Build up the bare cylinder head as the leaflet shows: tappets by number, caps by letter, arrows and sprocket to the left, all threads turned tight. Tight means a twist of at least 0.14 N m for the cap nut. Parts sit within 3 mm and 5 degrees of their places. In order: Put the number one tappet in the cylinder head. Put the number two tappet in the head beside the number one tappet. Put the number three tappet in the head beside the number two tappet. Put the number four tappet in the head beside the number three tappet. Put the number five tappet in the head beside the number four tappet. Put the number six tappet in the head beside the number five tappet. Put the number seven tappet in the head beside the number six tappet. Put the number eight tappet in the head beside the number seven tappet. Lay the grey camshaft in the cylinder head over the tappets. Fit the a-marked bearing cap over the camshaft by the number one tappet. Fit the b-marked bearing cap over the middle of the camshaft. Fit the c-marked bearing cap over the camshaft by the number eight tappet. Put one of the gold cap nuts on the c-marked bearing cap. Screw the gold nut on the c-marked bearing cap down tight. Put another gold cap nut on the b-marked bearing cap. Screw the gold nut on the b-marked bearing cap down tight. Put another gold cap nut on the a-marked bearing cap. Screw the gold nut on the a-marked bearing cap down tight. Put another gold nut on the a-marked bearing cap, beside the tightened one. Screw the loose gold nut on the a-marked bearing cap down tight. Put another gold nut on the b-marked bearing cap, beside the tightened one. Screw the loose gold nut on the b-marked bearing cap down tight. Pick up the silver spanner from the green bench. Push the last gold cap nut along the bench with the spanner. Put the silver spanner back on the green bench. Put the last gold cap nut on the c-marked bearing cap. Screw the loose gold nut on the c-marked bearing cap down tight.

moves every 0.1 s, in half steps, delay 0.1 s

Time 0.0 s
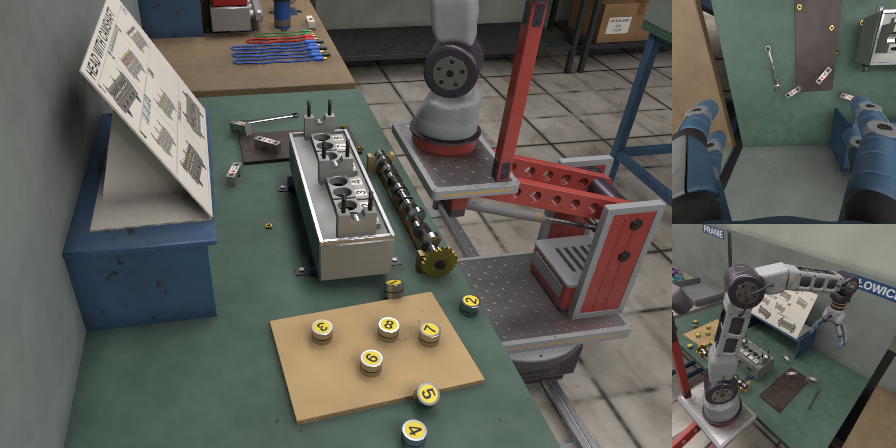C535 R464585626501600501517500401126t518426647i518574647m482574647r482426647e554523595

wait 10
B500505500
B500517500
B500533500
B500546500
B500552500
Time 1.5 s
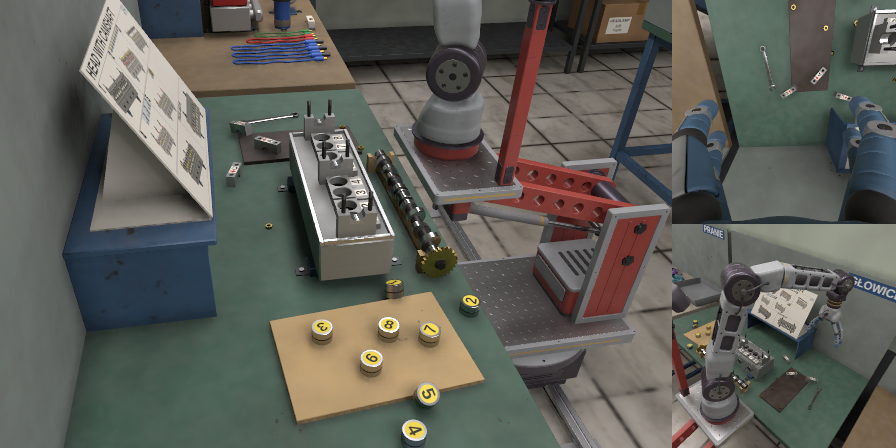C535 R465585620501600500517500401126t518426647i518574647m482574647r482426647e555523589

B500553500
B500547500
B499536500
B499520500
hold
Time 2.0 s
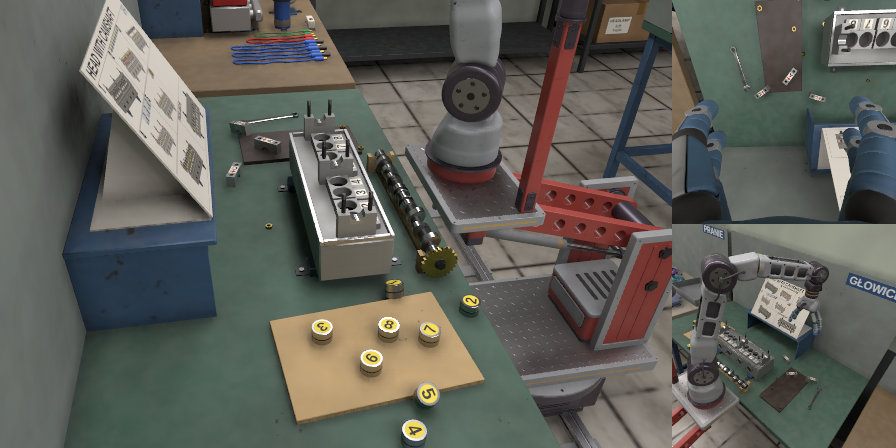C535 R470585594501600501517501401126t518426647i518574647m482574647r482426647e559523563

hold
hold
hold
hold
R507502485500504500500t500501500i500499500m500499500r500501500
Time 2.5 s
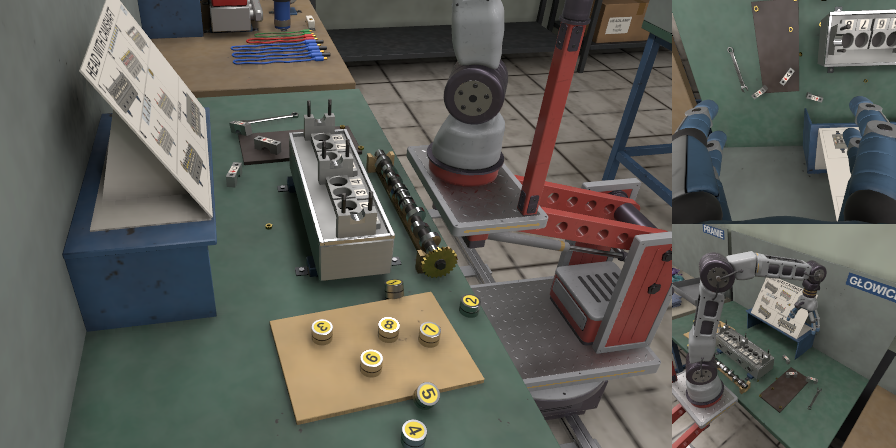C535 R470585593501600501517500401126t518426647i518574647m482574647r482426647e560523562

R515504466500510500500t500505500i500495500m500495500r500505500
R525510442500518500500t500508500i500492500m500492500r500508500
R535520423498524500500t500510500i500490500m500490500r500510500
R541524412498528500500t500510500i500490500m500490500r500510500
R542526406498528500500t500508500i500490500m500490500r500510500
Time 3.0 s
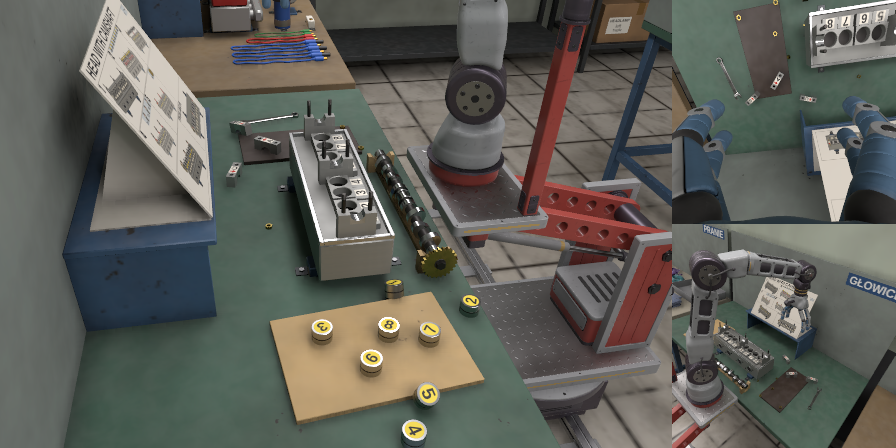C535 R474587583501600501507501400118t518433647i518567647m482567647r482433647e567522558

R541526404500528498500t500506500i500489500m500489500r500511500
R541526404498530498500t500505500i500489500m500489500r500511500
R539526403498530500500t500506500i500489500m500489500r500511500
R533526402498530500500t500507500i500489497m500489497r500511497
R521526400498530498500t500508500i500489492m500489492r500511492
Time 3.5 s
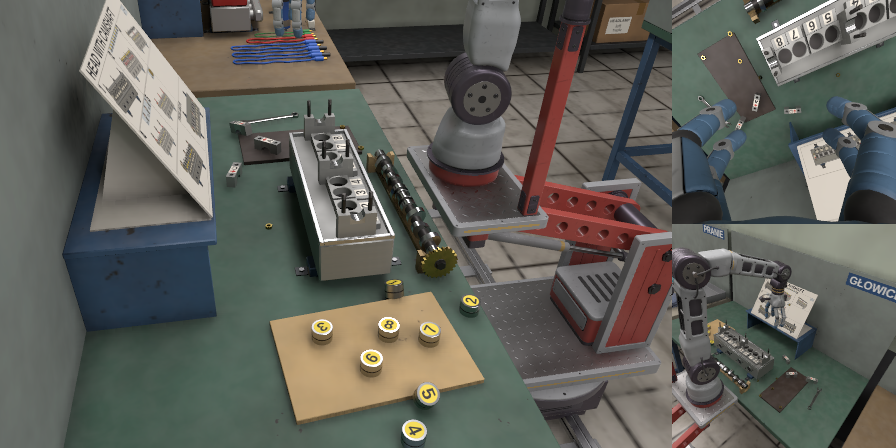C535 R486595555501600501477501403088t518446647i518549647m482549647r482451647e580521554

R511526398498530498500t500508500i500489488m500489488r500511488
R508524396496528499500t500508496i500490487m500490487r500510487
R510524396496526499500t500509492i500496493m500496493r500504493
R517524397498526500500t500509489i500497495m500497495r500503495
R529524402498526498500t500509488i500498498m500498498r500502498
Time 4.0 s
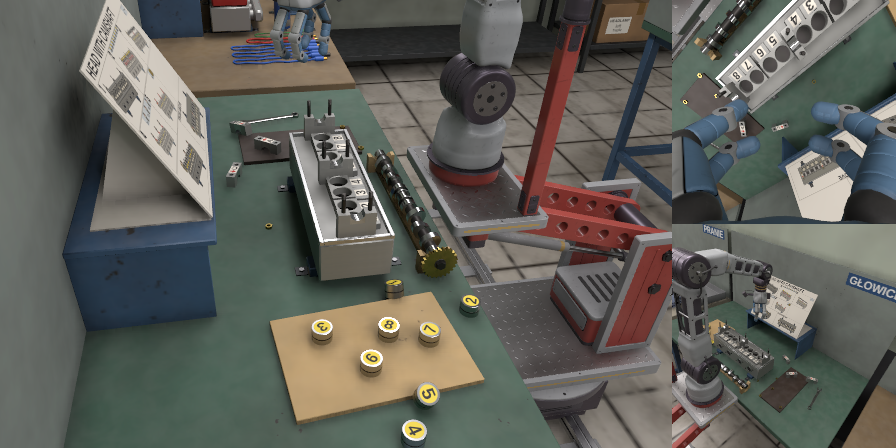C535 R490602527502600500451501413057t518459643i518532633m482532633r482468633e578521553

R542524406498526500500t500508493i500499500m500499500r500501500
R553524412498528500500t500507500i500491496m500491496r500509496
R564522419498528498500t500496503i500499500m500499500r500501500
R569524424498528498500t500498498
R569526424498528498500t500501496i500499500m500499500r500501500
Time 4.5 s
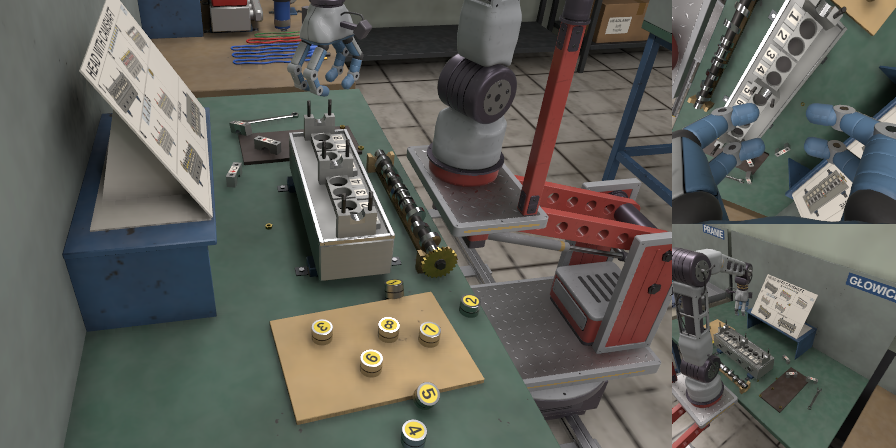C535 R502608501502600500431501428041t518469635i518527629m482527629r482473629e578521552

R566526421498528498500t500503496i500502500m500502500r500498500
R557526415498530498500
R552526410498530498500
R545526405498530498500
R543526404498530498500
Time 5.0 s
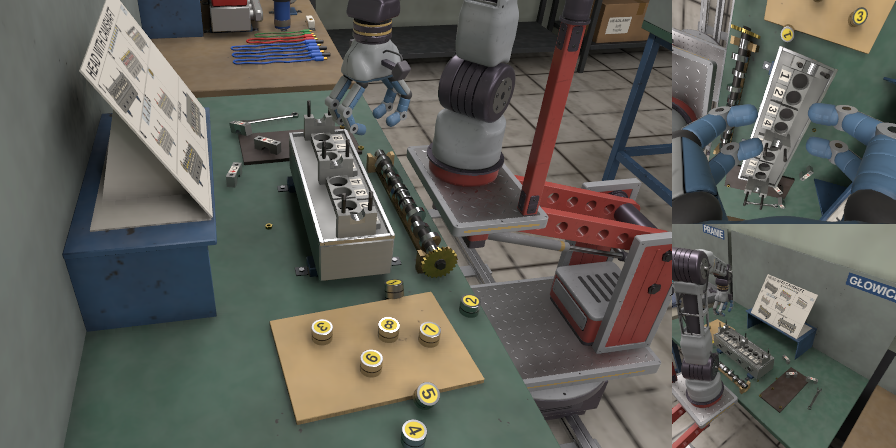C535 R518615481502600499415502447044t518470631i518529630m482529630r482471630e576521548

R537530409498528498500
R534534417498524498500
R526546436498520500500
R519560453498514500500
R513580466498510500500
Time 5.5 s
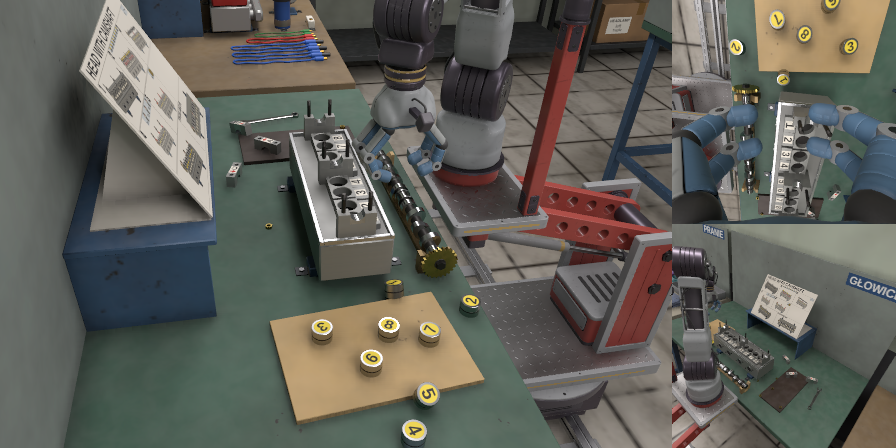C535 R529623457503600499405502470044t518470631i518530630m482530630r482470630e570524533

R509596473498508500500
R508604479498506500500
R508604481498506500500
R508600481500506500500
R508594481500506500500
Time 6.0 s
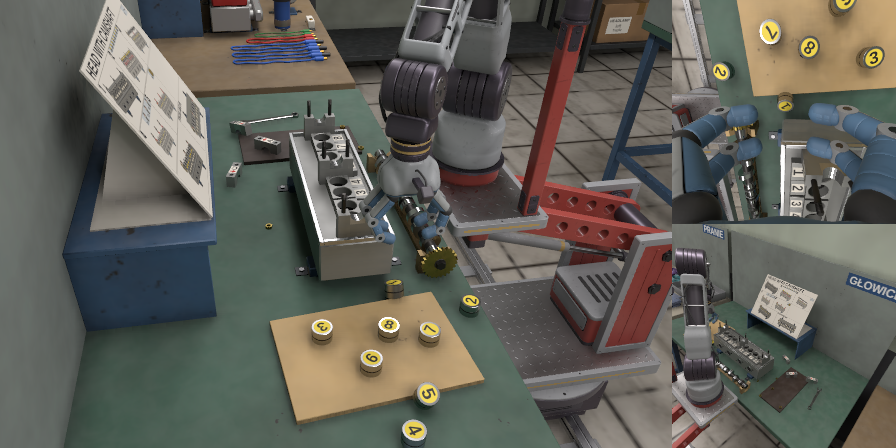C535 R532651449503600498402502479044t518470631i518530630m482530630r482470630e564529517

R507576485498504500500
R506552491498504500500
R503526494
R500510498
hold
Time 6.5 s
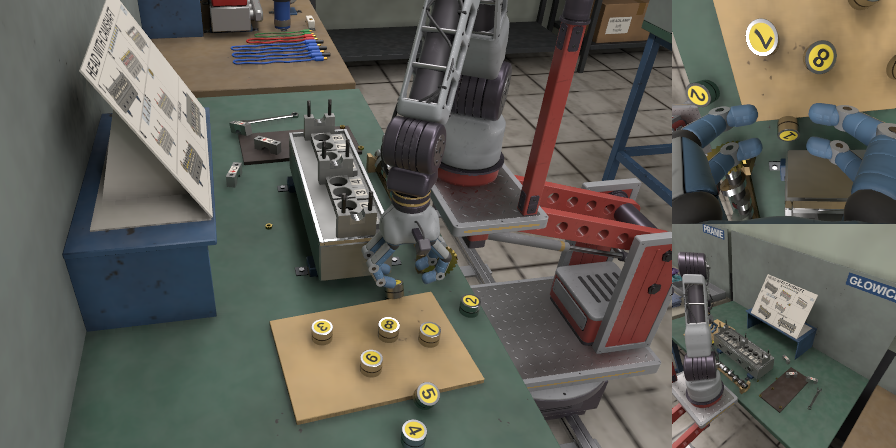C535 R534669445503600498401503483044t518470631i518530630m482530630r482470630e559536505

hold
hold
R496516509
R492536521
R491552527
R491556525500500498500
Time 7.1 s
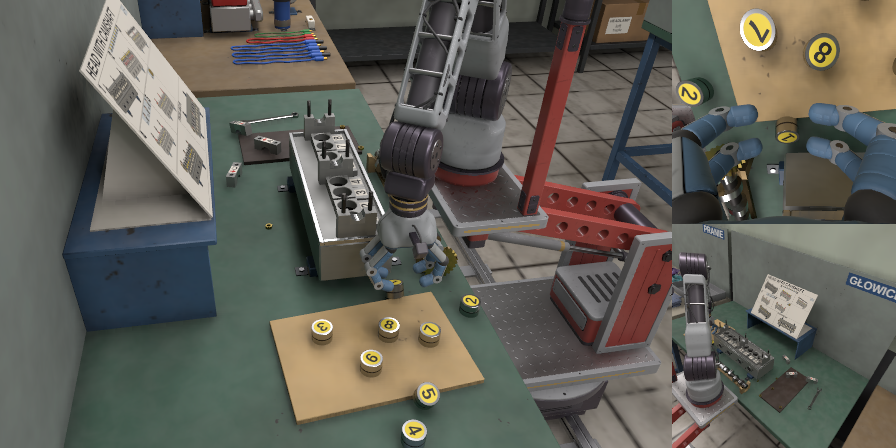C535 R533671447503600497401503483044t518470631i518530630m482530630r482470630e558537504

R495552515
R497542506
R500524502
hold
hold
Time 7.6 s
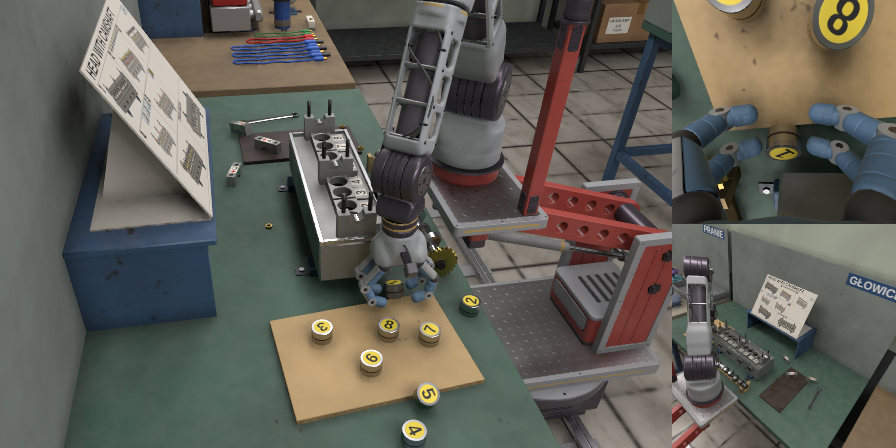C535 R532684451504600498402504483044t518470631i518530630m482530630r482470630e553542498

R500500500
Rt500503500i500499500m500499500r500501500
Rt500506500i500495500m500495500r500505500
Rt500509500i500492500m500492500r500508500
Rt500511500i500489500m500489500r500511500
Ri500488500m500488500r500512500
Rt500506500i500493500m500501500r500499500
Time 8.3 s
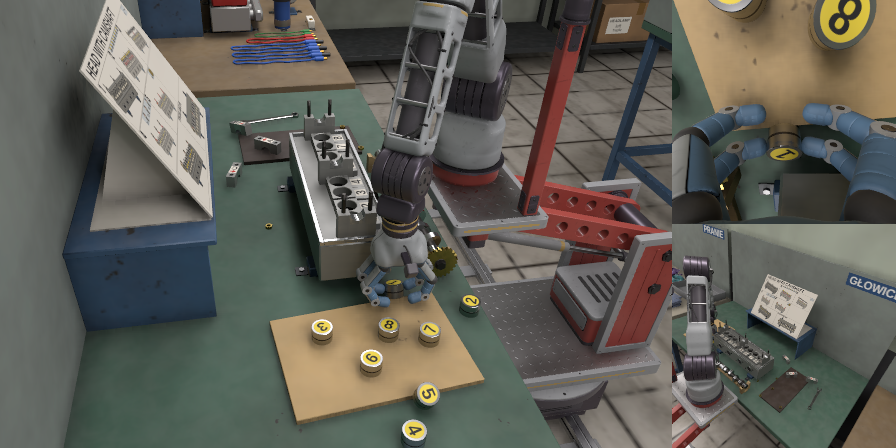C535 R532684451504600498402504483032t518477631i518525630m482525630r482475630e553542498

Rt500505500i500495500
Rt500494499i500499499m500496498r500504498
R500502500t500495499i500496498m500490497r500510497
Rt500499497i500492495m500486495r500514495
Rt500505496i500490494m500484493r500516493
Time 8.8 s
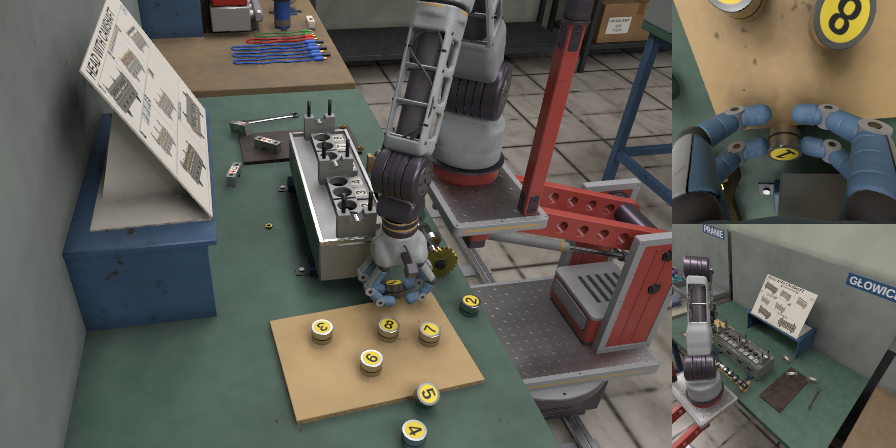C535 R532685451504600498402504483019t518480630i518515630m482523631r482477631e553542498

Rt500505497i500493496
Rt500502499i500497499
hold
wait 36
R500498500
R500484498
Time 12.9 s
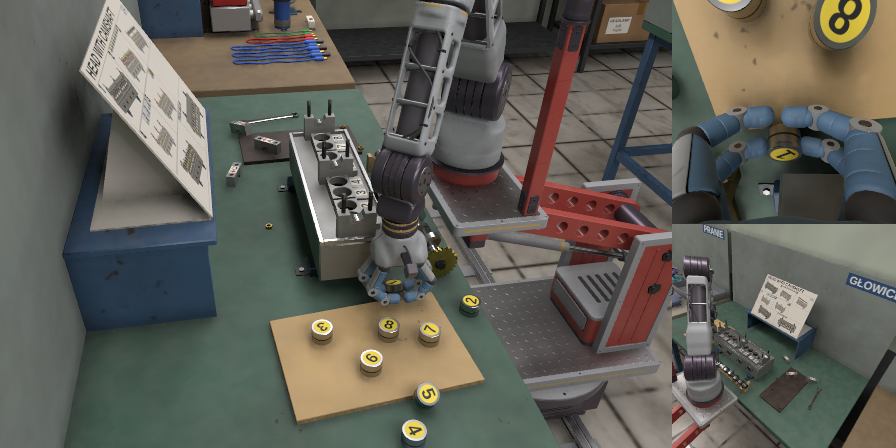C535 R532685451504600498402504483005t518485627i518506625m482522631r482477631e553542498

R499470496
R496472491502500500500
R491482484506500501500
R486488477513500505500
R484494475519500508500
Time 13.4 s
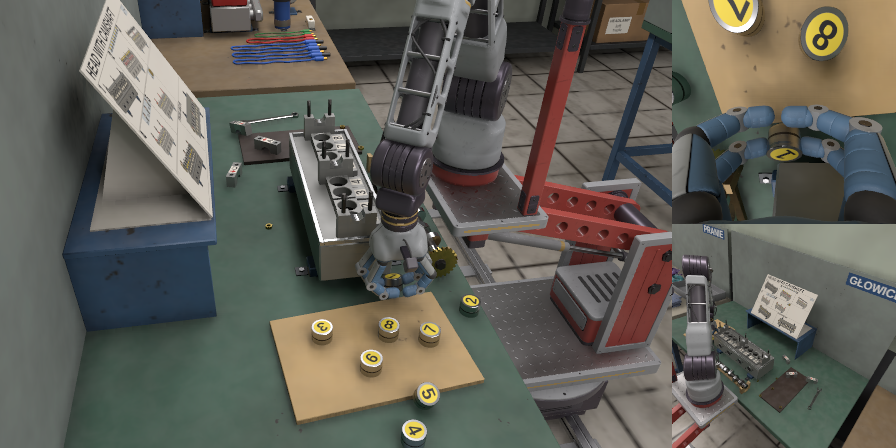C535 R531679449504600499401504483005t518485627i518506625m482522631r482477631e554540500

R485498473521498508500
R483496472521498508500
R485498473517500505500
R486502475511500504500
R489508482
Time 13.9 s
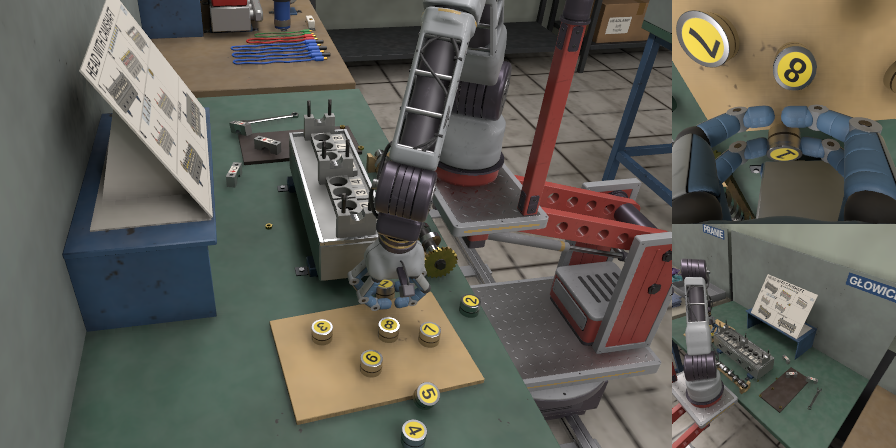C535 R526678442497598518401500483005t518485627i518506625m482522631r482478631e554546491

R492514488
R495512495
hold
hold
hold
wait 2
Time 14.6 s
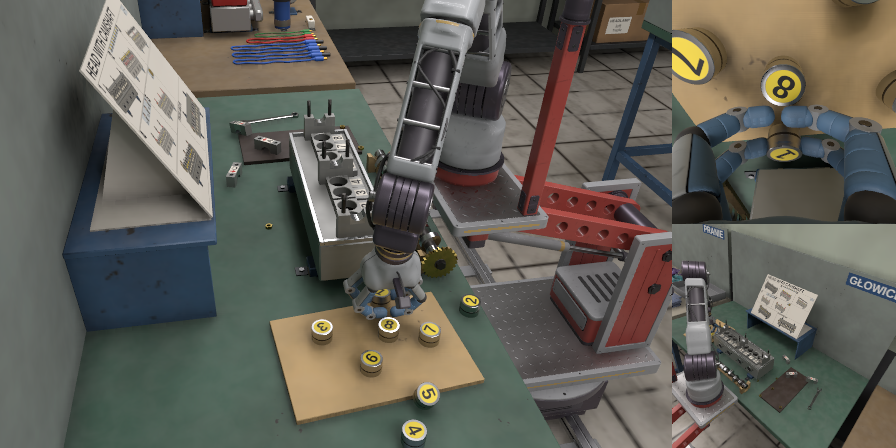C535 R524680440496598519402500483005t518485627i518506625m482522631r482478631e553550487

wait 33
R499506504
R500512508
R499512508
R500510502
R500508500
R500508500
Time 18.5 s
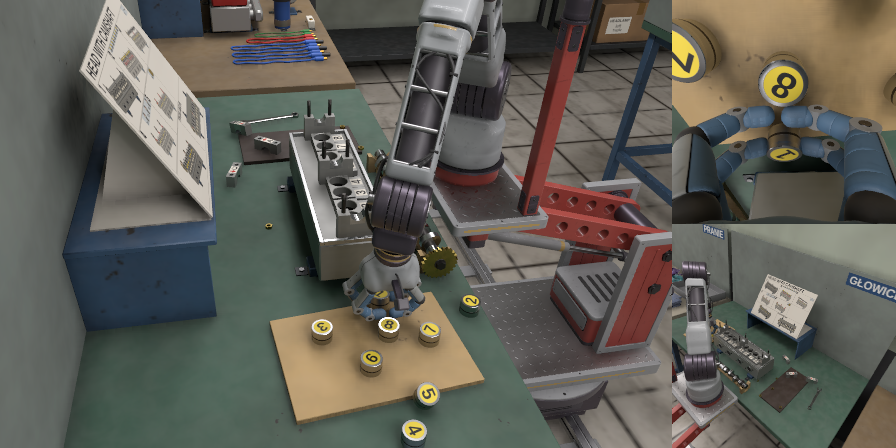C535 R524683441496598519402500483005t518485627i518506625m482522631r482478631e553550487

hold
hold
hold
hold
Rm500486494r500514494
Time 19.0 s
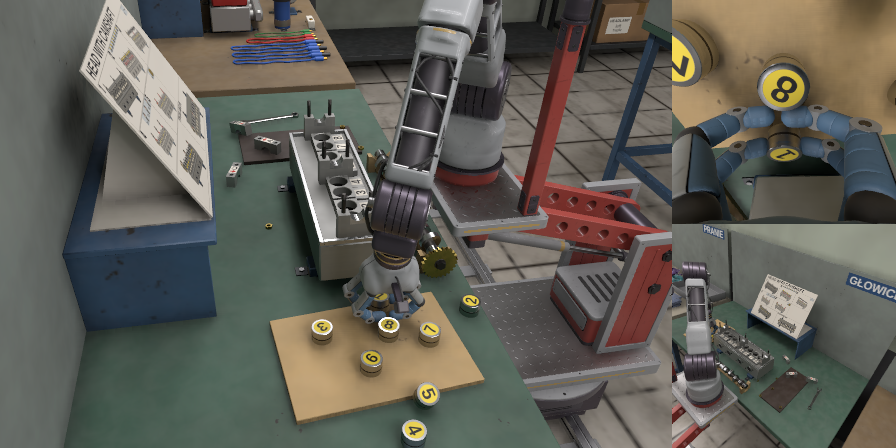C535 R524684441496598519402500483005t518485627i518506625m482522631r482478631e552551486

Rt500495502i500507503m500492497r500508497
Rt500489503i500518505m500502499r500498499
Rt500486504i500523505m500507500r500493500
Rm500508500r500492500
Rt500495501m500507500
Rm500503500r500497500
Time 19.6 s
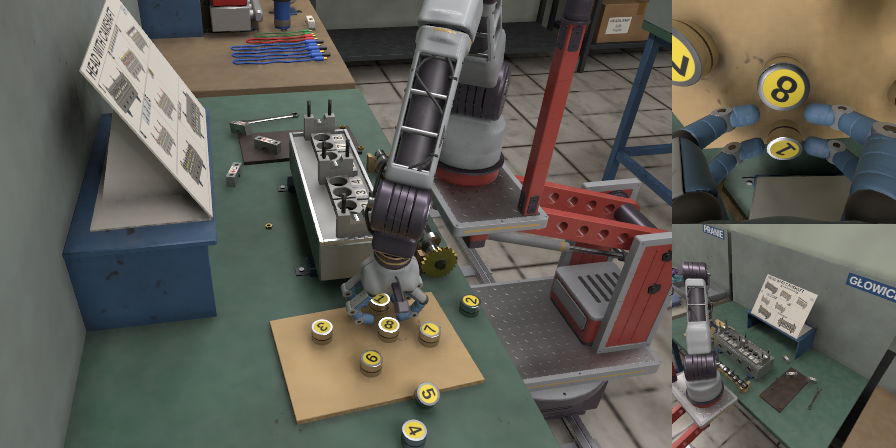C535 R524684441496598519402500483041t518471631i518528630m482529631r482471631e552551486

hold
R500498500498500500500
R500488502492500499500m500499500r500501500
R499478506484500497500
R496472511478500496500
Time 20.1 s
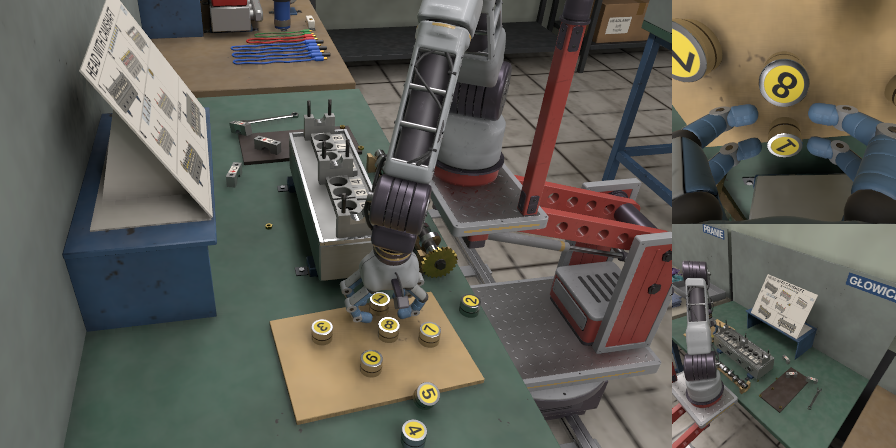C535 R524682441497599515402500483044t518470631i518530631m482530631r482470631e552550488

R497474518478500496500
R496480522482502497500
R496488522488502498500
R497488528
R497488528
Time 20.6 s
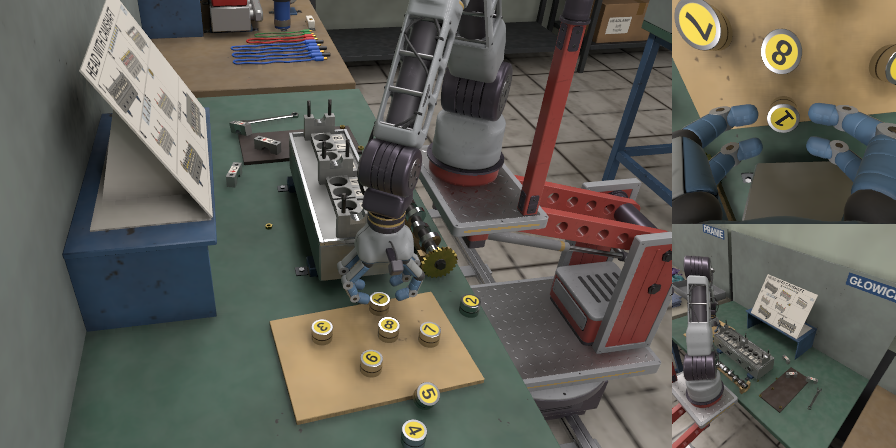C535 R523677446500600500401500483044t518470631i518530631m482530631r482470631e553541499

R497492516
hold
hold
R500488500
R500480500500502500500
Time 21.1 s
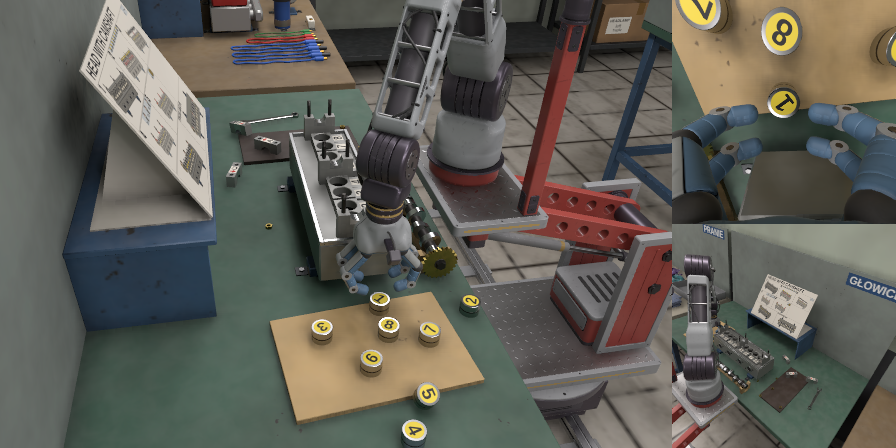C535 R523675449500600500401500483044t518470631i518530631m482530631r482470631e553539502

hold
R498502498500502500500
R500512500500502500500
R502516502
R502512502
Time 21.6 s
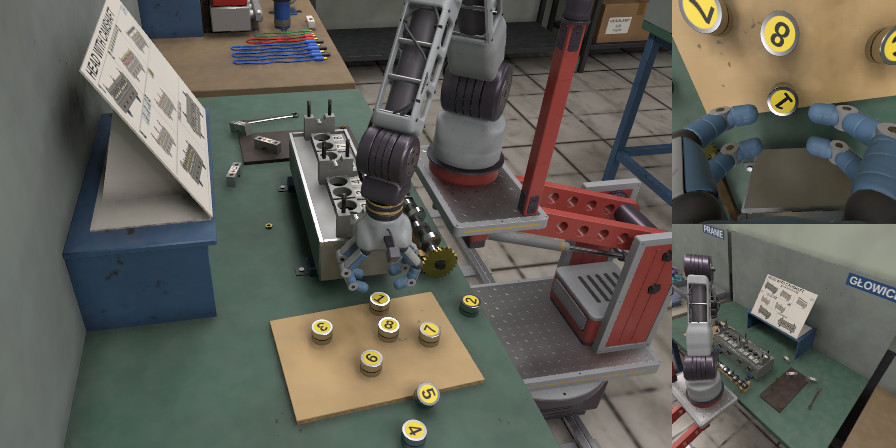C535 R523674449500600500401500485044t518470631i518530631m482530631r482470631e553539503

R500504500500502500500
hold
hold
R500516498
R500532498
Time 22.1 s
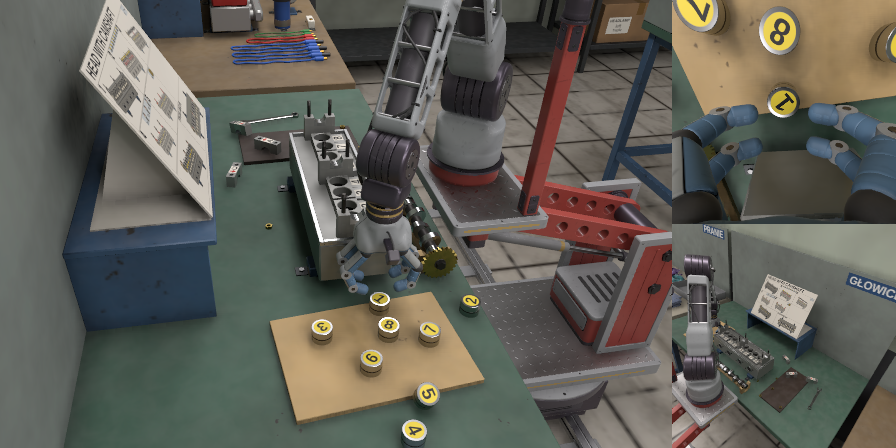C535 R523676449500600500401500486044t518470631i518530631m482530631r482470631e553539502

R500538500
R500532500
R500520500
hold
R500500500
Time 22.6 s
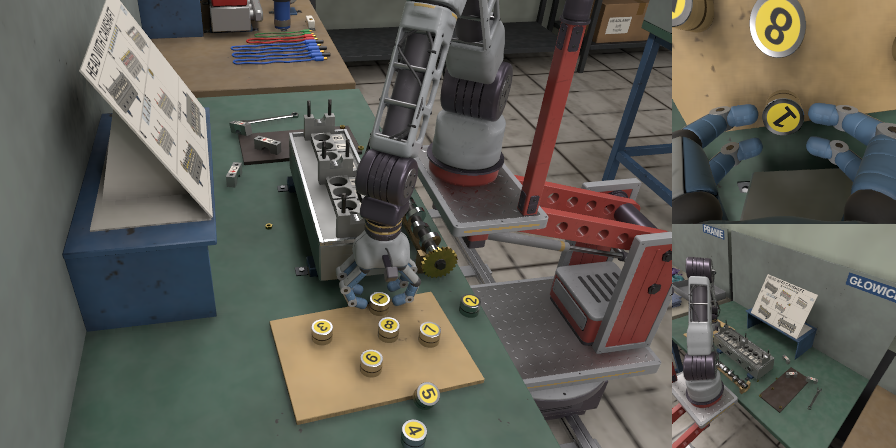C535 R523683449500600500401500486044t518470631i518530631m482530631r482470631e550543497

hold
Rt500503500i500498500m500498500r500502500
Rt500506500i500495500m500495500r500505500
Rt500509500i500492500m500492500r500509500
Rt500510500i500489500m500489500r500511500
Rt500506500i500488500m500488500r500512500
Rt500499498i500494497m500496498r500504498
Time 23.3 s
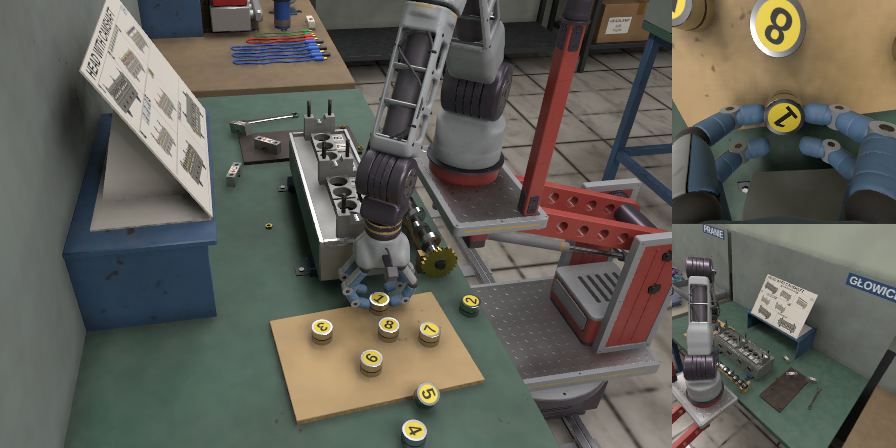C535 R523683449500600500401500486030t518478632i518524631m482521631r482480631e550543497

Rt500508493i500482489m500487491r500513491
Rt500516488i500473480m500479483r500521483
R500496500t500520488i500473481m500479484r500521484
R500478500t500523487i500468480m500483491r500517491
R500454500t500524487m500485494r500515493
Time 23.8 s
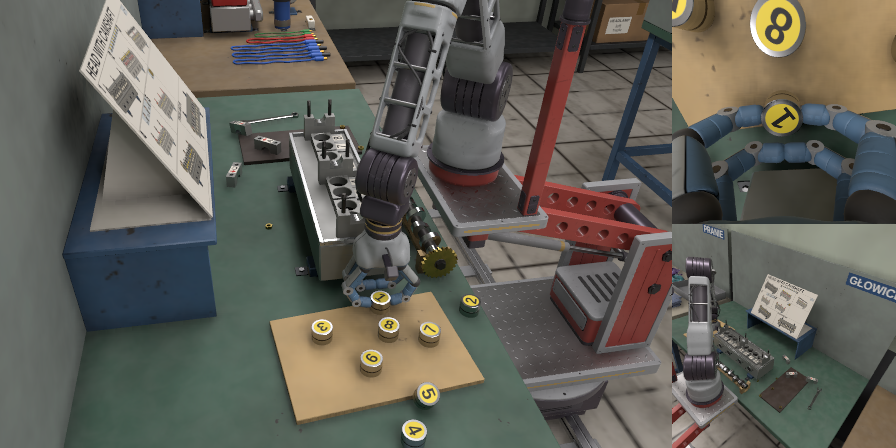C535 R523683449500600500401500486029t518477630i518521629m482506621r482494622e550543497

R499430506
R496412511i500466478m500484491r500516490
R493402515t500521488i500467479m500486491r500515490
R493400515t500519489i500470481m500488492r500513491
R495400517t500517490i500472483m500491494r500510493
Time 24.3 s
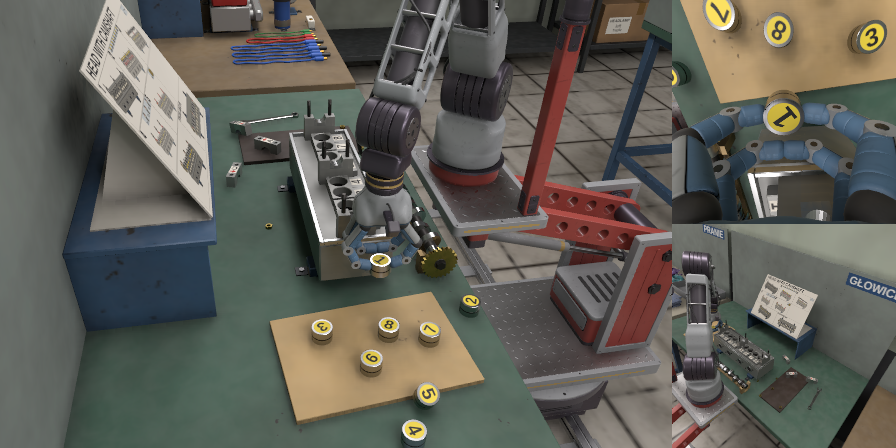C535 R522661451500600499401500486028t518478631i518522631m482506625r482494626e557534510

R494400519502498498500t500516491i500474485m500493495r500508494
R490408521t500515492i500476486m500494496r500507495
R487420526t500514493i500476487m500495497r500506496
R481440535500498500500
R478460543
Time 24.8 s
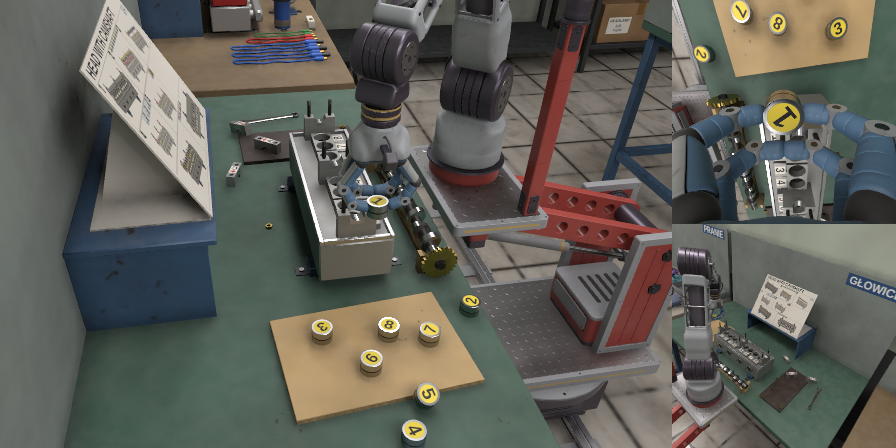C535 R519636458500600500401500485028t518478631i518522631m482506625r482494626e564526526

R478480553
R478492561t500515492i500476486m500494496r500507495
R480506563502498500500
R481518557
R484534544
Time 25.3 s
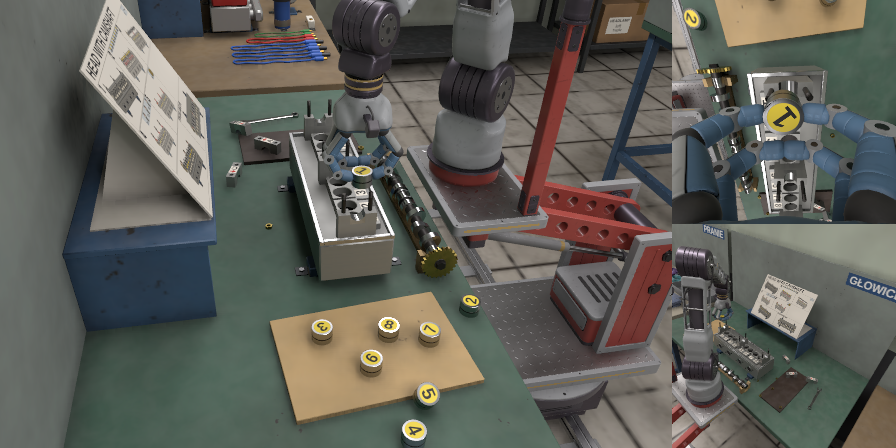C535 R514633473500600500401500484028t518478631i518522631m482506625r482494625e567523536

R488544532500498500500t500516492i500475486m500493496
R493546517
R497540506
R500526500
hold
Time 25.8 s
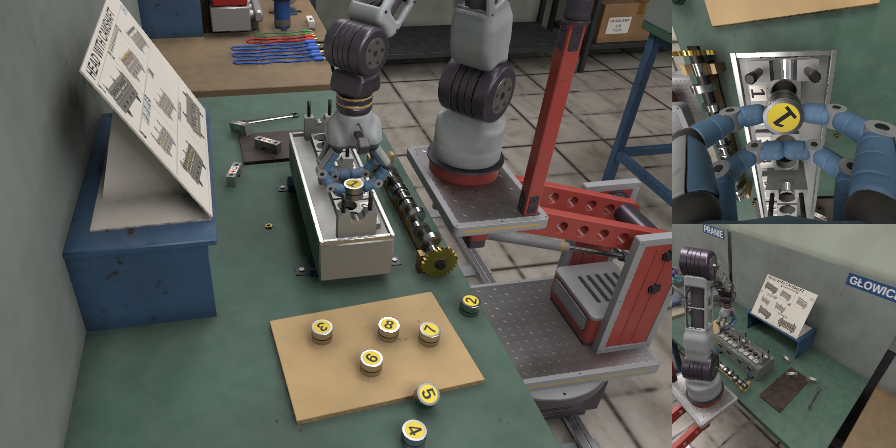C535 R511644479501600500402501483028t518478631i518522631m482506625r482494625e564524535

hold
hold
R500522502
R499542504
R499546504
R500536502
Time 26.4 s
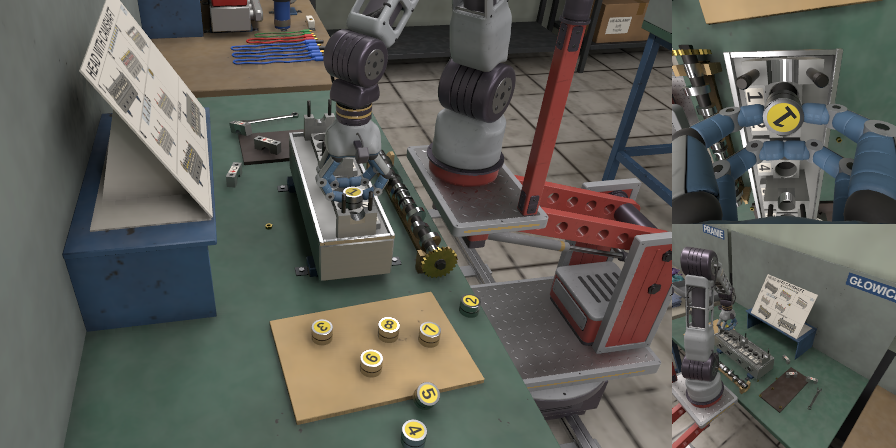C535 R511649479501600500402501483028t518478631i518522631m482506625r482494625e561525532

R498528500
R500518500
R500514500
R500514500
R500512502i500474485r500508495
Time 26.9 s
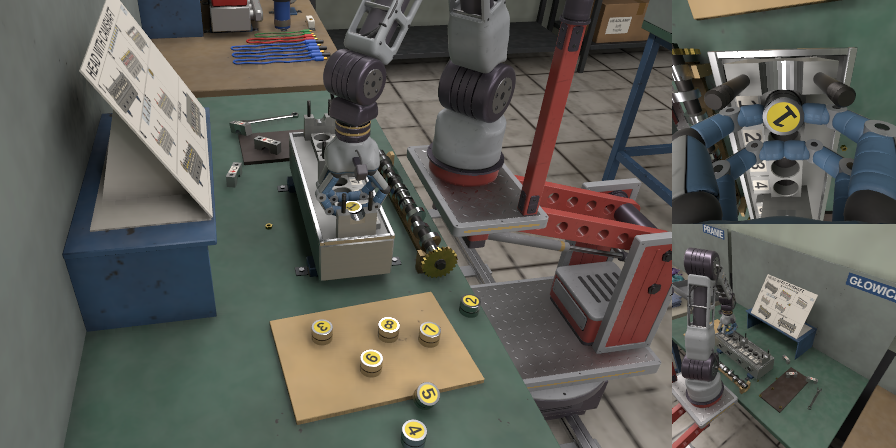C535 R511656479500600500402500483028t518478631i518522631m482506625r482494625e558527529

Ri500473484m500492495r500509494
R502500500
Ri500474484
Rt500512494i500479489m500494496r500507496
Rt500504498i500492497m500498499r500502499
Rt500499500i500499500m500500501r500499500
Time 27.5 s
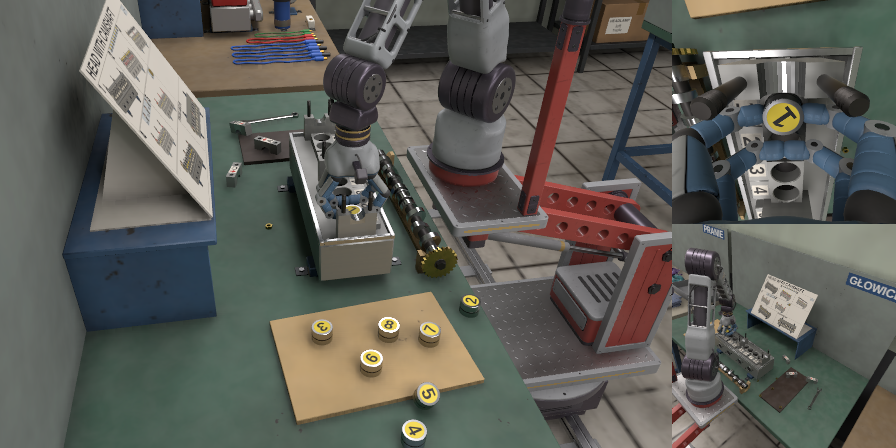C535 R511657479500600500402500483028t518478631i518522631m482506625r482494625e557527528

Ri500501500m500501500
Rt500499500r500499500
Rm500501500
Rt500497499i500502500m500503500r500497500
Rt500494500i500506500m500510502r500490502
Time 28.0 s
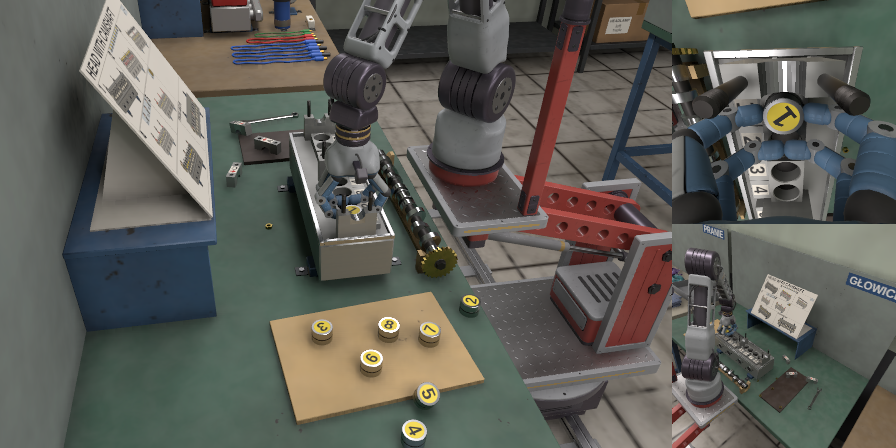C535 R511657479500600500402500483032t518476631i518524631m482507626r482492626e557527528

Rt500492499i500510499m500517503r500483503
Ri500513502m500518504r500482504
Rt500499500i500509502m500514503r500487503
Rt500502500i500501501r500492502
R498496500i500496498
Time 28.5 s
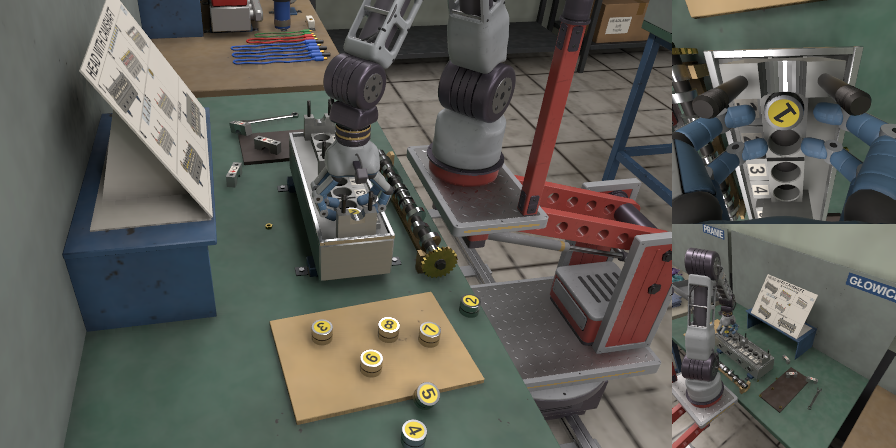C535 R511657479500600500402500483051t518467630i518534632m482524629r482476629e557527528

R498480500i500495498
R500458500i500496498
R502432500
R500416500i500498500
R500410500
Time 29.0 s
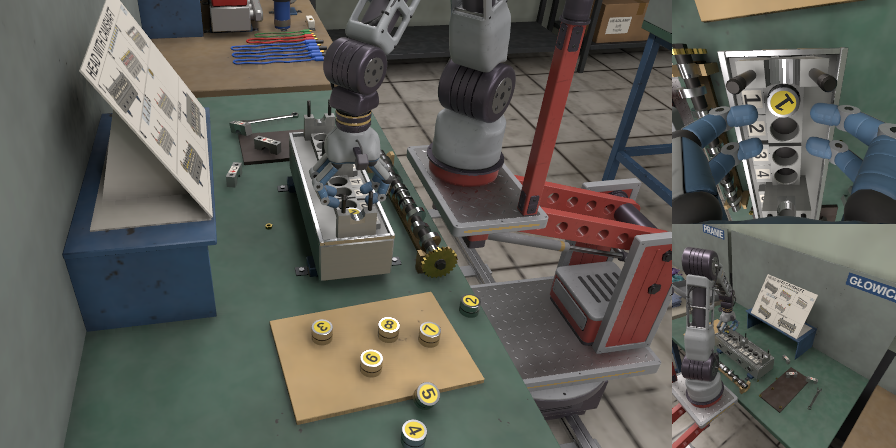C535 R511649479500600500402500483045t518470631i518531630m482529630r482470631e562525533

R500416500
R500432500
R500452500
R500476500
R500494500
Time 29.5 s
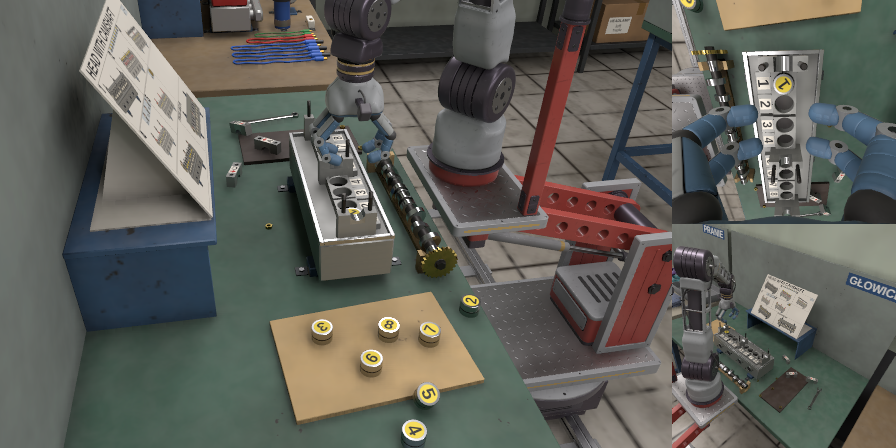C535 R511628479500600500402500483044t518470631i518530631m482529630r482470631e569522541

hold
hold
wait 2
B500508500
B500520500
B500527500
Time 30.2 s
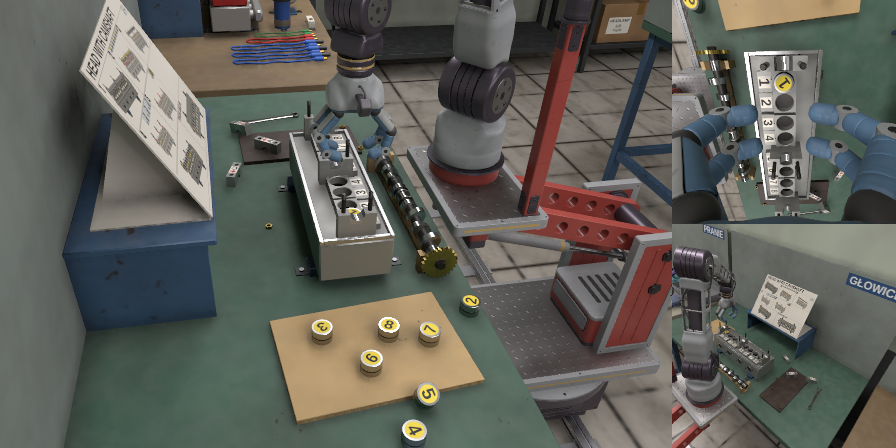C535 R511627479500600500402500483044t518470631i518530631m482529630r482470631e570522540

B500522500
hold
hold
hold
hold
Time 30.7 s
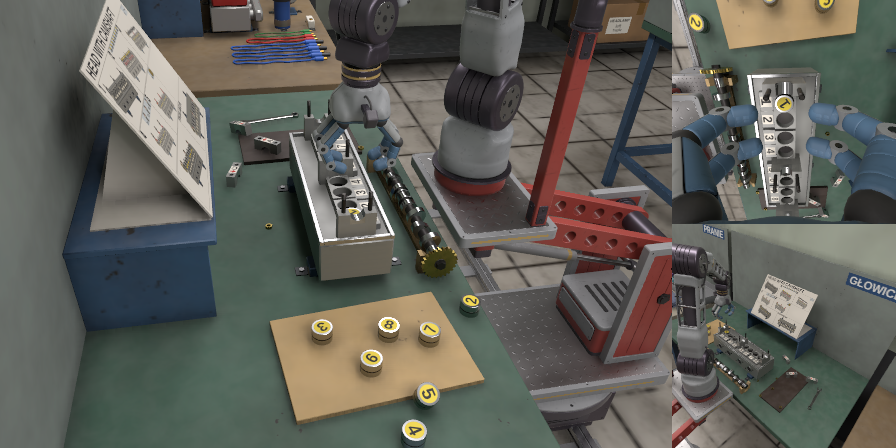C535 R513627470500600500402500483044t518470631i518530631m482529630r482470631e571522532

hold
hold
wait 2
R500502500e497492495
Re496486491
Re496482491
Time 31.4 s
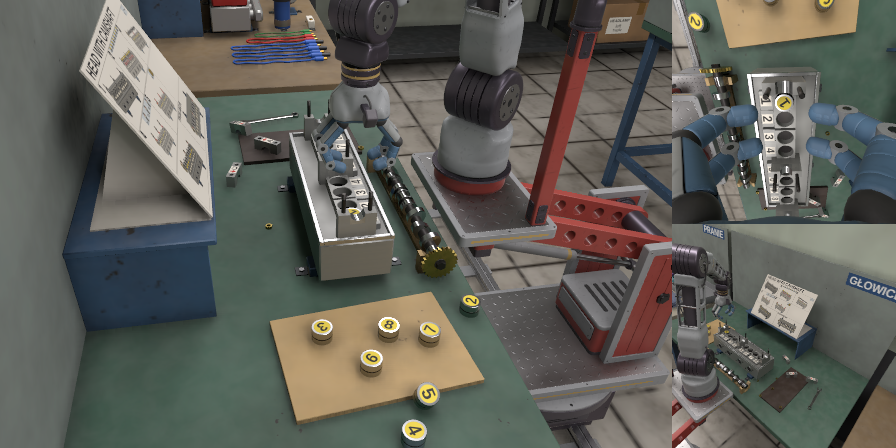C535 R513628470500600500402500483044t518470631i518530631m482529630r482470631e571522532

Re494480489
Re494478487
Re493474484
Re491472482
R498500500e491470482
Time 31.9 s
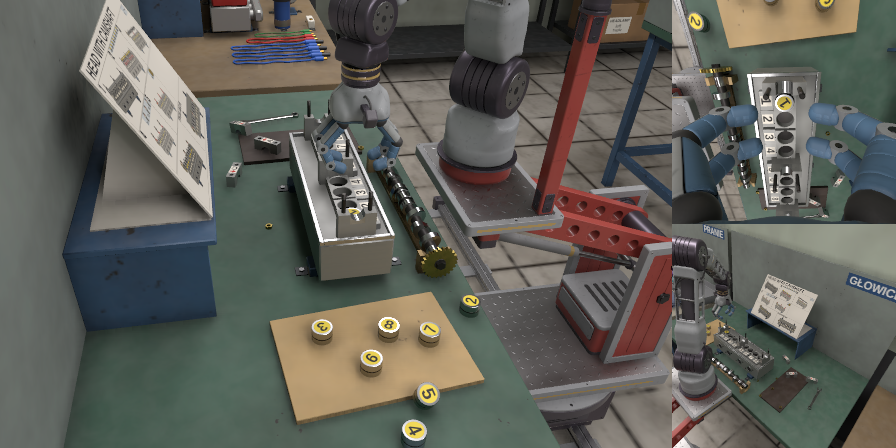C535 R513628470501600500402501483044t518470631i518530631m482529630r482470631e569516528

Re490470480
Re490470480
Re492470480
R500500500e492472480
Re492472480
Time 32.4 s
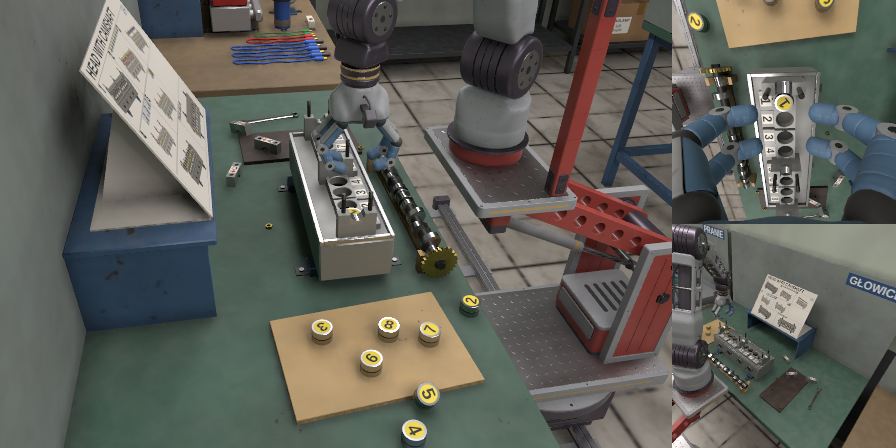C535 R513628470501600500402501483044t518470631i518530631m482529630r482470631e567508523

Re490474480
Re492474480
Re492476480
R500498500e492478480
Re494478480
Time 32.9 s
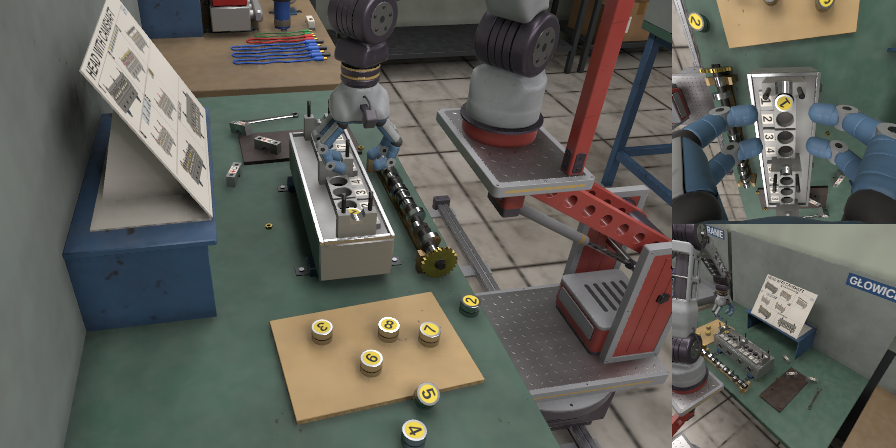C535 R513628470501600500402501483044t518470631i518530631m482529630r482470631e564501517

Re495482483
Re496486487
Re498490489
R500498500e499490494
Re501492496
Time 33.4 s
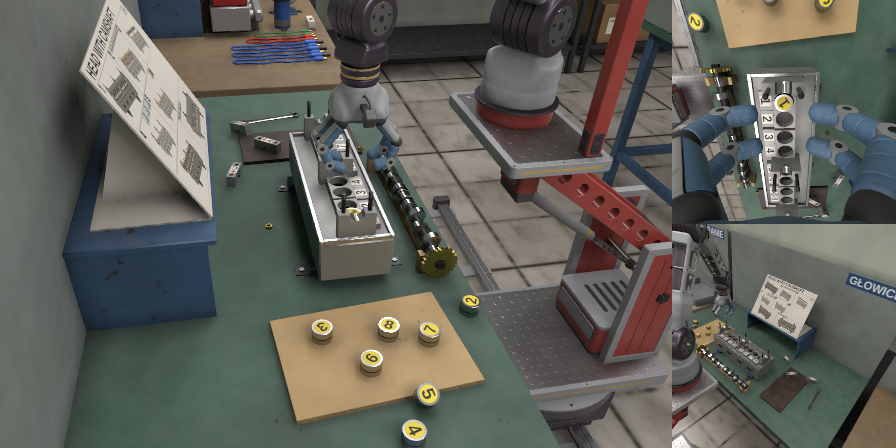C535 R513628470501600500402501482044t518470631i518530631m482529630r482470631e562496513

R502498500
hold
hold
hold
R502486500
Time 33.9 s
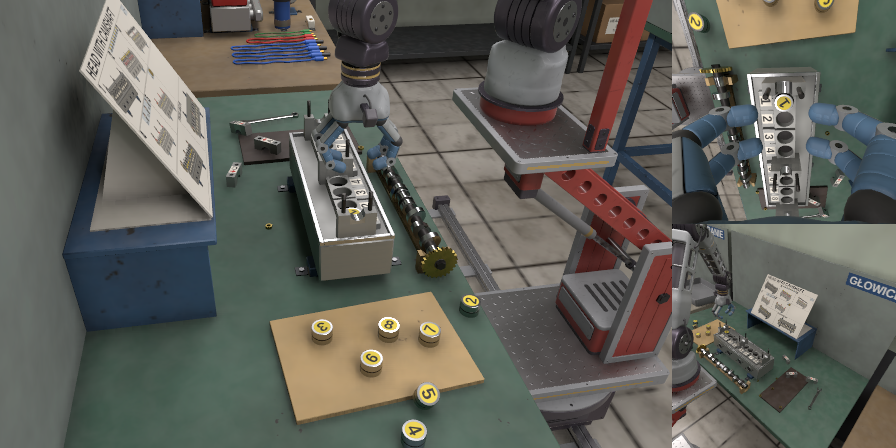C535 R513627470501600500402501483044t518470631i518530631m482529630r482470631e562496513

R504474499500502500500
R515480495500504500500
R527498489500508500500
R546516482500514500500
R561528477500518500500
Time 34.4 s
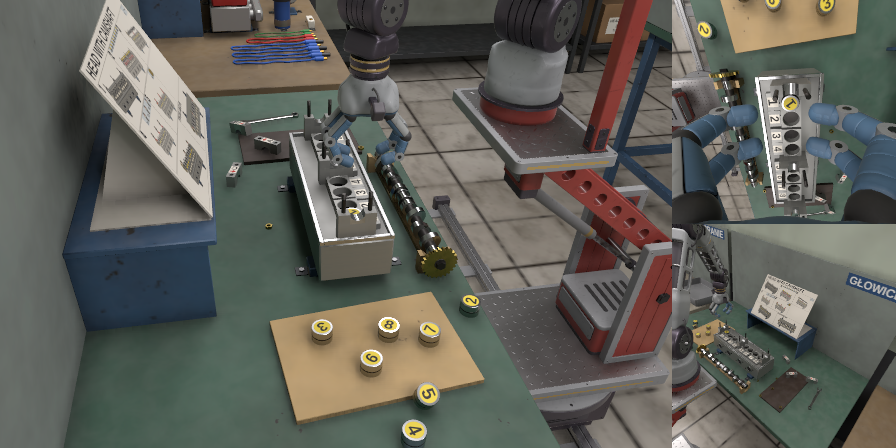C535 R517625469500600500401500487044t518470631i518530631m482529630r482470631e565494514

R575536471500522500500
R580542466500524500500
R578550466500524500500
R571558467500522498500
R568566474500520498500
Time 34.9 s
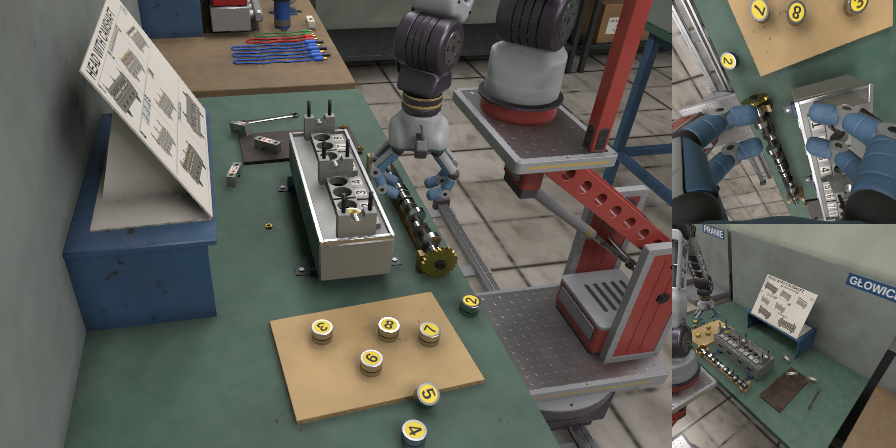C535 R537637460500600500400500508044t518470631i518530631m482529630r482470631e570496505

R565572482500518500500
R562574485498518500500
R560576485498518500500
R558576483498516500500
R557576480500516500500
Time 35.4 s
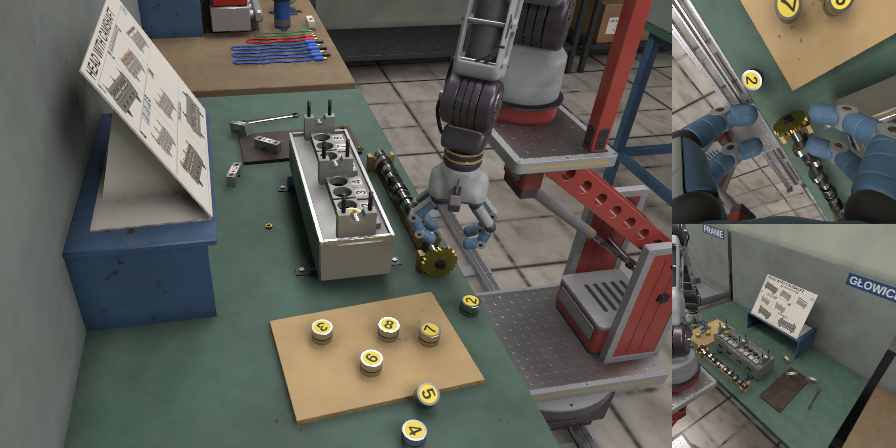C535 R553655455500600500403500524044t518470631i518530631m482529630r482470631e572505488

R548576481500516500500
R540574483498512500500
R526562491498508500500
R515544495
R507522497
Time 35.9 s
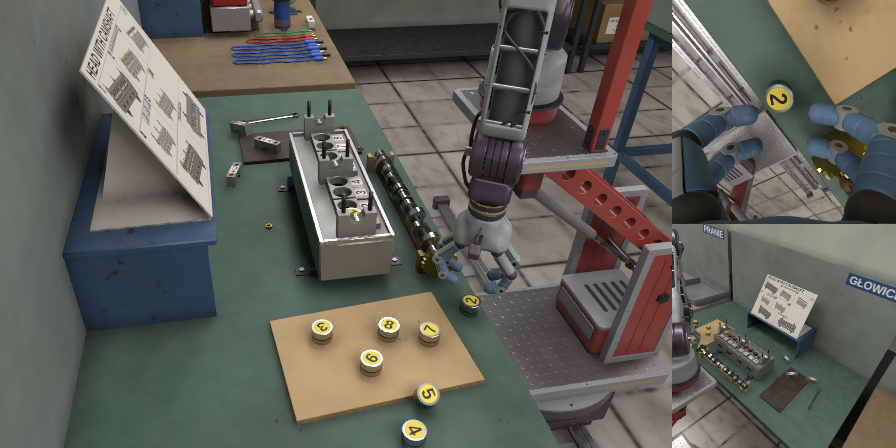C535 R565675451500600500407500536044t518470631i518530631m482529630r482470631e574520472

hold
R502500500
hold
R500500500
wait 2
R498500500
hold
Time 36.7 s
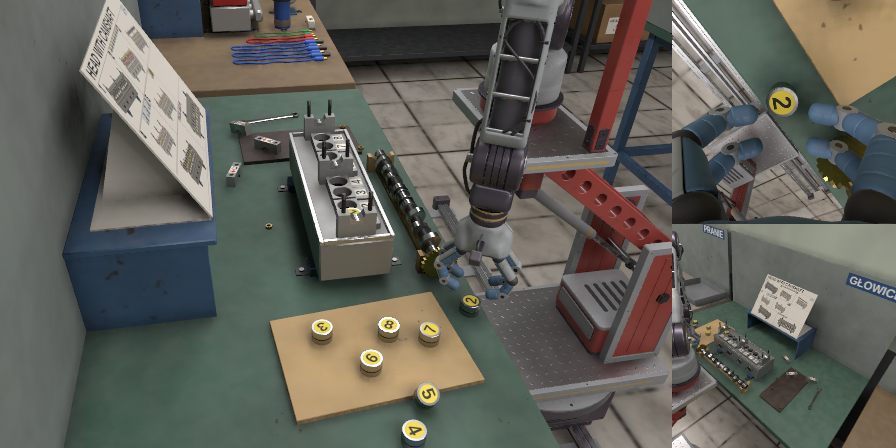C535 R566678450500600500407500536044t518470631i518530631m482529630r482470631e574522470

hold
hold
R500518498
R503534496
R502538498
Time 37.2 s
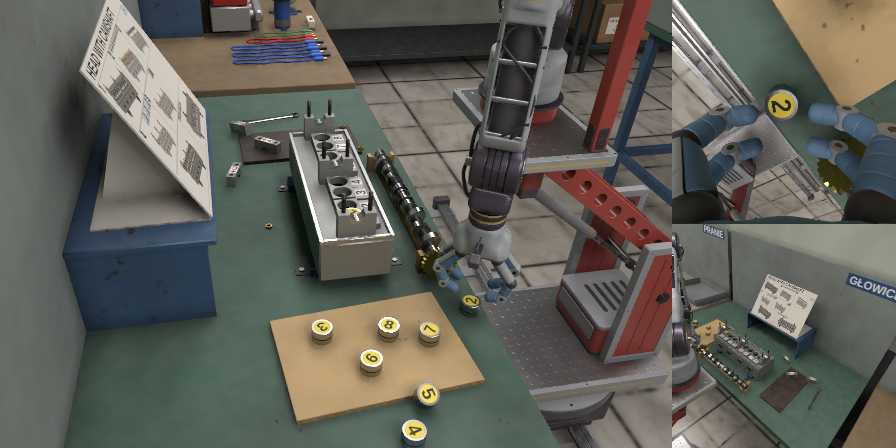C535 R566680450500600500407500536044t518470631i518530631m482529630r482470631e573523469

R500532500
R498520498
R500508500
hold
hold
Rt500503500i500498500m500499500r500502500
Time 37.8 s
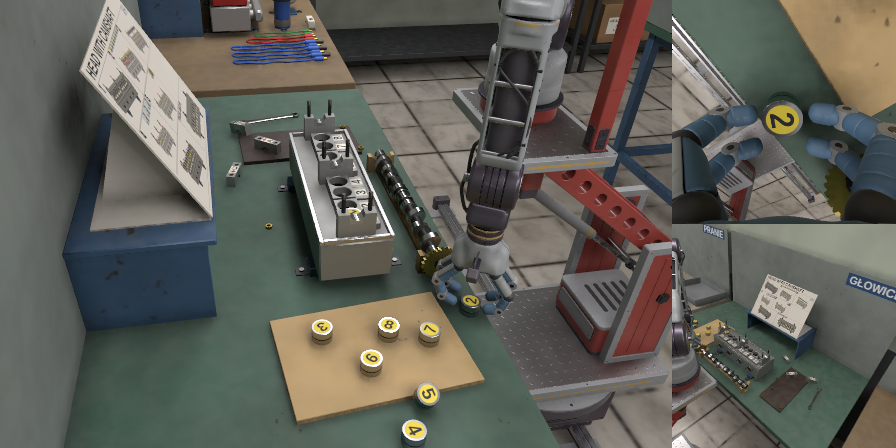C535 R566686450500600500407500536044t518470631i518530631m482529630r482470631e572530465

Rt500506500i500495500m500495500r500505500
Rt500509500i500491500m500492500r500509500
Rt500510500i500489500m500489501r500511500
Rt500509500i500488500m500489501r500512500
Rt500499498i500494497m500496498r500504497
Rt500507494i500481489m500487491r500513491
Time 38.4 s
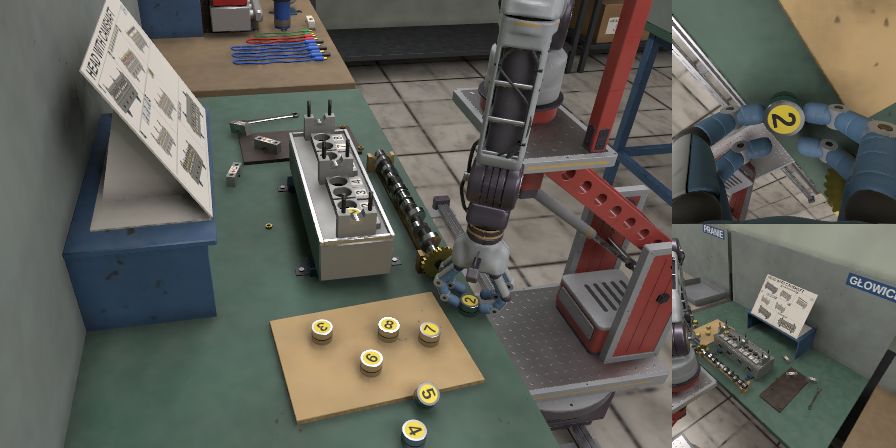C535 R566686450500600500407500536030t518478632i518524632m482519631r482482631e572530465

Rt500516488i500471479m500479483r500520483
R500496500t500519488i500472480m500479484r500521485
R500476500t500523488i500468480m500484492r500517492
R498452502t500524487
R491428506500498500500i500467479
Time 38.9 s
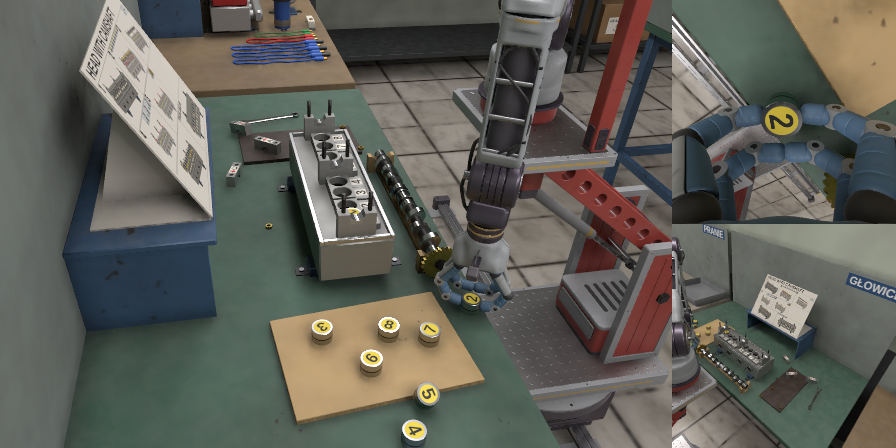C535 R566684450500600500407500536029t518477630i518521630m482507622r482494622e572528466

R479414514500494500500i500466477m500484489r500515490
R465410526500490500500t500521487i500468479m500486490r500513491
R451412531500488500500t500518489i500471482m500489493r500510493
R446416537502484500500t500516491i500473485m500491495r500508495
R442420538502484500500t499516490i500471483m500490494r500509494
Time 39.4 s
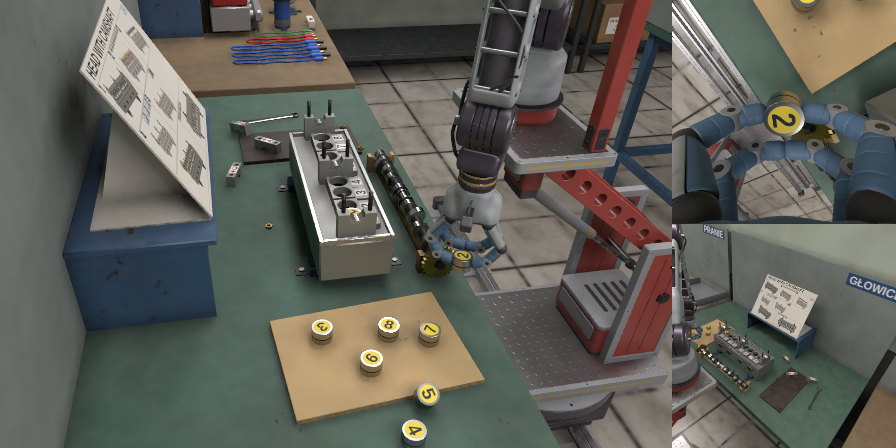C535 R558662455500600499405500530027t520479631i518523632m482507625r482495625e572509483

R438420537500484500500t498521486i500466476m500484489r500514489
R435422532500484500500i500466476m500484488r500515489
R431428532502482500500t499521488i500468478m500485490r500514490
R430436536502482500500t498517491i500472483m500490494r500509494
R430450548502480500500t498521488i500467478m500485490r500514490
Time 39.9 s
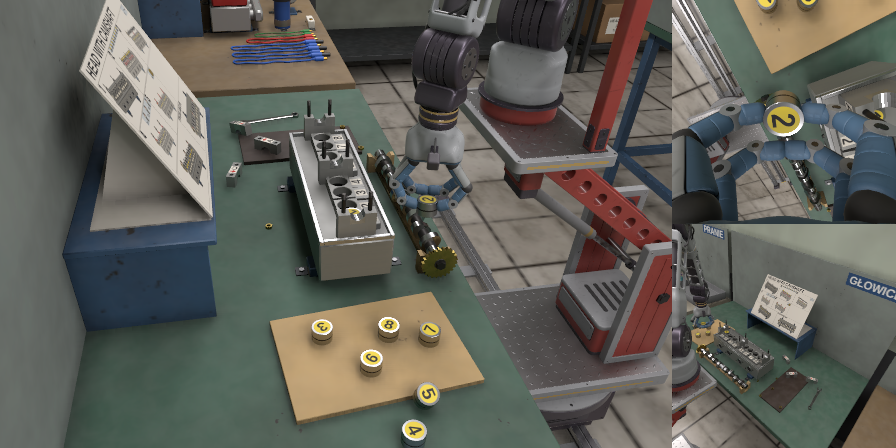C535 R543642464500600499401500516027t520479630i518522632m482507625r482495625e571496504

R432466560502480500500t499519489i501470481m500488492r500511492
R429484564500478502500i501471481
R428500560500478502500t501521487i500469479m500486490r500513491
R431524552502480500500t499522486i500468478m500485489r500514490
R437540545502482500500
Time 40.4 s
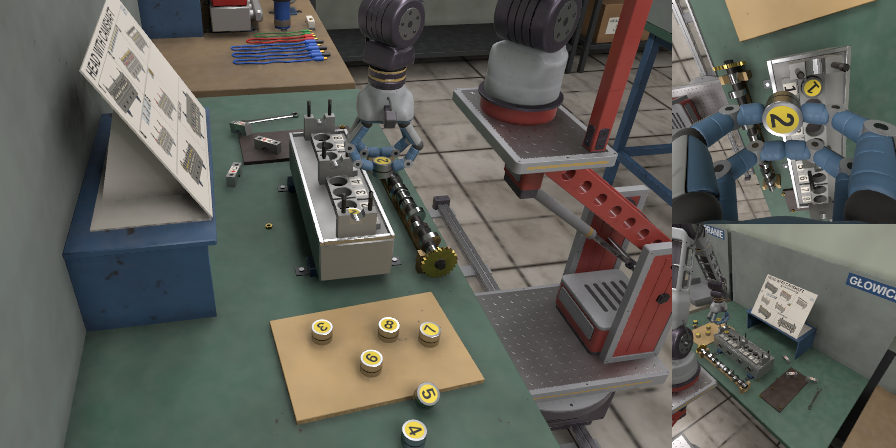C535 R522633480500600499400500494028t519478631i518522632m482507625r482495625e565493516

R449548535502486502500t501521487m500486490r500513490
R463548525500490502500t502523486i500467477m500484488r500515489
R479546512500494502500t502524485i500467476r500516488
R491540504
R500524500
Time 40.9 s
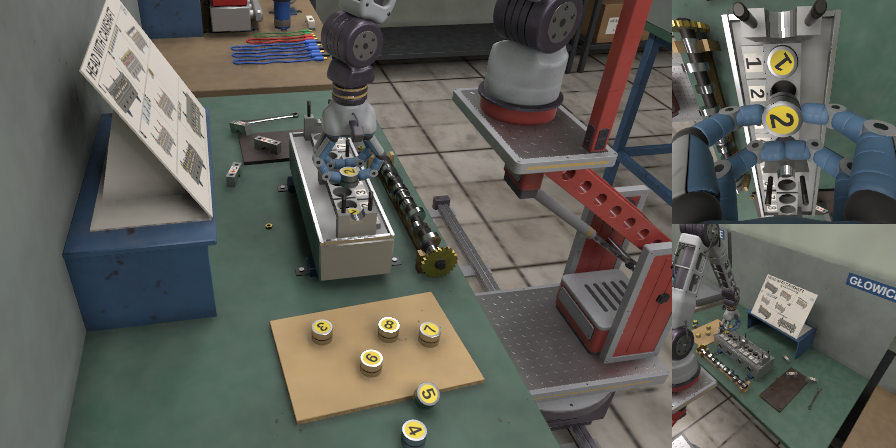C535 R510644489500600500401500483028t518477632i518521631m482507625r482495625e551501515

hold
hold
R500500500
hold
R500498500504500499500
R500496498509500498500
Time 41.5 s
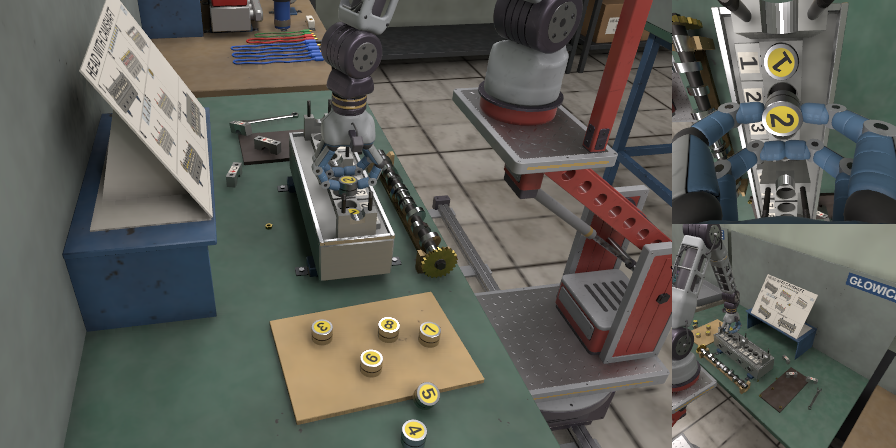C535 R509648489500600500402500483028t520477631i518522631m482507625r482495625e549502514

R499496496511500498500
R498496498511500498500
hold
R500498500
Ri501466476
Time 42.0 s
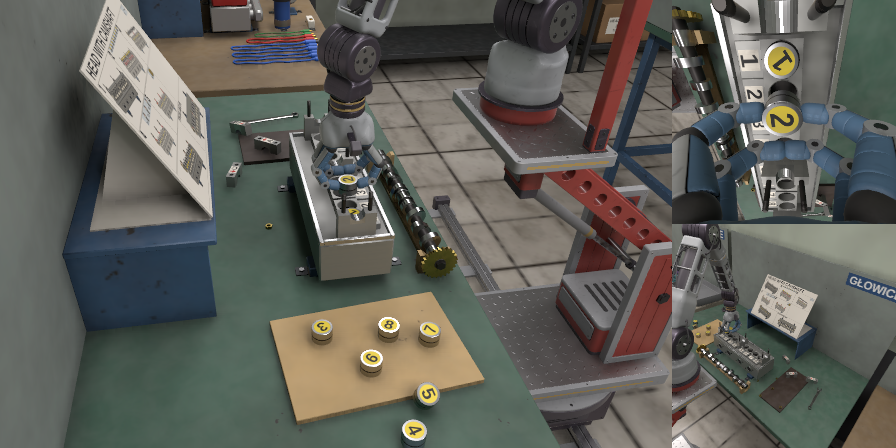C535 R509647489501600508402503483028t520477631i518522631m482507625r482495625e549503511

Ri501466476
R500504500i501466476
R500518500t498524485i502466476
R500532502i502466476
R500532502i502466476
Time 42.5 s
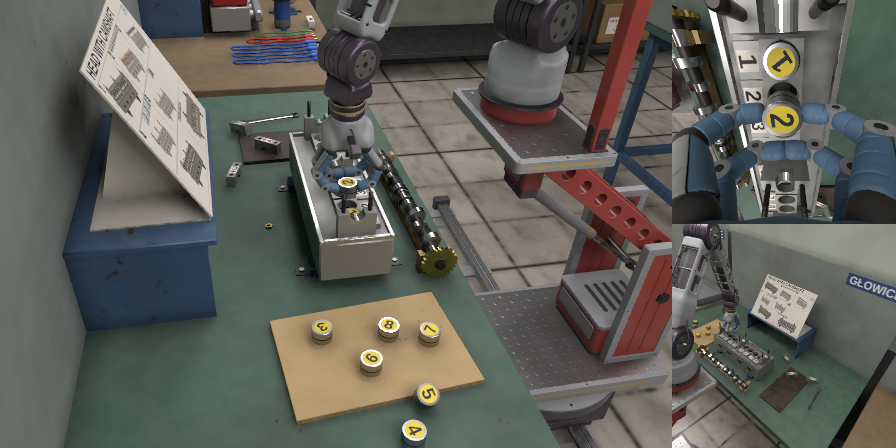C535 R509649489501600508402503483028t520477631i518521631m482507625r482495625e548504511

R502524500i502466476
R500518500i502466476
R500514500i502466476
R500514500i502466476
R500512500i501467476
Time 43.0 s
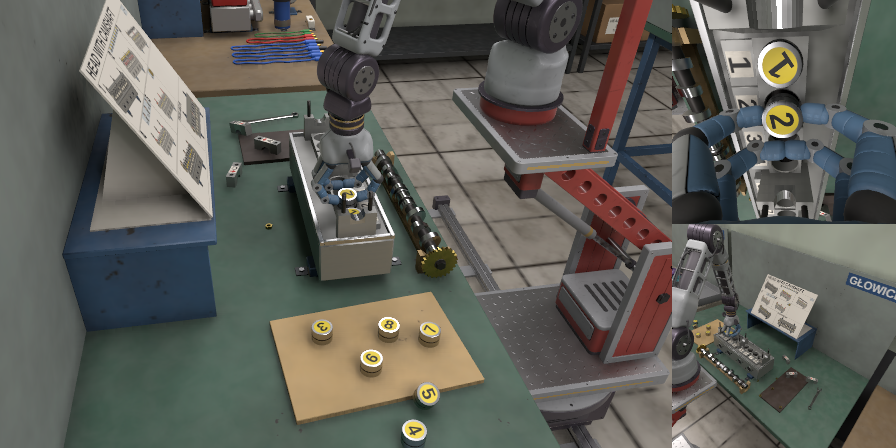C535 R509655489501600508402503483028t517477632i518521631m482507625r482495625e545508508

R500512500i501467477
Ri501467477
Ri501467478
hold
hold
R500504502
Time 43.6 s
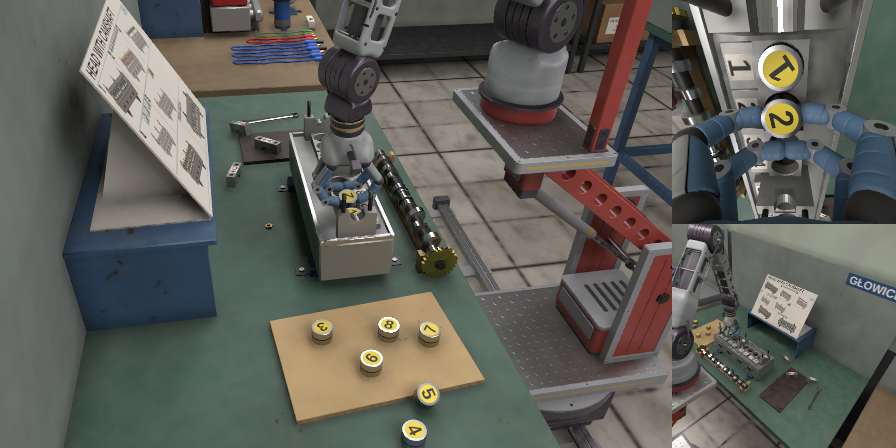C535 R510656489501600507402502483029t517477631i518521631m482507625r482495625e544509508

R502502500
R502502500
hold
R502504500
R502508500
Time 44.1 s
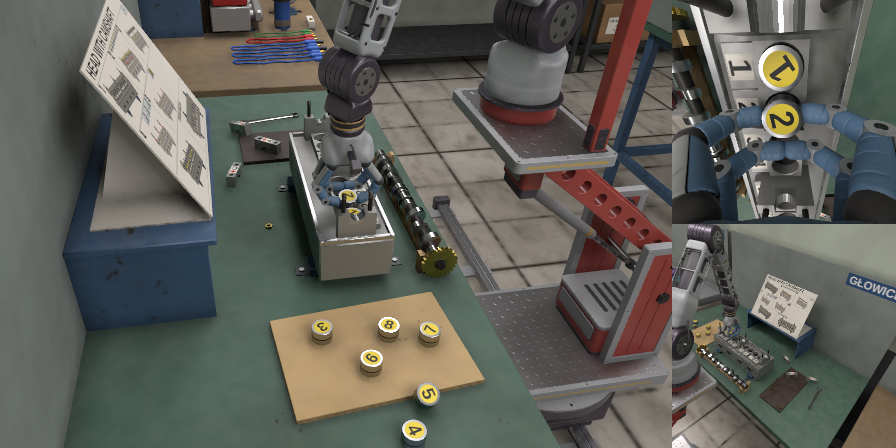C535 R510656489501600508402503483029t517477632i518522631m482507625r482495625e544508508

R502508502
hold
hold
R500482500
R500460500500500500500
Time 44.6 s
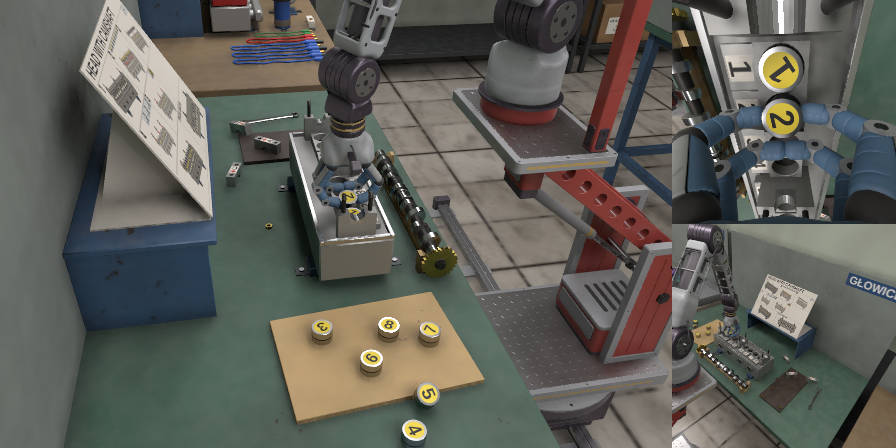C535 R510656488501600507402503483029t517477631i518522631m482507625r482495625e544509508

R500450498t502523486i500468479m500485489r500514490
R500458500t502519489i500473484m500490493r500510494
R500474500t501521487i500470481m500487491r500512491
Rt499523485i500468478m500485488r500515489
Rt499524485i500466477m500483488r500516488
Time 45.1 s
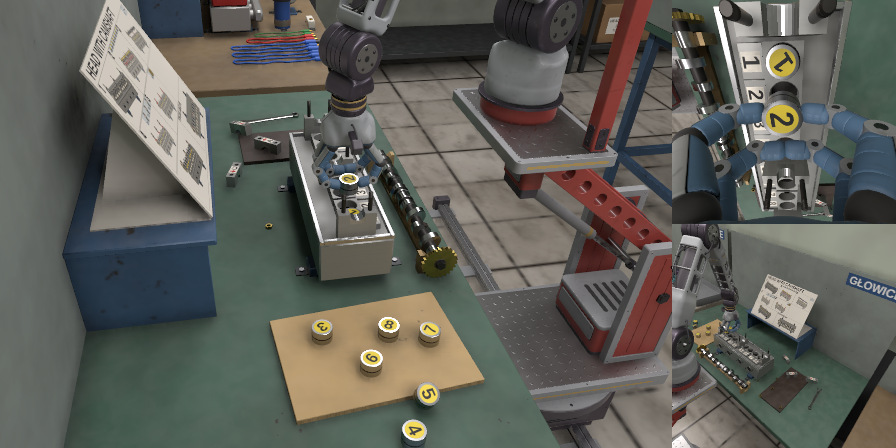C535 R510647488501600507402502483028t520477632i518521631m482507625r482495625e550503512

Rt499523484
R500502500t500521486i500468479m500486490r500513490
R497518504496500499500t501517489i500472483m500490494r500509494
R497536506492500499500t501513492i500477488m500495497r500504498
R499540506493500497500t500511494i500481491m500499499r500501500
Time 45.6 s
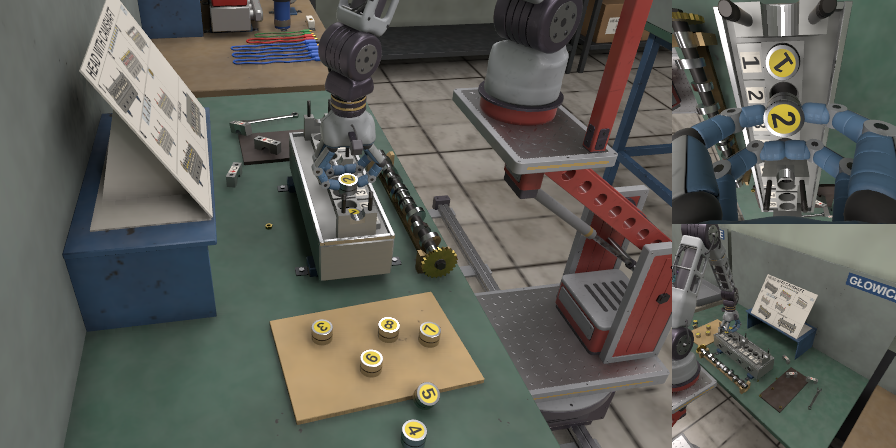C535 R510648489501600506402502483028t518479631i518522632m482506625r482495625e549503511

R502530502494500499500t500510495i500482492r500499500
R500522500t499512494i500481490m500498499r500501499
R500516500t500514492i500478488m500495497r500505497
R498514500t500516491i500476486m500493496r500507496
R500514500t500517491i500475486m500492495r500508495
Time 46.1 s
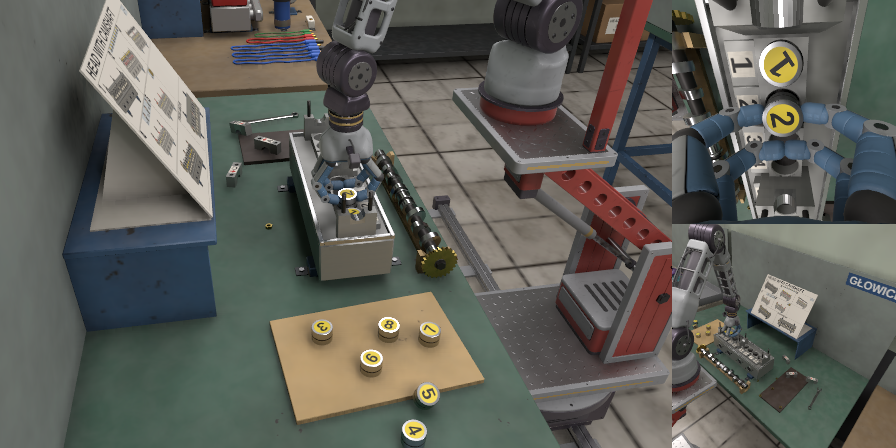C535 R510656489503600502402503482028t518477631i518521632m482507626r482494625e544508510

R500512502t500518490i500474485m500491494r500509494
Rt500519490i500473484m500490493r500510493
Rt500520489i500471482m500488492r500511492
Rr500512492
hold
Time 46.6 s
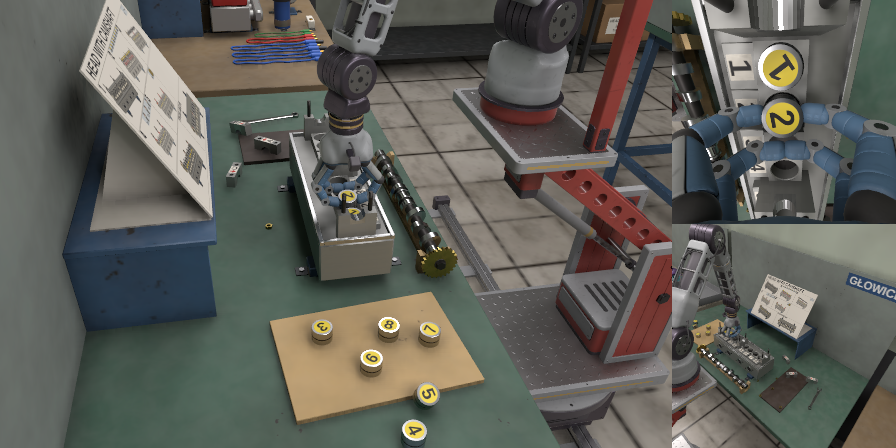C535 R510657489502600502402503482028t518477630i518521631m482506625r482495625e543508510

R500504502t501522488i500469481m500486490r500514491
R502500502t501524487i500468479m500484489r500515489
R502500500t501524486i500467478m500484488r500516489
Rr500515489
R500506502t501523486i500468478m500485489
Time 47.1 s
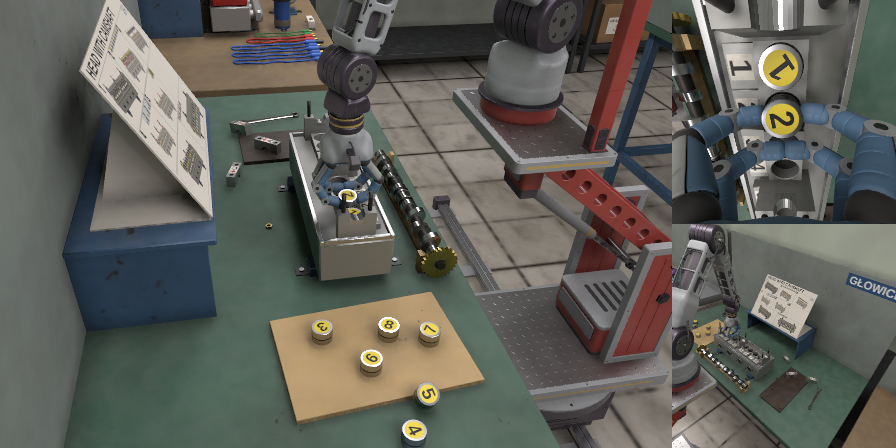C535 R510656489502600502402503482028t518477631i518521631m482506625r482495625e544508510

R500508502t501521487i499469479m500486490r500513490
R500508502t501519489i499471482m500489492r500511493
R500508502t501517491i499474485m500491494r500508495
Rt501515493i499477488m500494497r500505497
Rt499515493i499478488
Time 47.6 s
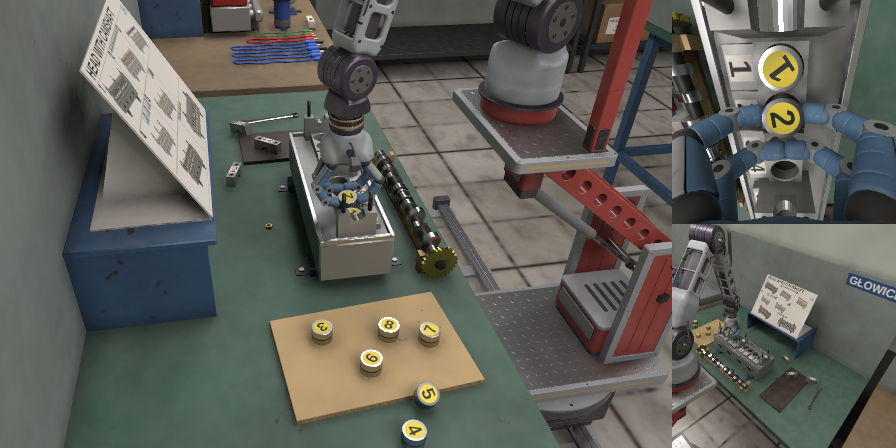C535 R510657488502600502402502482028t519477630i518521631m482506625r482495625e543508509

R502502502t499517492i499475486m500492495r500508495
R500480500t500518491i499474485m500491494r500509494
R500456498t501519490i499473484m500490493r500510494
R500450498i499473484
R500458498i499473484
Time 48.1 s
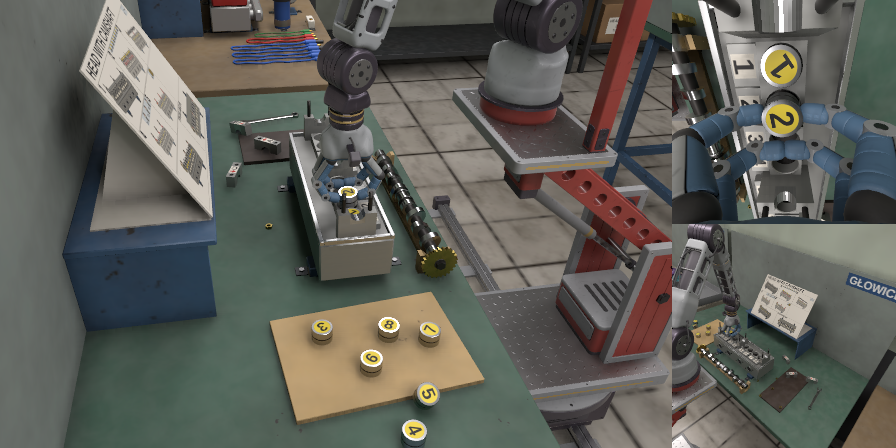C535 R510653489502600502402503483028t519477631i518521631m482506626r482495625e546506511

R500474500t499520489i499471482m500488492r500511492
Rm500488491r500512491
Rt498521488i500470481m500487491
Ri500470480r500513491
R498502500t499522487i500469479m500486490r500514490
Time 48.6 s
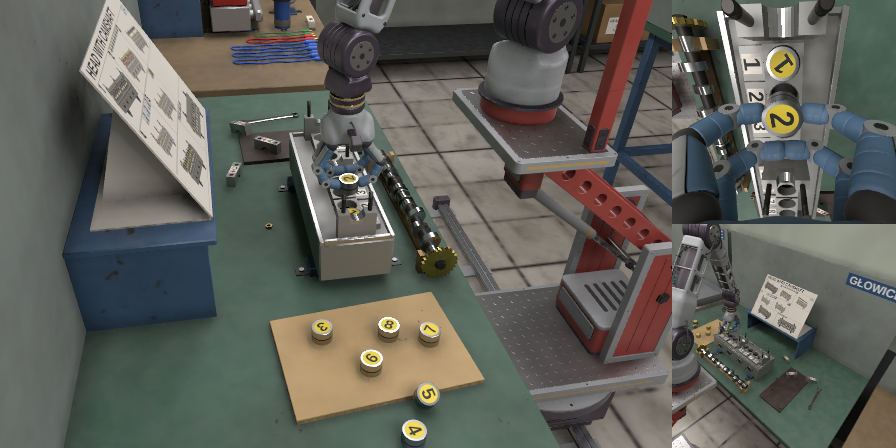C535 R510647488502600502402503483028t519477631i518521631m482506625r482495625e549502513

R500518502496500501500t501523486i500467478m500484489r500515489
R499534506493500503500t502524485i500467477m500484488r500516488
R499536506
R500530502498500502500
R500522500t502521486i499468478m500486490r500514490
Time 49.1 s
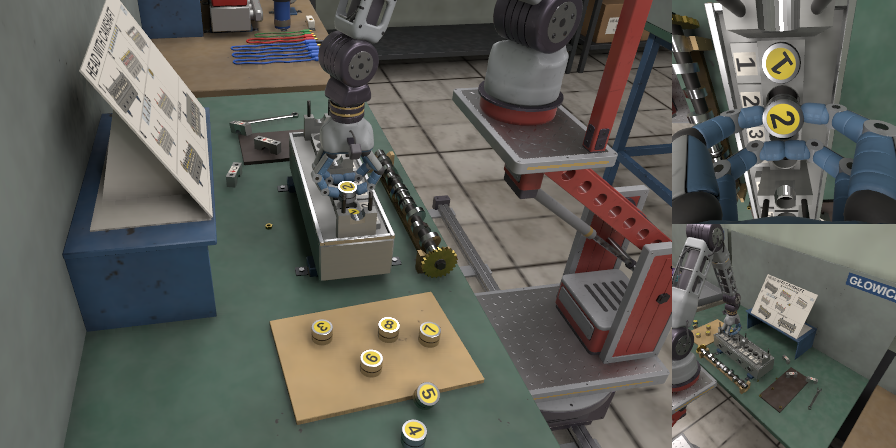C535 R509652489501600499402501482028t517478632i518522632m482506625r482495625e546505512

R500516500t502517489i499471482m500490493r500510494
R500512500t502513492i499476487m500495497r500505497
R500514502t501519489i499470481m500488492r500512493
R500512502t499519490i499472483m500489492r500510493
Rt499522488i499470480m500486489r500513490
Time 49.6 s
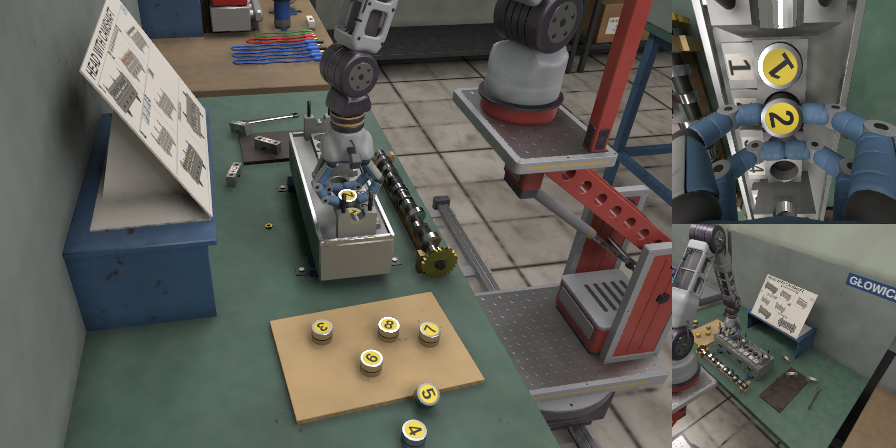C535 R509657489501600498402500482028t519477630i518521631m482506626r482495625e543508511

Ri499469480m500486490r500514490
Ri499470481r500513491
R499506504t501521488i499470481
R500504502
R502500502
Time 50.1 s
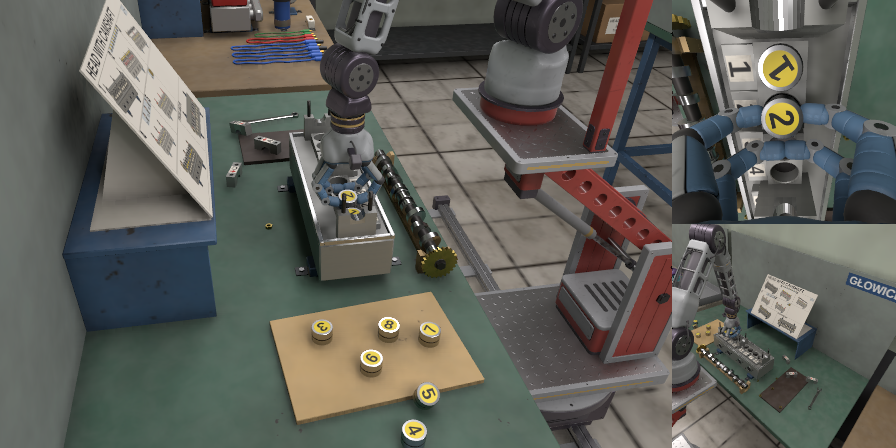C535 R510657488501600498402500482028t518477630i518521631m482506625r482495625e543508511

R502500500t499524487i499468479m500484488r500515489
Ri499467478r500516488
R502504500
R500506500t499524485i499467477
R500506500
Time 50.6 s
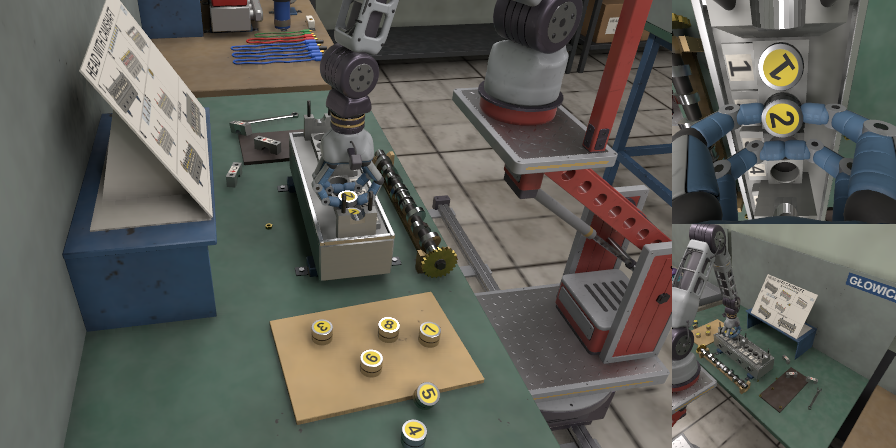C535 R510657489501600499402500482028t520478631i518521631m482506625r482495625e543508510

Rt499523486
hold
hold
Rt499513494i500480491m500491495r500509495
Rt500500499i500499500m500499500r500501500
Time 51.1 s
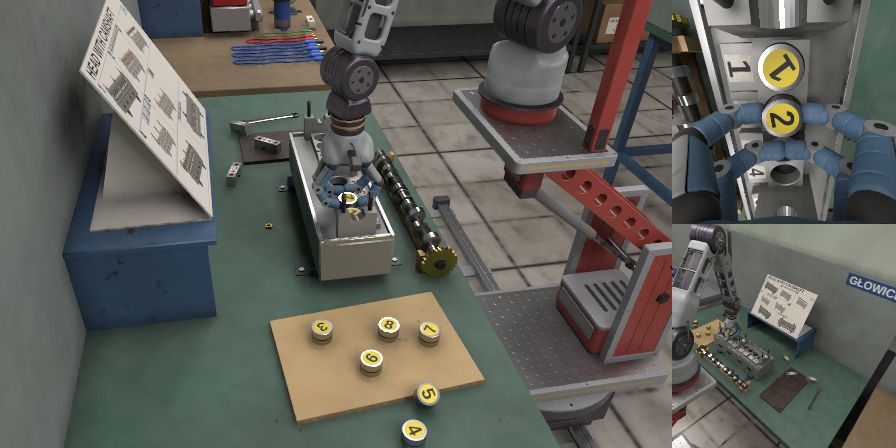C535 R510658489501600499402501482028t520478631i518521631m482506625r482495625e543508510

Rt500499500i500500501m500501500r500499500
Ri500500499
Rt500499500i500500499
Rt500499501i500501500m500501500r500499500
Rt500495501i500504500m500505501r500495501
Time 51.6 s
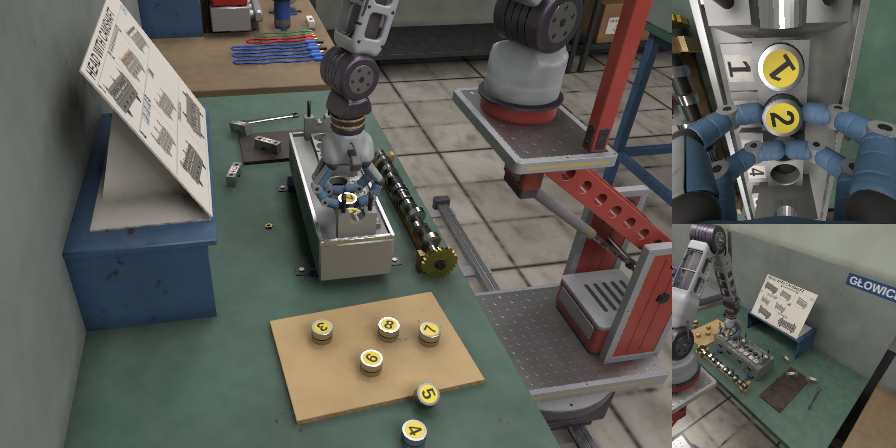C535 R510658489501600499402501482032t520476631i518524632m482508626r482493625e543508510

Rt500490500i500508499m500514503r500486503
Rt500487503i500510499m500519504r500480504
Rt499492501i500506499m500516503r500483503
Rt499500500i500501500m500510502r500489503
Rt499504498i500498500m500505501r500494501
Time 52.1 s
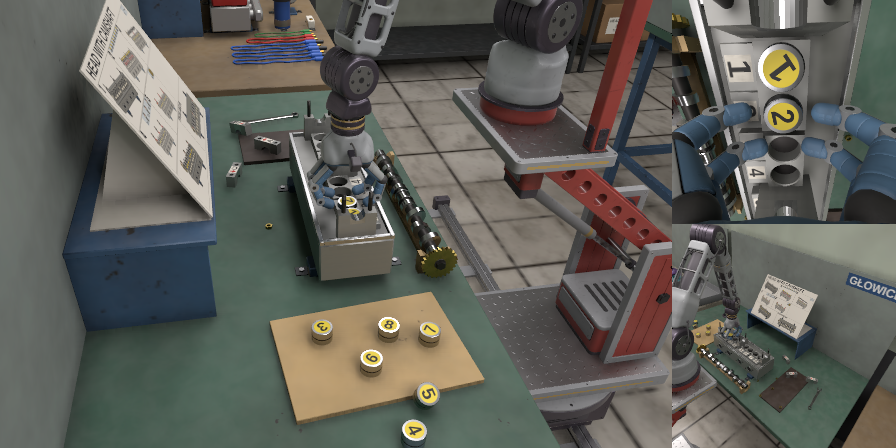C535 R510658489501600499402501482053t519464633i518533631m482526630r482474629e543509510

R500488500
R499468496t500504498
R497446485m500501500
R494430468
R490426455
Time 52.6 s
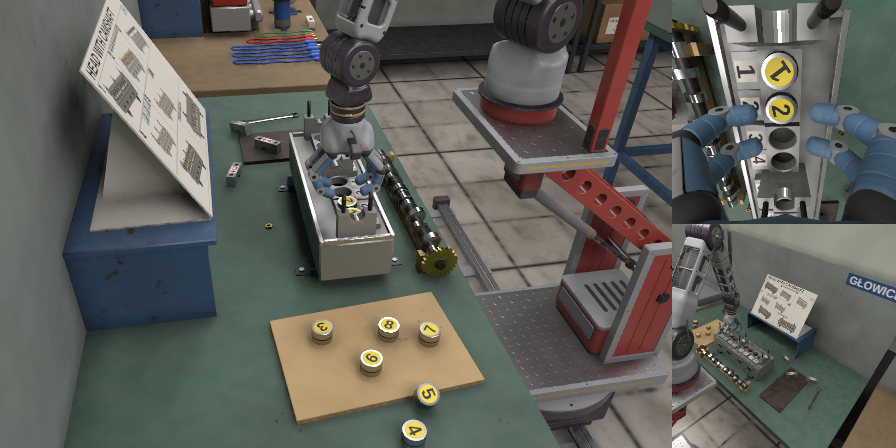C535 R509649486501600499402500482045t519470631i518531631m482529631r482470630e547505512

R488430445
R488446437
R484466424
R482486413
R481500407
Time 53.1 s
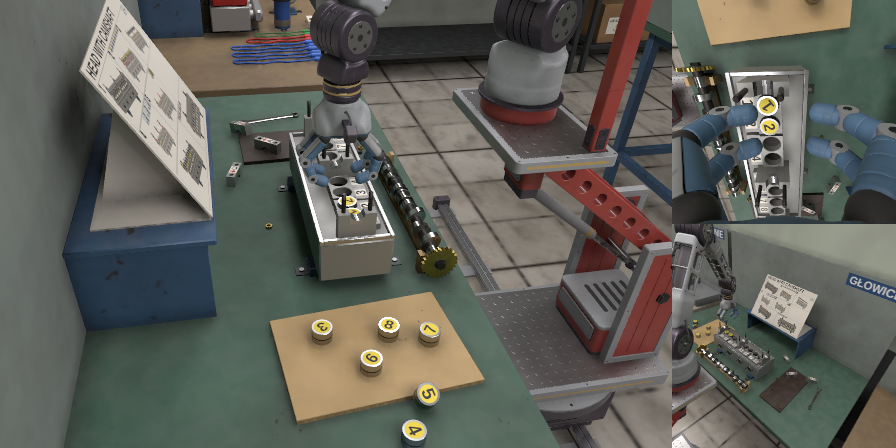C535 R505635469501600499402500483045t519470630i518531631m482530631r482470630e555500510

R482516413
R485534428500500500500
R489554441
R490576447500500502500
R489590449
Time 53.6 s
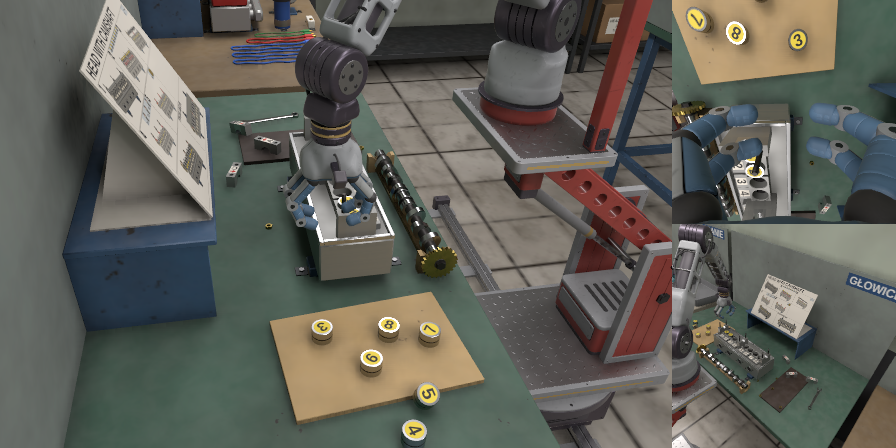C535 R501644449501600500402501482045t519470630i518531631m482530631r482470630e550511496

R489594449
R489592451
R490590453
R491578460
R494560468
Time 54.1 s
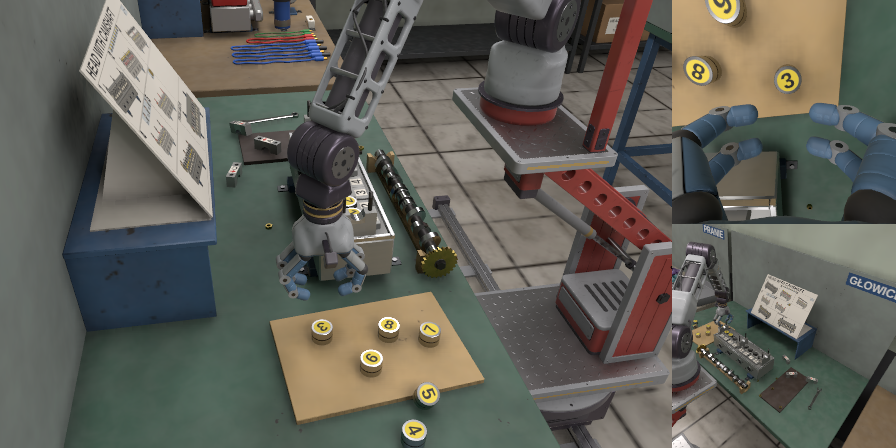C535 R498669435500600500402500483045t519470630i518531631m482530631r482470630e542532482

R495536481
R497516493
hold
hold
hold
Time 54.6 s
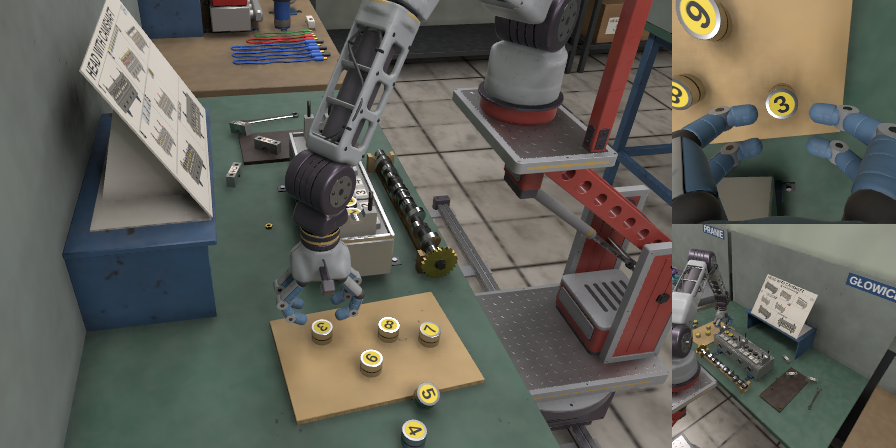C535 R498675432500600500402500482045t519470630i518531631m482530631r482470630e540540478

R502516500
R502534500
R502540500502500500500
R500534500
R500520500
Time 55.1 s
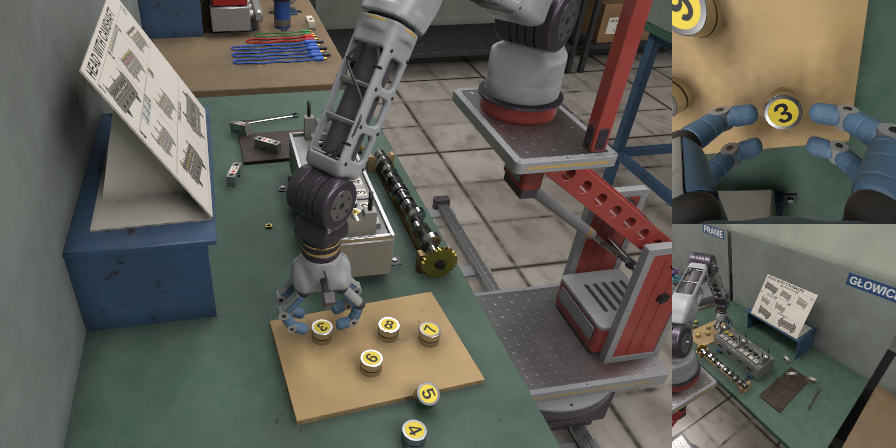C535 R498682432500600500402500482045t519470630i518531631m482530631r482470630e539545476

hold
hold
hold
Rt500503500i500498500m500498500r500501500
Rt500506500i500495500m500495500r500505500
Rt500509500i500491500m500492500r500508500
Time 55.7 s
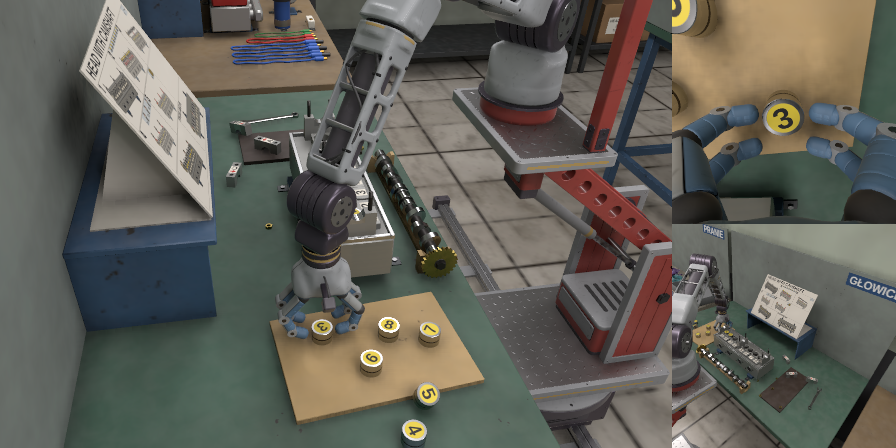C535 R498684432500600500402500482042t519471630i518530631m482529631r482470630e538546475

Rt500510500i500489500m500489500r500511500
Rt500503500i500488500m500488500r500512500
Rt500499498i500494497m500496498r500504498
Rt500508494i500482489m500487492r500513492
Rt500517489i500473481m500480484r500520485
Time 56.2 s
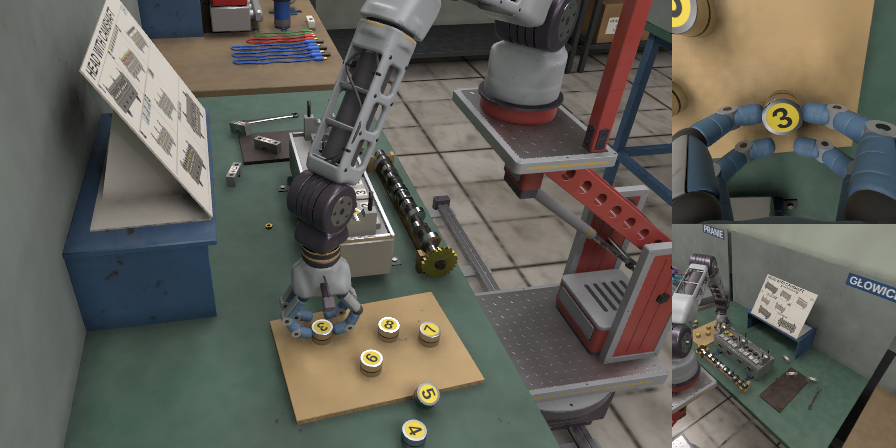C535 R498684432500600500402500482031t519475631i518522631m482517629r482483629e538546475

R500496500t500520489i500472481m500479485r500521485
R500478500t500523488i500468480m500483491r500517491
R500456502t499524488m500485494r500515494
R502438513r500515493
R504426523i500467478m500485490r500515490
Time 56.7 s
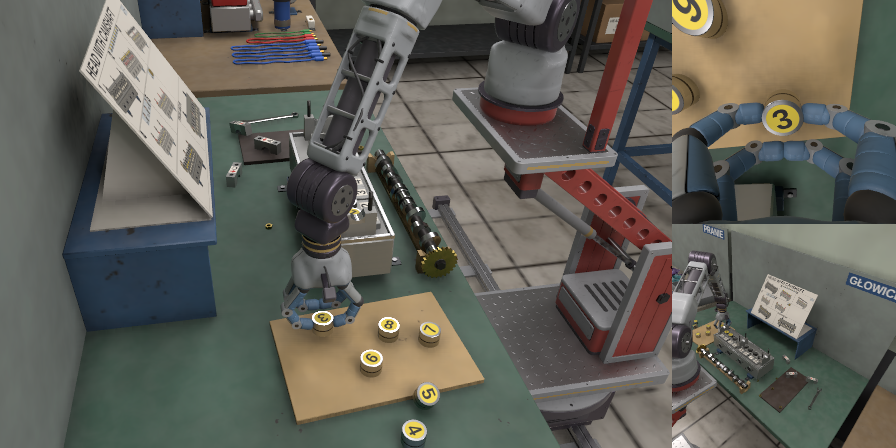C535 R498677433500600500402500482029t519477631i518522631m482505625r482494625e539543477

R504416533
R505412540
R506408544
R506408544
R506410546t501520487i500468479m500487491r500513490
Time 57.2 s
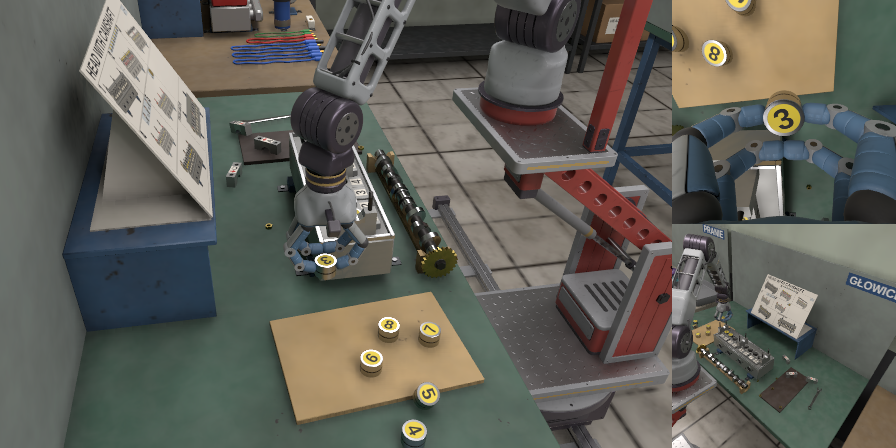C535 R499656441499600500402499482028t518478631i518523632m482505625r482494625e545523487

R508414546t500519488i500469480m500489492r500512491
R509426551t500517489i500470482m500490493r500510493
R507442558t499520488i500468479m500487491r500513490
R509462573t500522486i500467477m500485489r500515488
R510476587i500466476
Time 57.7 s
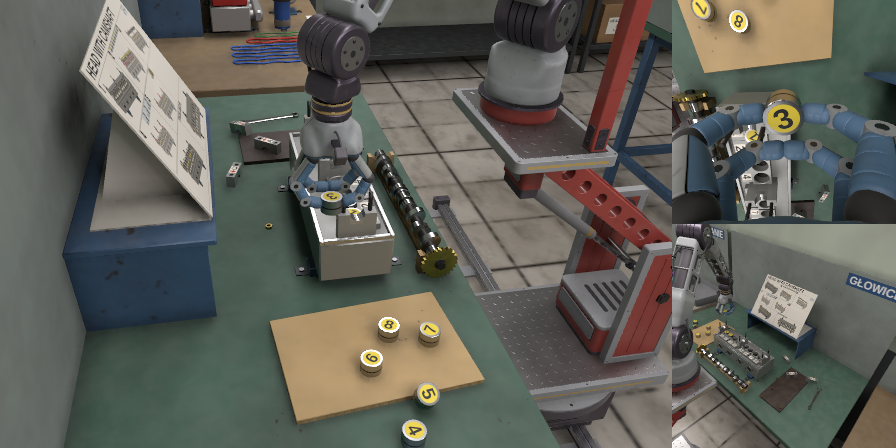C535 R501634457499600500402499482028t519478631i518522631m482505625r482494625e553506501

R512490596r500516488
R514502598
R514516596i500466477m500485488
R513528594
R512536590
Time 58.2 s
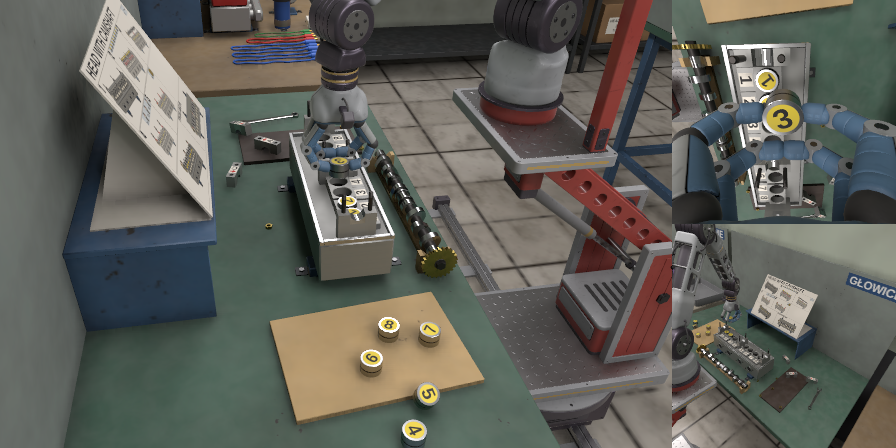C535 R505634481500600500402500482029t520477631i518522631m482505625r482494625e556498515

R511538581
R509536563
R507534540
R503536519
R501534506
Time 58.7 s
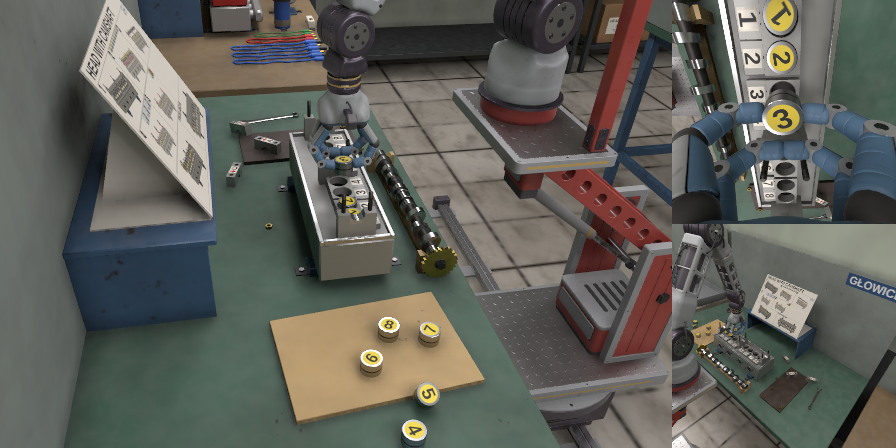C535 R508643500500600500402500482029t520477631i518522631m482505625r482494625e551499521

R500522502
hold
Rt498523486i501467477
Ri501467477
Ri501467477
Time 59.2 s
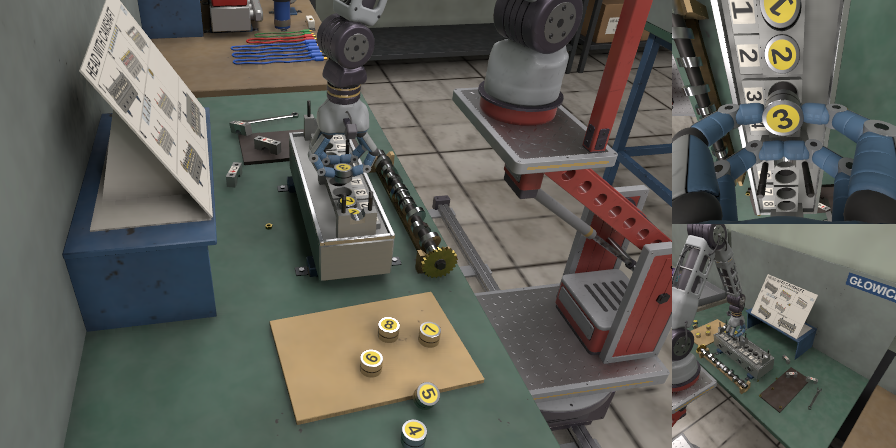C535 R508648501500600500402500482029t519477631i518522631m482505625r482494625e547501520

R500500498504500499500i501467477
R500498498510500500500i501467477
R500496498510500500500
R500496500508500500500
hold
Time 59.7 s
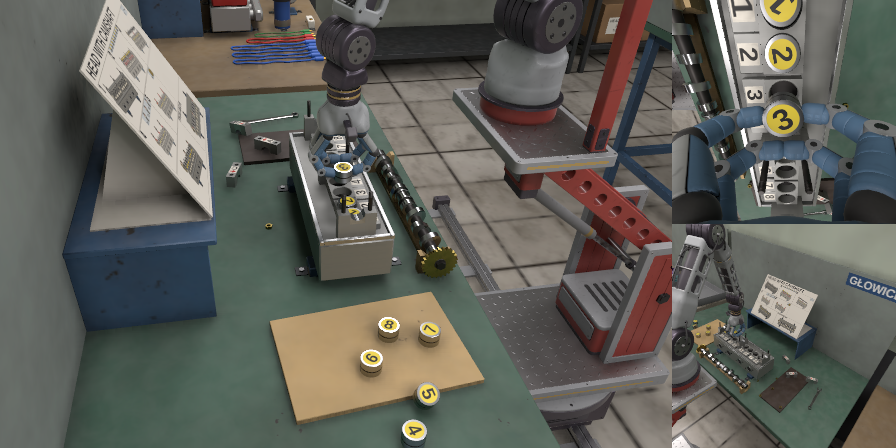C535 R508648501500600506402501482028t517478631i518522631m482505625r482494625e548502518

hold
R500514500494500499500
R500530500486500497500
R498532502486500499500
R500526502490500500500
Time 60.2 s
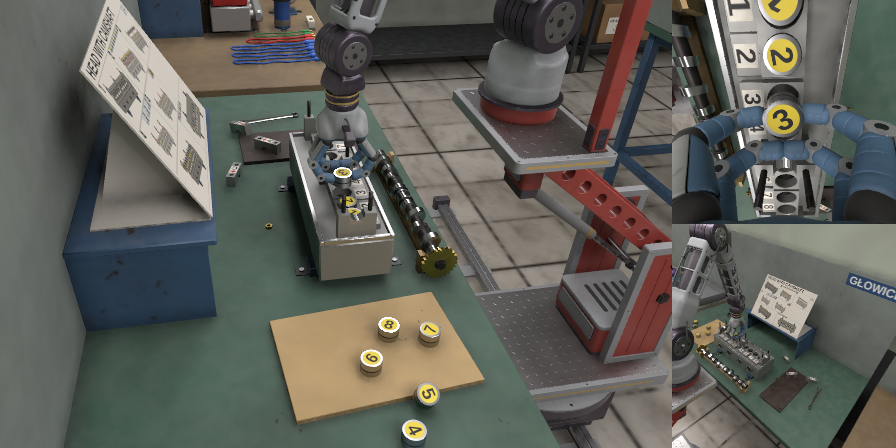C535 R508652501502600501402502482028t517478631i518522631m482505625r482494625e545503518

R500520502
R498516502
R500514500498500500500
R500514500
R500512502
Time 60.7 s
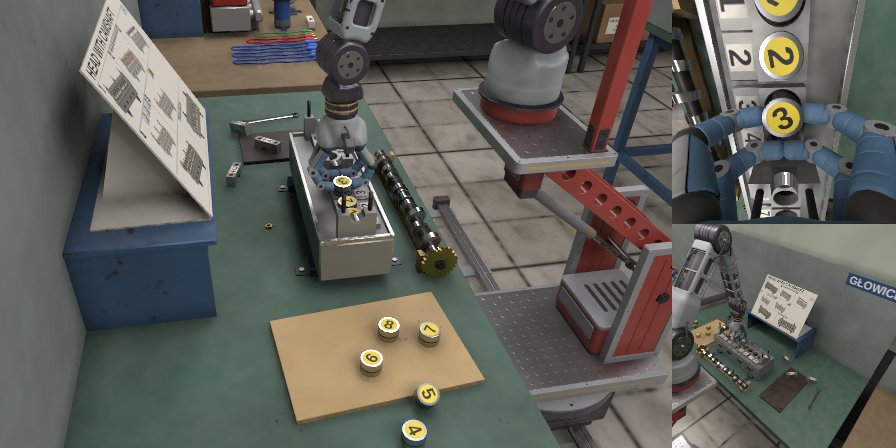C535 R508656500502600497402501482029t517477630i518522631m482505625r482494625e541506518

hold
R500510502
hold
hold
R500506502
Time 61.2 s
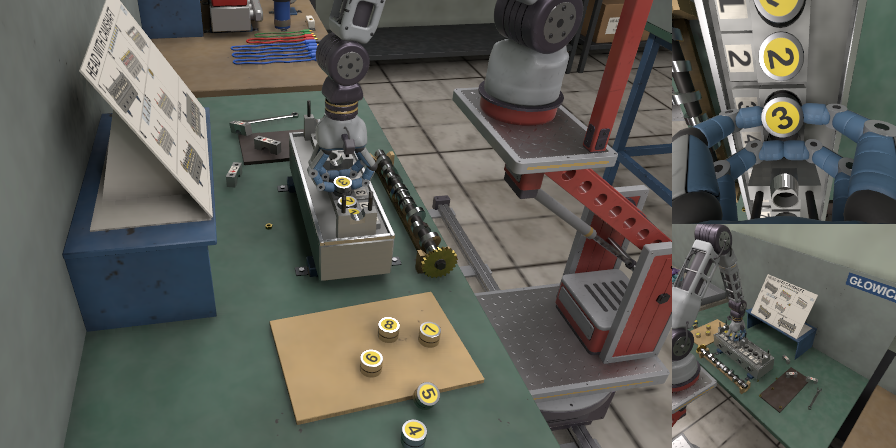C535 R508656500502600497402501482029t517477630i518522631m482505625r482494625e541507518

R502502500
hold
hold
R500506500
R500510500
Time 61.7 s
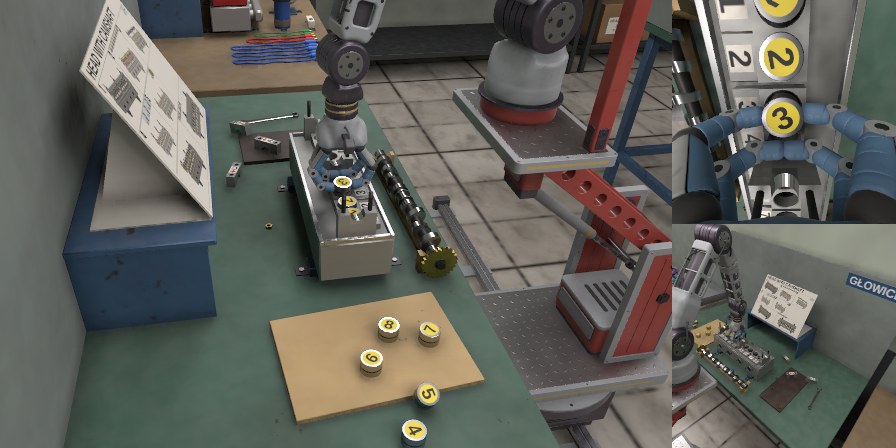C535 R508656500502600497402501482029t517477630i518522631m482505625r482494625e541506518

hold
hold
R500484500t502523487i499467478
R500460500i499467478
R500450500i498467477
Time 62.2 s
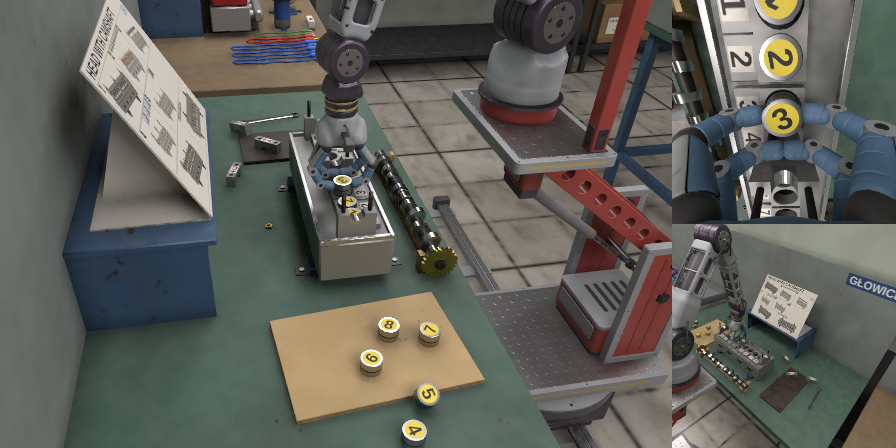C535 R508654500502600497402501482029t519477631i518522631m482505625r482494625e542506519

R500456500i498467477
R500474500t498523486i499467477
Ri499467477
Ri499467478
Ri499467478
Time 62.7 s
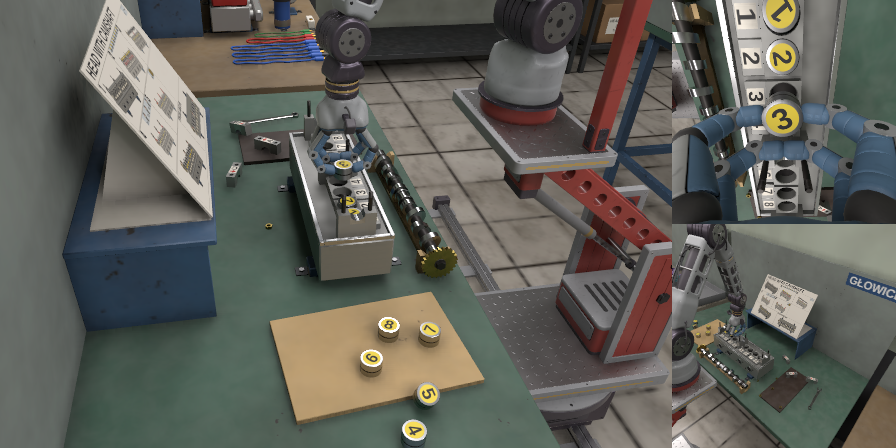C535 R508647500502600497402501482029t517477631i518522631m482505625r482494625e548500521

R500502500i499467478
R500518500i499467478
R500534502t502523486i498467478
R500538502i498467478
R500532500i498467478
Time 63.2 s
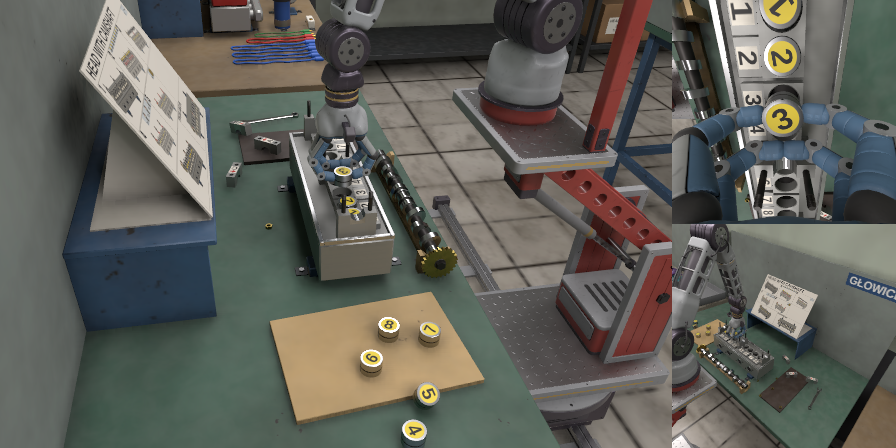C535 R508651500502600497402501482028t518477631i518522631m482505625r482494625e545503520

R500524500i498467478
R498516500i498467478
R500512500i498467478
R500512500i499467478
R500510500t498522488i499467478
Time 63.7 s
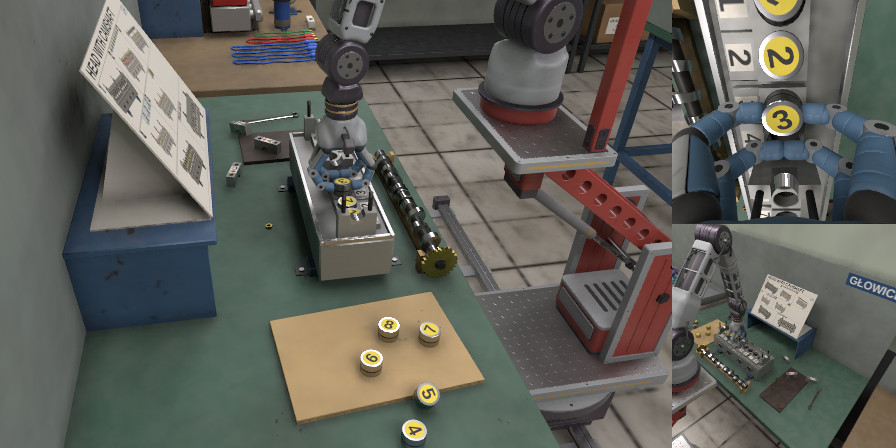C535 R508656501502600497402501482028t520477630i518522631m482505625r482494625e541507518

hold
hold
Rt499522486i499467477
Rt499517490i499473484m500488492r500512492
Rt500506497i500489496m500495497r500505497
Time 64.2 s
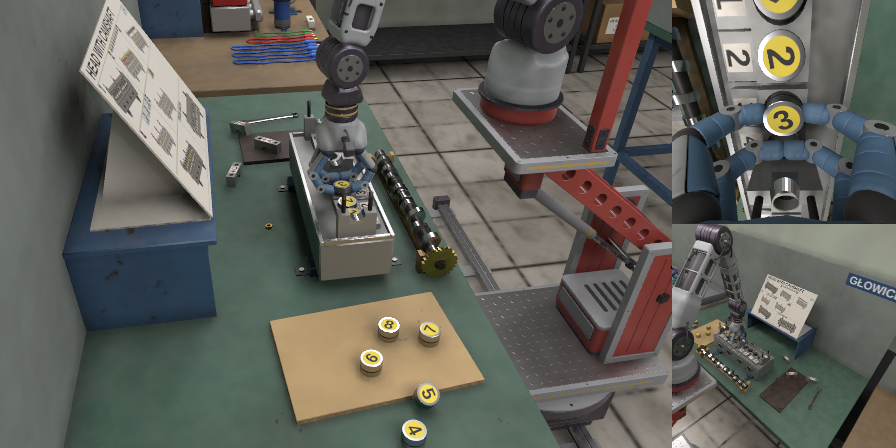C535 R508658500502600497402501482028t519479631i518522632m482505625r482494625e540507518

Rt500499501i500499500m500499500r500501500
Rt501499500i500501500m500501500r500499500
hold
R500502500t500499500i500501500m500501500r500499500
Rt500498500i500502500m500503500r500497500
Rt500494500i500506500m500510502r500490502
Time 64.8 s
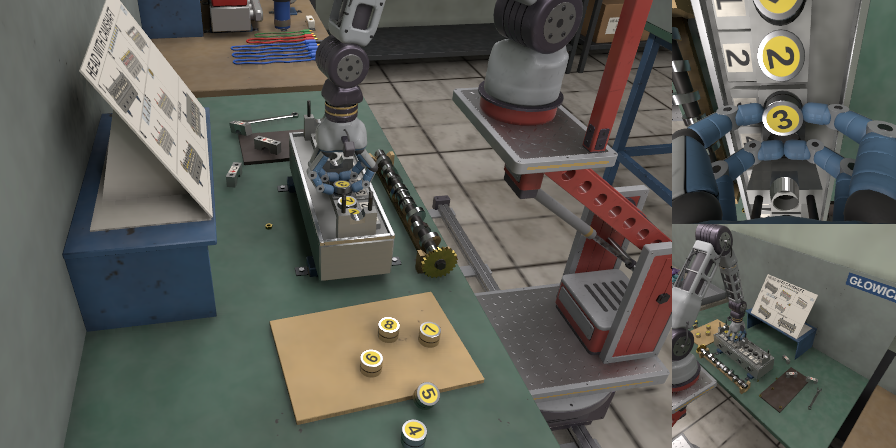C535 R508658500502600497402501482032t519476632i518524632m482507626r482492626e540507518

Rt499489501i500510499m500518503r500482503
Rt499489501i500511499m500519504r500482504
Rt499496500i500505499m500514503r500487503
Rt500502500i500499500
R500498500t500505499i500496500r500497501
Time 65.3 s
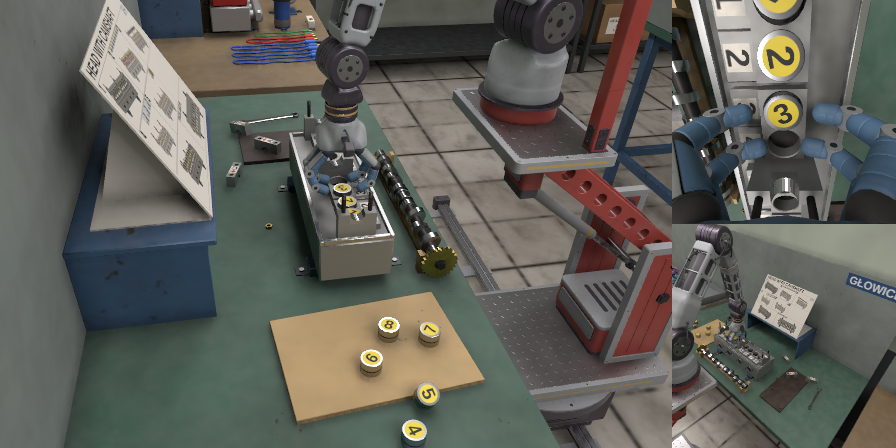C535 R508658500502600497402501482053t518465633i518533631m482524629r482475630e540507518

R500482498t500504498r500498500
R501464492m500501500
R505454472
R509450453498500500500t500501500
R515444434
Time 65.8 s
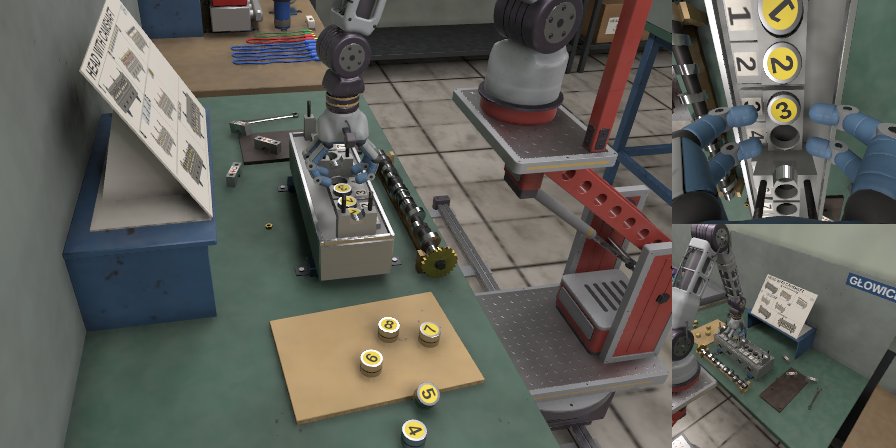C535 R508651498502600497402501482045t518469630i518530631m482529630r482470631e545503518

R517438422496500499500
R516442414
R517452412496502499500
R519470402
R519486398496500499500
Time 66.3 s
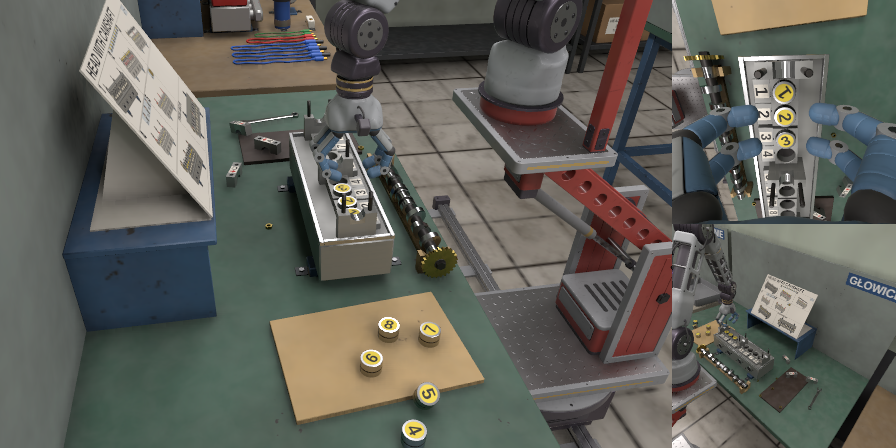C535 R512637479501600495402501483044t518470631i518530631m482530630r482470630e557498514

R520504396496500497500
R520514396494500499500
R519530398
R518542404496500499500
R518550406496500499500
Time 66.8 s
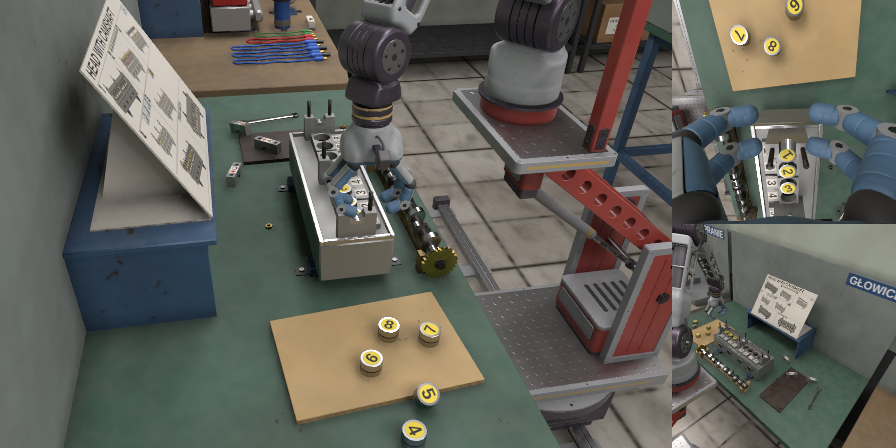C535 R518638448502600492401500483044t518470631i518530631m482530630r482470630e559504499

R519550408494500499500
R520550406
R518550406496500501500
R518552406496500501500
R517552408494500499500
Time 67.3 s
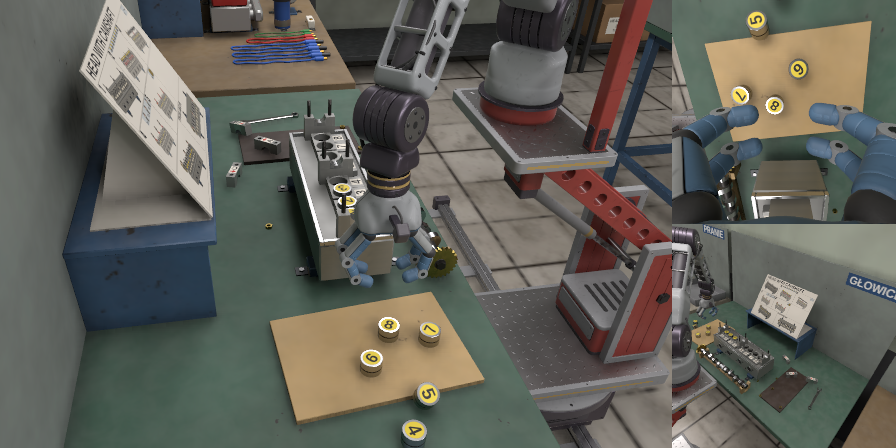C535 R523651422502599490401501483044t518470631i518530631m482530630r482470630e558519481

R520550406
R520550406496502499500
R518550406496502501500
R517550408494500501500
R517548410
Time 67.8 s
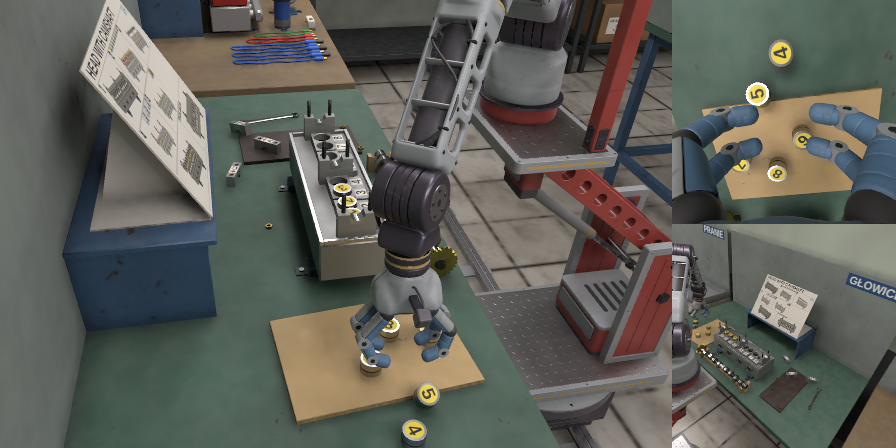C535 R528665396503599487401501484044t518470631i518530631m482530630r482470630e559538465

R516548415496500499500
R513538431496500499500
R509526453
R505514474
hold
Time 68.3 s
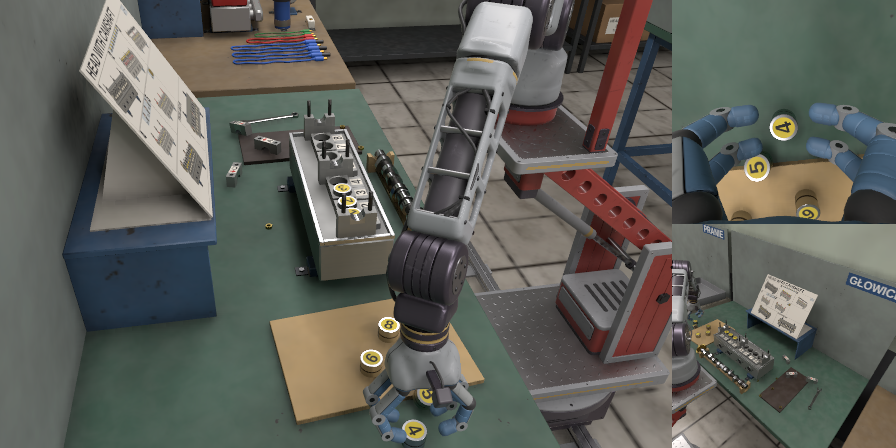C535 R531676377503599484401500484044t518470631i518530631m482530630r482470630e562558455

hold
hold
R500518500
R500536500
R500542500
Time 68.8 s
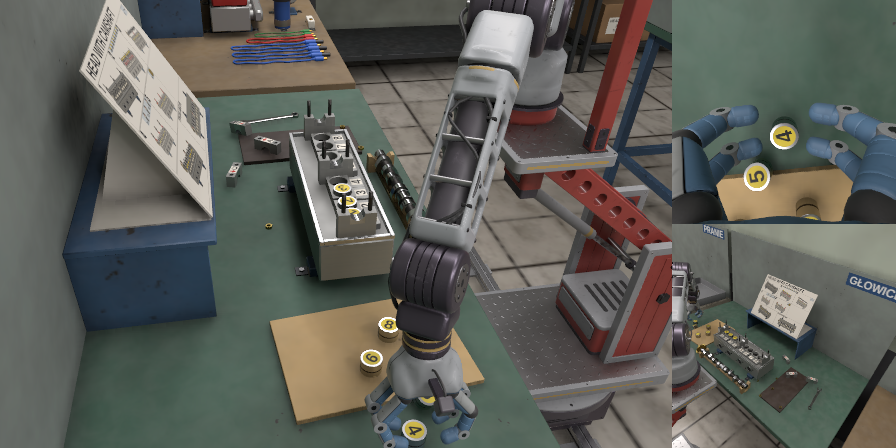C535 R532678375503599484401500484044t518470631i518530631m482530630r482470630e562560455

R500534500
R500520500
hold
hold
Rt500502500i500498500m500499500r500502500
Rt500506500i500495500m500495500r500505500
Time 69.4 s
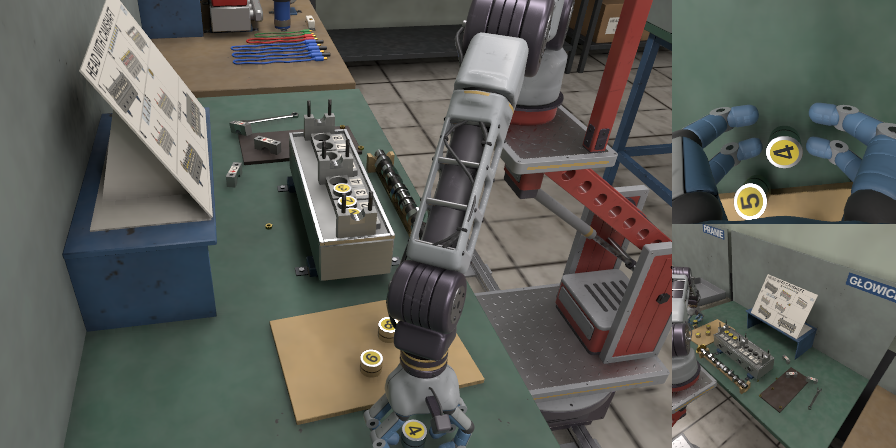C535 R532686375503599484401500484044t518470631i518530631m482530630r482470630e561566453

Rt500509500i500491500m500492500r500508500
Rt500511500i500489500m500489500r500511500
Ri500488500m500488500r500512500
Rt500506500i500495500m500501500r500499500
R500502500t500505500i500495500
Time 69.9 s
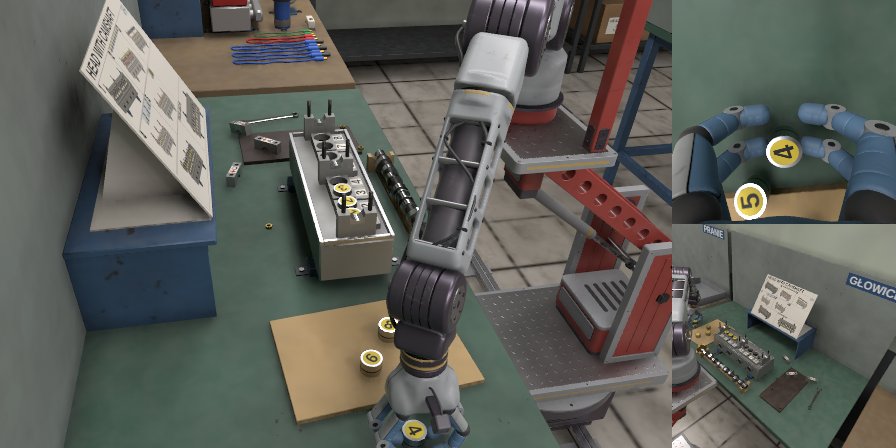C535 R532685375503599484401500484021t518482631i518519631m482523631r482477632e561565453

Rt500494499i500498498m500495497r500506497
Rt500496498i500494496m500489496r500511496
Rt500499497i500491494m500485494r500516494
Rt500504497i500491495m500485493r500516493
Ri500494497
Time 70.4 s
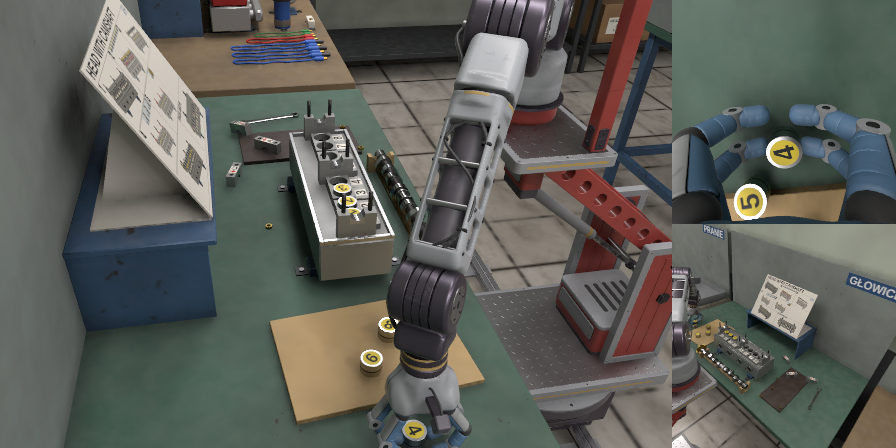C535 R532686375503599484401500484014t518481629i518511627m482523630r482477631e561566453

Ri500498500m500485494
hold
hold
Rt500499501
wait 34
R500496500
R500478500
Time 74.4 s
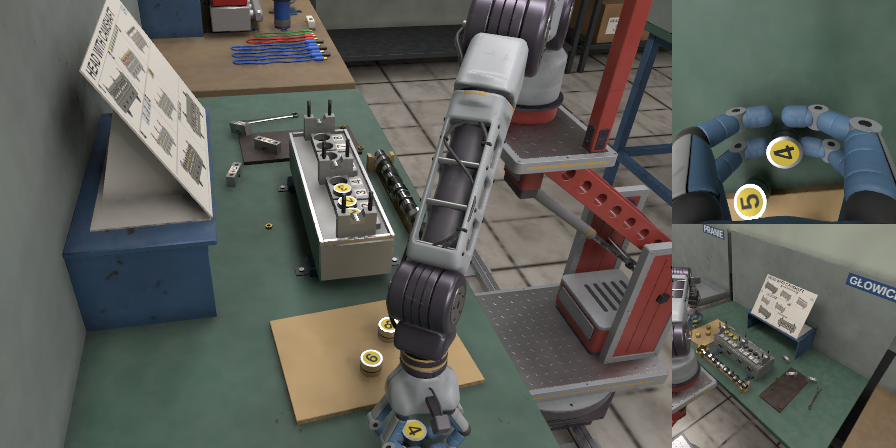C535 R532686375503599484401500484007t518484628i518506626m482522630r482478631e561566453

R499456504
R497444518
R493442535
R489440559
R485438579
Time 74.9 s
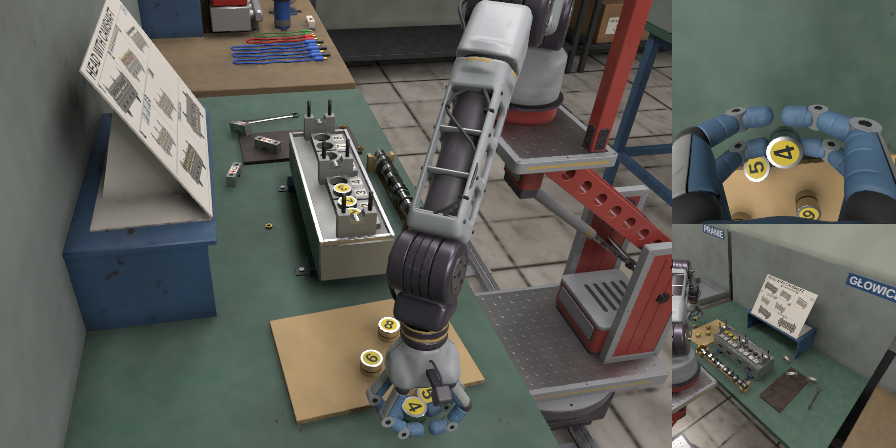C535 R531675379503599483401500484007t518484628i518506626m482522630r482478631e561554457

R481440590
R480446594
R480450596
R482450596
R482448594
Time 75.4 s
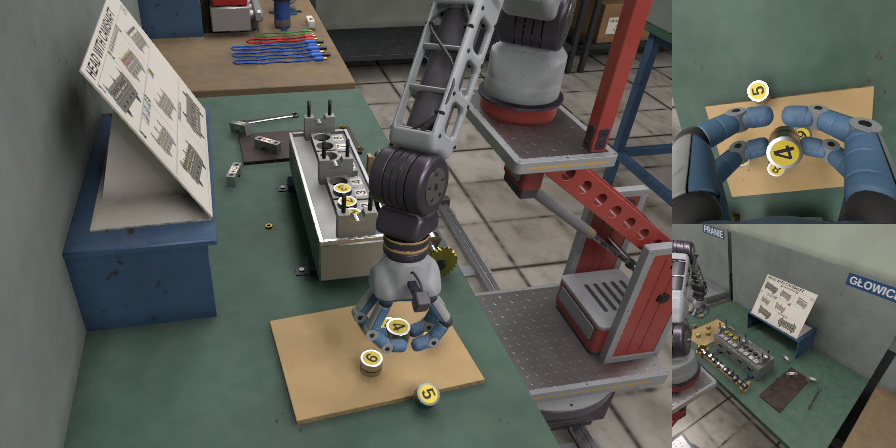C535 R526659403503598483401500484007t518484628i518506626m482522630r482478631e559530471

R482448594
R482450594
R480450594
R480448594502498500500
R482448596
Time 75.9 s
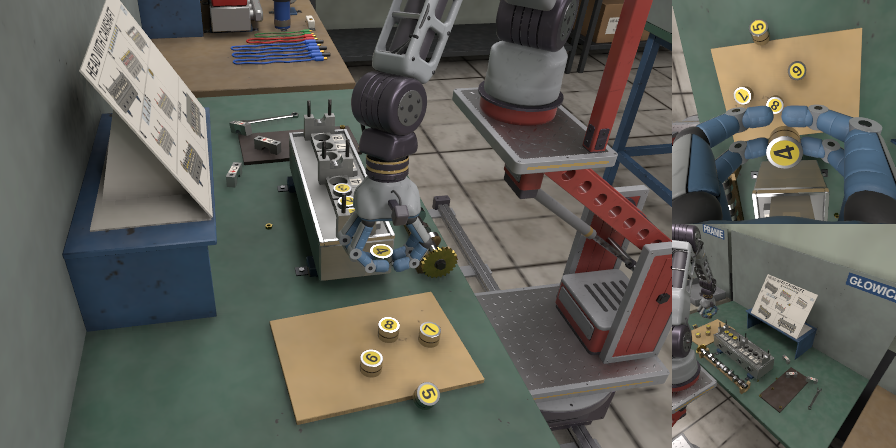C535 R521645429503598483401500484007t518484628i518506626m482522630r482478631e558512489

R482450596
R480454596
R479464598
R481476602
R480494604
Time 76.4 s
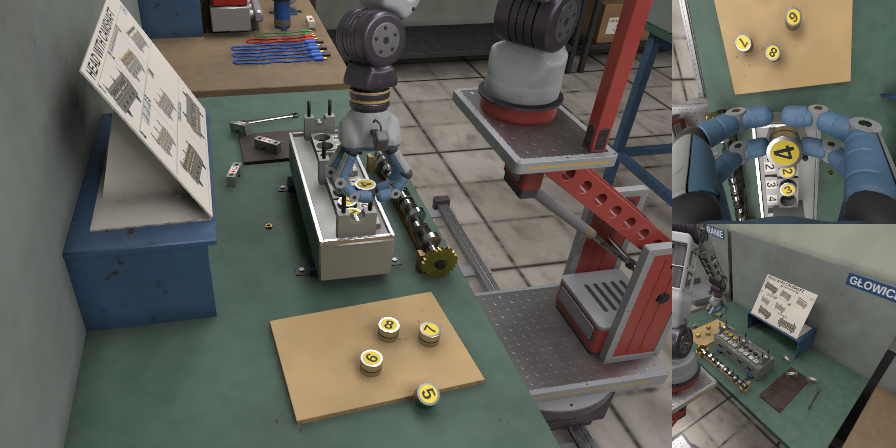C535 R516632455503598483401500483007t518484628i518506626m482522630r482478631e560499508

R480508604
R478518604
R478520604
R479520602
R482520594
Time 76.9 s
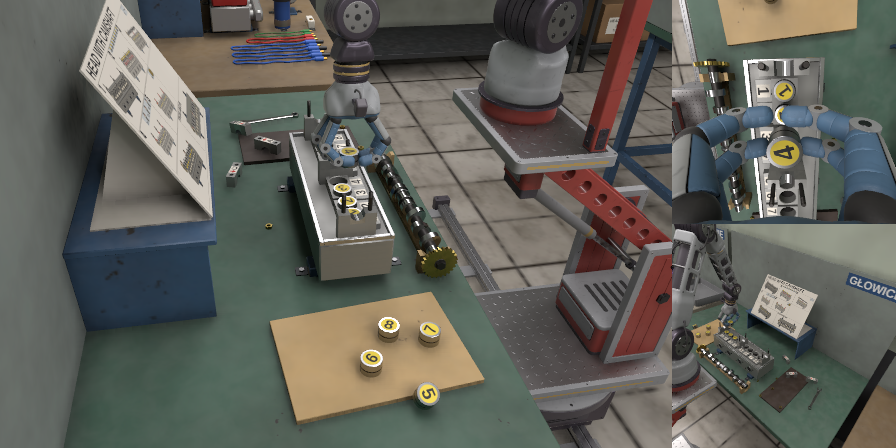C535 R511634484504598483402501483007t518484628i518506626m482522630r482478631e557495522

R487522571
R491524545502498502500
R496530524
R498534510
R500524502
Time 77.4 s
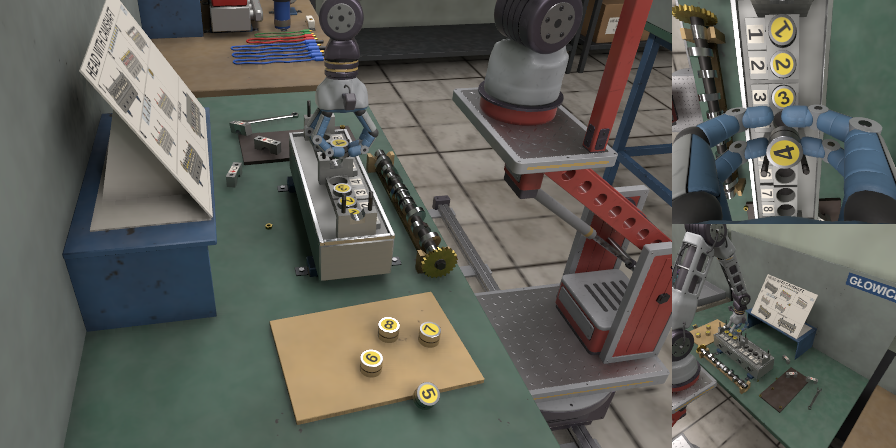C535 R508641501503598483402500482007t518484628i518506626m482522630r482478631e551497528

hold
hold
hold
hold
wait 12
R500520498
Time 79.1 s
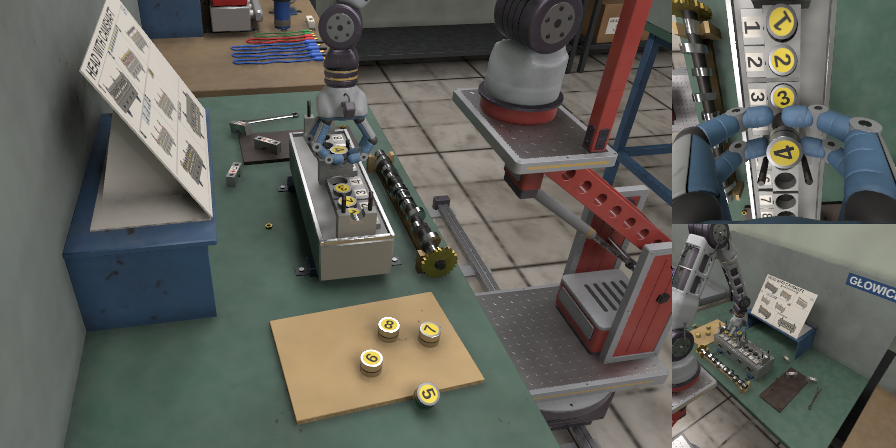C535 R508644501503599483402500482007t518484628i518506626m482522630r482478631e548498527

R500540498
R500546498
R500538500
R500528500
R500520502
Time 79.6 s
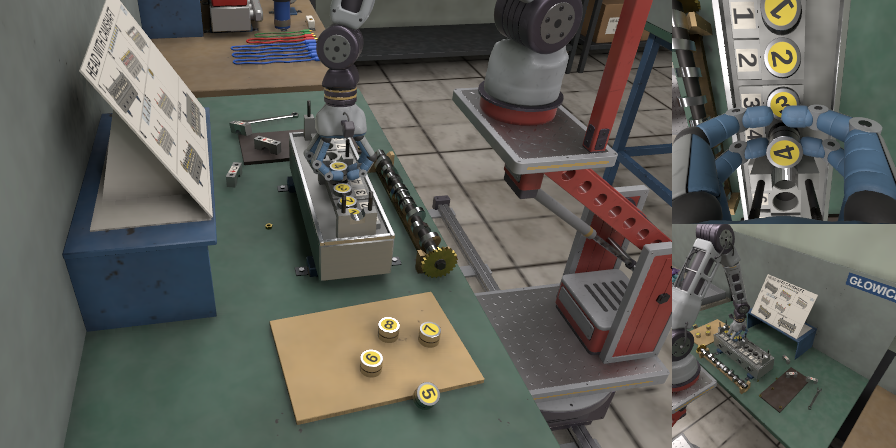C535 R508654501503599483402500482007t518484628i518506626m482522630r482478631e542504524

R500514500
R500512500
R500508500
R500506502r500515494
hold
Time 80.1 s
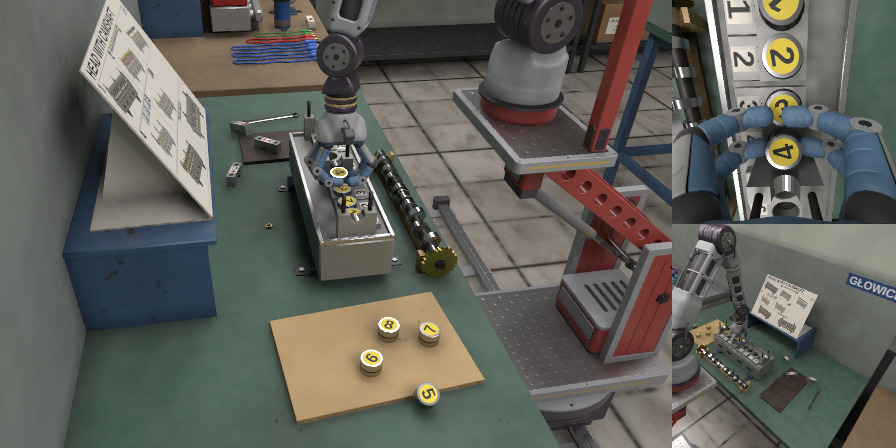C535 R508656500502599483402499482007t518484628i518506626m482522630r482477630e539506523

hold
hold
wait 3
R500500500
R500498498
R500498498
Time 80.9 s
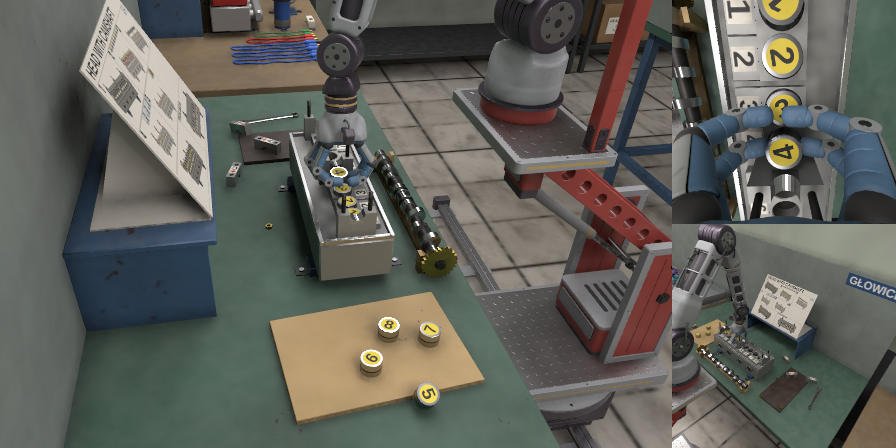C535 R508656500502599484402499482007t518484628i518506626m482522630r482478631e539506523

hold
R500502500
R500506500
hold
R500502500
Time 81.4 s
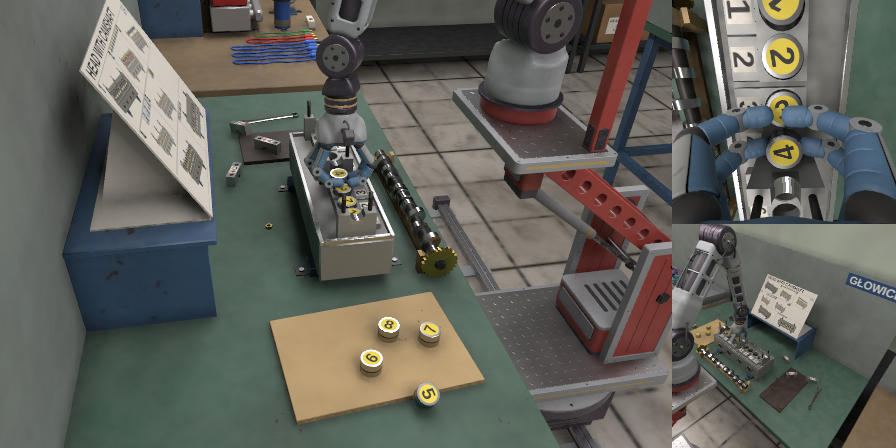C535 R508657500503599483402500482007t518484628i518506626m482522630r482478631e539506523

hold
hold
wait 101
Rt500499500i500502501m500487495r500513495
Rt500494502i500511503m500495497r500505497
Rt500489503i500520505m500504500r500496500
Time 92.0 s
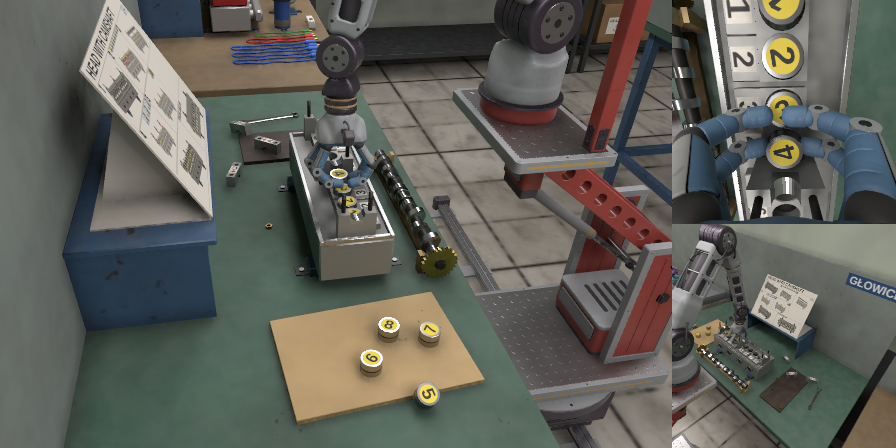C535 R508657500503599483402500482007t518483628i518506626m482522630r482478631e539507523

Rt500488503i500521504m500507500r500493500
Rt500489503i500515502m500508500r500492500
Rt500495501i500511502
Rm500502500r500498500
Rt500501499i500502500
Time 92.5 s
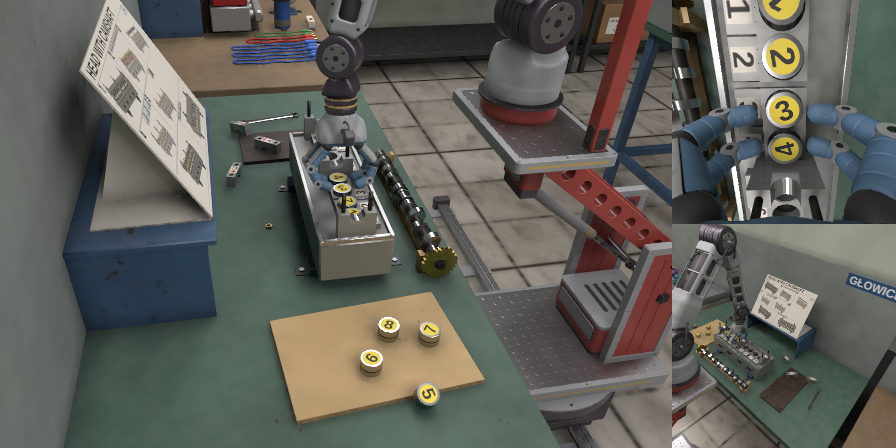C535 R508657500503599483402500482044t518469631i518529630m482530631r482470631e539507523

R500490498
R501474496i500499500
R505460487502500500500
R508456467506500501500
R516452446508500501500
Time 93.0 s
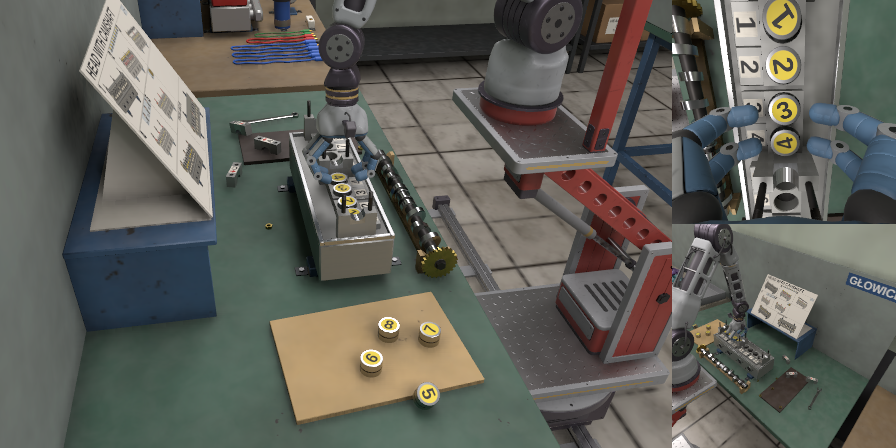C535 R509651498502599484402499482044t518470630i518530631m482530631r482470631e543503524

R520446428510502502500
R523444419512502502500
R526448415512500502500
R527460411514500503500
R526478403514500503500
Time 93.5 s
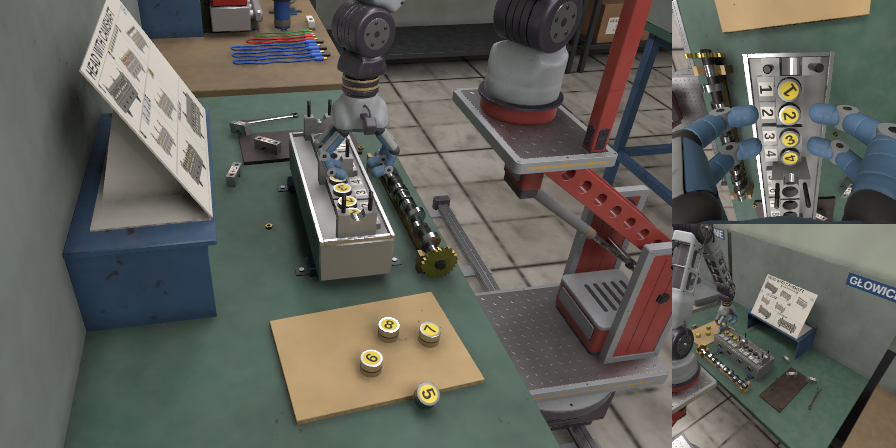C535 R514636478500600495402499482044t518470630i518530631m482530631r482470631e558497515

R527496399514502503500
R529510402514502503500
R528524404514500503500
R528540408514500503500
R527550411514500503500
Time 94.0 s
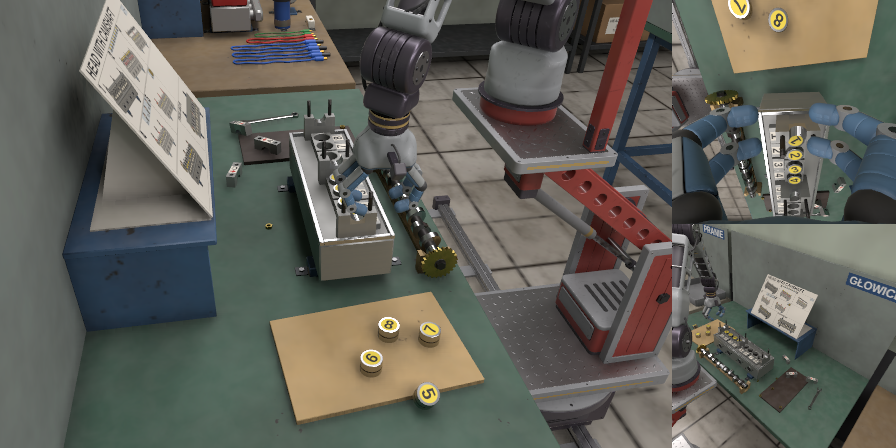C535 R522638452496599510402498482044t518470630i518530631m482530631r482470631e563503497

R527556413512500502500
R526558415512500502500
R524558415512500502500
R524558415512500502500
R524558415512500502500
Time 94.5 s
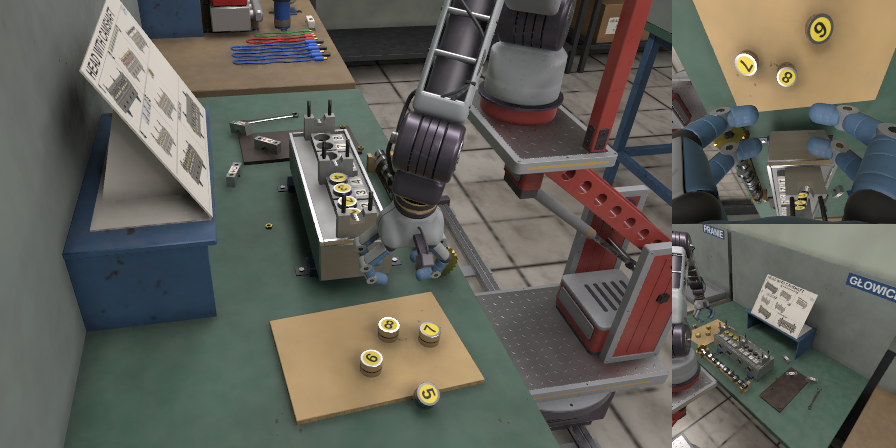C535 R528652431495598521402498483044t518470630i518530631m482530631r482470631e563522475

R526558415511500504500
R526556415513500505500
R524556417512500502500
R521554421510500502500
R519546434509500504500
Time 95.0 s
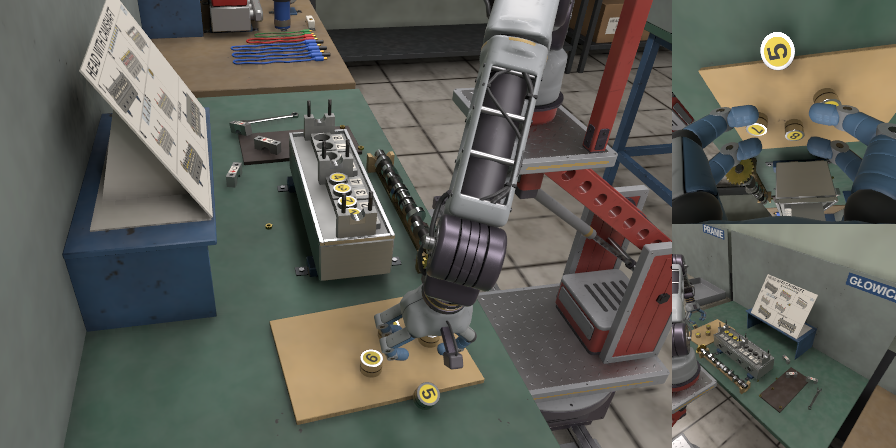C535 R535669406492594534402498483044t518470630i518530631m482530631r482470631e567549456

R515536452506500503500
R507522473502500500500
hold
R500502498
R500500500
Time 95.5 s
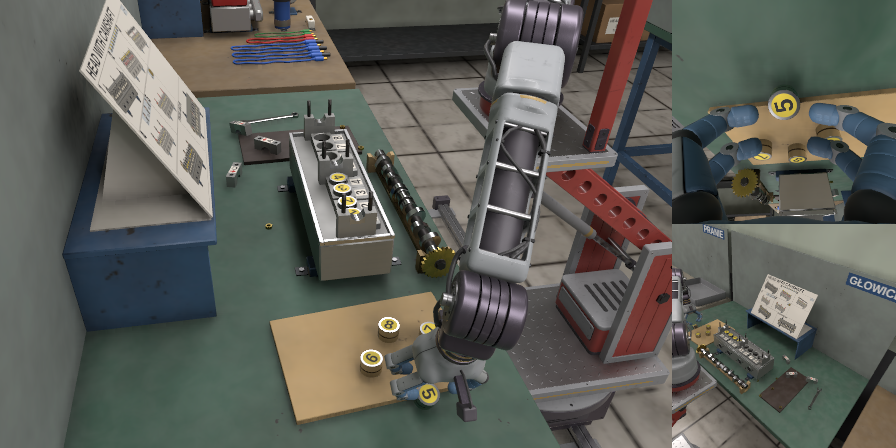C535 R537675397491592538402497483044t518470630i518530631m482530631r482470631e570568449

hold
R499508504502500502500
R496522511
R495532515502500502500
R495532517502500502500
R498524512
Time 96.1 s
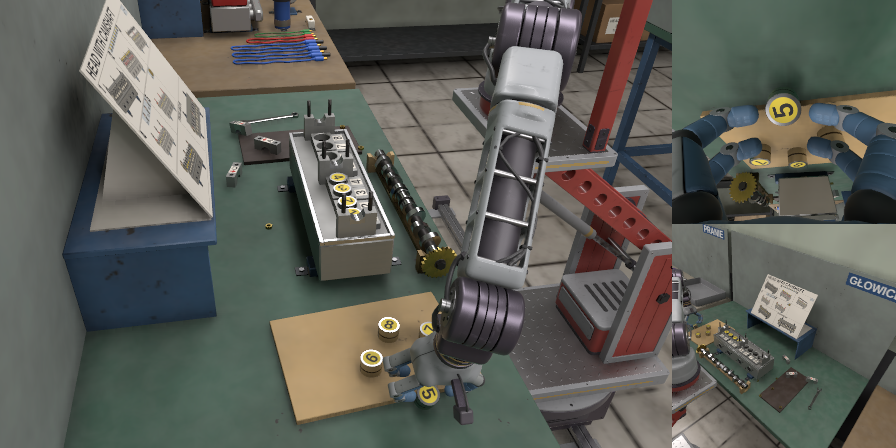C535 R537679399490592539402496483044t518470630i518530631m482530631r482470631e570570449

hold
R500502500
R500500500
hold
Rt500504500i500496500m500497500r500504500
Rt500508500i500493500m500493500r500507500
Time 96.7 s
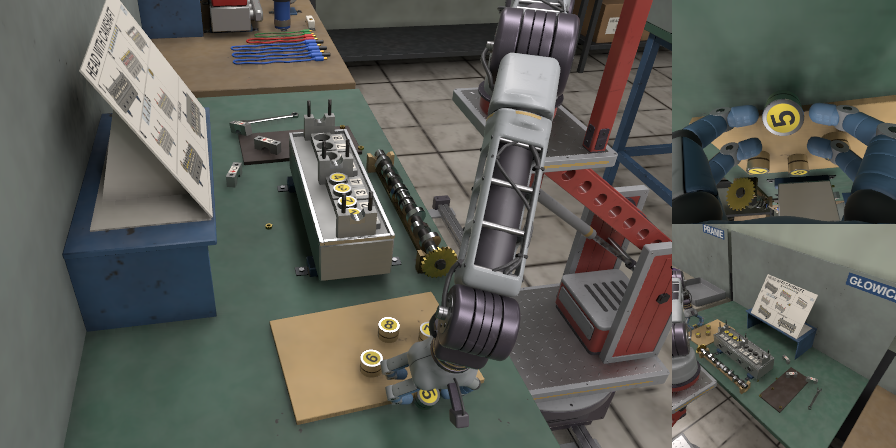C535 R536683401489591539402496483044t518470630i518530631m482530631r482470631e570571449

Rt500510500i500490500m500490500r500510500
Rt500510500i500489500m500489500r500511500
Rt500497500i500499500m500491500
Rt500503497i500488494m500491495r500509495
Rt500511492i500476485m500483488r500518488
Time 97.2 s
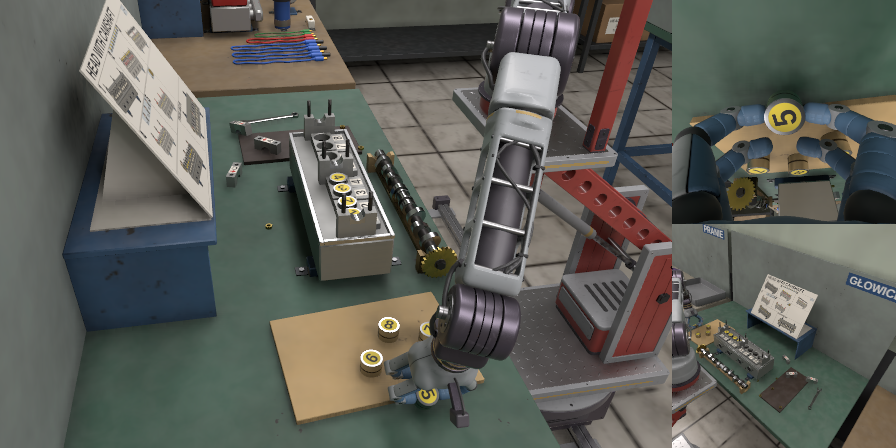C535 R537682401489591539402496483031t518478632i518524632m482519631r482482631e570571449

Rt500519488i500470479m500477482r500523481
R501490494i500473482m500483489r500517488
R503472486t501523487i500468480m500485493r500515492
R504464489t502524488r500515493
R503468496
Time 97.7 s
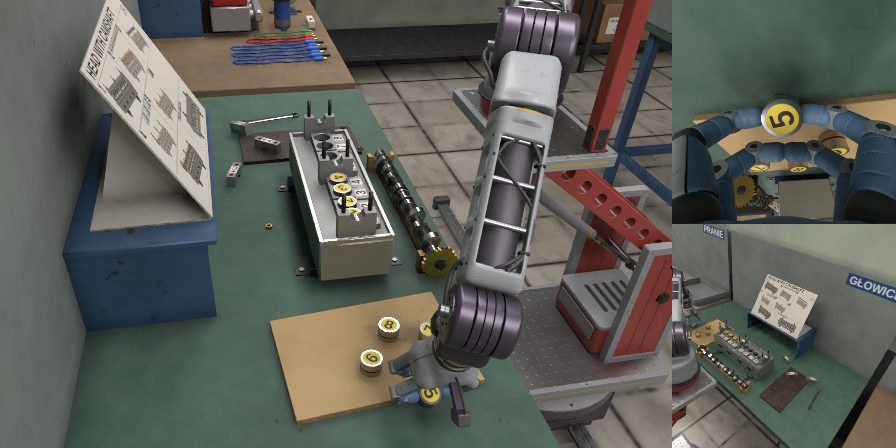C535 R537680399489591540402496483029t517477630i518521629m482506622r482494623e570570449

R495468515498500500500t500523487i500467479m500485490r500516489
R488462541496500499500
R482452562494500499500
R480446576492500499500
R478442585493500497500
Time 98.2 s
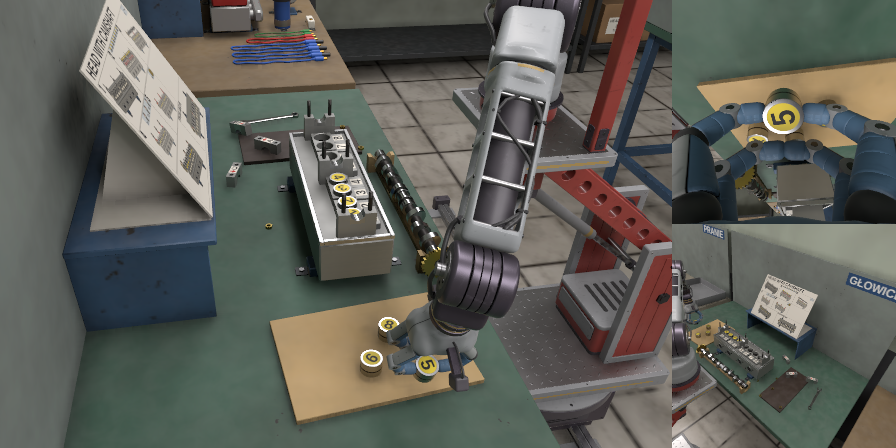C535 R535670406489592537402495482028t520478631i518522631m482506625r482494625e569554454

R477442587493500497500
R475442587493500497500
R478440585494500499500t498522485i501466477
R478442585494500499500
R476442585493500497500
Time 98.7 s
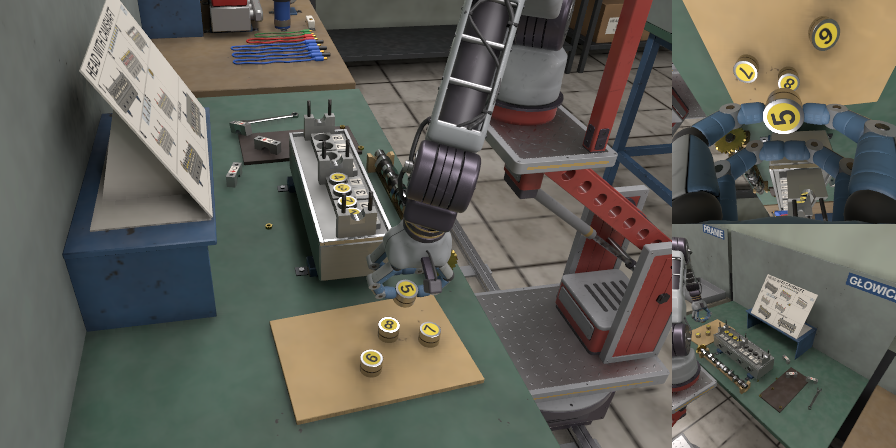C535 R529654430491595529402496482028t520479631i518523631m482506625r482494625e565526470

R473442587493500497500t498519488i501468479m500487492r500513491
R476440585494500497500t498515491i501472484m500492495r500509494
R476442585494500499500i501472483
R473444587492500499500t499520487i501466477m500486490r500515489
R473454591493500497500t500519488i501468479m500487491r500513490
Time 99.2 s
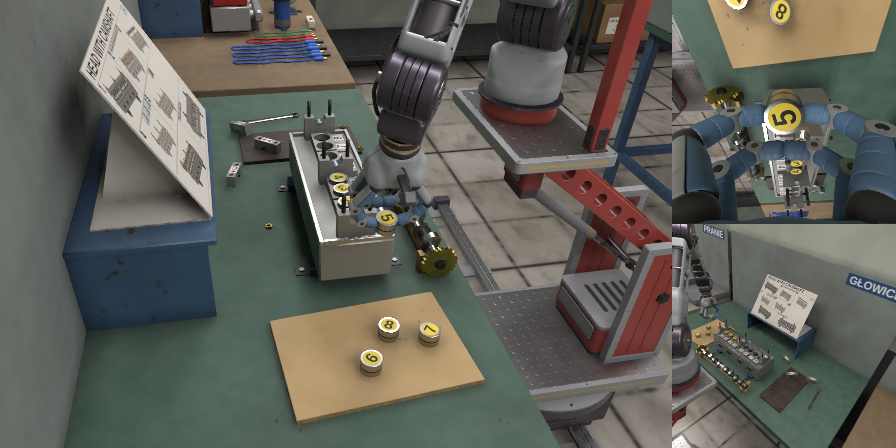C535 R522638453493597522402497482028t518479630i518522632m482506625r482494625e564507491

R474468593493500497500t500517490i501472483m500491494r500510493
R474482597492500499500t500515492i501474485m500492496r500508495
R473494601492500499500t499513493i502477487m500495497r500505497
R474500603493502497500i502477487
R474502603493500497500t500517491i502474485m500492495r500509494
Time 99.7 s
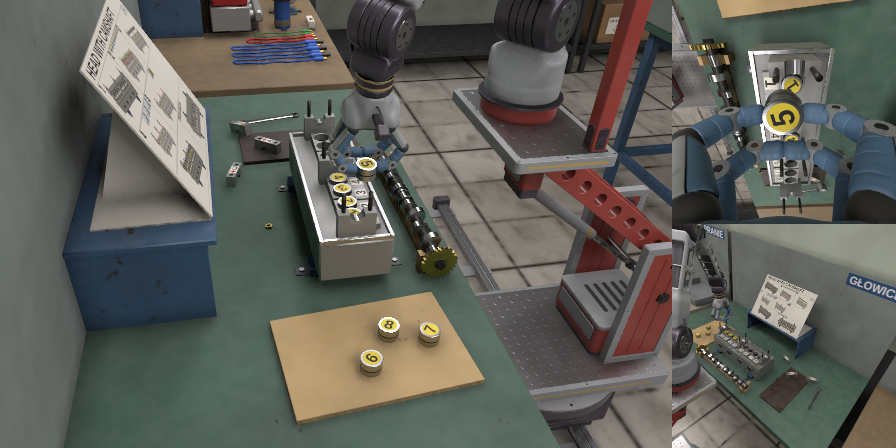C535 R515631479496599514402498482028t518478631i518522631m482506625r482494625e563496511

R474502603492500499500t501518490i502473483m500491494r500510493
R472502603492500499500i501473483m500490494
R473500599492500499500i501473483
R474504595492500499500i502472483
R478508583494500499500t499519490i502472482m500490493r500511492
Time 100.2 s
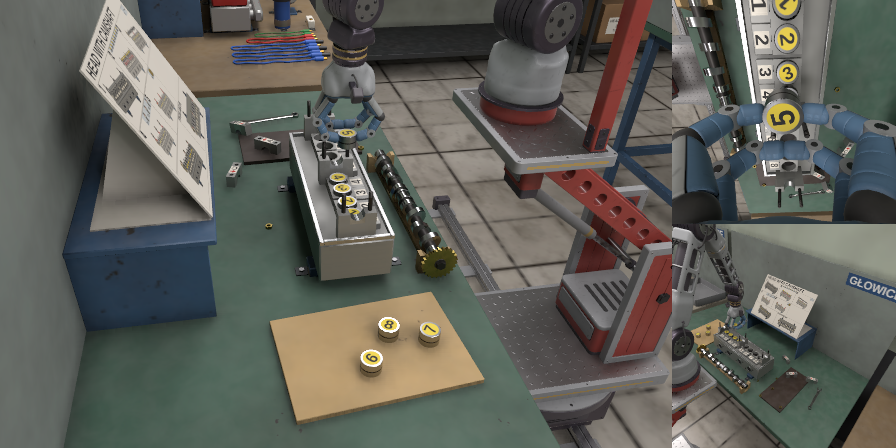C535 R509631504498600506402499483028t519478630i518522631m482506625r482494625e560492527

R479514569496500499500i502472482
R484526554496500499500i502472482
R488540541t500518490i502472483
R495548526i502472483m500491494r500510493
R498546512500500500500t500517490i502473483
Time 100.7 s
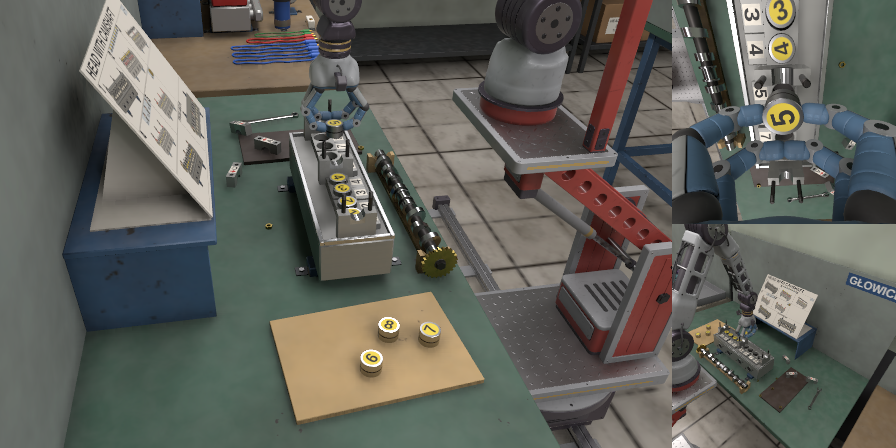C535 R504636524500600500401500483028t519478631i518522631m482506625r482494625e553494536

R498534502i502473483
R498516500t499519489i502472482m500490493r500511492
Rt498520489i502470481m500488492r500512491
Rt498521488i502469479m500487491r500513490
Ri502469479r500514490
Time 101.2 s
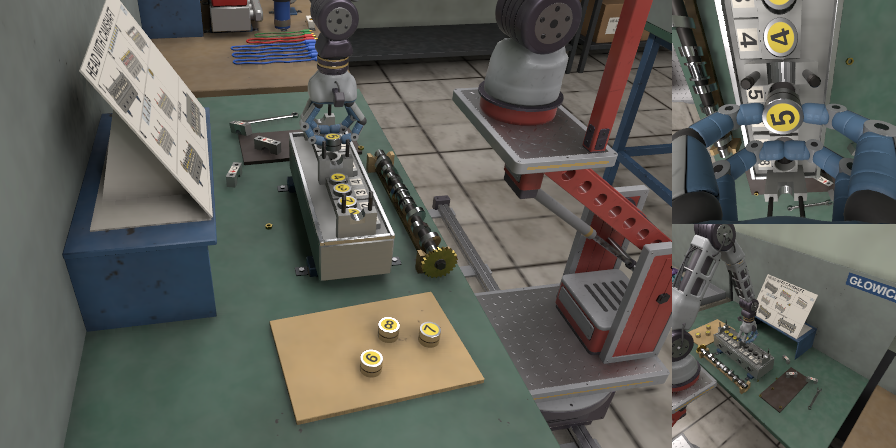C535 R503645526500600500402500483028t519478631i518522631m482506625r482494625e547498535

R502510500502500500500t502523487i502467477m500485489r500516488
R502532500508500501500i502467477
R500542500512500502500i502467477
R500538500508500501500t499523486i502467477
R500528500504500501500i502467477
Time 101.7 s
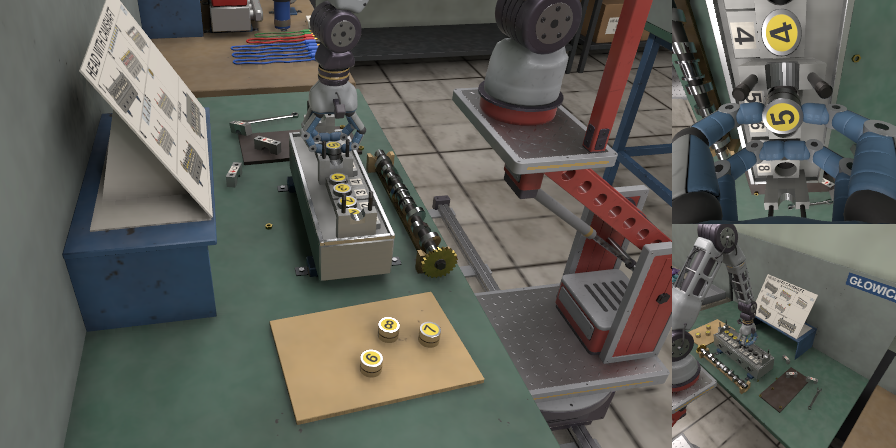C535 R503651526499600505401500483028t520478631i518522631m482506625r482494625e542501533

R500522500i502467476
R500516500i502467476
R500514500i502467476
R500512500i502467477
Ri502467477
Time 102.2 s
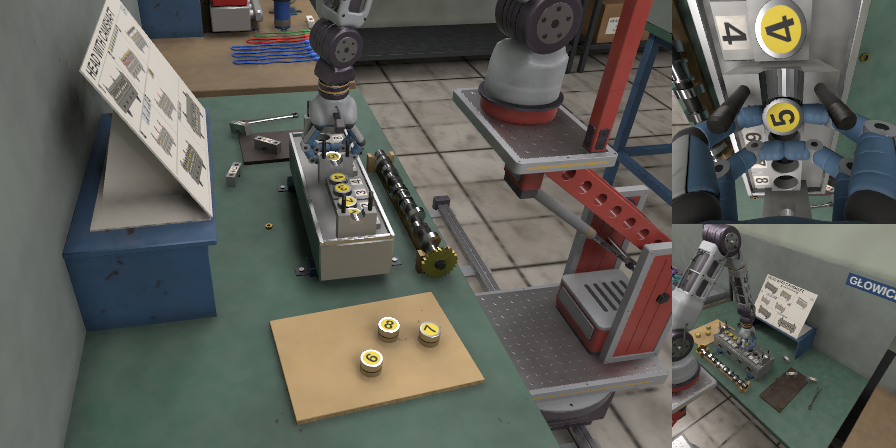C535 R503656526499600507402500483028t517478632i518522631m482506625r482494625e538505531

Ri502467477
Ri502467477
Ri502467477
Rt501512494i501481491m500492495r500509495
Rt500500499i500499500m500499500r500501500
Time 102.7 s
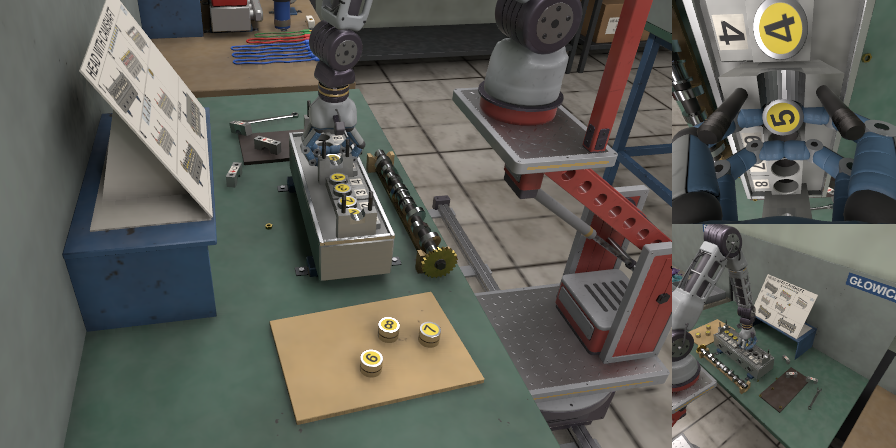C535 R503657526499600507402500483028t517478632i518522631m482506625r482494625e537506530

Rt500499500i500500501m500501500r500499500
Ri500501500
Rt500499501
Rt500499500i500500499m500501500r500499500
Rt500494501i500504499m500505500r500495500
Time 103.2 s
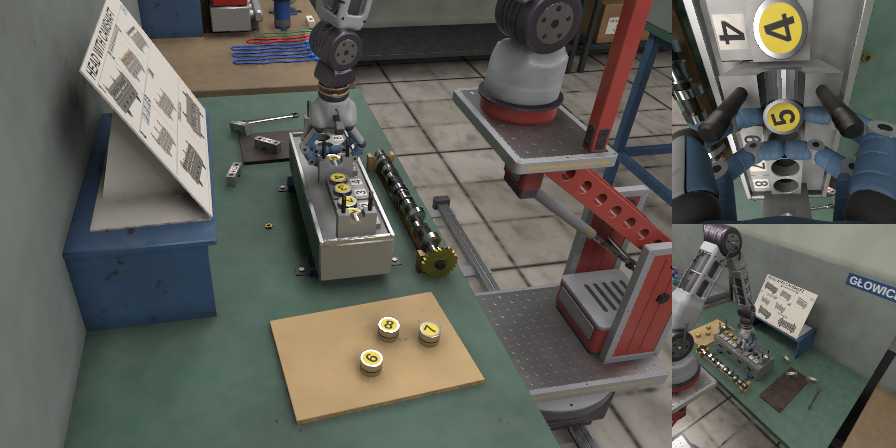C535 R503657526499600507402500483032t517476632i518524632m482507625r482493626e537506530

Rt500490501i500507499m500514503r500486503
Rt501487502i500509499m500519504r500480504
Rt501493501i500505499m500517504r500483504
Rt501500499i500500499r500489502
Rt501504498i500498500r500495501
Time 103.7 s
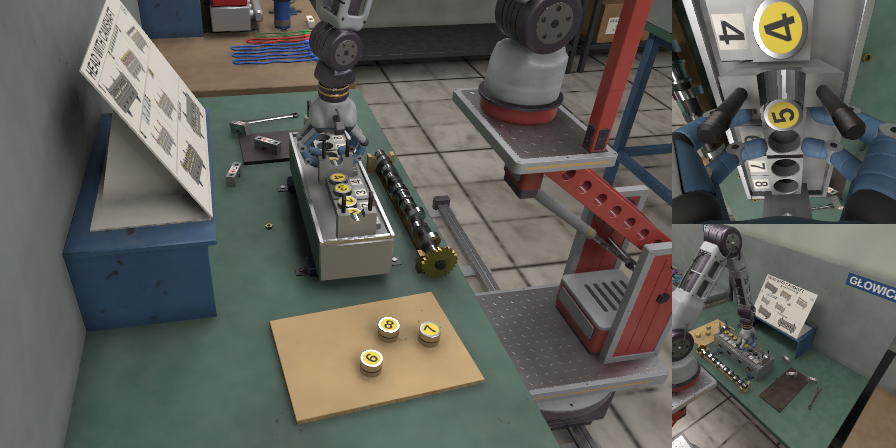C535 R503657526499600507401500483052t518464633i518532631m482526629r482474630e537506530

R500488500t500505498m500503501
R500466498
R501442494t500502499
R500424488
R501420482
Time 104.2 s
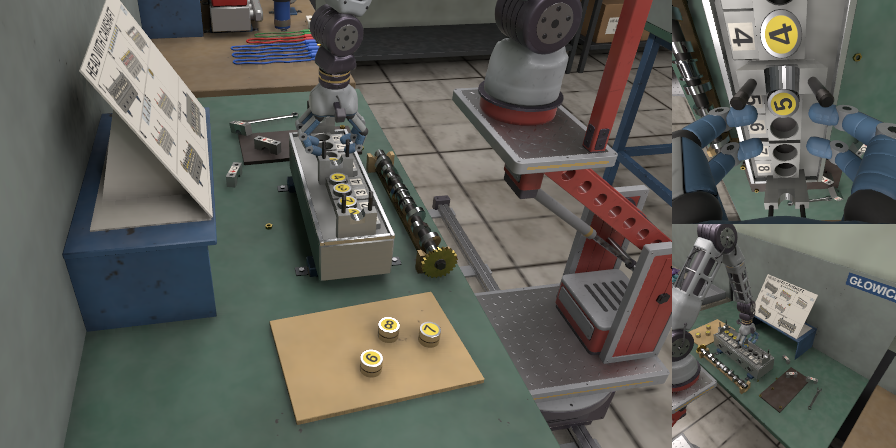C535 R503648525498600507401500483045t518469631i518530631m482530630r482471630e543501532

R504430476
R505448464
R506464448498502500500
R509480430
R512490413498502500500
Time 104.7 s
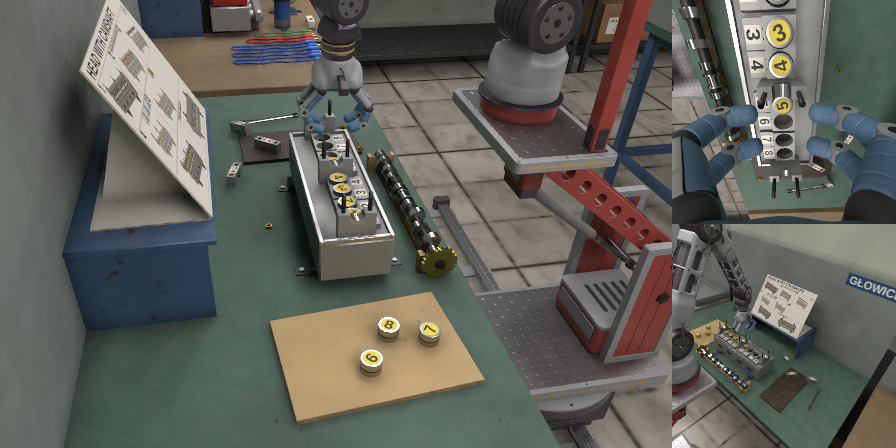C535 R505633515498600506401499484044t518470630i518530631m482530630r482471630e557493531

R513498401498504498500
R511500396496504497500
R511500396496502499500
R513500399496502499500
R511500396
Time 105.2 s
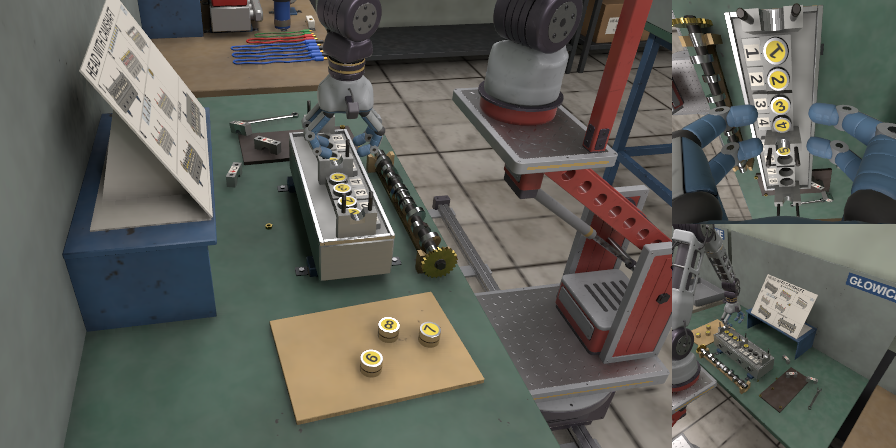C535 R508632488499600505401500486044t518470630i518530631m482530630r482471630e558495519

R513502397498504500500
R515504399496504499500
R515508401
R514520407498502500500
R514536415498502500500
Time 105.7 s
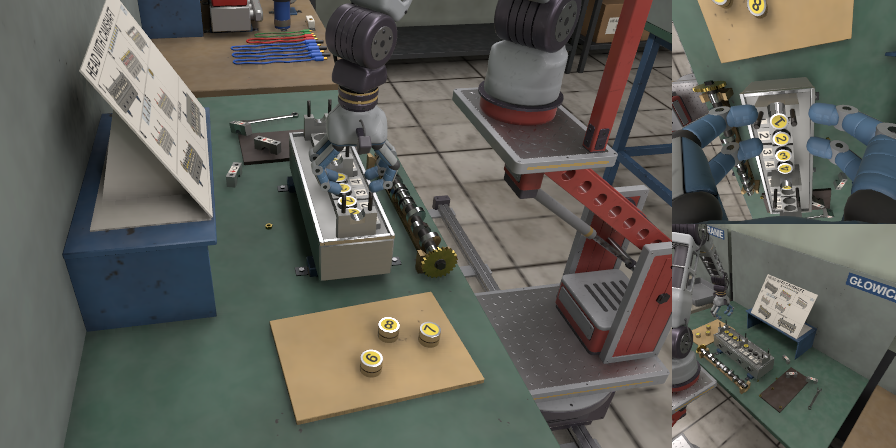C535 R512633460499600503401500489044t518470630i518530631m482530630r482471630e559501505

R511552423496502499500
R508566424
R510572427498502500500
R509574429498502502500
R509574429496502501500
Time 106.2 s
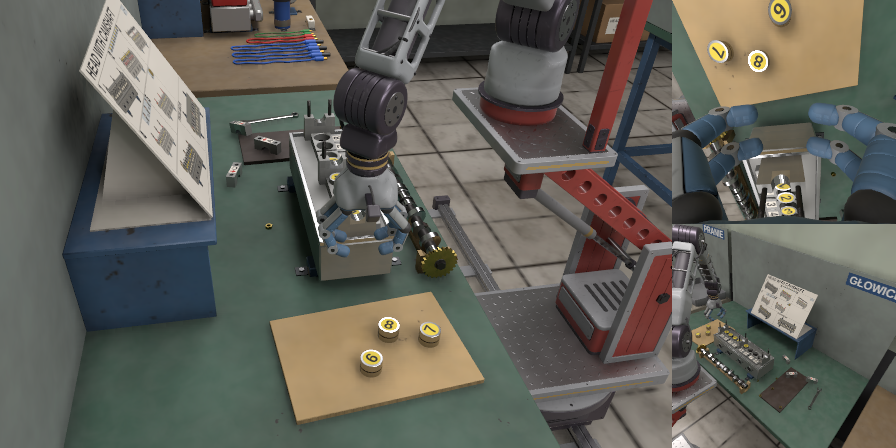C535 R515650439500600502400500491044t518470630i518530631m482530630r482471630e555514488

R510574427496502499500
R509572429498502500500
R508572434
R508564445498502502500
R505550460
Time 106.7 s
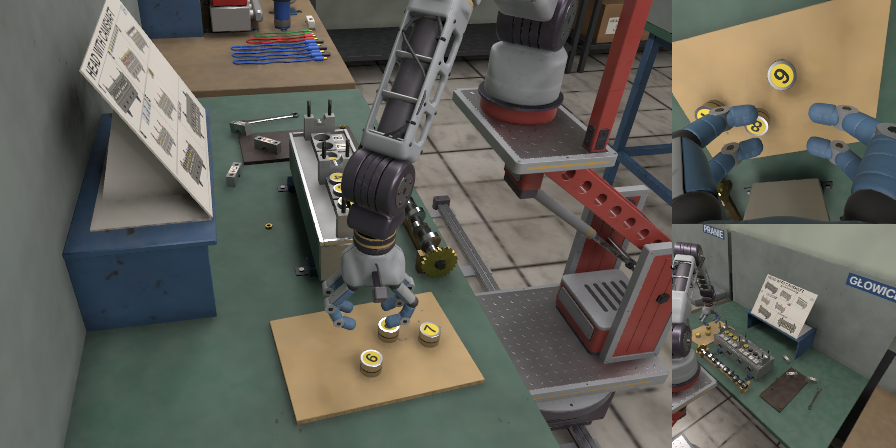C535 R517670420500600501400500492044t518470630i518530631m482530630r482471630e552534472

R502530476
R500512492498500500500
R500502498
hold
hold
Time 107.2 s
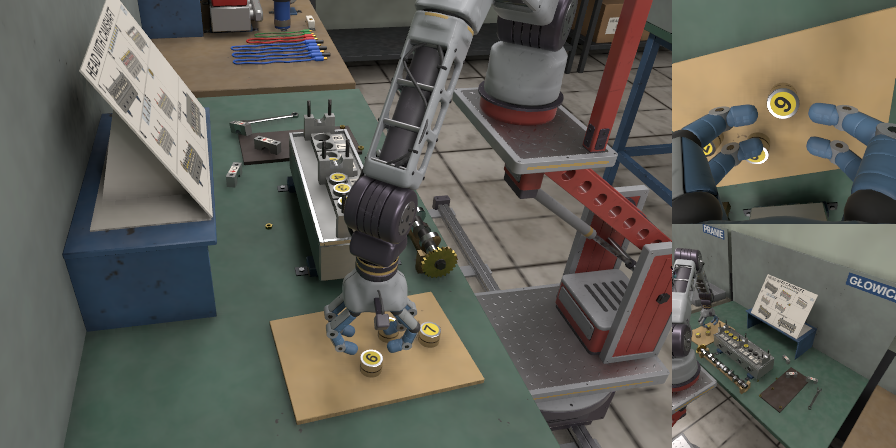C535 R517675415500600500400500493044t518470630i518530631m482530630r482471630e552541468

R500516502
R500532502
R500538500
R500534500
R500520500
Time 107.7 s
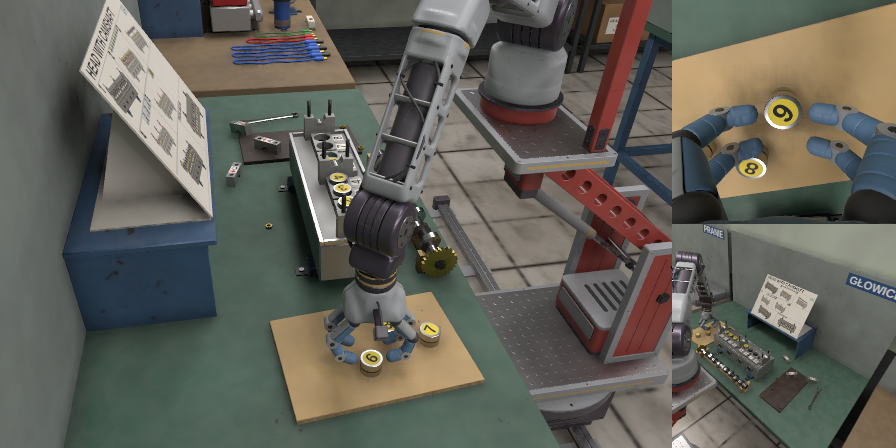C535 R518682415500600500400500493044t518470630i518530631m482530630r482471630e551545466

hold
R500500500
hold
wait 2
Rt500504500i500496500m500497500r500503500
Rt500508500i500493500m500493500r500507500
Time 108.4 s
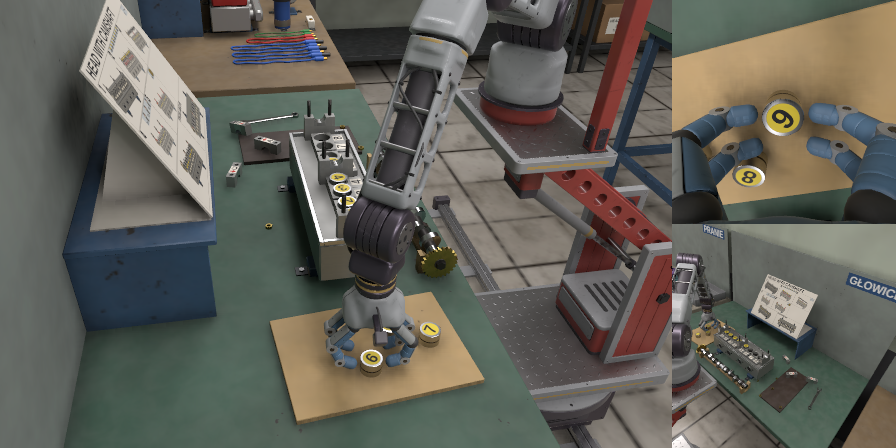C535 R518684415500600500400500493044t518470630i518530631m482530630r482471630e551547465

Rt500511500i500490500m500490500r500510500
Rt500510500i500489500m500489500r500511500
Rt500496500i500499499m500494500r500505500
Rt500503496i500487493m500491495r500509495
Rt500512492i500476485m500482488r500518488
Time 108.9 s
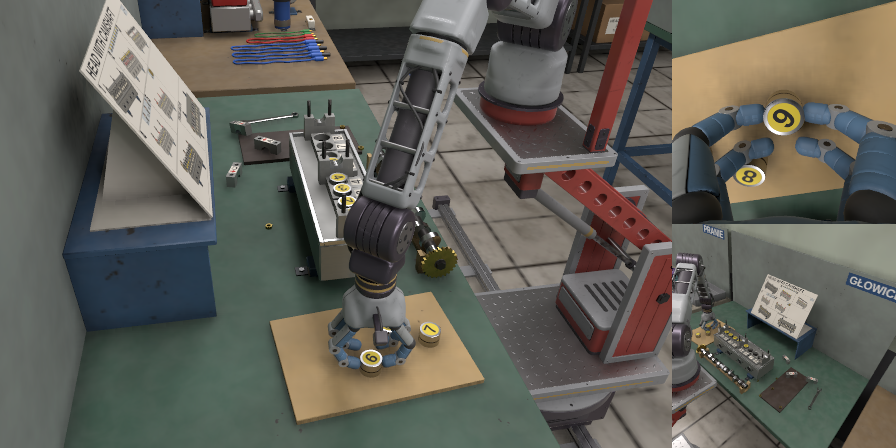C535 R518684415500600500400500493031t518477632i518524632m482519631r482482630e551547466

Rt500520488i500471480m500476482r500524482
R500488500i500473482m500483488r500517488
R500468500t500524487i500468480m500485493r500515493
R499452508i500467480
R498448522
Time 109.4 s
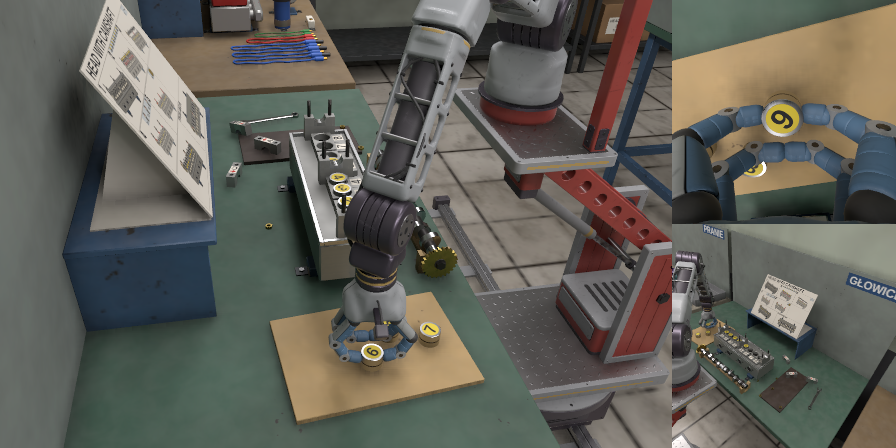C535 R517681415500600500400500493029t518477630i518522630m482507623r482494622e551545466

R495442540t500522487i500466478m500485490r500515490
R493434558500498500500t500520488i500468479m500486490r500513491
R491428568t500518490i500470482m500489493r500510493
R491426571t499514492i500474485m500493496r500507496
R490426573502498498500t499520487i500467477m500486490r500514490
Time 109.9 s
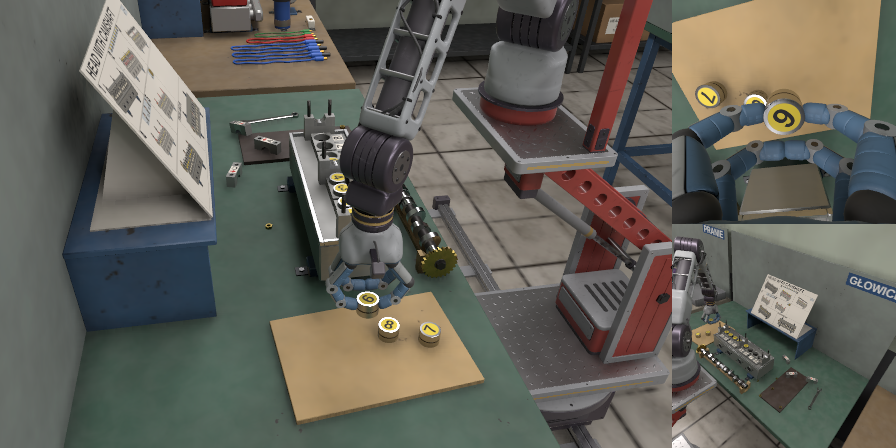C535 R516662429499600499400499492028t519479631i518522632m482506625r482495625e552528477

R490426573t499522486i500466476m500484488r500515489
R489428571500498500500t499519489i500470481m500488492r500511492
R490426573500498500500t498520489i500469480m500487491r500512492
R490430575502498500500t498517489i500470481m500489492r500511493
R490436575502498500500t498521486i500466476m500485489r500515489
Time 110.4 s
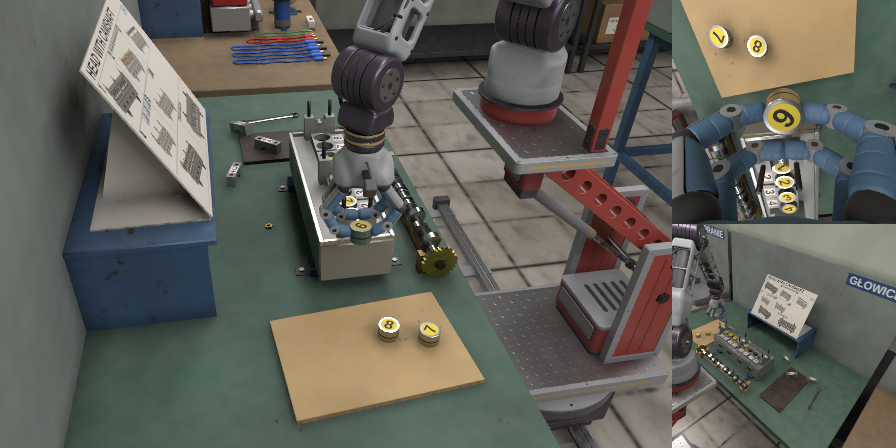C535 R513641450500600499400500490028t521479631i518522632m482506625r482495625e556509494

R487450581t497521485i501465475m500484488
R485466589502498498500i501465475
R484484595502496498500t499521487i501465475r500516488
R483494599i501465475
R485498601500498500500
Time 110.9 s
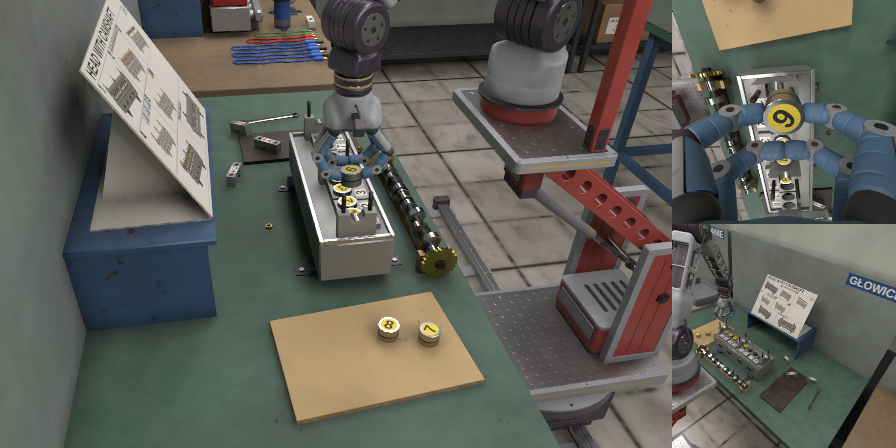C535 R509632474500600500401500488028t520479630i518522632m482506625r482495625e559498511

R487500601500498500500
R487500603502498500500
R487500603502498500500
R489500604502496500500
R489500602t498521488i501465475
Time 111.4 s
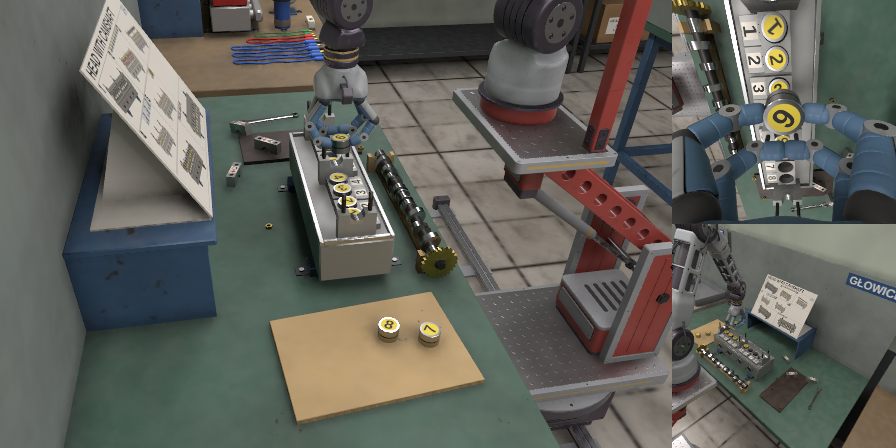C535 R506632499500600499401500486028t520479630i518522632m482506625r482495625e558494525

R487502599502498500500i501465475
R486508595i501465474
R488520587502498500500t498521487i501465474
R490532573i502465474
R493542558500498500500i502465474
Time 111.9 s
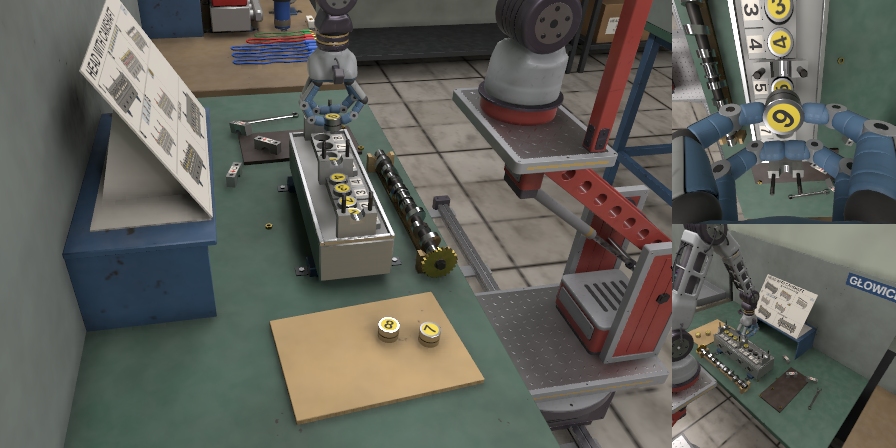C535 R503634526500600500401500484028t520478630i518522632m482506625r482495625e555493537

R493548546t499522487i502466474
R496548530t499519490i502470479m500488492r500512492
R497544514t500517492i502473483m500491494r500508495
R499532504t501515493i502476485m500494496r500506496
R500516500t501515493i502476486r500506497
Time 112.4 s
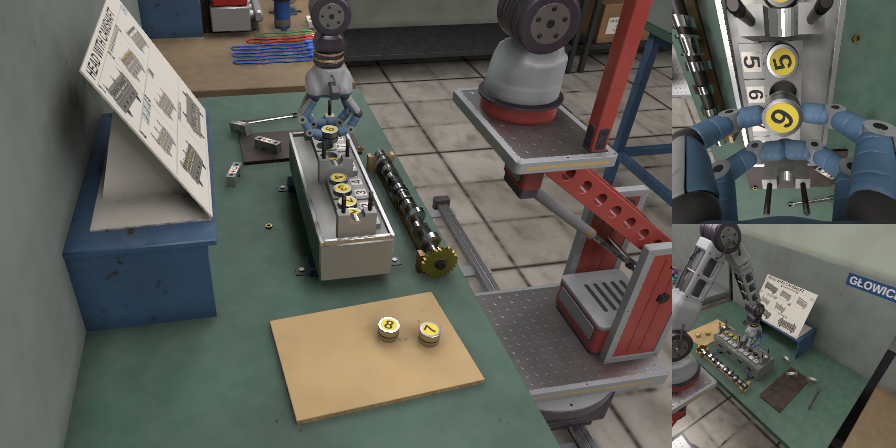C535 R502647536501600499402501483028t518477631i518521632m482506625r482495625e544499541

Rt500516492i502475484m500493495r500507495
Rt499517492i502475484m500492495
Ri502475484
R500508500i502474484
R500524498i502474484
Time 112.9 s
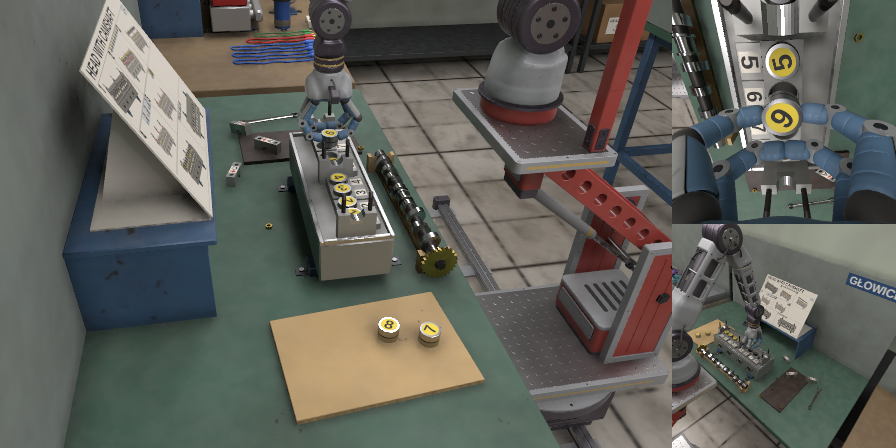C535 R502648536500600500401500483028t518477631i518521632m482506625r482494625e543500541

R498532498t501517491i502474483m500491494r500508495
R500528498t501518491i502474483
R500520500i502474483
R500514500t501517491i502474483
R500512500i502474483
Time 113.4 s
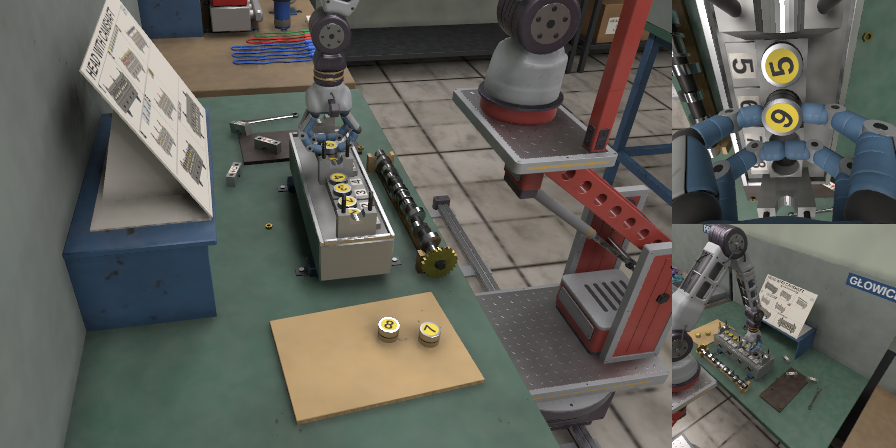C535 R502655536500600500402500483028t518477631i518521632m482506625r482495625e537504540

R500512500i502474483
R500512500i502474483
Ri502474483
Ri502474483
Ri502474483
Ri502474483
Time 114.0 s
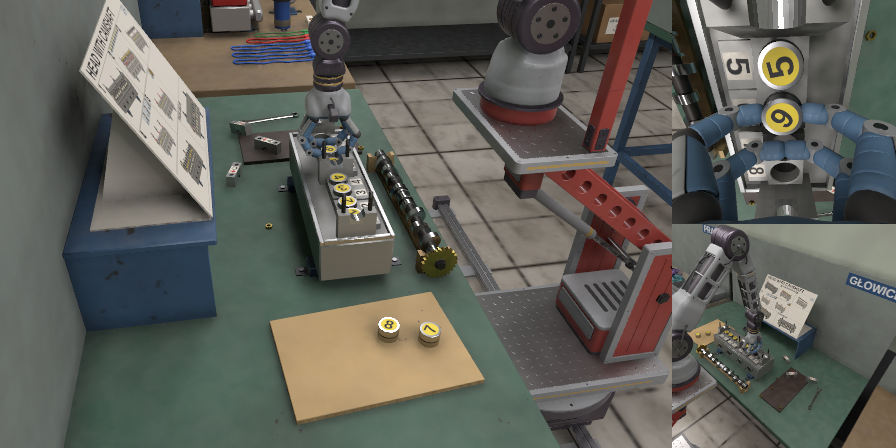C535 R502658536500600499401500483028t519477631i518521631m482506625r482495625e535506540

Rt500509496i501485493m500495497r500504497
Rt500499500i500499500m500499500r500501500
Ri500500501m500501500r500499500
Ri500501500
Rt500500499m500501500r500499500
Rt500499500i500501500m500501500r500499500
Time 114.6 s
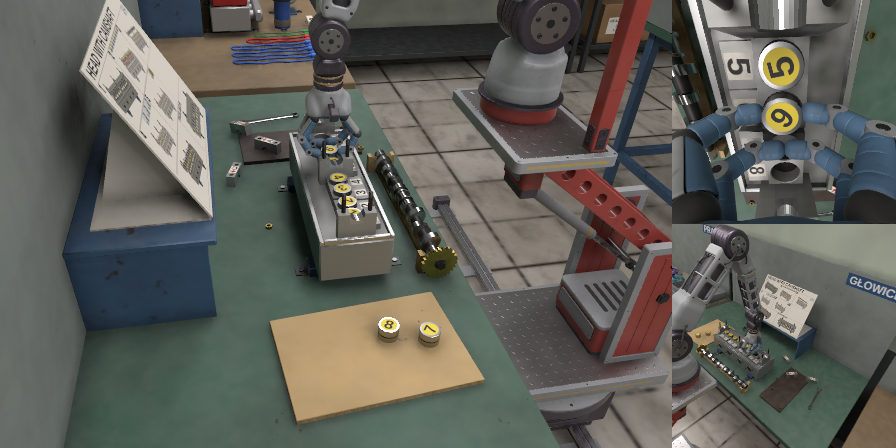C535 R502657536500600499401500483032t519475632i518523632m482508626r482493625e535506540

R500502500t500496499i500504499m500505500r500495500
Rt500494499i500508499m500514503r500486503
Rt500491499i500512499m500519504r500481504
Rt500496500i500512500m500516504r500483504
Rt499500500i500504499m500510502
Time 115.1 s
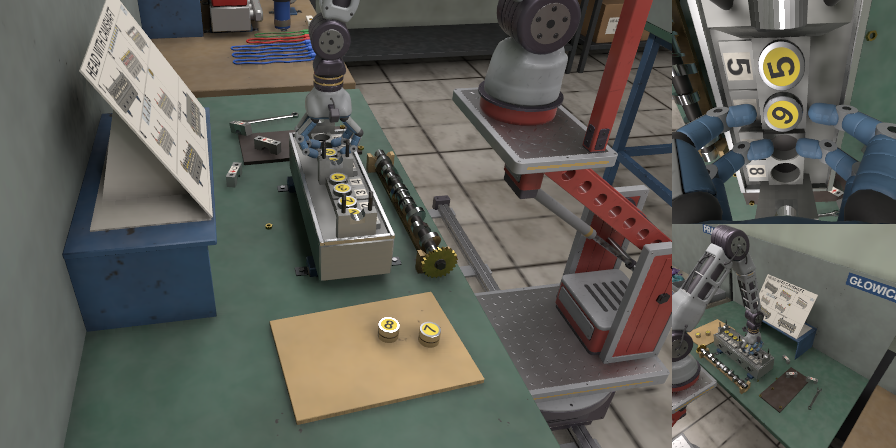C535 R502658536500600499402500483049t519467630i518532631m482522629r482479629e535506540

Rt500503501i500498500m500505501r500494502
R500488498t500503500i500495500r500497501
R501468496
R504448489500502500500i500497500m500501500
R511434474500506500500
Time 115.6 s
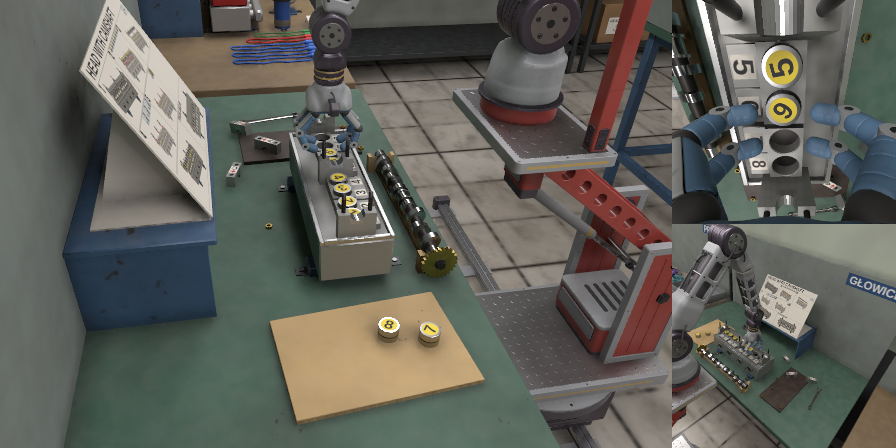C535 R502653535500600499401500483045t519470631i518531631m482529630r482470631e538504540

R518428461500510500500
R519430453500512500500
R523446445500512500500
R528466436500514498500
R533482425500518498500
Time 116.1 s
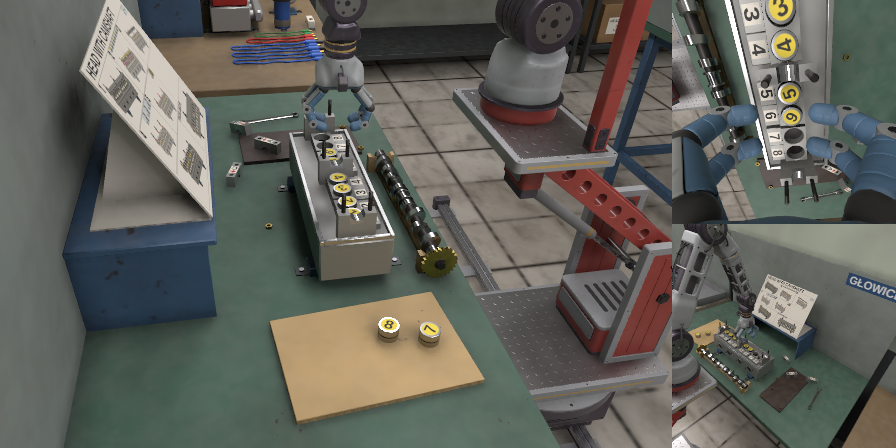C535 R506637525500600500400500492044t519470631i518530631m482530630r482470631e555493536

R535492411498520500500
R535498403498520500500
R531500402498522500500
R531500400498522500500
R531500400498520498500
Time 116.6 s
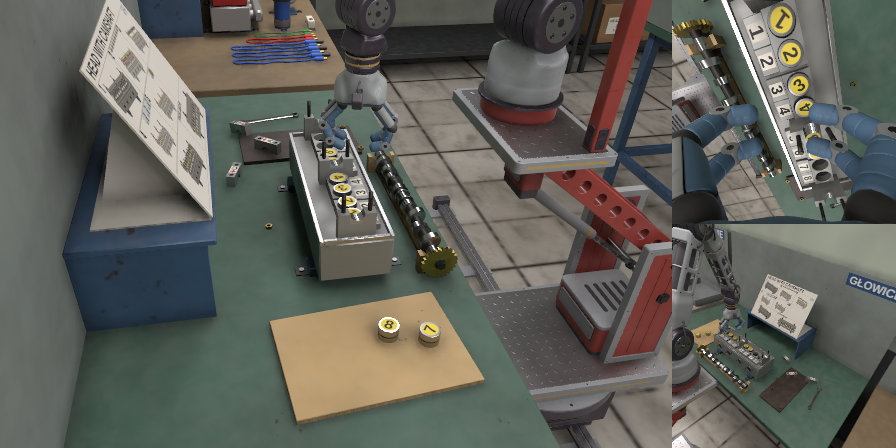C535 R515634501500600500401500510044t519470631i518530631m482530630r482470631e561492525

R535502403500520498500
R542502406500522500500
R548500407498522500500
R550500410498522500500
R549506414498522500500
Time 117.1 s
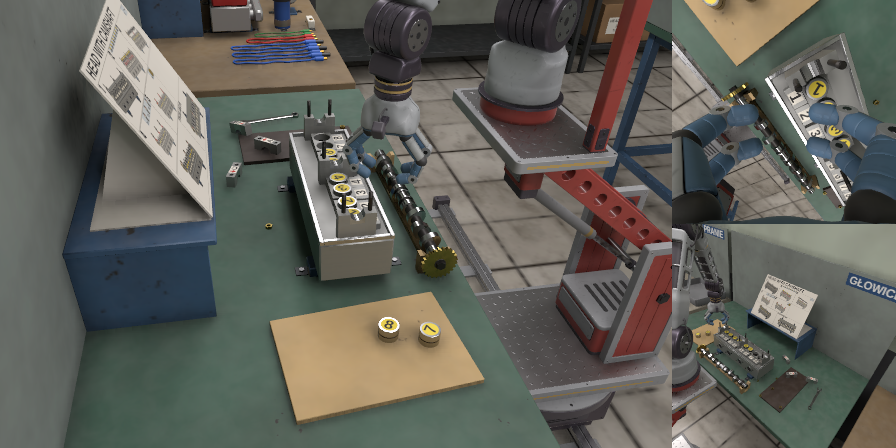C535 R527635471500600501405500532044t519470631i518530631m482530630r482470631e566494512

R542512416498520500500
R535528425498518498500
R529546434498516498500
R523564441498514500500
R523578443500512500500
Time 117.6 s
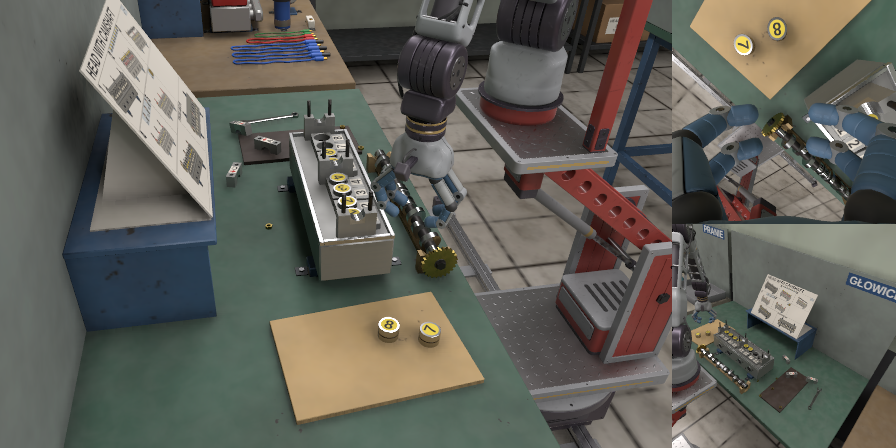C535 R537643451500600500413500548044t519470631i518530631m482530630r482470631e568501497

R523584445500512500500
R522586447498512500500
R522582447498512500500
R522580449498512500500
R518570457498510502500
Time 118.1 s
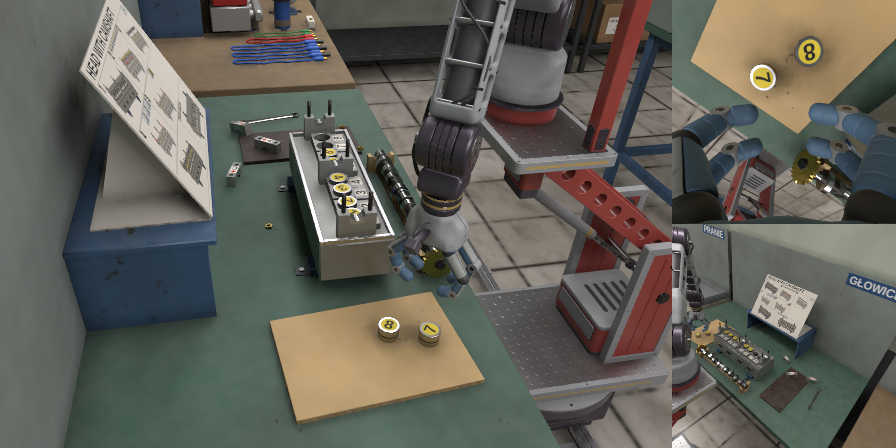C535 R543665436501600501419500558044t519470631i518530631m482530630r482470631e565518478

R514554468500508502500
R510532479
hold
R500502500498500500500
hold
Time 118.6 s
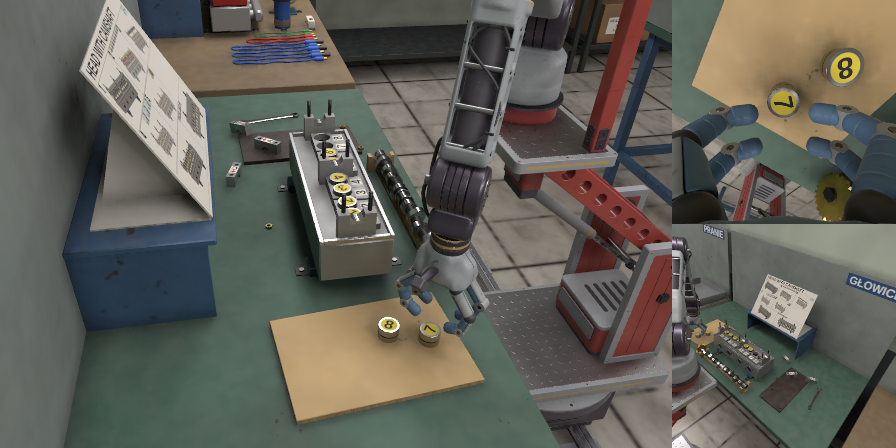C535 R546675430500600501422499562044t519470631i518530631m482530630r482470631e566528468

hold
R498516498
R498532498
R500538500
R500532500
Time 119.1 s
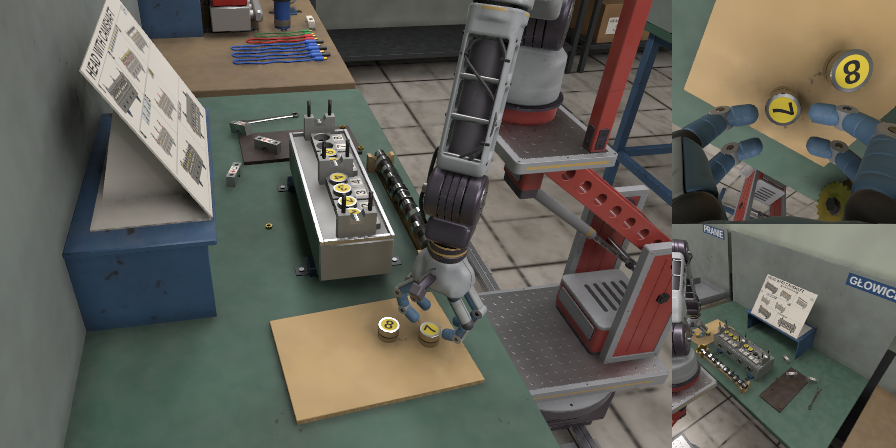C535 R546680429500600500422500562044t519470631i518530631m482530630r482470631e565531467

R500520500
hold
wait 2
Rt500504500i500496500m500497500r500504500
Rt500508500i500493500m500493500r500507500
Rt500510500i500490500m500490500r500510500
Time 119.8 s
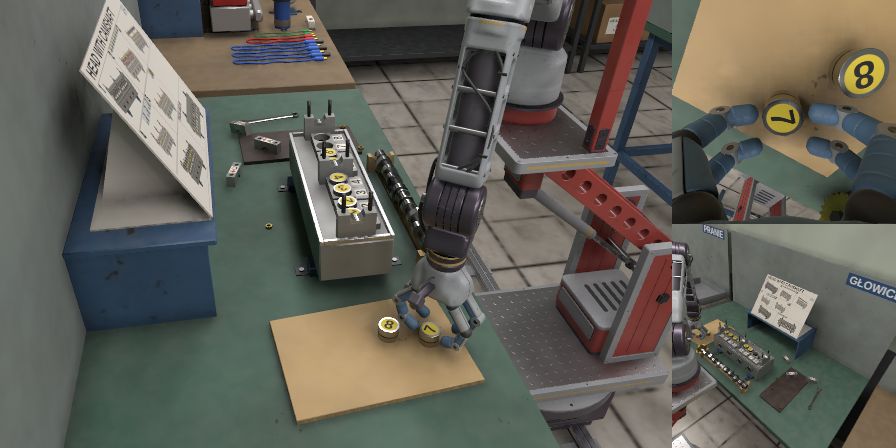C535 R546683429500600500422500562043t519471631i518529631m482529630r482471631e564534465

Rt500510500i500489500m500489500r500511500
Rt500496500i500499500m500495500r500505500
Rt500503496i500487493m500491495r500509494
Rt500512491i500476484m500482487r500518487
Rt500520488i500471480m500476482r500524482
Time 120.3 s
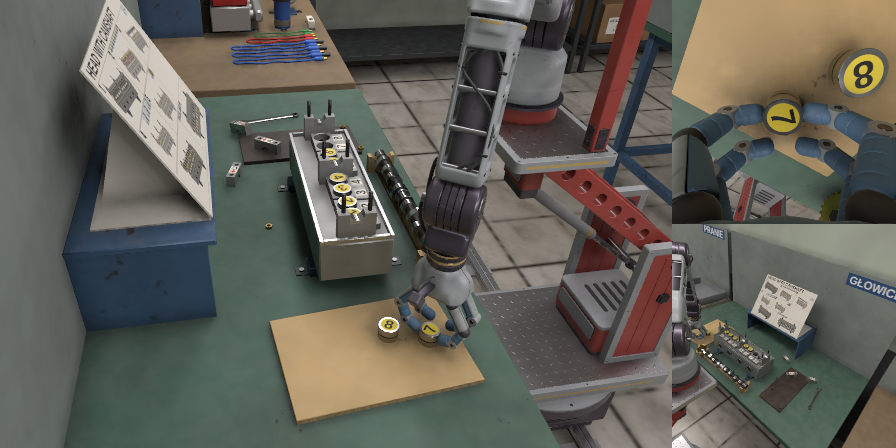C535 R546683430500600500422500562031t519475631i518522631m482517630r482483630e564534465

R500488500i500473483m500483489r500517489
R500468500t499523488i500468481m500485494r500515494
R497448507500498500500
R492436521500496500500i500468480m500485492r500515492
R485426534500492500500
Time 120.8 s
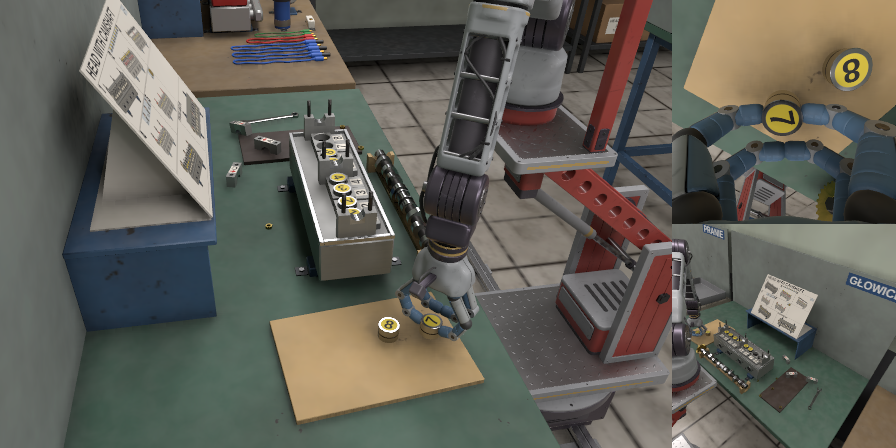C535 R546677430500600500421500562028t518477631i518521631m482506625r482494624e565529468

R481418545500490500500t501523486i500467477m500485488r500515488
R480412553500490500500
R479412555502488500500
R477412555502488500500t502518489i500469480m500488492r500512492
R477412555502488498500t502518488i500469479m500488491
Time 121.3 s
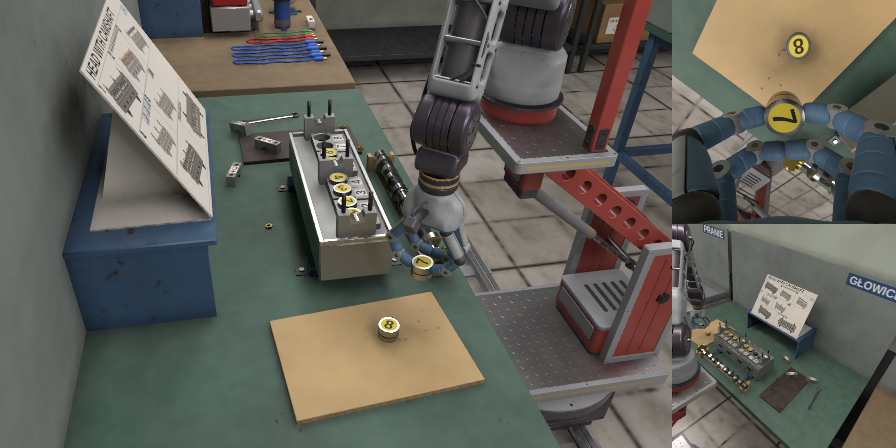C535 R541657441500600499417500555027t517479631i518523632m482506625r482495625e566510485

R476420561500488498500t501520487i500466476m500485489r500514489
R476432565500488500500t499518489i500471481m500489492r500511492
R470448574502484500500t498521488i500469479m500486490r500513490
R464464585502482500500t499521487i500468478m500486489r500514490
R456480591502480500500t500520488i500469479m500486490
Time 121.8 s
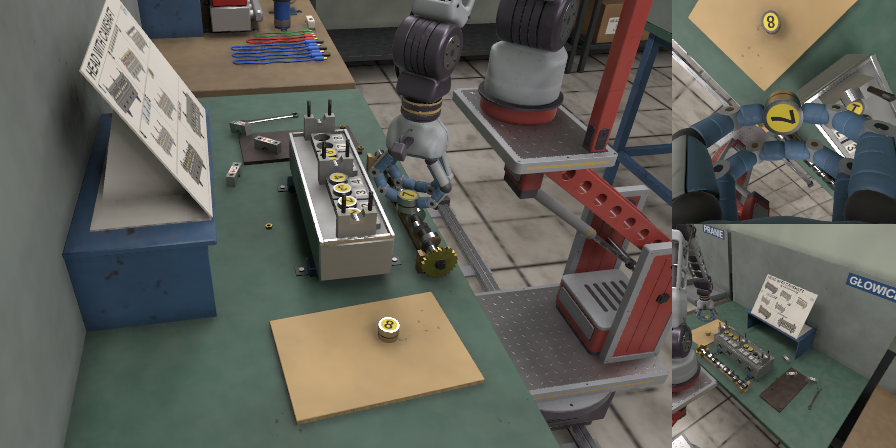C535 R535636458500600499411500545028t519478631i518522631m482506625r482495625e570496505

R452490593502480500500t502522487i500468478m500485489
R448496592502480500500i500467477r500515489
R448498592500478500500
R454500595500478502500
R463500599502480502500
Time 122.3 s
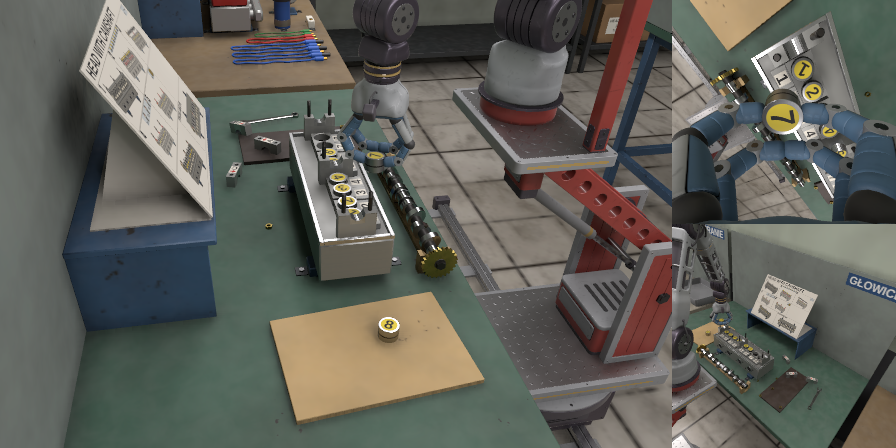C535 R522632483501600500404501527028t520477631i518521631m482506625r482495625e565492519

R471500600502482500500
R472502603502482500500
R472500603502480502500
R471500600502478502500
R465508599502480500500
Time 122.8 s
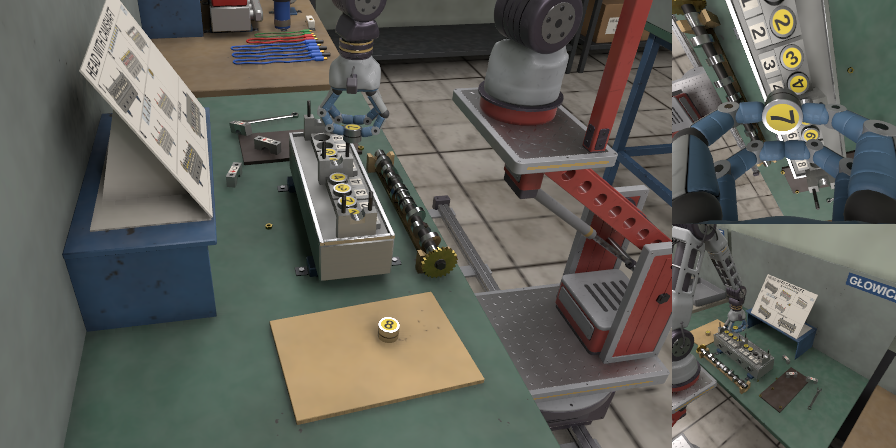C535 R512632513500600499400500507028t521477631i518521631m482506625r482495625e562490532

R463520597502480500500
R462530593502480500500
R463538587502482500500
R468540573502486500500
R478538553502490500500
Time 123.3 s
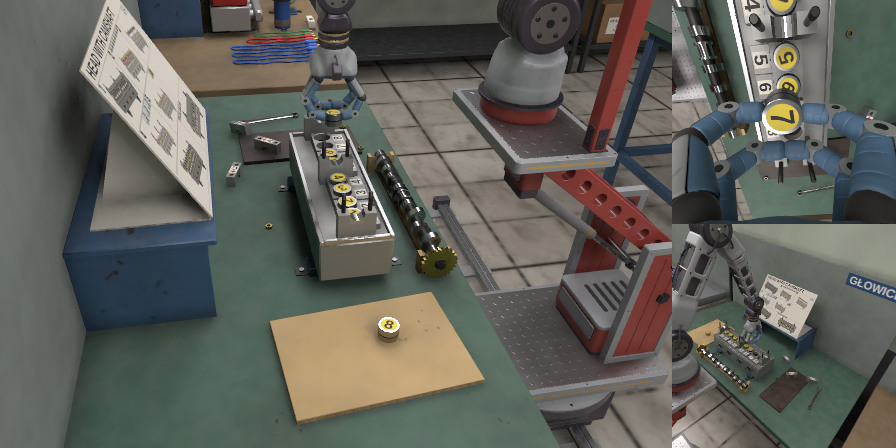C535 R503638539500600499401500488028t521477631i518521631m482506625r482495625e552494544

R486536530502494502500
R495538513
R499530504
R500514500
R500502498500498500500t498523486i501467476m500485488
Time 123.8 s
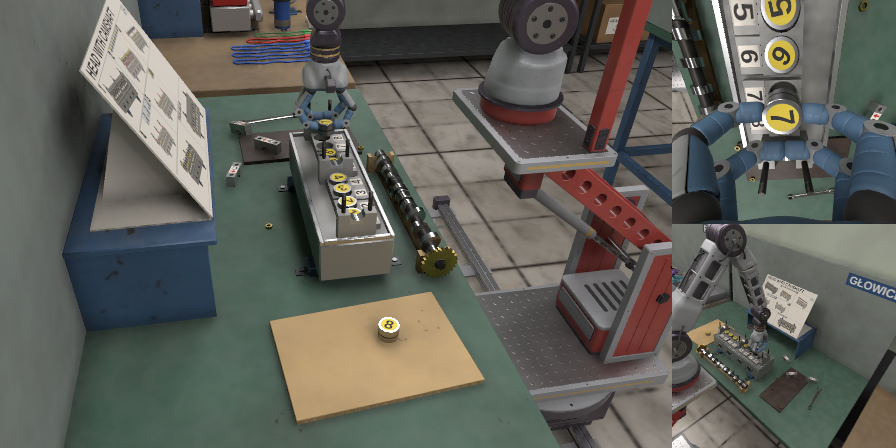C535 R500647548500600500402500483028t521477631i518521631m482506625r482495625e542500548

Ri501467476
R500500500i501467477
Ri502467477
Ri502467477
R500502500i502467477
R500516500506500499500i502467476
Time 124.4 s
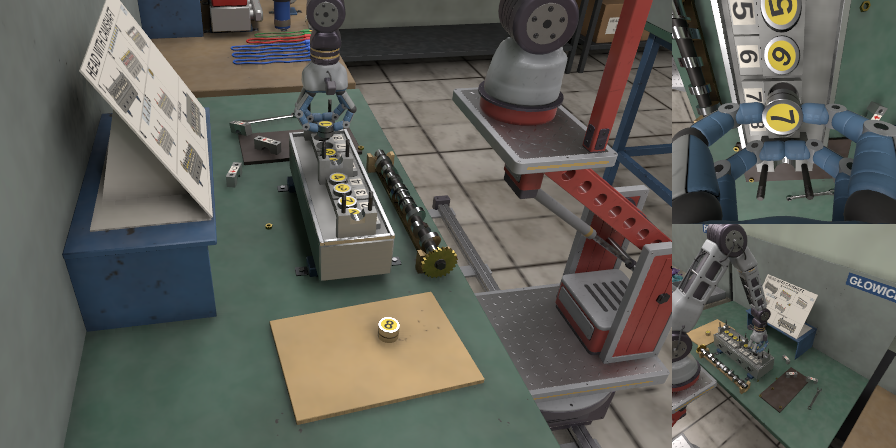C535 R500648547500600500402500482028t520477631i518521631m482506625r482495625e542500548

R500528498510500500500i502467476
R498528498508500500500i502467477
R500520500504500499500i502467477
R500516500i502467477
R500514500502500500500i502467477
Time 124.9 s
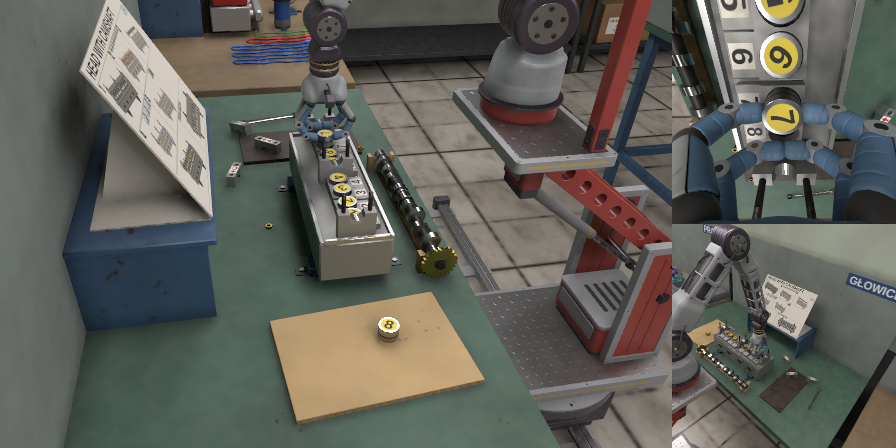C535 R500654547501600506402502482028t520477631i518521631m482506625r482495625e537504545

R500514500i502467477
R500514498i502467477
R500508500i502467476
Ri502467476
Ri503467476
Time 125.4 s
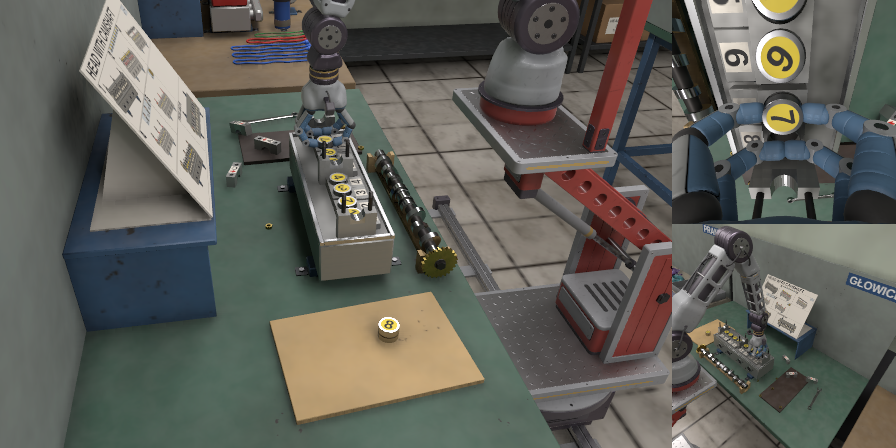C535 R500657548501600507402502482028t520477631i518522631m482506625r482495625e534506545

Ri503467476
Rt499518490i502473484m500488492r500512492
Rt499506497i501489496m500495497r500505497
Rt500499500i500499500m500499500r500501500
Ri500501500m500501500r500499500
Rt500499500
Ri500501500m500501500r500499500
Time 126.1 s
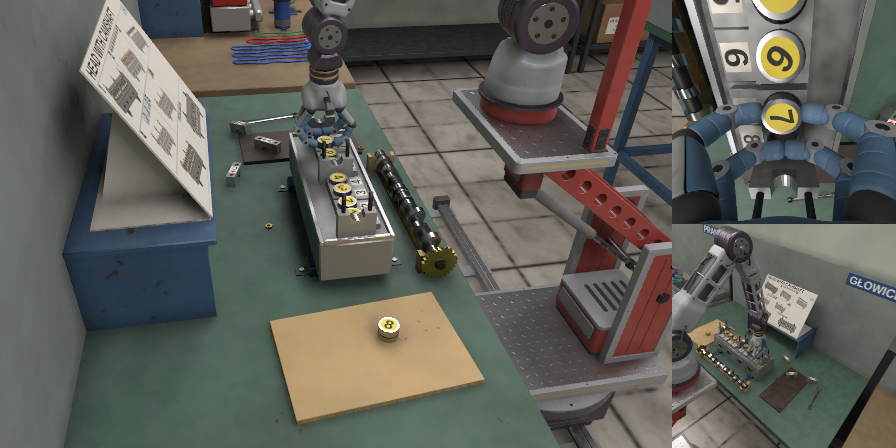C535 R500657548500600507402502482031t520475632i518522632m482507626r482494625e534506545

Rt500497501i500503500m500503500r500497500
Rt500493501i500507500m500510502r500490502
Rt500489503i500510499m500517503r500482503
Rt499490503i500509499m500518504r500481504
Rt499497500i500503499m500513503
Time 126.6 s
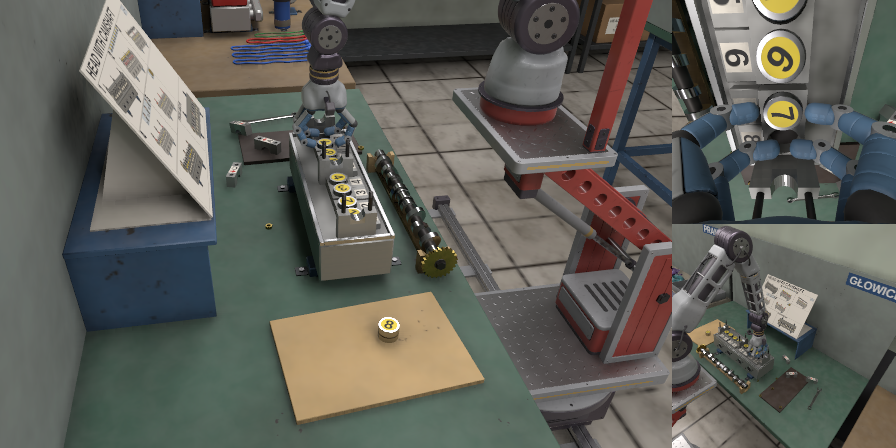C535 R500657548501600507402502482044t520468633i518528631m482516627r482485627e534506545

Rt499502498i500499500m500508502r500492502
R500498498t499504496
R500482498t500504497i500498500
R501464492
R507454475498500500500t500502500
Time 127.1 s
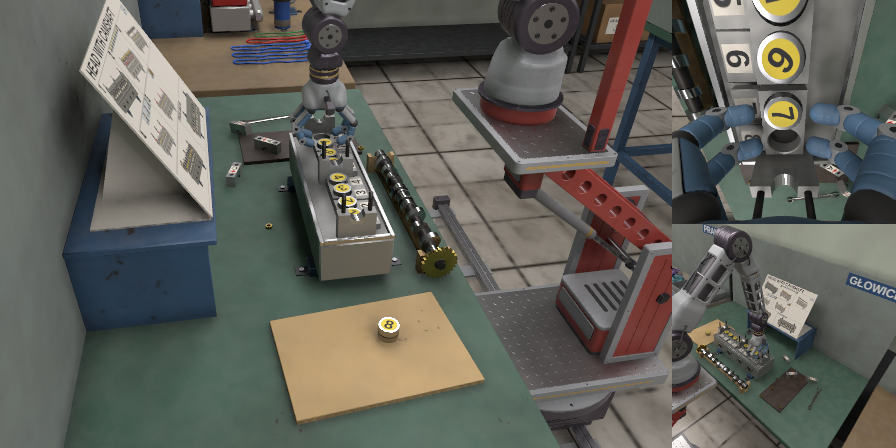C535 R500657547501600507402502482048t518467631i518531631m482529631r482471630e536505545

R511448455
R514440437496500499500t500501500
R516436424494502499500
R520444418
R520458414494500499500
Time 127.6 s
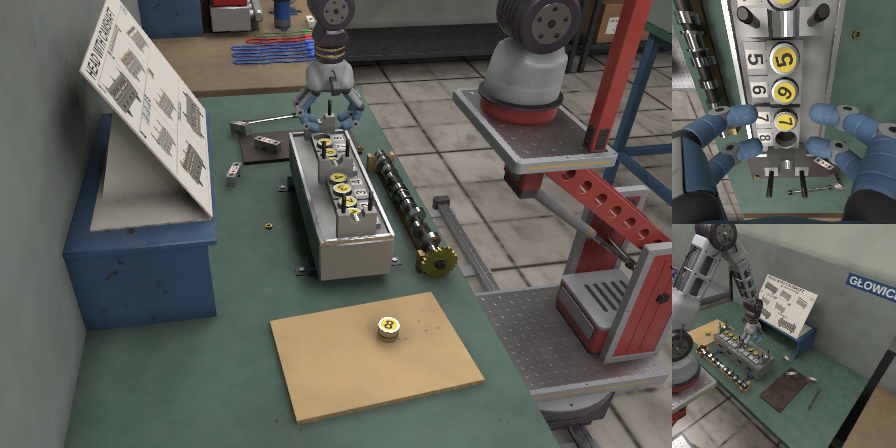C535 R503641534501600504402501482045t519470631i518530630m482530631r482470630e549496539

R520474406494500499500
R519488400494500499500
R518498395492500499500
R518500395492502499500
R518500394492502499500
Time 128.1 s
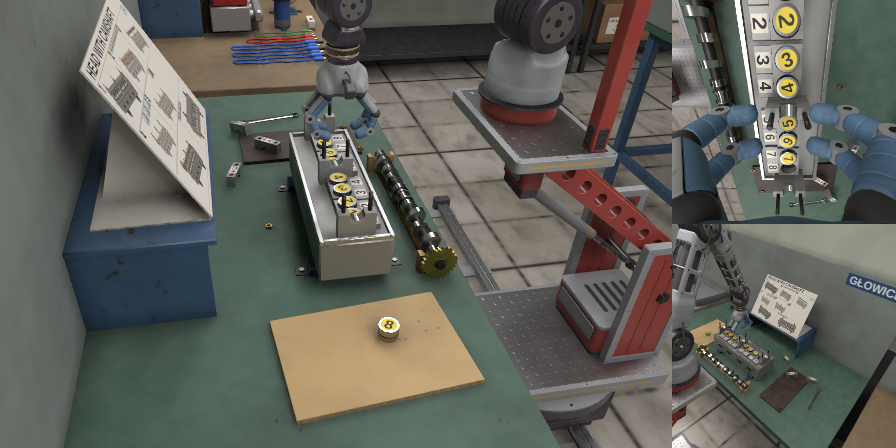C535 R508634507501600500402501483045t519470631i518530630m482530631r482470630e557493529

R520500396492500499500
R524500397494500499500
R528500397494500499500
R530500398492502499500
R527502399492502500500
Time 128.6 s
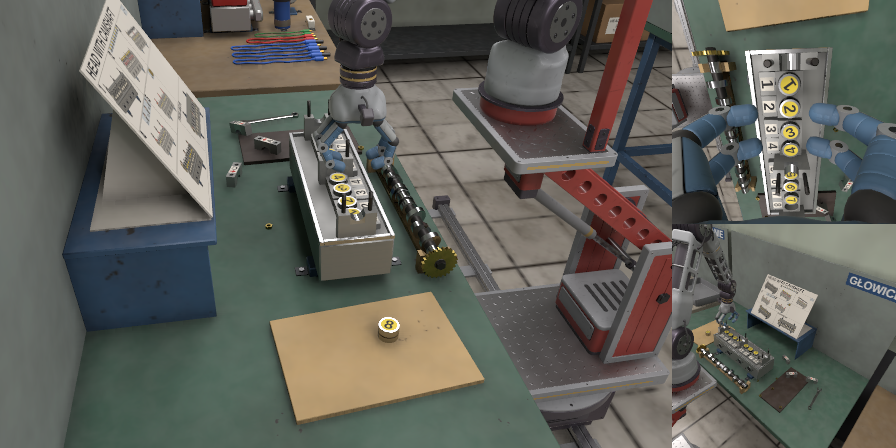C535 R513634481502600495401501483045t519470631i518530630m482530631r482470630e560496516

R524508403492500500500
R521518412494500499500
R517540422494500499500
R515558430494500499500
R514574436494500499500
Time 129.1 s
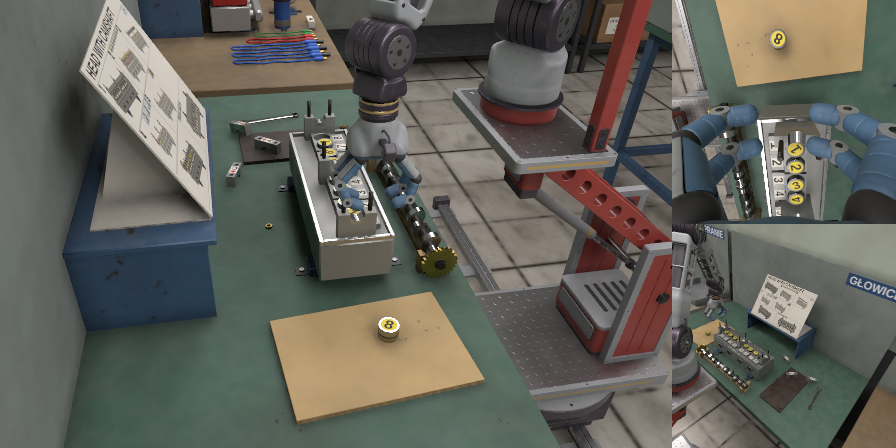C535 R520639453502599490401500484045t519470631i518530630m482530631r482470630e560502502

R514582436
R514584436496502501500
R514584436494502501500
R513582439
R513576443496500499500
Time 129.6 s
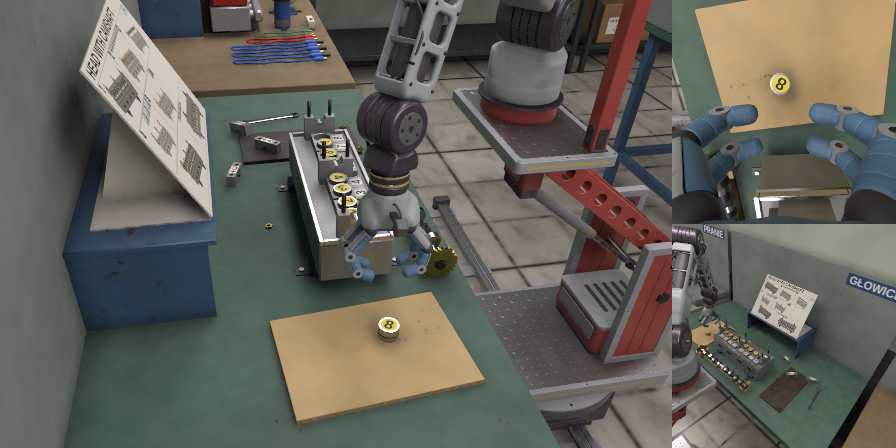C535 R524660435502599486401500485045t519470631i518530630m482530631r482470630e554518484

R511560453496500499500
R506544467
R503522482
hold
hold
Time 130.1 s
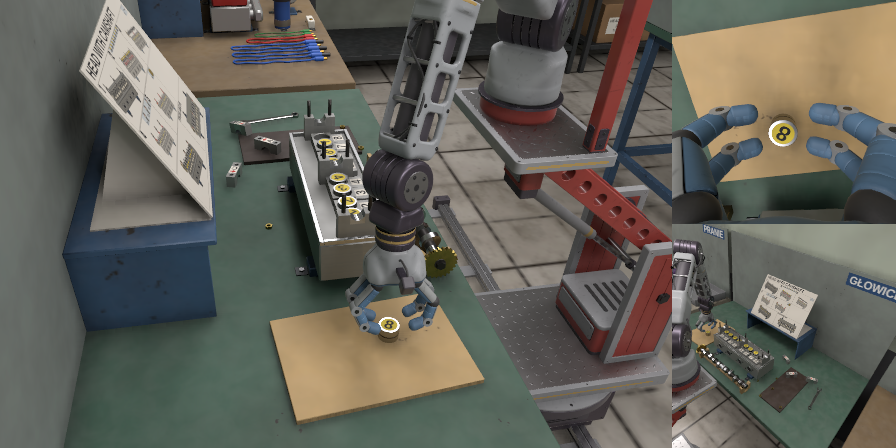C535 R527675424503599484401500485045t519470631i518530630m482530631r482470630e553531474

hold
R502518498
R503534496
R503538496
R500532498
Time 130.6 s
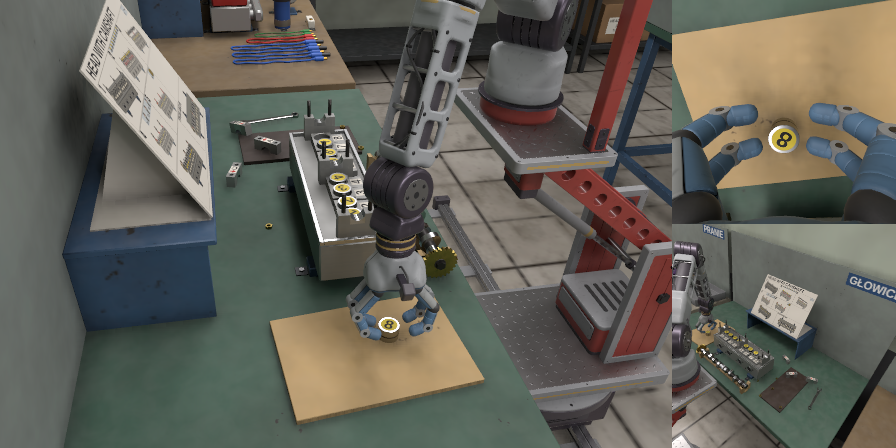C535 R527678424503599484401500485045t519470631i518530630m482530631r482470630e552534472

R500520500
hold
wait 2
Rt500503500i500498500m500498500r500501500
Rt500506500i500495500m500495500r500505500
Rt500509500i500492500m500491500r500508500
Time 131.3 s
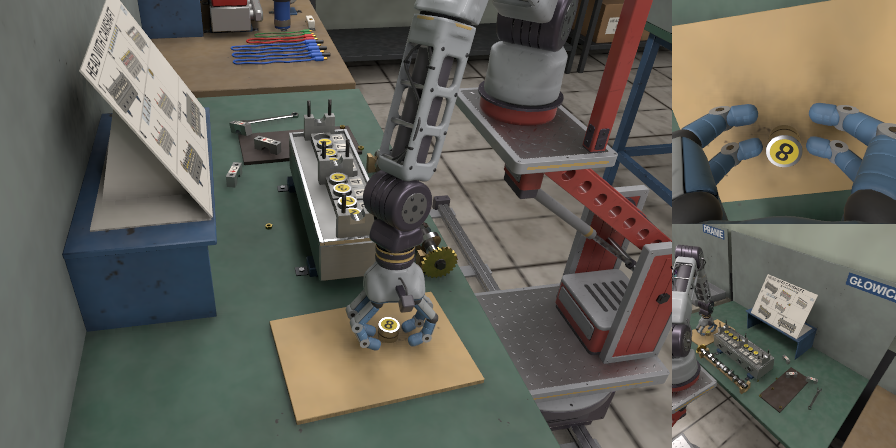C535 R527683424503599484401500485044t519470631i518530630m482530631r482470630e551537471

Rt500510500i500490500m500489500r500511500
Rt500508500i500489500m500488500r500512500
Rt500506500i500493500m500501500r500499500
R500502500t500505500i500495500
Rt500494500i500499500m500495498r500504498
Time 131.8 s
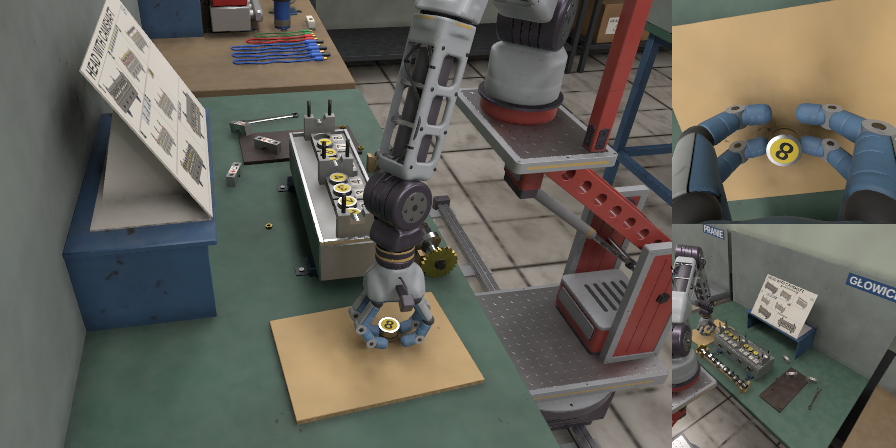C535 R527683424503599484401500485018t519483631i518517631m482523632r482477632e551537471

Rt500495499i500496498m500490497r500510497
Rt500499497i500492495m500485494r500514495
Rt500505496i500490494m500483492r500516493
hold
Rt500502499i500496499
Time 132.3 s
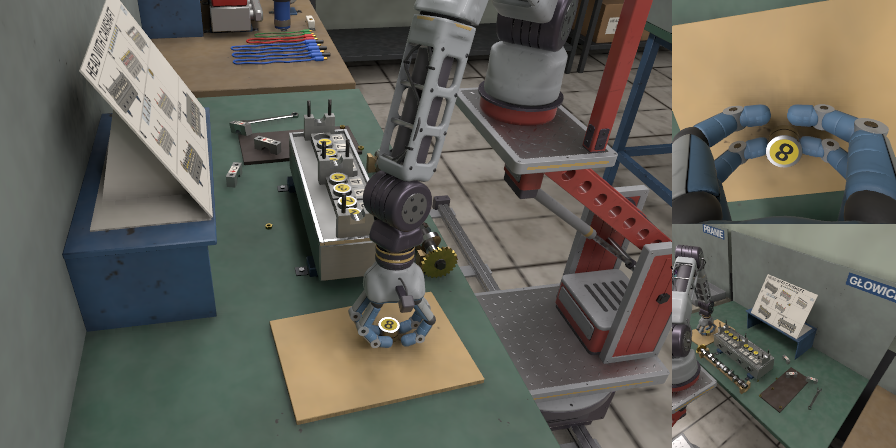C535 R527683424503599484401500485011t519482628i518509626m482522631r482477631e551537471

Ri500499500
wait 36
R500496500
R500478500
R499456504
R497440516
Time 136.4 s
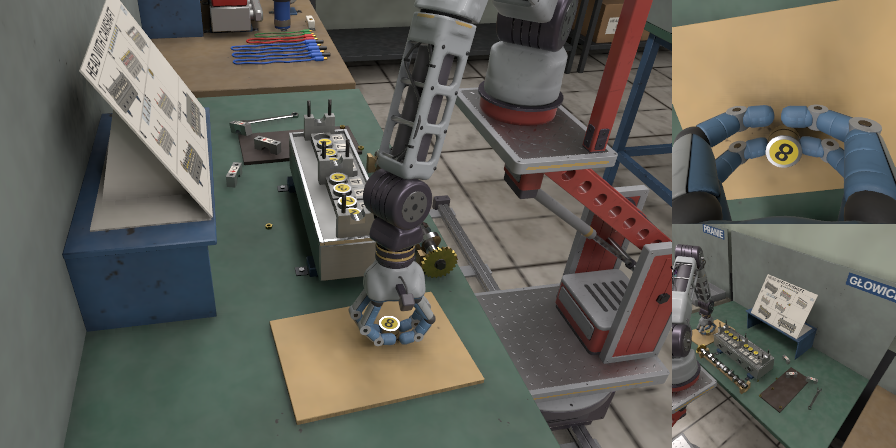C535 R527681424503599484401500485005t519484627i518506625m482522631r482477631e552536471

R492432531
R489424547
R487416557
R487412561
R486412563
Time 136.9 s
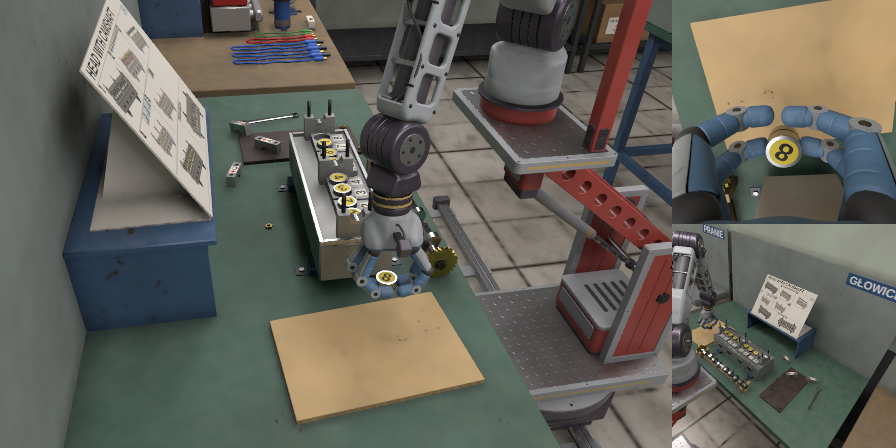C535 R526664431503599483401500485005t519484627i518506625m482522631r482477631e554519483

R486412563
R486414563
R486420563
R486430564
R482452572500498500500
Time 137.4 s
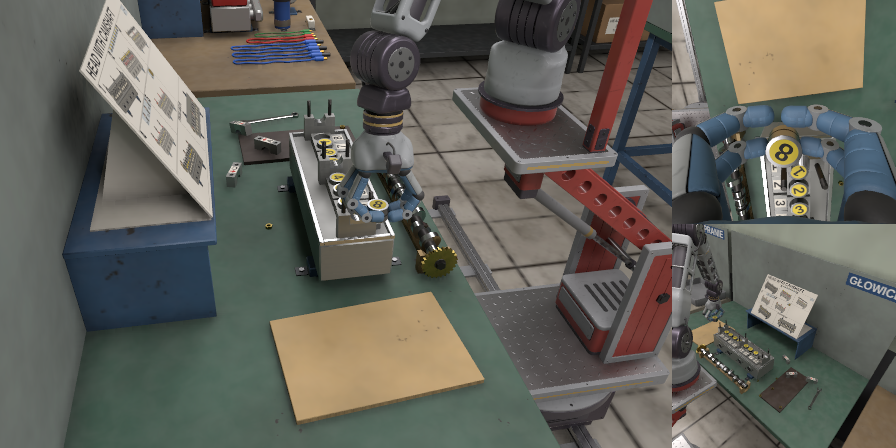C535 R521638450502599483401500485005t519484627i518506625m482522631r482477631e560501503

R479472579
R477488591
R475496601
R470500604
R470500604
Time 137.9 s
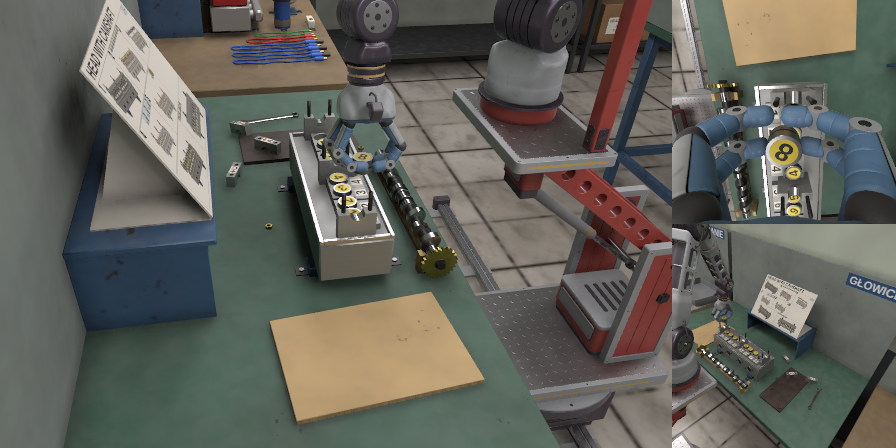C535 R516631474503598483401500484005t519484627i518506625m482522631r482477631e562494518

R472500605
R476500605502498500500
R480502606
R484502607
R482506605
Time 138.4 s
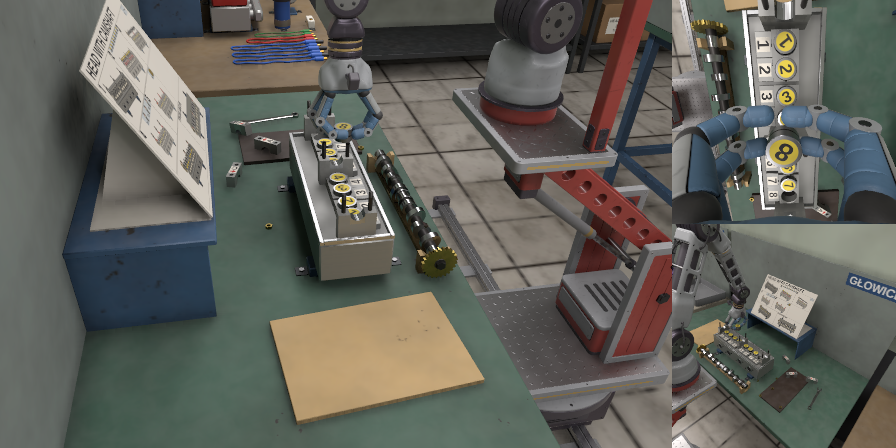C535 R509631503503598483402500483005t519484627i518506625m482522631r482477631e559492532

R480512604
R476518603
R476520603
R477522599
R479522592
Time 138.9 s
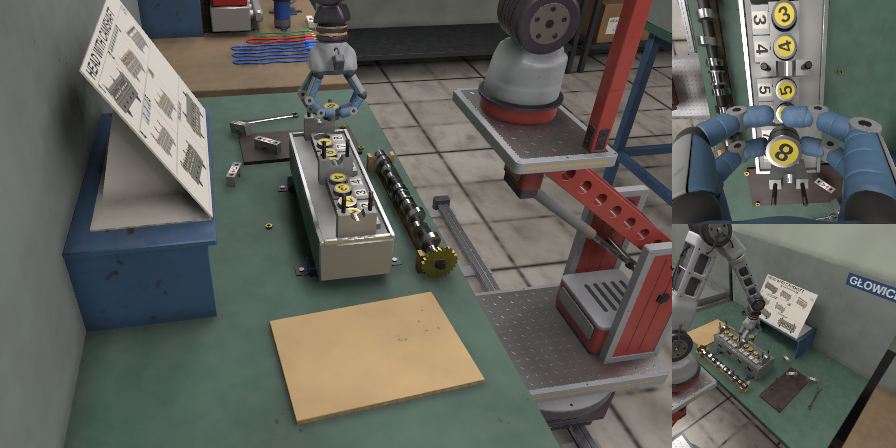C535 R503634532503598482401500483005t519484627i518506625m482522631r482477631e554493545

R483522568
R489524545502498500500
R494530523
R499534508
R500524500
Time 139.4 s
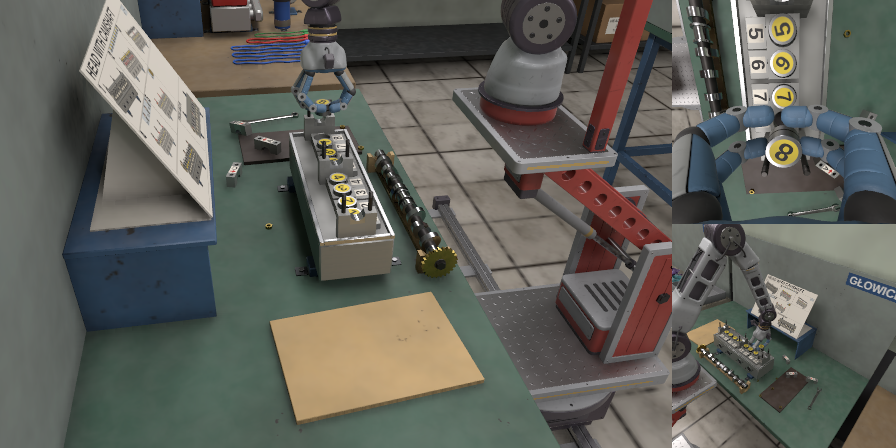C535 R500640548503598483402500482005t519484627i518506625m482522631r482477631e546498554

hold
hold
hold
hold
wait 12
R500520498
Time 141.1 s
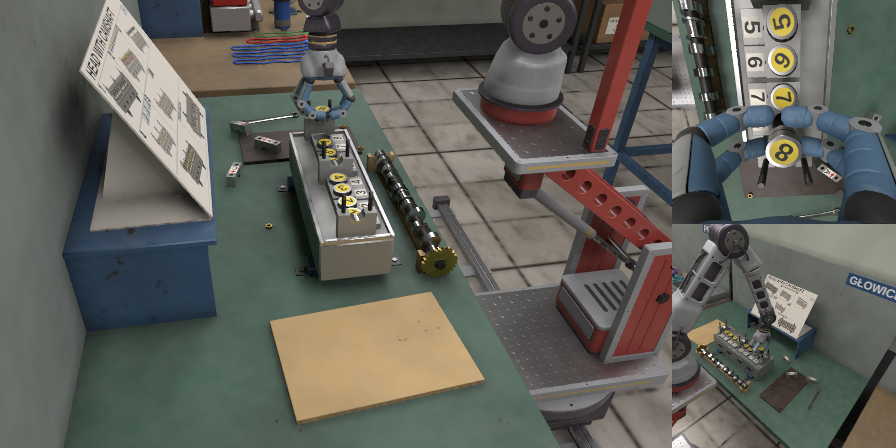C535 R500644548503598483402500482005t519484627i518506625m482522631r482477631e544499554

R501542496
R500548498
R500538500
R500526500
R500518500
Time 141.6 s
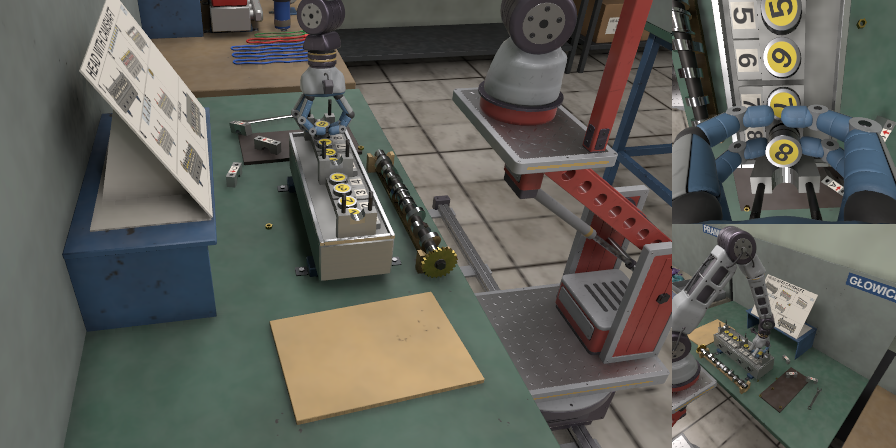C535 R500654548503598483402500482005t519484627i518506625m482522631r482477631e536505555

R500514500
R500514500
Rm500485493
hold
hold
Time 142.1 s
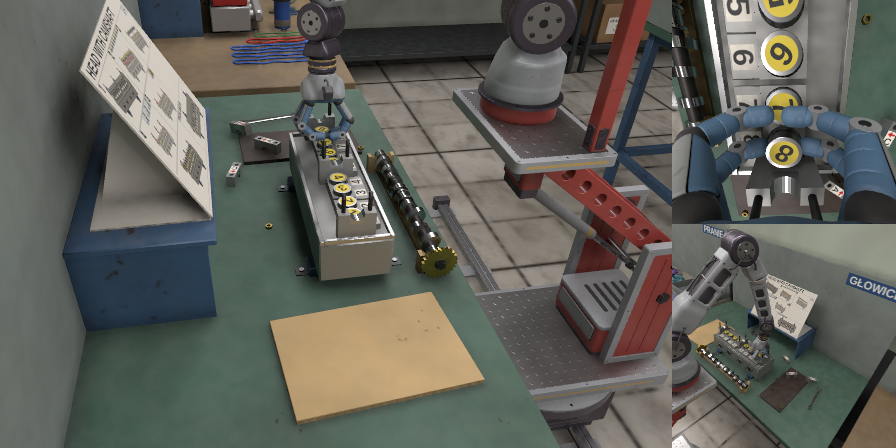C535 R500657548503598483402500482005t519484627i518506625m482522631r482477630e534507555

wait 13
Ri500502501m500486494r500514495
Rt500495502i500509503m500493497r500507497
Rt500488503i500519505m500504499r500497499
Rt500485505i500523505m500509500r500492500
R500502500t500487504m500509500r500491500
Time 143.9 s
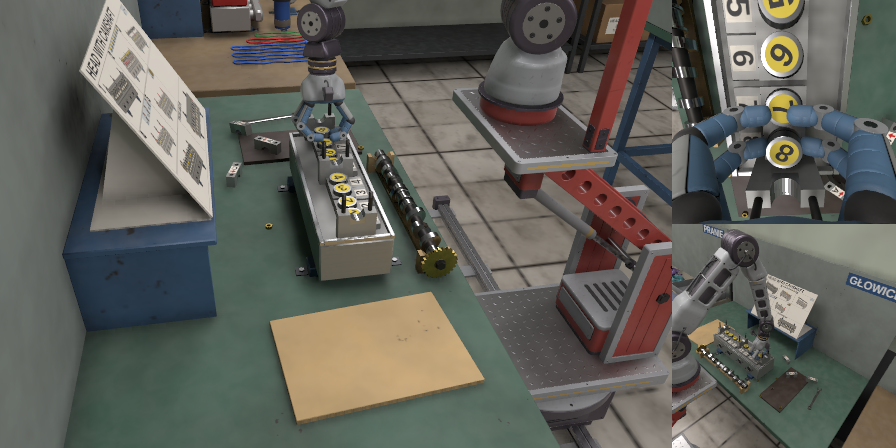C535 R500657548503598483402500482018t519480628i518514628m482523631r482477630e534507555

Rt500493502i500513502
R500494500t500498500m500503500r500497500
R500472500t500501499i500502500
R500450500m500499500r500501500
R500428500t500501499i500499500m500499500
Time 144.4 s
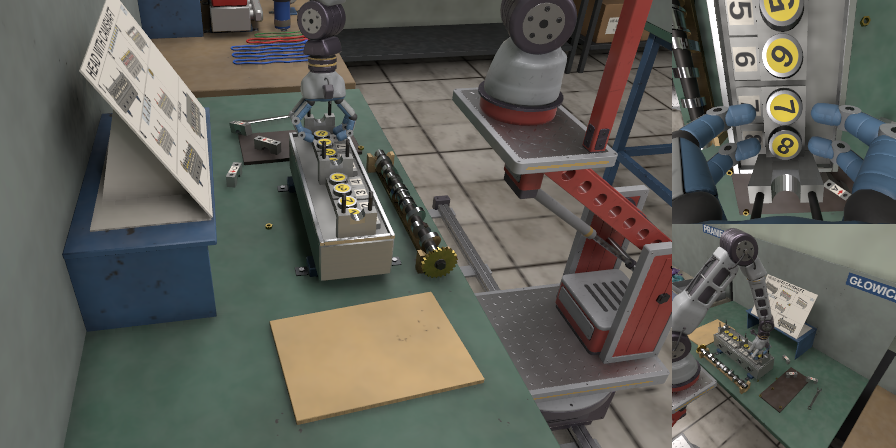C535 R500654548503598483402500482048t519468632i518532631m482532631r482468630e536505555

R500414498
R500410498
R498418500
R500438500
R500460500
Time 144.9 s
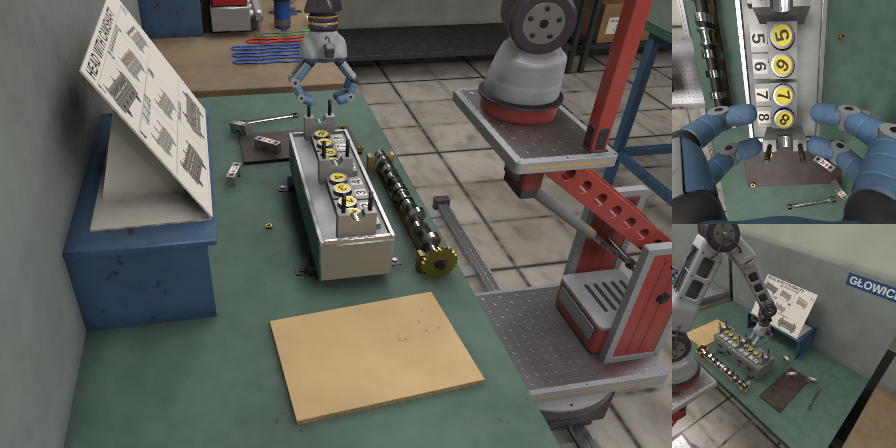C535 R500634548503599483402500482047t519469631i518531631m482531631r482469630e553493553

R500482500
hold
hold
R500500500
B500498500
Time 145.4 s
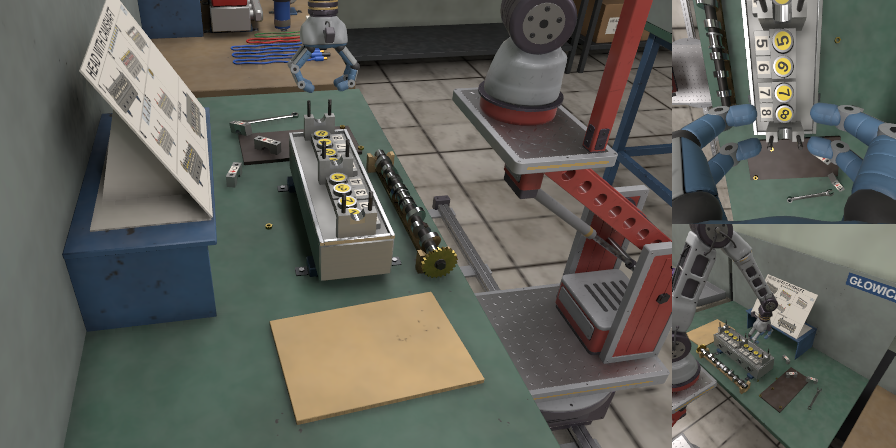C535 R500627548503599483402500482047t519469631i518531631m482531631r482469630e557491553

B500490500
B500478500
B501465500
B501455499
B500446499
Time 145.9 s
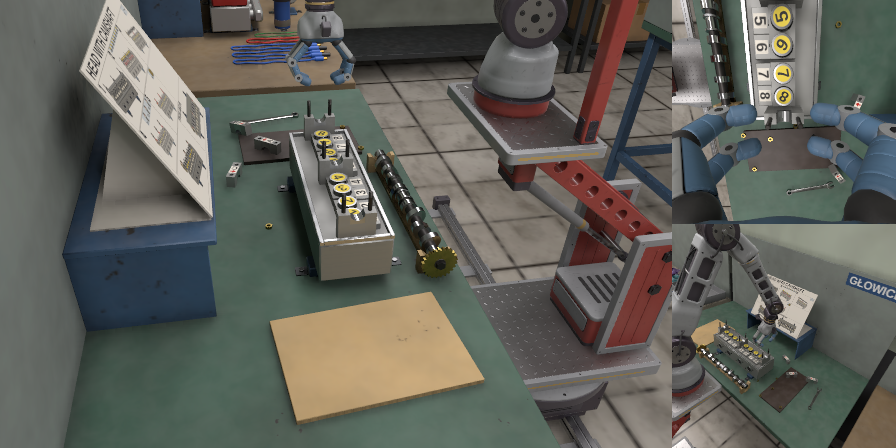C535 R498627558503599483402500482047t519469631i518531631m482531631r482469630e556491561

B500440499
B500437500
B500437500
B500440500
B501446499
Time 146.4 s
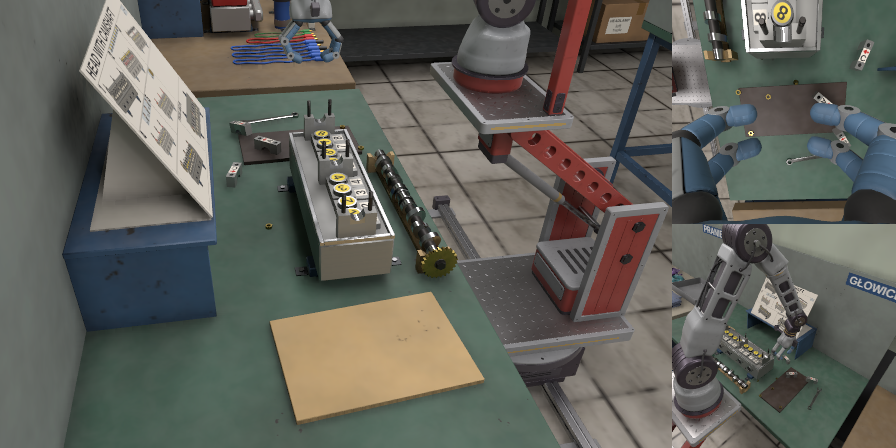C535 R493627588503599483402500482047t519469631i518531631m482531631r482469630e550491593

B501453499
B500463499
B500474500
B500487500
hold
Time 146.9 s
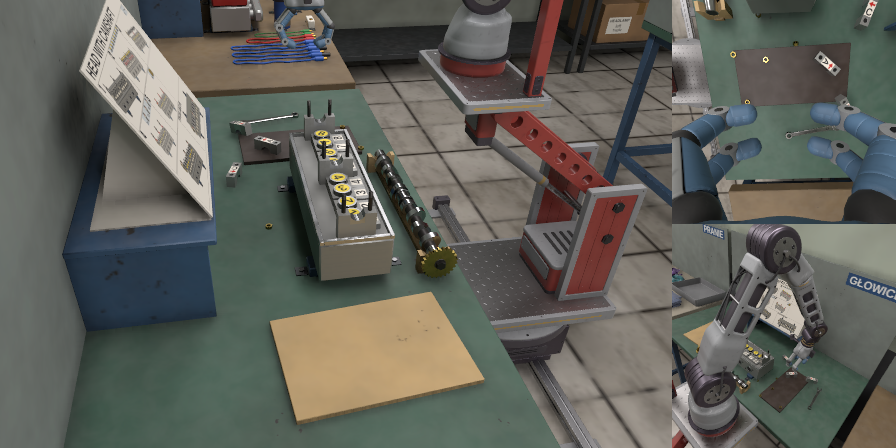C535 R489627613503598483402500482047t519469631i518531631m482531631r482469630e546491617

hold
hold
hold
R500498500
R500486498
R503474494
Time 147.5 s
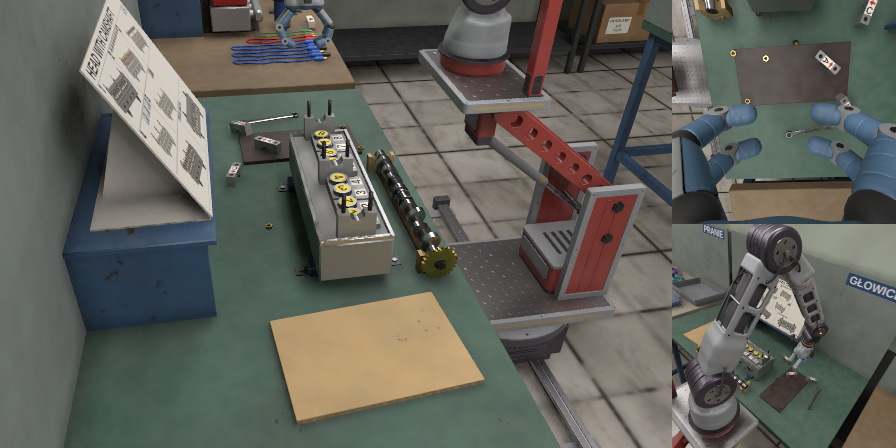C535 R489627613503599483402500483047t519469631i518531631m482531631r482469630e546491617

R511480484
R520494467
R531506445502500500500
R540514428
R548520418502500500500
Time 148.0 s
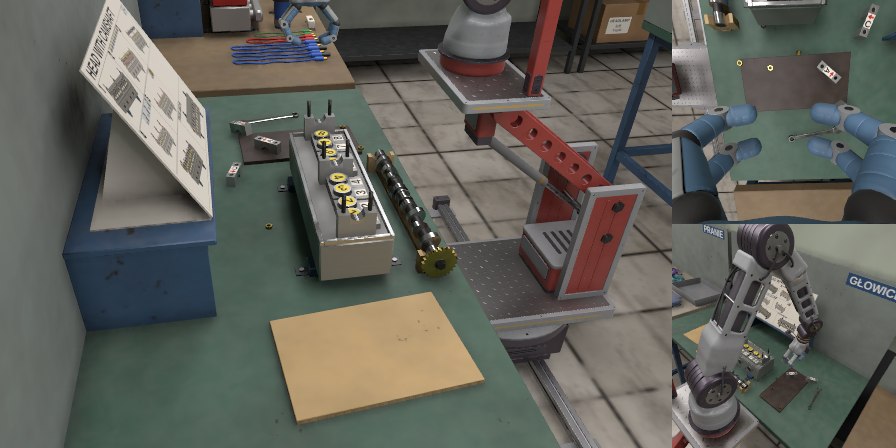C535 R493624605503599484402500483047t519469631i518531631m482531631r482469630e551489614

R549522412502500500500
R544520407502498500500
R534520405502498500500
R527520401502500500500
R521520398502500500500
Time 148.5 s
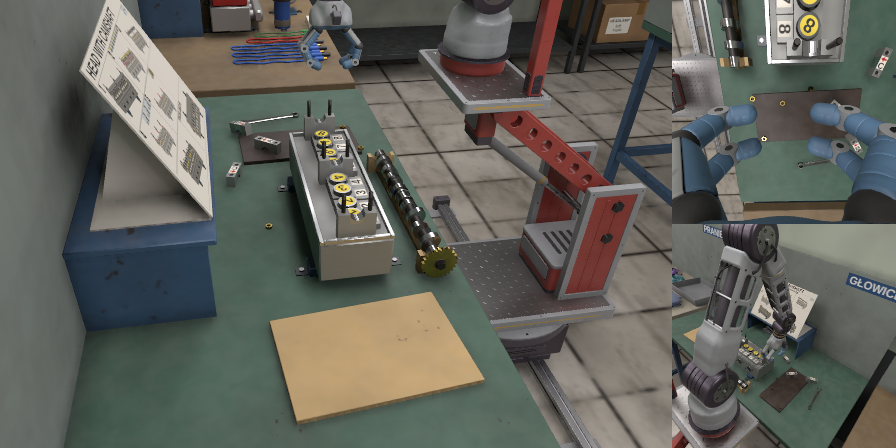C535 R504629581502599487402500482047t519469631i518531631m482531631r482469630e554488602

R527520401
R538520405500498500500
R554524417502498500500
R567528427
R571536434500500500500
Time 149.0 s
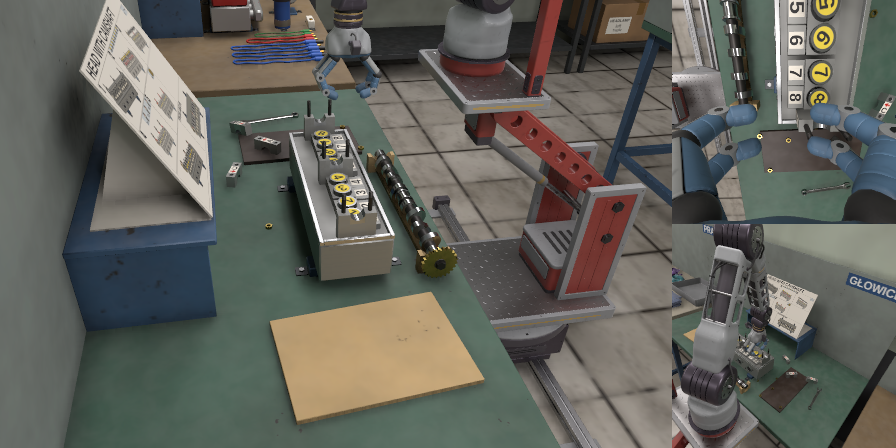C535 R514635555502599490402500481047t519469631i518531631m482531631r482469630e553491587

R571540436500500500500
R566544431502500500500
R559544426
R552546420
R547544421502498500500
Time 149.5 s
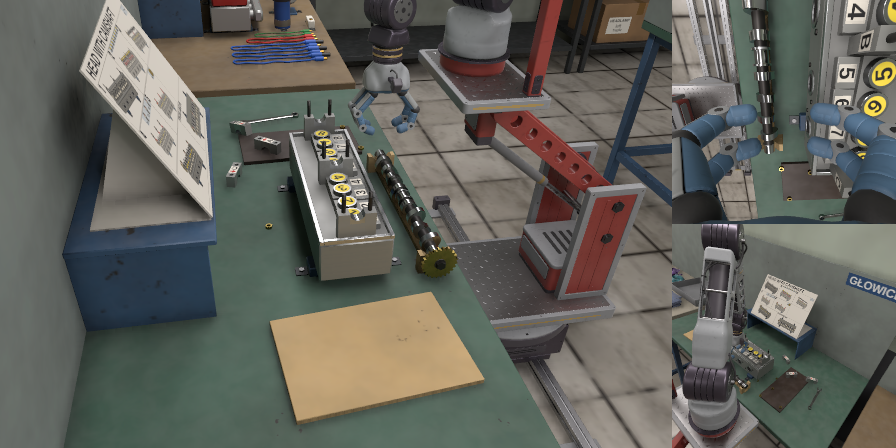C535 R532647536501600492402500481047t519469631i518531631m482531631r482469630e556497569

R540546428
R534548437
R528556448500500498500
R524562458
R515558472500500500500
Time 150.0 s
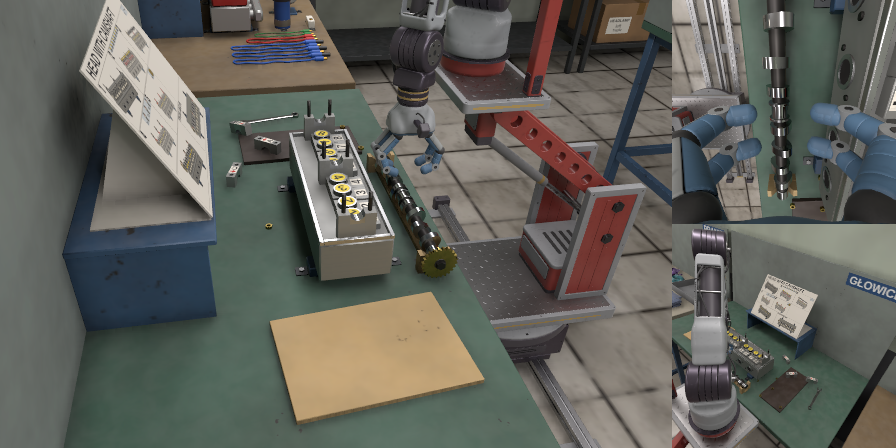C535 R543661517501600494402500480047t519469631i518531631m482531631r482469630e558509549

R509546485
R503524494
R500508500
hold
hold
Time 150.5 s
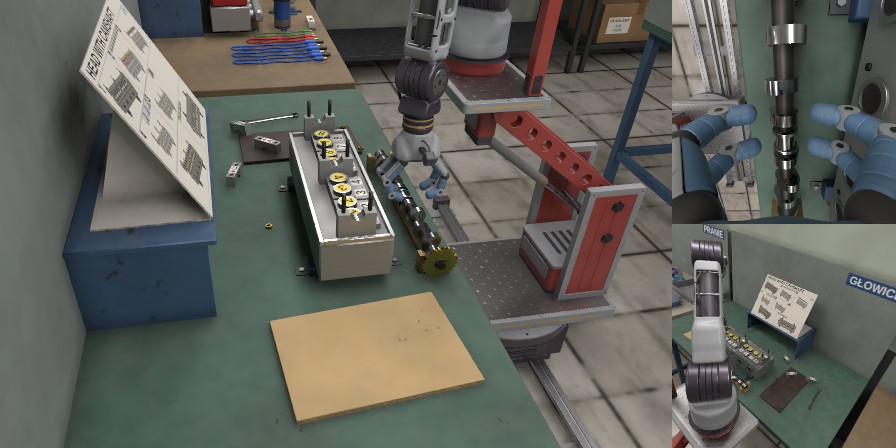C535 R545671513501600494402500480047t519469631i518531631m482531631r482469630e557517541

hold
hold
R500500498
hold
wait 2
R500522498
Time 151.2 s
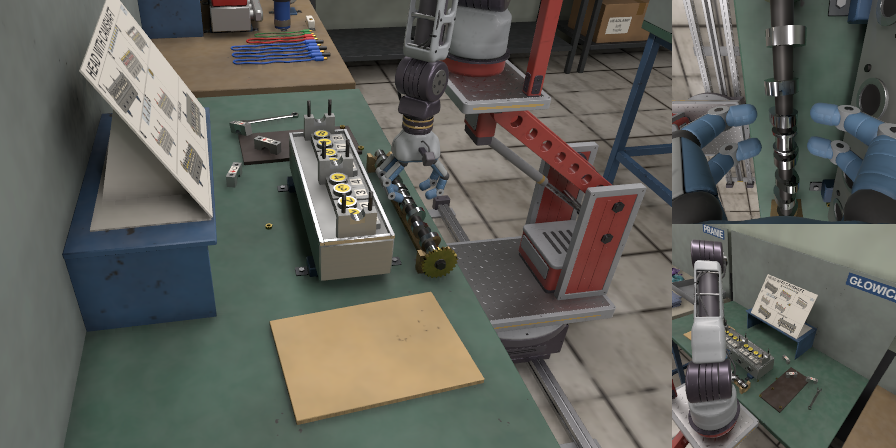C535 R545671513501600494402500480047t519469631i518531631m482531631r482469630e557517541

R503546496
R500554498
R500546500
R500528500
hold
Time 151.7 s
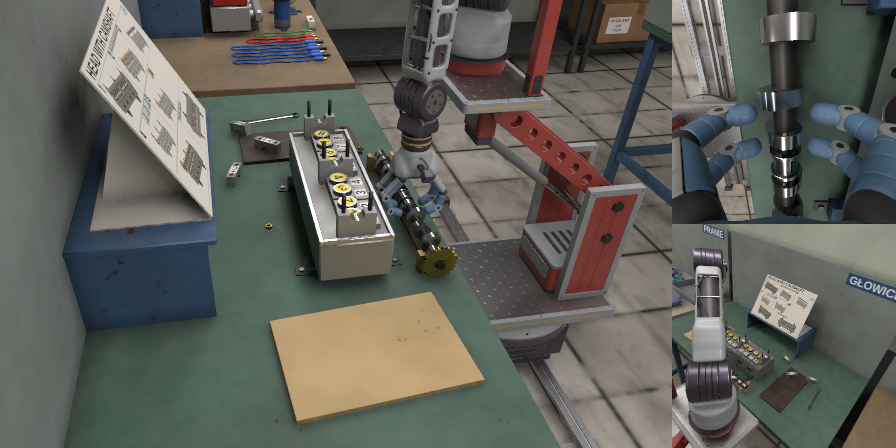C535 R546680513501600494402500480047t519469631i518531631m482531631r482469630e554526535

R498500500
hold
R500500500
hold
hold
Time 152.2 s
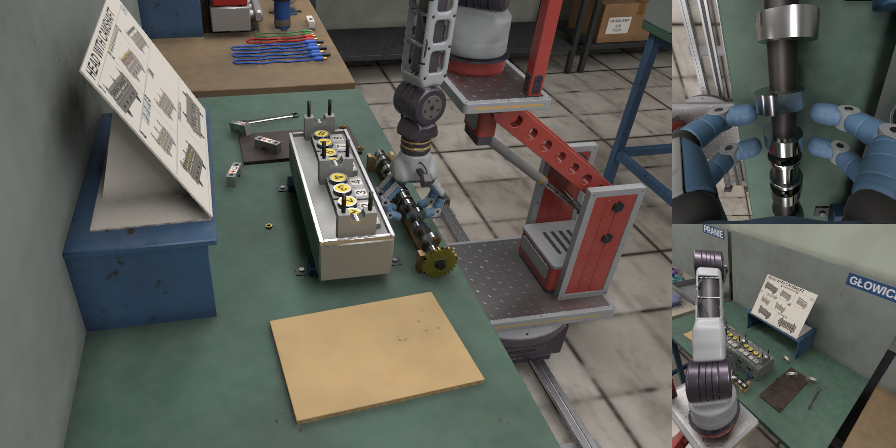C535 R546682513501600494402500480047t519469631i518531631m482531631r482469630e554527534

Ri500498500m500498500r500502500
Rt500503500i500495500m500495500r500505500
Ri500495500m500495500
Rt500504500i500495500m500495500r500505500
Rt500505500i500495500m500495500r500505500
Ri500495500m500495500r500505500
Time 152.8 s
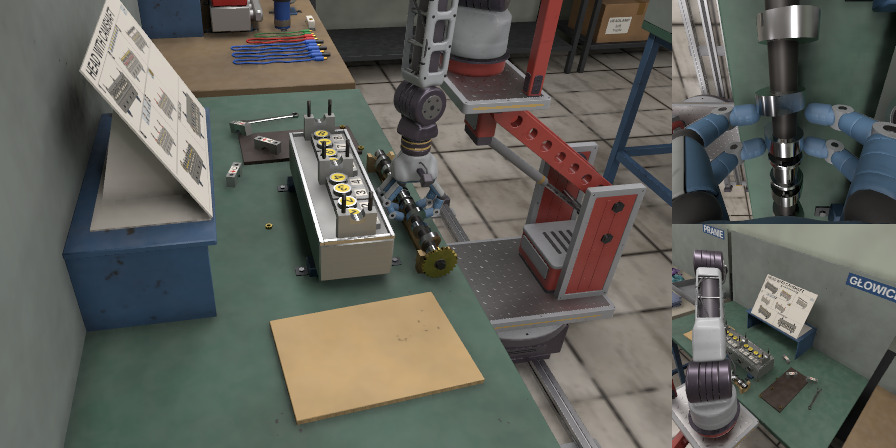C535 R546682513501600494402500480037t519473631i518526631m482525631r482475630e554527534

Rt500503500i500495500m500495500r500505500
Rt500503500i500495500m500495500r500500501
Rt500503500i500495500m500500499r500499500
Rt500504500i500495500m500501500
Rt500504500i500495500
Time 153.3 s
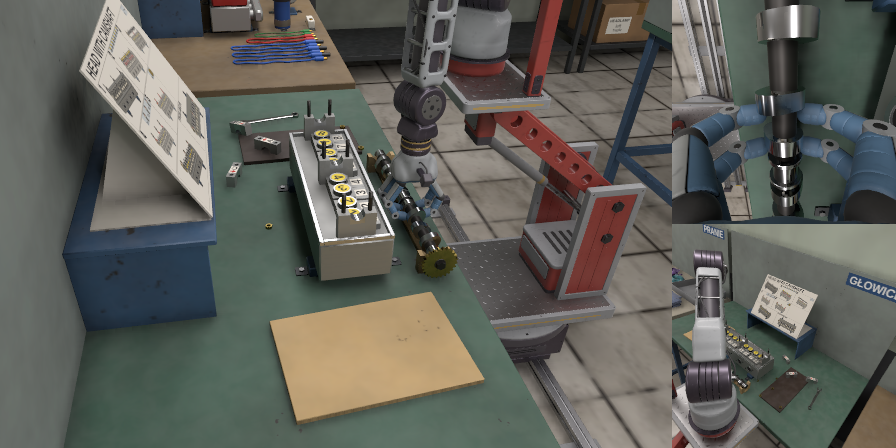C535 R546682513501600494402500480025t519478631i518519631m482522631r482477631e554527534

Rt500504500i500500499
Rt500504500i500500499
hold
Rt500503500
Rt500501498i500494498m500494498r500506498
Rt500509493i500482490m500481490r500518491
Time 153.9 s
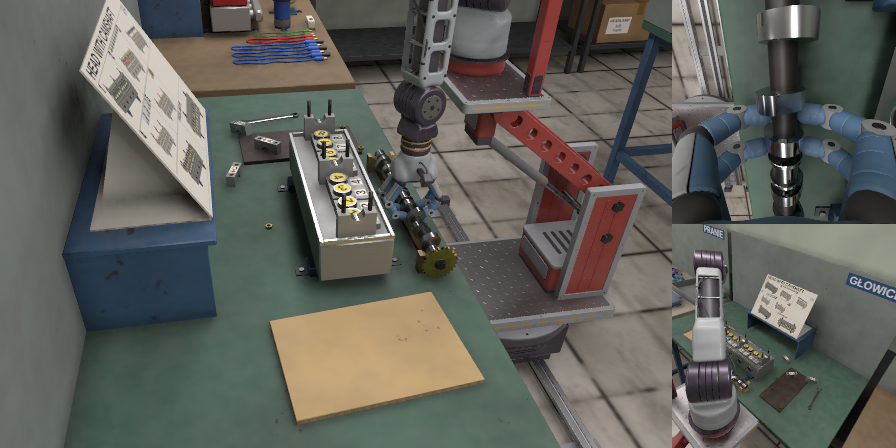C535 R546682513501600494402500480019t519484631i518519631m482523631r482477631e554527534

Rt500516488i500473481m500472482r500528483
R500496500t500518488i500472479m500471480r500527482
R502482500t500518488i500472480m500473482r500526484
R502464500t499518489m500477486r500522487
R500444500502502500500m500476484r500524485
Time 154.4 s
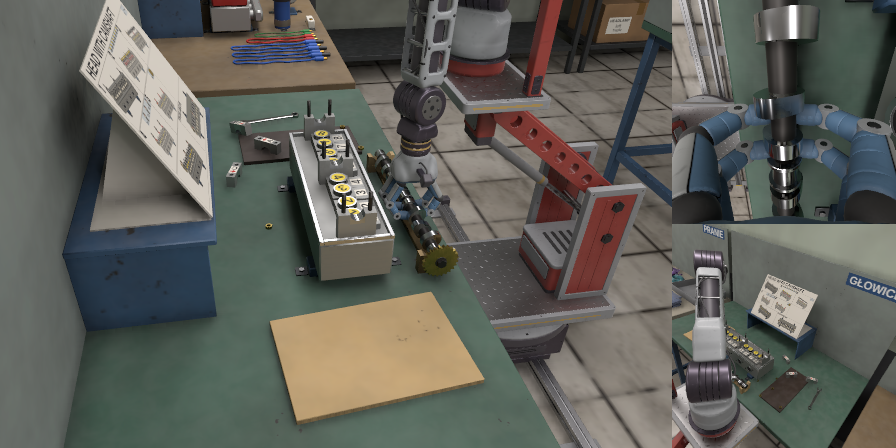C535 R546681512502600494402500480014t520485629i518515629m482515628r482485628e554527534

R497420504504502501500m500475482r500524483
R493406503504502501500
R488400500506502501500
R481402494506502501500
R475402491506502501500
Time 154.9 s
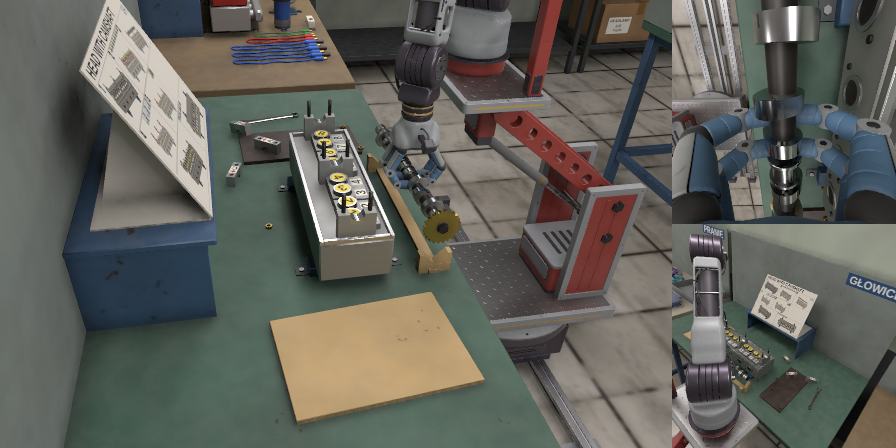C535 R544663513501600496402500482014t517485629i518515629m482515630r482485629e559512545

R470406488506502501500
R466408487506502501500
R460412486
R454418487504500501500
R448432486
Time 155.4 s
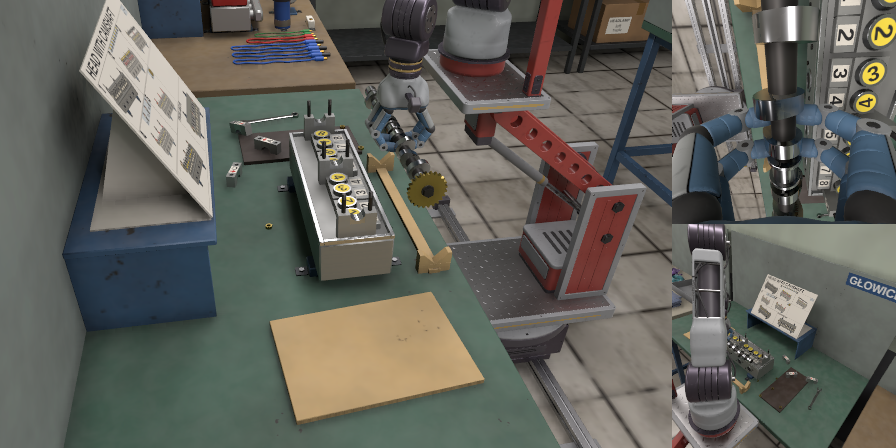C535 R534639510500600499401500483014t517485629i518515629m482515630r482485629e562500559

R444448485
R436464484
R428474484
R429484487
R439490488
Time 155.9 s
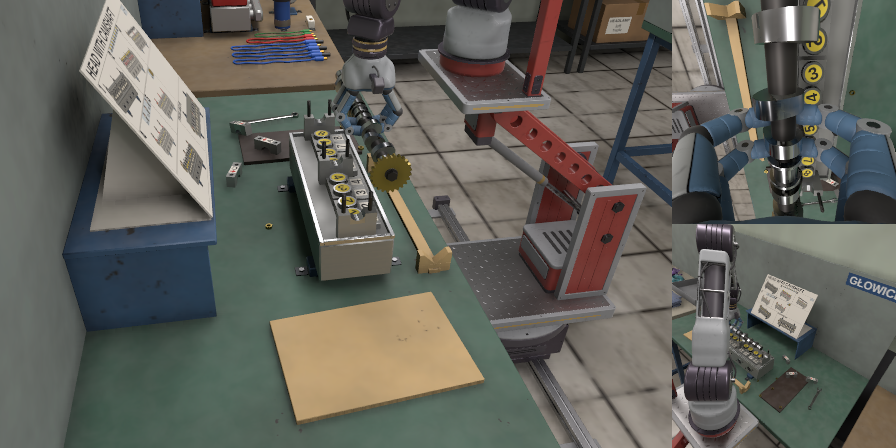C535 R517630506500600500401500483014t517485629i518515629m482515630r482485629e557500562

R453494491
R465494493
R482492497
hold
hold
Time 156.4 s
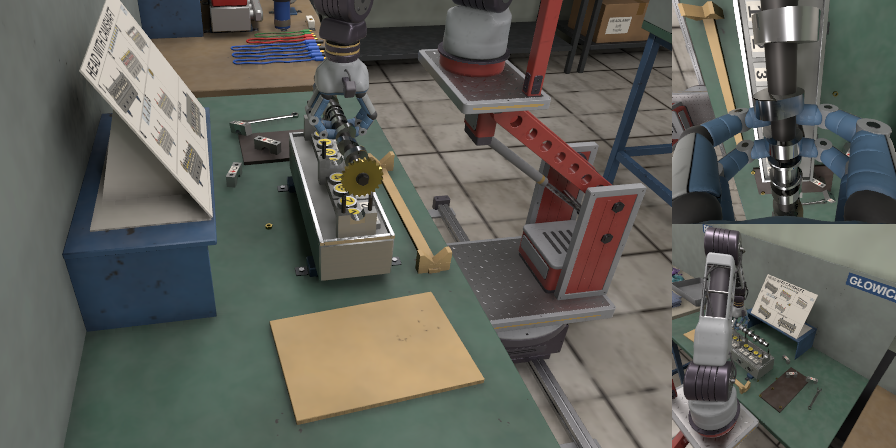C535 R507631504500600500401500483014t517485629i518515629m482515630r482485629e551505560

R502508500
R502530500
R502548500504500501500
R502550500
R502544500
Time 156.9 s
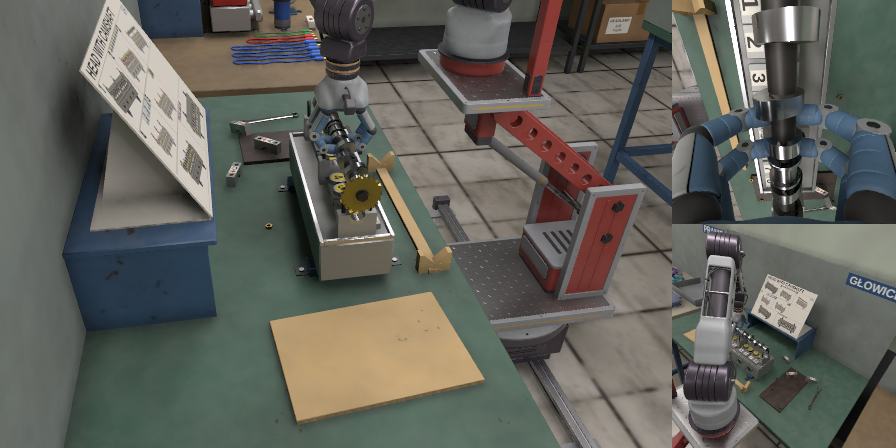C535 R507640504500600501401500483014t517485629i518515629m482515630r482485629e549508556

R502530500
R502510500
hold
hold
hold
R498492500
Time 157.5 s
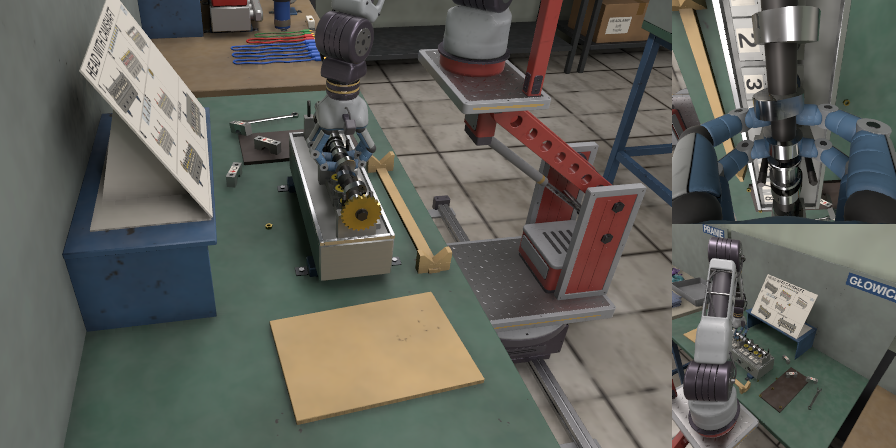C535 R507648504500600501401500483014t517485629i518515629m482515630r482485629e546513553

R498496500
R498498502
R500496502
R500496500
R500496500
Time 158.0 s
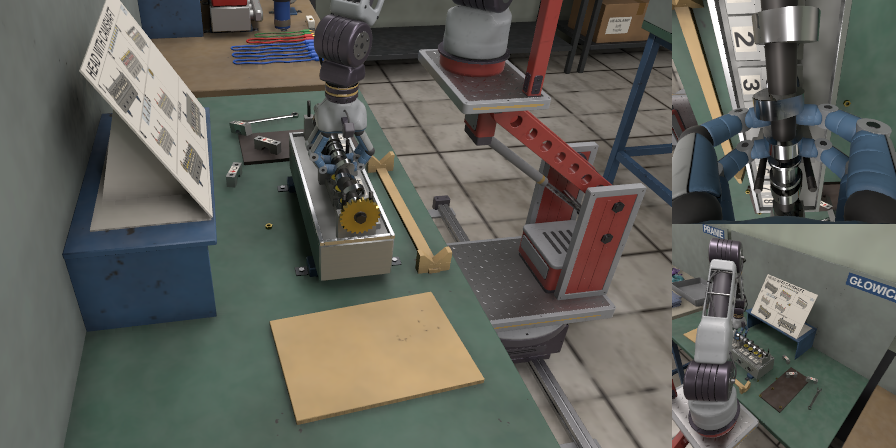C535 R507650504500600501401500483014t517485629i518515629m482515630r482485629e545514552

R500496500
R500496500
R502496500
R502496500
R500496500
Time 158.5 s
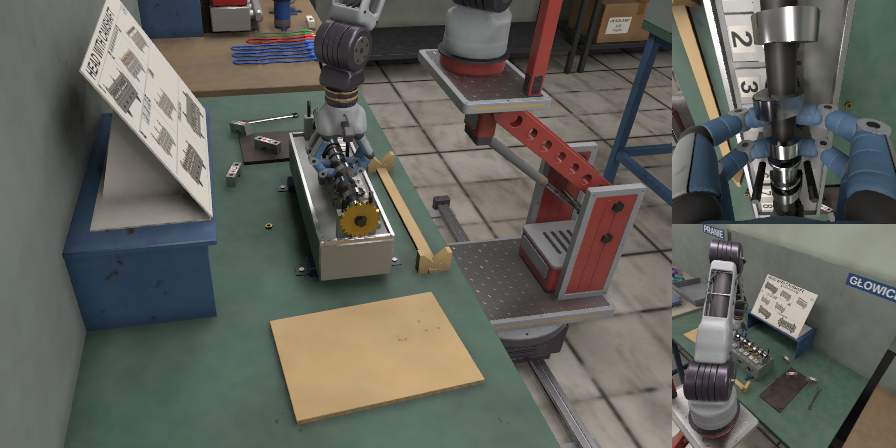C535 R507652504500600501401500483014t517485629i518515629m482515630r482485629e544515551

R500498500
R500500500
R500502502
R500490500
hold
hold
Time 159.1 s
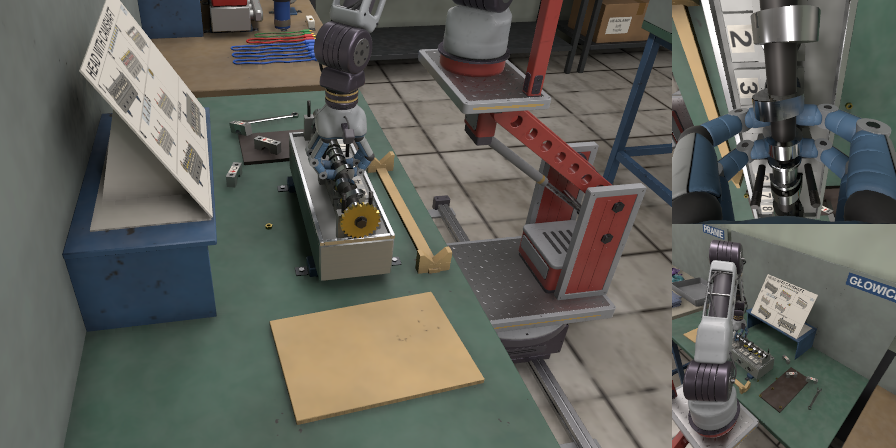C535 R507652504500600500401500483013t517485629i518514628m482515629r482485629e544515551

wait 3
R500500500500500500500t501517490i500475484m500477484r500522485
Rt501508496i500487494m500488494r500511494
Rt499500500i500499500m500499500r500501500
Rt499499500i500499500m500500501r500500501
Ri500500499m500501500
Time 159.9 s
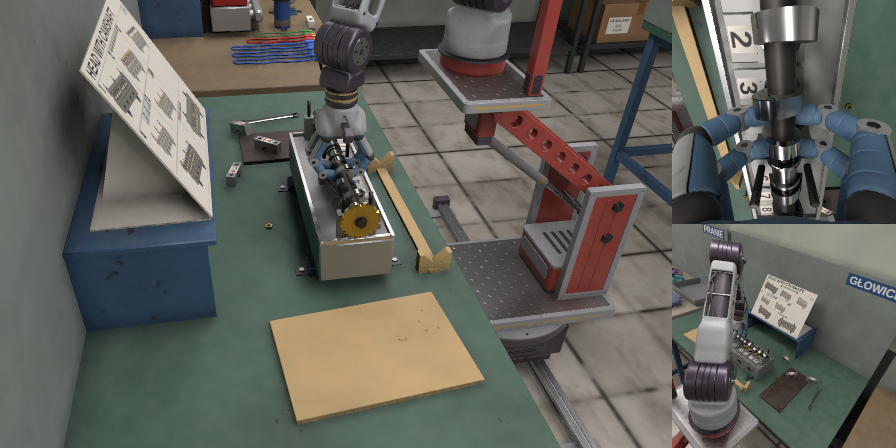C535 R507652504500600500402500483015t518484630i518515629m482515630r482484630e544515551

R502502500t500500499i500500499r500500499
Rt500499499i500501499m500502499r500499499
Rt500494501i500506500m500507500r500493500
Rt501488502i500512501m500513501r500488501
Rt501487501i500514501m500519501r500482501
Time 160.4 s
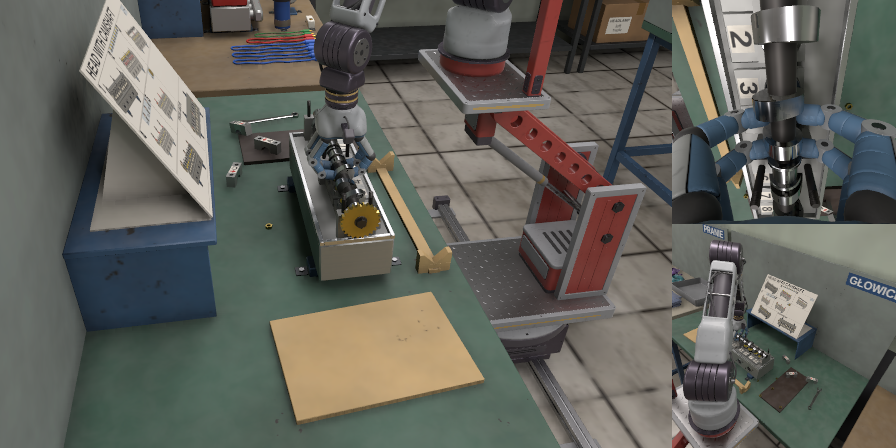C535 R507652504500600500402500483019t517482629i518517629m482516629r482483629e544516551

Rt501491501i500510501m500522502r500478502
Rm500513501r500477502
Rm500502500r500481501
R502500500m500496501r500499501
R506500501t500501499m500496500r500507500
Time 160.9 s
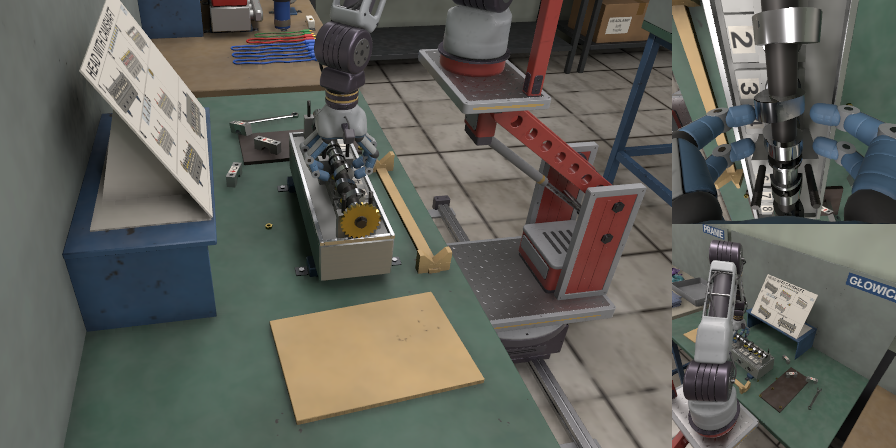C535 R507652504500600500402500483047t518468632i518531630m482536630r482463630e544516551

R506496501m500497500
R504492501r500506500
R500484500
R500478500
R500470500
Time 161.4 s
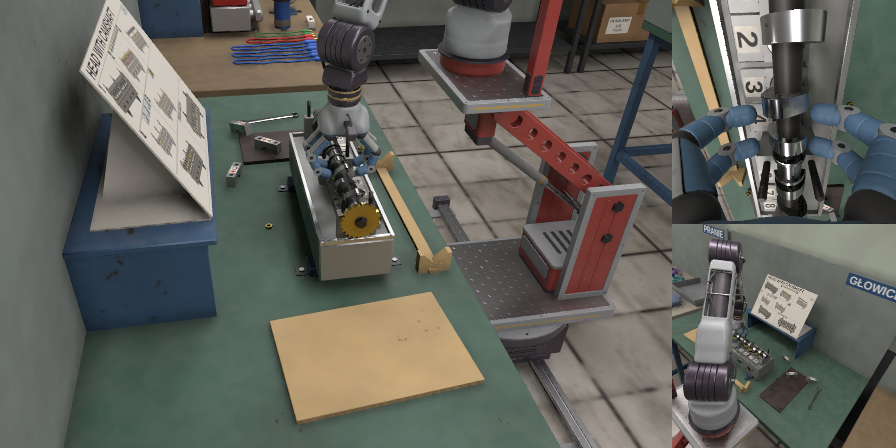C535 R508651504500600501401500483046t518469631i518531630m482532631r482468630e545514551

R500468500
R500472500
R500478500
R500486500
hold
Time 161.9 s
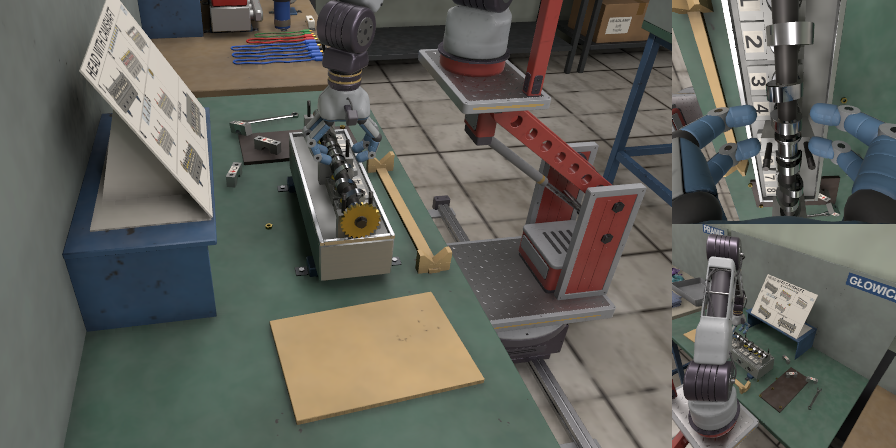C535 R508643504500600500401500483046t518469631i518531630m482532631r482469630e548510555

hold
R500500500
hold
Rt500499501i500501501m500500501r500499501
Rt500493507i500507507m500507507r500493507
Rt500479515i500522515m500521515r500479515
Rt500470515i500532515m500532515r500469515
Rt500470509i500533509m500533509r500467509
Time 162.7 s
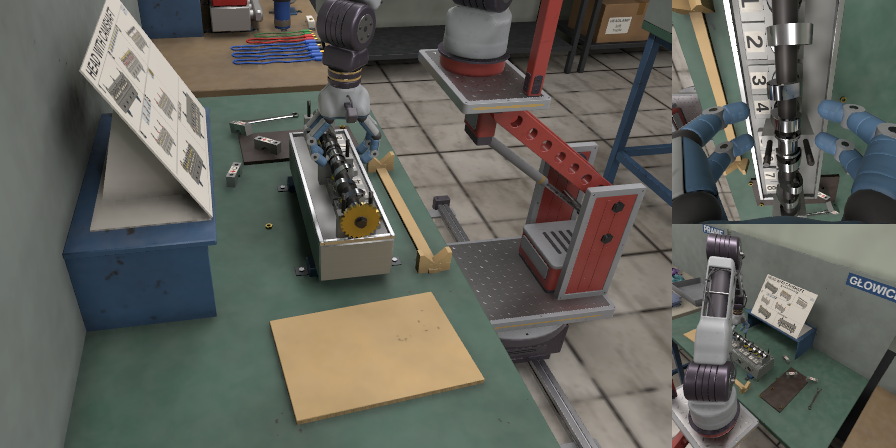C535 R508642504500600501401500483075t518455642i518546642m482546642r482454642e548510555

Rt500478502i500522502m500522502r500478502
Rt500488499
hold
hold
R497478506500502500500t500504500i500497500m500498500r500502500
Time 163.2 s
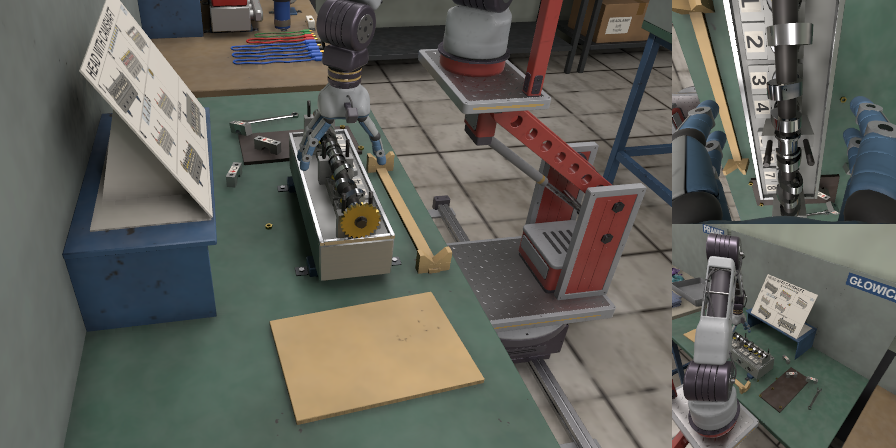C535 R508642504500600501401500483126t518427647i518574646m482574647r482426647e548510555

R495456513502504500500t500508500i500494500m500494500r500506500
R489450524502506498500t500511500i500491500m500491500r500509500
R483460534503508496500t500510500i500490500m500490500r500510500
R474472552505512497500t500508500i500489500m500490500r500510500
R467482569507516497500t500505500i500489500m500489500r500511500
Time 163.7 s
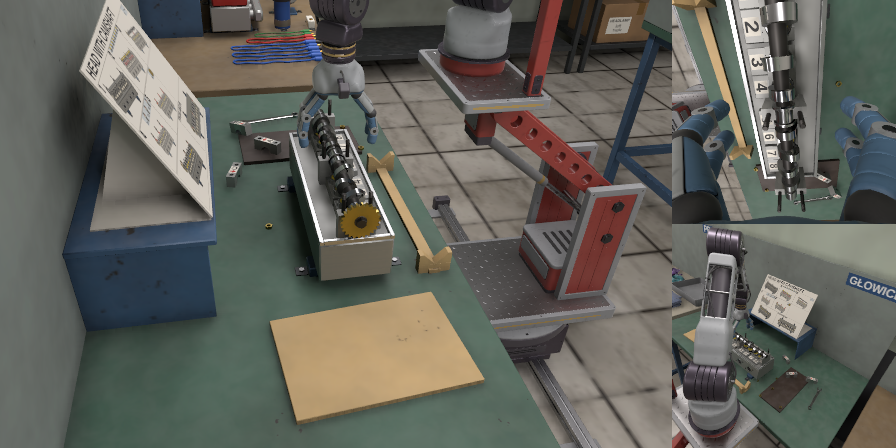C535 R505632511501600502401501488108t518439647i518563647m482563647r482437647e549505561

R458492584509518498500t500504500i500489500m500489500r500511500
R454496593511520498500t500505500i500489500m500489500r500511500
R451498597511522496500t500506500i500496500m500496500r500504500
R451498597511522496500t500507500i500495500m500496500r500504500
R452500595511522498500t500503500i500499500m500500499r500501500
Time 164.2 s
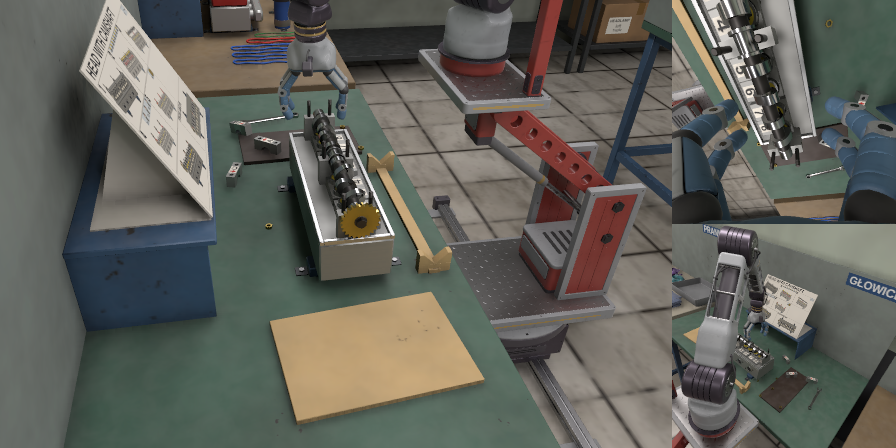C535 R494630532505600509400504505087t518447647i518549647m482550647r482450647e544502571

R454500595510522500500t500505500i500484499m500484499r500516499
R453500597511522498500t500498500i500499500m500499500r500501500
R453500597511520498500t500501500i500501500m500500501r500499500
R455500595512520500500t500502499m500505500
R458502592512520500500r500498500
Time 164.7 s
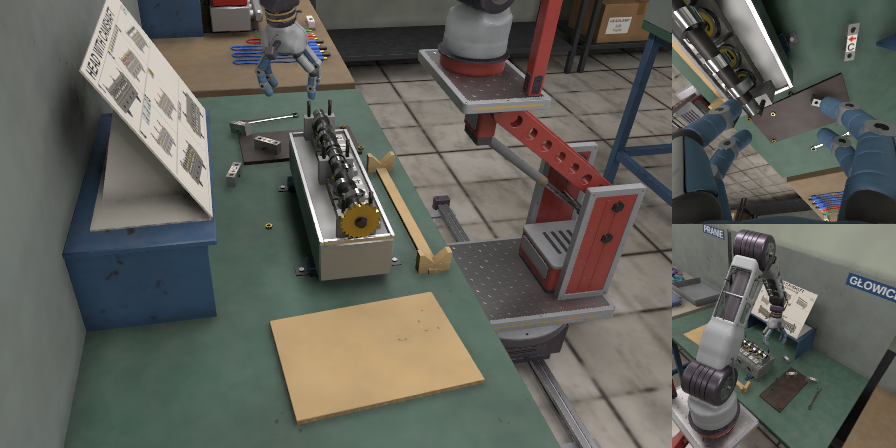C535 R481630562510598517404505528078t518451647i518545647m482545647r482455647e536502582

R463514576510518500500
R470530562508514501500
R475554548506510501500
R478576541506508501500
R481592537506508501500
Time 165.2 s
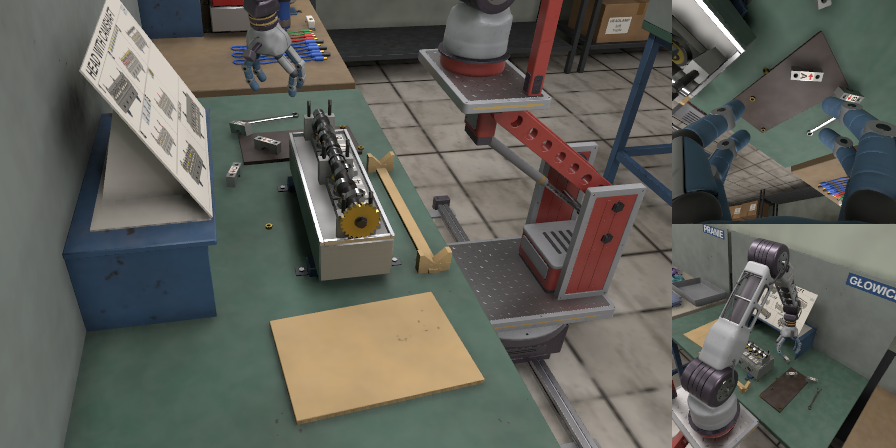C535 R472639580513597522409502542077t518454646i518546647m482546647r482454647e526507588

R483596535504508501500
R483598535504508501500
R483592534504506501500
R487572526504504501500
R490550519502504502500
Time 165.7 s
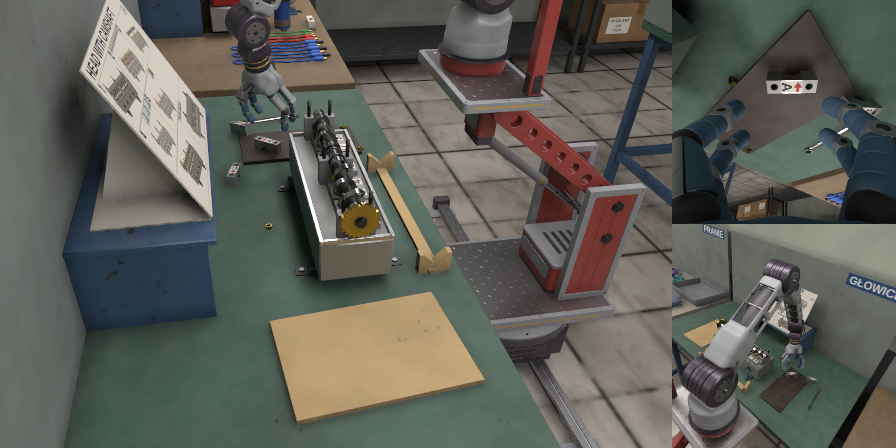C535 R468665590515596526412501548077t518454646i518546647m482546647r482454647e510524588

R496526509
hold
hold
hold
R502518502
R501534504500498500500
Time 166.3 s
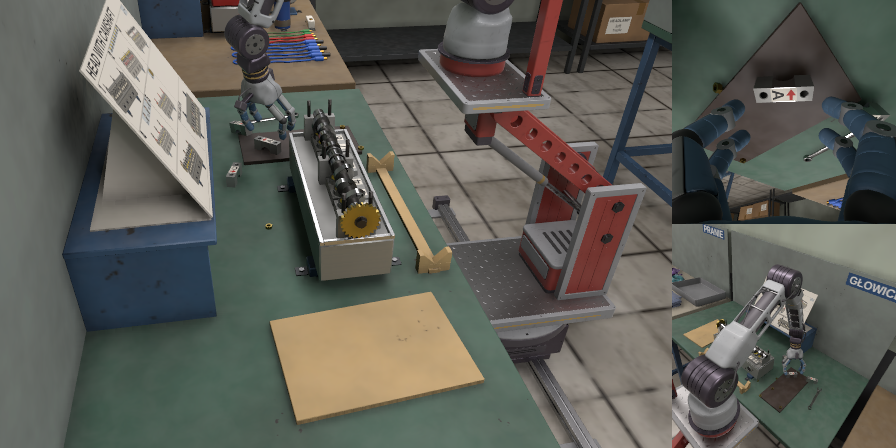C535 R467669592514596526413500549077t518454646i518546647m482546647r482454647e507529589

R501540504
R502534502
R500520500
hold
hold
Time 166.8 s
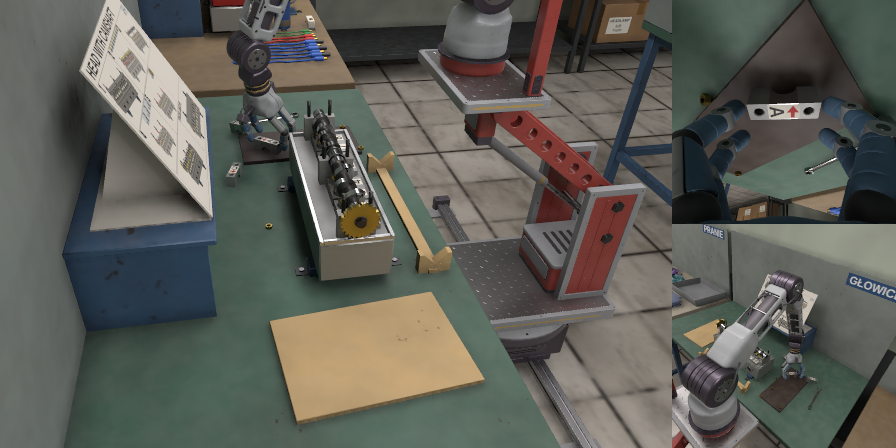C535 R467678593514596526412500548077t518454646i518546647m482546647r482454647e503535588

hold
R500500500t500504501i500497500m500496500r500503500
Rt500507501i500493500m500493500r500506500
Rt500510500i500490500m500490500r500510500
Rt500511500i500489500m500489500r500511500
Rt500505499i500492499m500492499r500508499
Rt500519495i500471493m500474493r500525493
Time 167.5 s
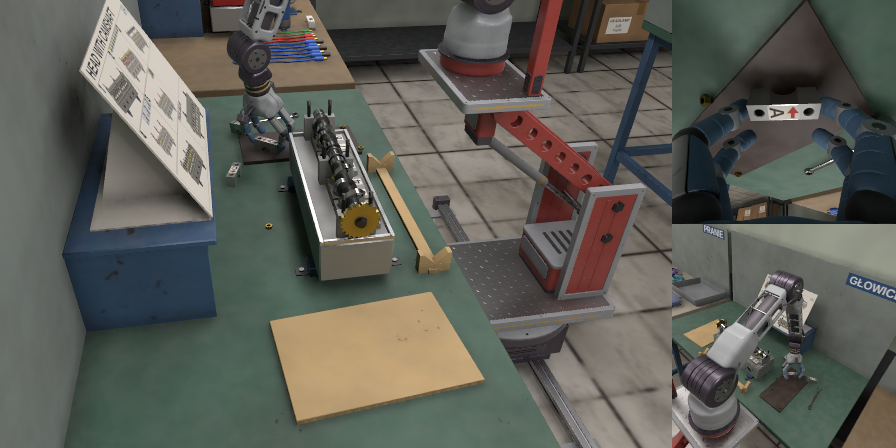C535 R467678593514596526412500548064t518461647i518540647m482537647r482462647e503535588

Rt500533490i500453483m500459484r500541484
Rt500537487i500448478m500459481r500541481
R500488500t500539486i500445476m500473487r500527487
R500468500t500538487i500448479m500488495r500512495
R503446493t500533490i500454484m500494499r500506499
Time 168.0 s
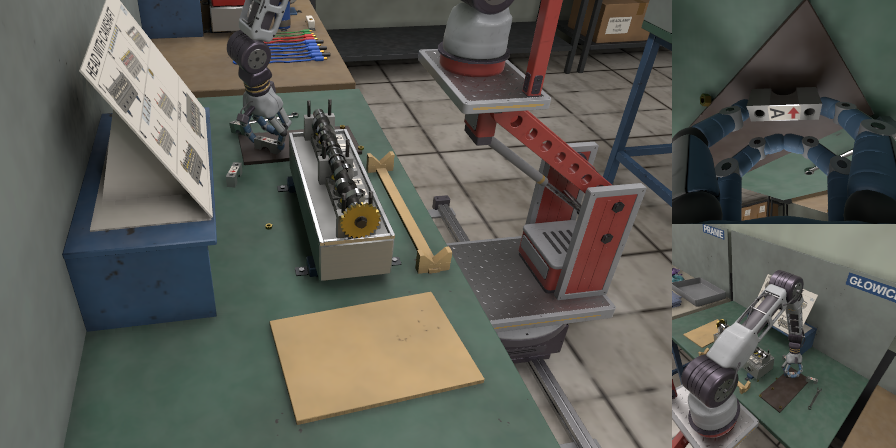C535 R467677593514596526412500548060t518463646i518539646m482505637r482494637e503534588

R510432481500498500500t500528493i500460488m500499501r500502501
R514422470500494500500t500524495i500465491m500503502r500497502
R516414460500492498500t501521496i500469493m500506503r500494503
R517410454500494498500t501519497i500472495m500508503r500492503
R519408453500494500500t500519497i500474495m500507503r500493503
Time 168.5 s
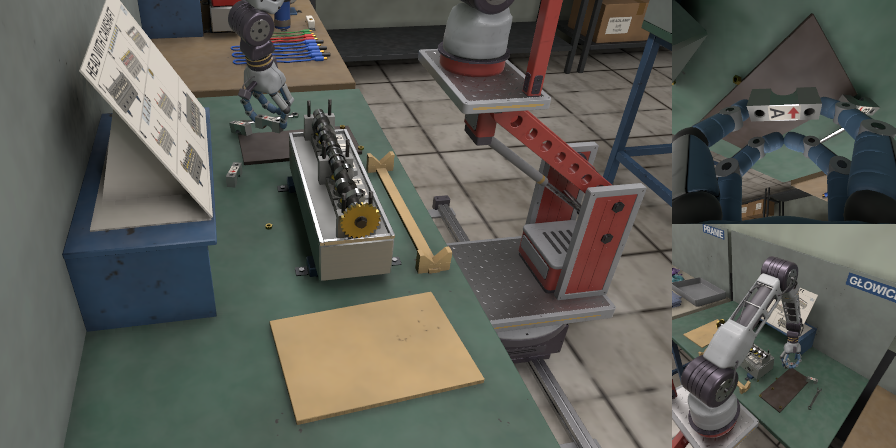C535 R469658587513596526411500545061t518462646i518539646m482508640r482491641e514520587

R519410453498492500500
R519410451498492500500t500520497i500471494m500500499r500500499
R520420447500492500500t500521495i500470493m500497498r500503498
R523434441500490500500
R528454430500488498500t500521496m500498500
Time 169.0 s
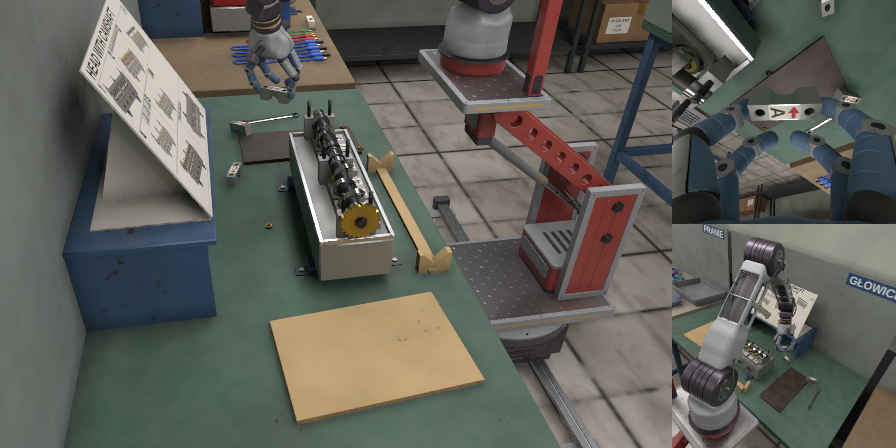C535 R475634573510596527408499539061t518463647i518540647m482513642r482486642e529506584

R532472418498486498500
R534486409498486500500
R536494405500486500500t500520496i500470494m500501501r500499501
R539498402500484500500i500471494m500502501r500498501
R537500401498484500500t500519496i500472494
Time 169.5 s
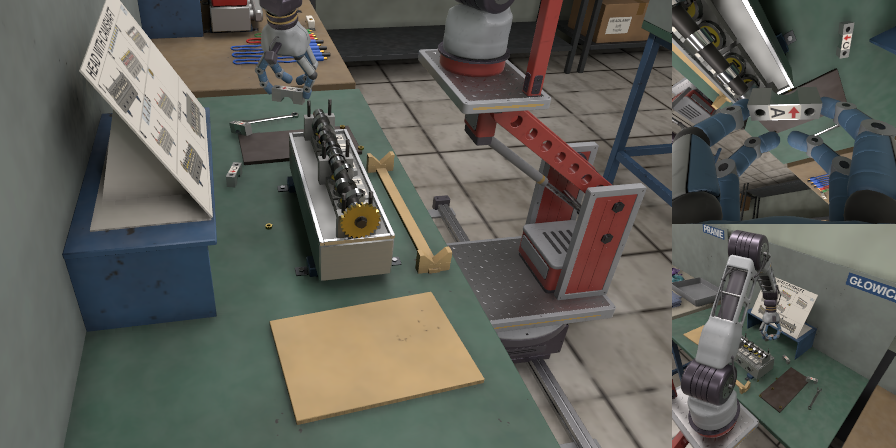C535 R482626553508596527404500528061t518463647i518540647m482511642r482488641e538504574

R539498403498484500500i500473495m500503501r500498501
R538500405500484500500t500518497r500498501
R539500403500484500500m500501500
R539500403500484500500t500519496i500472494r500500499
R539498403500484500500i500471494m500498499r500501499
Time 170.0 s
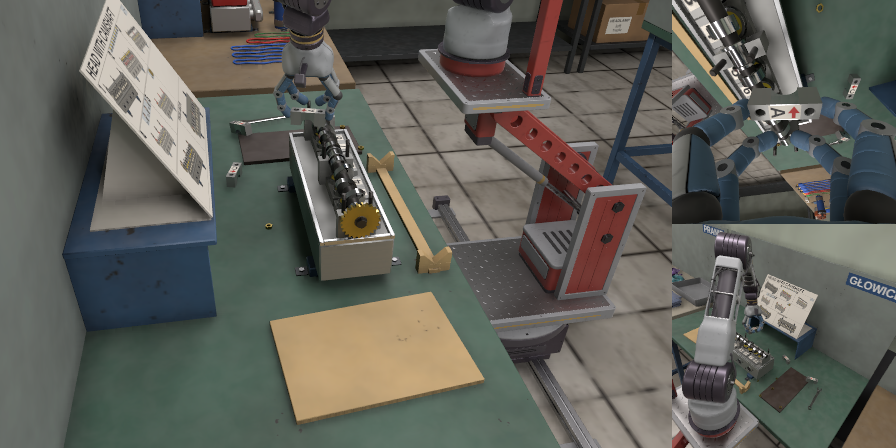C535 R493626523503596528401499511062t518463647i518540647m482514643r482485643e544508560

R539498403498484500500t500520496i500470494r500502499
R539500402498486500500t500521495i500469492m500497498r500503499
R539500403500486500500t500522495i500468492r500503499
R539500403500484498500m500498499
R539498403500484498500t500521495i501469493
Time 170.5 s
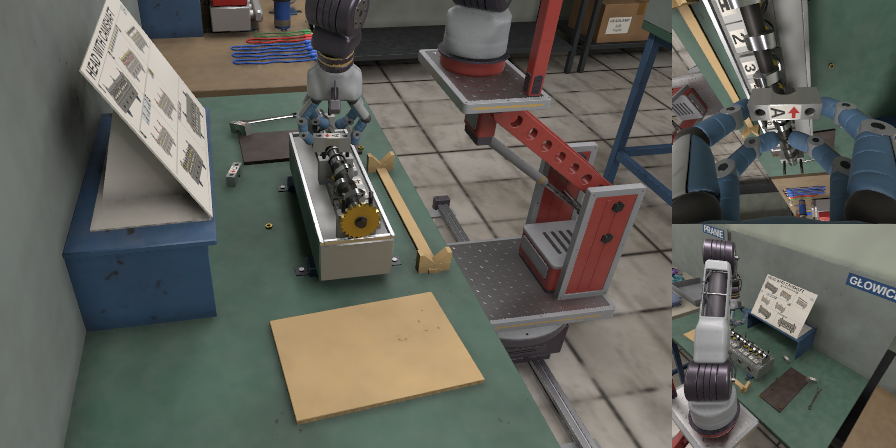C535 R503626499499596529400499498061t518463647i518540647m482512641r482487642e549516546

R533500411500484500500t500520496m500501501r500499501
R528502426500488500500i501470494
R520506449500492500500
R512514470500494500500t500519496i501471494m500502501r500498501
R505514487i501472494
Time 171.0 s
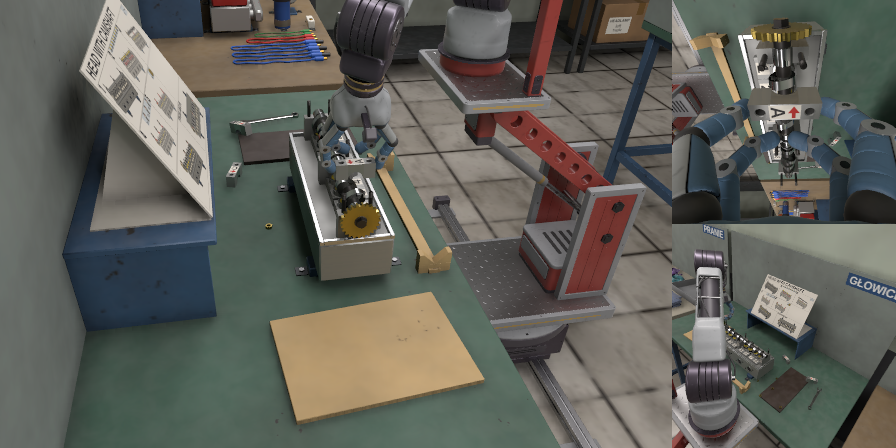C535 R512626475495595529401500484061t518463647i518540647m482512642r482487642e554527534

Ri501472494
R500500500i501473494m500502500r500499500
hold
Ri501472494m500500499
R500500500i501471494m500499500r500501499
Rt500521496i501469493m500497499r500503499
R501502496i501468493
R501502492i501469492
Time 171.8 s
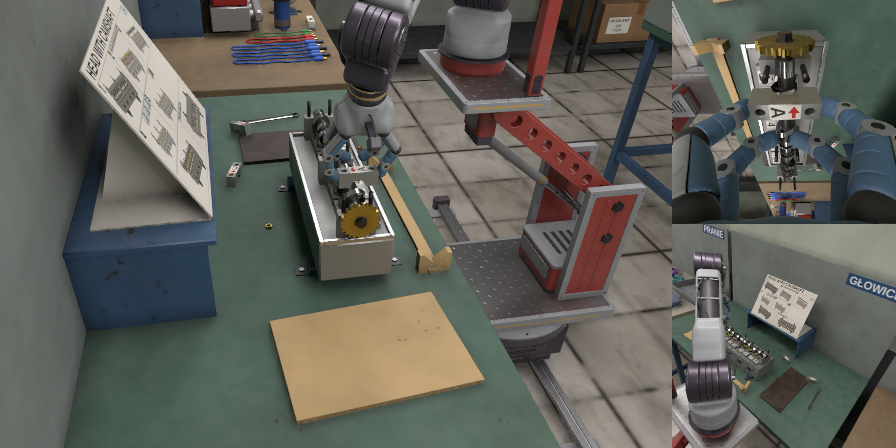C535 R513628473495596529401500483061t518463647i518540647m482513642r482486642e554529533

R502504488i501469493
R502504490t500520496i501470494m500501501r500499501
R500506492t500519496i501471494m500502501r500498501
R499508494i501472494r500497501
R501512496t500518497i501473495m500502501
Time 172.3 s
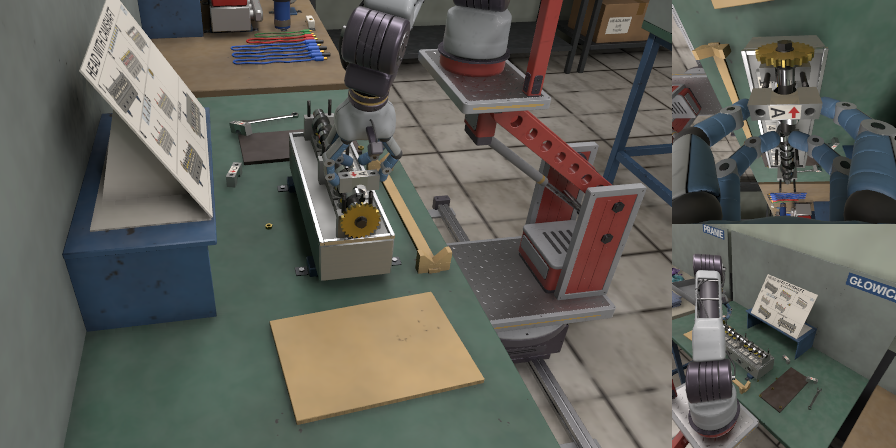C535 R513629471495595529401500483061t518463647i518540647m482512642r482487642e554531531

R500510498i501473495
R500510500t500519496i501472494
R500510500i501471494m500499500r500501500
R500510500
R500510500i501471494m500499499r500501499
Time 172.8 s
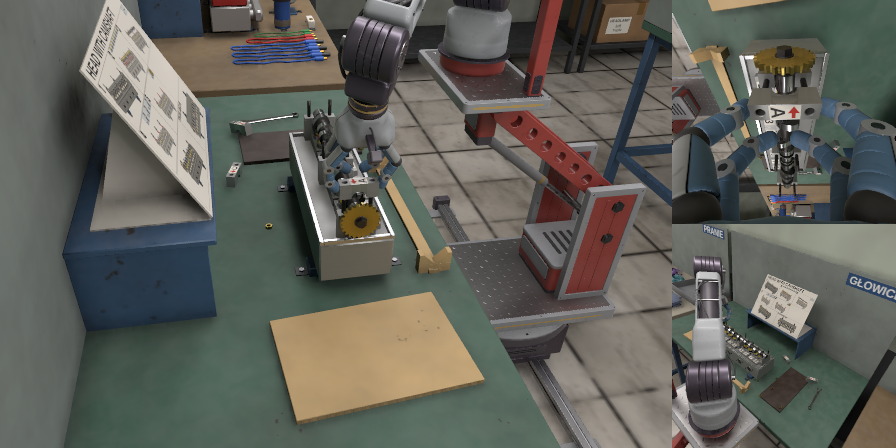C535 R513632471495595529401500483061t518463647i518540647m482514643r482485643e553533530

R500512500i501471494
R500512500i501472494r500499500
R500510500i501472494m500501500
R500510500t500520496i501471494m500499500r500501500
R500512500i501470494
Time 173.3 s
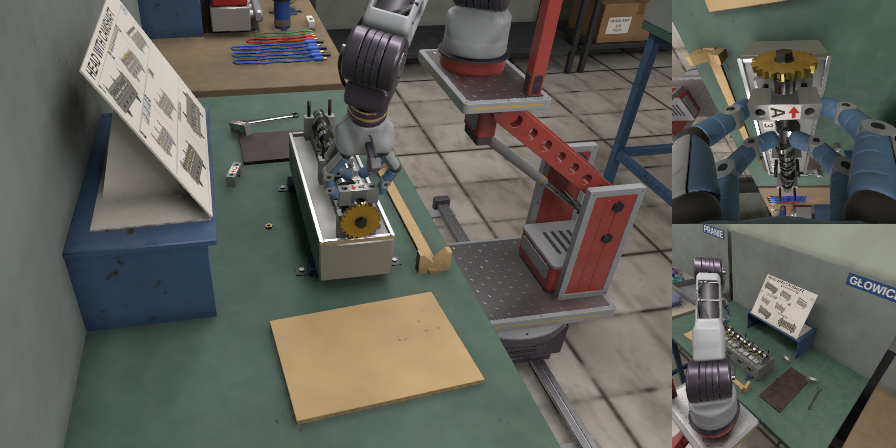C535 R513636471495595529401500483061t518463647i518540647m482513642r482486642e553534529

R500512500i501470494
R500510500i502470494
R500510500i502471494m500501500r500499500
R500510500t500519496i502471494
R500510500i502472494
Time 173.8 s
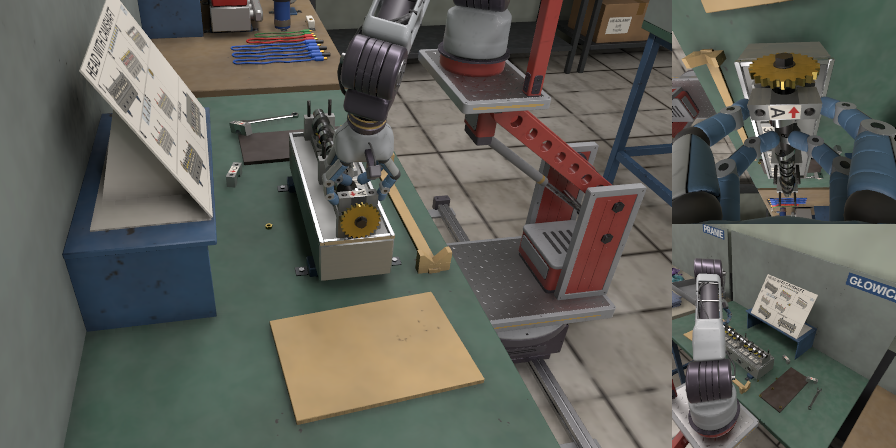C535 R513639471495595529401500483061t518463647i518540647m482512642r482487642e553536529

R500510502i502472494
R500510502t500520496i502471494
R500506500i502470493m500499500r500501500
Ri502470494
Ri502470494
Ri502470494
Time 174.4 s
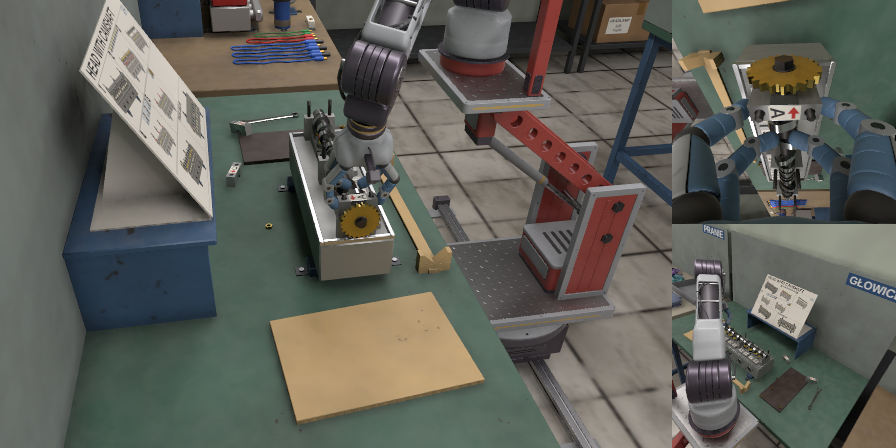C535 R513641471495596529401500483061t518463647i518540647m482512642r482487642e553537528

R500500500i502471494m500501500
Ri502471494
Ri502471494
Ri502471494
Rt500517497i502475495
Rt500507499i501489499
Rt500499500i500500501
Ri500501500m500501500r500499500
Rt500499500
Ri500500499m500502500r500498500
Rt500498500i500502500m500503500r500497500
Rt500494500i500506500m500509502r500491502
Rt500491500i500509500m500519504r500481504
Rt500490500i500510500m500525504r500475504
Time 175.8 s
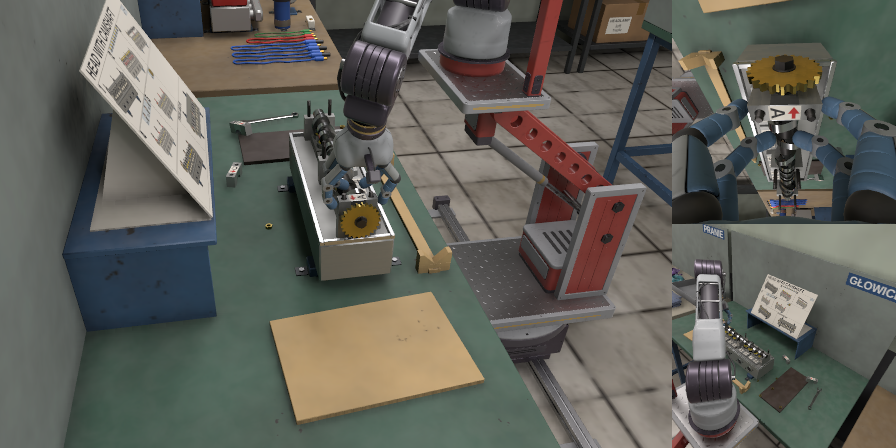C535 R513641471495596529401500483073t518457647i518545647m482519643r482481643e553537528

Rt500495500i500506500m500523503r500477503
Rt500499500i500502500m500515501r500485501
Rt500502500i500499500m500508500r500492500
R500482500t500503500i500498500
R500462500t500503500i500497500m500502500
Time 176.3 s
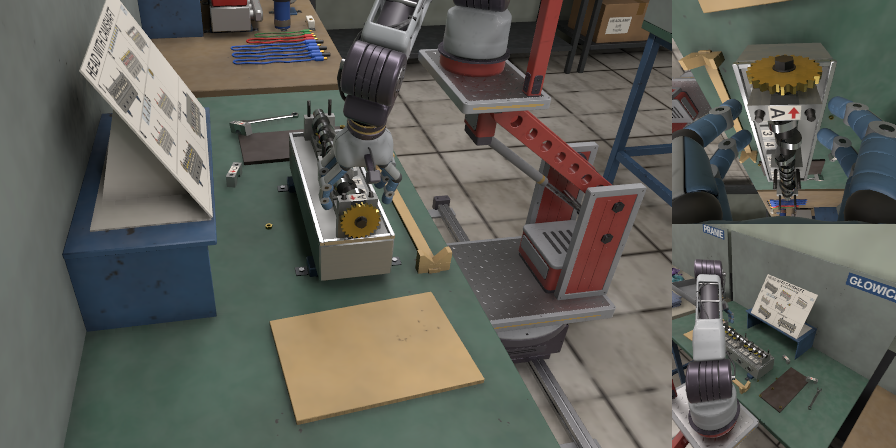C535 R513640471495595529401500483085t518451647i518552647m482545647r482455647e553537528

R496454509498498500500i500497500
R490462521498492498500i500496500r500499500
R480472539497484495500
R471482556495476493500i500497500
R462490570494470491500
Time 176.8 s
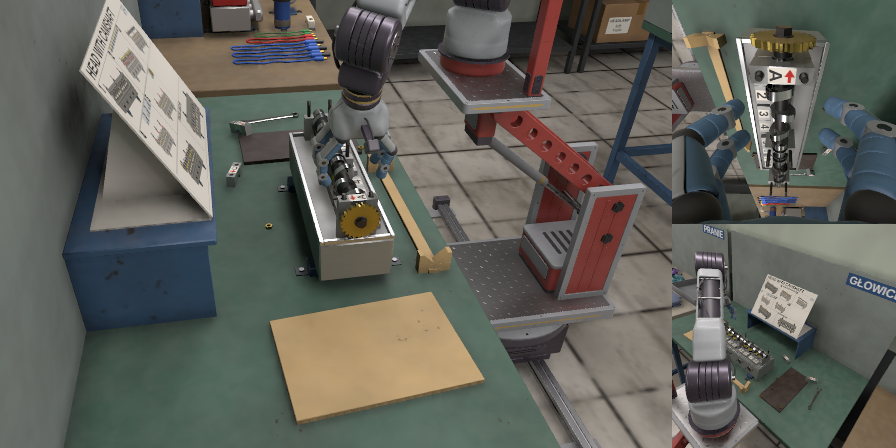C535 R511631475495596527403502477079t518453647i518548647m482546647r482454647e553528534

R458498580494468489500
R458500584494466491500
R458500584492464490500
R457502586492464490500
R455504585493464493500
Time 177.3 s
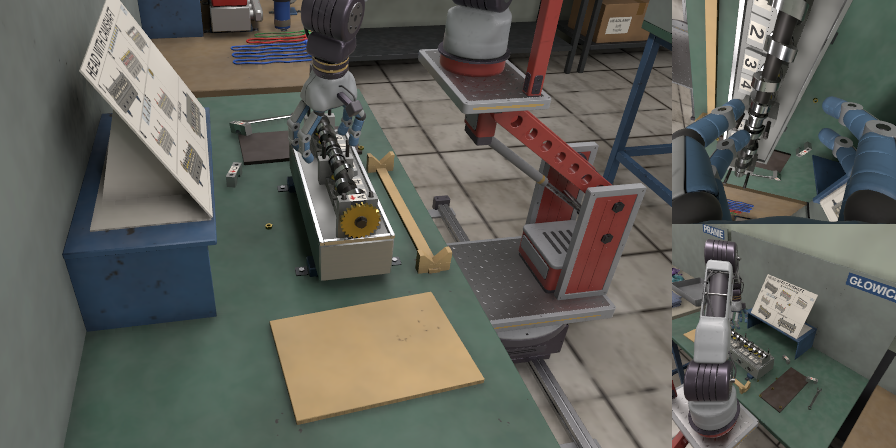C535 R500630496497598519415508447077t518453647i518547647m482546647r482454647e547515548

R456504583493464495500
R456504583493464495500
R455508585493464495500
R455512585493464495500
R456516583491464494500
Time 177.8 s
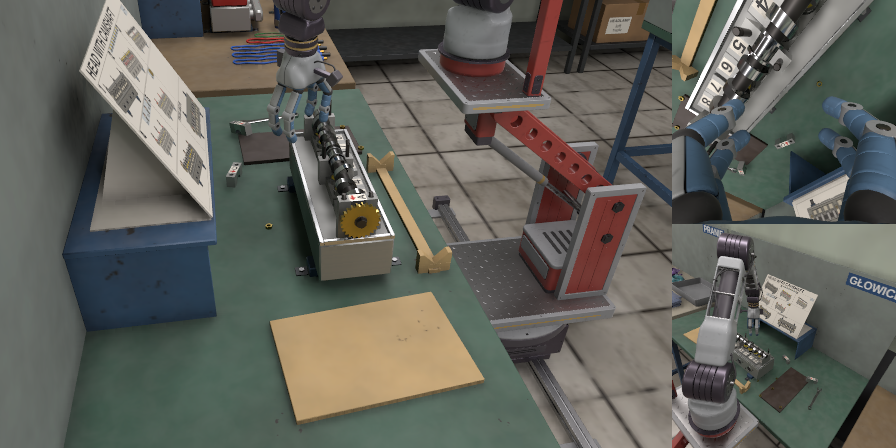C535 R488632519498599511439508421077t518453647i518546647m482546647r482454647e541508563

R456518583491462496500
R456522583493462497500
R458528584492464499500
R457534586492464499500
R457536586492462499500
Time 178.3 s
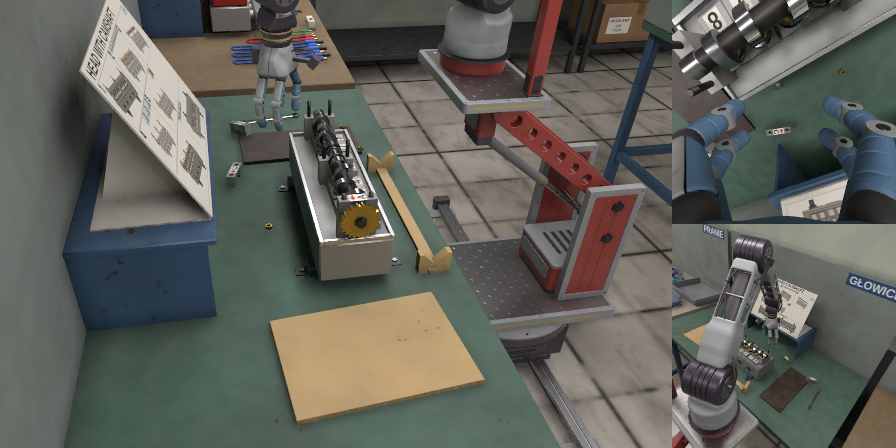C535 R476638542500600502469502405077t518453647i518546647m482546647r482454647e533507576

R455540585492462499500
R455540585492464500500
R456540583491464502500
R458540584491462502500
R457540586491462502500
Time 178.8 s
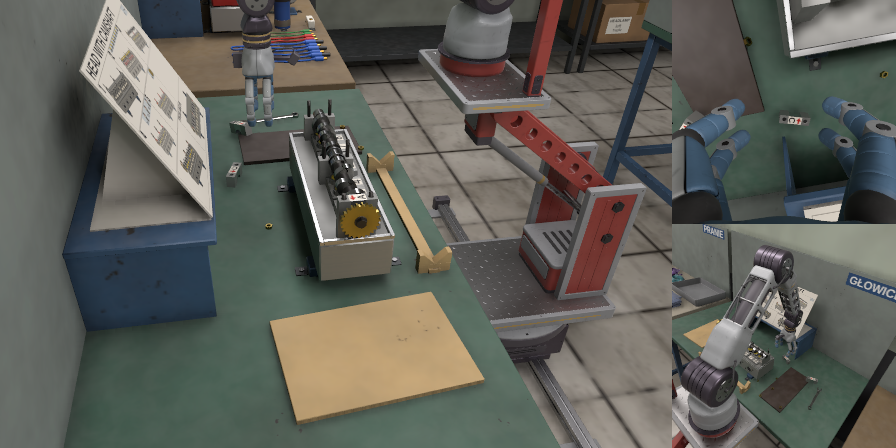C535 R463649568502600493508493401077t518453647i518546647m482546647r482454647e521512588

R457540586489464502500
R456540583489464502500
R455540585491462502500
R455540585491462504500
R456540583491464506500
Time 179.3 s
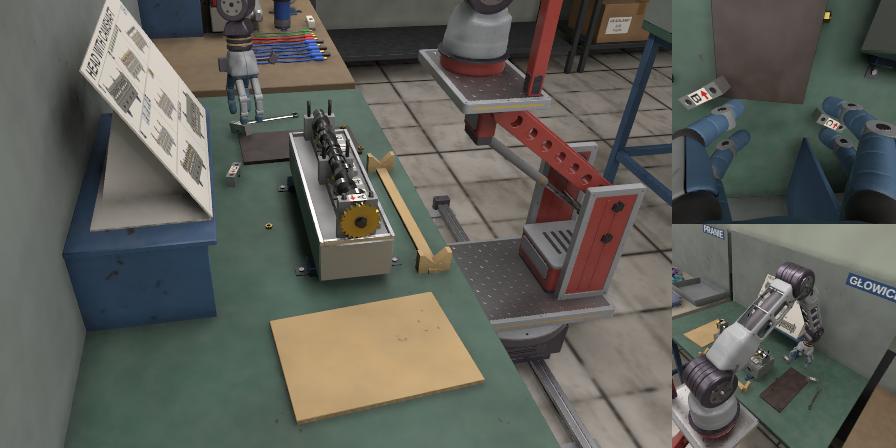C535 R453659588504599485538485409077t518453647i518546647m482546647r482454647e508522604

R458540582491466506500
R458538580491466506500
R465532567493472507500
R475524546495480505500
R487514524498488502500
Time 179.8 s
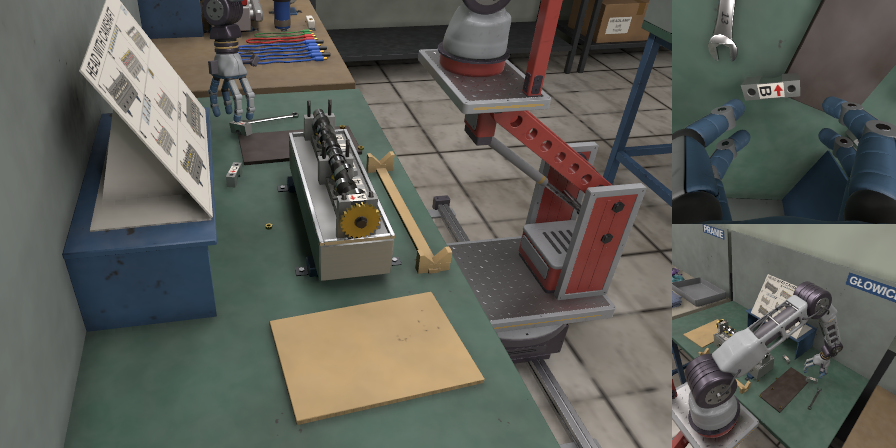C535 R442670610505597477565480427077t518453647i518546647m482546647r482454647e499535619

R496504509
hold
R500500500
hold
hold
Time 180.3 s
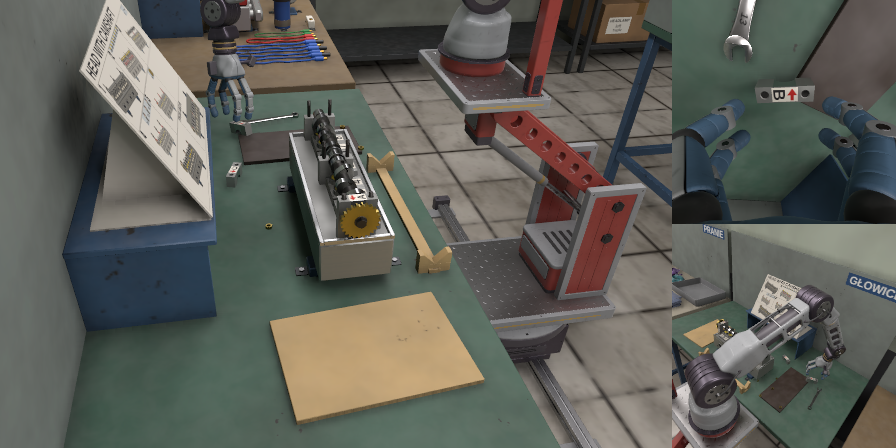C535 R440671613506597477569479431077t518453647i518546647m482546647r482454647e498538622

R505516497500498500500
R507534495500498498500
R507542493
R507536495
R505520497
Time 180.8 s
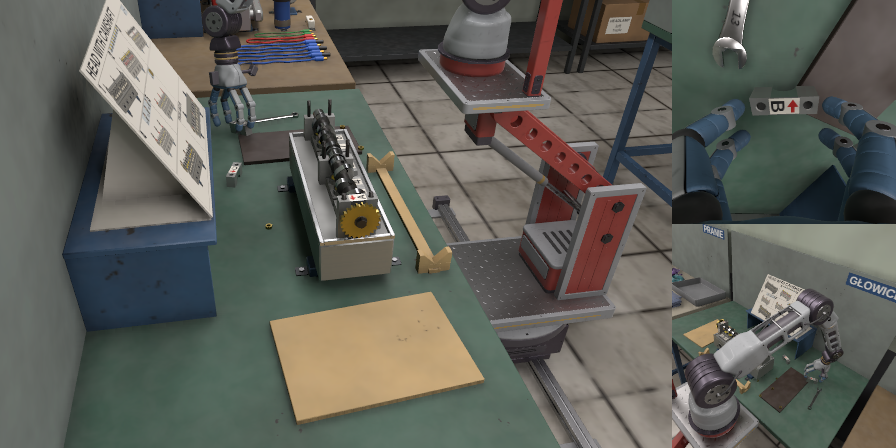C535 R442678612507597477569479431077t518453647i518546647m482546647r482454647e496542621

hold
R500500500
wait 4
R500500502
hold
hold
hold
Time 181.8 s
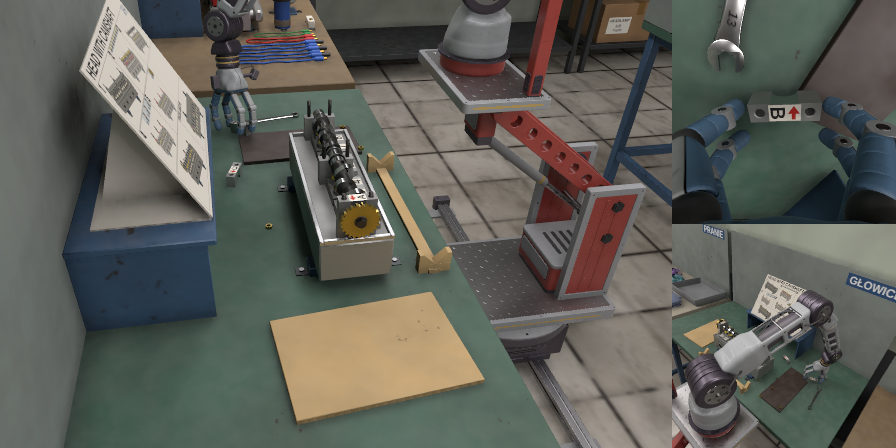C535 R442680612507597477569479431077t518453647i518546647m482546647r482454647e496544621

Rt500502500i500497500m500497500r500503500
Rt500506500i500494500m500493500r500507500
Rt500509500i500491500m500490500r500510500
Rt500510500i500489500m500488500r500511500
Rt500510500i500501500m500495500r500505500
Rt500499500i500502500m500495500r500505500
Rt500506498i500489498m500491498r500509498
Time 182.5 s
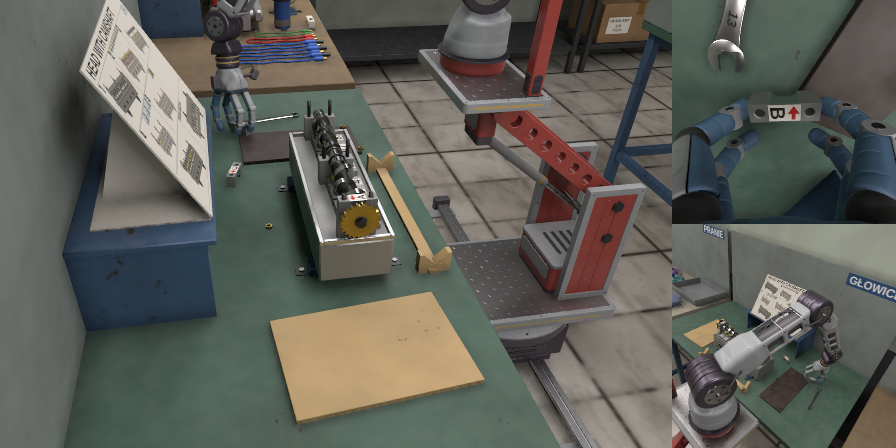C535 R442680612507597477569479431064t518462648i518543647m482535647r482465647e496544621

Rt500519495i500464491m500471491r500529491
Rt500534489i500449481m500457481r500544481
R500500500t500539486i500447477m500460479r500540479
R500490500t500541485i500446477m500476488r500524488
R500470500t500535489i500453483m500488496r500512496
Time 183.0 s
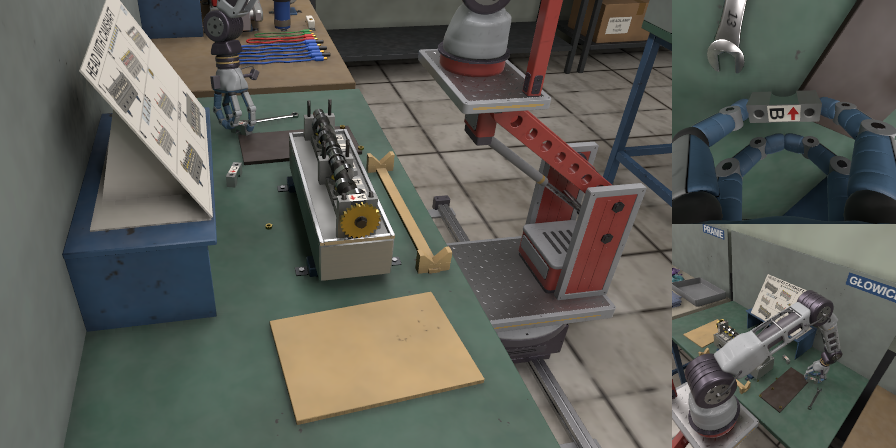C535 R442680612507597477569479431060t518463646i518539646m482505637r482495637e496544621

R505456495500504500500t500529492i500460488m500495499r500506499
R513454484502512498500t500524495i500466492m500499501r500501501
R522454468505522495500t500520496i500472494m500504502r500496502
R534448451507532493500t500517497i500476496m500507503r500492503
R542444439510540492500t500514498i500480497m500509503r500491503
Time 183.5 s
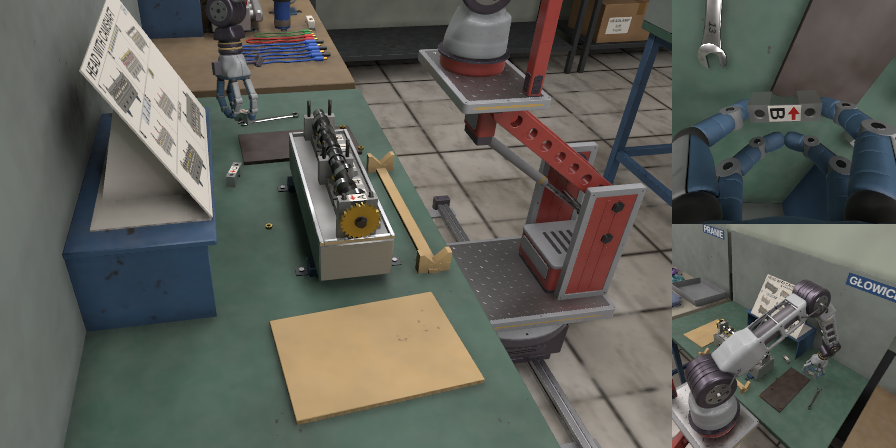C535 R445670608506597478562479425061t518462646i518540647m482507640r482493641e500534618

R548440432510546492500i500481497m500509503r500492503
R548442430509546494500t500516498i500478497m500503501r500497501
R548440432509546494500t500520496i500472494m500494498r500506498
R546440431509548494500t500523495i500467492m500489495r500511495
R548440430509548494500t500522495m500491496r500509496
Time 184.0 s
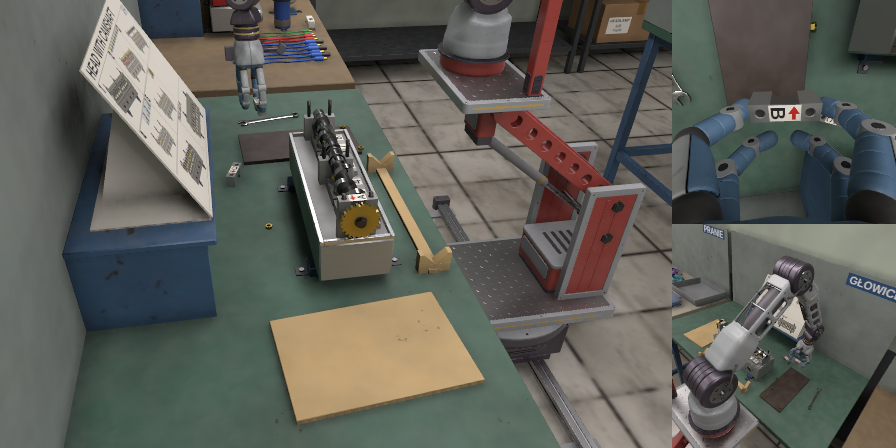C535 R458652589504599486521485403062t518463647i518540647m482512642r482487643e513517605

R548442430509548496500t500520496i500470493m500498499r500502499
R546442431509548496500t500518496i500474495m500504502r500496502
R546440431507548495500t500516497i500476496m500506503r500493503
R548440430507548497500t500515498i500478497m500507503r500493503
R548446428509548498500
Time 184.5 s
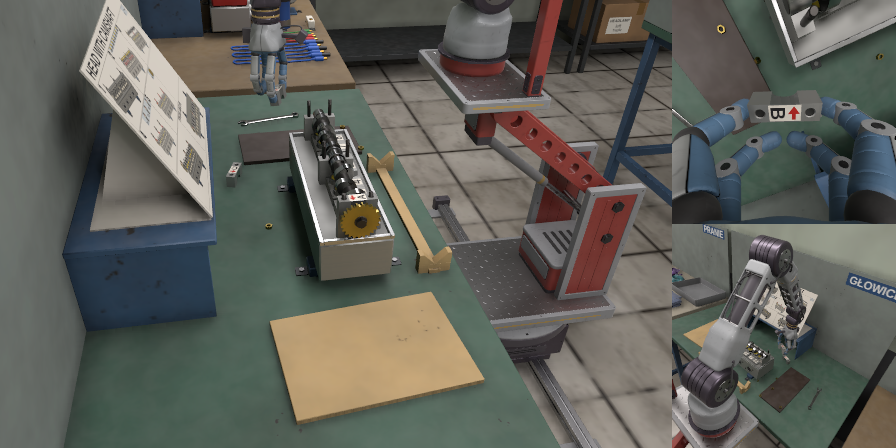C535 R471636570502600493476494403062t518462647i518540647m482511642r482488642e529504594

R551458426509550498500i500478496
R553472423508554500500t500517497i500475495m500498499r500502499
R558484419510558502500i500474495m500497499r500504499
R559494415510560502500t500518496m500496498r500504498
R559496415508560501500m500498499r500502499
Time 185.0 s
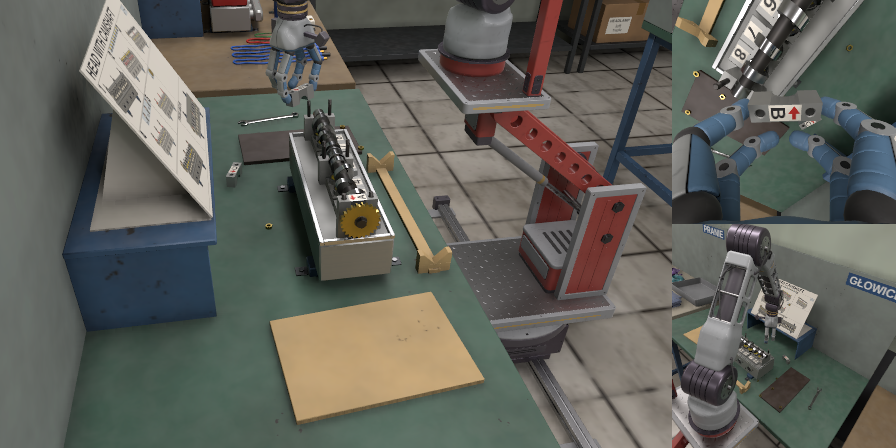C535 R485627549500600502432502427062t518463647i518540647m482512642r482487643e542498584

R559498415507558503500t500517497i500475495m500501500r500499500
R556498417507558505500t500515497i500476496m500502501r500497501
R551498424507554505500i500477496m500503501
R542498437505544505500
R531504455504532503500t500516497i500475495m500499500r500501500
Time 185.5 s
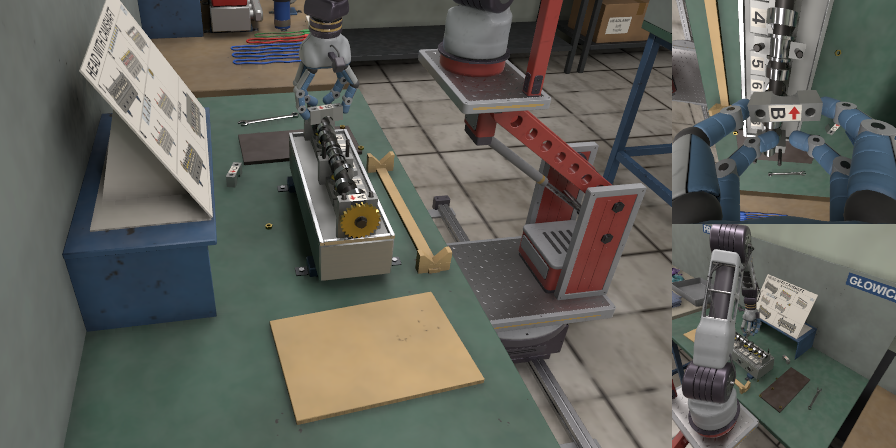C535 R499627529498599510406502467062t518463647i518540647m482513642r482487643e550499571

R519514475502518502500t500518496i500473494m500497499r500503499
R508514489500508500500t500519496i500472494m500496499r500504499
R503506496t500518496
Rt500517497i500474495m500501500r500499500
Rt500516497i500476496m500503501r500497501
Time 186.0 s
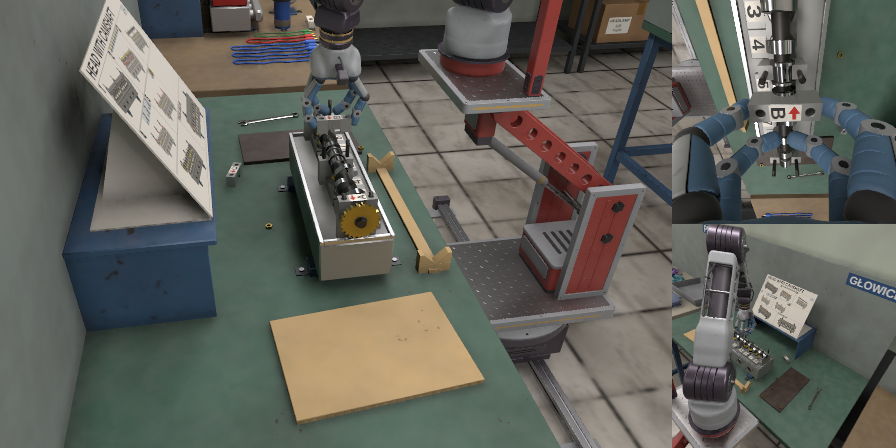C535 R503629522498599512401500483061t518463647i518540647m482510642r482490642e551501566

Rt500514497i500478496m500505501r500495501
R500500498t500513498i500479497m500505502r500495502
R503502494t500515498i500477496m500502501r500498501
R504504491t500519496i500471493m500495498r500505498
R504504491502500500500t500520496i500470493m500492497r500508497
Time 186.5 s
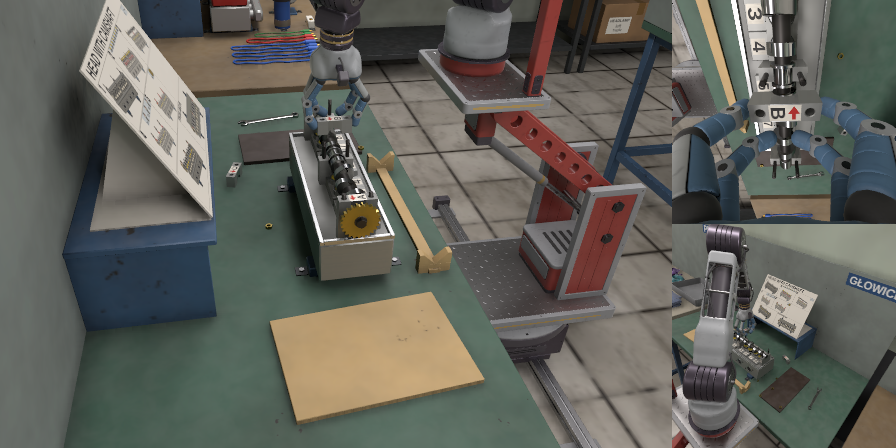C535 R504629521498599512402500483062t518463647i518540647m482515643r482485644e551501565

R504502491
R504502491i500472494m500498500r500502500
R501504492t500518496i500475495m500503501r500497501
R501506492t500516497i500477496m500506502r500494502
R501508494t500514498i500480497m500507503r500493503
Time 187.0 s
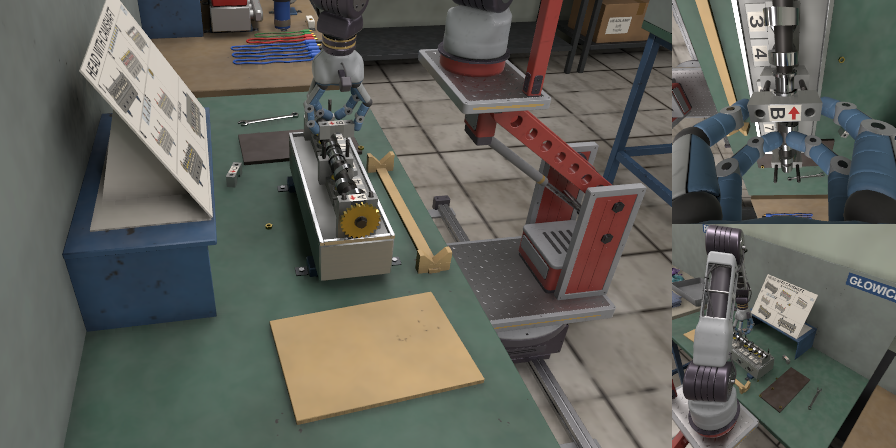C535 R505630519498599513402500483062t518463647i518540647m482510641r482490642e551503563

R503510496502502500500t500513498m500506502r500494502
R500510500t500515497i500478496m500501500r500499500
R500510500t500517496i500475495m500497498r500503498
R500510500t500519496i500471494m500493497r500507497
R502512498t500520496i500470493m500493498r500507498
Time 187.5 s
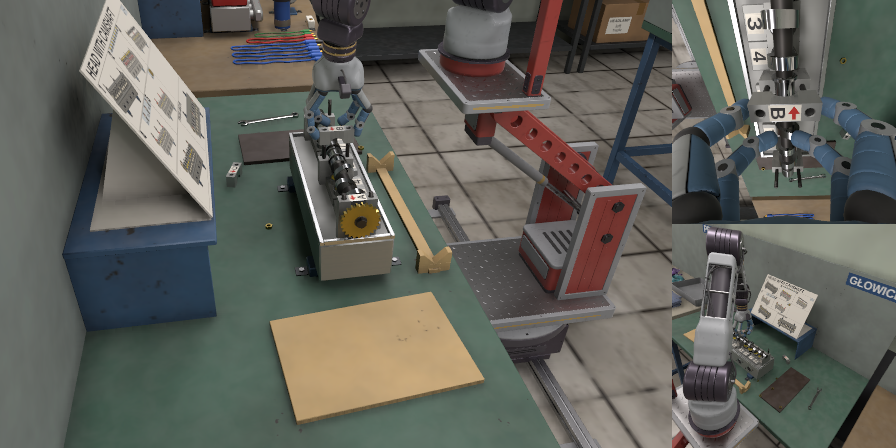C535 R505633518498599514401500484062t518463647i518540647m482514642r482486643e550504561

R500510500
R500510500t500519496i500472494m500499500r500501500
R500510500t500517497i500475495m500504501r500496501
R500512498t500515497i500478496m500507502r500493502
R500510498t500513498i500480497m500508503r500492503
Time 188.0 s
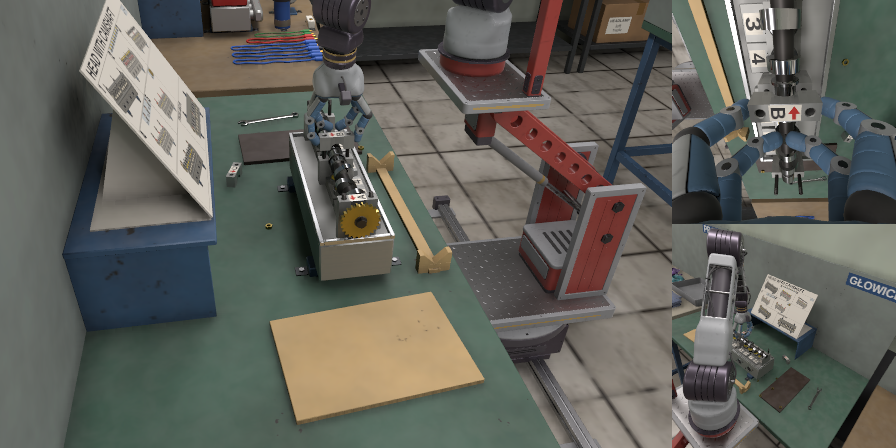C535 R505636518498599514401500484062t518463647i518540647m482510641r482490642e549506560

R500510500m500505502r500495502
R500510500t500517497i500474495m500497499r500502499
R500510500t500520496i500470493m500492497r500508497
R500510500i500469493m500492497
R500510500i500470493
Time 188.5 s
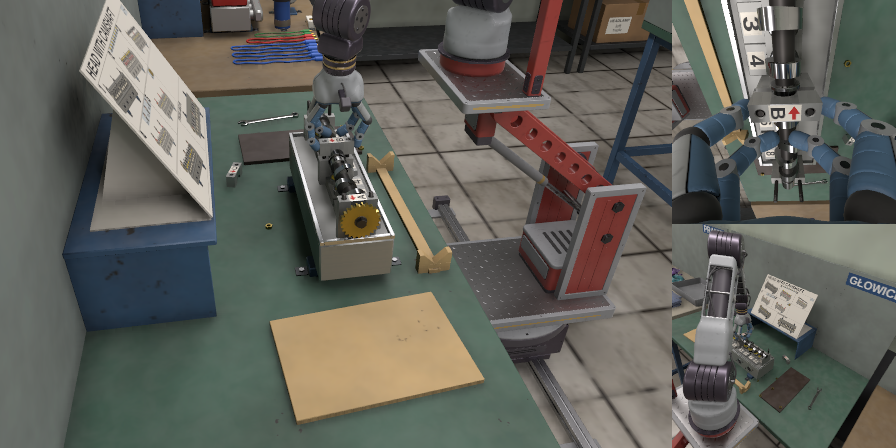C535 R505639518498599514401500484061t518463647i518540647m482511642r482489642e548507559

R500512500t500518496i500473494m500501500r500499500
R500512500t500516497i500476495m500505502r500495502
R500508500t500515497i500478496m500507502r500493502
Rt500514498i500479496m500506502r500494502
Ri500478496m500503501r500497501
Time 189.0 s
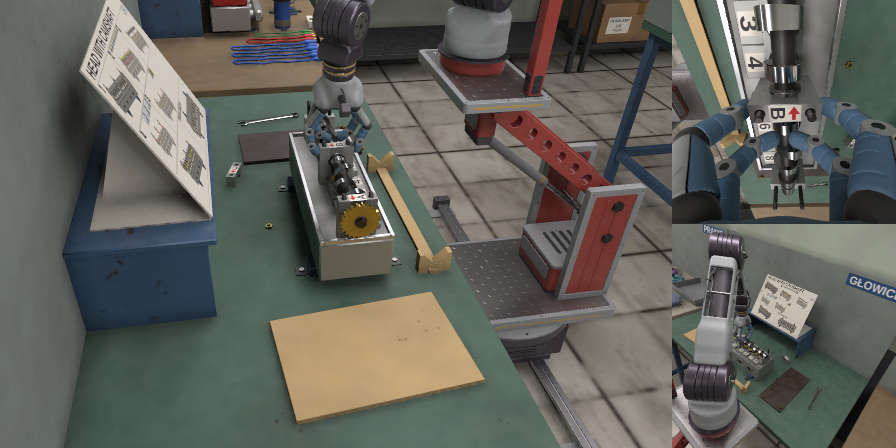C535 R505642518498599514401500484062t518463647i518540647m482513642r482486643e547508557

R500502500502500500500t500518496i500472494m500496499r500504498
Rt500520496i500470493m500493498r500507497
Ri500469493m500493497r500507497
Rt500510499i500484498m500499500r500501500
Rt500499500i500500501m500505502r500495502
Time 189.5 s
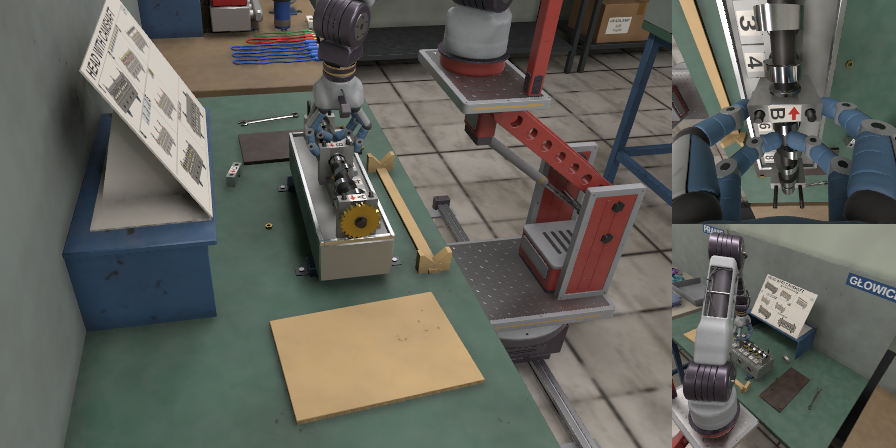C535 R505642518498599515401500484061t518463647i518540647m482509641r482491640e547509557

Ri500501500m500506502
Rt500499500m500505501r500495502
Ri500500499m500504501r500496501
Rt500499500i500501500m500503500
Rt500495500i500504500m500506501r500494501
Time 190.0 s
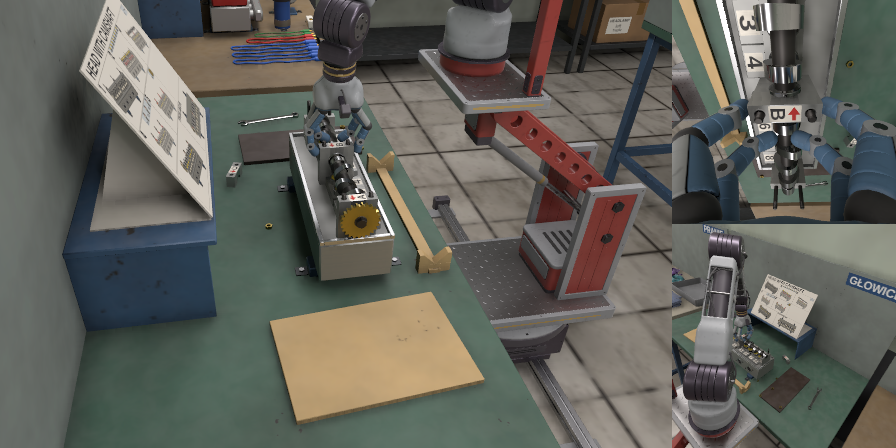C535 R505642518498599515401500484066t518460647i518542647m482515643r482484643e547509557

Rt500491499i500509500m500516502r500485502
Rt500490500i500510500m500523503r500477503
Rm500524503r500476503
Rt500498500i500503500m500517501r500483501
Rt500501500i500499500
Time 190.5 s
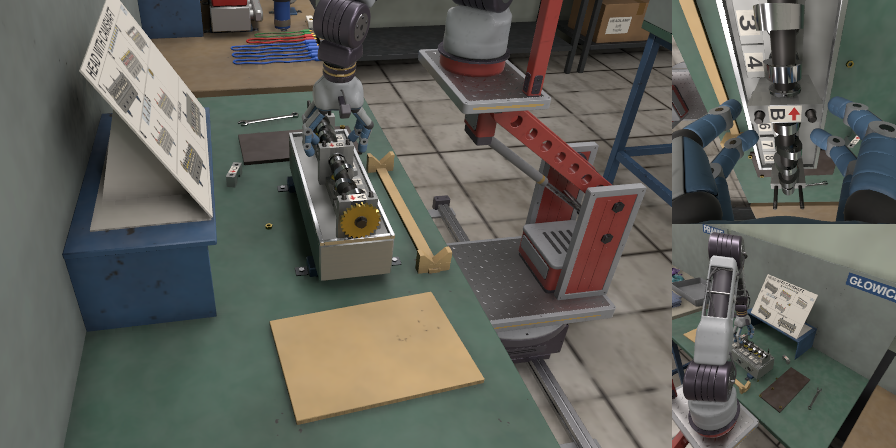C535 R505642518498599515401500484086t518450647i518552647m482537646r482463646e547509557

R500488500t500503500i500498500m500504500r500496500
R500466500t500503500i500497500m500502500r500498500
R495456503500496502500i500497500
R488458510500490502500i500497500
R474468521500482502500i500497500
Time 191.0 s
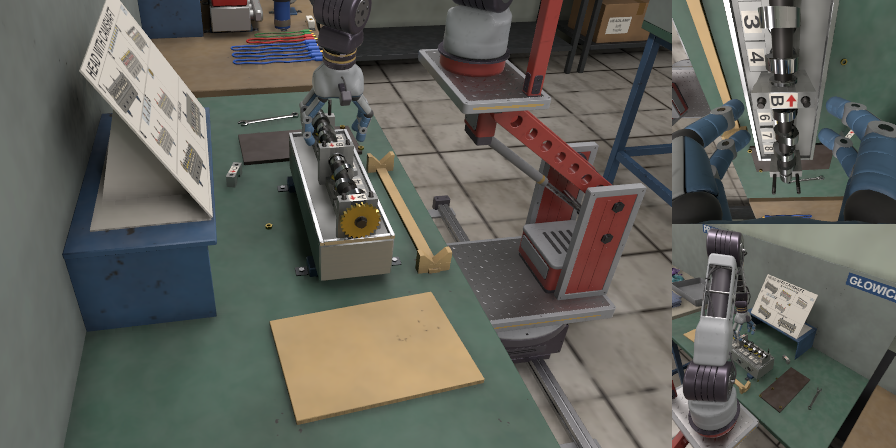C535 R504635518497599514402499481081t518453647i518550647m482546646r482454647e549506560

R457478533501470504500i500497500
R441490544503458507500
R429500554503448507500
R421510560504442509500
R419518560506442509500
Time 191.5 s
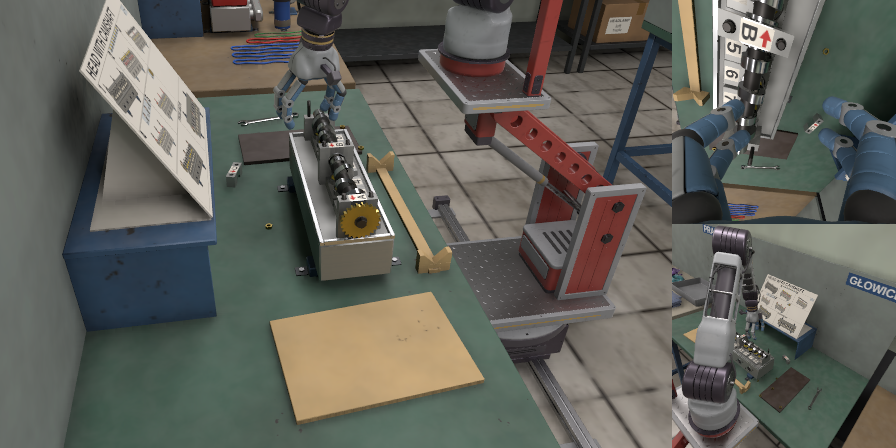C535 R489631530487598513415496447078t518453647i518547647m482546646r482454647e547502567

R422530558508444510500
R426546557510446510500
R433558552510450510500
R436566549510452510500
R438570547510456510500
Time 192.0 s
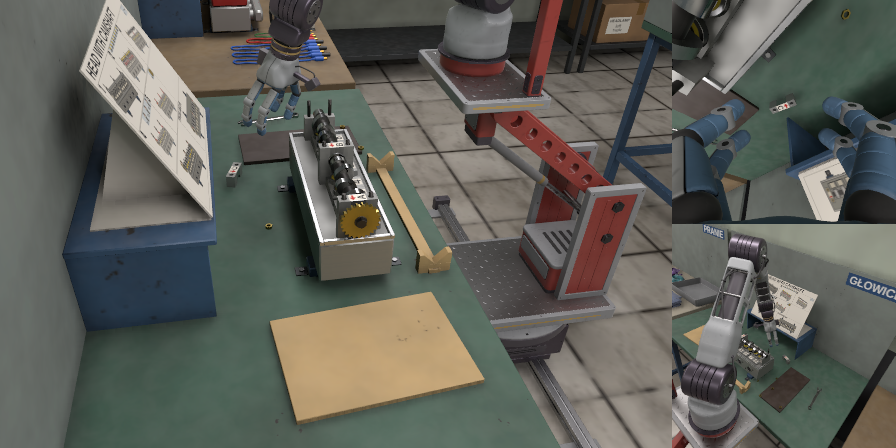C535 R468643545474596511452497412078t518453647i518547647m482546646r482454647e535507572

R443574544511458508500
R448578539511462508500
R455582534511468508500
R461574525509476506500
R461560513505484505500
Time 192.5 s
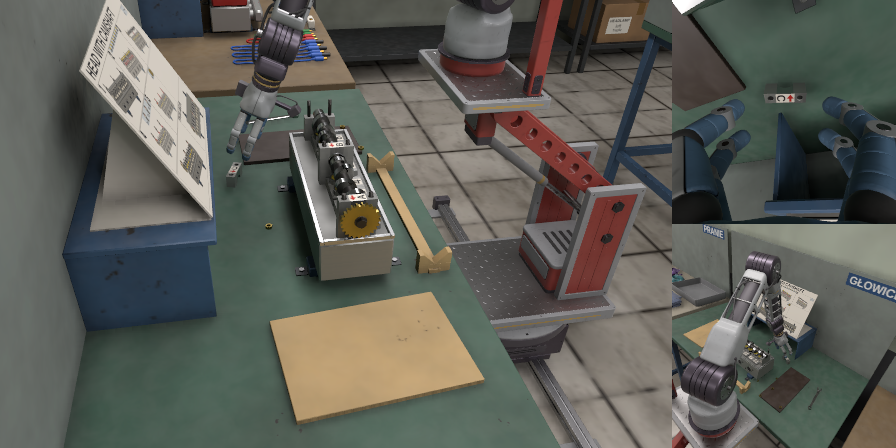C535 R454664556464593509486505401078t518453647i518547647m482546646r482454647e519521573

R458542504503490505500
R460528498
R468514496
R484504497
hold
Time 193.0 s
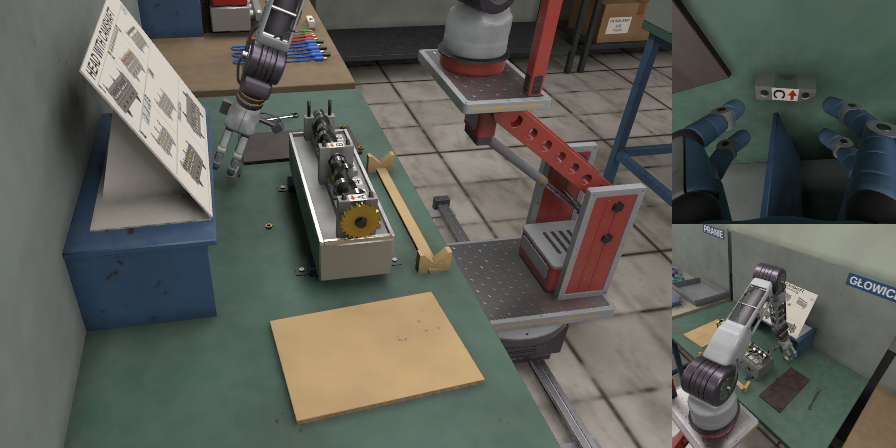C535 R445672557461592509492507401078t518453647i518547647m482546646r482454647e511532572

hold
R496518499
R494536501500498500500
R493542503
R498534502
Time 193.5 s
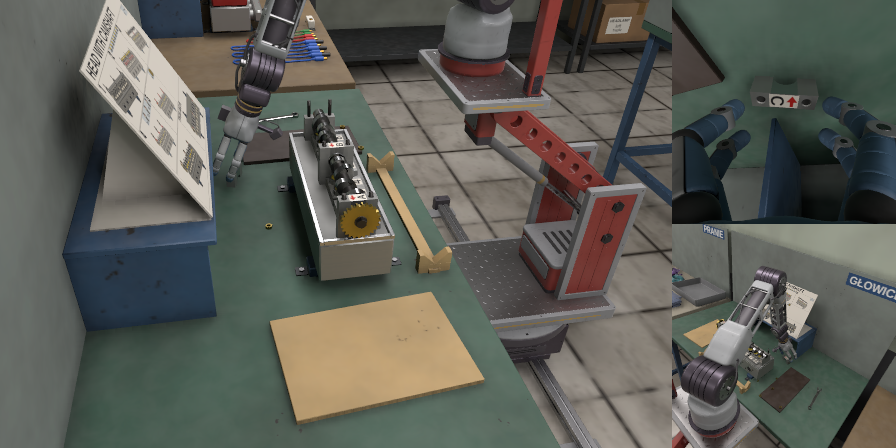C535 R443677557461592509493507400078t518453647i518547647m482546646r482454647e509535572

R500520500
R500506500
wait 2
Rt500503500i500497500m500496500r500504500
Rt500506500i500493500m500493500r500507500
Rt500509500i500490500m500490500r500510500
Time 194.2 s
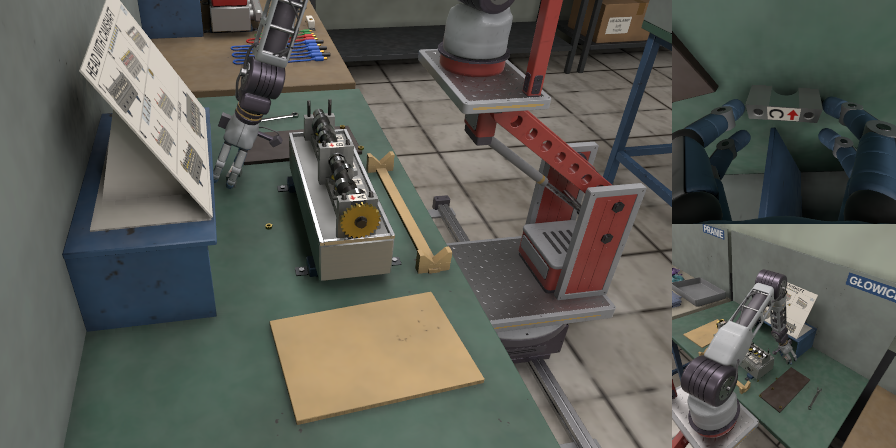C535 R443681557461592509493506400077t518454647i518546647m482546646r482454647e507539571

Rt500511500i500489500m500489500r500511500
Rt500507500i500494500m500495500r500505500
Rt500499500i500501500m500495500r500505500
Rt500507499i500489499m500491499r500509499
Rt500522495i500468492m500471492r500529491
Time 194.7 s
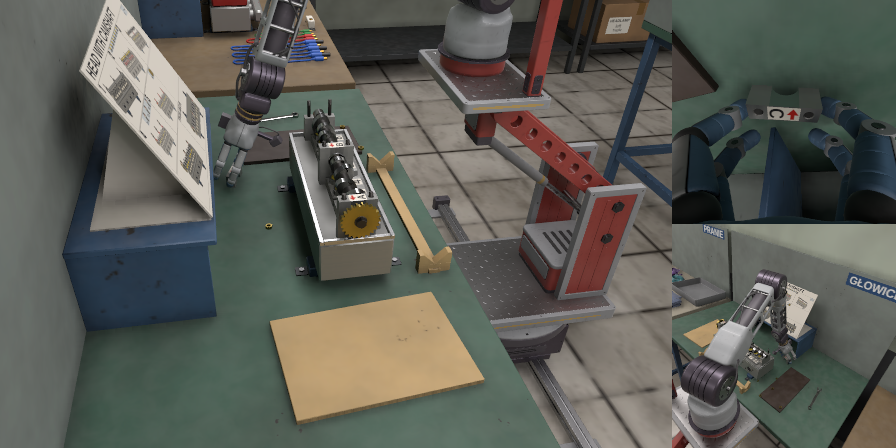C535 R443681557461592509493506400065t518460647i518541647m482534646r482466647e507539571

Rt500536488i500451481m500457480r500543480
Rt500539486i500447477m500460479r500540479
R506490501t500540485i500446476m500477487r500523488
R518474503t500534489i500452482m500488496r500512496
R526460505t500529492i500459487m500494499r500506499
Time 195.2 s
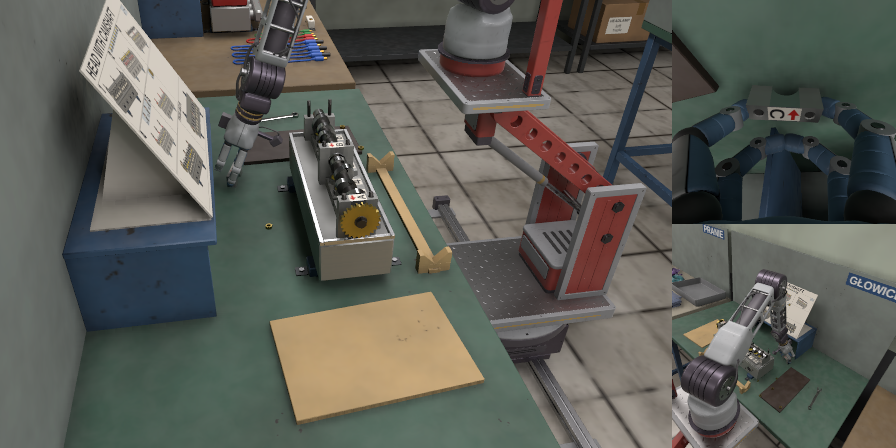C535 R444680558461592509493506400061t518463646i518539646m482505637r482495637e508538571

R529454506t500524495i500465491m500498501r500501501
R531448506500504498500t500521496i500470493m500502502r500497502
R531442506498510498500t500518497i500474495m500505502r500494503
R535432507496520497500t500516498i500477496m500507503r500492503
R541418508497530495500t500515498i500479497m500508503r500492503
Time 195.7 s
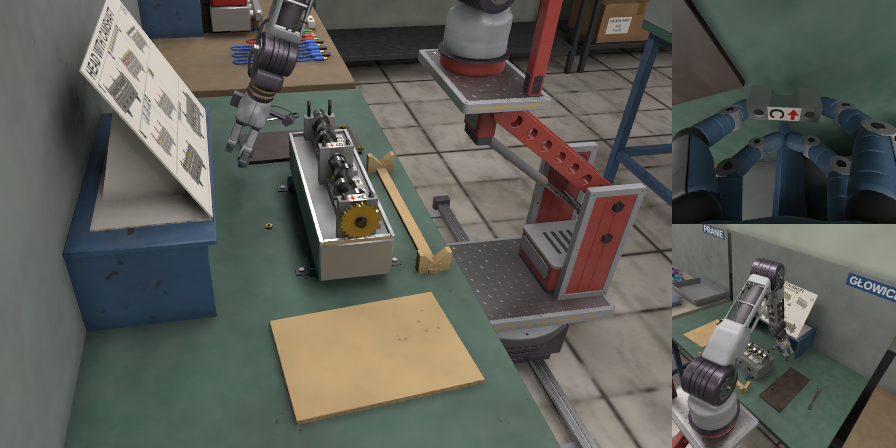C535 R451667559462592509490506401062t518462647i518540647m482508641r482492641e515525573

R547410509497538493500t500516497i500478496m500505501r500496501
R553412510498544491500t500518496i500475495m500500499r500501499
R559416511498550491500t500520496i500472494m500495498r500506498
R565418510499556494500t500522495i500468492m500492497r500509497
R569424513501558496500t500523495i500467492m500492497r500507497
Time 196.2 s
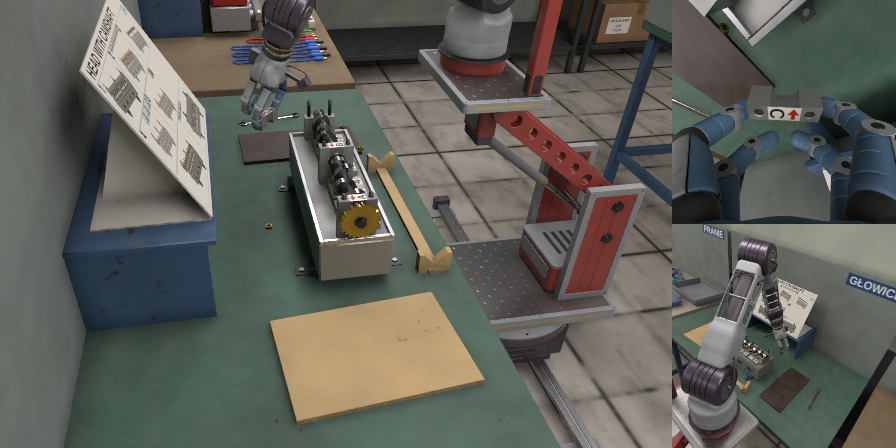C535 R463646561470594517459504409062t518462647i518540647m482514643r482486643e531507578

R569432511503558496500t500521496i500469493m500497499r500503499
R569446513505558497500t501519496i500472494m500502501r500497501
R569462513506558499500t501517497i500475495m500506502r500494502
R565480512508554501500t500515498i500478496m500507503r500493503
R559494511508550501500m500506502r500494502
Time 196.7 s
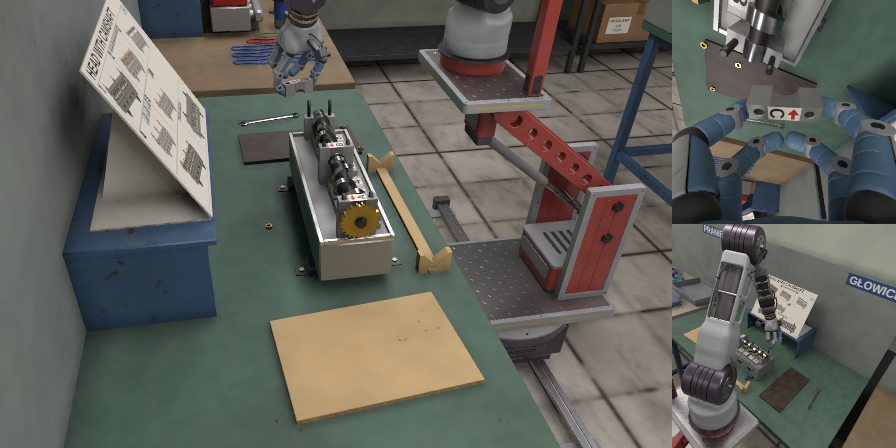C535 R483628565485594531418506442062t518462647i518540647m482509641r482492641e545497581

R543504508508538501500t500516497i500477496m500502501r500498501
R528512505506524501500t500519496i500473494m500497498r500503498
R514514503502512500500t500521495i500470493m500493497r500507497
Rt500522495i500469492
R500502502t500521496i500470493
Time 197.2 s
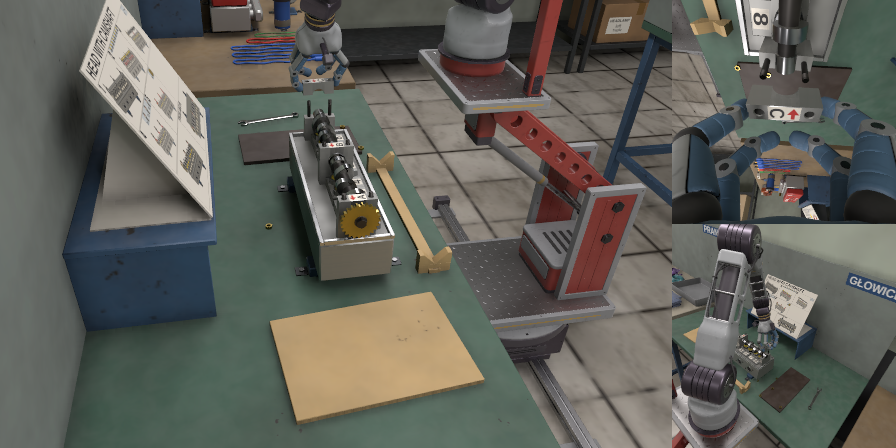C535 R495628567495592539403506475062t518462647i518540647m482511642r482489641e547497579

R500500500t500520496i500471494m500500501r500500501
Rt500518497i500474495m500503502r500497502
R500500498t500516497i500476495m500506502r500494502
R501502494t500515498i500478496m500506502r500494502
R503506493i500479497m500505502r500495502
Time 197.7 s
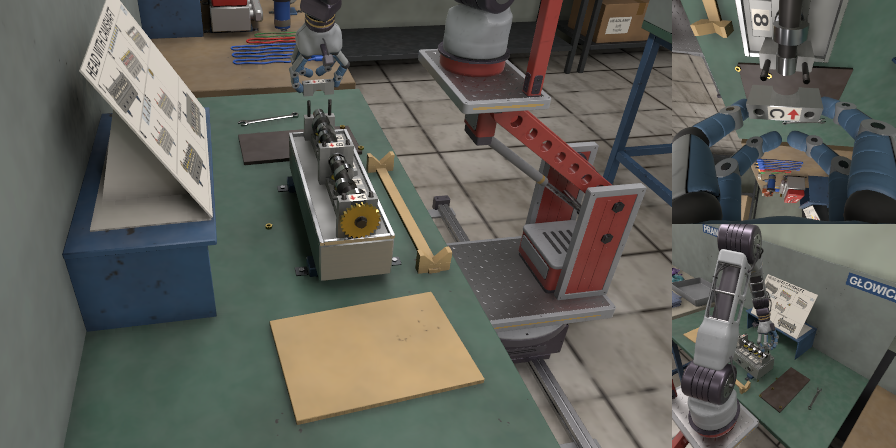C535 R495628567496592539403506475062t518462647i518540647m482512642r482488642e547497579

R503506493500502500500t500516497i500476495m500501500r500499500
R503508494t500520496i500472494m500495498r500505498
R503508494i500471494
R503510496m500495498r500505498
R500510498500500502500i500472494m500499500r500501500
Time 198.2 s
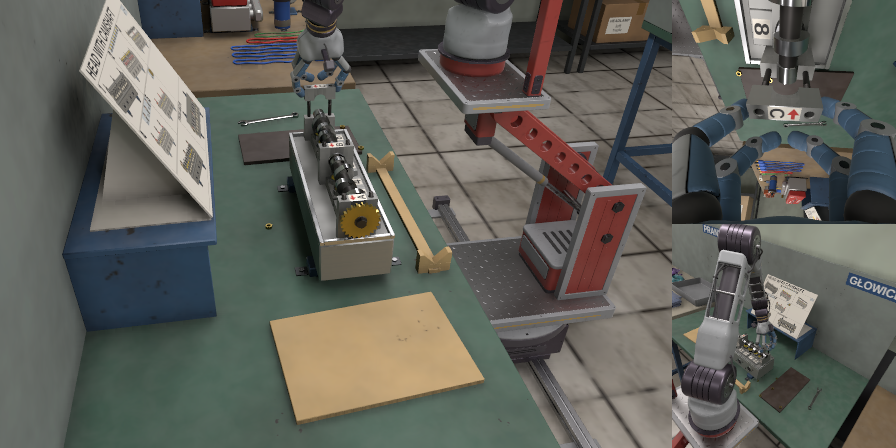C535 R496630566496592539403506476062t518462647i518540647m482511642r482489642e546498577

R500510500t500518497i500474495m500502501r500498501
R500510500t500517497i500475495m500504501r500496501
R500510500500502500500t500516497i500477495m500504501r500496501
R500510500i500477496m500504501r500496501
R500512500t500517497i500476495m500501500r500499500
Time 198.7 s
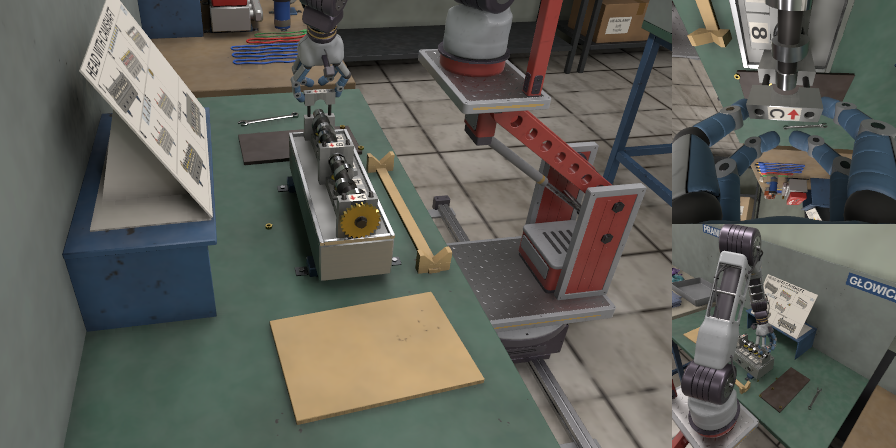C535 R496633565496592539403505477062t518462647i518540647m482513642r482487642e544500576

R500512500t500520496i500471494m500496499r500504499
R500510500t500521496i500469493m500493498r500507498
R500510500t500521495m500494498r500506498
R500510500i500471493m500498499r500502499
R500510500t500518497i500474495m500503501r500497501
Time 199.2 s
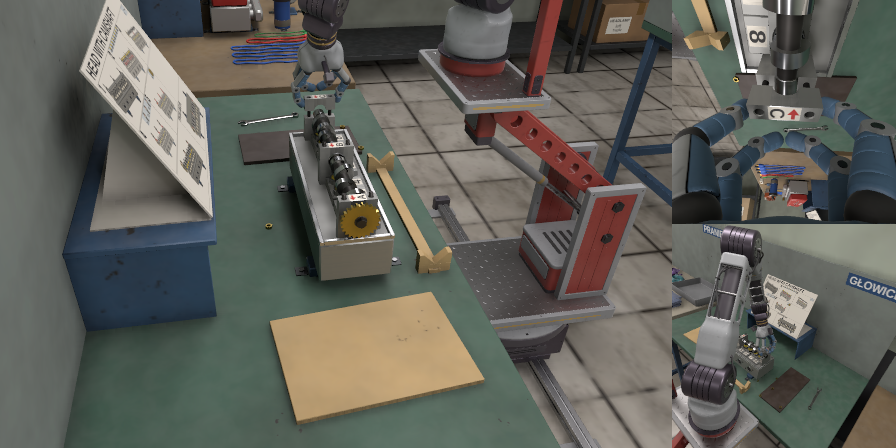C535 R496637565496592539403505477062t518463647i518540647m482508641r482492641e543501574

R500510500t500516497i500477495m500506502r500494502
R500510500t500514498i500478497m500507503r500493503
R500510500i500479497
R500510500t500516497i500476496m500501500r500499500
R500512500t500518496i500472494m500496498r500504498
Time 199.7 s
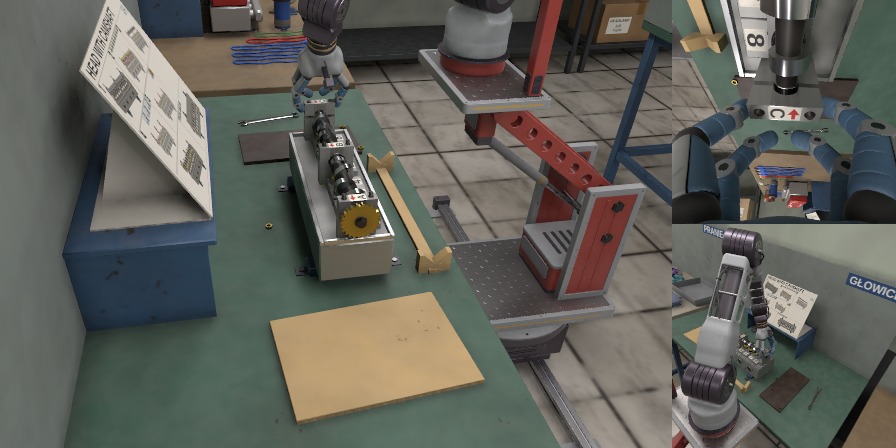C535 R496639565496592540403505477062t518462647i518540647m482515644r482485644e541503573

R500512502t500519496i500471493m500494497r500506497
R500508502t500520496i500470493
Ri500471494m500497499
R500500500t500519496i501472494m500500501r500500501
hold
hold
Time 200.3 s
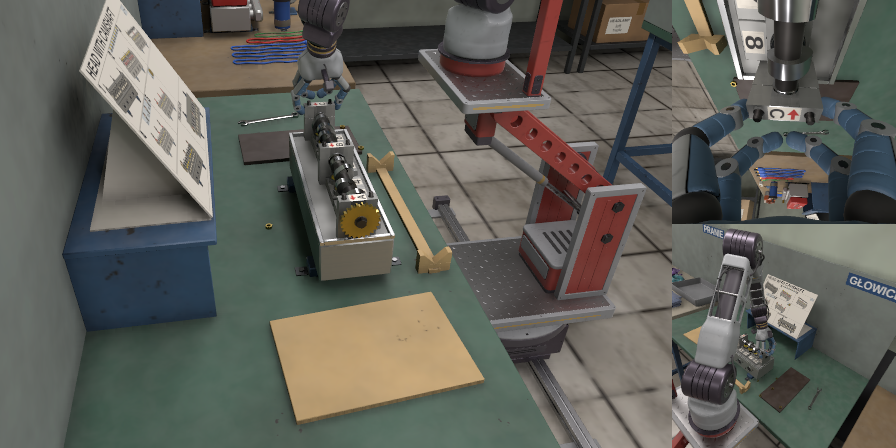C535 R496641565496592539403505477062t518462647i518540647m482510642r482490642e540503572

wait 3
Rt500516498i501477496m500503501r500497501
Rt500502503i500489502m500517507r500483507
Rt500484504i500512504m500535508r500465508
Rt500469501i500525502m500551506r500448505
Rt500470497i500529498m500548498r500452498
Ri500522497r500468496
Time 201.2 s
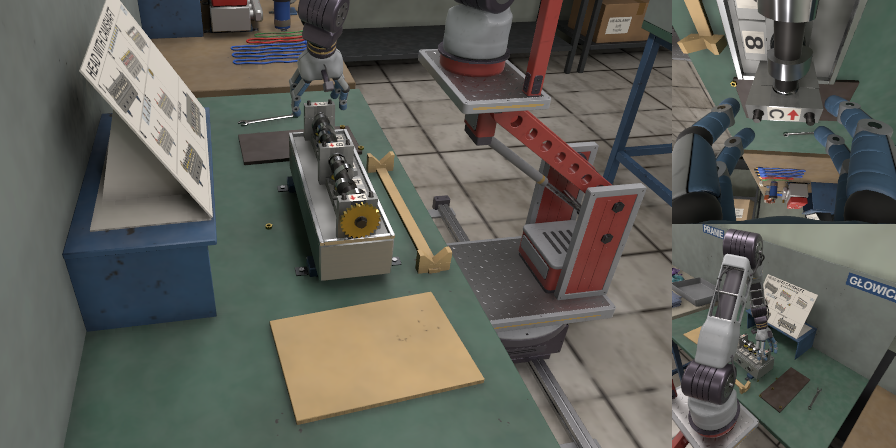C535 R496641565496592539403505477100t518440650i518556651m482551652r482449651e540504572

Rt500492498i500513497m500515496
Rt500496499
hold
Rt500497499
R500494500t500507500i500498500m500497500r500502500
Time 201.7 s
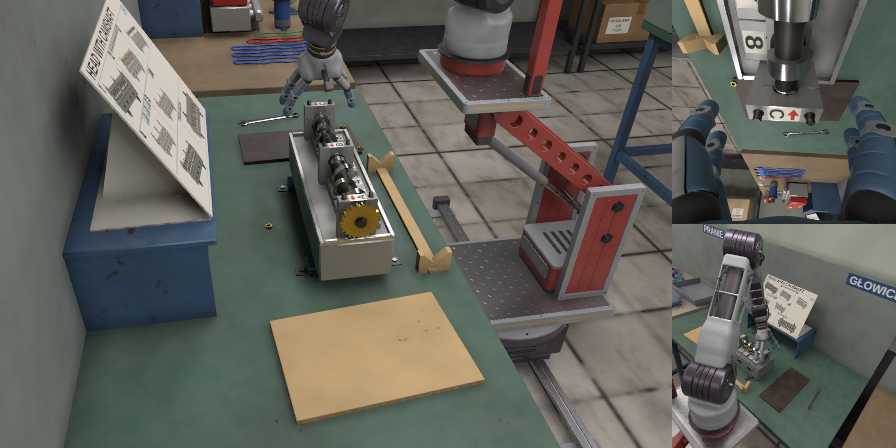C535 R496641565496592539403505477126t518427647i518573647m482574647r482426647e540504572

R500478502500504502500t500511500i500495500m500494500r500506500
R500466502497510504500t500512500i500492500m500491500r500509500
R497466504495520507500t500509499i500490499m500490499r500510499
R495472505494532511500t500506499i500490499m500490499r500510499
R495474507491546517500t500505500i500490500m500490500r500510500
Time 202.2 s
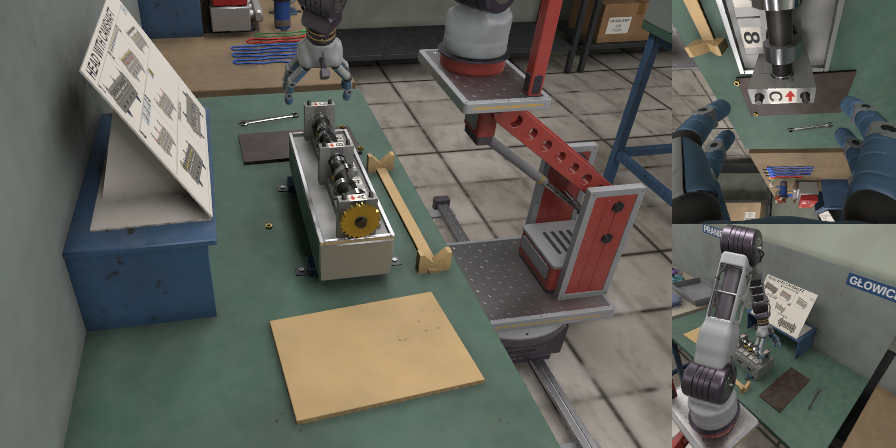C535 R496634566496593537401501488107t518440647i518563647m482563647r482438647e543500576

R495474507486556520500t500504500i500490500m500490500r500510500
R495478507486560520500t500505500i500489500m500489500r500511500
R492486509486562518500t500506500i500489499m500488499r500511499
R492492509487562516500t500507500i500489496m500488495r500511495
R492492509487562514500t500508500i500489491m500488490r500511490
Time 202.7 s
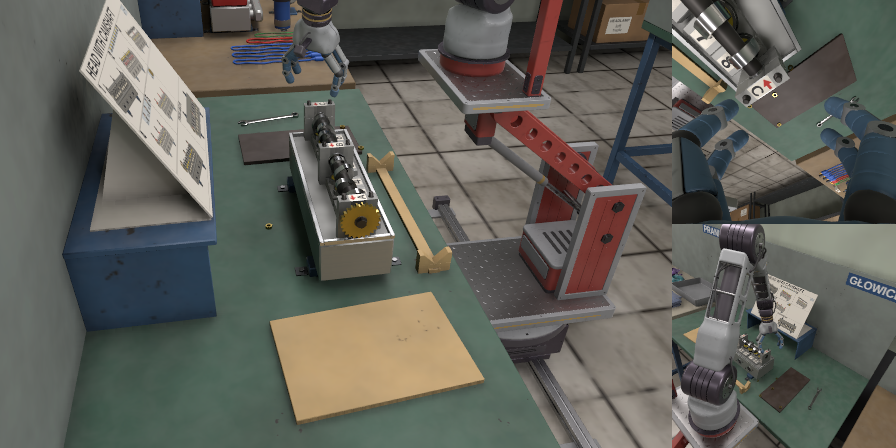C535 R494629568497596528410485542083t518448646i518547646m482546646r482454646e547496583

R491494506487562514500t500508499i500489488m500489487r500511487
R489498506487562514500t500508495i500490488m500490489r500510489
R489500506488564512500t500508491i500490492m500491493r500510493
R487502504488564510500t500509488i500490496m500490497r500510497
R489502506488564508500t500509489i500490499m500490499r500510499
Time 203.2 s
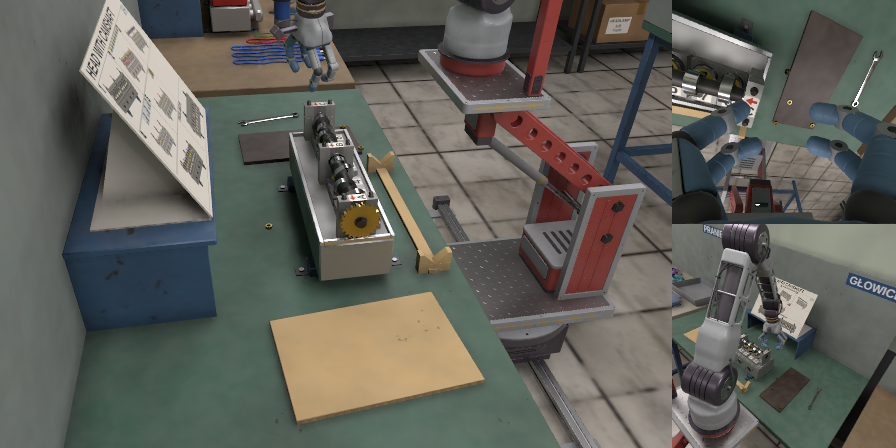C535 R491628569498598517452484586052t518462640i518529631m482529631r482471631e547494587

R493506507488564508500t500510493i500495500m500495500r500505500
R494506509489564506500t500508497i500495500m500495500r500505500
R496508509489564504500t500507499i500496500m500496500r500504500
R498510512489564504500t500505500m500497500
R500514510489564502500t500506500
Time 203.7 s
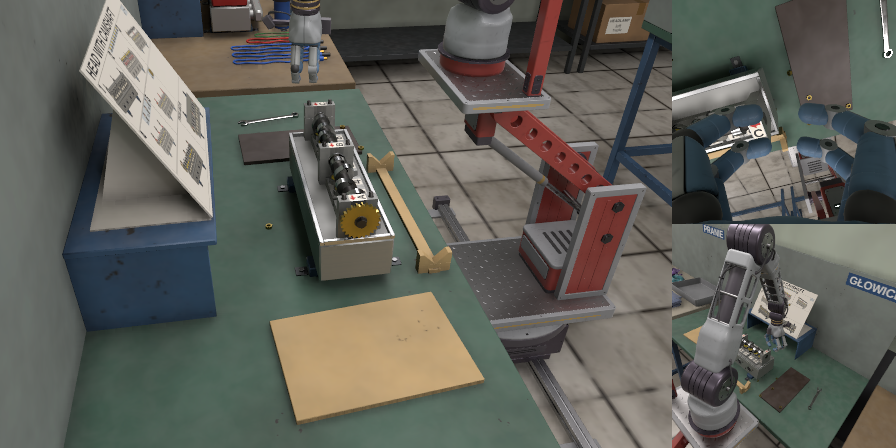C535 R490630571500600507512493599029t518475631i518520631m482519631r482480631e545494591

R496516509490564500500t500505500
R494520509488564500500t500500499i500498499m500498499r500502499
R494528509488564498500t500503498i500493497m500493497r500507497
R494536509491562496500t500501500i500499500m500500501r500499500
R495546507493556497500i500502501m500502501r500498501
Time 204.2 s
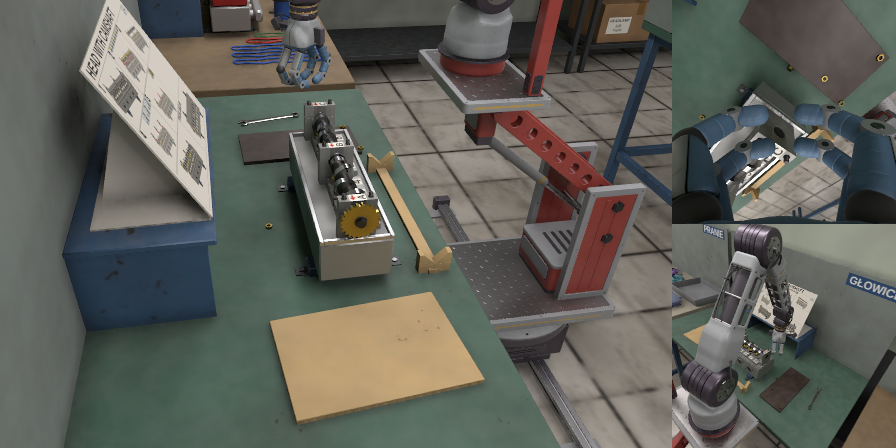C535 R489636573502600496567502574019t518480630i518516629m482515629r482485629e541496594

R495556505493548497500t500501501
R495574505493540497500
R497590506494536497500
R497600506497534495500
R495602505497530495500
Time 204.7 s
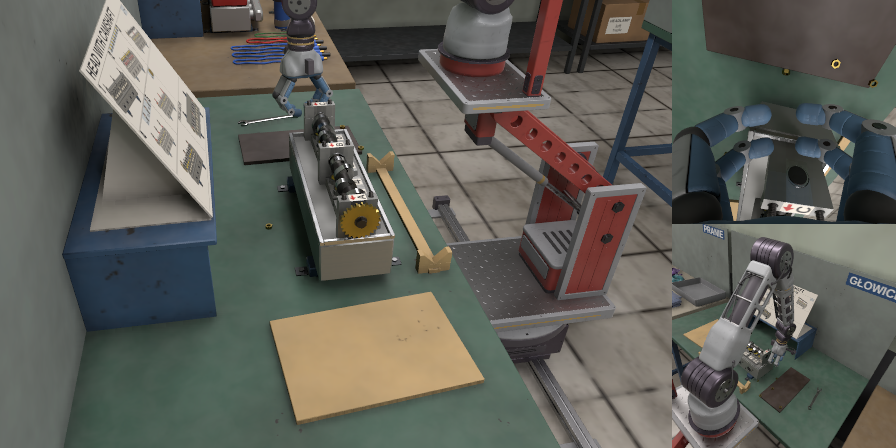C535 R488656575502599489591502541021t518482631i518519631m482519631r482482631e527505593

R497600506496528497500
R497590504496524497500
R497570504496516499500
R500546502498510500500
R500522502
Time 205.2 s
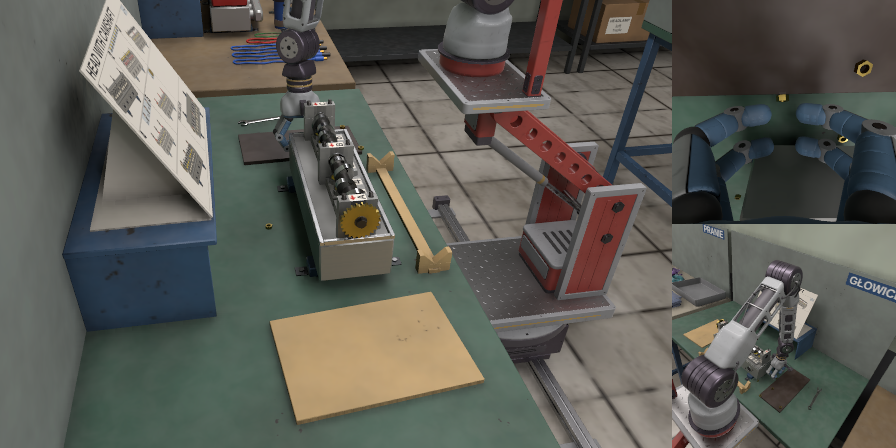C535 R487678575503599486598500521021t518482631i518519631m482519631r482482631e509524591

hold
hold
R500498498
R500500498498498500500
R500506498494496499500
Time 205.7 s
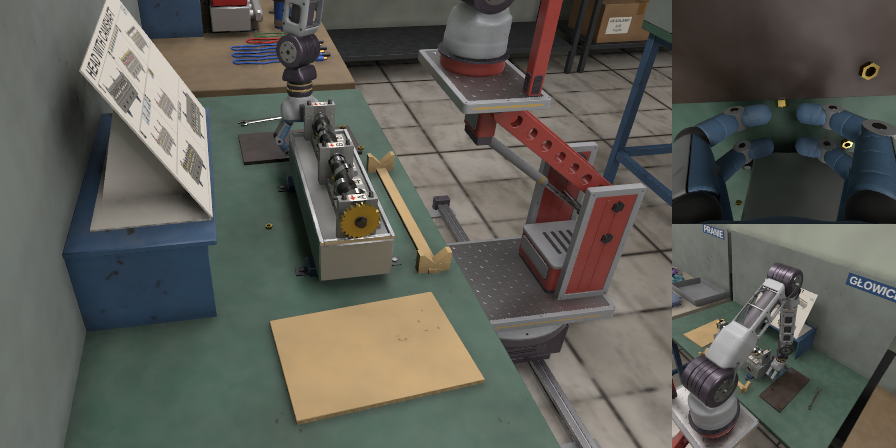C535 R487681575503599485598500520021t518482631i518519631m482519631r482482631e508527590

R500512498489496496500
R500516498485494495500
R500516498482492497500
R501514496486494497500
R500514498492496499500
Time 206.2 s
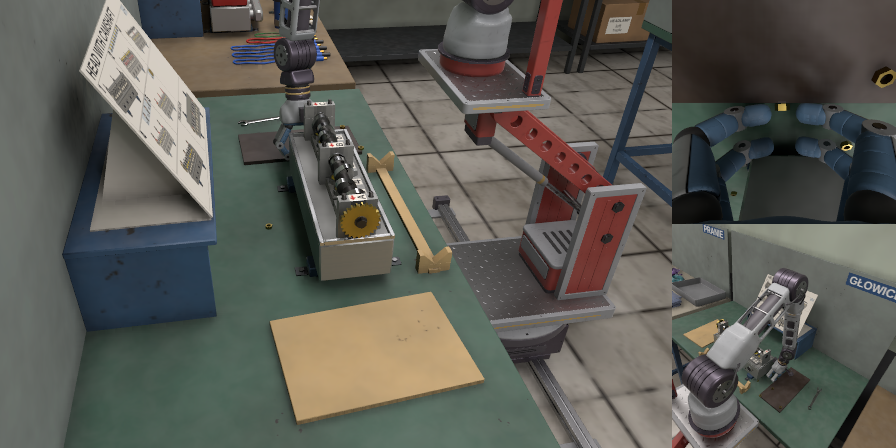C535 R487684574507596474597500525021t518482631i518519631m482519631r482482631e504531594

R500514500
R498514500i500500501
Ri500501503
hold
Ri500501505
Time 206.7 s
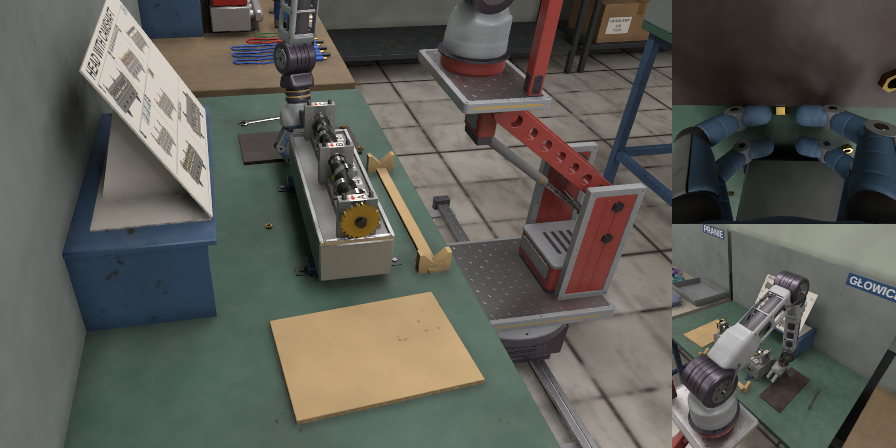C535 R488686574508596472597500526020t518482630i518518627m482519631r482482631e502533595

Ri500502506
Rt500502500i500502505m500497500r500503500
Rt500505500i500499504m500495500r500505500
Rm500495500r500505500
Rt500504500i500498503m500495500r500505500
Rt500503500m500495500r500505500
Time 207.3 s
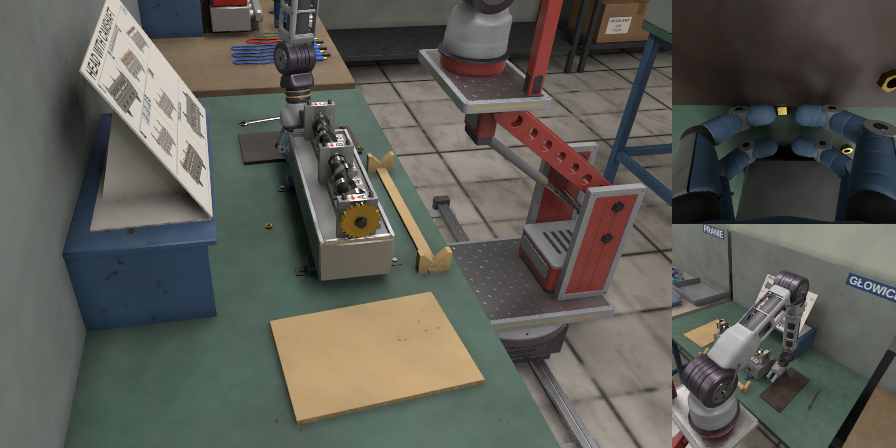C535 R488686574508596473597499526016t518486631i518517627m482514631r482486631e503533595

Rt500503500m500495500r500505500
Rt500503500m500495500r500505500
Rt500504500i500503504m500495500r500505500
Rt500504500m500495500r500505500
Rt500504500
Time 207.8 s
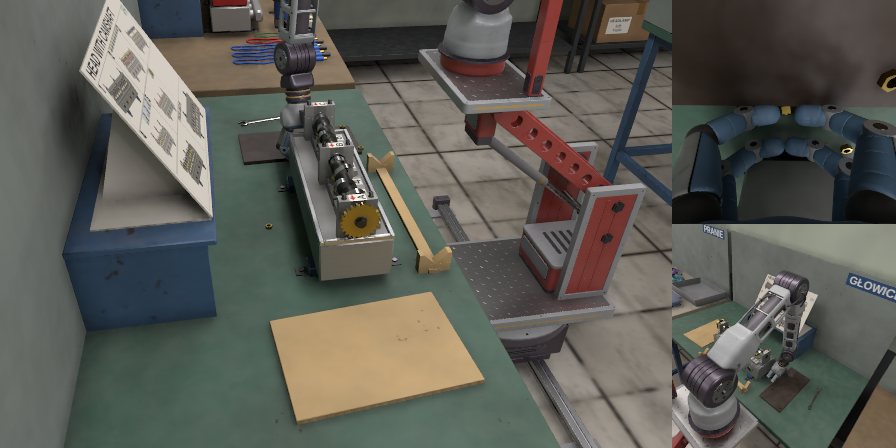C535 R488686574508596473597499526012t518490631i518517627m482507631r482493631e503533595

Rt500504500i500503504
Rt500502500m500498499r500502499
Rt500501498i500499502m500495497r500505497
Rt500503497i500496501m500491495r500508495
R498508498r500509495
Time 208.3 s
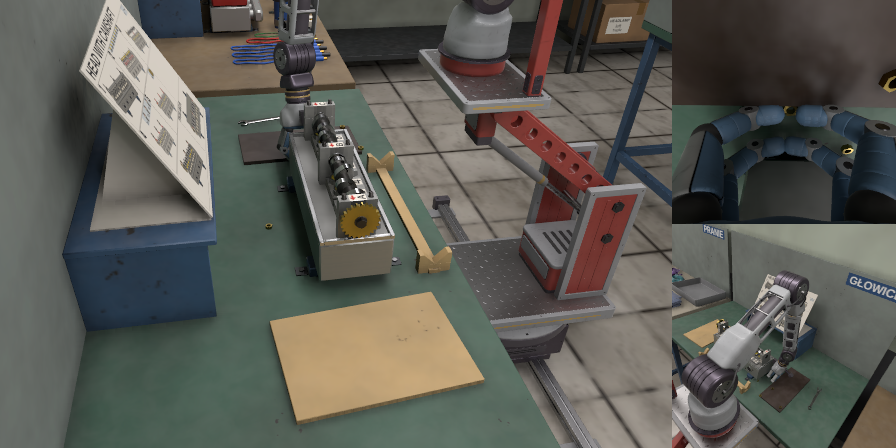C535 R488686574508596473597500526009t518493631i518518626m482506631r482494631e502533595

R500508490
R501506482
R504504478
R506504479
Rt500501500i500501503
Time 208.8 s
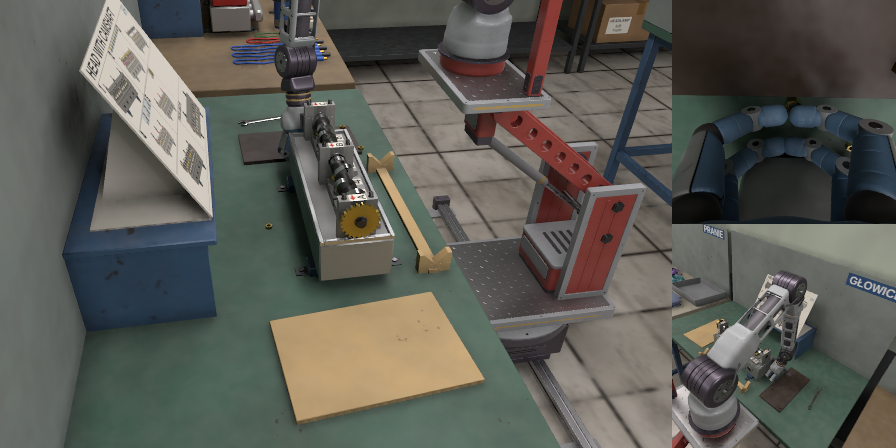C535 R488687570508596472597500526001t518496628i518513625m482506631r482494631e503534592

hold
hold
Ri500501503
hold
R500500500500500500500t500501500
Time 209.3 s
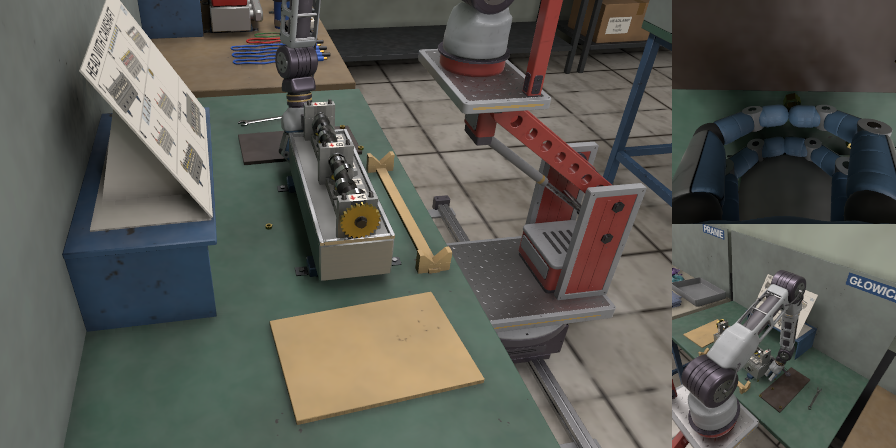C535 R489687570507596472597500526000t518497629i518512625m482506631r482494631e503534591

hold
Ri500501502r500507496
Rm500493496
hold
hold
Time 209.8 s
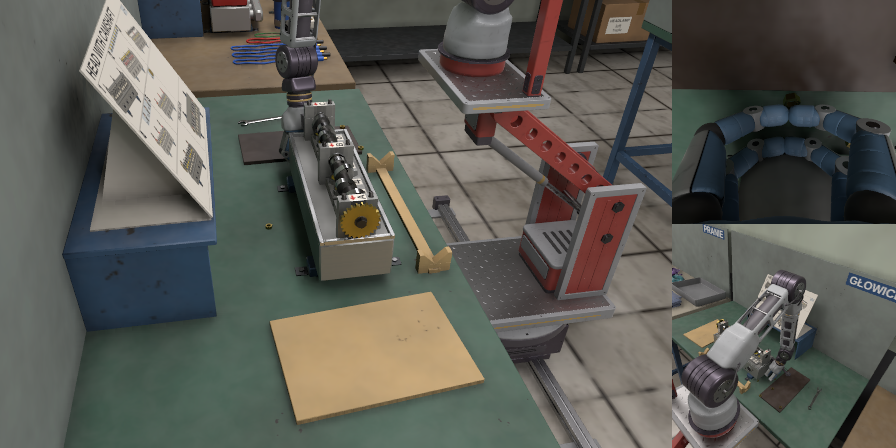C535 R489687570507596472597500525000t518497629i518512626m482506631r482494631e503533591

R498504498m500494496r500506496
R499506496498498500500
hold
R499504496m500495496r500505496
hold
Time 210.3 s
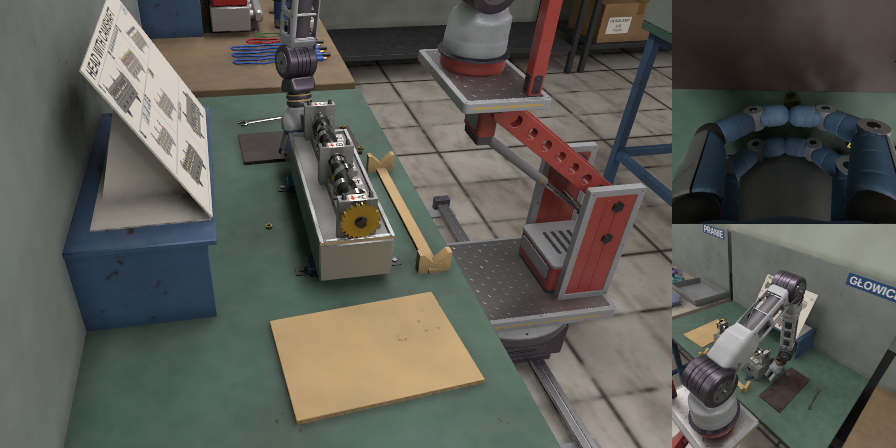C535 R489687570508596472597500526000t518497629i518512626m482506631r482494631e503534592

Rr500504496
R500500500500500500500m500495496
Rm500496497
Rm500496497r500504497
Rr500503497
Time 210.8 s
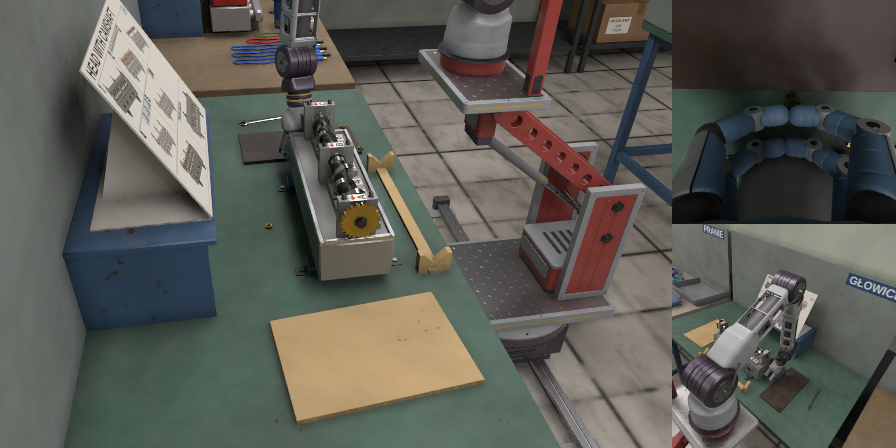C535 R489687570508596472597500526000t518497629i518512626m482506630r482494629e503534592

R500500500
Rm500497498r500503498
Rm500497498
Rr500503498
hold
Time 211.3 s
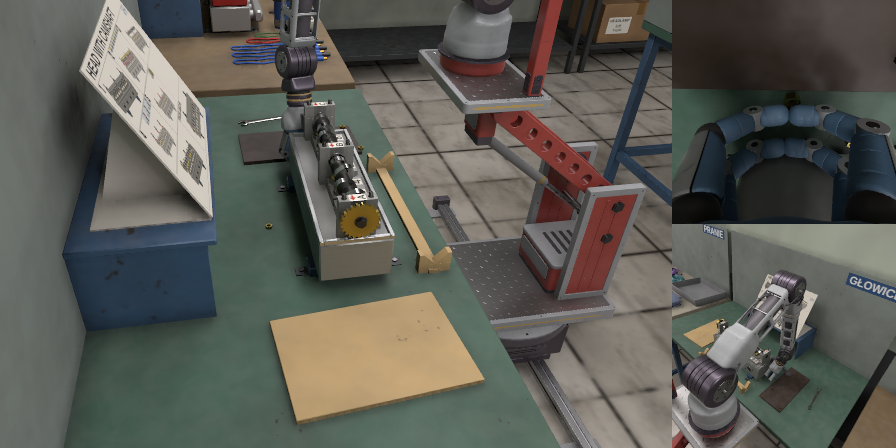C535 R489686570508596472597500526000t518497629i518512627m482506629r482494629e503533592

R500500500
hold
Rm500498498
Rr500502498
Rm500499498r500501498
Rt500495501i500503502m500505501r500495501
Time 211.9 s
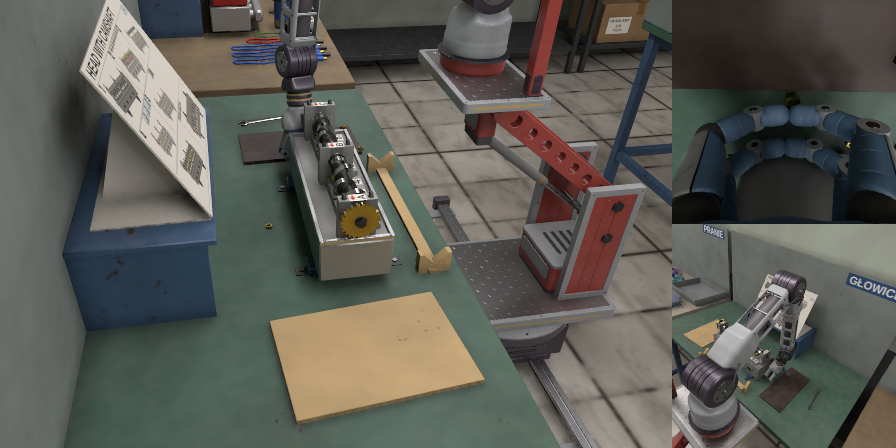C535 R489686570508596472597500526000t518497629i518512627m482506629r482494628e503533592

Rt500487503i500505503m500514502r500486502
Rt500485502i500506503m500517502r500483502
Ri500507504m500512502r500486502
Ri500507504m500505501
Ri500507504r500497501
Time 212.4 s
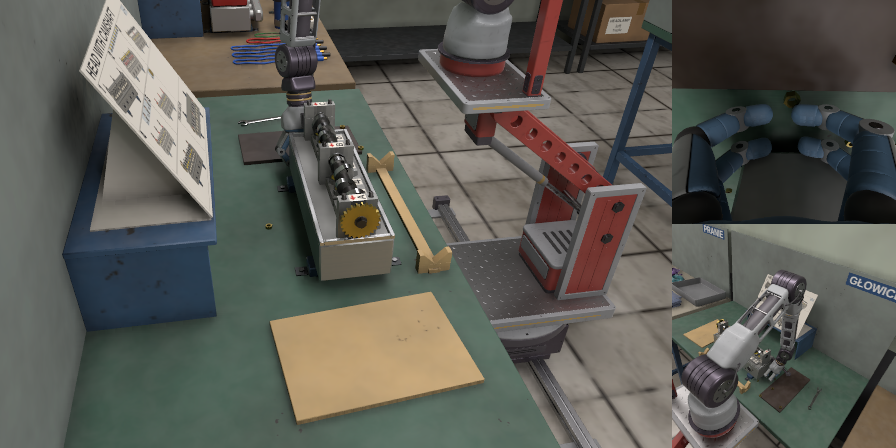C535 R489686570508596472597500526016t518483631i518515628m482521630r482479630e503533592

Ri500507505m500499500r500500501
R501498496i500507505m500498500r500502501
R502488490i500507505r500503501
R503478484i500507504m500498500r500504500
R506466481i500499499r500504500
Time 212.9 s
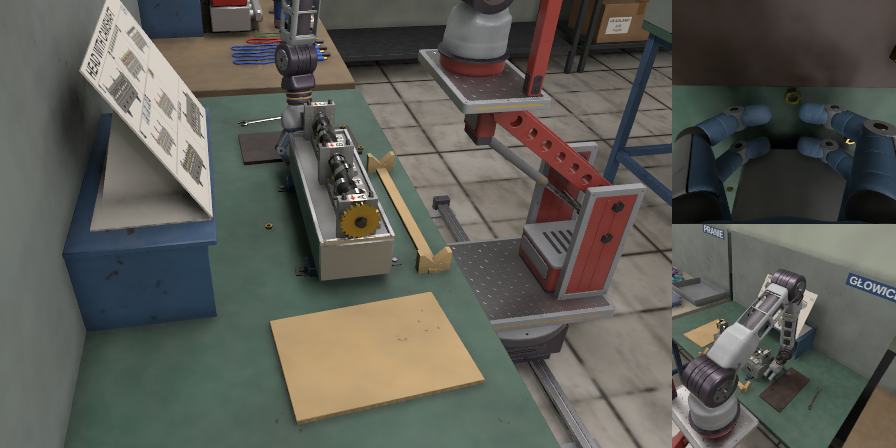C535 R488685570508596472597499525025t518481631i518522633m482521631r482478632e504532592

R504462476i500496498r500505498
R502464476m500499500r500506495
Rr500508492
Ri500499499m500499500r500510490
Rr500510488
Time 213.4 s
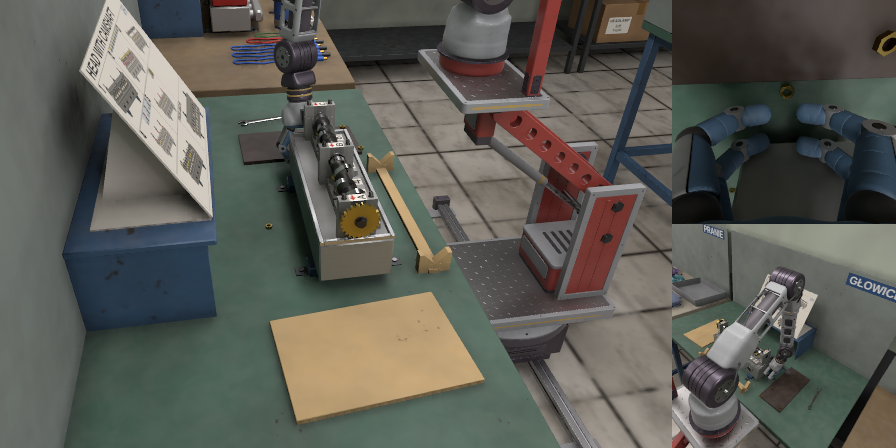C535 R489683570509596475598496522022t518481631i518519631m482519631r482476637e505530591

Rr500511487
Rr500512486
Rr500513485
Rr500513484
R499476486r500514484
R497492504r500514484
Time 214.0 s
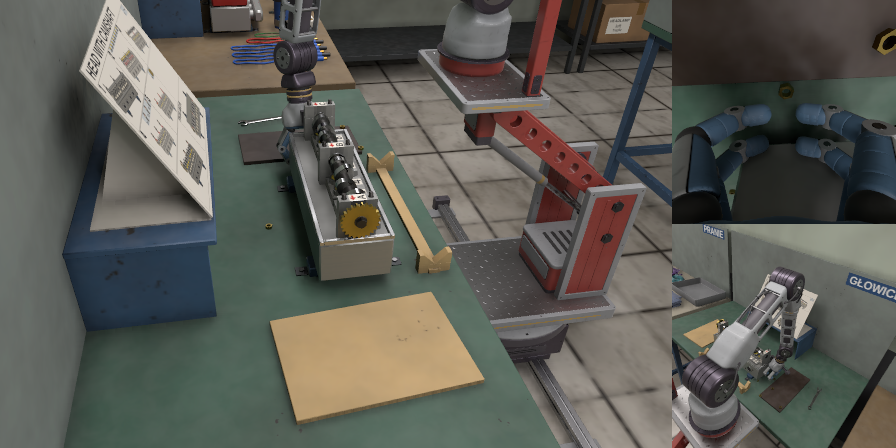C535 R490684570510596475598496521021t518481631i518519631m482519631r482476635e505530590

R497498518r500515485
R495492528
R490492531r500500503
R492492529r500494509
R496492524r500493510
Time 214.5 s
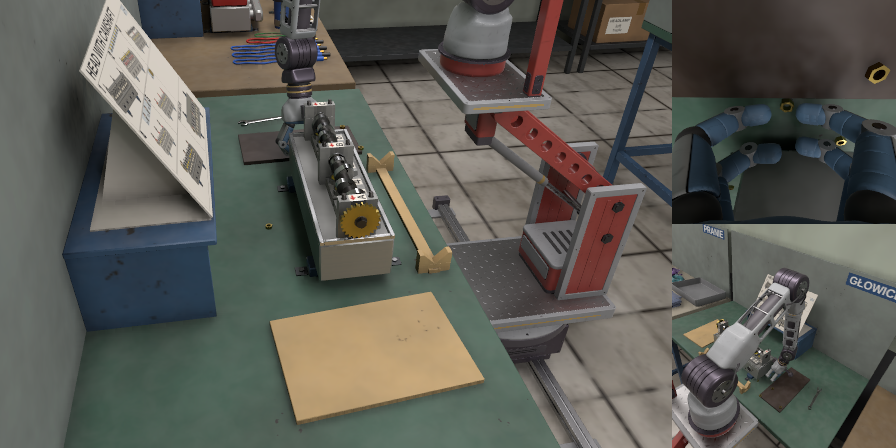C535 R489683574508596472597499525021t518481631i518519631m482519631r482489621e504530595

Rr500494506
hold
hold
R503504493506502501500
R505508487514506503500
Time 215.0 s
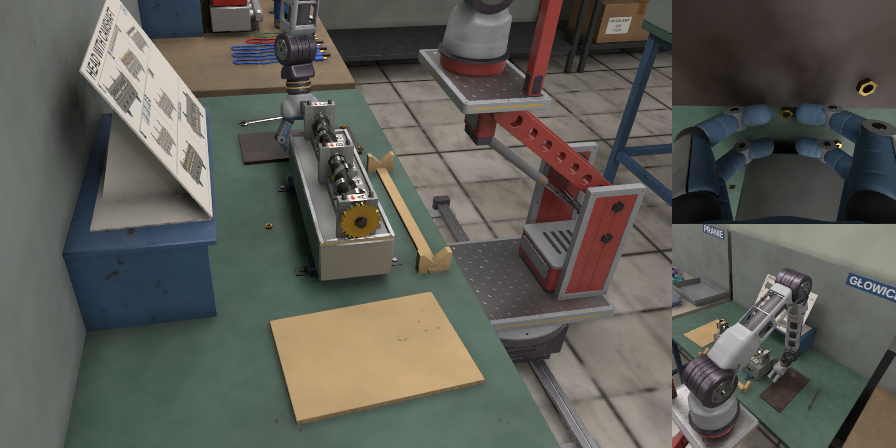C535 R488682578508596472597500526021t518481631i518519631m482519631r482482631e504529599

R508512481517508505500
R506514481517510505500
R505516485511506504500
R504516491506502501500
R503516496504502501500
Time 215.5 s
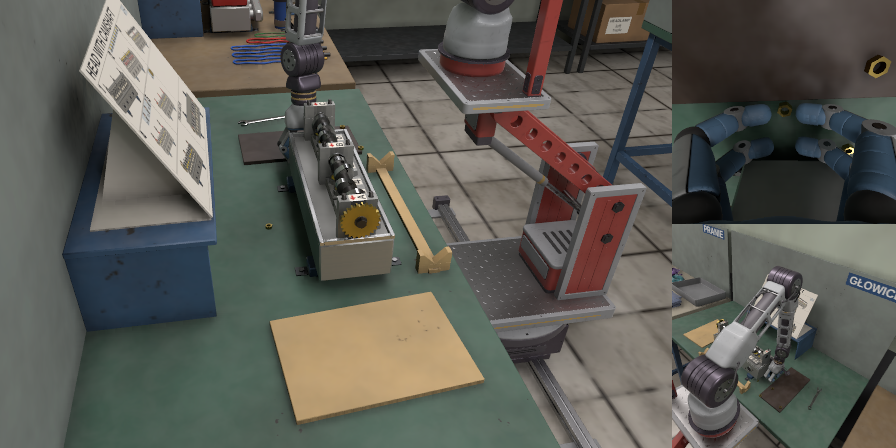C535 R489686574503599484598500520021t518481631i518519631m482519631r482481631e506531589

R500514498
R500508498500500500500
hold
hold
Rt500503501i500497501m500496500r500503500
Rt500505501i500496501m500495500r500505500
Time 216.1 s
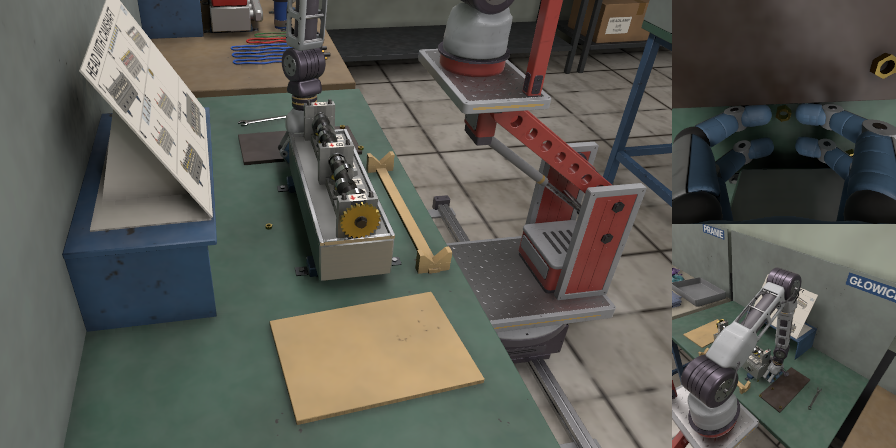C535 R490688573502599486598500519021t518482630i518518630m482519631r482481631e505533587

Ri500496501m500495500
Rt500503501i500496501m500495500r500505500
Rt500502501i500496501m500495500r500505500
Rt500497501i500501501m500495500r500505500
Rm500495500r500505500
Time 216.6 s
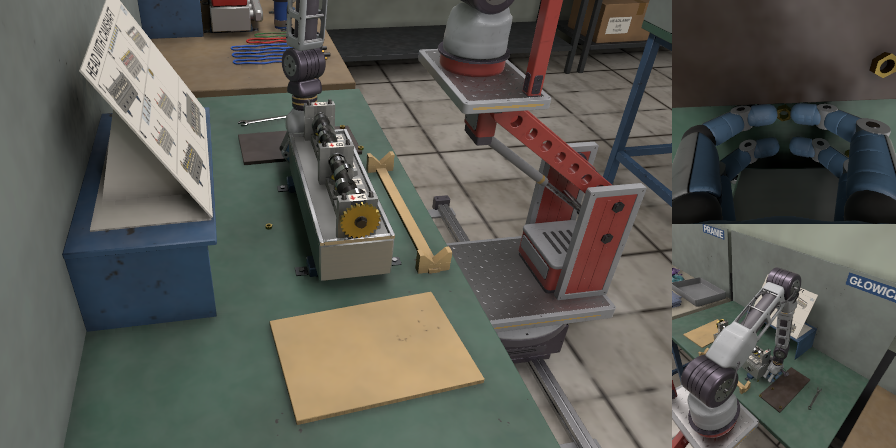C535 R490688573502599486598500519011t518487630i518514630m482512631r482488631e505533587

Rm500495500r500505500
Rt500498501m500495500r500505500
Rt500501500i500498499m500498498r500502498
Rt500504499i500494498m500495496r500505496
Rt500506497i500490495m500492493r500508493
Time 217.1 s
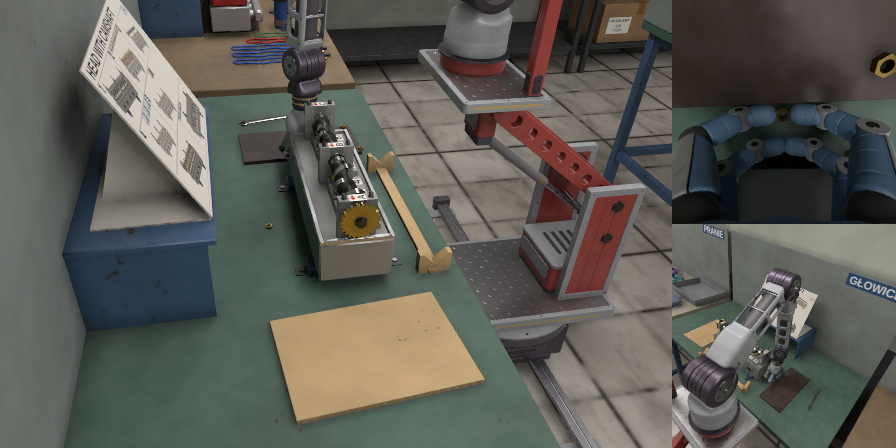C535 R490688573503599486598500519012t518486629i518513630m482507631r482493631e505533587

R500490500i500491496
R500470500t500507497i500491496m500491495r500509495
R500444500500498502500t500505498i500494498m500494497r500506497
R500420500500494502500t500503499i500497499m500497499r500503499
R502402498500492500500
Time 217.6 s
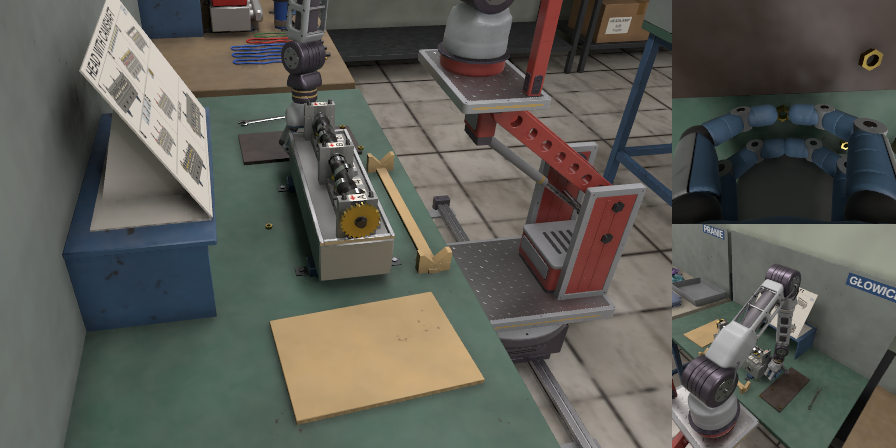C535 R489682573502599485598501519009t518487630i518512630m482506629r482494629e508527588

R504396499500488500500i500495498m500496498r500504498
R507394497502486500500t500503499i500495498m500495498r500505498
R505394497502486500500t500504498i500494497m500494497r500506497
R507402497502484500500i500493496m500493496r500507496
R507416497502478500500t500505497i500492496m500492495r500508495
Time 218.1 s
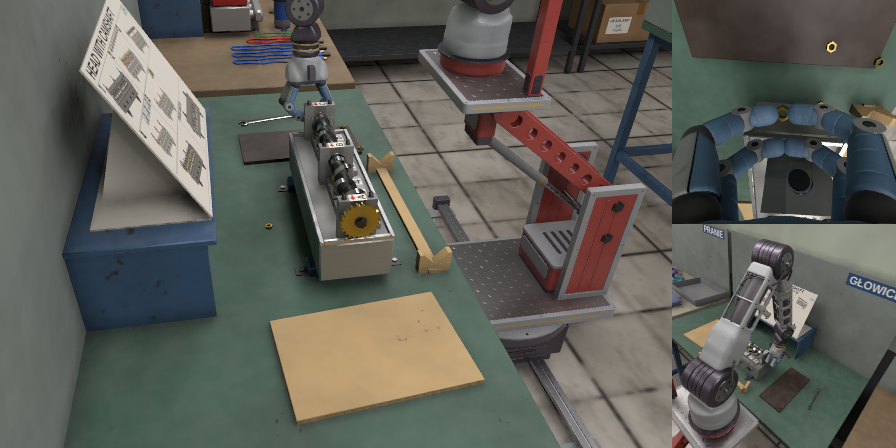C535 R491653573502599487595502530008t518488630i518511630m482506630r482494630e527505593

R509434496502470500500t500506497i500491495m500491495r500509495
R511450494502460500500
R514464492504448503500i500491496r500509496
R516474491506438503500t500504498i500495498m500494498r500506498
R514482488504434501500m500495498r500505498
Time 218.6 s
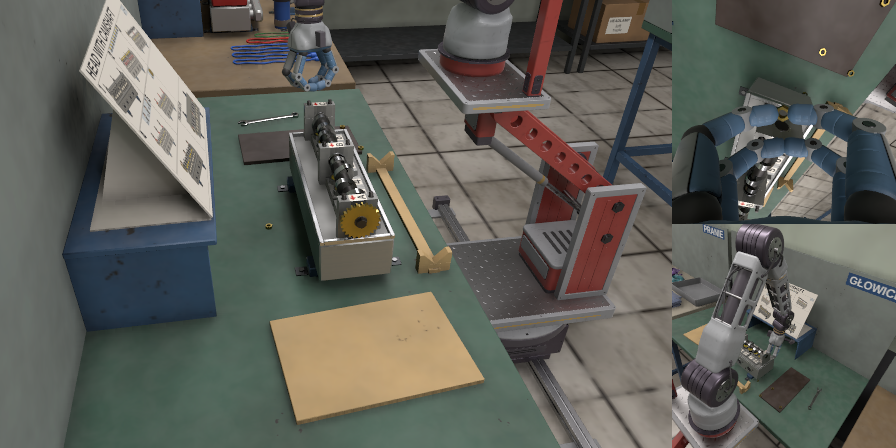C535 R493636572504599490580502560008t518488630i518511630m482506630r482494630e541495595

R509486485504434501500i500494497m500494497r500506497
R510490488504434501500t500505497i500493497m500493496r500507496
R516492489502432498500t500506497i500492496m500492495r500508495
R524496492503432496500t500507496i500491495m500491494r500509494
R531498496503434496500i500490494m500490494r500510494
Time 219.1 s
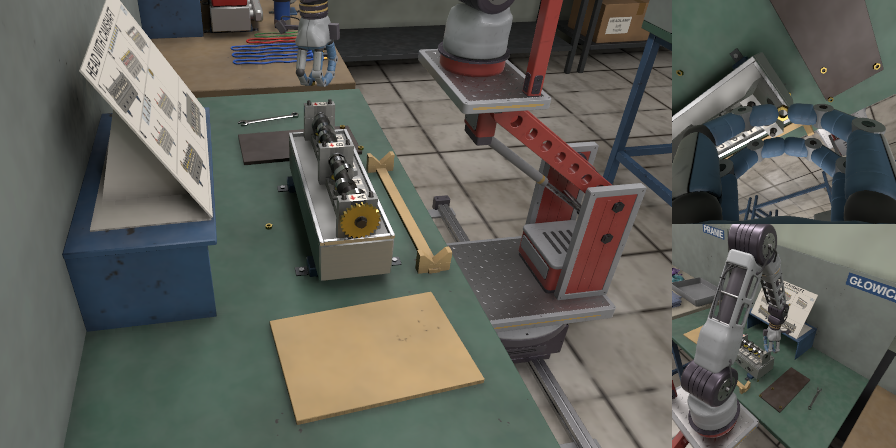C535 R497633569508600498529500596007t518488631i518511630m482506630r482494630e545494592

R531500498501434496500
R527504495501434496500
R523508494501434494500
R522510494501438494500
R518512493501448494500
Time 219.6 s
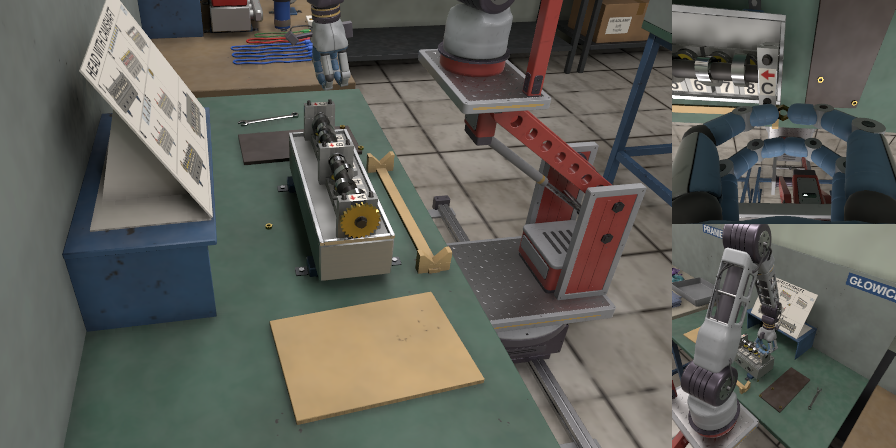C535 R504633568510599505473498596007t518488631i518511630m482506630r482494630e547493589

R513512494501462496500
R507510497499478496500t500506496i500491495m500491495r500508495
R502504500498490498500t500504497i500494497m500494497r500505497
R500502500500498500500t500503498i500495498m500495498r500504498
R500500500
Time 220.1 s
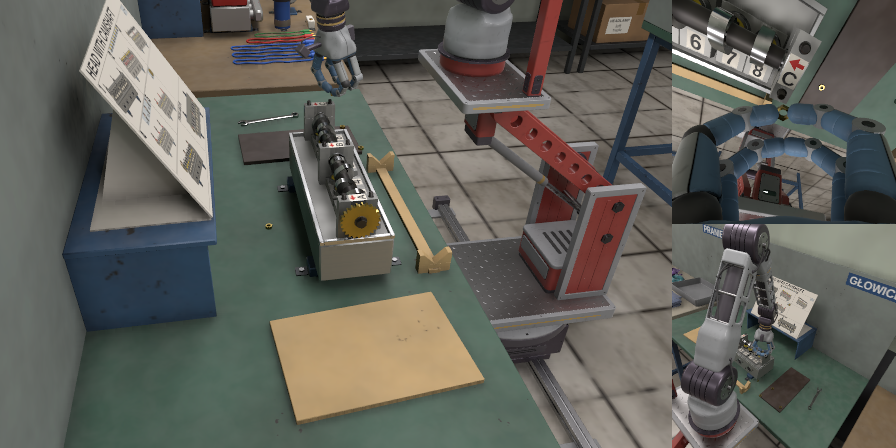C535 R508636567512599509439500579007t518488631i518511630m482506630r482494630e546495587

hold
R498500500498500502500m500495497
R497504495491500504500
R495506495486500508500
R495506495484500509500
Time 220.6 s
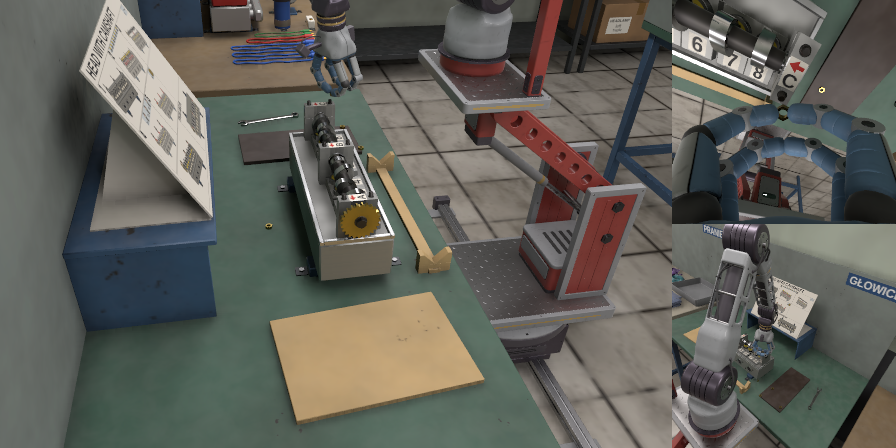C535 R507636566511599508439501579007t518488631i518511631m482506631r482494630e546494587

R494506497484500509500
R496504499489500506500
R498502500493500503500
R500502500
R500506500498502502500
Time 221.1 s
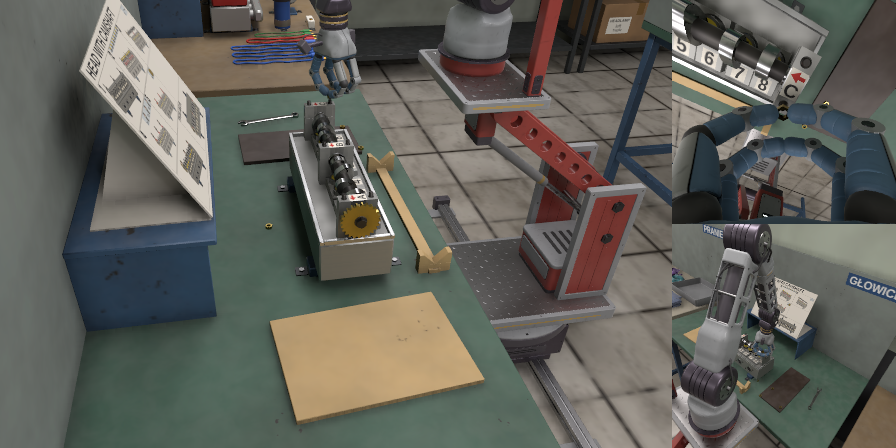C535 R506637565505600495439507579007t518488631i518511631m482506631r482494630e547493590

R500508500
R500508500
R500508500i500495497r500505497
R500510500t500504498i500494496m500494496r500506496
Rt500505498i500493496m500493496r500507496
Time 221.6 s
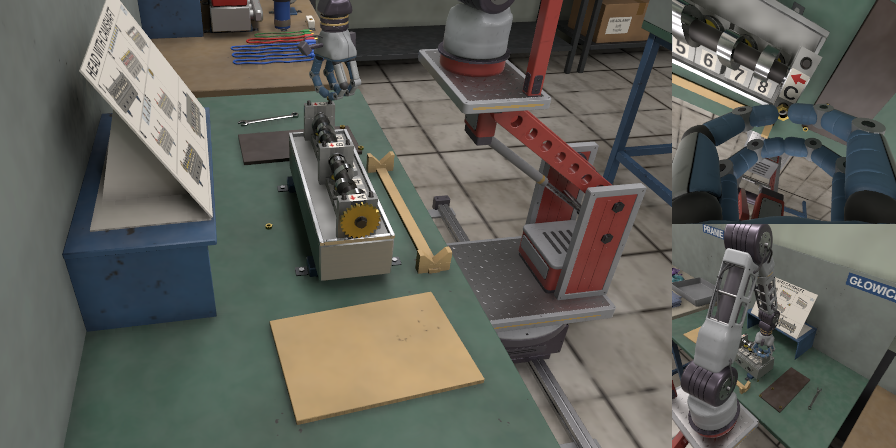C535 R506639565504600494439507579007t518488630i518511631m482506631r482494630e546494590

R500502500t500507496i500493496m500492495r500508495
Ri500492496m500491495r500509495
Rt500508495i500491495m500490494r500510494
Rt500504498i500495498m500495497r500505497
Rt500500501i500499500m500499500r500501500
Rt500499500i500501500m500501500r500499500
hold
Rt500498500i500502500m500501500r500499500
Rt500498500i500502500m500501499r500499499
Rt500494500i500505500m500505500r500495500
Rt500496500i500505500m500509500r500491500
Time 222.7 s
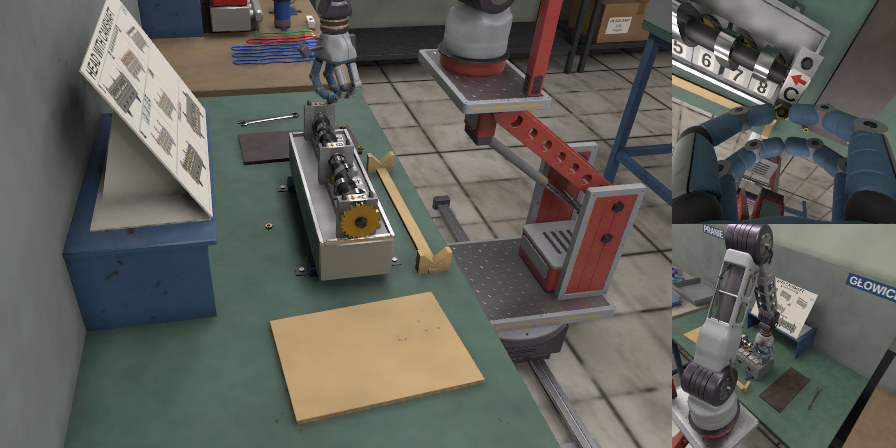C535 R506640565504600494439507579012t518485631i518513630m482508630r482492630e545494589

Rt500498500
Rt500501500i500502501
hold
Rm500501500
R500502502504494503500
R504506503511482506500
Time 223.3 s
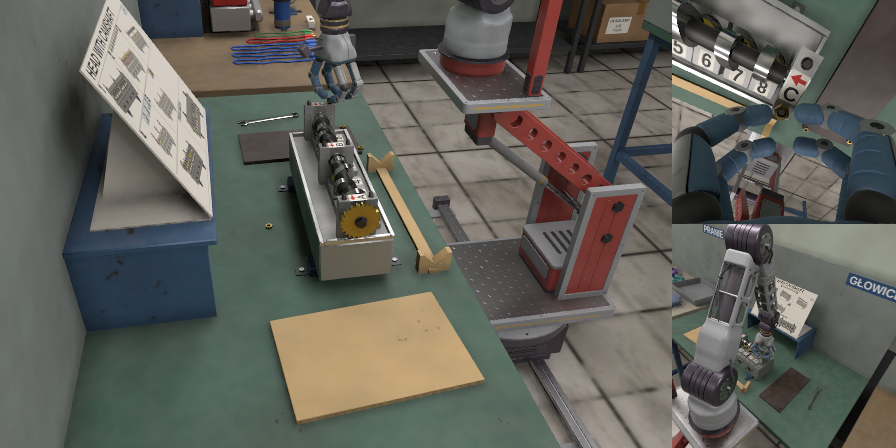C535 R506640565504600494439507579019t518483631i518517631m482516631r482483631e545494589

R504506503511474508500
R499504504505474505500
R497500504502474500500
R496500501500472500500
R489500496500480500500
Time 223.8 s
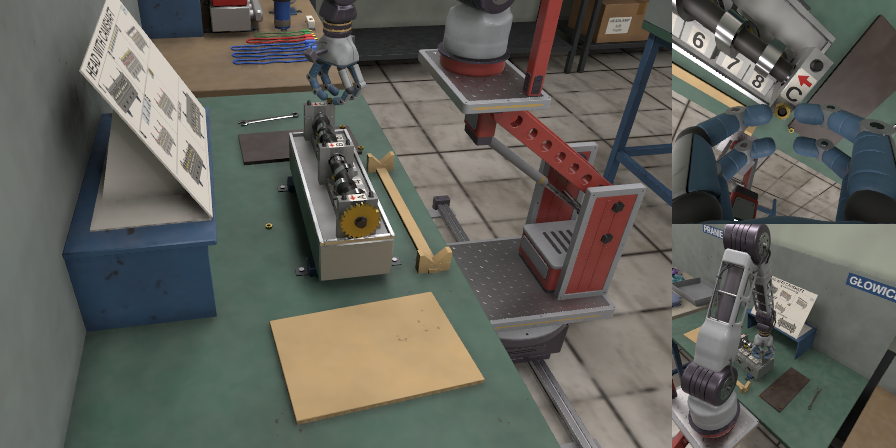C535 R506641566500600500424500565019t518483631i518517631m482517631r482483631e546495587

R477500483500490500500
R489500482
R529500495
R546500517
R530500536
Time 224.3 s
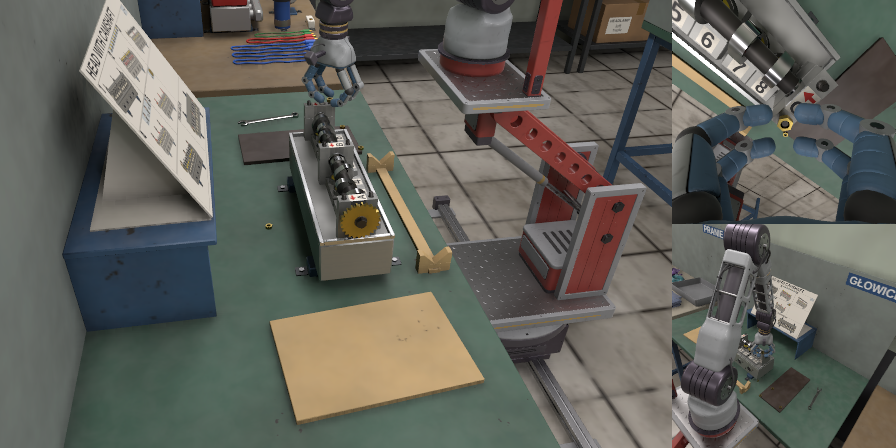C535 R506641564500600500418500557019t518483631i518517631m482517631r482483631e546495586

R499502536i500494498
R461500513
R452500487
R472500464
R499500463t500505498
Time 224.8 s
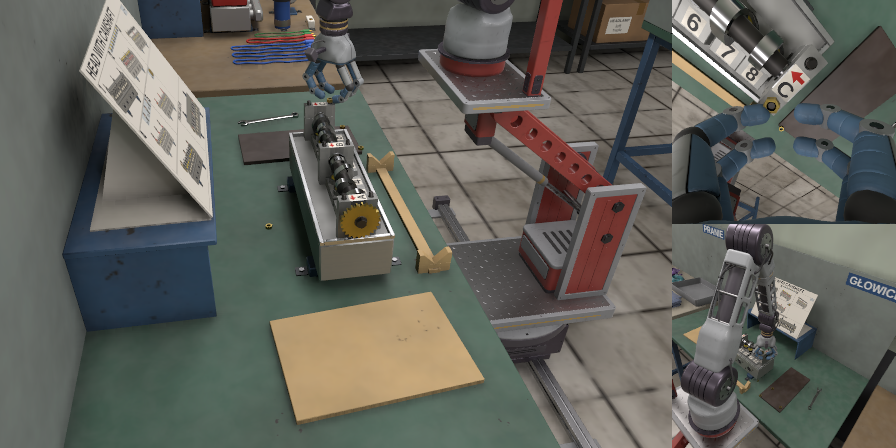C535 R504641568501600500418501557023t518478632i518517631m482517631r482483631e544495589

R537500487t500505498
R546500513t500501500
R528500536
R501502537
R463500513
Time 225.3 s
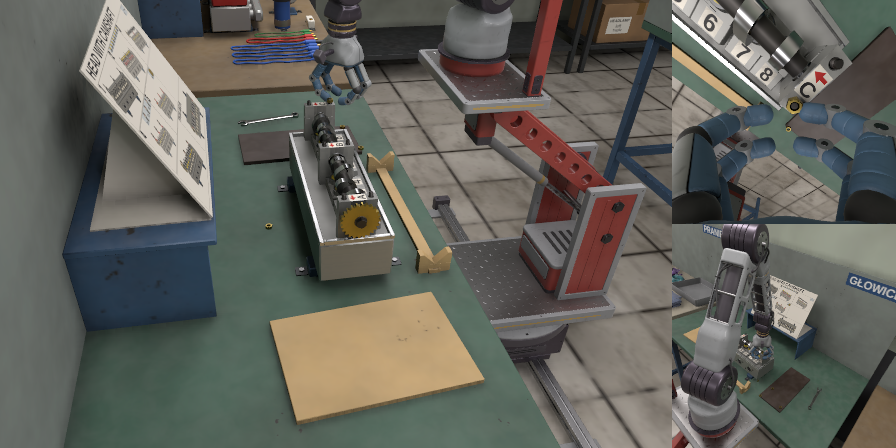C535 R509641567500600500418500557020t518483631i518519632m482517631r482483631e547494588

R452500487
R472500464
R497500461t500505498
R537500487
R548498515
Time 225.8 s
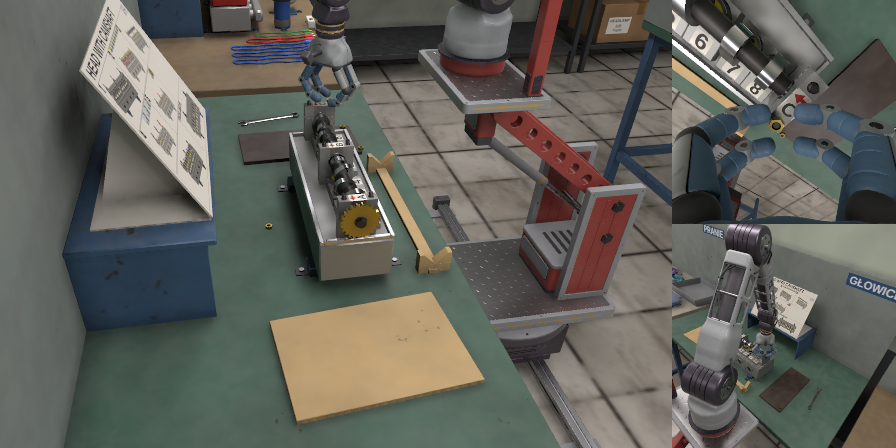C535 R503641564500600500418500557019t518482631i518517631m482517631r482483631e544496586

R530500536
R499502536
R461500513
R452500485
R472500464
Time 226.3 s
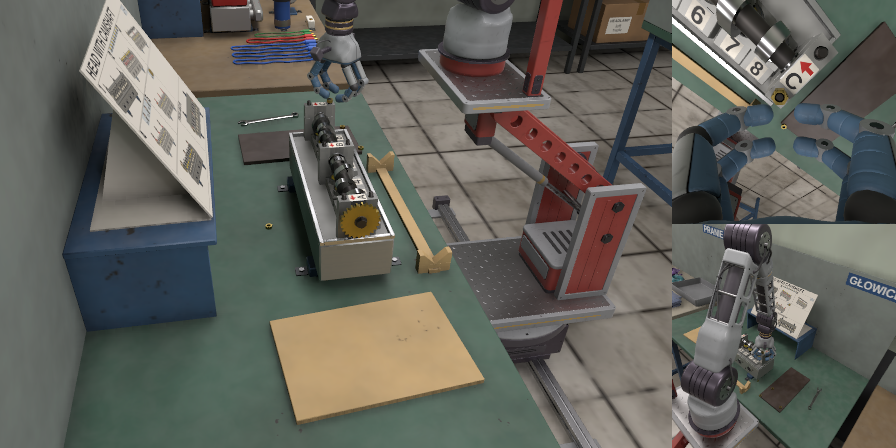C535 R505641569500600500418500557018t518483631i518517631m482517631r482483631e545494589

R497500463
R537500487t500505498
R548500513t500501499
R530500536
R501502537t500499500
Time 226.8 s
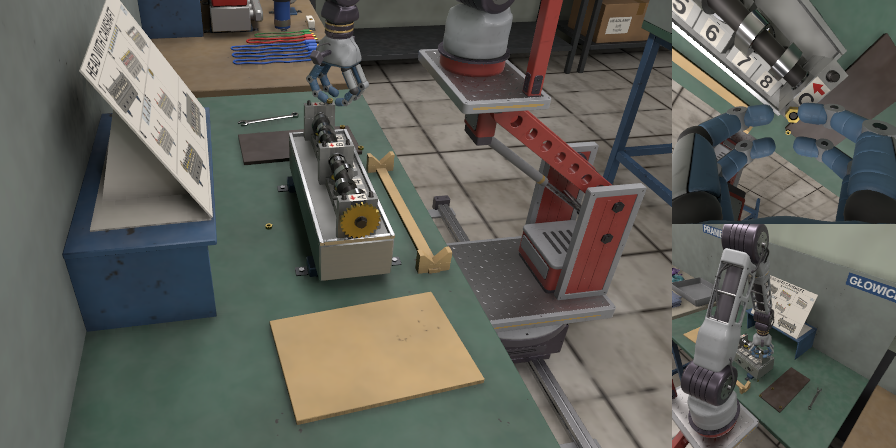C535 R508641565500600500418500557022t518484630i518522632m482517631r482483631e547494587

R461500513
R452500485
R472500464
R497500463
R537502487t500505498
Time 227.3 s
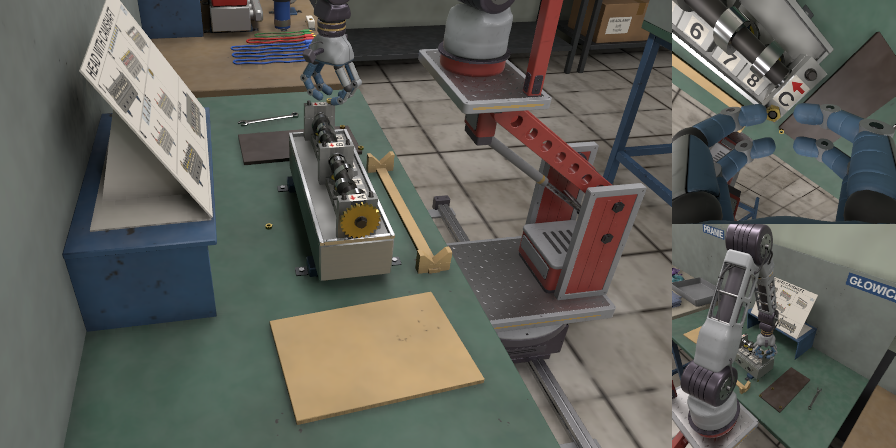C535 R503641567501600500418500557023t518478632i518517631m482517631r482483631e544495587

R548500513t500501500
R530500536
R501502537
R461500513
R452500487
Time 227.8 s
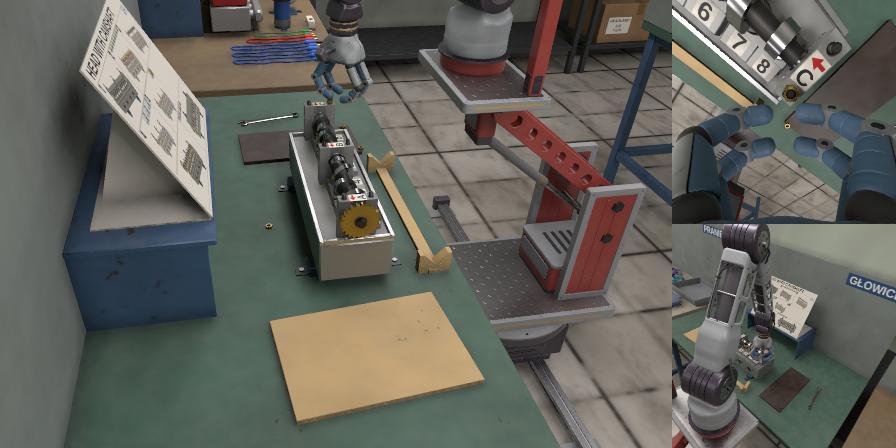C535 R509641569500600500418500557018t518483631i518517631m482517631r482483631e547494589

R472500464
R497500461
R535500486t501505498
R548498515t500501499
R530500536
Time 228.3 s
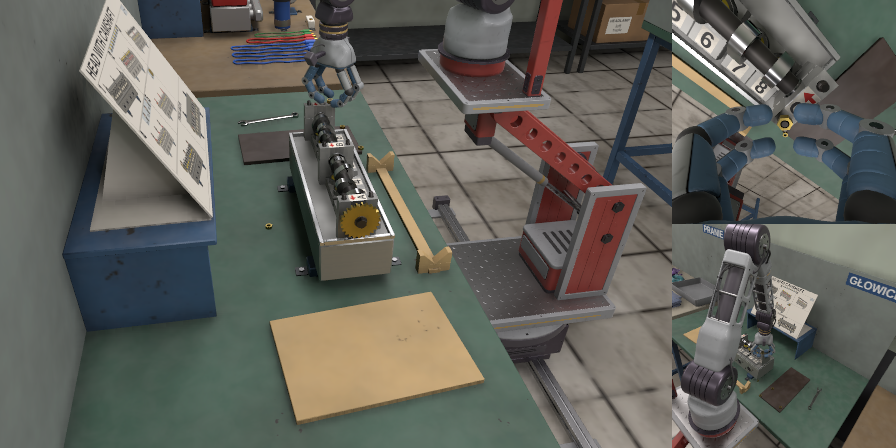C535 R506641564500600500418500557018t518483631i518517631m482517631r482483631e546495586

R501502537
R461500513
R452500485
R472500464
R497500463
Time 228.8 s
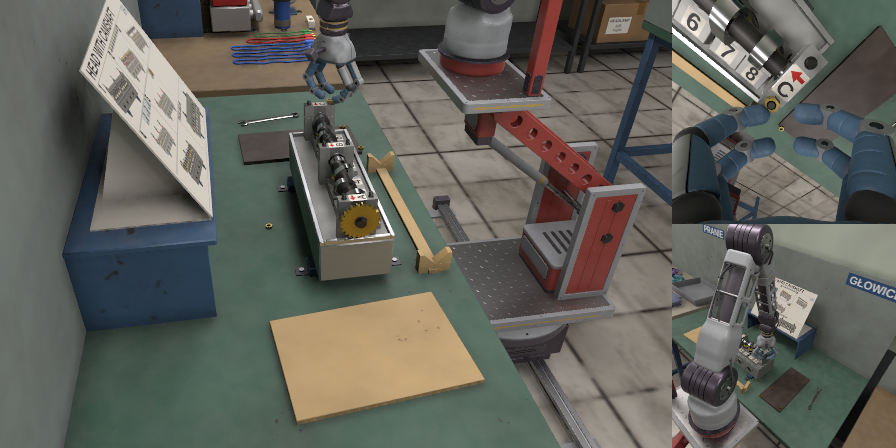C535 R504641568501600500418501557022t518479632i518517631m482517631r482483631e544495589

R537502487t501505499
R548500513t500501500
R530500536
R501502537
R461500513
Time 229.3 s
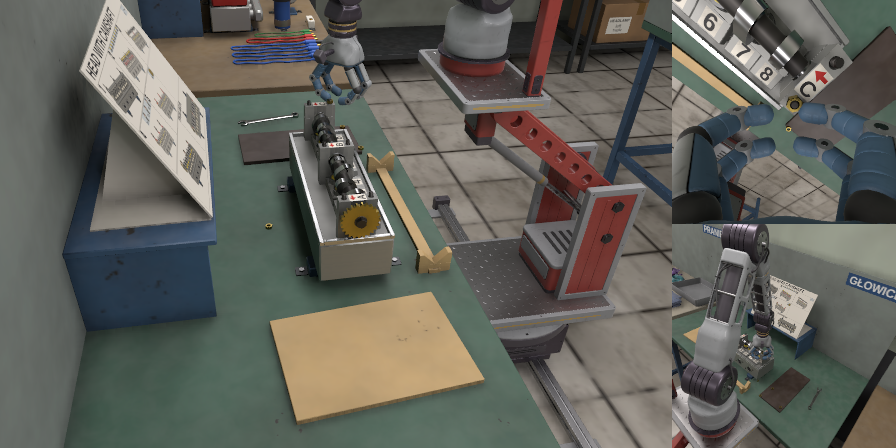C535 R509641567500600500418500557020t518484630i518519631m482517631r482483631e547494588

R452500485
R472500464
R497500463
R535500486t501505498
R548498513t500501500
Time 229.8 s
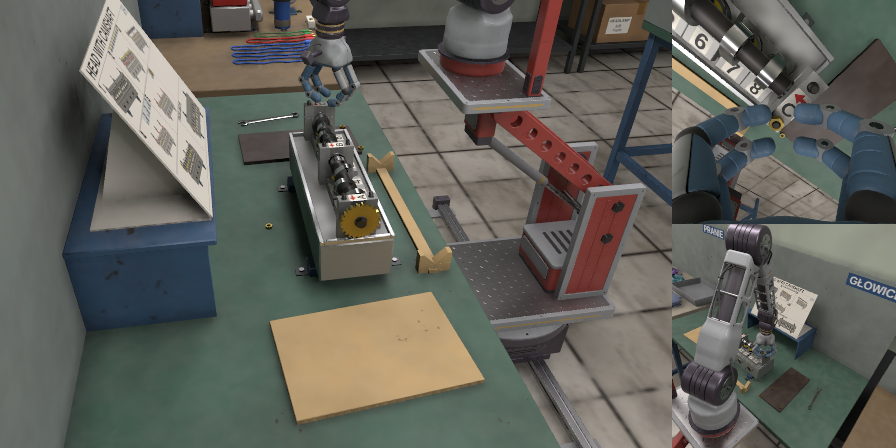C535 R503641564500600500418500557018t518482631i518517631m482517631r482483631e544496586

R530500536
R499502536t500499500
R461500513
R454500485
R472500464
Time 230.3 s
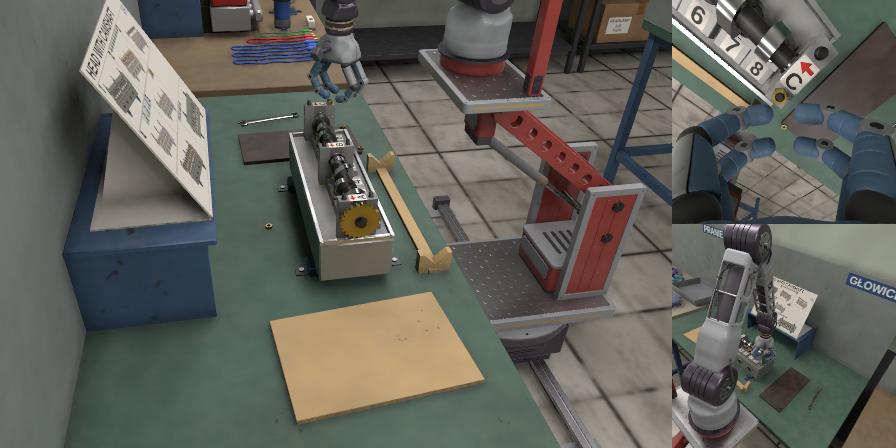C535 R505641569500600500418500557018t518483631i518517631m482517631r482483631e545494589

R497500463t500505498
R537502487
R548500513t500501500
R530500536
R515502539
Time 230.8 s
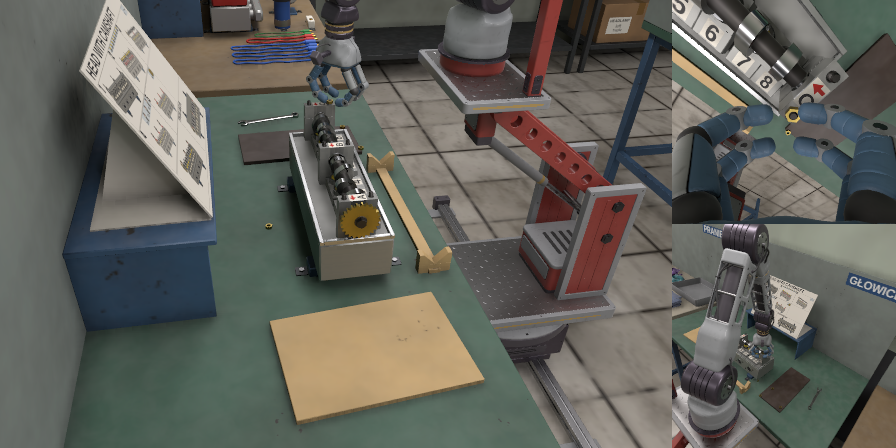C535 R508641565500600500418500557023t518483630i518522632m482517631r482483631e547494587

R505500519
hold
hold
hold
R471500494
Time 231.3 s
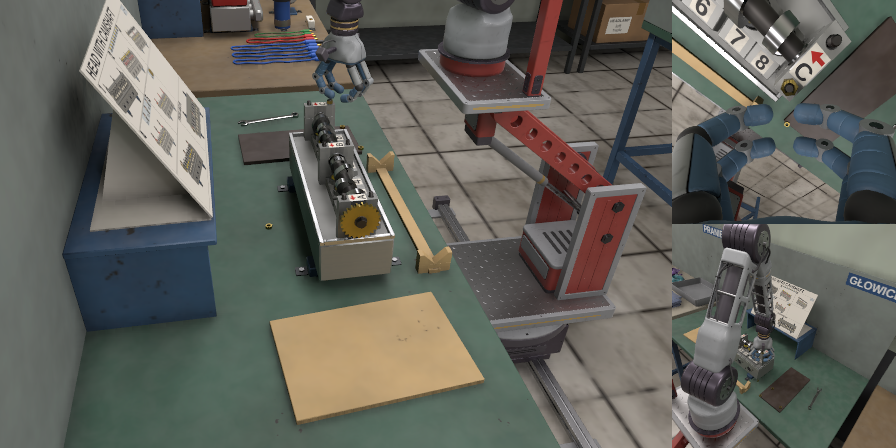C535 R510641570500600500418500557017t518483631i518517631m482517631r482483631e548493589

R446500486
R457500471
R483498458
R517502473t500506498
R549500501t500502499
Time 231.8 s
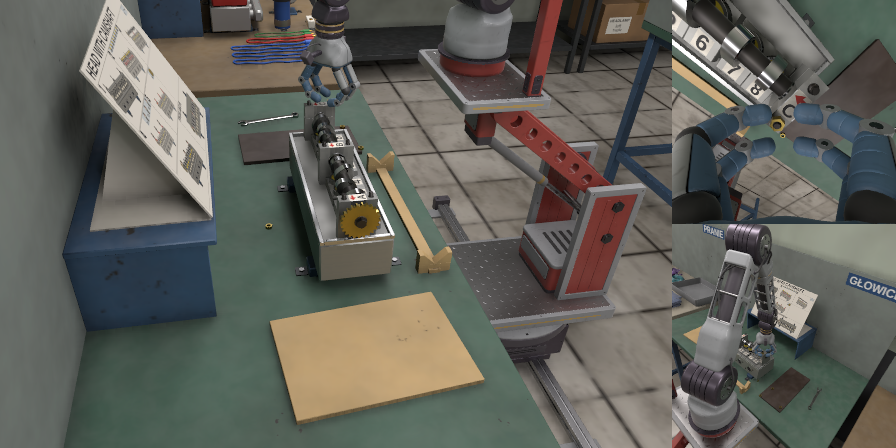C535 R503641563500600500418500557018t518483631i518517631m482517631r482483631e544496586

R542498526t500500499
R519502540t500499500
R481502527i500494498
R451500501i500498499
R460500474
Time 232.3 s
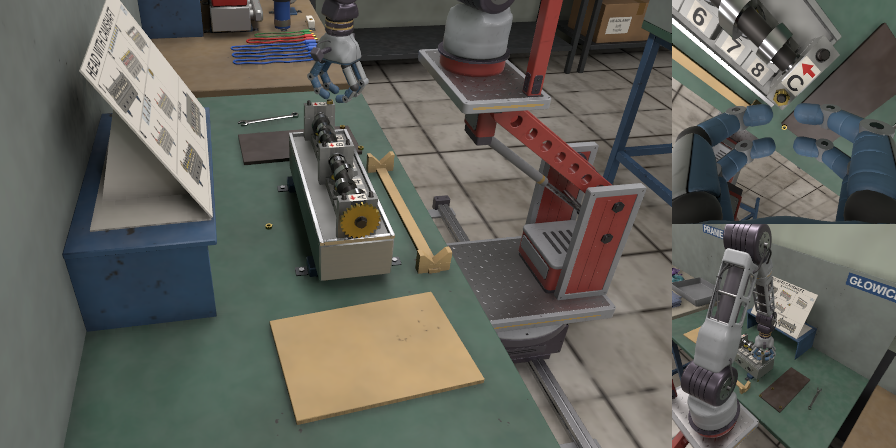C535 R506641569500600500418500557018t518483630i518517631m482517631r482483631e546494589

R482500458
R519502473t500506498i500501500
R547500501t500502500
R540498526
R519502540t500499500i500496499
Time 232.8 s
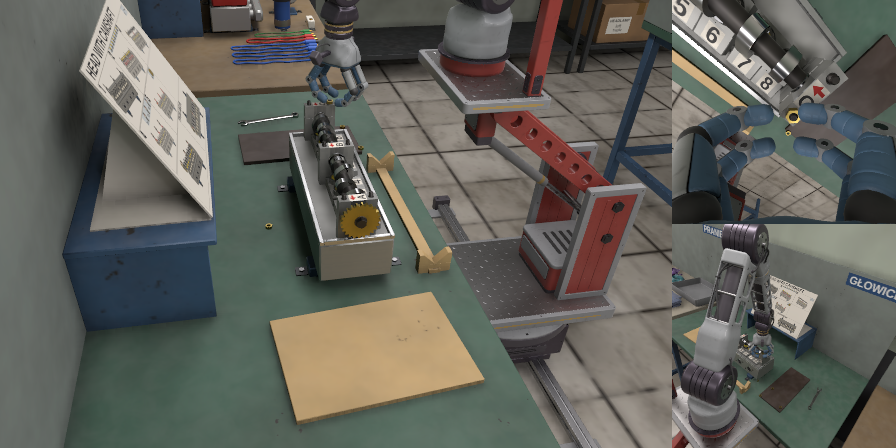C535 R508641564500600500418500557023t518484631i518522632m482517631r482483631e546495586

R483502525i500494499
R453500499i500498500
R460500476
R483500462t500503499
R519500475t500505498
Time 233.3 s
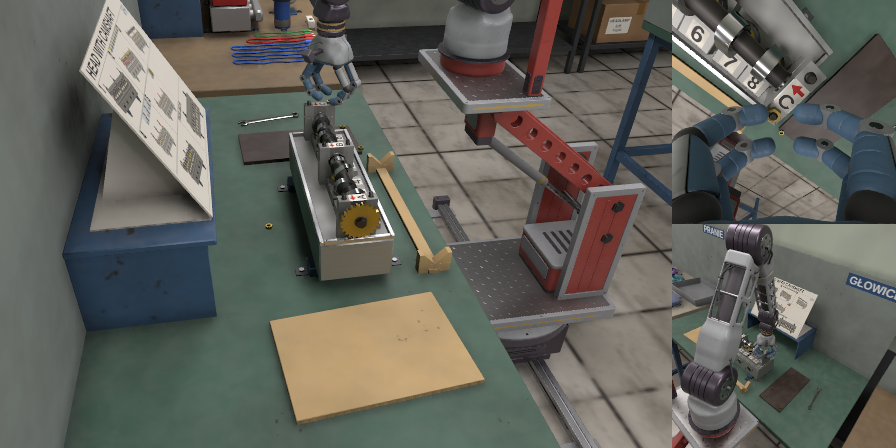C535 R502641565500600500418500557020t518481631i518517631m482517631r482483631e544495588

R545500500t500502500
R538500525
R517502538i500496498
R481500523t500499500i500495498
R455500500i500498499
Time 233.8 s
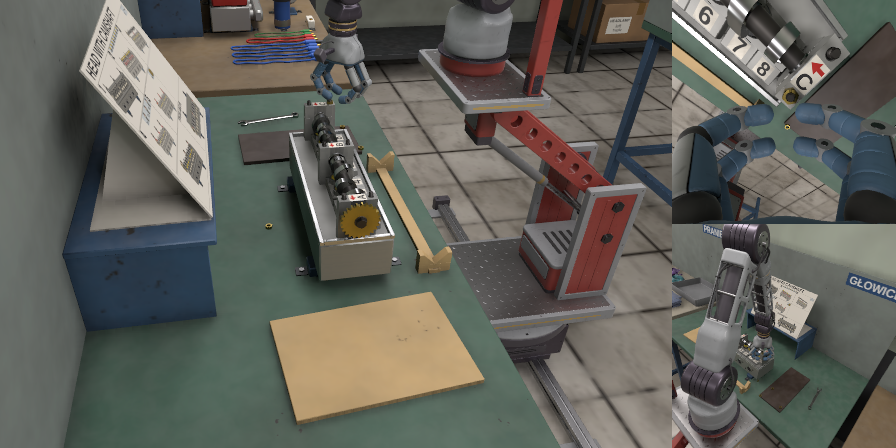C535 R509641568500600500418500557019t518484631i518518631m482517631r482483631e547494588

R462500476
R483500462t500503499
R519502477t500505498
R545500500t500502499
R538498524
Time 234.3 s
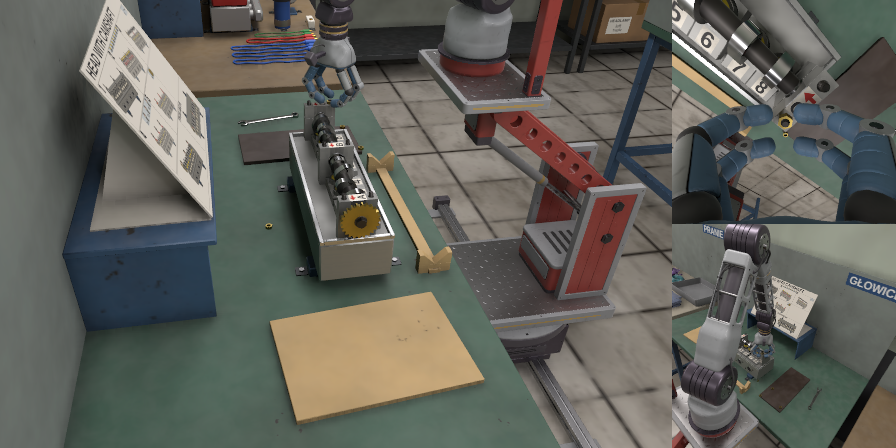C535 R506641563500600500418500557018t518483630i518517631m482517631r482483631e545496586

R519502538t500499500i500497499
R483502525i500495499
R453500501
R462500476i500499500
R483500462t500503499
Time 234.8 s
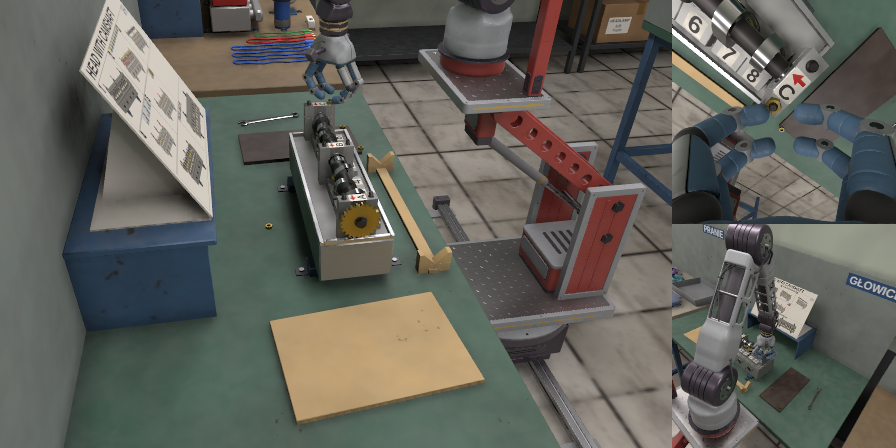C535 R504641568501600500418501557023t518478632i518517631m482517631r482483631e545495589

R505502483t500506499
R522502510t500502500
R517500516500490500500
R505502507500480500500
R498502502500476500500
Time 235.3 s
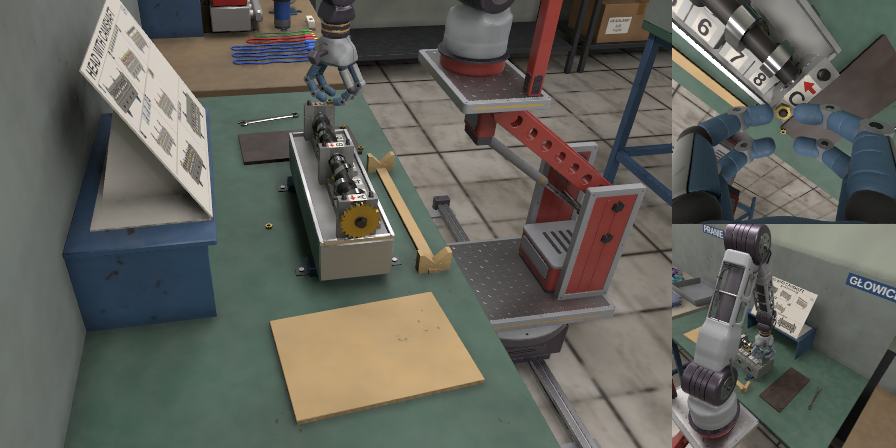C535 R505641566500600500415500553017t518484631i518517631m482517631r482483631e545495587

R496500501500474500500
R496500501500474500500
R496502501500476500500
R498504502500486500500
hold
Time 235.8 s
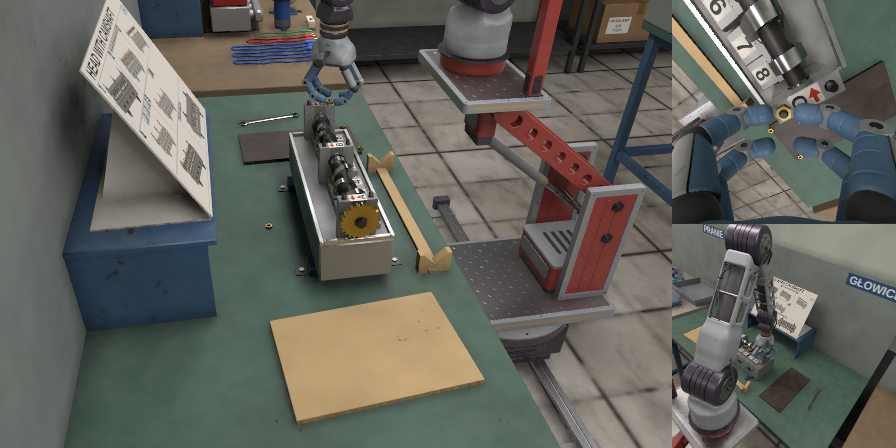C535 R504642566500600500405500532017t518484631i518517631m482517631r482483631e544495587

hold
R500500500t500501500i500498500m500498500r500502500
Rt500505500i500495500m500495500r500505500
Rm500495500
Rt500504500i500495500m500495500r500505500
Rt500498500i500500499m500495500r500505500
Ri500500499m500495500r500505500
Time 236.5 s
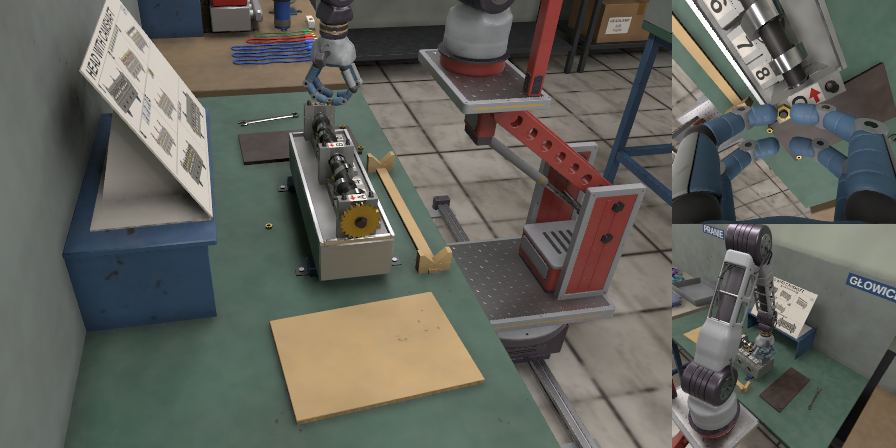C535 R504642566500600500405500532010t518487631i518513631m482512631r482488631e544495587

Rm500495500r500505500
Rt500501500m500497500r500503500
Rt500509496i500488494m500490493r500510493
Rt500516490i500478485m500480483r500520483
Rt500520486i500472478m500474476r500526476
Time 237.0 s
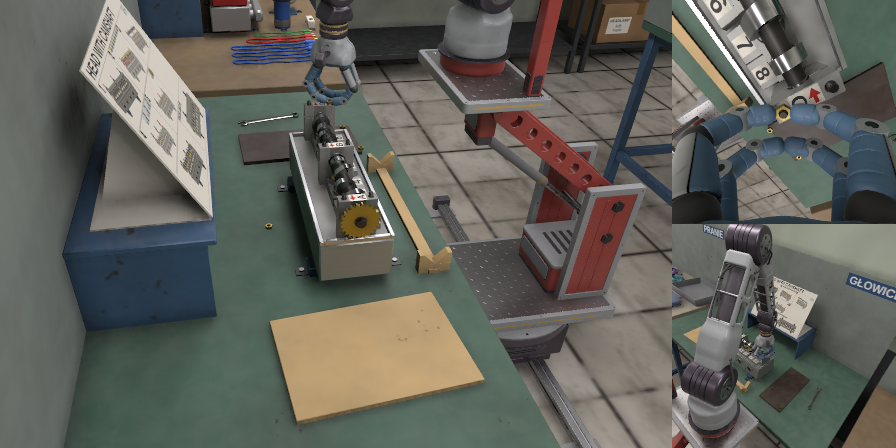C535 R504642566500600500405500532009t518487630i518512630m482506631r482494630e544495587

Rm500475478r500525478
Rt500520486i500471478m500474479r500526479
hold
R500500500500502500500
R502500500500514500500t501520485i500471477m500474478
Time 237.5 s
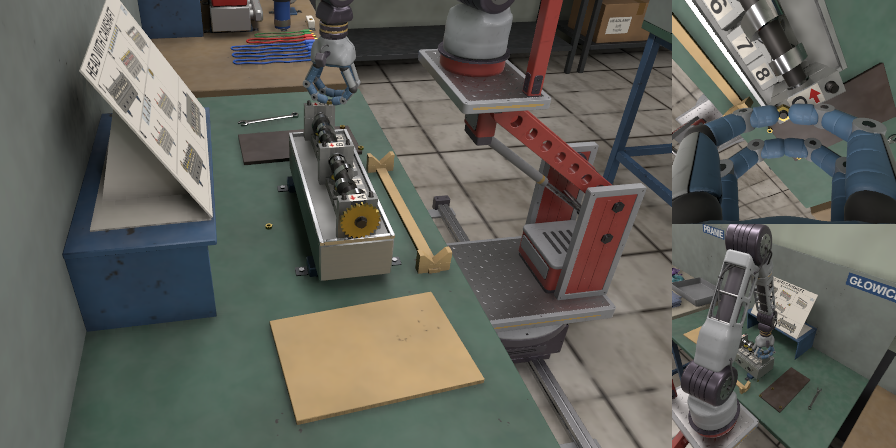C535 R504642566500600500405500532008t517489630i518512630m482505629r482495629e544495587

R504502499500528500500
R506502499500534500500
R506502499500536500500
R506502499500536500500
R505502497500536500500
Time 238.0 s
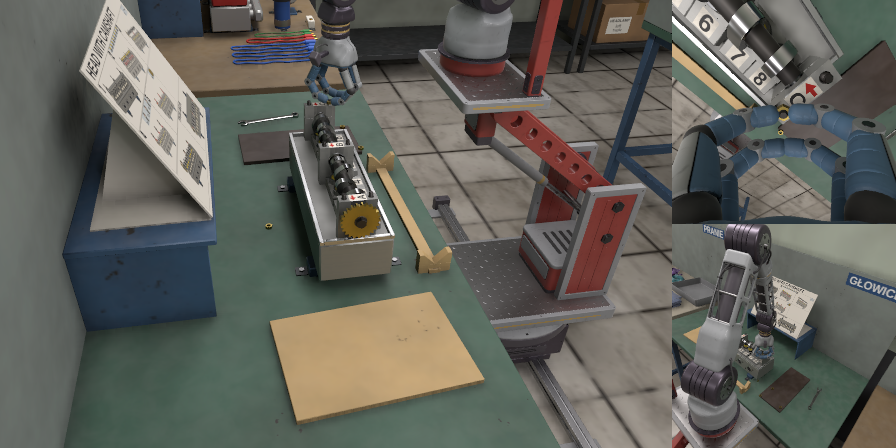C535 R505642566500600500416500554007t517489631i518512630m482505629r482495629e545495587

R505502497500536498500
R505502497500536498500
R504502499500528500500
R500500500500500500500
hold
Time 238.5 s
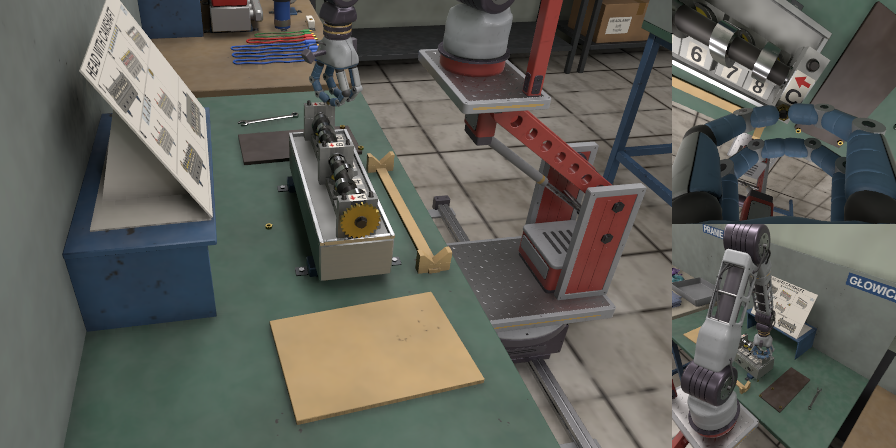C535 R506642565500600500436500576007t517488631i518512630m482505629r482495629e545495587

hold
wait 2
R500500500500502500500
R502500498500514500500
R504500499500524500500
R502500498500518500500
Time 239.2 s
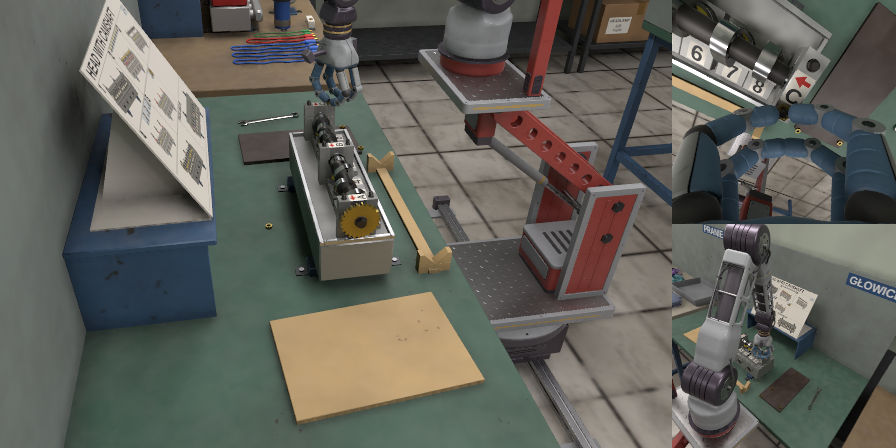C535 R506642565500600500436500576007t517489631i518512630m482505629r482495629e545495587

R502502500500508500500i499470476
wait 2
Rt501511493i499483490m500485490r500515490
Rt500501500i500499500m500499500r500501500
Rt500499500i500501500m500500501r500500501
Rm500501500r500499500
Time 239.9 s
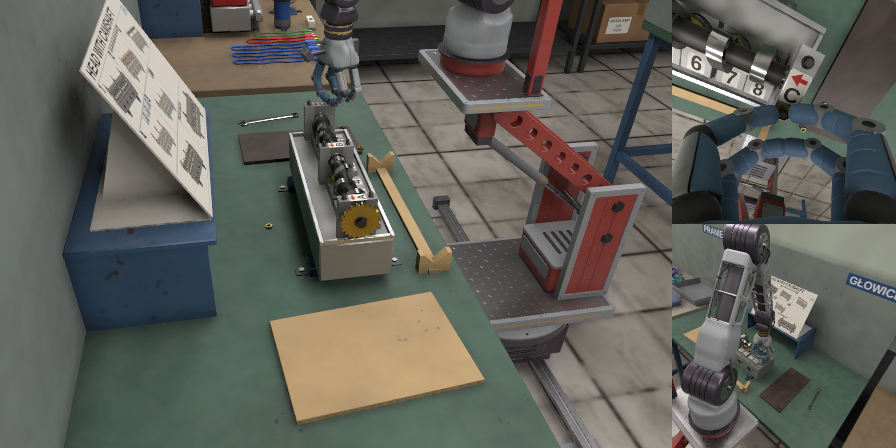C535 R507642565500600500442500581008t518488631i518512631m482505629r482495629e546495587

Rt500499500i500501500
Rt500499500i500501500m500500499r500500499
R500500500t500495500i500505500m500504499r500496499
Rt501491500i500509500m500510500r500490500
Rt501491500i500507500m500510501r500490501
Rt501498500i500502500m500508501r500492501
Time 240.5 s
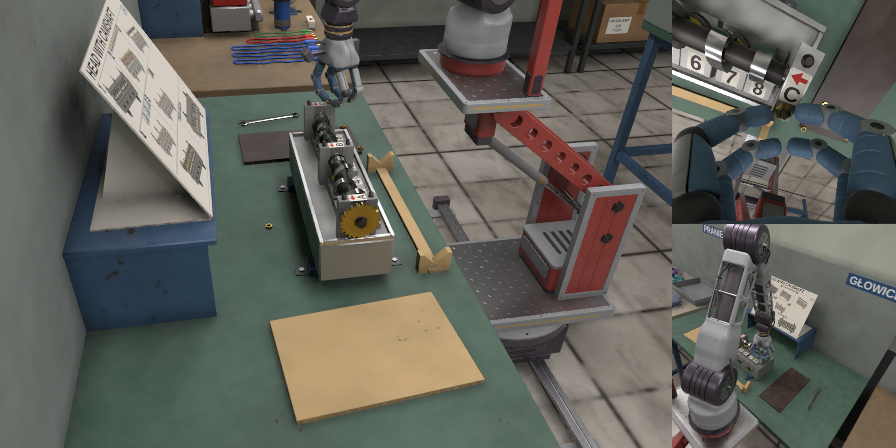C535 R507642565500600500442500582023t518481631i518519631m482513630r482488629e546495587

Rt500502500i500498500
hold
R498492500
R496476497
R492468488
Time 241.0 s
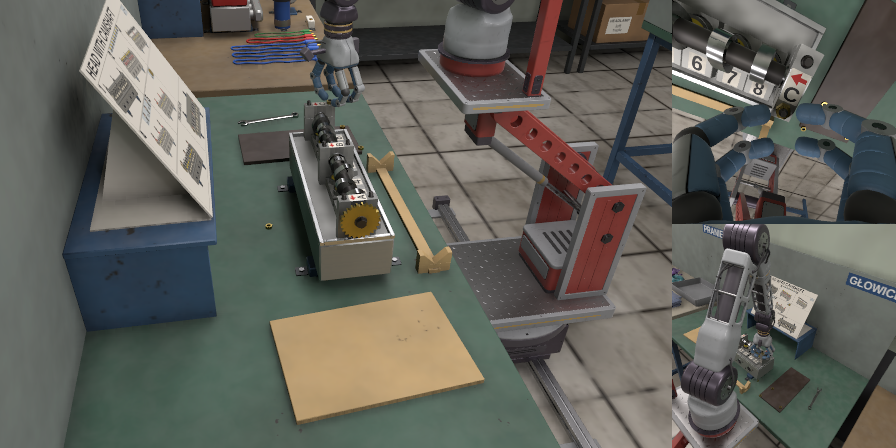C535 R507641565500600500442500582022t518481631i518519631m482518631r482482630e546495587

R485472473500504500500
R472482454500508500500
R463490436500510500500
R456498422500514500500
R451502415500516500500
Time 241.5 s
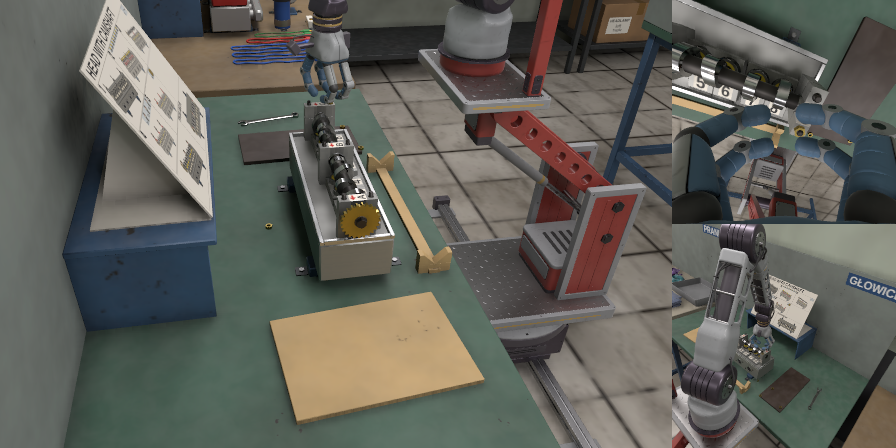C535 R501635555500600500446500584021t518481631i518518631m482518631r482482630e548495584

R449508413500516500500
R450510411498514500500
R451516413498514500500
R454522420500514500500
R460534429500514500500
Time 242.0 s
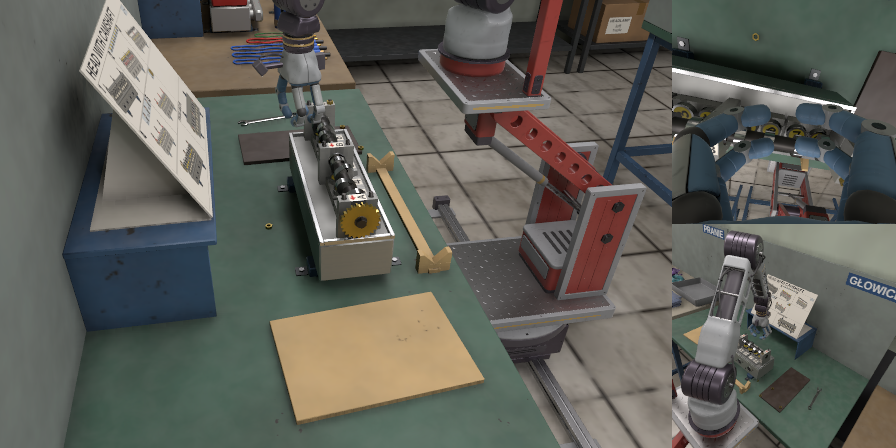C535 R486638530500600500460500592021t518481631i518518631m482518631r482482630e539505571

R466550441498512502500
R469568449498508502500
R474580454500508500500
R478590463500506500500
R484596475498504502500
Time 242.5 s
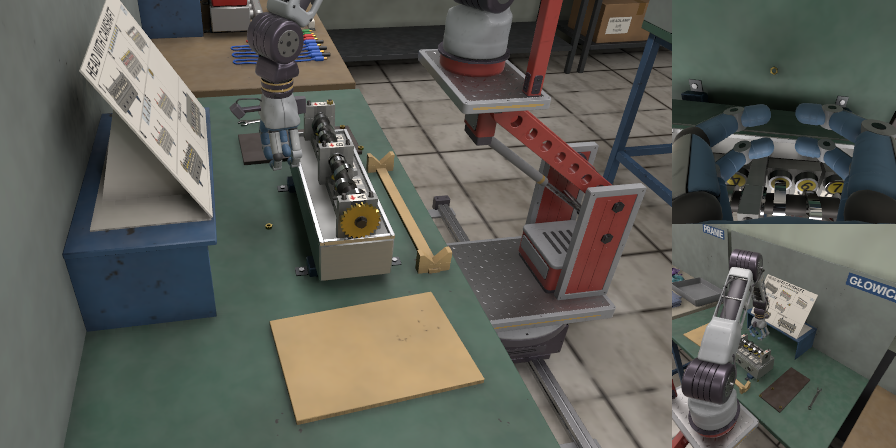C535 R477655515501600501469499595021t518481631i518518631m482518631r482482630e529522558

R489596484498504502500
R492592488
R496580491
R497562495
R498538498
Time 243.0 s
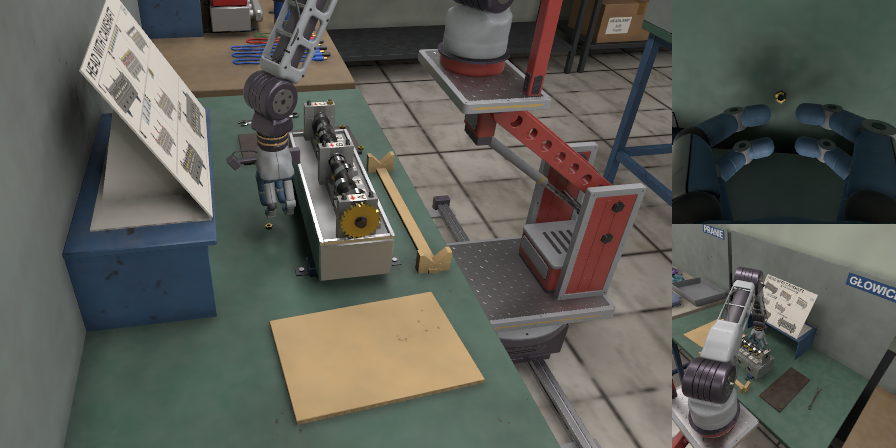C535 R475679511501600500471500596021t518481631i518518631m482518631r482482630e520541550

hold
hold
R500500500
hold
R502506500
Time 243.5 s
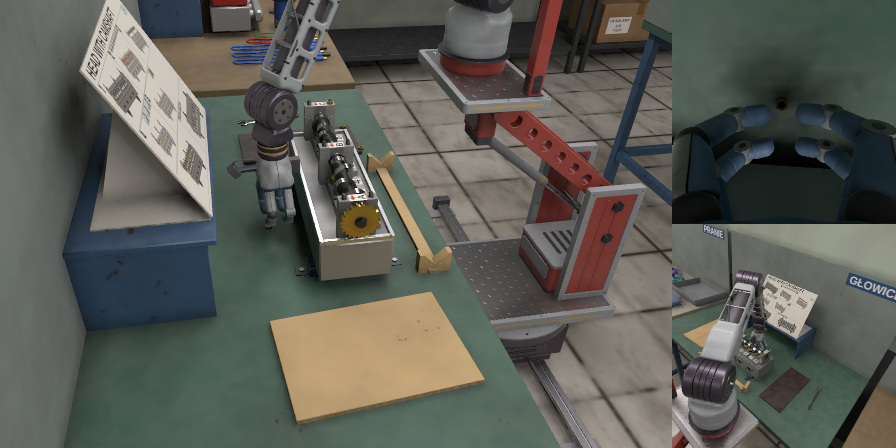C535 R475682511500600500471500596021t518481631i518518631m482518631r482482630e519545549

R502518498
R502526498
R502526498
R502520498
R500514500
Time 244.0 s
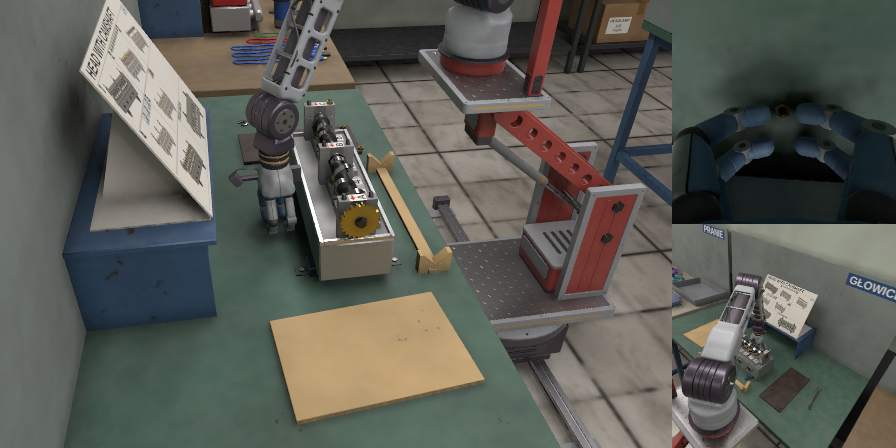C535 R475688510500600500471500596021t518481631i518518631m482518631r482482630e518548548

R500508500
R500504500
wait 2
Rt500504500i500497500m500497500r500503500
Rt500506500i500495500m500495500r500505500
hold
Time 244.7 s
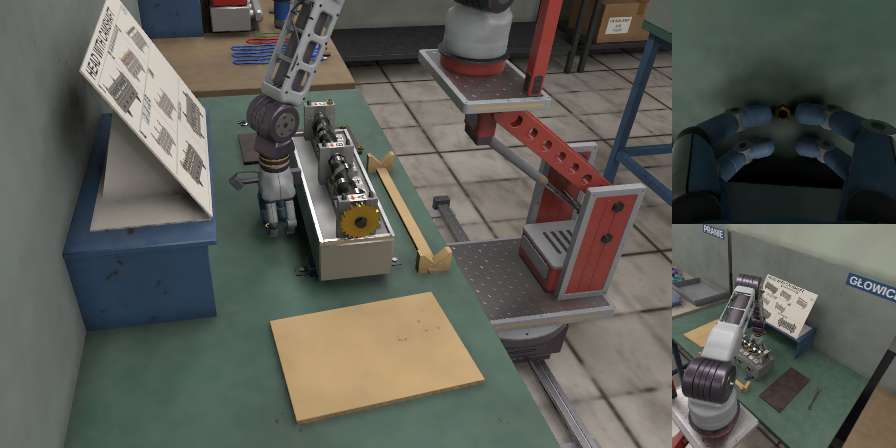C535 R475689510500600500471500596018t518483631i518517630m482517630r482483630e518549547

Rt500503500i500495500m500496500r500505500
Rt500502500i500495500m500496500r500505500
Rt500498500i500501500m500496500
Ri500501500m500496500r500505500
Rm500496500r500505500
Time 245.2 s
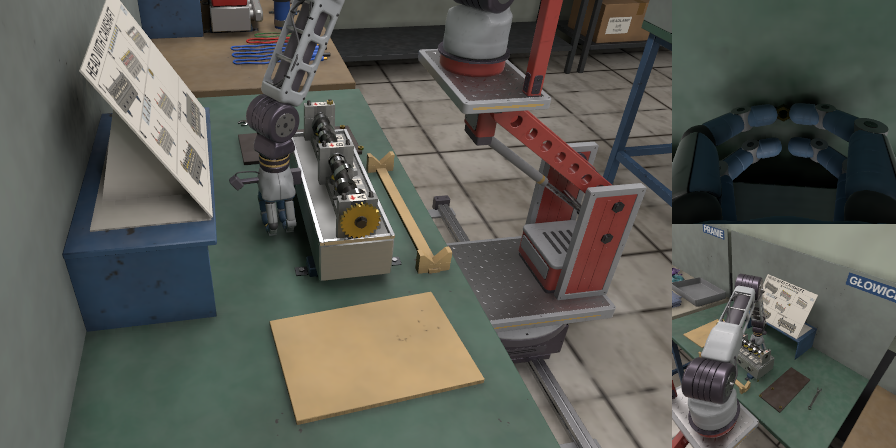C535 R475689510500600500471500596010t518487631i518513630m482511630r482490630e518549547

Rm500496500
Rm500496501r500504501
Rt500501500m500500501r500500501
Rt500504499i500496498m500497498r500504498
Rt500507497i500491496m500493495r500508495
Rt500508497i500489495m500490494r500510494
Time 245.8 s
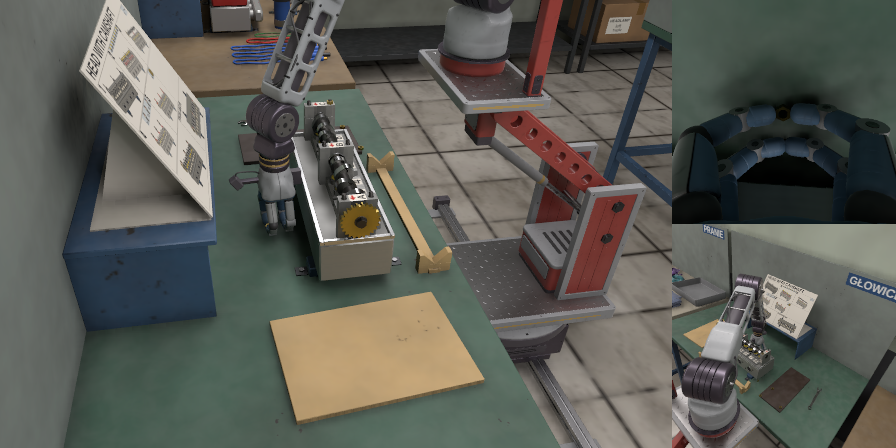C535 R475689510500600500471500596011t518486630i518513630m482507630r482494631e518549547

R500492500
R500474500
R502450500i500490495
R504428501
R506412501500498500500
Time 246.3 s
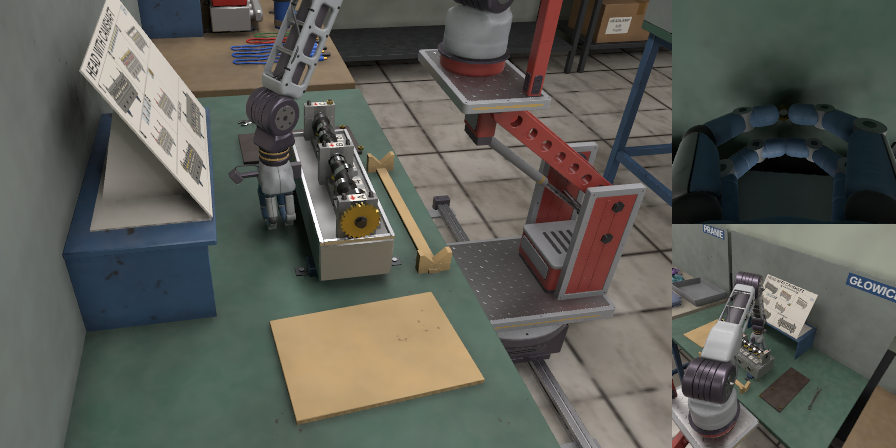C535 R475683510500600500471500596008t518488630i518512630m482507630r482495630e519545548

R508404501
R511402504500496500500
R517404505
R524406504500494498500
R528406505502492498500
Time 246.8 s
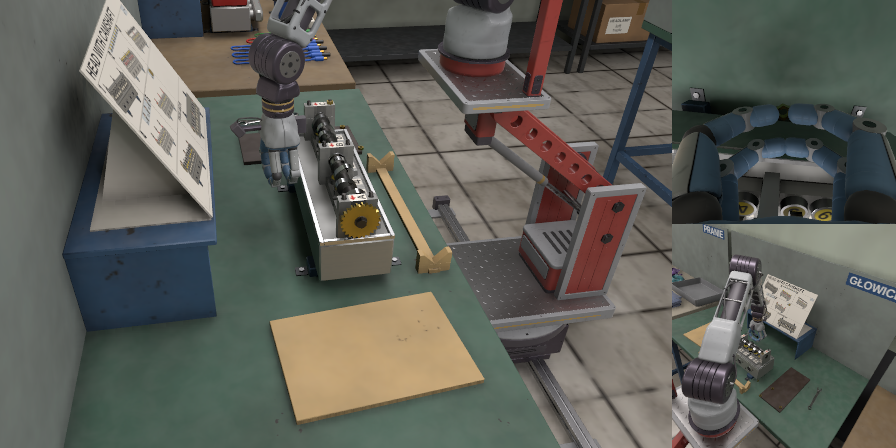C535 R478658511499600499469500595008t518488631i518512630m482507630r482495630e528526555

R533414508502492498500
R539426509500490500500
R547444511500488500500
R561462513500486498500
R574480516500482498500
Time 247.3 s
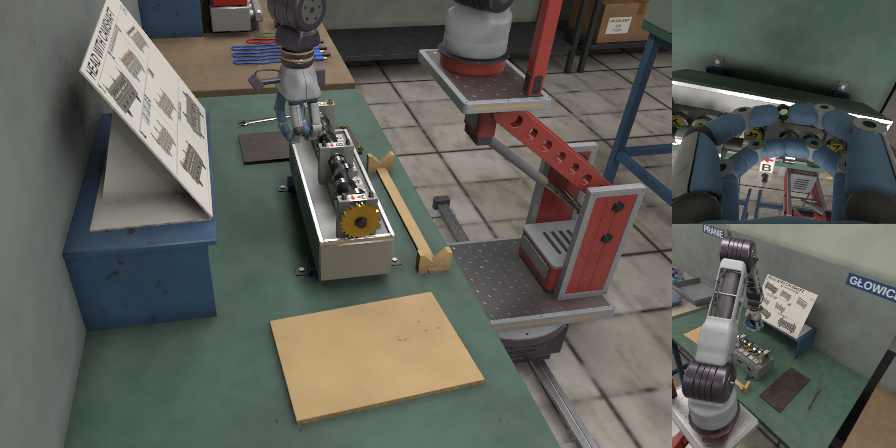C535 R488636513499600500461500592008t518488631i518512630m482507630r482495630e540510562

R588490521500478500500
R590498519502478500500
R582506520502480500500
R563512514500484498500
R539514509500490498500
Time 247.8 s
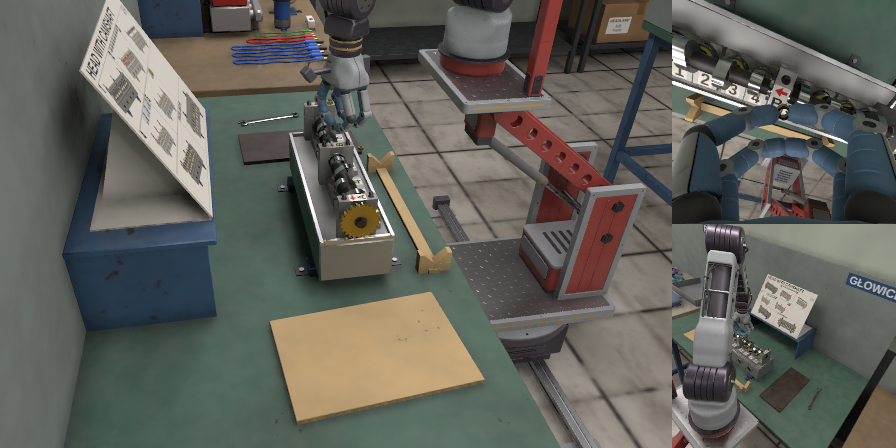C535 R510634518499600500444499583008t518488631i518512630m482507630r482495630e552500566

R519514506500494498500
R508508501
R502502500
hold
hold
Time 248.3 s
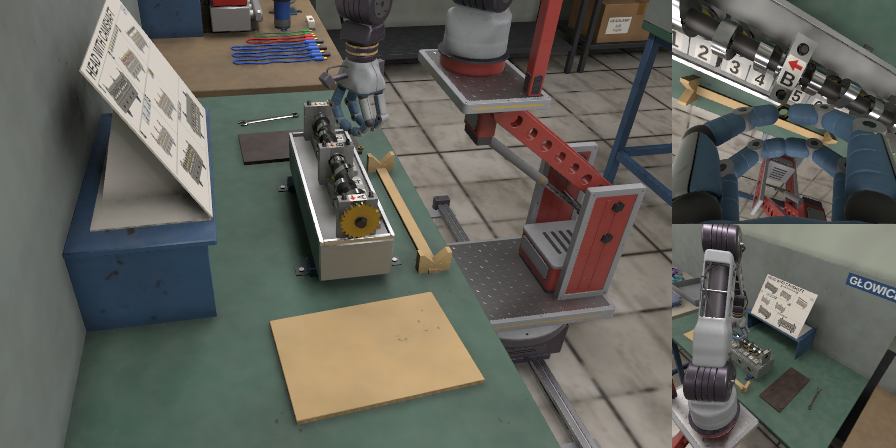C535 R516636519500600500440500580008t518488631i518512630m482507630r482495630e554500565

R495504493501500504500
R490510488504500509500
R492510488
R495508493501500504500
R498508498
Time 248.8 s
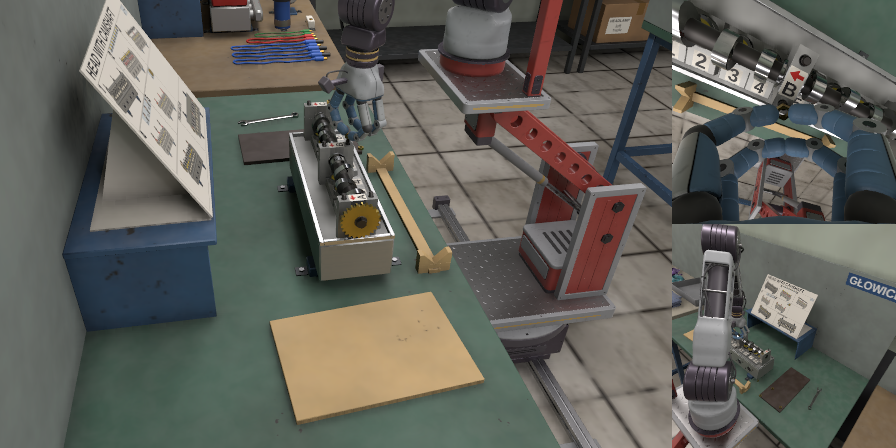C535 R514638517496600502440496580008t518488631i518512630m482507630r482495630e554501563

R500510500
R500508500
R500508500
hold
hold
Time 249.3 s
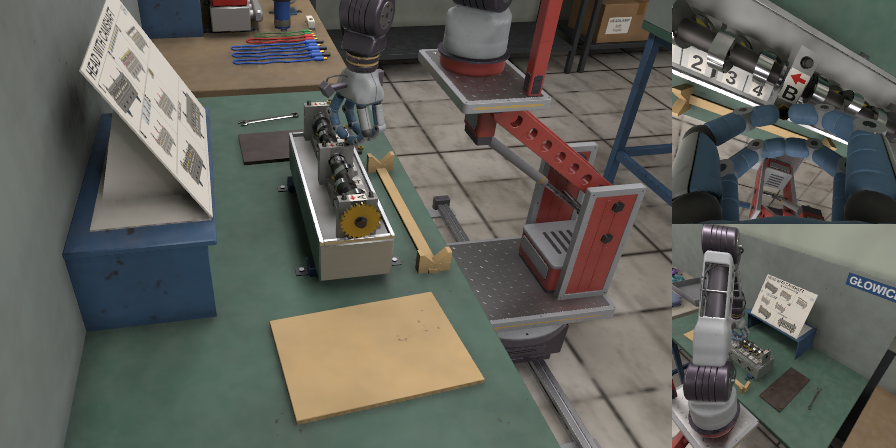C535 R514640517495600502440495580008t518489630i518512630m482507630r482495630e553502562

Rt500505497i500493496m500493496r500507496
Rt500502499i500497499m500497499r500503499
Rt500499500i500501500m500501500r500499500
hold
Rt500498500i500501500
Ri500502500m500501499r500499499
Rt500496500i500504500m500503500r500497500
Rt500495500i500507500m500508500r500492500
Ri500505501r500491501
Rt500499501i500502501m500506501
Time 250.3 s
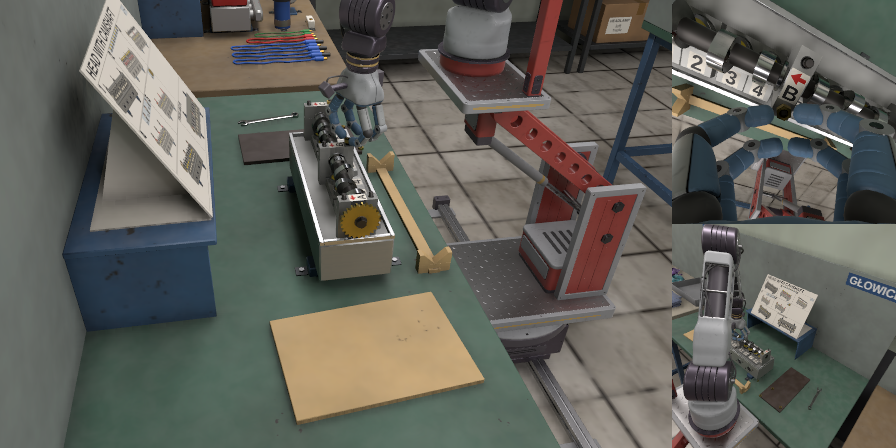C535 R514640517495600502440495580019t518483630i518518630m482513630r482489630e553502562

Ri500499500
Rt500501500i500498500r500498500
R500500500500498500500
R500502502499488496500
R497504504496478491500
R495504505497474493500
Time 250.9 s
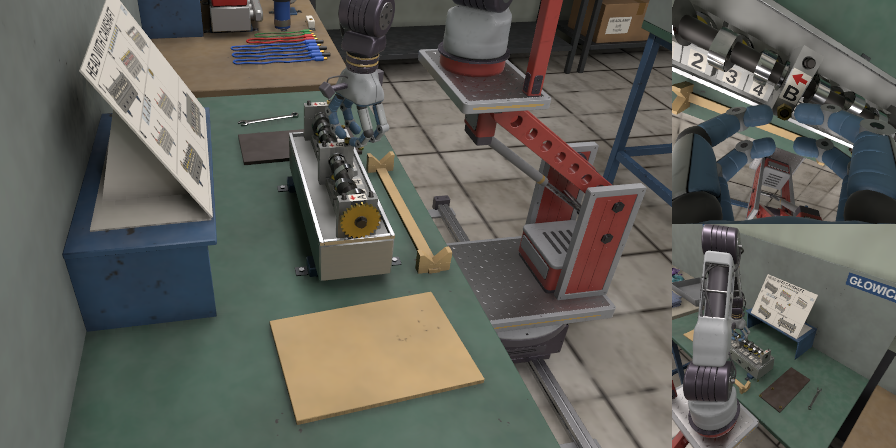C535 R515640517496600502437496577018t518483631i518517631m482517631r482483631e553502562

R497502504498474498500
R498500502500474498500
R494500501500474500500
R481500490500484500500
R479500480
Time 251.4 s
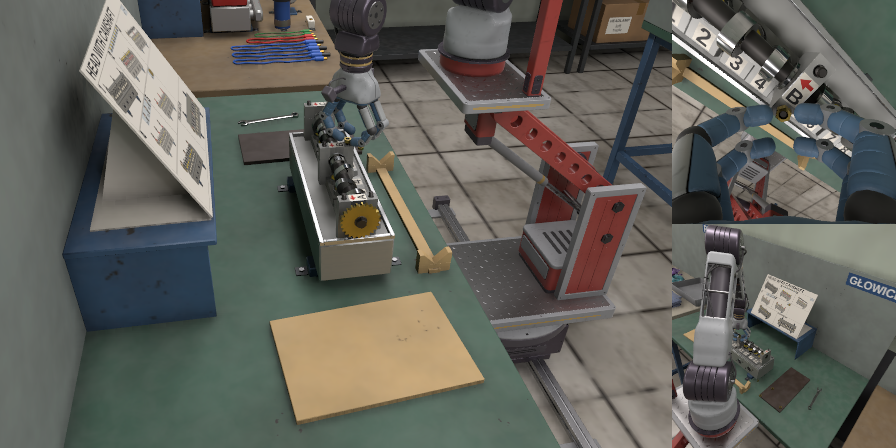C535 R513641518500600500419500559018t518483631i518517631m482517631r482483631e551503563

R508502487
R544500506
R540498528
R517502542
R479500525i500494497
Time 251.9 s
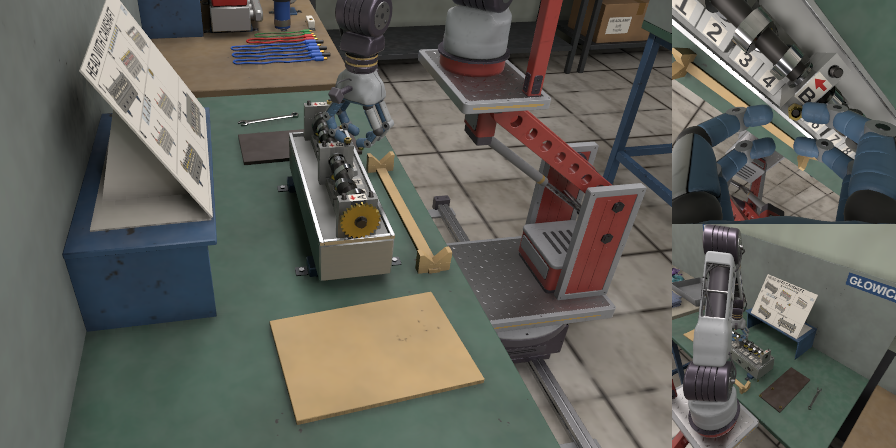C535 R516641517500600500418500558024t518483631i518523633m482517631r482483631e552502563

R451500499i500498499
R460502474
R483500460
R517500475t501506498
R549498501t500502499
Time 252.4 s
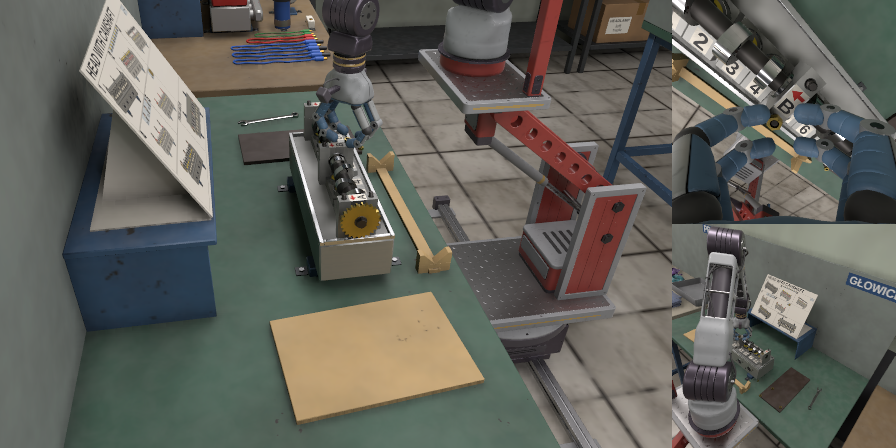C535 R510641517500600500418500558019t518482631i518517630m482517631r482483631e549504562

R542500526
R517502540t500499500
R479500525i500494498
R451500501
R460502474i500499500
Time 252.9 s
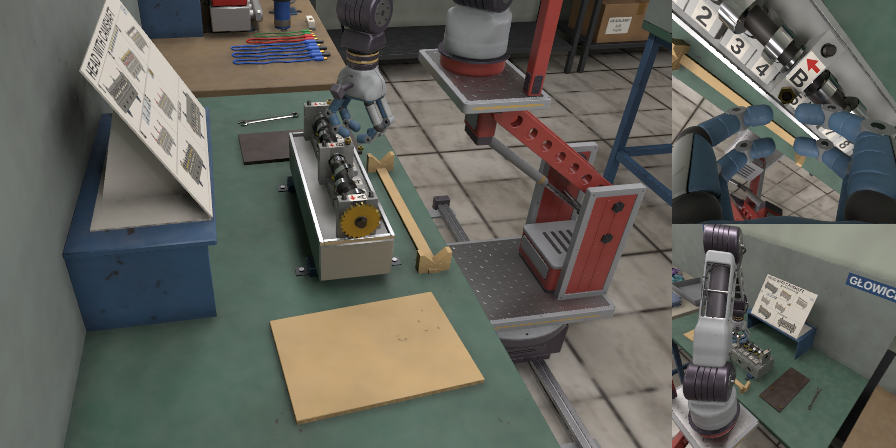C535 R515641521500600500418500558018t518483630i518517631m482517631r482483631e552501564

R483500458t500503499
R517500473t500506498
R549498501
R542498526t500501500
R517502542i500497499
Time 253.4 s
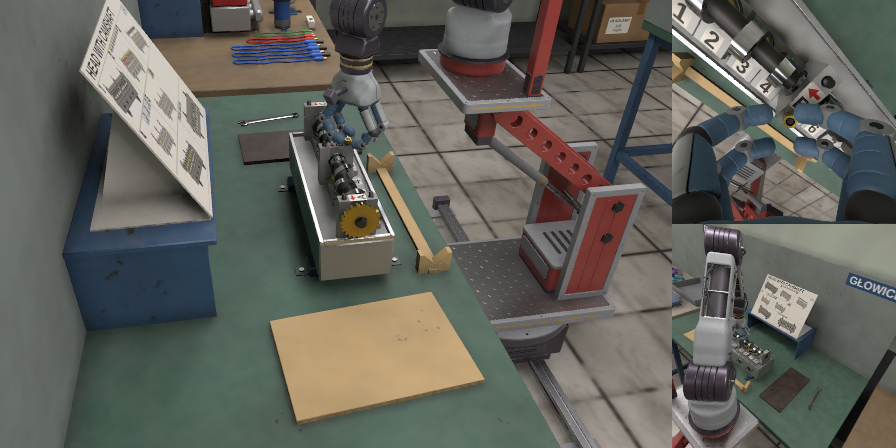C535 R514641516500600500418500558018t518483631i518517631m482517631r482483631e552503562

R481502525t500499500i500494498
R451502501i500498499
R460502474
R483498458t500503499
R517500473t500506498
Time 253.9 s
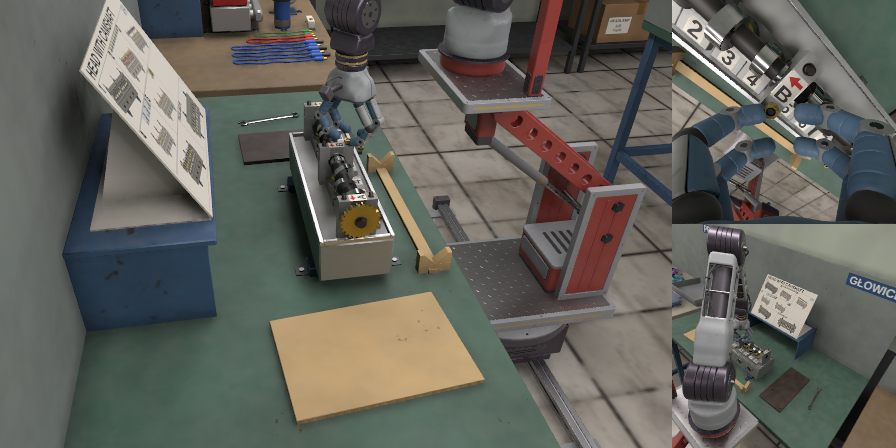C535 R511641519500600500418500557023t518478632i518517630m482517631r482483631e549503563

R547500501
R542498526
R517502542t500499500
R481500527t500499500i500494498
R451500501
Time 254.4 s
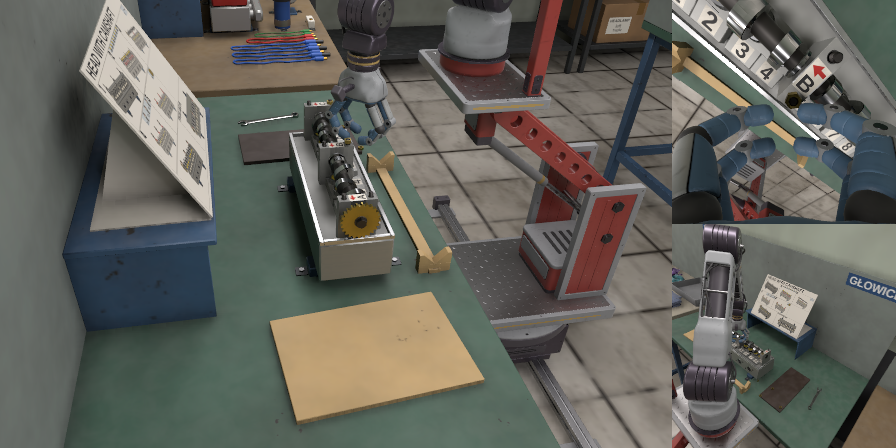C535 R517641520500600500418500558019t518484630i518519631m482517631r482483631e553501564

R460500474
R483500458t500503499i500500501
R517502473t500507498
R549500499t500502499
R542498526
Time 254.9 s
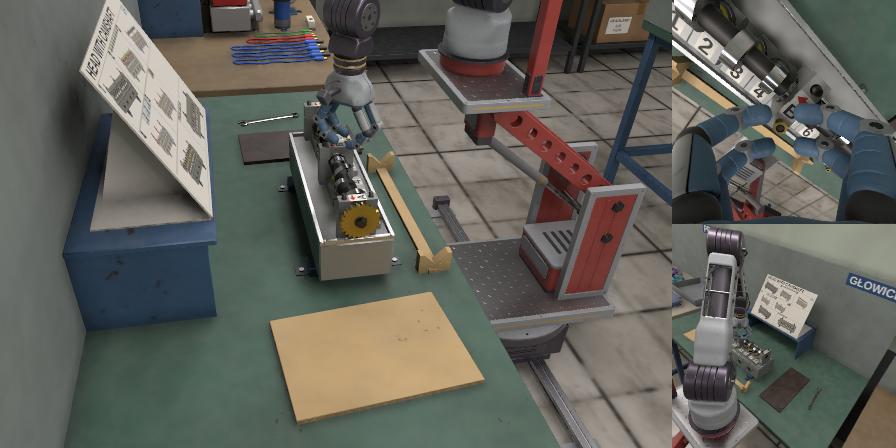C535 R512641516500600500418500558018t518483631i518517631m482517631r482483631e550504561

R517502542t500499500i500497498
R479500527i500493497
R451500499i500498499
R460500474
R483500458t500503499
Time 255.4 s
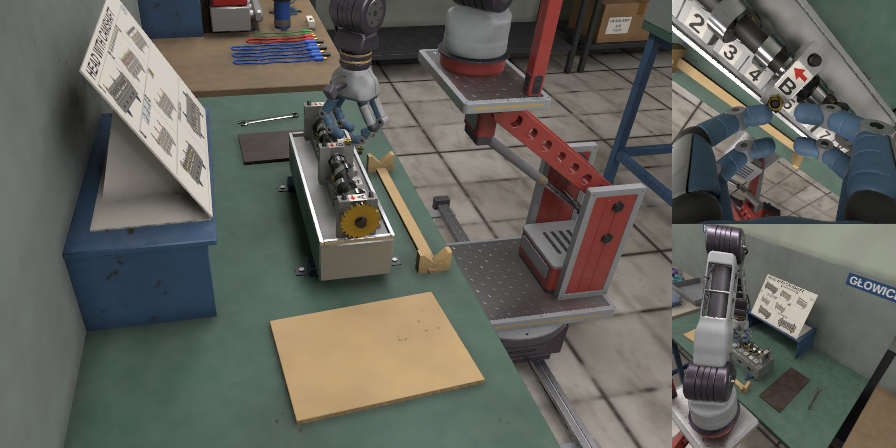C535 R513641521500600500418500558021t518480631i518517631m482517631r482483631e550502564

R519502473t500506498
R549500501
R540498526t500501500
R517502542t500499500
R481500527i500494497
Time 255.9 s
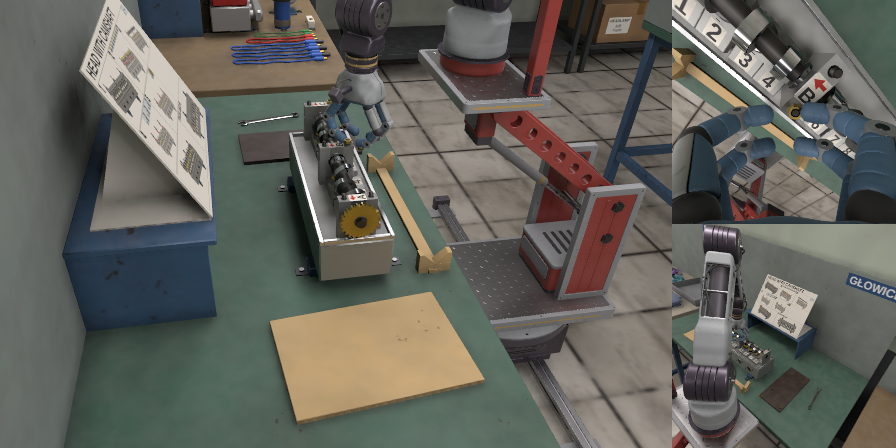C535 R517641518500600500418500558022t518484630i518522633m482517631r482483631e552502562

R451500501i500498499
R460502474
R483500458t500503499
R517500473t500506498
R547498501
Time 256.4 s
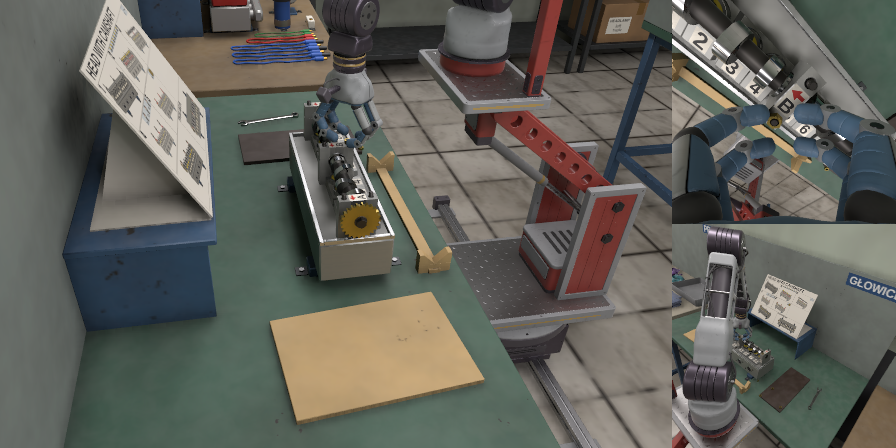C535 R510641517500600500418500558020t518481631i518517630m482517631r482483631e549504562

R542498526
R517502540
R479502525t500499500i500494498
R451502501i500498499
R460500474
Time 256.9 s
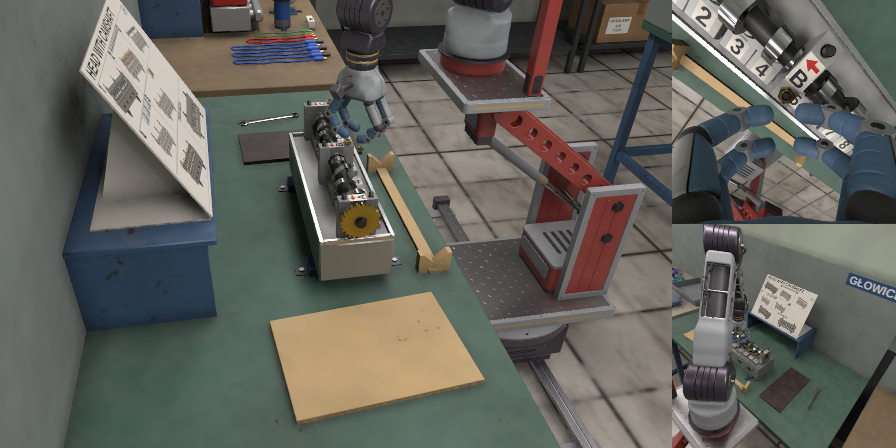C535 R515641521500600500418500558018t518484630i518517631m482517631r482483631e552502564

R483498458
R519502473t501506498
R549500501i500501501
R540498526t500501500
R517502542
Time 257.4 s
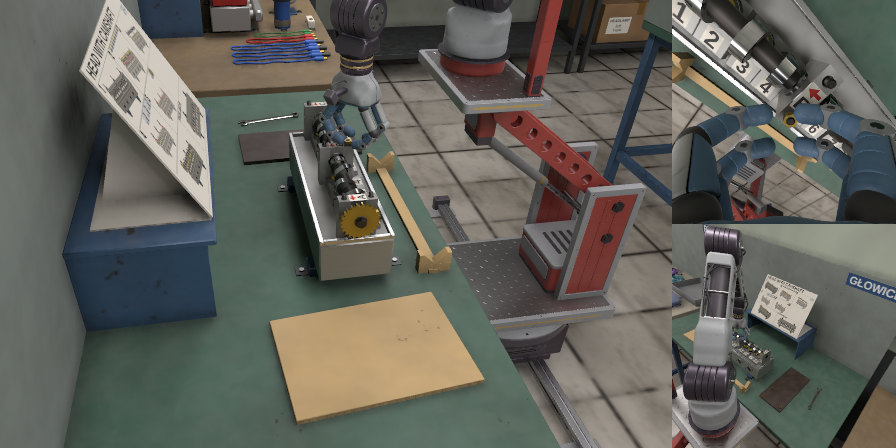C535 R514641516500600500418500558018t519483630i518517630m482517631r482483631e552503562

R481500527i500494498
R451500501
R460502474i500499499
R483500458
R517502473t500506498
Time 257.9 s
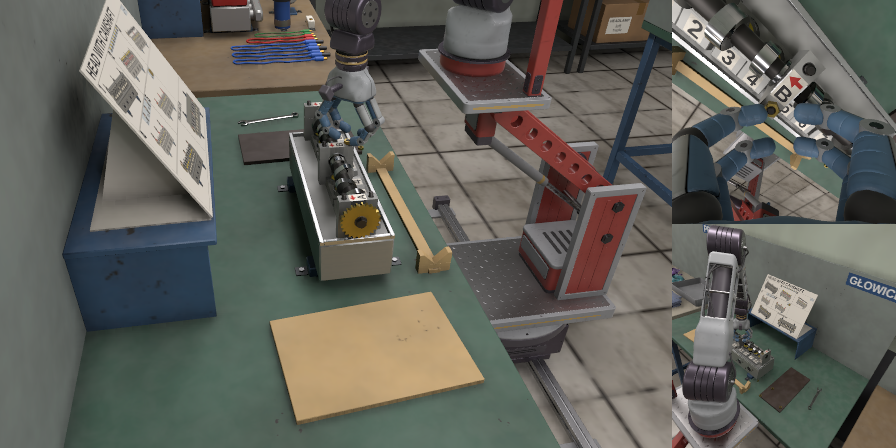C535 R511641519500600500418500557022t518478632i518517631m482517631r482483631e549503563

R547500499t500501499
R542498526
R522502543t500499500i500496499
R509500530i500494498
hold
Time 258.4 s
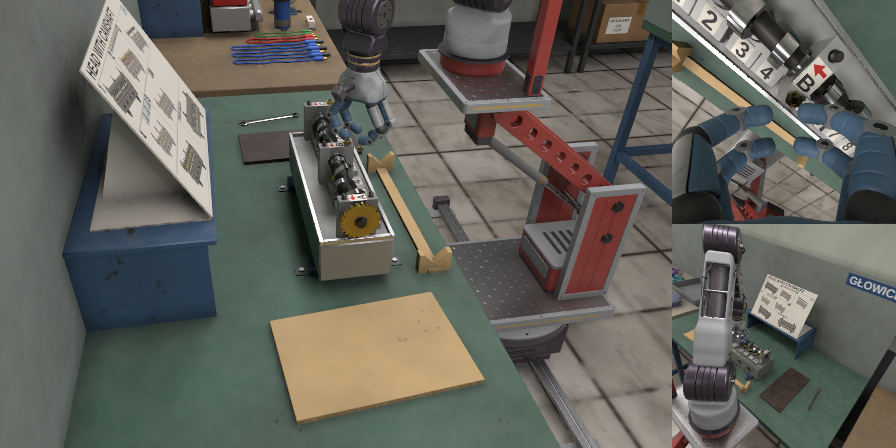C535 R518641521500600500418500558020t518483630i518519631m482517631r482483631e553501564

Ri500499500
hold
R494500499
R470500496
R451500491
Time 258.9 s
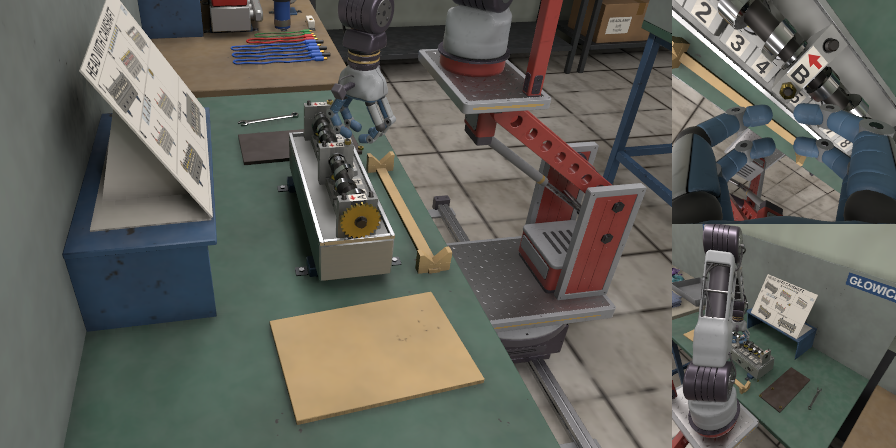C535 R517641522500600500418500558018t518483630i518517631m482517631r482483631e553501564

R460500474
R483498458t500504499
R519502473t500506498
R549500501
R542498526t501500500
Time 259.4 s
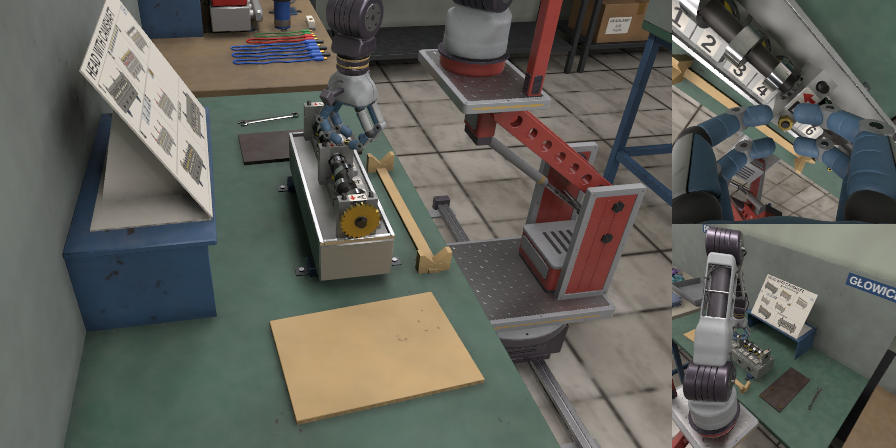C535 R514641516500600500418500558018t518483630i518517631m482517631r482483631e550504561

R518502542t500499500
R479502525i500494498
R451502501i500498499
R460502474
R485498461t500504499i500501500
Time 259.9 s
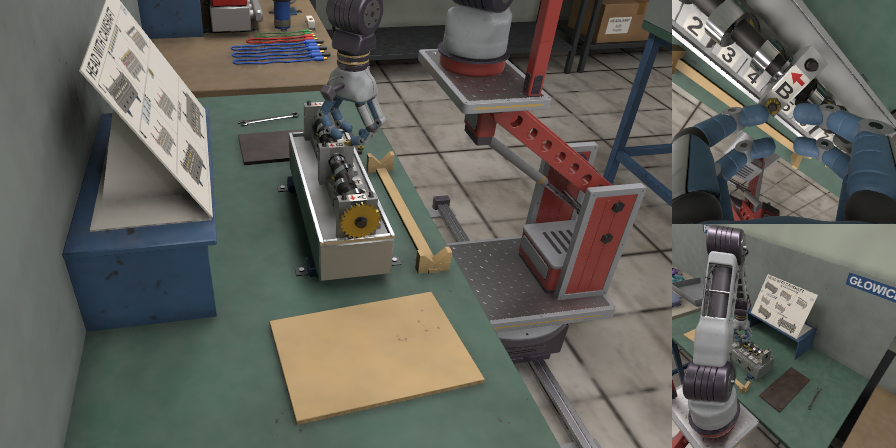C535 R512641520500600500418500558023t518478632i518516630m482517631r482483631e550502564

R519500475t501506498
R545500500t500502500
R538500524
R517502540t500499500i500496499
R481500525
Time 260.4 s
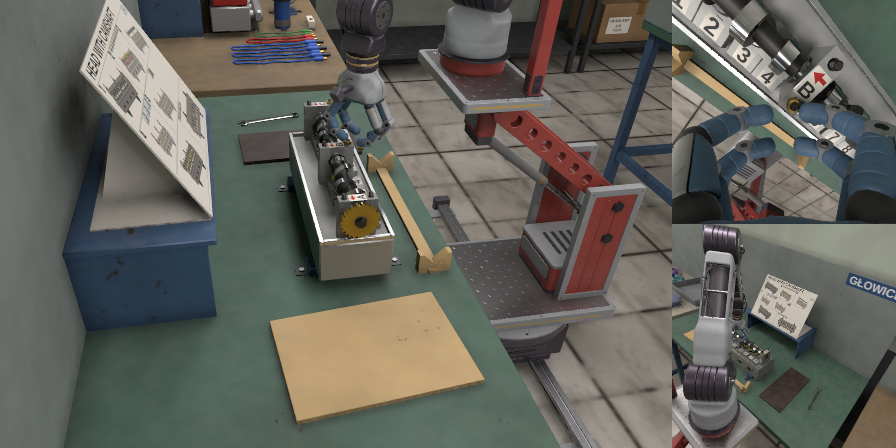C535 R517641519500600500418500558020t518484631i518520631m482517631r482483631e552502562

R453500499
R462502475
R483500462t500504499
R519502477t500505499
R547500501t500502500
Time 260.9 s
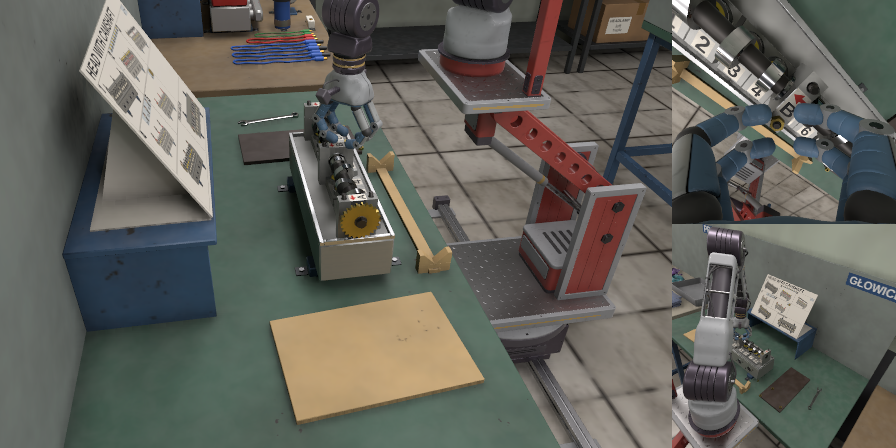C535 R511641516500600500418500558018t518483631i518517631m482517631r482483631e549504562

R540498524t500500499
R515500539t500499500
R479500525i500495498
R455502500
R464502475
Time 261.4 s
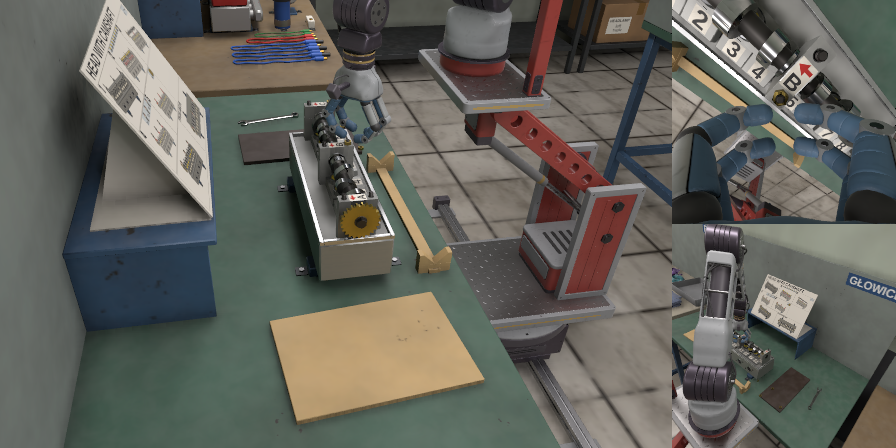C535 R514641521500600500418500558018t518483631i518517631m482517631r482483631e552502564

R483498460i500501500
R517500475t500505498
R545500500t500502499
R540500526
R517502540t500499500i500496499
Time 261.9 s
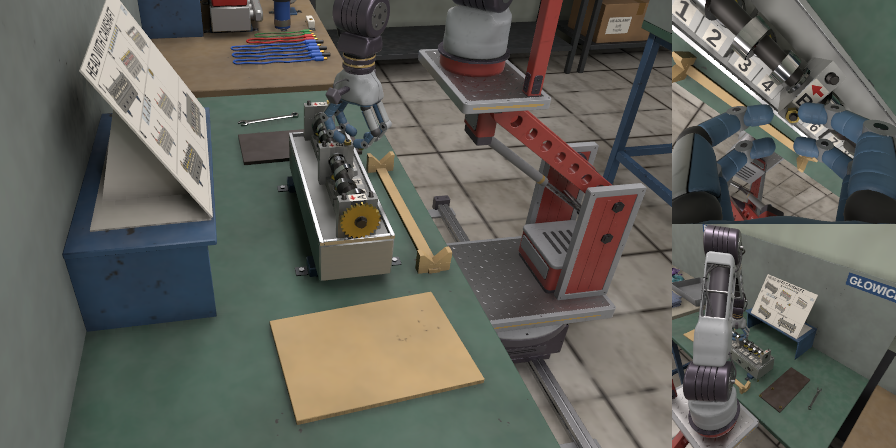C535 R516641517500600500418500558023t518484630i518522632m482517631r482483631e552503562

R481500525i500494499
R453500499i500498499
R462502475i500499500
R484500464t500504499
R507502485t500505499
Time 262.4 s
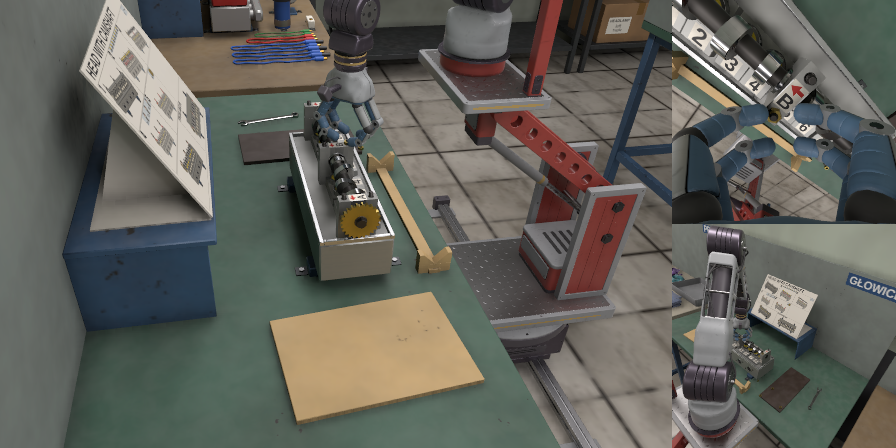C535 R511641518500600500418500558020t518481631i518517630m482517631r482483631e550503563

R522500510500498500500
R517500516500488500500t500501500
R505502507500480500500t500499500
R498502502500476500500t500499500
R496500501500474500500
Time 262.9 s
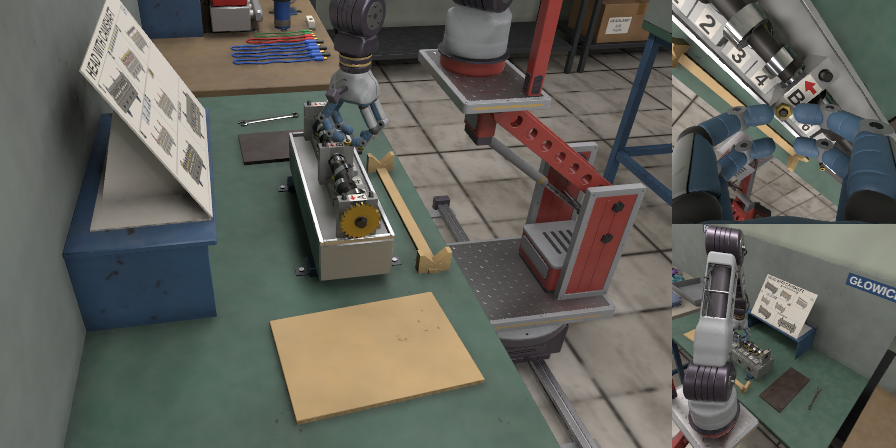C535 R513641519500600500414500551017t518484631i518517631m482517631r482483631e551503563

R496502501500474500500
R496504501500476500500
R498502502500486500500
hold
R500500500i500501500
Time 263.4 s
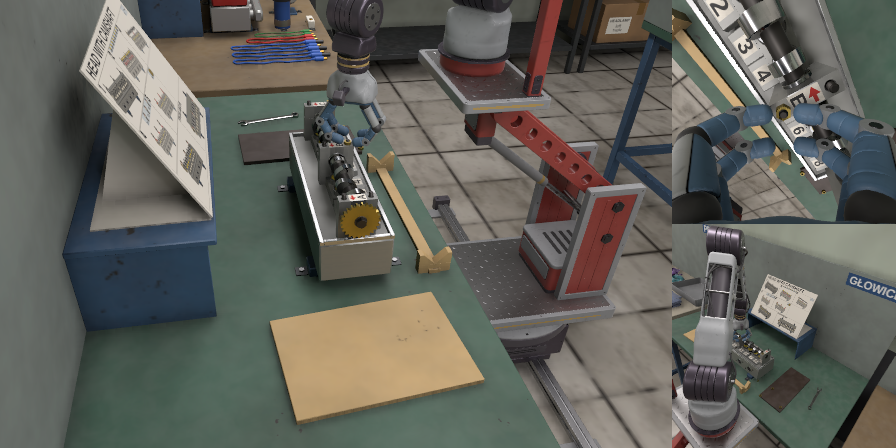C535 R513642519500600500405500532018t518483631i518516631m482517631r482483631e550503563

hold
Rt500502500i500498500m500498500r500502500
Rt500505500i500495500m500495500r500505500
hold
Rt500504500i500495500m500495500r500505500
Rt500499500i500499500m500495500r500505500
Rt500498500m500495500r500505500
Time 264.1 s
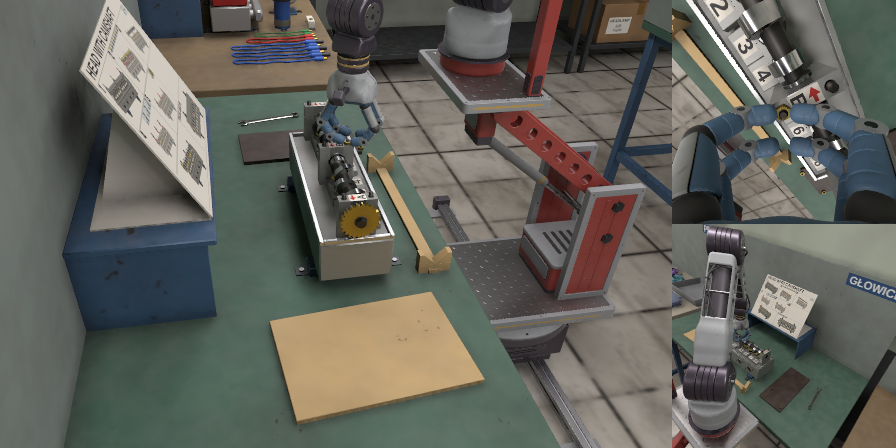C535 R512642519500600500405500532010t518487631i518513631m482512631r482488631e550503563

Rm500495500r500505500
Rm500495500r500505500
Rt500508495i500488493m500490493r500510493
Rt500516490i500478485m500480484r500519484
Rt500520486i500471477m500474476r500526476
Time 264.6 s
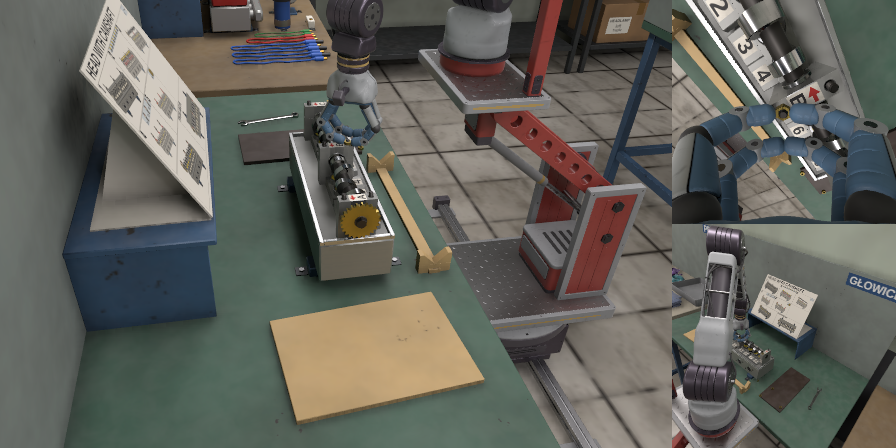C535 R512642519500600500405500532012t518485631i518513631m482507631r482493631e550503563

hold
Rt500520486i500470476m500474478r500526478
Rr500526479
hold
hold
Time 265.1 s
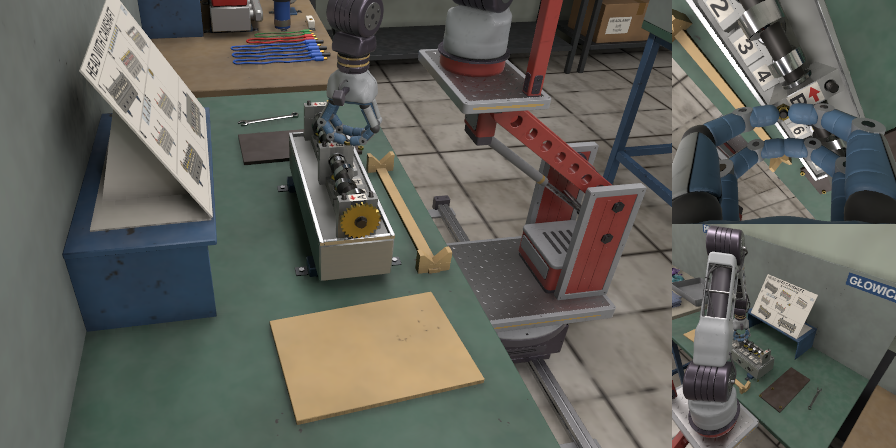C535 R512642519500600500405500532007t518489630i518512631m482505629r482495629e550503563

R500502500500502500500
R502502500500514500500
R504502499500528500500
R504502499500534500500
R504502499500536500500
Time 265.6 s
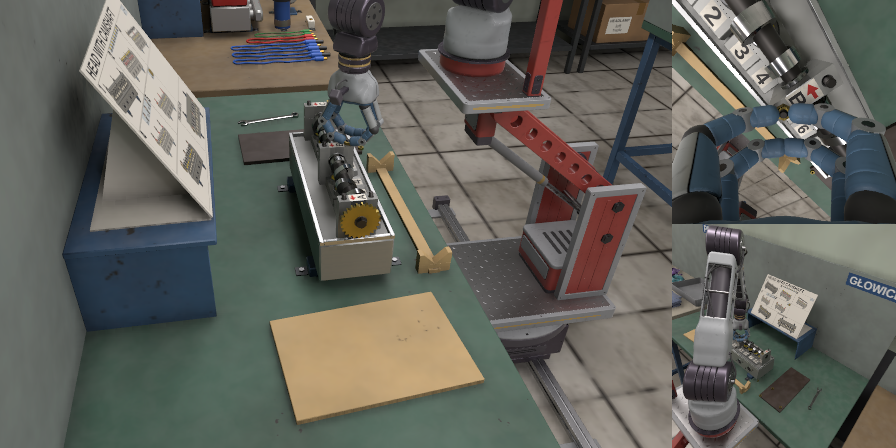C535 R513642519500600500411500545007t518489630i518512631m482505629r482495629e550503563

R505502497500538500500
R505502497500536498500
R504502499500526498500
R502502498500518500500
R502502498502514500500
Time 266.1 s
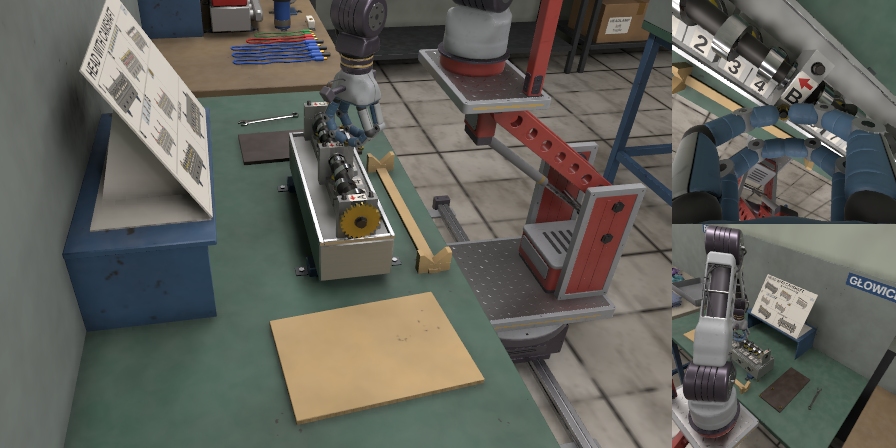C535 R514642518500600500427500568007t518489630i518512631m482505629r482495629e551503562

R500500500500500500500
hold
hold
hold
hold
R502502498500514500500
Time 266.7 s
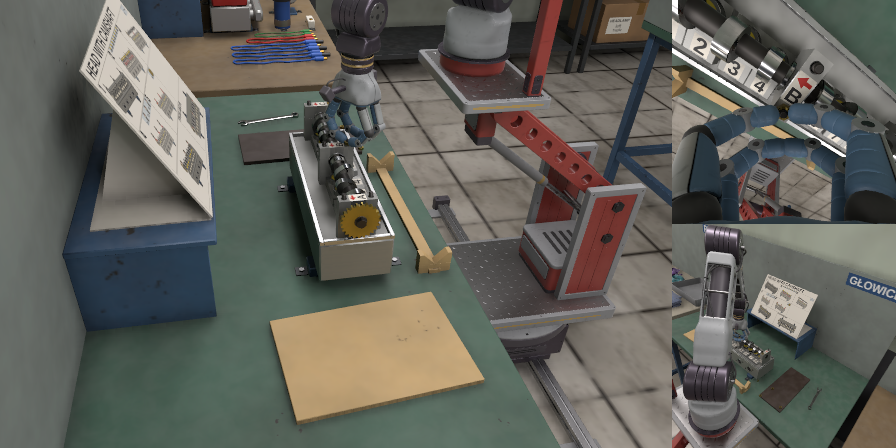C535 R514642518500600499427500569007t518489630i518512631m482505629r482495629e551503562

R504502499502526498500
R502502498502518498500
R502502500
R502502500500502500500t501519486i499469474r500526478
hold
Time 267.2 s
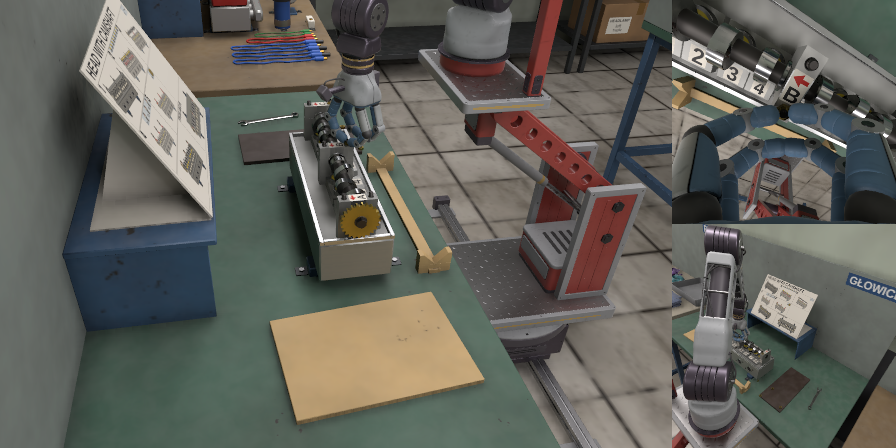C535 R514642517500600500436500577007t518489630i518512631m482505629r482495629e551503562

Rt501515490i499475482m500479484r500521484
Rt499506497i500490495m500492496r500508496
Rt499500500i500500501m500499500r500501500
Rt499499500i500501500m500501500r500499500
hold
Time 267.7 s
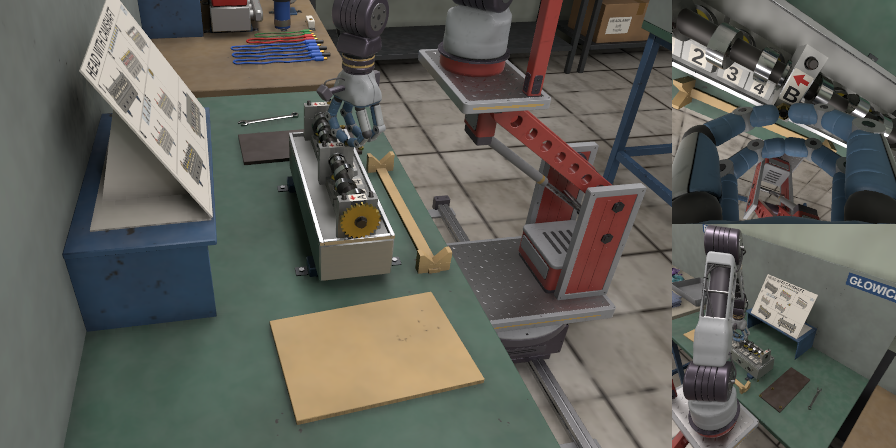C535 R515641518500600500436500577008t518488630i518512631m482506630r482494630e551503562

Rt500498500i500501500m500500499r500500499
Rt500496500i500503500m500502499r500498499
Rt500492500i500507499m500508500r500492500
Ri500509499m500510500r500489500
Rt500498500m500509501r500491501
Ri500501500
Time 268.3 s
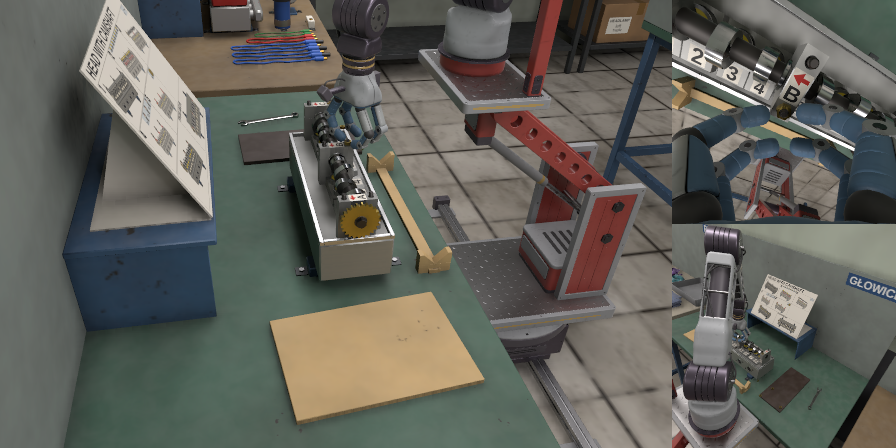C535 R515642518500600500436500577024t518480630i518520630m482515630r482485629e551503562

Ri500497500
R500498500
R500482500
R498464500500498500500
R500450500
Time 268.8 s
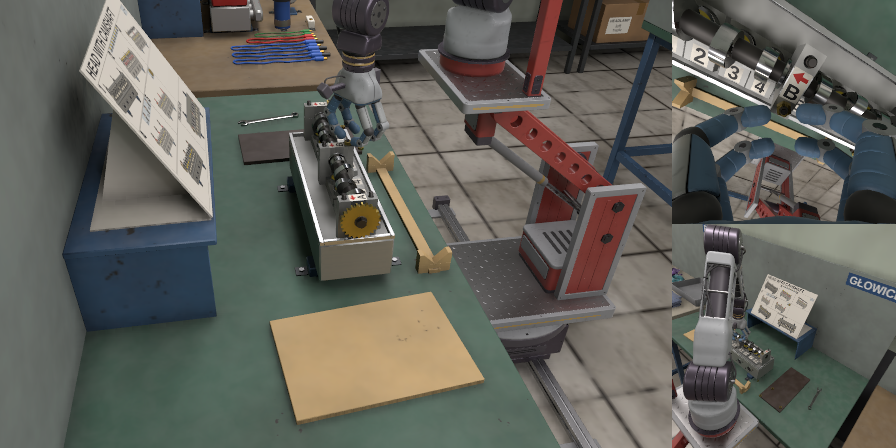C535 R515639518500600500436500577021t518481630i518519630m482518630r482482630e552502562

R500446500
R502450500
R500464500
R500480500
hold
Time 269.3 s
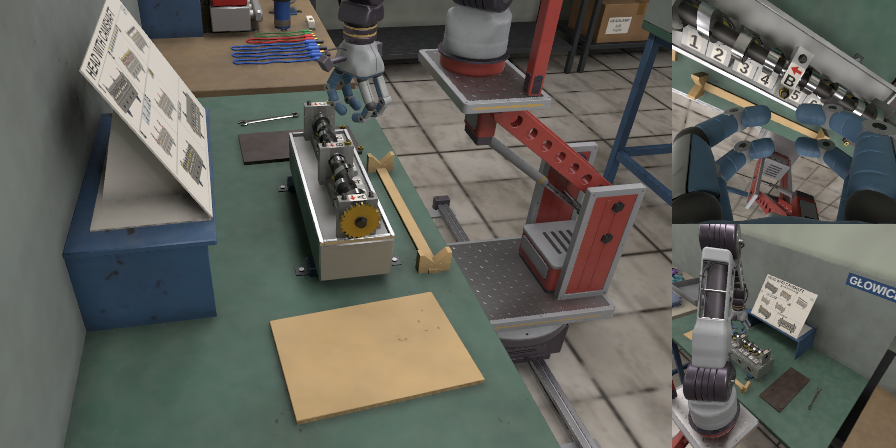C535 R515627518500600500436500577021t518481630i518518630m482518630r482482630e557497569

hold
hold
B500502500
B500509500
B500519500
B500529500
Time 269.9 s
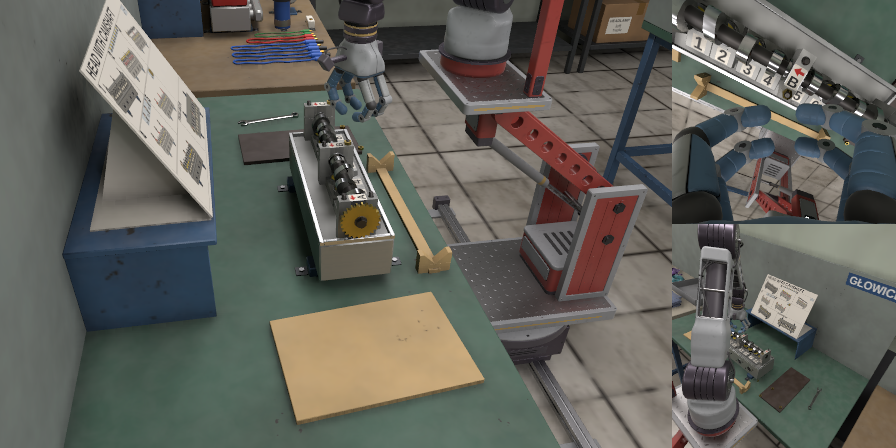C535 R515627515500600500436500577021t518481630i518518630m482518630r482482630e557496568

B499538500
B499546500
B500553500
B500558500
B499563500
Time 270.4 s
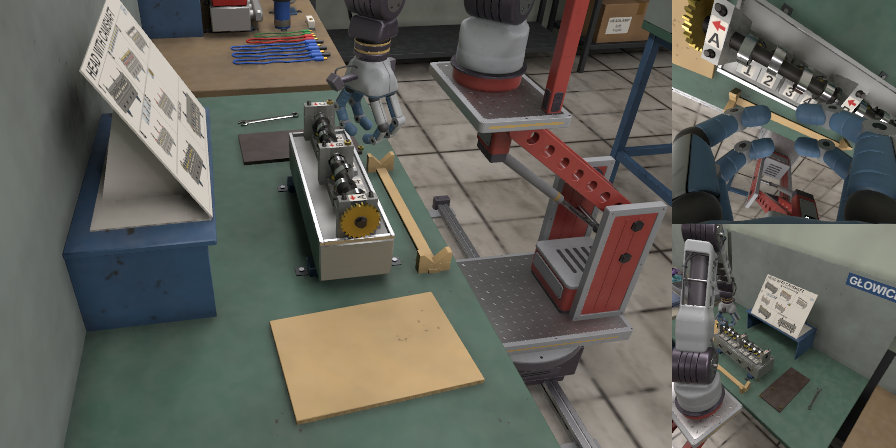C535 R519627492500600500436500577021t518481630i518518630m482518630r482482630e561496546

B499566499
B500568499
B500568500
B499567500
B499564500
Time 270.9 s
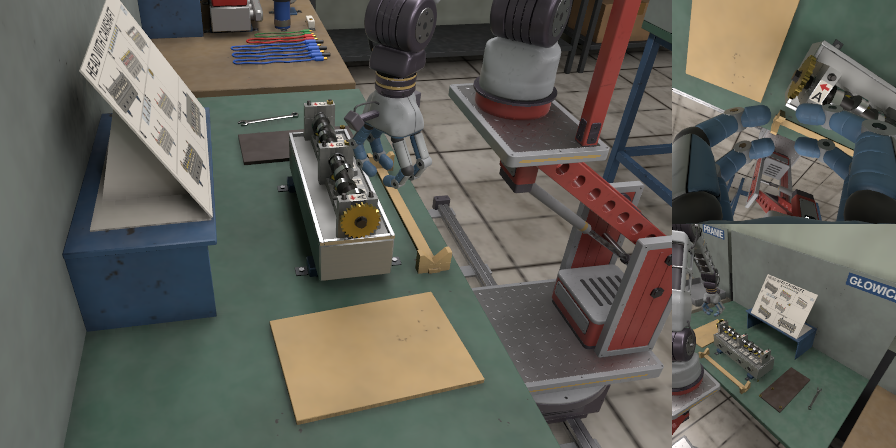C535 R525627459500600500436500577021t518481630i518518630m482518630r482482630e567496511

B500560500
B500554500
B499548500
B499540500
B500532500
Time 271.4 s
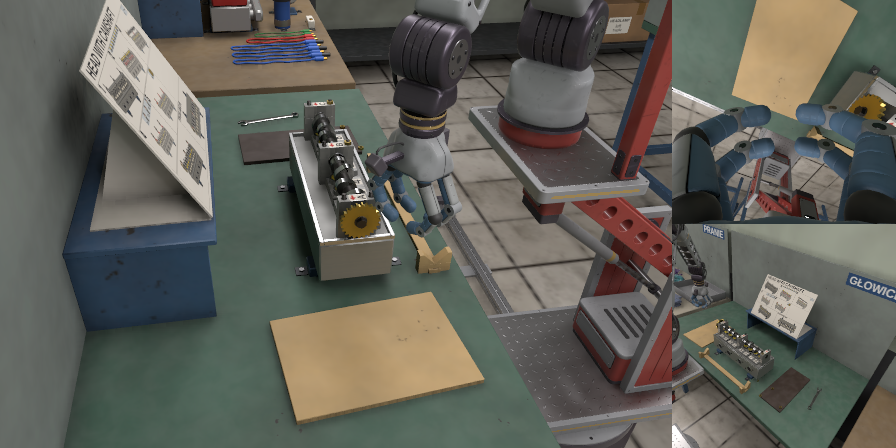C535 R531627426500600501436499577021t518481630i518518630m482518630r482482630e573496480

B500523500
B500513500
hold
hold
hold
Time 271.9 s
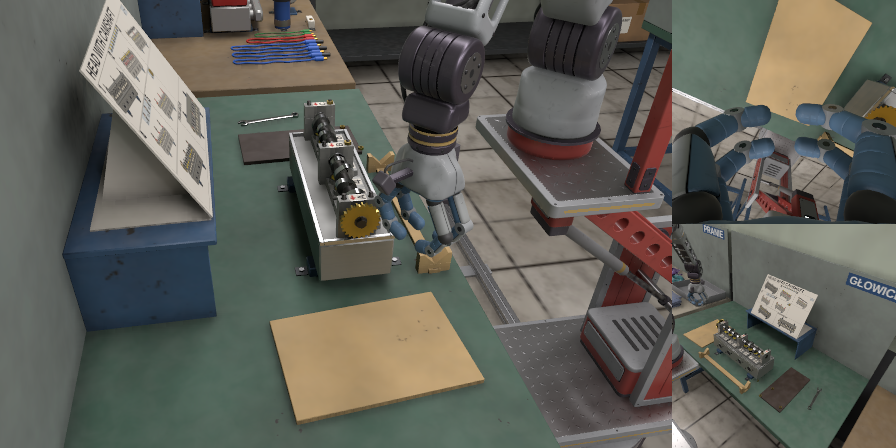C535 R532627418500600501436499577021t518481630i518518630m482518630r482482630e574497469

hold
hold
R500486502
R501472506
R500476522
R498492542500498500500
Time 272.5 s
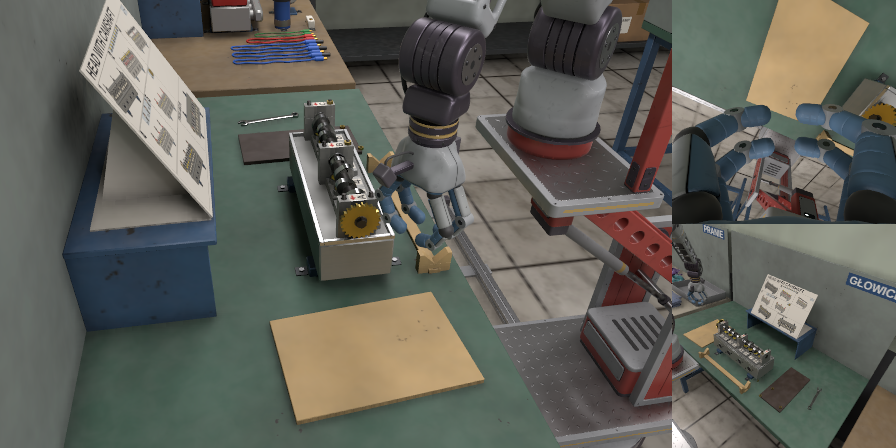C535 R532624418500600500436500577021t518481630i518518630m482518630r482482630e576495471

R497504571500496500500
R497508591
R497512603500496500500
R498512606
R498512607502496500500
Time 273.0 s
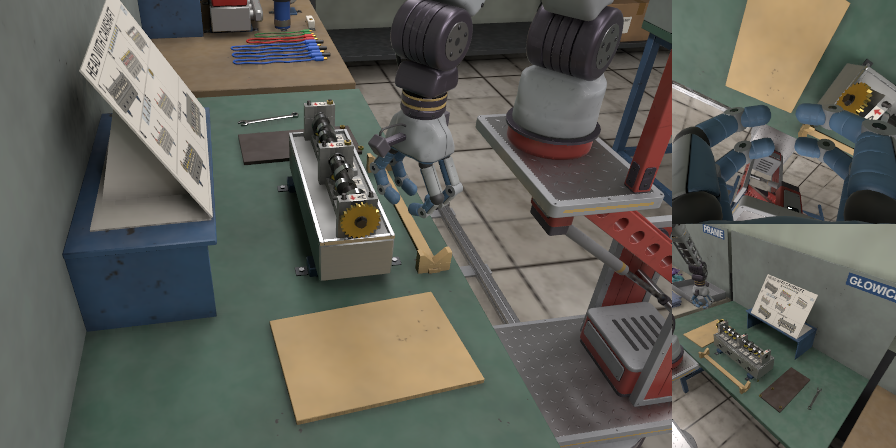C535 R531624438500600500434500575021t518481630i518518630m482518630r482482630e577490482

R496512609502496500500
R492514608502496500500
R486514605502496500500
R471514600502494500500
R459514598
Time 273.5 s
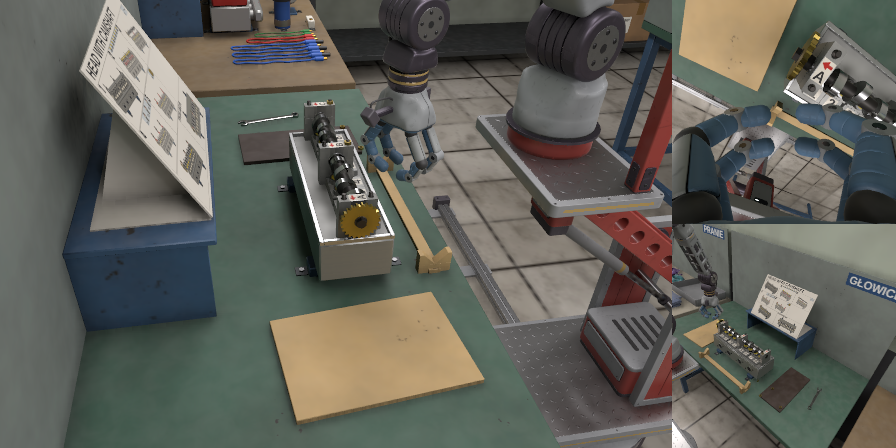C535 R529628468500600500431500572021t518481630i518518630m482518630r482482630e577487495

R449512596502496500500
R448512594502496502500
R451512597502496502500
R463510601502496500500
R478510604502496500500
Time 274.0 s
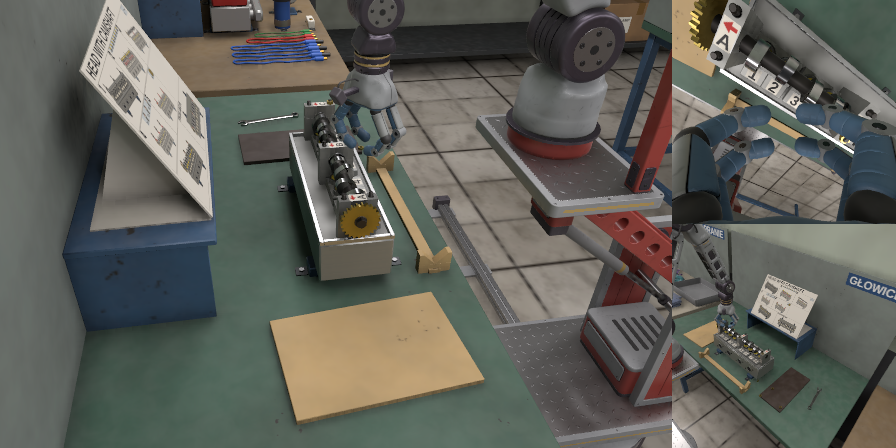C535 R517631495500600500428500569021t518481630i518518630m482518630r482482630e569489505

R490512606502496500500
R506514607
R521516604502496500500
R534522598
R539528595502496500500
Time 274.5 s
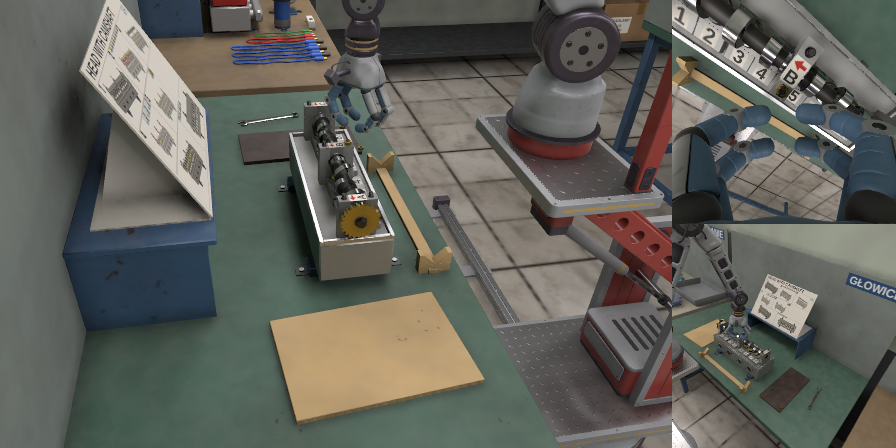C535 R517635523500600499426500567021t518481630i518518630m482518630r482482630e565490518

R543534594
R542540591502496500500
R529544593
R514544596502496498500
R503544600502496498500
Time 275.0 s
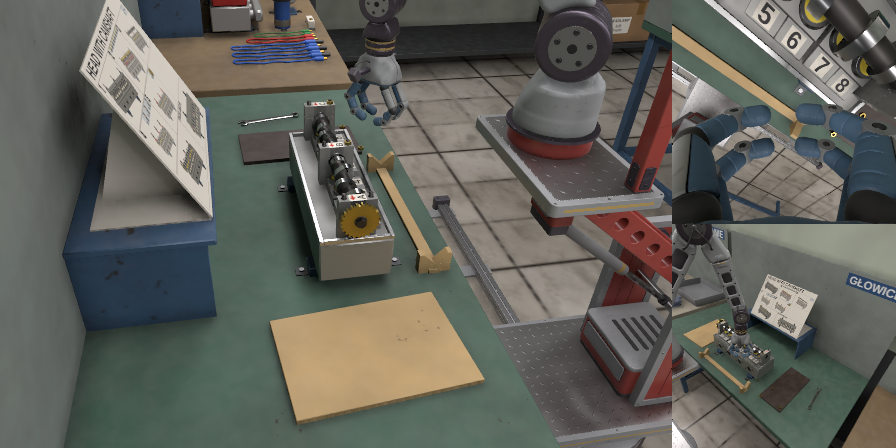C535 R528644549500600499423500564021t518481630i518518630m482518630r482482630e562494534

R499546600502496500500
R498554595502496500500
R497562589
R497568583502498500500
R495572578502496500500
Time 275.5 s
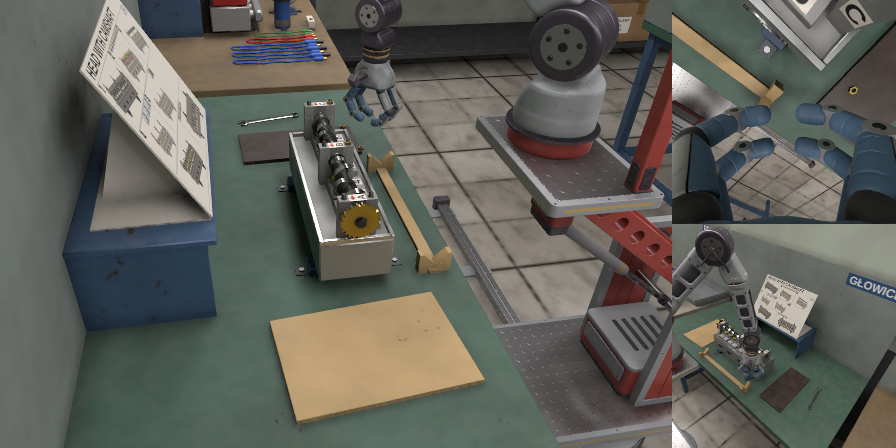C535 R528659575500600500421500562021t518481630i518518630m482518630r482482630e554507556

R496574575
R497570571502498500500
R499556557502498500500
R498538540500498500500
R498518522
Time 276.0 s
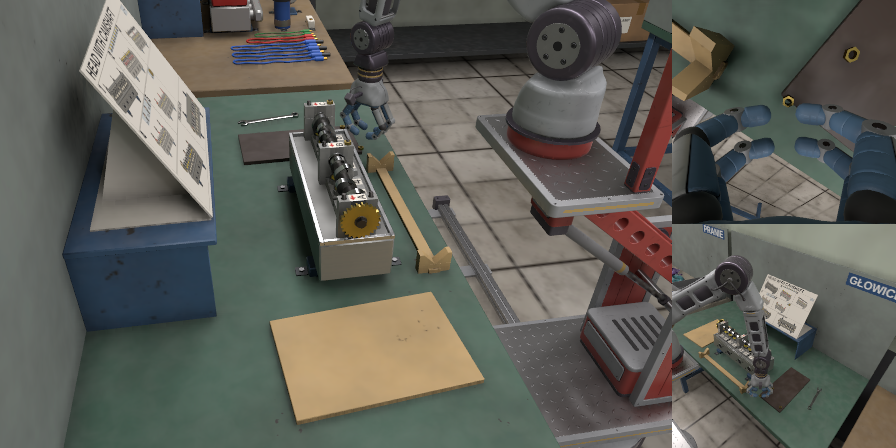C535 R528677595500600500420500560021t518481630i518518630m482518630r482482630e548524574

R499506506
hold
hold
R499512494502504500500
R498524487500508500500
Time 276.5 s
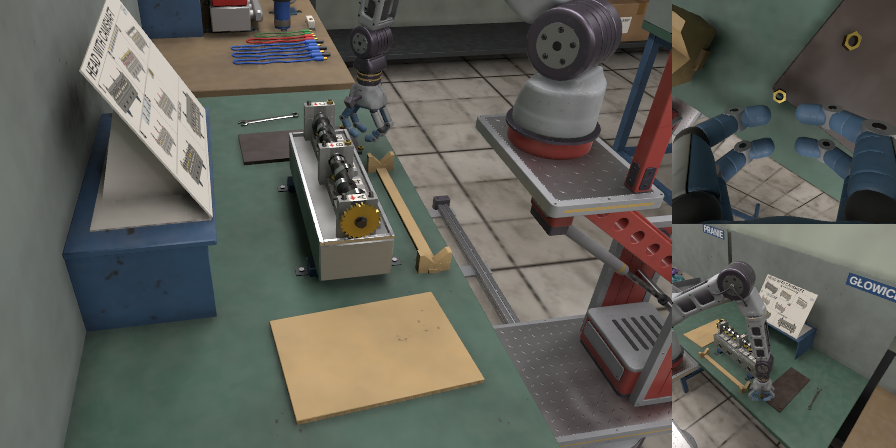C535 R528680597500600500419500559021t518481630i518518630m482518630r482482630e548527576

R498526487500508500500
R501522492500506500500
R501518496
R500512498
R500506500
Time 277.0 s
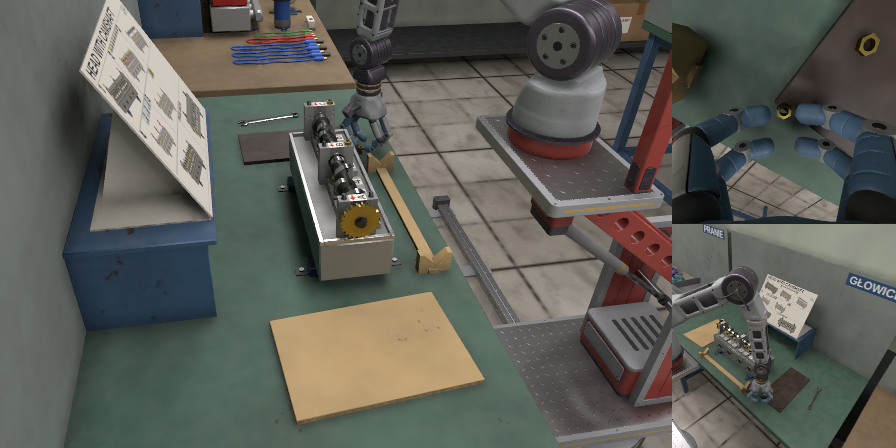C535 R528686595500600500423500564021t518481630i518518630m482518630r482482630e545531577

R500502500
hold
Rr500499501
Rt500502501i500499501m500499501r500501501
Rt500505500i500496500m500495500r500504500
Ri500496501m500495500r500505500
Rt500504500i500495501m500495500r500505500
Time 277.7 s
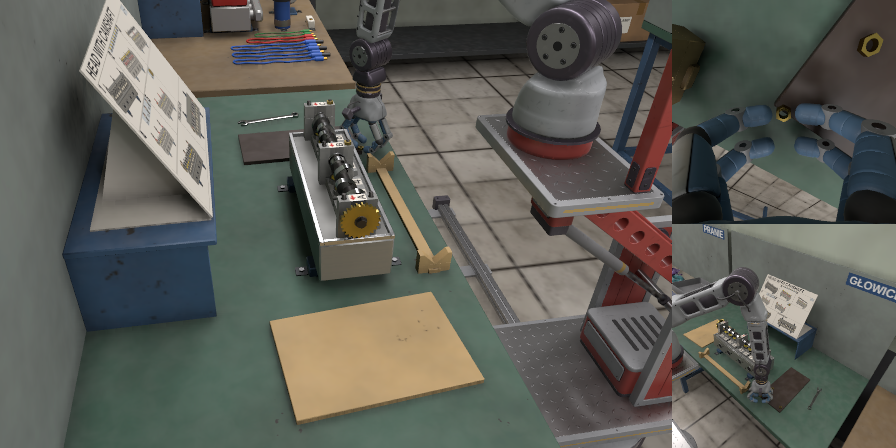C535 R527686595500600500423500564018t518483631i518518630m482517631r482483631e545532577

Rt500503500i500495500m500495500r500505500
Rt500503500i500495500m500495500r500505500
Rt501498500i500498500m500495500r500505500
Ri500501500m500495500r500505500
Rm500495500r500505500
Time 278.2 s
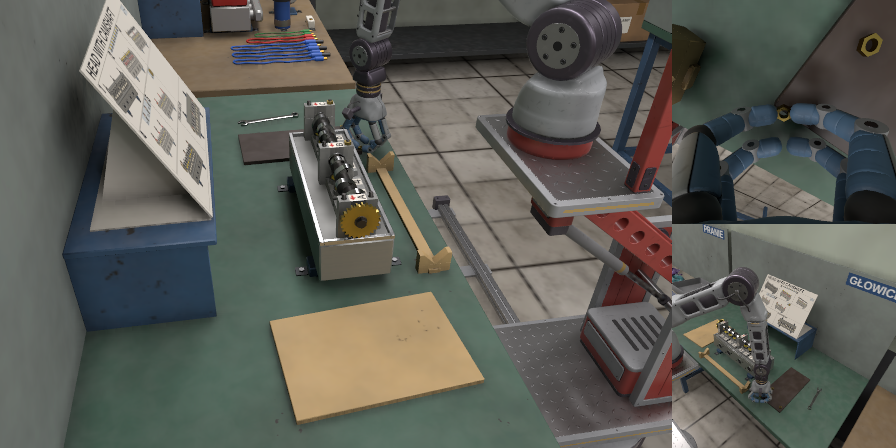C535 R527686595500600500423500564010t518487631i518513631m482510631r482490631e545532577

Rt500503499i500497499m500498499r500502499
Rt500507497i500492497m500495496r500505496
Rt500509496i500488495m500491493r500509493
R500498500
R498484500
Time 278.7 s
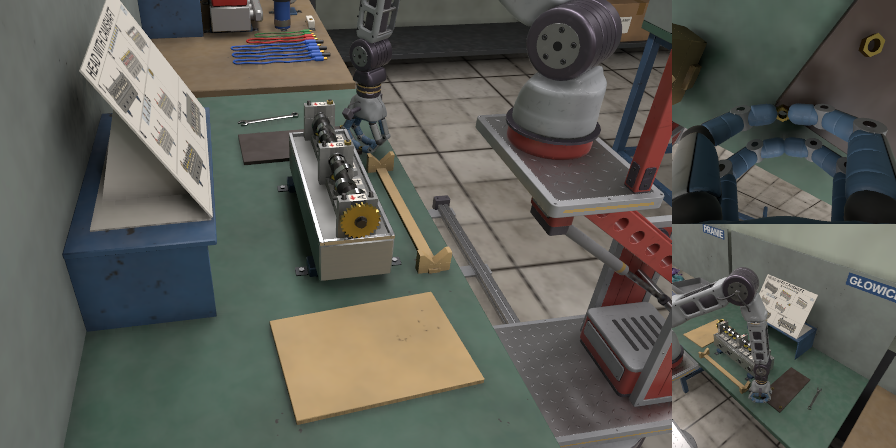C535 R528686595500600500423500564009t519487630i518512630m482506630r482494630e545532577

R499466496
R500450480500502500500
R499442463i500490494
R500432447500502500500
R500424437500504500500
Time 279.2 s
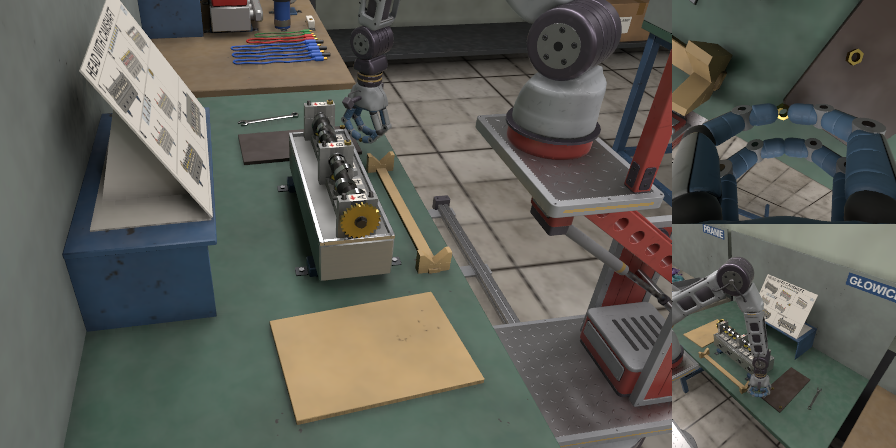C535 R527676590500600500423500564008t519488631i518511630m482506629r482494629e547523571

R499420433500504500500
R499422431498504500500
R499426429498504500500
R498430424500504500500
R495434420498504500500
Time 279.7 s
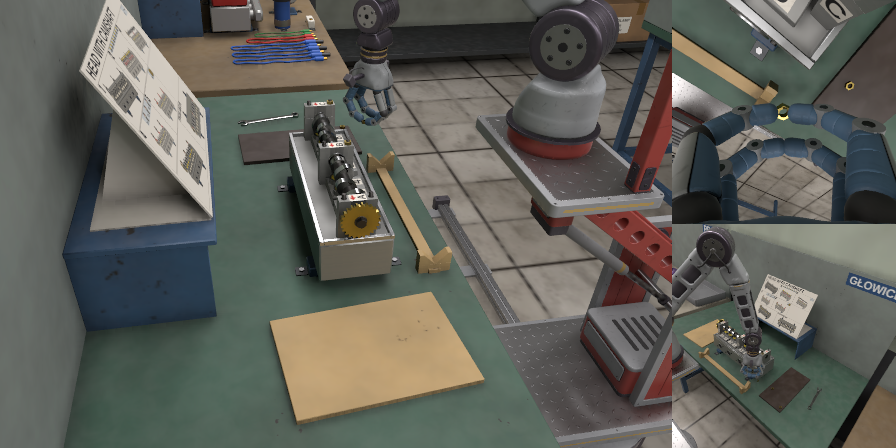C535 R527657574500600500425500567008t519488631i518511630m482506629r482494629e555504552

R489440419498504500500
R477450418498506500500
R465460416498506500500
R457468415498504500500
R458472411498504500500
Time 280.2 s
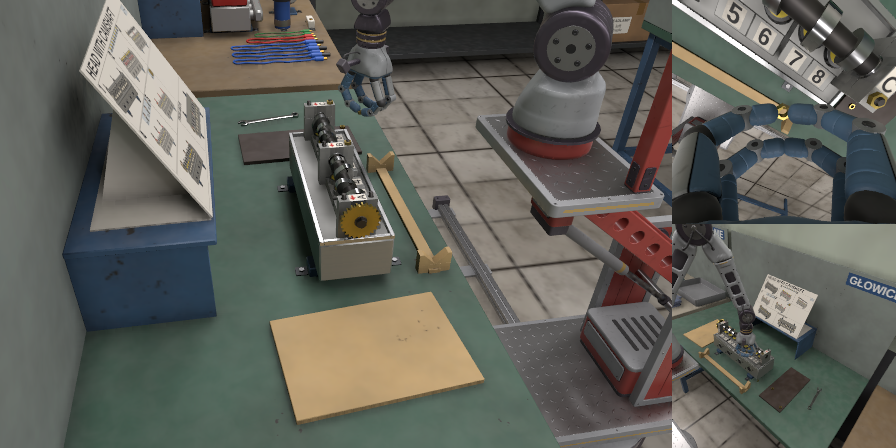C535 R523641552500600501429499570008t519488631i518511630m482506629r482494629e563493532

R471476405498506500500
R488478402498506500500
R509484400498504500500
R527490401498504500500
R539496403500504500500
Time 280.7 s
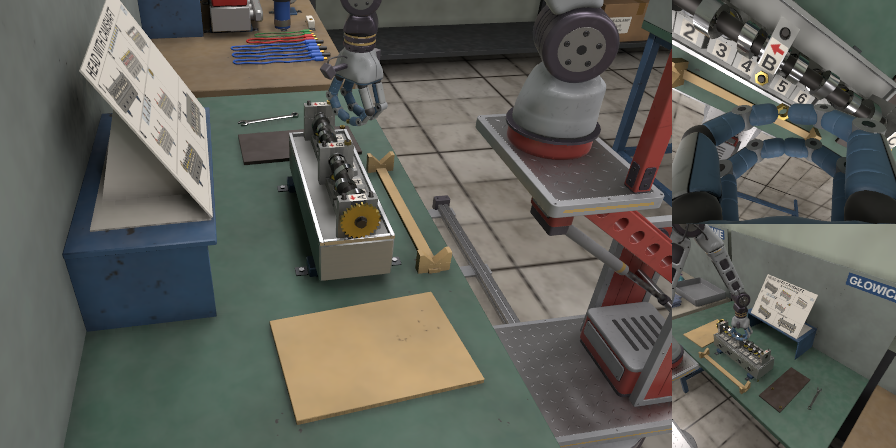C535 R516634526500600501432500573008t519488631i518511630m482506629r482494629e566490518

R540500406500506500500
R530502404498506500500
R521502400498506500500
R509502398498506500500
R501502398
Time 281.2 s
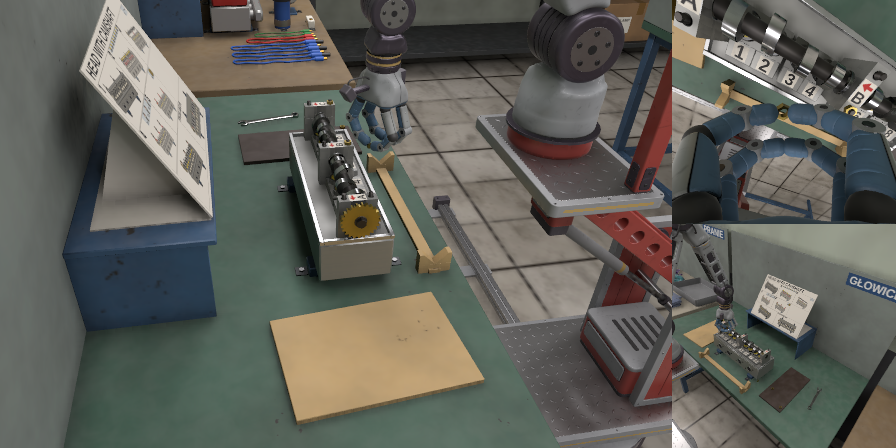C535 R525633497500600501436499577008t519488631i518511630m482506629r482494629e571488505

R498506404498504500500
R498508416498506500500
R497512440
R498514465
R499510486
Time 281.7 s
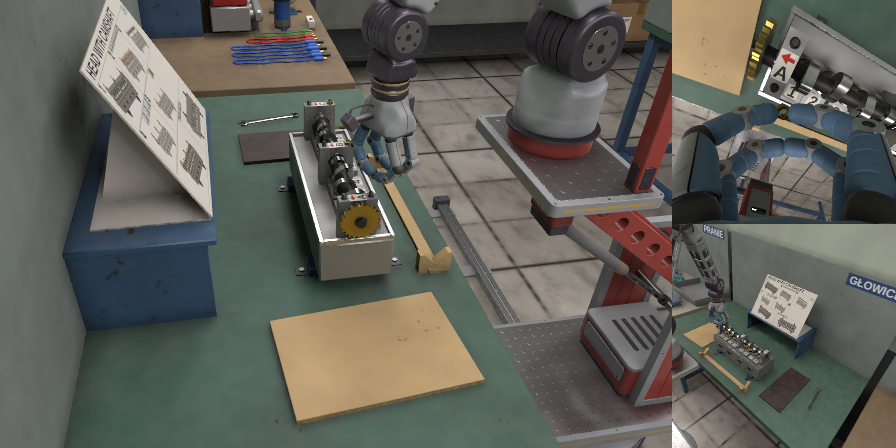C535 R525635473500600501439499580008t519488631i518511630m482506629r482494629e569491493

hold
hold
hold
R497504495504500503500
R493506493509500506500
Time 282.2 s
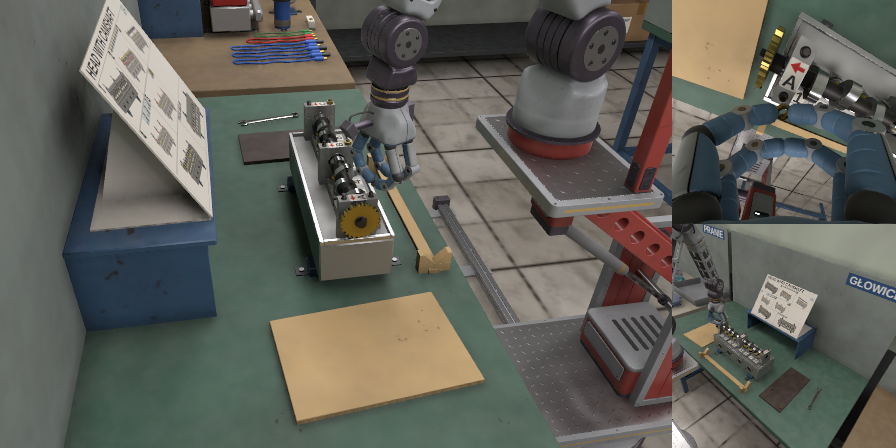C535 R524636471500600501439500580008t519488631i518511630m482506629r482494629e567491492

R491506492511500506500
R495506495509500504500
R496506497506500503500
R500506500
R500506500502500500500
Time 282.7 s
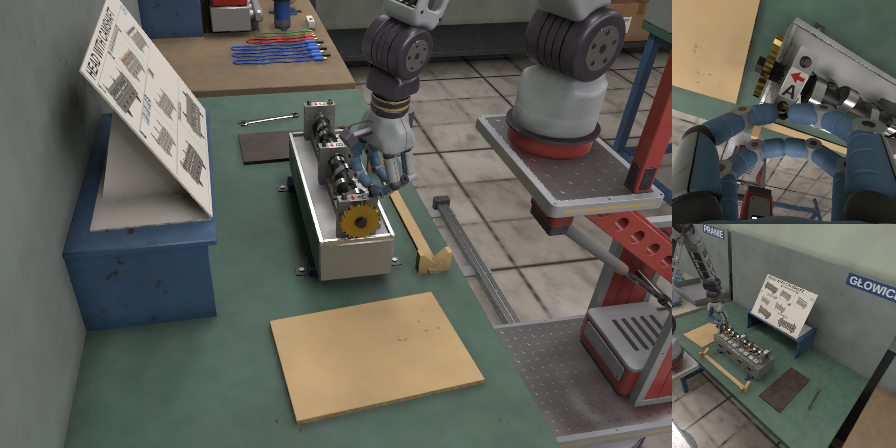C535 R523638470496600508440491579008t519488631i518511630m482506629r482494629e566493488

R500508500
R500508500
R500508500
hold
hold
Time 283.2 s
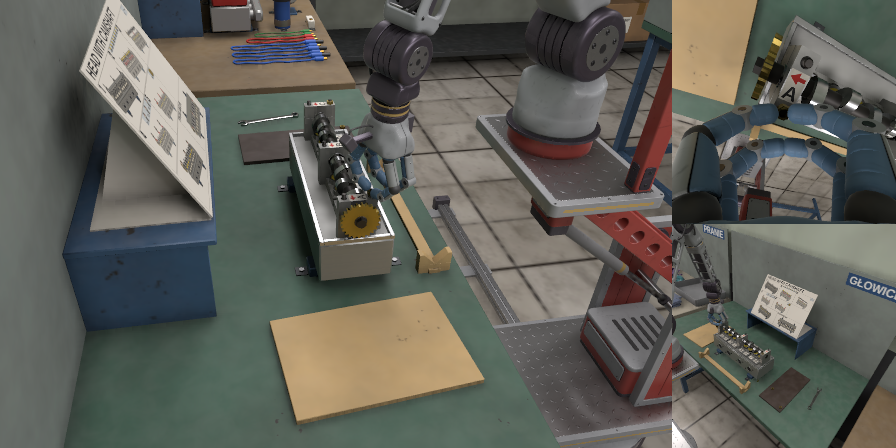C535 R523640470496599509440490579007t519488630i518511630m482506629r482494629e565494487

R500504500
R500506498
hold
hold
R500500500500500500500
hold
hold
hold
R500500500
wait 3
Rm500493495r500507495
Rt500503499i500495498m500497498r500503498
Rt500499500i500499500m500501500r500499500
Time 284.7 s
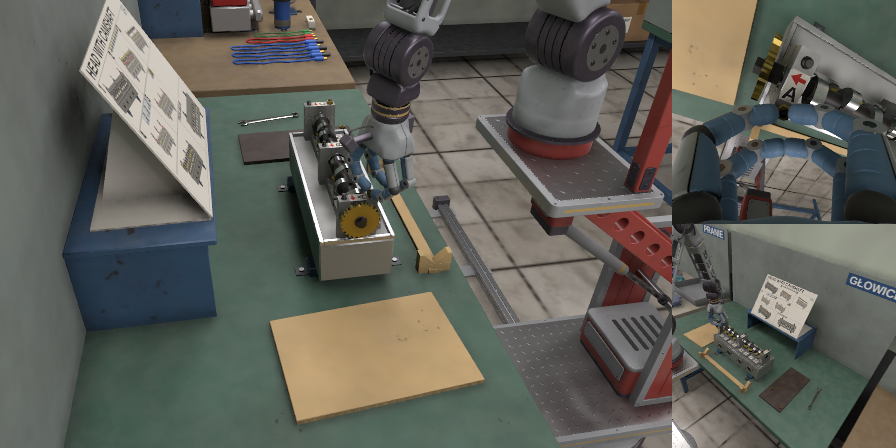C535 R523640470496599509440490579008t519488630i518512630m482506629r482494629e565494487

Ri500501500m500502500r500498500
Rt500499500m500502500r500498500
Rt500499500i500502500m500502500r500498500
Rt500498500i500503500m500502500r500498500
Rt500494499i500506500m500506500r500494500
Rt500496500m500508501r500492501
Rt500498500i500503500m500507501
Ri500500501
R500502502494494497500
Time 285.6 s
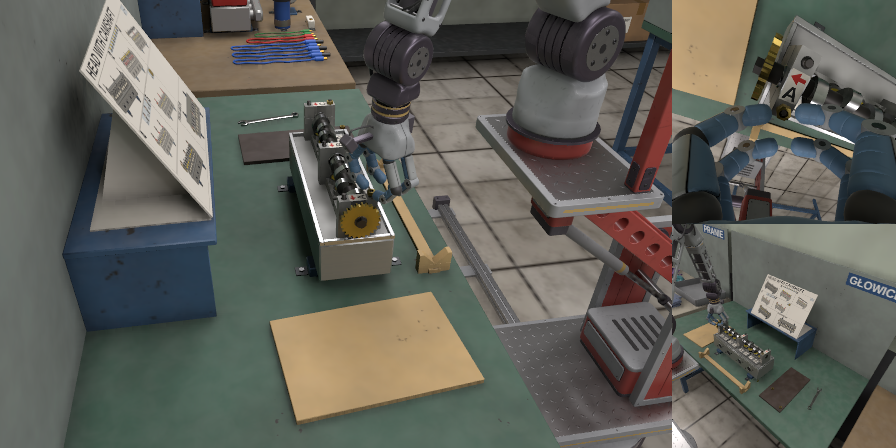C535 R523640470496599509440490579020t519482630i518518630m482515630r482485630e565494487

R497506506485482491500
R495506507485474491500
R495502505493472497500
R498500502498474500500
R497500504500474500500
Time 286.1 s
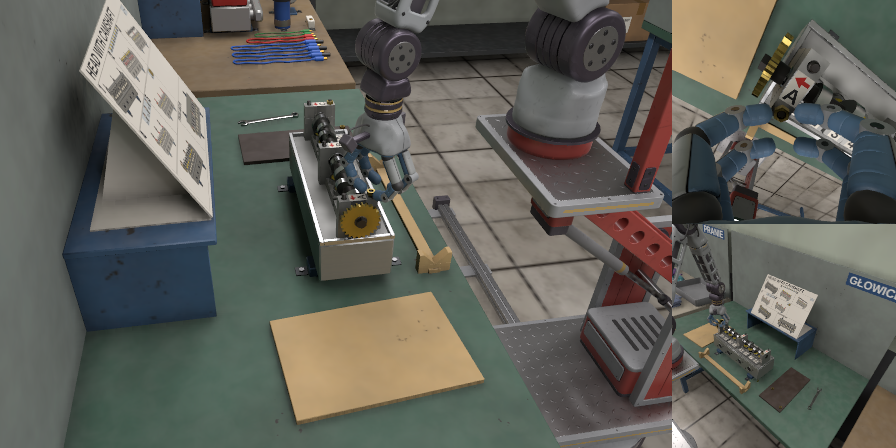C535 R522641471500600500427500568019t519483630i518517631m482517630r482483630e563494490

R489500494500480500500
R475500481
R493500482
R533500498
R545498519
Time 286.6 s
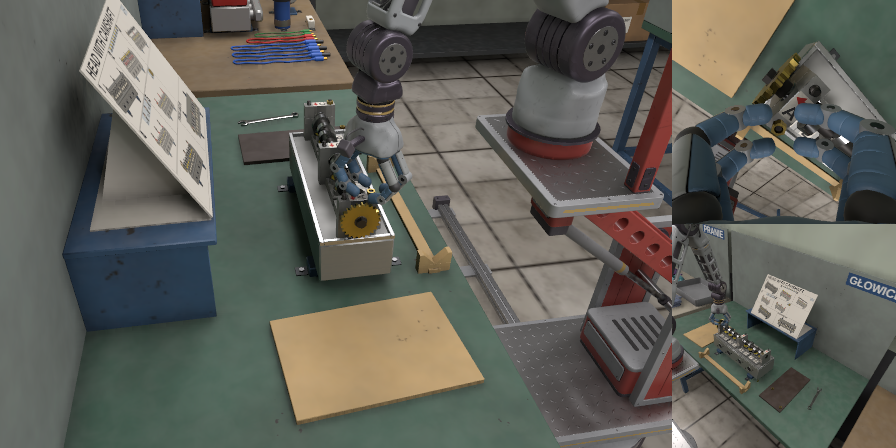C535 R519641469500600500418500558019t519483630i518517631m482517630r482483630e561495489

R525500537
R496502534i500495498
R457500510
R452500483
R473500462
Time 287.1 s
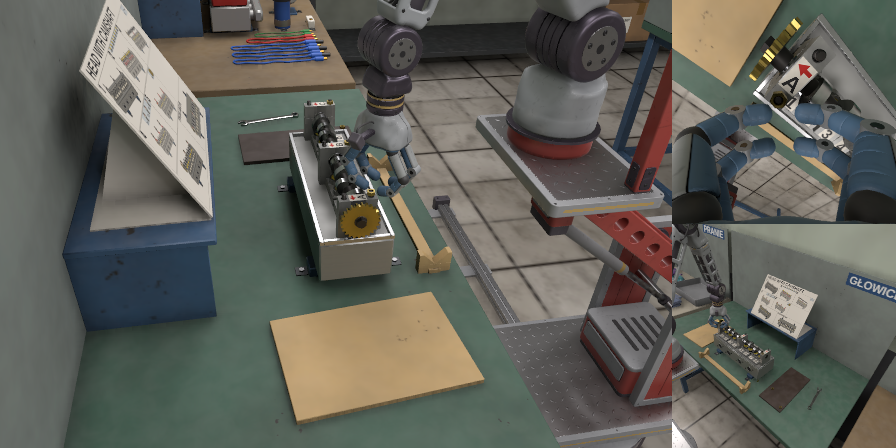C535 R521641474500600500418500558020t519482631i518517631m482517630r482483630e562494492

R501500464t499507498
R543500490500500500500
R548498517t500501500
R525500537
R496502534i500494498
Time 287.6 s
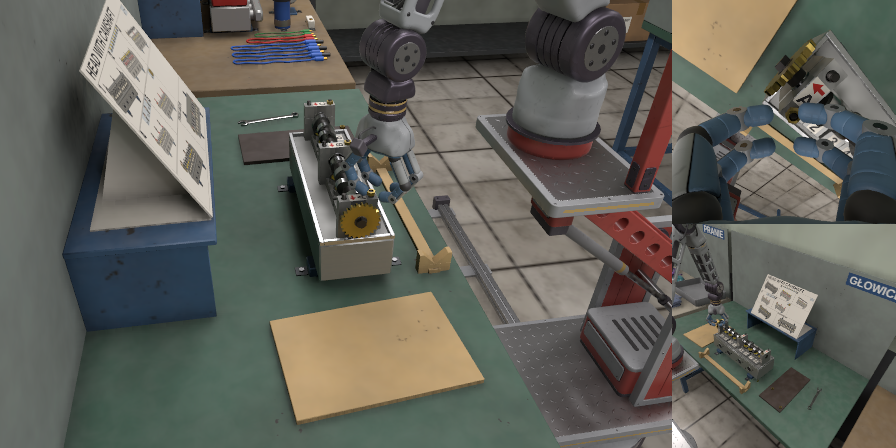C535 R523641469499600500418499557021t518484630i518520632m482517630r482483630e564494490

R457500510
R454500483i500499500
R473500462
R500500465t500506498
R541500489
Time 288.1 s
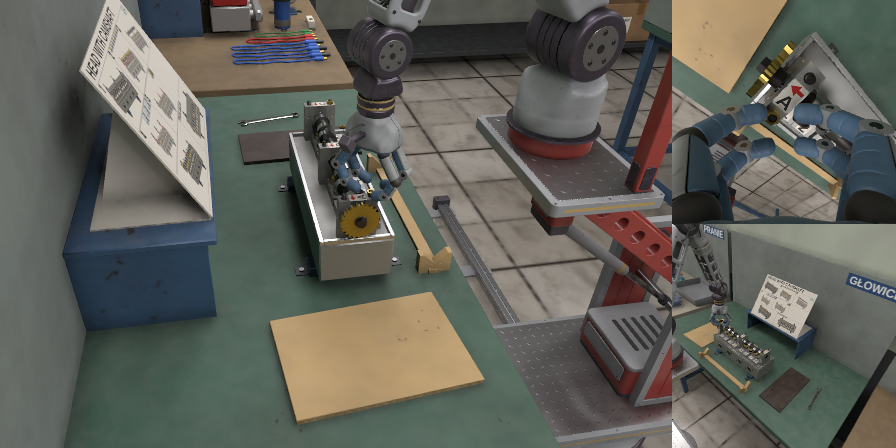C535 R518641470500600500418500557020t519481632i518517631m482517630r482483630e561495490

R548500517
R525500537
R496502534t500499500
R457500510
R454500483
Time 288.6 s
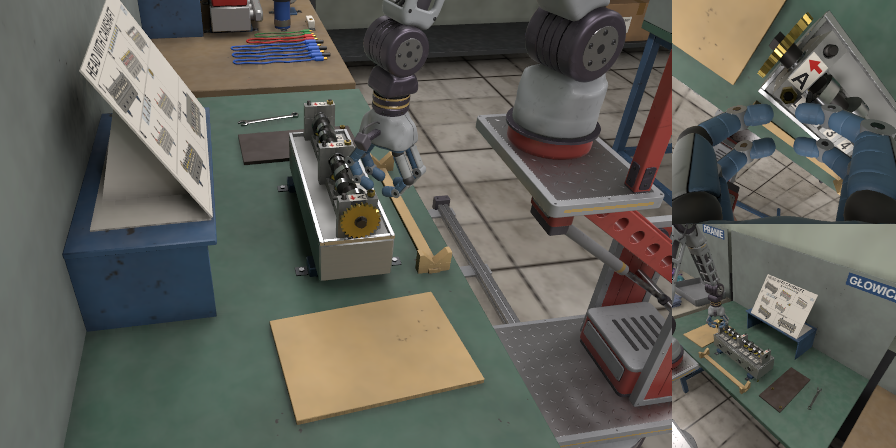C535 R524641474500600500418500558018t519484631i518518631m482517630r482483630e563493492

R475500463
R501500464t500507497
R541500489
R548500517t500501500
R525500537
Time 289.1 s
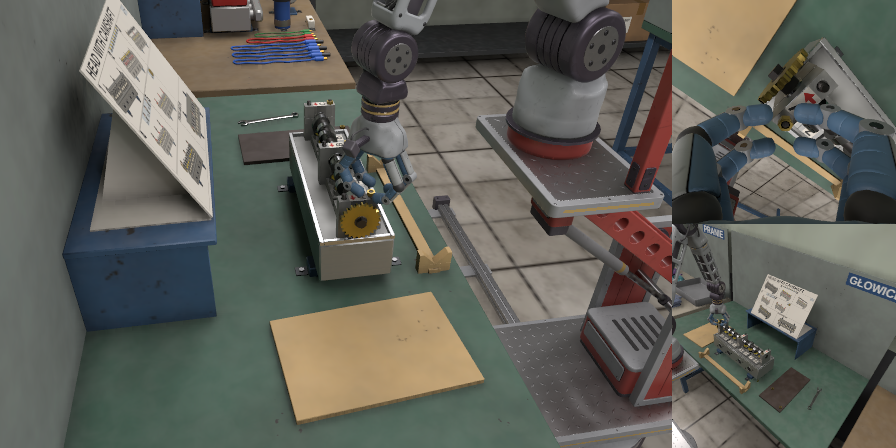C535 R522641469500600500418500557018t519484630i518517631m482517630r482483630e563494489

R495502536
R457500510
R454500483
R473500462
R501500464
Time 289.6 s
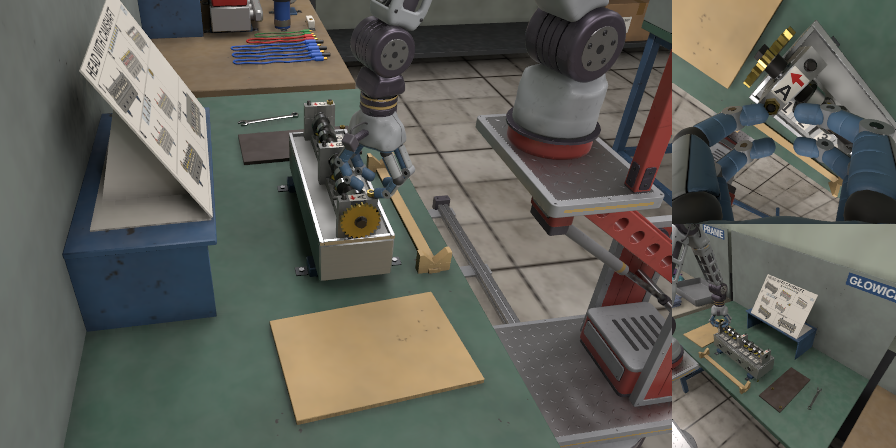C535 R521641474500600500418500557022t519479632i518517631m482517630r482483630e561495491

R541500489t500504498
R548498517t500501499
R525500537
R496502534t500499500i500495498
R457500510
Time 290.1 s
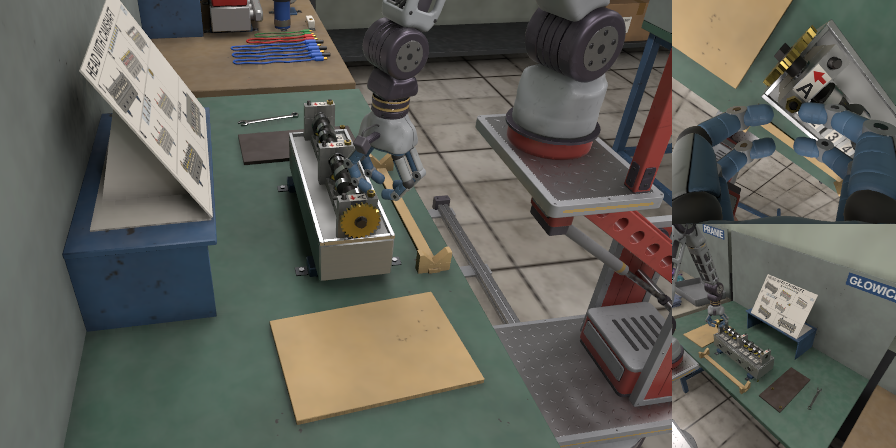C535 R525641471500600500418500557021t519484630i518521632m482517630r482483630e564493491

R454502483
R473500462
R500500465t500506498
R541500489t500504499
R546500517t500501500
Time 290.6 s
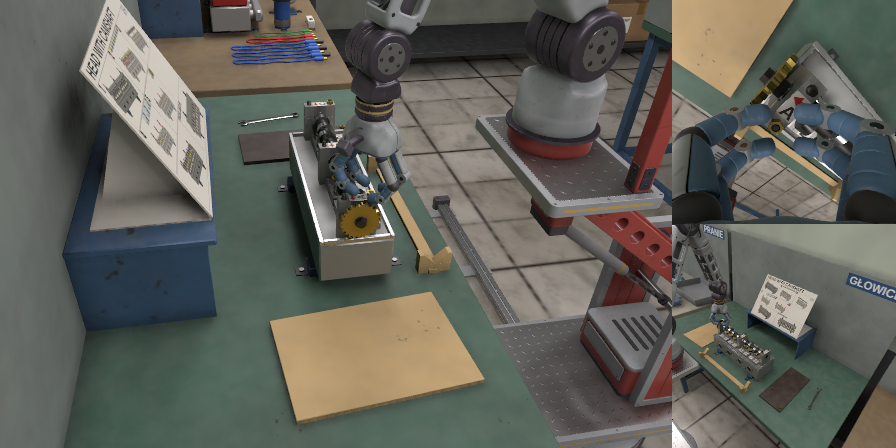C535 R519641469500600500418500557019t519482631i518517630m482517630r482483630e561495489

R525500537
R498502534
R459500511
R452500483
R471500462
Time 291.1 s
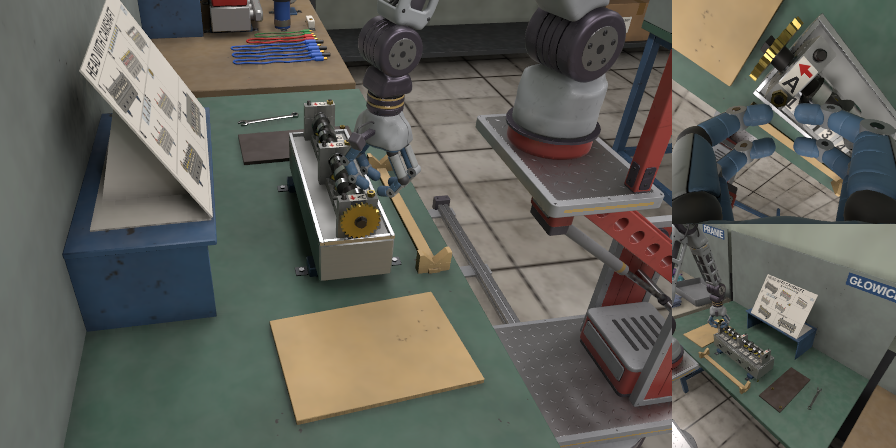C535 R522641474500600500418500557019t519482631i518517630m482517630r482483630e562494492

R499500463t500506498
R541500489
R548500517
R525500537
R496502534
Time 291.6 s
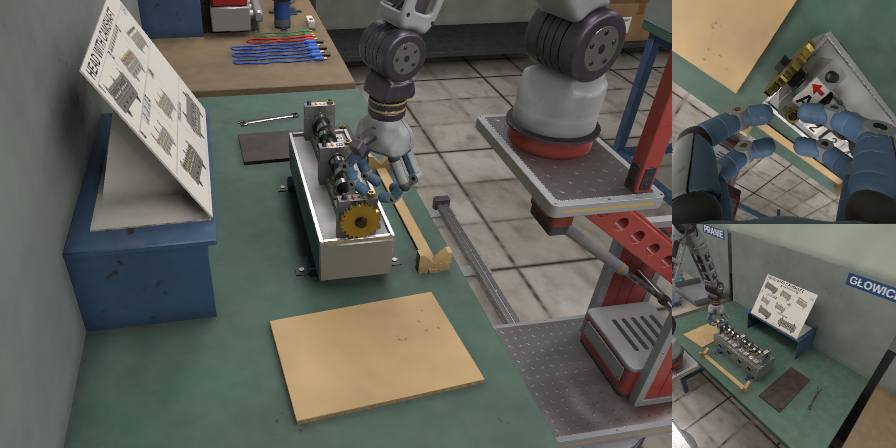C535 R524641470499600500418499557022t519484630i518521632m482517630r482483630e564494490

R459500511t500499500
R454500483
R471500462
R499500463t500506498
R541500489
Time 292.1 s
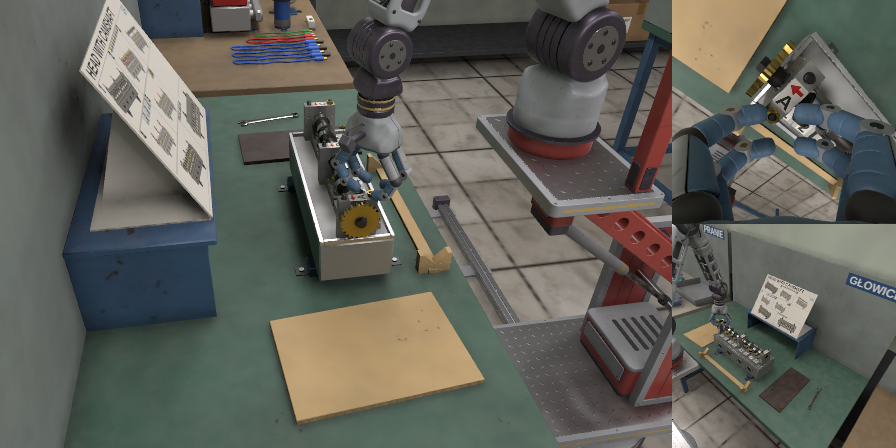C535 R519641472500600500418500557023t518478632i518517630m482517630r482483630e561495490

R548500517t500501500
R525502537
R496502534
R459500511
R454500483
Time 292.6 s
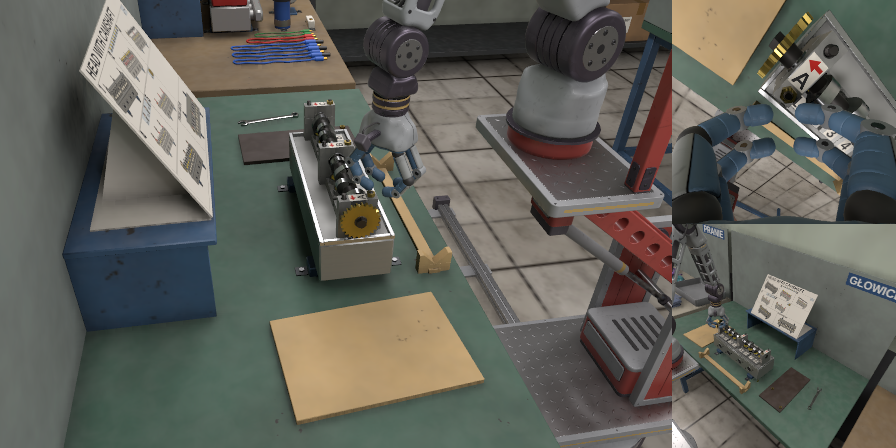C535 R524641474500600500418500558018t518483631i518517631m482517630r482483630e563493492

R473500462
R499500463t500506498
R539500489
R548498517
R527500538t500499500
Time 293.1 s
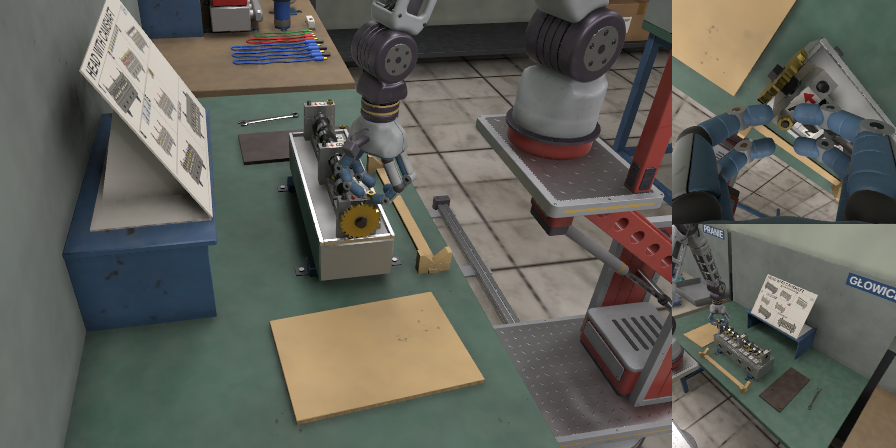C535 R522641469500600500418500557018t518484631i518517630m482517630r482483630e563495489

R513502537t500499500
hold
hold
R500500500
hold
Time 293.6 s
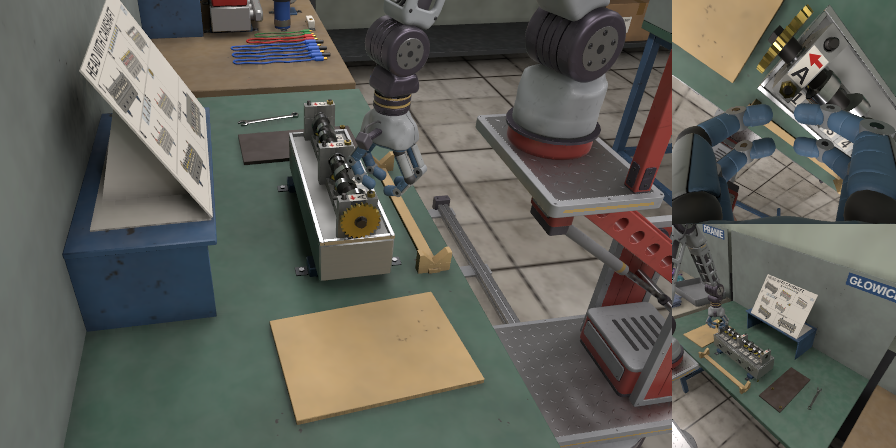C535 R526641475500600500418500558018t518483630i518517630m482517630r482483630e564493492

R482500497
R457500492
R455500479
R475498463
R502500466t500505498
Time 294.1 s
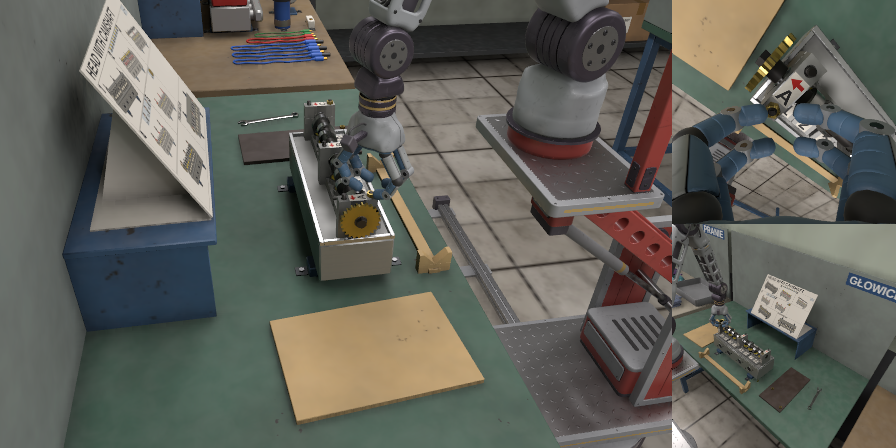C535 R519641472500600500418500557022t518479632i518517630m482517630r482483630e561495491

R541500489t500503499
R546500517t500501500
R527500538i500499500
R496502534i500494498
R459500511i500497499
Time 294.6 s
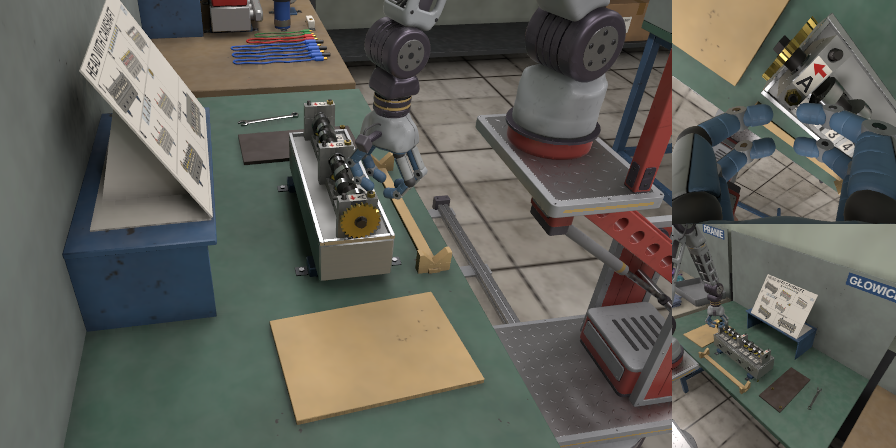C535 R526641474500600500418500558019t518483631i518518631m482517630r482483630e564493491

R454502483i500499500
R473500462
R502500466
R541500489t500503499
R548500517t500501500
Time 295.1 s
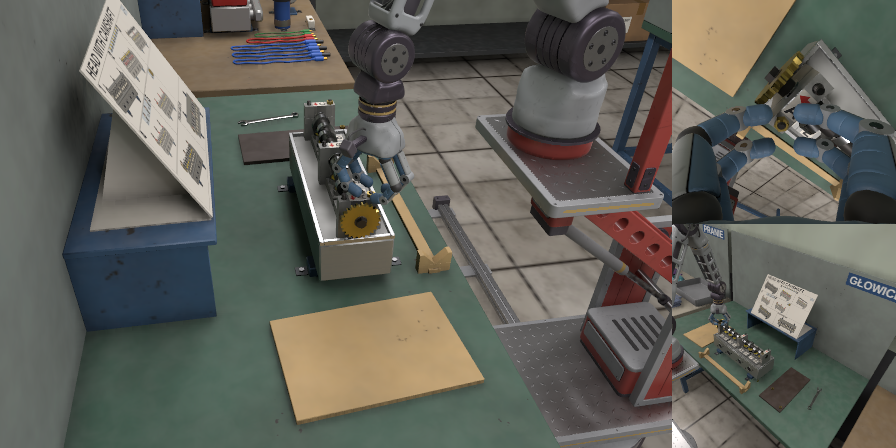C535 R521641469500600500418500557018t518483631i518517631m482517630r482483630e561495489

R527500538
R496502534t500499500i500494498
R457500510
R454500483i500499499
R475500463
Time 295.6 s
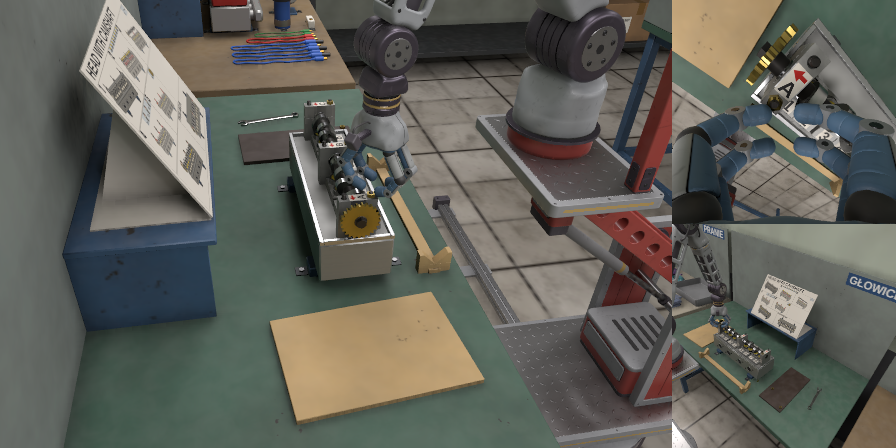C535 R522641474500600500418500558019t518482631i518517631m482517630r482483630e562494492

R502502466t500505498
R540500491t500503499i500501500
R546498517
R526500535
R496502532i500495498
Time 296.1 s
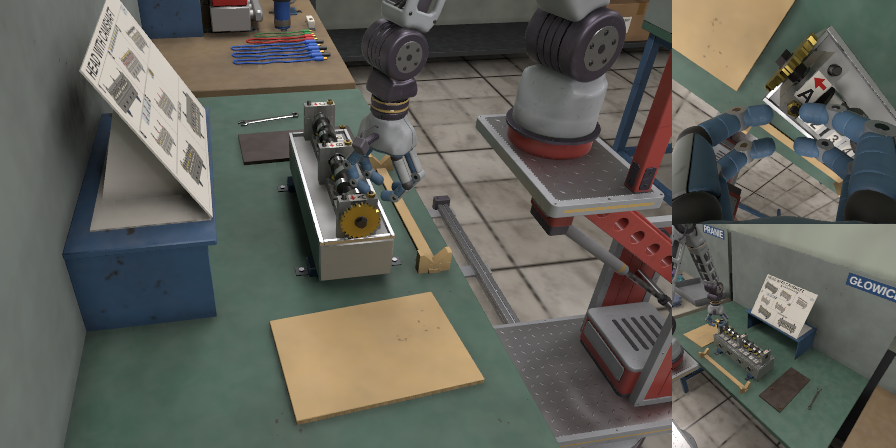C535 R525641471500600500418499557021t518484630i518521631m482517630r482483630e564494490

R461502511t500499500i500497499
R456500484i500499500
R474500465
R502500468t500505498
R539500489
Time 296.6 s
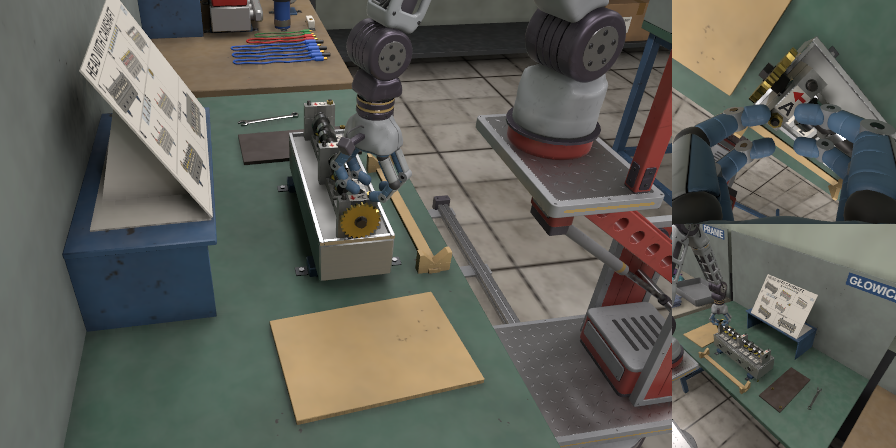C535 R519641470500600500418500557020t518481631i518517630m482517630r482483630e561495490

R544500514t500501500
R526500535
R498502534i500494498
R461502511i500497499
R456502484i500499500
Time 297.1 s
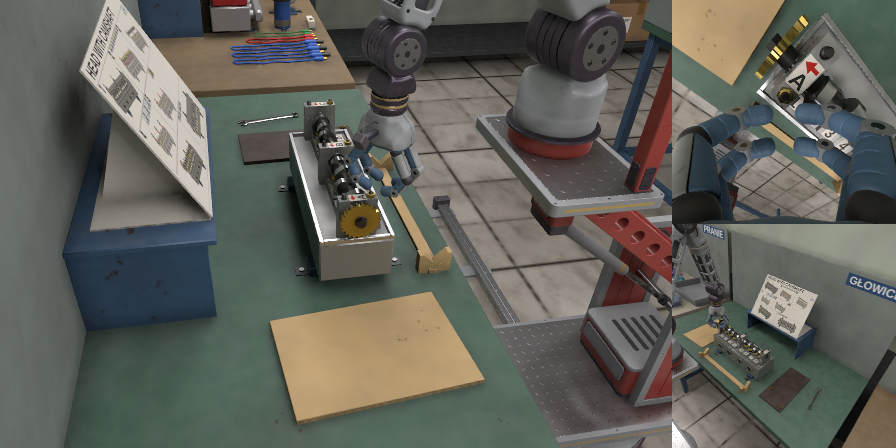C535 R523641474500600500418500558018t518483631i518517630m482517630r482483630e564493492

R474498465
R495500473
R518502501
R521500516500494500500
R508502512500484500500
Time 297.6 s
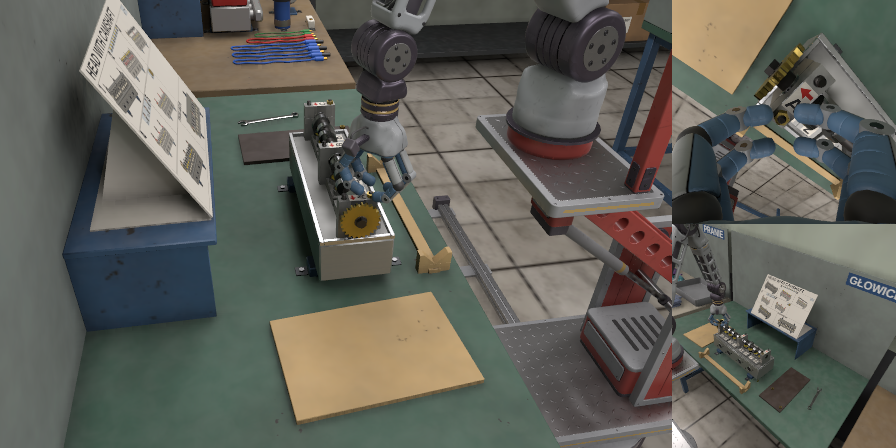C535 R521641470500600500418500557018t518483631i518517631m482517630r482483630e562495489

R501502504500476500500
R498500502500474500500
R496500501500474500500
R496504501500474500500
R498504500500482500500
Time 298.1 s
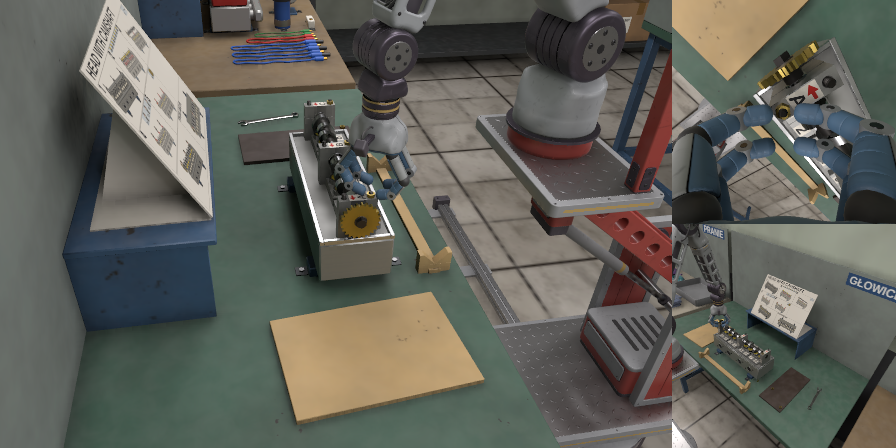C535 R521641472500600500408500539018t518483631i518517631m482517630r482483630e562495490

hold
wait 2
Rt500504500i500496500m500497500r500503500
Rt500505500i500495500m500495500r500505500
Ri500495500
Rt500501500i500495500m500495500r500505500
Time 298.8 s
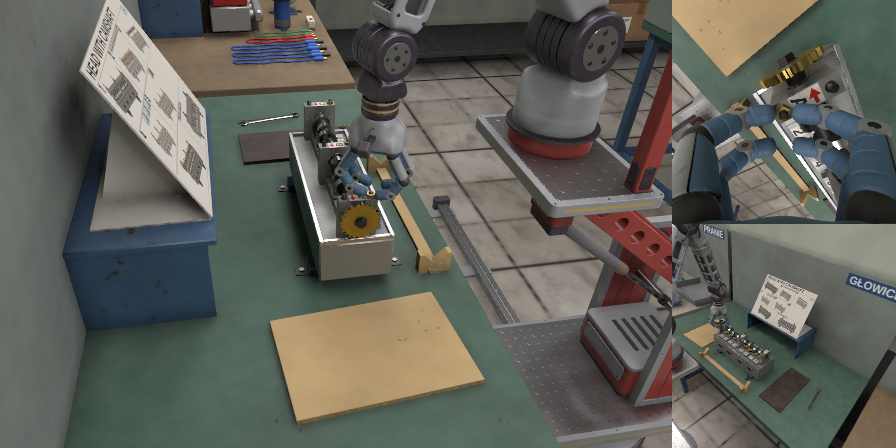C535 R521642472500600500405500532012t518486630i518514630m482515630r482485630e561495490

Rt500498500i500501500m500495500r500505500
Ri500501500m500495500r500505500
Rm500495500r500505500
Rm500495500r500505500
Rt500506497i500492496m500494496r500506496
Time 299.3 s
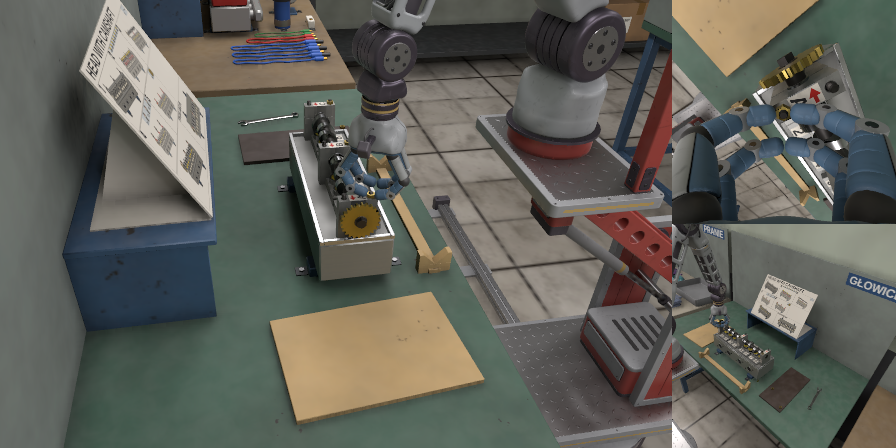C535 R521642472500600500405500532012t518485630i518514631m482508630r482492630e561495490

Rt500513492i500481488m500484487r500516487
Rt500519487i500472479m500475477r500525477
Rt500518487i500472478m500475477r500525477
Rt501519487i500471477m500473477r500527477
Rm500474479r500526479
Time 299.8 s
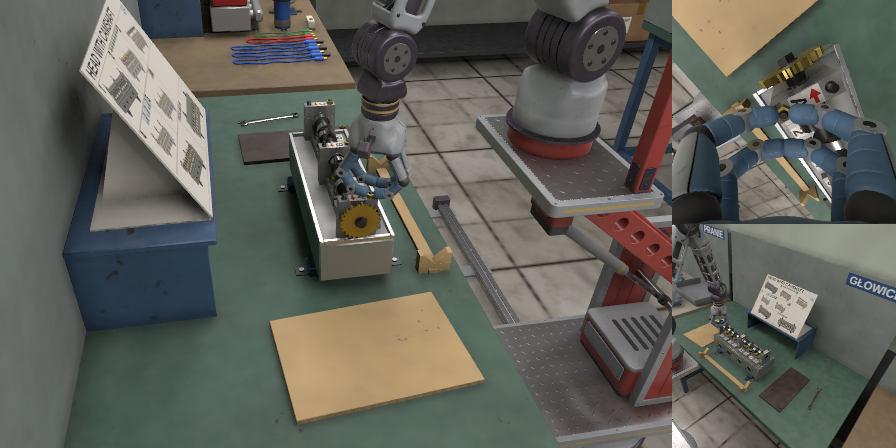C535 R521642472500600500405500532008t517488629i518512630m482505628r482495628e561495490

hold
hold
R500500500500508500500
R502500498500524500500
R505500497500534500500
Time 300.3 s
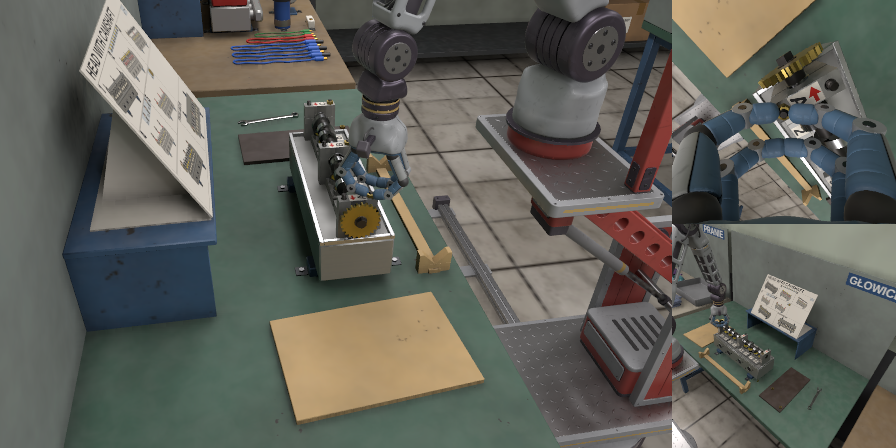C535 R521642472500600500407500536008t520489630i518512630m482505629r482495629e561495490

R505500497500536500500
R505500497500536500500
R505500497500536500500
R503500496500530498500
R502500498500520498500
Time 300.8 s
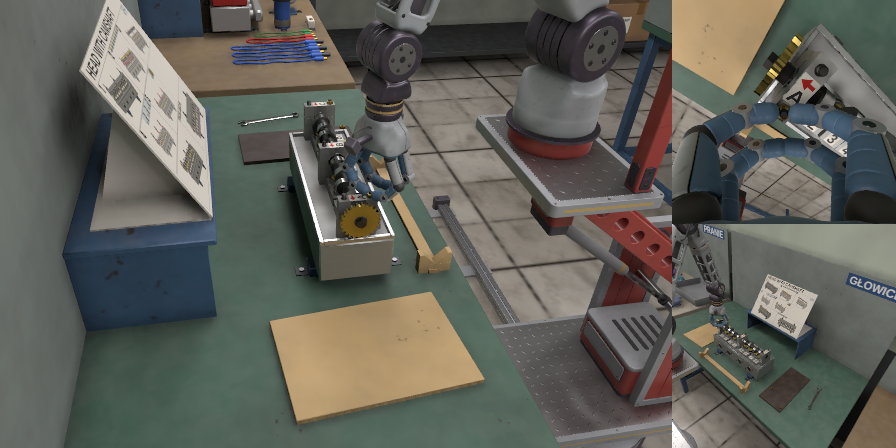C535 R522642471500600500424500565008t520489630i518512630m482505629r482495629e562495490

R500500498500514500500
R500500500500498500500
hold
Rt498519486i501470476
Ri501470477m500474478
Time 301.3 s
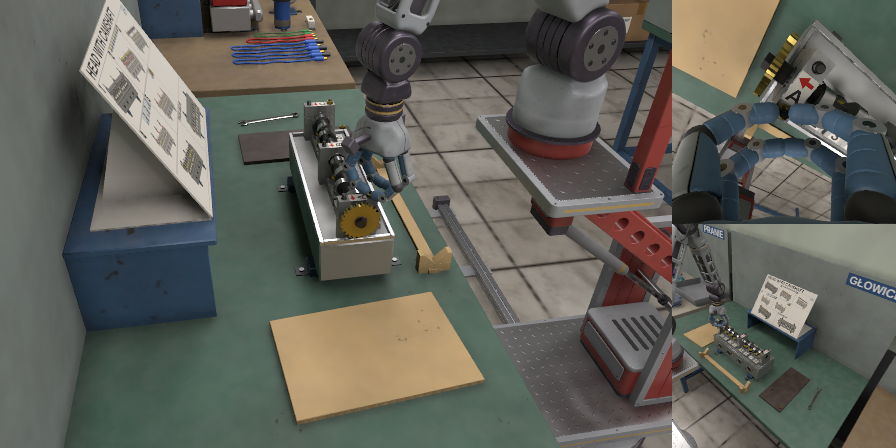C535 R523642471500600500426500568008t520489630i518512630m482505629r482495629e562495490

Ri501470476
R500502500500502500500i501470476
R502502498500514500500i501470476
R502502498500524500500i501471476
R502502498500518500500i501470476
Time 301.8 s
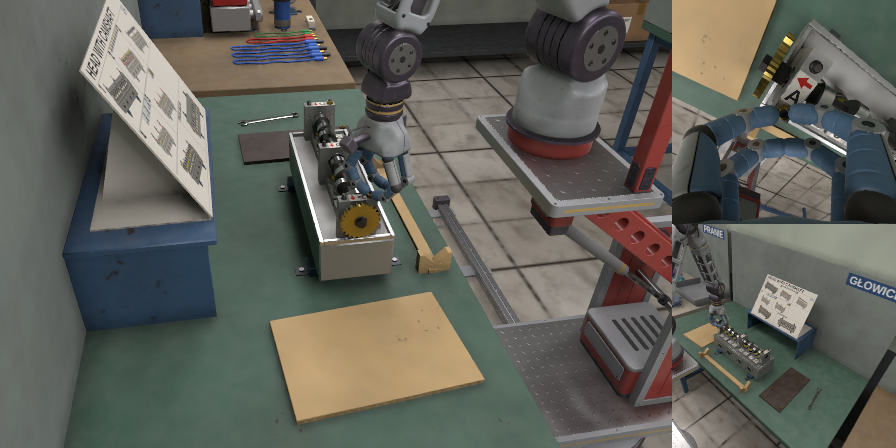C535 R523642471500600500432500573008t517489630i518512631m482505629r482495629e562495490

Ri501471476
Ri501470476
hold
Rt501515490i501476483m500479484r500521484
Rt501505497i500491495m500492495r500508495
Rt500499500i500499500m500499500r500501500
Ri500501500m500501500r500499500
Rt500499500
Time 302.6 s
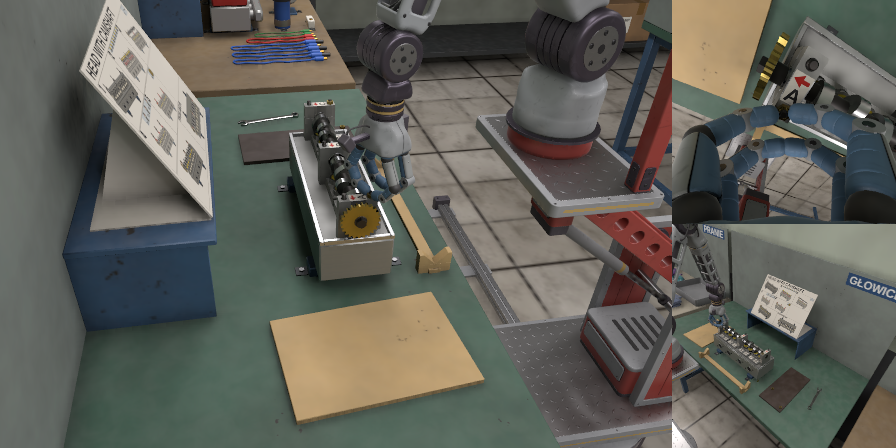C535 R523642470500600500436500576008t518488630i518512631m482506630r482495629e562495489

Rt500499500i500501500m500500499r500500499
Rt500497500i500503500m500502499r500498499
Rt500492500i500507500m500508500r500492500
Rt500491500i500509500m500510501r500489501
Rt501495500i500508500m500509501
Rt501500500i500506500
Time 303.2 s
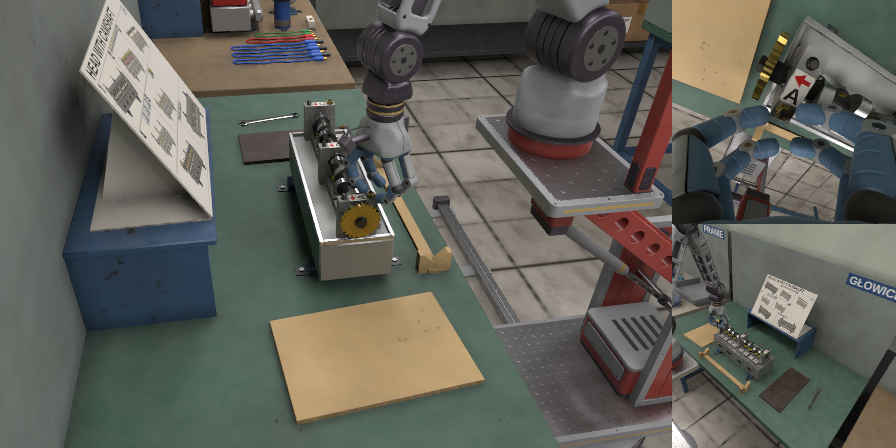C535 R523642470500600500436500577025t517479630i518519630m482515630r482485630e562495489

Rt501503500i500502500
R500498500i500497500
R500484502500498500500i500496500
R499468508i500496500
R496468524500494500500
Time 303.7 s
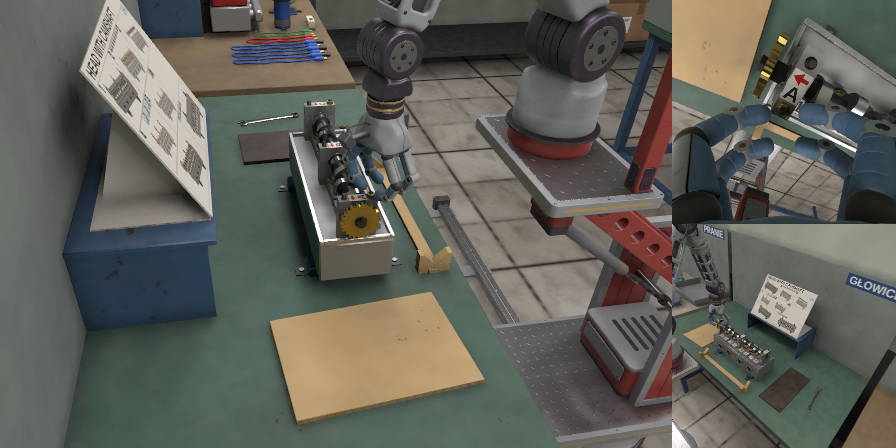C535 R523640471500600500435500576023t518481630i518520630m482518630r482482630e563494490

R492476543500488500500
R487486569500482500500
R483492590500478500500
R481498600502474500500
R481498602502474500500
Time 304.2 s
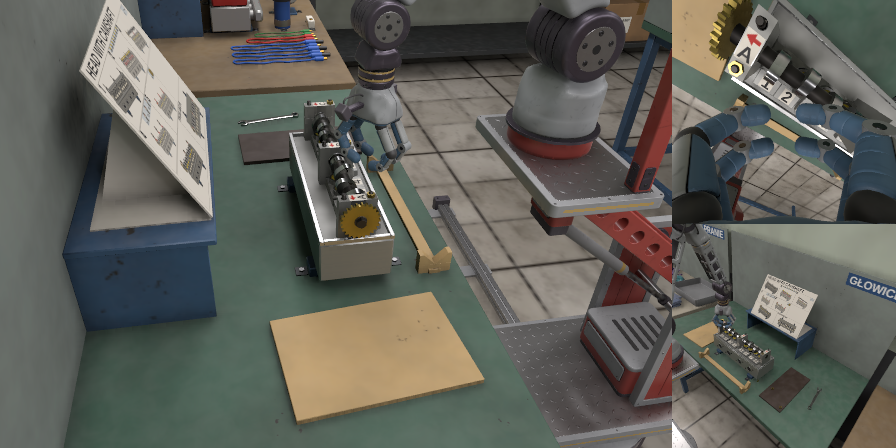C535 R520635488500600500424500566022t518481630i518519630m482518630r482482630e567490500

R477500601502474500500
R473500601502474500500
R469500600502474500500
R467500600502474500500
R469500600502476500500
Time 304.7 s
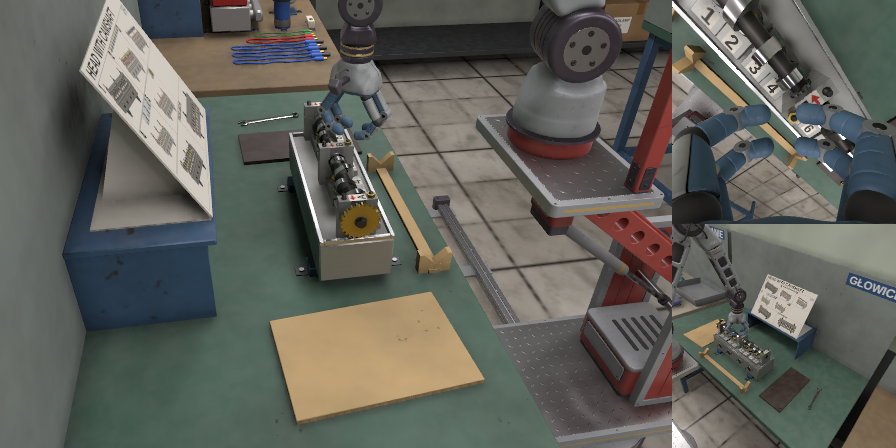C535 R513634516500600500411500545022t518481630i518519630m482518630r482482630e564491513

R476500603502476500500
R484500605502474500500
R492500604502472500500
R497500603502472500500
R494500605502474500500
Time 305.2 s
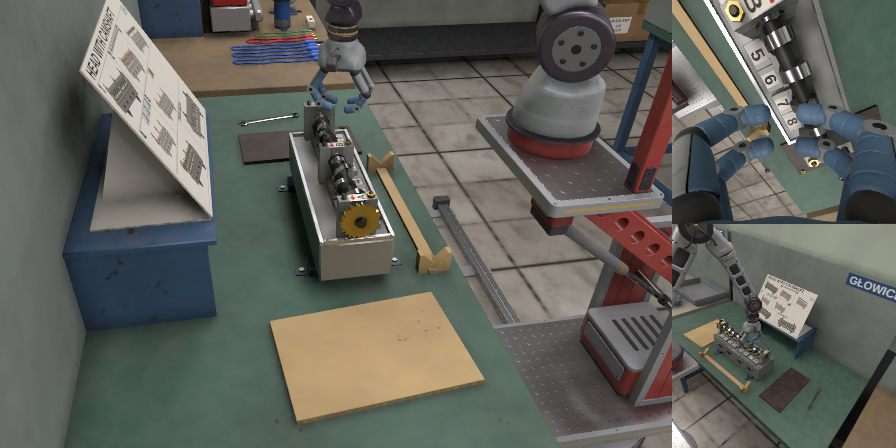C535 R508634544500600500402500522022t518481630i518519630m482518630r482482630e560493527

R490502604502474500500
R487502601502474500500
R485510591502476500500
R485524581502478500500
R487544571502482498500
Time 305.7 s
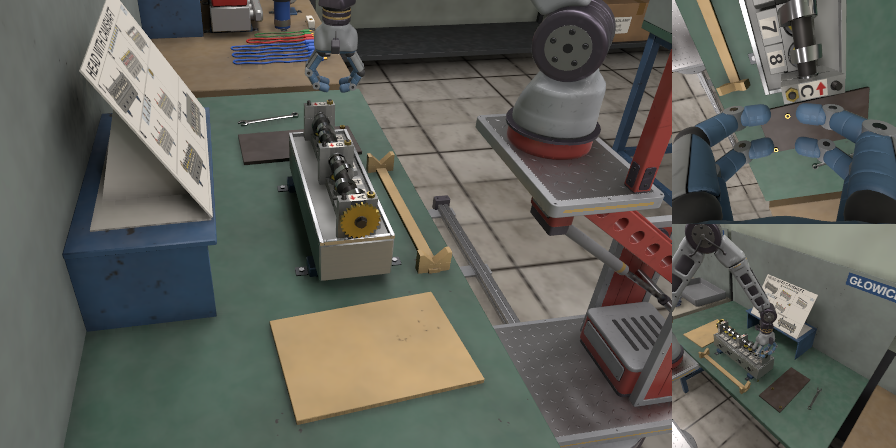C535 R506636571500600500400500498022t518481630i518519630m482518630r482482630e558498541

R490564565502484500500
R488578561502486500500
R489584557502486500500
R490590553500486500500
R493590550500488500500
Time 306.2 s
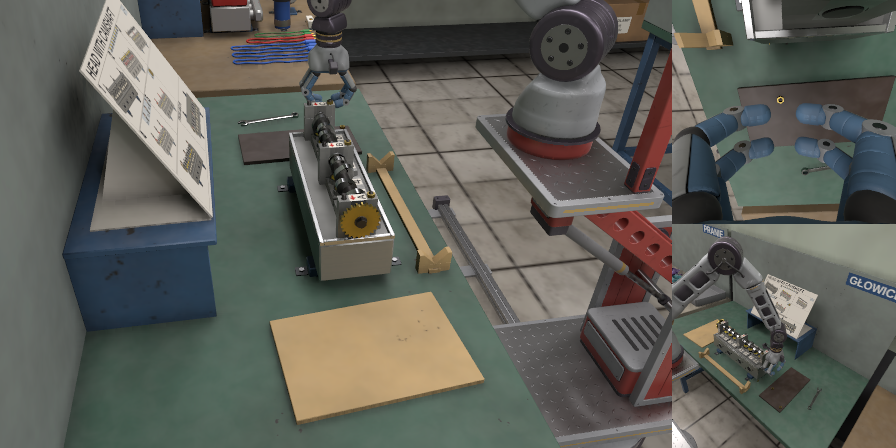C535 R503656588500600500401500483022t518481630i518519630m482518630r482482630e547512556

R492592541502490500500
R494588533502492500500
R495570526502494502500
R497548518502496502500
R499526508
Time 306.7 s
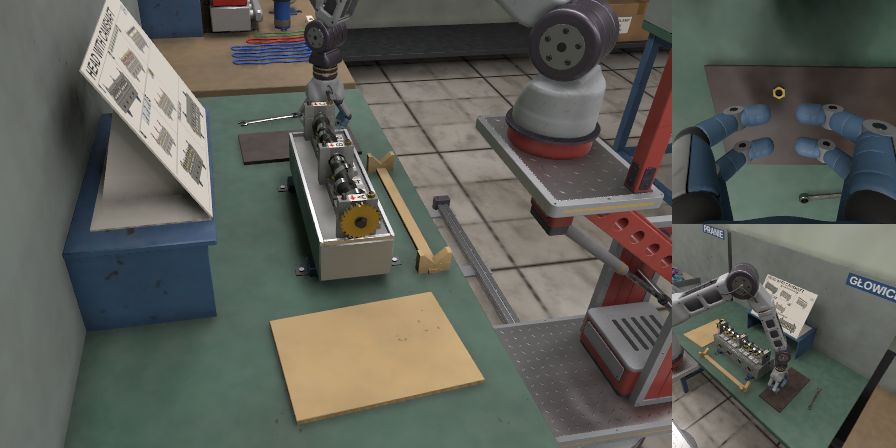C535 R501677598500600500403500475022t518481630i518519630m482518630r482482630e538531569

hold
R500500500500500500500
hold
hold
R505510493
R511522486
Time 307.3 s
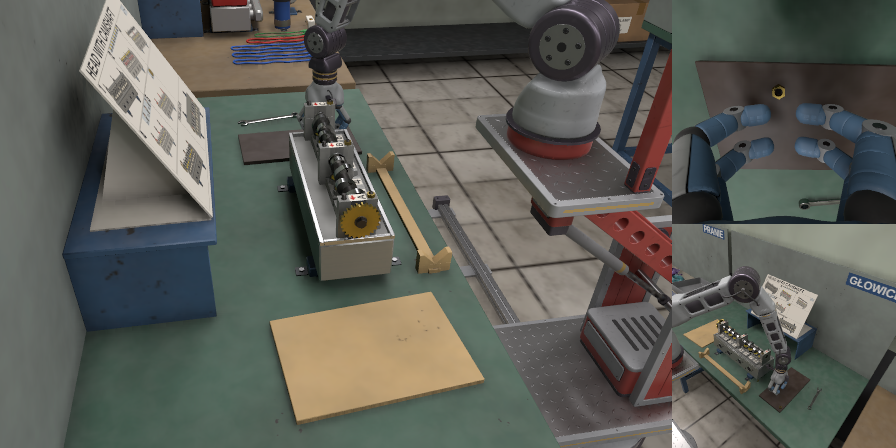C535 R501680599500600500403500475022t518481630i518519630m482518630r482482630e537534570

R508526487
R505522493
R503516496
R502512498
R500508500
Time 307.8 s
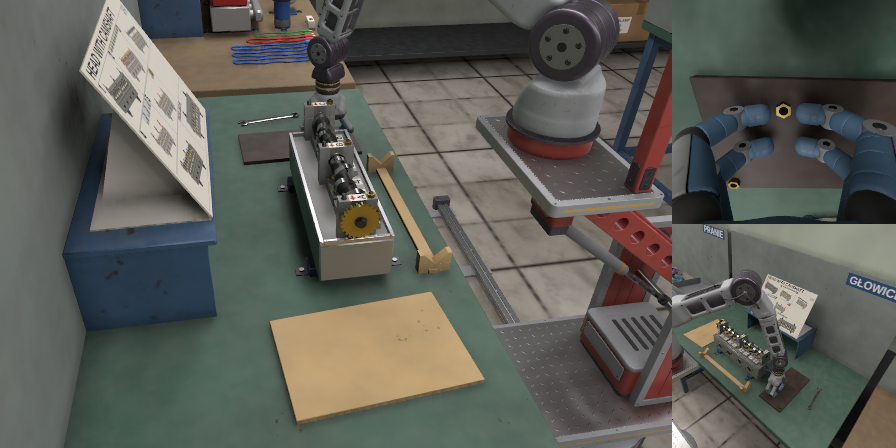C535 R503686596500600500403500475022t518481630i518519630m482518630r482482630e535537571

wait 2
Rt500503500i500497500m500497500r500503500
Rt500504500i500495500m500495500r500505500
hold
Rt500504500i500495500m500495500r500505500
Ri500496500m500495500r500504500
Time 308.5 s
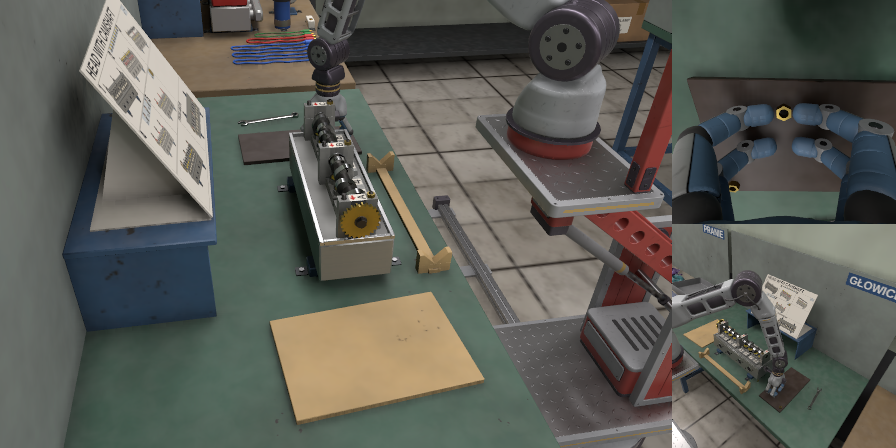C535 R503686596500600500403500475015t518484630i518515630m482514630r482485630e535538571

Rt500503500i500496500r500504500
Rt500498500i500500501m500495500r500504500
Ri500501500m500495500r500504500
Rm500495500r500504500
Rm500496500r500504500
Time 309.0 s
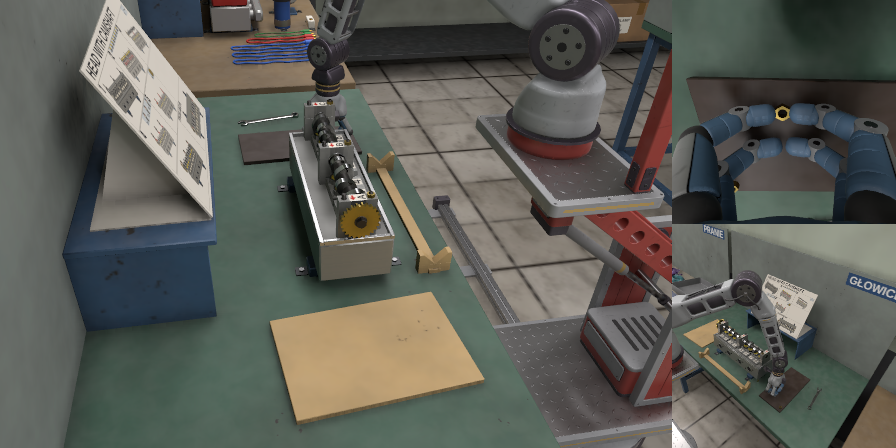C535 R503686596500600500403500475012t518485630i518513630m482508630r482491630e535538571

Rt500502501i500499500m500499500r500501500
Rt500505499i500494498m500495497r500505497
Rt500508497i500490496m500491495r500508495
Ri500490495m500490494r500510494
R500490500t500507497i500490495
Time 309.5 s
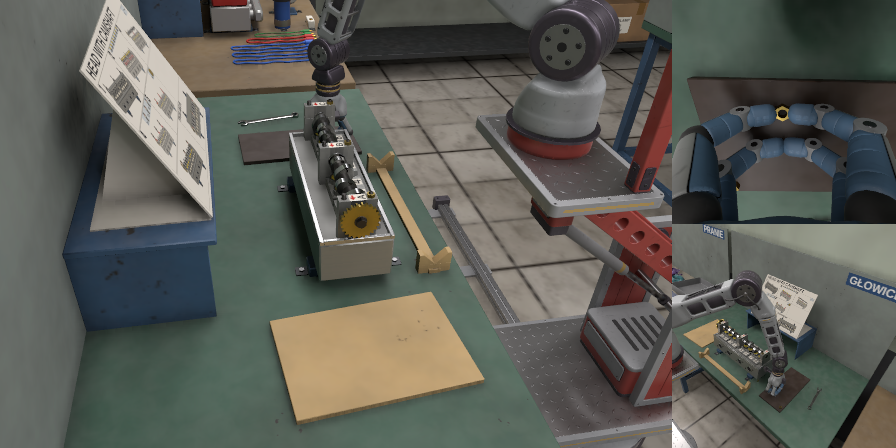C535 R503686596500600500403500475009t518486630i518512630m482506630r482493630e535538571

R500472498
R499448494500498500500m500490495r500510495
R499424484
R501410476500496500500
R502404470500494500500
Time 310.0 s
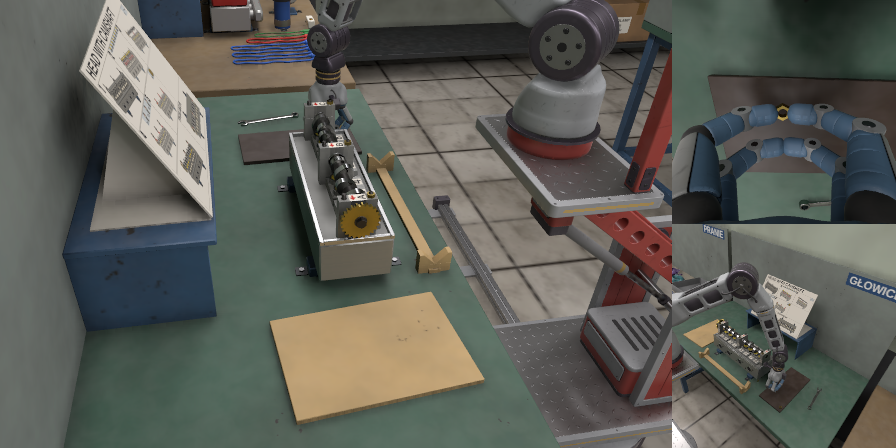C535 R503678595500600500404500474008t518488630i518511630m482505630r482493630e538529567

R500402465500494500500
R502402460500494500500
R500406455498494498500
R499410451498492498500
R500420445500492500500
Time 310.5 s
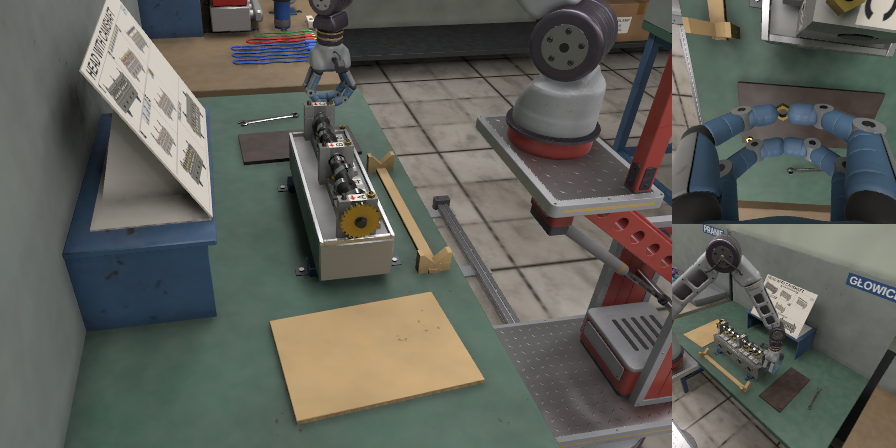C535 R503649584500600501405500468008t518488630i518511630m482505630r482493630e549509553

R501434439500490500500
R499454431498488500500
R500474416498486500500
R499488406498486500500
R499496400498484500500
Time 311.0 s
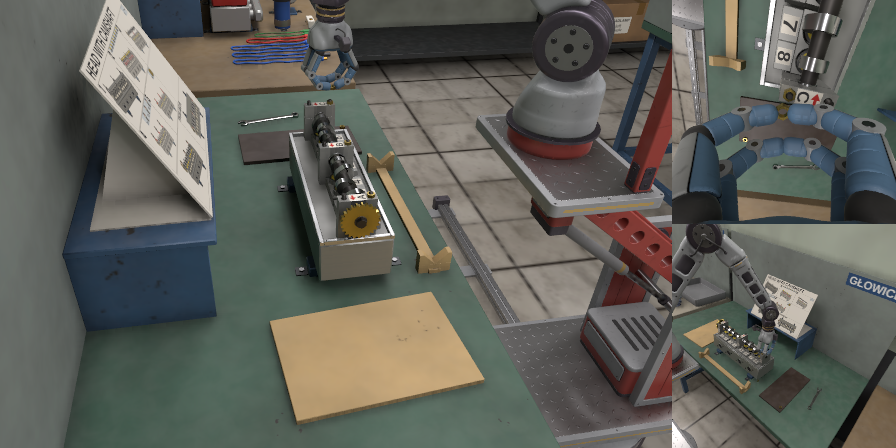C535 R503633566499600501409500459008t518488630i518511630m482505630r482493630e558498539

R497500398500484500500
R495502395500484500500
R493500395498484500500
R495500395498482500500
R499500396498482500500
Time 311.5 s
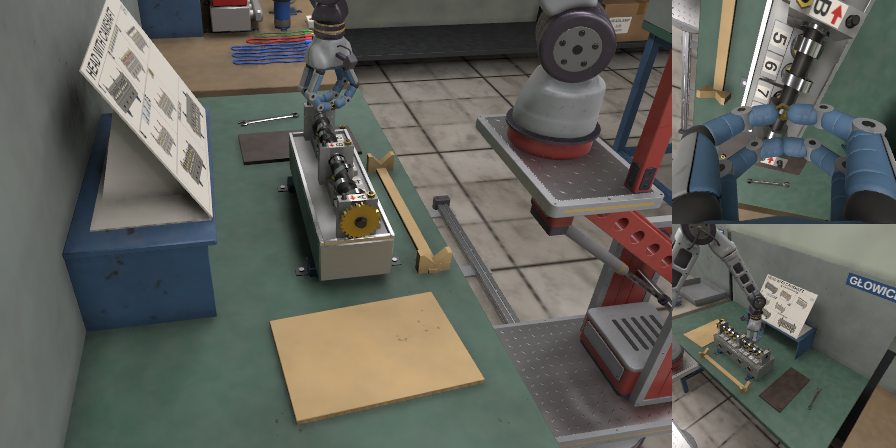C535 R501633538500600501416500445008t518488630i518511630m482505630r482493630e558495525

R503500397498484500500
R508500396498484500500
R508502396498484500500
R505502397500484500500
R503502397500482500500
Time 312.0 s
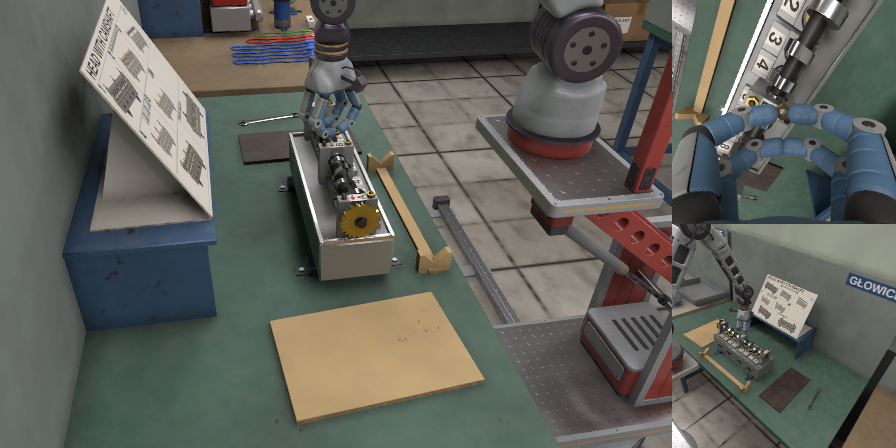C535 R502633509500600501426500433008t518488630i518511630m482505630r482493630e558494511

R502502394498482500500
R501502396498484500500
R501504400498484500500
R501506409498486500500
R499508429498488500500
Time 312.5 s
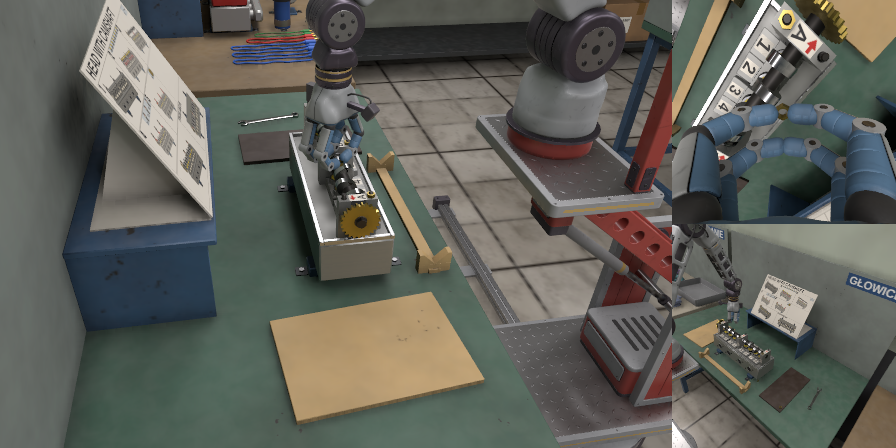C535 R503634481500600501438501422008t518488630i518511630m482505630r482493630e558495497

R500514455498492500500
R498512477
R500506492
hold
hold
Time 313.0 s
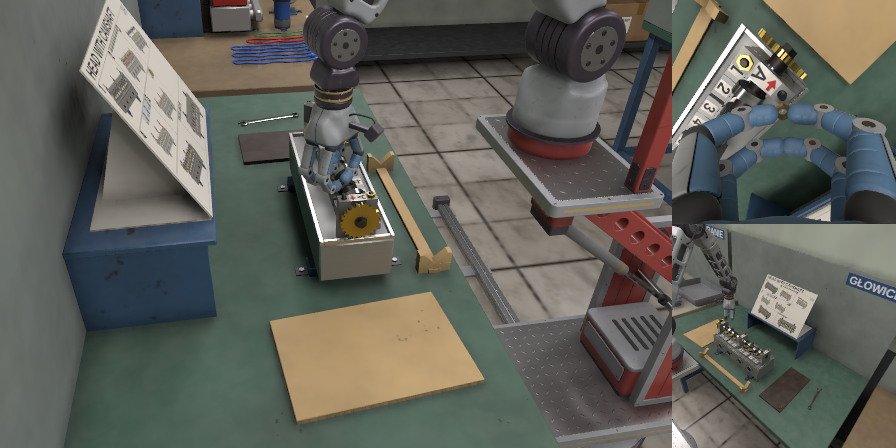C535 R502636469500600500443500418008t518488630i518511630m482505630r482493630e556498491

R500500500
R503504496
R509512494
R511514494
R507512497
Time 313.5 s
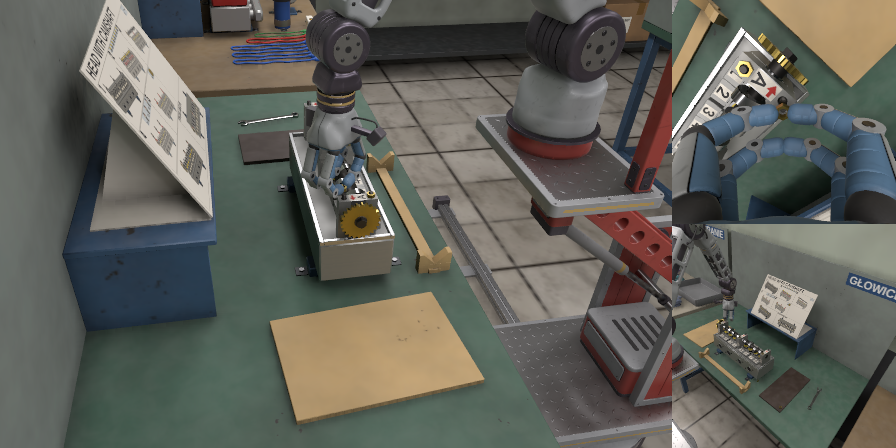C535 R504638469500600500442500418008t518488630i518511630m482505630r482493630e555498490

R502510498
R500510500
R500508500
hold
hold
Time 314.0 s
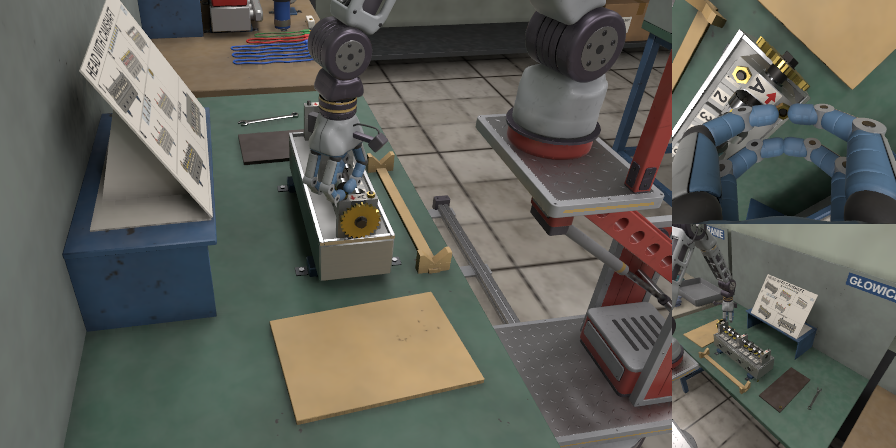C535 R504640468500600500442500418008t518488630i518512630m482505630r482493630e554499489

R500500500
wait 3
Rt500504498i500493496m500494496r500506496
Rt500501500i500499500m500499500r500501500
Rt500499500i500501500m500501500r500499500
Rm500501500r500499500
Rt500498500i500501500
Rt500498500i500502500m500501499r500499499
Rt500495500i500505500m500504500r500496500
Rt500495500i500507500m500509500r500492500
Rt500497500i500505500m500509500
Rt500500501i500501500m500507500r500495500
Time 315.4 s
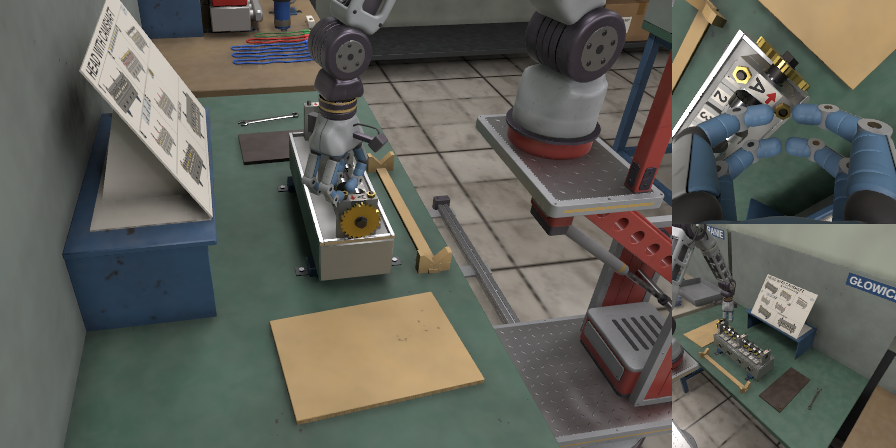C535 R504640468500600500442500418018t518483630i518516630m482510631r482489630e554499489

Rt500501500r500497500
Rt500501500
R505500495
R516502481
R521504486
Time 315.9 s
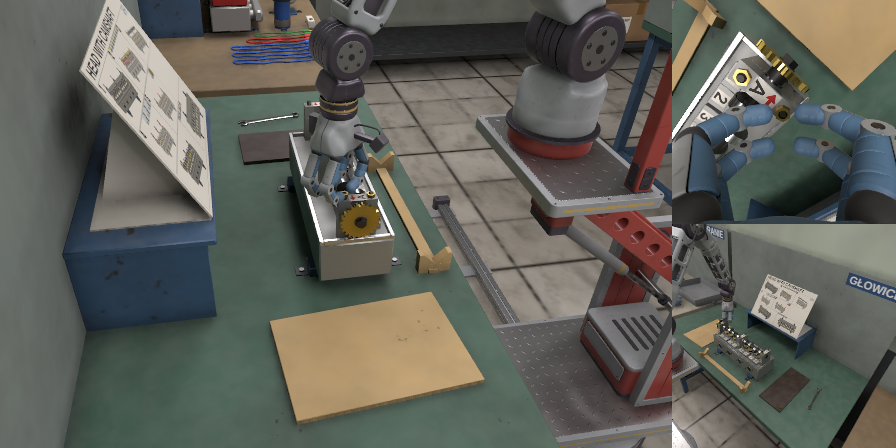C535 R505640467500600500442500418019t518483630i518517630m482517631r482483630e554499489

R508504522
R489500545
R467500533
R464502507i500494499
R481502470
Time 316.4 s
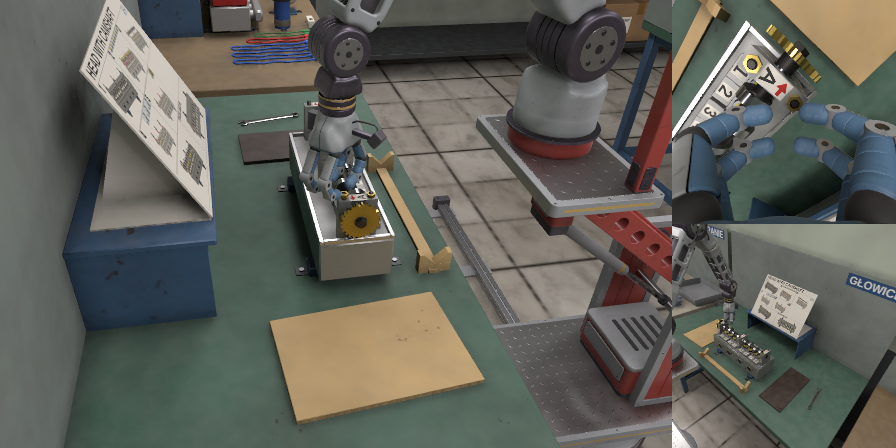C535 R503641472500600500442500418021t518483630i518520631m482517631r482483630e554499491

R507498450i500498500
R531500465
R536500495
R519500530t500505498
R493500548t500501500
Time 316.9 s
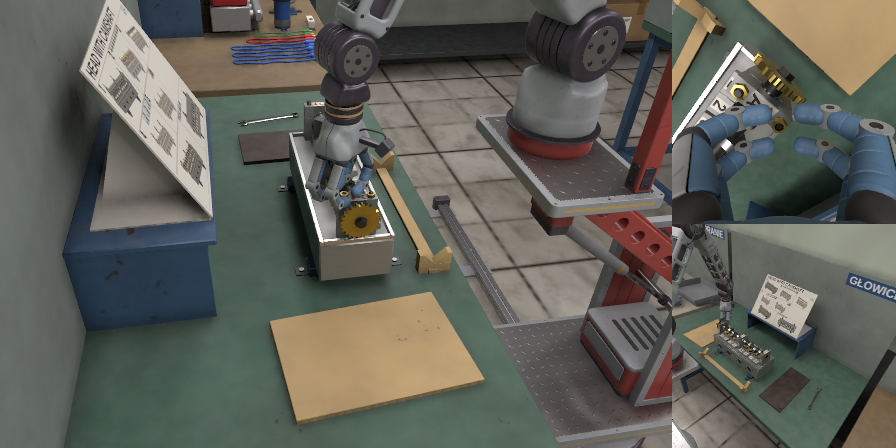C535 R507641466500600500443500418018t518482631i518517631m482517631r482483630e555499488

R469500535
R464500507
R481500470i500495498
R507500450
R533500466i500500499
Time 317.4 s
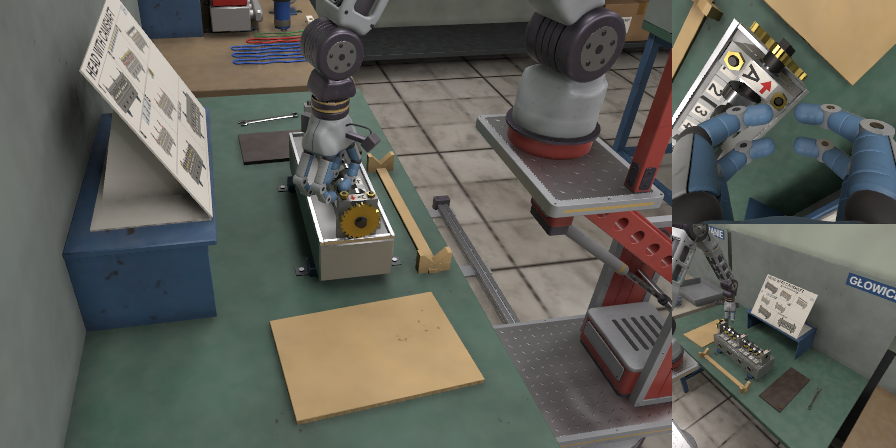C535 R501641469500600500442500418018t518483631i518517631m482517631r482483630e552500490

R536500493i500501500
R519500530t500504498i500501500
R491502549t500501499
R467500534
R464500505i500494499
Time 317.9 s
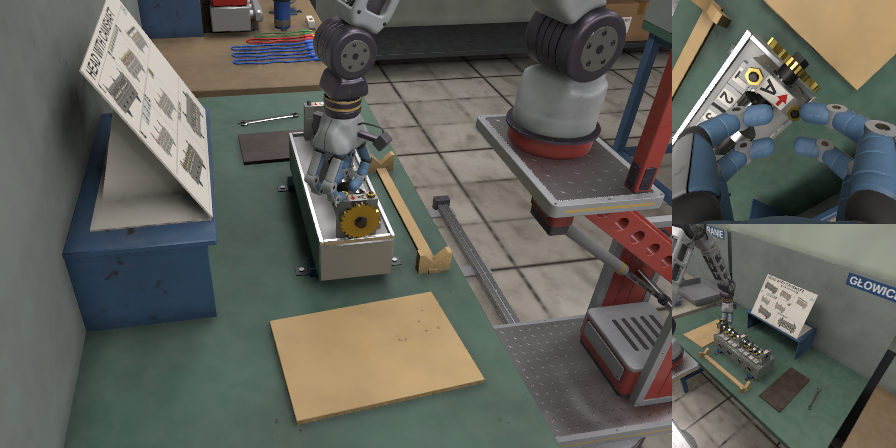C535 R505641471500600500443500418023t518483630i518523632m482517631r482483630e555499490

R482500468
R507500450t500500501i500498500
R533500467
R538500495
R519500530t500504498
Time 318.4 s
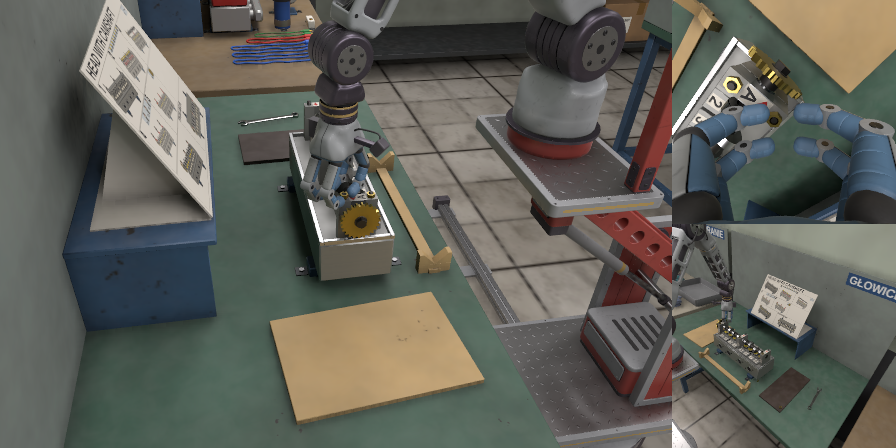C535 R506641465500600500443500418019t518482632i518517631m482517631r482483630e554500488

R491500547t500501499
R467500534
R464502507i500495498
R481502470i500495498
R507500450i500499499
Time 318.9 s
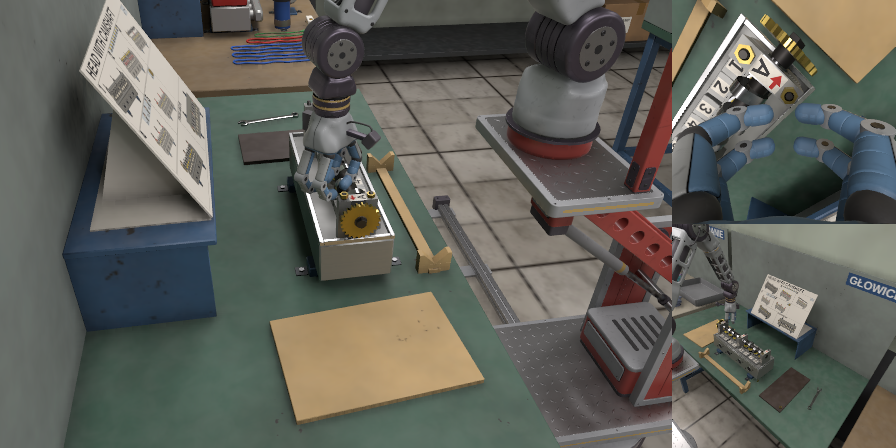C535 R501641471500600500442500418018t518484630i518517631m482517631r482483630e553500491

R533500466
R538498493
R519500530
R491500549
R467500534
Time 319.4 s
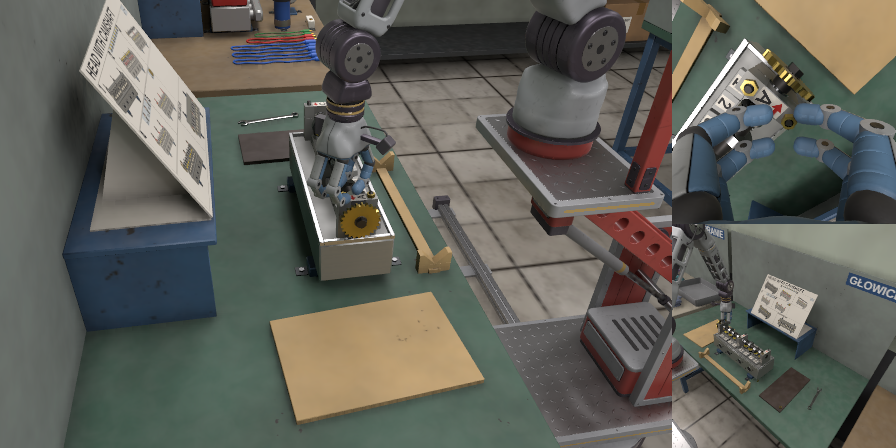C535 R507641469500600500443500418020t518483630i518520631m482517631r482483630e555499489

R464500505
R482502468i500495499
R509500451i500498500
R533500467
R536498495
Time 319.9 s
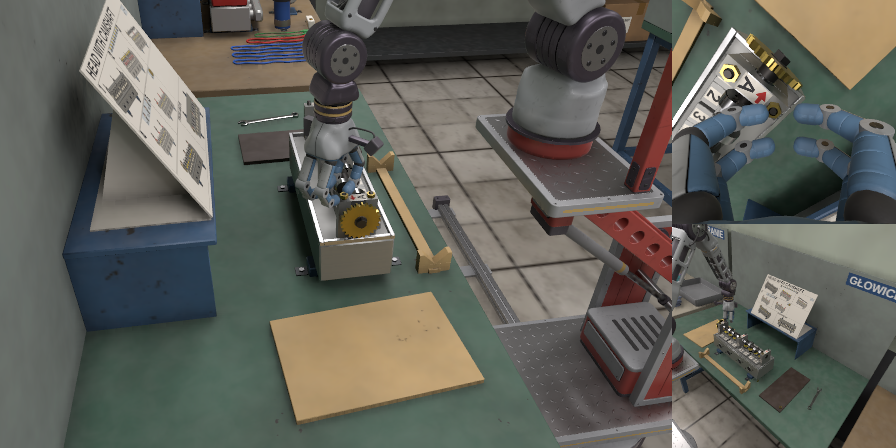C535 R502641467500600500443500418021t518479632i518517630m482517631r482483630e553500488

R519500530i500501500
R493500548
R467500534
R462502507i500495498
R482502468i500494498
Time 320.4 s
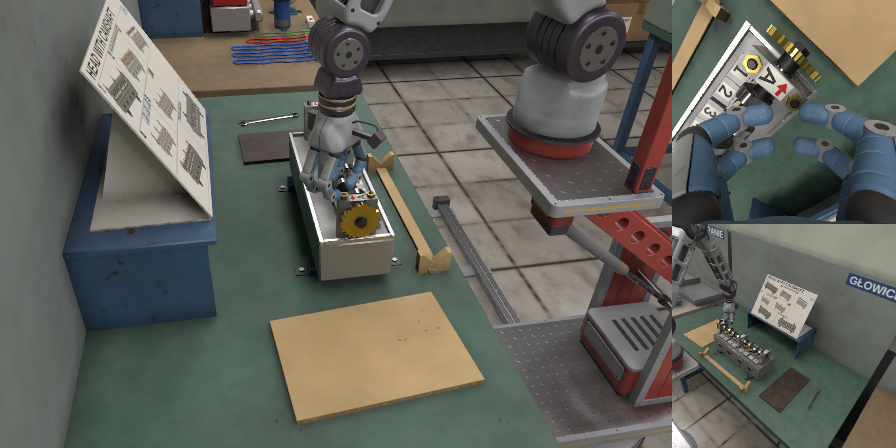C535 R503641472500600500442500418020t518483630i518520631m482517631r482483630e554499491

R509500451i500498500
R533498467
R536500495
R519500530
R491500547
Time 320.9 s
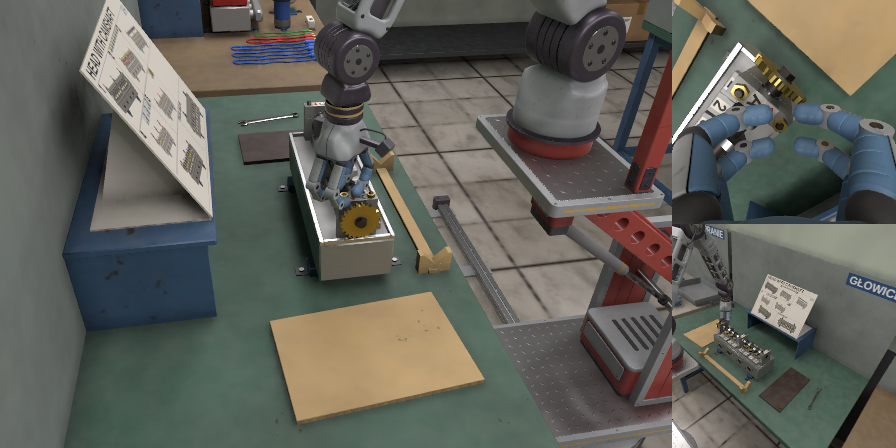C535 R507641466500600500443500418018t518483631i518517631m482517631r482483630e555499488

R467500534
R464502505i500495498
R482502468i500495498
R507500450i500499499
R533500467
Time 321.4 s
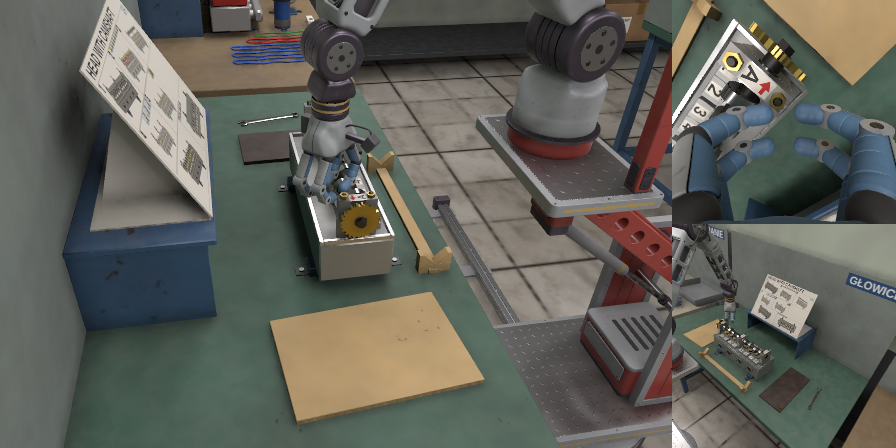C535 R501641469500600500442500418018t518483630i518517631m482517631r482483630e552500489

R538498495
R518500532
R491500547
R467500533
R464500505
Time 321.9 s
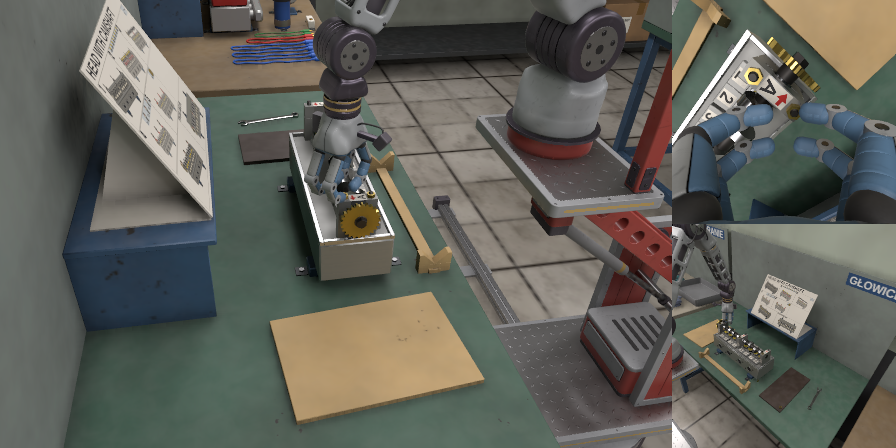C535 R506641470500600500442500418023t518483630i518522632m482517631r482483630e555499490

R481502470i500495499
R509500451i500498500
R533500466
R536500495i500501500
R516500532
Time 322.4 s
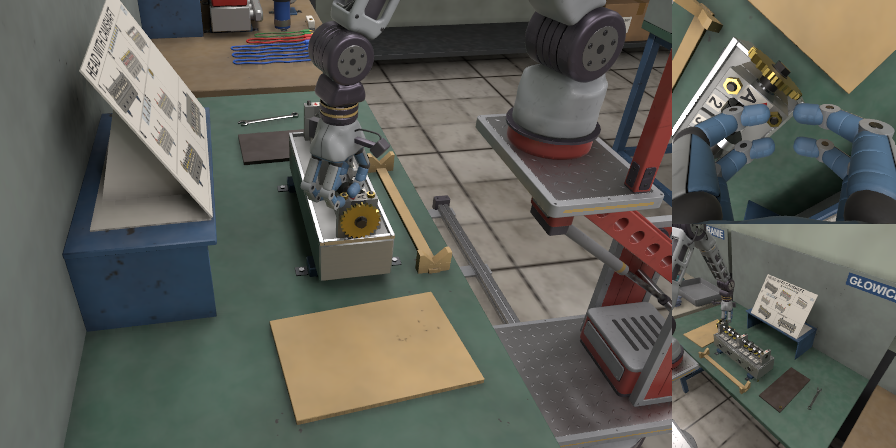C535 R505641465500600500443500418020t518480632i518516630m482517631r482483630e554500487

R493500548
R469500533
R462500517i500495498
R477502506i500495499
R494500501i500498500
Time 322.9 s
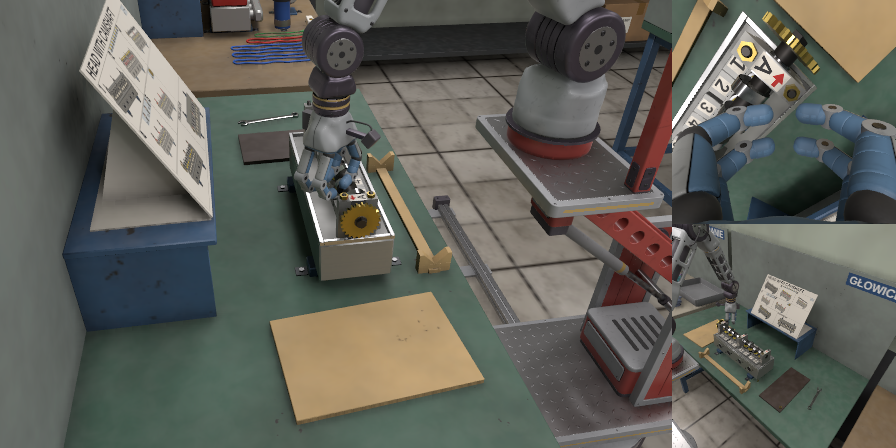C535 R502641472500600500442500418019t518483630i518518631m482517631r482483630e553500491

hold
hold
R504500470
R510500447
R526500458
R537500485
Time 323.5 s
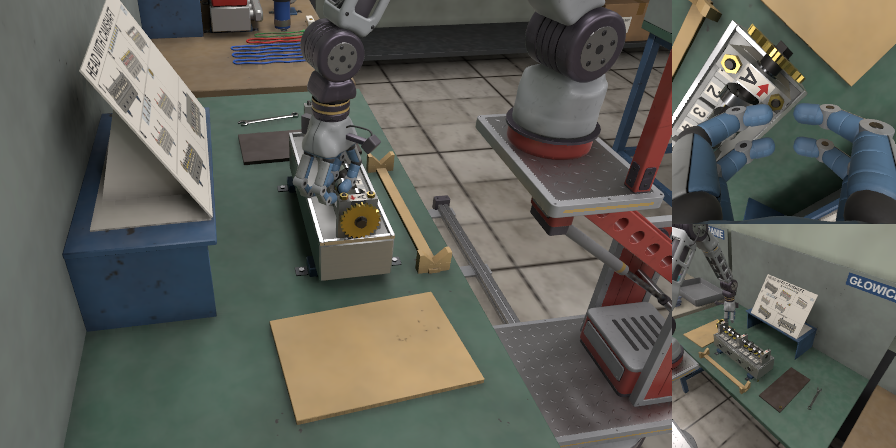C535 R502641467500600500443500418021t518479632i518517631m482517631r482483630e553501488

R523500519t500505498
R499500547
R474500540t500500501
R462500517t500499500
R475502481i500495498
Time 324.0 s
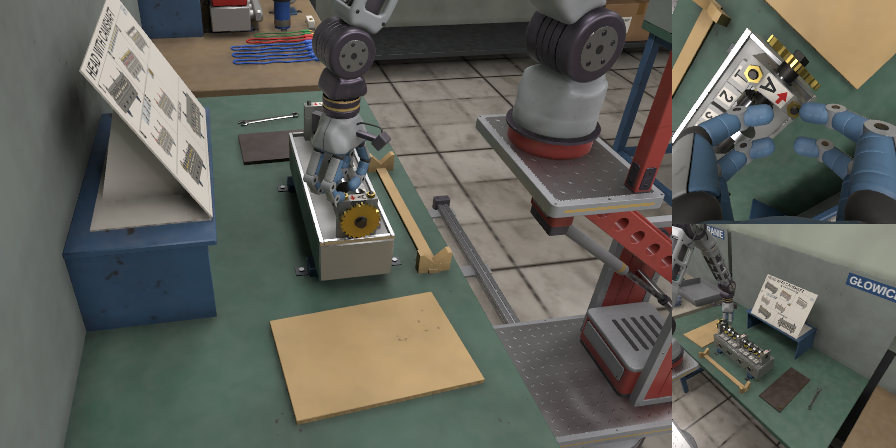C535 R504641471500600500442500418021t518484630i518521632m482517631r482483630e554499491

R501500451i500499499
R526500458
R537500485
R525500521t500505498
R501500547t500502500
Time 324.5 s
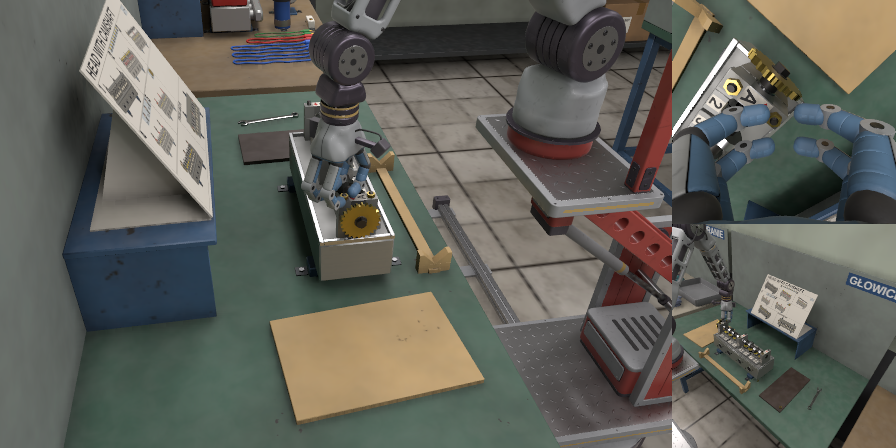C535 R505641465500600500443500418021t518480631i518517630m482517631r482483630e555500487

R474500540
R461500515
R473502481i500494499
R501500451i500498500
R528500460
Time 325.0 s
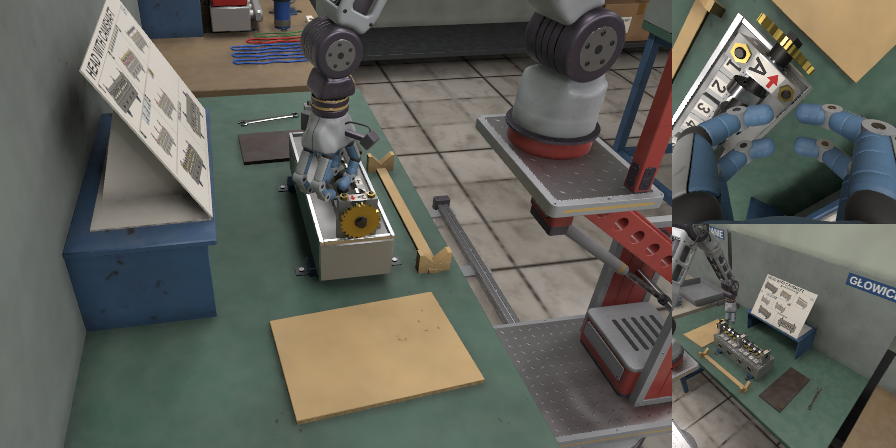C535 R501641470500600500442500418018t518483631i518517630m482517631r482483630e552500490

R540500483
R523500519t500505498
R499500547t500501499
R474500542
R462500517
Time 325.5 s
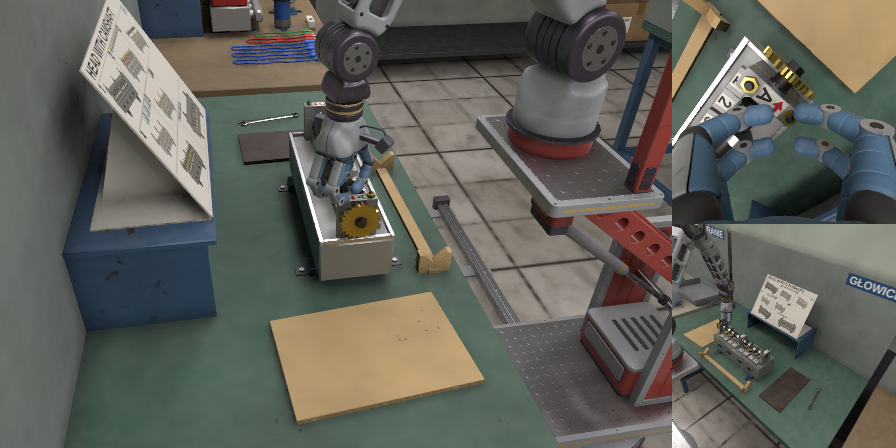C535 R506641470500600500442500418021t518484631i518521632m482517631r482483630e555499490

R475504479i500495498
R501500451i500498499
R526500460
R538500483
R523500519t500505498
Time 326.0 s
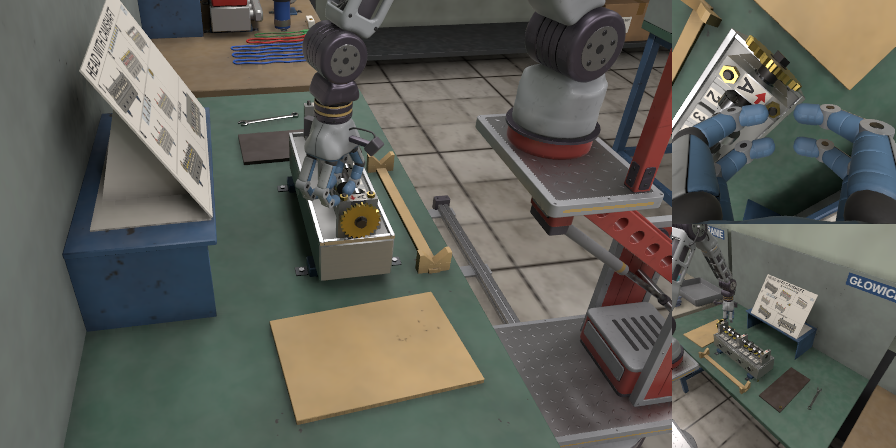C535 R504641466500600500443500418021t518479632i518517630m482517631r482483630e553500488

R499500547t500502500
R476500540t500500501
R464500516t500499500
R477502479t500499500
R499500453
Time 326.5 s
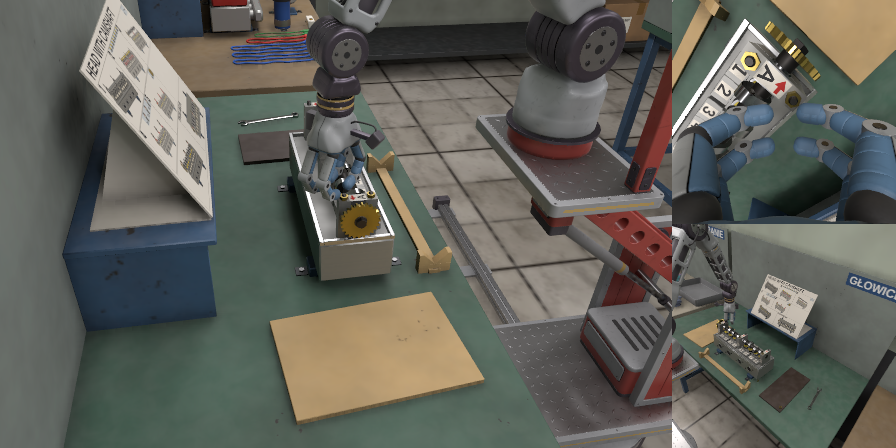C535 R502641472500600500442500418019t518483631i518518631m482517631r482483630e553500491

R524500462
R535500486t500504498
R523500519t500506498
R502500545t500502499
R476500538
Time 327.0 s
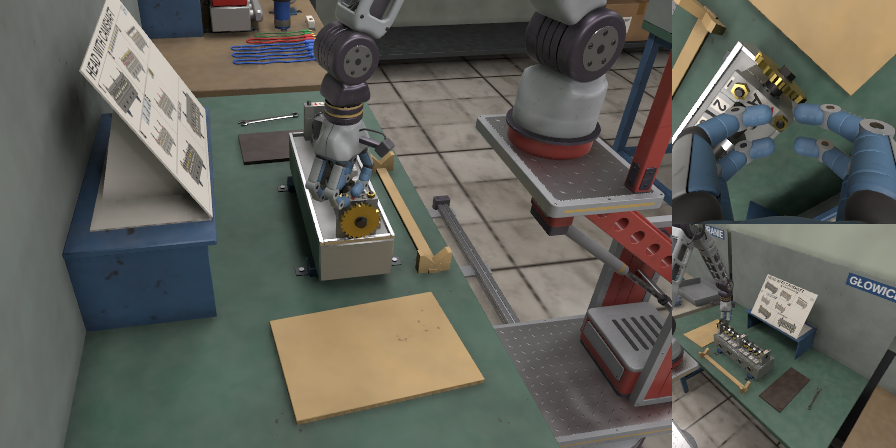C535 R506641466500600500443500418018t518482631i518517630m482517631r482483630e555499488

R465500514t500499500
R477502481
R500500455
R524500462
R534500482
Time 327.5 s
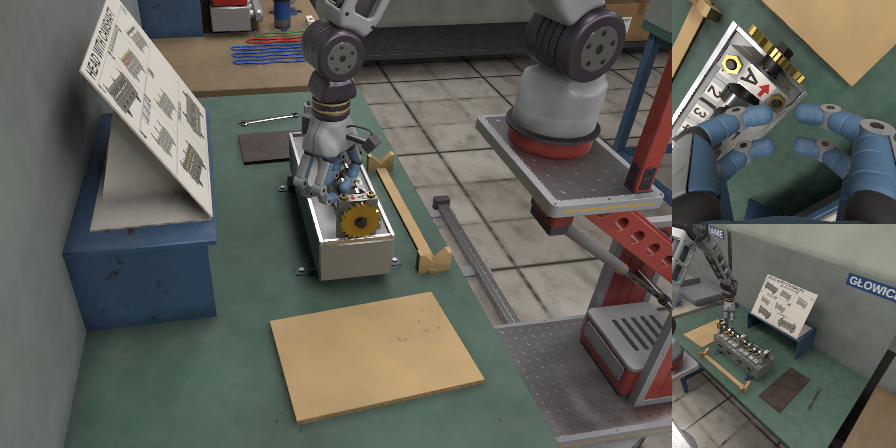C535 R502641468500600500442500418018t518483630i518517630m482517631r482483630e553501489

R515502505t500505499
R490502522500498500500
R484502517500486500500
R493500505500474500500
R496500497500470500500t500499500
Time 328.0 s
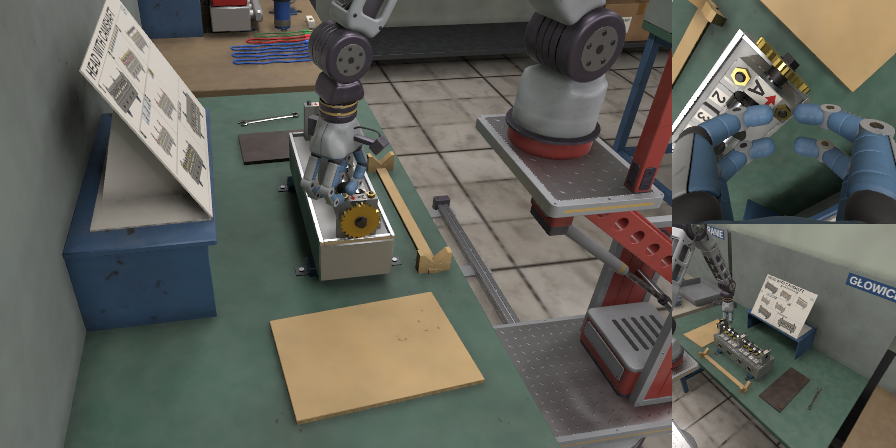C535 R504641468500600500444500417017t518484630i518517630m482517631r482483630e554500489

R497502495500470500500
R499500494500468500500
R499500494500468500500
R499500496500468500500
R499500496500468500500
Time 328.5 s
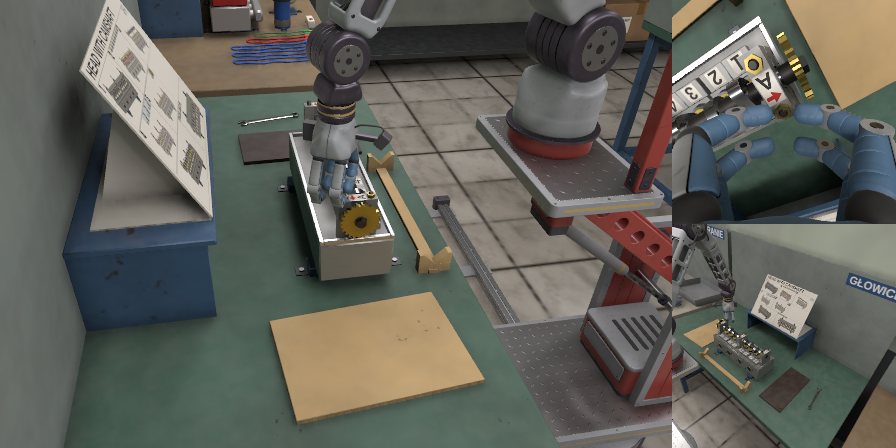C535 R504641467500600500473500404018t518483631i518517630m482517631r482483630e553500488

R499500496500470502500
R499502496500472500500
R500502498500482500500
hold
hold
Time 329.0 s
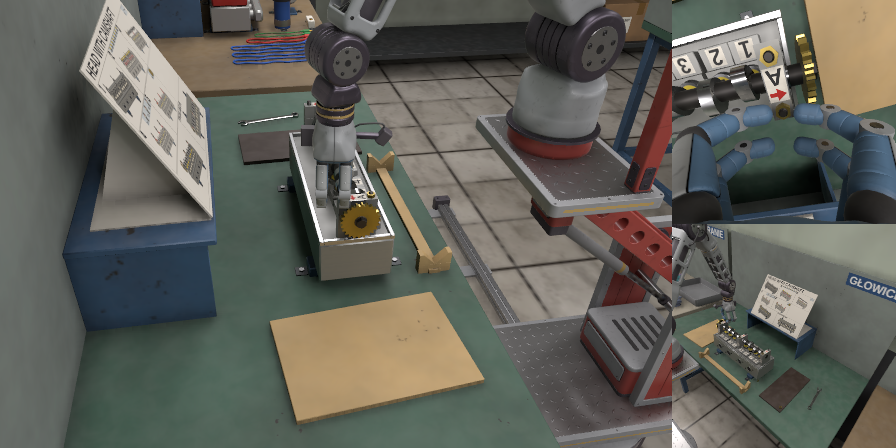C535 R503642466500600500498500400018t518483631i518517630m482517631r482483630e553501488

hold
Rt500502500i500499500m500498500r500502500
Rt500505500i500495500m500495500r500505500
hold
Rt500504500i500495500m500495500r500505500
Rt500501500i500500501m500495500r500505500
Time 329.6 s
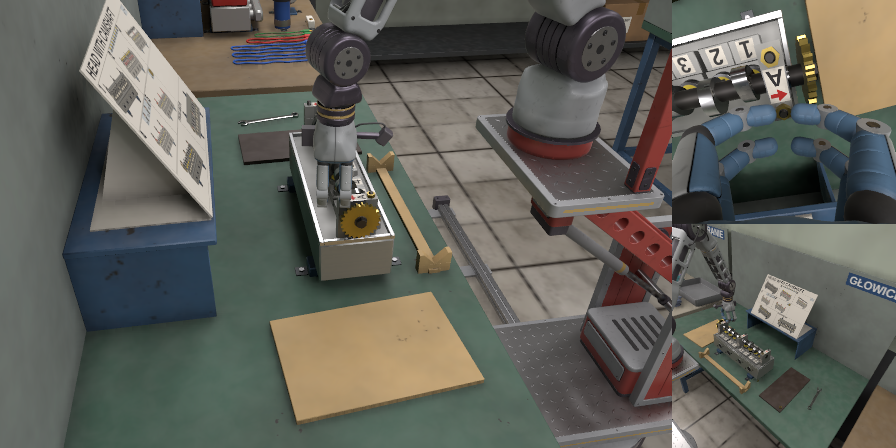C535 R503642466500600500499500400011t518487631i518514630m482513631r482486631e553501488

Rt500498500i500501500m500495500r500505500
Rm500495500r500505500
Rm500495500r500505500
Rt500505498i500493497m500495497r500505497
Rt500513493i500481489m500484488r500516489
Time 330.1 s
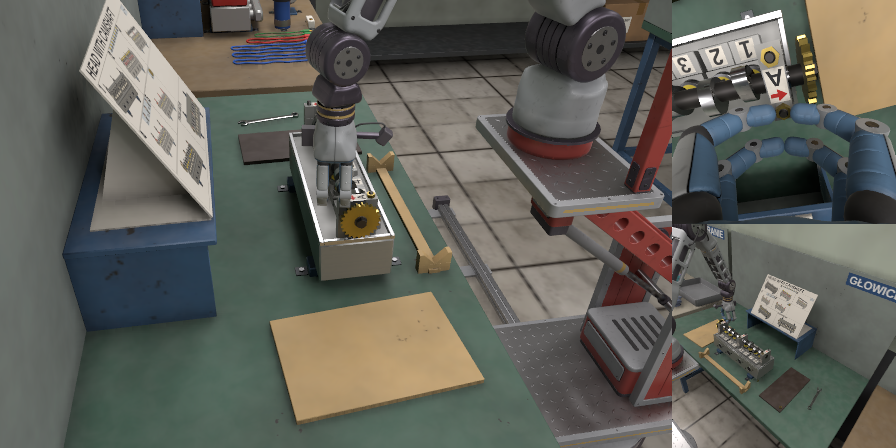C535 R503642466500600500499500400013t518485631i518514631m482507631r482493631e553501488

Rt500519487i500473480m500475478r500524479
Rt500519486i500471477m500474477r500526477
Rt501520486m500473477r500527477
Rr500526478
Ri500470476
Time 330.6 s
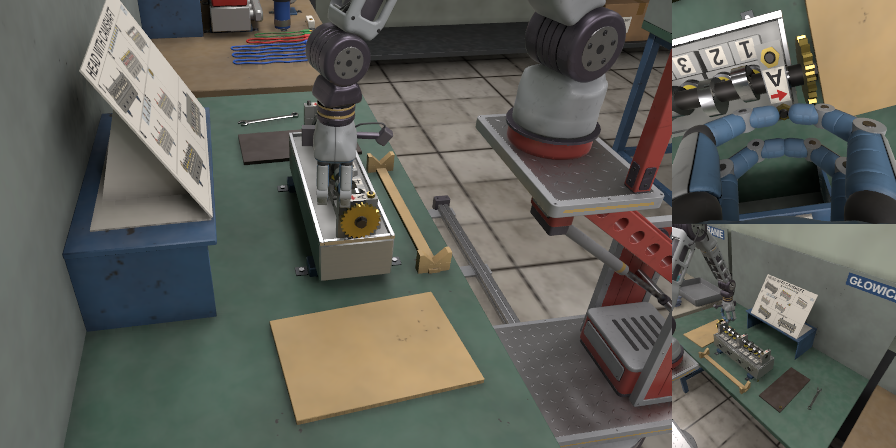C535 R503642466500600500499500400008t518489630i518512630m482505629r482495629e553501488

hold
R502502500500502500500
R502502502500514500500
R501502504500526500500
R501502504500530500500
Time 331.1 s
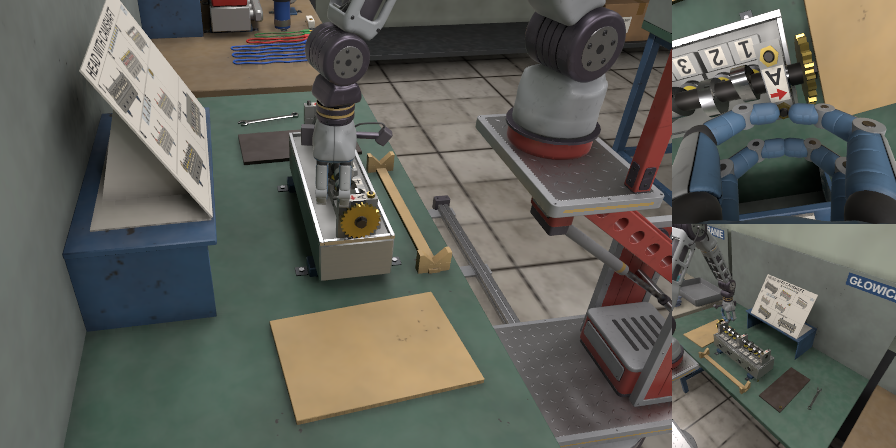C535 R503641466500600500495500400008t520489630i518512631m482505629r482495629e553500488

R503502505500532500500
R503502505500534500500
R503502505500534500500
R504502503500532500500
R504502503500530500500
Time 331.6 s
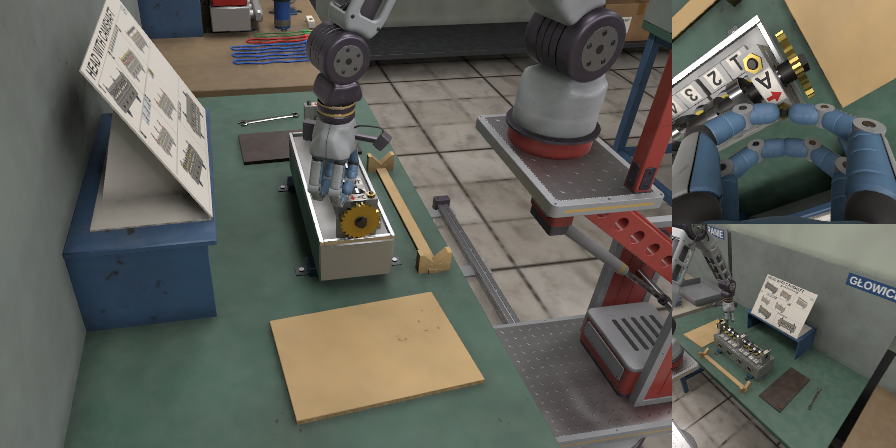C535 R504641467500600500465500406008t520489630i518512631m482505629r482495629e553500489

R502502502502524500500
R500500500500500500500
hold
hold
Rt498519485i501470475
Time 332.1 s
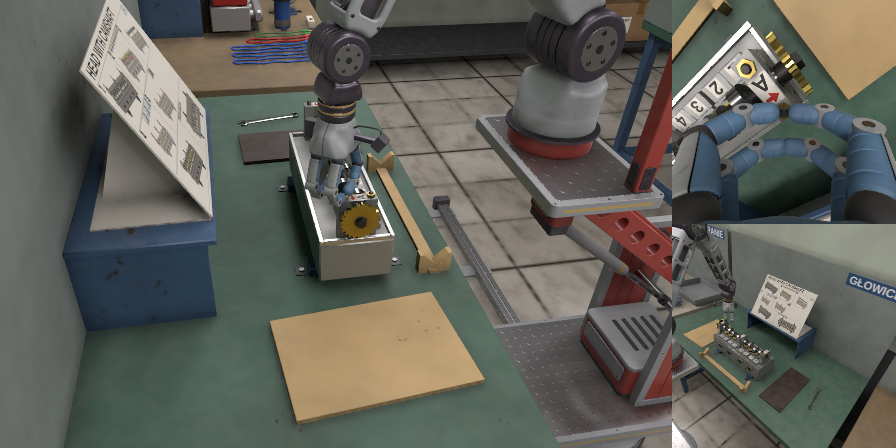C535 R504641468500600500455500410007t520489630i518512631m482505629r482495629e553500489

Ri501470475
Ri501470475
R500502500500508500500t501520486i501470475
R500502502500522500500i501470475
R500502502500522500500i501470475
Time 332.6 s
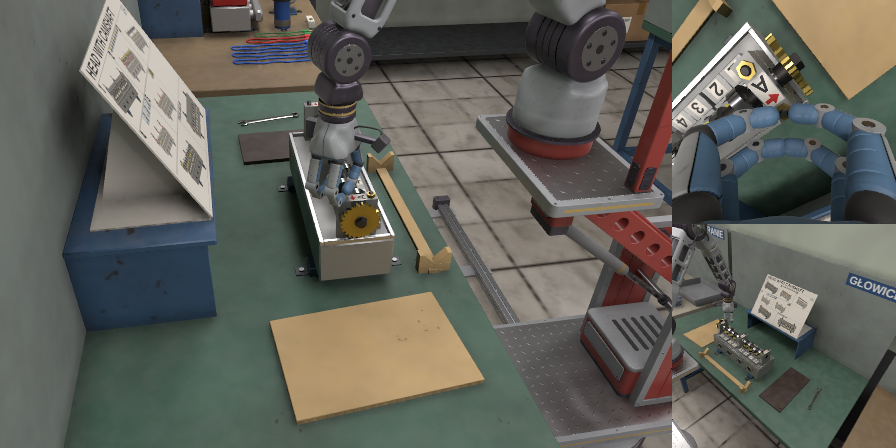C535 R504641468500600500453500412008t517489630i518512631m482505629r482495629e553500489

hold
hold
R500500500500500500500
Ri501470475
Ri501470474
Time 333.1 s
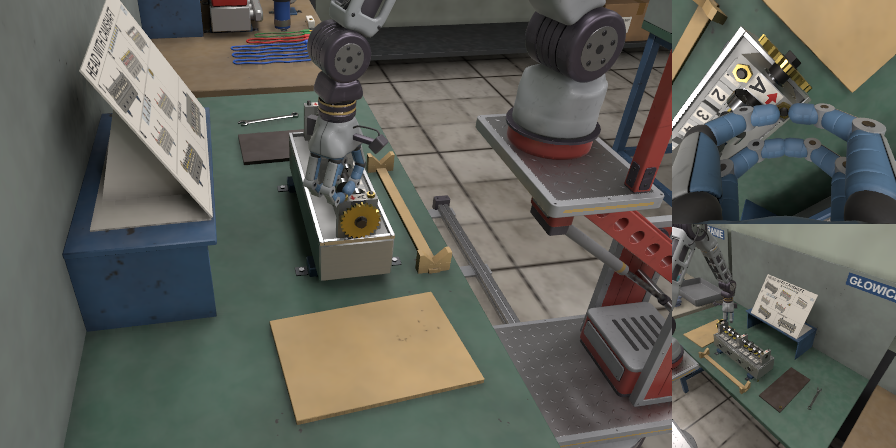C535 R504641468500600500445500416007t518489631i518512631m482505629r482495629e553500489

Rt500519485i501470474
Ri501470474
Rt500511492i501481487m500484489r500516489
Rt500501499i500498499m500498499r500502499
Rt500499500i500500501m500501500r500499500
Ri500501500m500502500r500498500
Rt500499500i500502500m500502499r500498499
Rt500498500
Rt500494500i500505500m500504500r500496500
Rt500491500i500507500m500511501r500490501
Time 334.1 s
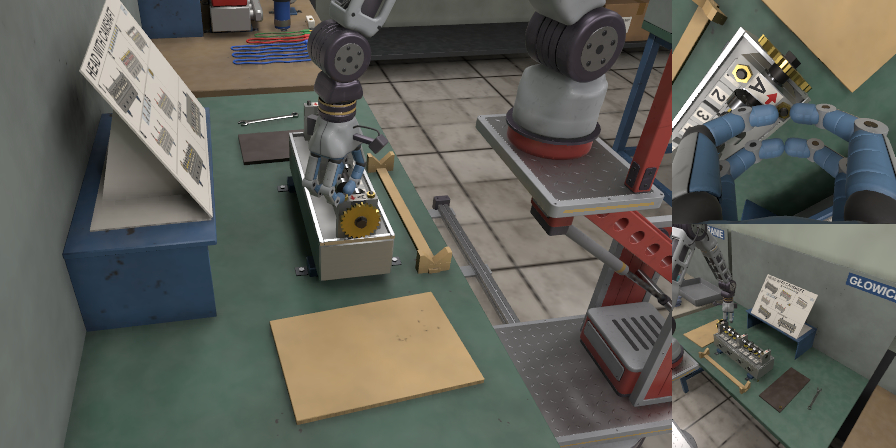C535 R504641468500600500445500416010t518487630i518514631m482508629r482492629e553500489

Rt500495500r500490501
Rt500499500i500502499r500492501
Rm500503501
Rr500499501
R500492500i500499500
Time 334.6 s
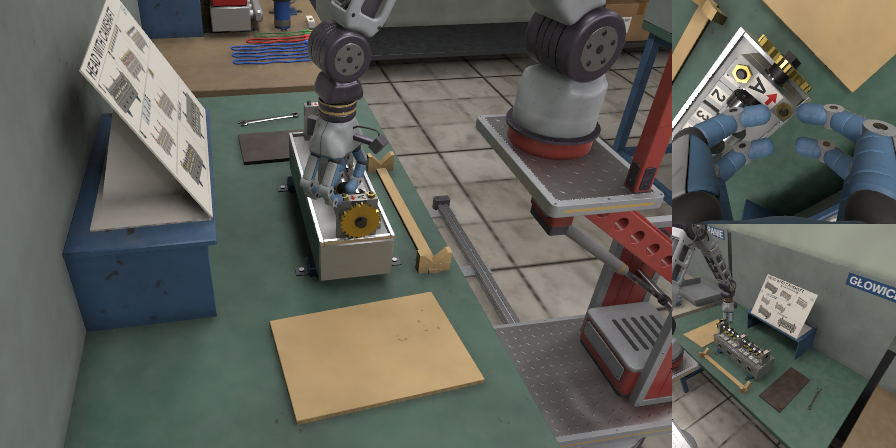C535 R504641468500600500445500416023t518481630i518519631m482518630r482482630e553500489

R499478504
R499470514500502500500
R502472535
R501480559500504500500
R502490584500508500500
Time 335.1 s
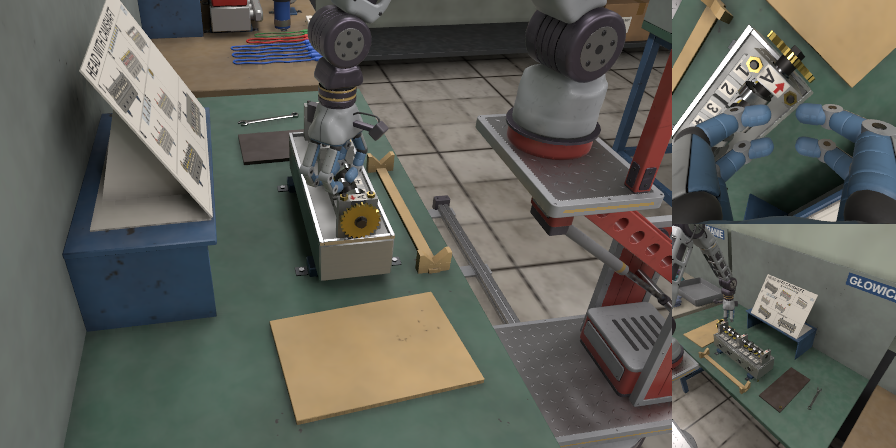C535 R504636472500600500445500417021t518482630i518518631m482519631r482481631e557497493

R501496600500510500500
R502498606502510500500
R504498609502508500500
R504500609502508500500
R500500608502510500500
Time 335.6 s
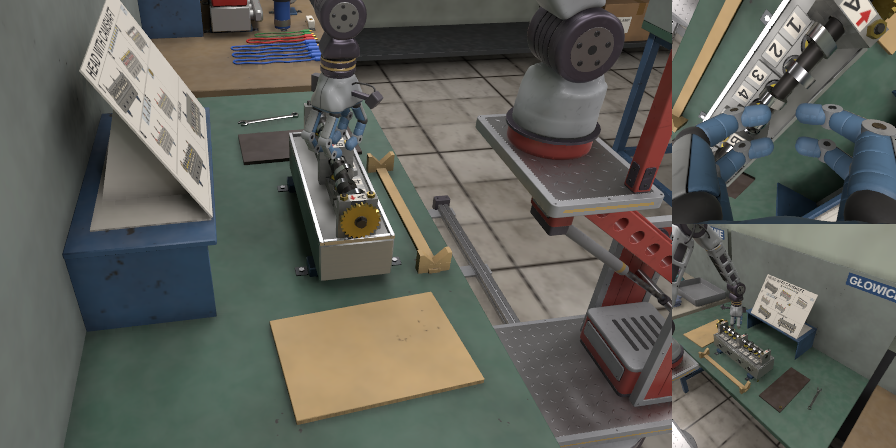C535 R505634495500600499439499421021t518482630i518518631m482519631r482481631e559494506

R498500607502510500500
R498500609500510500500
R496500607500508500500
R496500607502508498500
R498500607502510498500
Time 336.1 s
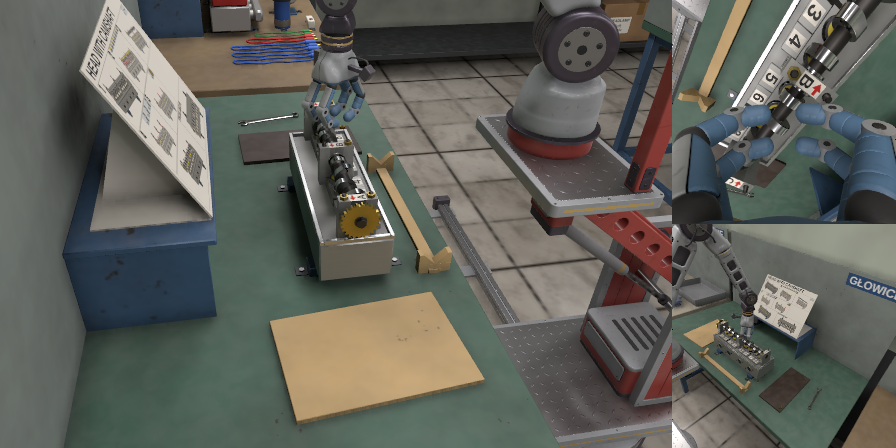C535 R505634525500600499432499427021t518482630i518518631m482519631r482481631e559494521

R502500608502510500500
R506500609502510500500
R508500607502510500500
R508502607502508500500
R507504605502508500500
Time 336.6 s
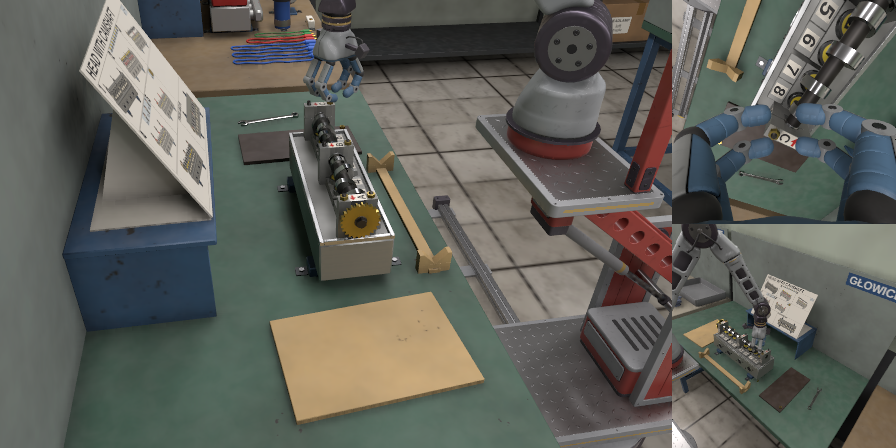C535 R506634558500600499425499434021t518482630i518518631m482519631r482481631e559496535

R505512601502508500500
R505526594502508498500
R502546588502508498500
R501562582502508500500
R503572580502508500500
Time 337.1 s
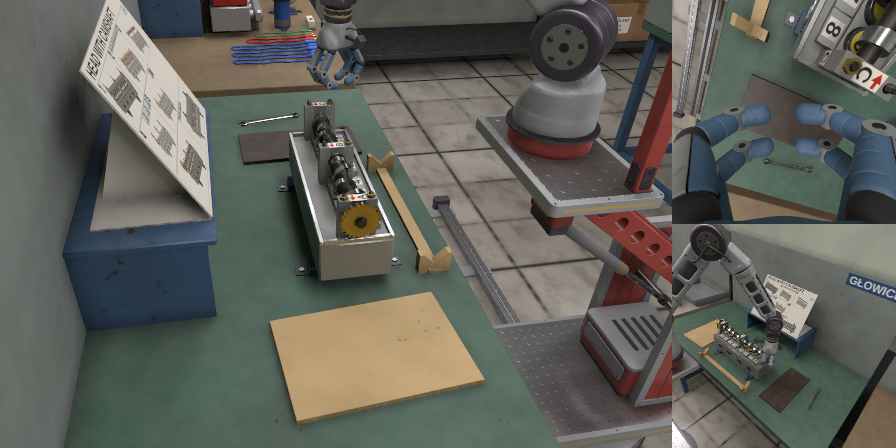C535 R508640585500600500420500439021t518482630i518518631m482519631r482481631e556503551

R503574580502506500500
R502574578500506500500
R502574578500506500500
R502576578502506500500
R502574578502508500500
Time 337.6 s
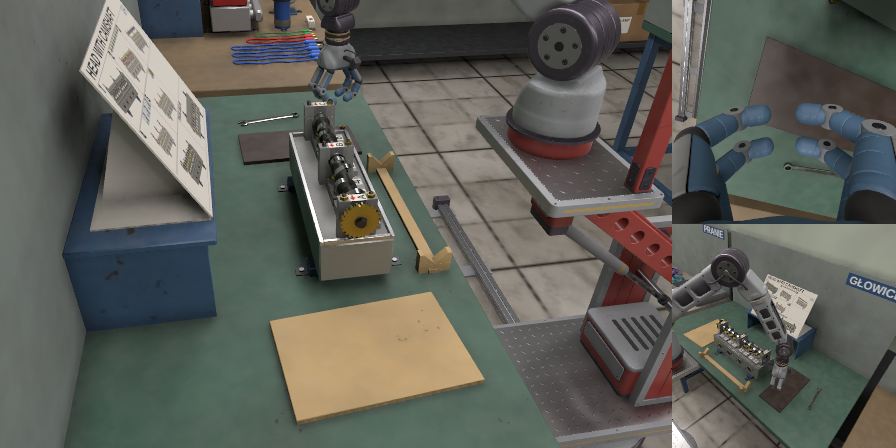C535 R508660607500600499417500445021t518482630i518518631m482519631r482481631e549520570

R500572575502508500500
R501562567
R502548551502504502500
R500530533
R499514514
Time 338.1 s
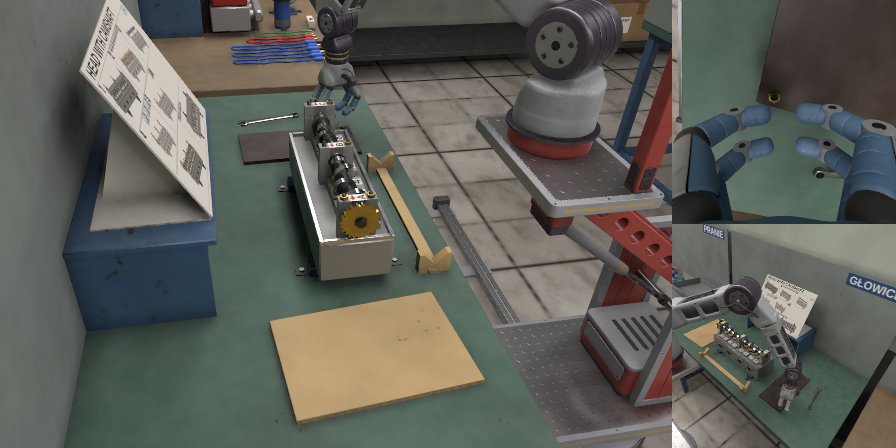C535 R509678625500600499414500449021t518482630i518518631m482519631r482481631e546539584

hold
hold
R507510493
R514522488500502500500
R512526490
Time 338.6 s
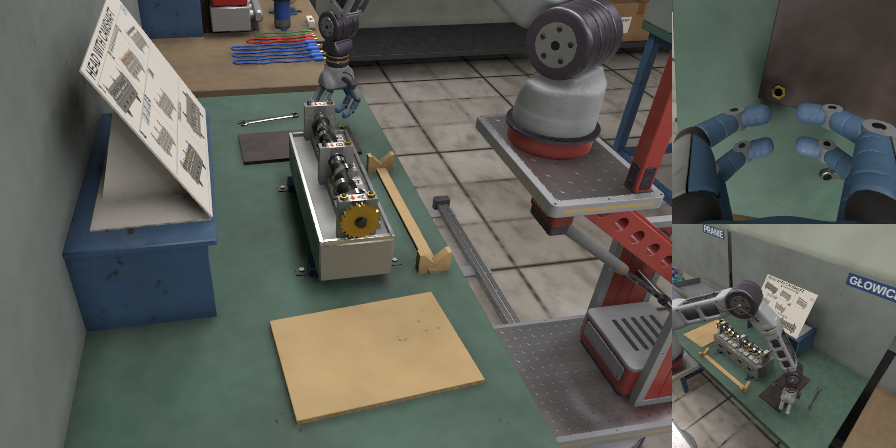C535 R509680627499600500414500450021t518482630i518518631m482519631r482481631e546541585

R507522493
R505518497
R502514498
hold
hold
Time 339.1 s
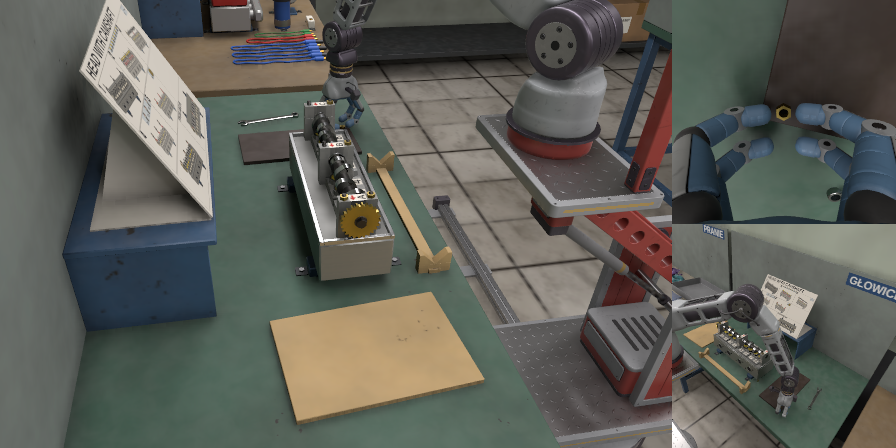C535 R512686625500600500413499451021t518482630i518518630m482519631r482481631e546544586

Rt500501500i500499500m500498500r500502500
Rt500504500i500495500m500495500r500505500
Rm500495500
Rt500504501m500495500r500505500
Rt500503501i500495501m500495500r500505500
Rt500503501m500495500r500505500
Rt500503500i500495500m500495500r500505500
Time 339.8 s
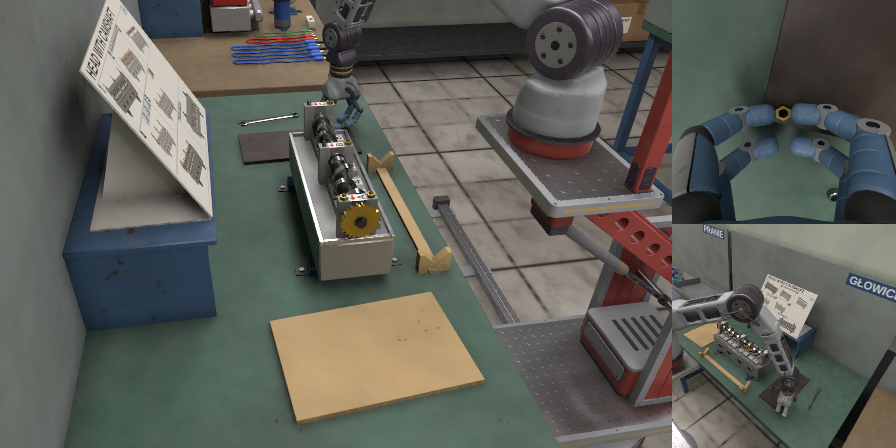C535 R512686625500600500413500450012t518486630i518514630m482513631r482488631e546544586

R500504498t500499500i500500499m500495500r500505500
Rm500495500r500505500
Rt500502499i500496498m500498498r500502498
Rt500505498i500492497m500495496r500505496
Rt500507497i500489495m500492493r500508493
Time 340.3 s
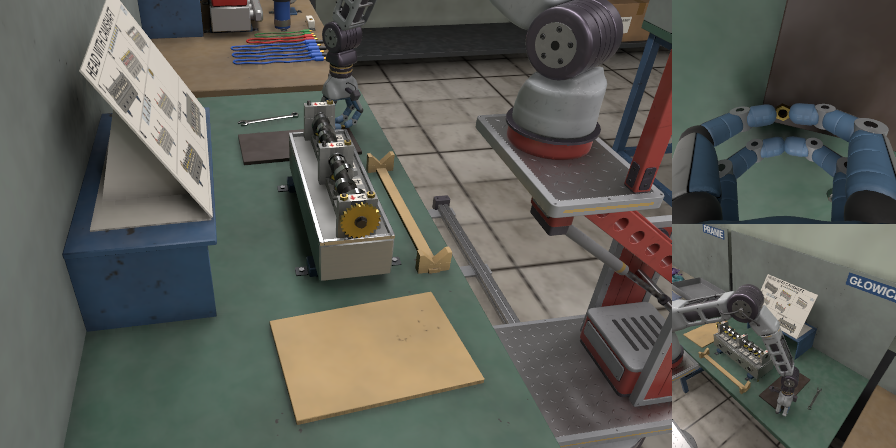C535 R512686625500600500413500450009t518487630i518512630m482507630r482494630e545544586

R500500500i500489495r500508495
R500484498t500507497i500489495m500492495
R499464494r500508496
R496448477500498500500
R492442456500494500500
R489434439500492500500
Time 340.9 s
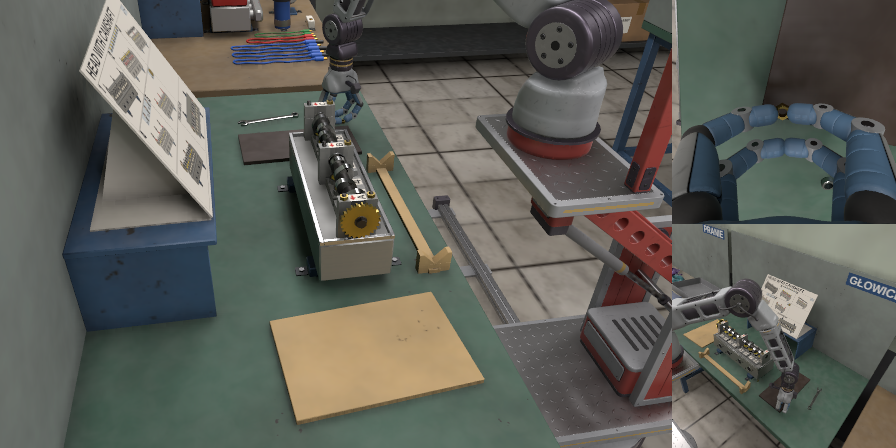C535 R511680623499600500413499450008t518488630i518511631m482506629r482494629e547538583

R489426429500492500500
R490422425500492500500
R490424423498490500500
R488424422498490500500
R488424422498492498500
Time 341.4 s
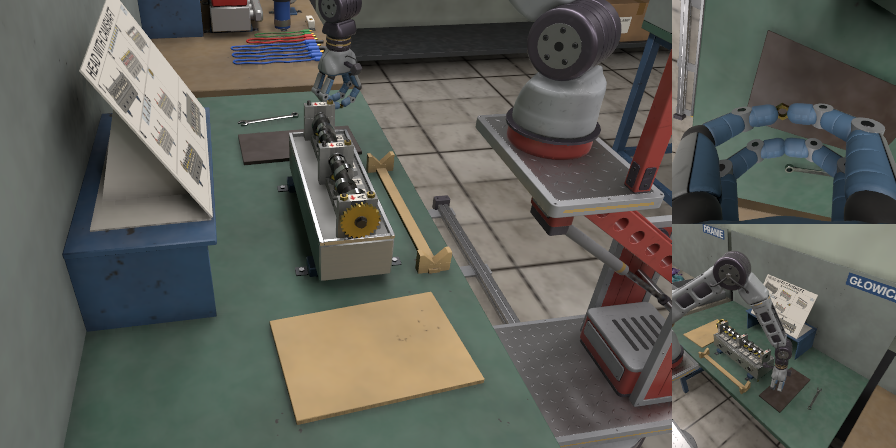C535 R508660604499600500418499443008t518488630i518511631m482506629r482494629e549519568

R488424424498492498500
R488426424500490500500
R487430420500490500500
R485438416498490500500
R485458410498490500500
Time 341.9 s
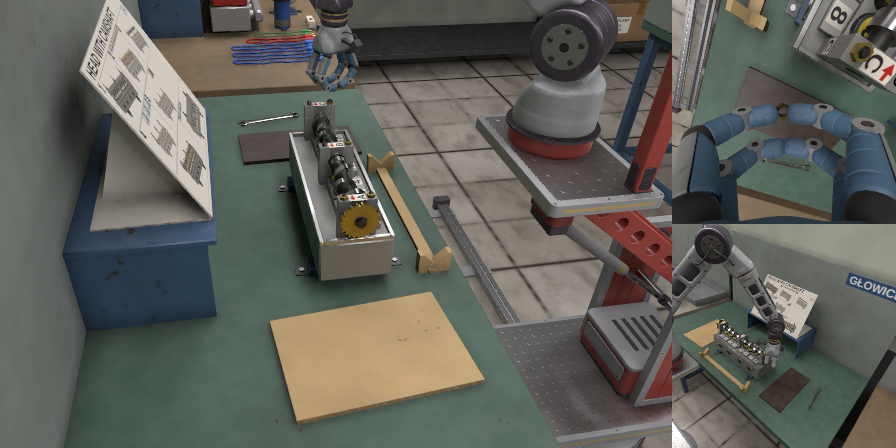C535 R505641585499600501422500437008t518488630i518511631m482506629r482494629e555503549

R484476401498488500500
R483490395498488500500
R486496393498488500500
R486502393500488500500
R486502391500488500500
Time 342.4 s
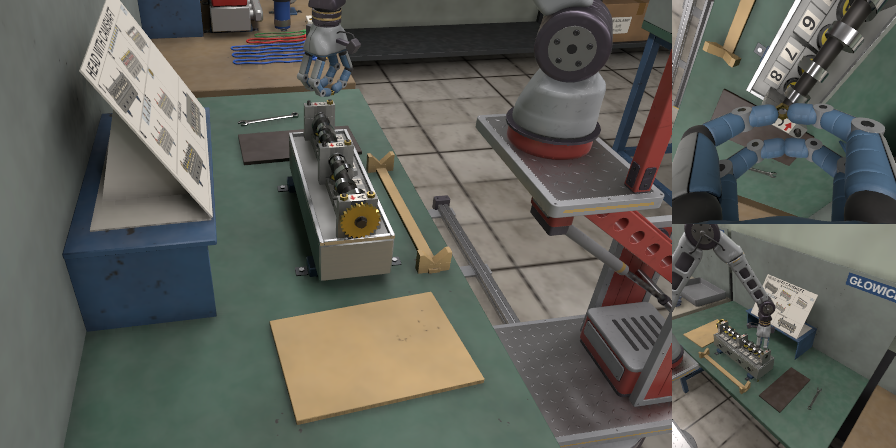C535 R501633558500600500430500429008t518488630i518511631m482506629r482494629e557497533

R486500391498488500500
R483500395498486500500
R484504401498488500500
R486510412498490500500
R491514437498492500500
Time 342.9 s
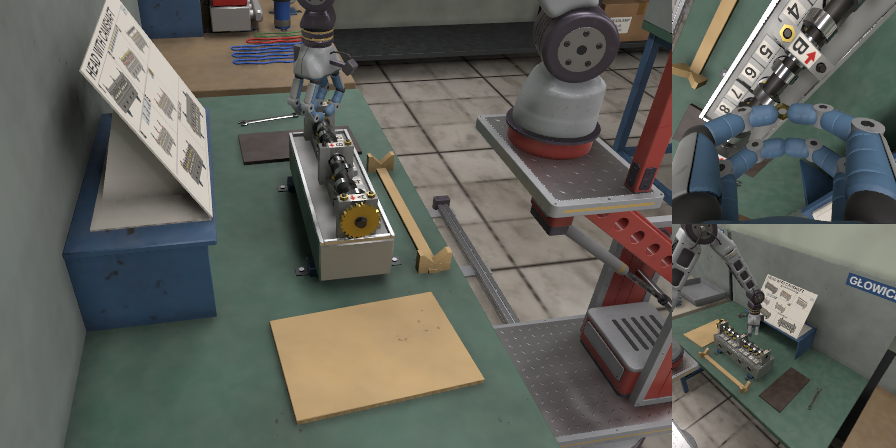C535 R496633526500600501439501421008t518488630i518511631m482506629r482494629e555496519

R495516462
R497510485
R499504496
hold
hold
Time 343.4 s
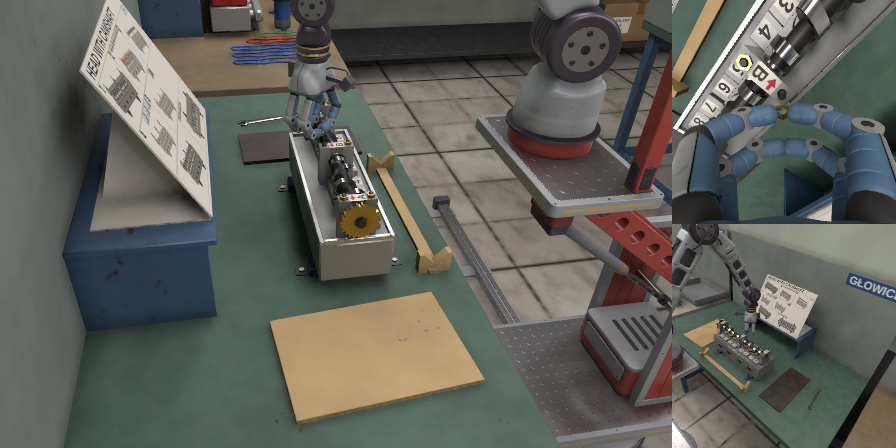C535 R494636517500600500442500418008t518488630i518511631m482506629r482494629e552498515

R507506495
R514514492
R509514494
R503512496
R502510498
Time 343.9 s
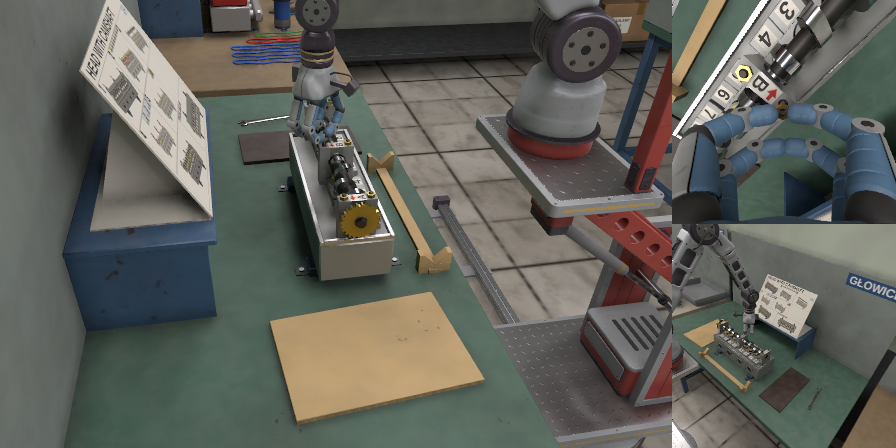C535 R496638516500600500442500418008t518488630i518511631m482506629r482494629e551498514

R502510500
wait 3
Rt500503498i500494497m500496498r500504498
Rt500500501i500499500m500499500r500501500
Rt500499500i500501500m500501500r500499500
Rt500499500
Rt500498500i500502500m500501499r500499499
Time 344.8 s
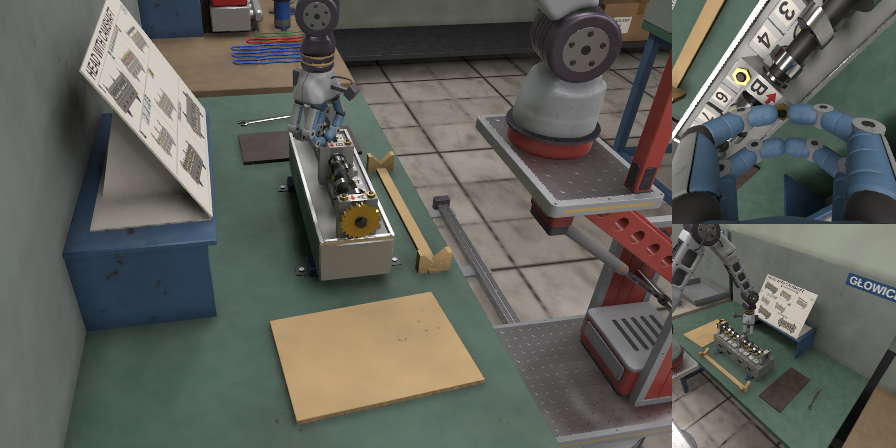C535 R496640515500600500442500418008t518487630i518511630m482507630r482493630e550499514

Rt500498500m500501499r500499499
Rt500494500i500506500m500505500r500495500
Rt500496500m500508501r500492501
Rt500498500i500504500m500508501r500492501
Rt500501500i500501500m500505501r500494501
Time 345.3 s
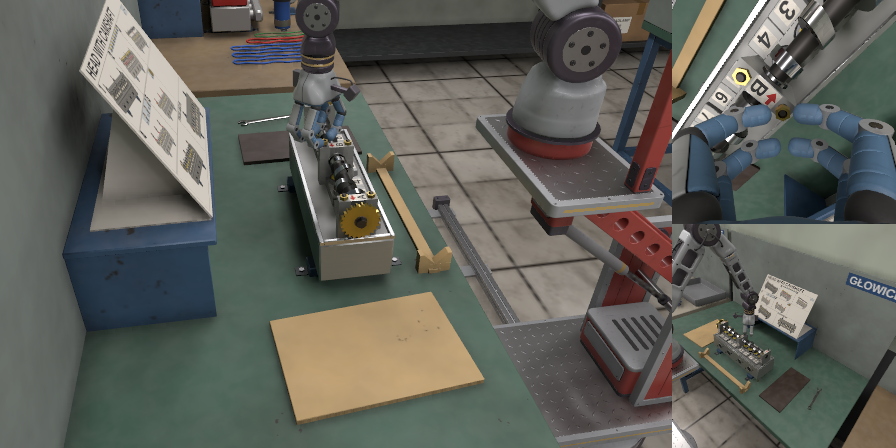C535 R496640515500600500442500418019t518482630i518517630m482513630r482487629e550499514

hold
hold
R505502493
R518504479
R518502491
R505500529
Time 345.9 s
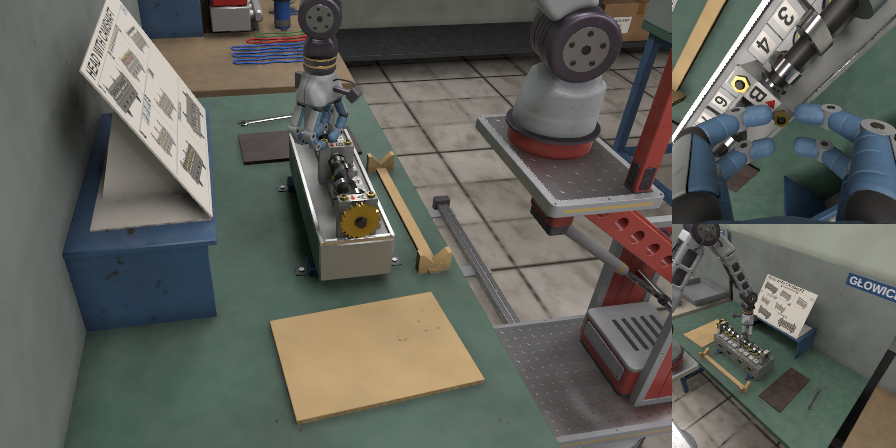C535 R497641514500600500442500418019t518483630i518517630m482516630r482483630e550498513

R483500546
R464500528500498500500
R466502498i500494498
R487502461i500496499
R513500454i500499500
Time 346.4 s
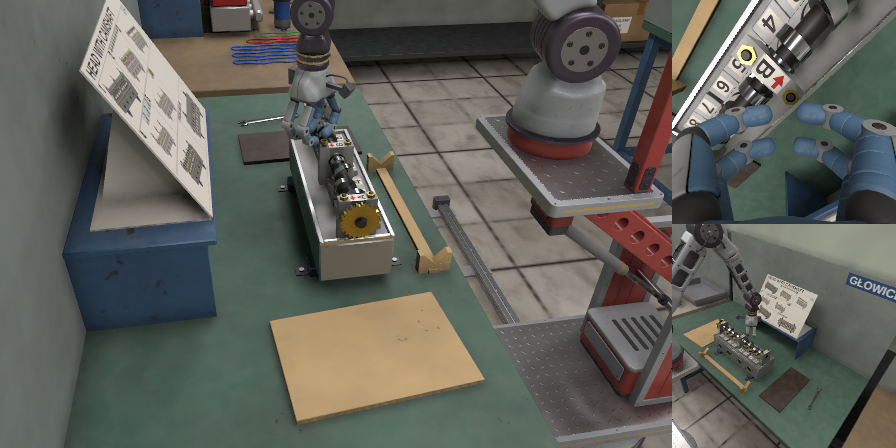C535 R494641519500600500443500418019t518483630i518518631m482516630r482483630e548500516

R536500472
R535500500t501506498
R513500537
R487500548500502500500
R464500528
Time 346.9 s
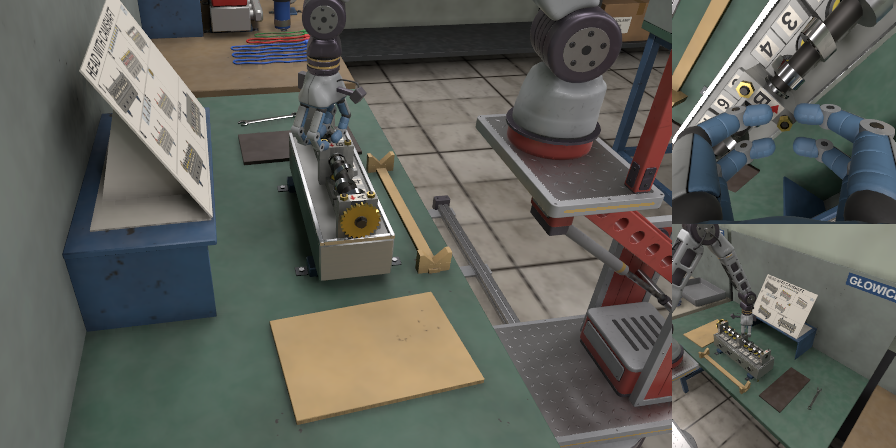C535 R499641516500600500443500418018t519483630i518517630m482516630r482483630e551498514

R466502498i500494498
R487502463t499500500
R513500454
R536500470
R537500499
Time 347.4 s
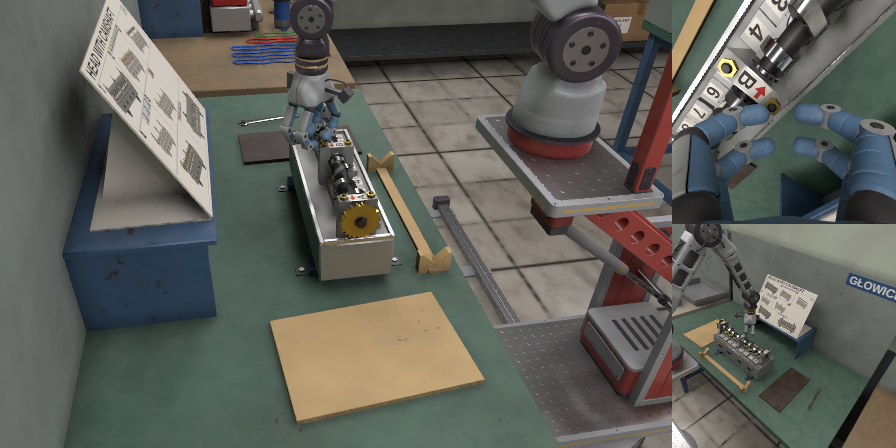C535 R494641515500600500443500418021t518480632i518517630m482516630r482483630e549500513

R513500537
R487500548
R464500528
R466500498
R487502463
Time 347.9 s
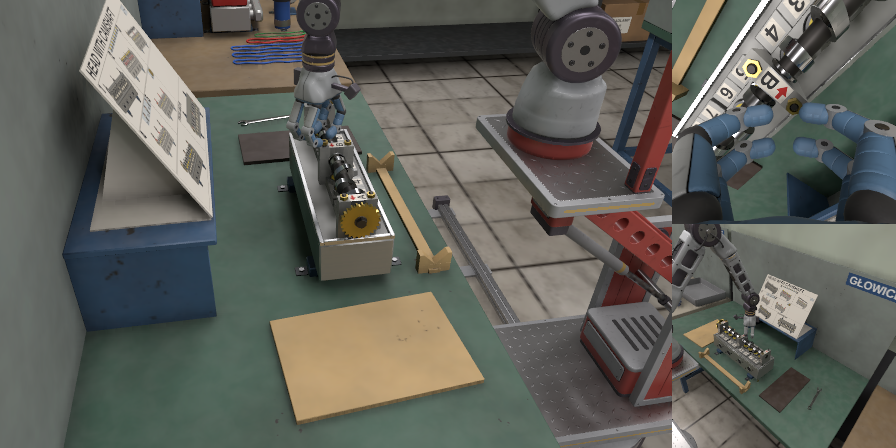C535 R497641518500600500442500418022t518483631i518522632m482516630r482483630e549499516

R513500454i500499500
R536500470
R537500499
R513500537
R487500548
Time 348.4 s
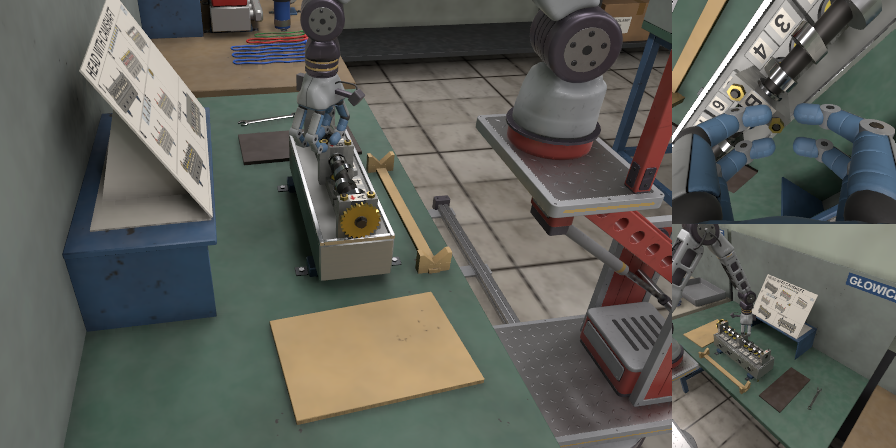C535 R499641513500600500443500418018t518483631i518517630m482516630r482483630e551498513

R464500530
R466502498
R487502461
R513500452
R536500472
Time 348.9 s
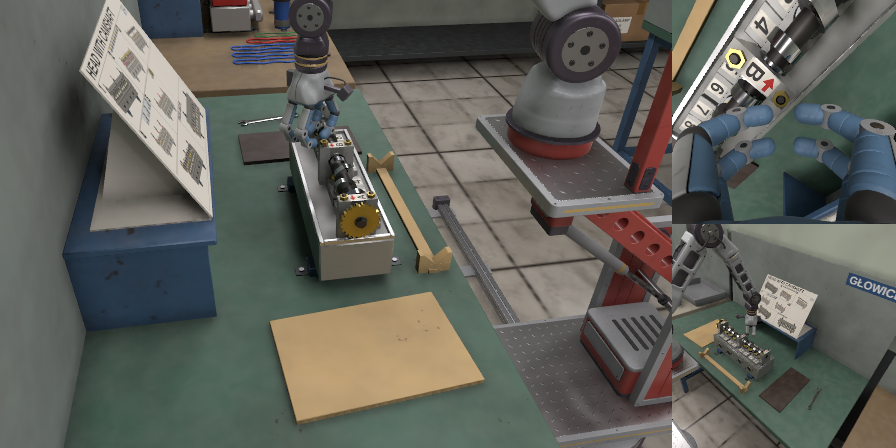C535 R493641517500600500442500418018t518483631i518517631m482516630r482483630e548500514

R535502500
R513500537t501503499
R487500548
R464500528
R466500498
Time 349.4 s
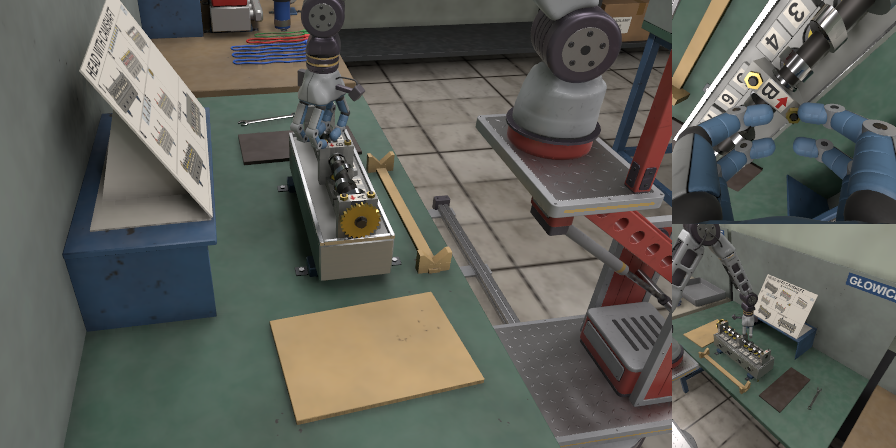C535 R498641517500600500442500418021t518483631i518521632m482516630r482483630e550499516

R487500463t500499500
R513500454
R536500470
R536500501t500506498
R513502537
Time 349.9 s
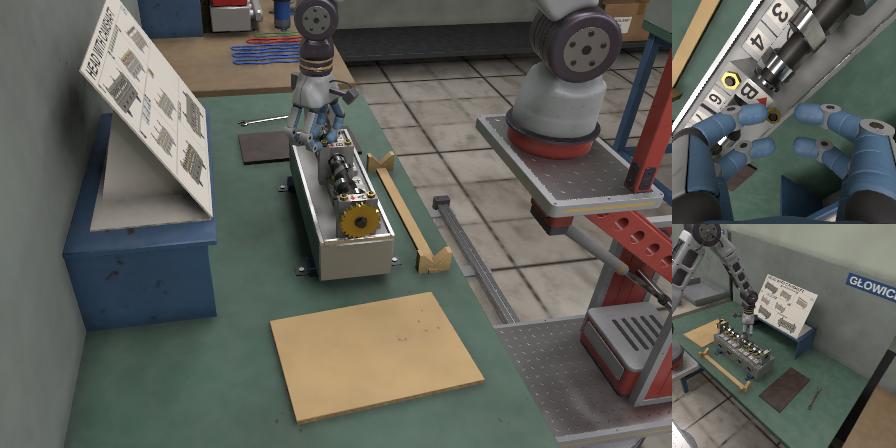C535 R497641512500600500443500418021t519480631i518517631m482516630r482483630e550499513

R487500548t500501500
R464500528
R466500498
R487502463
R513500454
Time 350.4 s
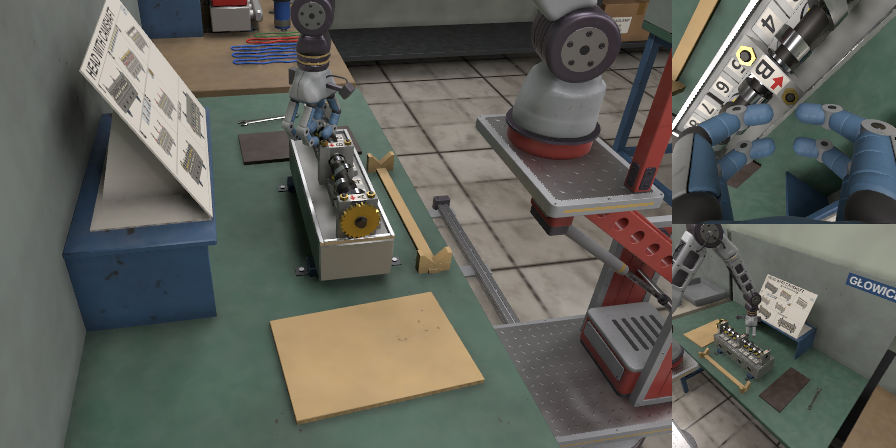C535 R494641518500600500442500418018t519483631i518518631m482516630r482483630e548500516

R536500470
R535500500
R513500537t500503499
R487500548
R464500528
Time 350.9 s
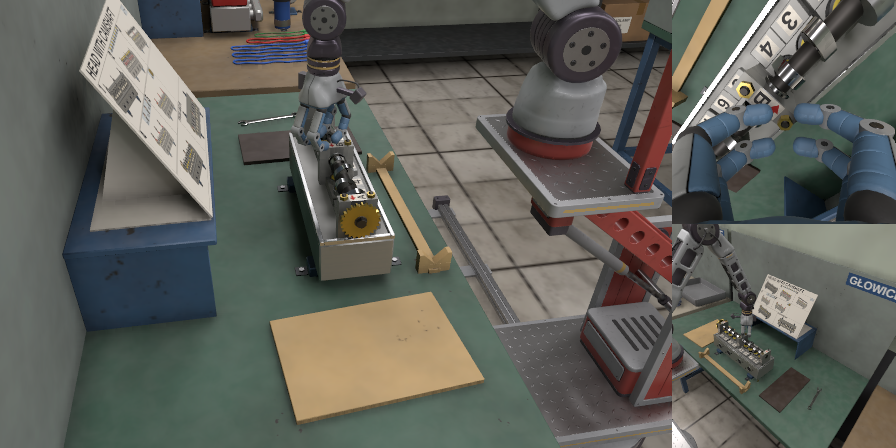C535 R499641516500600500442500418018t519483631i518517631m482516630r482483630e551498514

R466502498t500499500
R487502461
R513500454
R536498472
R535500500t500506498
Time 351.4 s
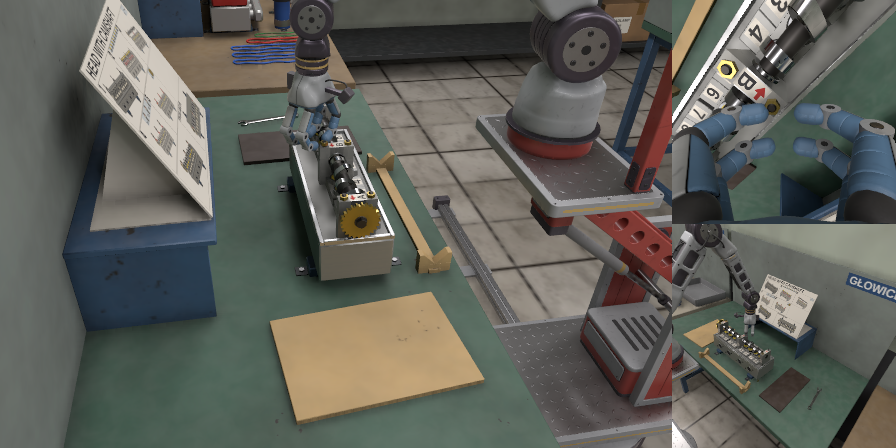C535 R495641514500600500443500418023t519478632i518517631m482516630r482483630e549500513

R513500537
R487500548
R464500528
R466502498t500499500
R487502463i500497499
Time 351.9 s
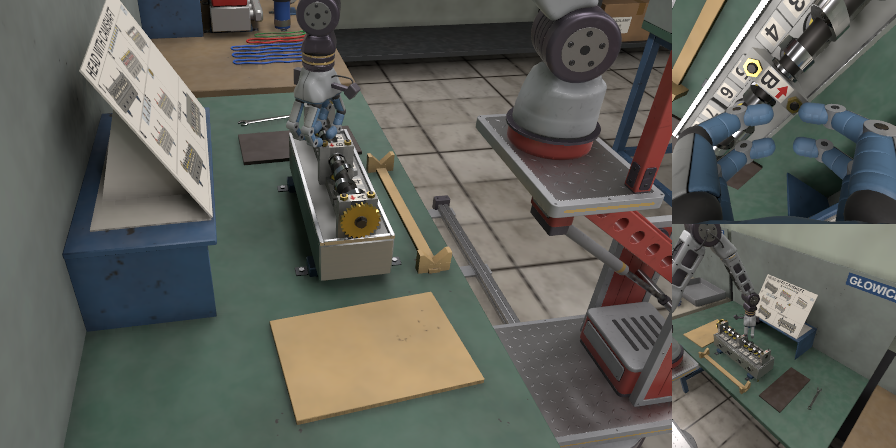C535 R495641519500600500442500418020t519484631i518519631m482516630r482483630e549499516

R515500452
R536500470
R535500500t500506498
R513500539
R487500548t500501500
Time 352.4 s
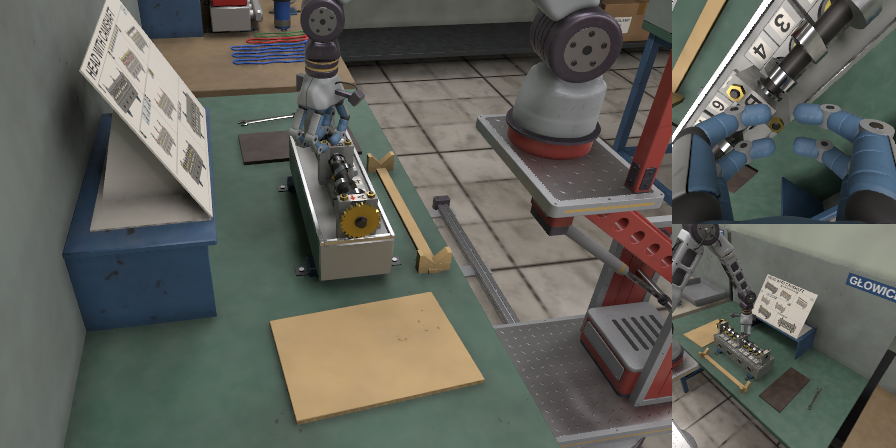C535 R499641513500600500443500418018t519482631i518517631m482516630r482483630e550498513

R464500528
R463502513
R481502505
hold
hold
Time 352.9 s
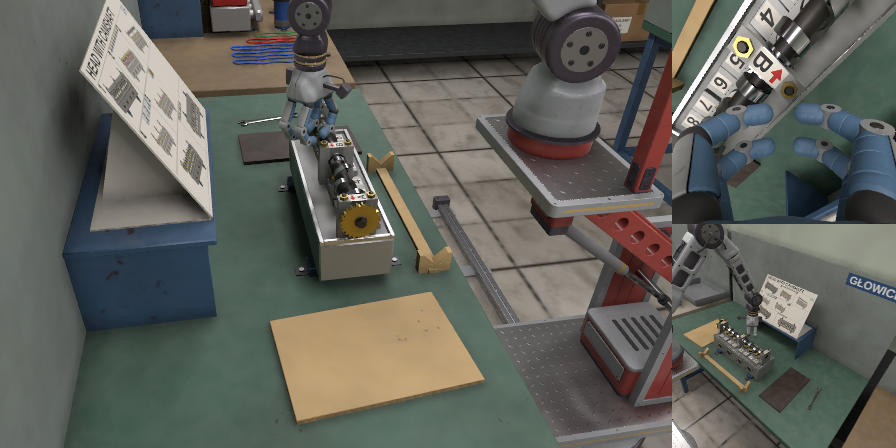C535 R493641520500600500442500418018t519483631i518517631m482516630r482483630e548501517

R501500474
R505500450
R524500460
R539500485
R525500519t500506497
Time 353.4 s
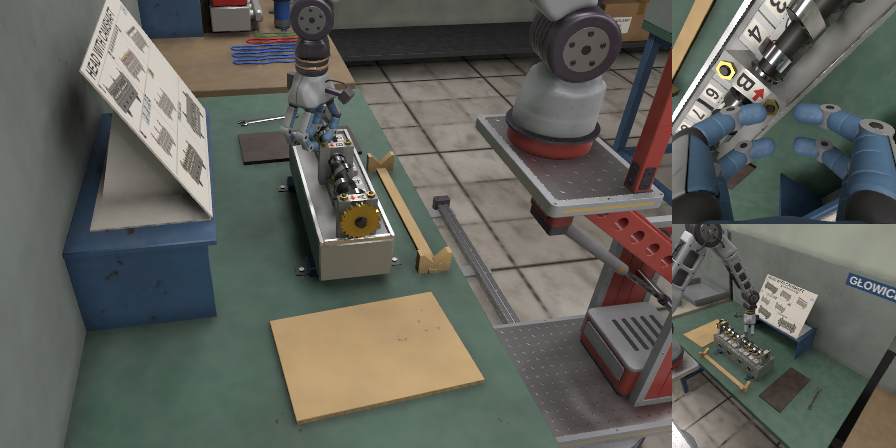C535 R495641514500600500443500418023t519478633i518517631m482516630r482483630e549500513

R499500549t500502499
R474500540
R463502515i500496499
R475504479i500496498
R499500453t500499500i500499499
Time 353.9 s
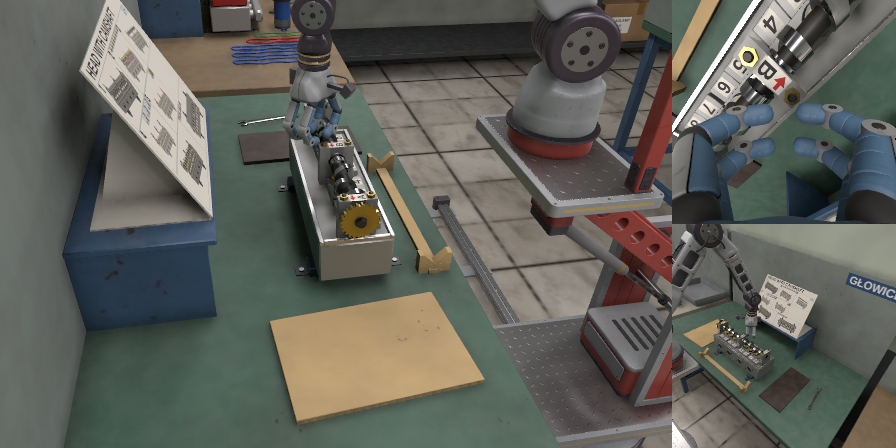C535 R494641520500600500442500418018t519484630i518518631m482516630r482483630e548500516

R526498460
R546502484t500503499
R530502516
R499500547i500500501
R474498540
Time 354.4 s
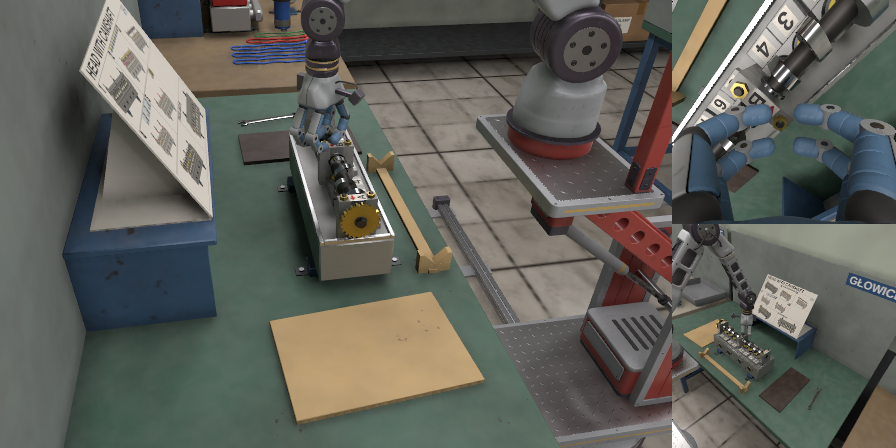C535 R498641513500600500443500418018t519482631i518517630m482516630r482483630e550499514

R463502515i500497500
R475504481i500496499
R501500453
R526498460
R542502483
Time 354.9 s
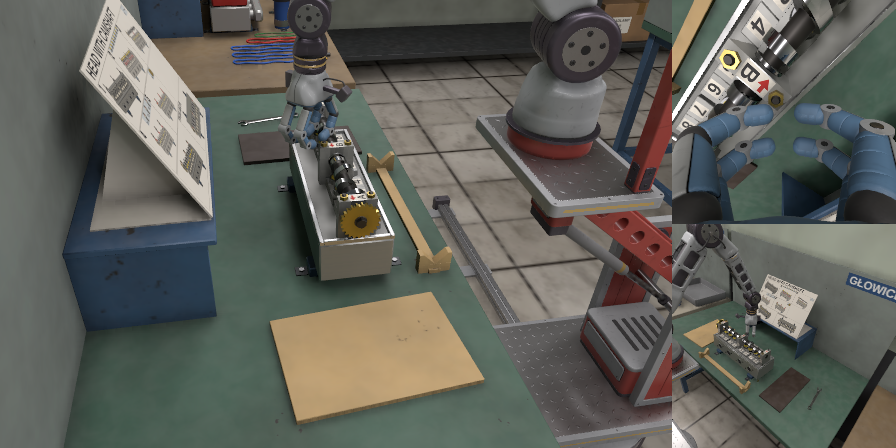C535 R493641515499600500443500418020t518481631i518517631m482516630r482483630e548500514

R528500515t500505498
R501500547
R476500540
R463502515t500499500
R475502479
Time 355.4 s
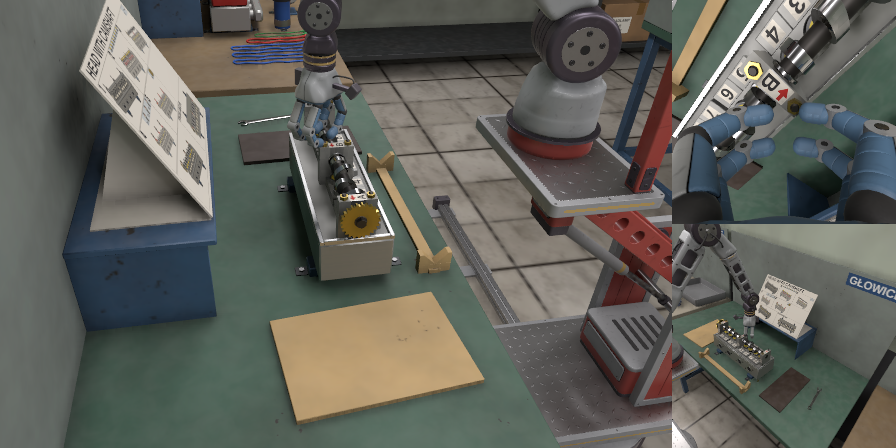C535 R496641519500600500442500418021t518484630i518520632m482516630r482483630e549499516

R499500453
R524500462
R539500487t500504499
R525500519t500506498
R500500545
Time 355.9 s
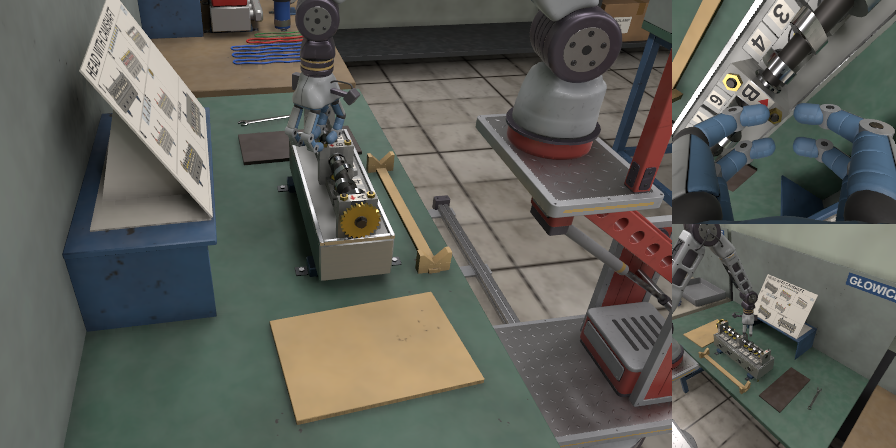C535 R497641513500600500443500418019t518481631i518517631m482516630r482483630e550499513

R475500538t500501500
R465502514t500499500i500497499
R477502479i500496499
R500500455i500499499
R525500462
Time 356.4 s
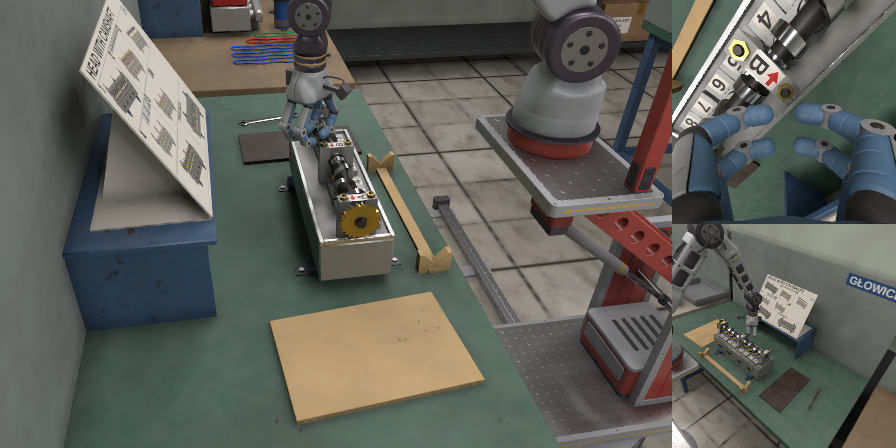C535 R493641518500600500442500418018t518483630i518517631m482516630r482483630e548501515

R538500483
R517500505t500505498i500501500
R490502522500498500500
R484502517500484500500t500501500
R491502502500472500500t500500501
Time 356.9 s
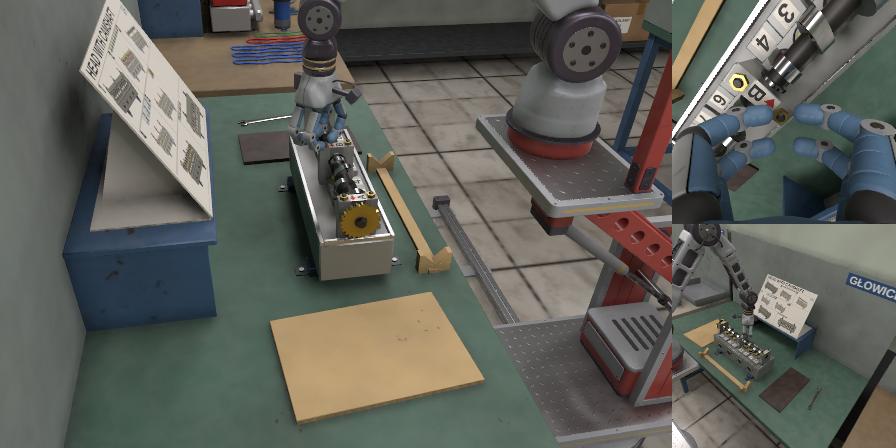C535 R496641515500600500443500418018t518483630i518517630m482516630r482483630e549499514

R497502495500466500500
R499500496500464500500
R499500496500464500500
R497500495500464500500
R499500494500464500500
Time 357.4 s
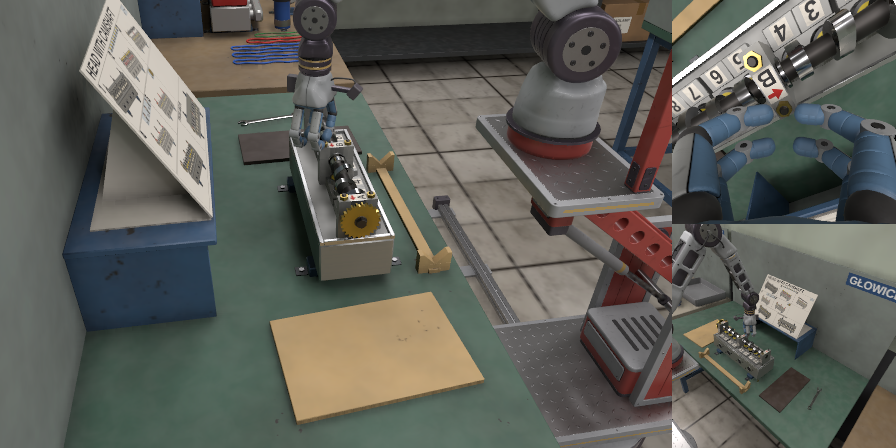C535 R495641515500600500471500404018t518483631i518517630m482516630r482483630e548500514

R499500494500466500500
R499500494500466500500
R499500494500464500500
R501500494500464500500
R501500496500464500500
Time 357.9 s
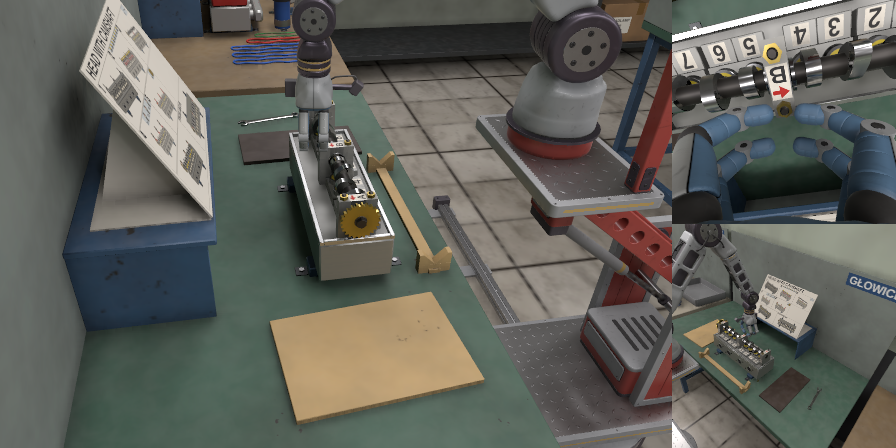C535 R495641513500600500504500400018t518483631i518517630m482516630r482483630e548500513

R501502496500464500500
R501502494500468502500
R501502496500480502500
hold
hold
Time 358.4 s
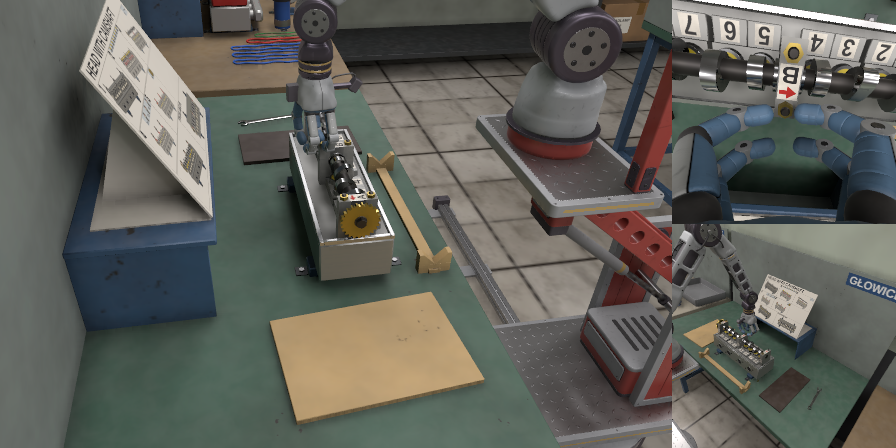C535 R495642512500600500532500405018t518483631i518517630m482516630r482483630e548500512

hold
Rt500502500i500499501m500499501r500501501
Rt500505500i500496501m500496501r500504501
Ri500495500m500495500r500505500
Rt500504500i500495500m500495500r500505500
Rt500499499i500500499m500494500r500505500
Rm500495500r500505500
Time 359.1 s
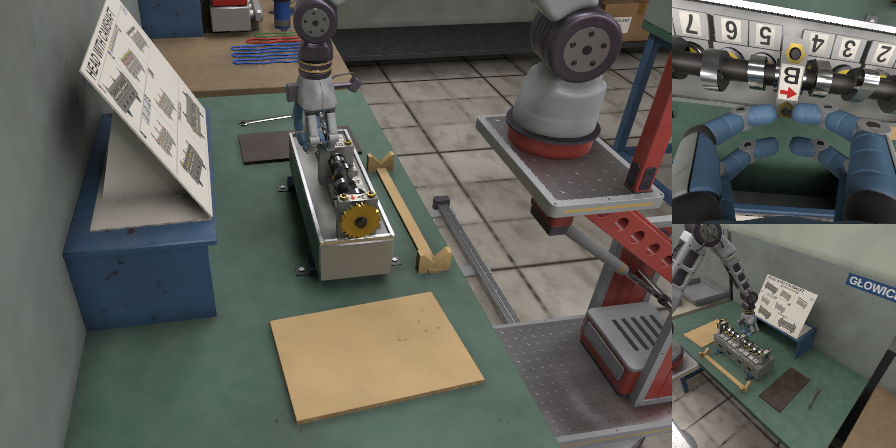C535 R495642512500600500533500406013t518486632i518515631m482512631r482487631e548500513

Rm500495500r500505500
Rm500495500r500505500
Rt500504498i500494498m500495497r500505497
Rt500512493i500483490m500484488r500516488
Rt500518488i500474481m500476478r500524478
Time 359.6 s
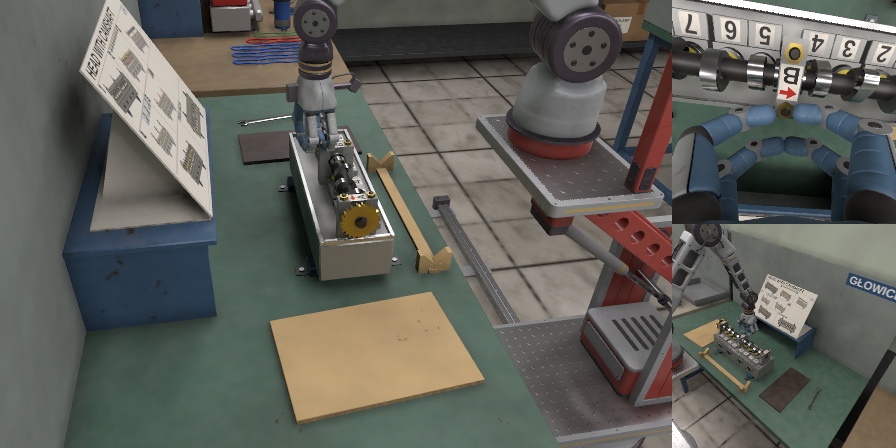C535 R495642512500600500533500406013t518486630i518515630m482506631r482493631e548500512

Rt500517488i500472478m500474476r500526477
Rt501518488i500471478m500474477r500526478
Rm500474478
hold
hold
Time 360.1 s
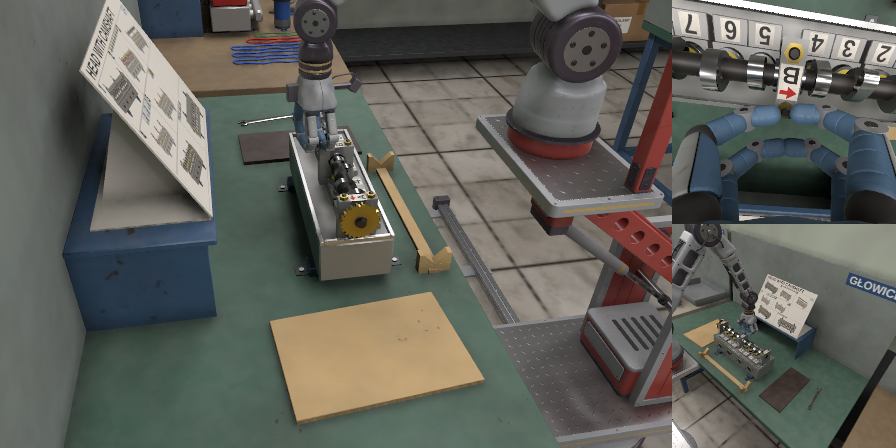C535 R495642512500600500533500406008t519490629i518514630m482505629r482495629e548500512

R500502500500502500500
R500502502500514500500
R499502504500528500500
R499502506500534500500
R499502506500536500500
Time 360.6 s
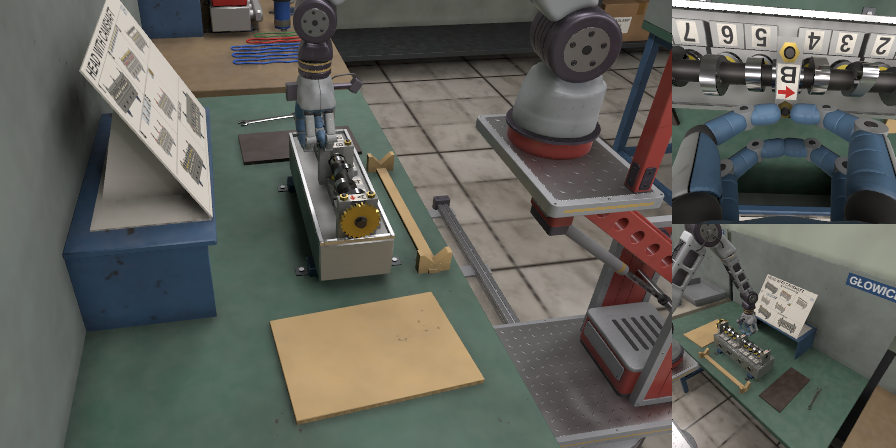C535 R495642512500600500523500403008t520490629i518514630m482505629r482495629e548500513

R499502506500536500500
R499502506500536500500
R499502504500536500500
R499500504500536500500
R501502504500536500500
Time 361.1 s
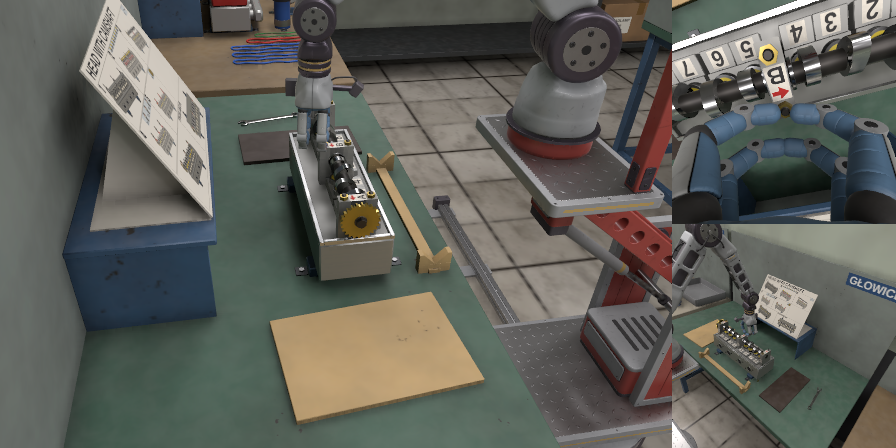C535 R495642514500600500490500401008t520490629i518513630m482505629r482495629e548500514

R501502504500534500500
R499502504500526500500t499518487i501471476
R500502502500518500500
R500502500500514500500
R500500500500498500500
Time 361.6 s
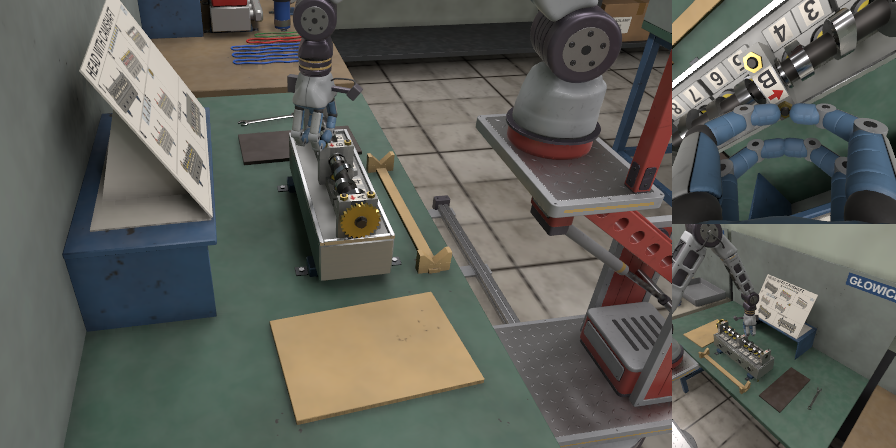C535 R495642515500600500465500406008t519490629i518513631m482505629r482495629e548500514

hold
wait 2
Ri501471476
R500502500500502500500i501471476
R500502502500514500500i501471476
R500502502500524502500i501471476
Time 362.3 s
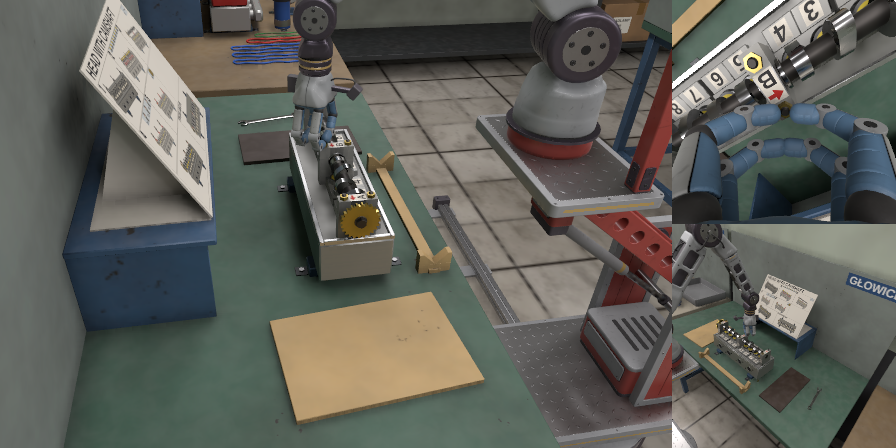C535 R495642515500600500466500406007t519490629i518513631m482505629r482495629e548500514

R498502502500518502500i501471476
Ri502471476
Ri502471476
Ri502471476
R496502499500504500500i502471476
R498502502500514500500i502471476
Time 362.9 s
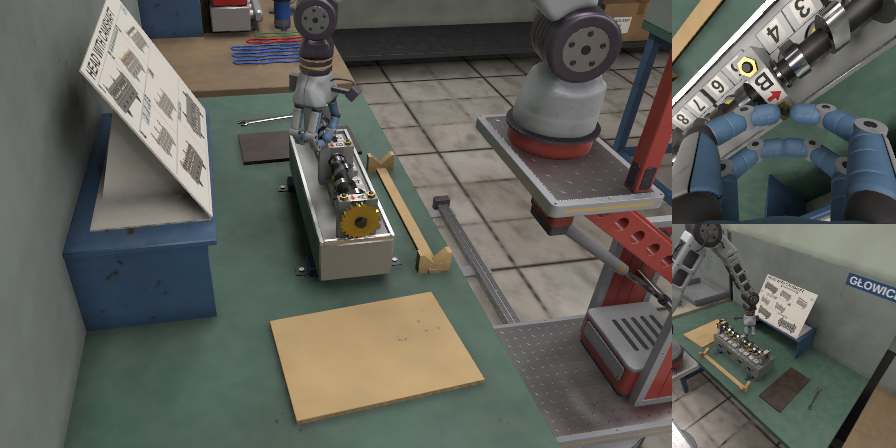C535 R496642516500600500456500410007t519490629i518513631m482505629r482495629e548500514

R498502502502520502500i502471476
R498502500502514502500i502471476
Ri502471476
Ri502471476
Ri502471476
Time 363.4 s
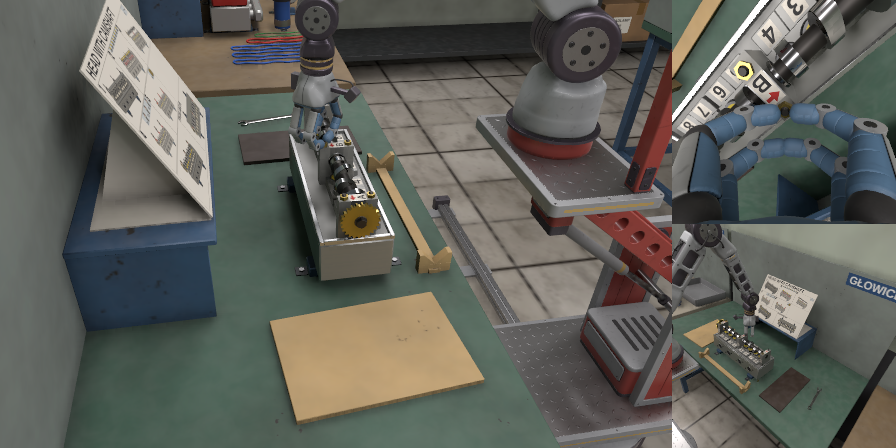C535 R496642516500600500448500415007t519490630i518513631m482505629r482495629e549500514

R500500500500500500500i502471476
Ri502471476
Ri502471476
Ri502471476
Rt499514490i502475481m500478483r500522483
Rt500506496i501489494m500490494r500510494
Rt501500500i500499500m500500501r500500501
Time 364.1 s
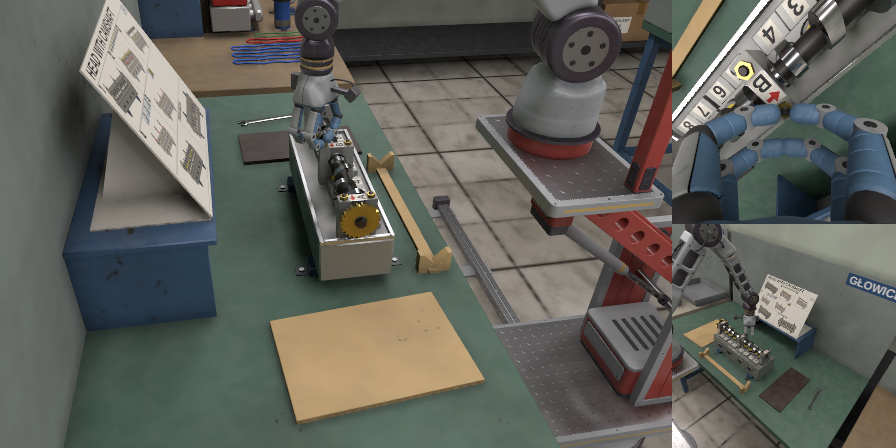C535 R496641516500600500448500414007t519490630i518513631m482505629r482495629e549500514

Rt501499500i500501500m500501500r500499500
Rt500499500m500502500r500498500
Rt500498500i500501500m500502499r500498499
Rt500497500i500503500m500503499r500497499
Rt500493501i500507500m500508500r500492500
Rt500491501i500510500m500513501r500488501
Rt500489502i500511500m500515501r500486501
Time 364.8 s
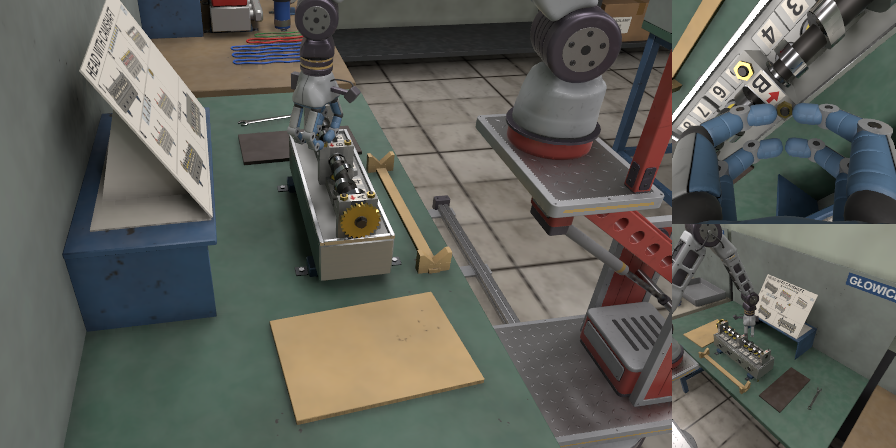C535 R496641516500600500448500415016t519485630i518517631m482510629r482489629e549500514

Rt500494501i500506500r500490501
Rt500497500i500502500m500505501r500495501
Ri500499499m500502500
Ri500498499
R500498500i500498500
R500486502
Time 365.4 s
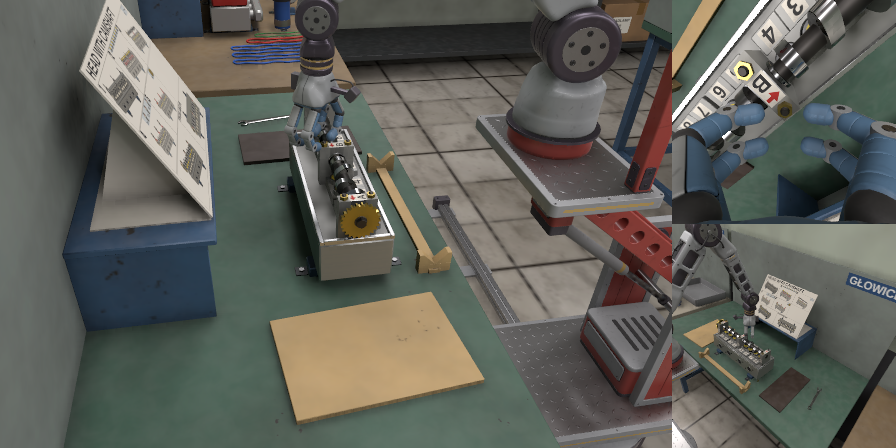C535 R496641516500600500448500415033t519476631i518525630m482524630r482476631e549500514

R499472506500498500500
R496468524500494500500
R491474545500490500500
R486486573500486500500
R482492594500482500500
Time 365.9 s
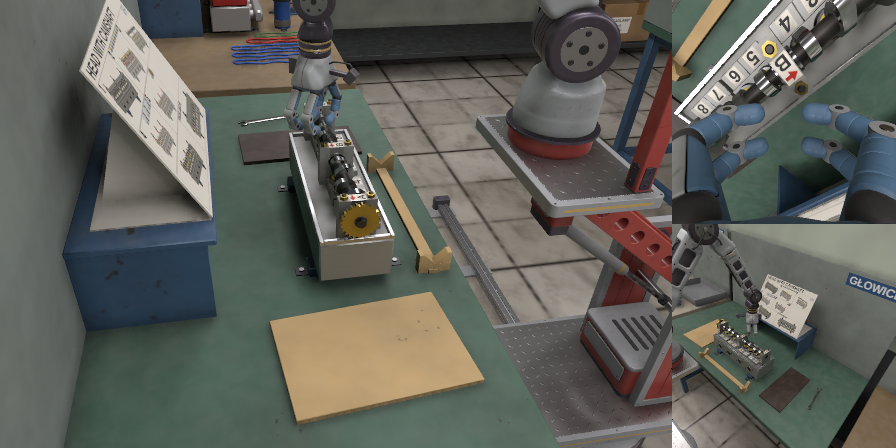C535 R495635521500600500451500413032t519476631i518524631m482524630r482476631e553497517

R480496604500480500500
R482498606502478500500
R480500606502478500500
R480500606502478500500
R480502608502478500500
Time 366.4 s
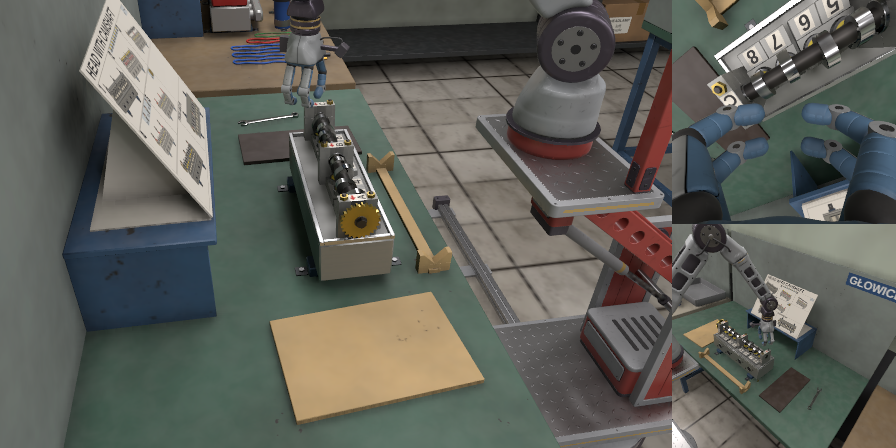C535 R490634549500600500469500405032t519476631i518524631m482524630r482476631e551500531

R482502606500478500500
R482510605500480500500
R483520603502480500500
R481536598502480500500
R483550592502482500500
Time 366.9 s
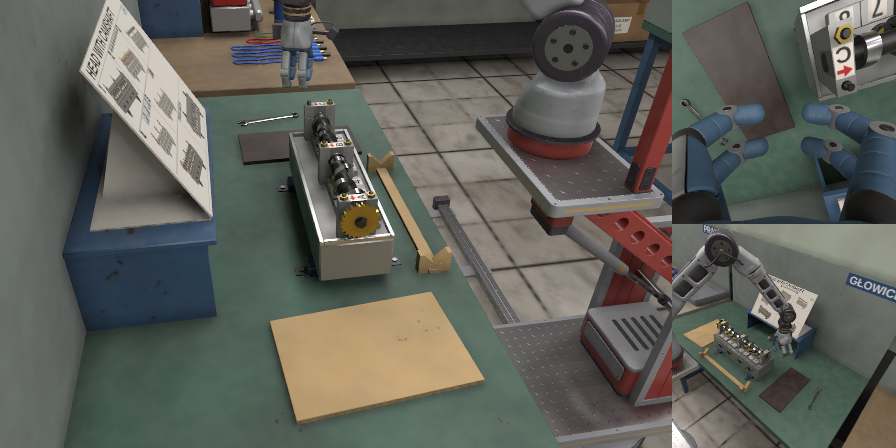C535 R485637581500600499491499400032t519476631i518524631m482524630r482476631e546508546

R485560589502482500500
R486562587502482500500
R486564587502482502500
R484564586502484502500
R484564586502484500500
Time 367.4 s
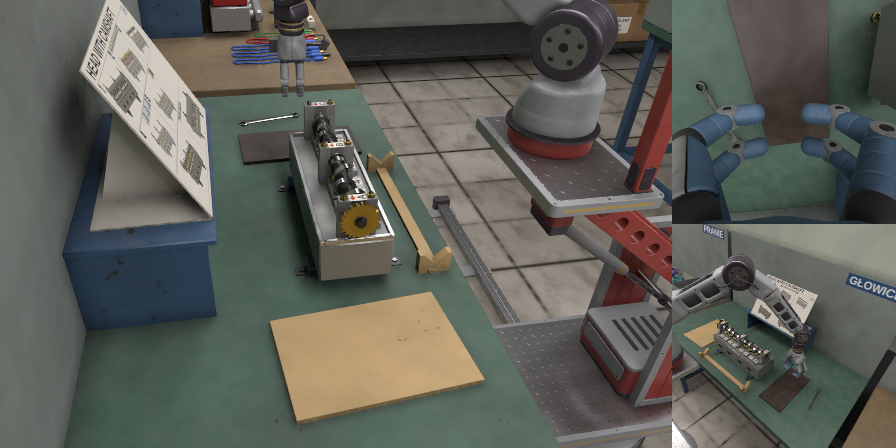C535 R481654605500600499508499400032t519476631i518524631m482524630r482476631e539525563

R484564586502482500500
R486564587502482500500
R486564587502482502500
R484562585500484502500
R485558581500484500500
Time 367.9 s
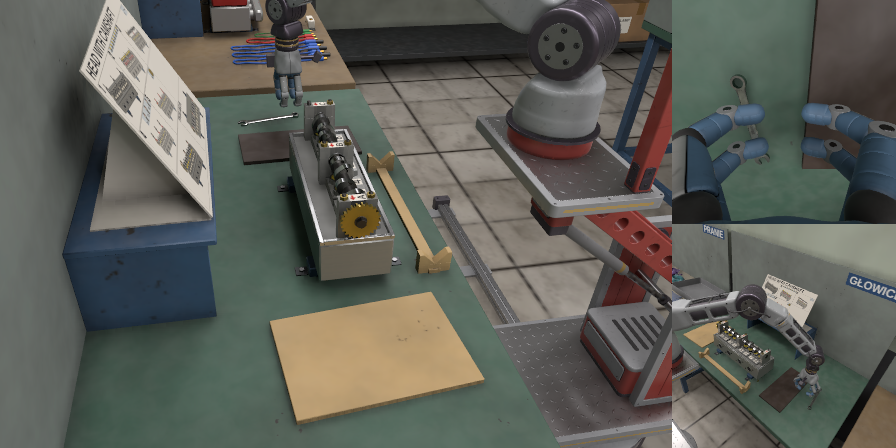C535 R477670627500600500523500403032t519476631i518524631m482524630r482476631e534549578

R488550565502486500500
R493536548502490502500
R495518526
hold
R498498500502500500500
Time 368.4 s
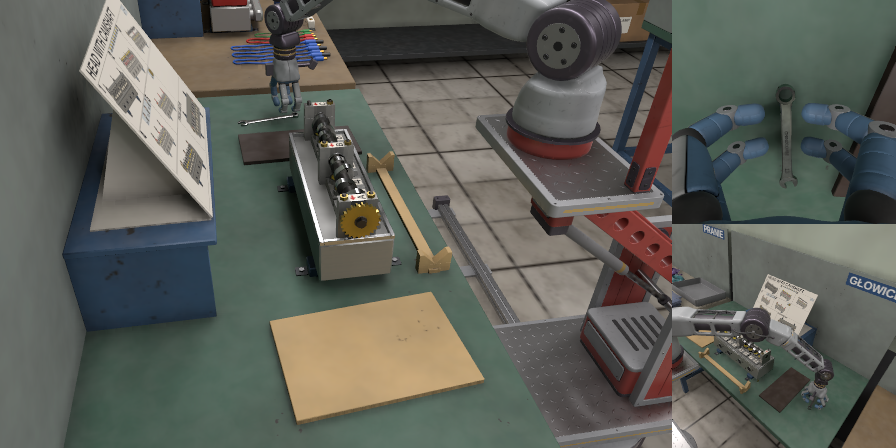C535 R475681642500600499533499406032t519476631i518524631m482524630r482476631e534570586

hold
R500502500
R504514499
R508526500
R508528500
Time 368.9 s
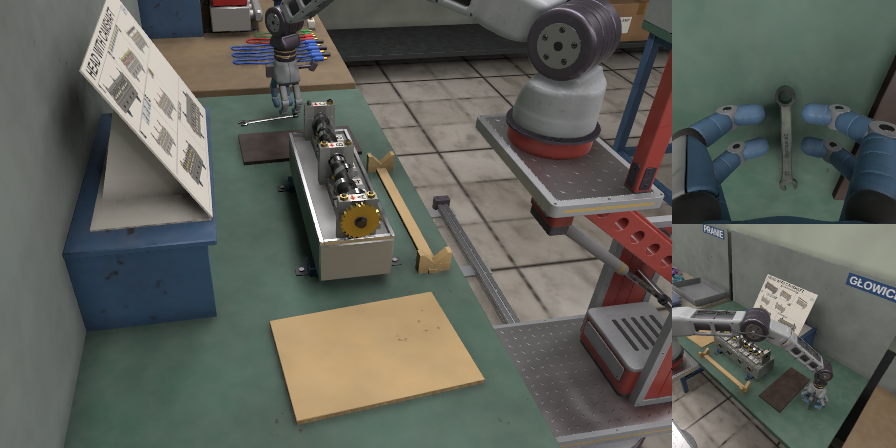C535 R475683642500600500533500406032t519476631i518524631m482524630r482476631e534570586

R504526499
R502520498
R500514500
hold
R500502500
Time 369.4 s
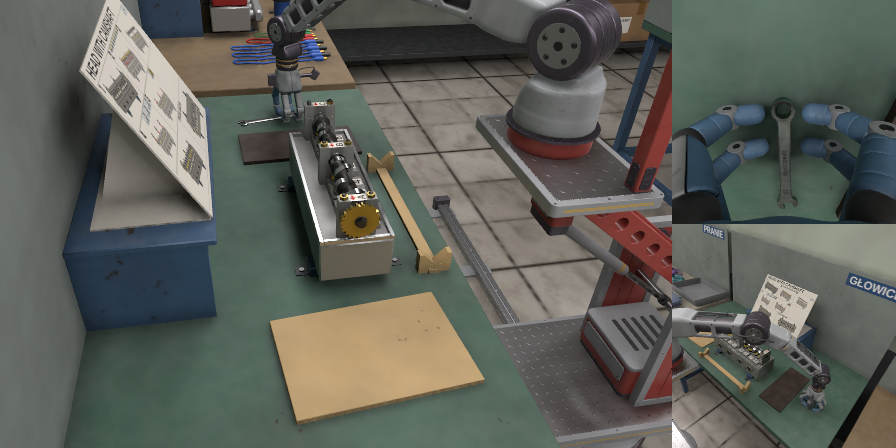C535 R476689642500600500533500406032t519476631i518524631m482524630r482476631e534574586

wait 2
Rt499503500i500497500m500497500r500503500
Rt499505500i500495500m500495500r500505500
Rr500505500
Rt500503500i500495500m500495500r500505500
Rt500502500i500495500m500495500r500505500
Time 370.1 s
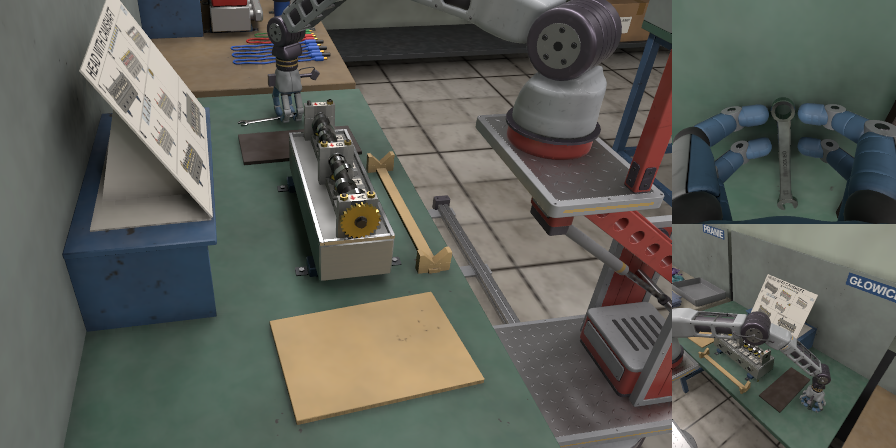C535 R476689642500600500533500406024t518480631i518520631m482520630r482480631e534574586

Rt500502500i500495500m500495500r500505500
Rt500503500i500495500m500495500r500505500
Rt500504500i500495500m500495500r500505500
Rt500499500i500501500m500495500r500505500
R500502500i500501499m500495500r500500499
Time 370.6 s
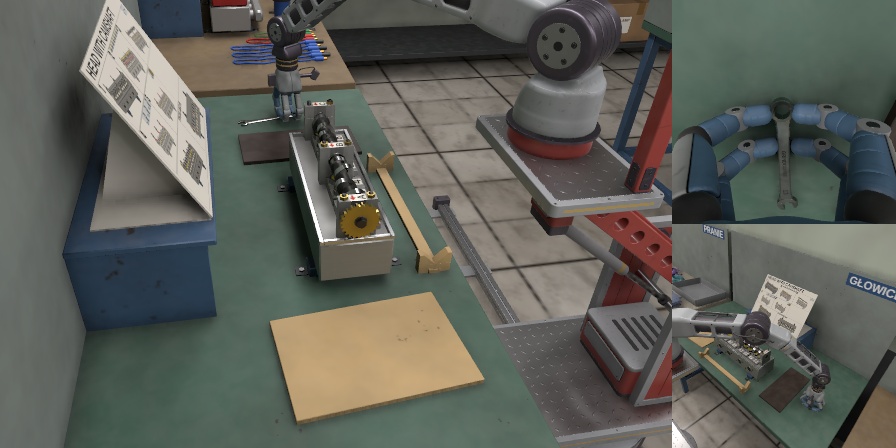C535 R476689642500600500533500406016t518483631i518515631m482513630r482486631e534574586

Rt500503498i500494497m500496498r500505497
Rt500511494i500483491m500486491r500515490
R500494500t500510496i500486494m500489493r500513493
R500478500t500509496i500487494m500489494r500513494
R498472500i500486492m500488493r500513493
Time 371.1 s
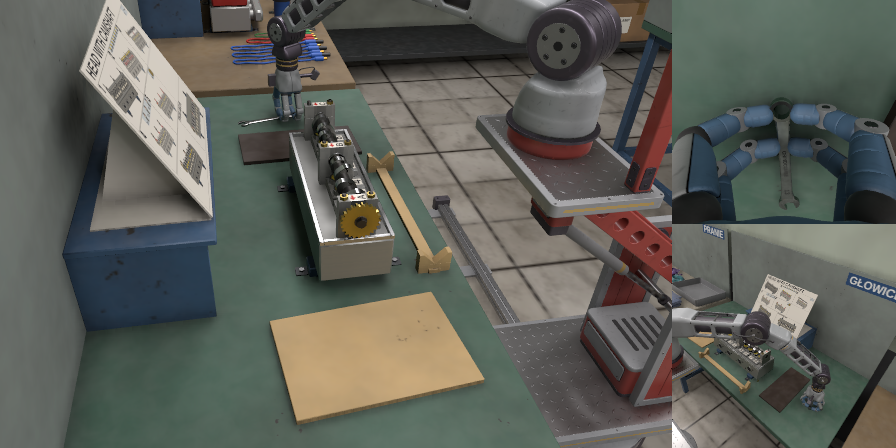C535 R476689641500600500533500406014t518484630i518513630m482511630r482488630e534574586

Rt501509495m500487492r500514493
R500498500i500484491m500486491r500514492
Rt500510494i500484490m500485491r500515491
hold
R500492500t500511493i500482489m500484489r500517490
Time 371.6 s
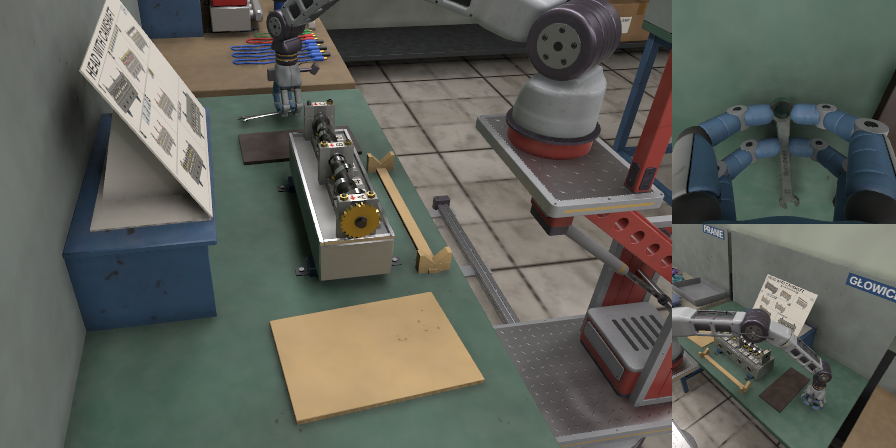C535 R476685642500600500533500406013t518484630i518513630m482511630r482488630e534571586

R500480498500504500500
R501474494500514500500t500512493i500481488m500482488r500518489
R502480488500526500500i500480487r500519488
R506490481500540500500t500513492i500479486m500481487
R509494475500556500500r500520487
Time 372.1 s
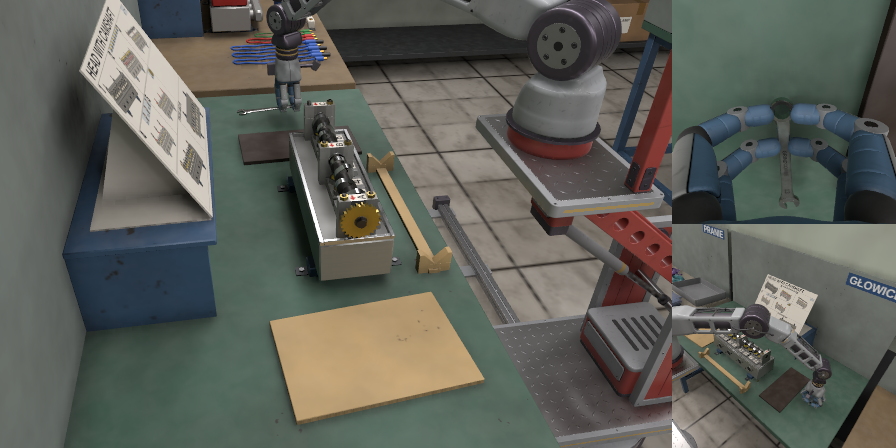C535 R477680640500600500519500402013t518484630i518513630m482511630r482488630e534566585

R510498469498564500500t500514491i500478485m500480486r500521487
R510498469498566500500
R510500469498568500500t499515490i500476483m500479484r500522485
R510498469500568500500
R510500469500568500500t500516489i500475482m500477483r500523484
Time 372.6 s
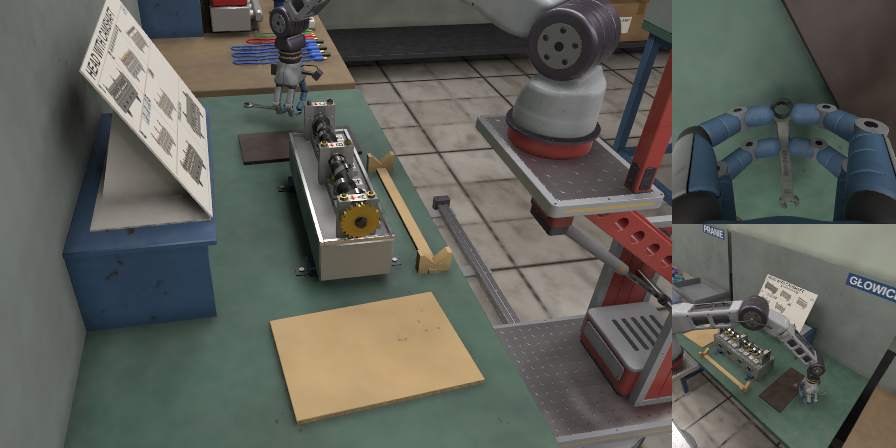C535 R479680632500600500465500406013t518484630i518514630m482511630r482488630e534558582

R510498469500568500500
R510500469498566500500t501517489i500474481m500476482r500524483
R510500467498566500500
R510500469500568500500i500473480m500475481r500526482
R510498469500568500500t500518488i500472479m500474480r500526481
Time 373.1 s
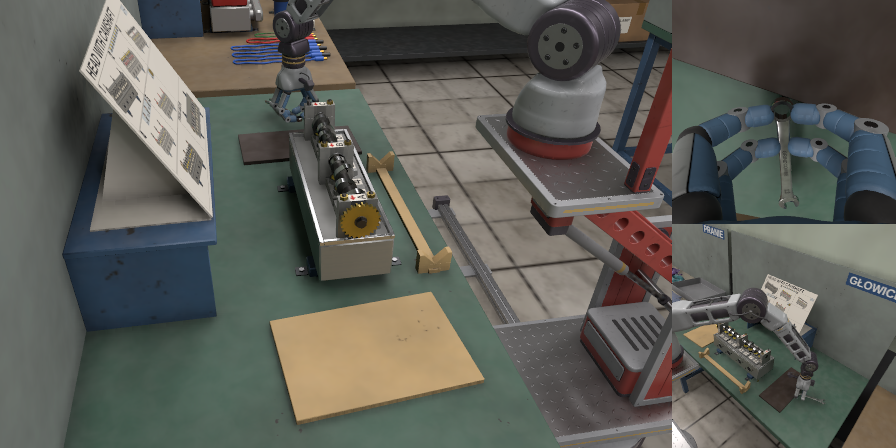C535 R482680623500600500413500451013t518485630i518514630m482511630r482488630e534552579

R512498470500568500500t500518487i500471477r500527480
R510498469500568500500t501519487m500473479
R510500469498568500500
R510500471500568500500t501520486i500470476m500472478r500528479
R510500469500566500500
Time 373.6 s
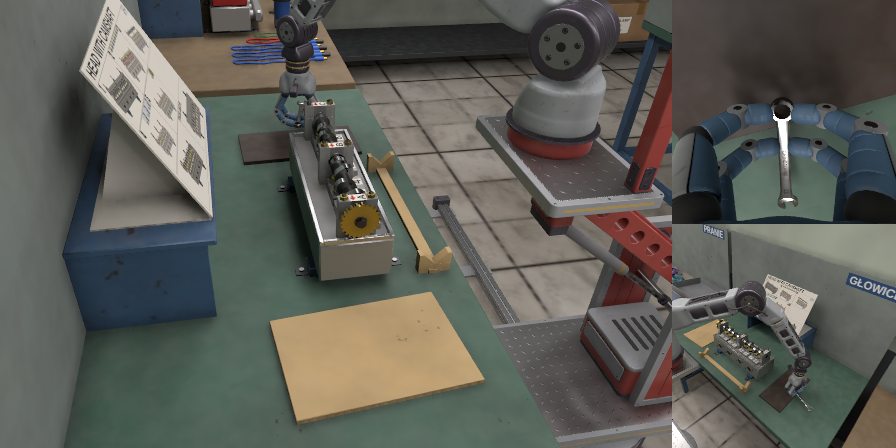C535 R485680615500600500401500514014t520484631i518514630m482511630r482488630e533546575

R510500469500566500500
R510498469500568500500
R510500469500568500500
R510500467498568500500
R510500469500568500500
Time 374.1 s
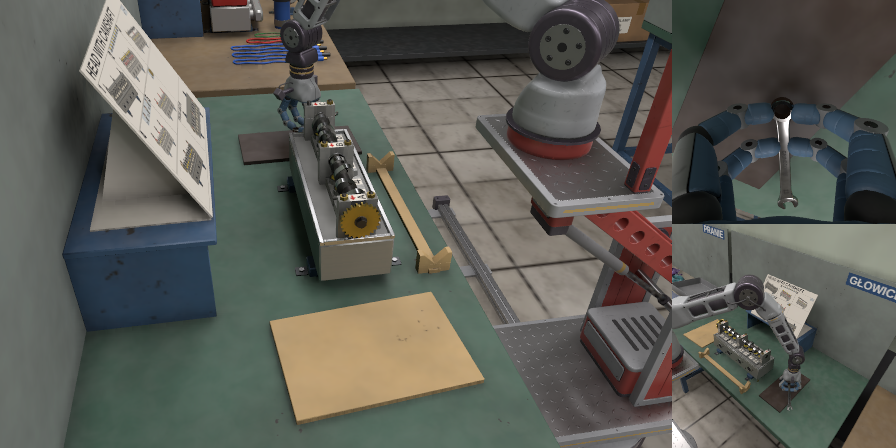C535 R487680607500600500424500565014t520484631i518514630m482511630r482488630e533542571

R510498471500568500500
R510500469500568500500
R512500468498568500500
R510500469498566500500
R510498471500566500500
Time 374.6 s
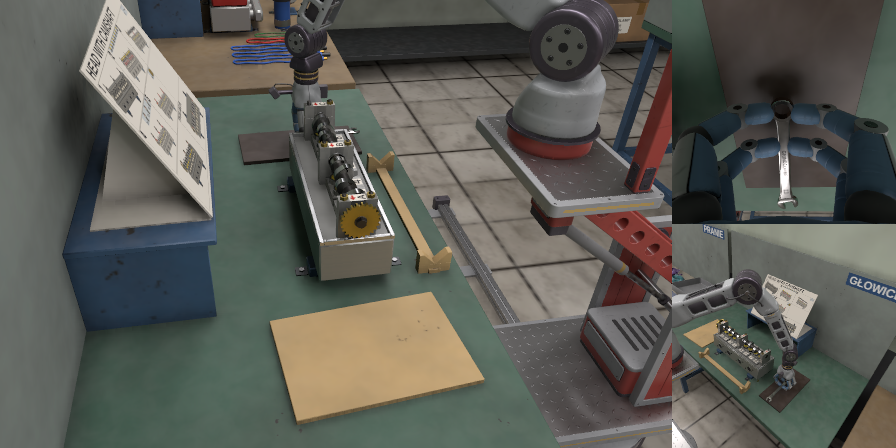C535 R490680598500600500485500599014t520484631i518514630m482511630r482488630e533538568

R510500469500568498500
R510500469500566500500
R509502473500560500500
R508504477500550500500
R505512485498534500500
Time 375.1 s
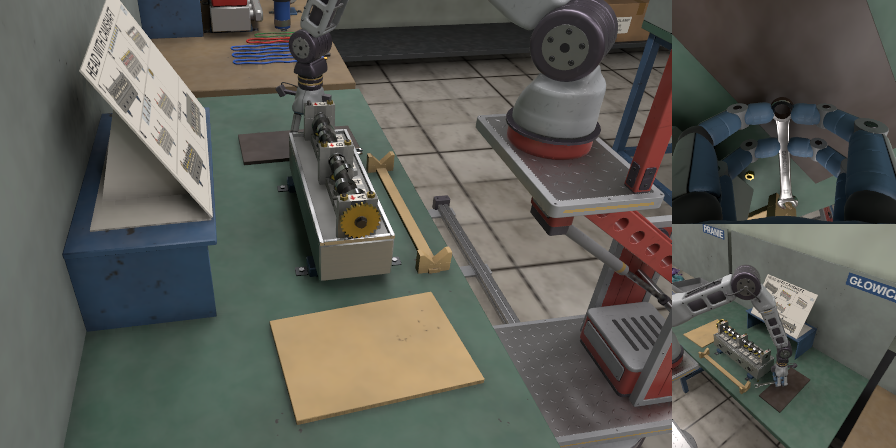C535 R492680590500600500543500590014t520484631i518514630m482511630r482488630e532535564

R504514491498520500500
hold
hold
Rt498520485i501470475m501473479r501528480
hold
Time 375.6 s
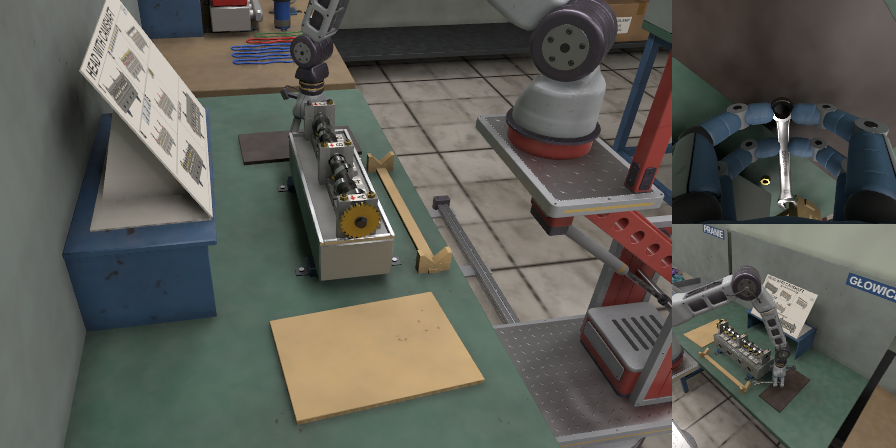C535 R493682588500600500555500584013t520484631i518514630m482511630r482488630e531536564

R500504500500502498500
R502514500500504498500
R507516497500510500500t503520487i501470475m501473478r501528479
R515510497500520500500
R523502494500524500500
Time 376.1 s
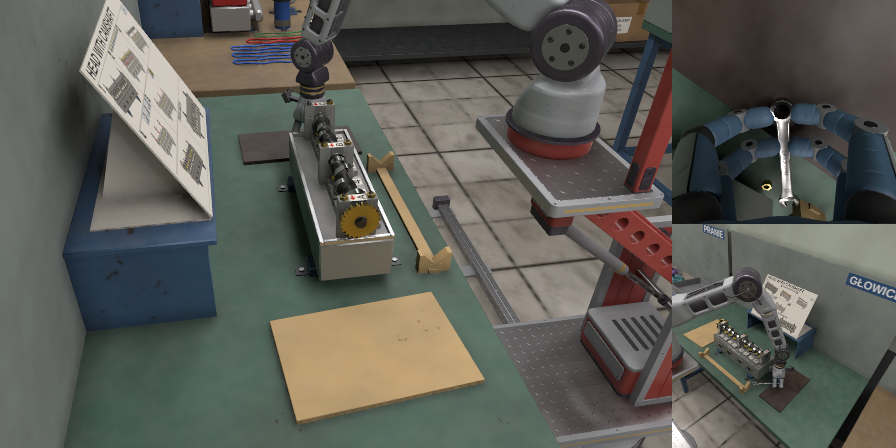C535 R494685588500600500560500580014t518484631i518513630m482511630r482488630e530537564

R530500493500526500500t500520485i501470475m501473478r501528479
R532498494502522502500
R527498495505514505500
R521498496509506508500
R511500496513502508500
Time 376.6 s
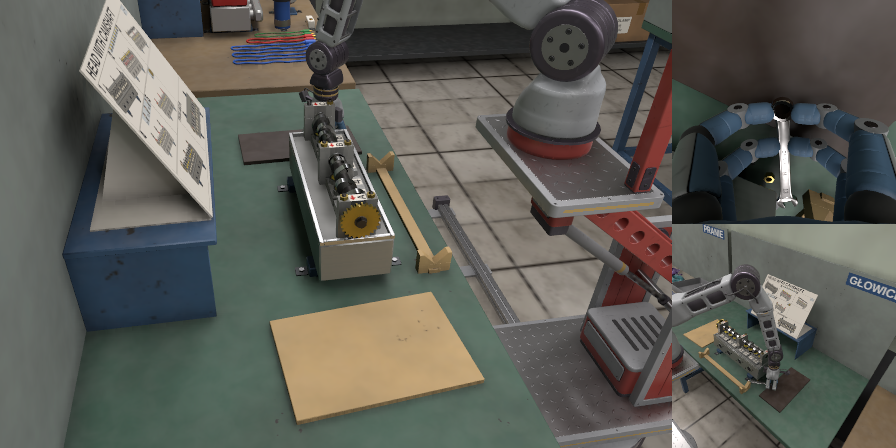C535 R501685586497600503573500568014t520485631i518514631m482511630r482488630e533534564

R503500496511500508500
R499500496
Rt498520484i501470474m501473479r501528480
hold
Ri501469473m501473479r501528480
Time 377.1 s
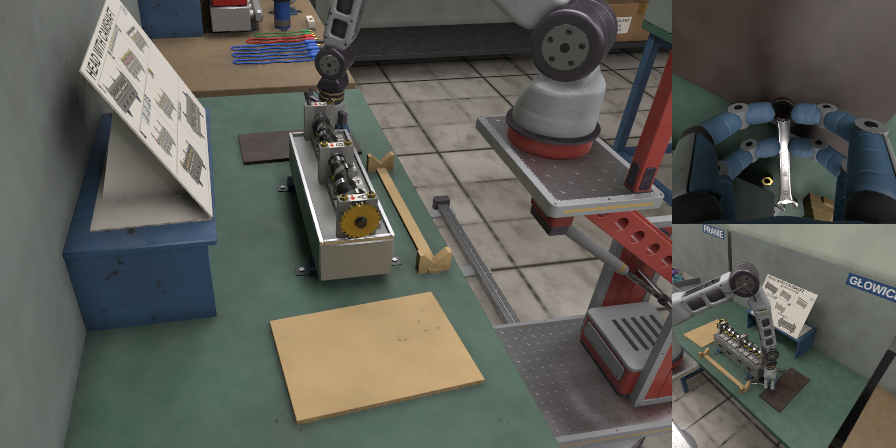C535 R502685586493599508573499568013t521485631i518514631m482511630r482488630e533533563

R493500503t497519484i501469473m501473480r501528481
R482500507i501469473m501473480r501528481
R471502511502502502500t497519484i501469473m502473480r502528481
R470502511i501469473m502473480r502528481
R478500510500506502500i501469473m502473480r502528481
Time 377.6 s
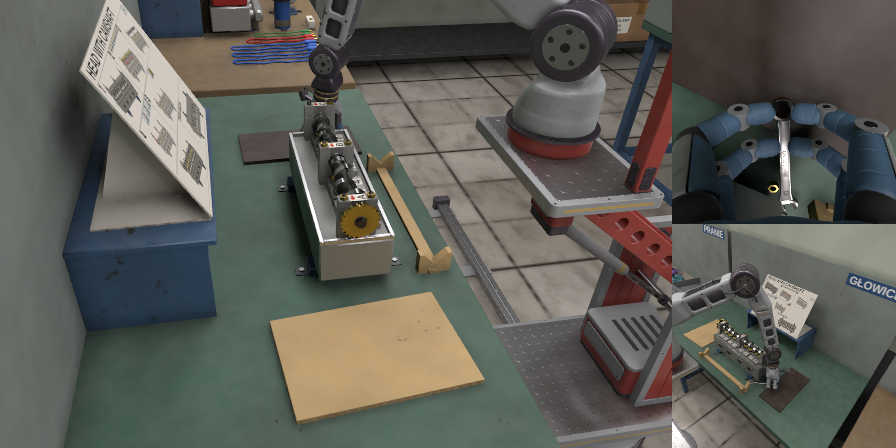C535 R498685587493599508574500567013t520485630i518514631m482511630r482488630e532534563

R493500513502516502500t498519485i502469473m502473480r502527481
R502500511502522502500i502469472m502473479r502527480
R495500505502518500500i502469472m502473480r502527481
R484500501502512500500i502469472m502473480r502527481
R474502497i502469472m502473480r502527481
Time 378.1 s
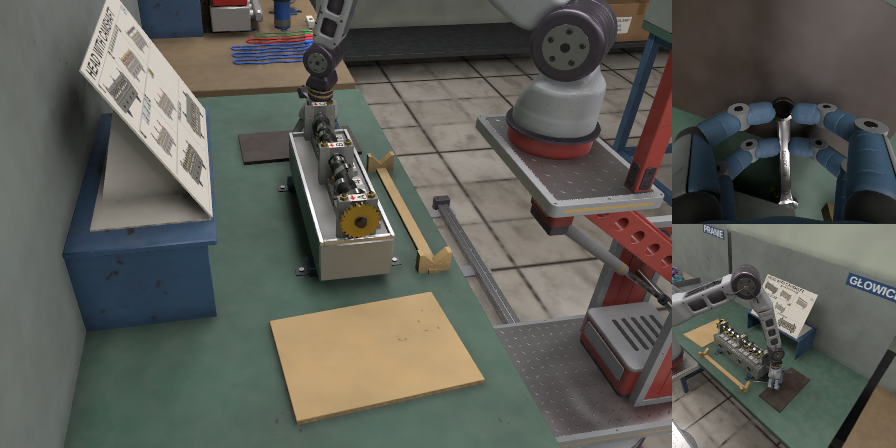C535 R496685589494599509582499557013t521485630i518514631m482511630r482488630e531535563

R468500496i502469472m502473480r502527481
R464500495t497519484i502469471m502473479r502527481
R464502495i502469471m502473479r502527481
R466502496i502469471m502473479r502527481
R466500496i502469472m502473480r502527482
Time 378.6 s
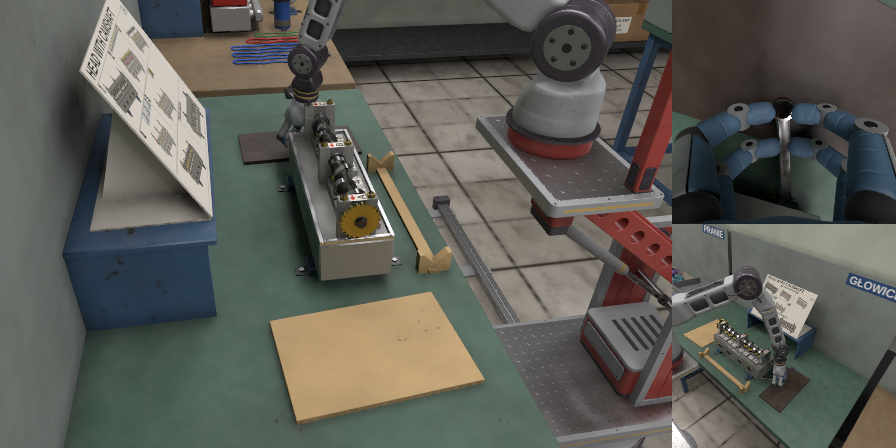C535 R487685588494599509583499556013t520485630i518514631m482511630r482488630e528538560

R465500493i502469472m502473480r502527482
R465500493i502469471m502473479r503527481
R467502494i502469471m503473480r503527482
R466502496i502469471m503473480r503527482
R464500495i502469471m503473480r503527482
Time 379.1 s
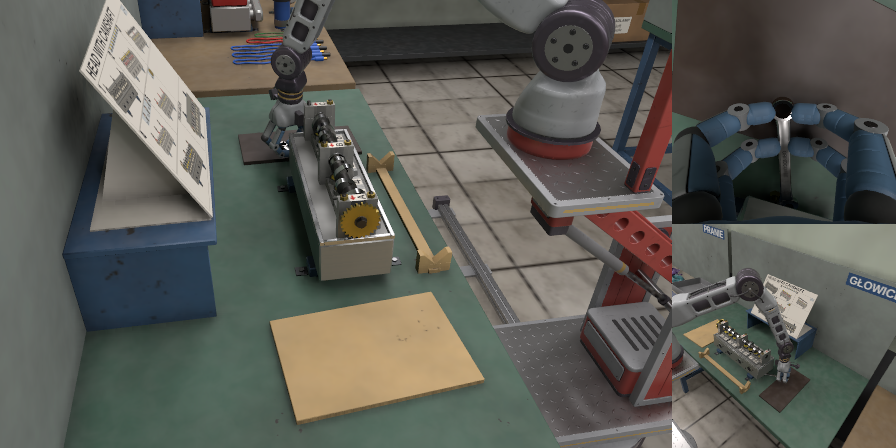C535 R478685586494599509583499556013t520485630i518514631m482511630r482488630e525541558

R465500493i502469471m503473480r503527482
R467502494i502469471m503473480r503527482
R466502496i502469471m503473480r503527482
R464500495500500502500i503469471m503473480r503527482
R465500493i503469470m503473480r503527482
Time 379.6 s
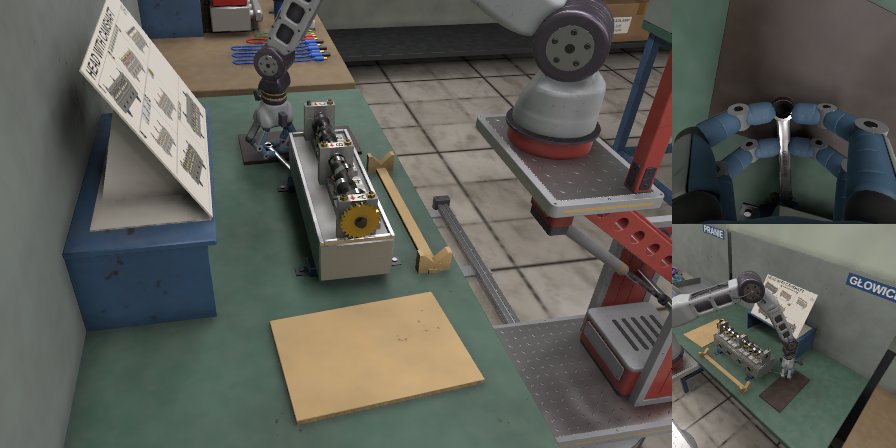C535 R469685585494599509583499556013t520485630i518514631m482511630r482488630e522545555

R467502494i503469471m503473480r503527482
R467502494i503469470m503473480r503527482
R464500495i503469470m503473480r503527482
R465500493i503469470m503473480r503527482
R467502494i503469470m503473480r503527482
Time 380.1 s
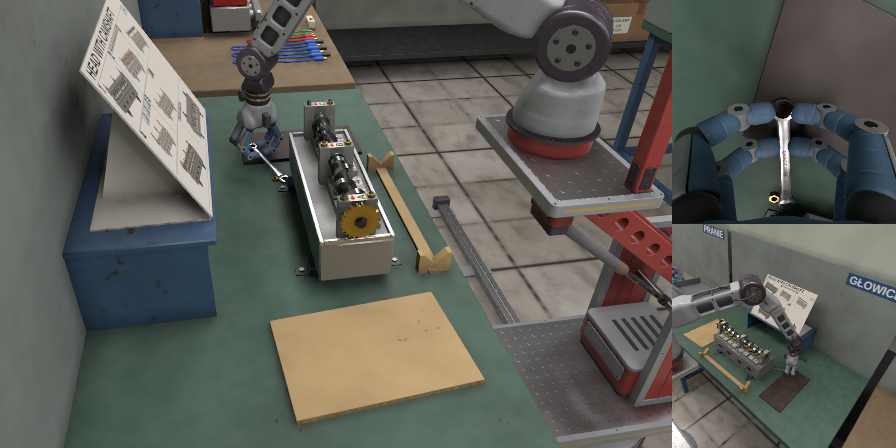C535 R459685583494599509583500556013t520485630i518514631m482511630r482488630e519549553

R467500494i503469470m503473480r504527482
R468500496i503469470m503473480r504527482
R476502496i503469470m504473480r504527482
Ri503469470m504473480r504527482
R496500499i503469469m504473480r504527482
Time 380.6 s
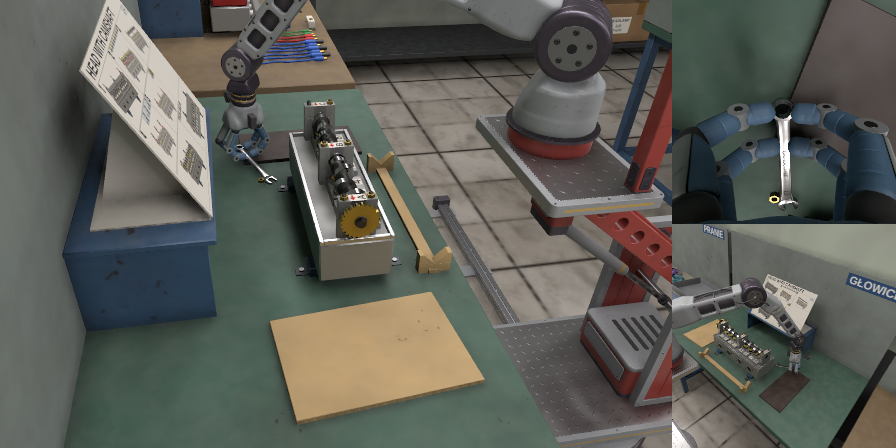C535 R451685582494599509583500556013t520485630i518514631m482511630r482488630e516554551

Ri503469469m504473480r504527482
Ri503469469m504473480r504527482
Ri503469469m504473480r504527482
R502490502i503469469m504473480r504527482
R504468503i503469469m504473480r504527483
R504442503500498500500t497519485i503469470m504473480r504527482
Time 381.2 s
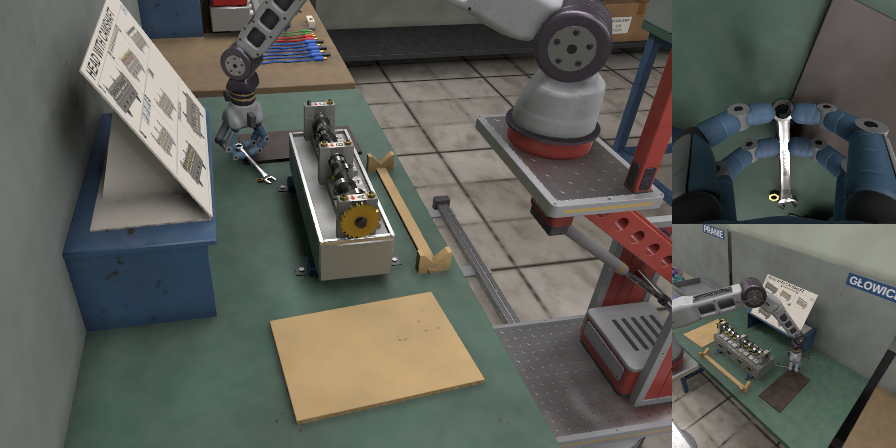C535 R451683582494599509583500556013t520485630i518514631m482511630r482488630e516553551

R505424505500494498500i503469469m504474479r504527482
R505410507500490498500i504469469m504474479r504527481
R504402509500484498500i504469469m504474478r504527481
R504406511500478498500t496519484i504469469m504474478r505527481
R506424511501474496500i504469469m504474478r505527481
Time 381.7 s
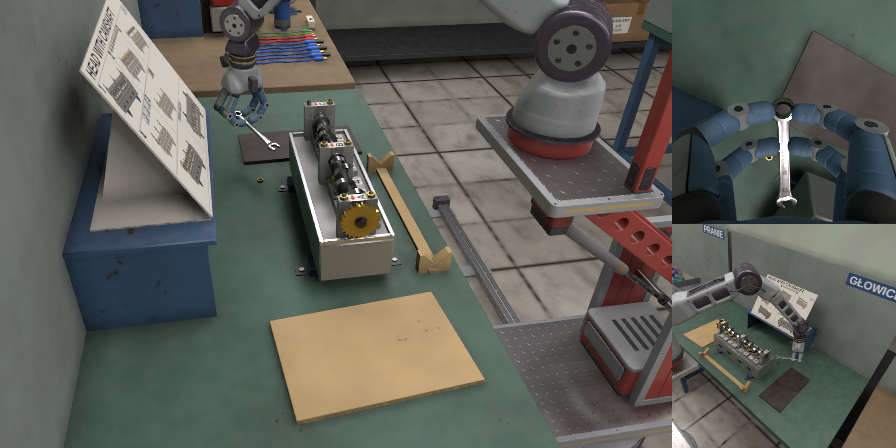C535 R452663583494599509578499562013t521485629i518514631m482511631r482488631e522538550

R507446516501468496500i504469469m505474478r505527481
R506466520501458496500t496519485i504469470m505474479r505527482
R510480524501448494500i504469470m505474479r505527482
R511496529503440494500i504469469m505474478r505527481
R512506531503436494500i504469469m505474478r505528481
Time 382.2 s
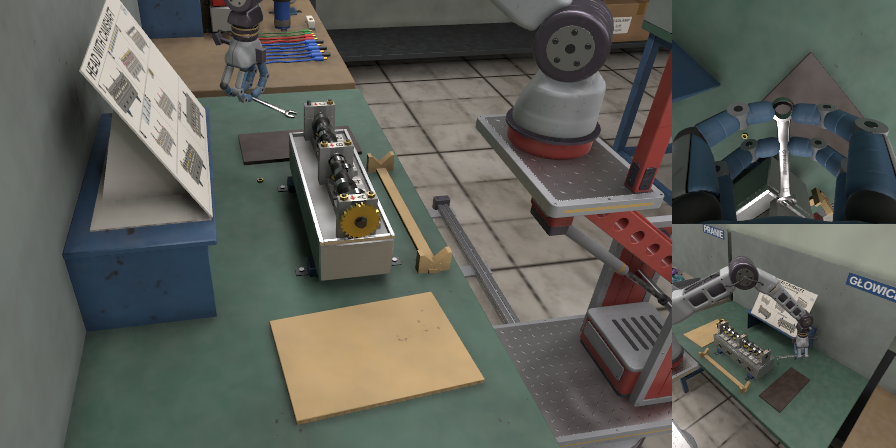C535 R455649589494600508546496589013t521485629i518514630m482511631r482488631e528531551

R512510531501434494500i504469469m505474478r505528481
R512512531501434494500i504469469m505474478r505528481
R512514533503434494500i504469469m505473478r505528481
R511516530503434494500i504469469m505473478r505528481
R512518531503434494500i504469469m505473478r506528481
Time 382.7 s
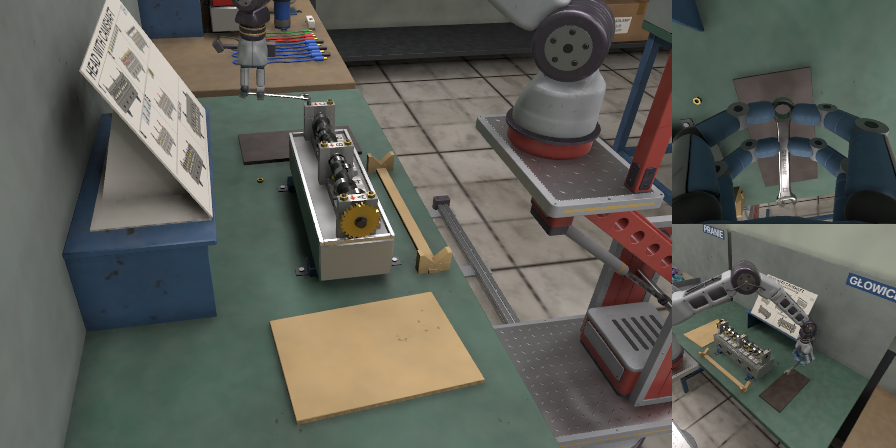C535 R458652597495600506485493599013t521485629i518514630m482511631r482488631e528533556

R512518531503432494500i505469469m505473478r506528481
R512516531501432496500i505469469m505473478r506528481
R512514531501434496500i505469469m506473478r506528481
R512516531503434496500i505469469m506473478r506528481
R512516531503434496500i505469469m506473478r506528481
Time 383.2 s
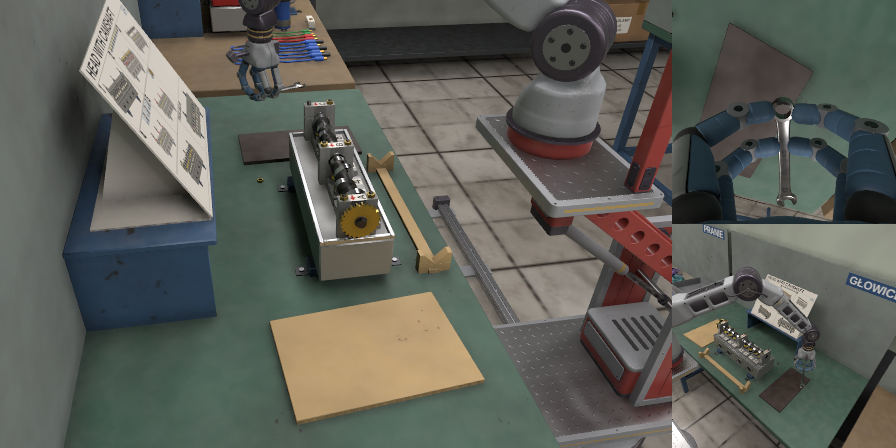C535 R462657606496600505429494571013t521485629i518514630m482511631r482488631e529538562

R512516533503434494500i505469469m506473478r506528481
R512516531503432494500i505469469m506473478r506528481
R512518531501432496500i505469469m506473478r506528481
R512516533501434496500i505469469m506473478r506528481
R512518531501434496500i505469469m506473478r506528481
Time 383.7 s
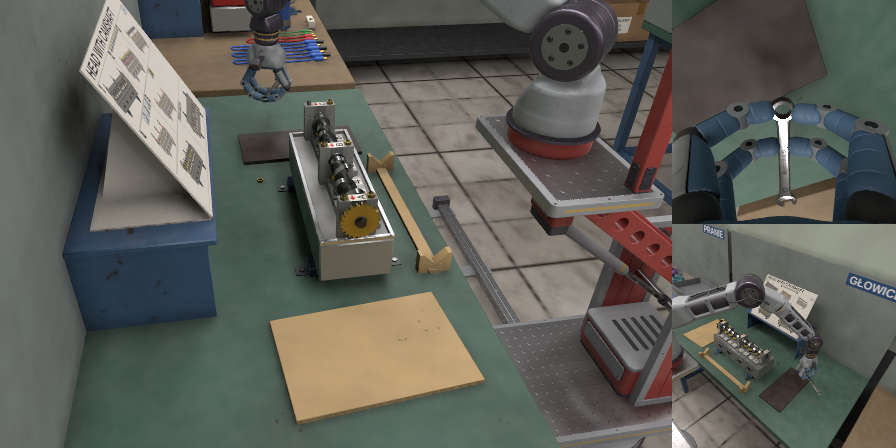C535 R465662615497600503401497515013t521485629i518514630m482511631r482488631e530543568

R512516531502434498500i505469469m506473478r506528481
R512514531502434498500i505469469m506473478r506528481
R511516529501434496500i505469469m506473478r506528481
R512516531501434496500i505469469m506473478r506528481
R512516533500432498500i505469469m506473478r506528481
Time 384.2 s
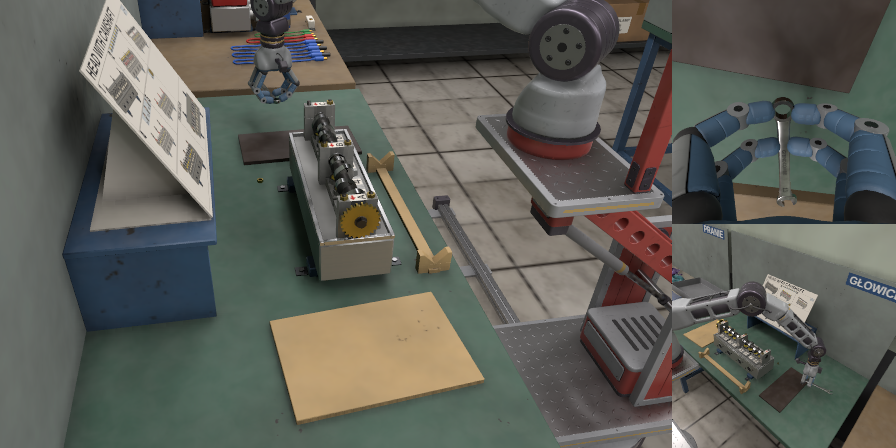C535 R468666622498600502409499459013t521485629i518514630m482511631r482488631e531548573

R512516531500432498500i505469469m506473478r506528481
R512516531502434498500t496518486i505469469m506473478r506528481
R514516531502434498500i505469469m506473477r506528481
R512516531500434498500i505469469m506473477r506528481
R511516530500434498500i505469469m506473477r506528481
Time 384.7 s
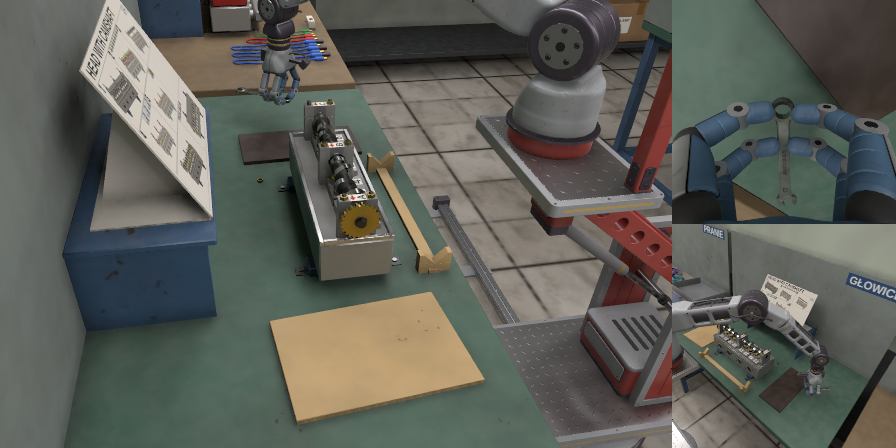C535 R472671631499600502456501410013t521485629i518514630m482511631r482488631e532554578

R512518531500434498500i505469469m506473477r506528481
R512518531500432498500i505469469m506473477r507528481
R511520529500438500500i505469469m506473477r507528481
R509522526500446500500i505469469m506473477r507528481
R508530520500458500500i505469469m506473477r507528481
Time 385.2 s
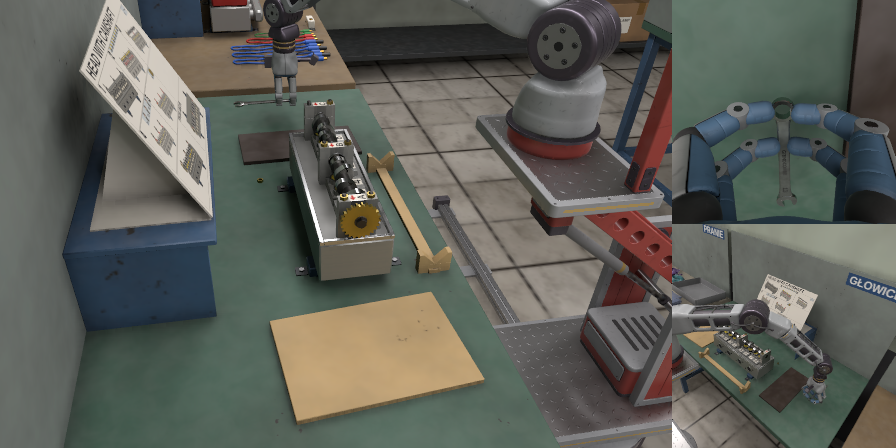C535 R475676639500600500515500401013t521485629i518514630m482511631r482488631e534562583

R504544511500474500500i505469469m506473477r507528481
R501550506500486500500i505469468m506473477r507528480
R500546502i505469468m506473477r507528480
R502532500i505469468m506473477r507528481
R500514500i505469468m506473477r507528481
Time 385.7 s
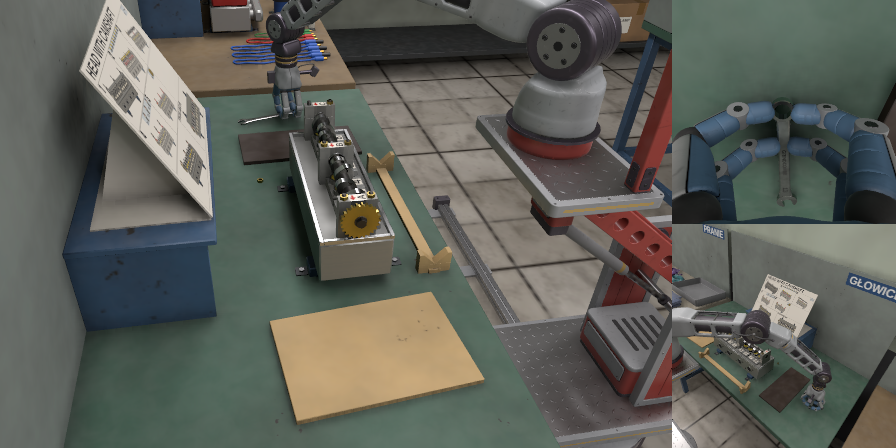C535 R476687642501600500533500406013t521485629i518514630m482510631r482488630e533573586

Rt496519486i505469468m506473478r507528481
R500502500i505469468m506473478r507528481
Ri505469468m506473477r507528481
Rt497514492i502479484m502483489r502517491
Rt500501500i500497499m500498500r500503500
R500496500t501500500i500499500m500499500r500501500
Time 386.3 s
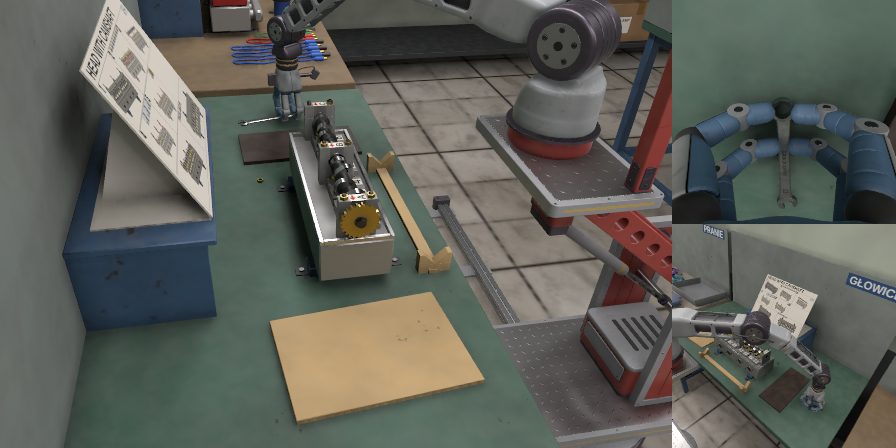C535 R476688642500600500533500406013t520485630i518514631m482511630r482488630e534574586

R500486500t501500499
R500476500t500502498
R500470500
R500474500t500495501i500501499m500501499r500499499
Rt499493501m500502499
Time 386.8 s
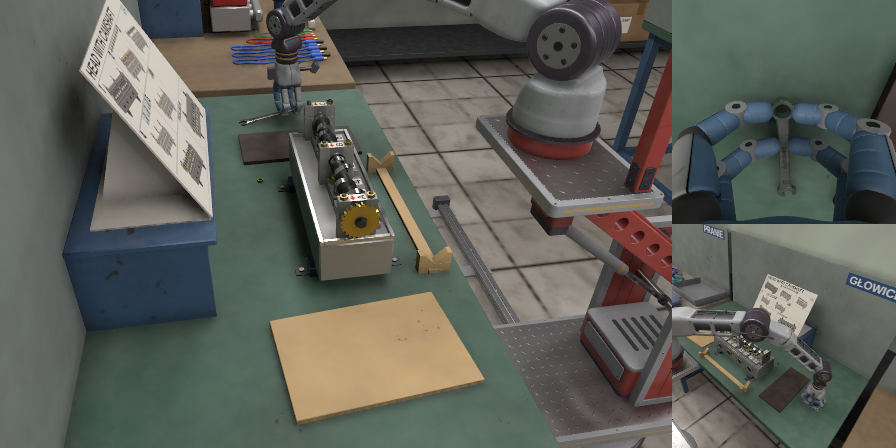C535 R476683642500600500533500406016t521484630i518515631m482511631r482488631e534570586

hold
Rt499493503i500502500m500503500r500497500
Rt499492503i500506500m500506500r500494500
Rt499492501i500508500m500509500r500491500
Rt499495499m500510500r500491500
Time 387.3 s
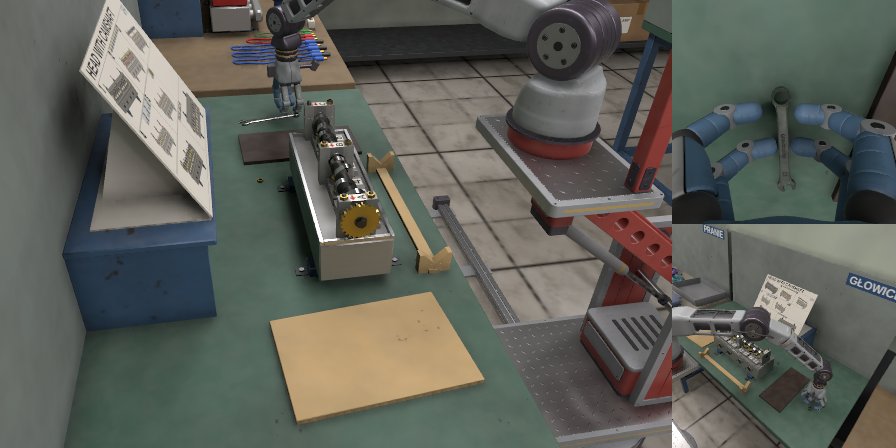C535 R476682642500600500533500406031t520472633i518519631m482516630r482483630e534569586

R499498494500502500500t499498497i500498500m500501500r500499500
R497492481500508500500t499503498
R493486462500518500500t499507499
R488484437500530500500t500509500
R483482415500538500500t500508500
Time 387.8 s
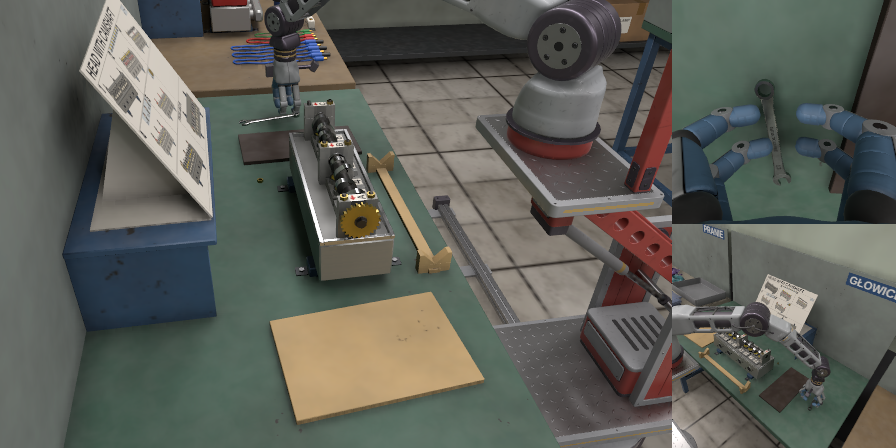C535 R475680636500600500523500403030t518473631i518519630m482519630r482481630e533565584

R482480403500544500500t500506499
R483478397498546500500t500501500i500499500m500499500r500501500
R483478397498546500500t500503498i500493497m500493497r500507497
R483478397498548500500t500501500i500501500m500500501r500501500
R481478397498548500500m500502501r500499501
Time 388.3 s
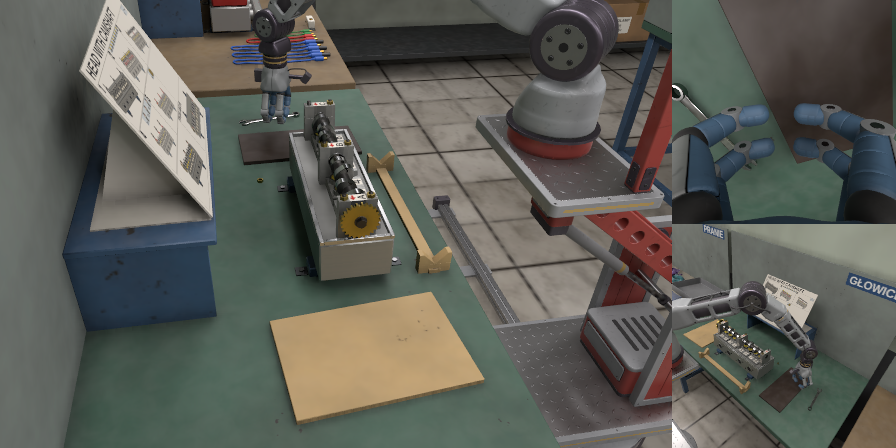C535 R470675609500600501482501402019t518480630i518515629m482515629r482484629e528549570

R481478397498548500500t500501501i500504502
R481478397498548500500
R483478397498546500500
R481478399498546500500
R482482401498546500500
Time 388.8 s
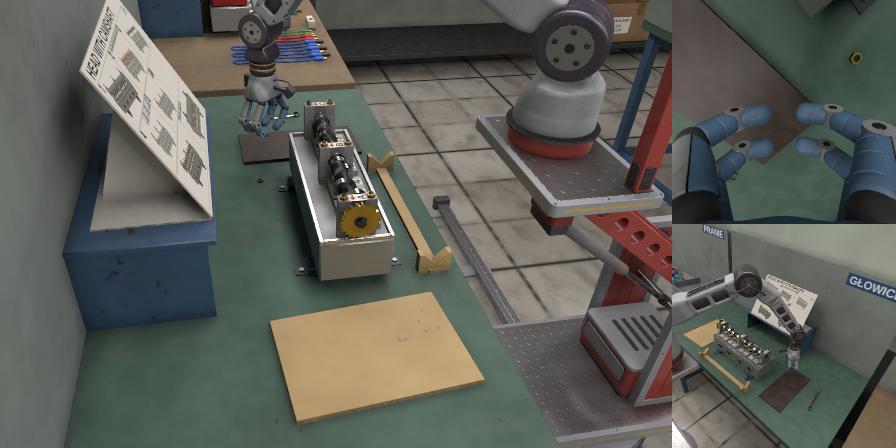C535 R465669581500600500441500419021t518482631i518519631m482518631r482482631e525538554

R484490413500540500500
R487500430500532500500
R491512451498522500500
R496528469498514500500
R499548486500508500500
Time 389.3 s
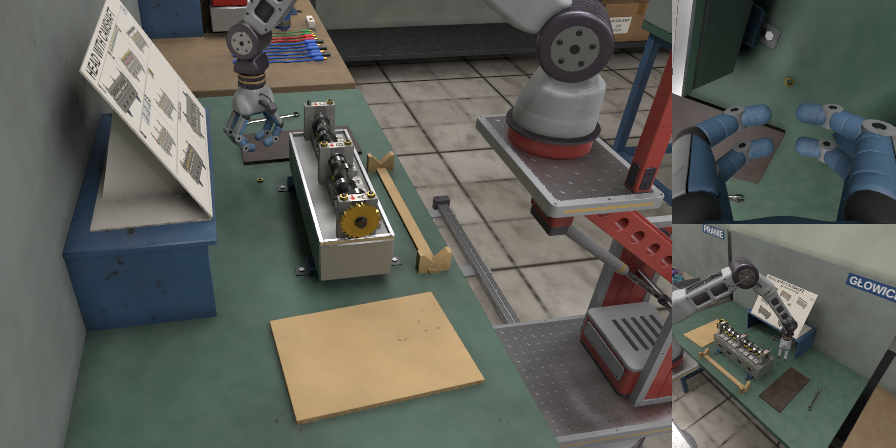C535 R461668562500600500420500440021t518482631i518519631m482518631r482482631e522535542

R499558494500504500500
R500556498
R500544500
R498524502
hold
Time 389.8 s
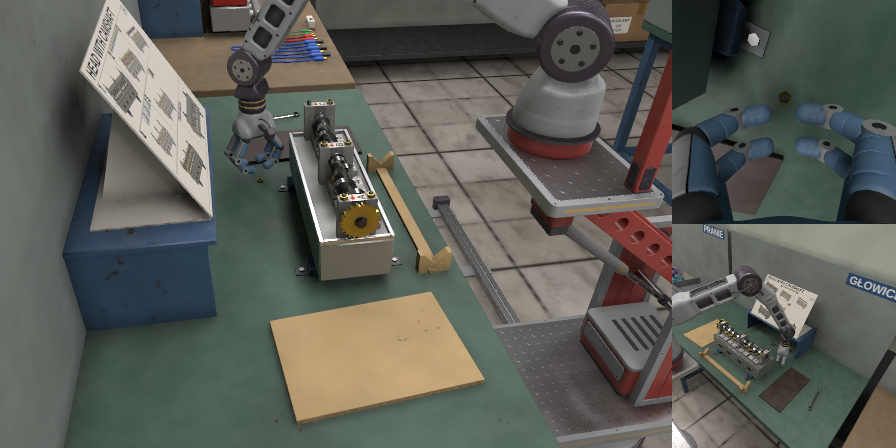C535 R461682560500600500418500443021t518482631i518519631m482518631r482482631e517544542

hold
hold
R501512496
R501526494500498500500
R501528496
R500522498
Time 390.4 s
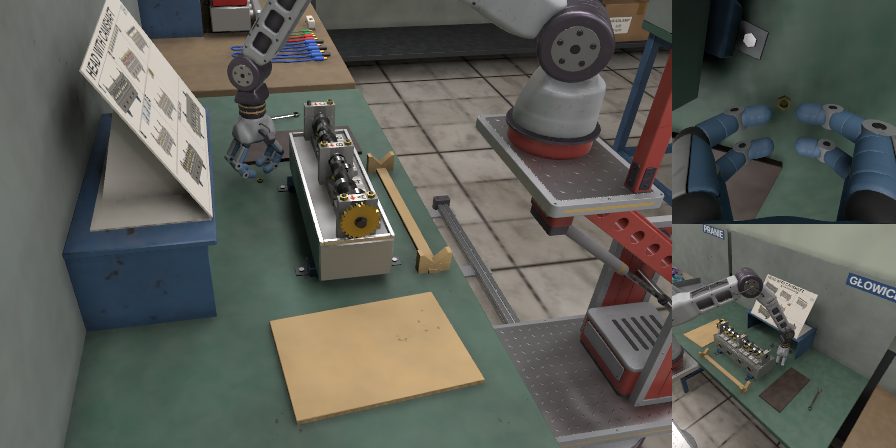C535 R461685559500600500418500443021t518482631i518519631m482518631r482482631e516547542

R500516498
R500512500
R500506500
hold
hold
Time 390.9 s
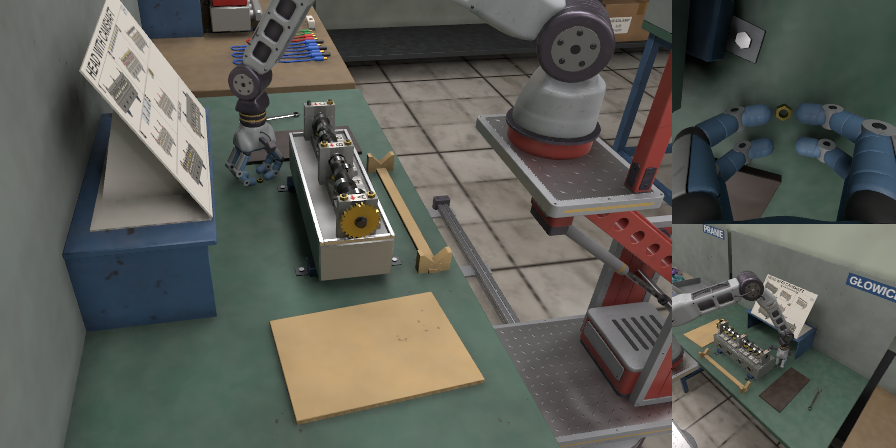C535 R461689559500600500418500443021t518482630i518519631m482518631r482482630e515549542

R500502500t500504500i500496500m500497500r500503500
Rt500506500i500495500m500495500r500505500
Ri500495500
Rt500503500i500495500m500495500r500505500
Rt500502500i500495500m500495500r500505500
Rt500497500i500501500m500495500r500505500
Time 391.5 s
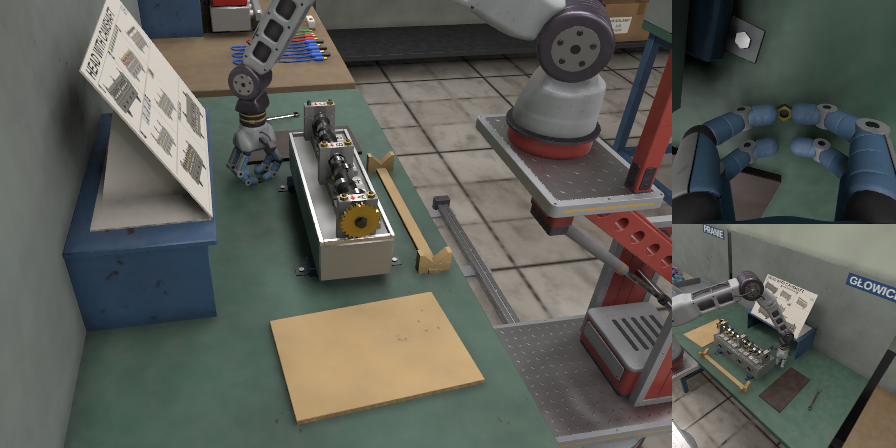C535 R461689559500600500418500443011t518487631i518514631m482513631r482487630e515549542

Ri500501500m500495500r500505500
Rt500498500m500495500r500505500
Rm500495500r500505500
Rt500503500i500497499m500498499r500502499
Rt500506498i500493497m500495497r500505497
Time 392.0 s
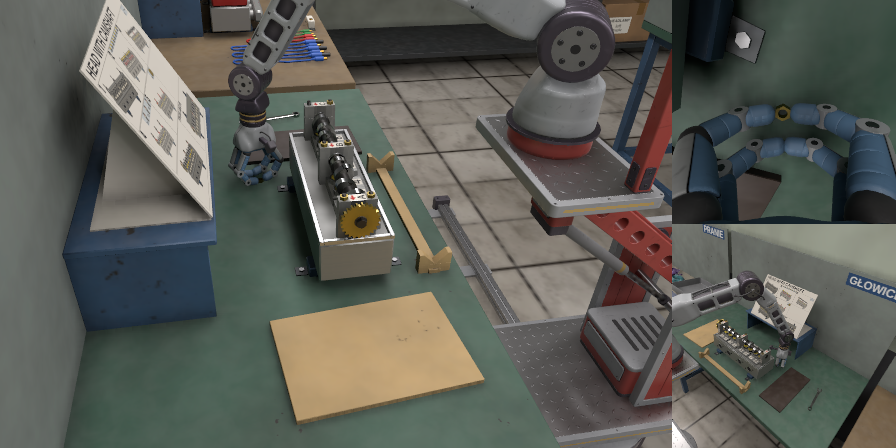C535 R461689559500600500418500443013t518485630i518514631m482507631r482493631e515549542

Rt500508496i500489494m500491494r500509494
R500490500i500489494
R500470500t500507497i500489495m500491495r500509495
R502444500
R504422501500498500500
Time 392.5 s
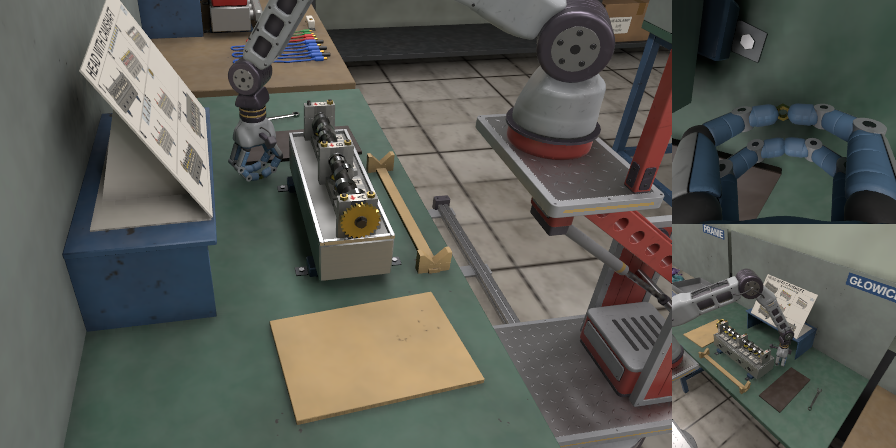C535 R461685559500600500418500443008t518488630i518512630m482506630r482494630e515547542

R508404501500496500500
R512396502500496500500
R518396503500494500500
R526400505498490498500
R533402506498486498500
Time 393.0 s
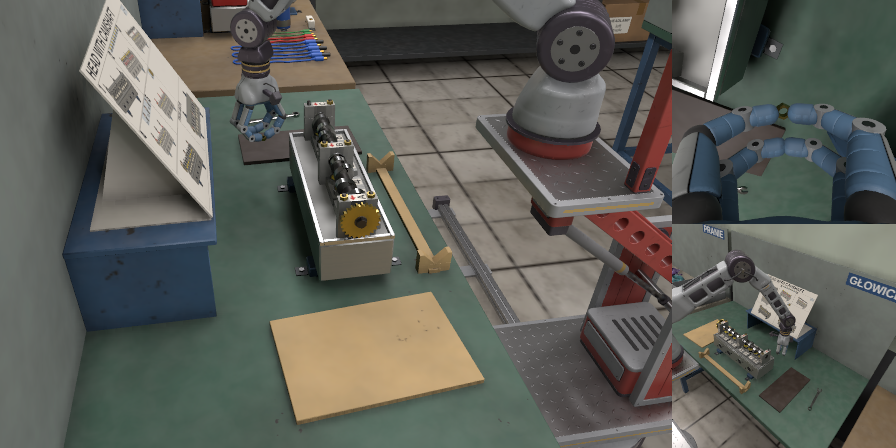C535 R464658560500600500421500439008t518488631i518512631m482506630r482494630e525528540

R541406510500484498500
R545418511500482500500
R547438509500482500500
R551458510500480498500
R557478511500478498500
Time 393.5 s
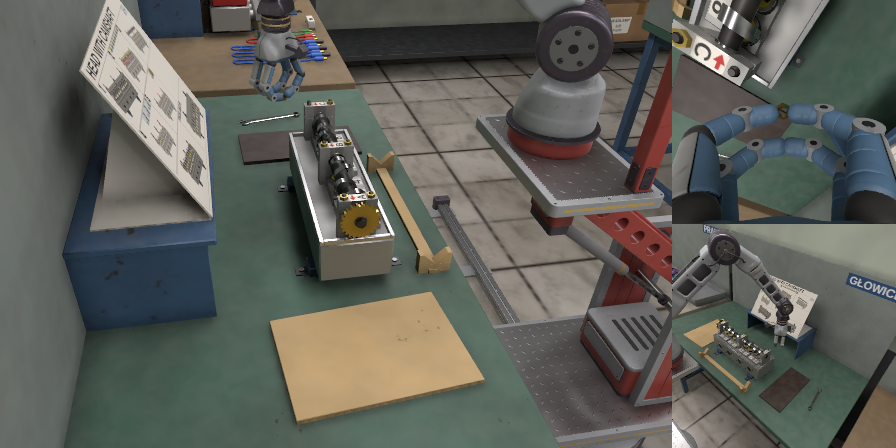C535 R475637562500600500430499428008t518488631i518512631m482506630r482494630e541510538

R551496512500480500500
R537508509500486500500
R520510504500492498500
R508504501
hold
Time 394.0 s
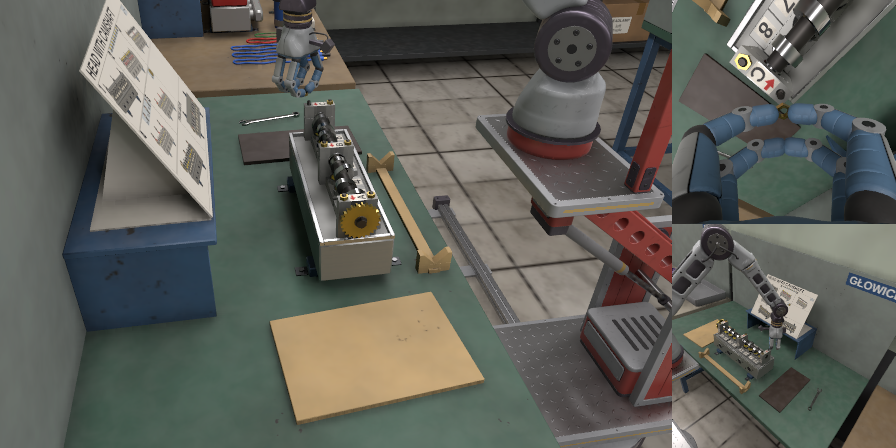C535 R486636564500600500442500419008t518488631i518512631m482506630r482494630e547505539

hold
hold
R507506497493500503500
R513510496488500508500
R511510498488500508500
R504508499493500505500
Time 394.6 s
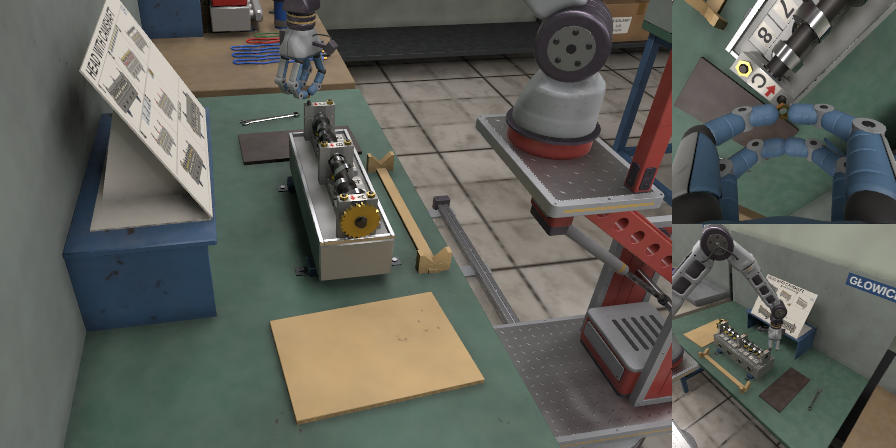C535 R488637564498600495442495419008t518488631i518512631m482506630r482494630e548504540

R502510500495500503500
R502508500
R500510500
R500510500
R500508500
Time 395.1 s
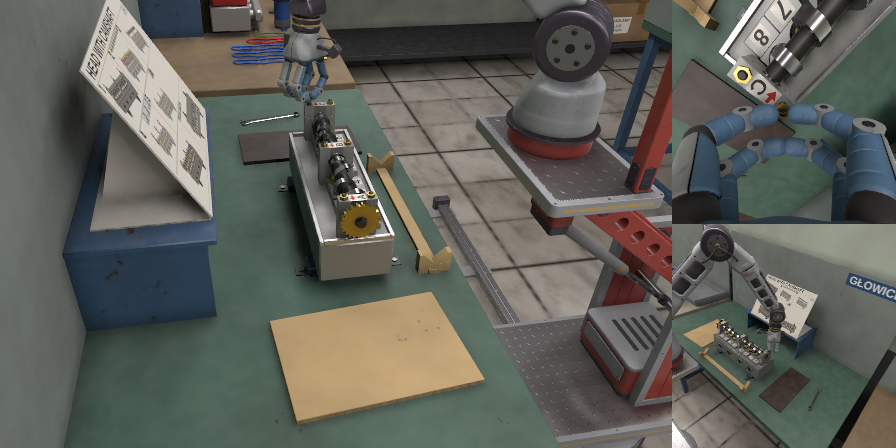C535 R488639563495600491443490419008t518488631i518512631m482506630r482494630e548505542

hold
hold
R500500500
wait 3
Rt500504498i500493496m500494497r500506497
Rt500501500i500499500m500499500r500501500
Rt500499500i500501500m500501500r500499500
hold
Rt500498500i500502500m500501499r500499499
Rt500498500
Rt500496500i500505500m500504500r500496500
Rt500495500i500506500m500509501r500491501
Rt500497500i500504500
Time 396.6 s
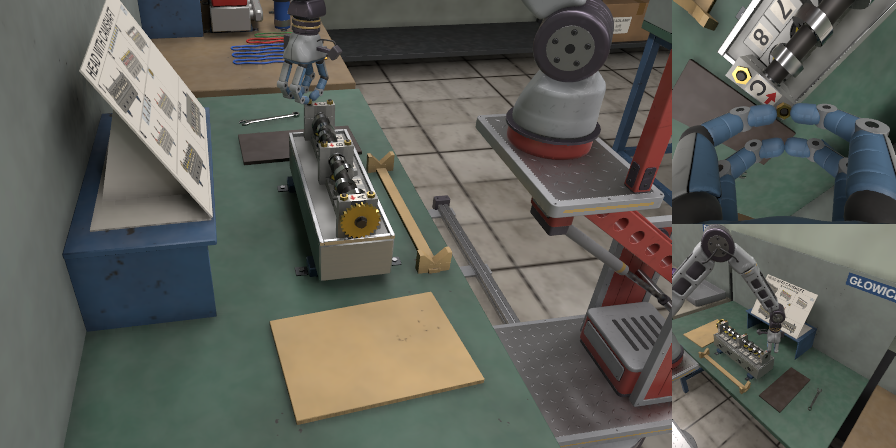C535 R488640563495600491443490419012t518486630i518514631m482508630r482492630e548505542

Ri500501500
Ri500499500r500497500
hold
R505502495502500498500
R516504479512500492500
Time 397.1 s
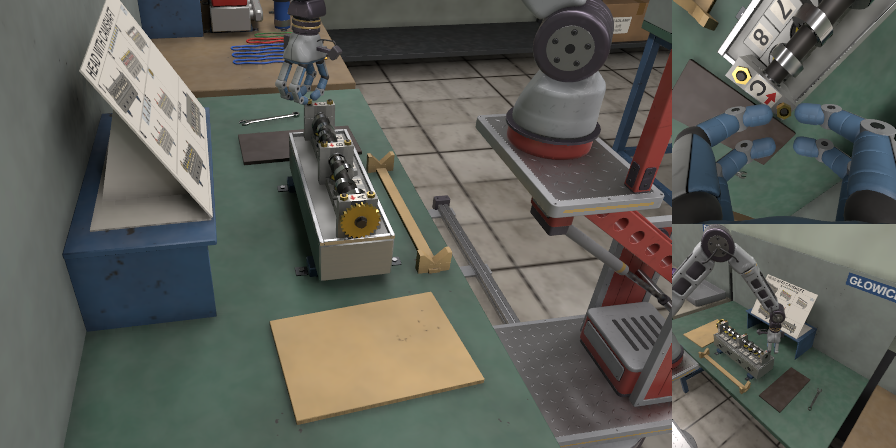C535 R488640563495600492443490419019t518483630i518518631m482517631r482483631e548505542

R519504483516500491500
R508502520511500494500
R489502547
R467502533
R460500507i500494498
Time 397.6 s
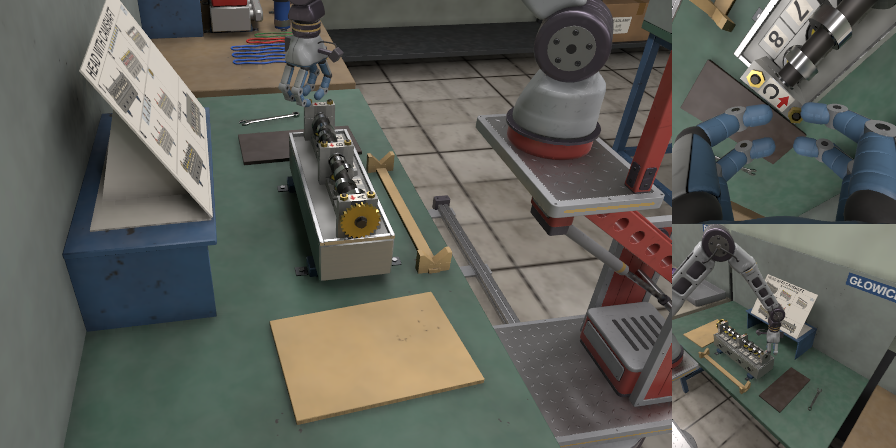C535 R489641566500600500442500418025t518483630i518524633m482517631r482483631e547506540

R482500468i500494498
R507500450i500498499
R533500466
R538502493t500505499
R518500532t500504499
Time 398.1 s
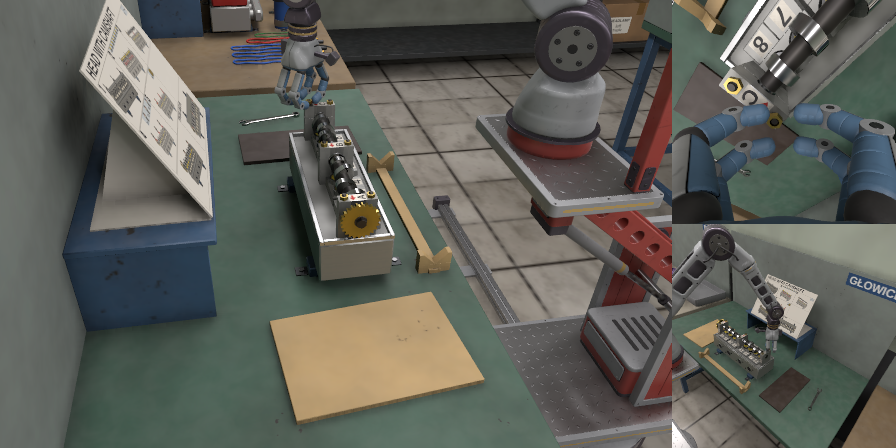C535 R490641560500600500442500418019t518481631i518517630m482517631r482483631e546505538

R491500549t500501500
R467500533
R462500507
R483500470i500495498
R509500451i500498500
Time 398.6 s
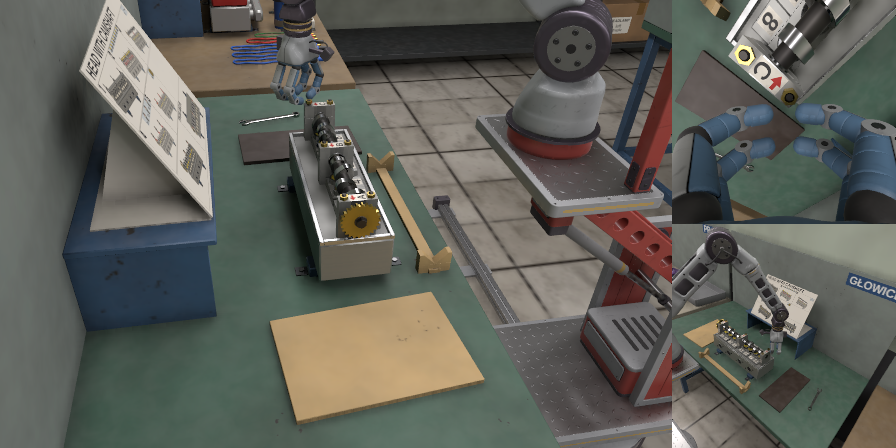C535 R486641566500600500442500418018t518483631i518518631m482517631r482483631e544508541

R531500465
R538502493i500500501
R518500532t500503498i500501500
R493500550t500501499
R467500533
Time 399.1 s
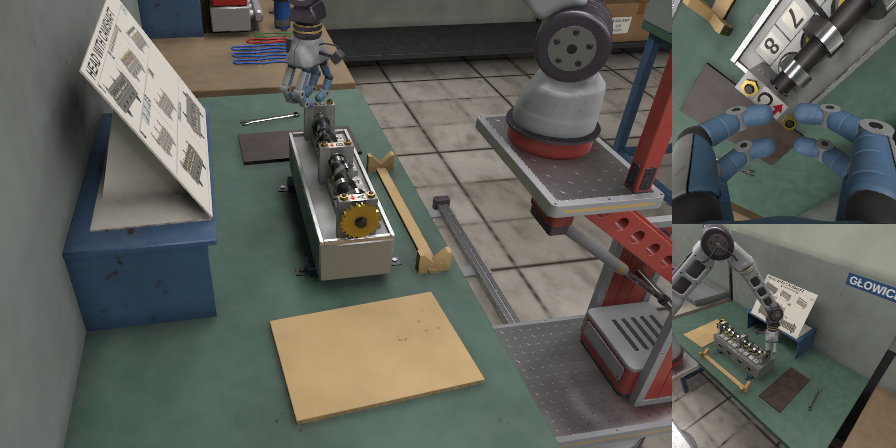C535 R491641564500600500442500418020t518483631i518519631m482517631r482483631e547505539

R460500507i500494498
R481500470i500493498
R509500451i500498499
R533500466
R538502493i500501500
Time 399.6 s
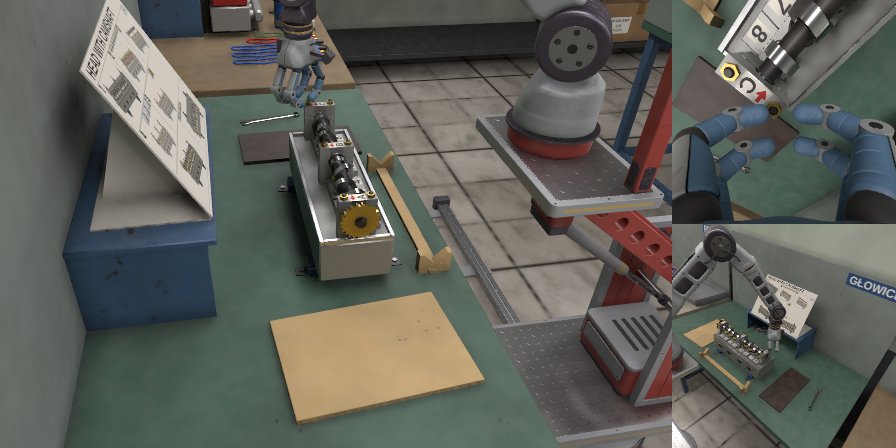C535 R488641561500600500443500418021t518479632i518516630m482517631r482483631e545506538

R519500530
R493500550
R467500534
R460502507i500494499
R482502468i500494498
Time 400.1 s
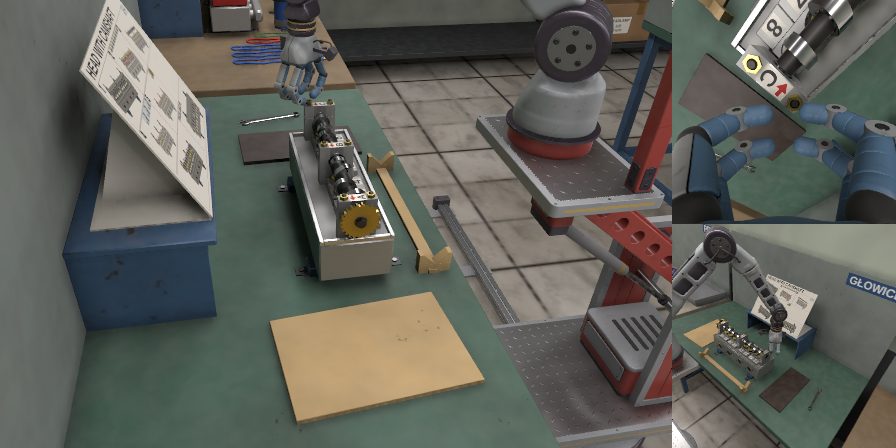C535 R487641567500600500442500418021t518483630i518520631m482517631r482483631e546507541

R509500451i500498499
R533498467
R538502493
R519502530
R493500550
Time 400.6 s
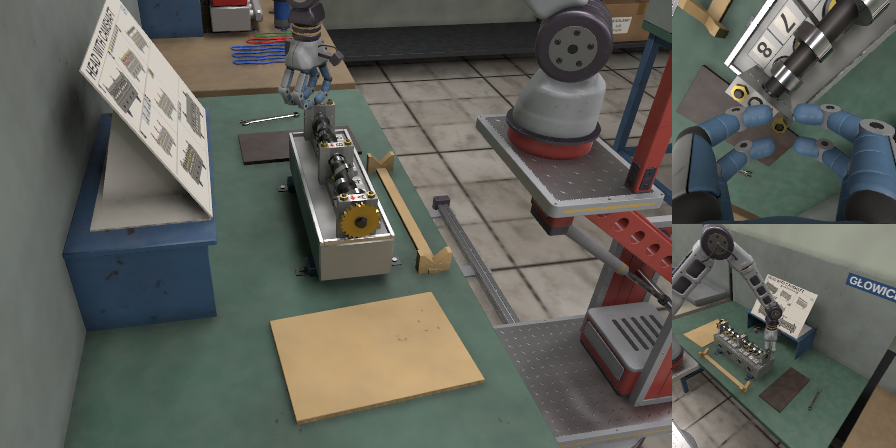C535 R491641561500600500442500418018t518483630i518516630m482517631r482483631e547505538

R467498534
R460500507
R482502468i500495499
R509500451
R533500467i500500501
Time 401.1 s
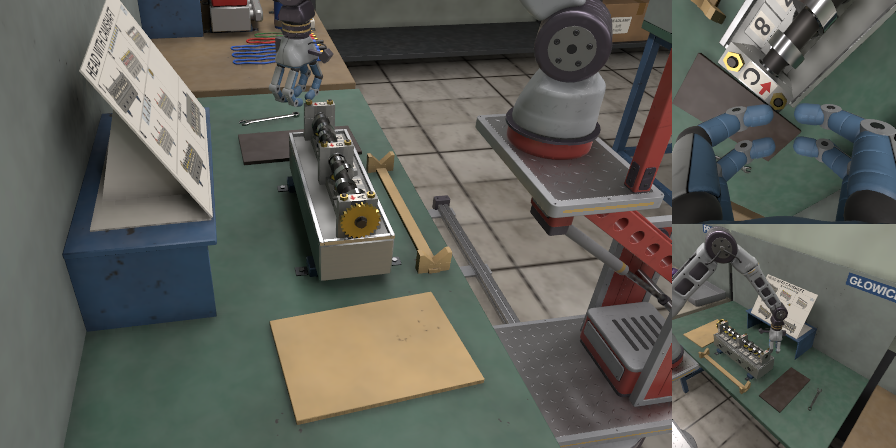C535 R486641563500600500442500418020t518481631i518517630m482517631r482483631e544507540

R538502493
R519500530t500504499
R493500550t500501500
R467500534
R460500507t500499500i500494497
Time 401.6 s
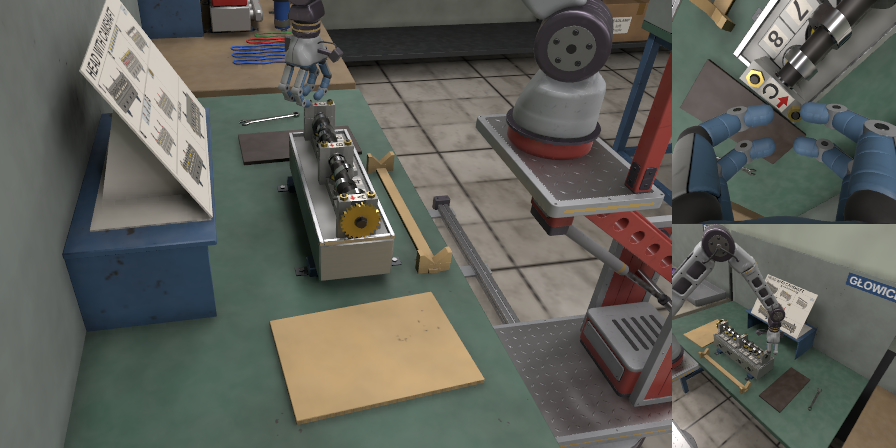C535 R489641566500600500442500418024t518484630i518523633m482517631r482483631e547506540

R482502468i500494497
R509500451i500498499
R533500467
R538500493
R519500530t500504499
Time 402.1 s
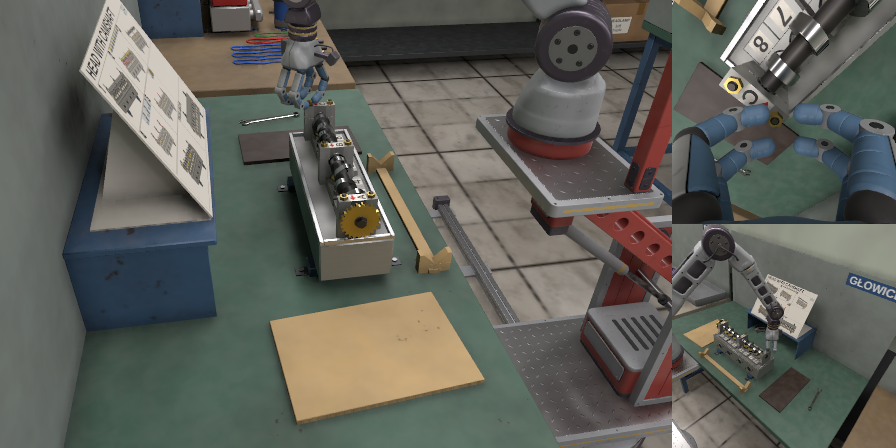C535 R490641560500600500443500418019t518482631i518517630m482517631r482483631e546505538

R493500550t500501500
R467500534
R460500507
R482502468i500494498
R509500451i500499500
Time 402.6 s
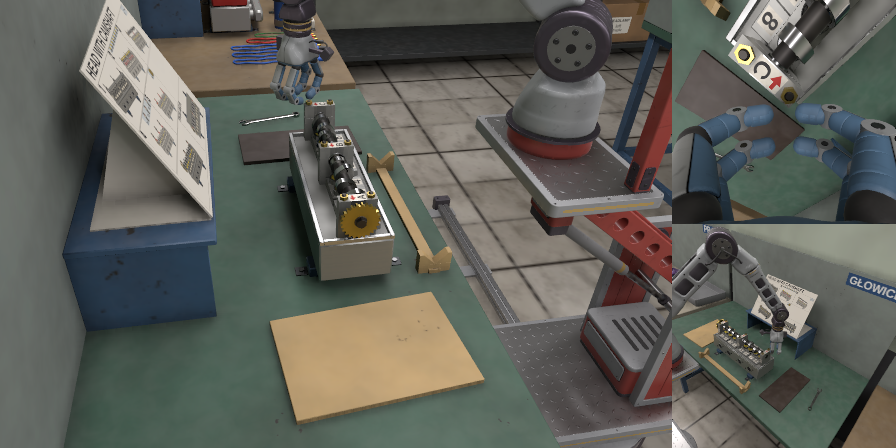C535 R486641566500600500442500418018t518484630i518517631m482517631r482483631e544508541

R533500467
R538502493
R519500530
R491500549
R467500534
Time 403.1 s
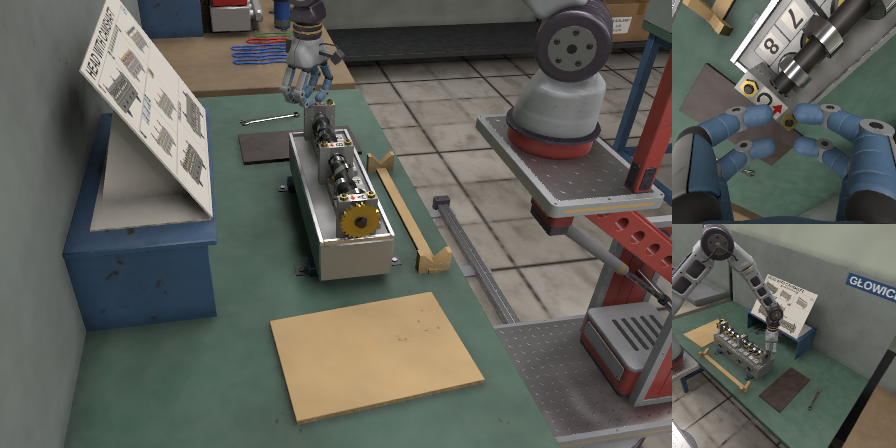C535 R491641563500600500442500418018t518483631i518517631m482517631r482483631e547505539

R462500507i500494498
R482502468i500494498
R509500451i500498499
R533500466
R538500493i500501500
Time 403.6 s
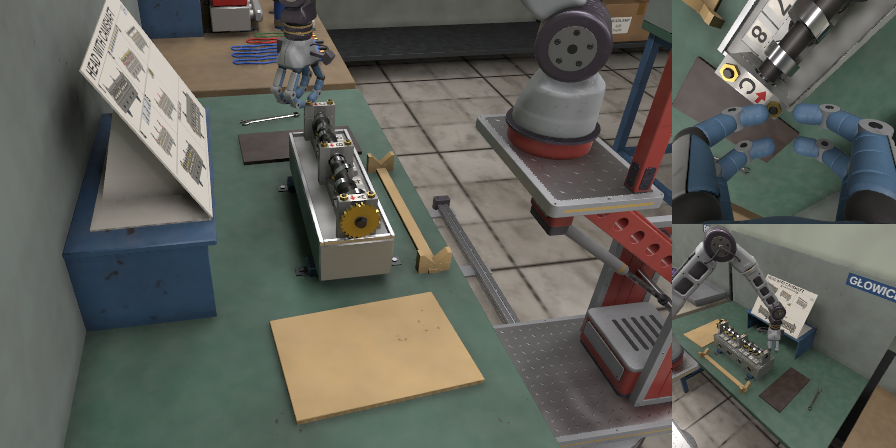C535 R488641561500600500443500418021t518479632i518516630m482517631r482483631e545507538

R518500532t500503499
R493500550
R467502534
R460500517i500494498
R477502506i500494498
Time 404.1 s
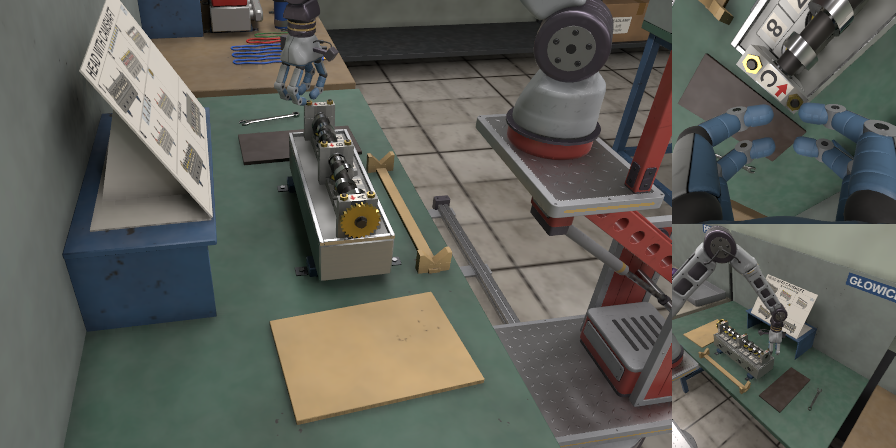C535 R487641567500600500442500418020t518484631i518519631m482517631r482483631e545507541

Rt500499500i500498500
hold
R500500498i500501500
hold
hold
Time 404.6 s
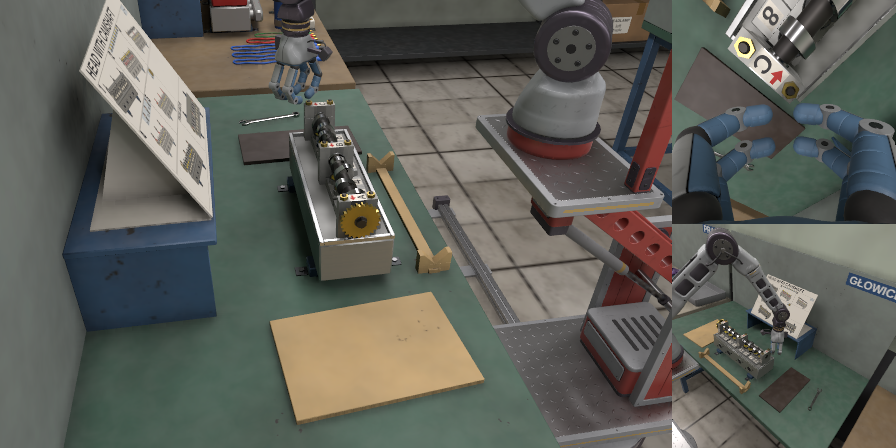C535 R485641567500600500442500418018t518483631i518517631m482517631r482483631e544508542

hold
R500500498
hold
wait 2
R501500472
R508498449
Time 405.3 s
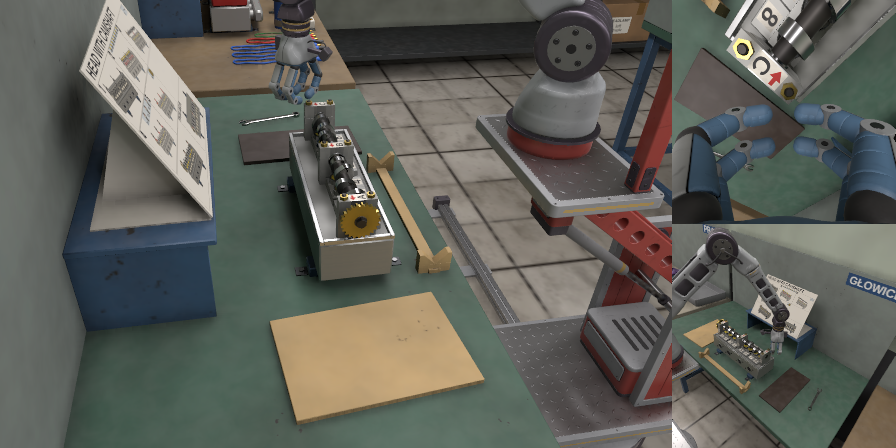C535 R485641567500600500442500418019t518483631i518517630m482517631r482483631e544508541

R526498458
R542502483498500500500t501505498
R525502519t501506498
R501500549t500502499
R474500540
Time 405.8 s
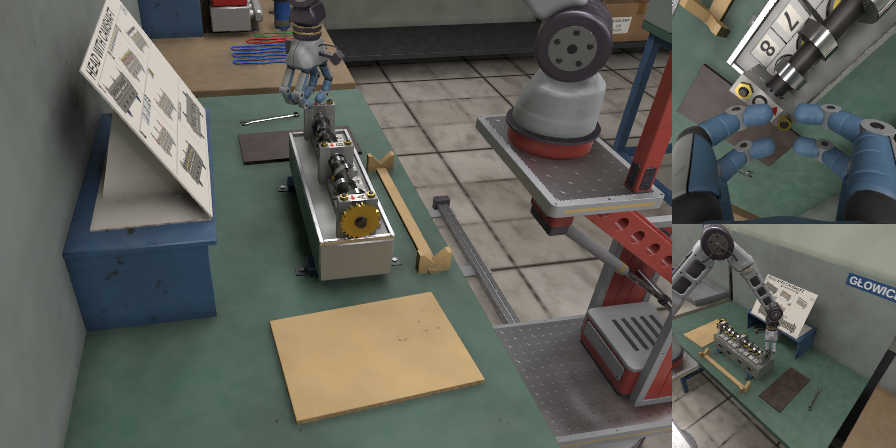C535 R491641561500600500443500418018t519483631i518517630m482517631r482483631e547505539

R458500517
R473502479i500495499
R501500451i500498500
R528500460
R544502482
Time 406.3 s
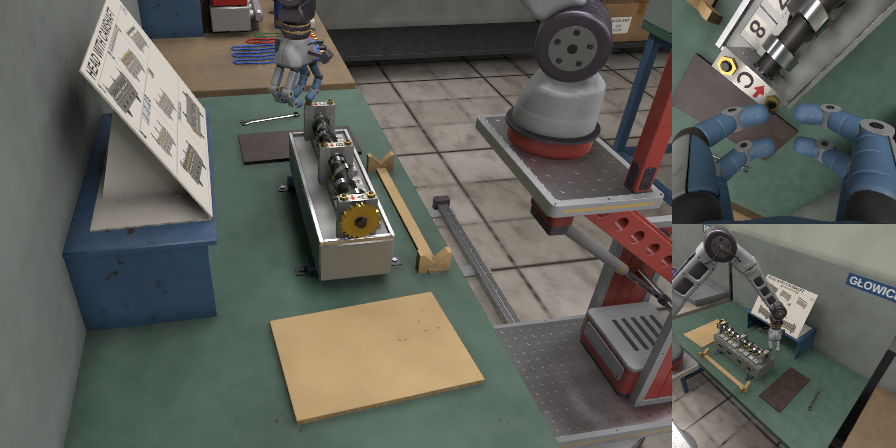C535 R486641561500600500443500418023t518478632i518517631m482517631r482483631e544507539

R525500519
R501500549
R474500540
R461500515
R473502479i500495498
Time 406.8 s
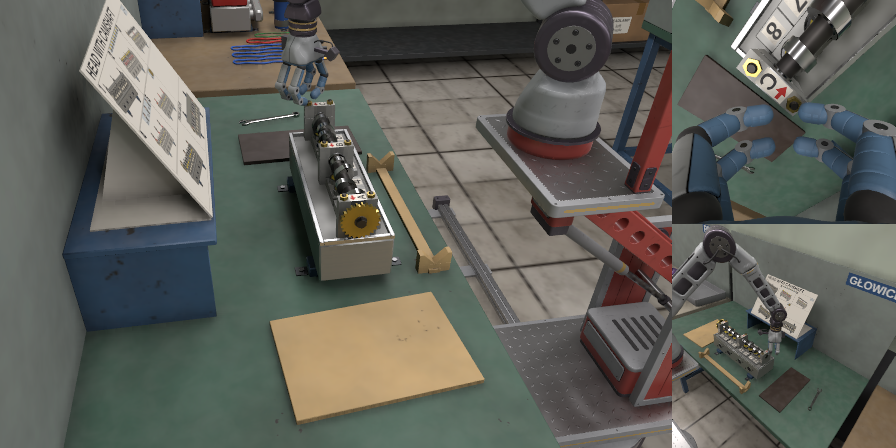C535 R487641566500600499442500418020t518483630i518519632m482517631r482483631e546506541

R499500451i500498499
R526500460
R542504483i500501500
R525502519t500506498
R502500545t500502500
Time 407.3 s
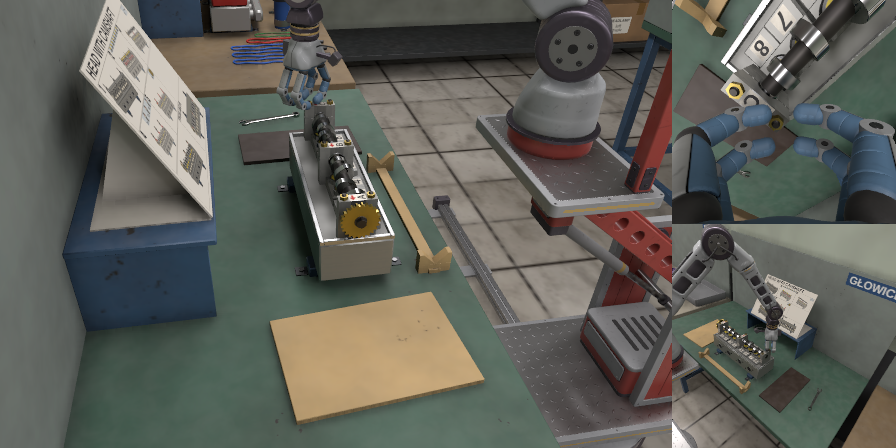C535 R491641560500600500443500418018t518483630i518517630m482517631r482483631e546505538

R476500538t500500501
R463500515t500499500i500497499
R475502479i500495499
R501500453i500498500
R525500462
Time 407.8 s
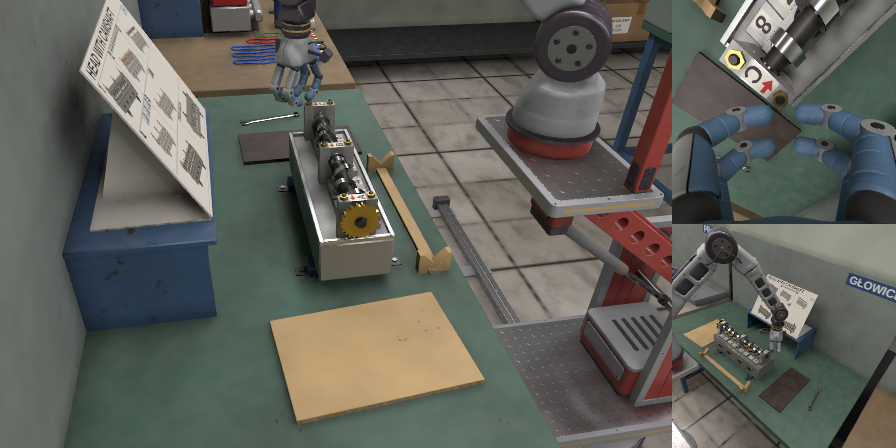C535 R485641563500600500443500418019t518482631i518517631m482517631r482483631e544508540

R542502483
R523500519t501505499
R500500545
R475500538
R463500515t500499500
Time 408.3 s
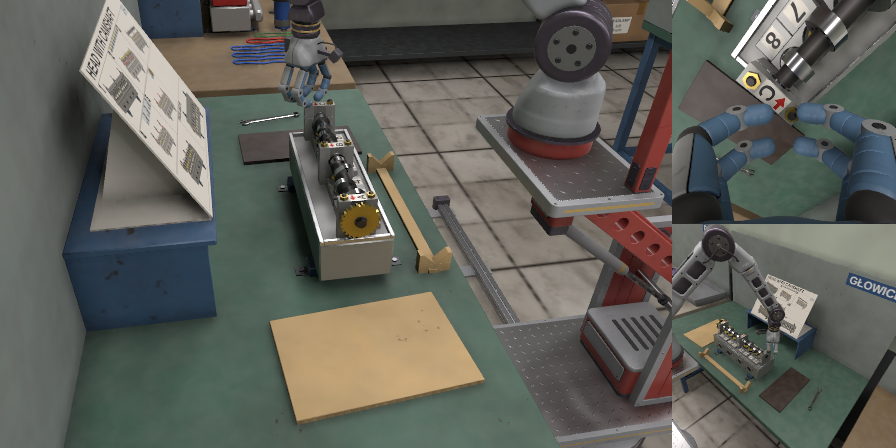C535 R490641565500600499443500418021t519484631i518521632m482517631r482483631e547506540

R477504479
R501500453
R524498462
R538502481t500505498
R515502507t500506498
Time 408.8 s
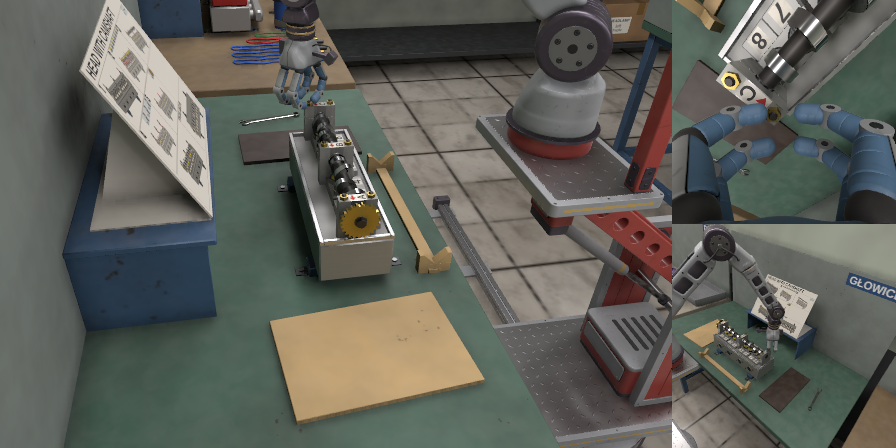C535 R488641561500600500443500418023t519478632i518517631m482517631r482483631e545506538

R491502525500498500500t500502500
R484502517500486500500
R491502502500472500500
R497500495500464500500t500499500
R499500494500464500500
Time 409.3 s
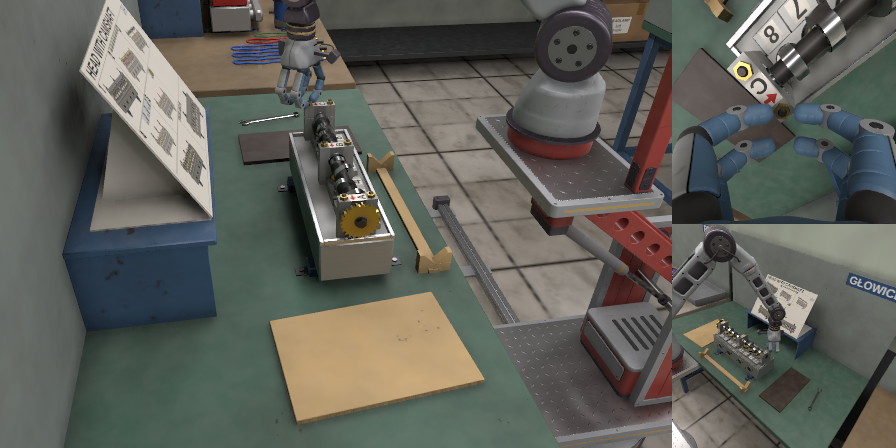C535 R488641562500600500455500411017t519484631i518517631m482517631r482483631e545506539

R499500494500464500500
R499500494500464500500
R499500496502466500500
R499500496502466500500
R499500494500464500500
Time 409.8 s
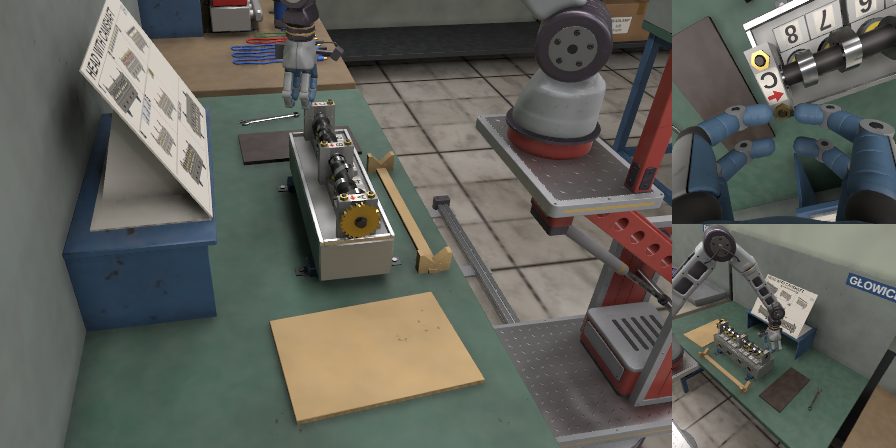C535 R488641561500600500484500401018t519483631i518517631m482517631r482483631e545506538

R501500494500464500500
R501500494500464500500
R501500494500466500500
R501502494500466500500
R501502496500466500500
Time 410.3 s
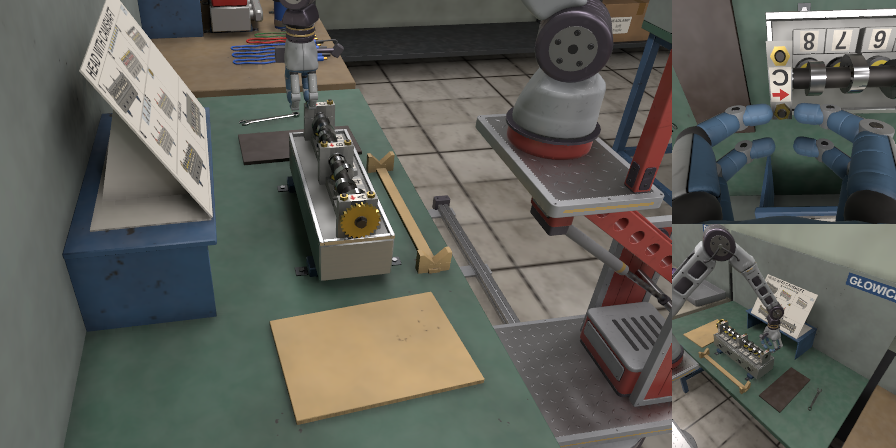C535 R488641560500600500518500402018t519483631i518517631m482517631r482483631e545506538

R500502498500480500500
R500502498500494500500
hold
R500500500
Rt500502500i500498500m500498500r500502500
Rt500505500i500494500m500495500r500505500
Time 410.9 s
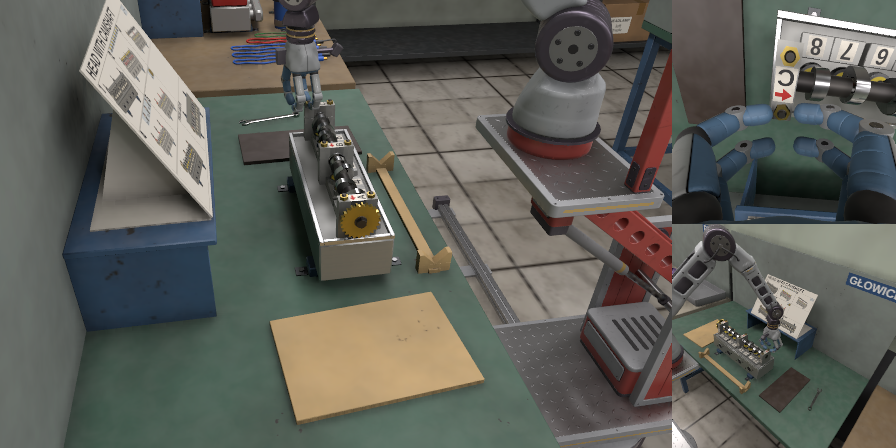C535 R488642559500600500533500406018t519483631i518517631m482517631r482483631e545506537

Rm500495500
Rt500499500i500494500m500495500r500505500
Ri500499499m500495500r500505500
Rm500495500r500505500
Rm500495500r500505500
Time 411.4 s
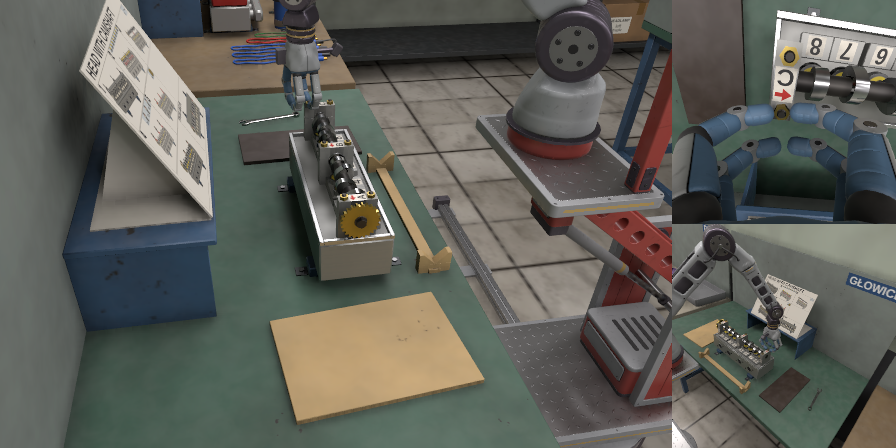C535 R488642559500600500533500406014t519484631i518514632m482511631r482489631e545506537

Rm500495500r500505500
Rt500505498i500492496m500494496r500505497
Rt500513493i500481488m500484487r500516488
Rt500519487i500472478m500475477r500524478
Rt500519487i500469475m500474477r500526477
Rt499520486i500468474m500473476r500527477
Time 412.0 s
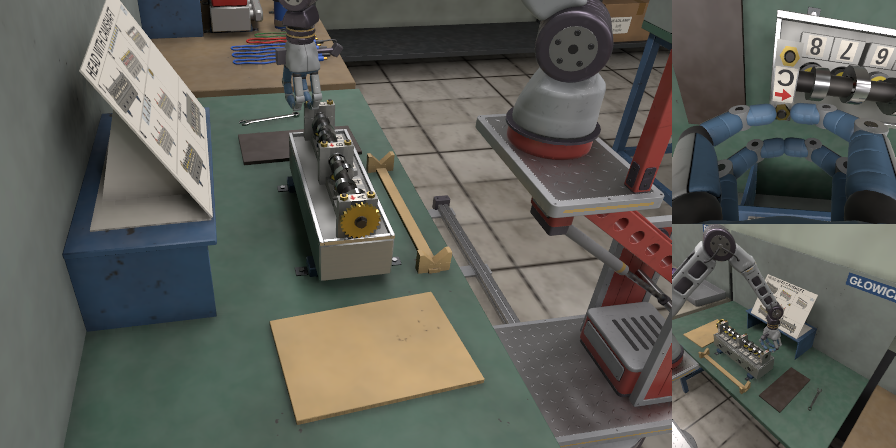C535 R488642559500600500533500406012t519486630i518514631m482505629r482495629e545506537

Rm500474479r500526479
Rm500474478
hold
R500500502500500500500
R500500502500512500500
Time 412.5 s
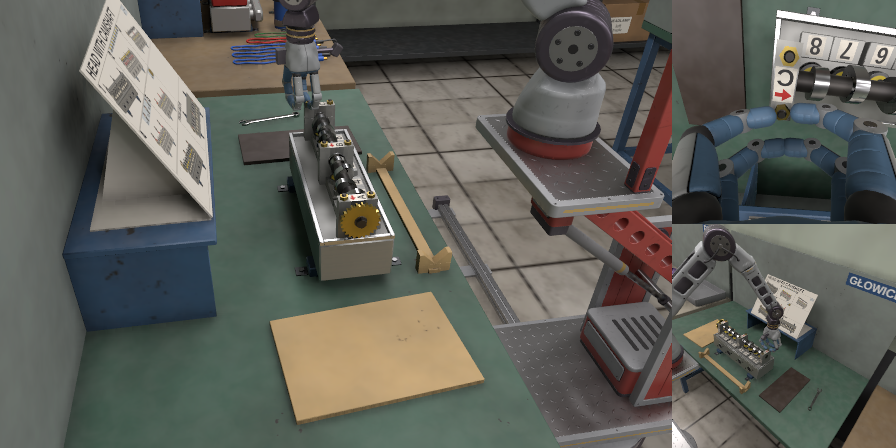C535 R488642559500600500532500405012t517486630i518514631m482505629r482495629e545506537

R499500504500526500500
R499500506500532500500
R499500506500534500500
R499500506500536500500
R501502506500536500500t503520485i499472478
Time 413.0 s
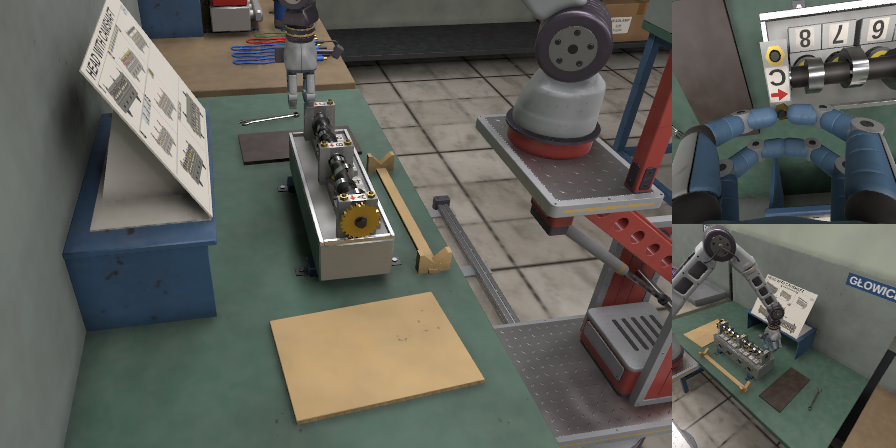C535 R487642560500600500506500400008t516487630i518510630m482505629r482495629e545506538

R501502506500534500500
R501502506500534500500
R501502504500534500500t499520486i499472478
R503502505500534500500
R503502505500536500500
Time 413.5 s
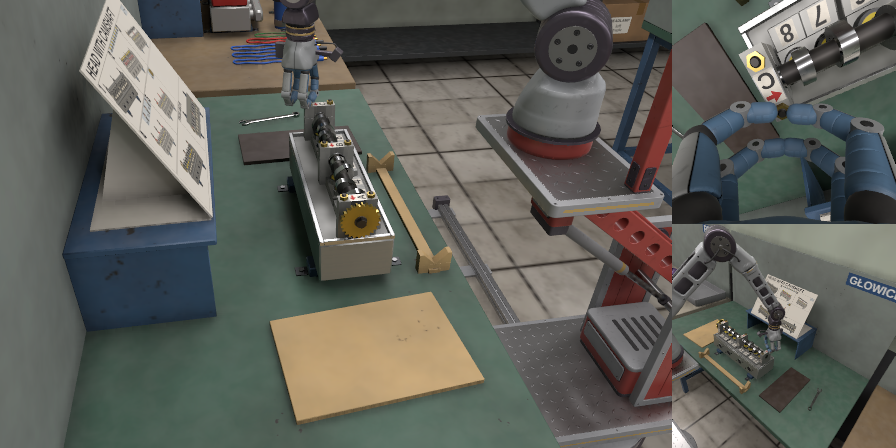C535 R488641562500600500474500404007t520487630i518511630m482505629r482495629e545506539

R501504504500534500500
R502504502500526500500
R502504502500516500500
R500504500500512500500
R500500500500496500500
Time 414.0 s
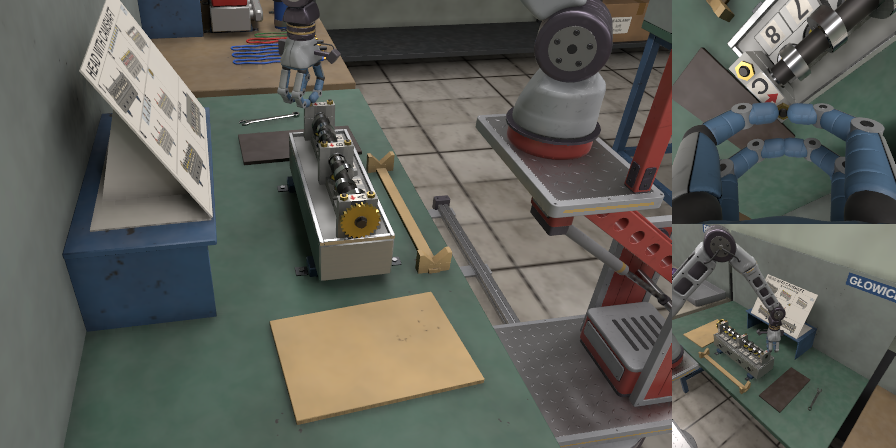C535 R488641563501600500452500412007t520488630i518511631m482505629r482495629e545506539

hold
hold
hold
hold
R502502500500514500500
R502504502500524500500
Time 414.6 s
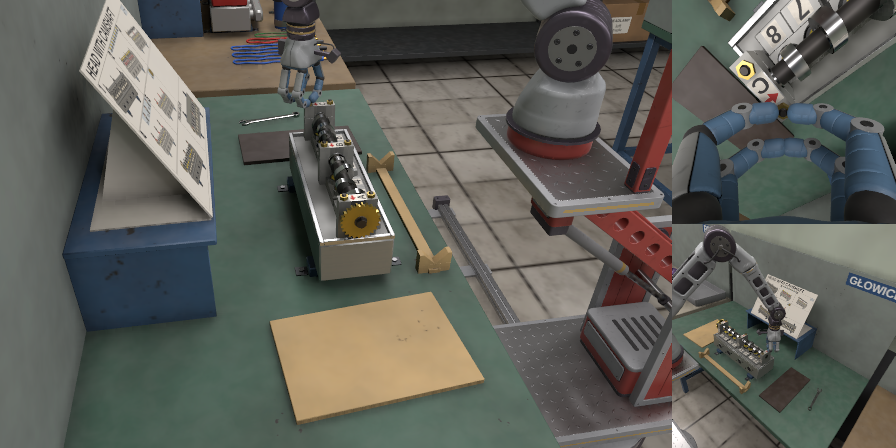C535 R488641563500600500453500412007t520488630i518511631m482505629r482495629e545506539

R502504500500518500500
hold
hold
R500500500500500500500
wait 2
Rt498519485i500471475
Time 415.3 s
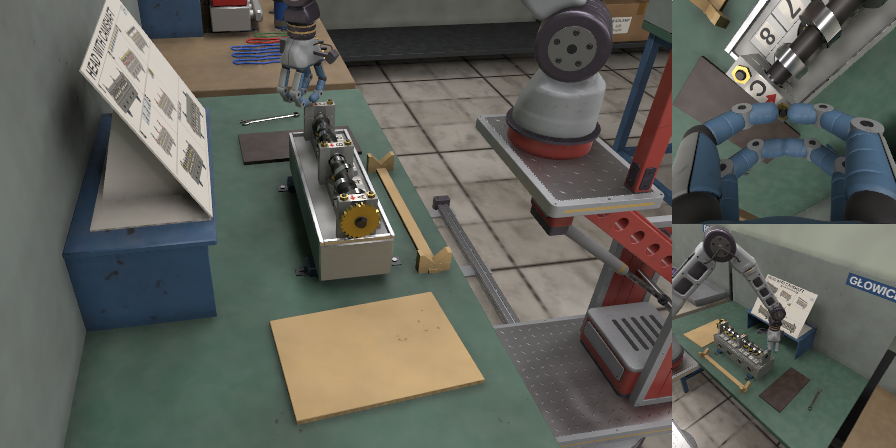C535 R488641563500600500445500417007t520488630i518511631m482505629r482495629e545506540

Rt498517487i501474480m500477481r500523482
Rt500507496i500487493m500489494r500511494
Rt502500500i500499500m500500501r500500501
Rt502499500i500501500m500501500r500499500
Rm500502499r500498499
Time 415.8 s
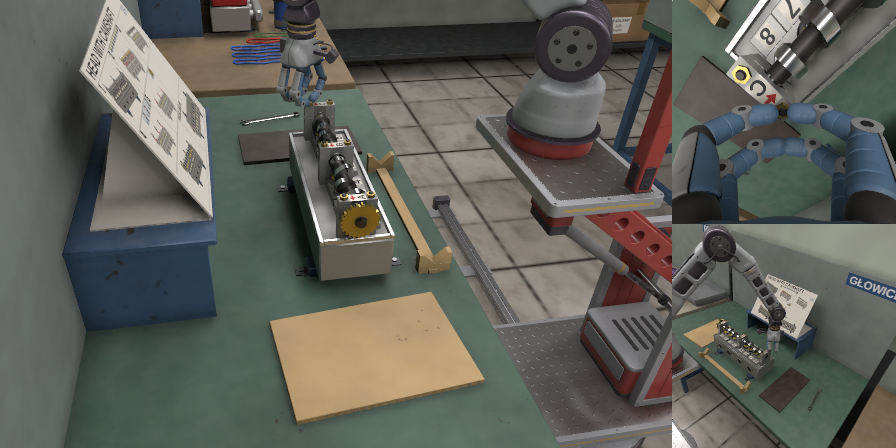C535 R488641563500600500444500417008t519488630i518511632m482506631r482493630e545506539

Rt500498501i500502500m500502499r500498499
Rt500497500i500503500m500502499r500497499
Rt500492500i500507499m500507500r500493500
Rt500490501i500509499m500513501r500488501
Rt499489501i500510499m500515501r500486501
Rt499490501i500510500m500515501r500486501
Rt499489502i500511500m500513500r500487500
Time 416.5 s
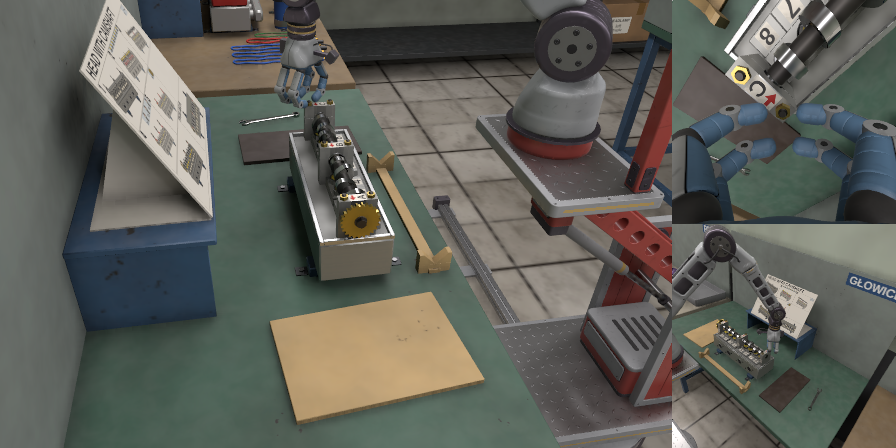C535 R488641563500600500444500417028t519476631i518521630m482518630r482482630e545506539

Rt500489507i500511504m500512504r500488504
Rt500489511i500512509m500512509r500488509
Rt500490513i500512513m500512513r500490512
Rt500490508i500510511m500510511r500491511
Rt500489504i500510507m500510507r500489508
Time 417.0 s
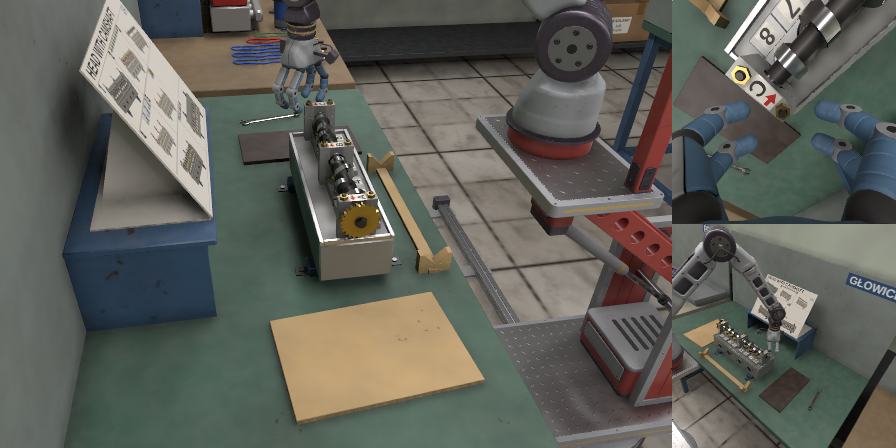C535 R488641563500600500444500417064t519459643i518539639m482538639r482462639e545506539

Rt500489501i500510504m500510504r500488505
Rt500489500i500511502m500511502r500488502
Rt500489499i500511500m500511500r500489500
Rt500489500i500511500m500511500r500489500
Rt500489500i500512500m500512500r500488500
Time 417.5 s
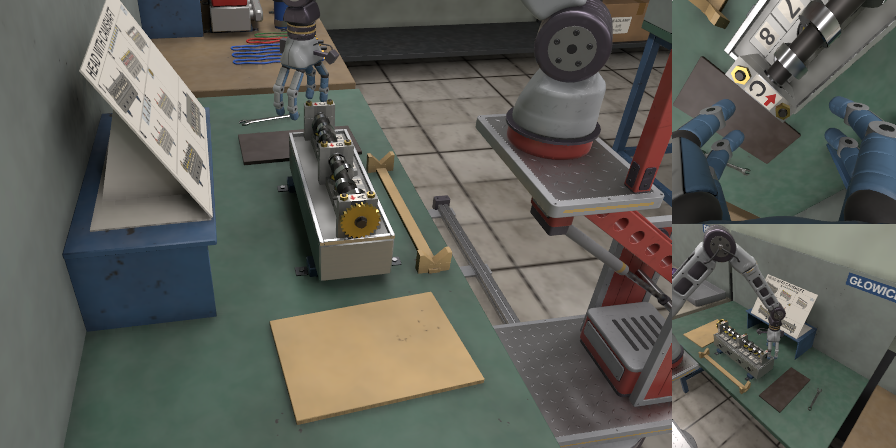C535 R488641563500600500444500417097t519442647i518555647m482555647r482445647e545506539

Rt500490500i500512500m500512500r500488500
Rt500491500i500511500m500511500r500489500
Rt500495500i500508500m500508500r500492500
Ri500504500r500496500
Rm500501500
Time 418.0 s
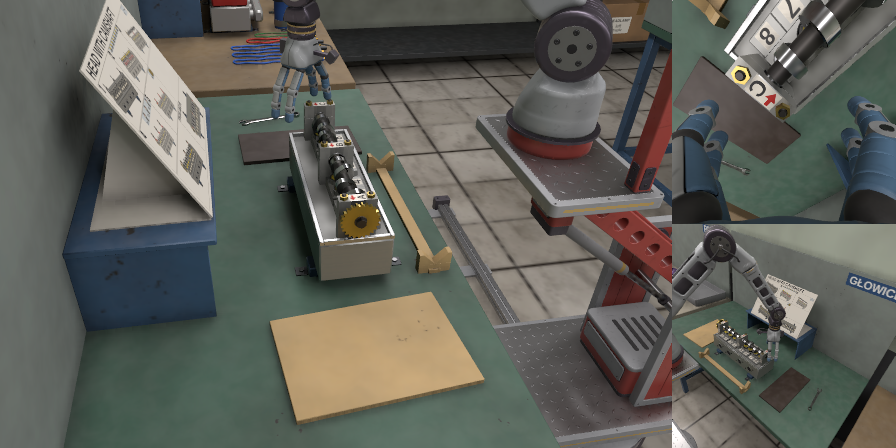C535 R488641563500600500444500417126t519427647i518572647m482572647r482428647e545506539

hold
hold
R500486500
R500466500
R505446497
R509434494
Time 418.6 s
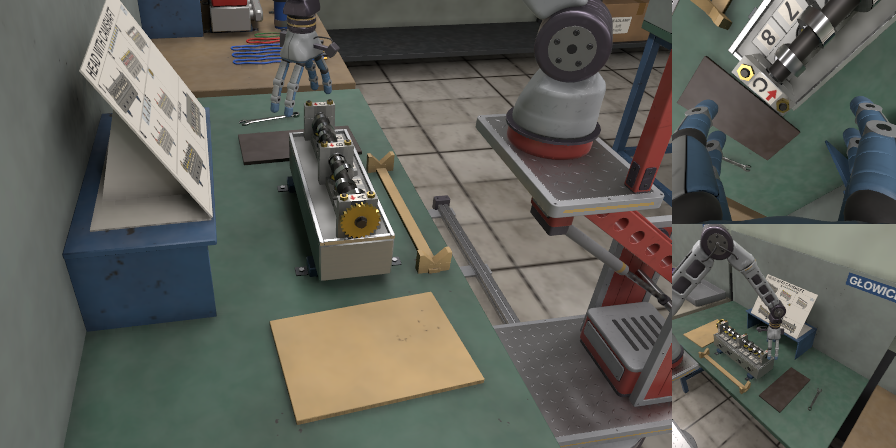C535 R488636563500600500444500417126t519426647i518574647m482574647r482426647e547505539

R522432490
R535438486
R550444481
R564452475
R570460473
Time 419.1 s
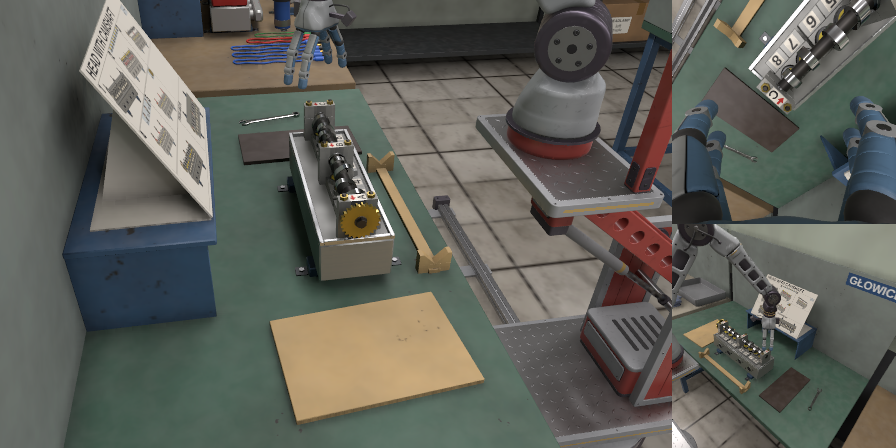C535 R498619559500600500444500417126t519426647i518574647m482574647r482426647e561494533

R568466472
R555472478
R540480483
R522490492
hold
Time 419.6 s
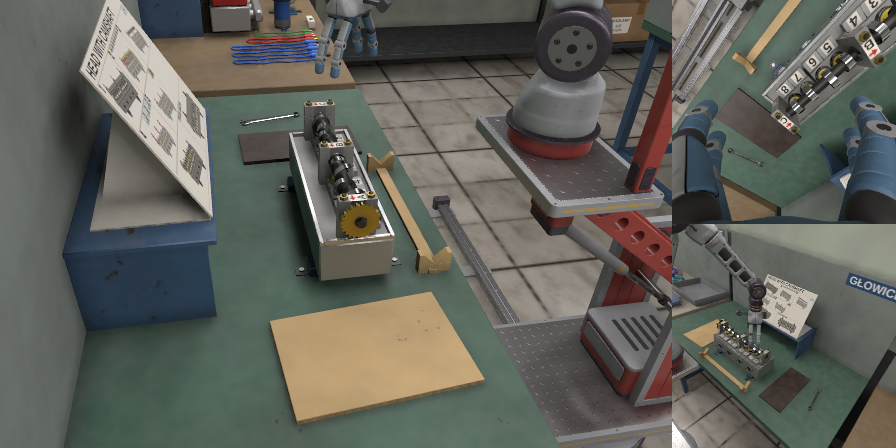C535 R512611553500600500444500417126t519426647i518574647m482574647r482426647e578486526

hold
hold
hold
hold
hold
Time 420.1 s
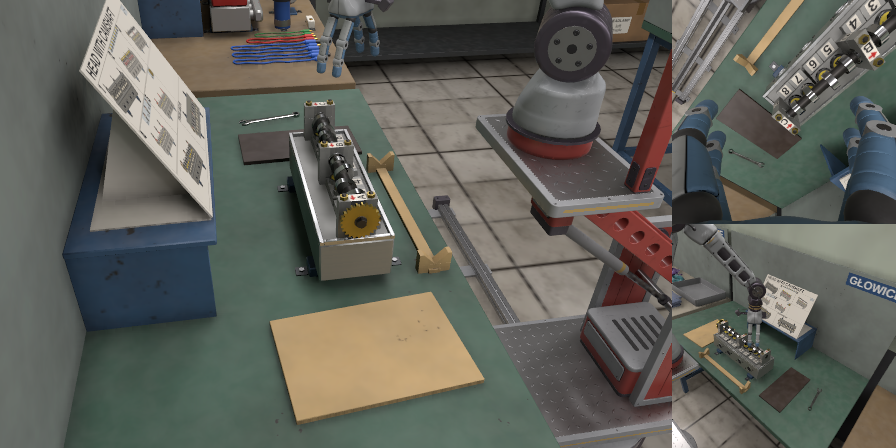C535 R513611553500600500444500417126t519426647i518574647m482574647r482426647e579486526

hold
hold
hold
hold
hold
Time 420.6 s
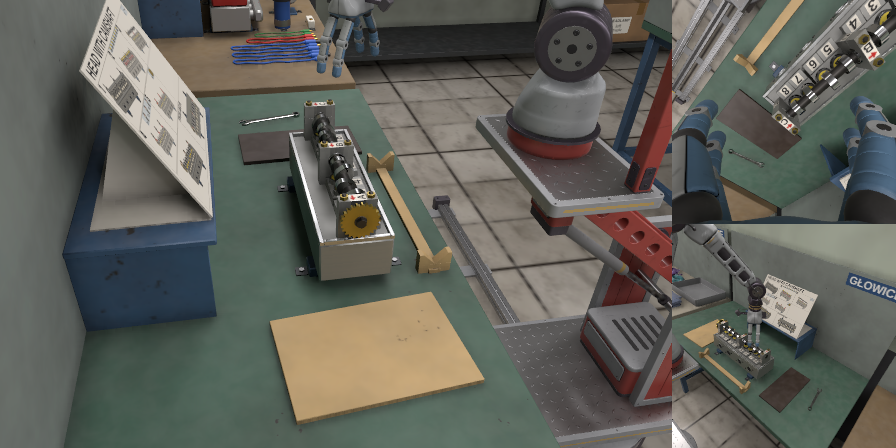C535 R513611553500600500444500417126t519426647i518574647m482574647r482426647e579486526

done
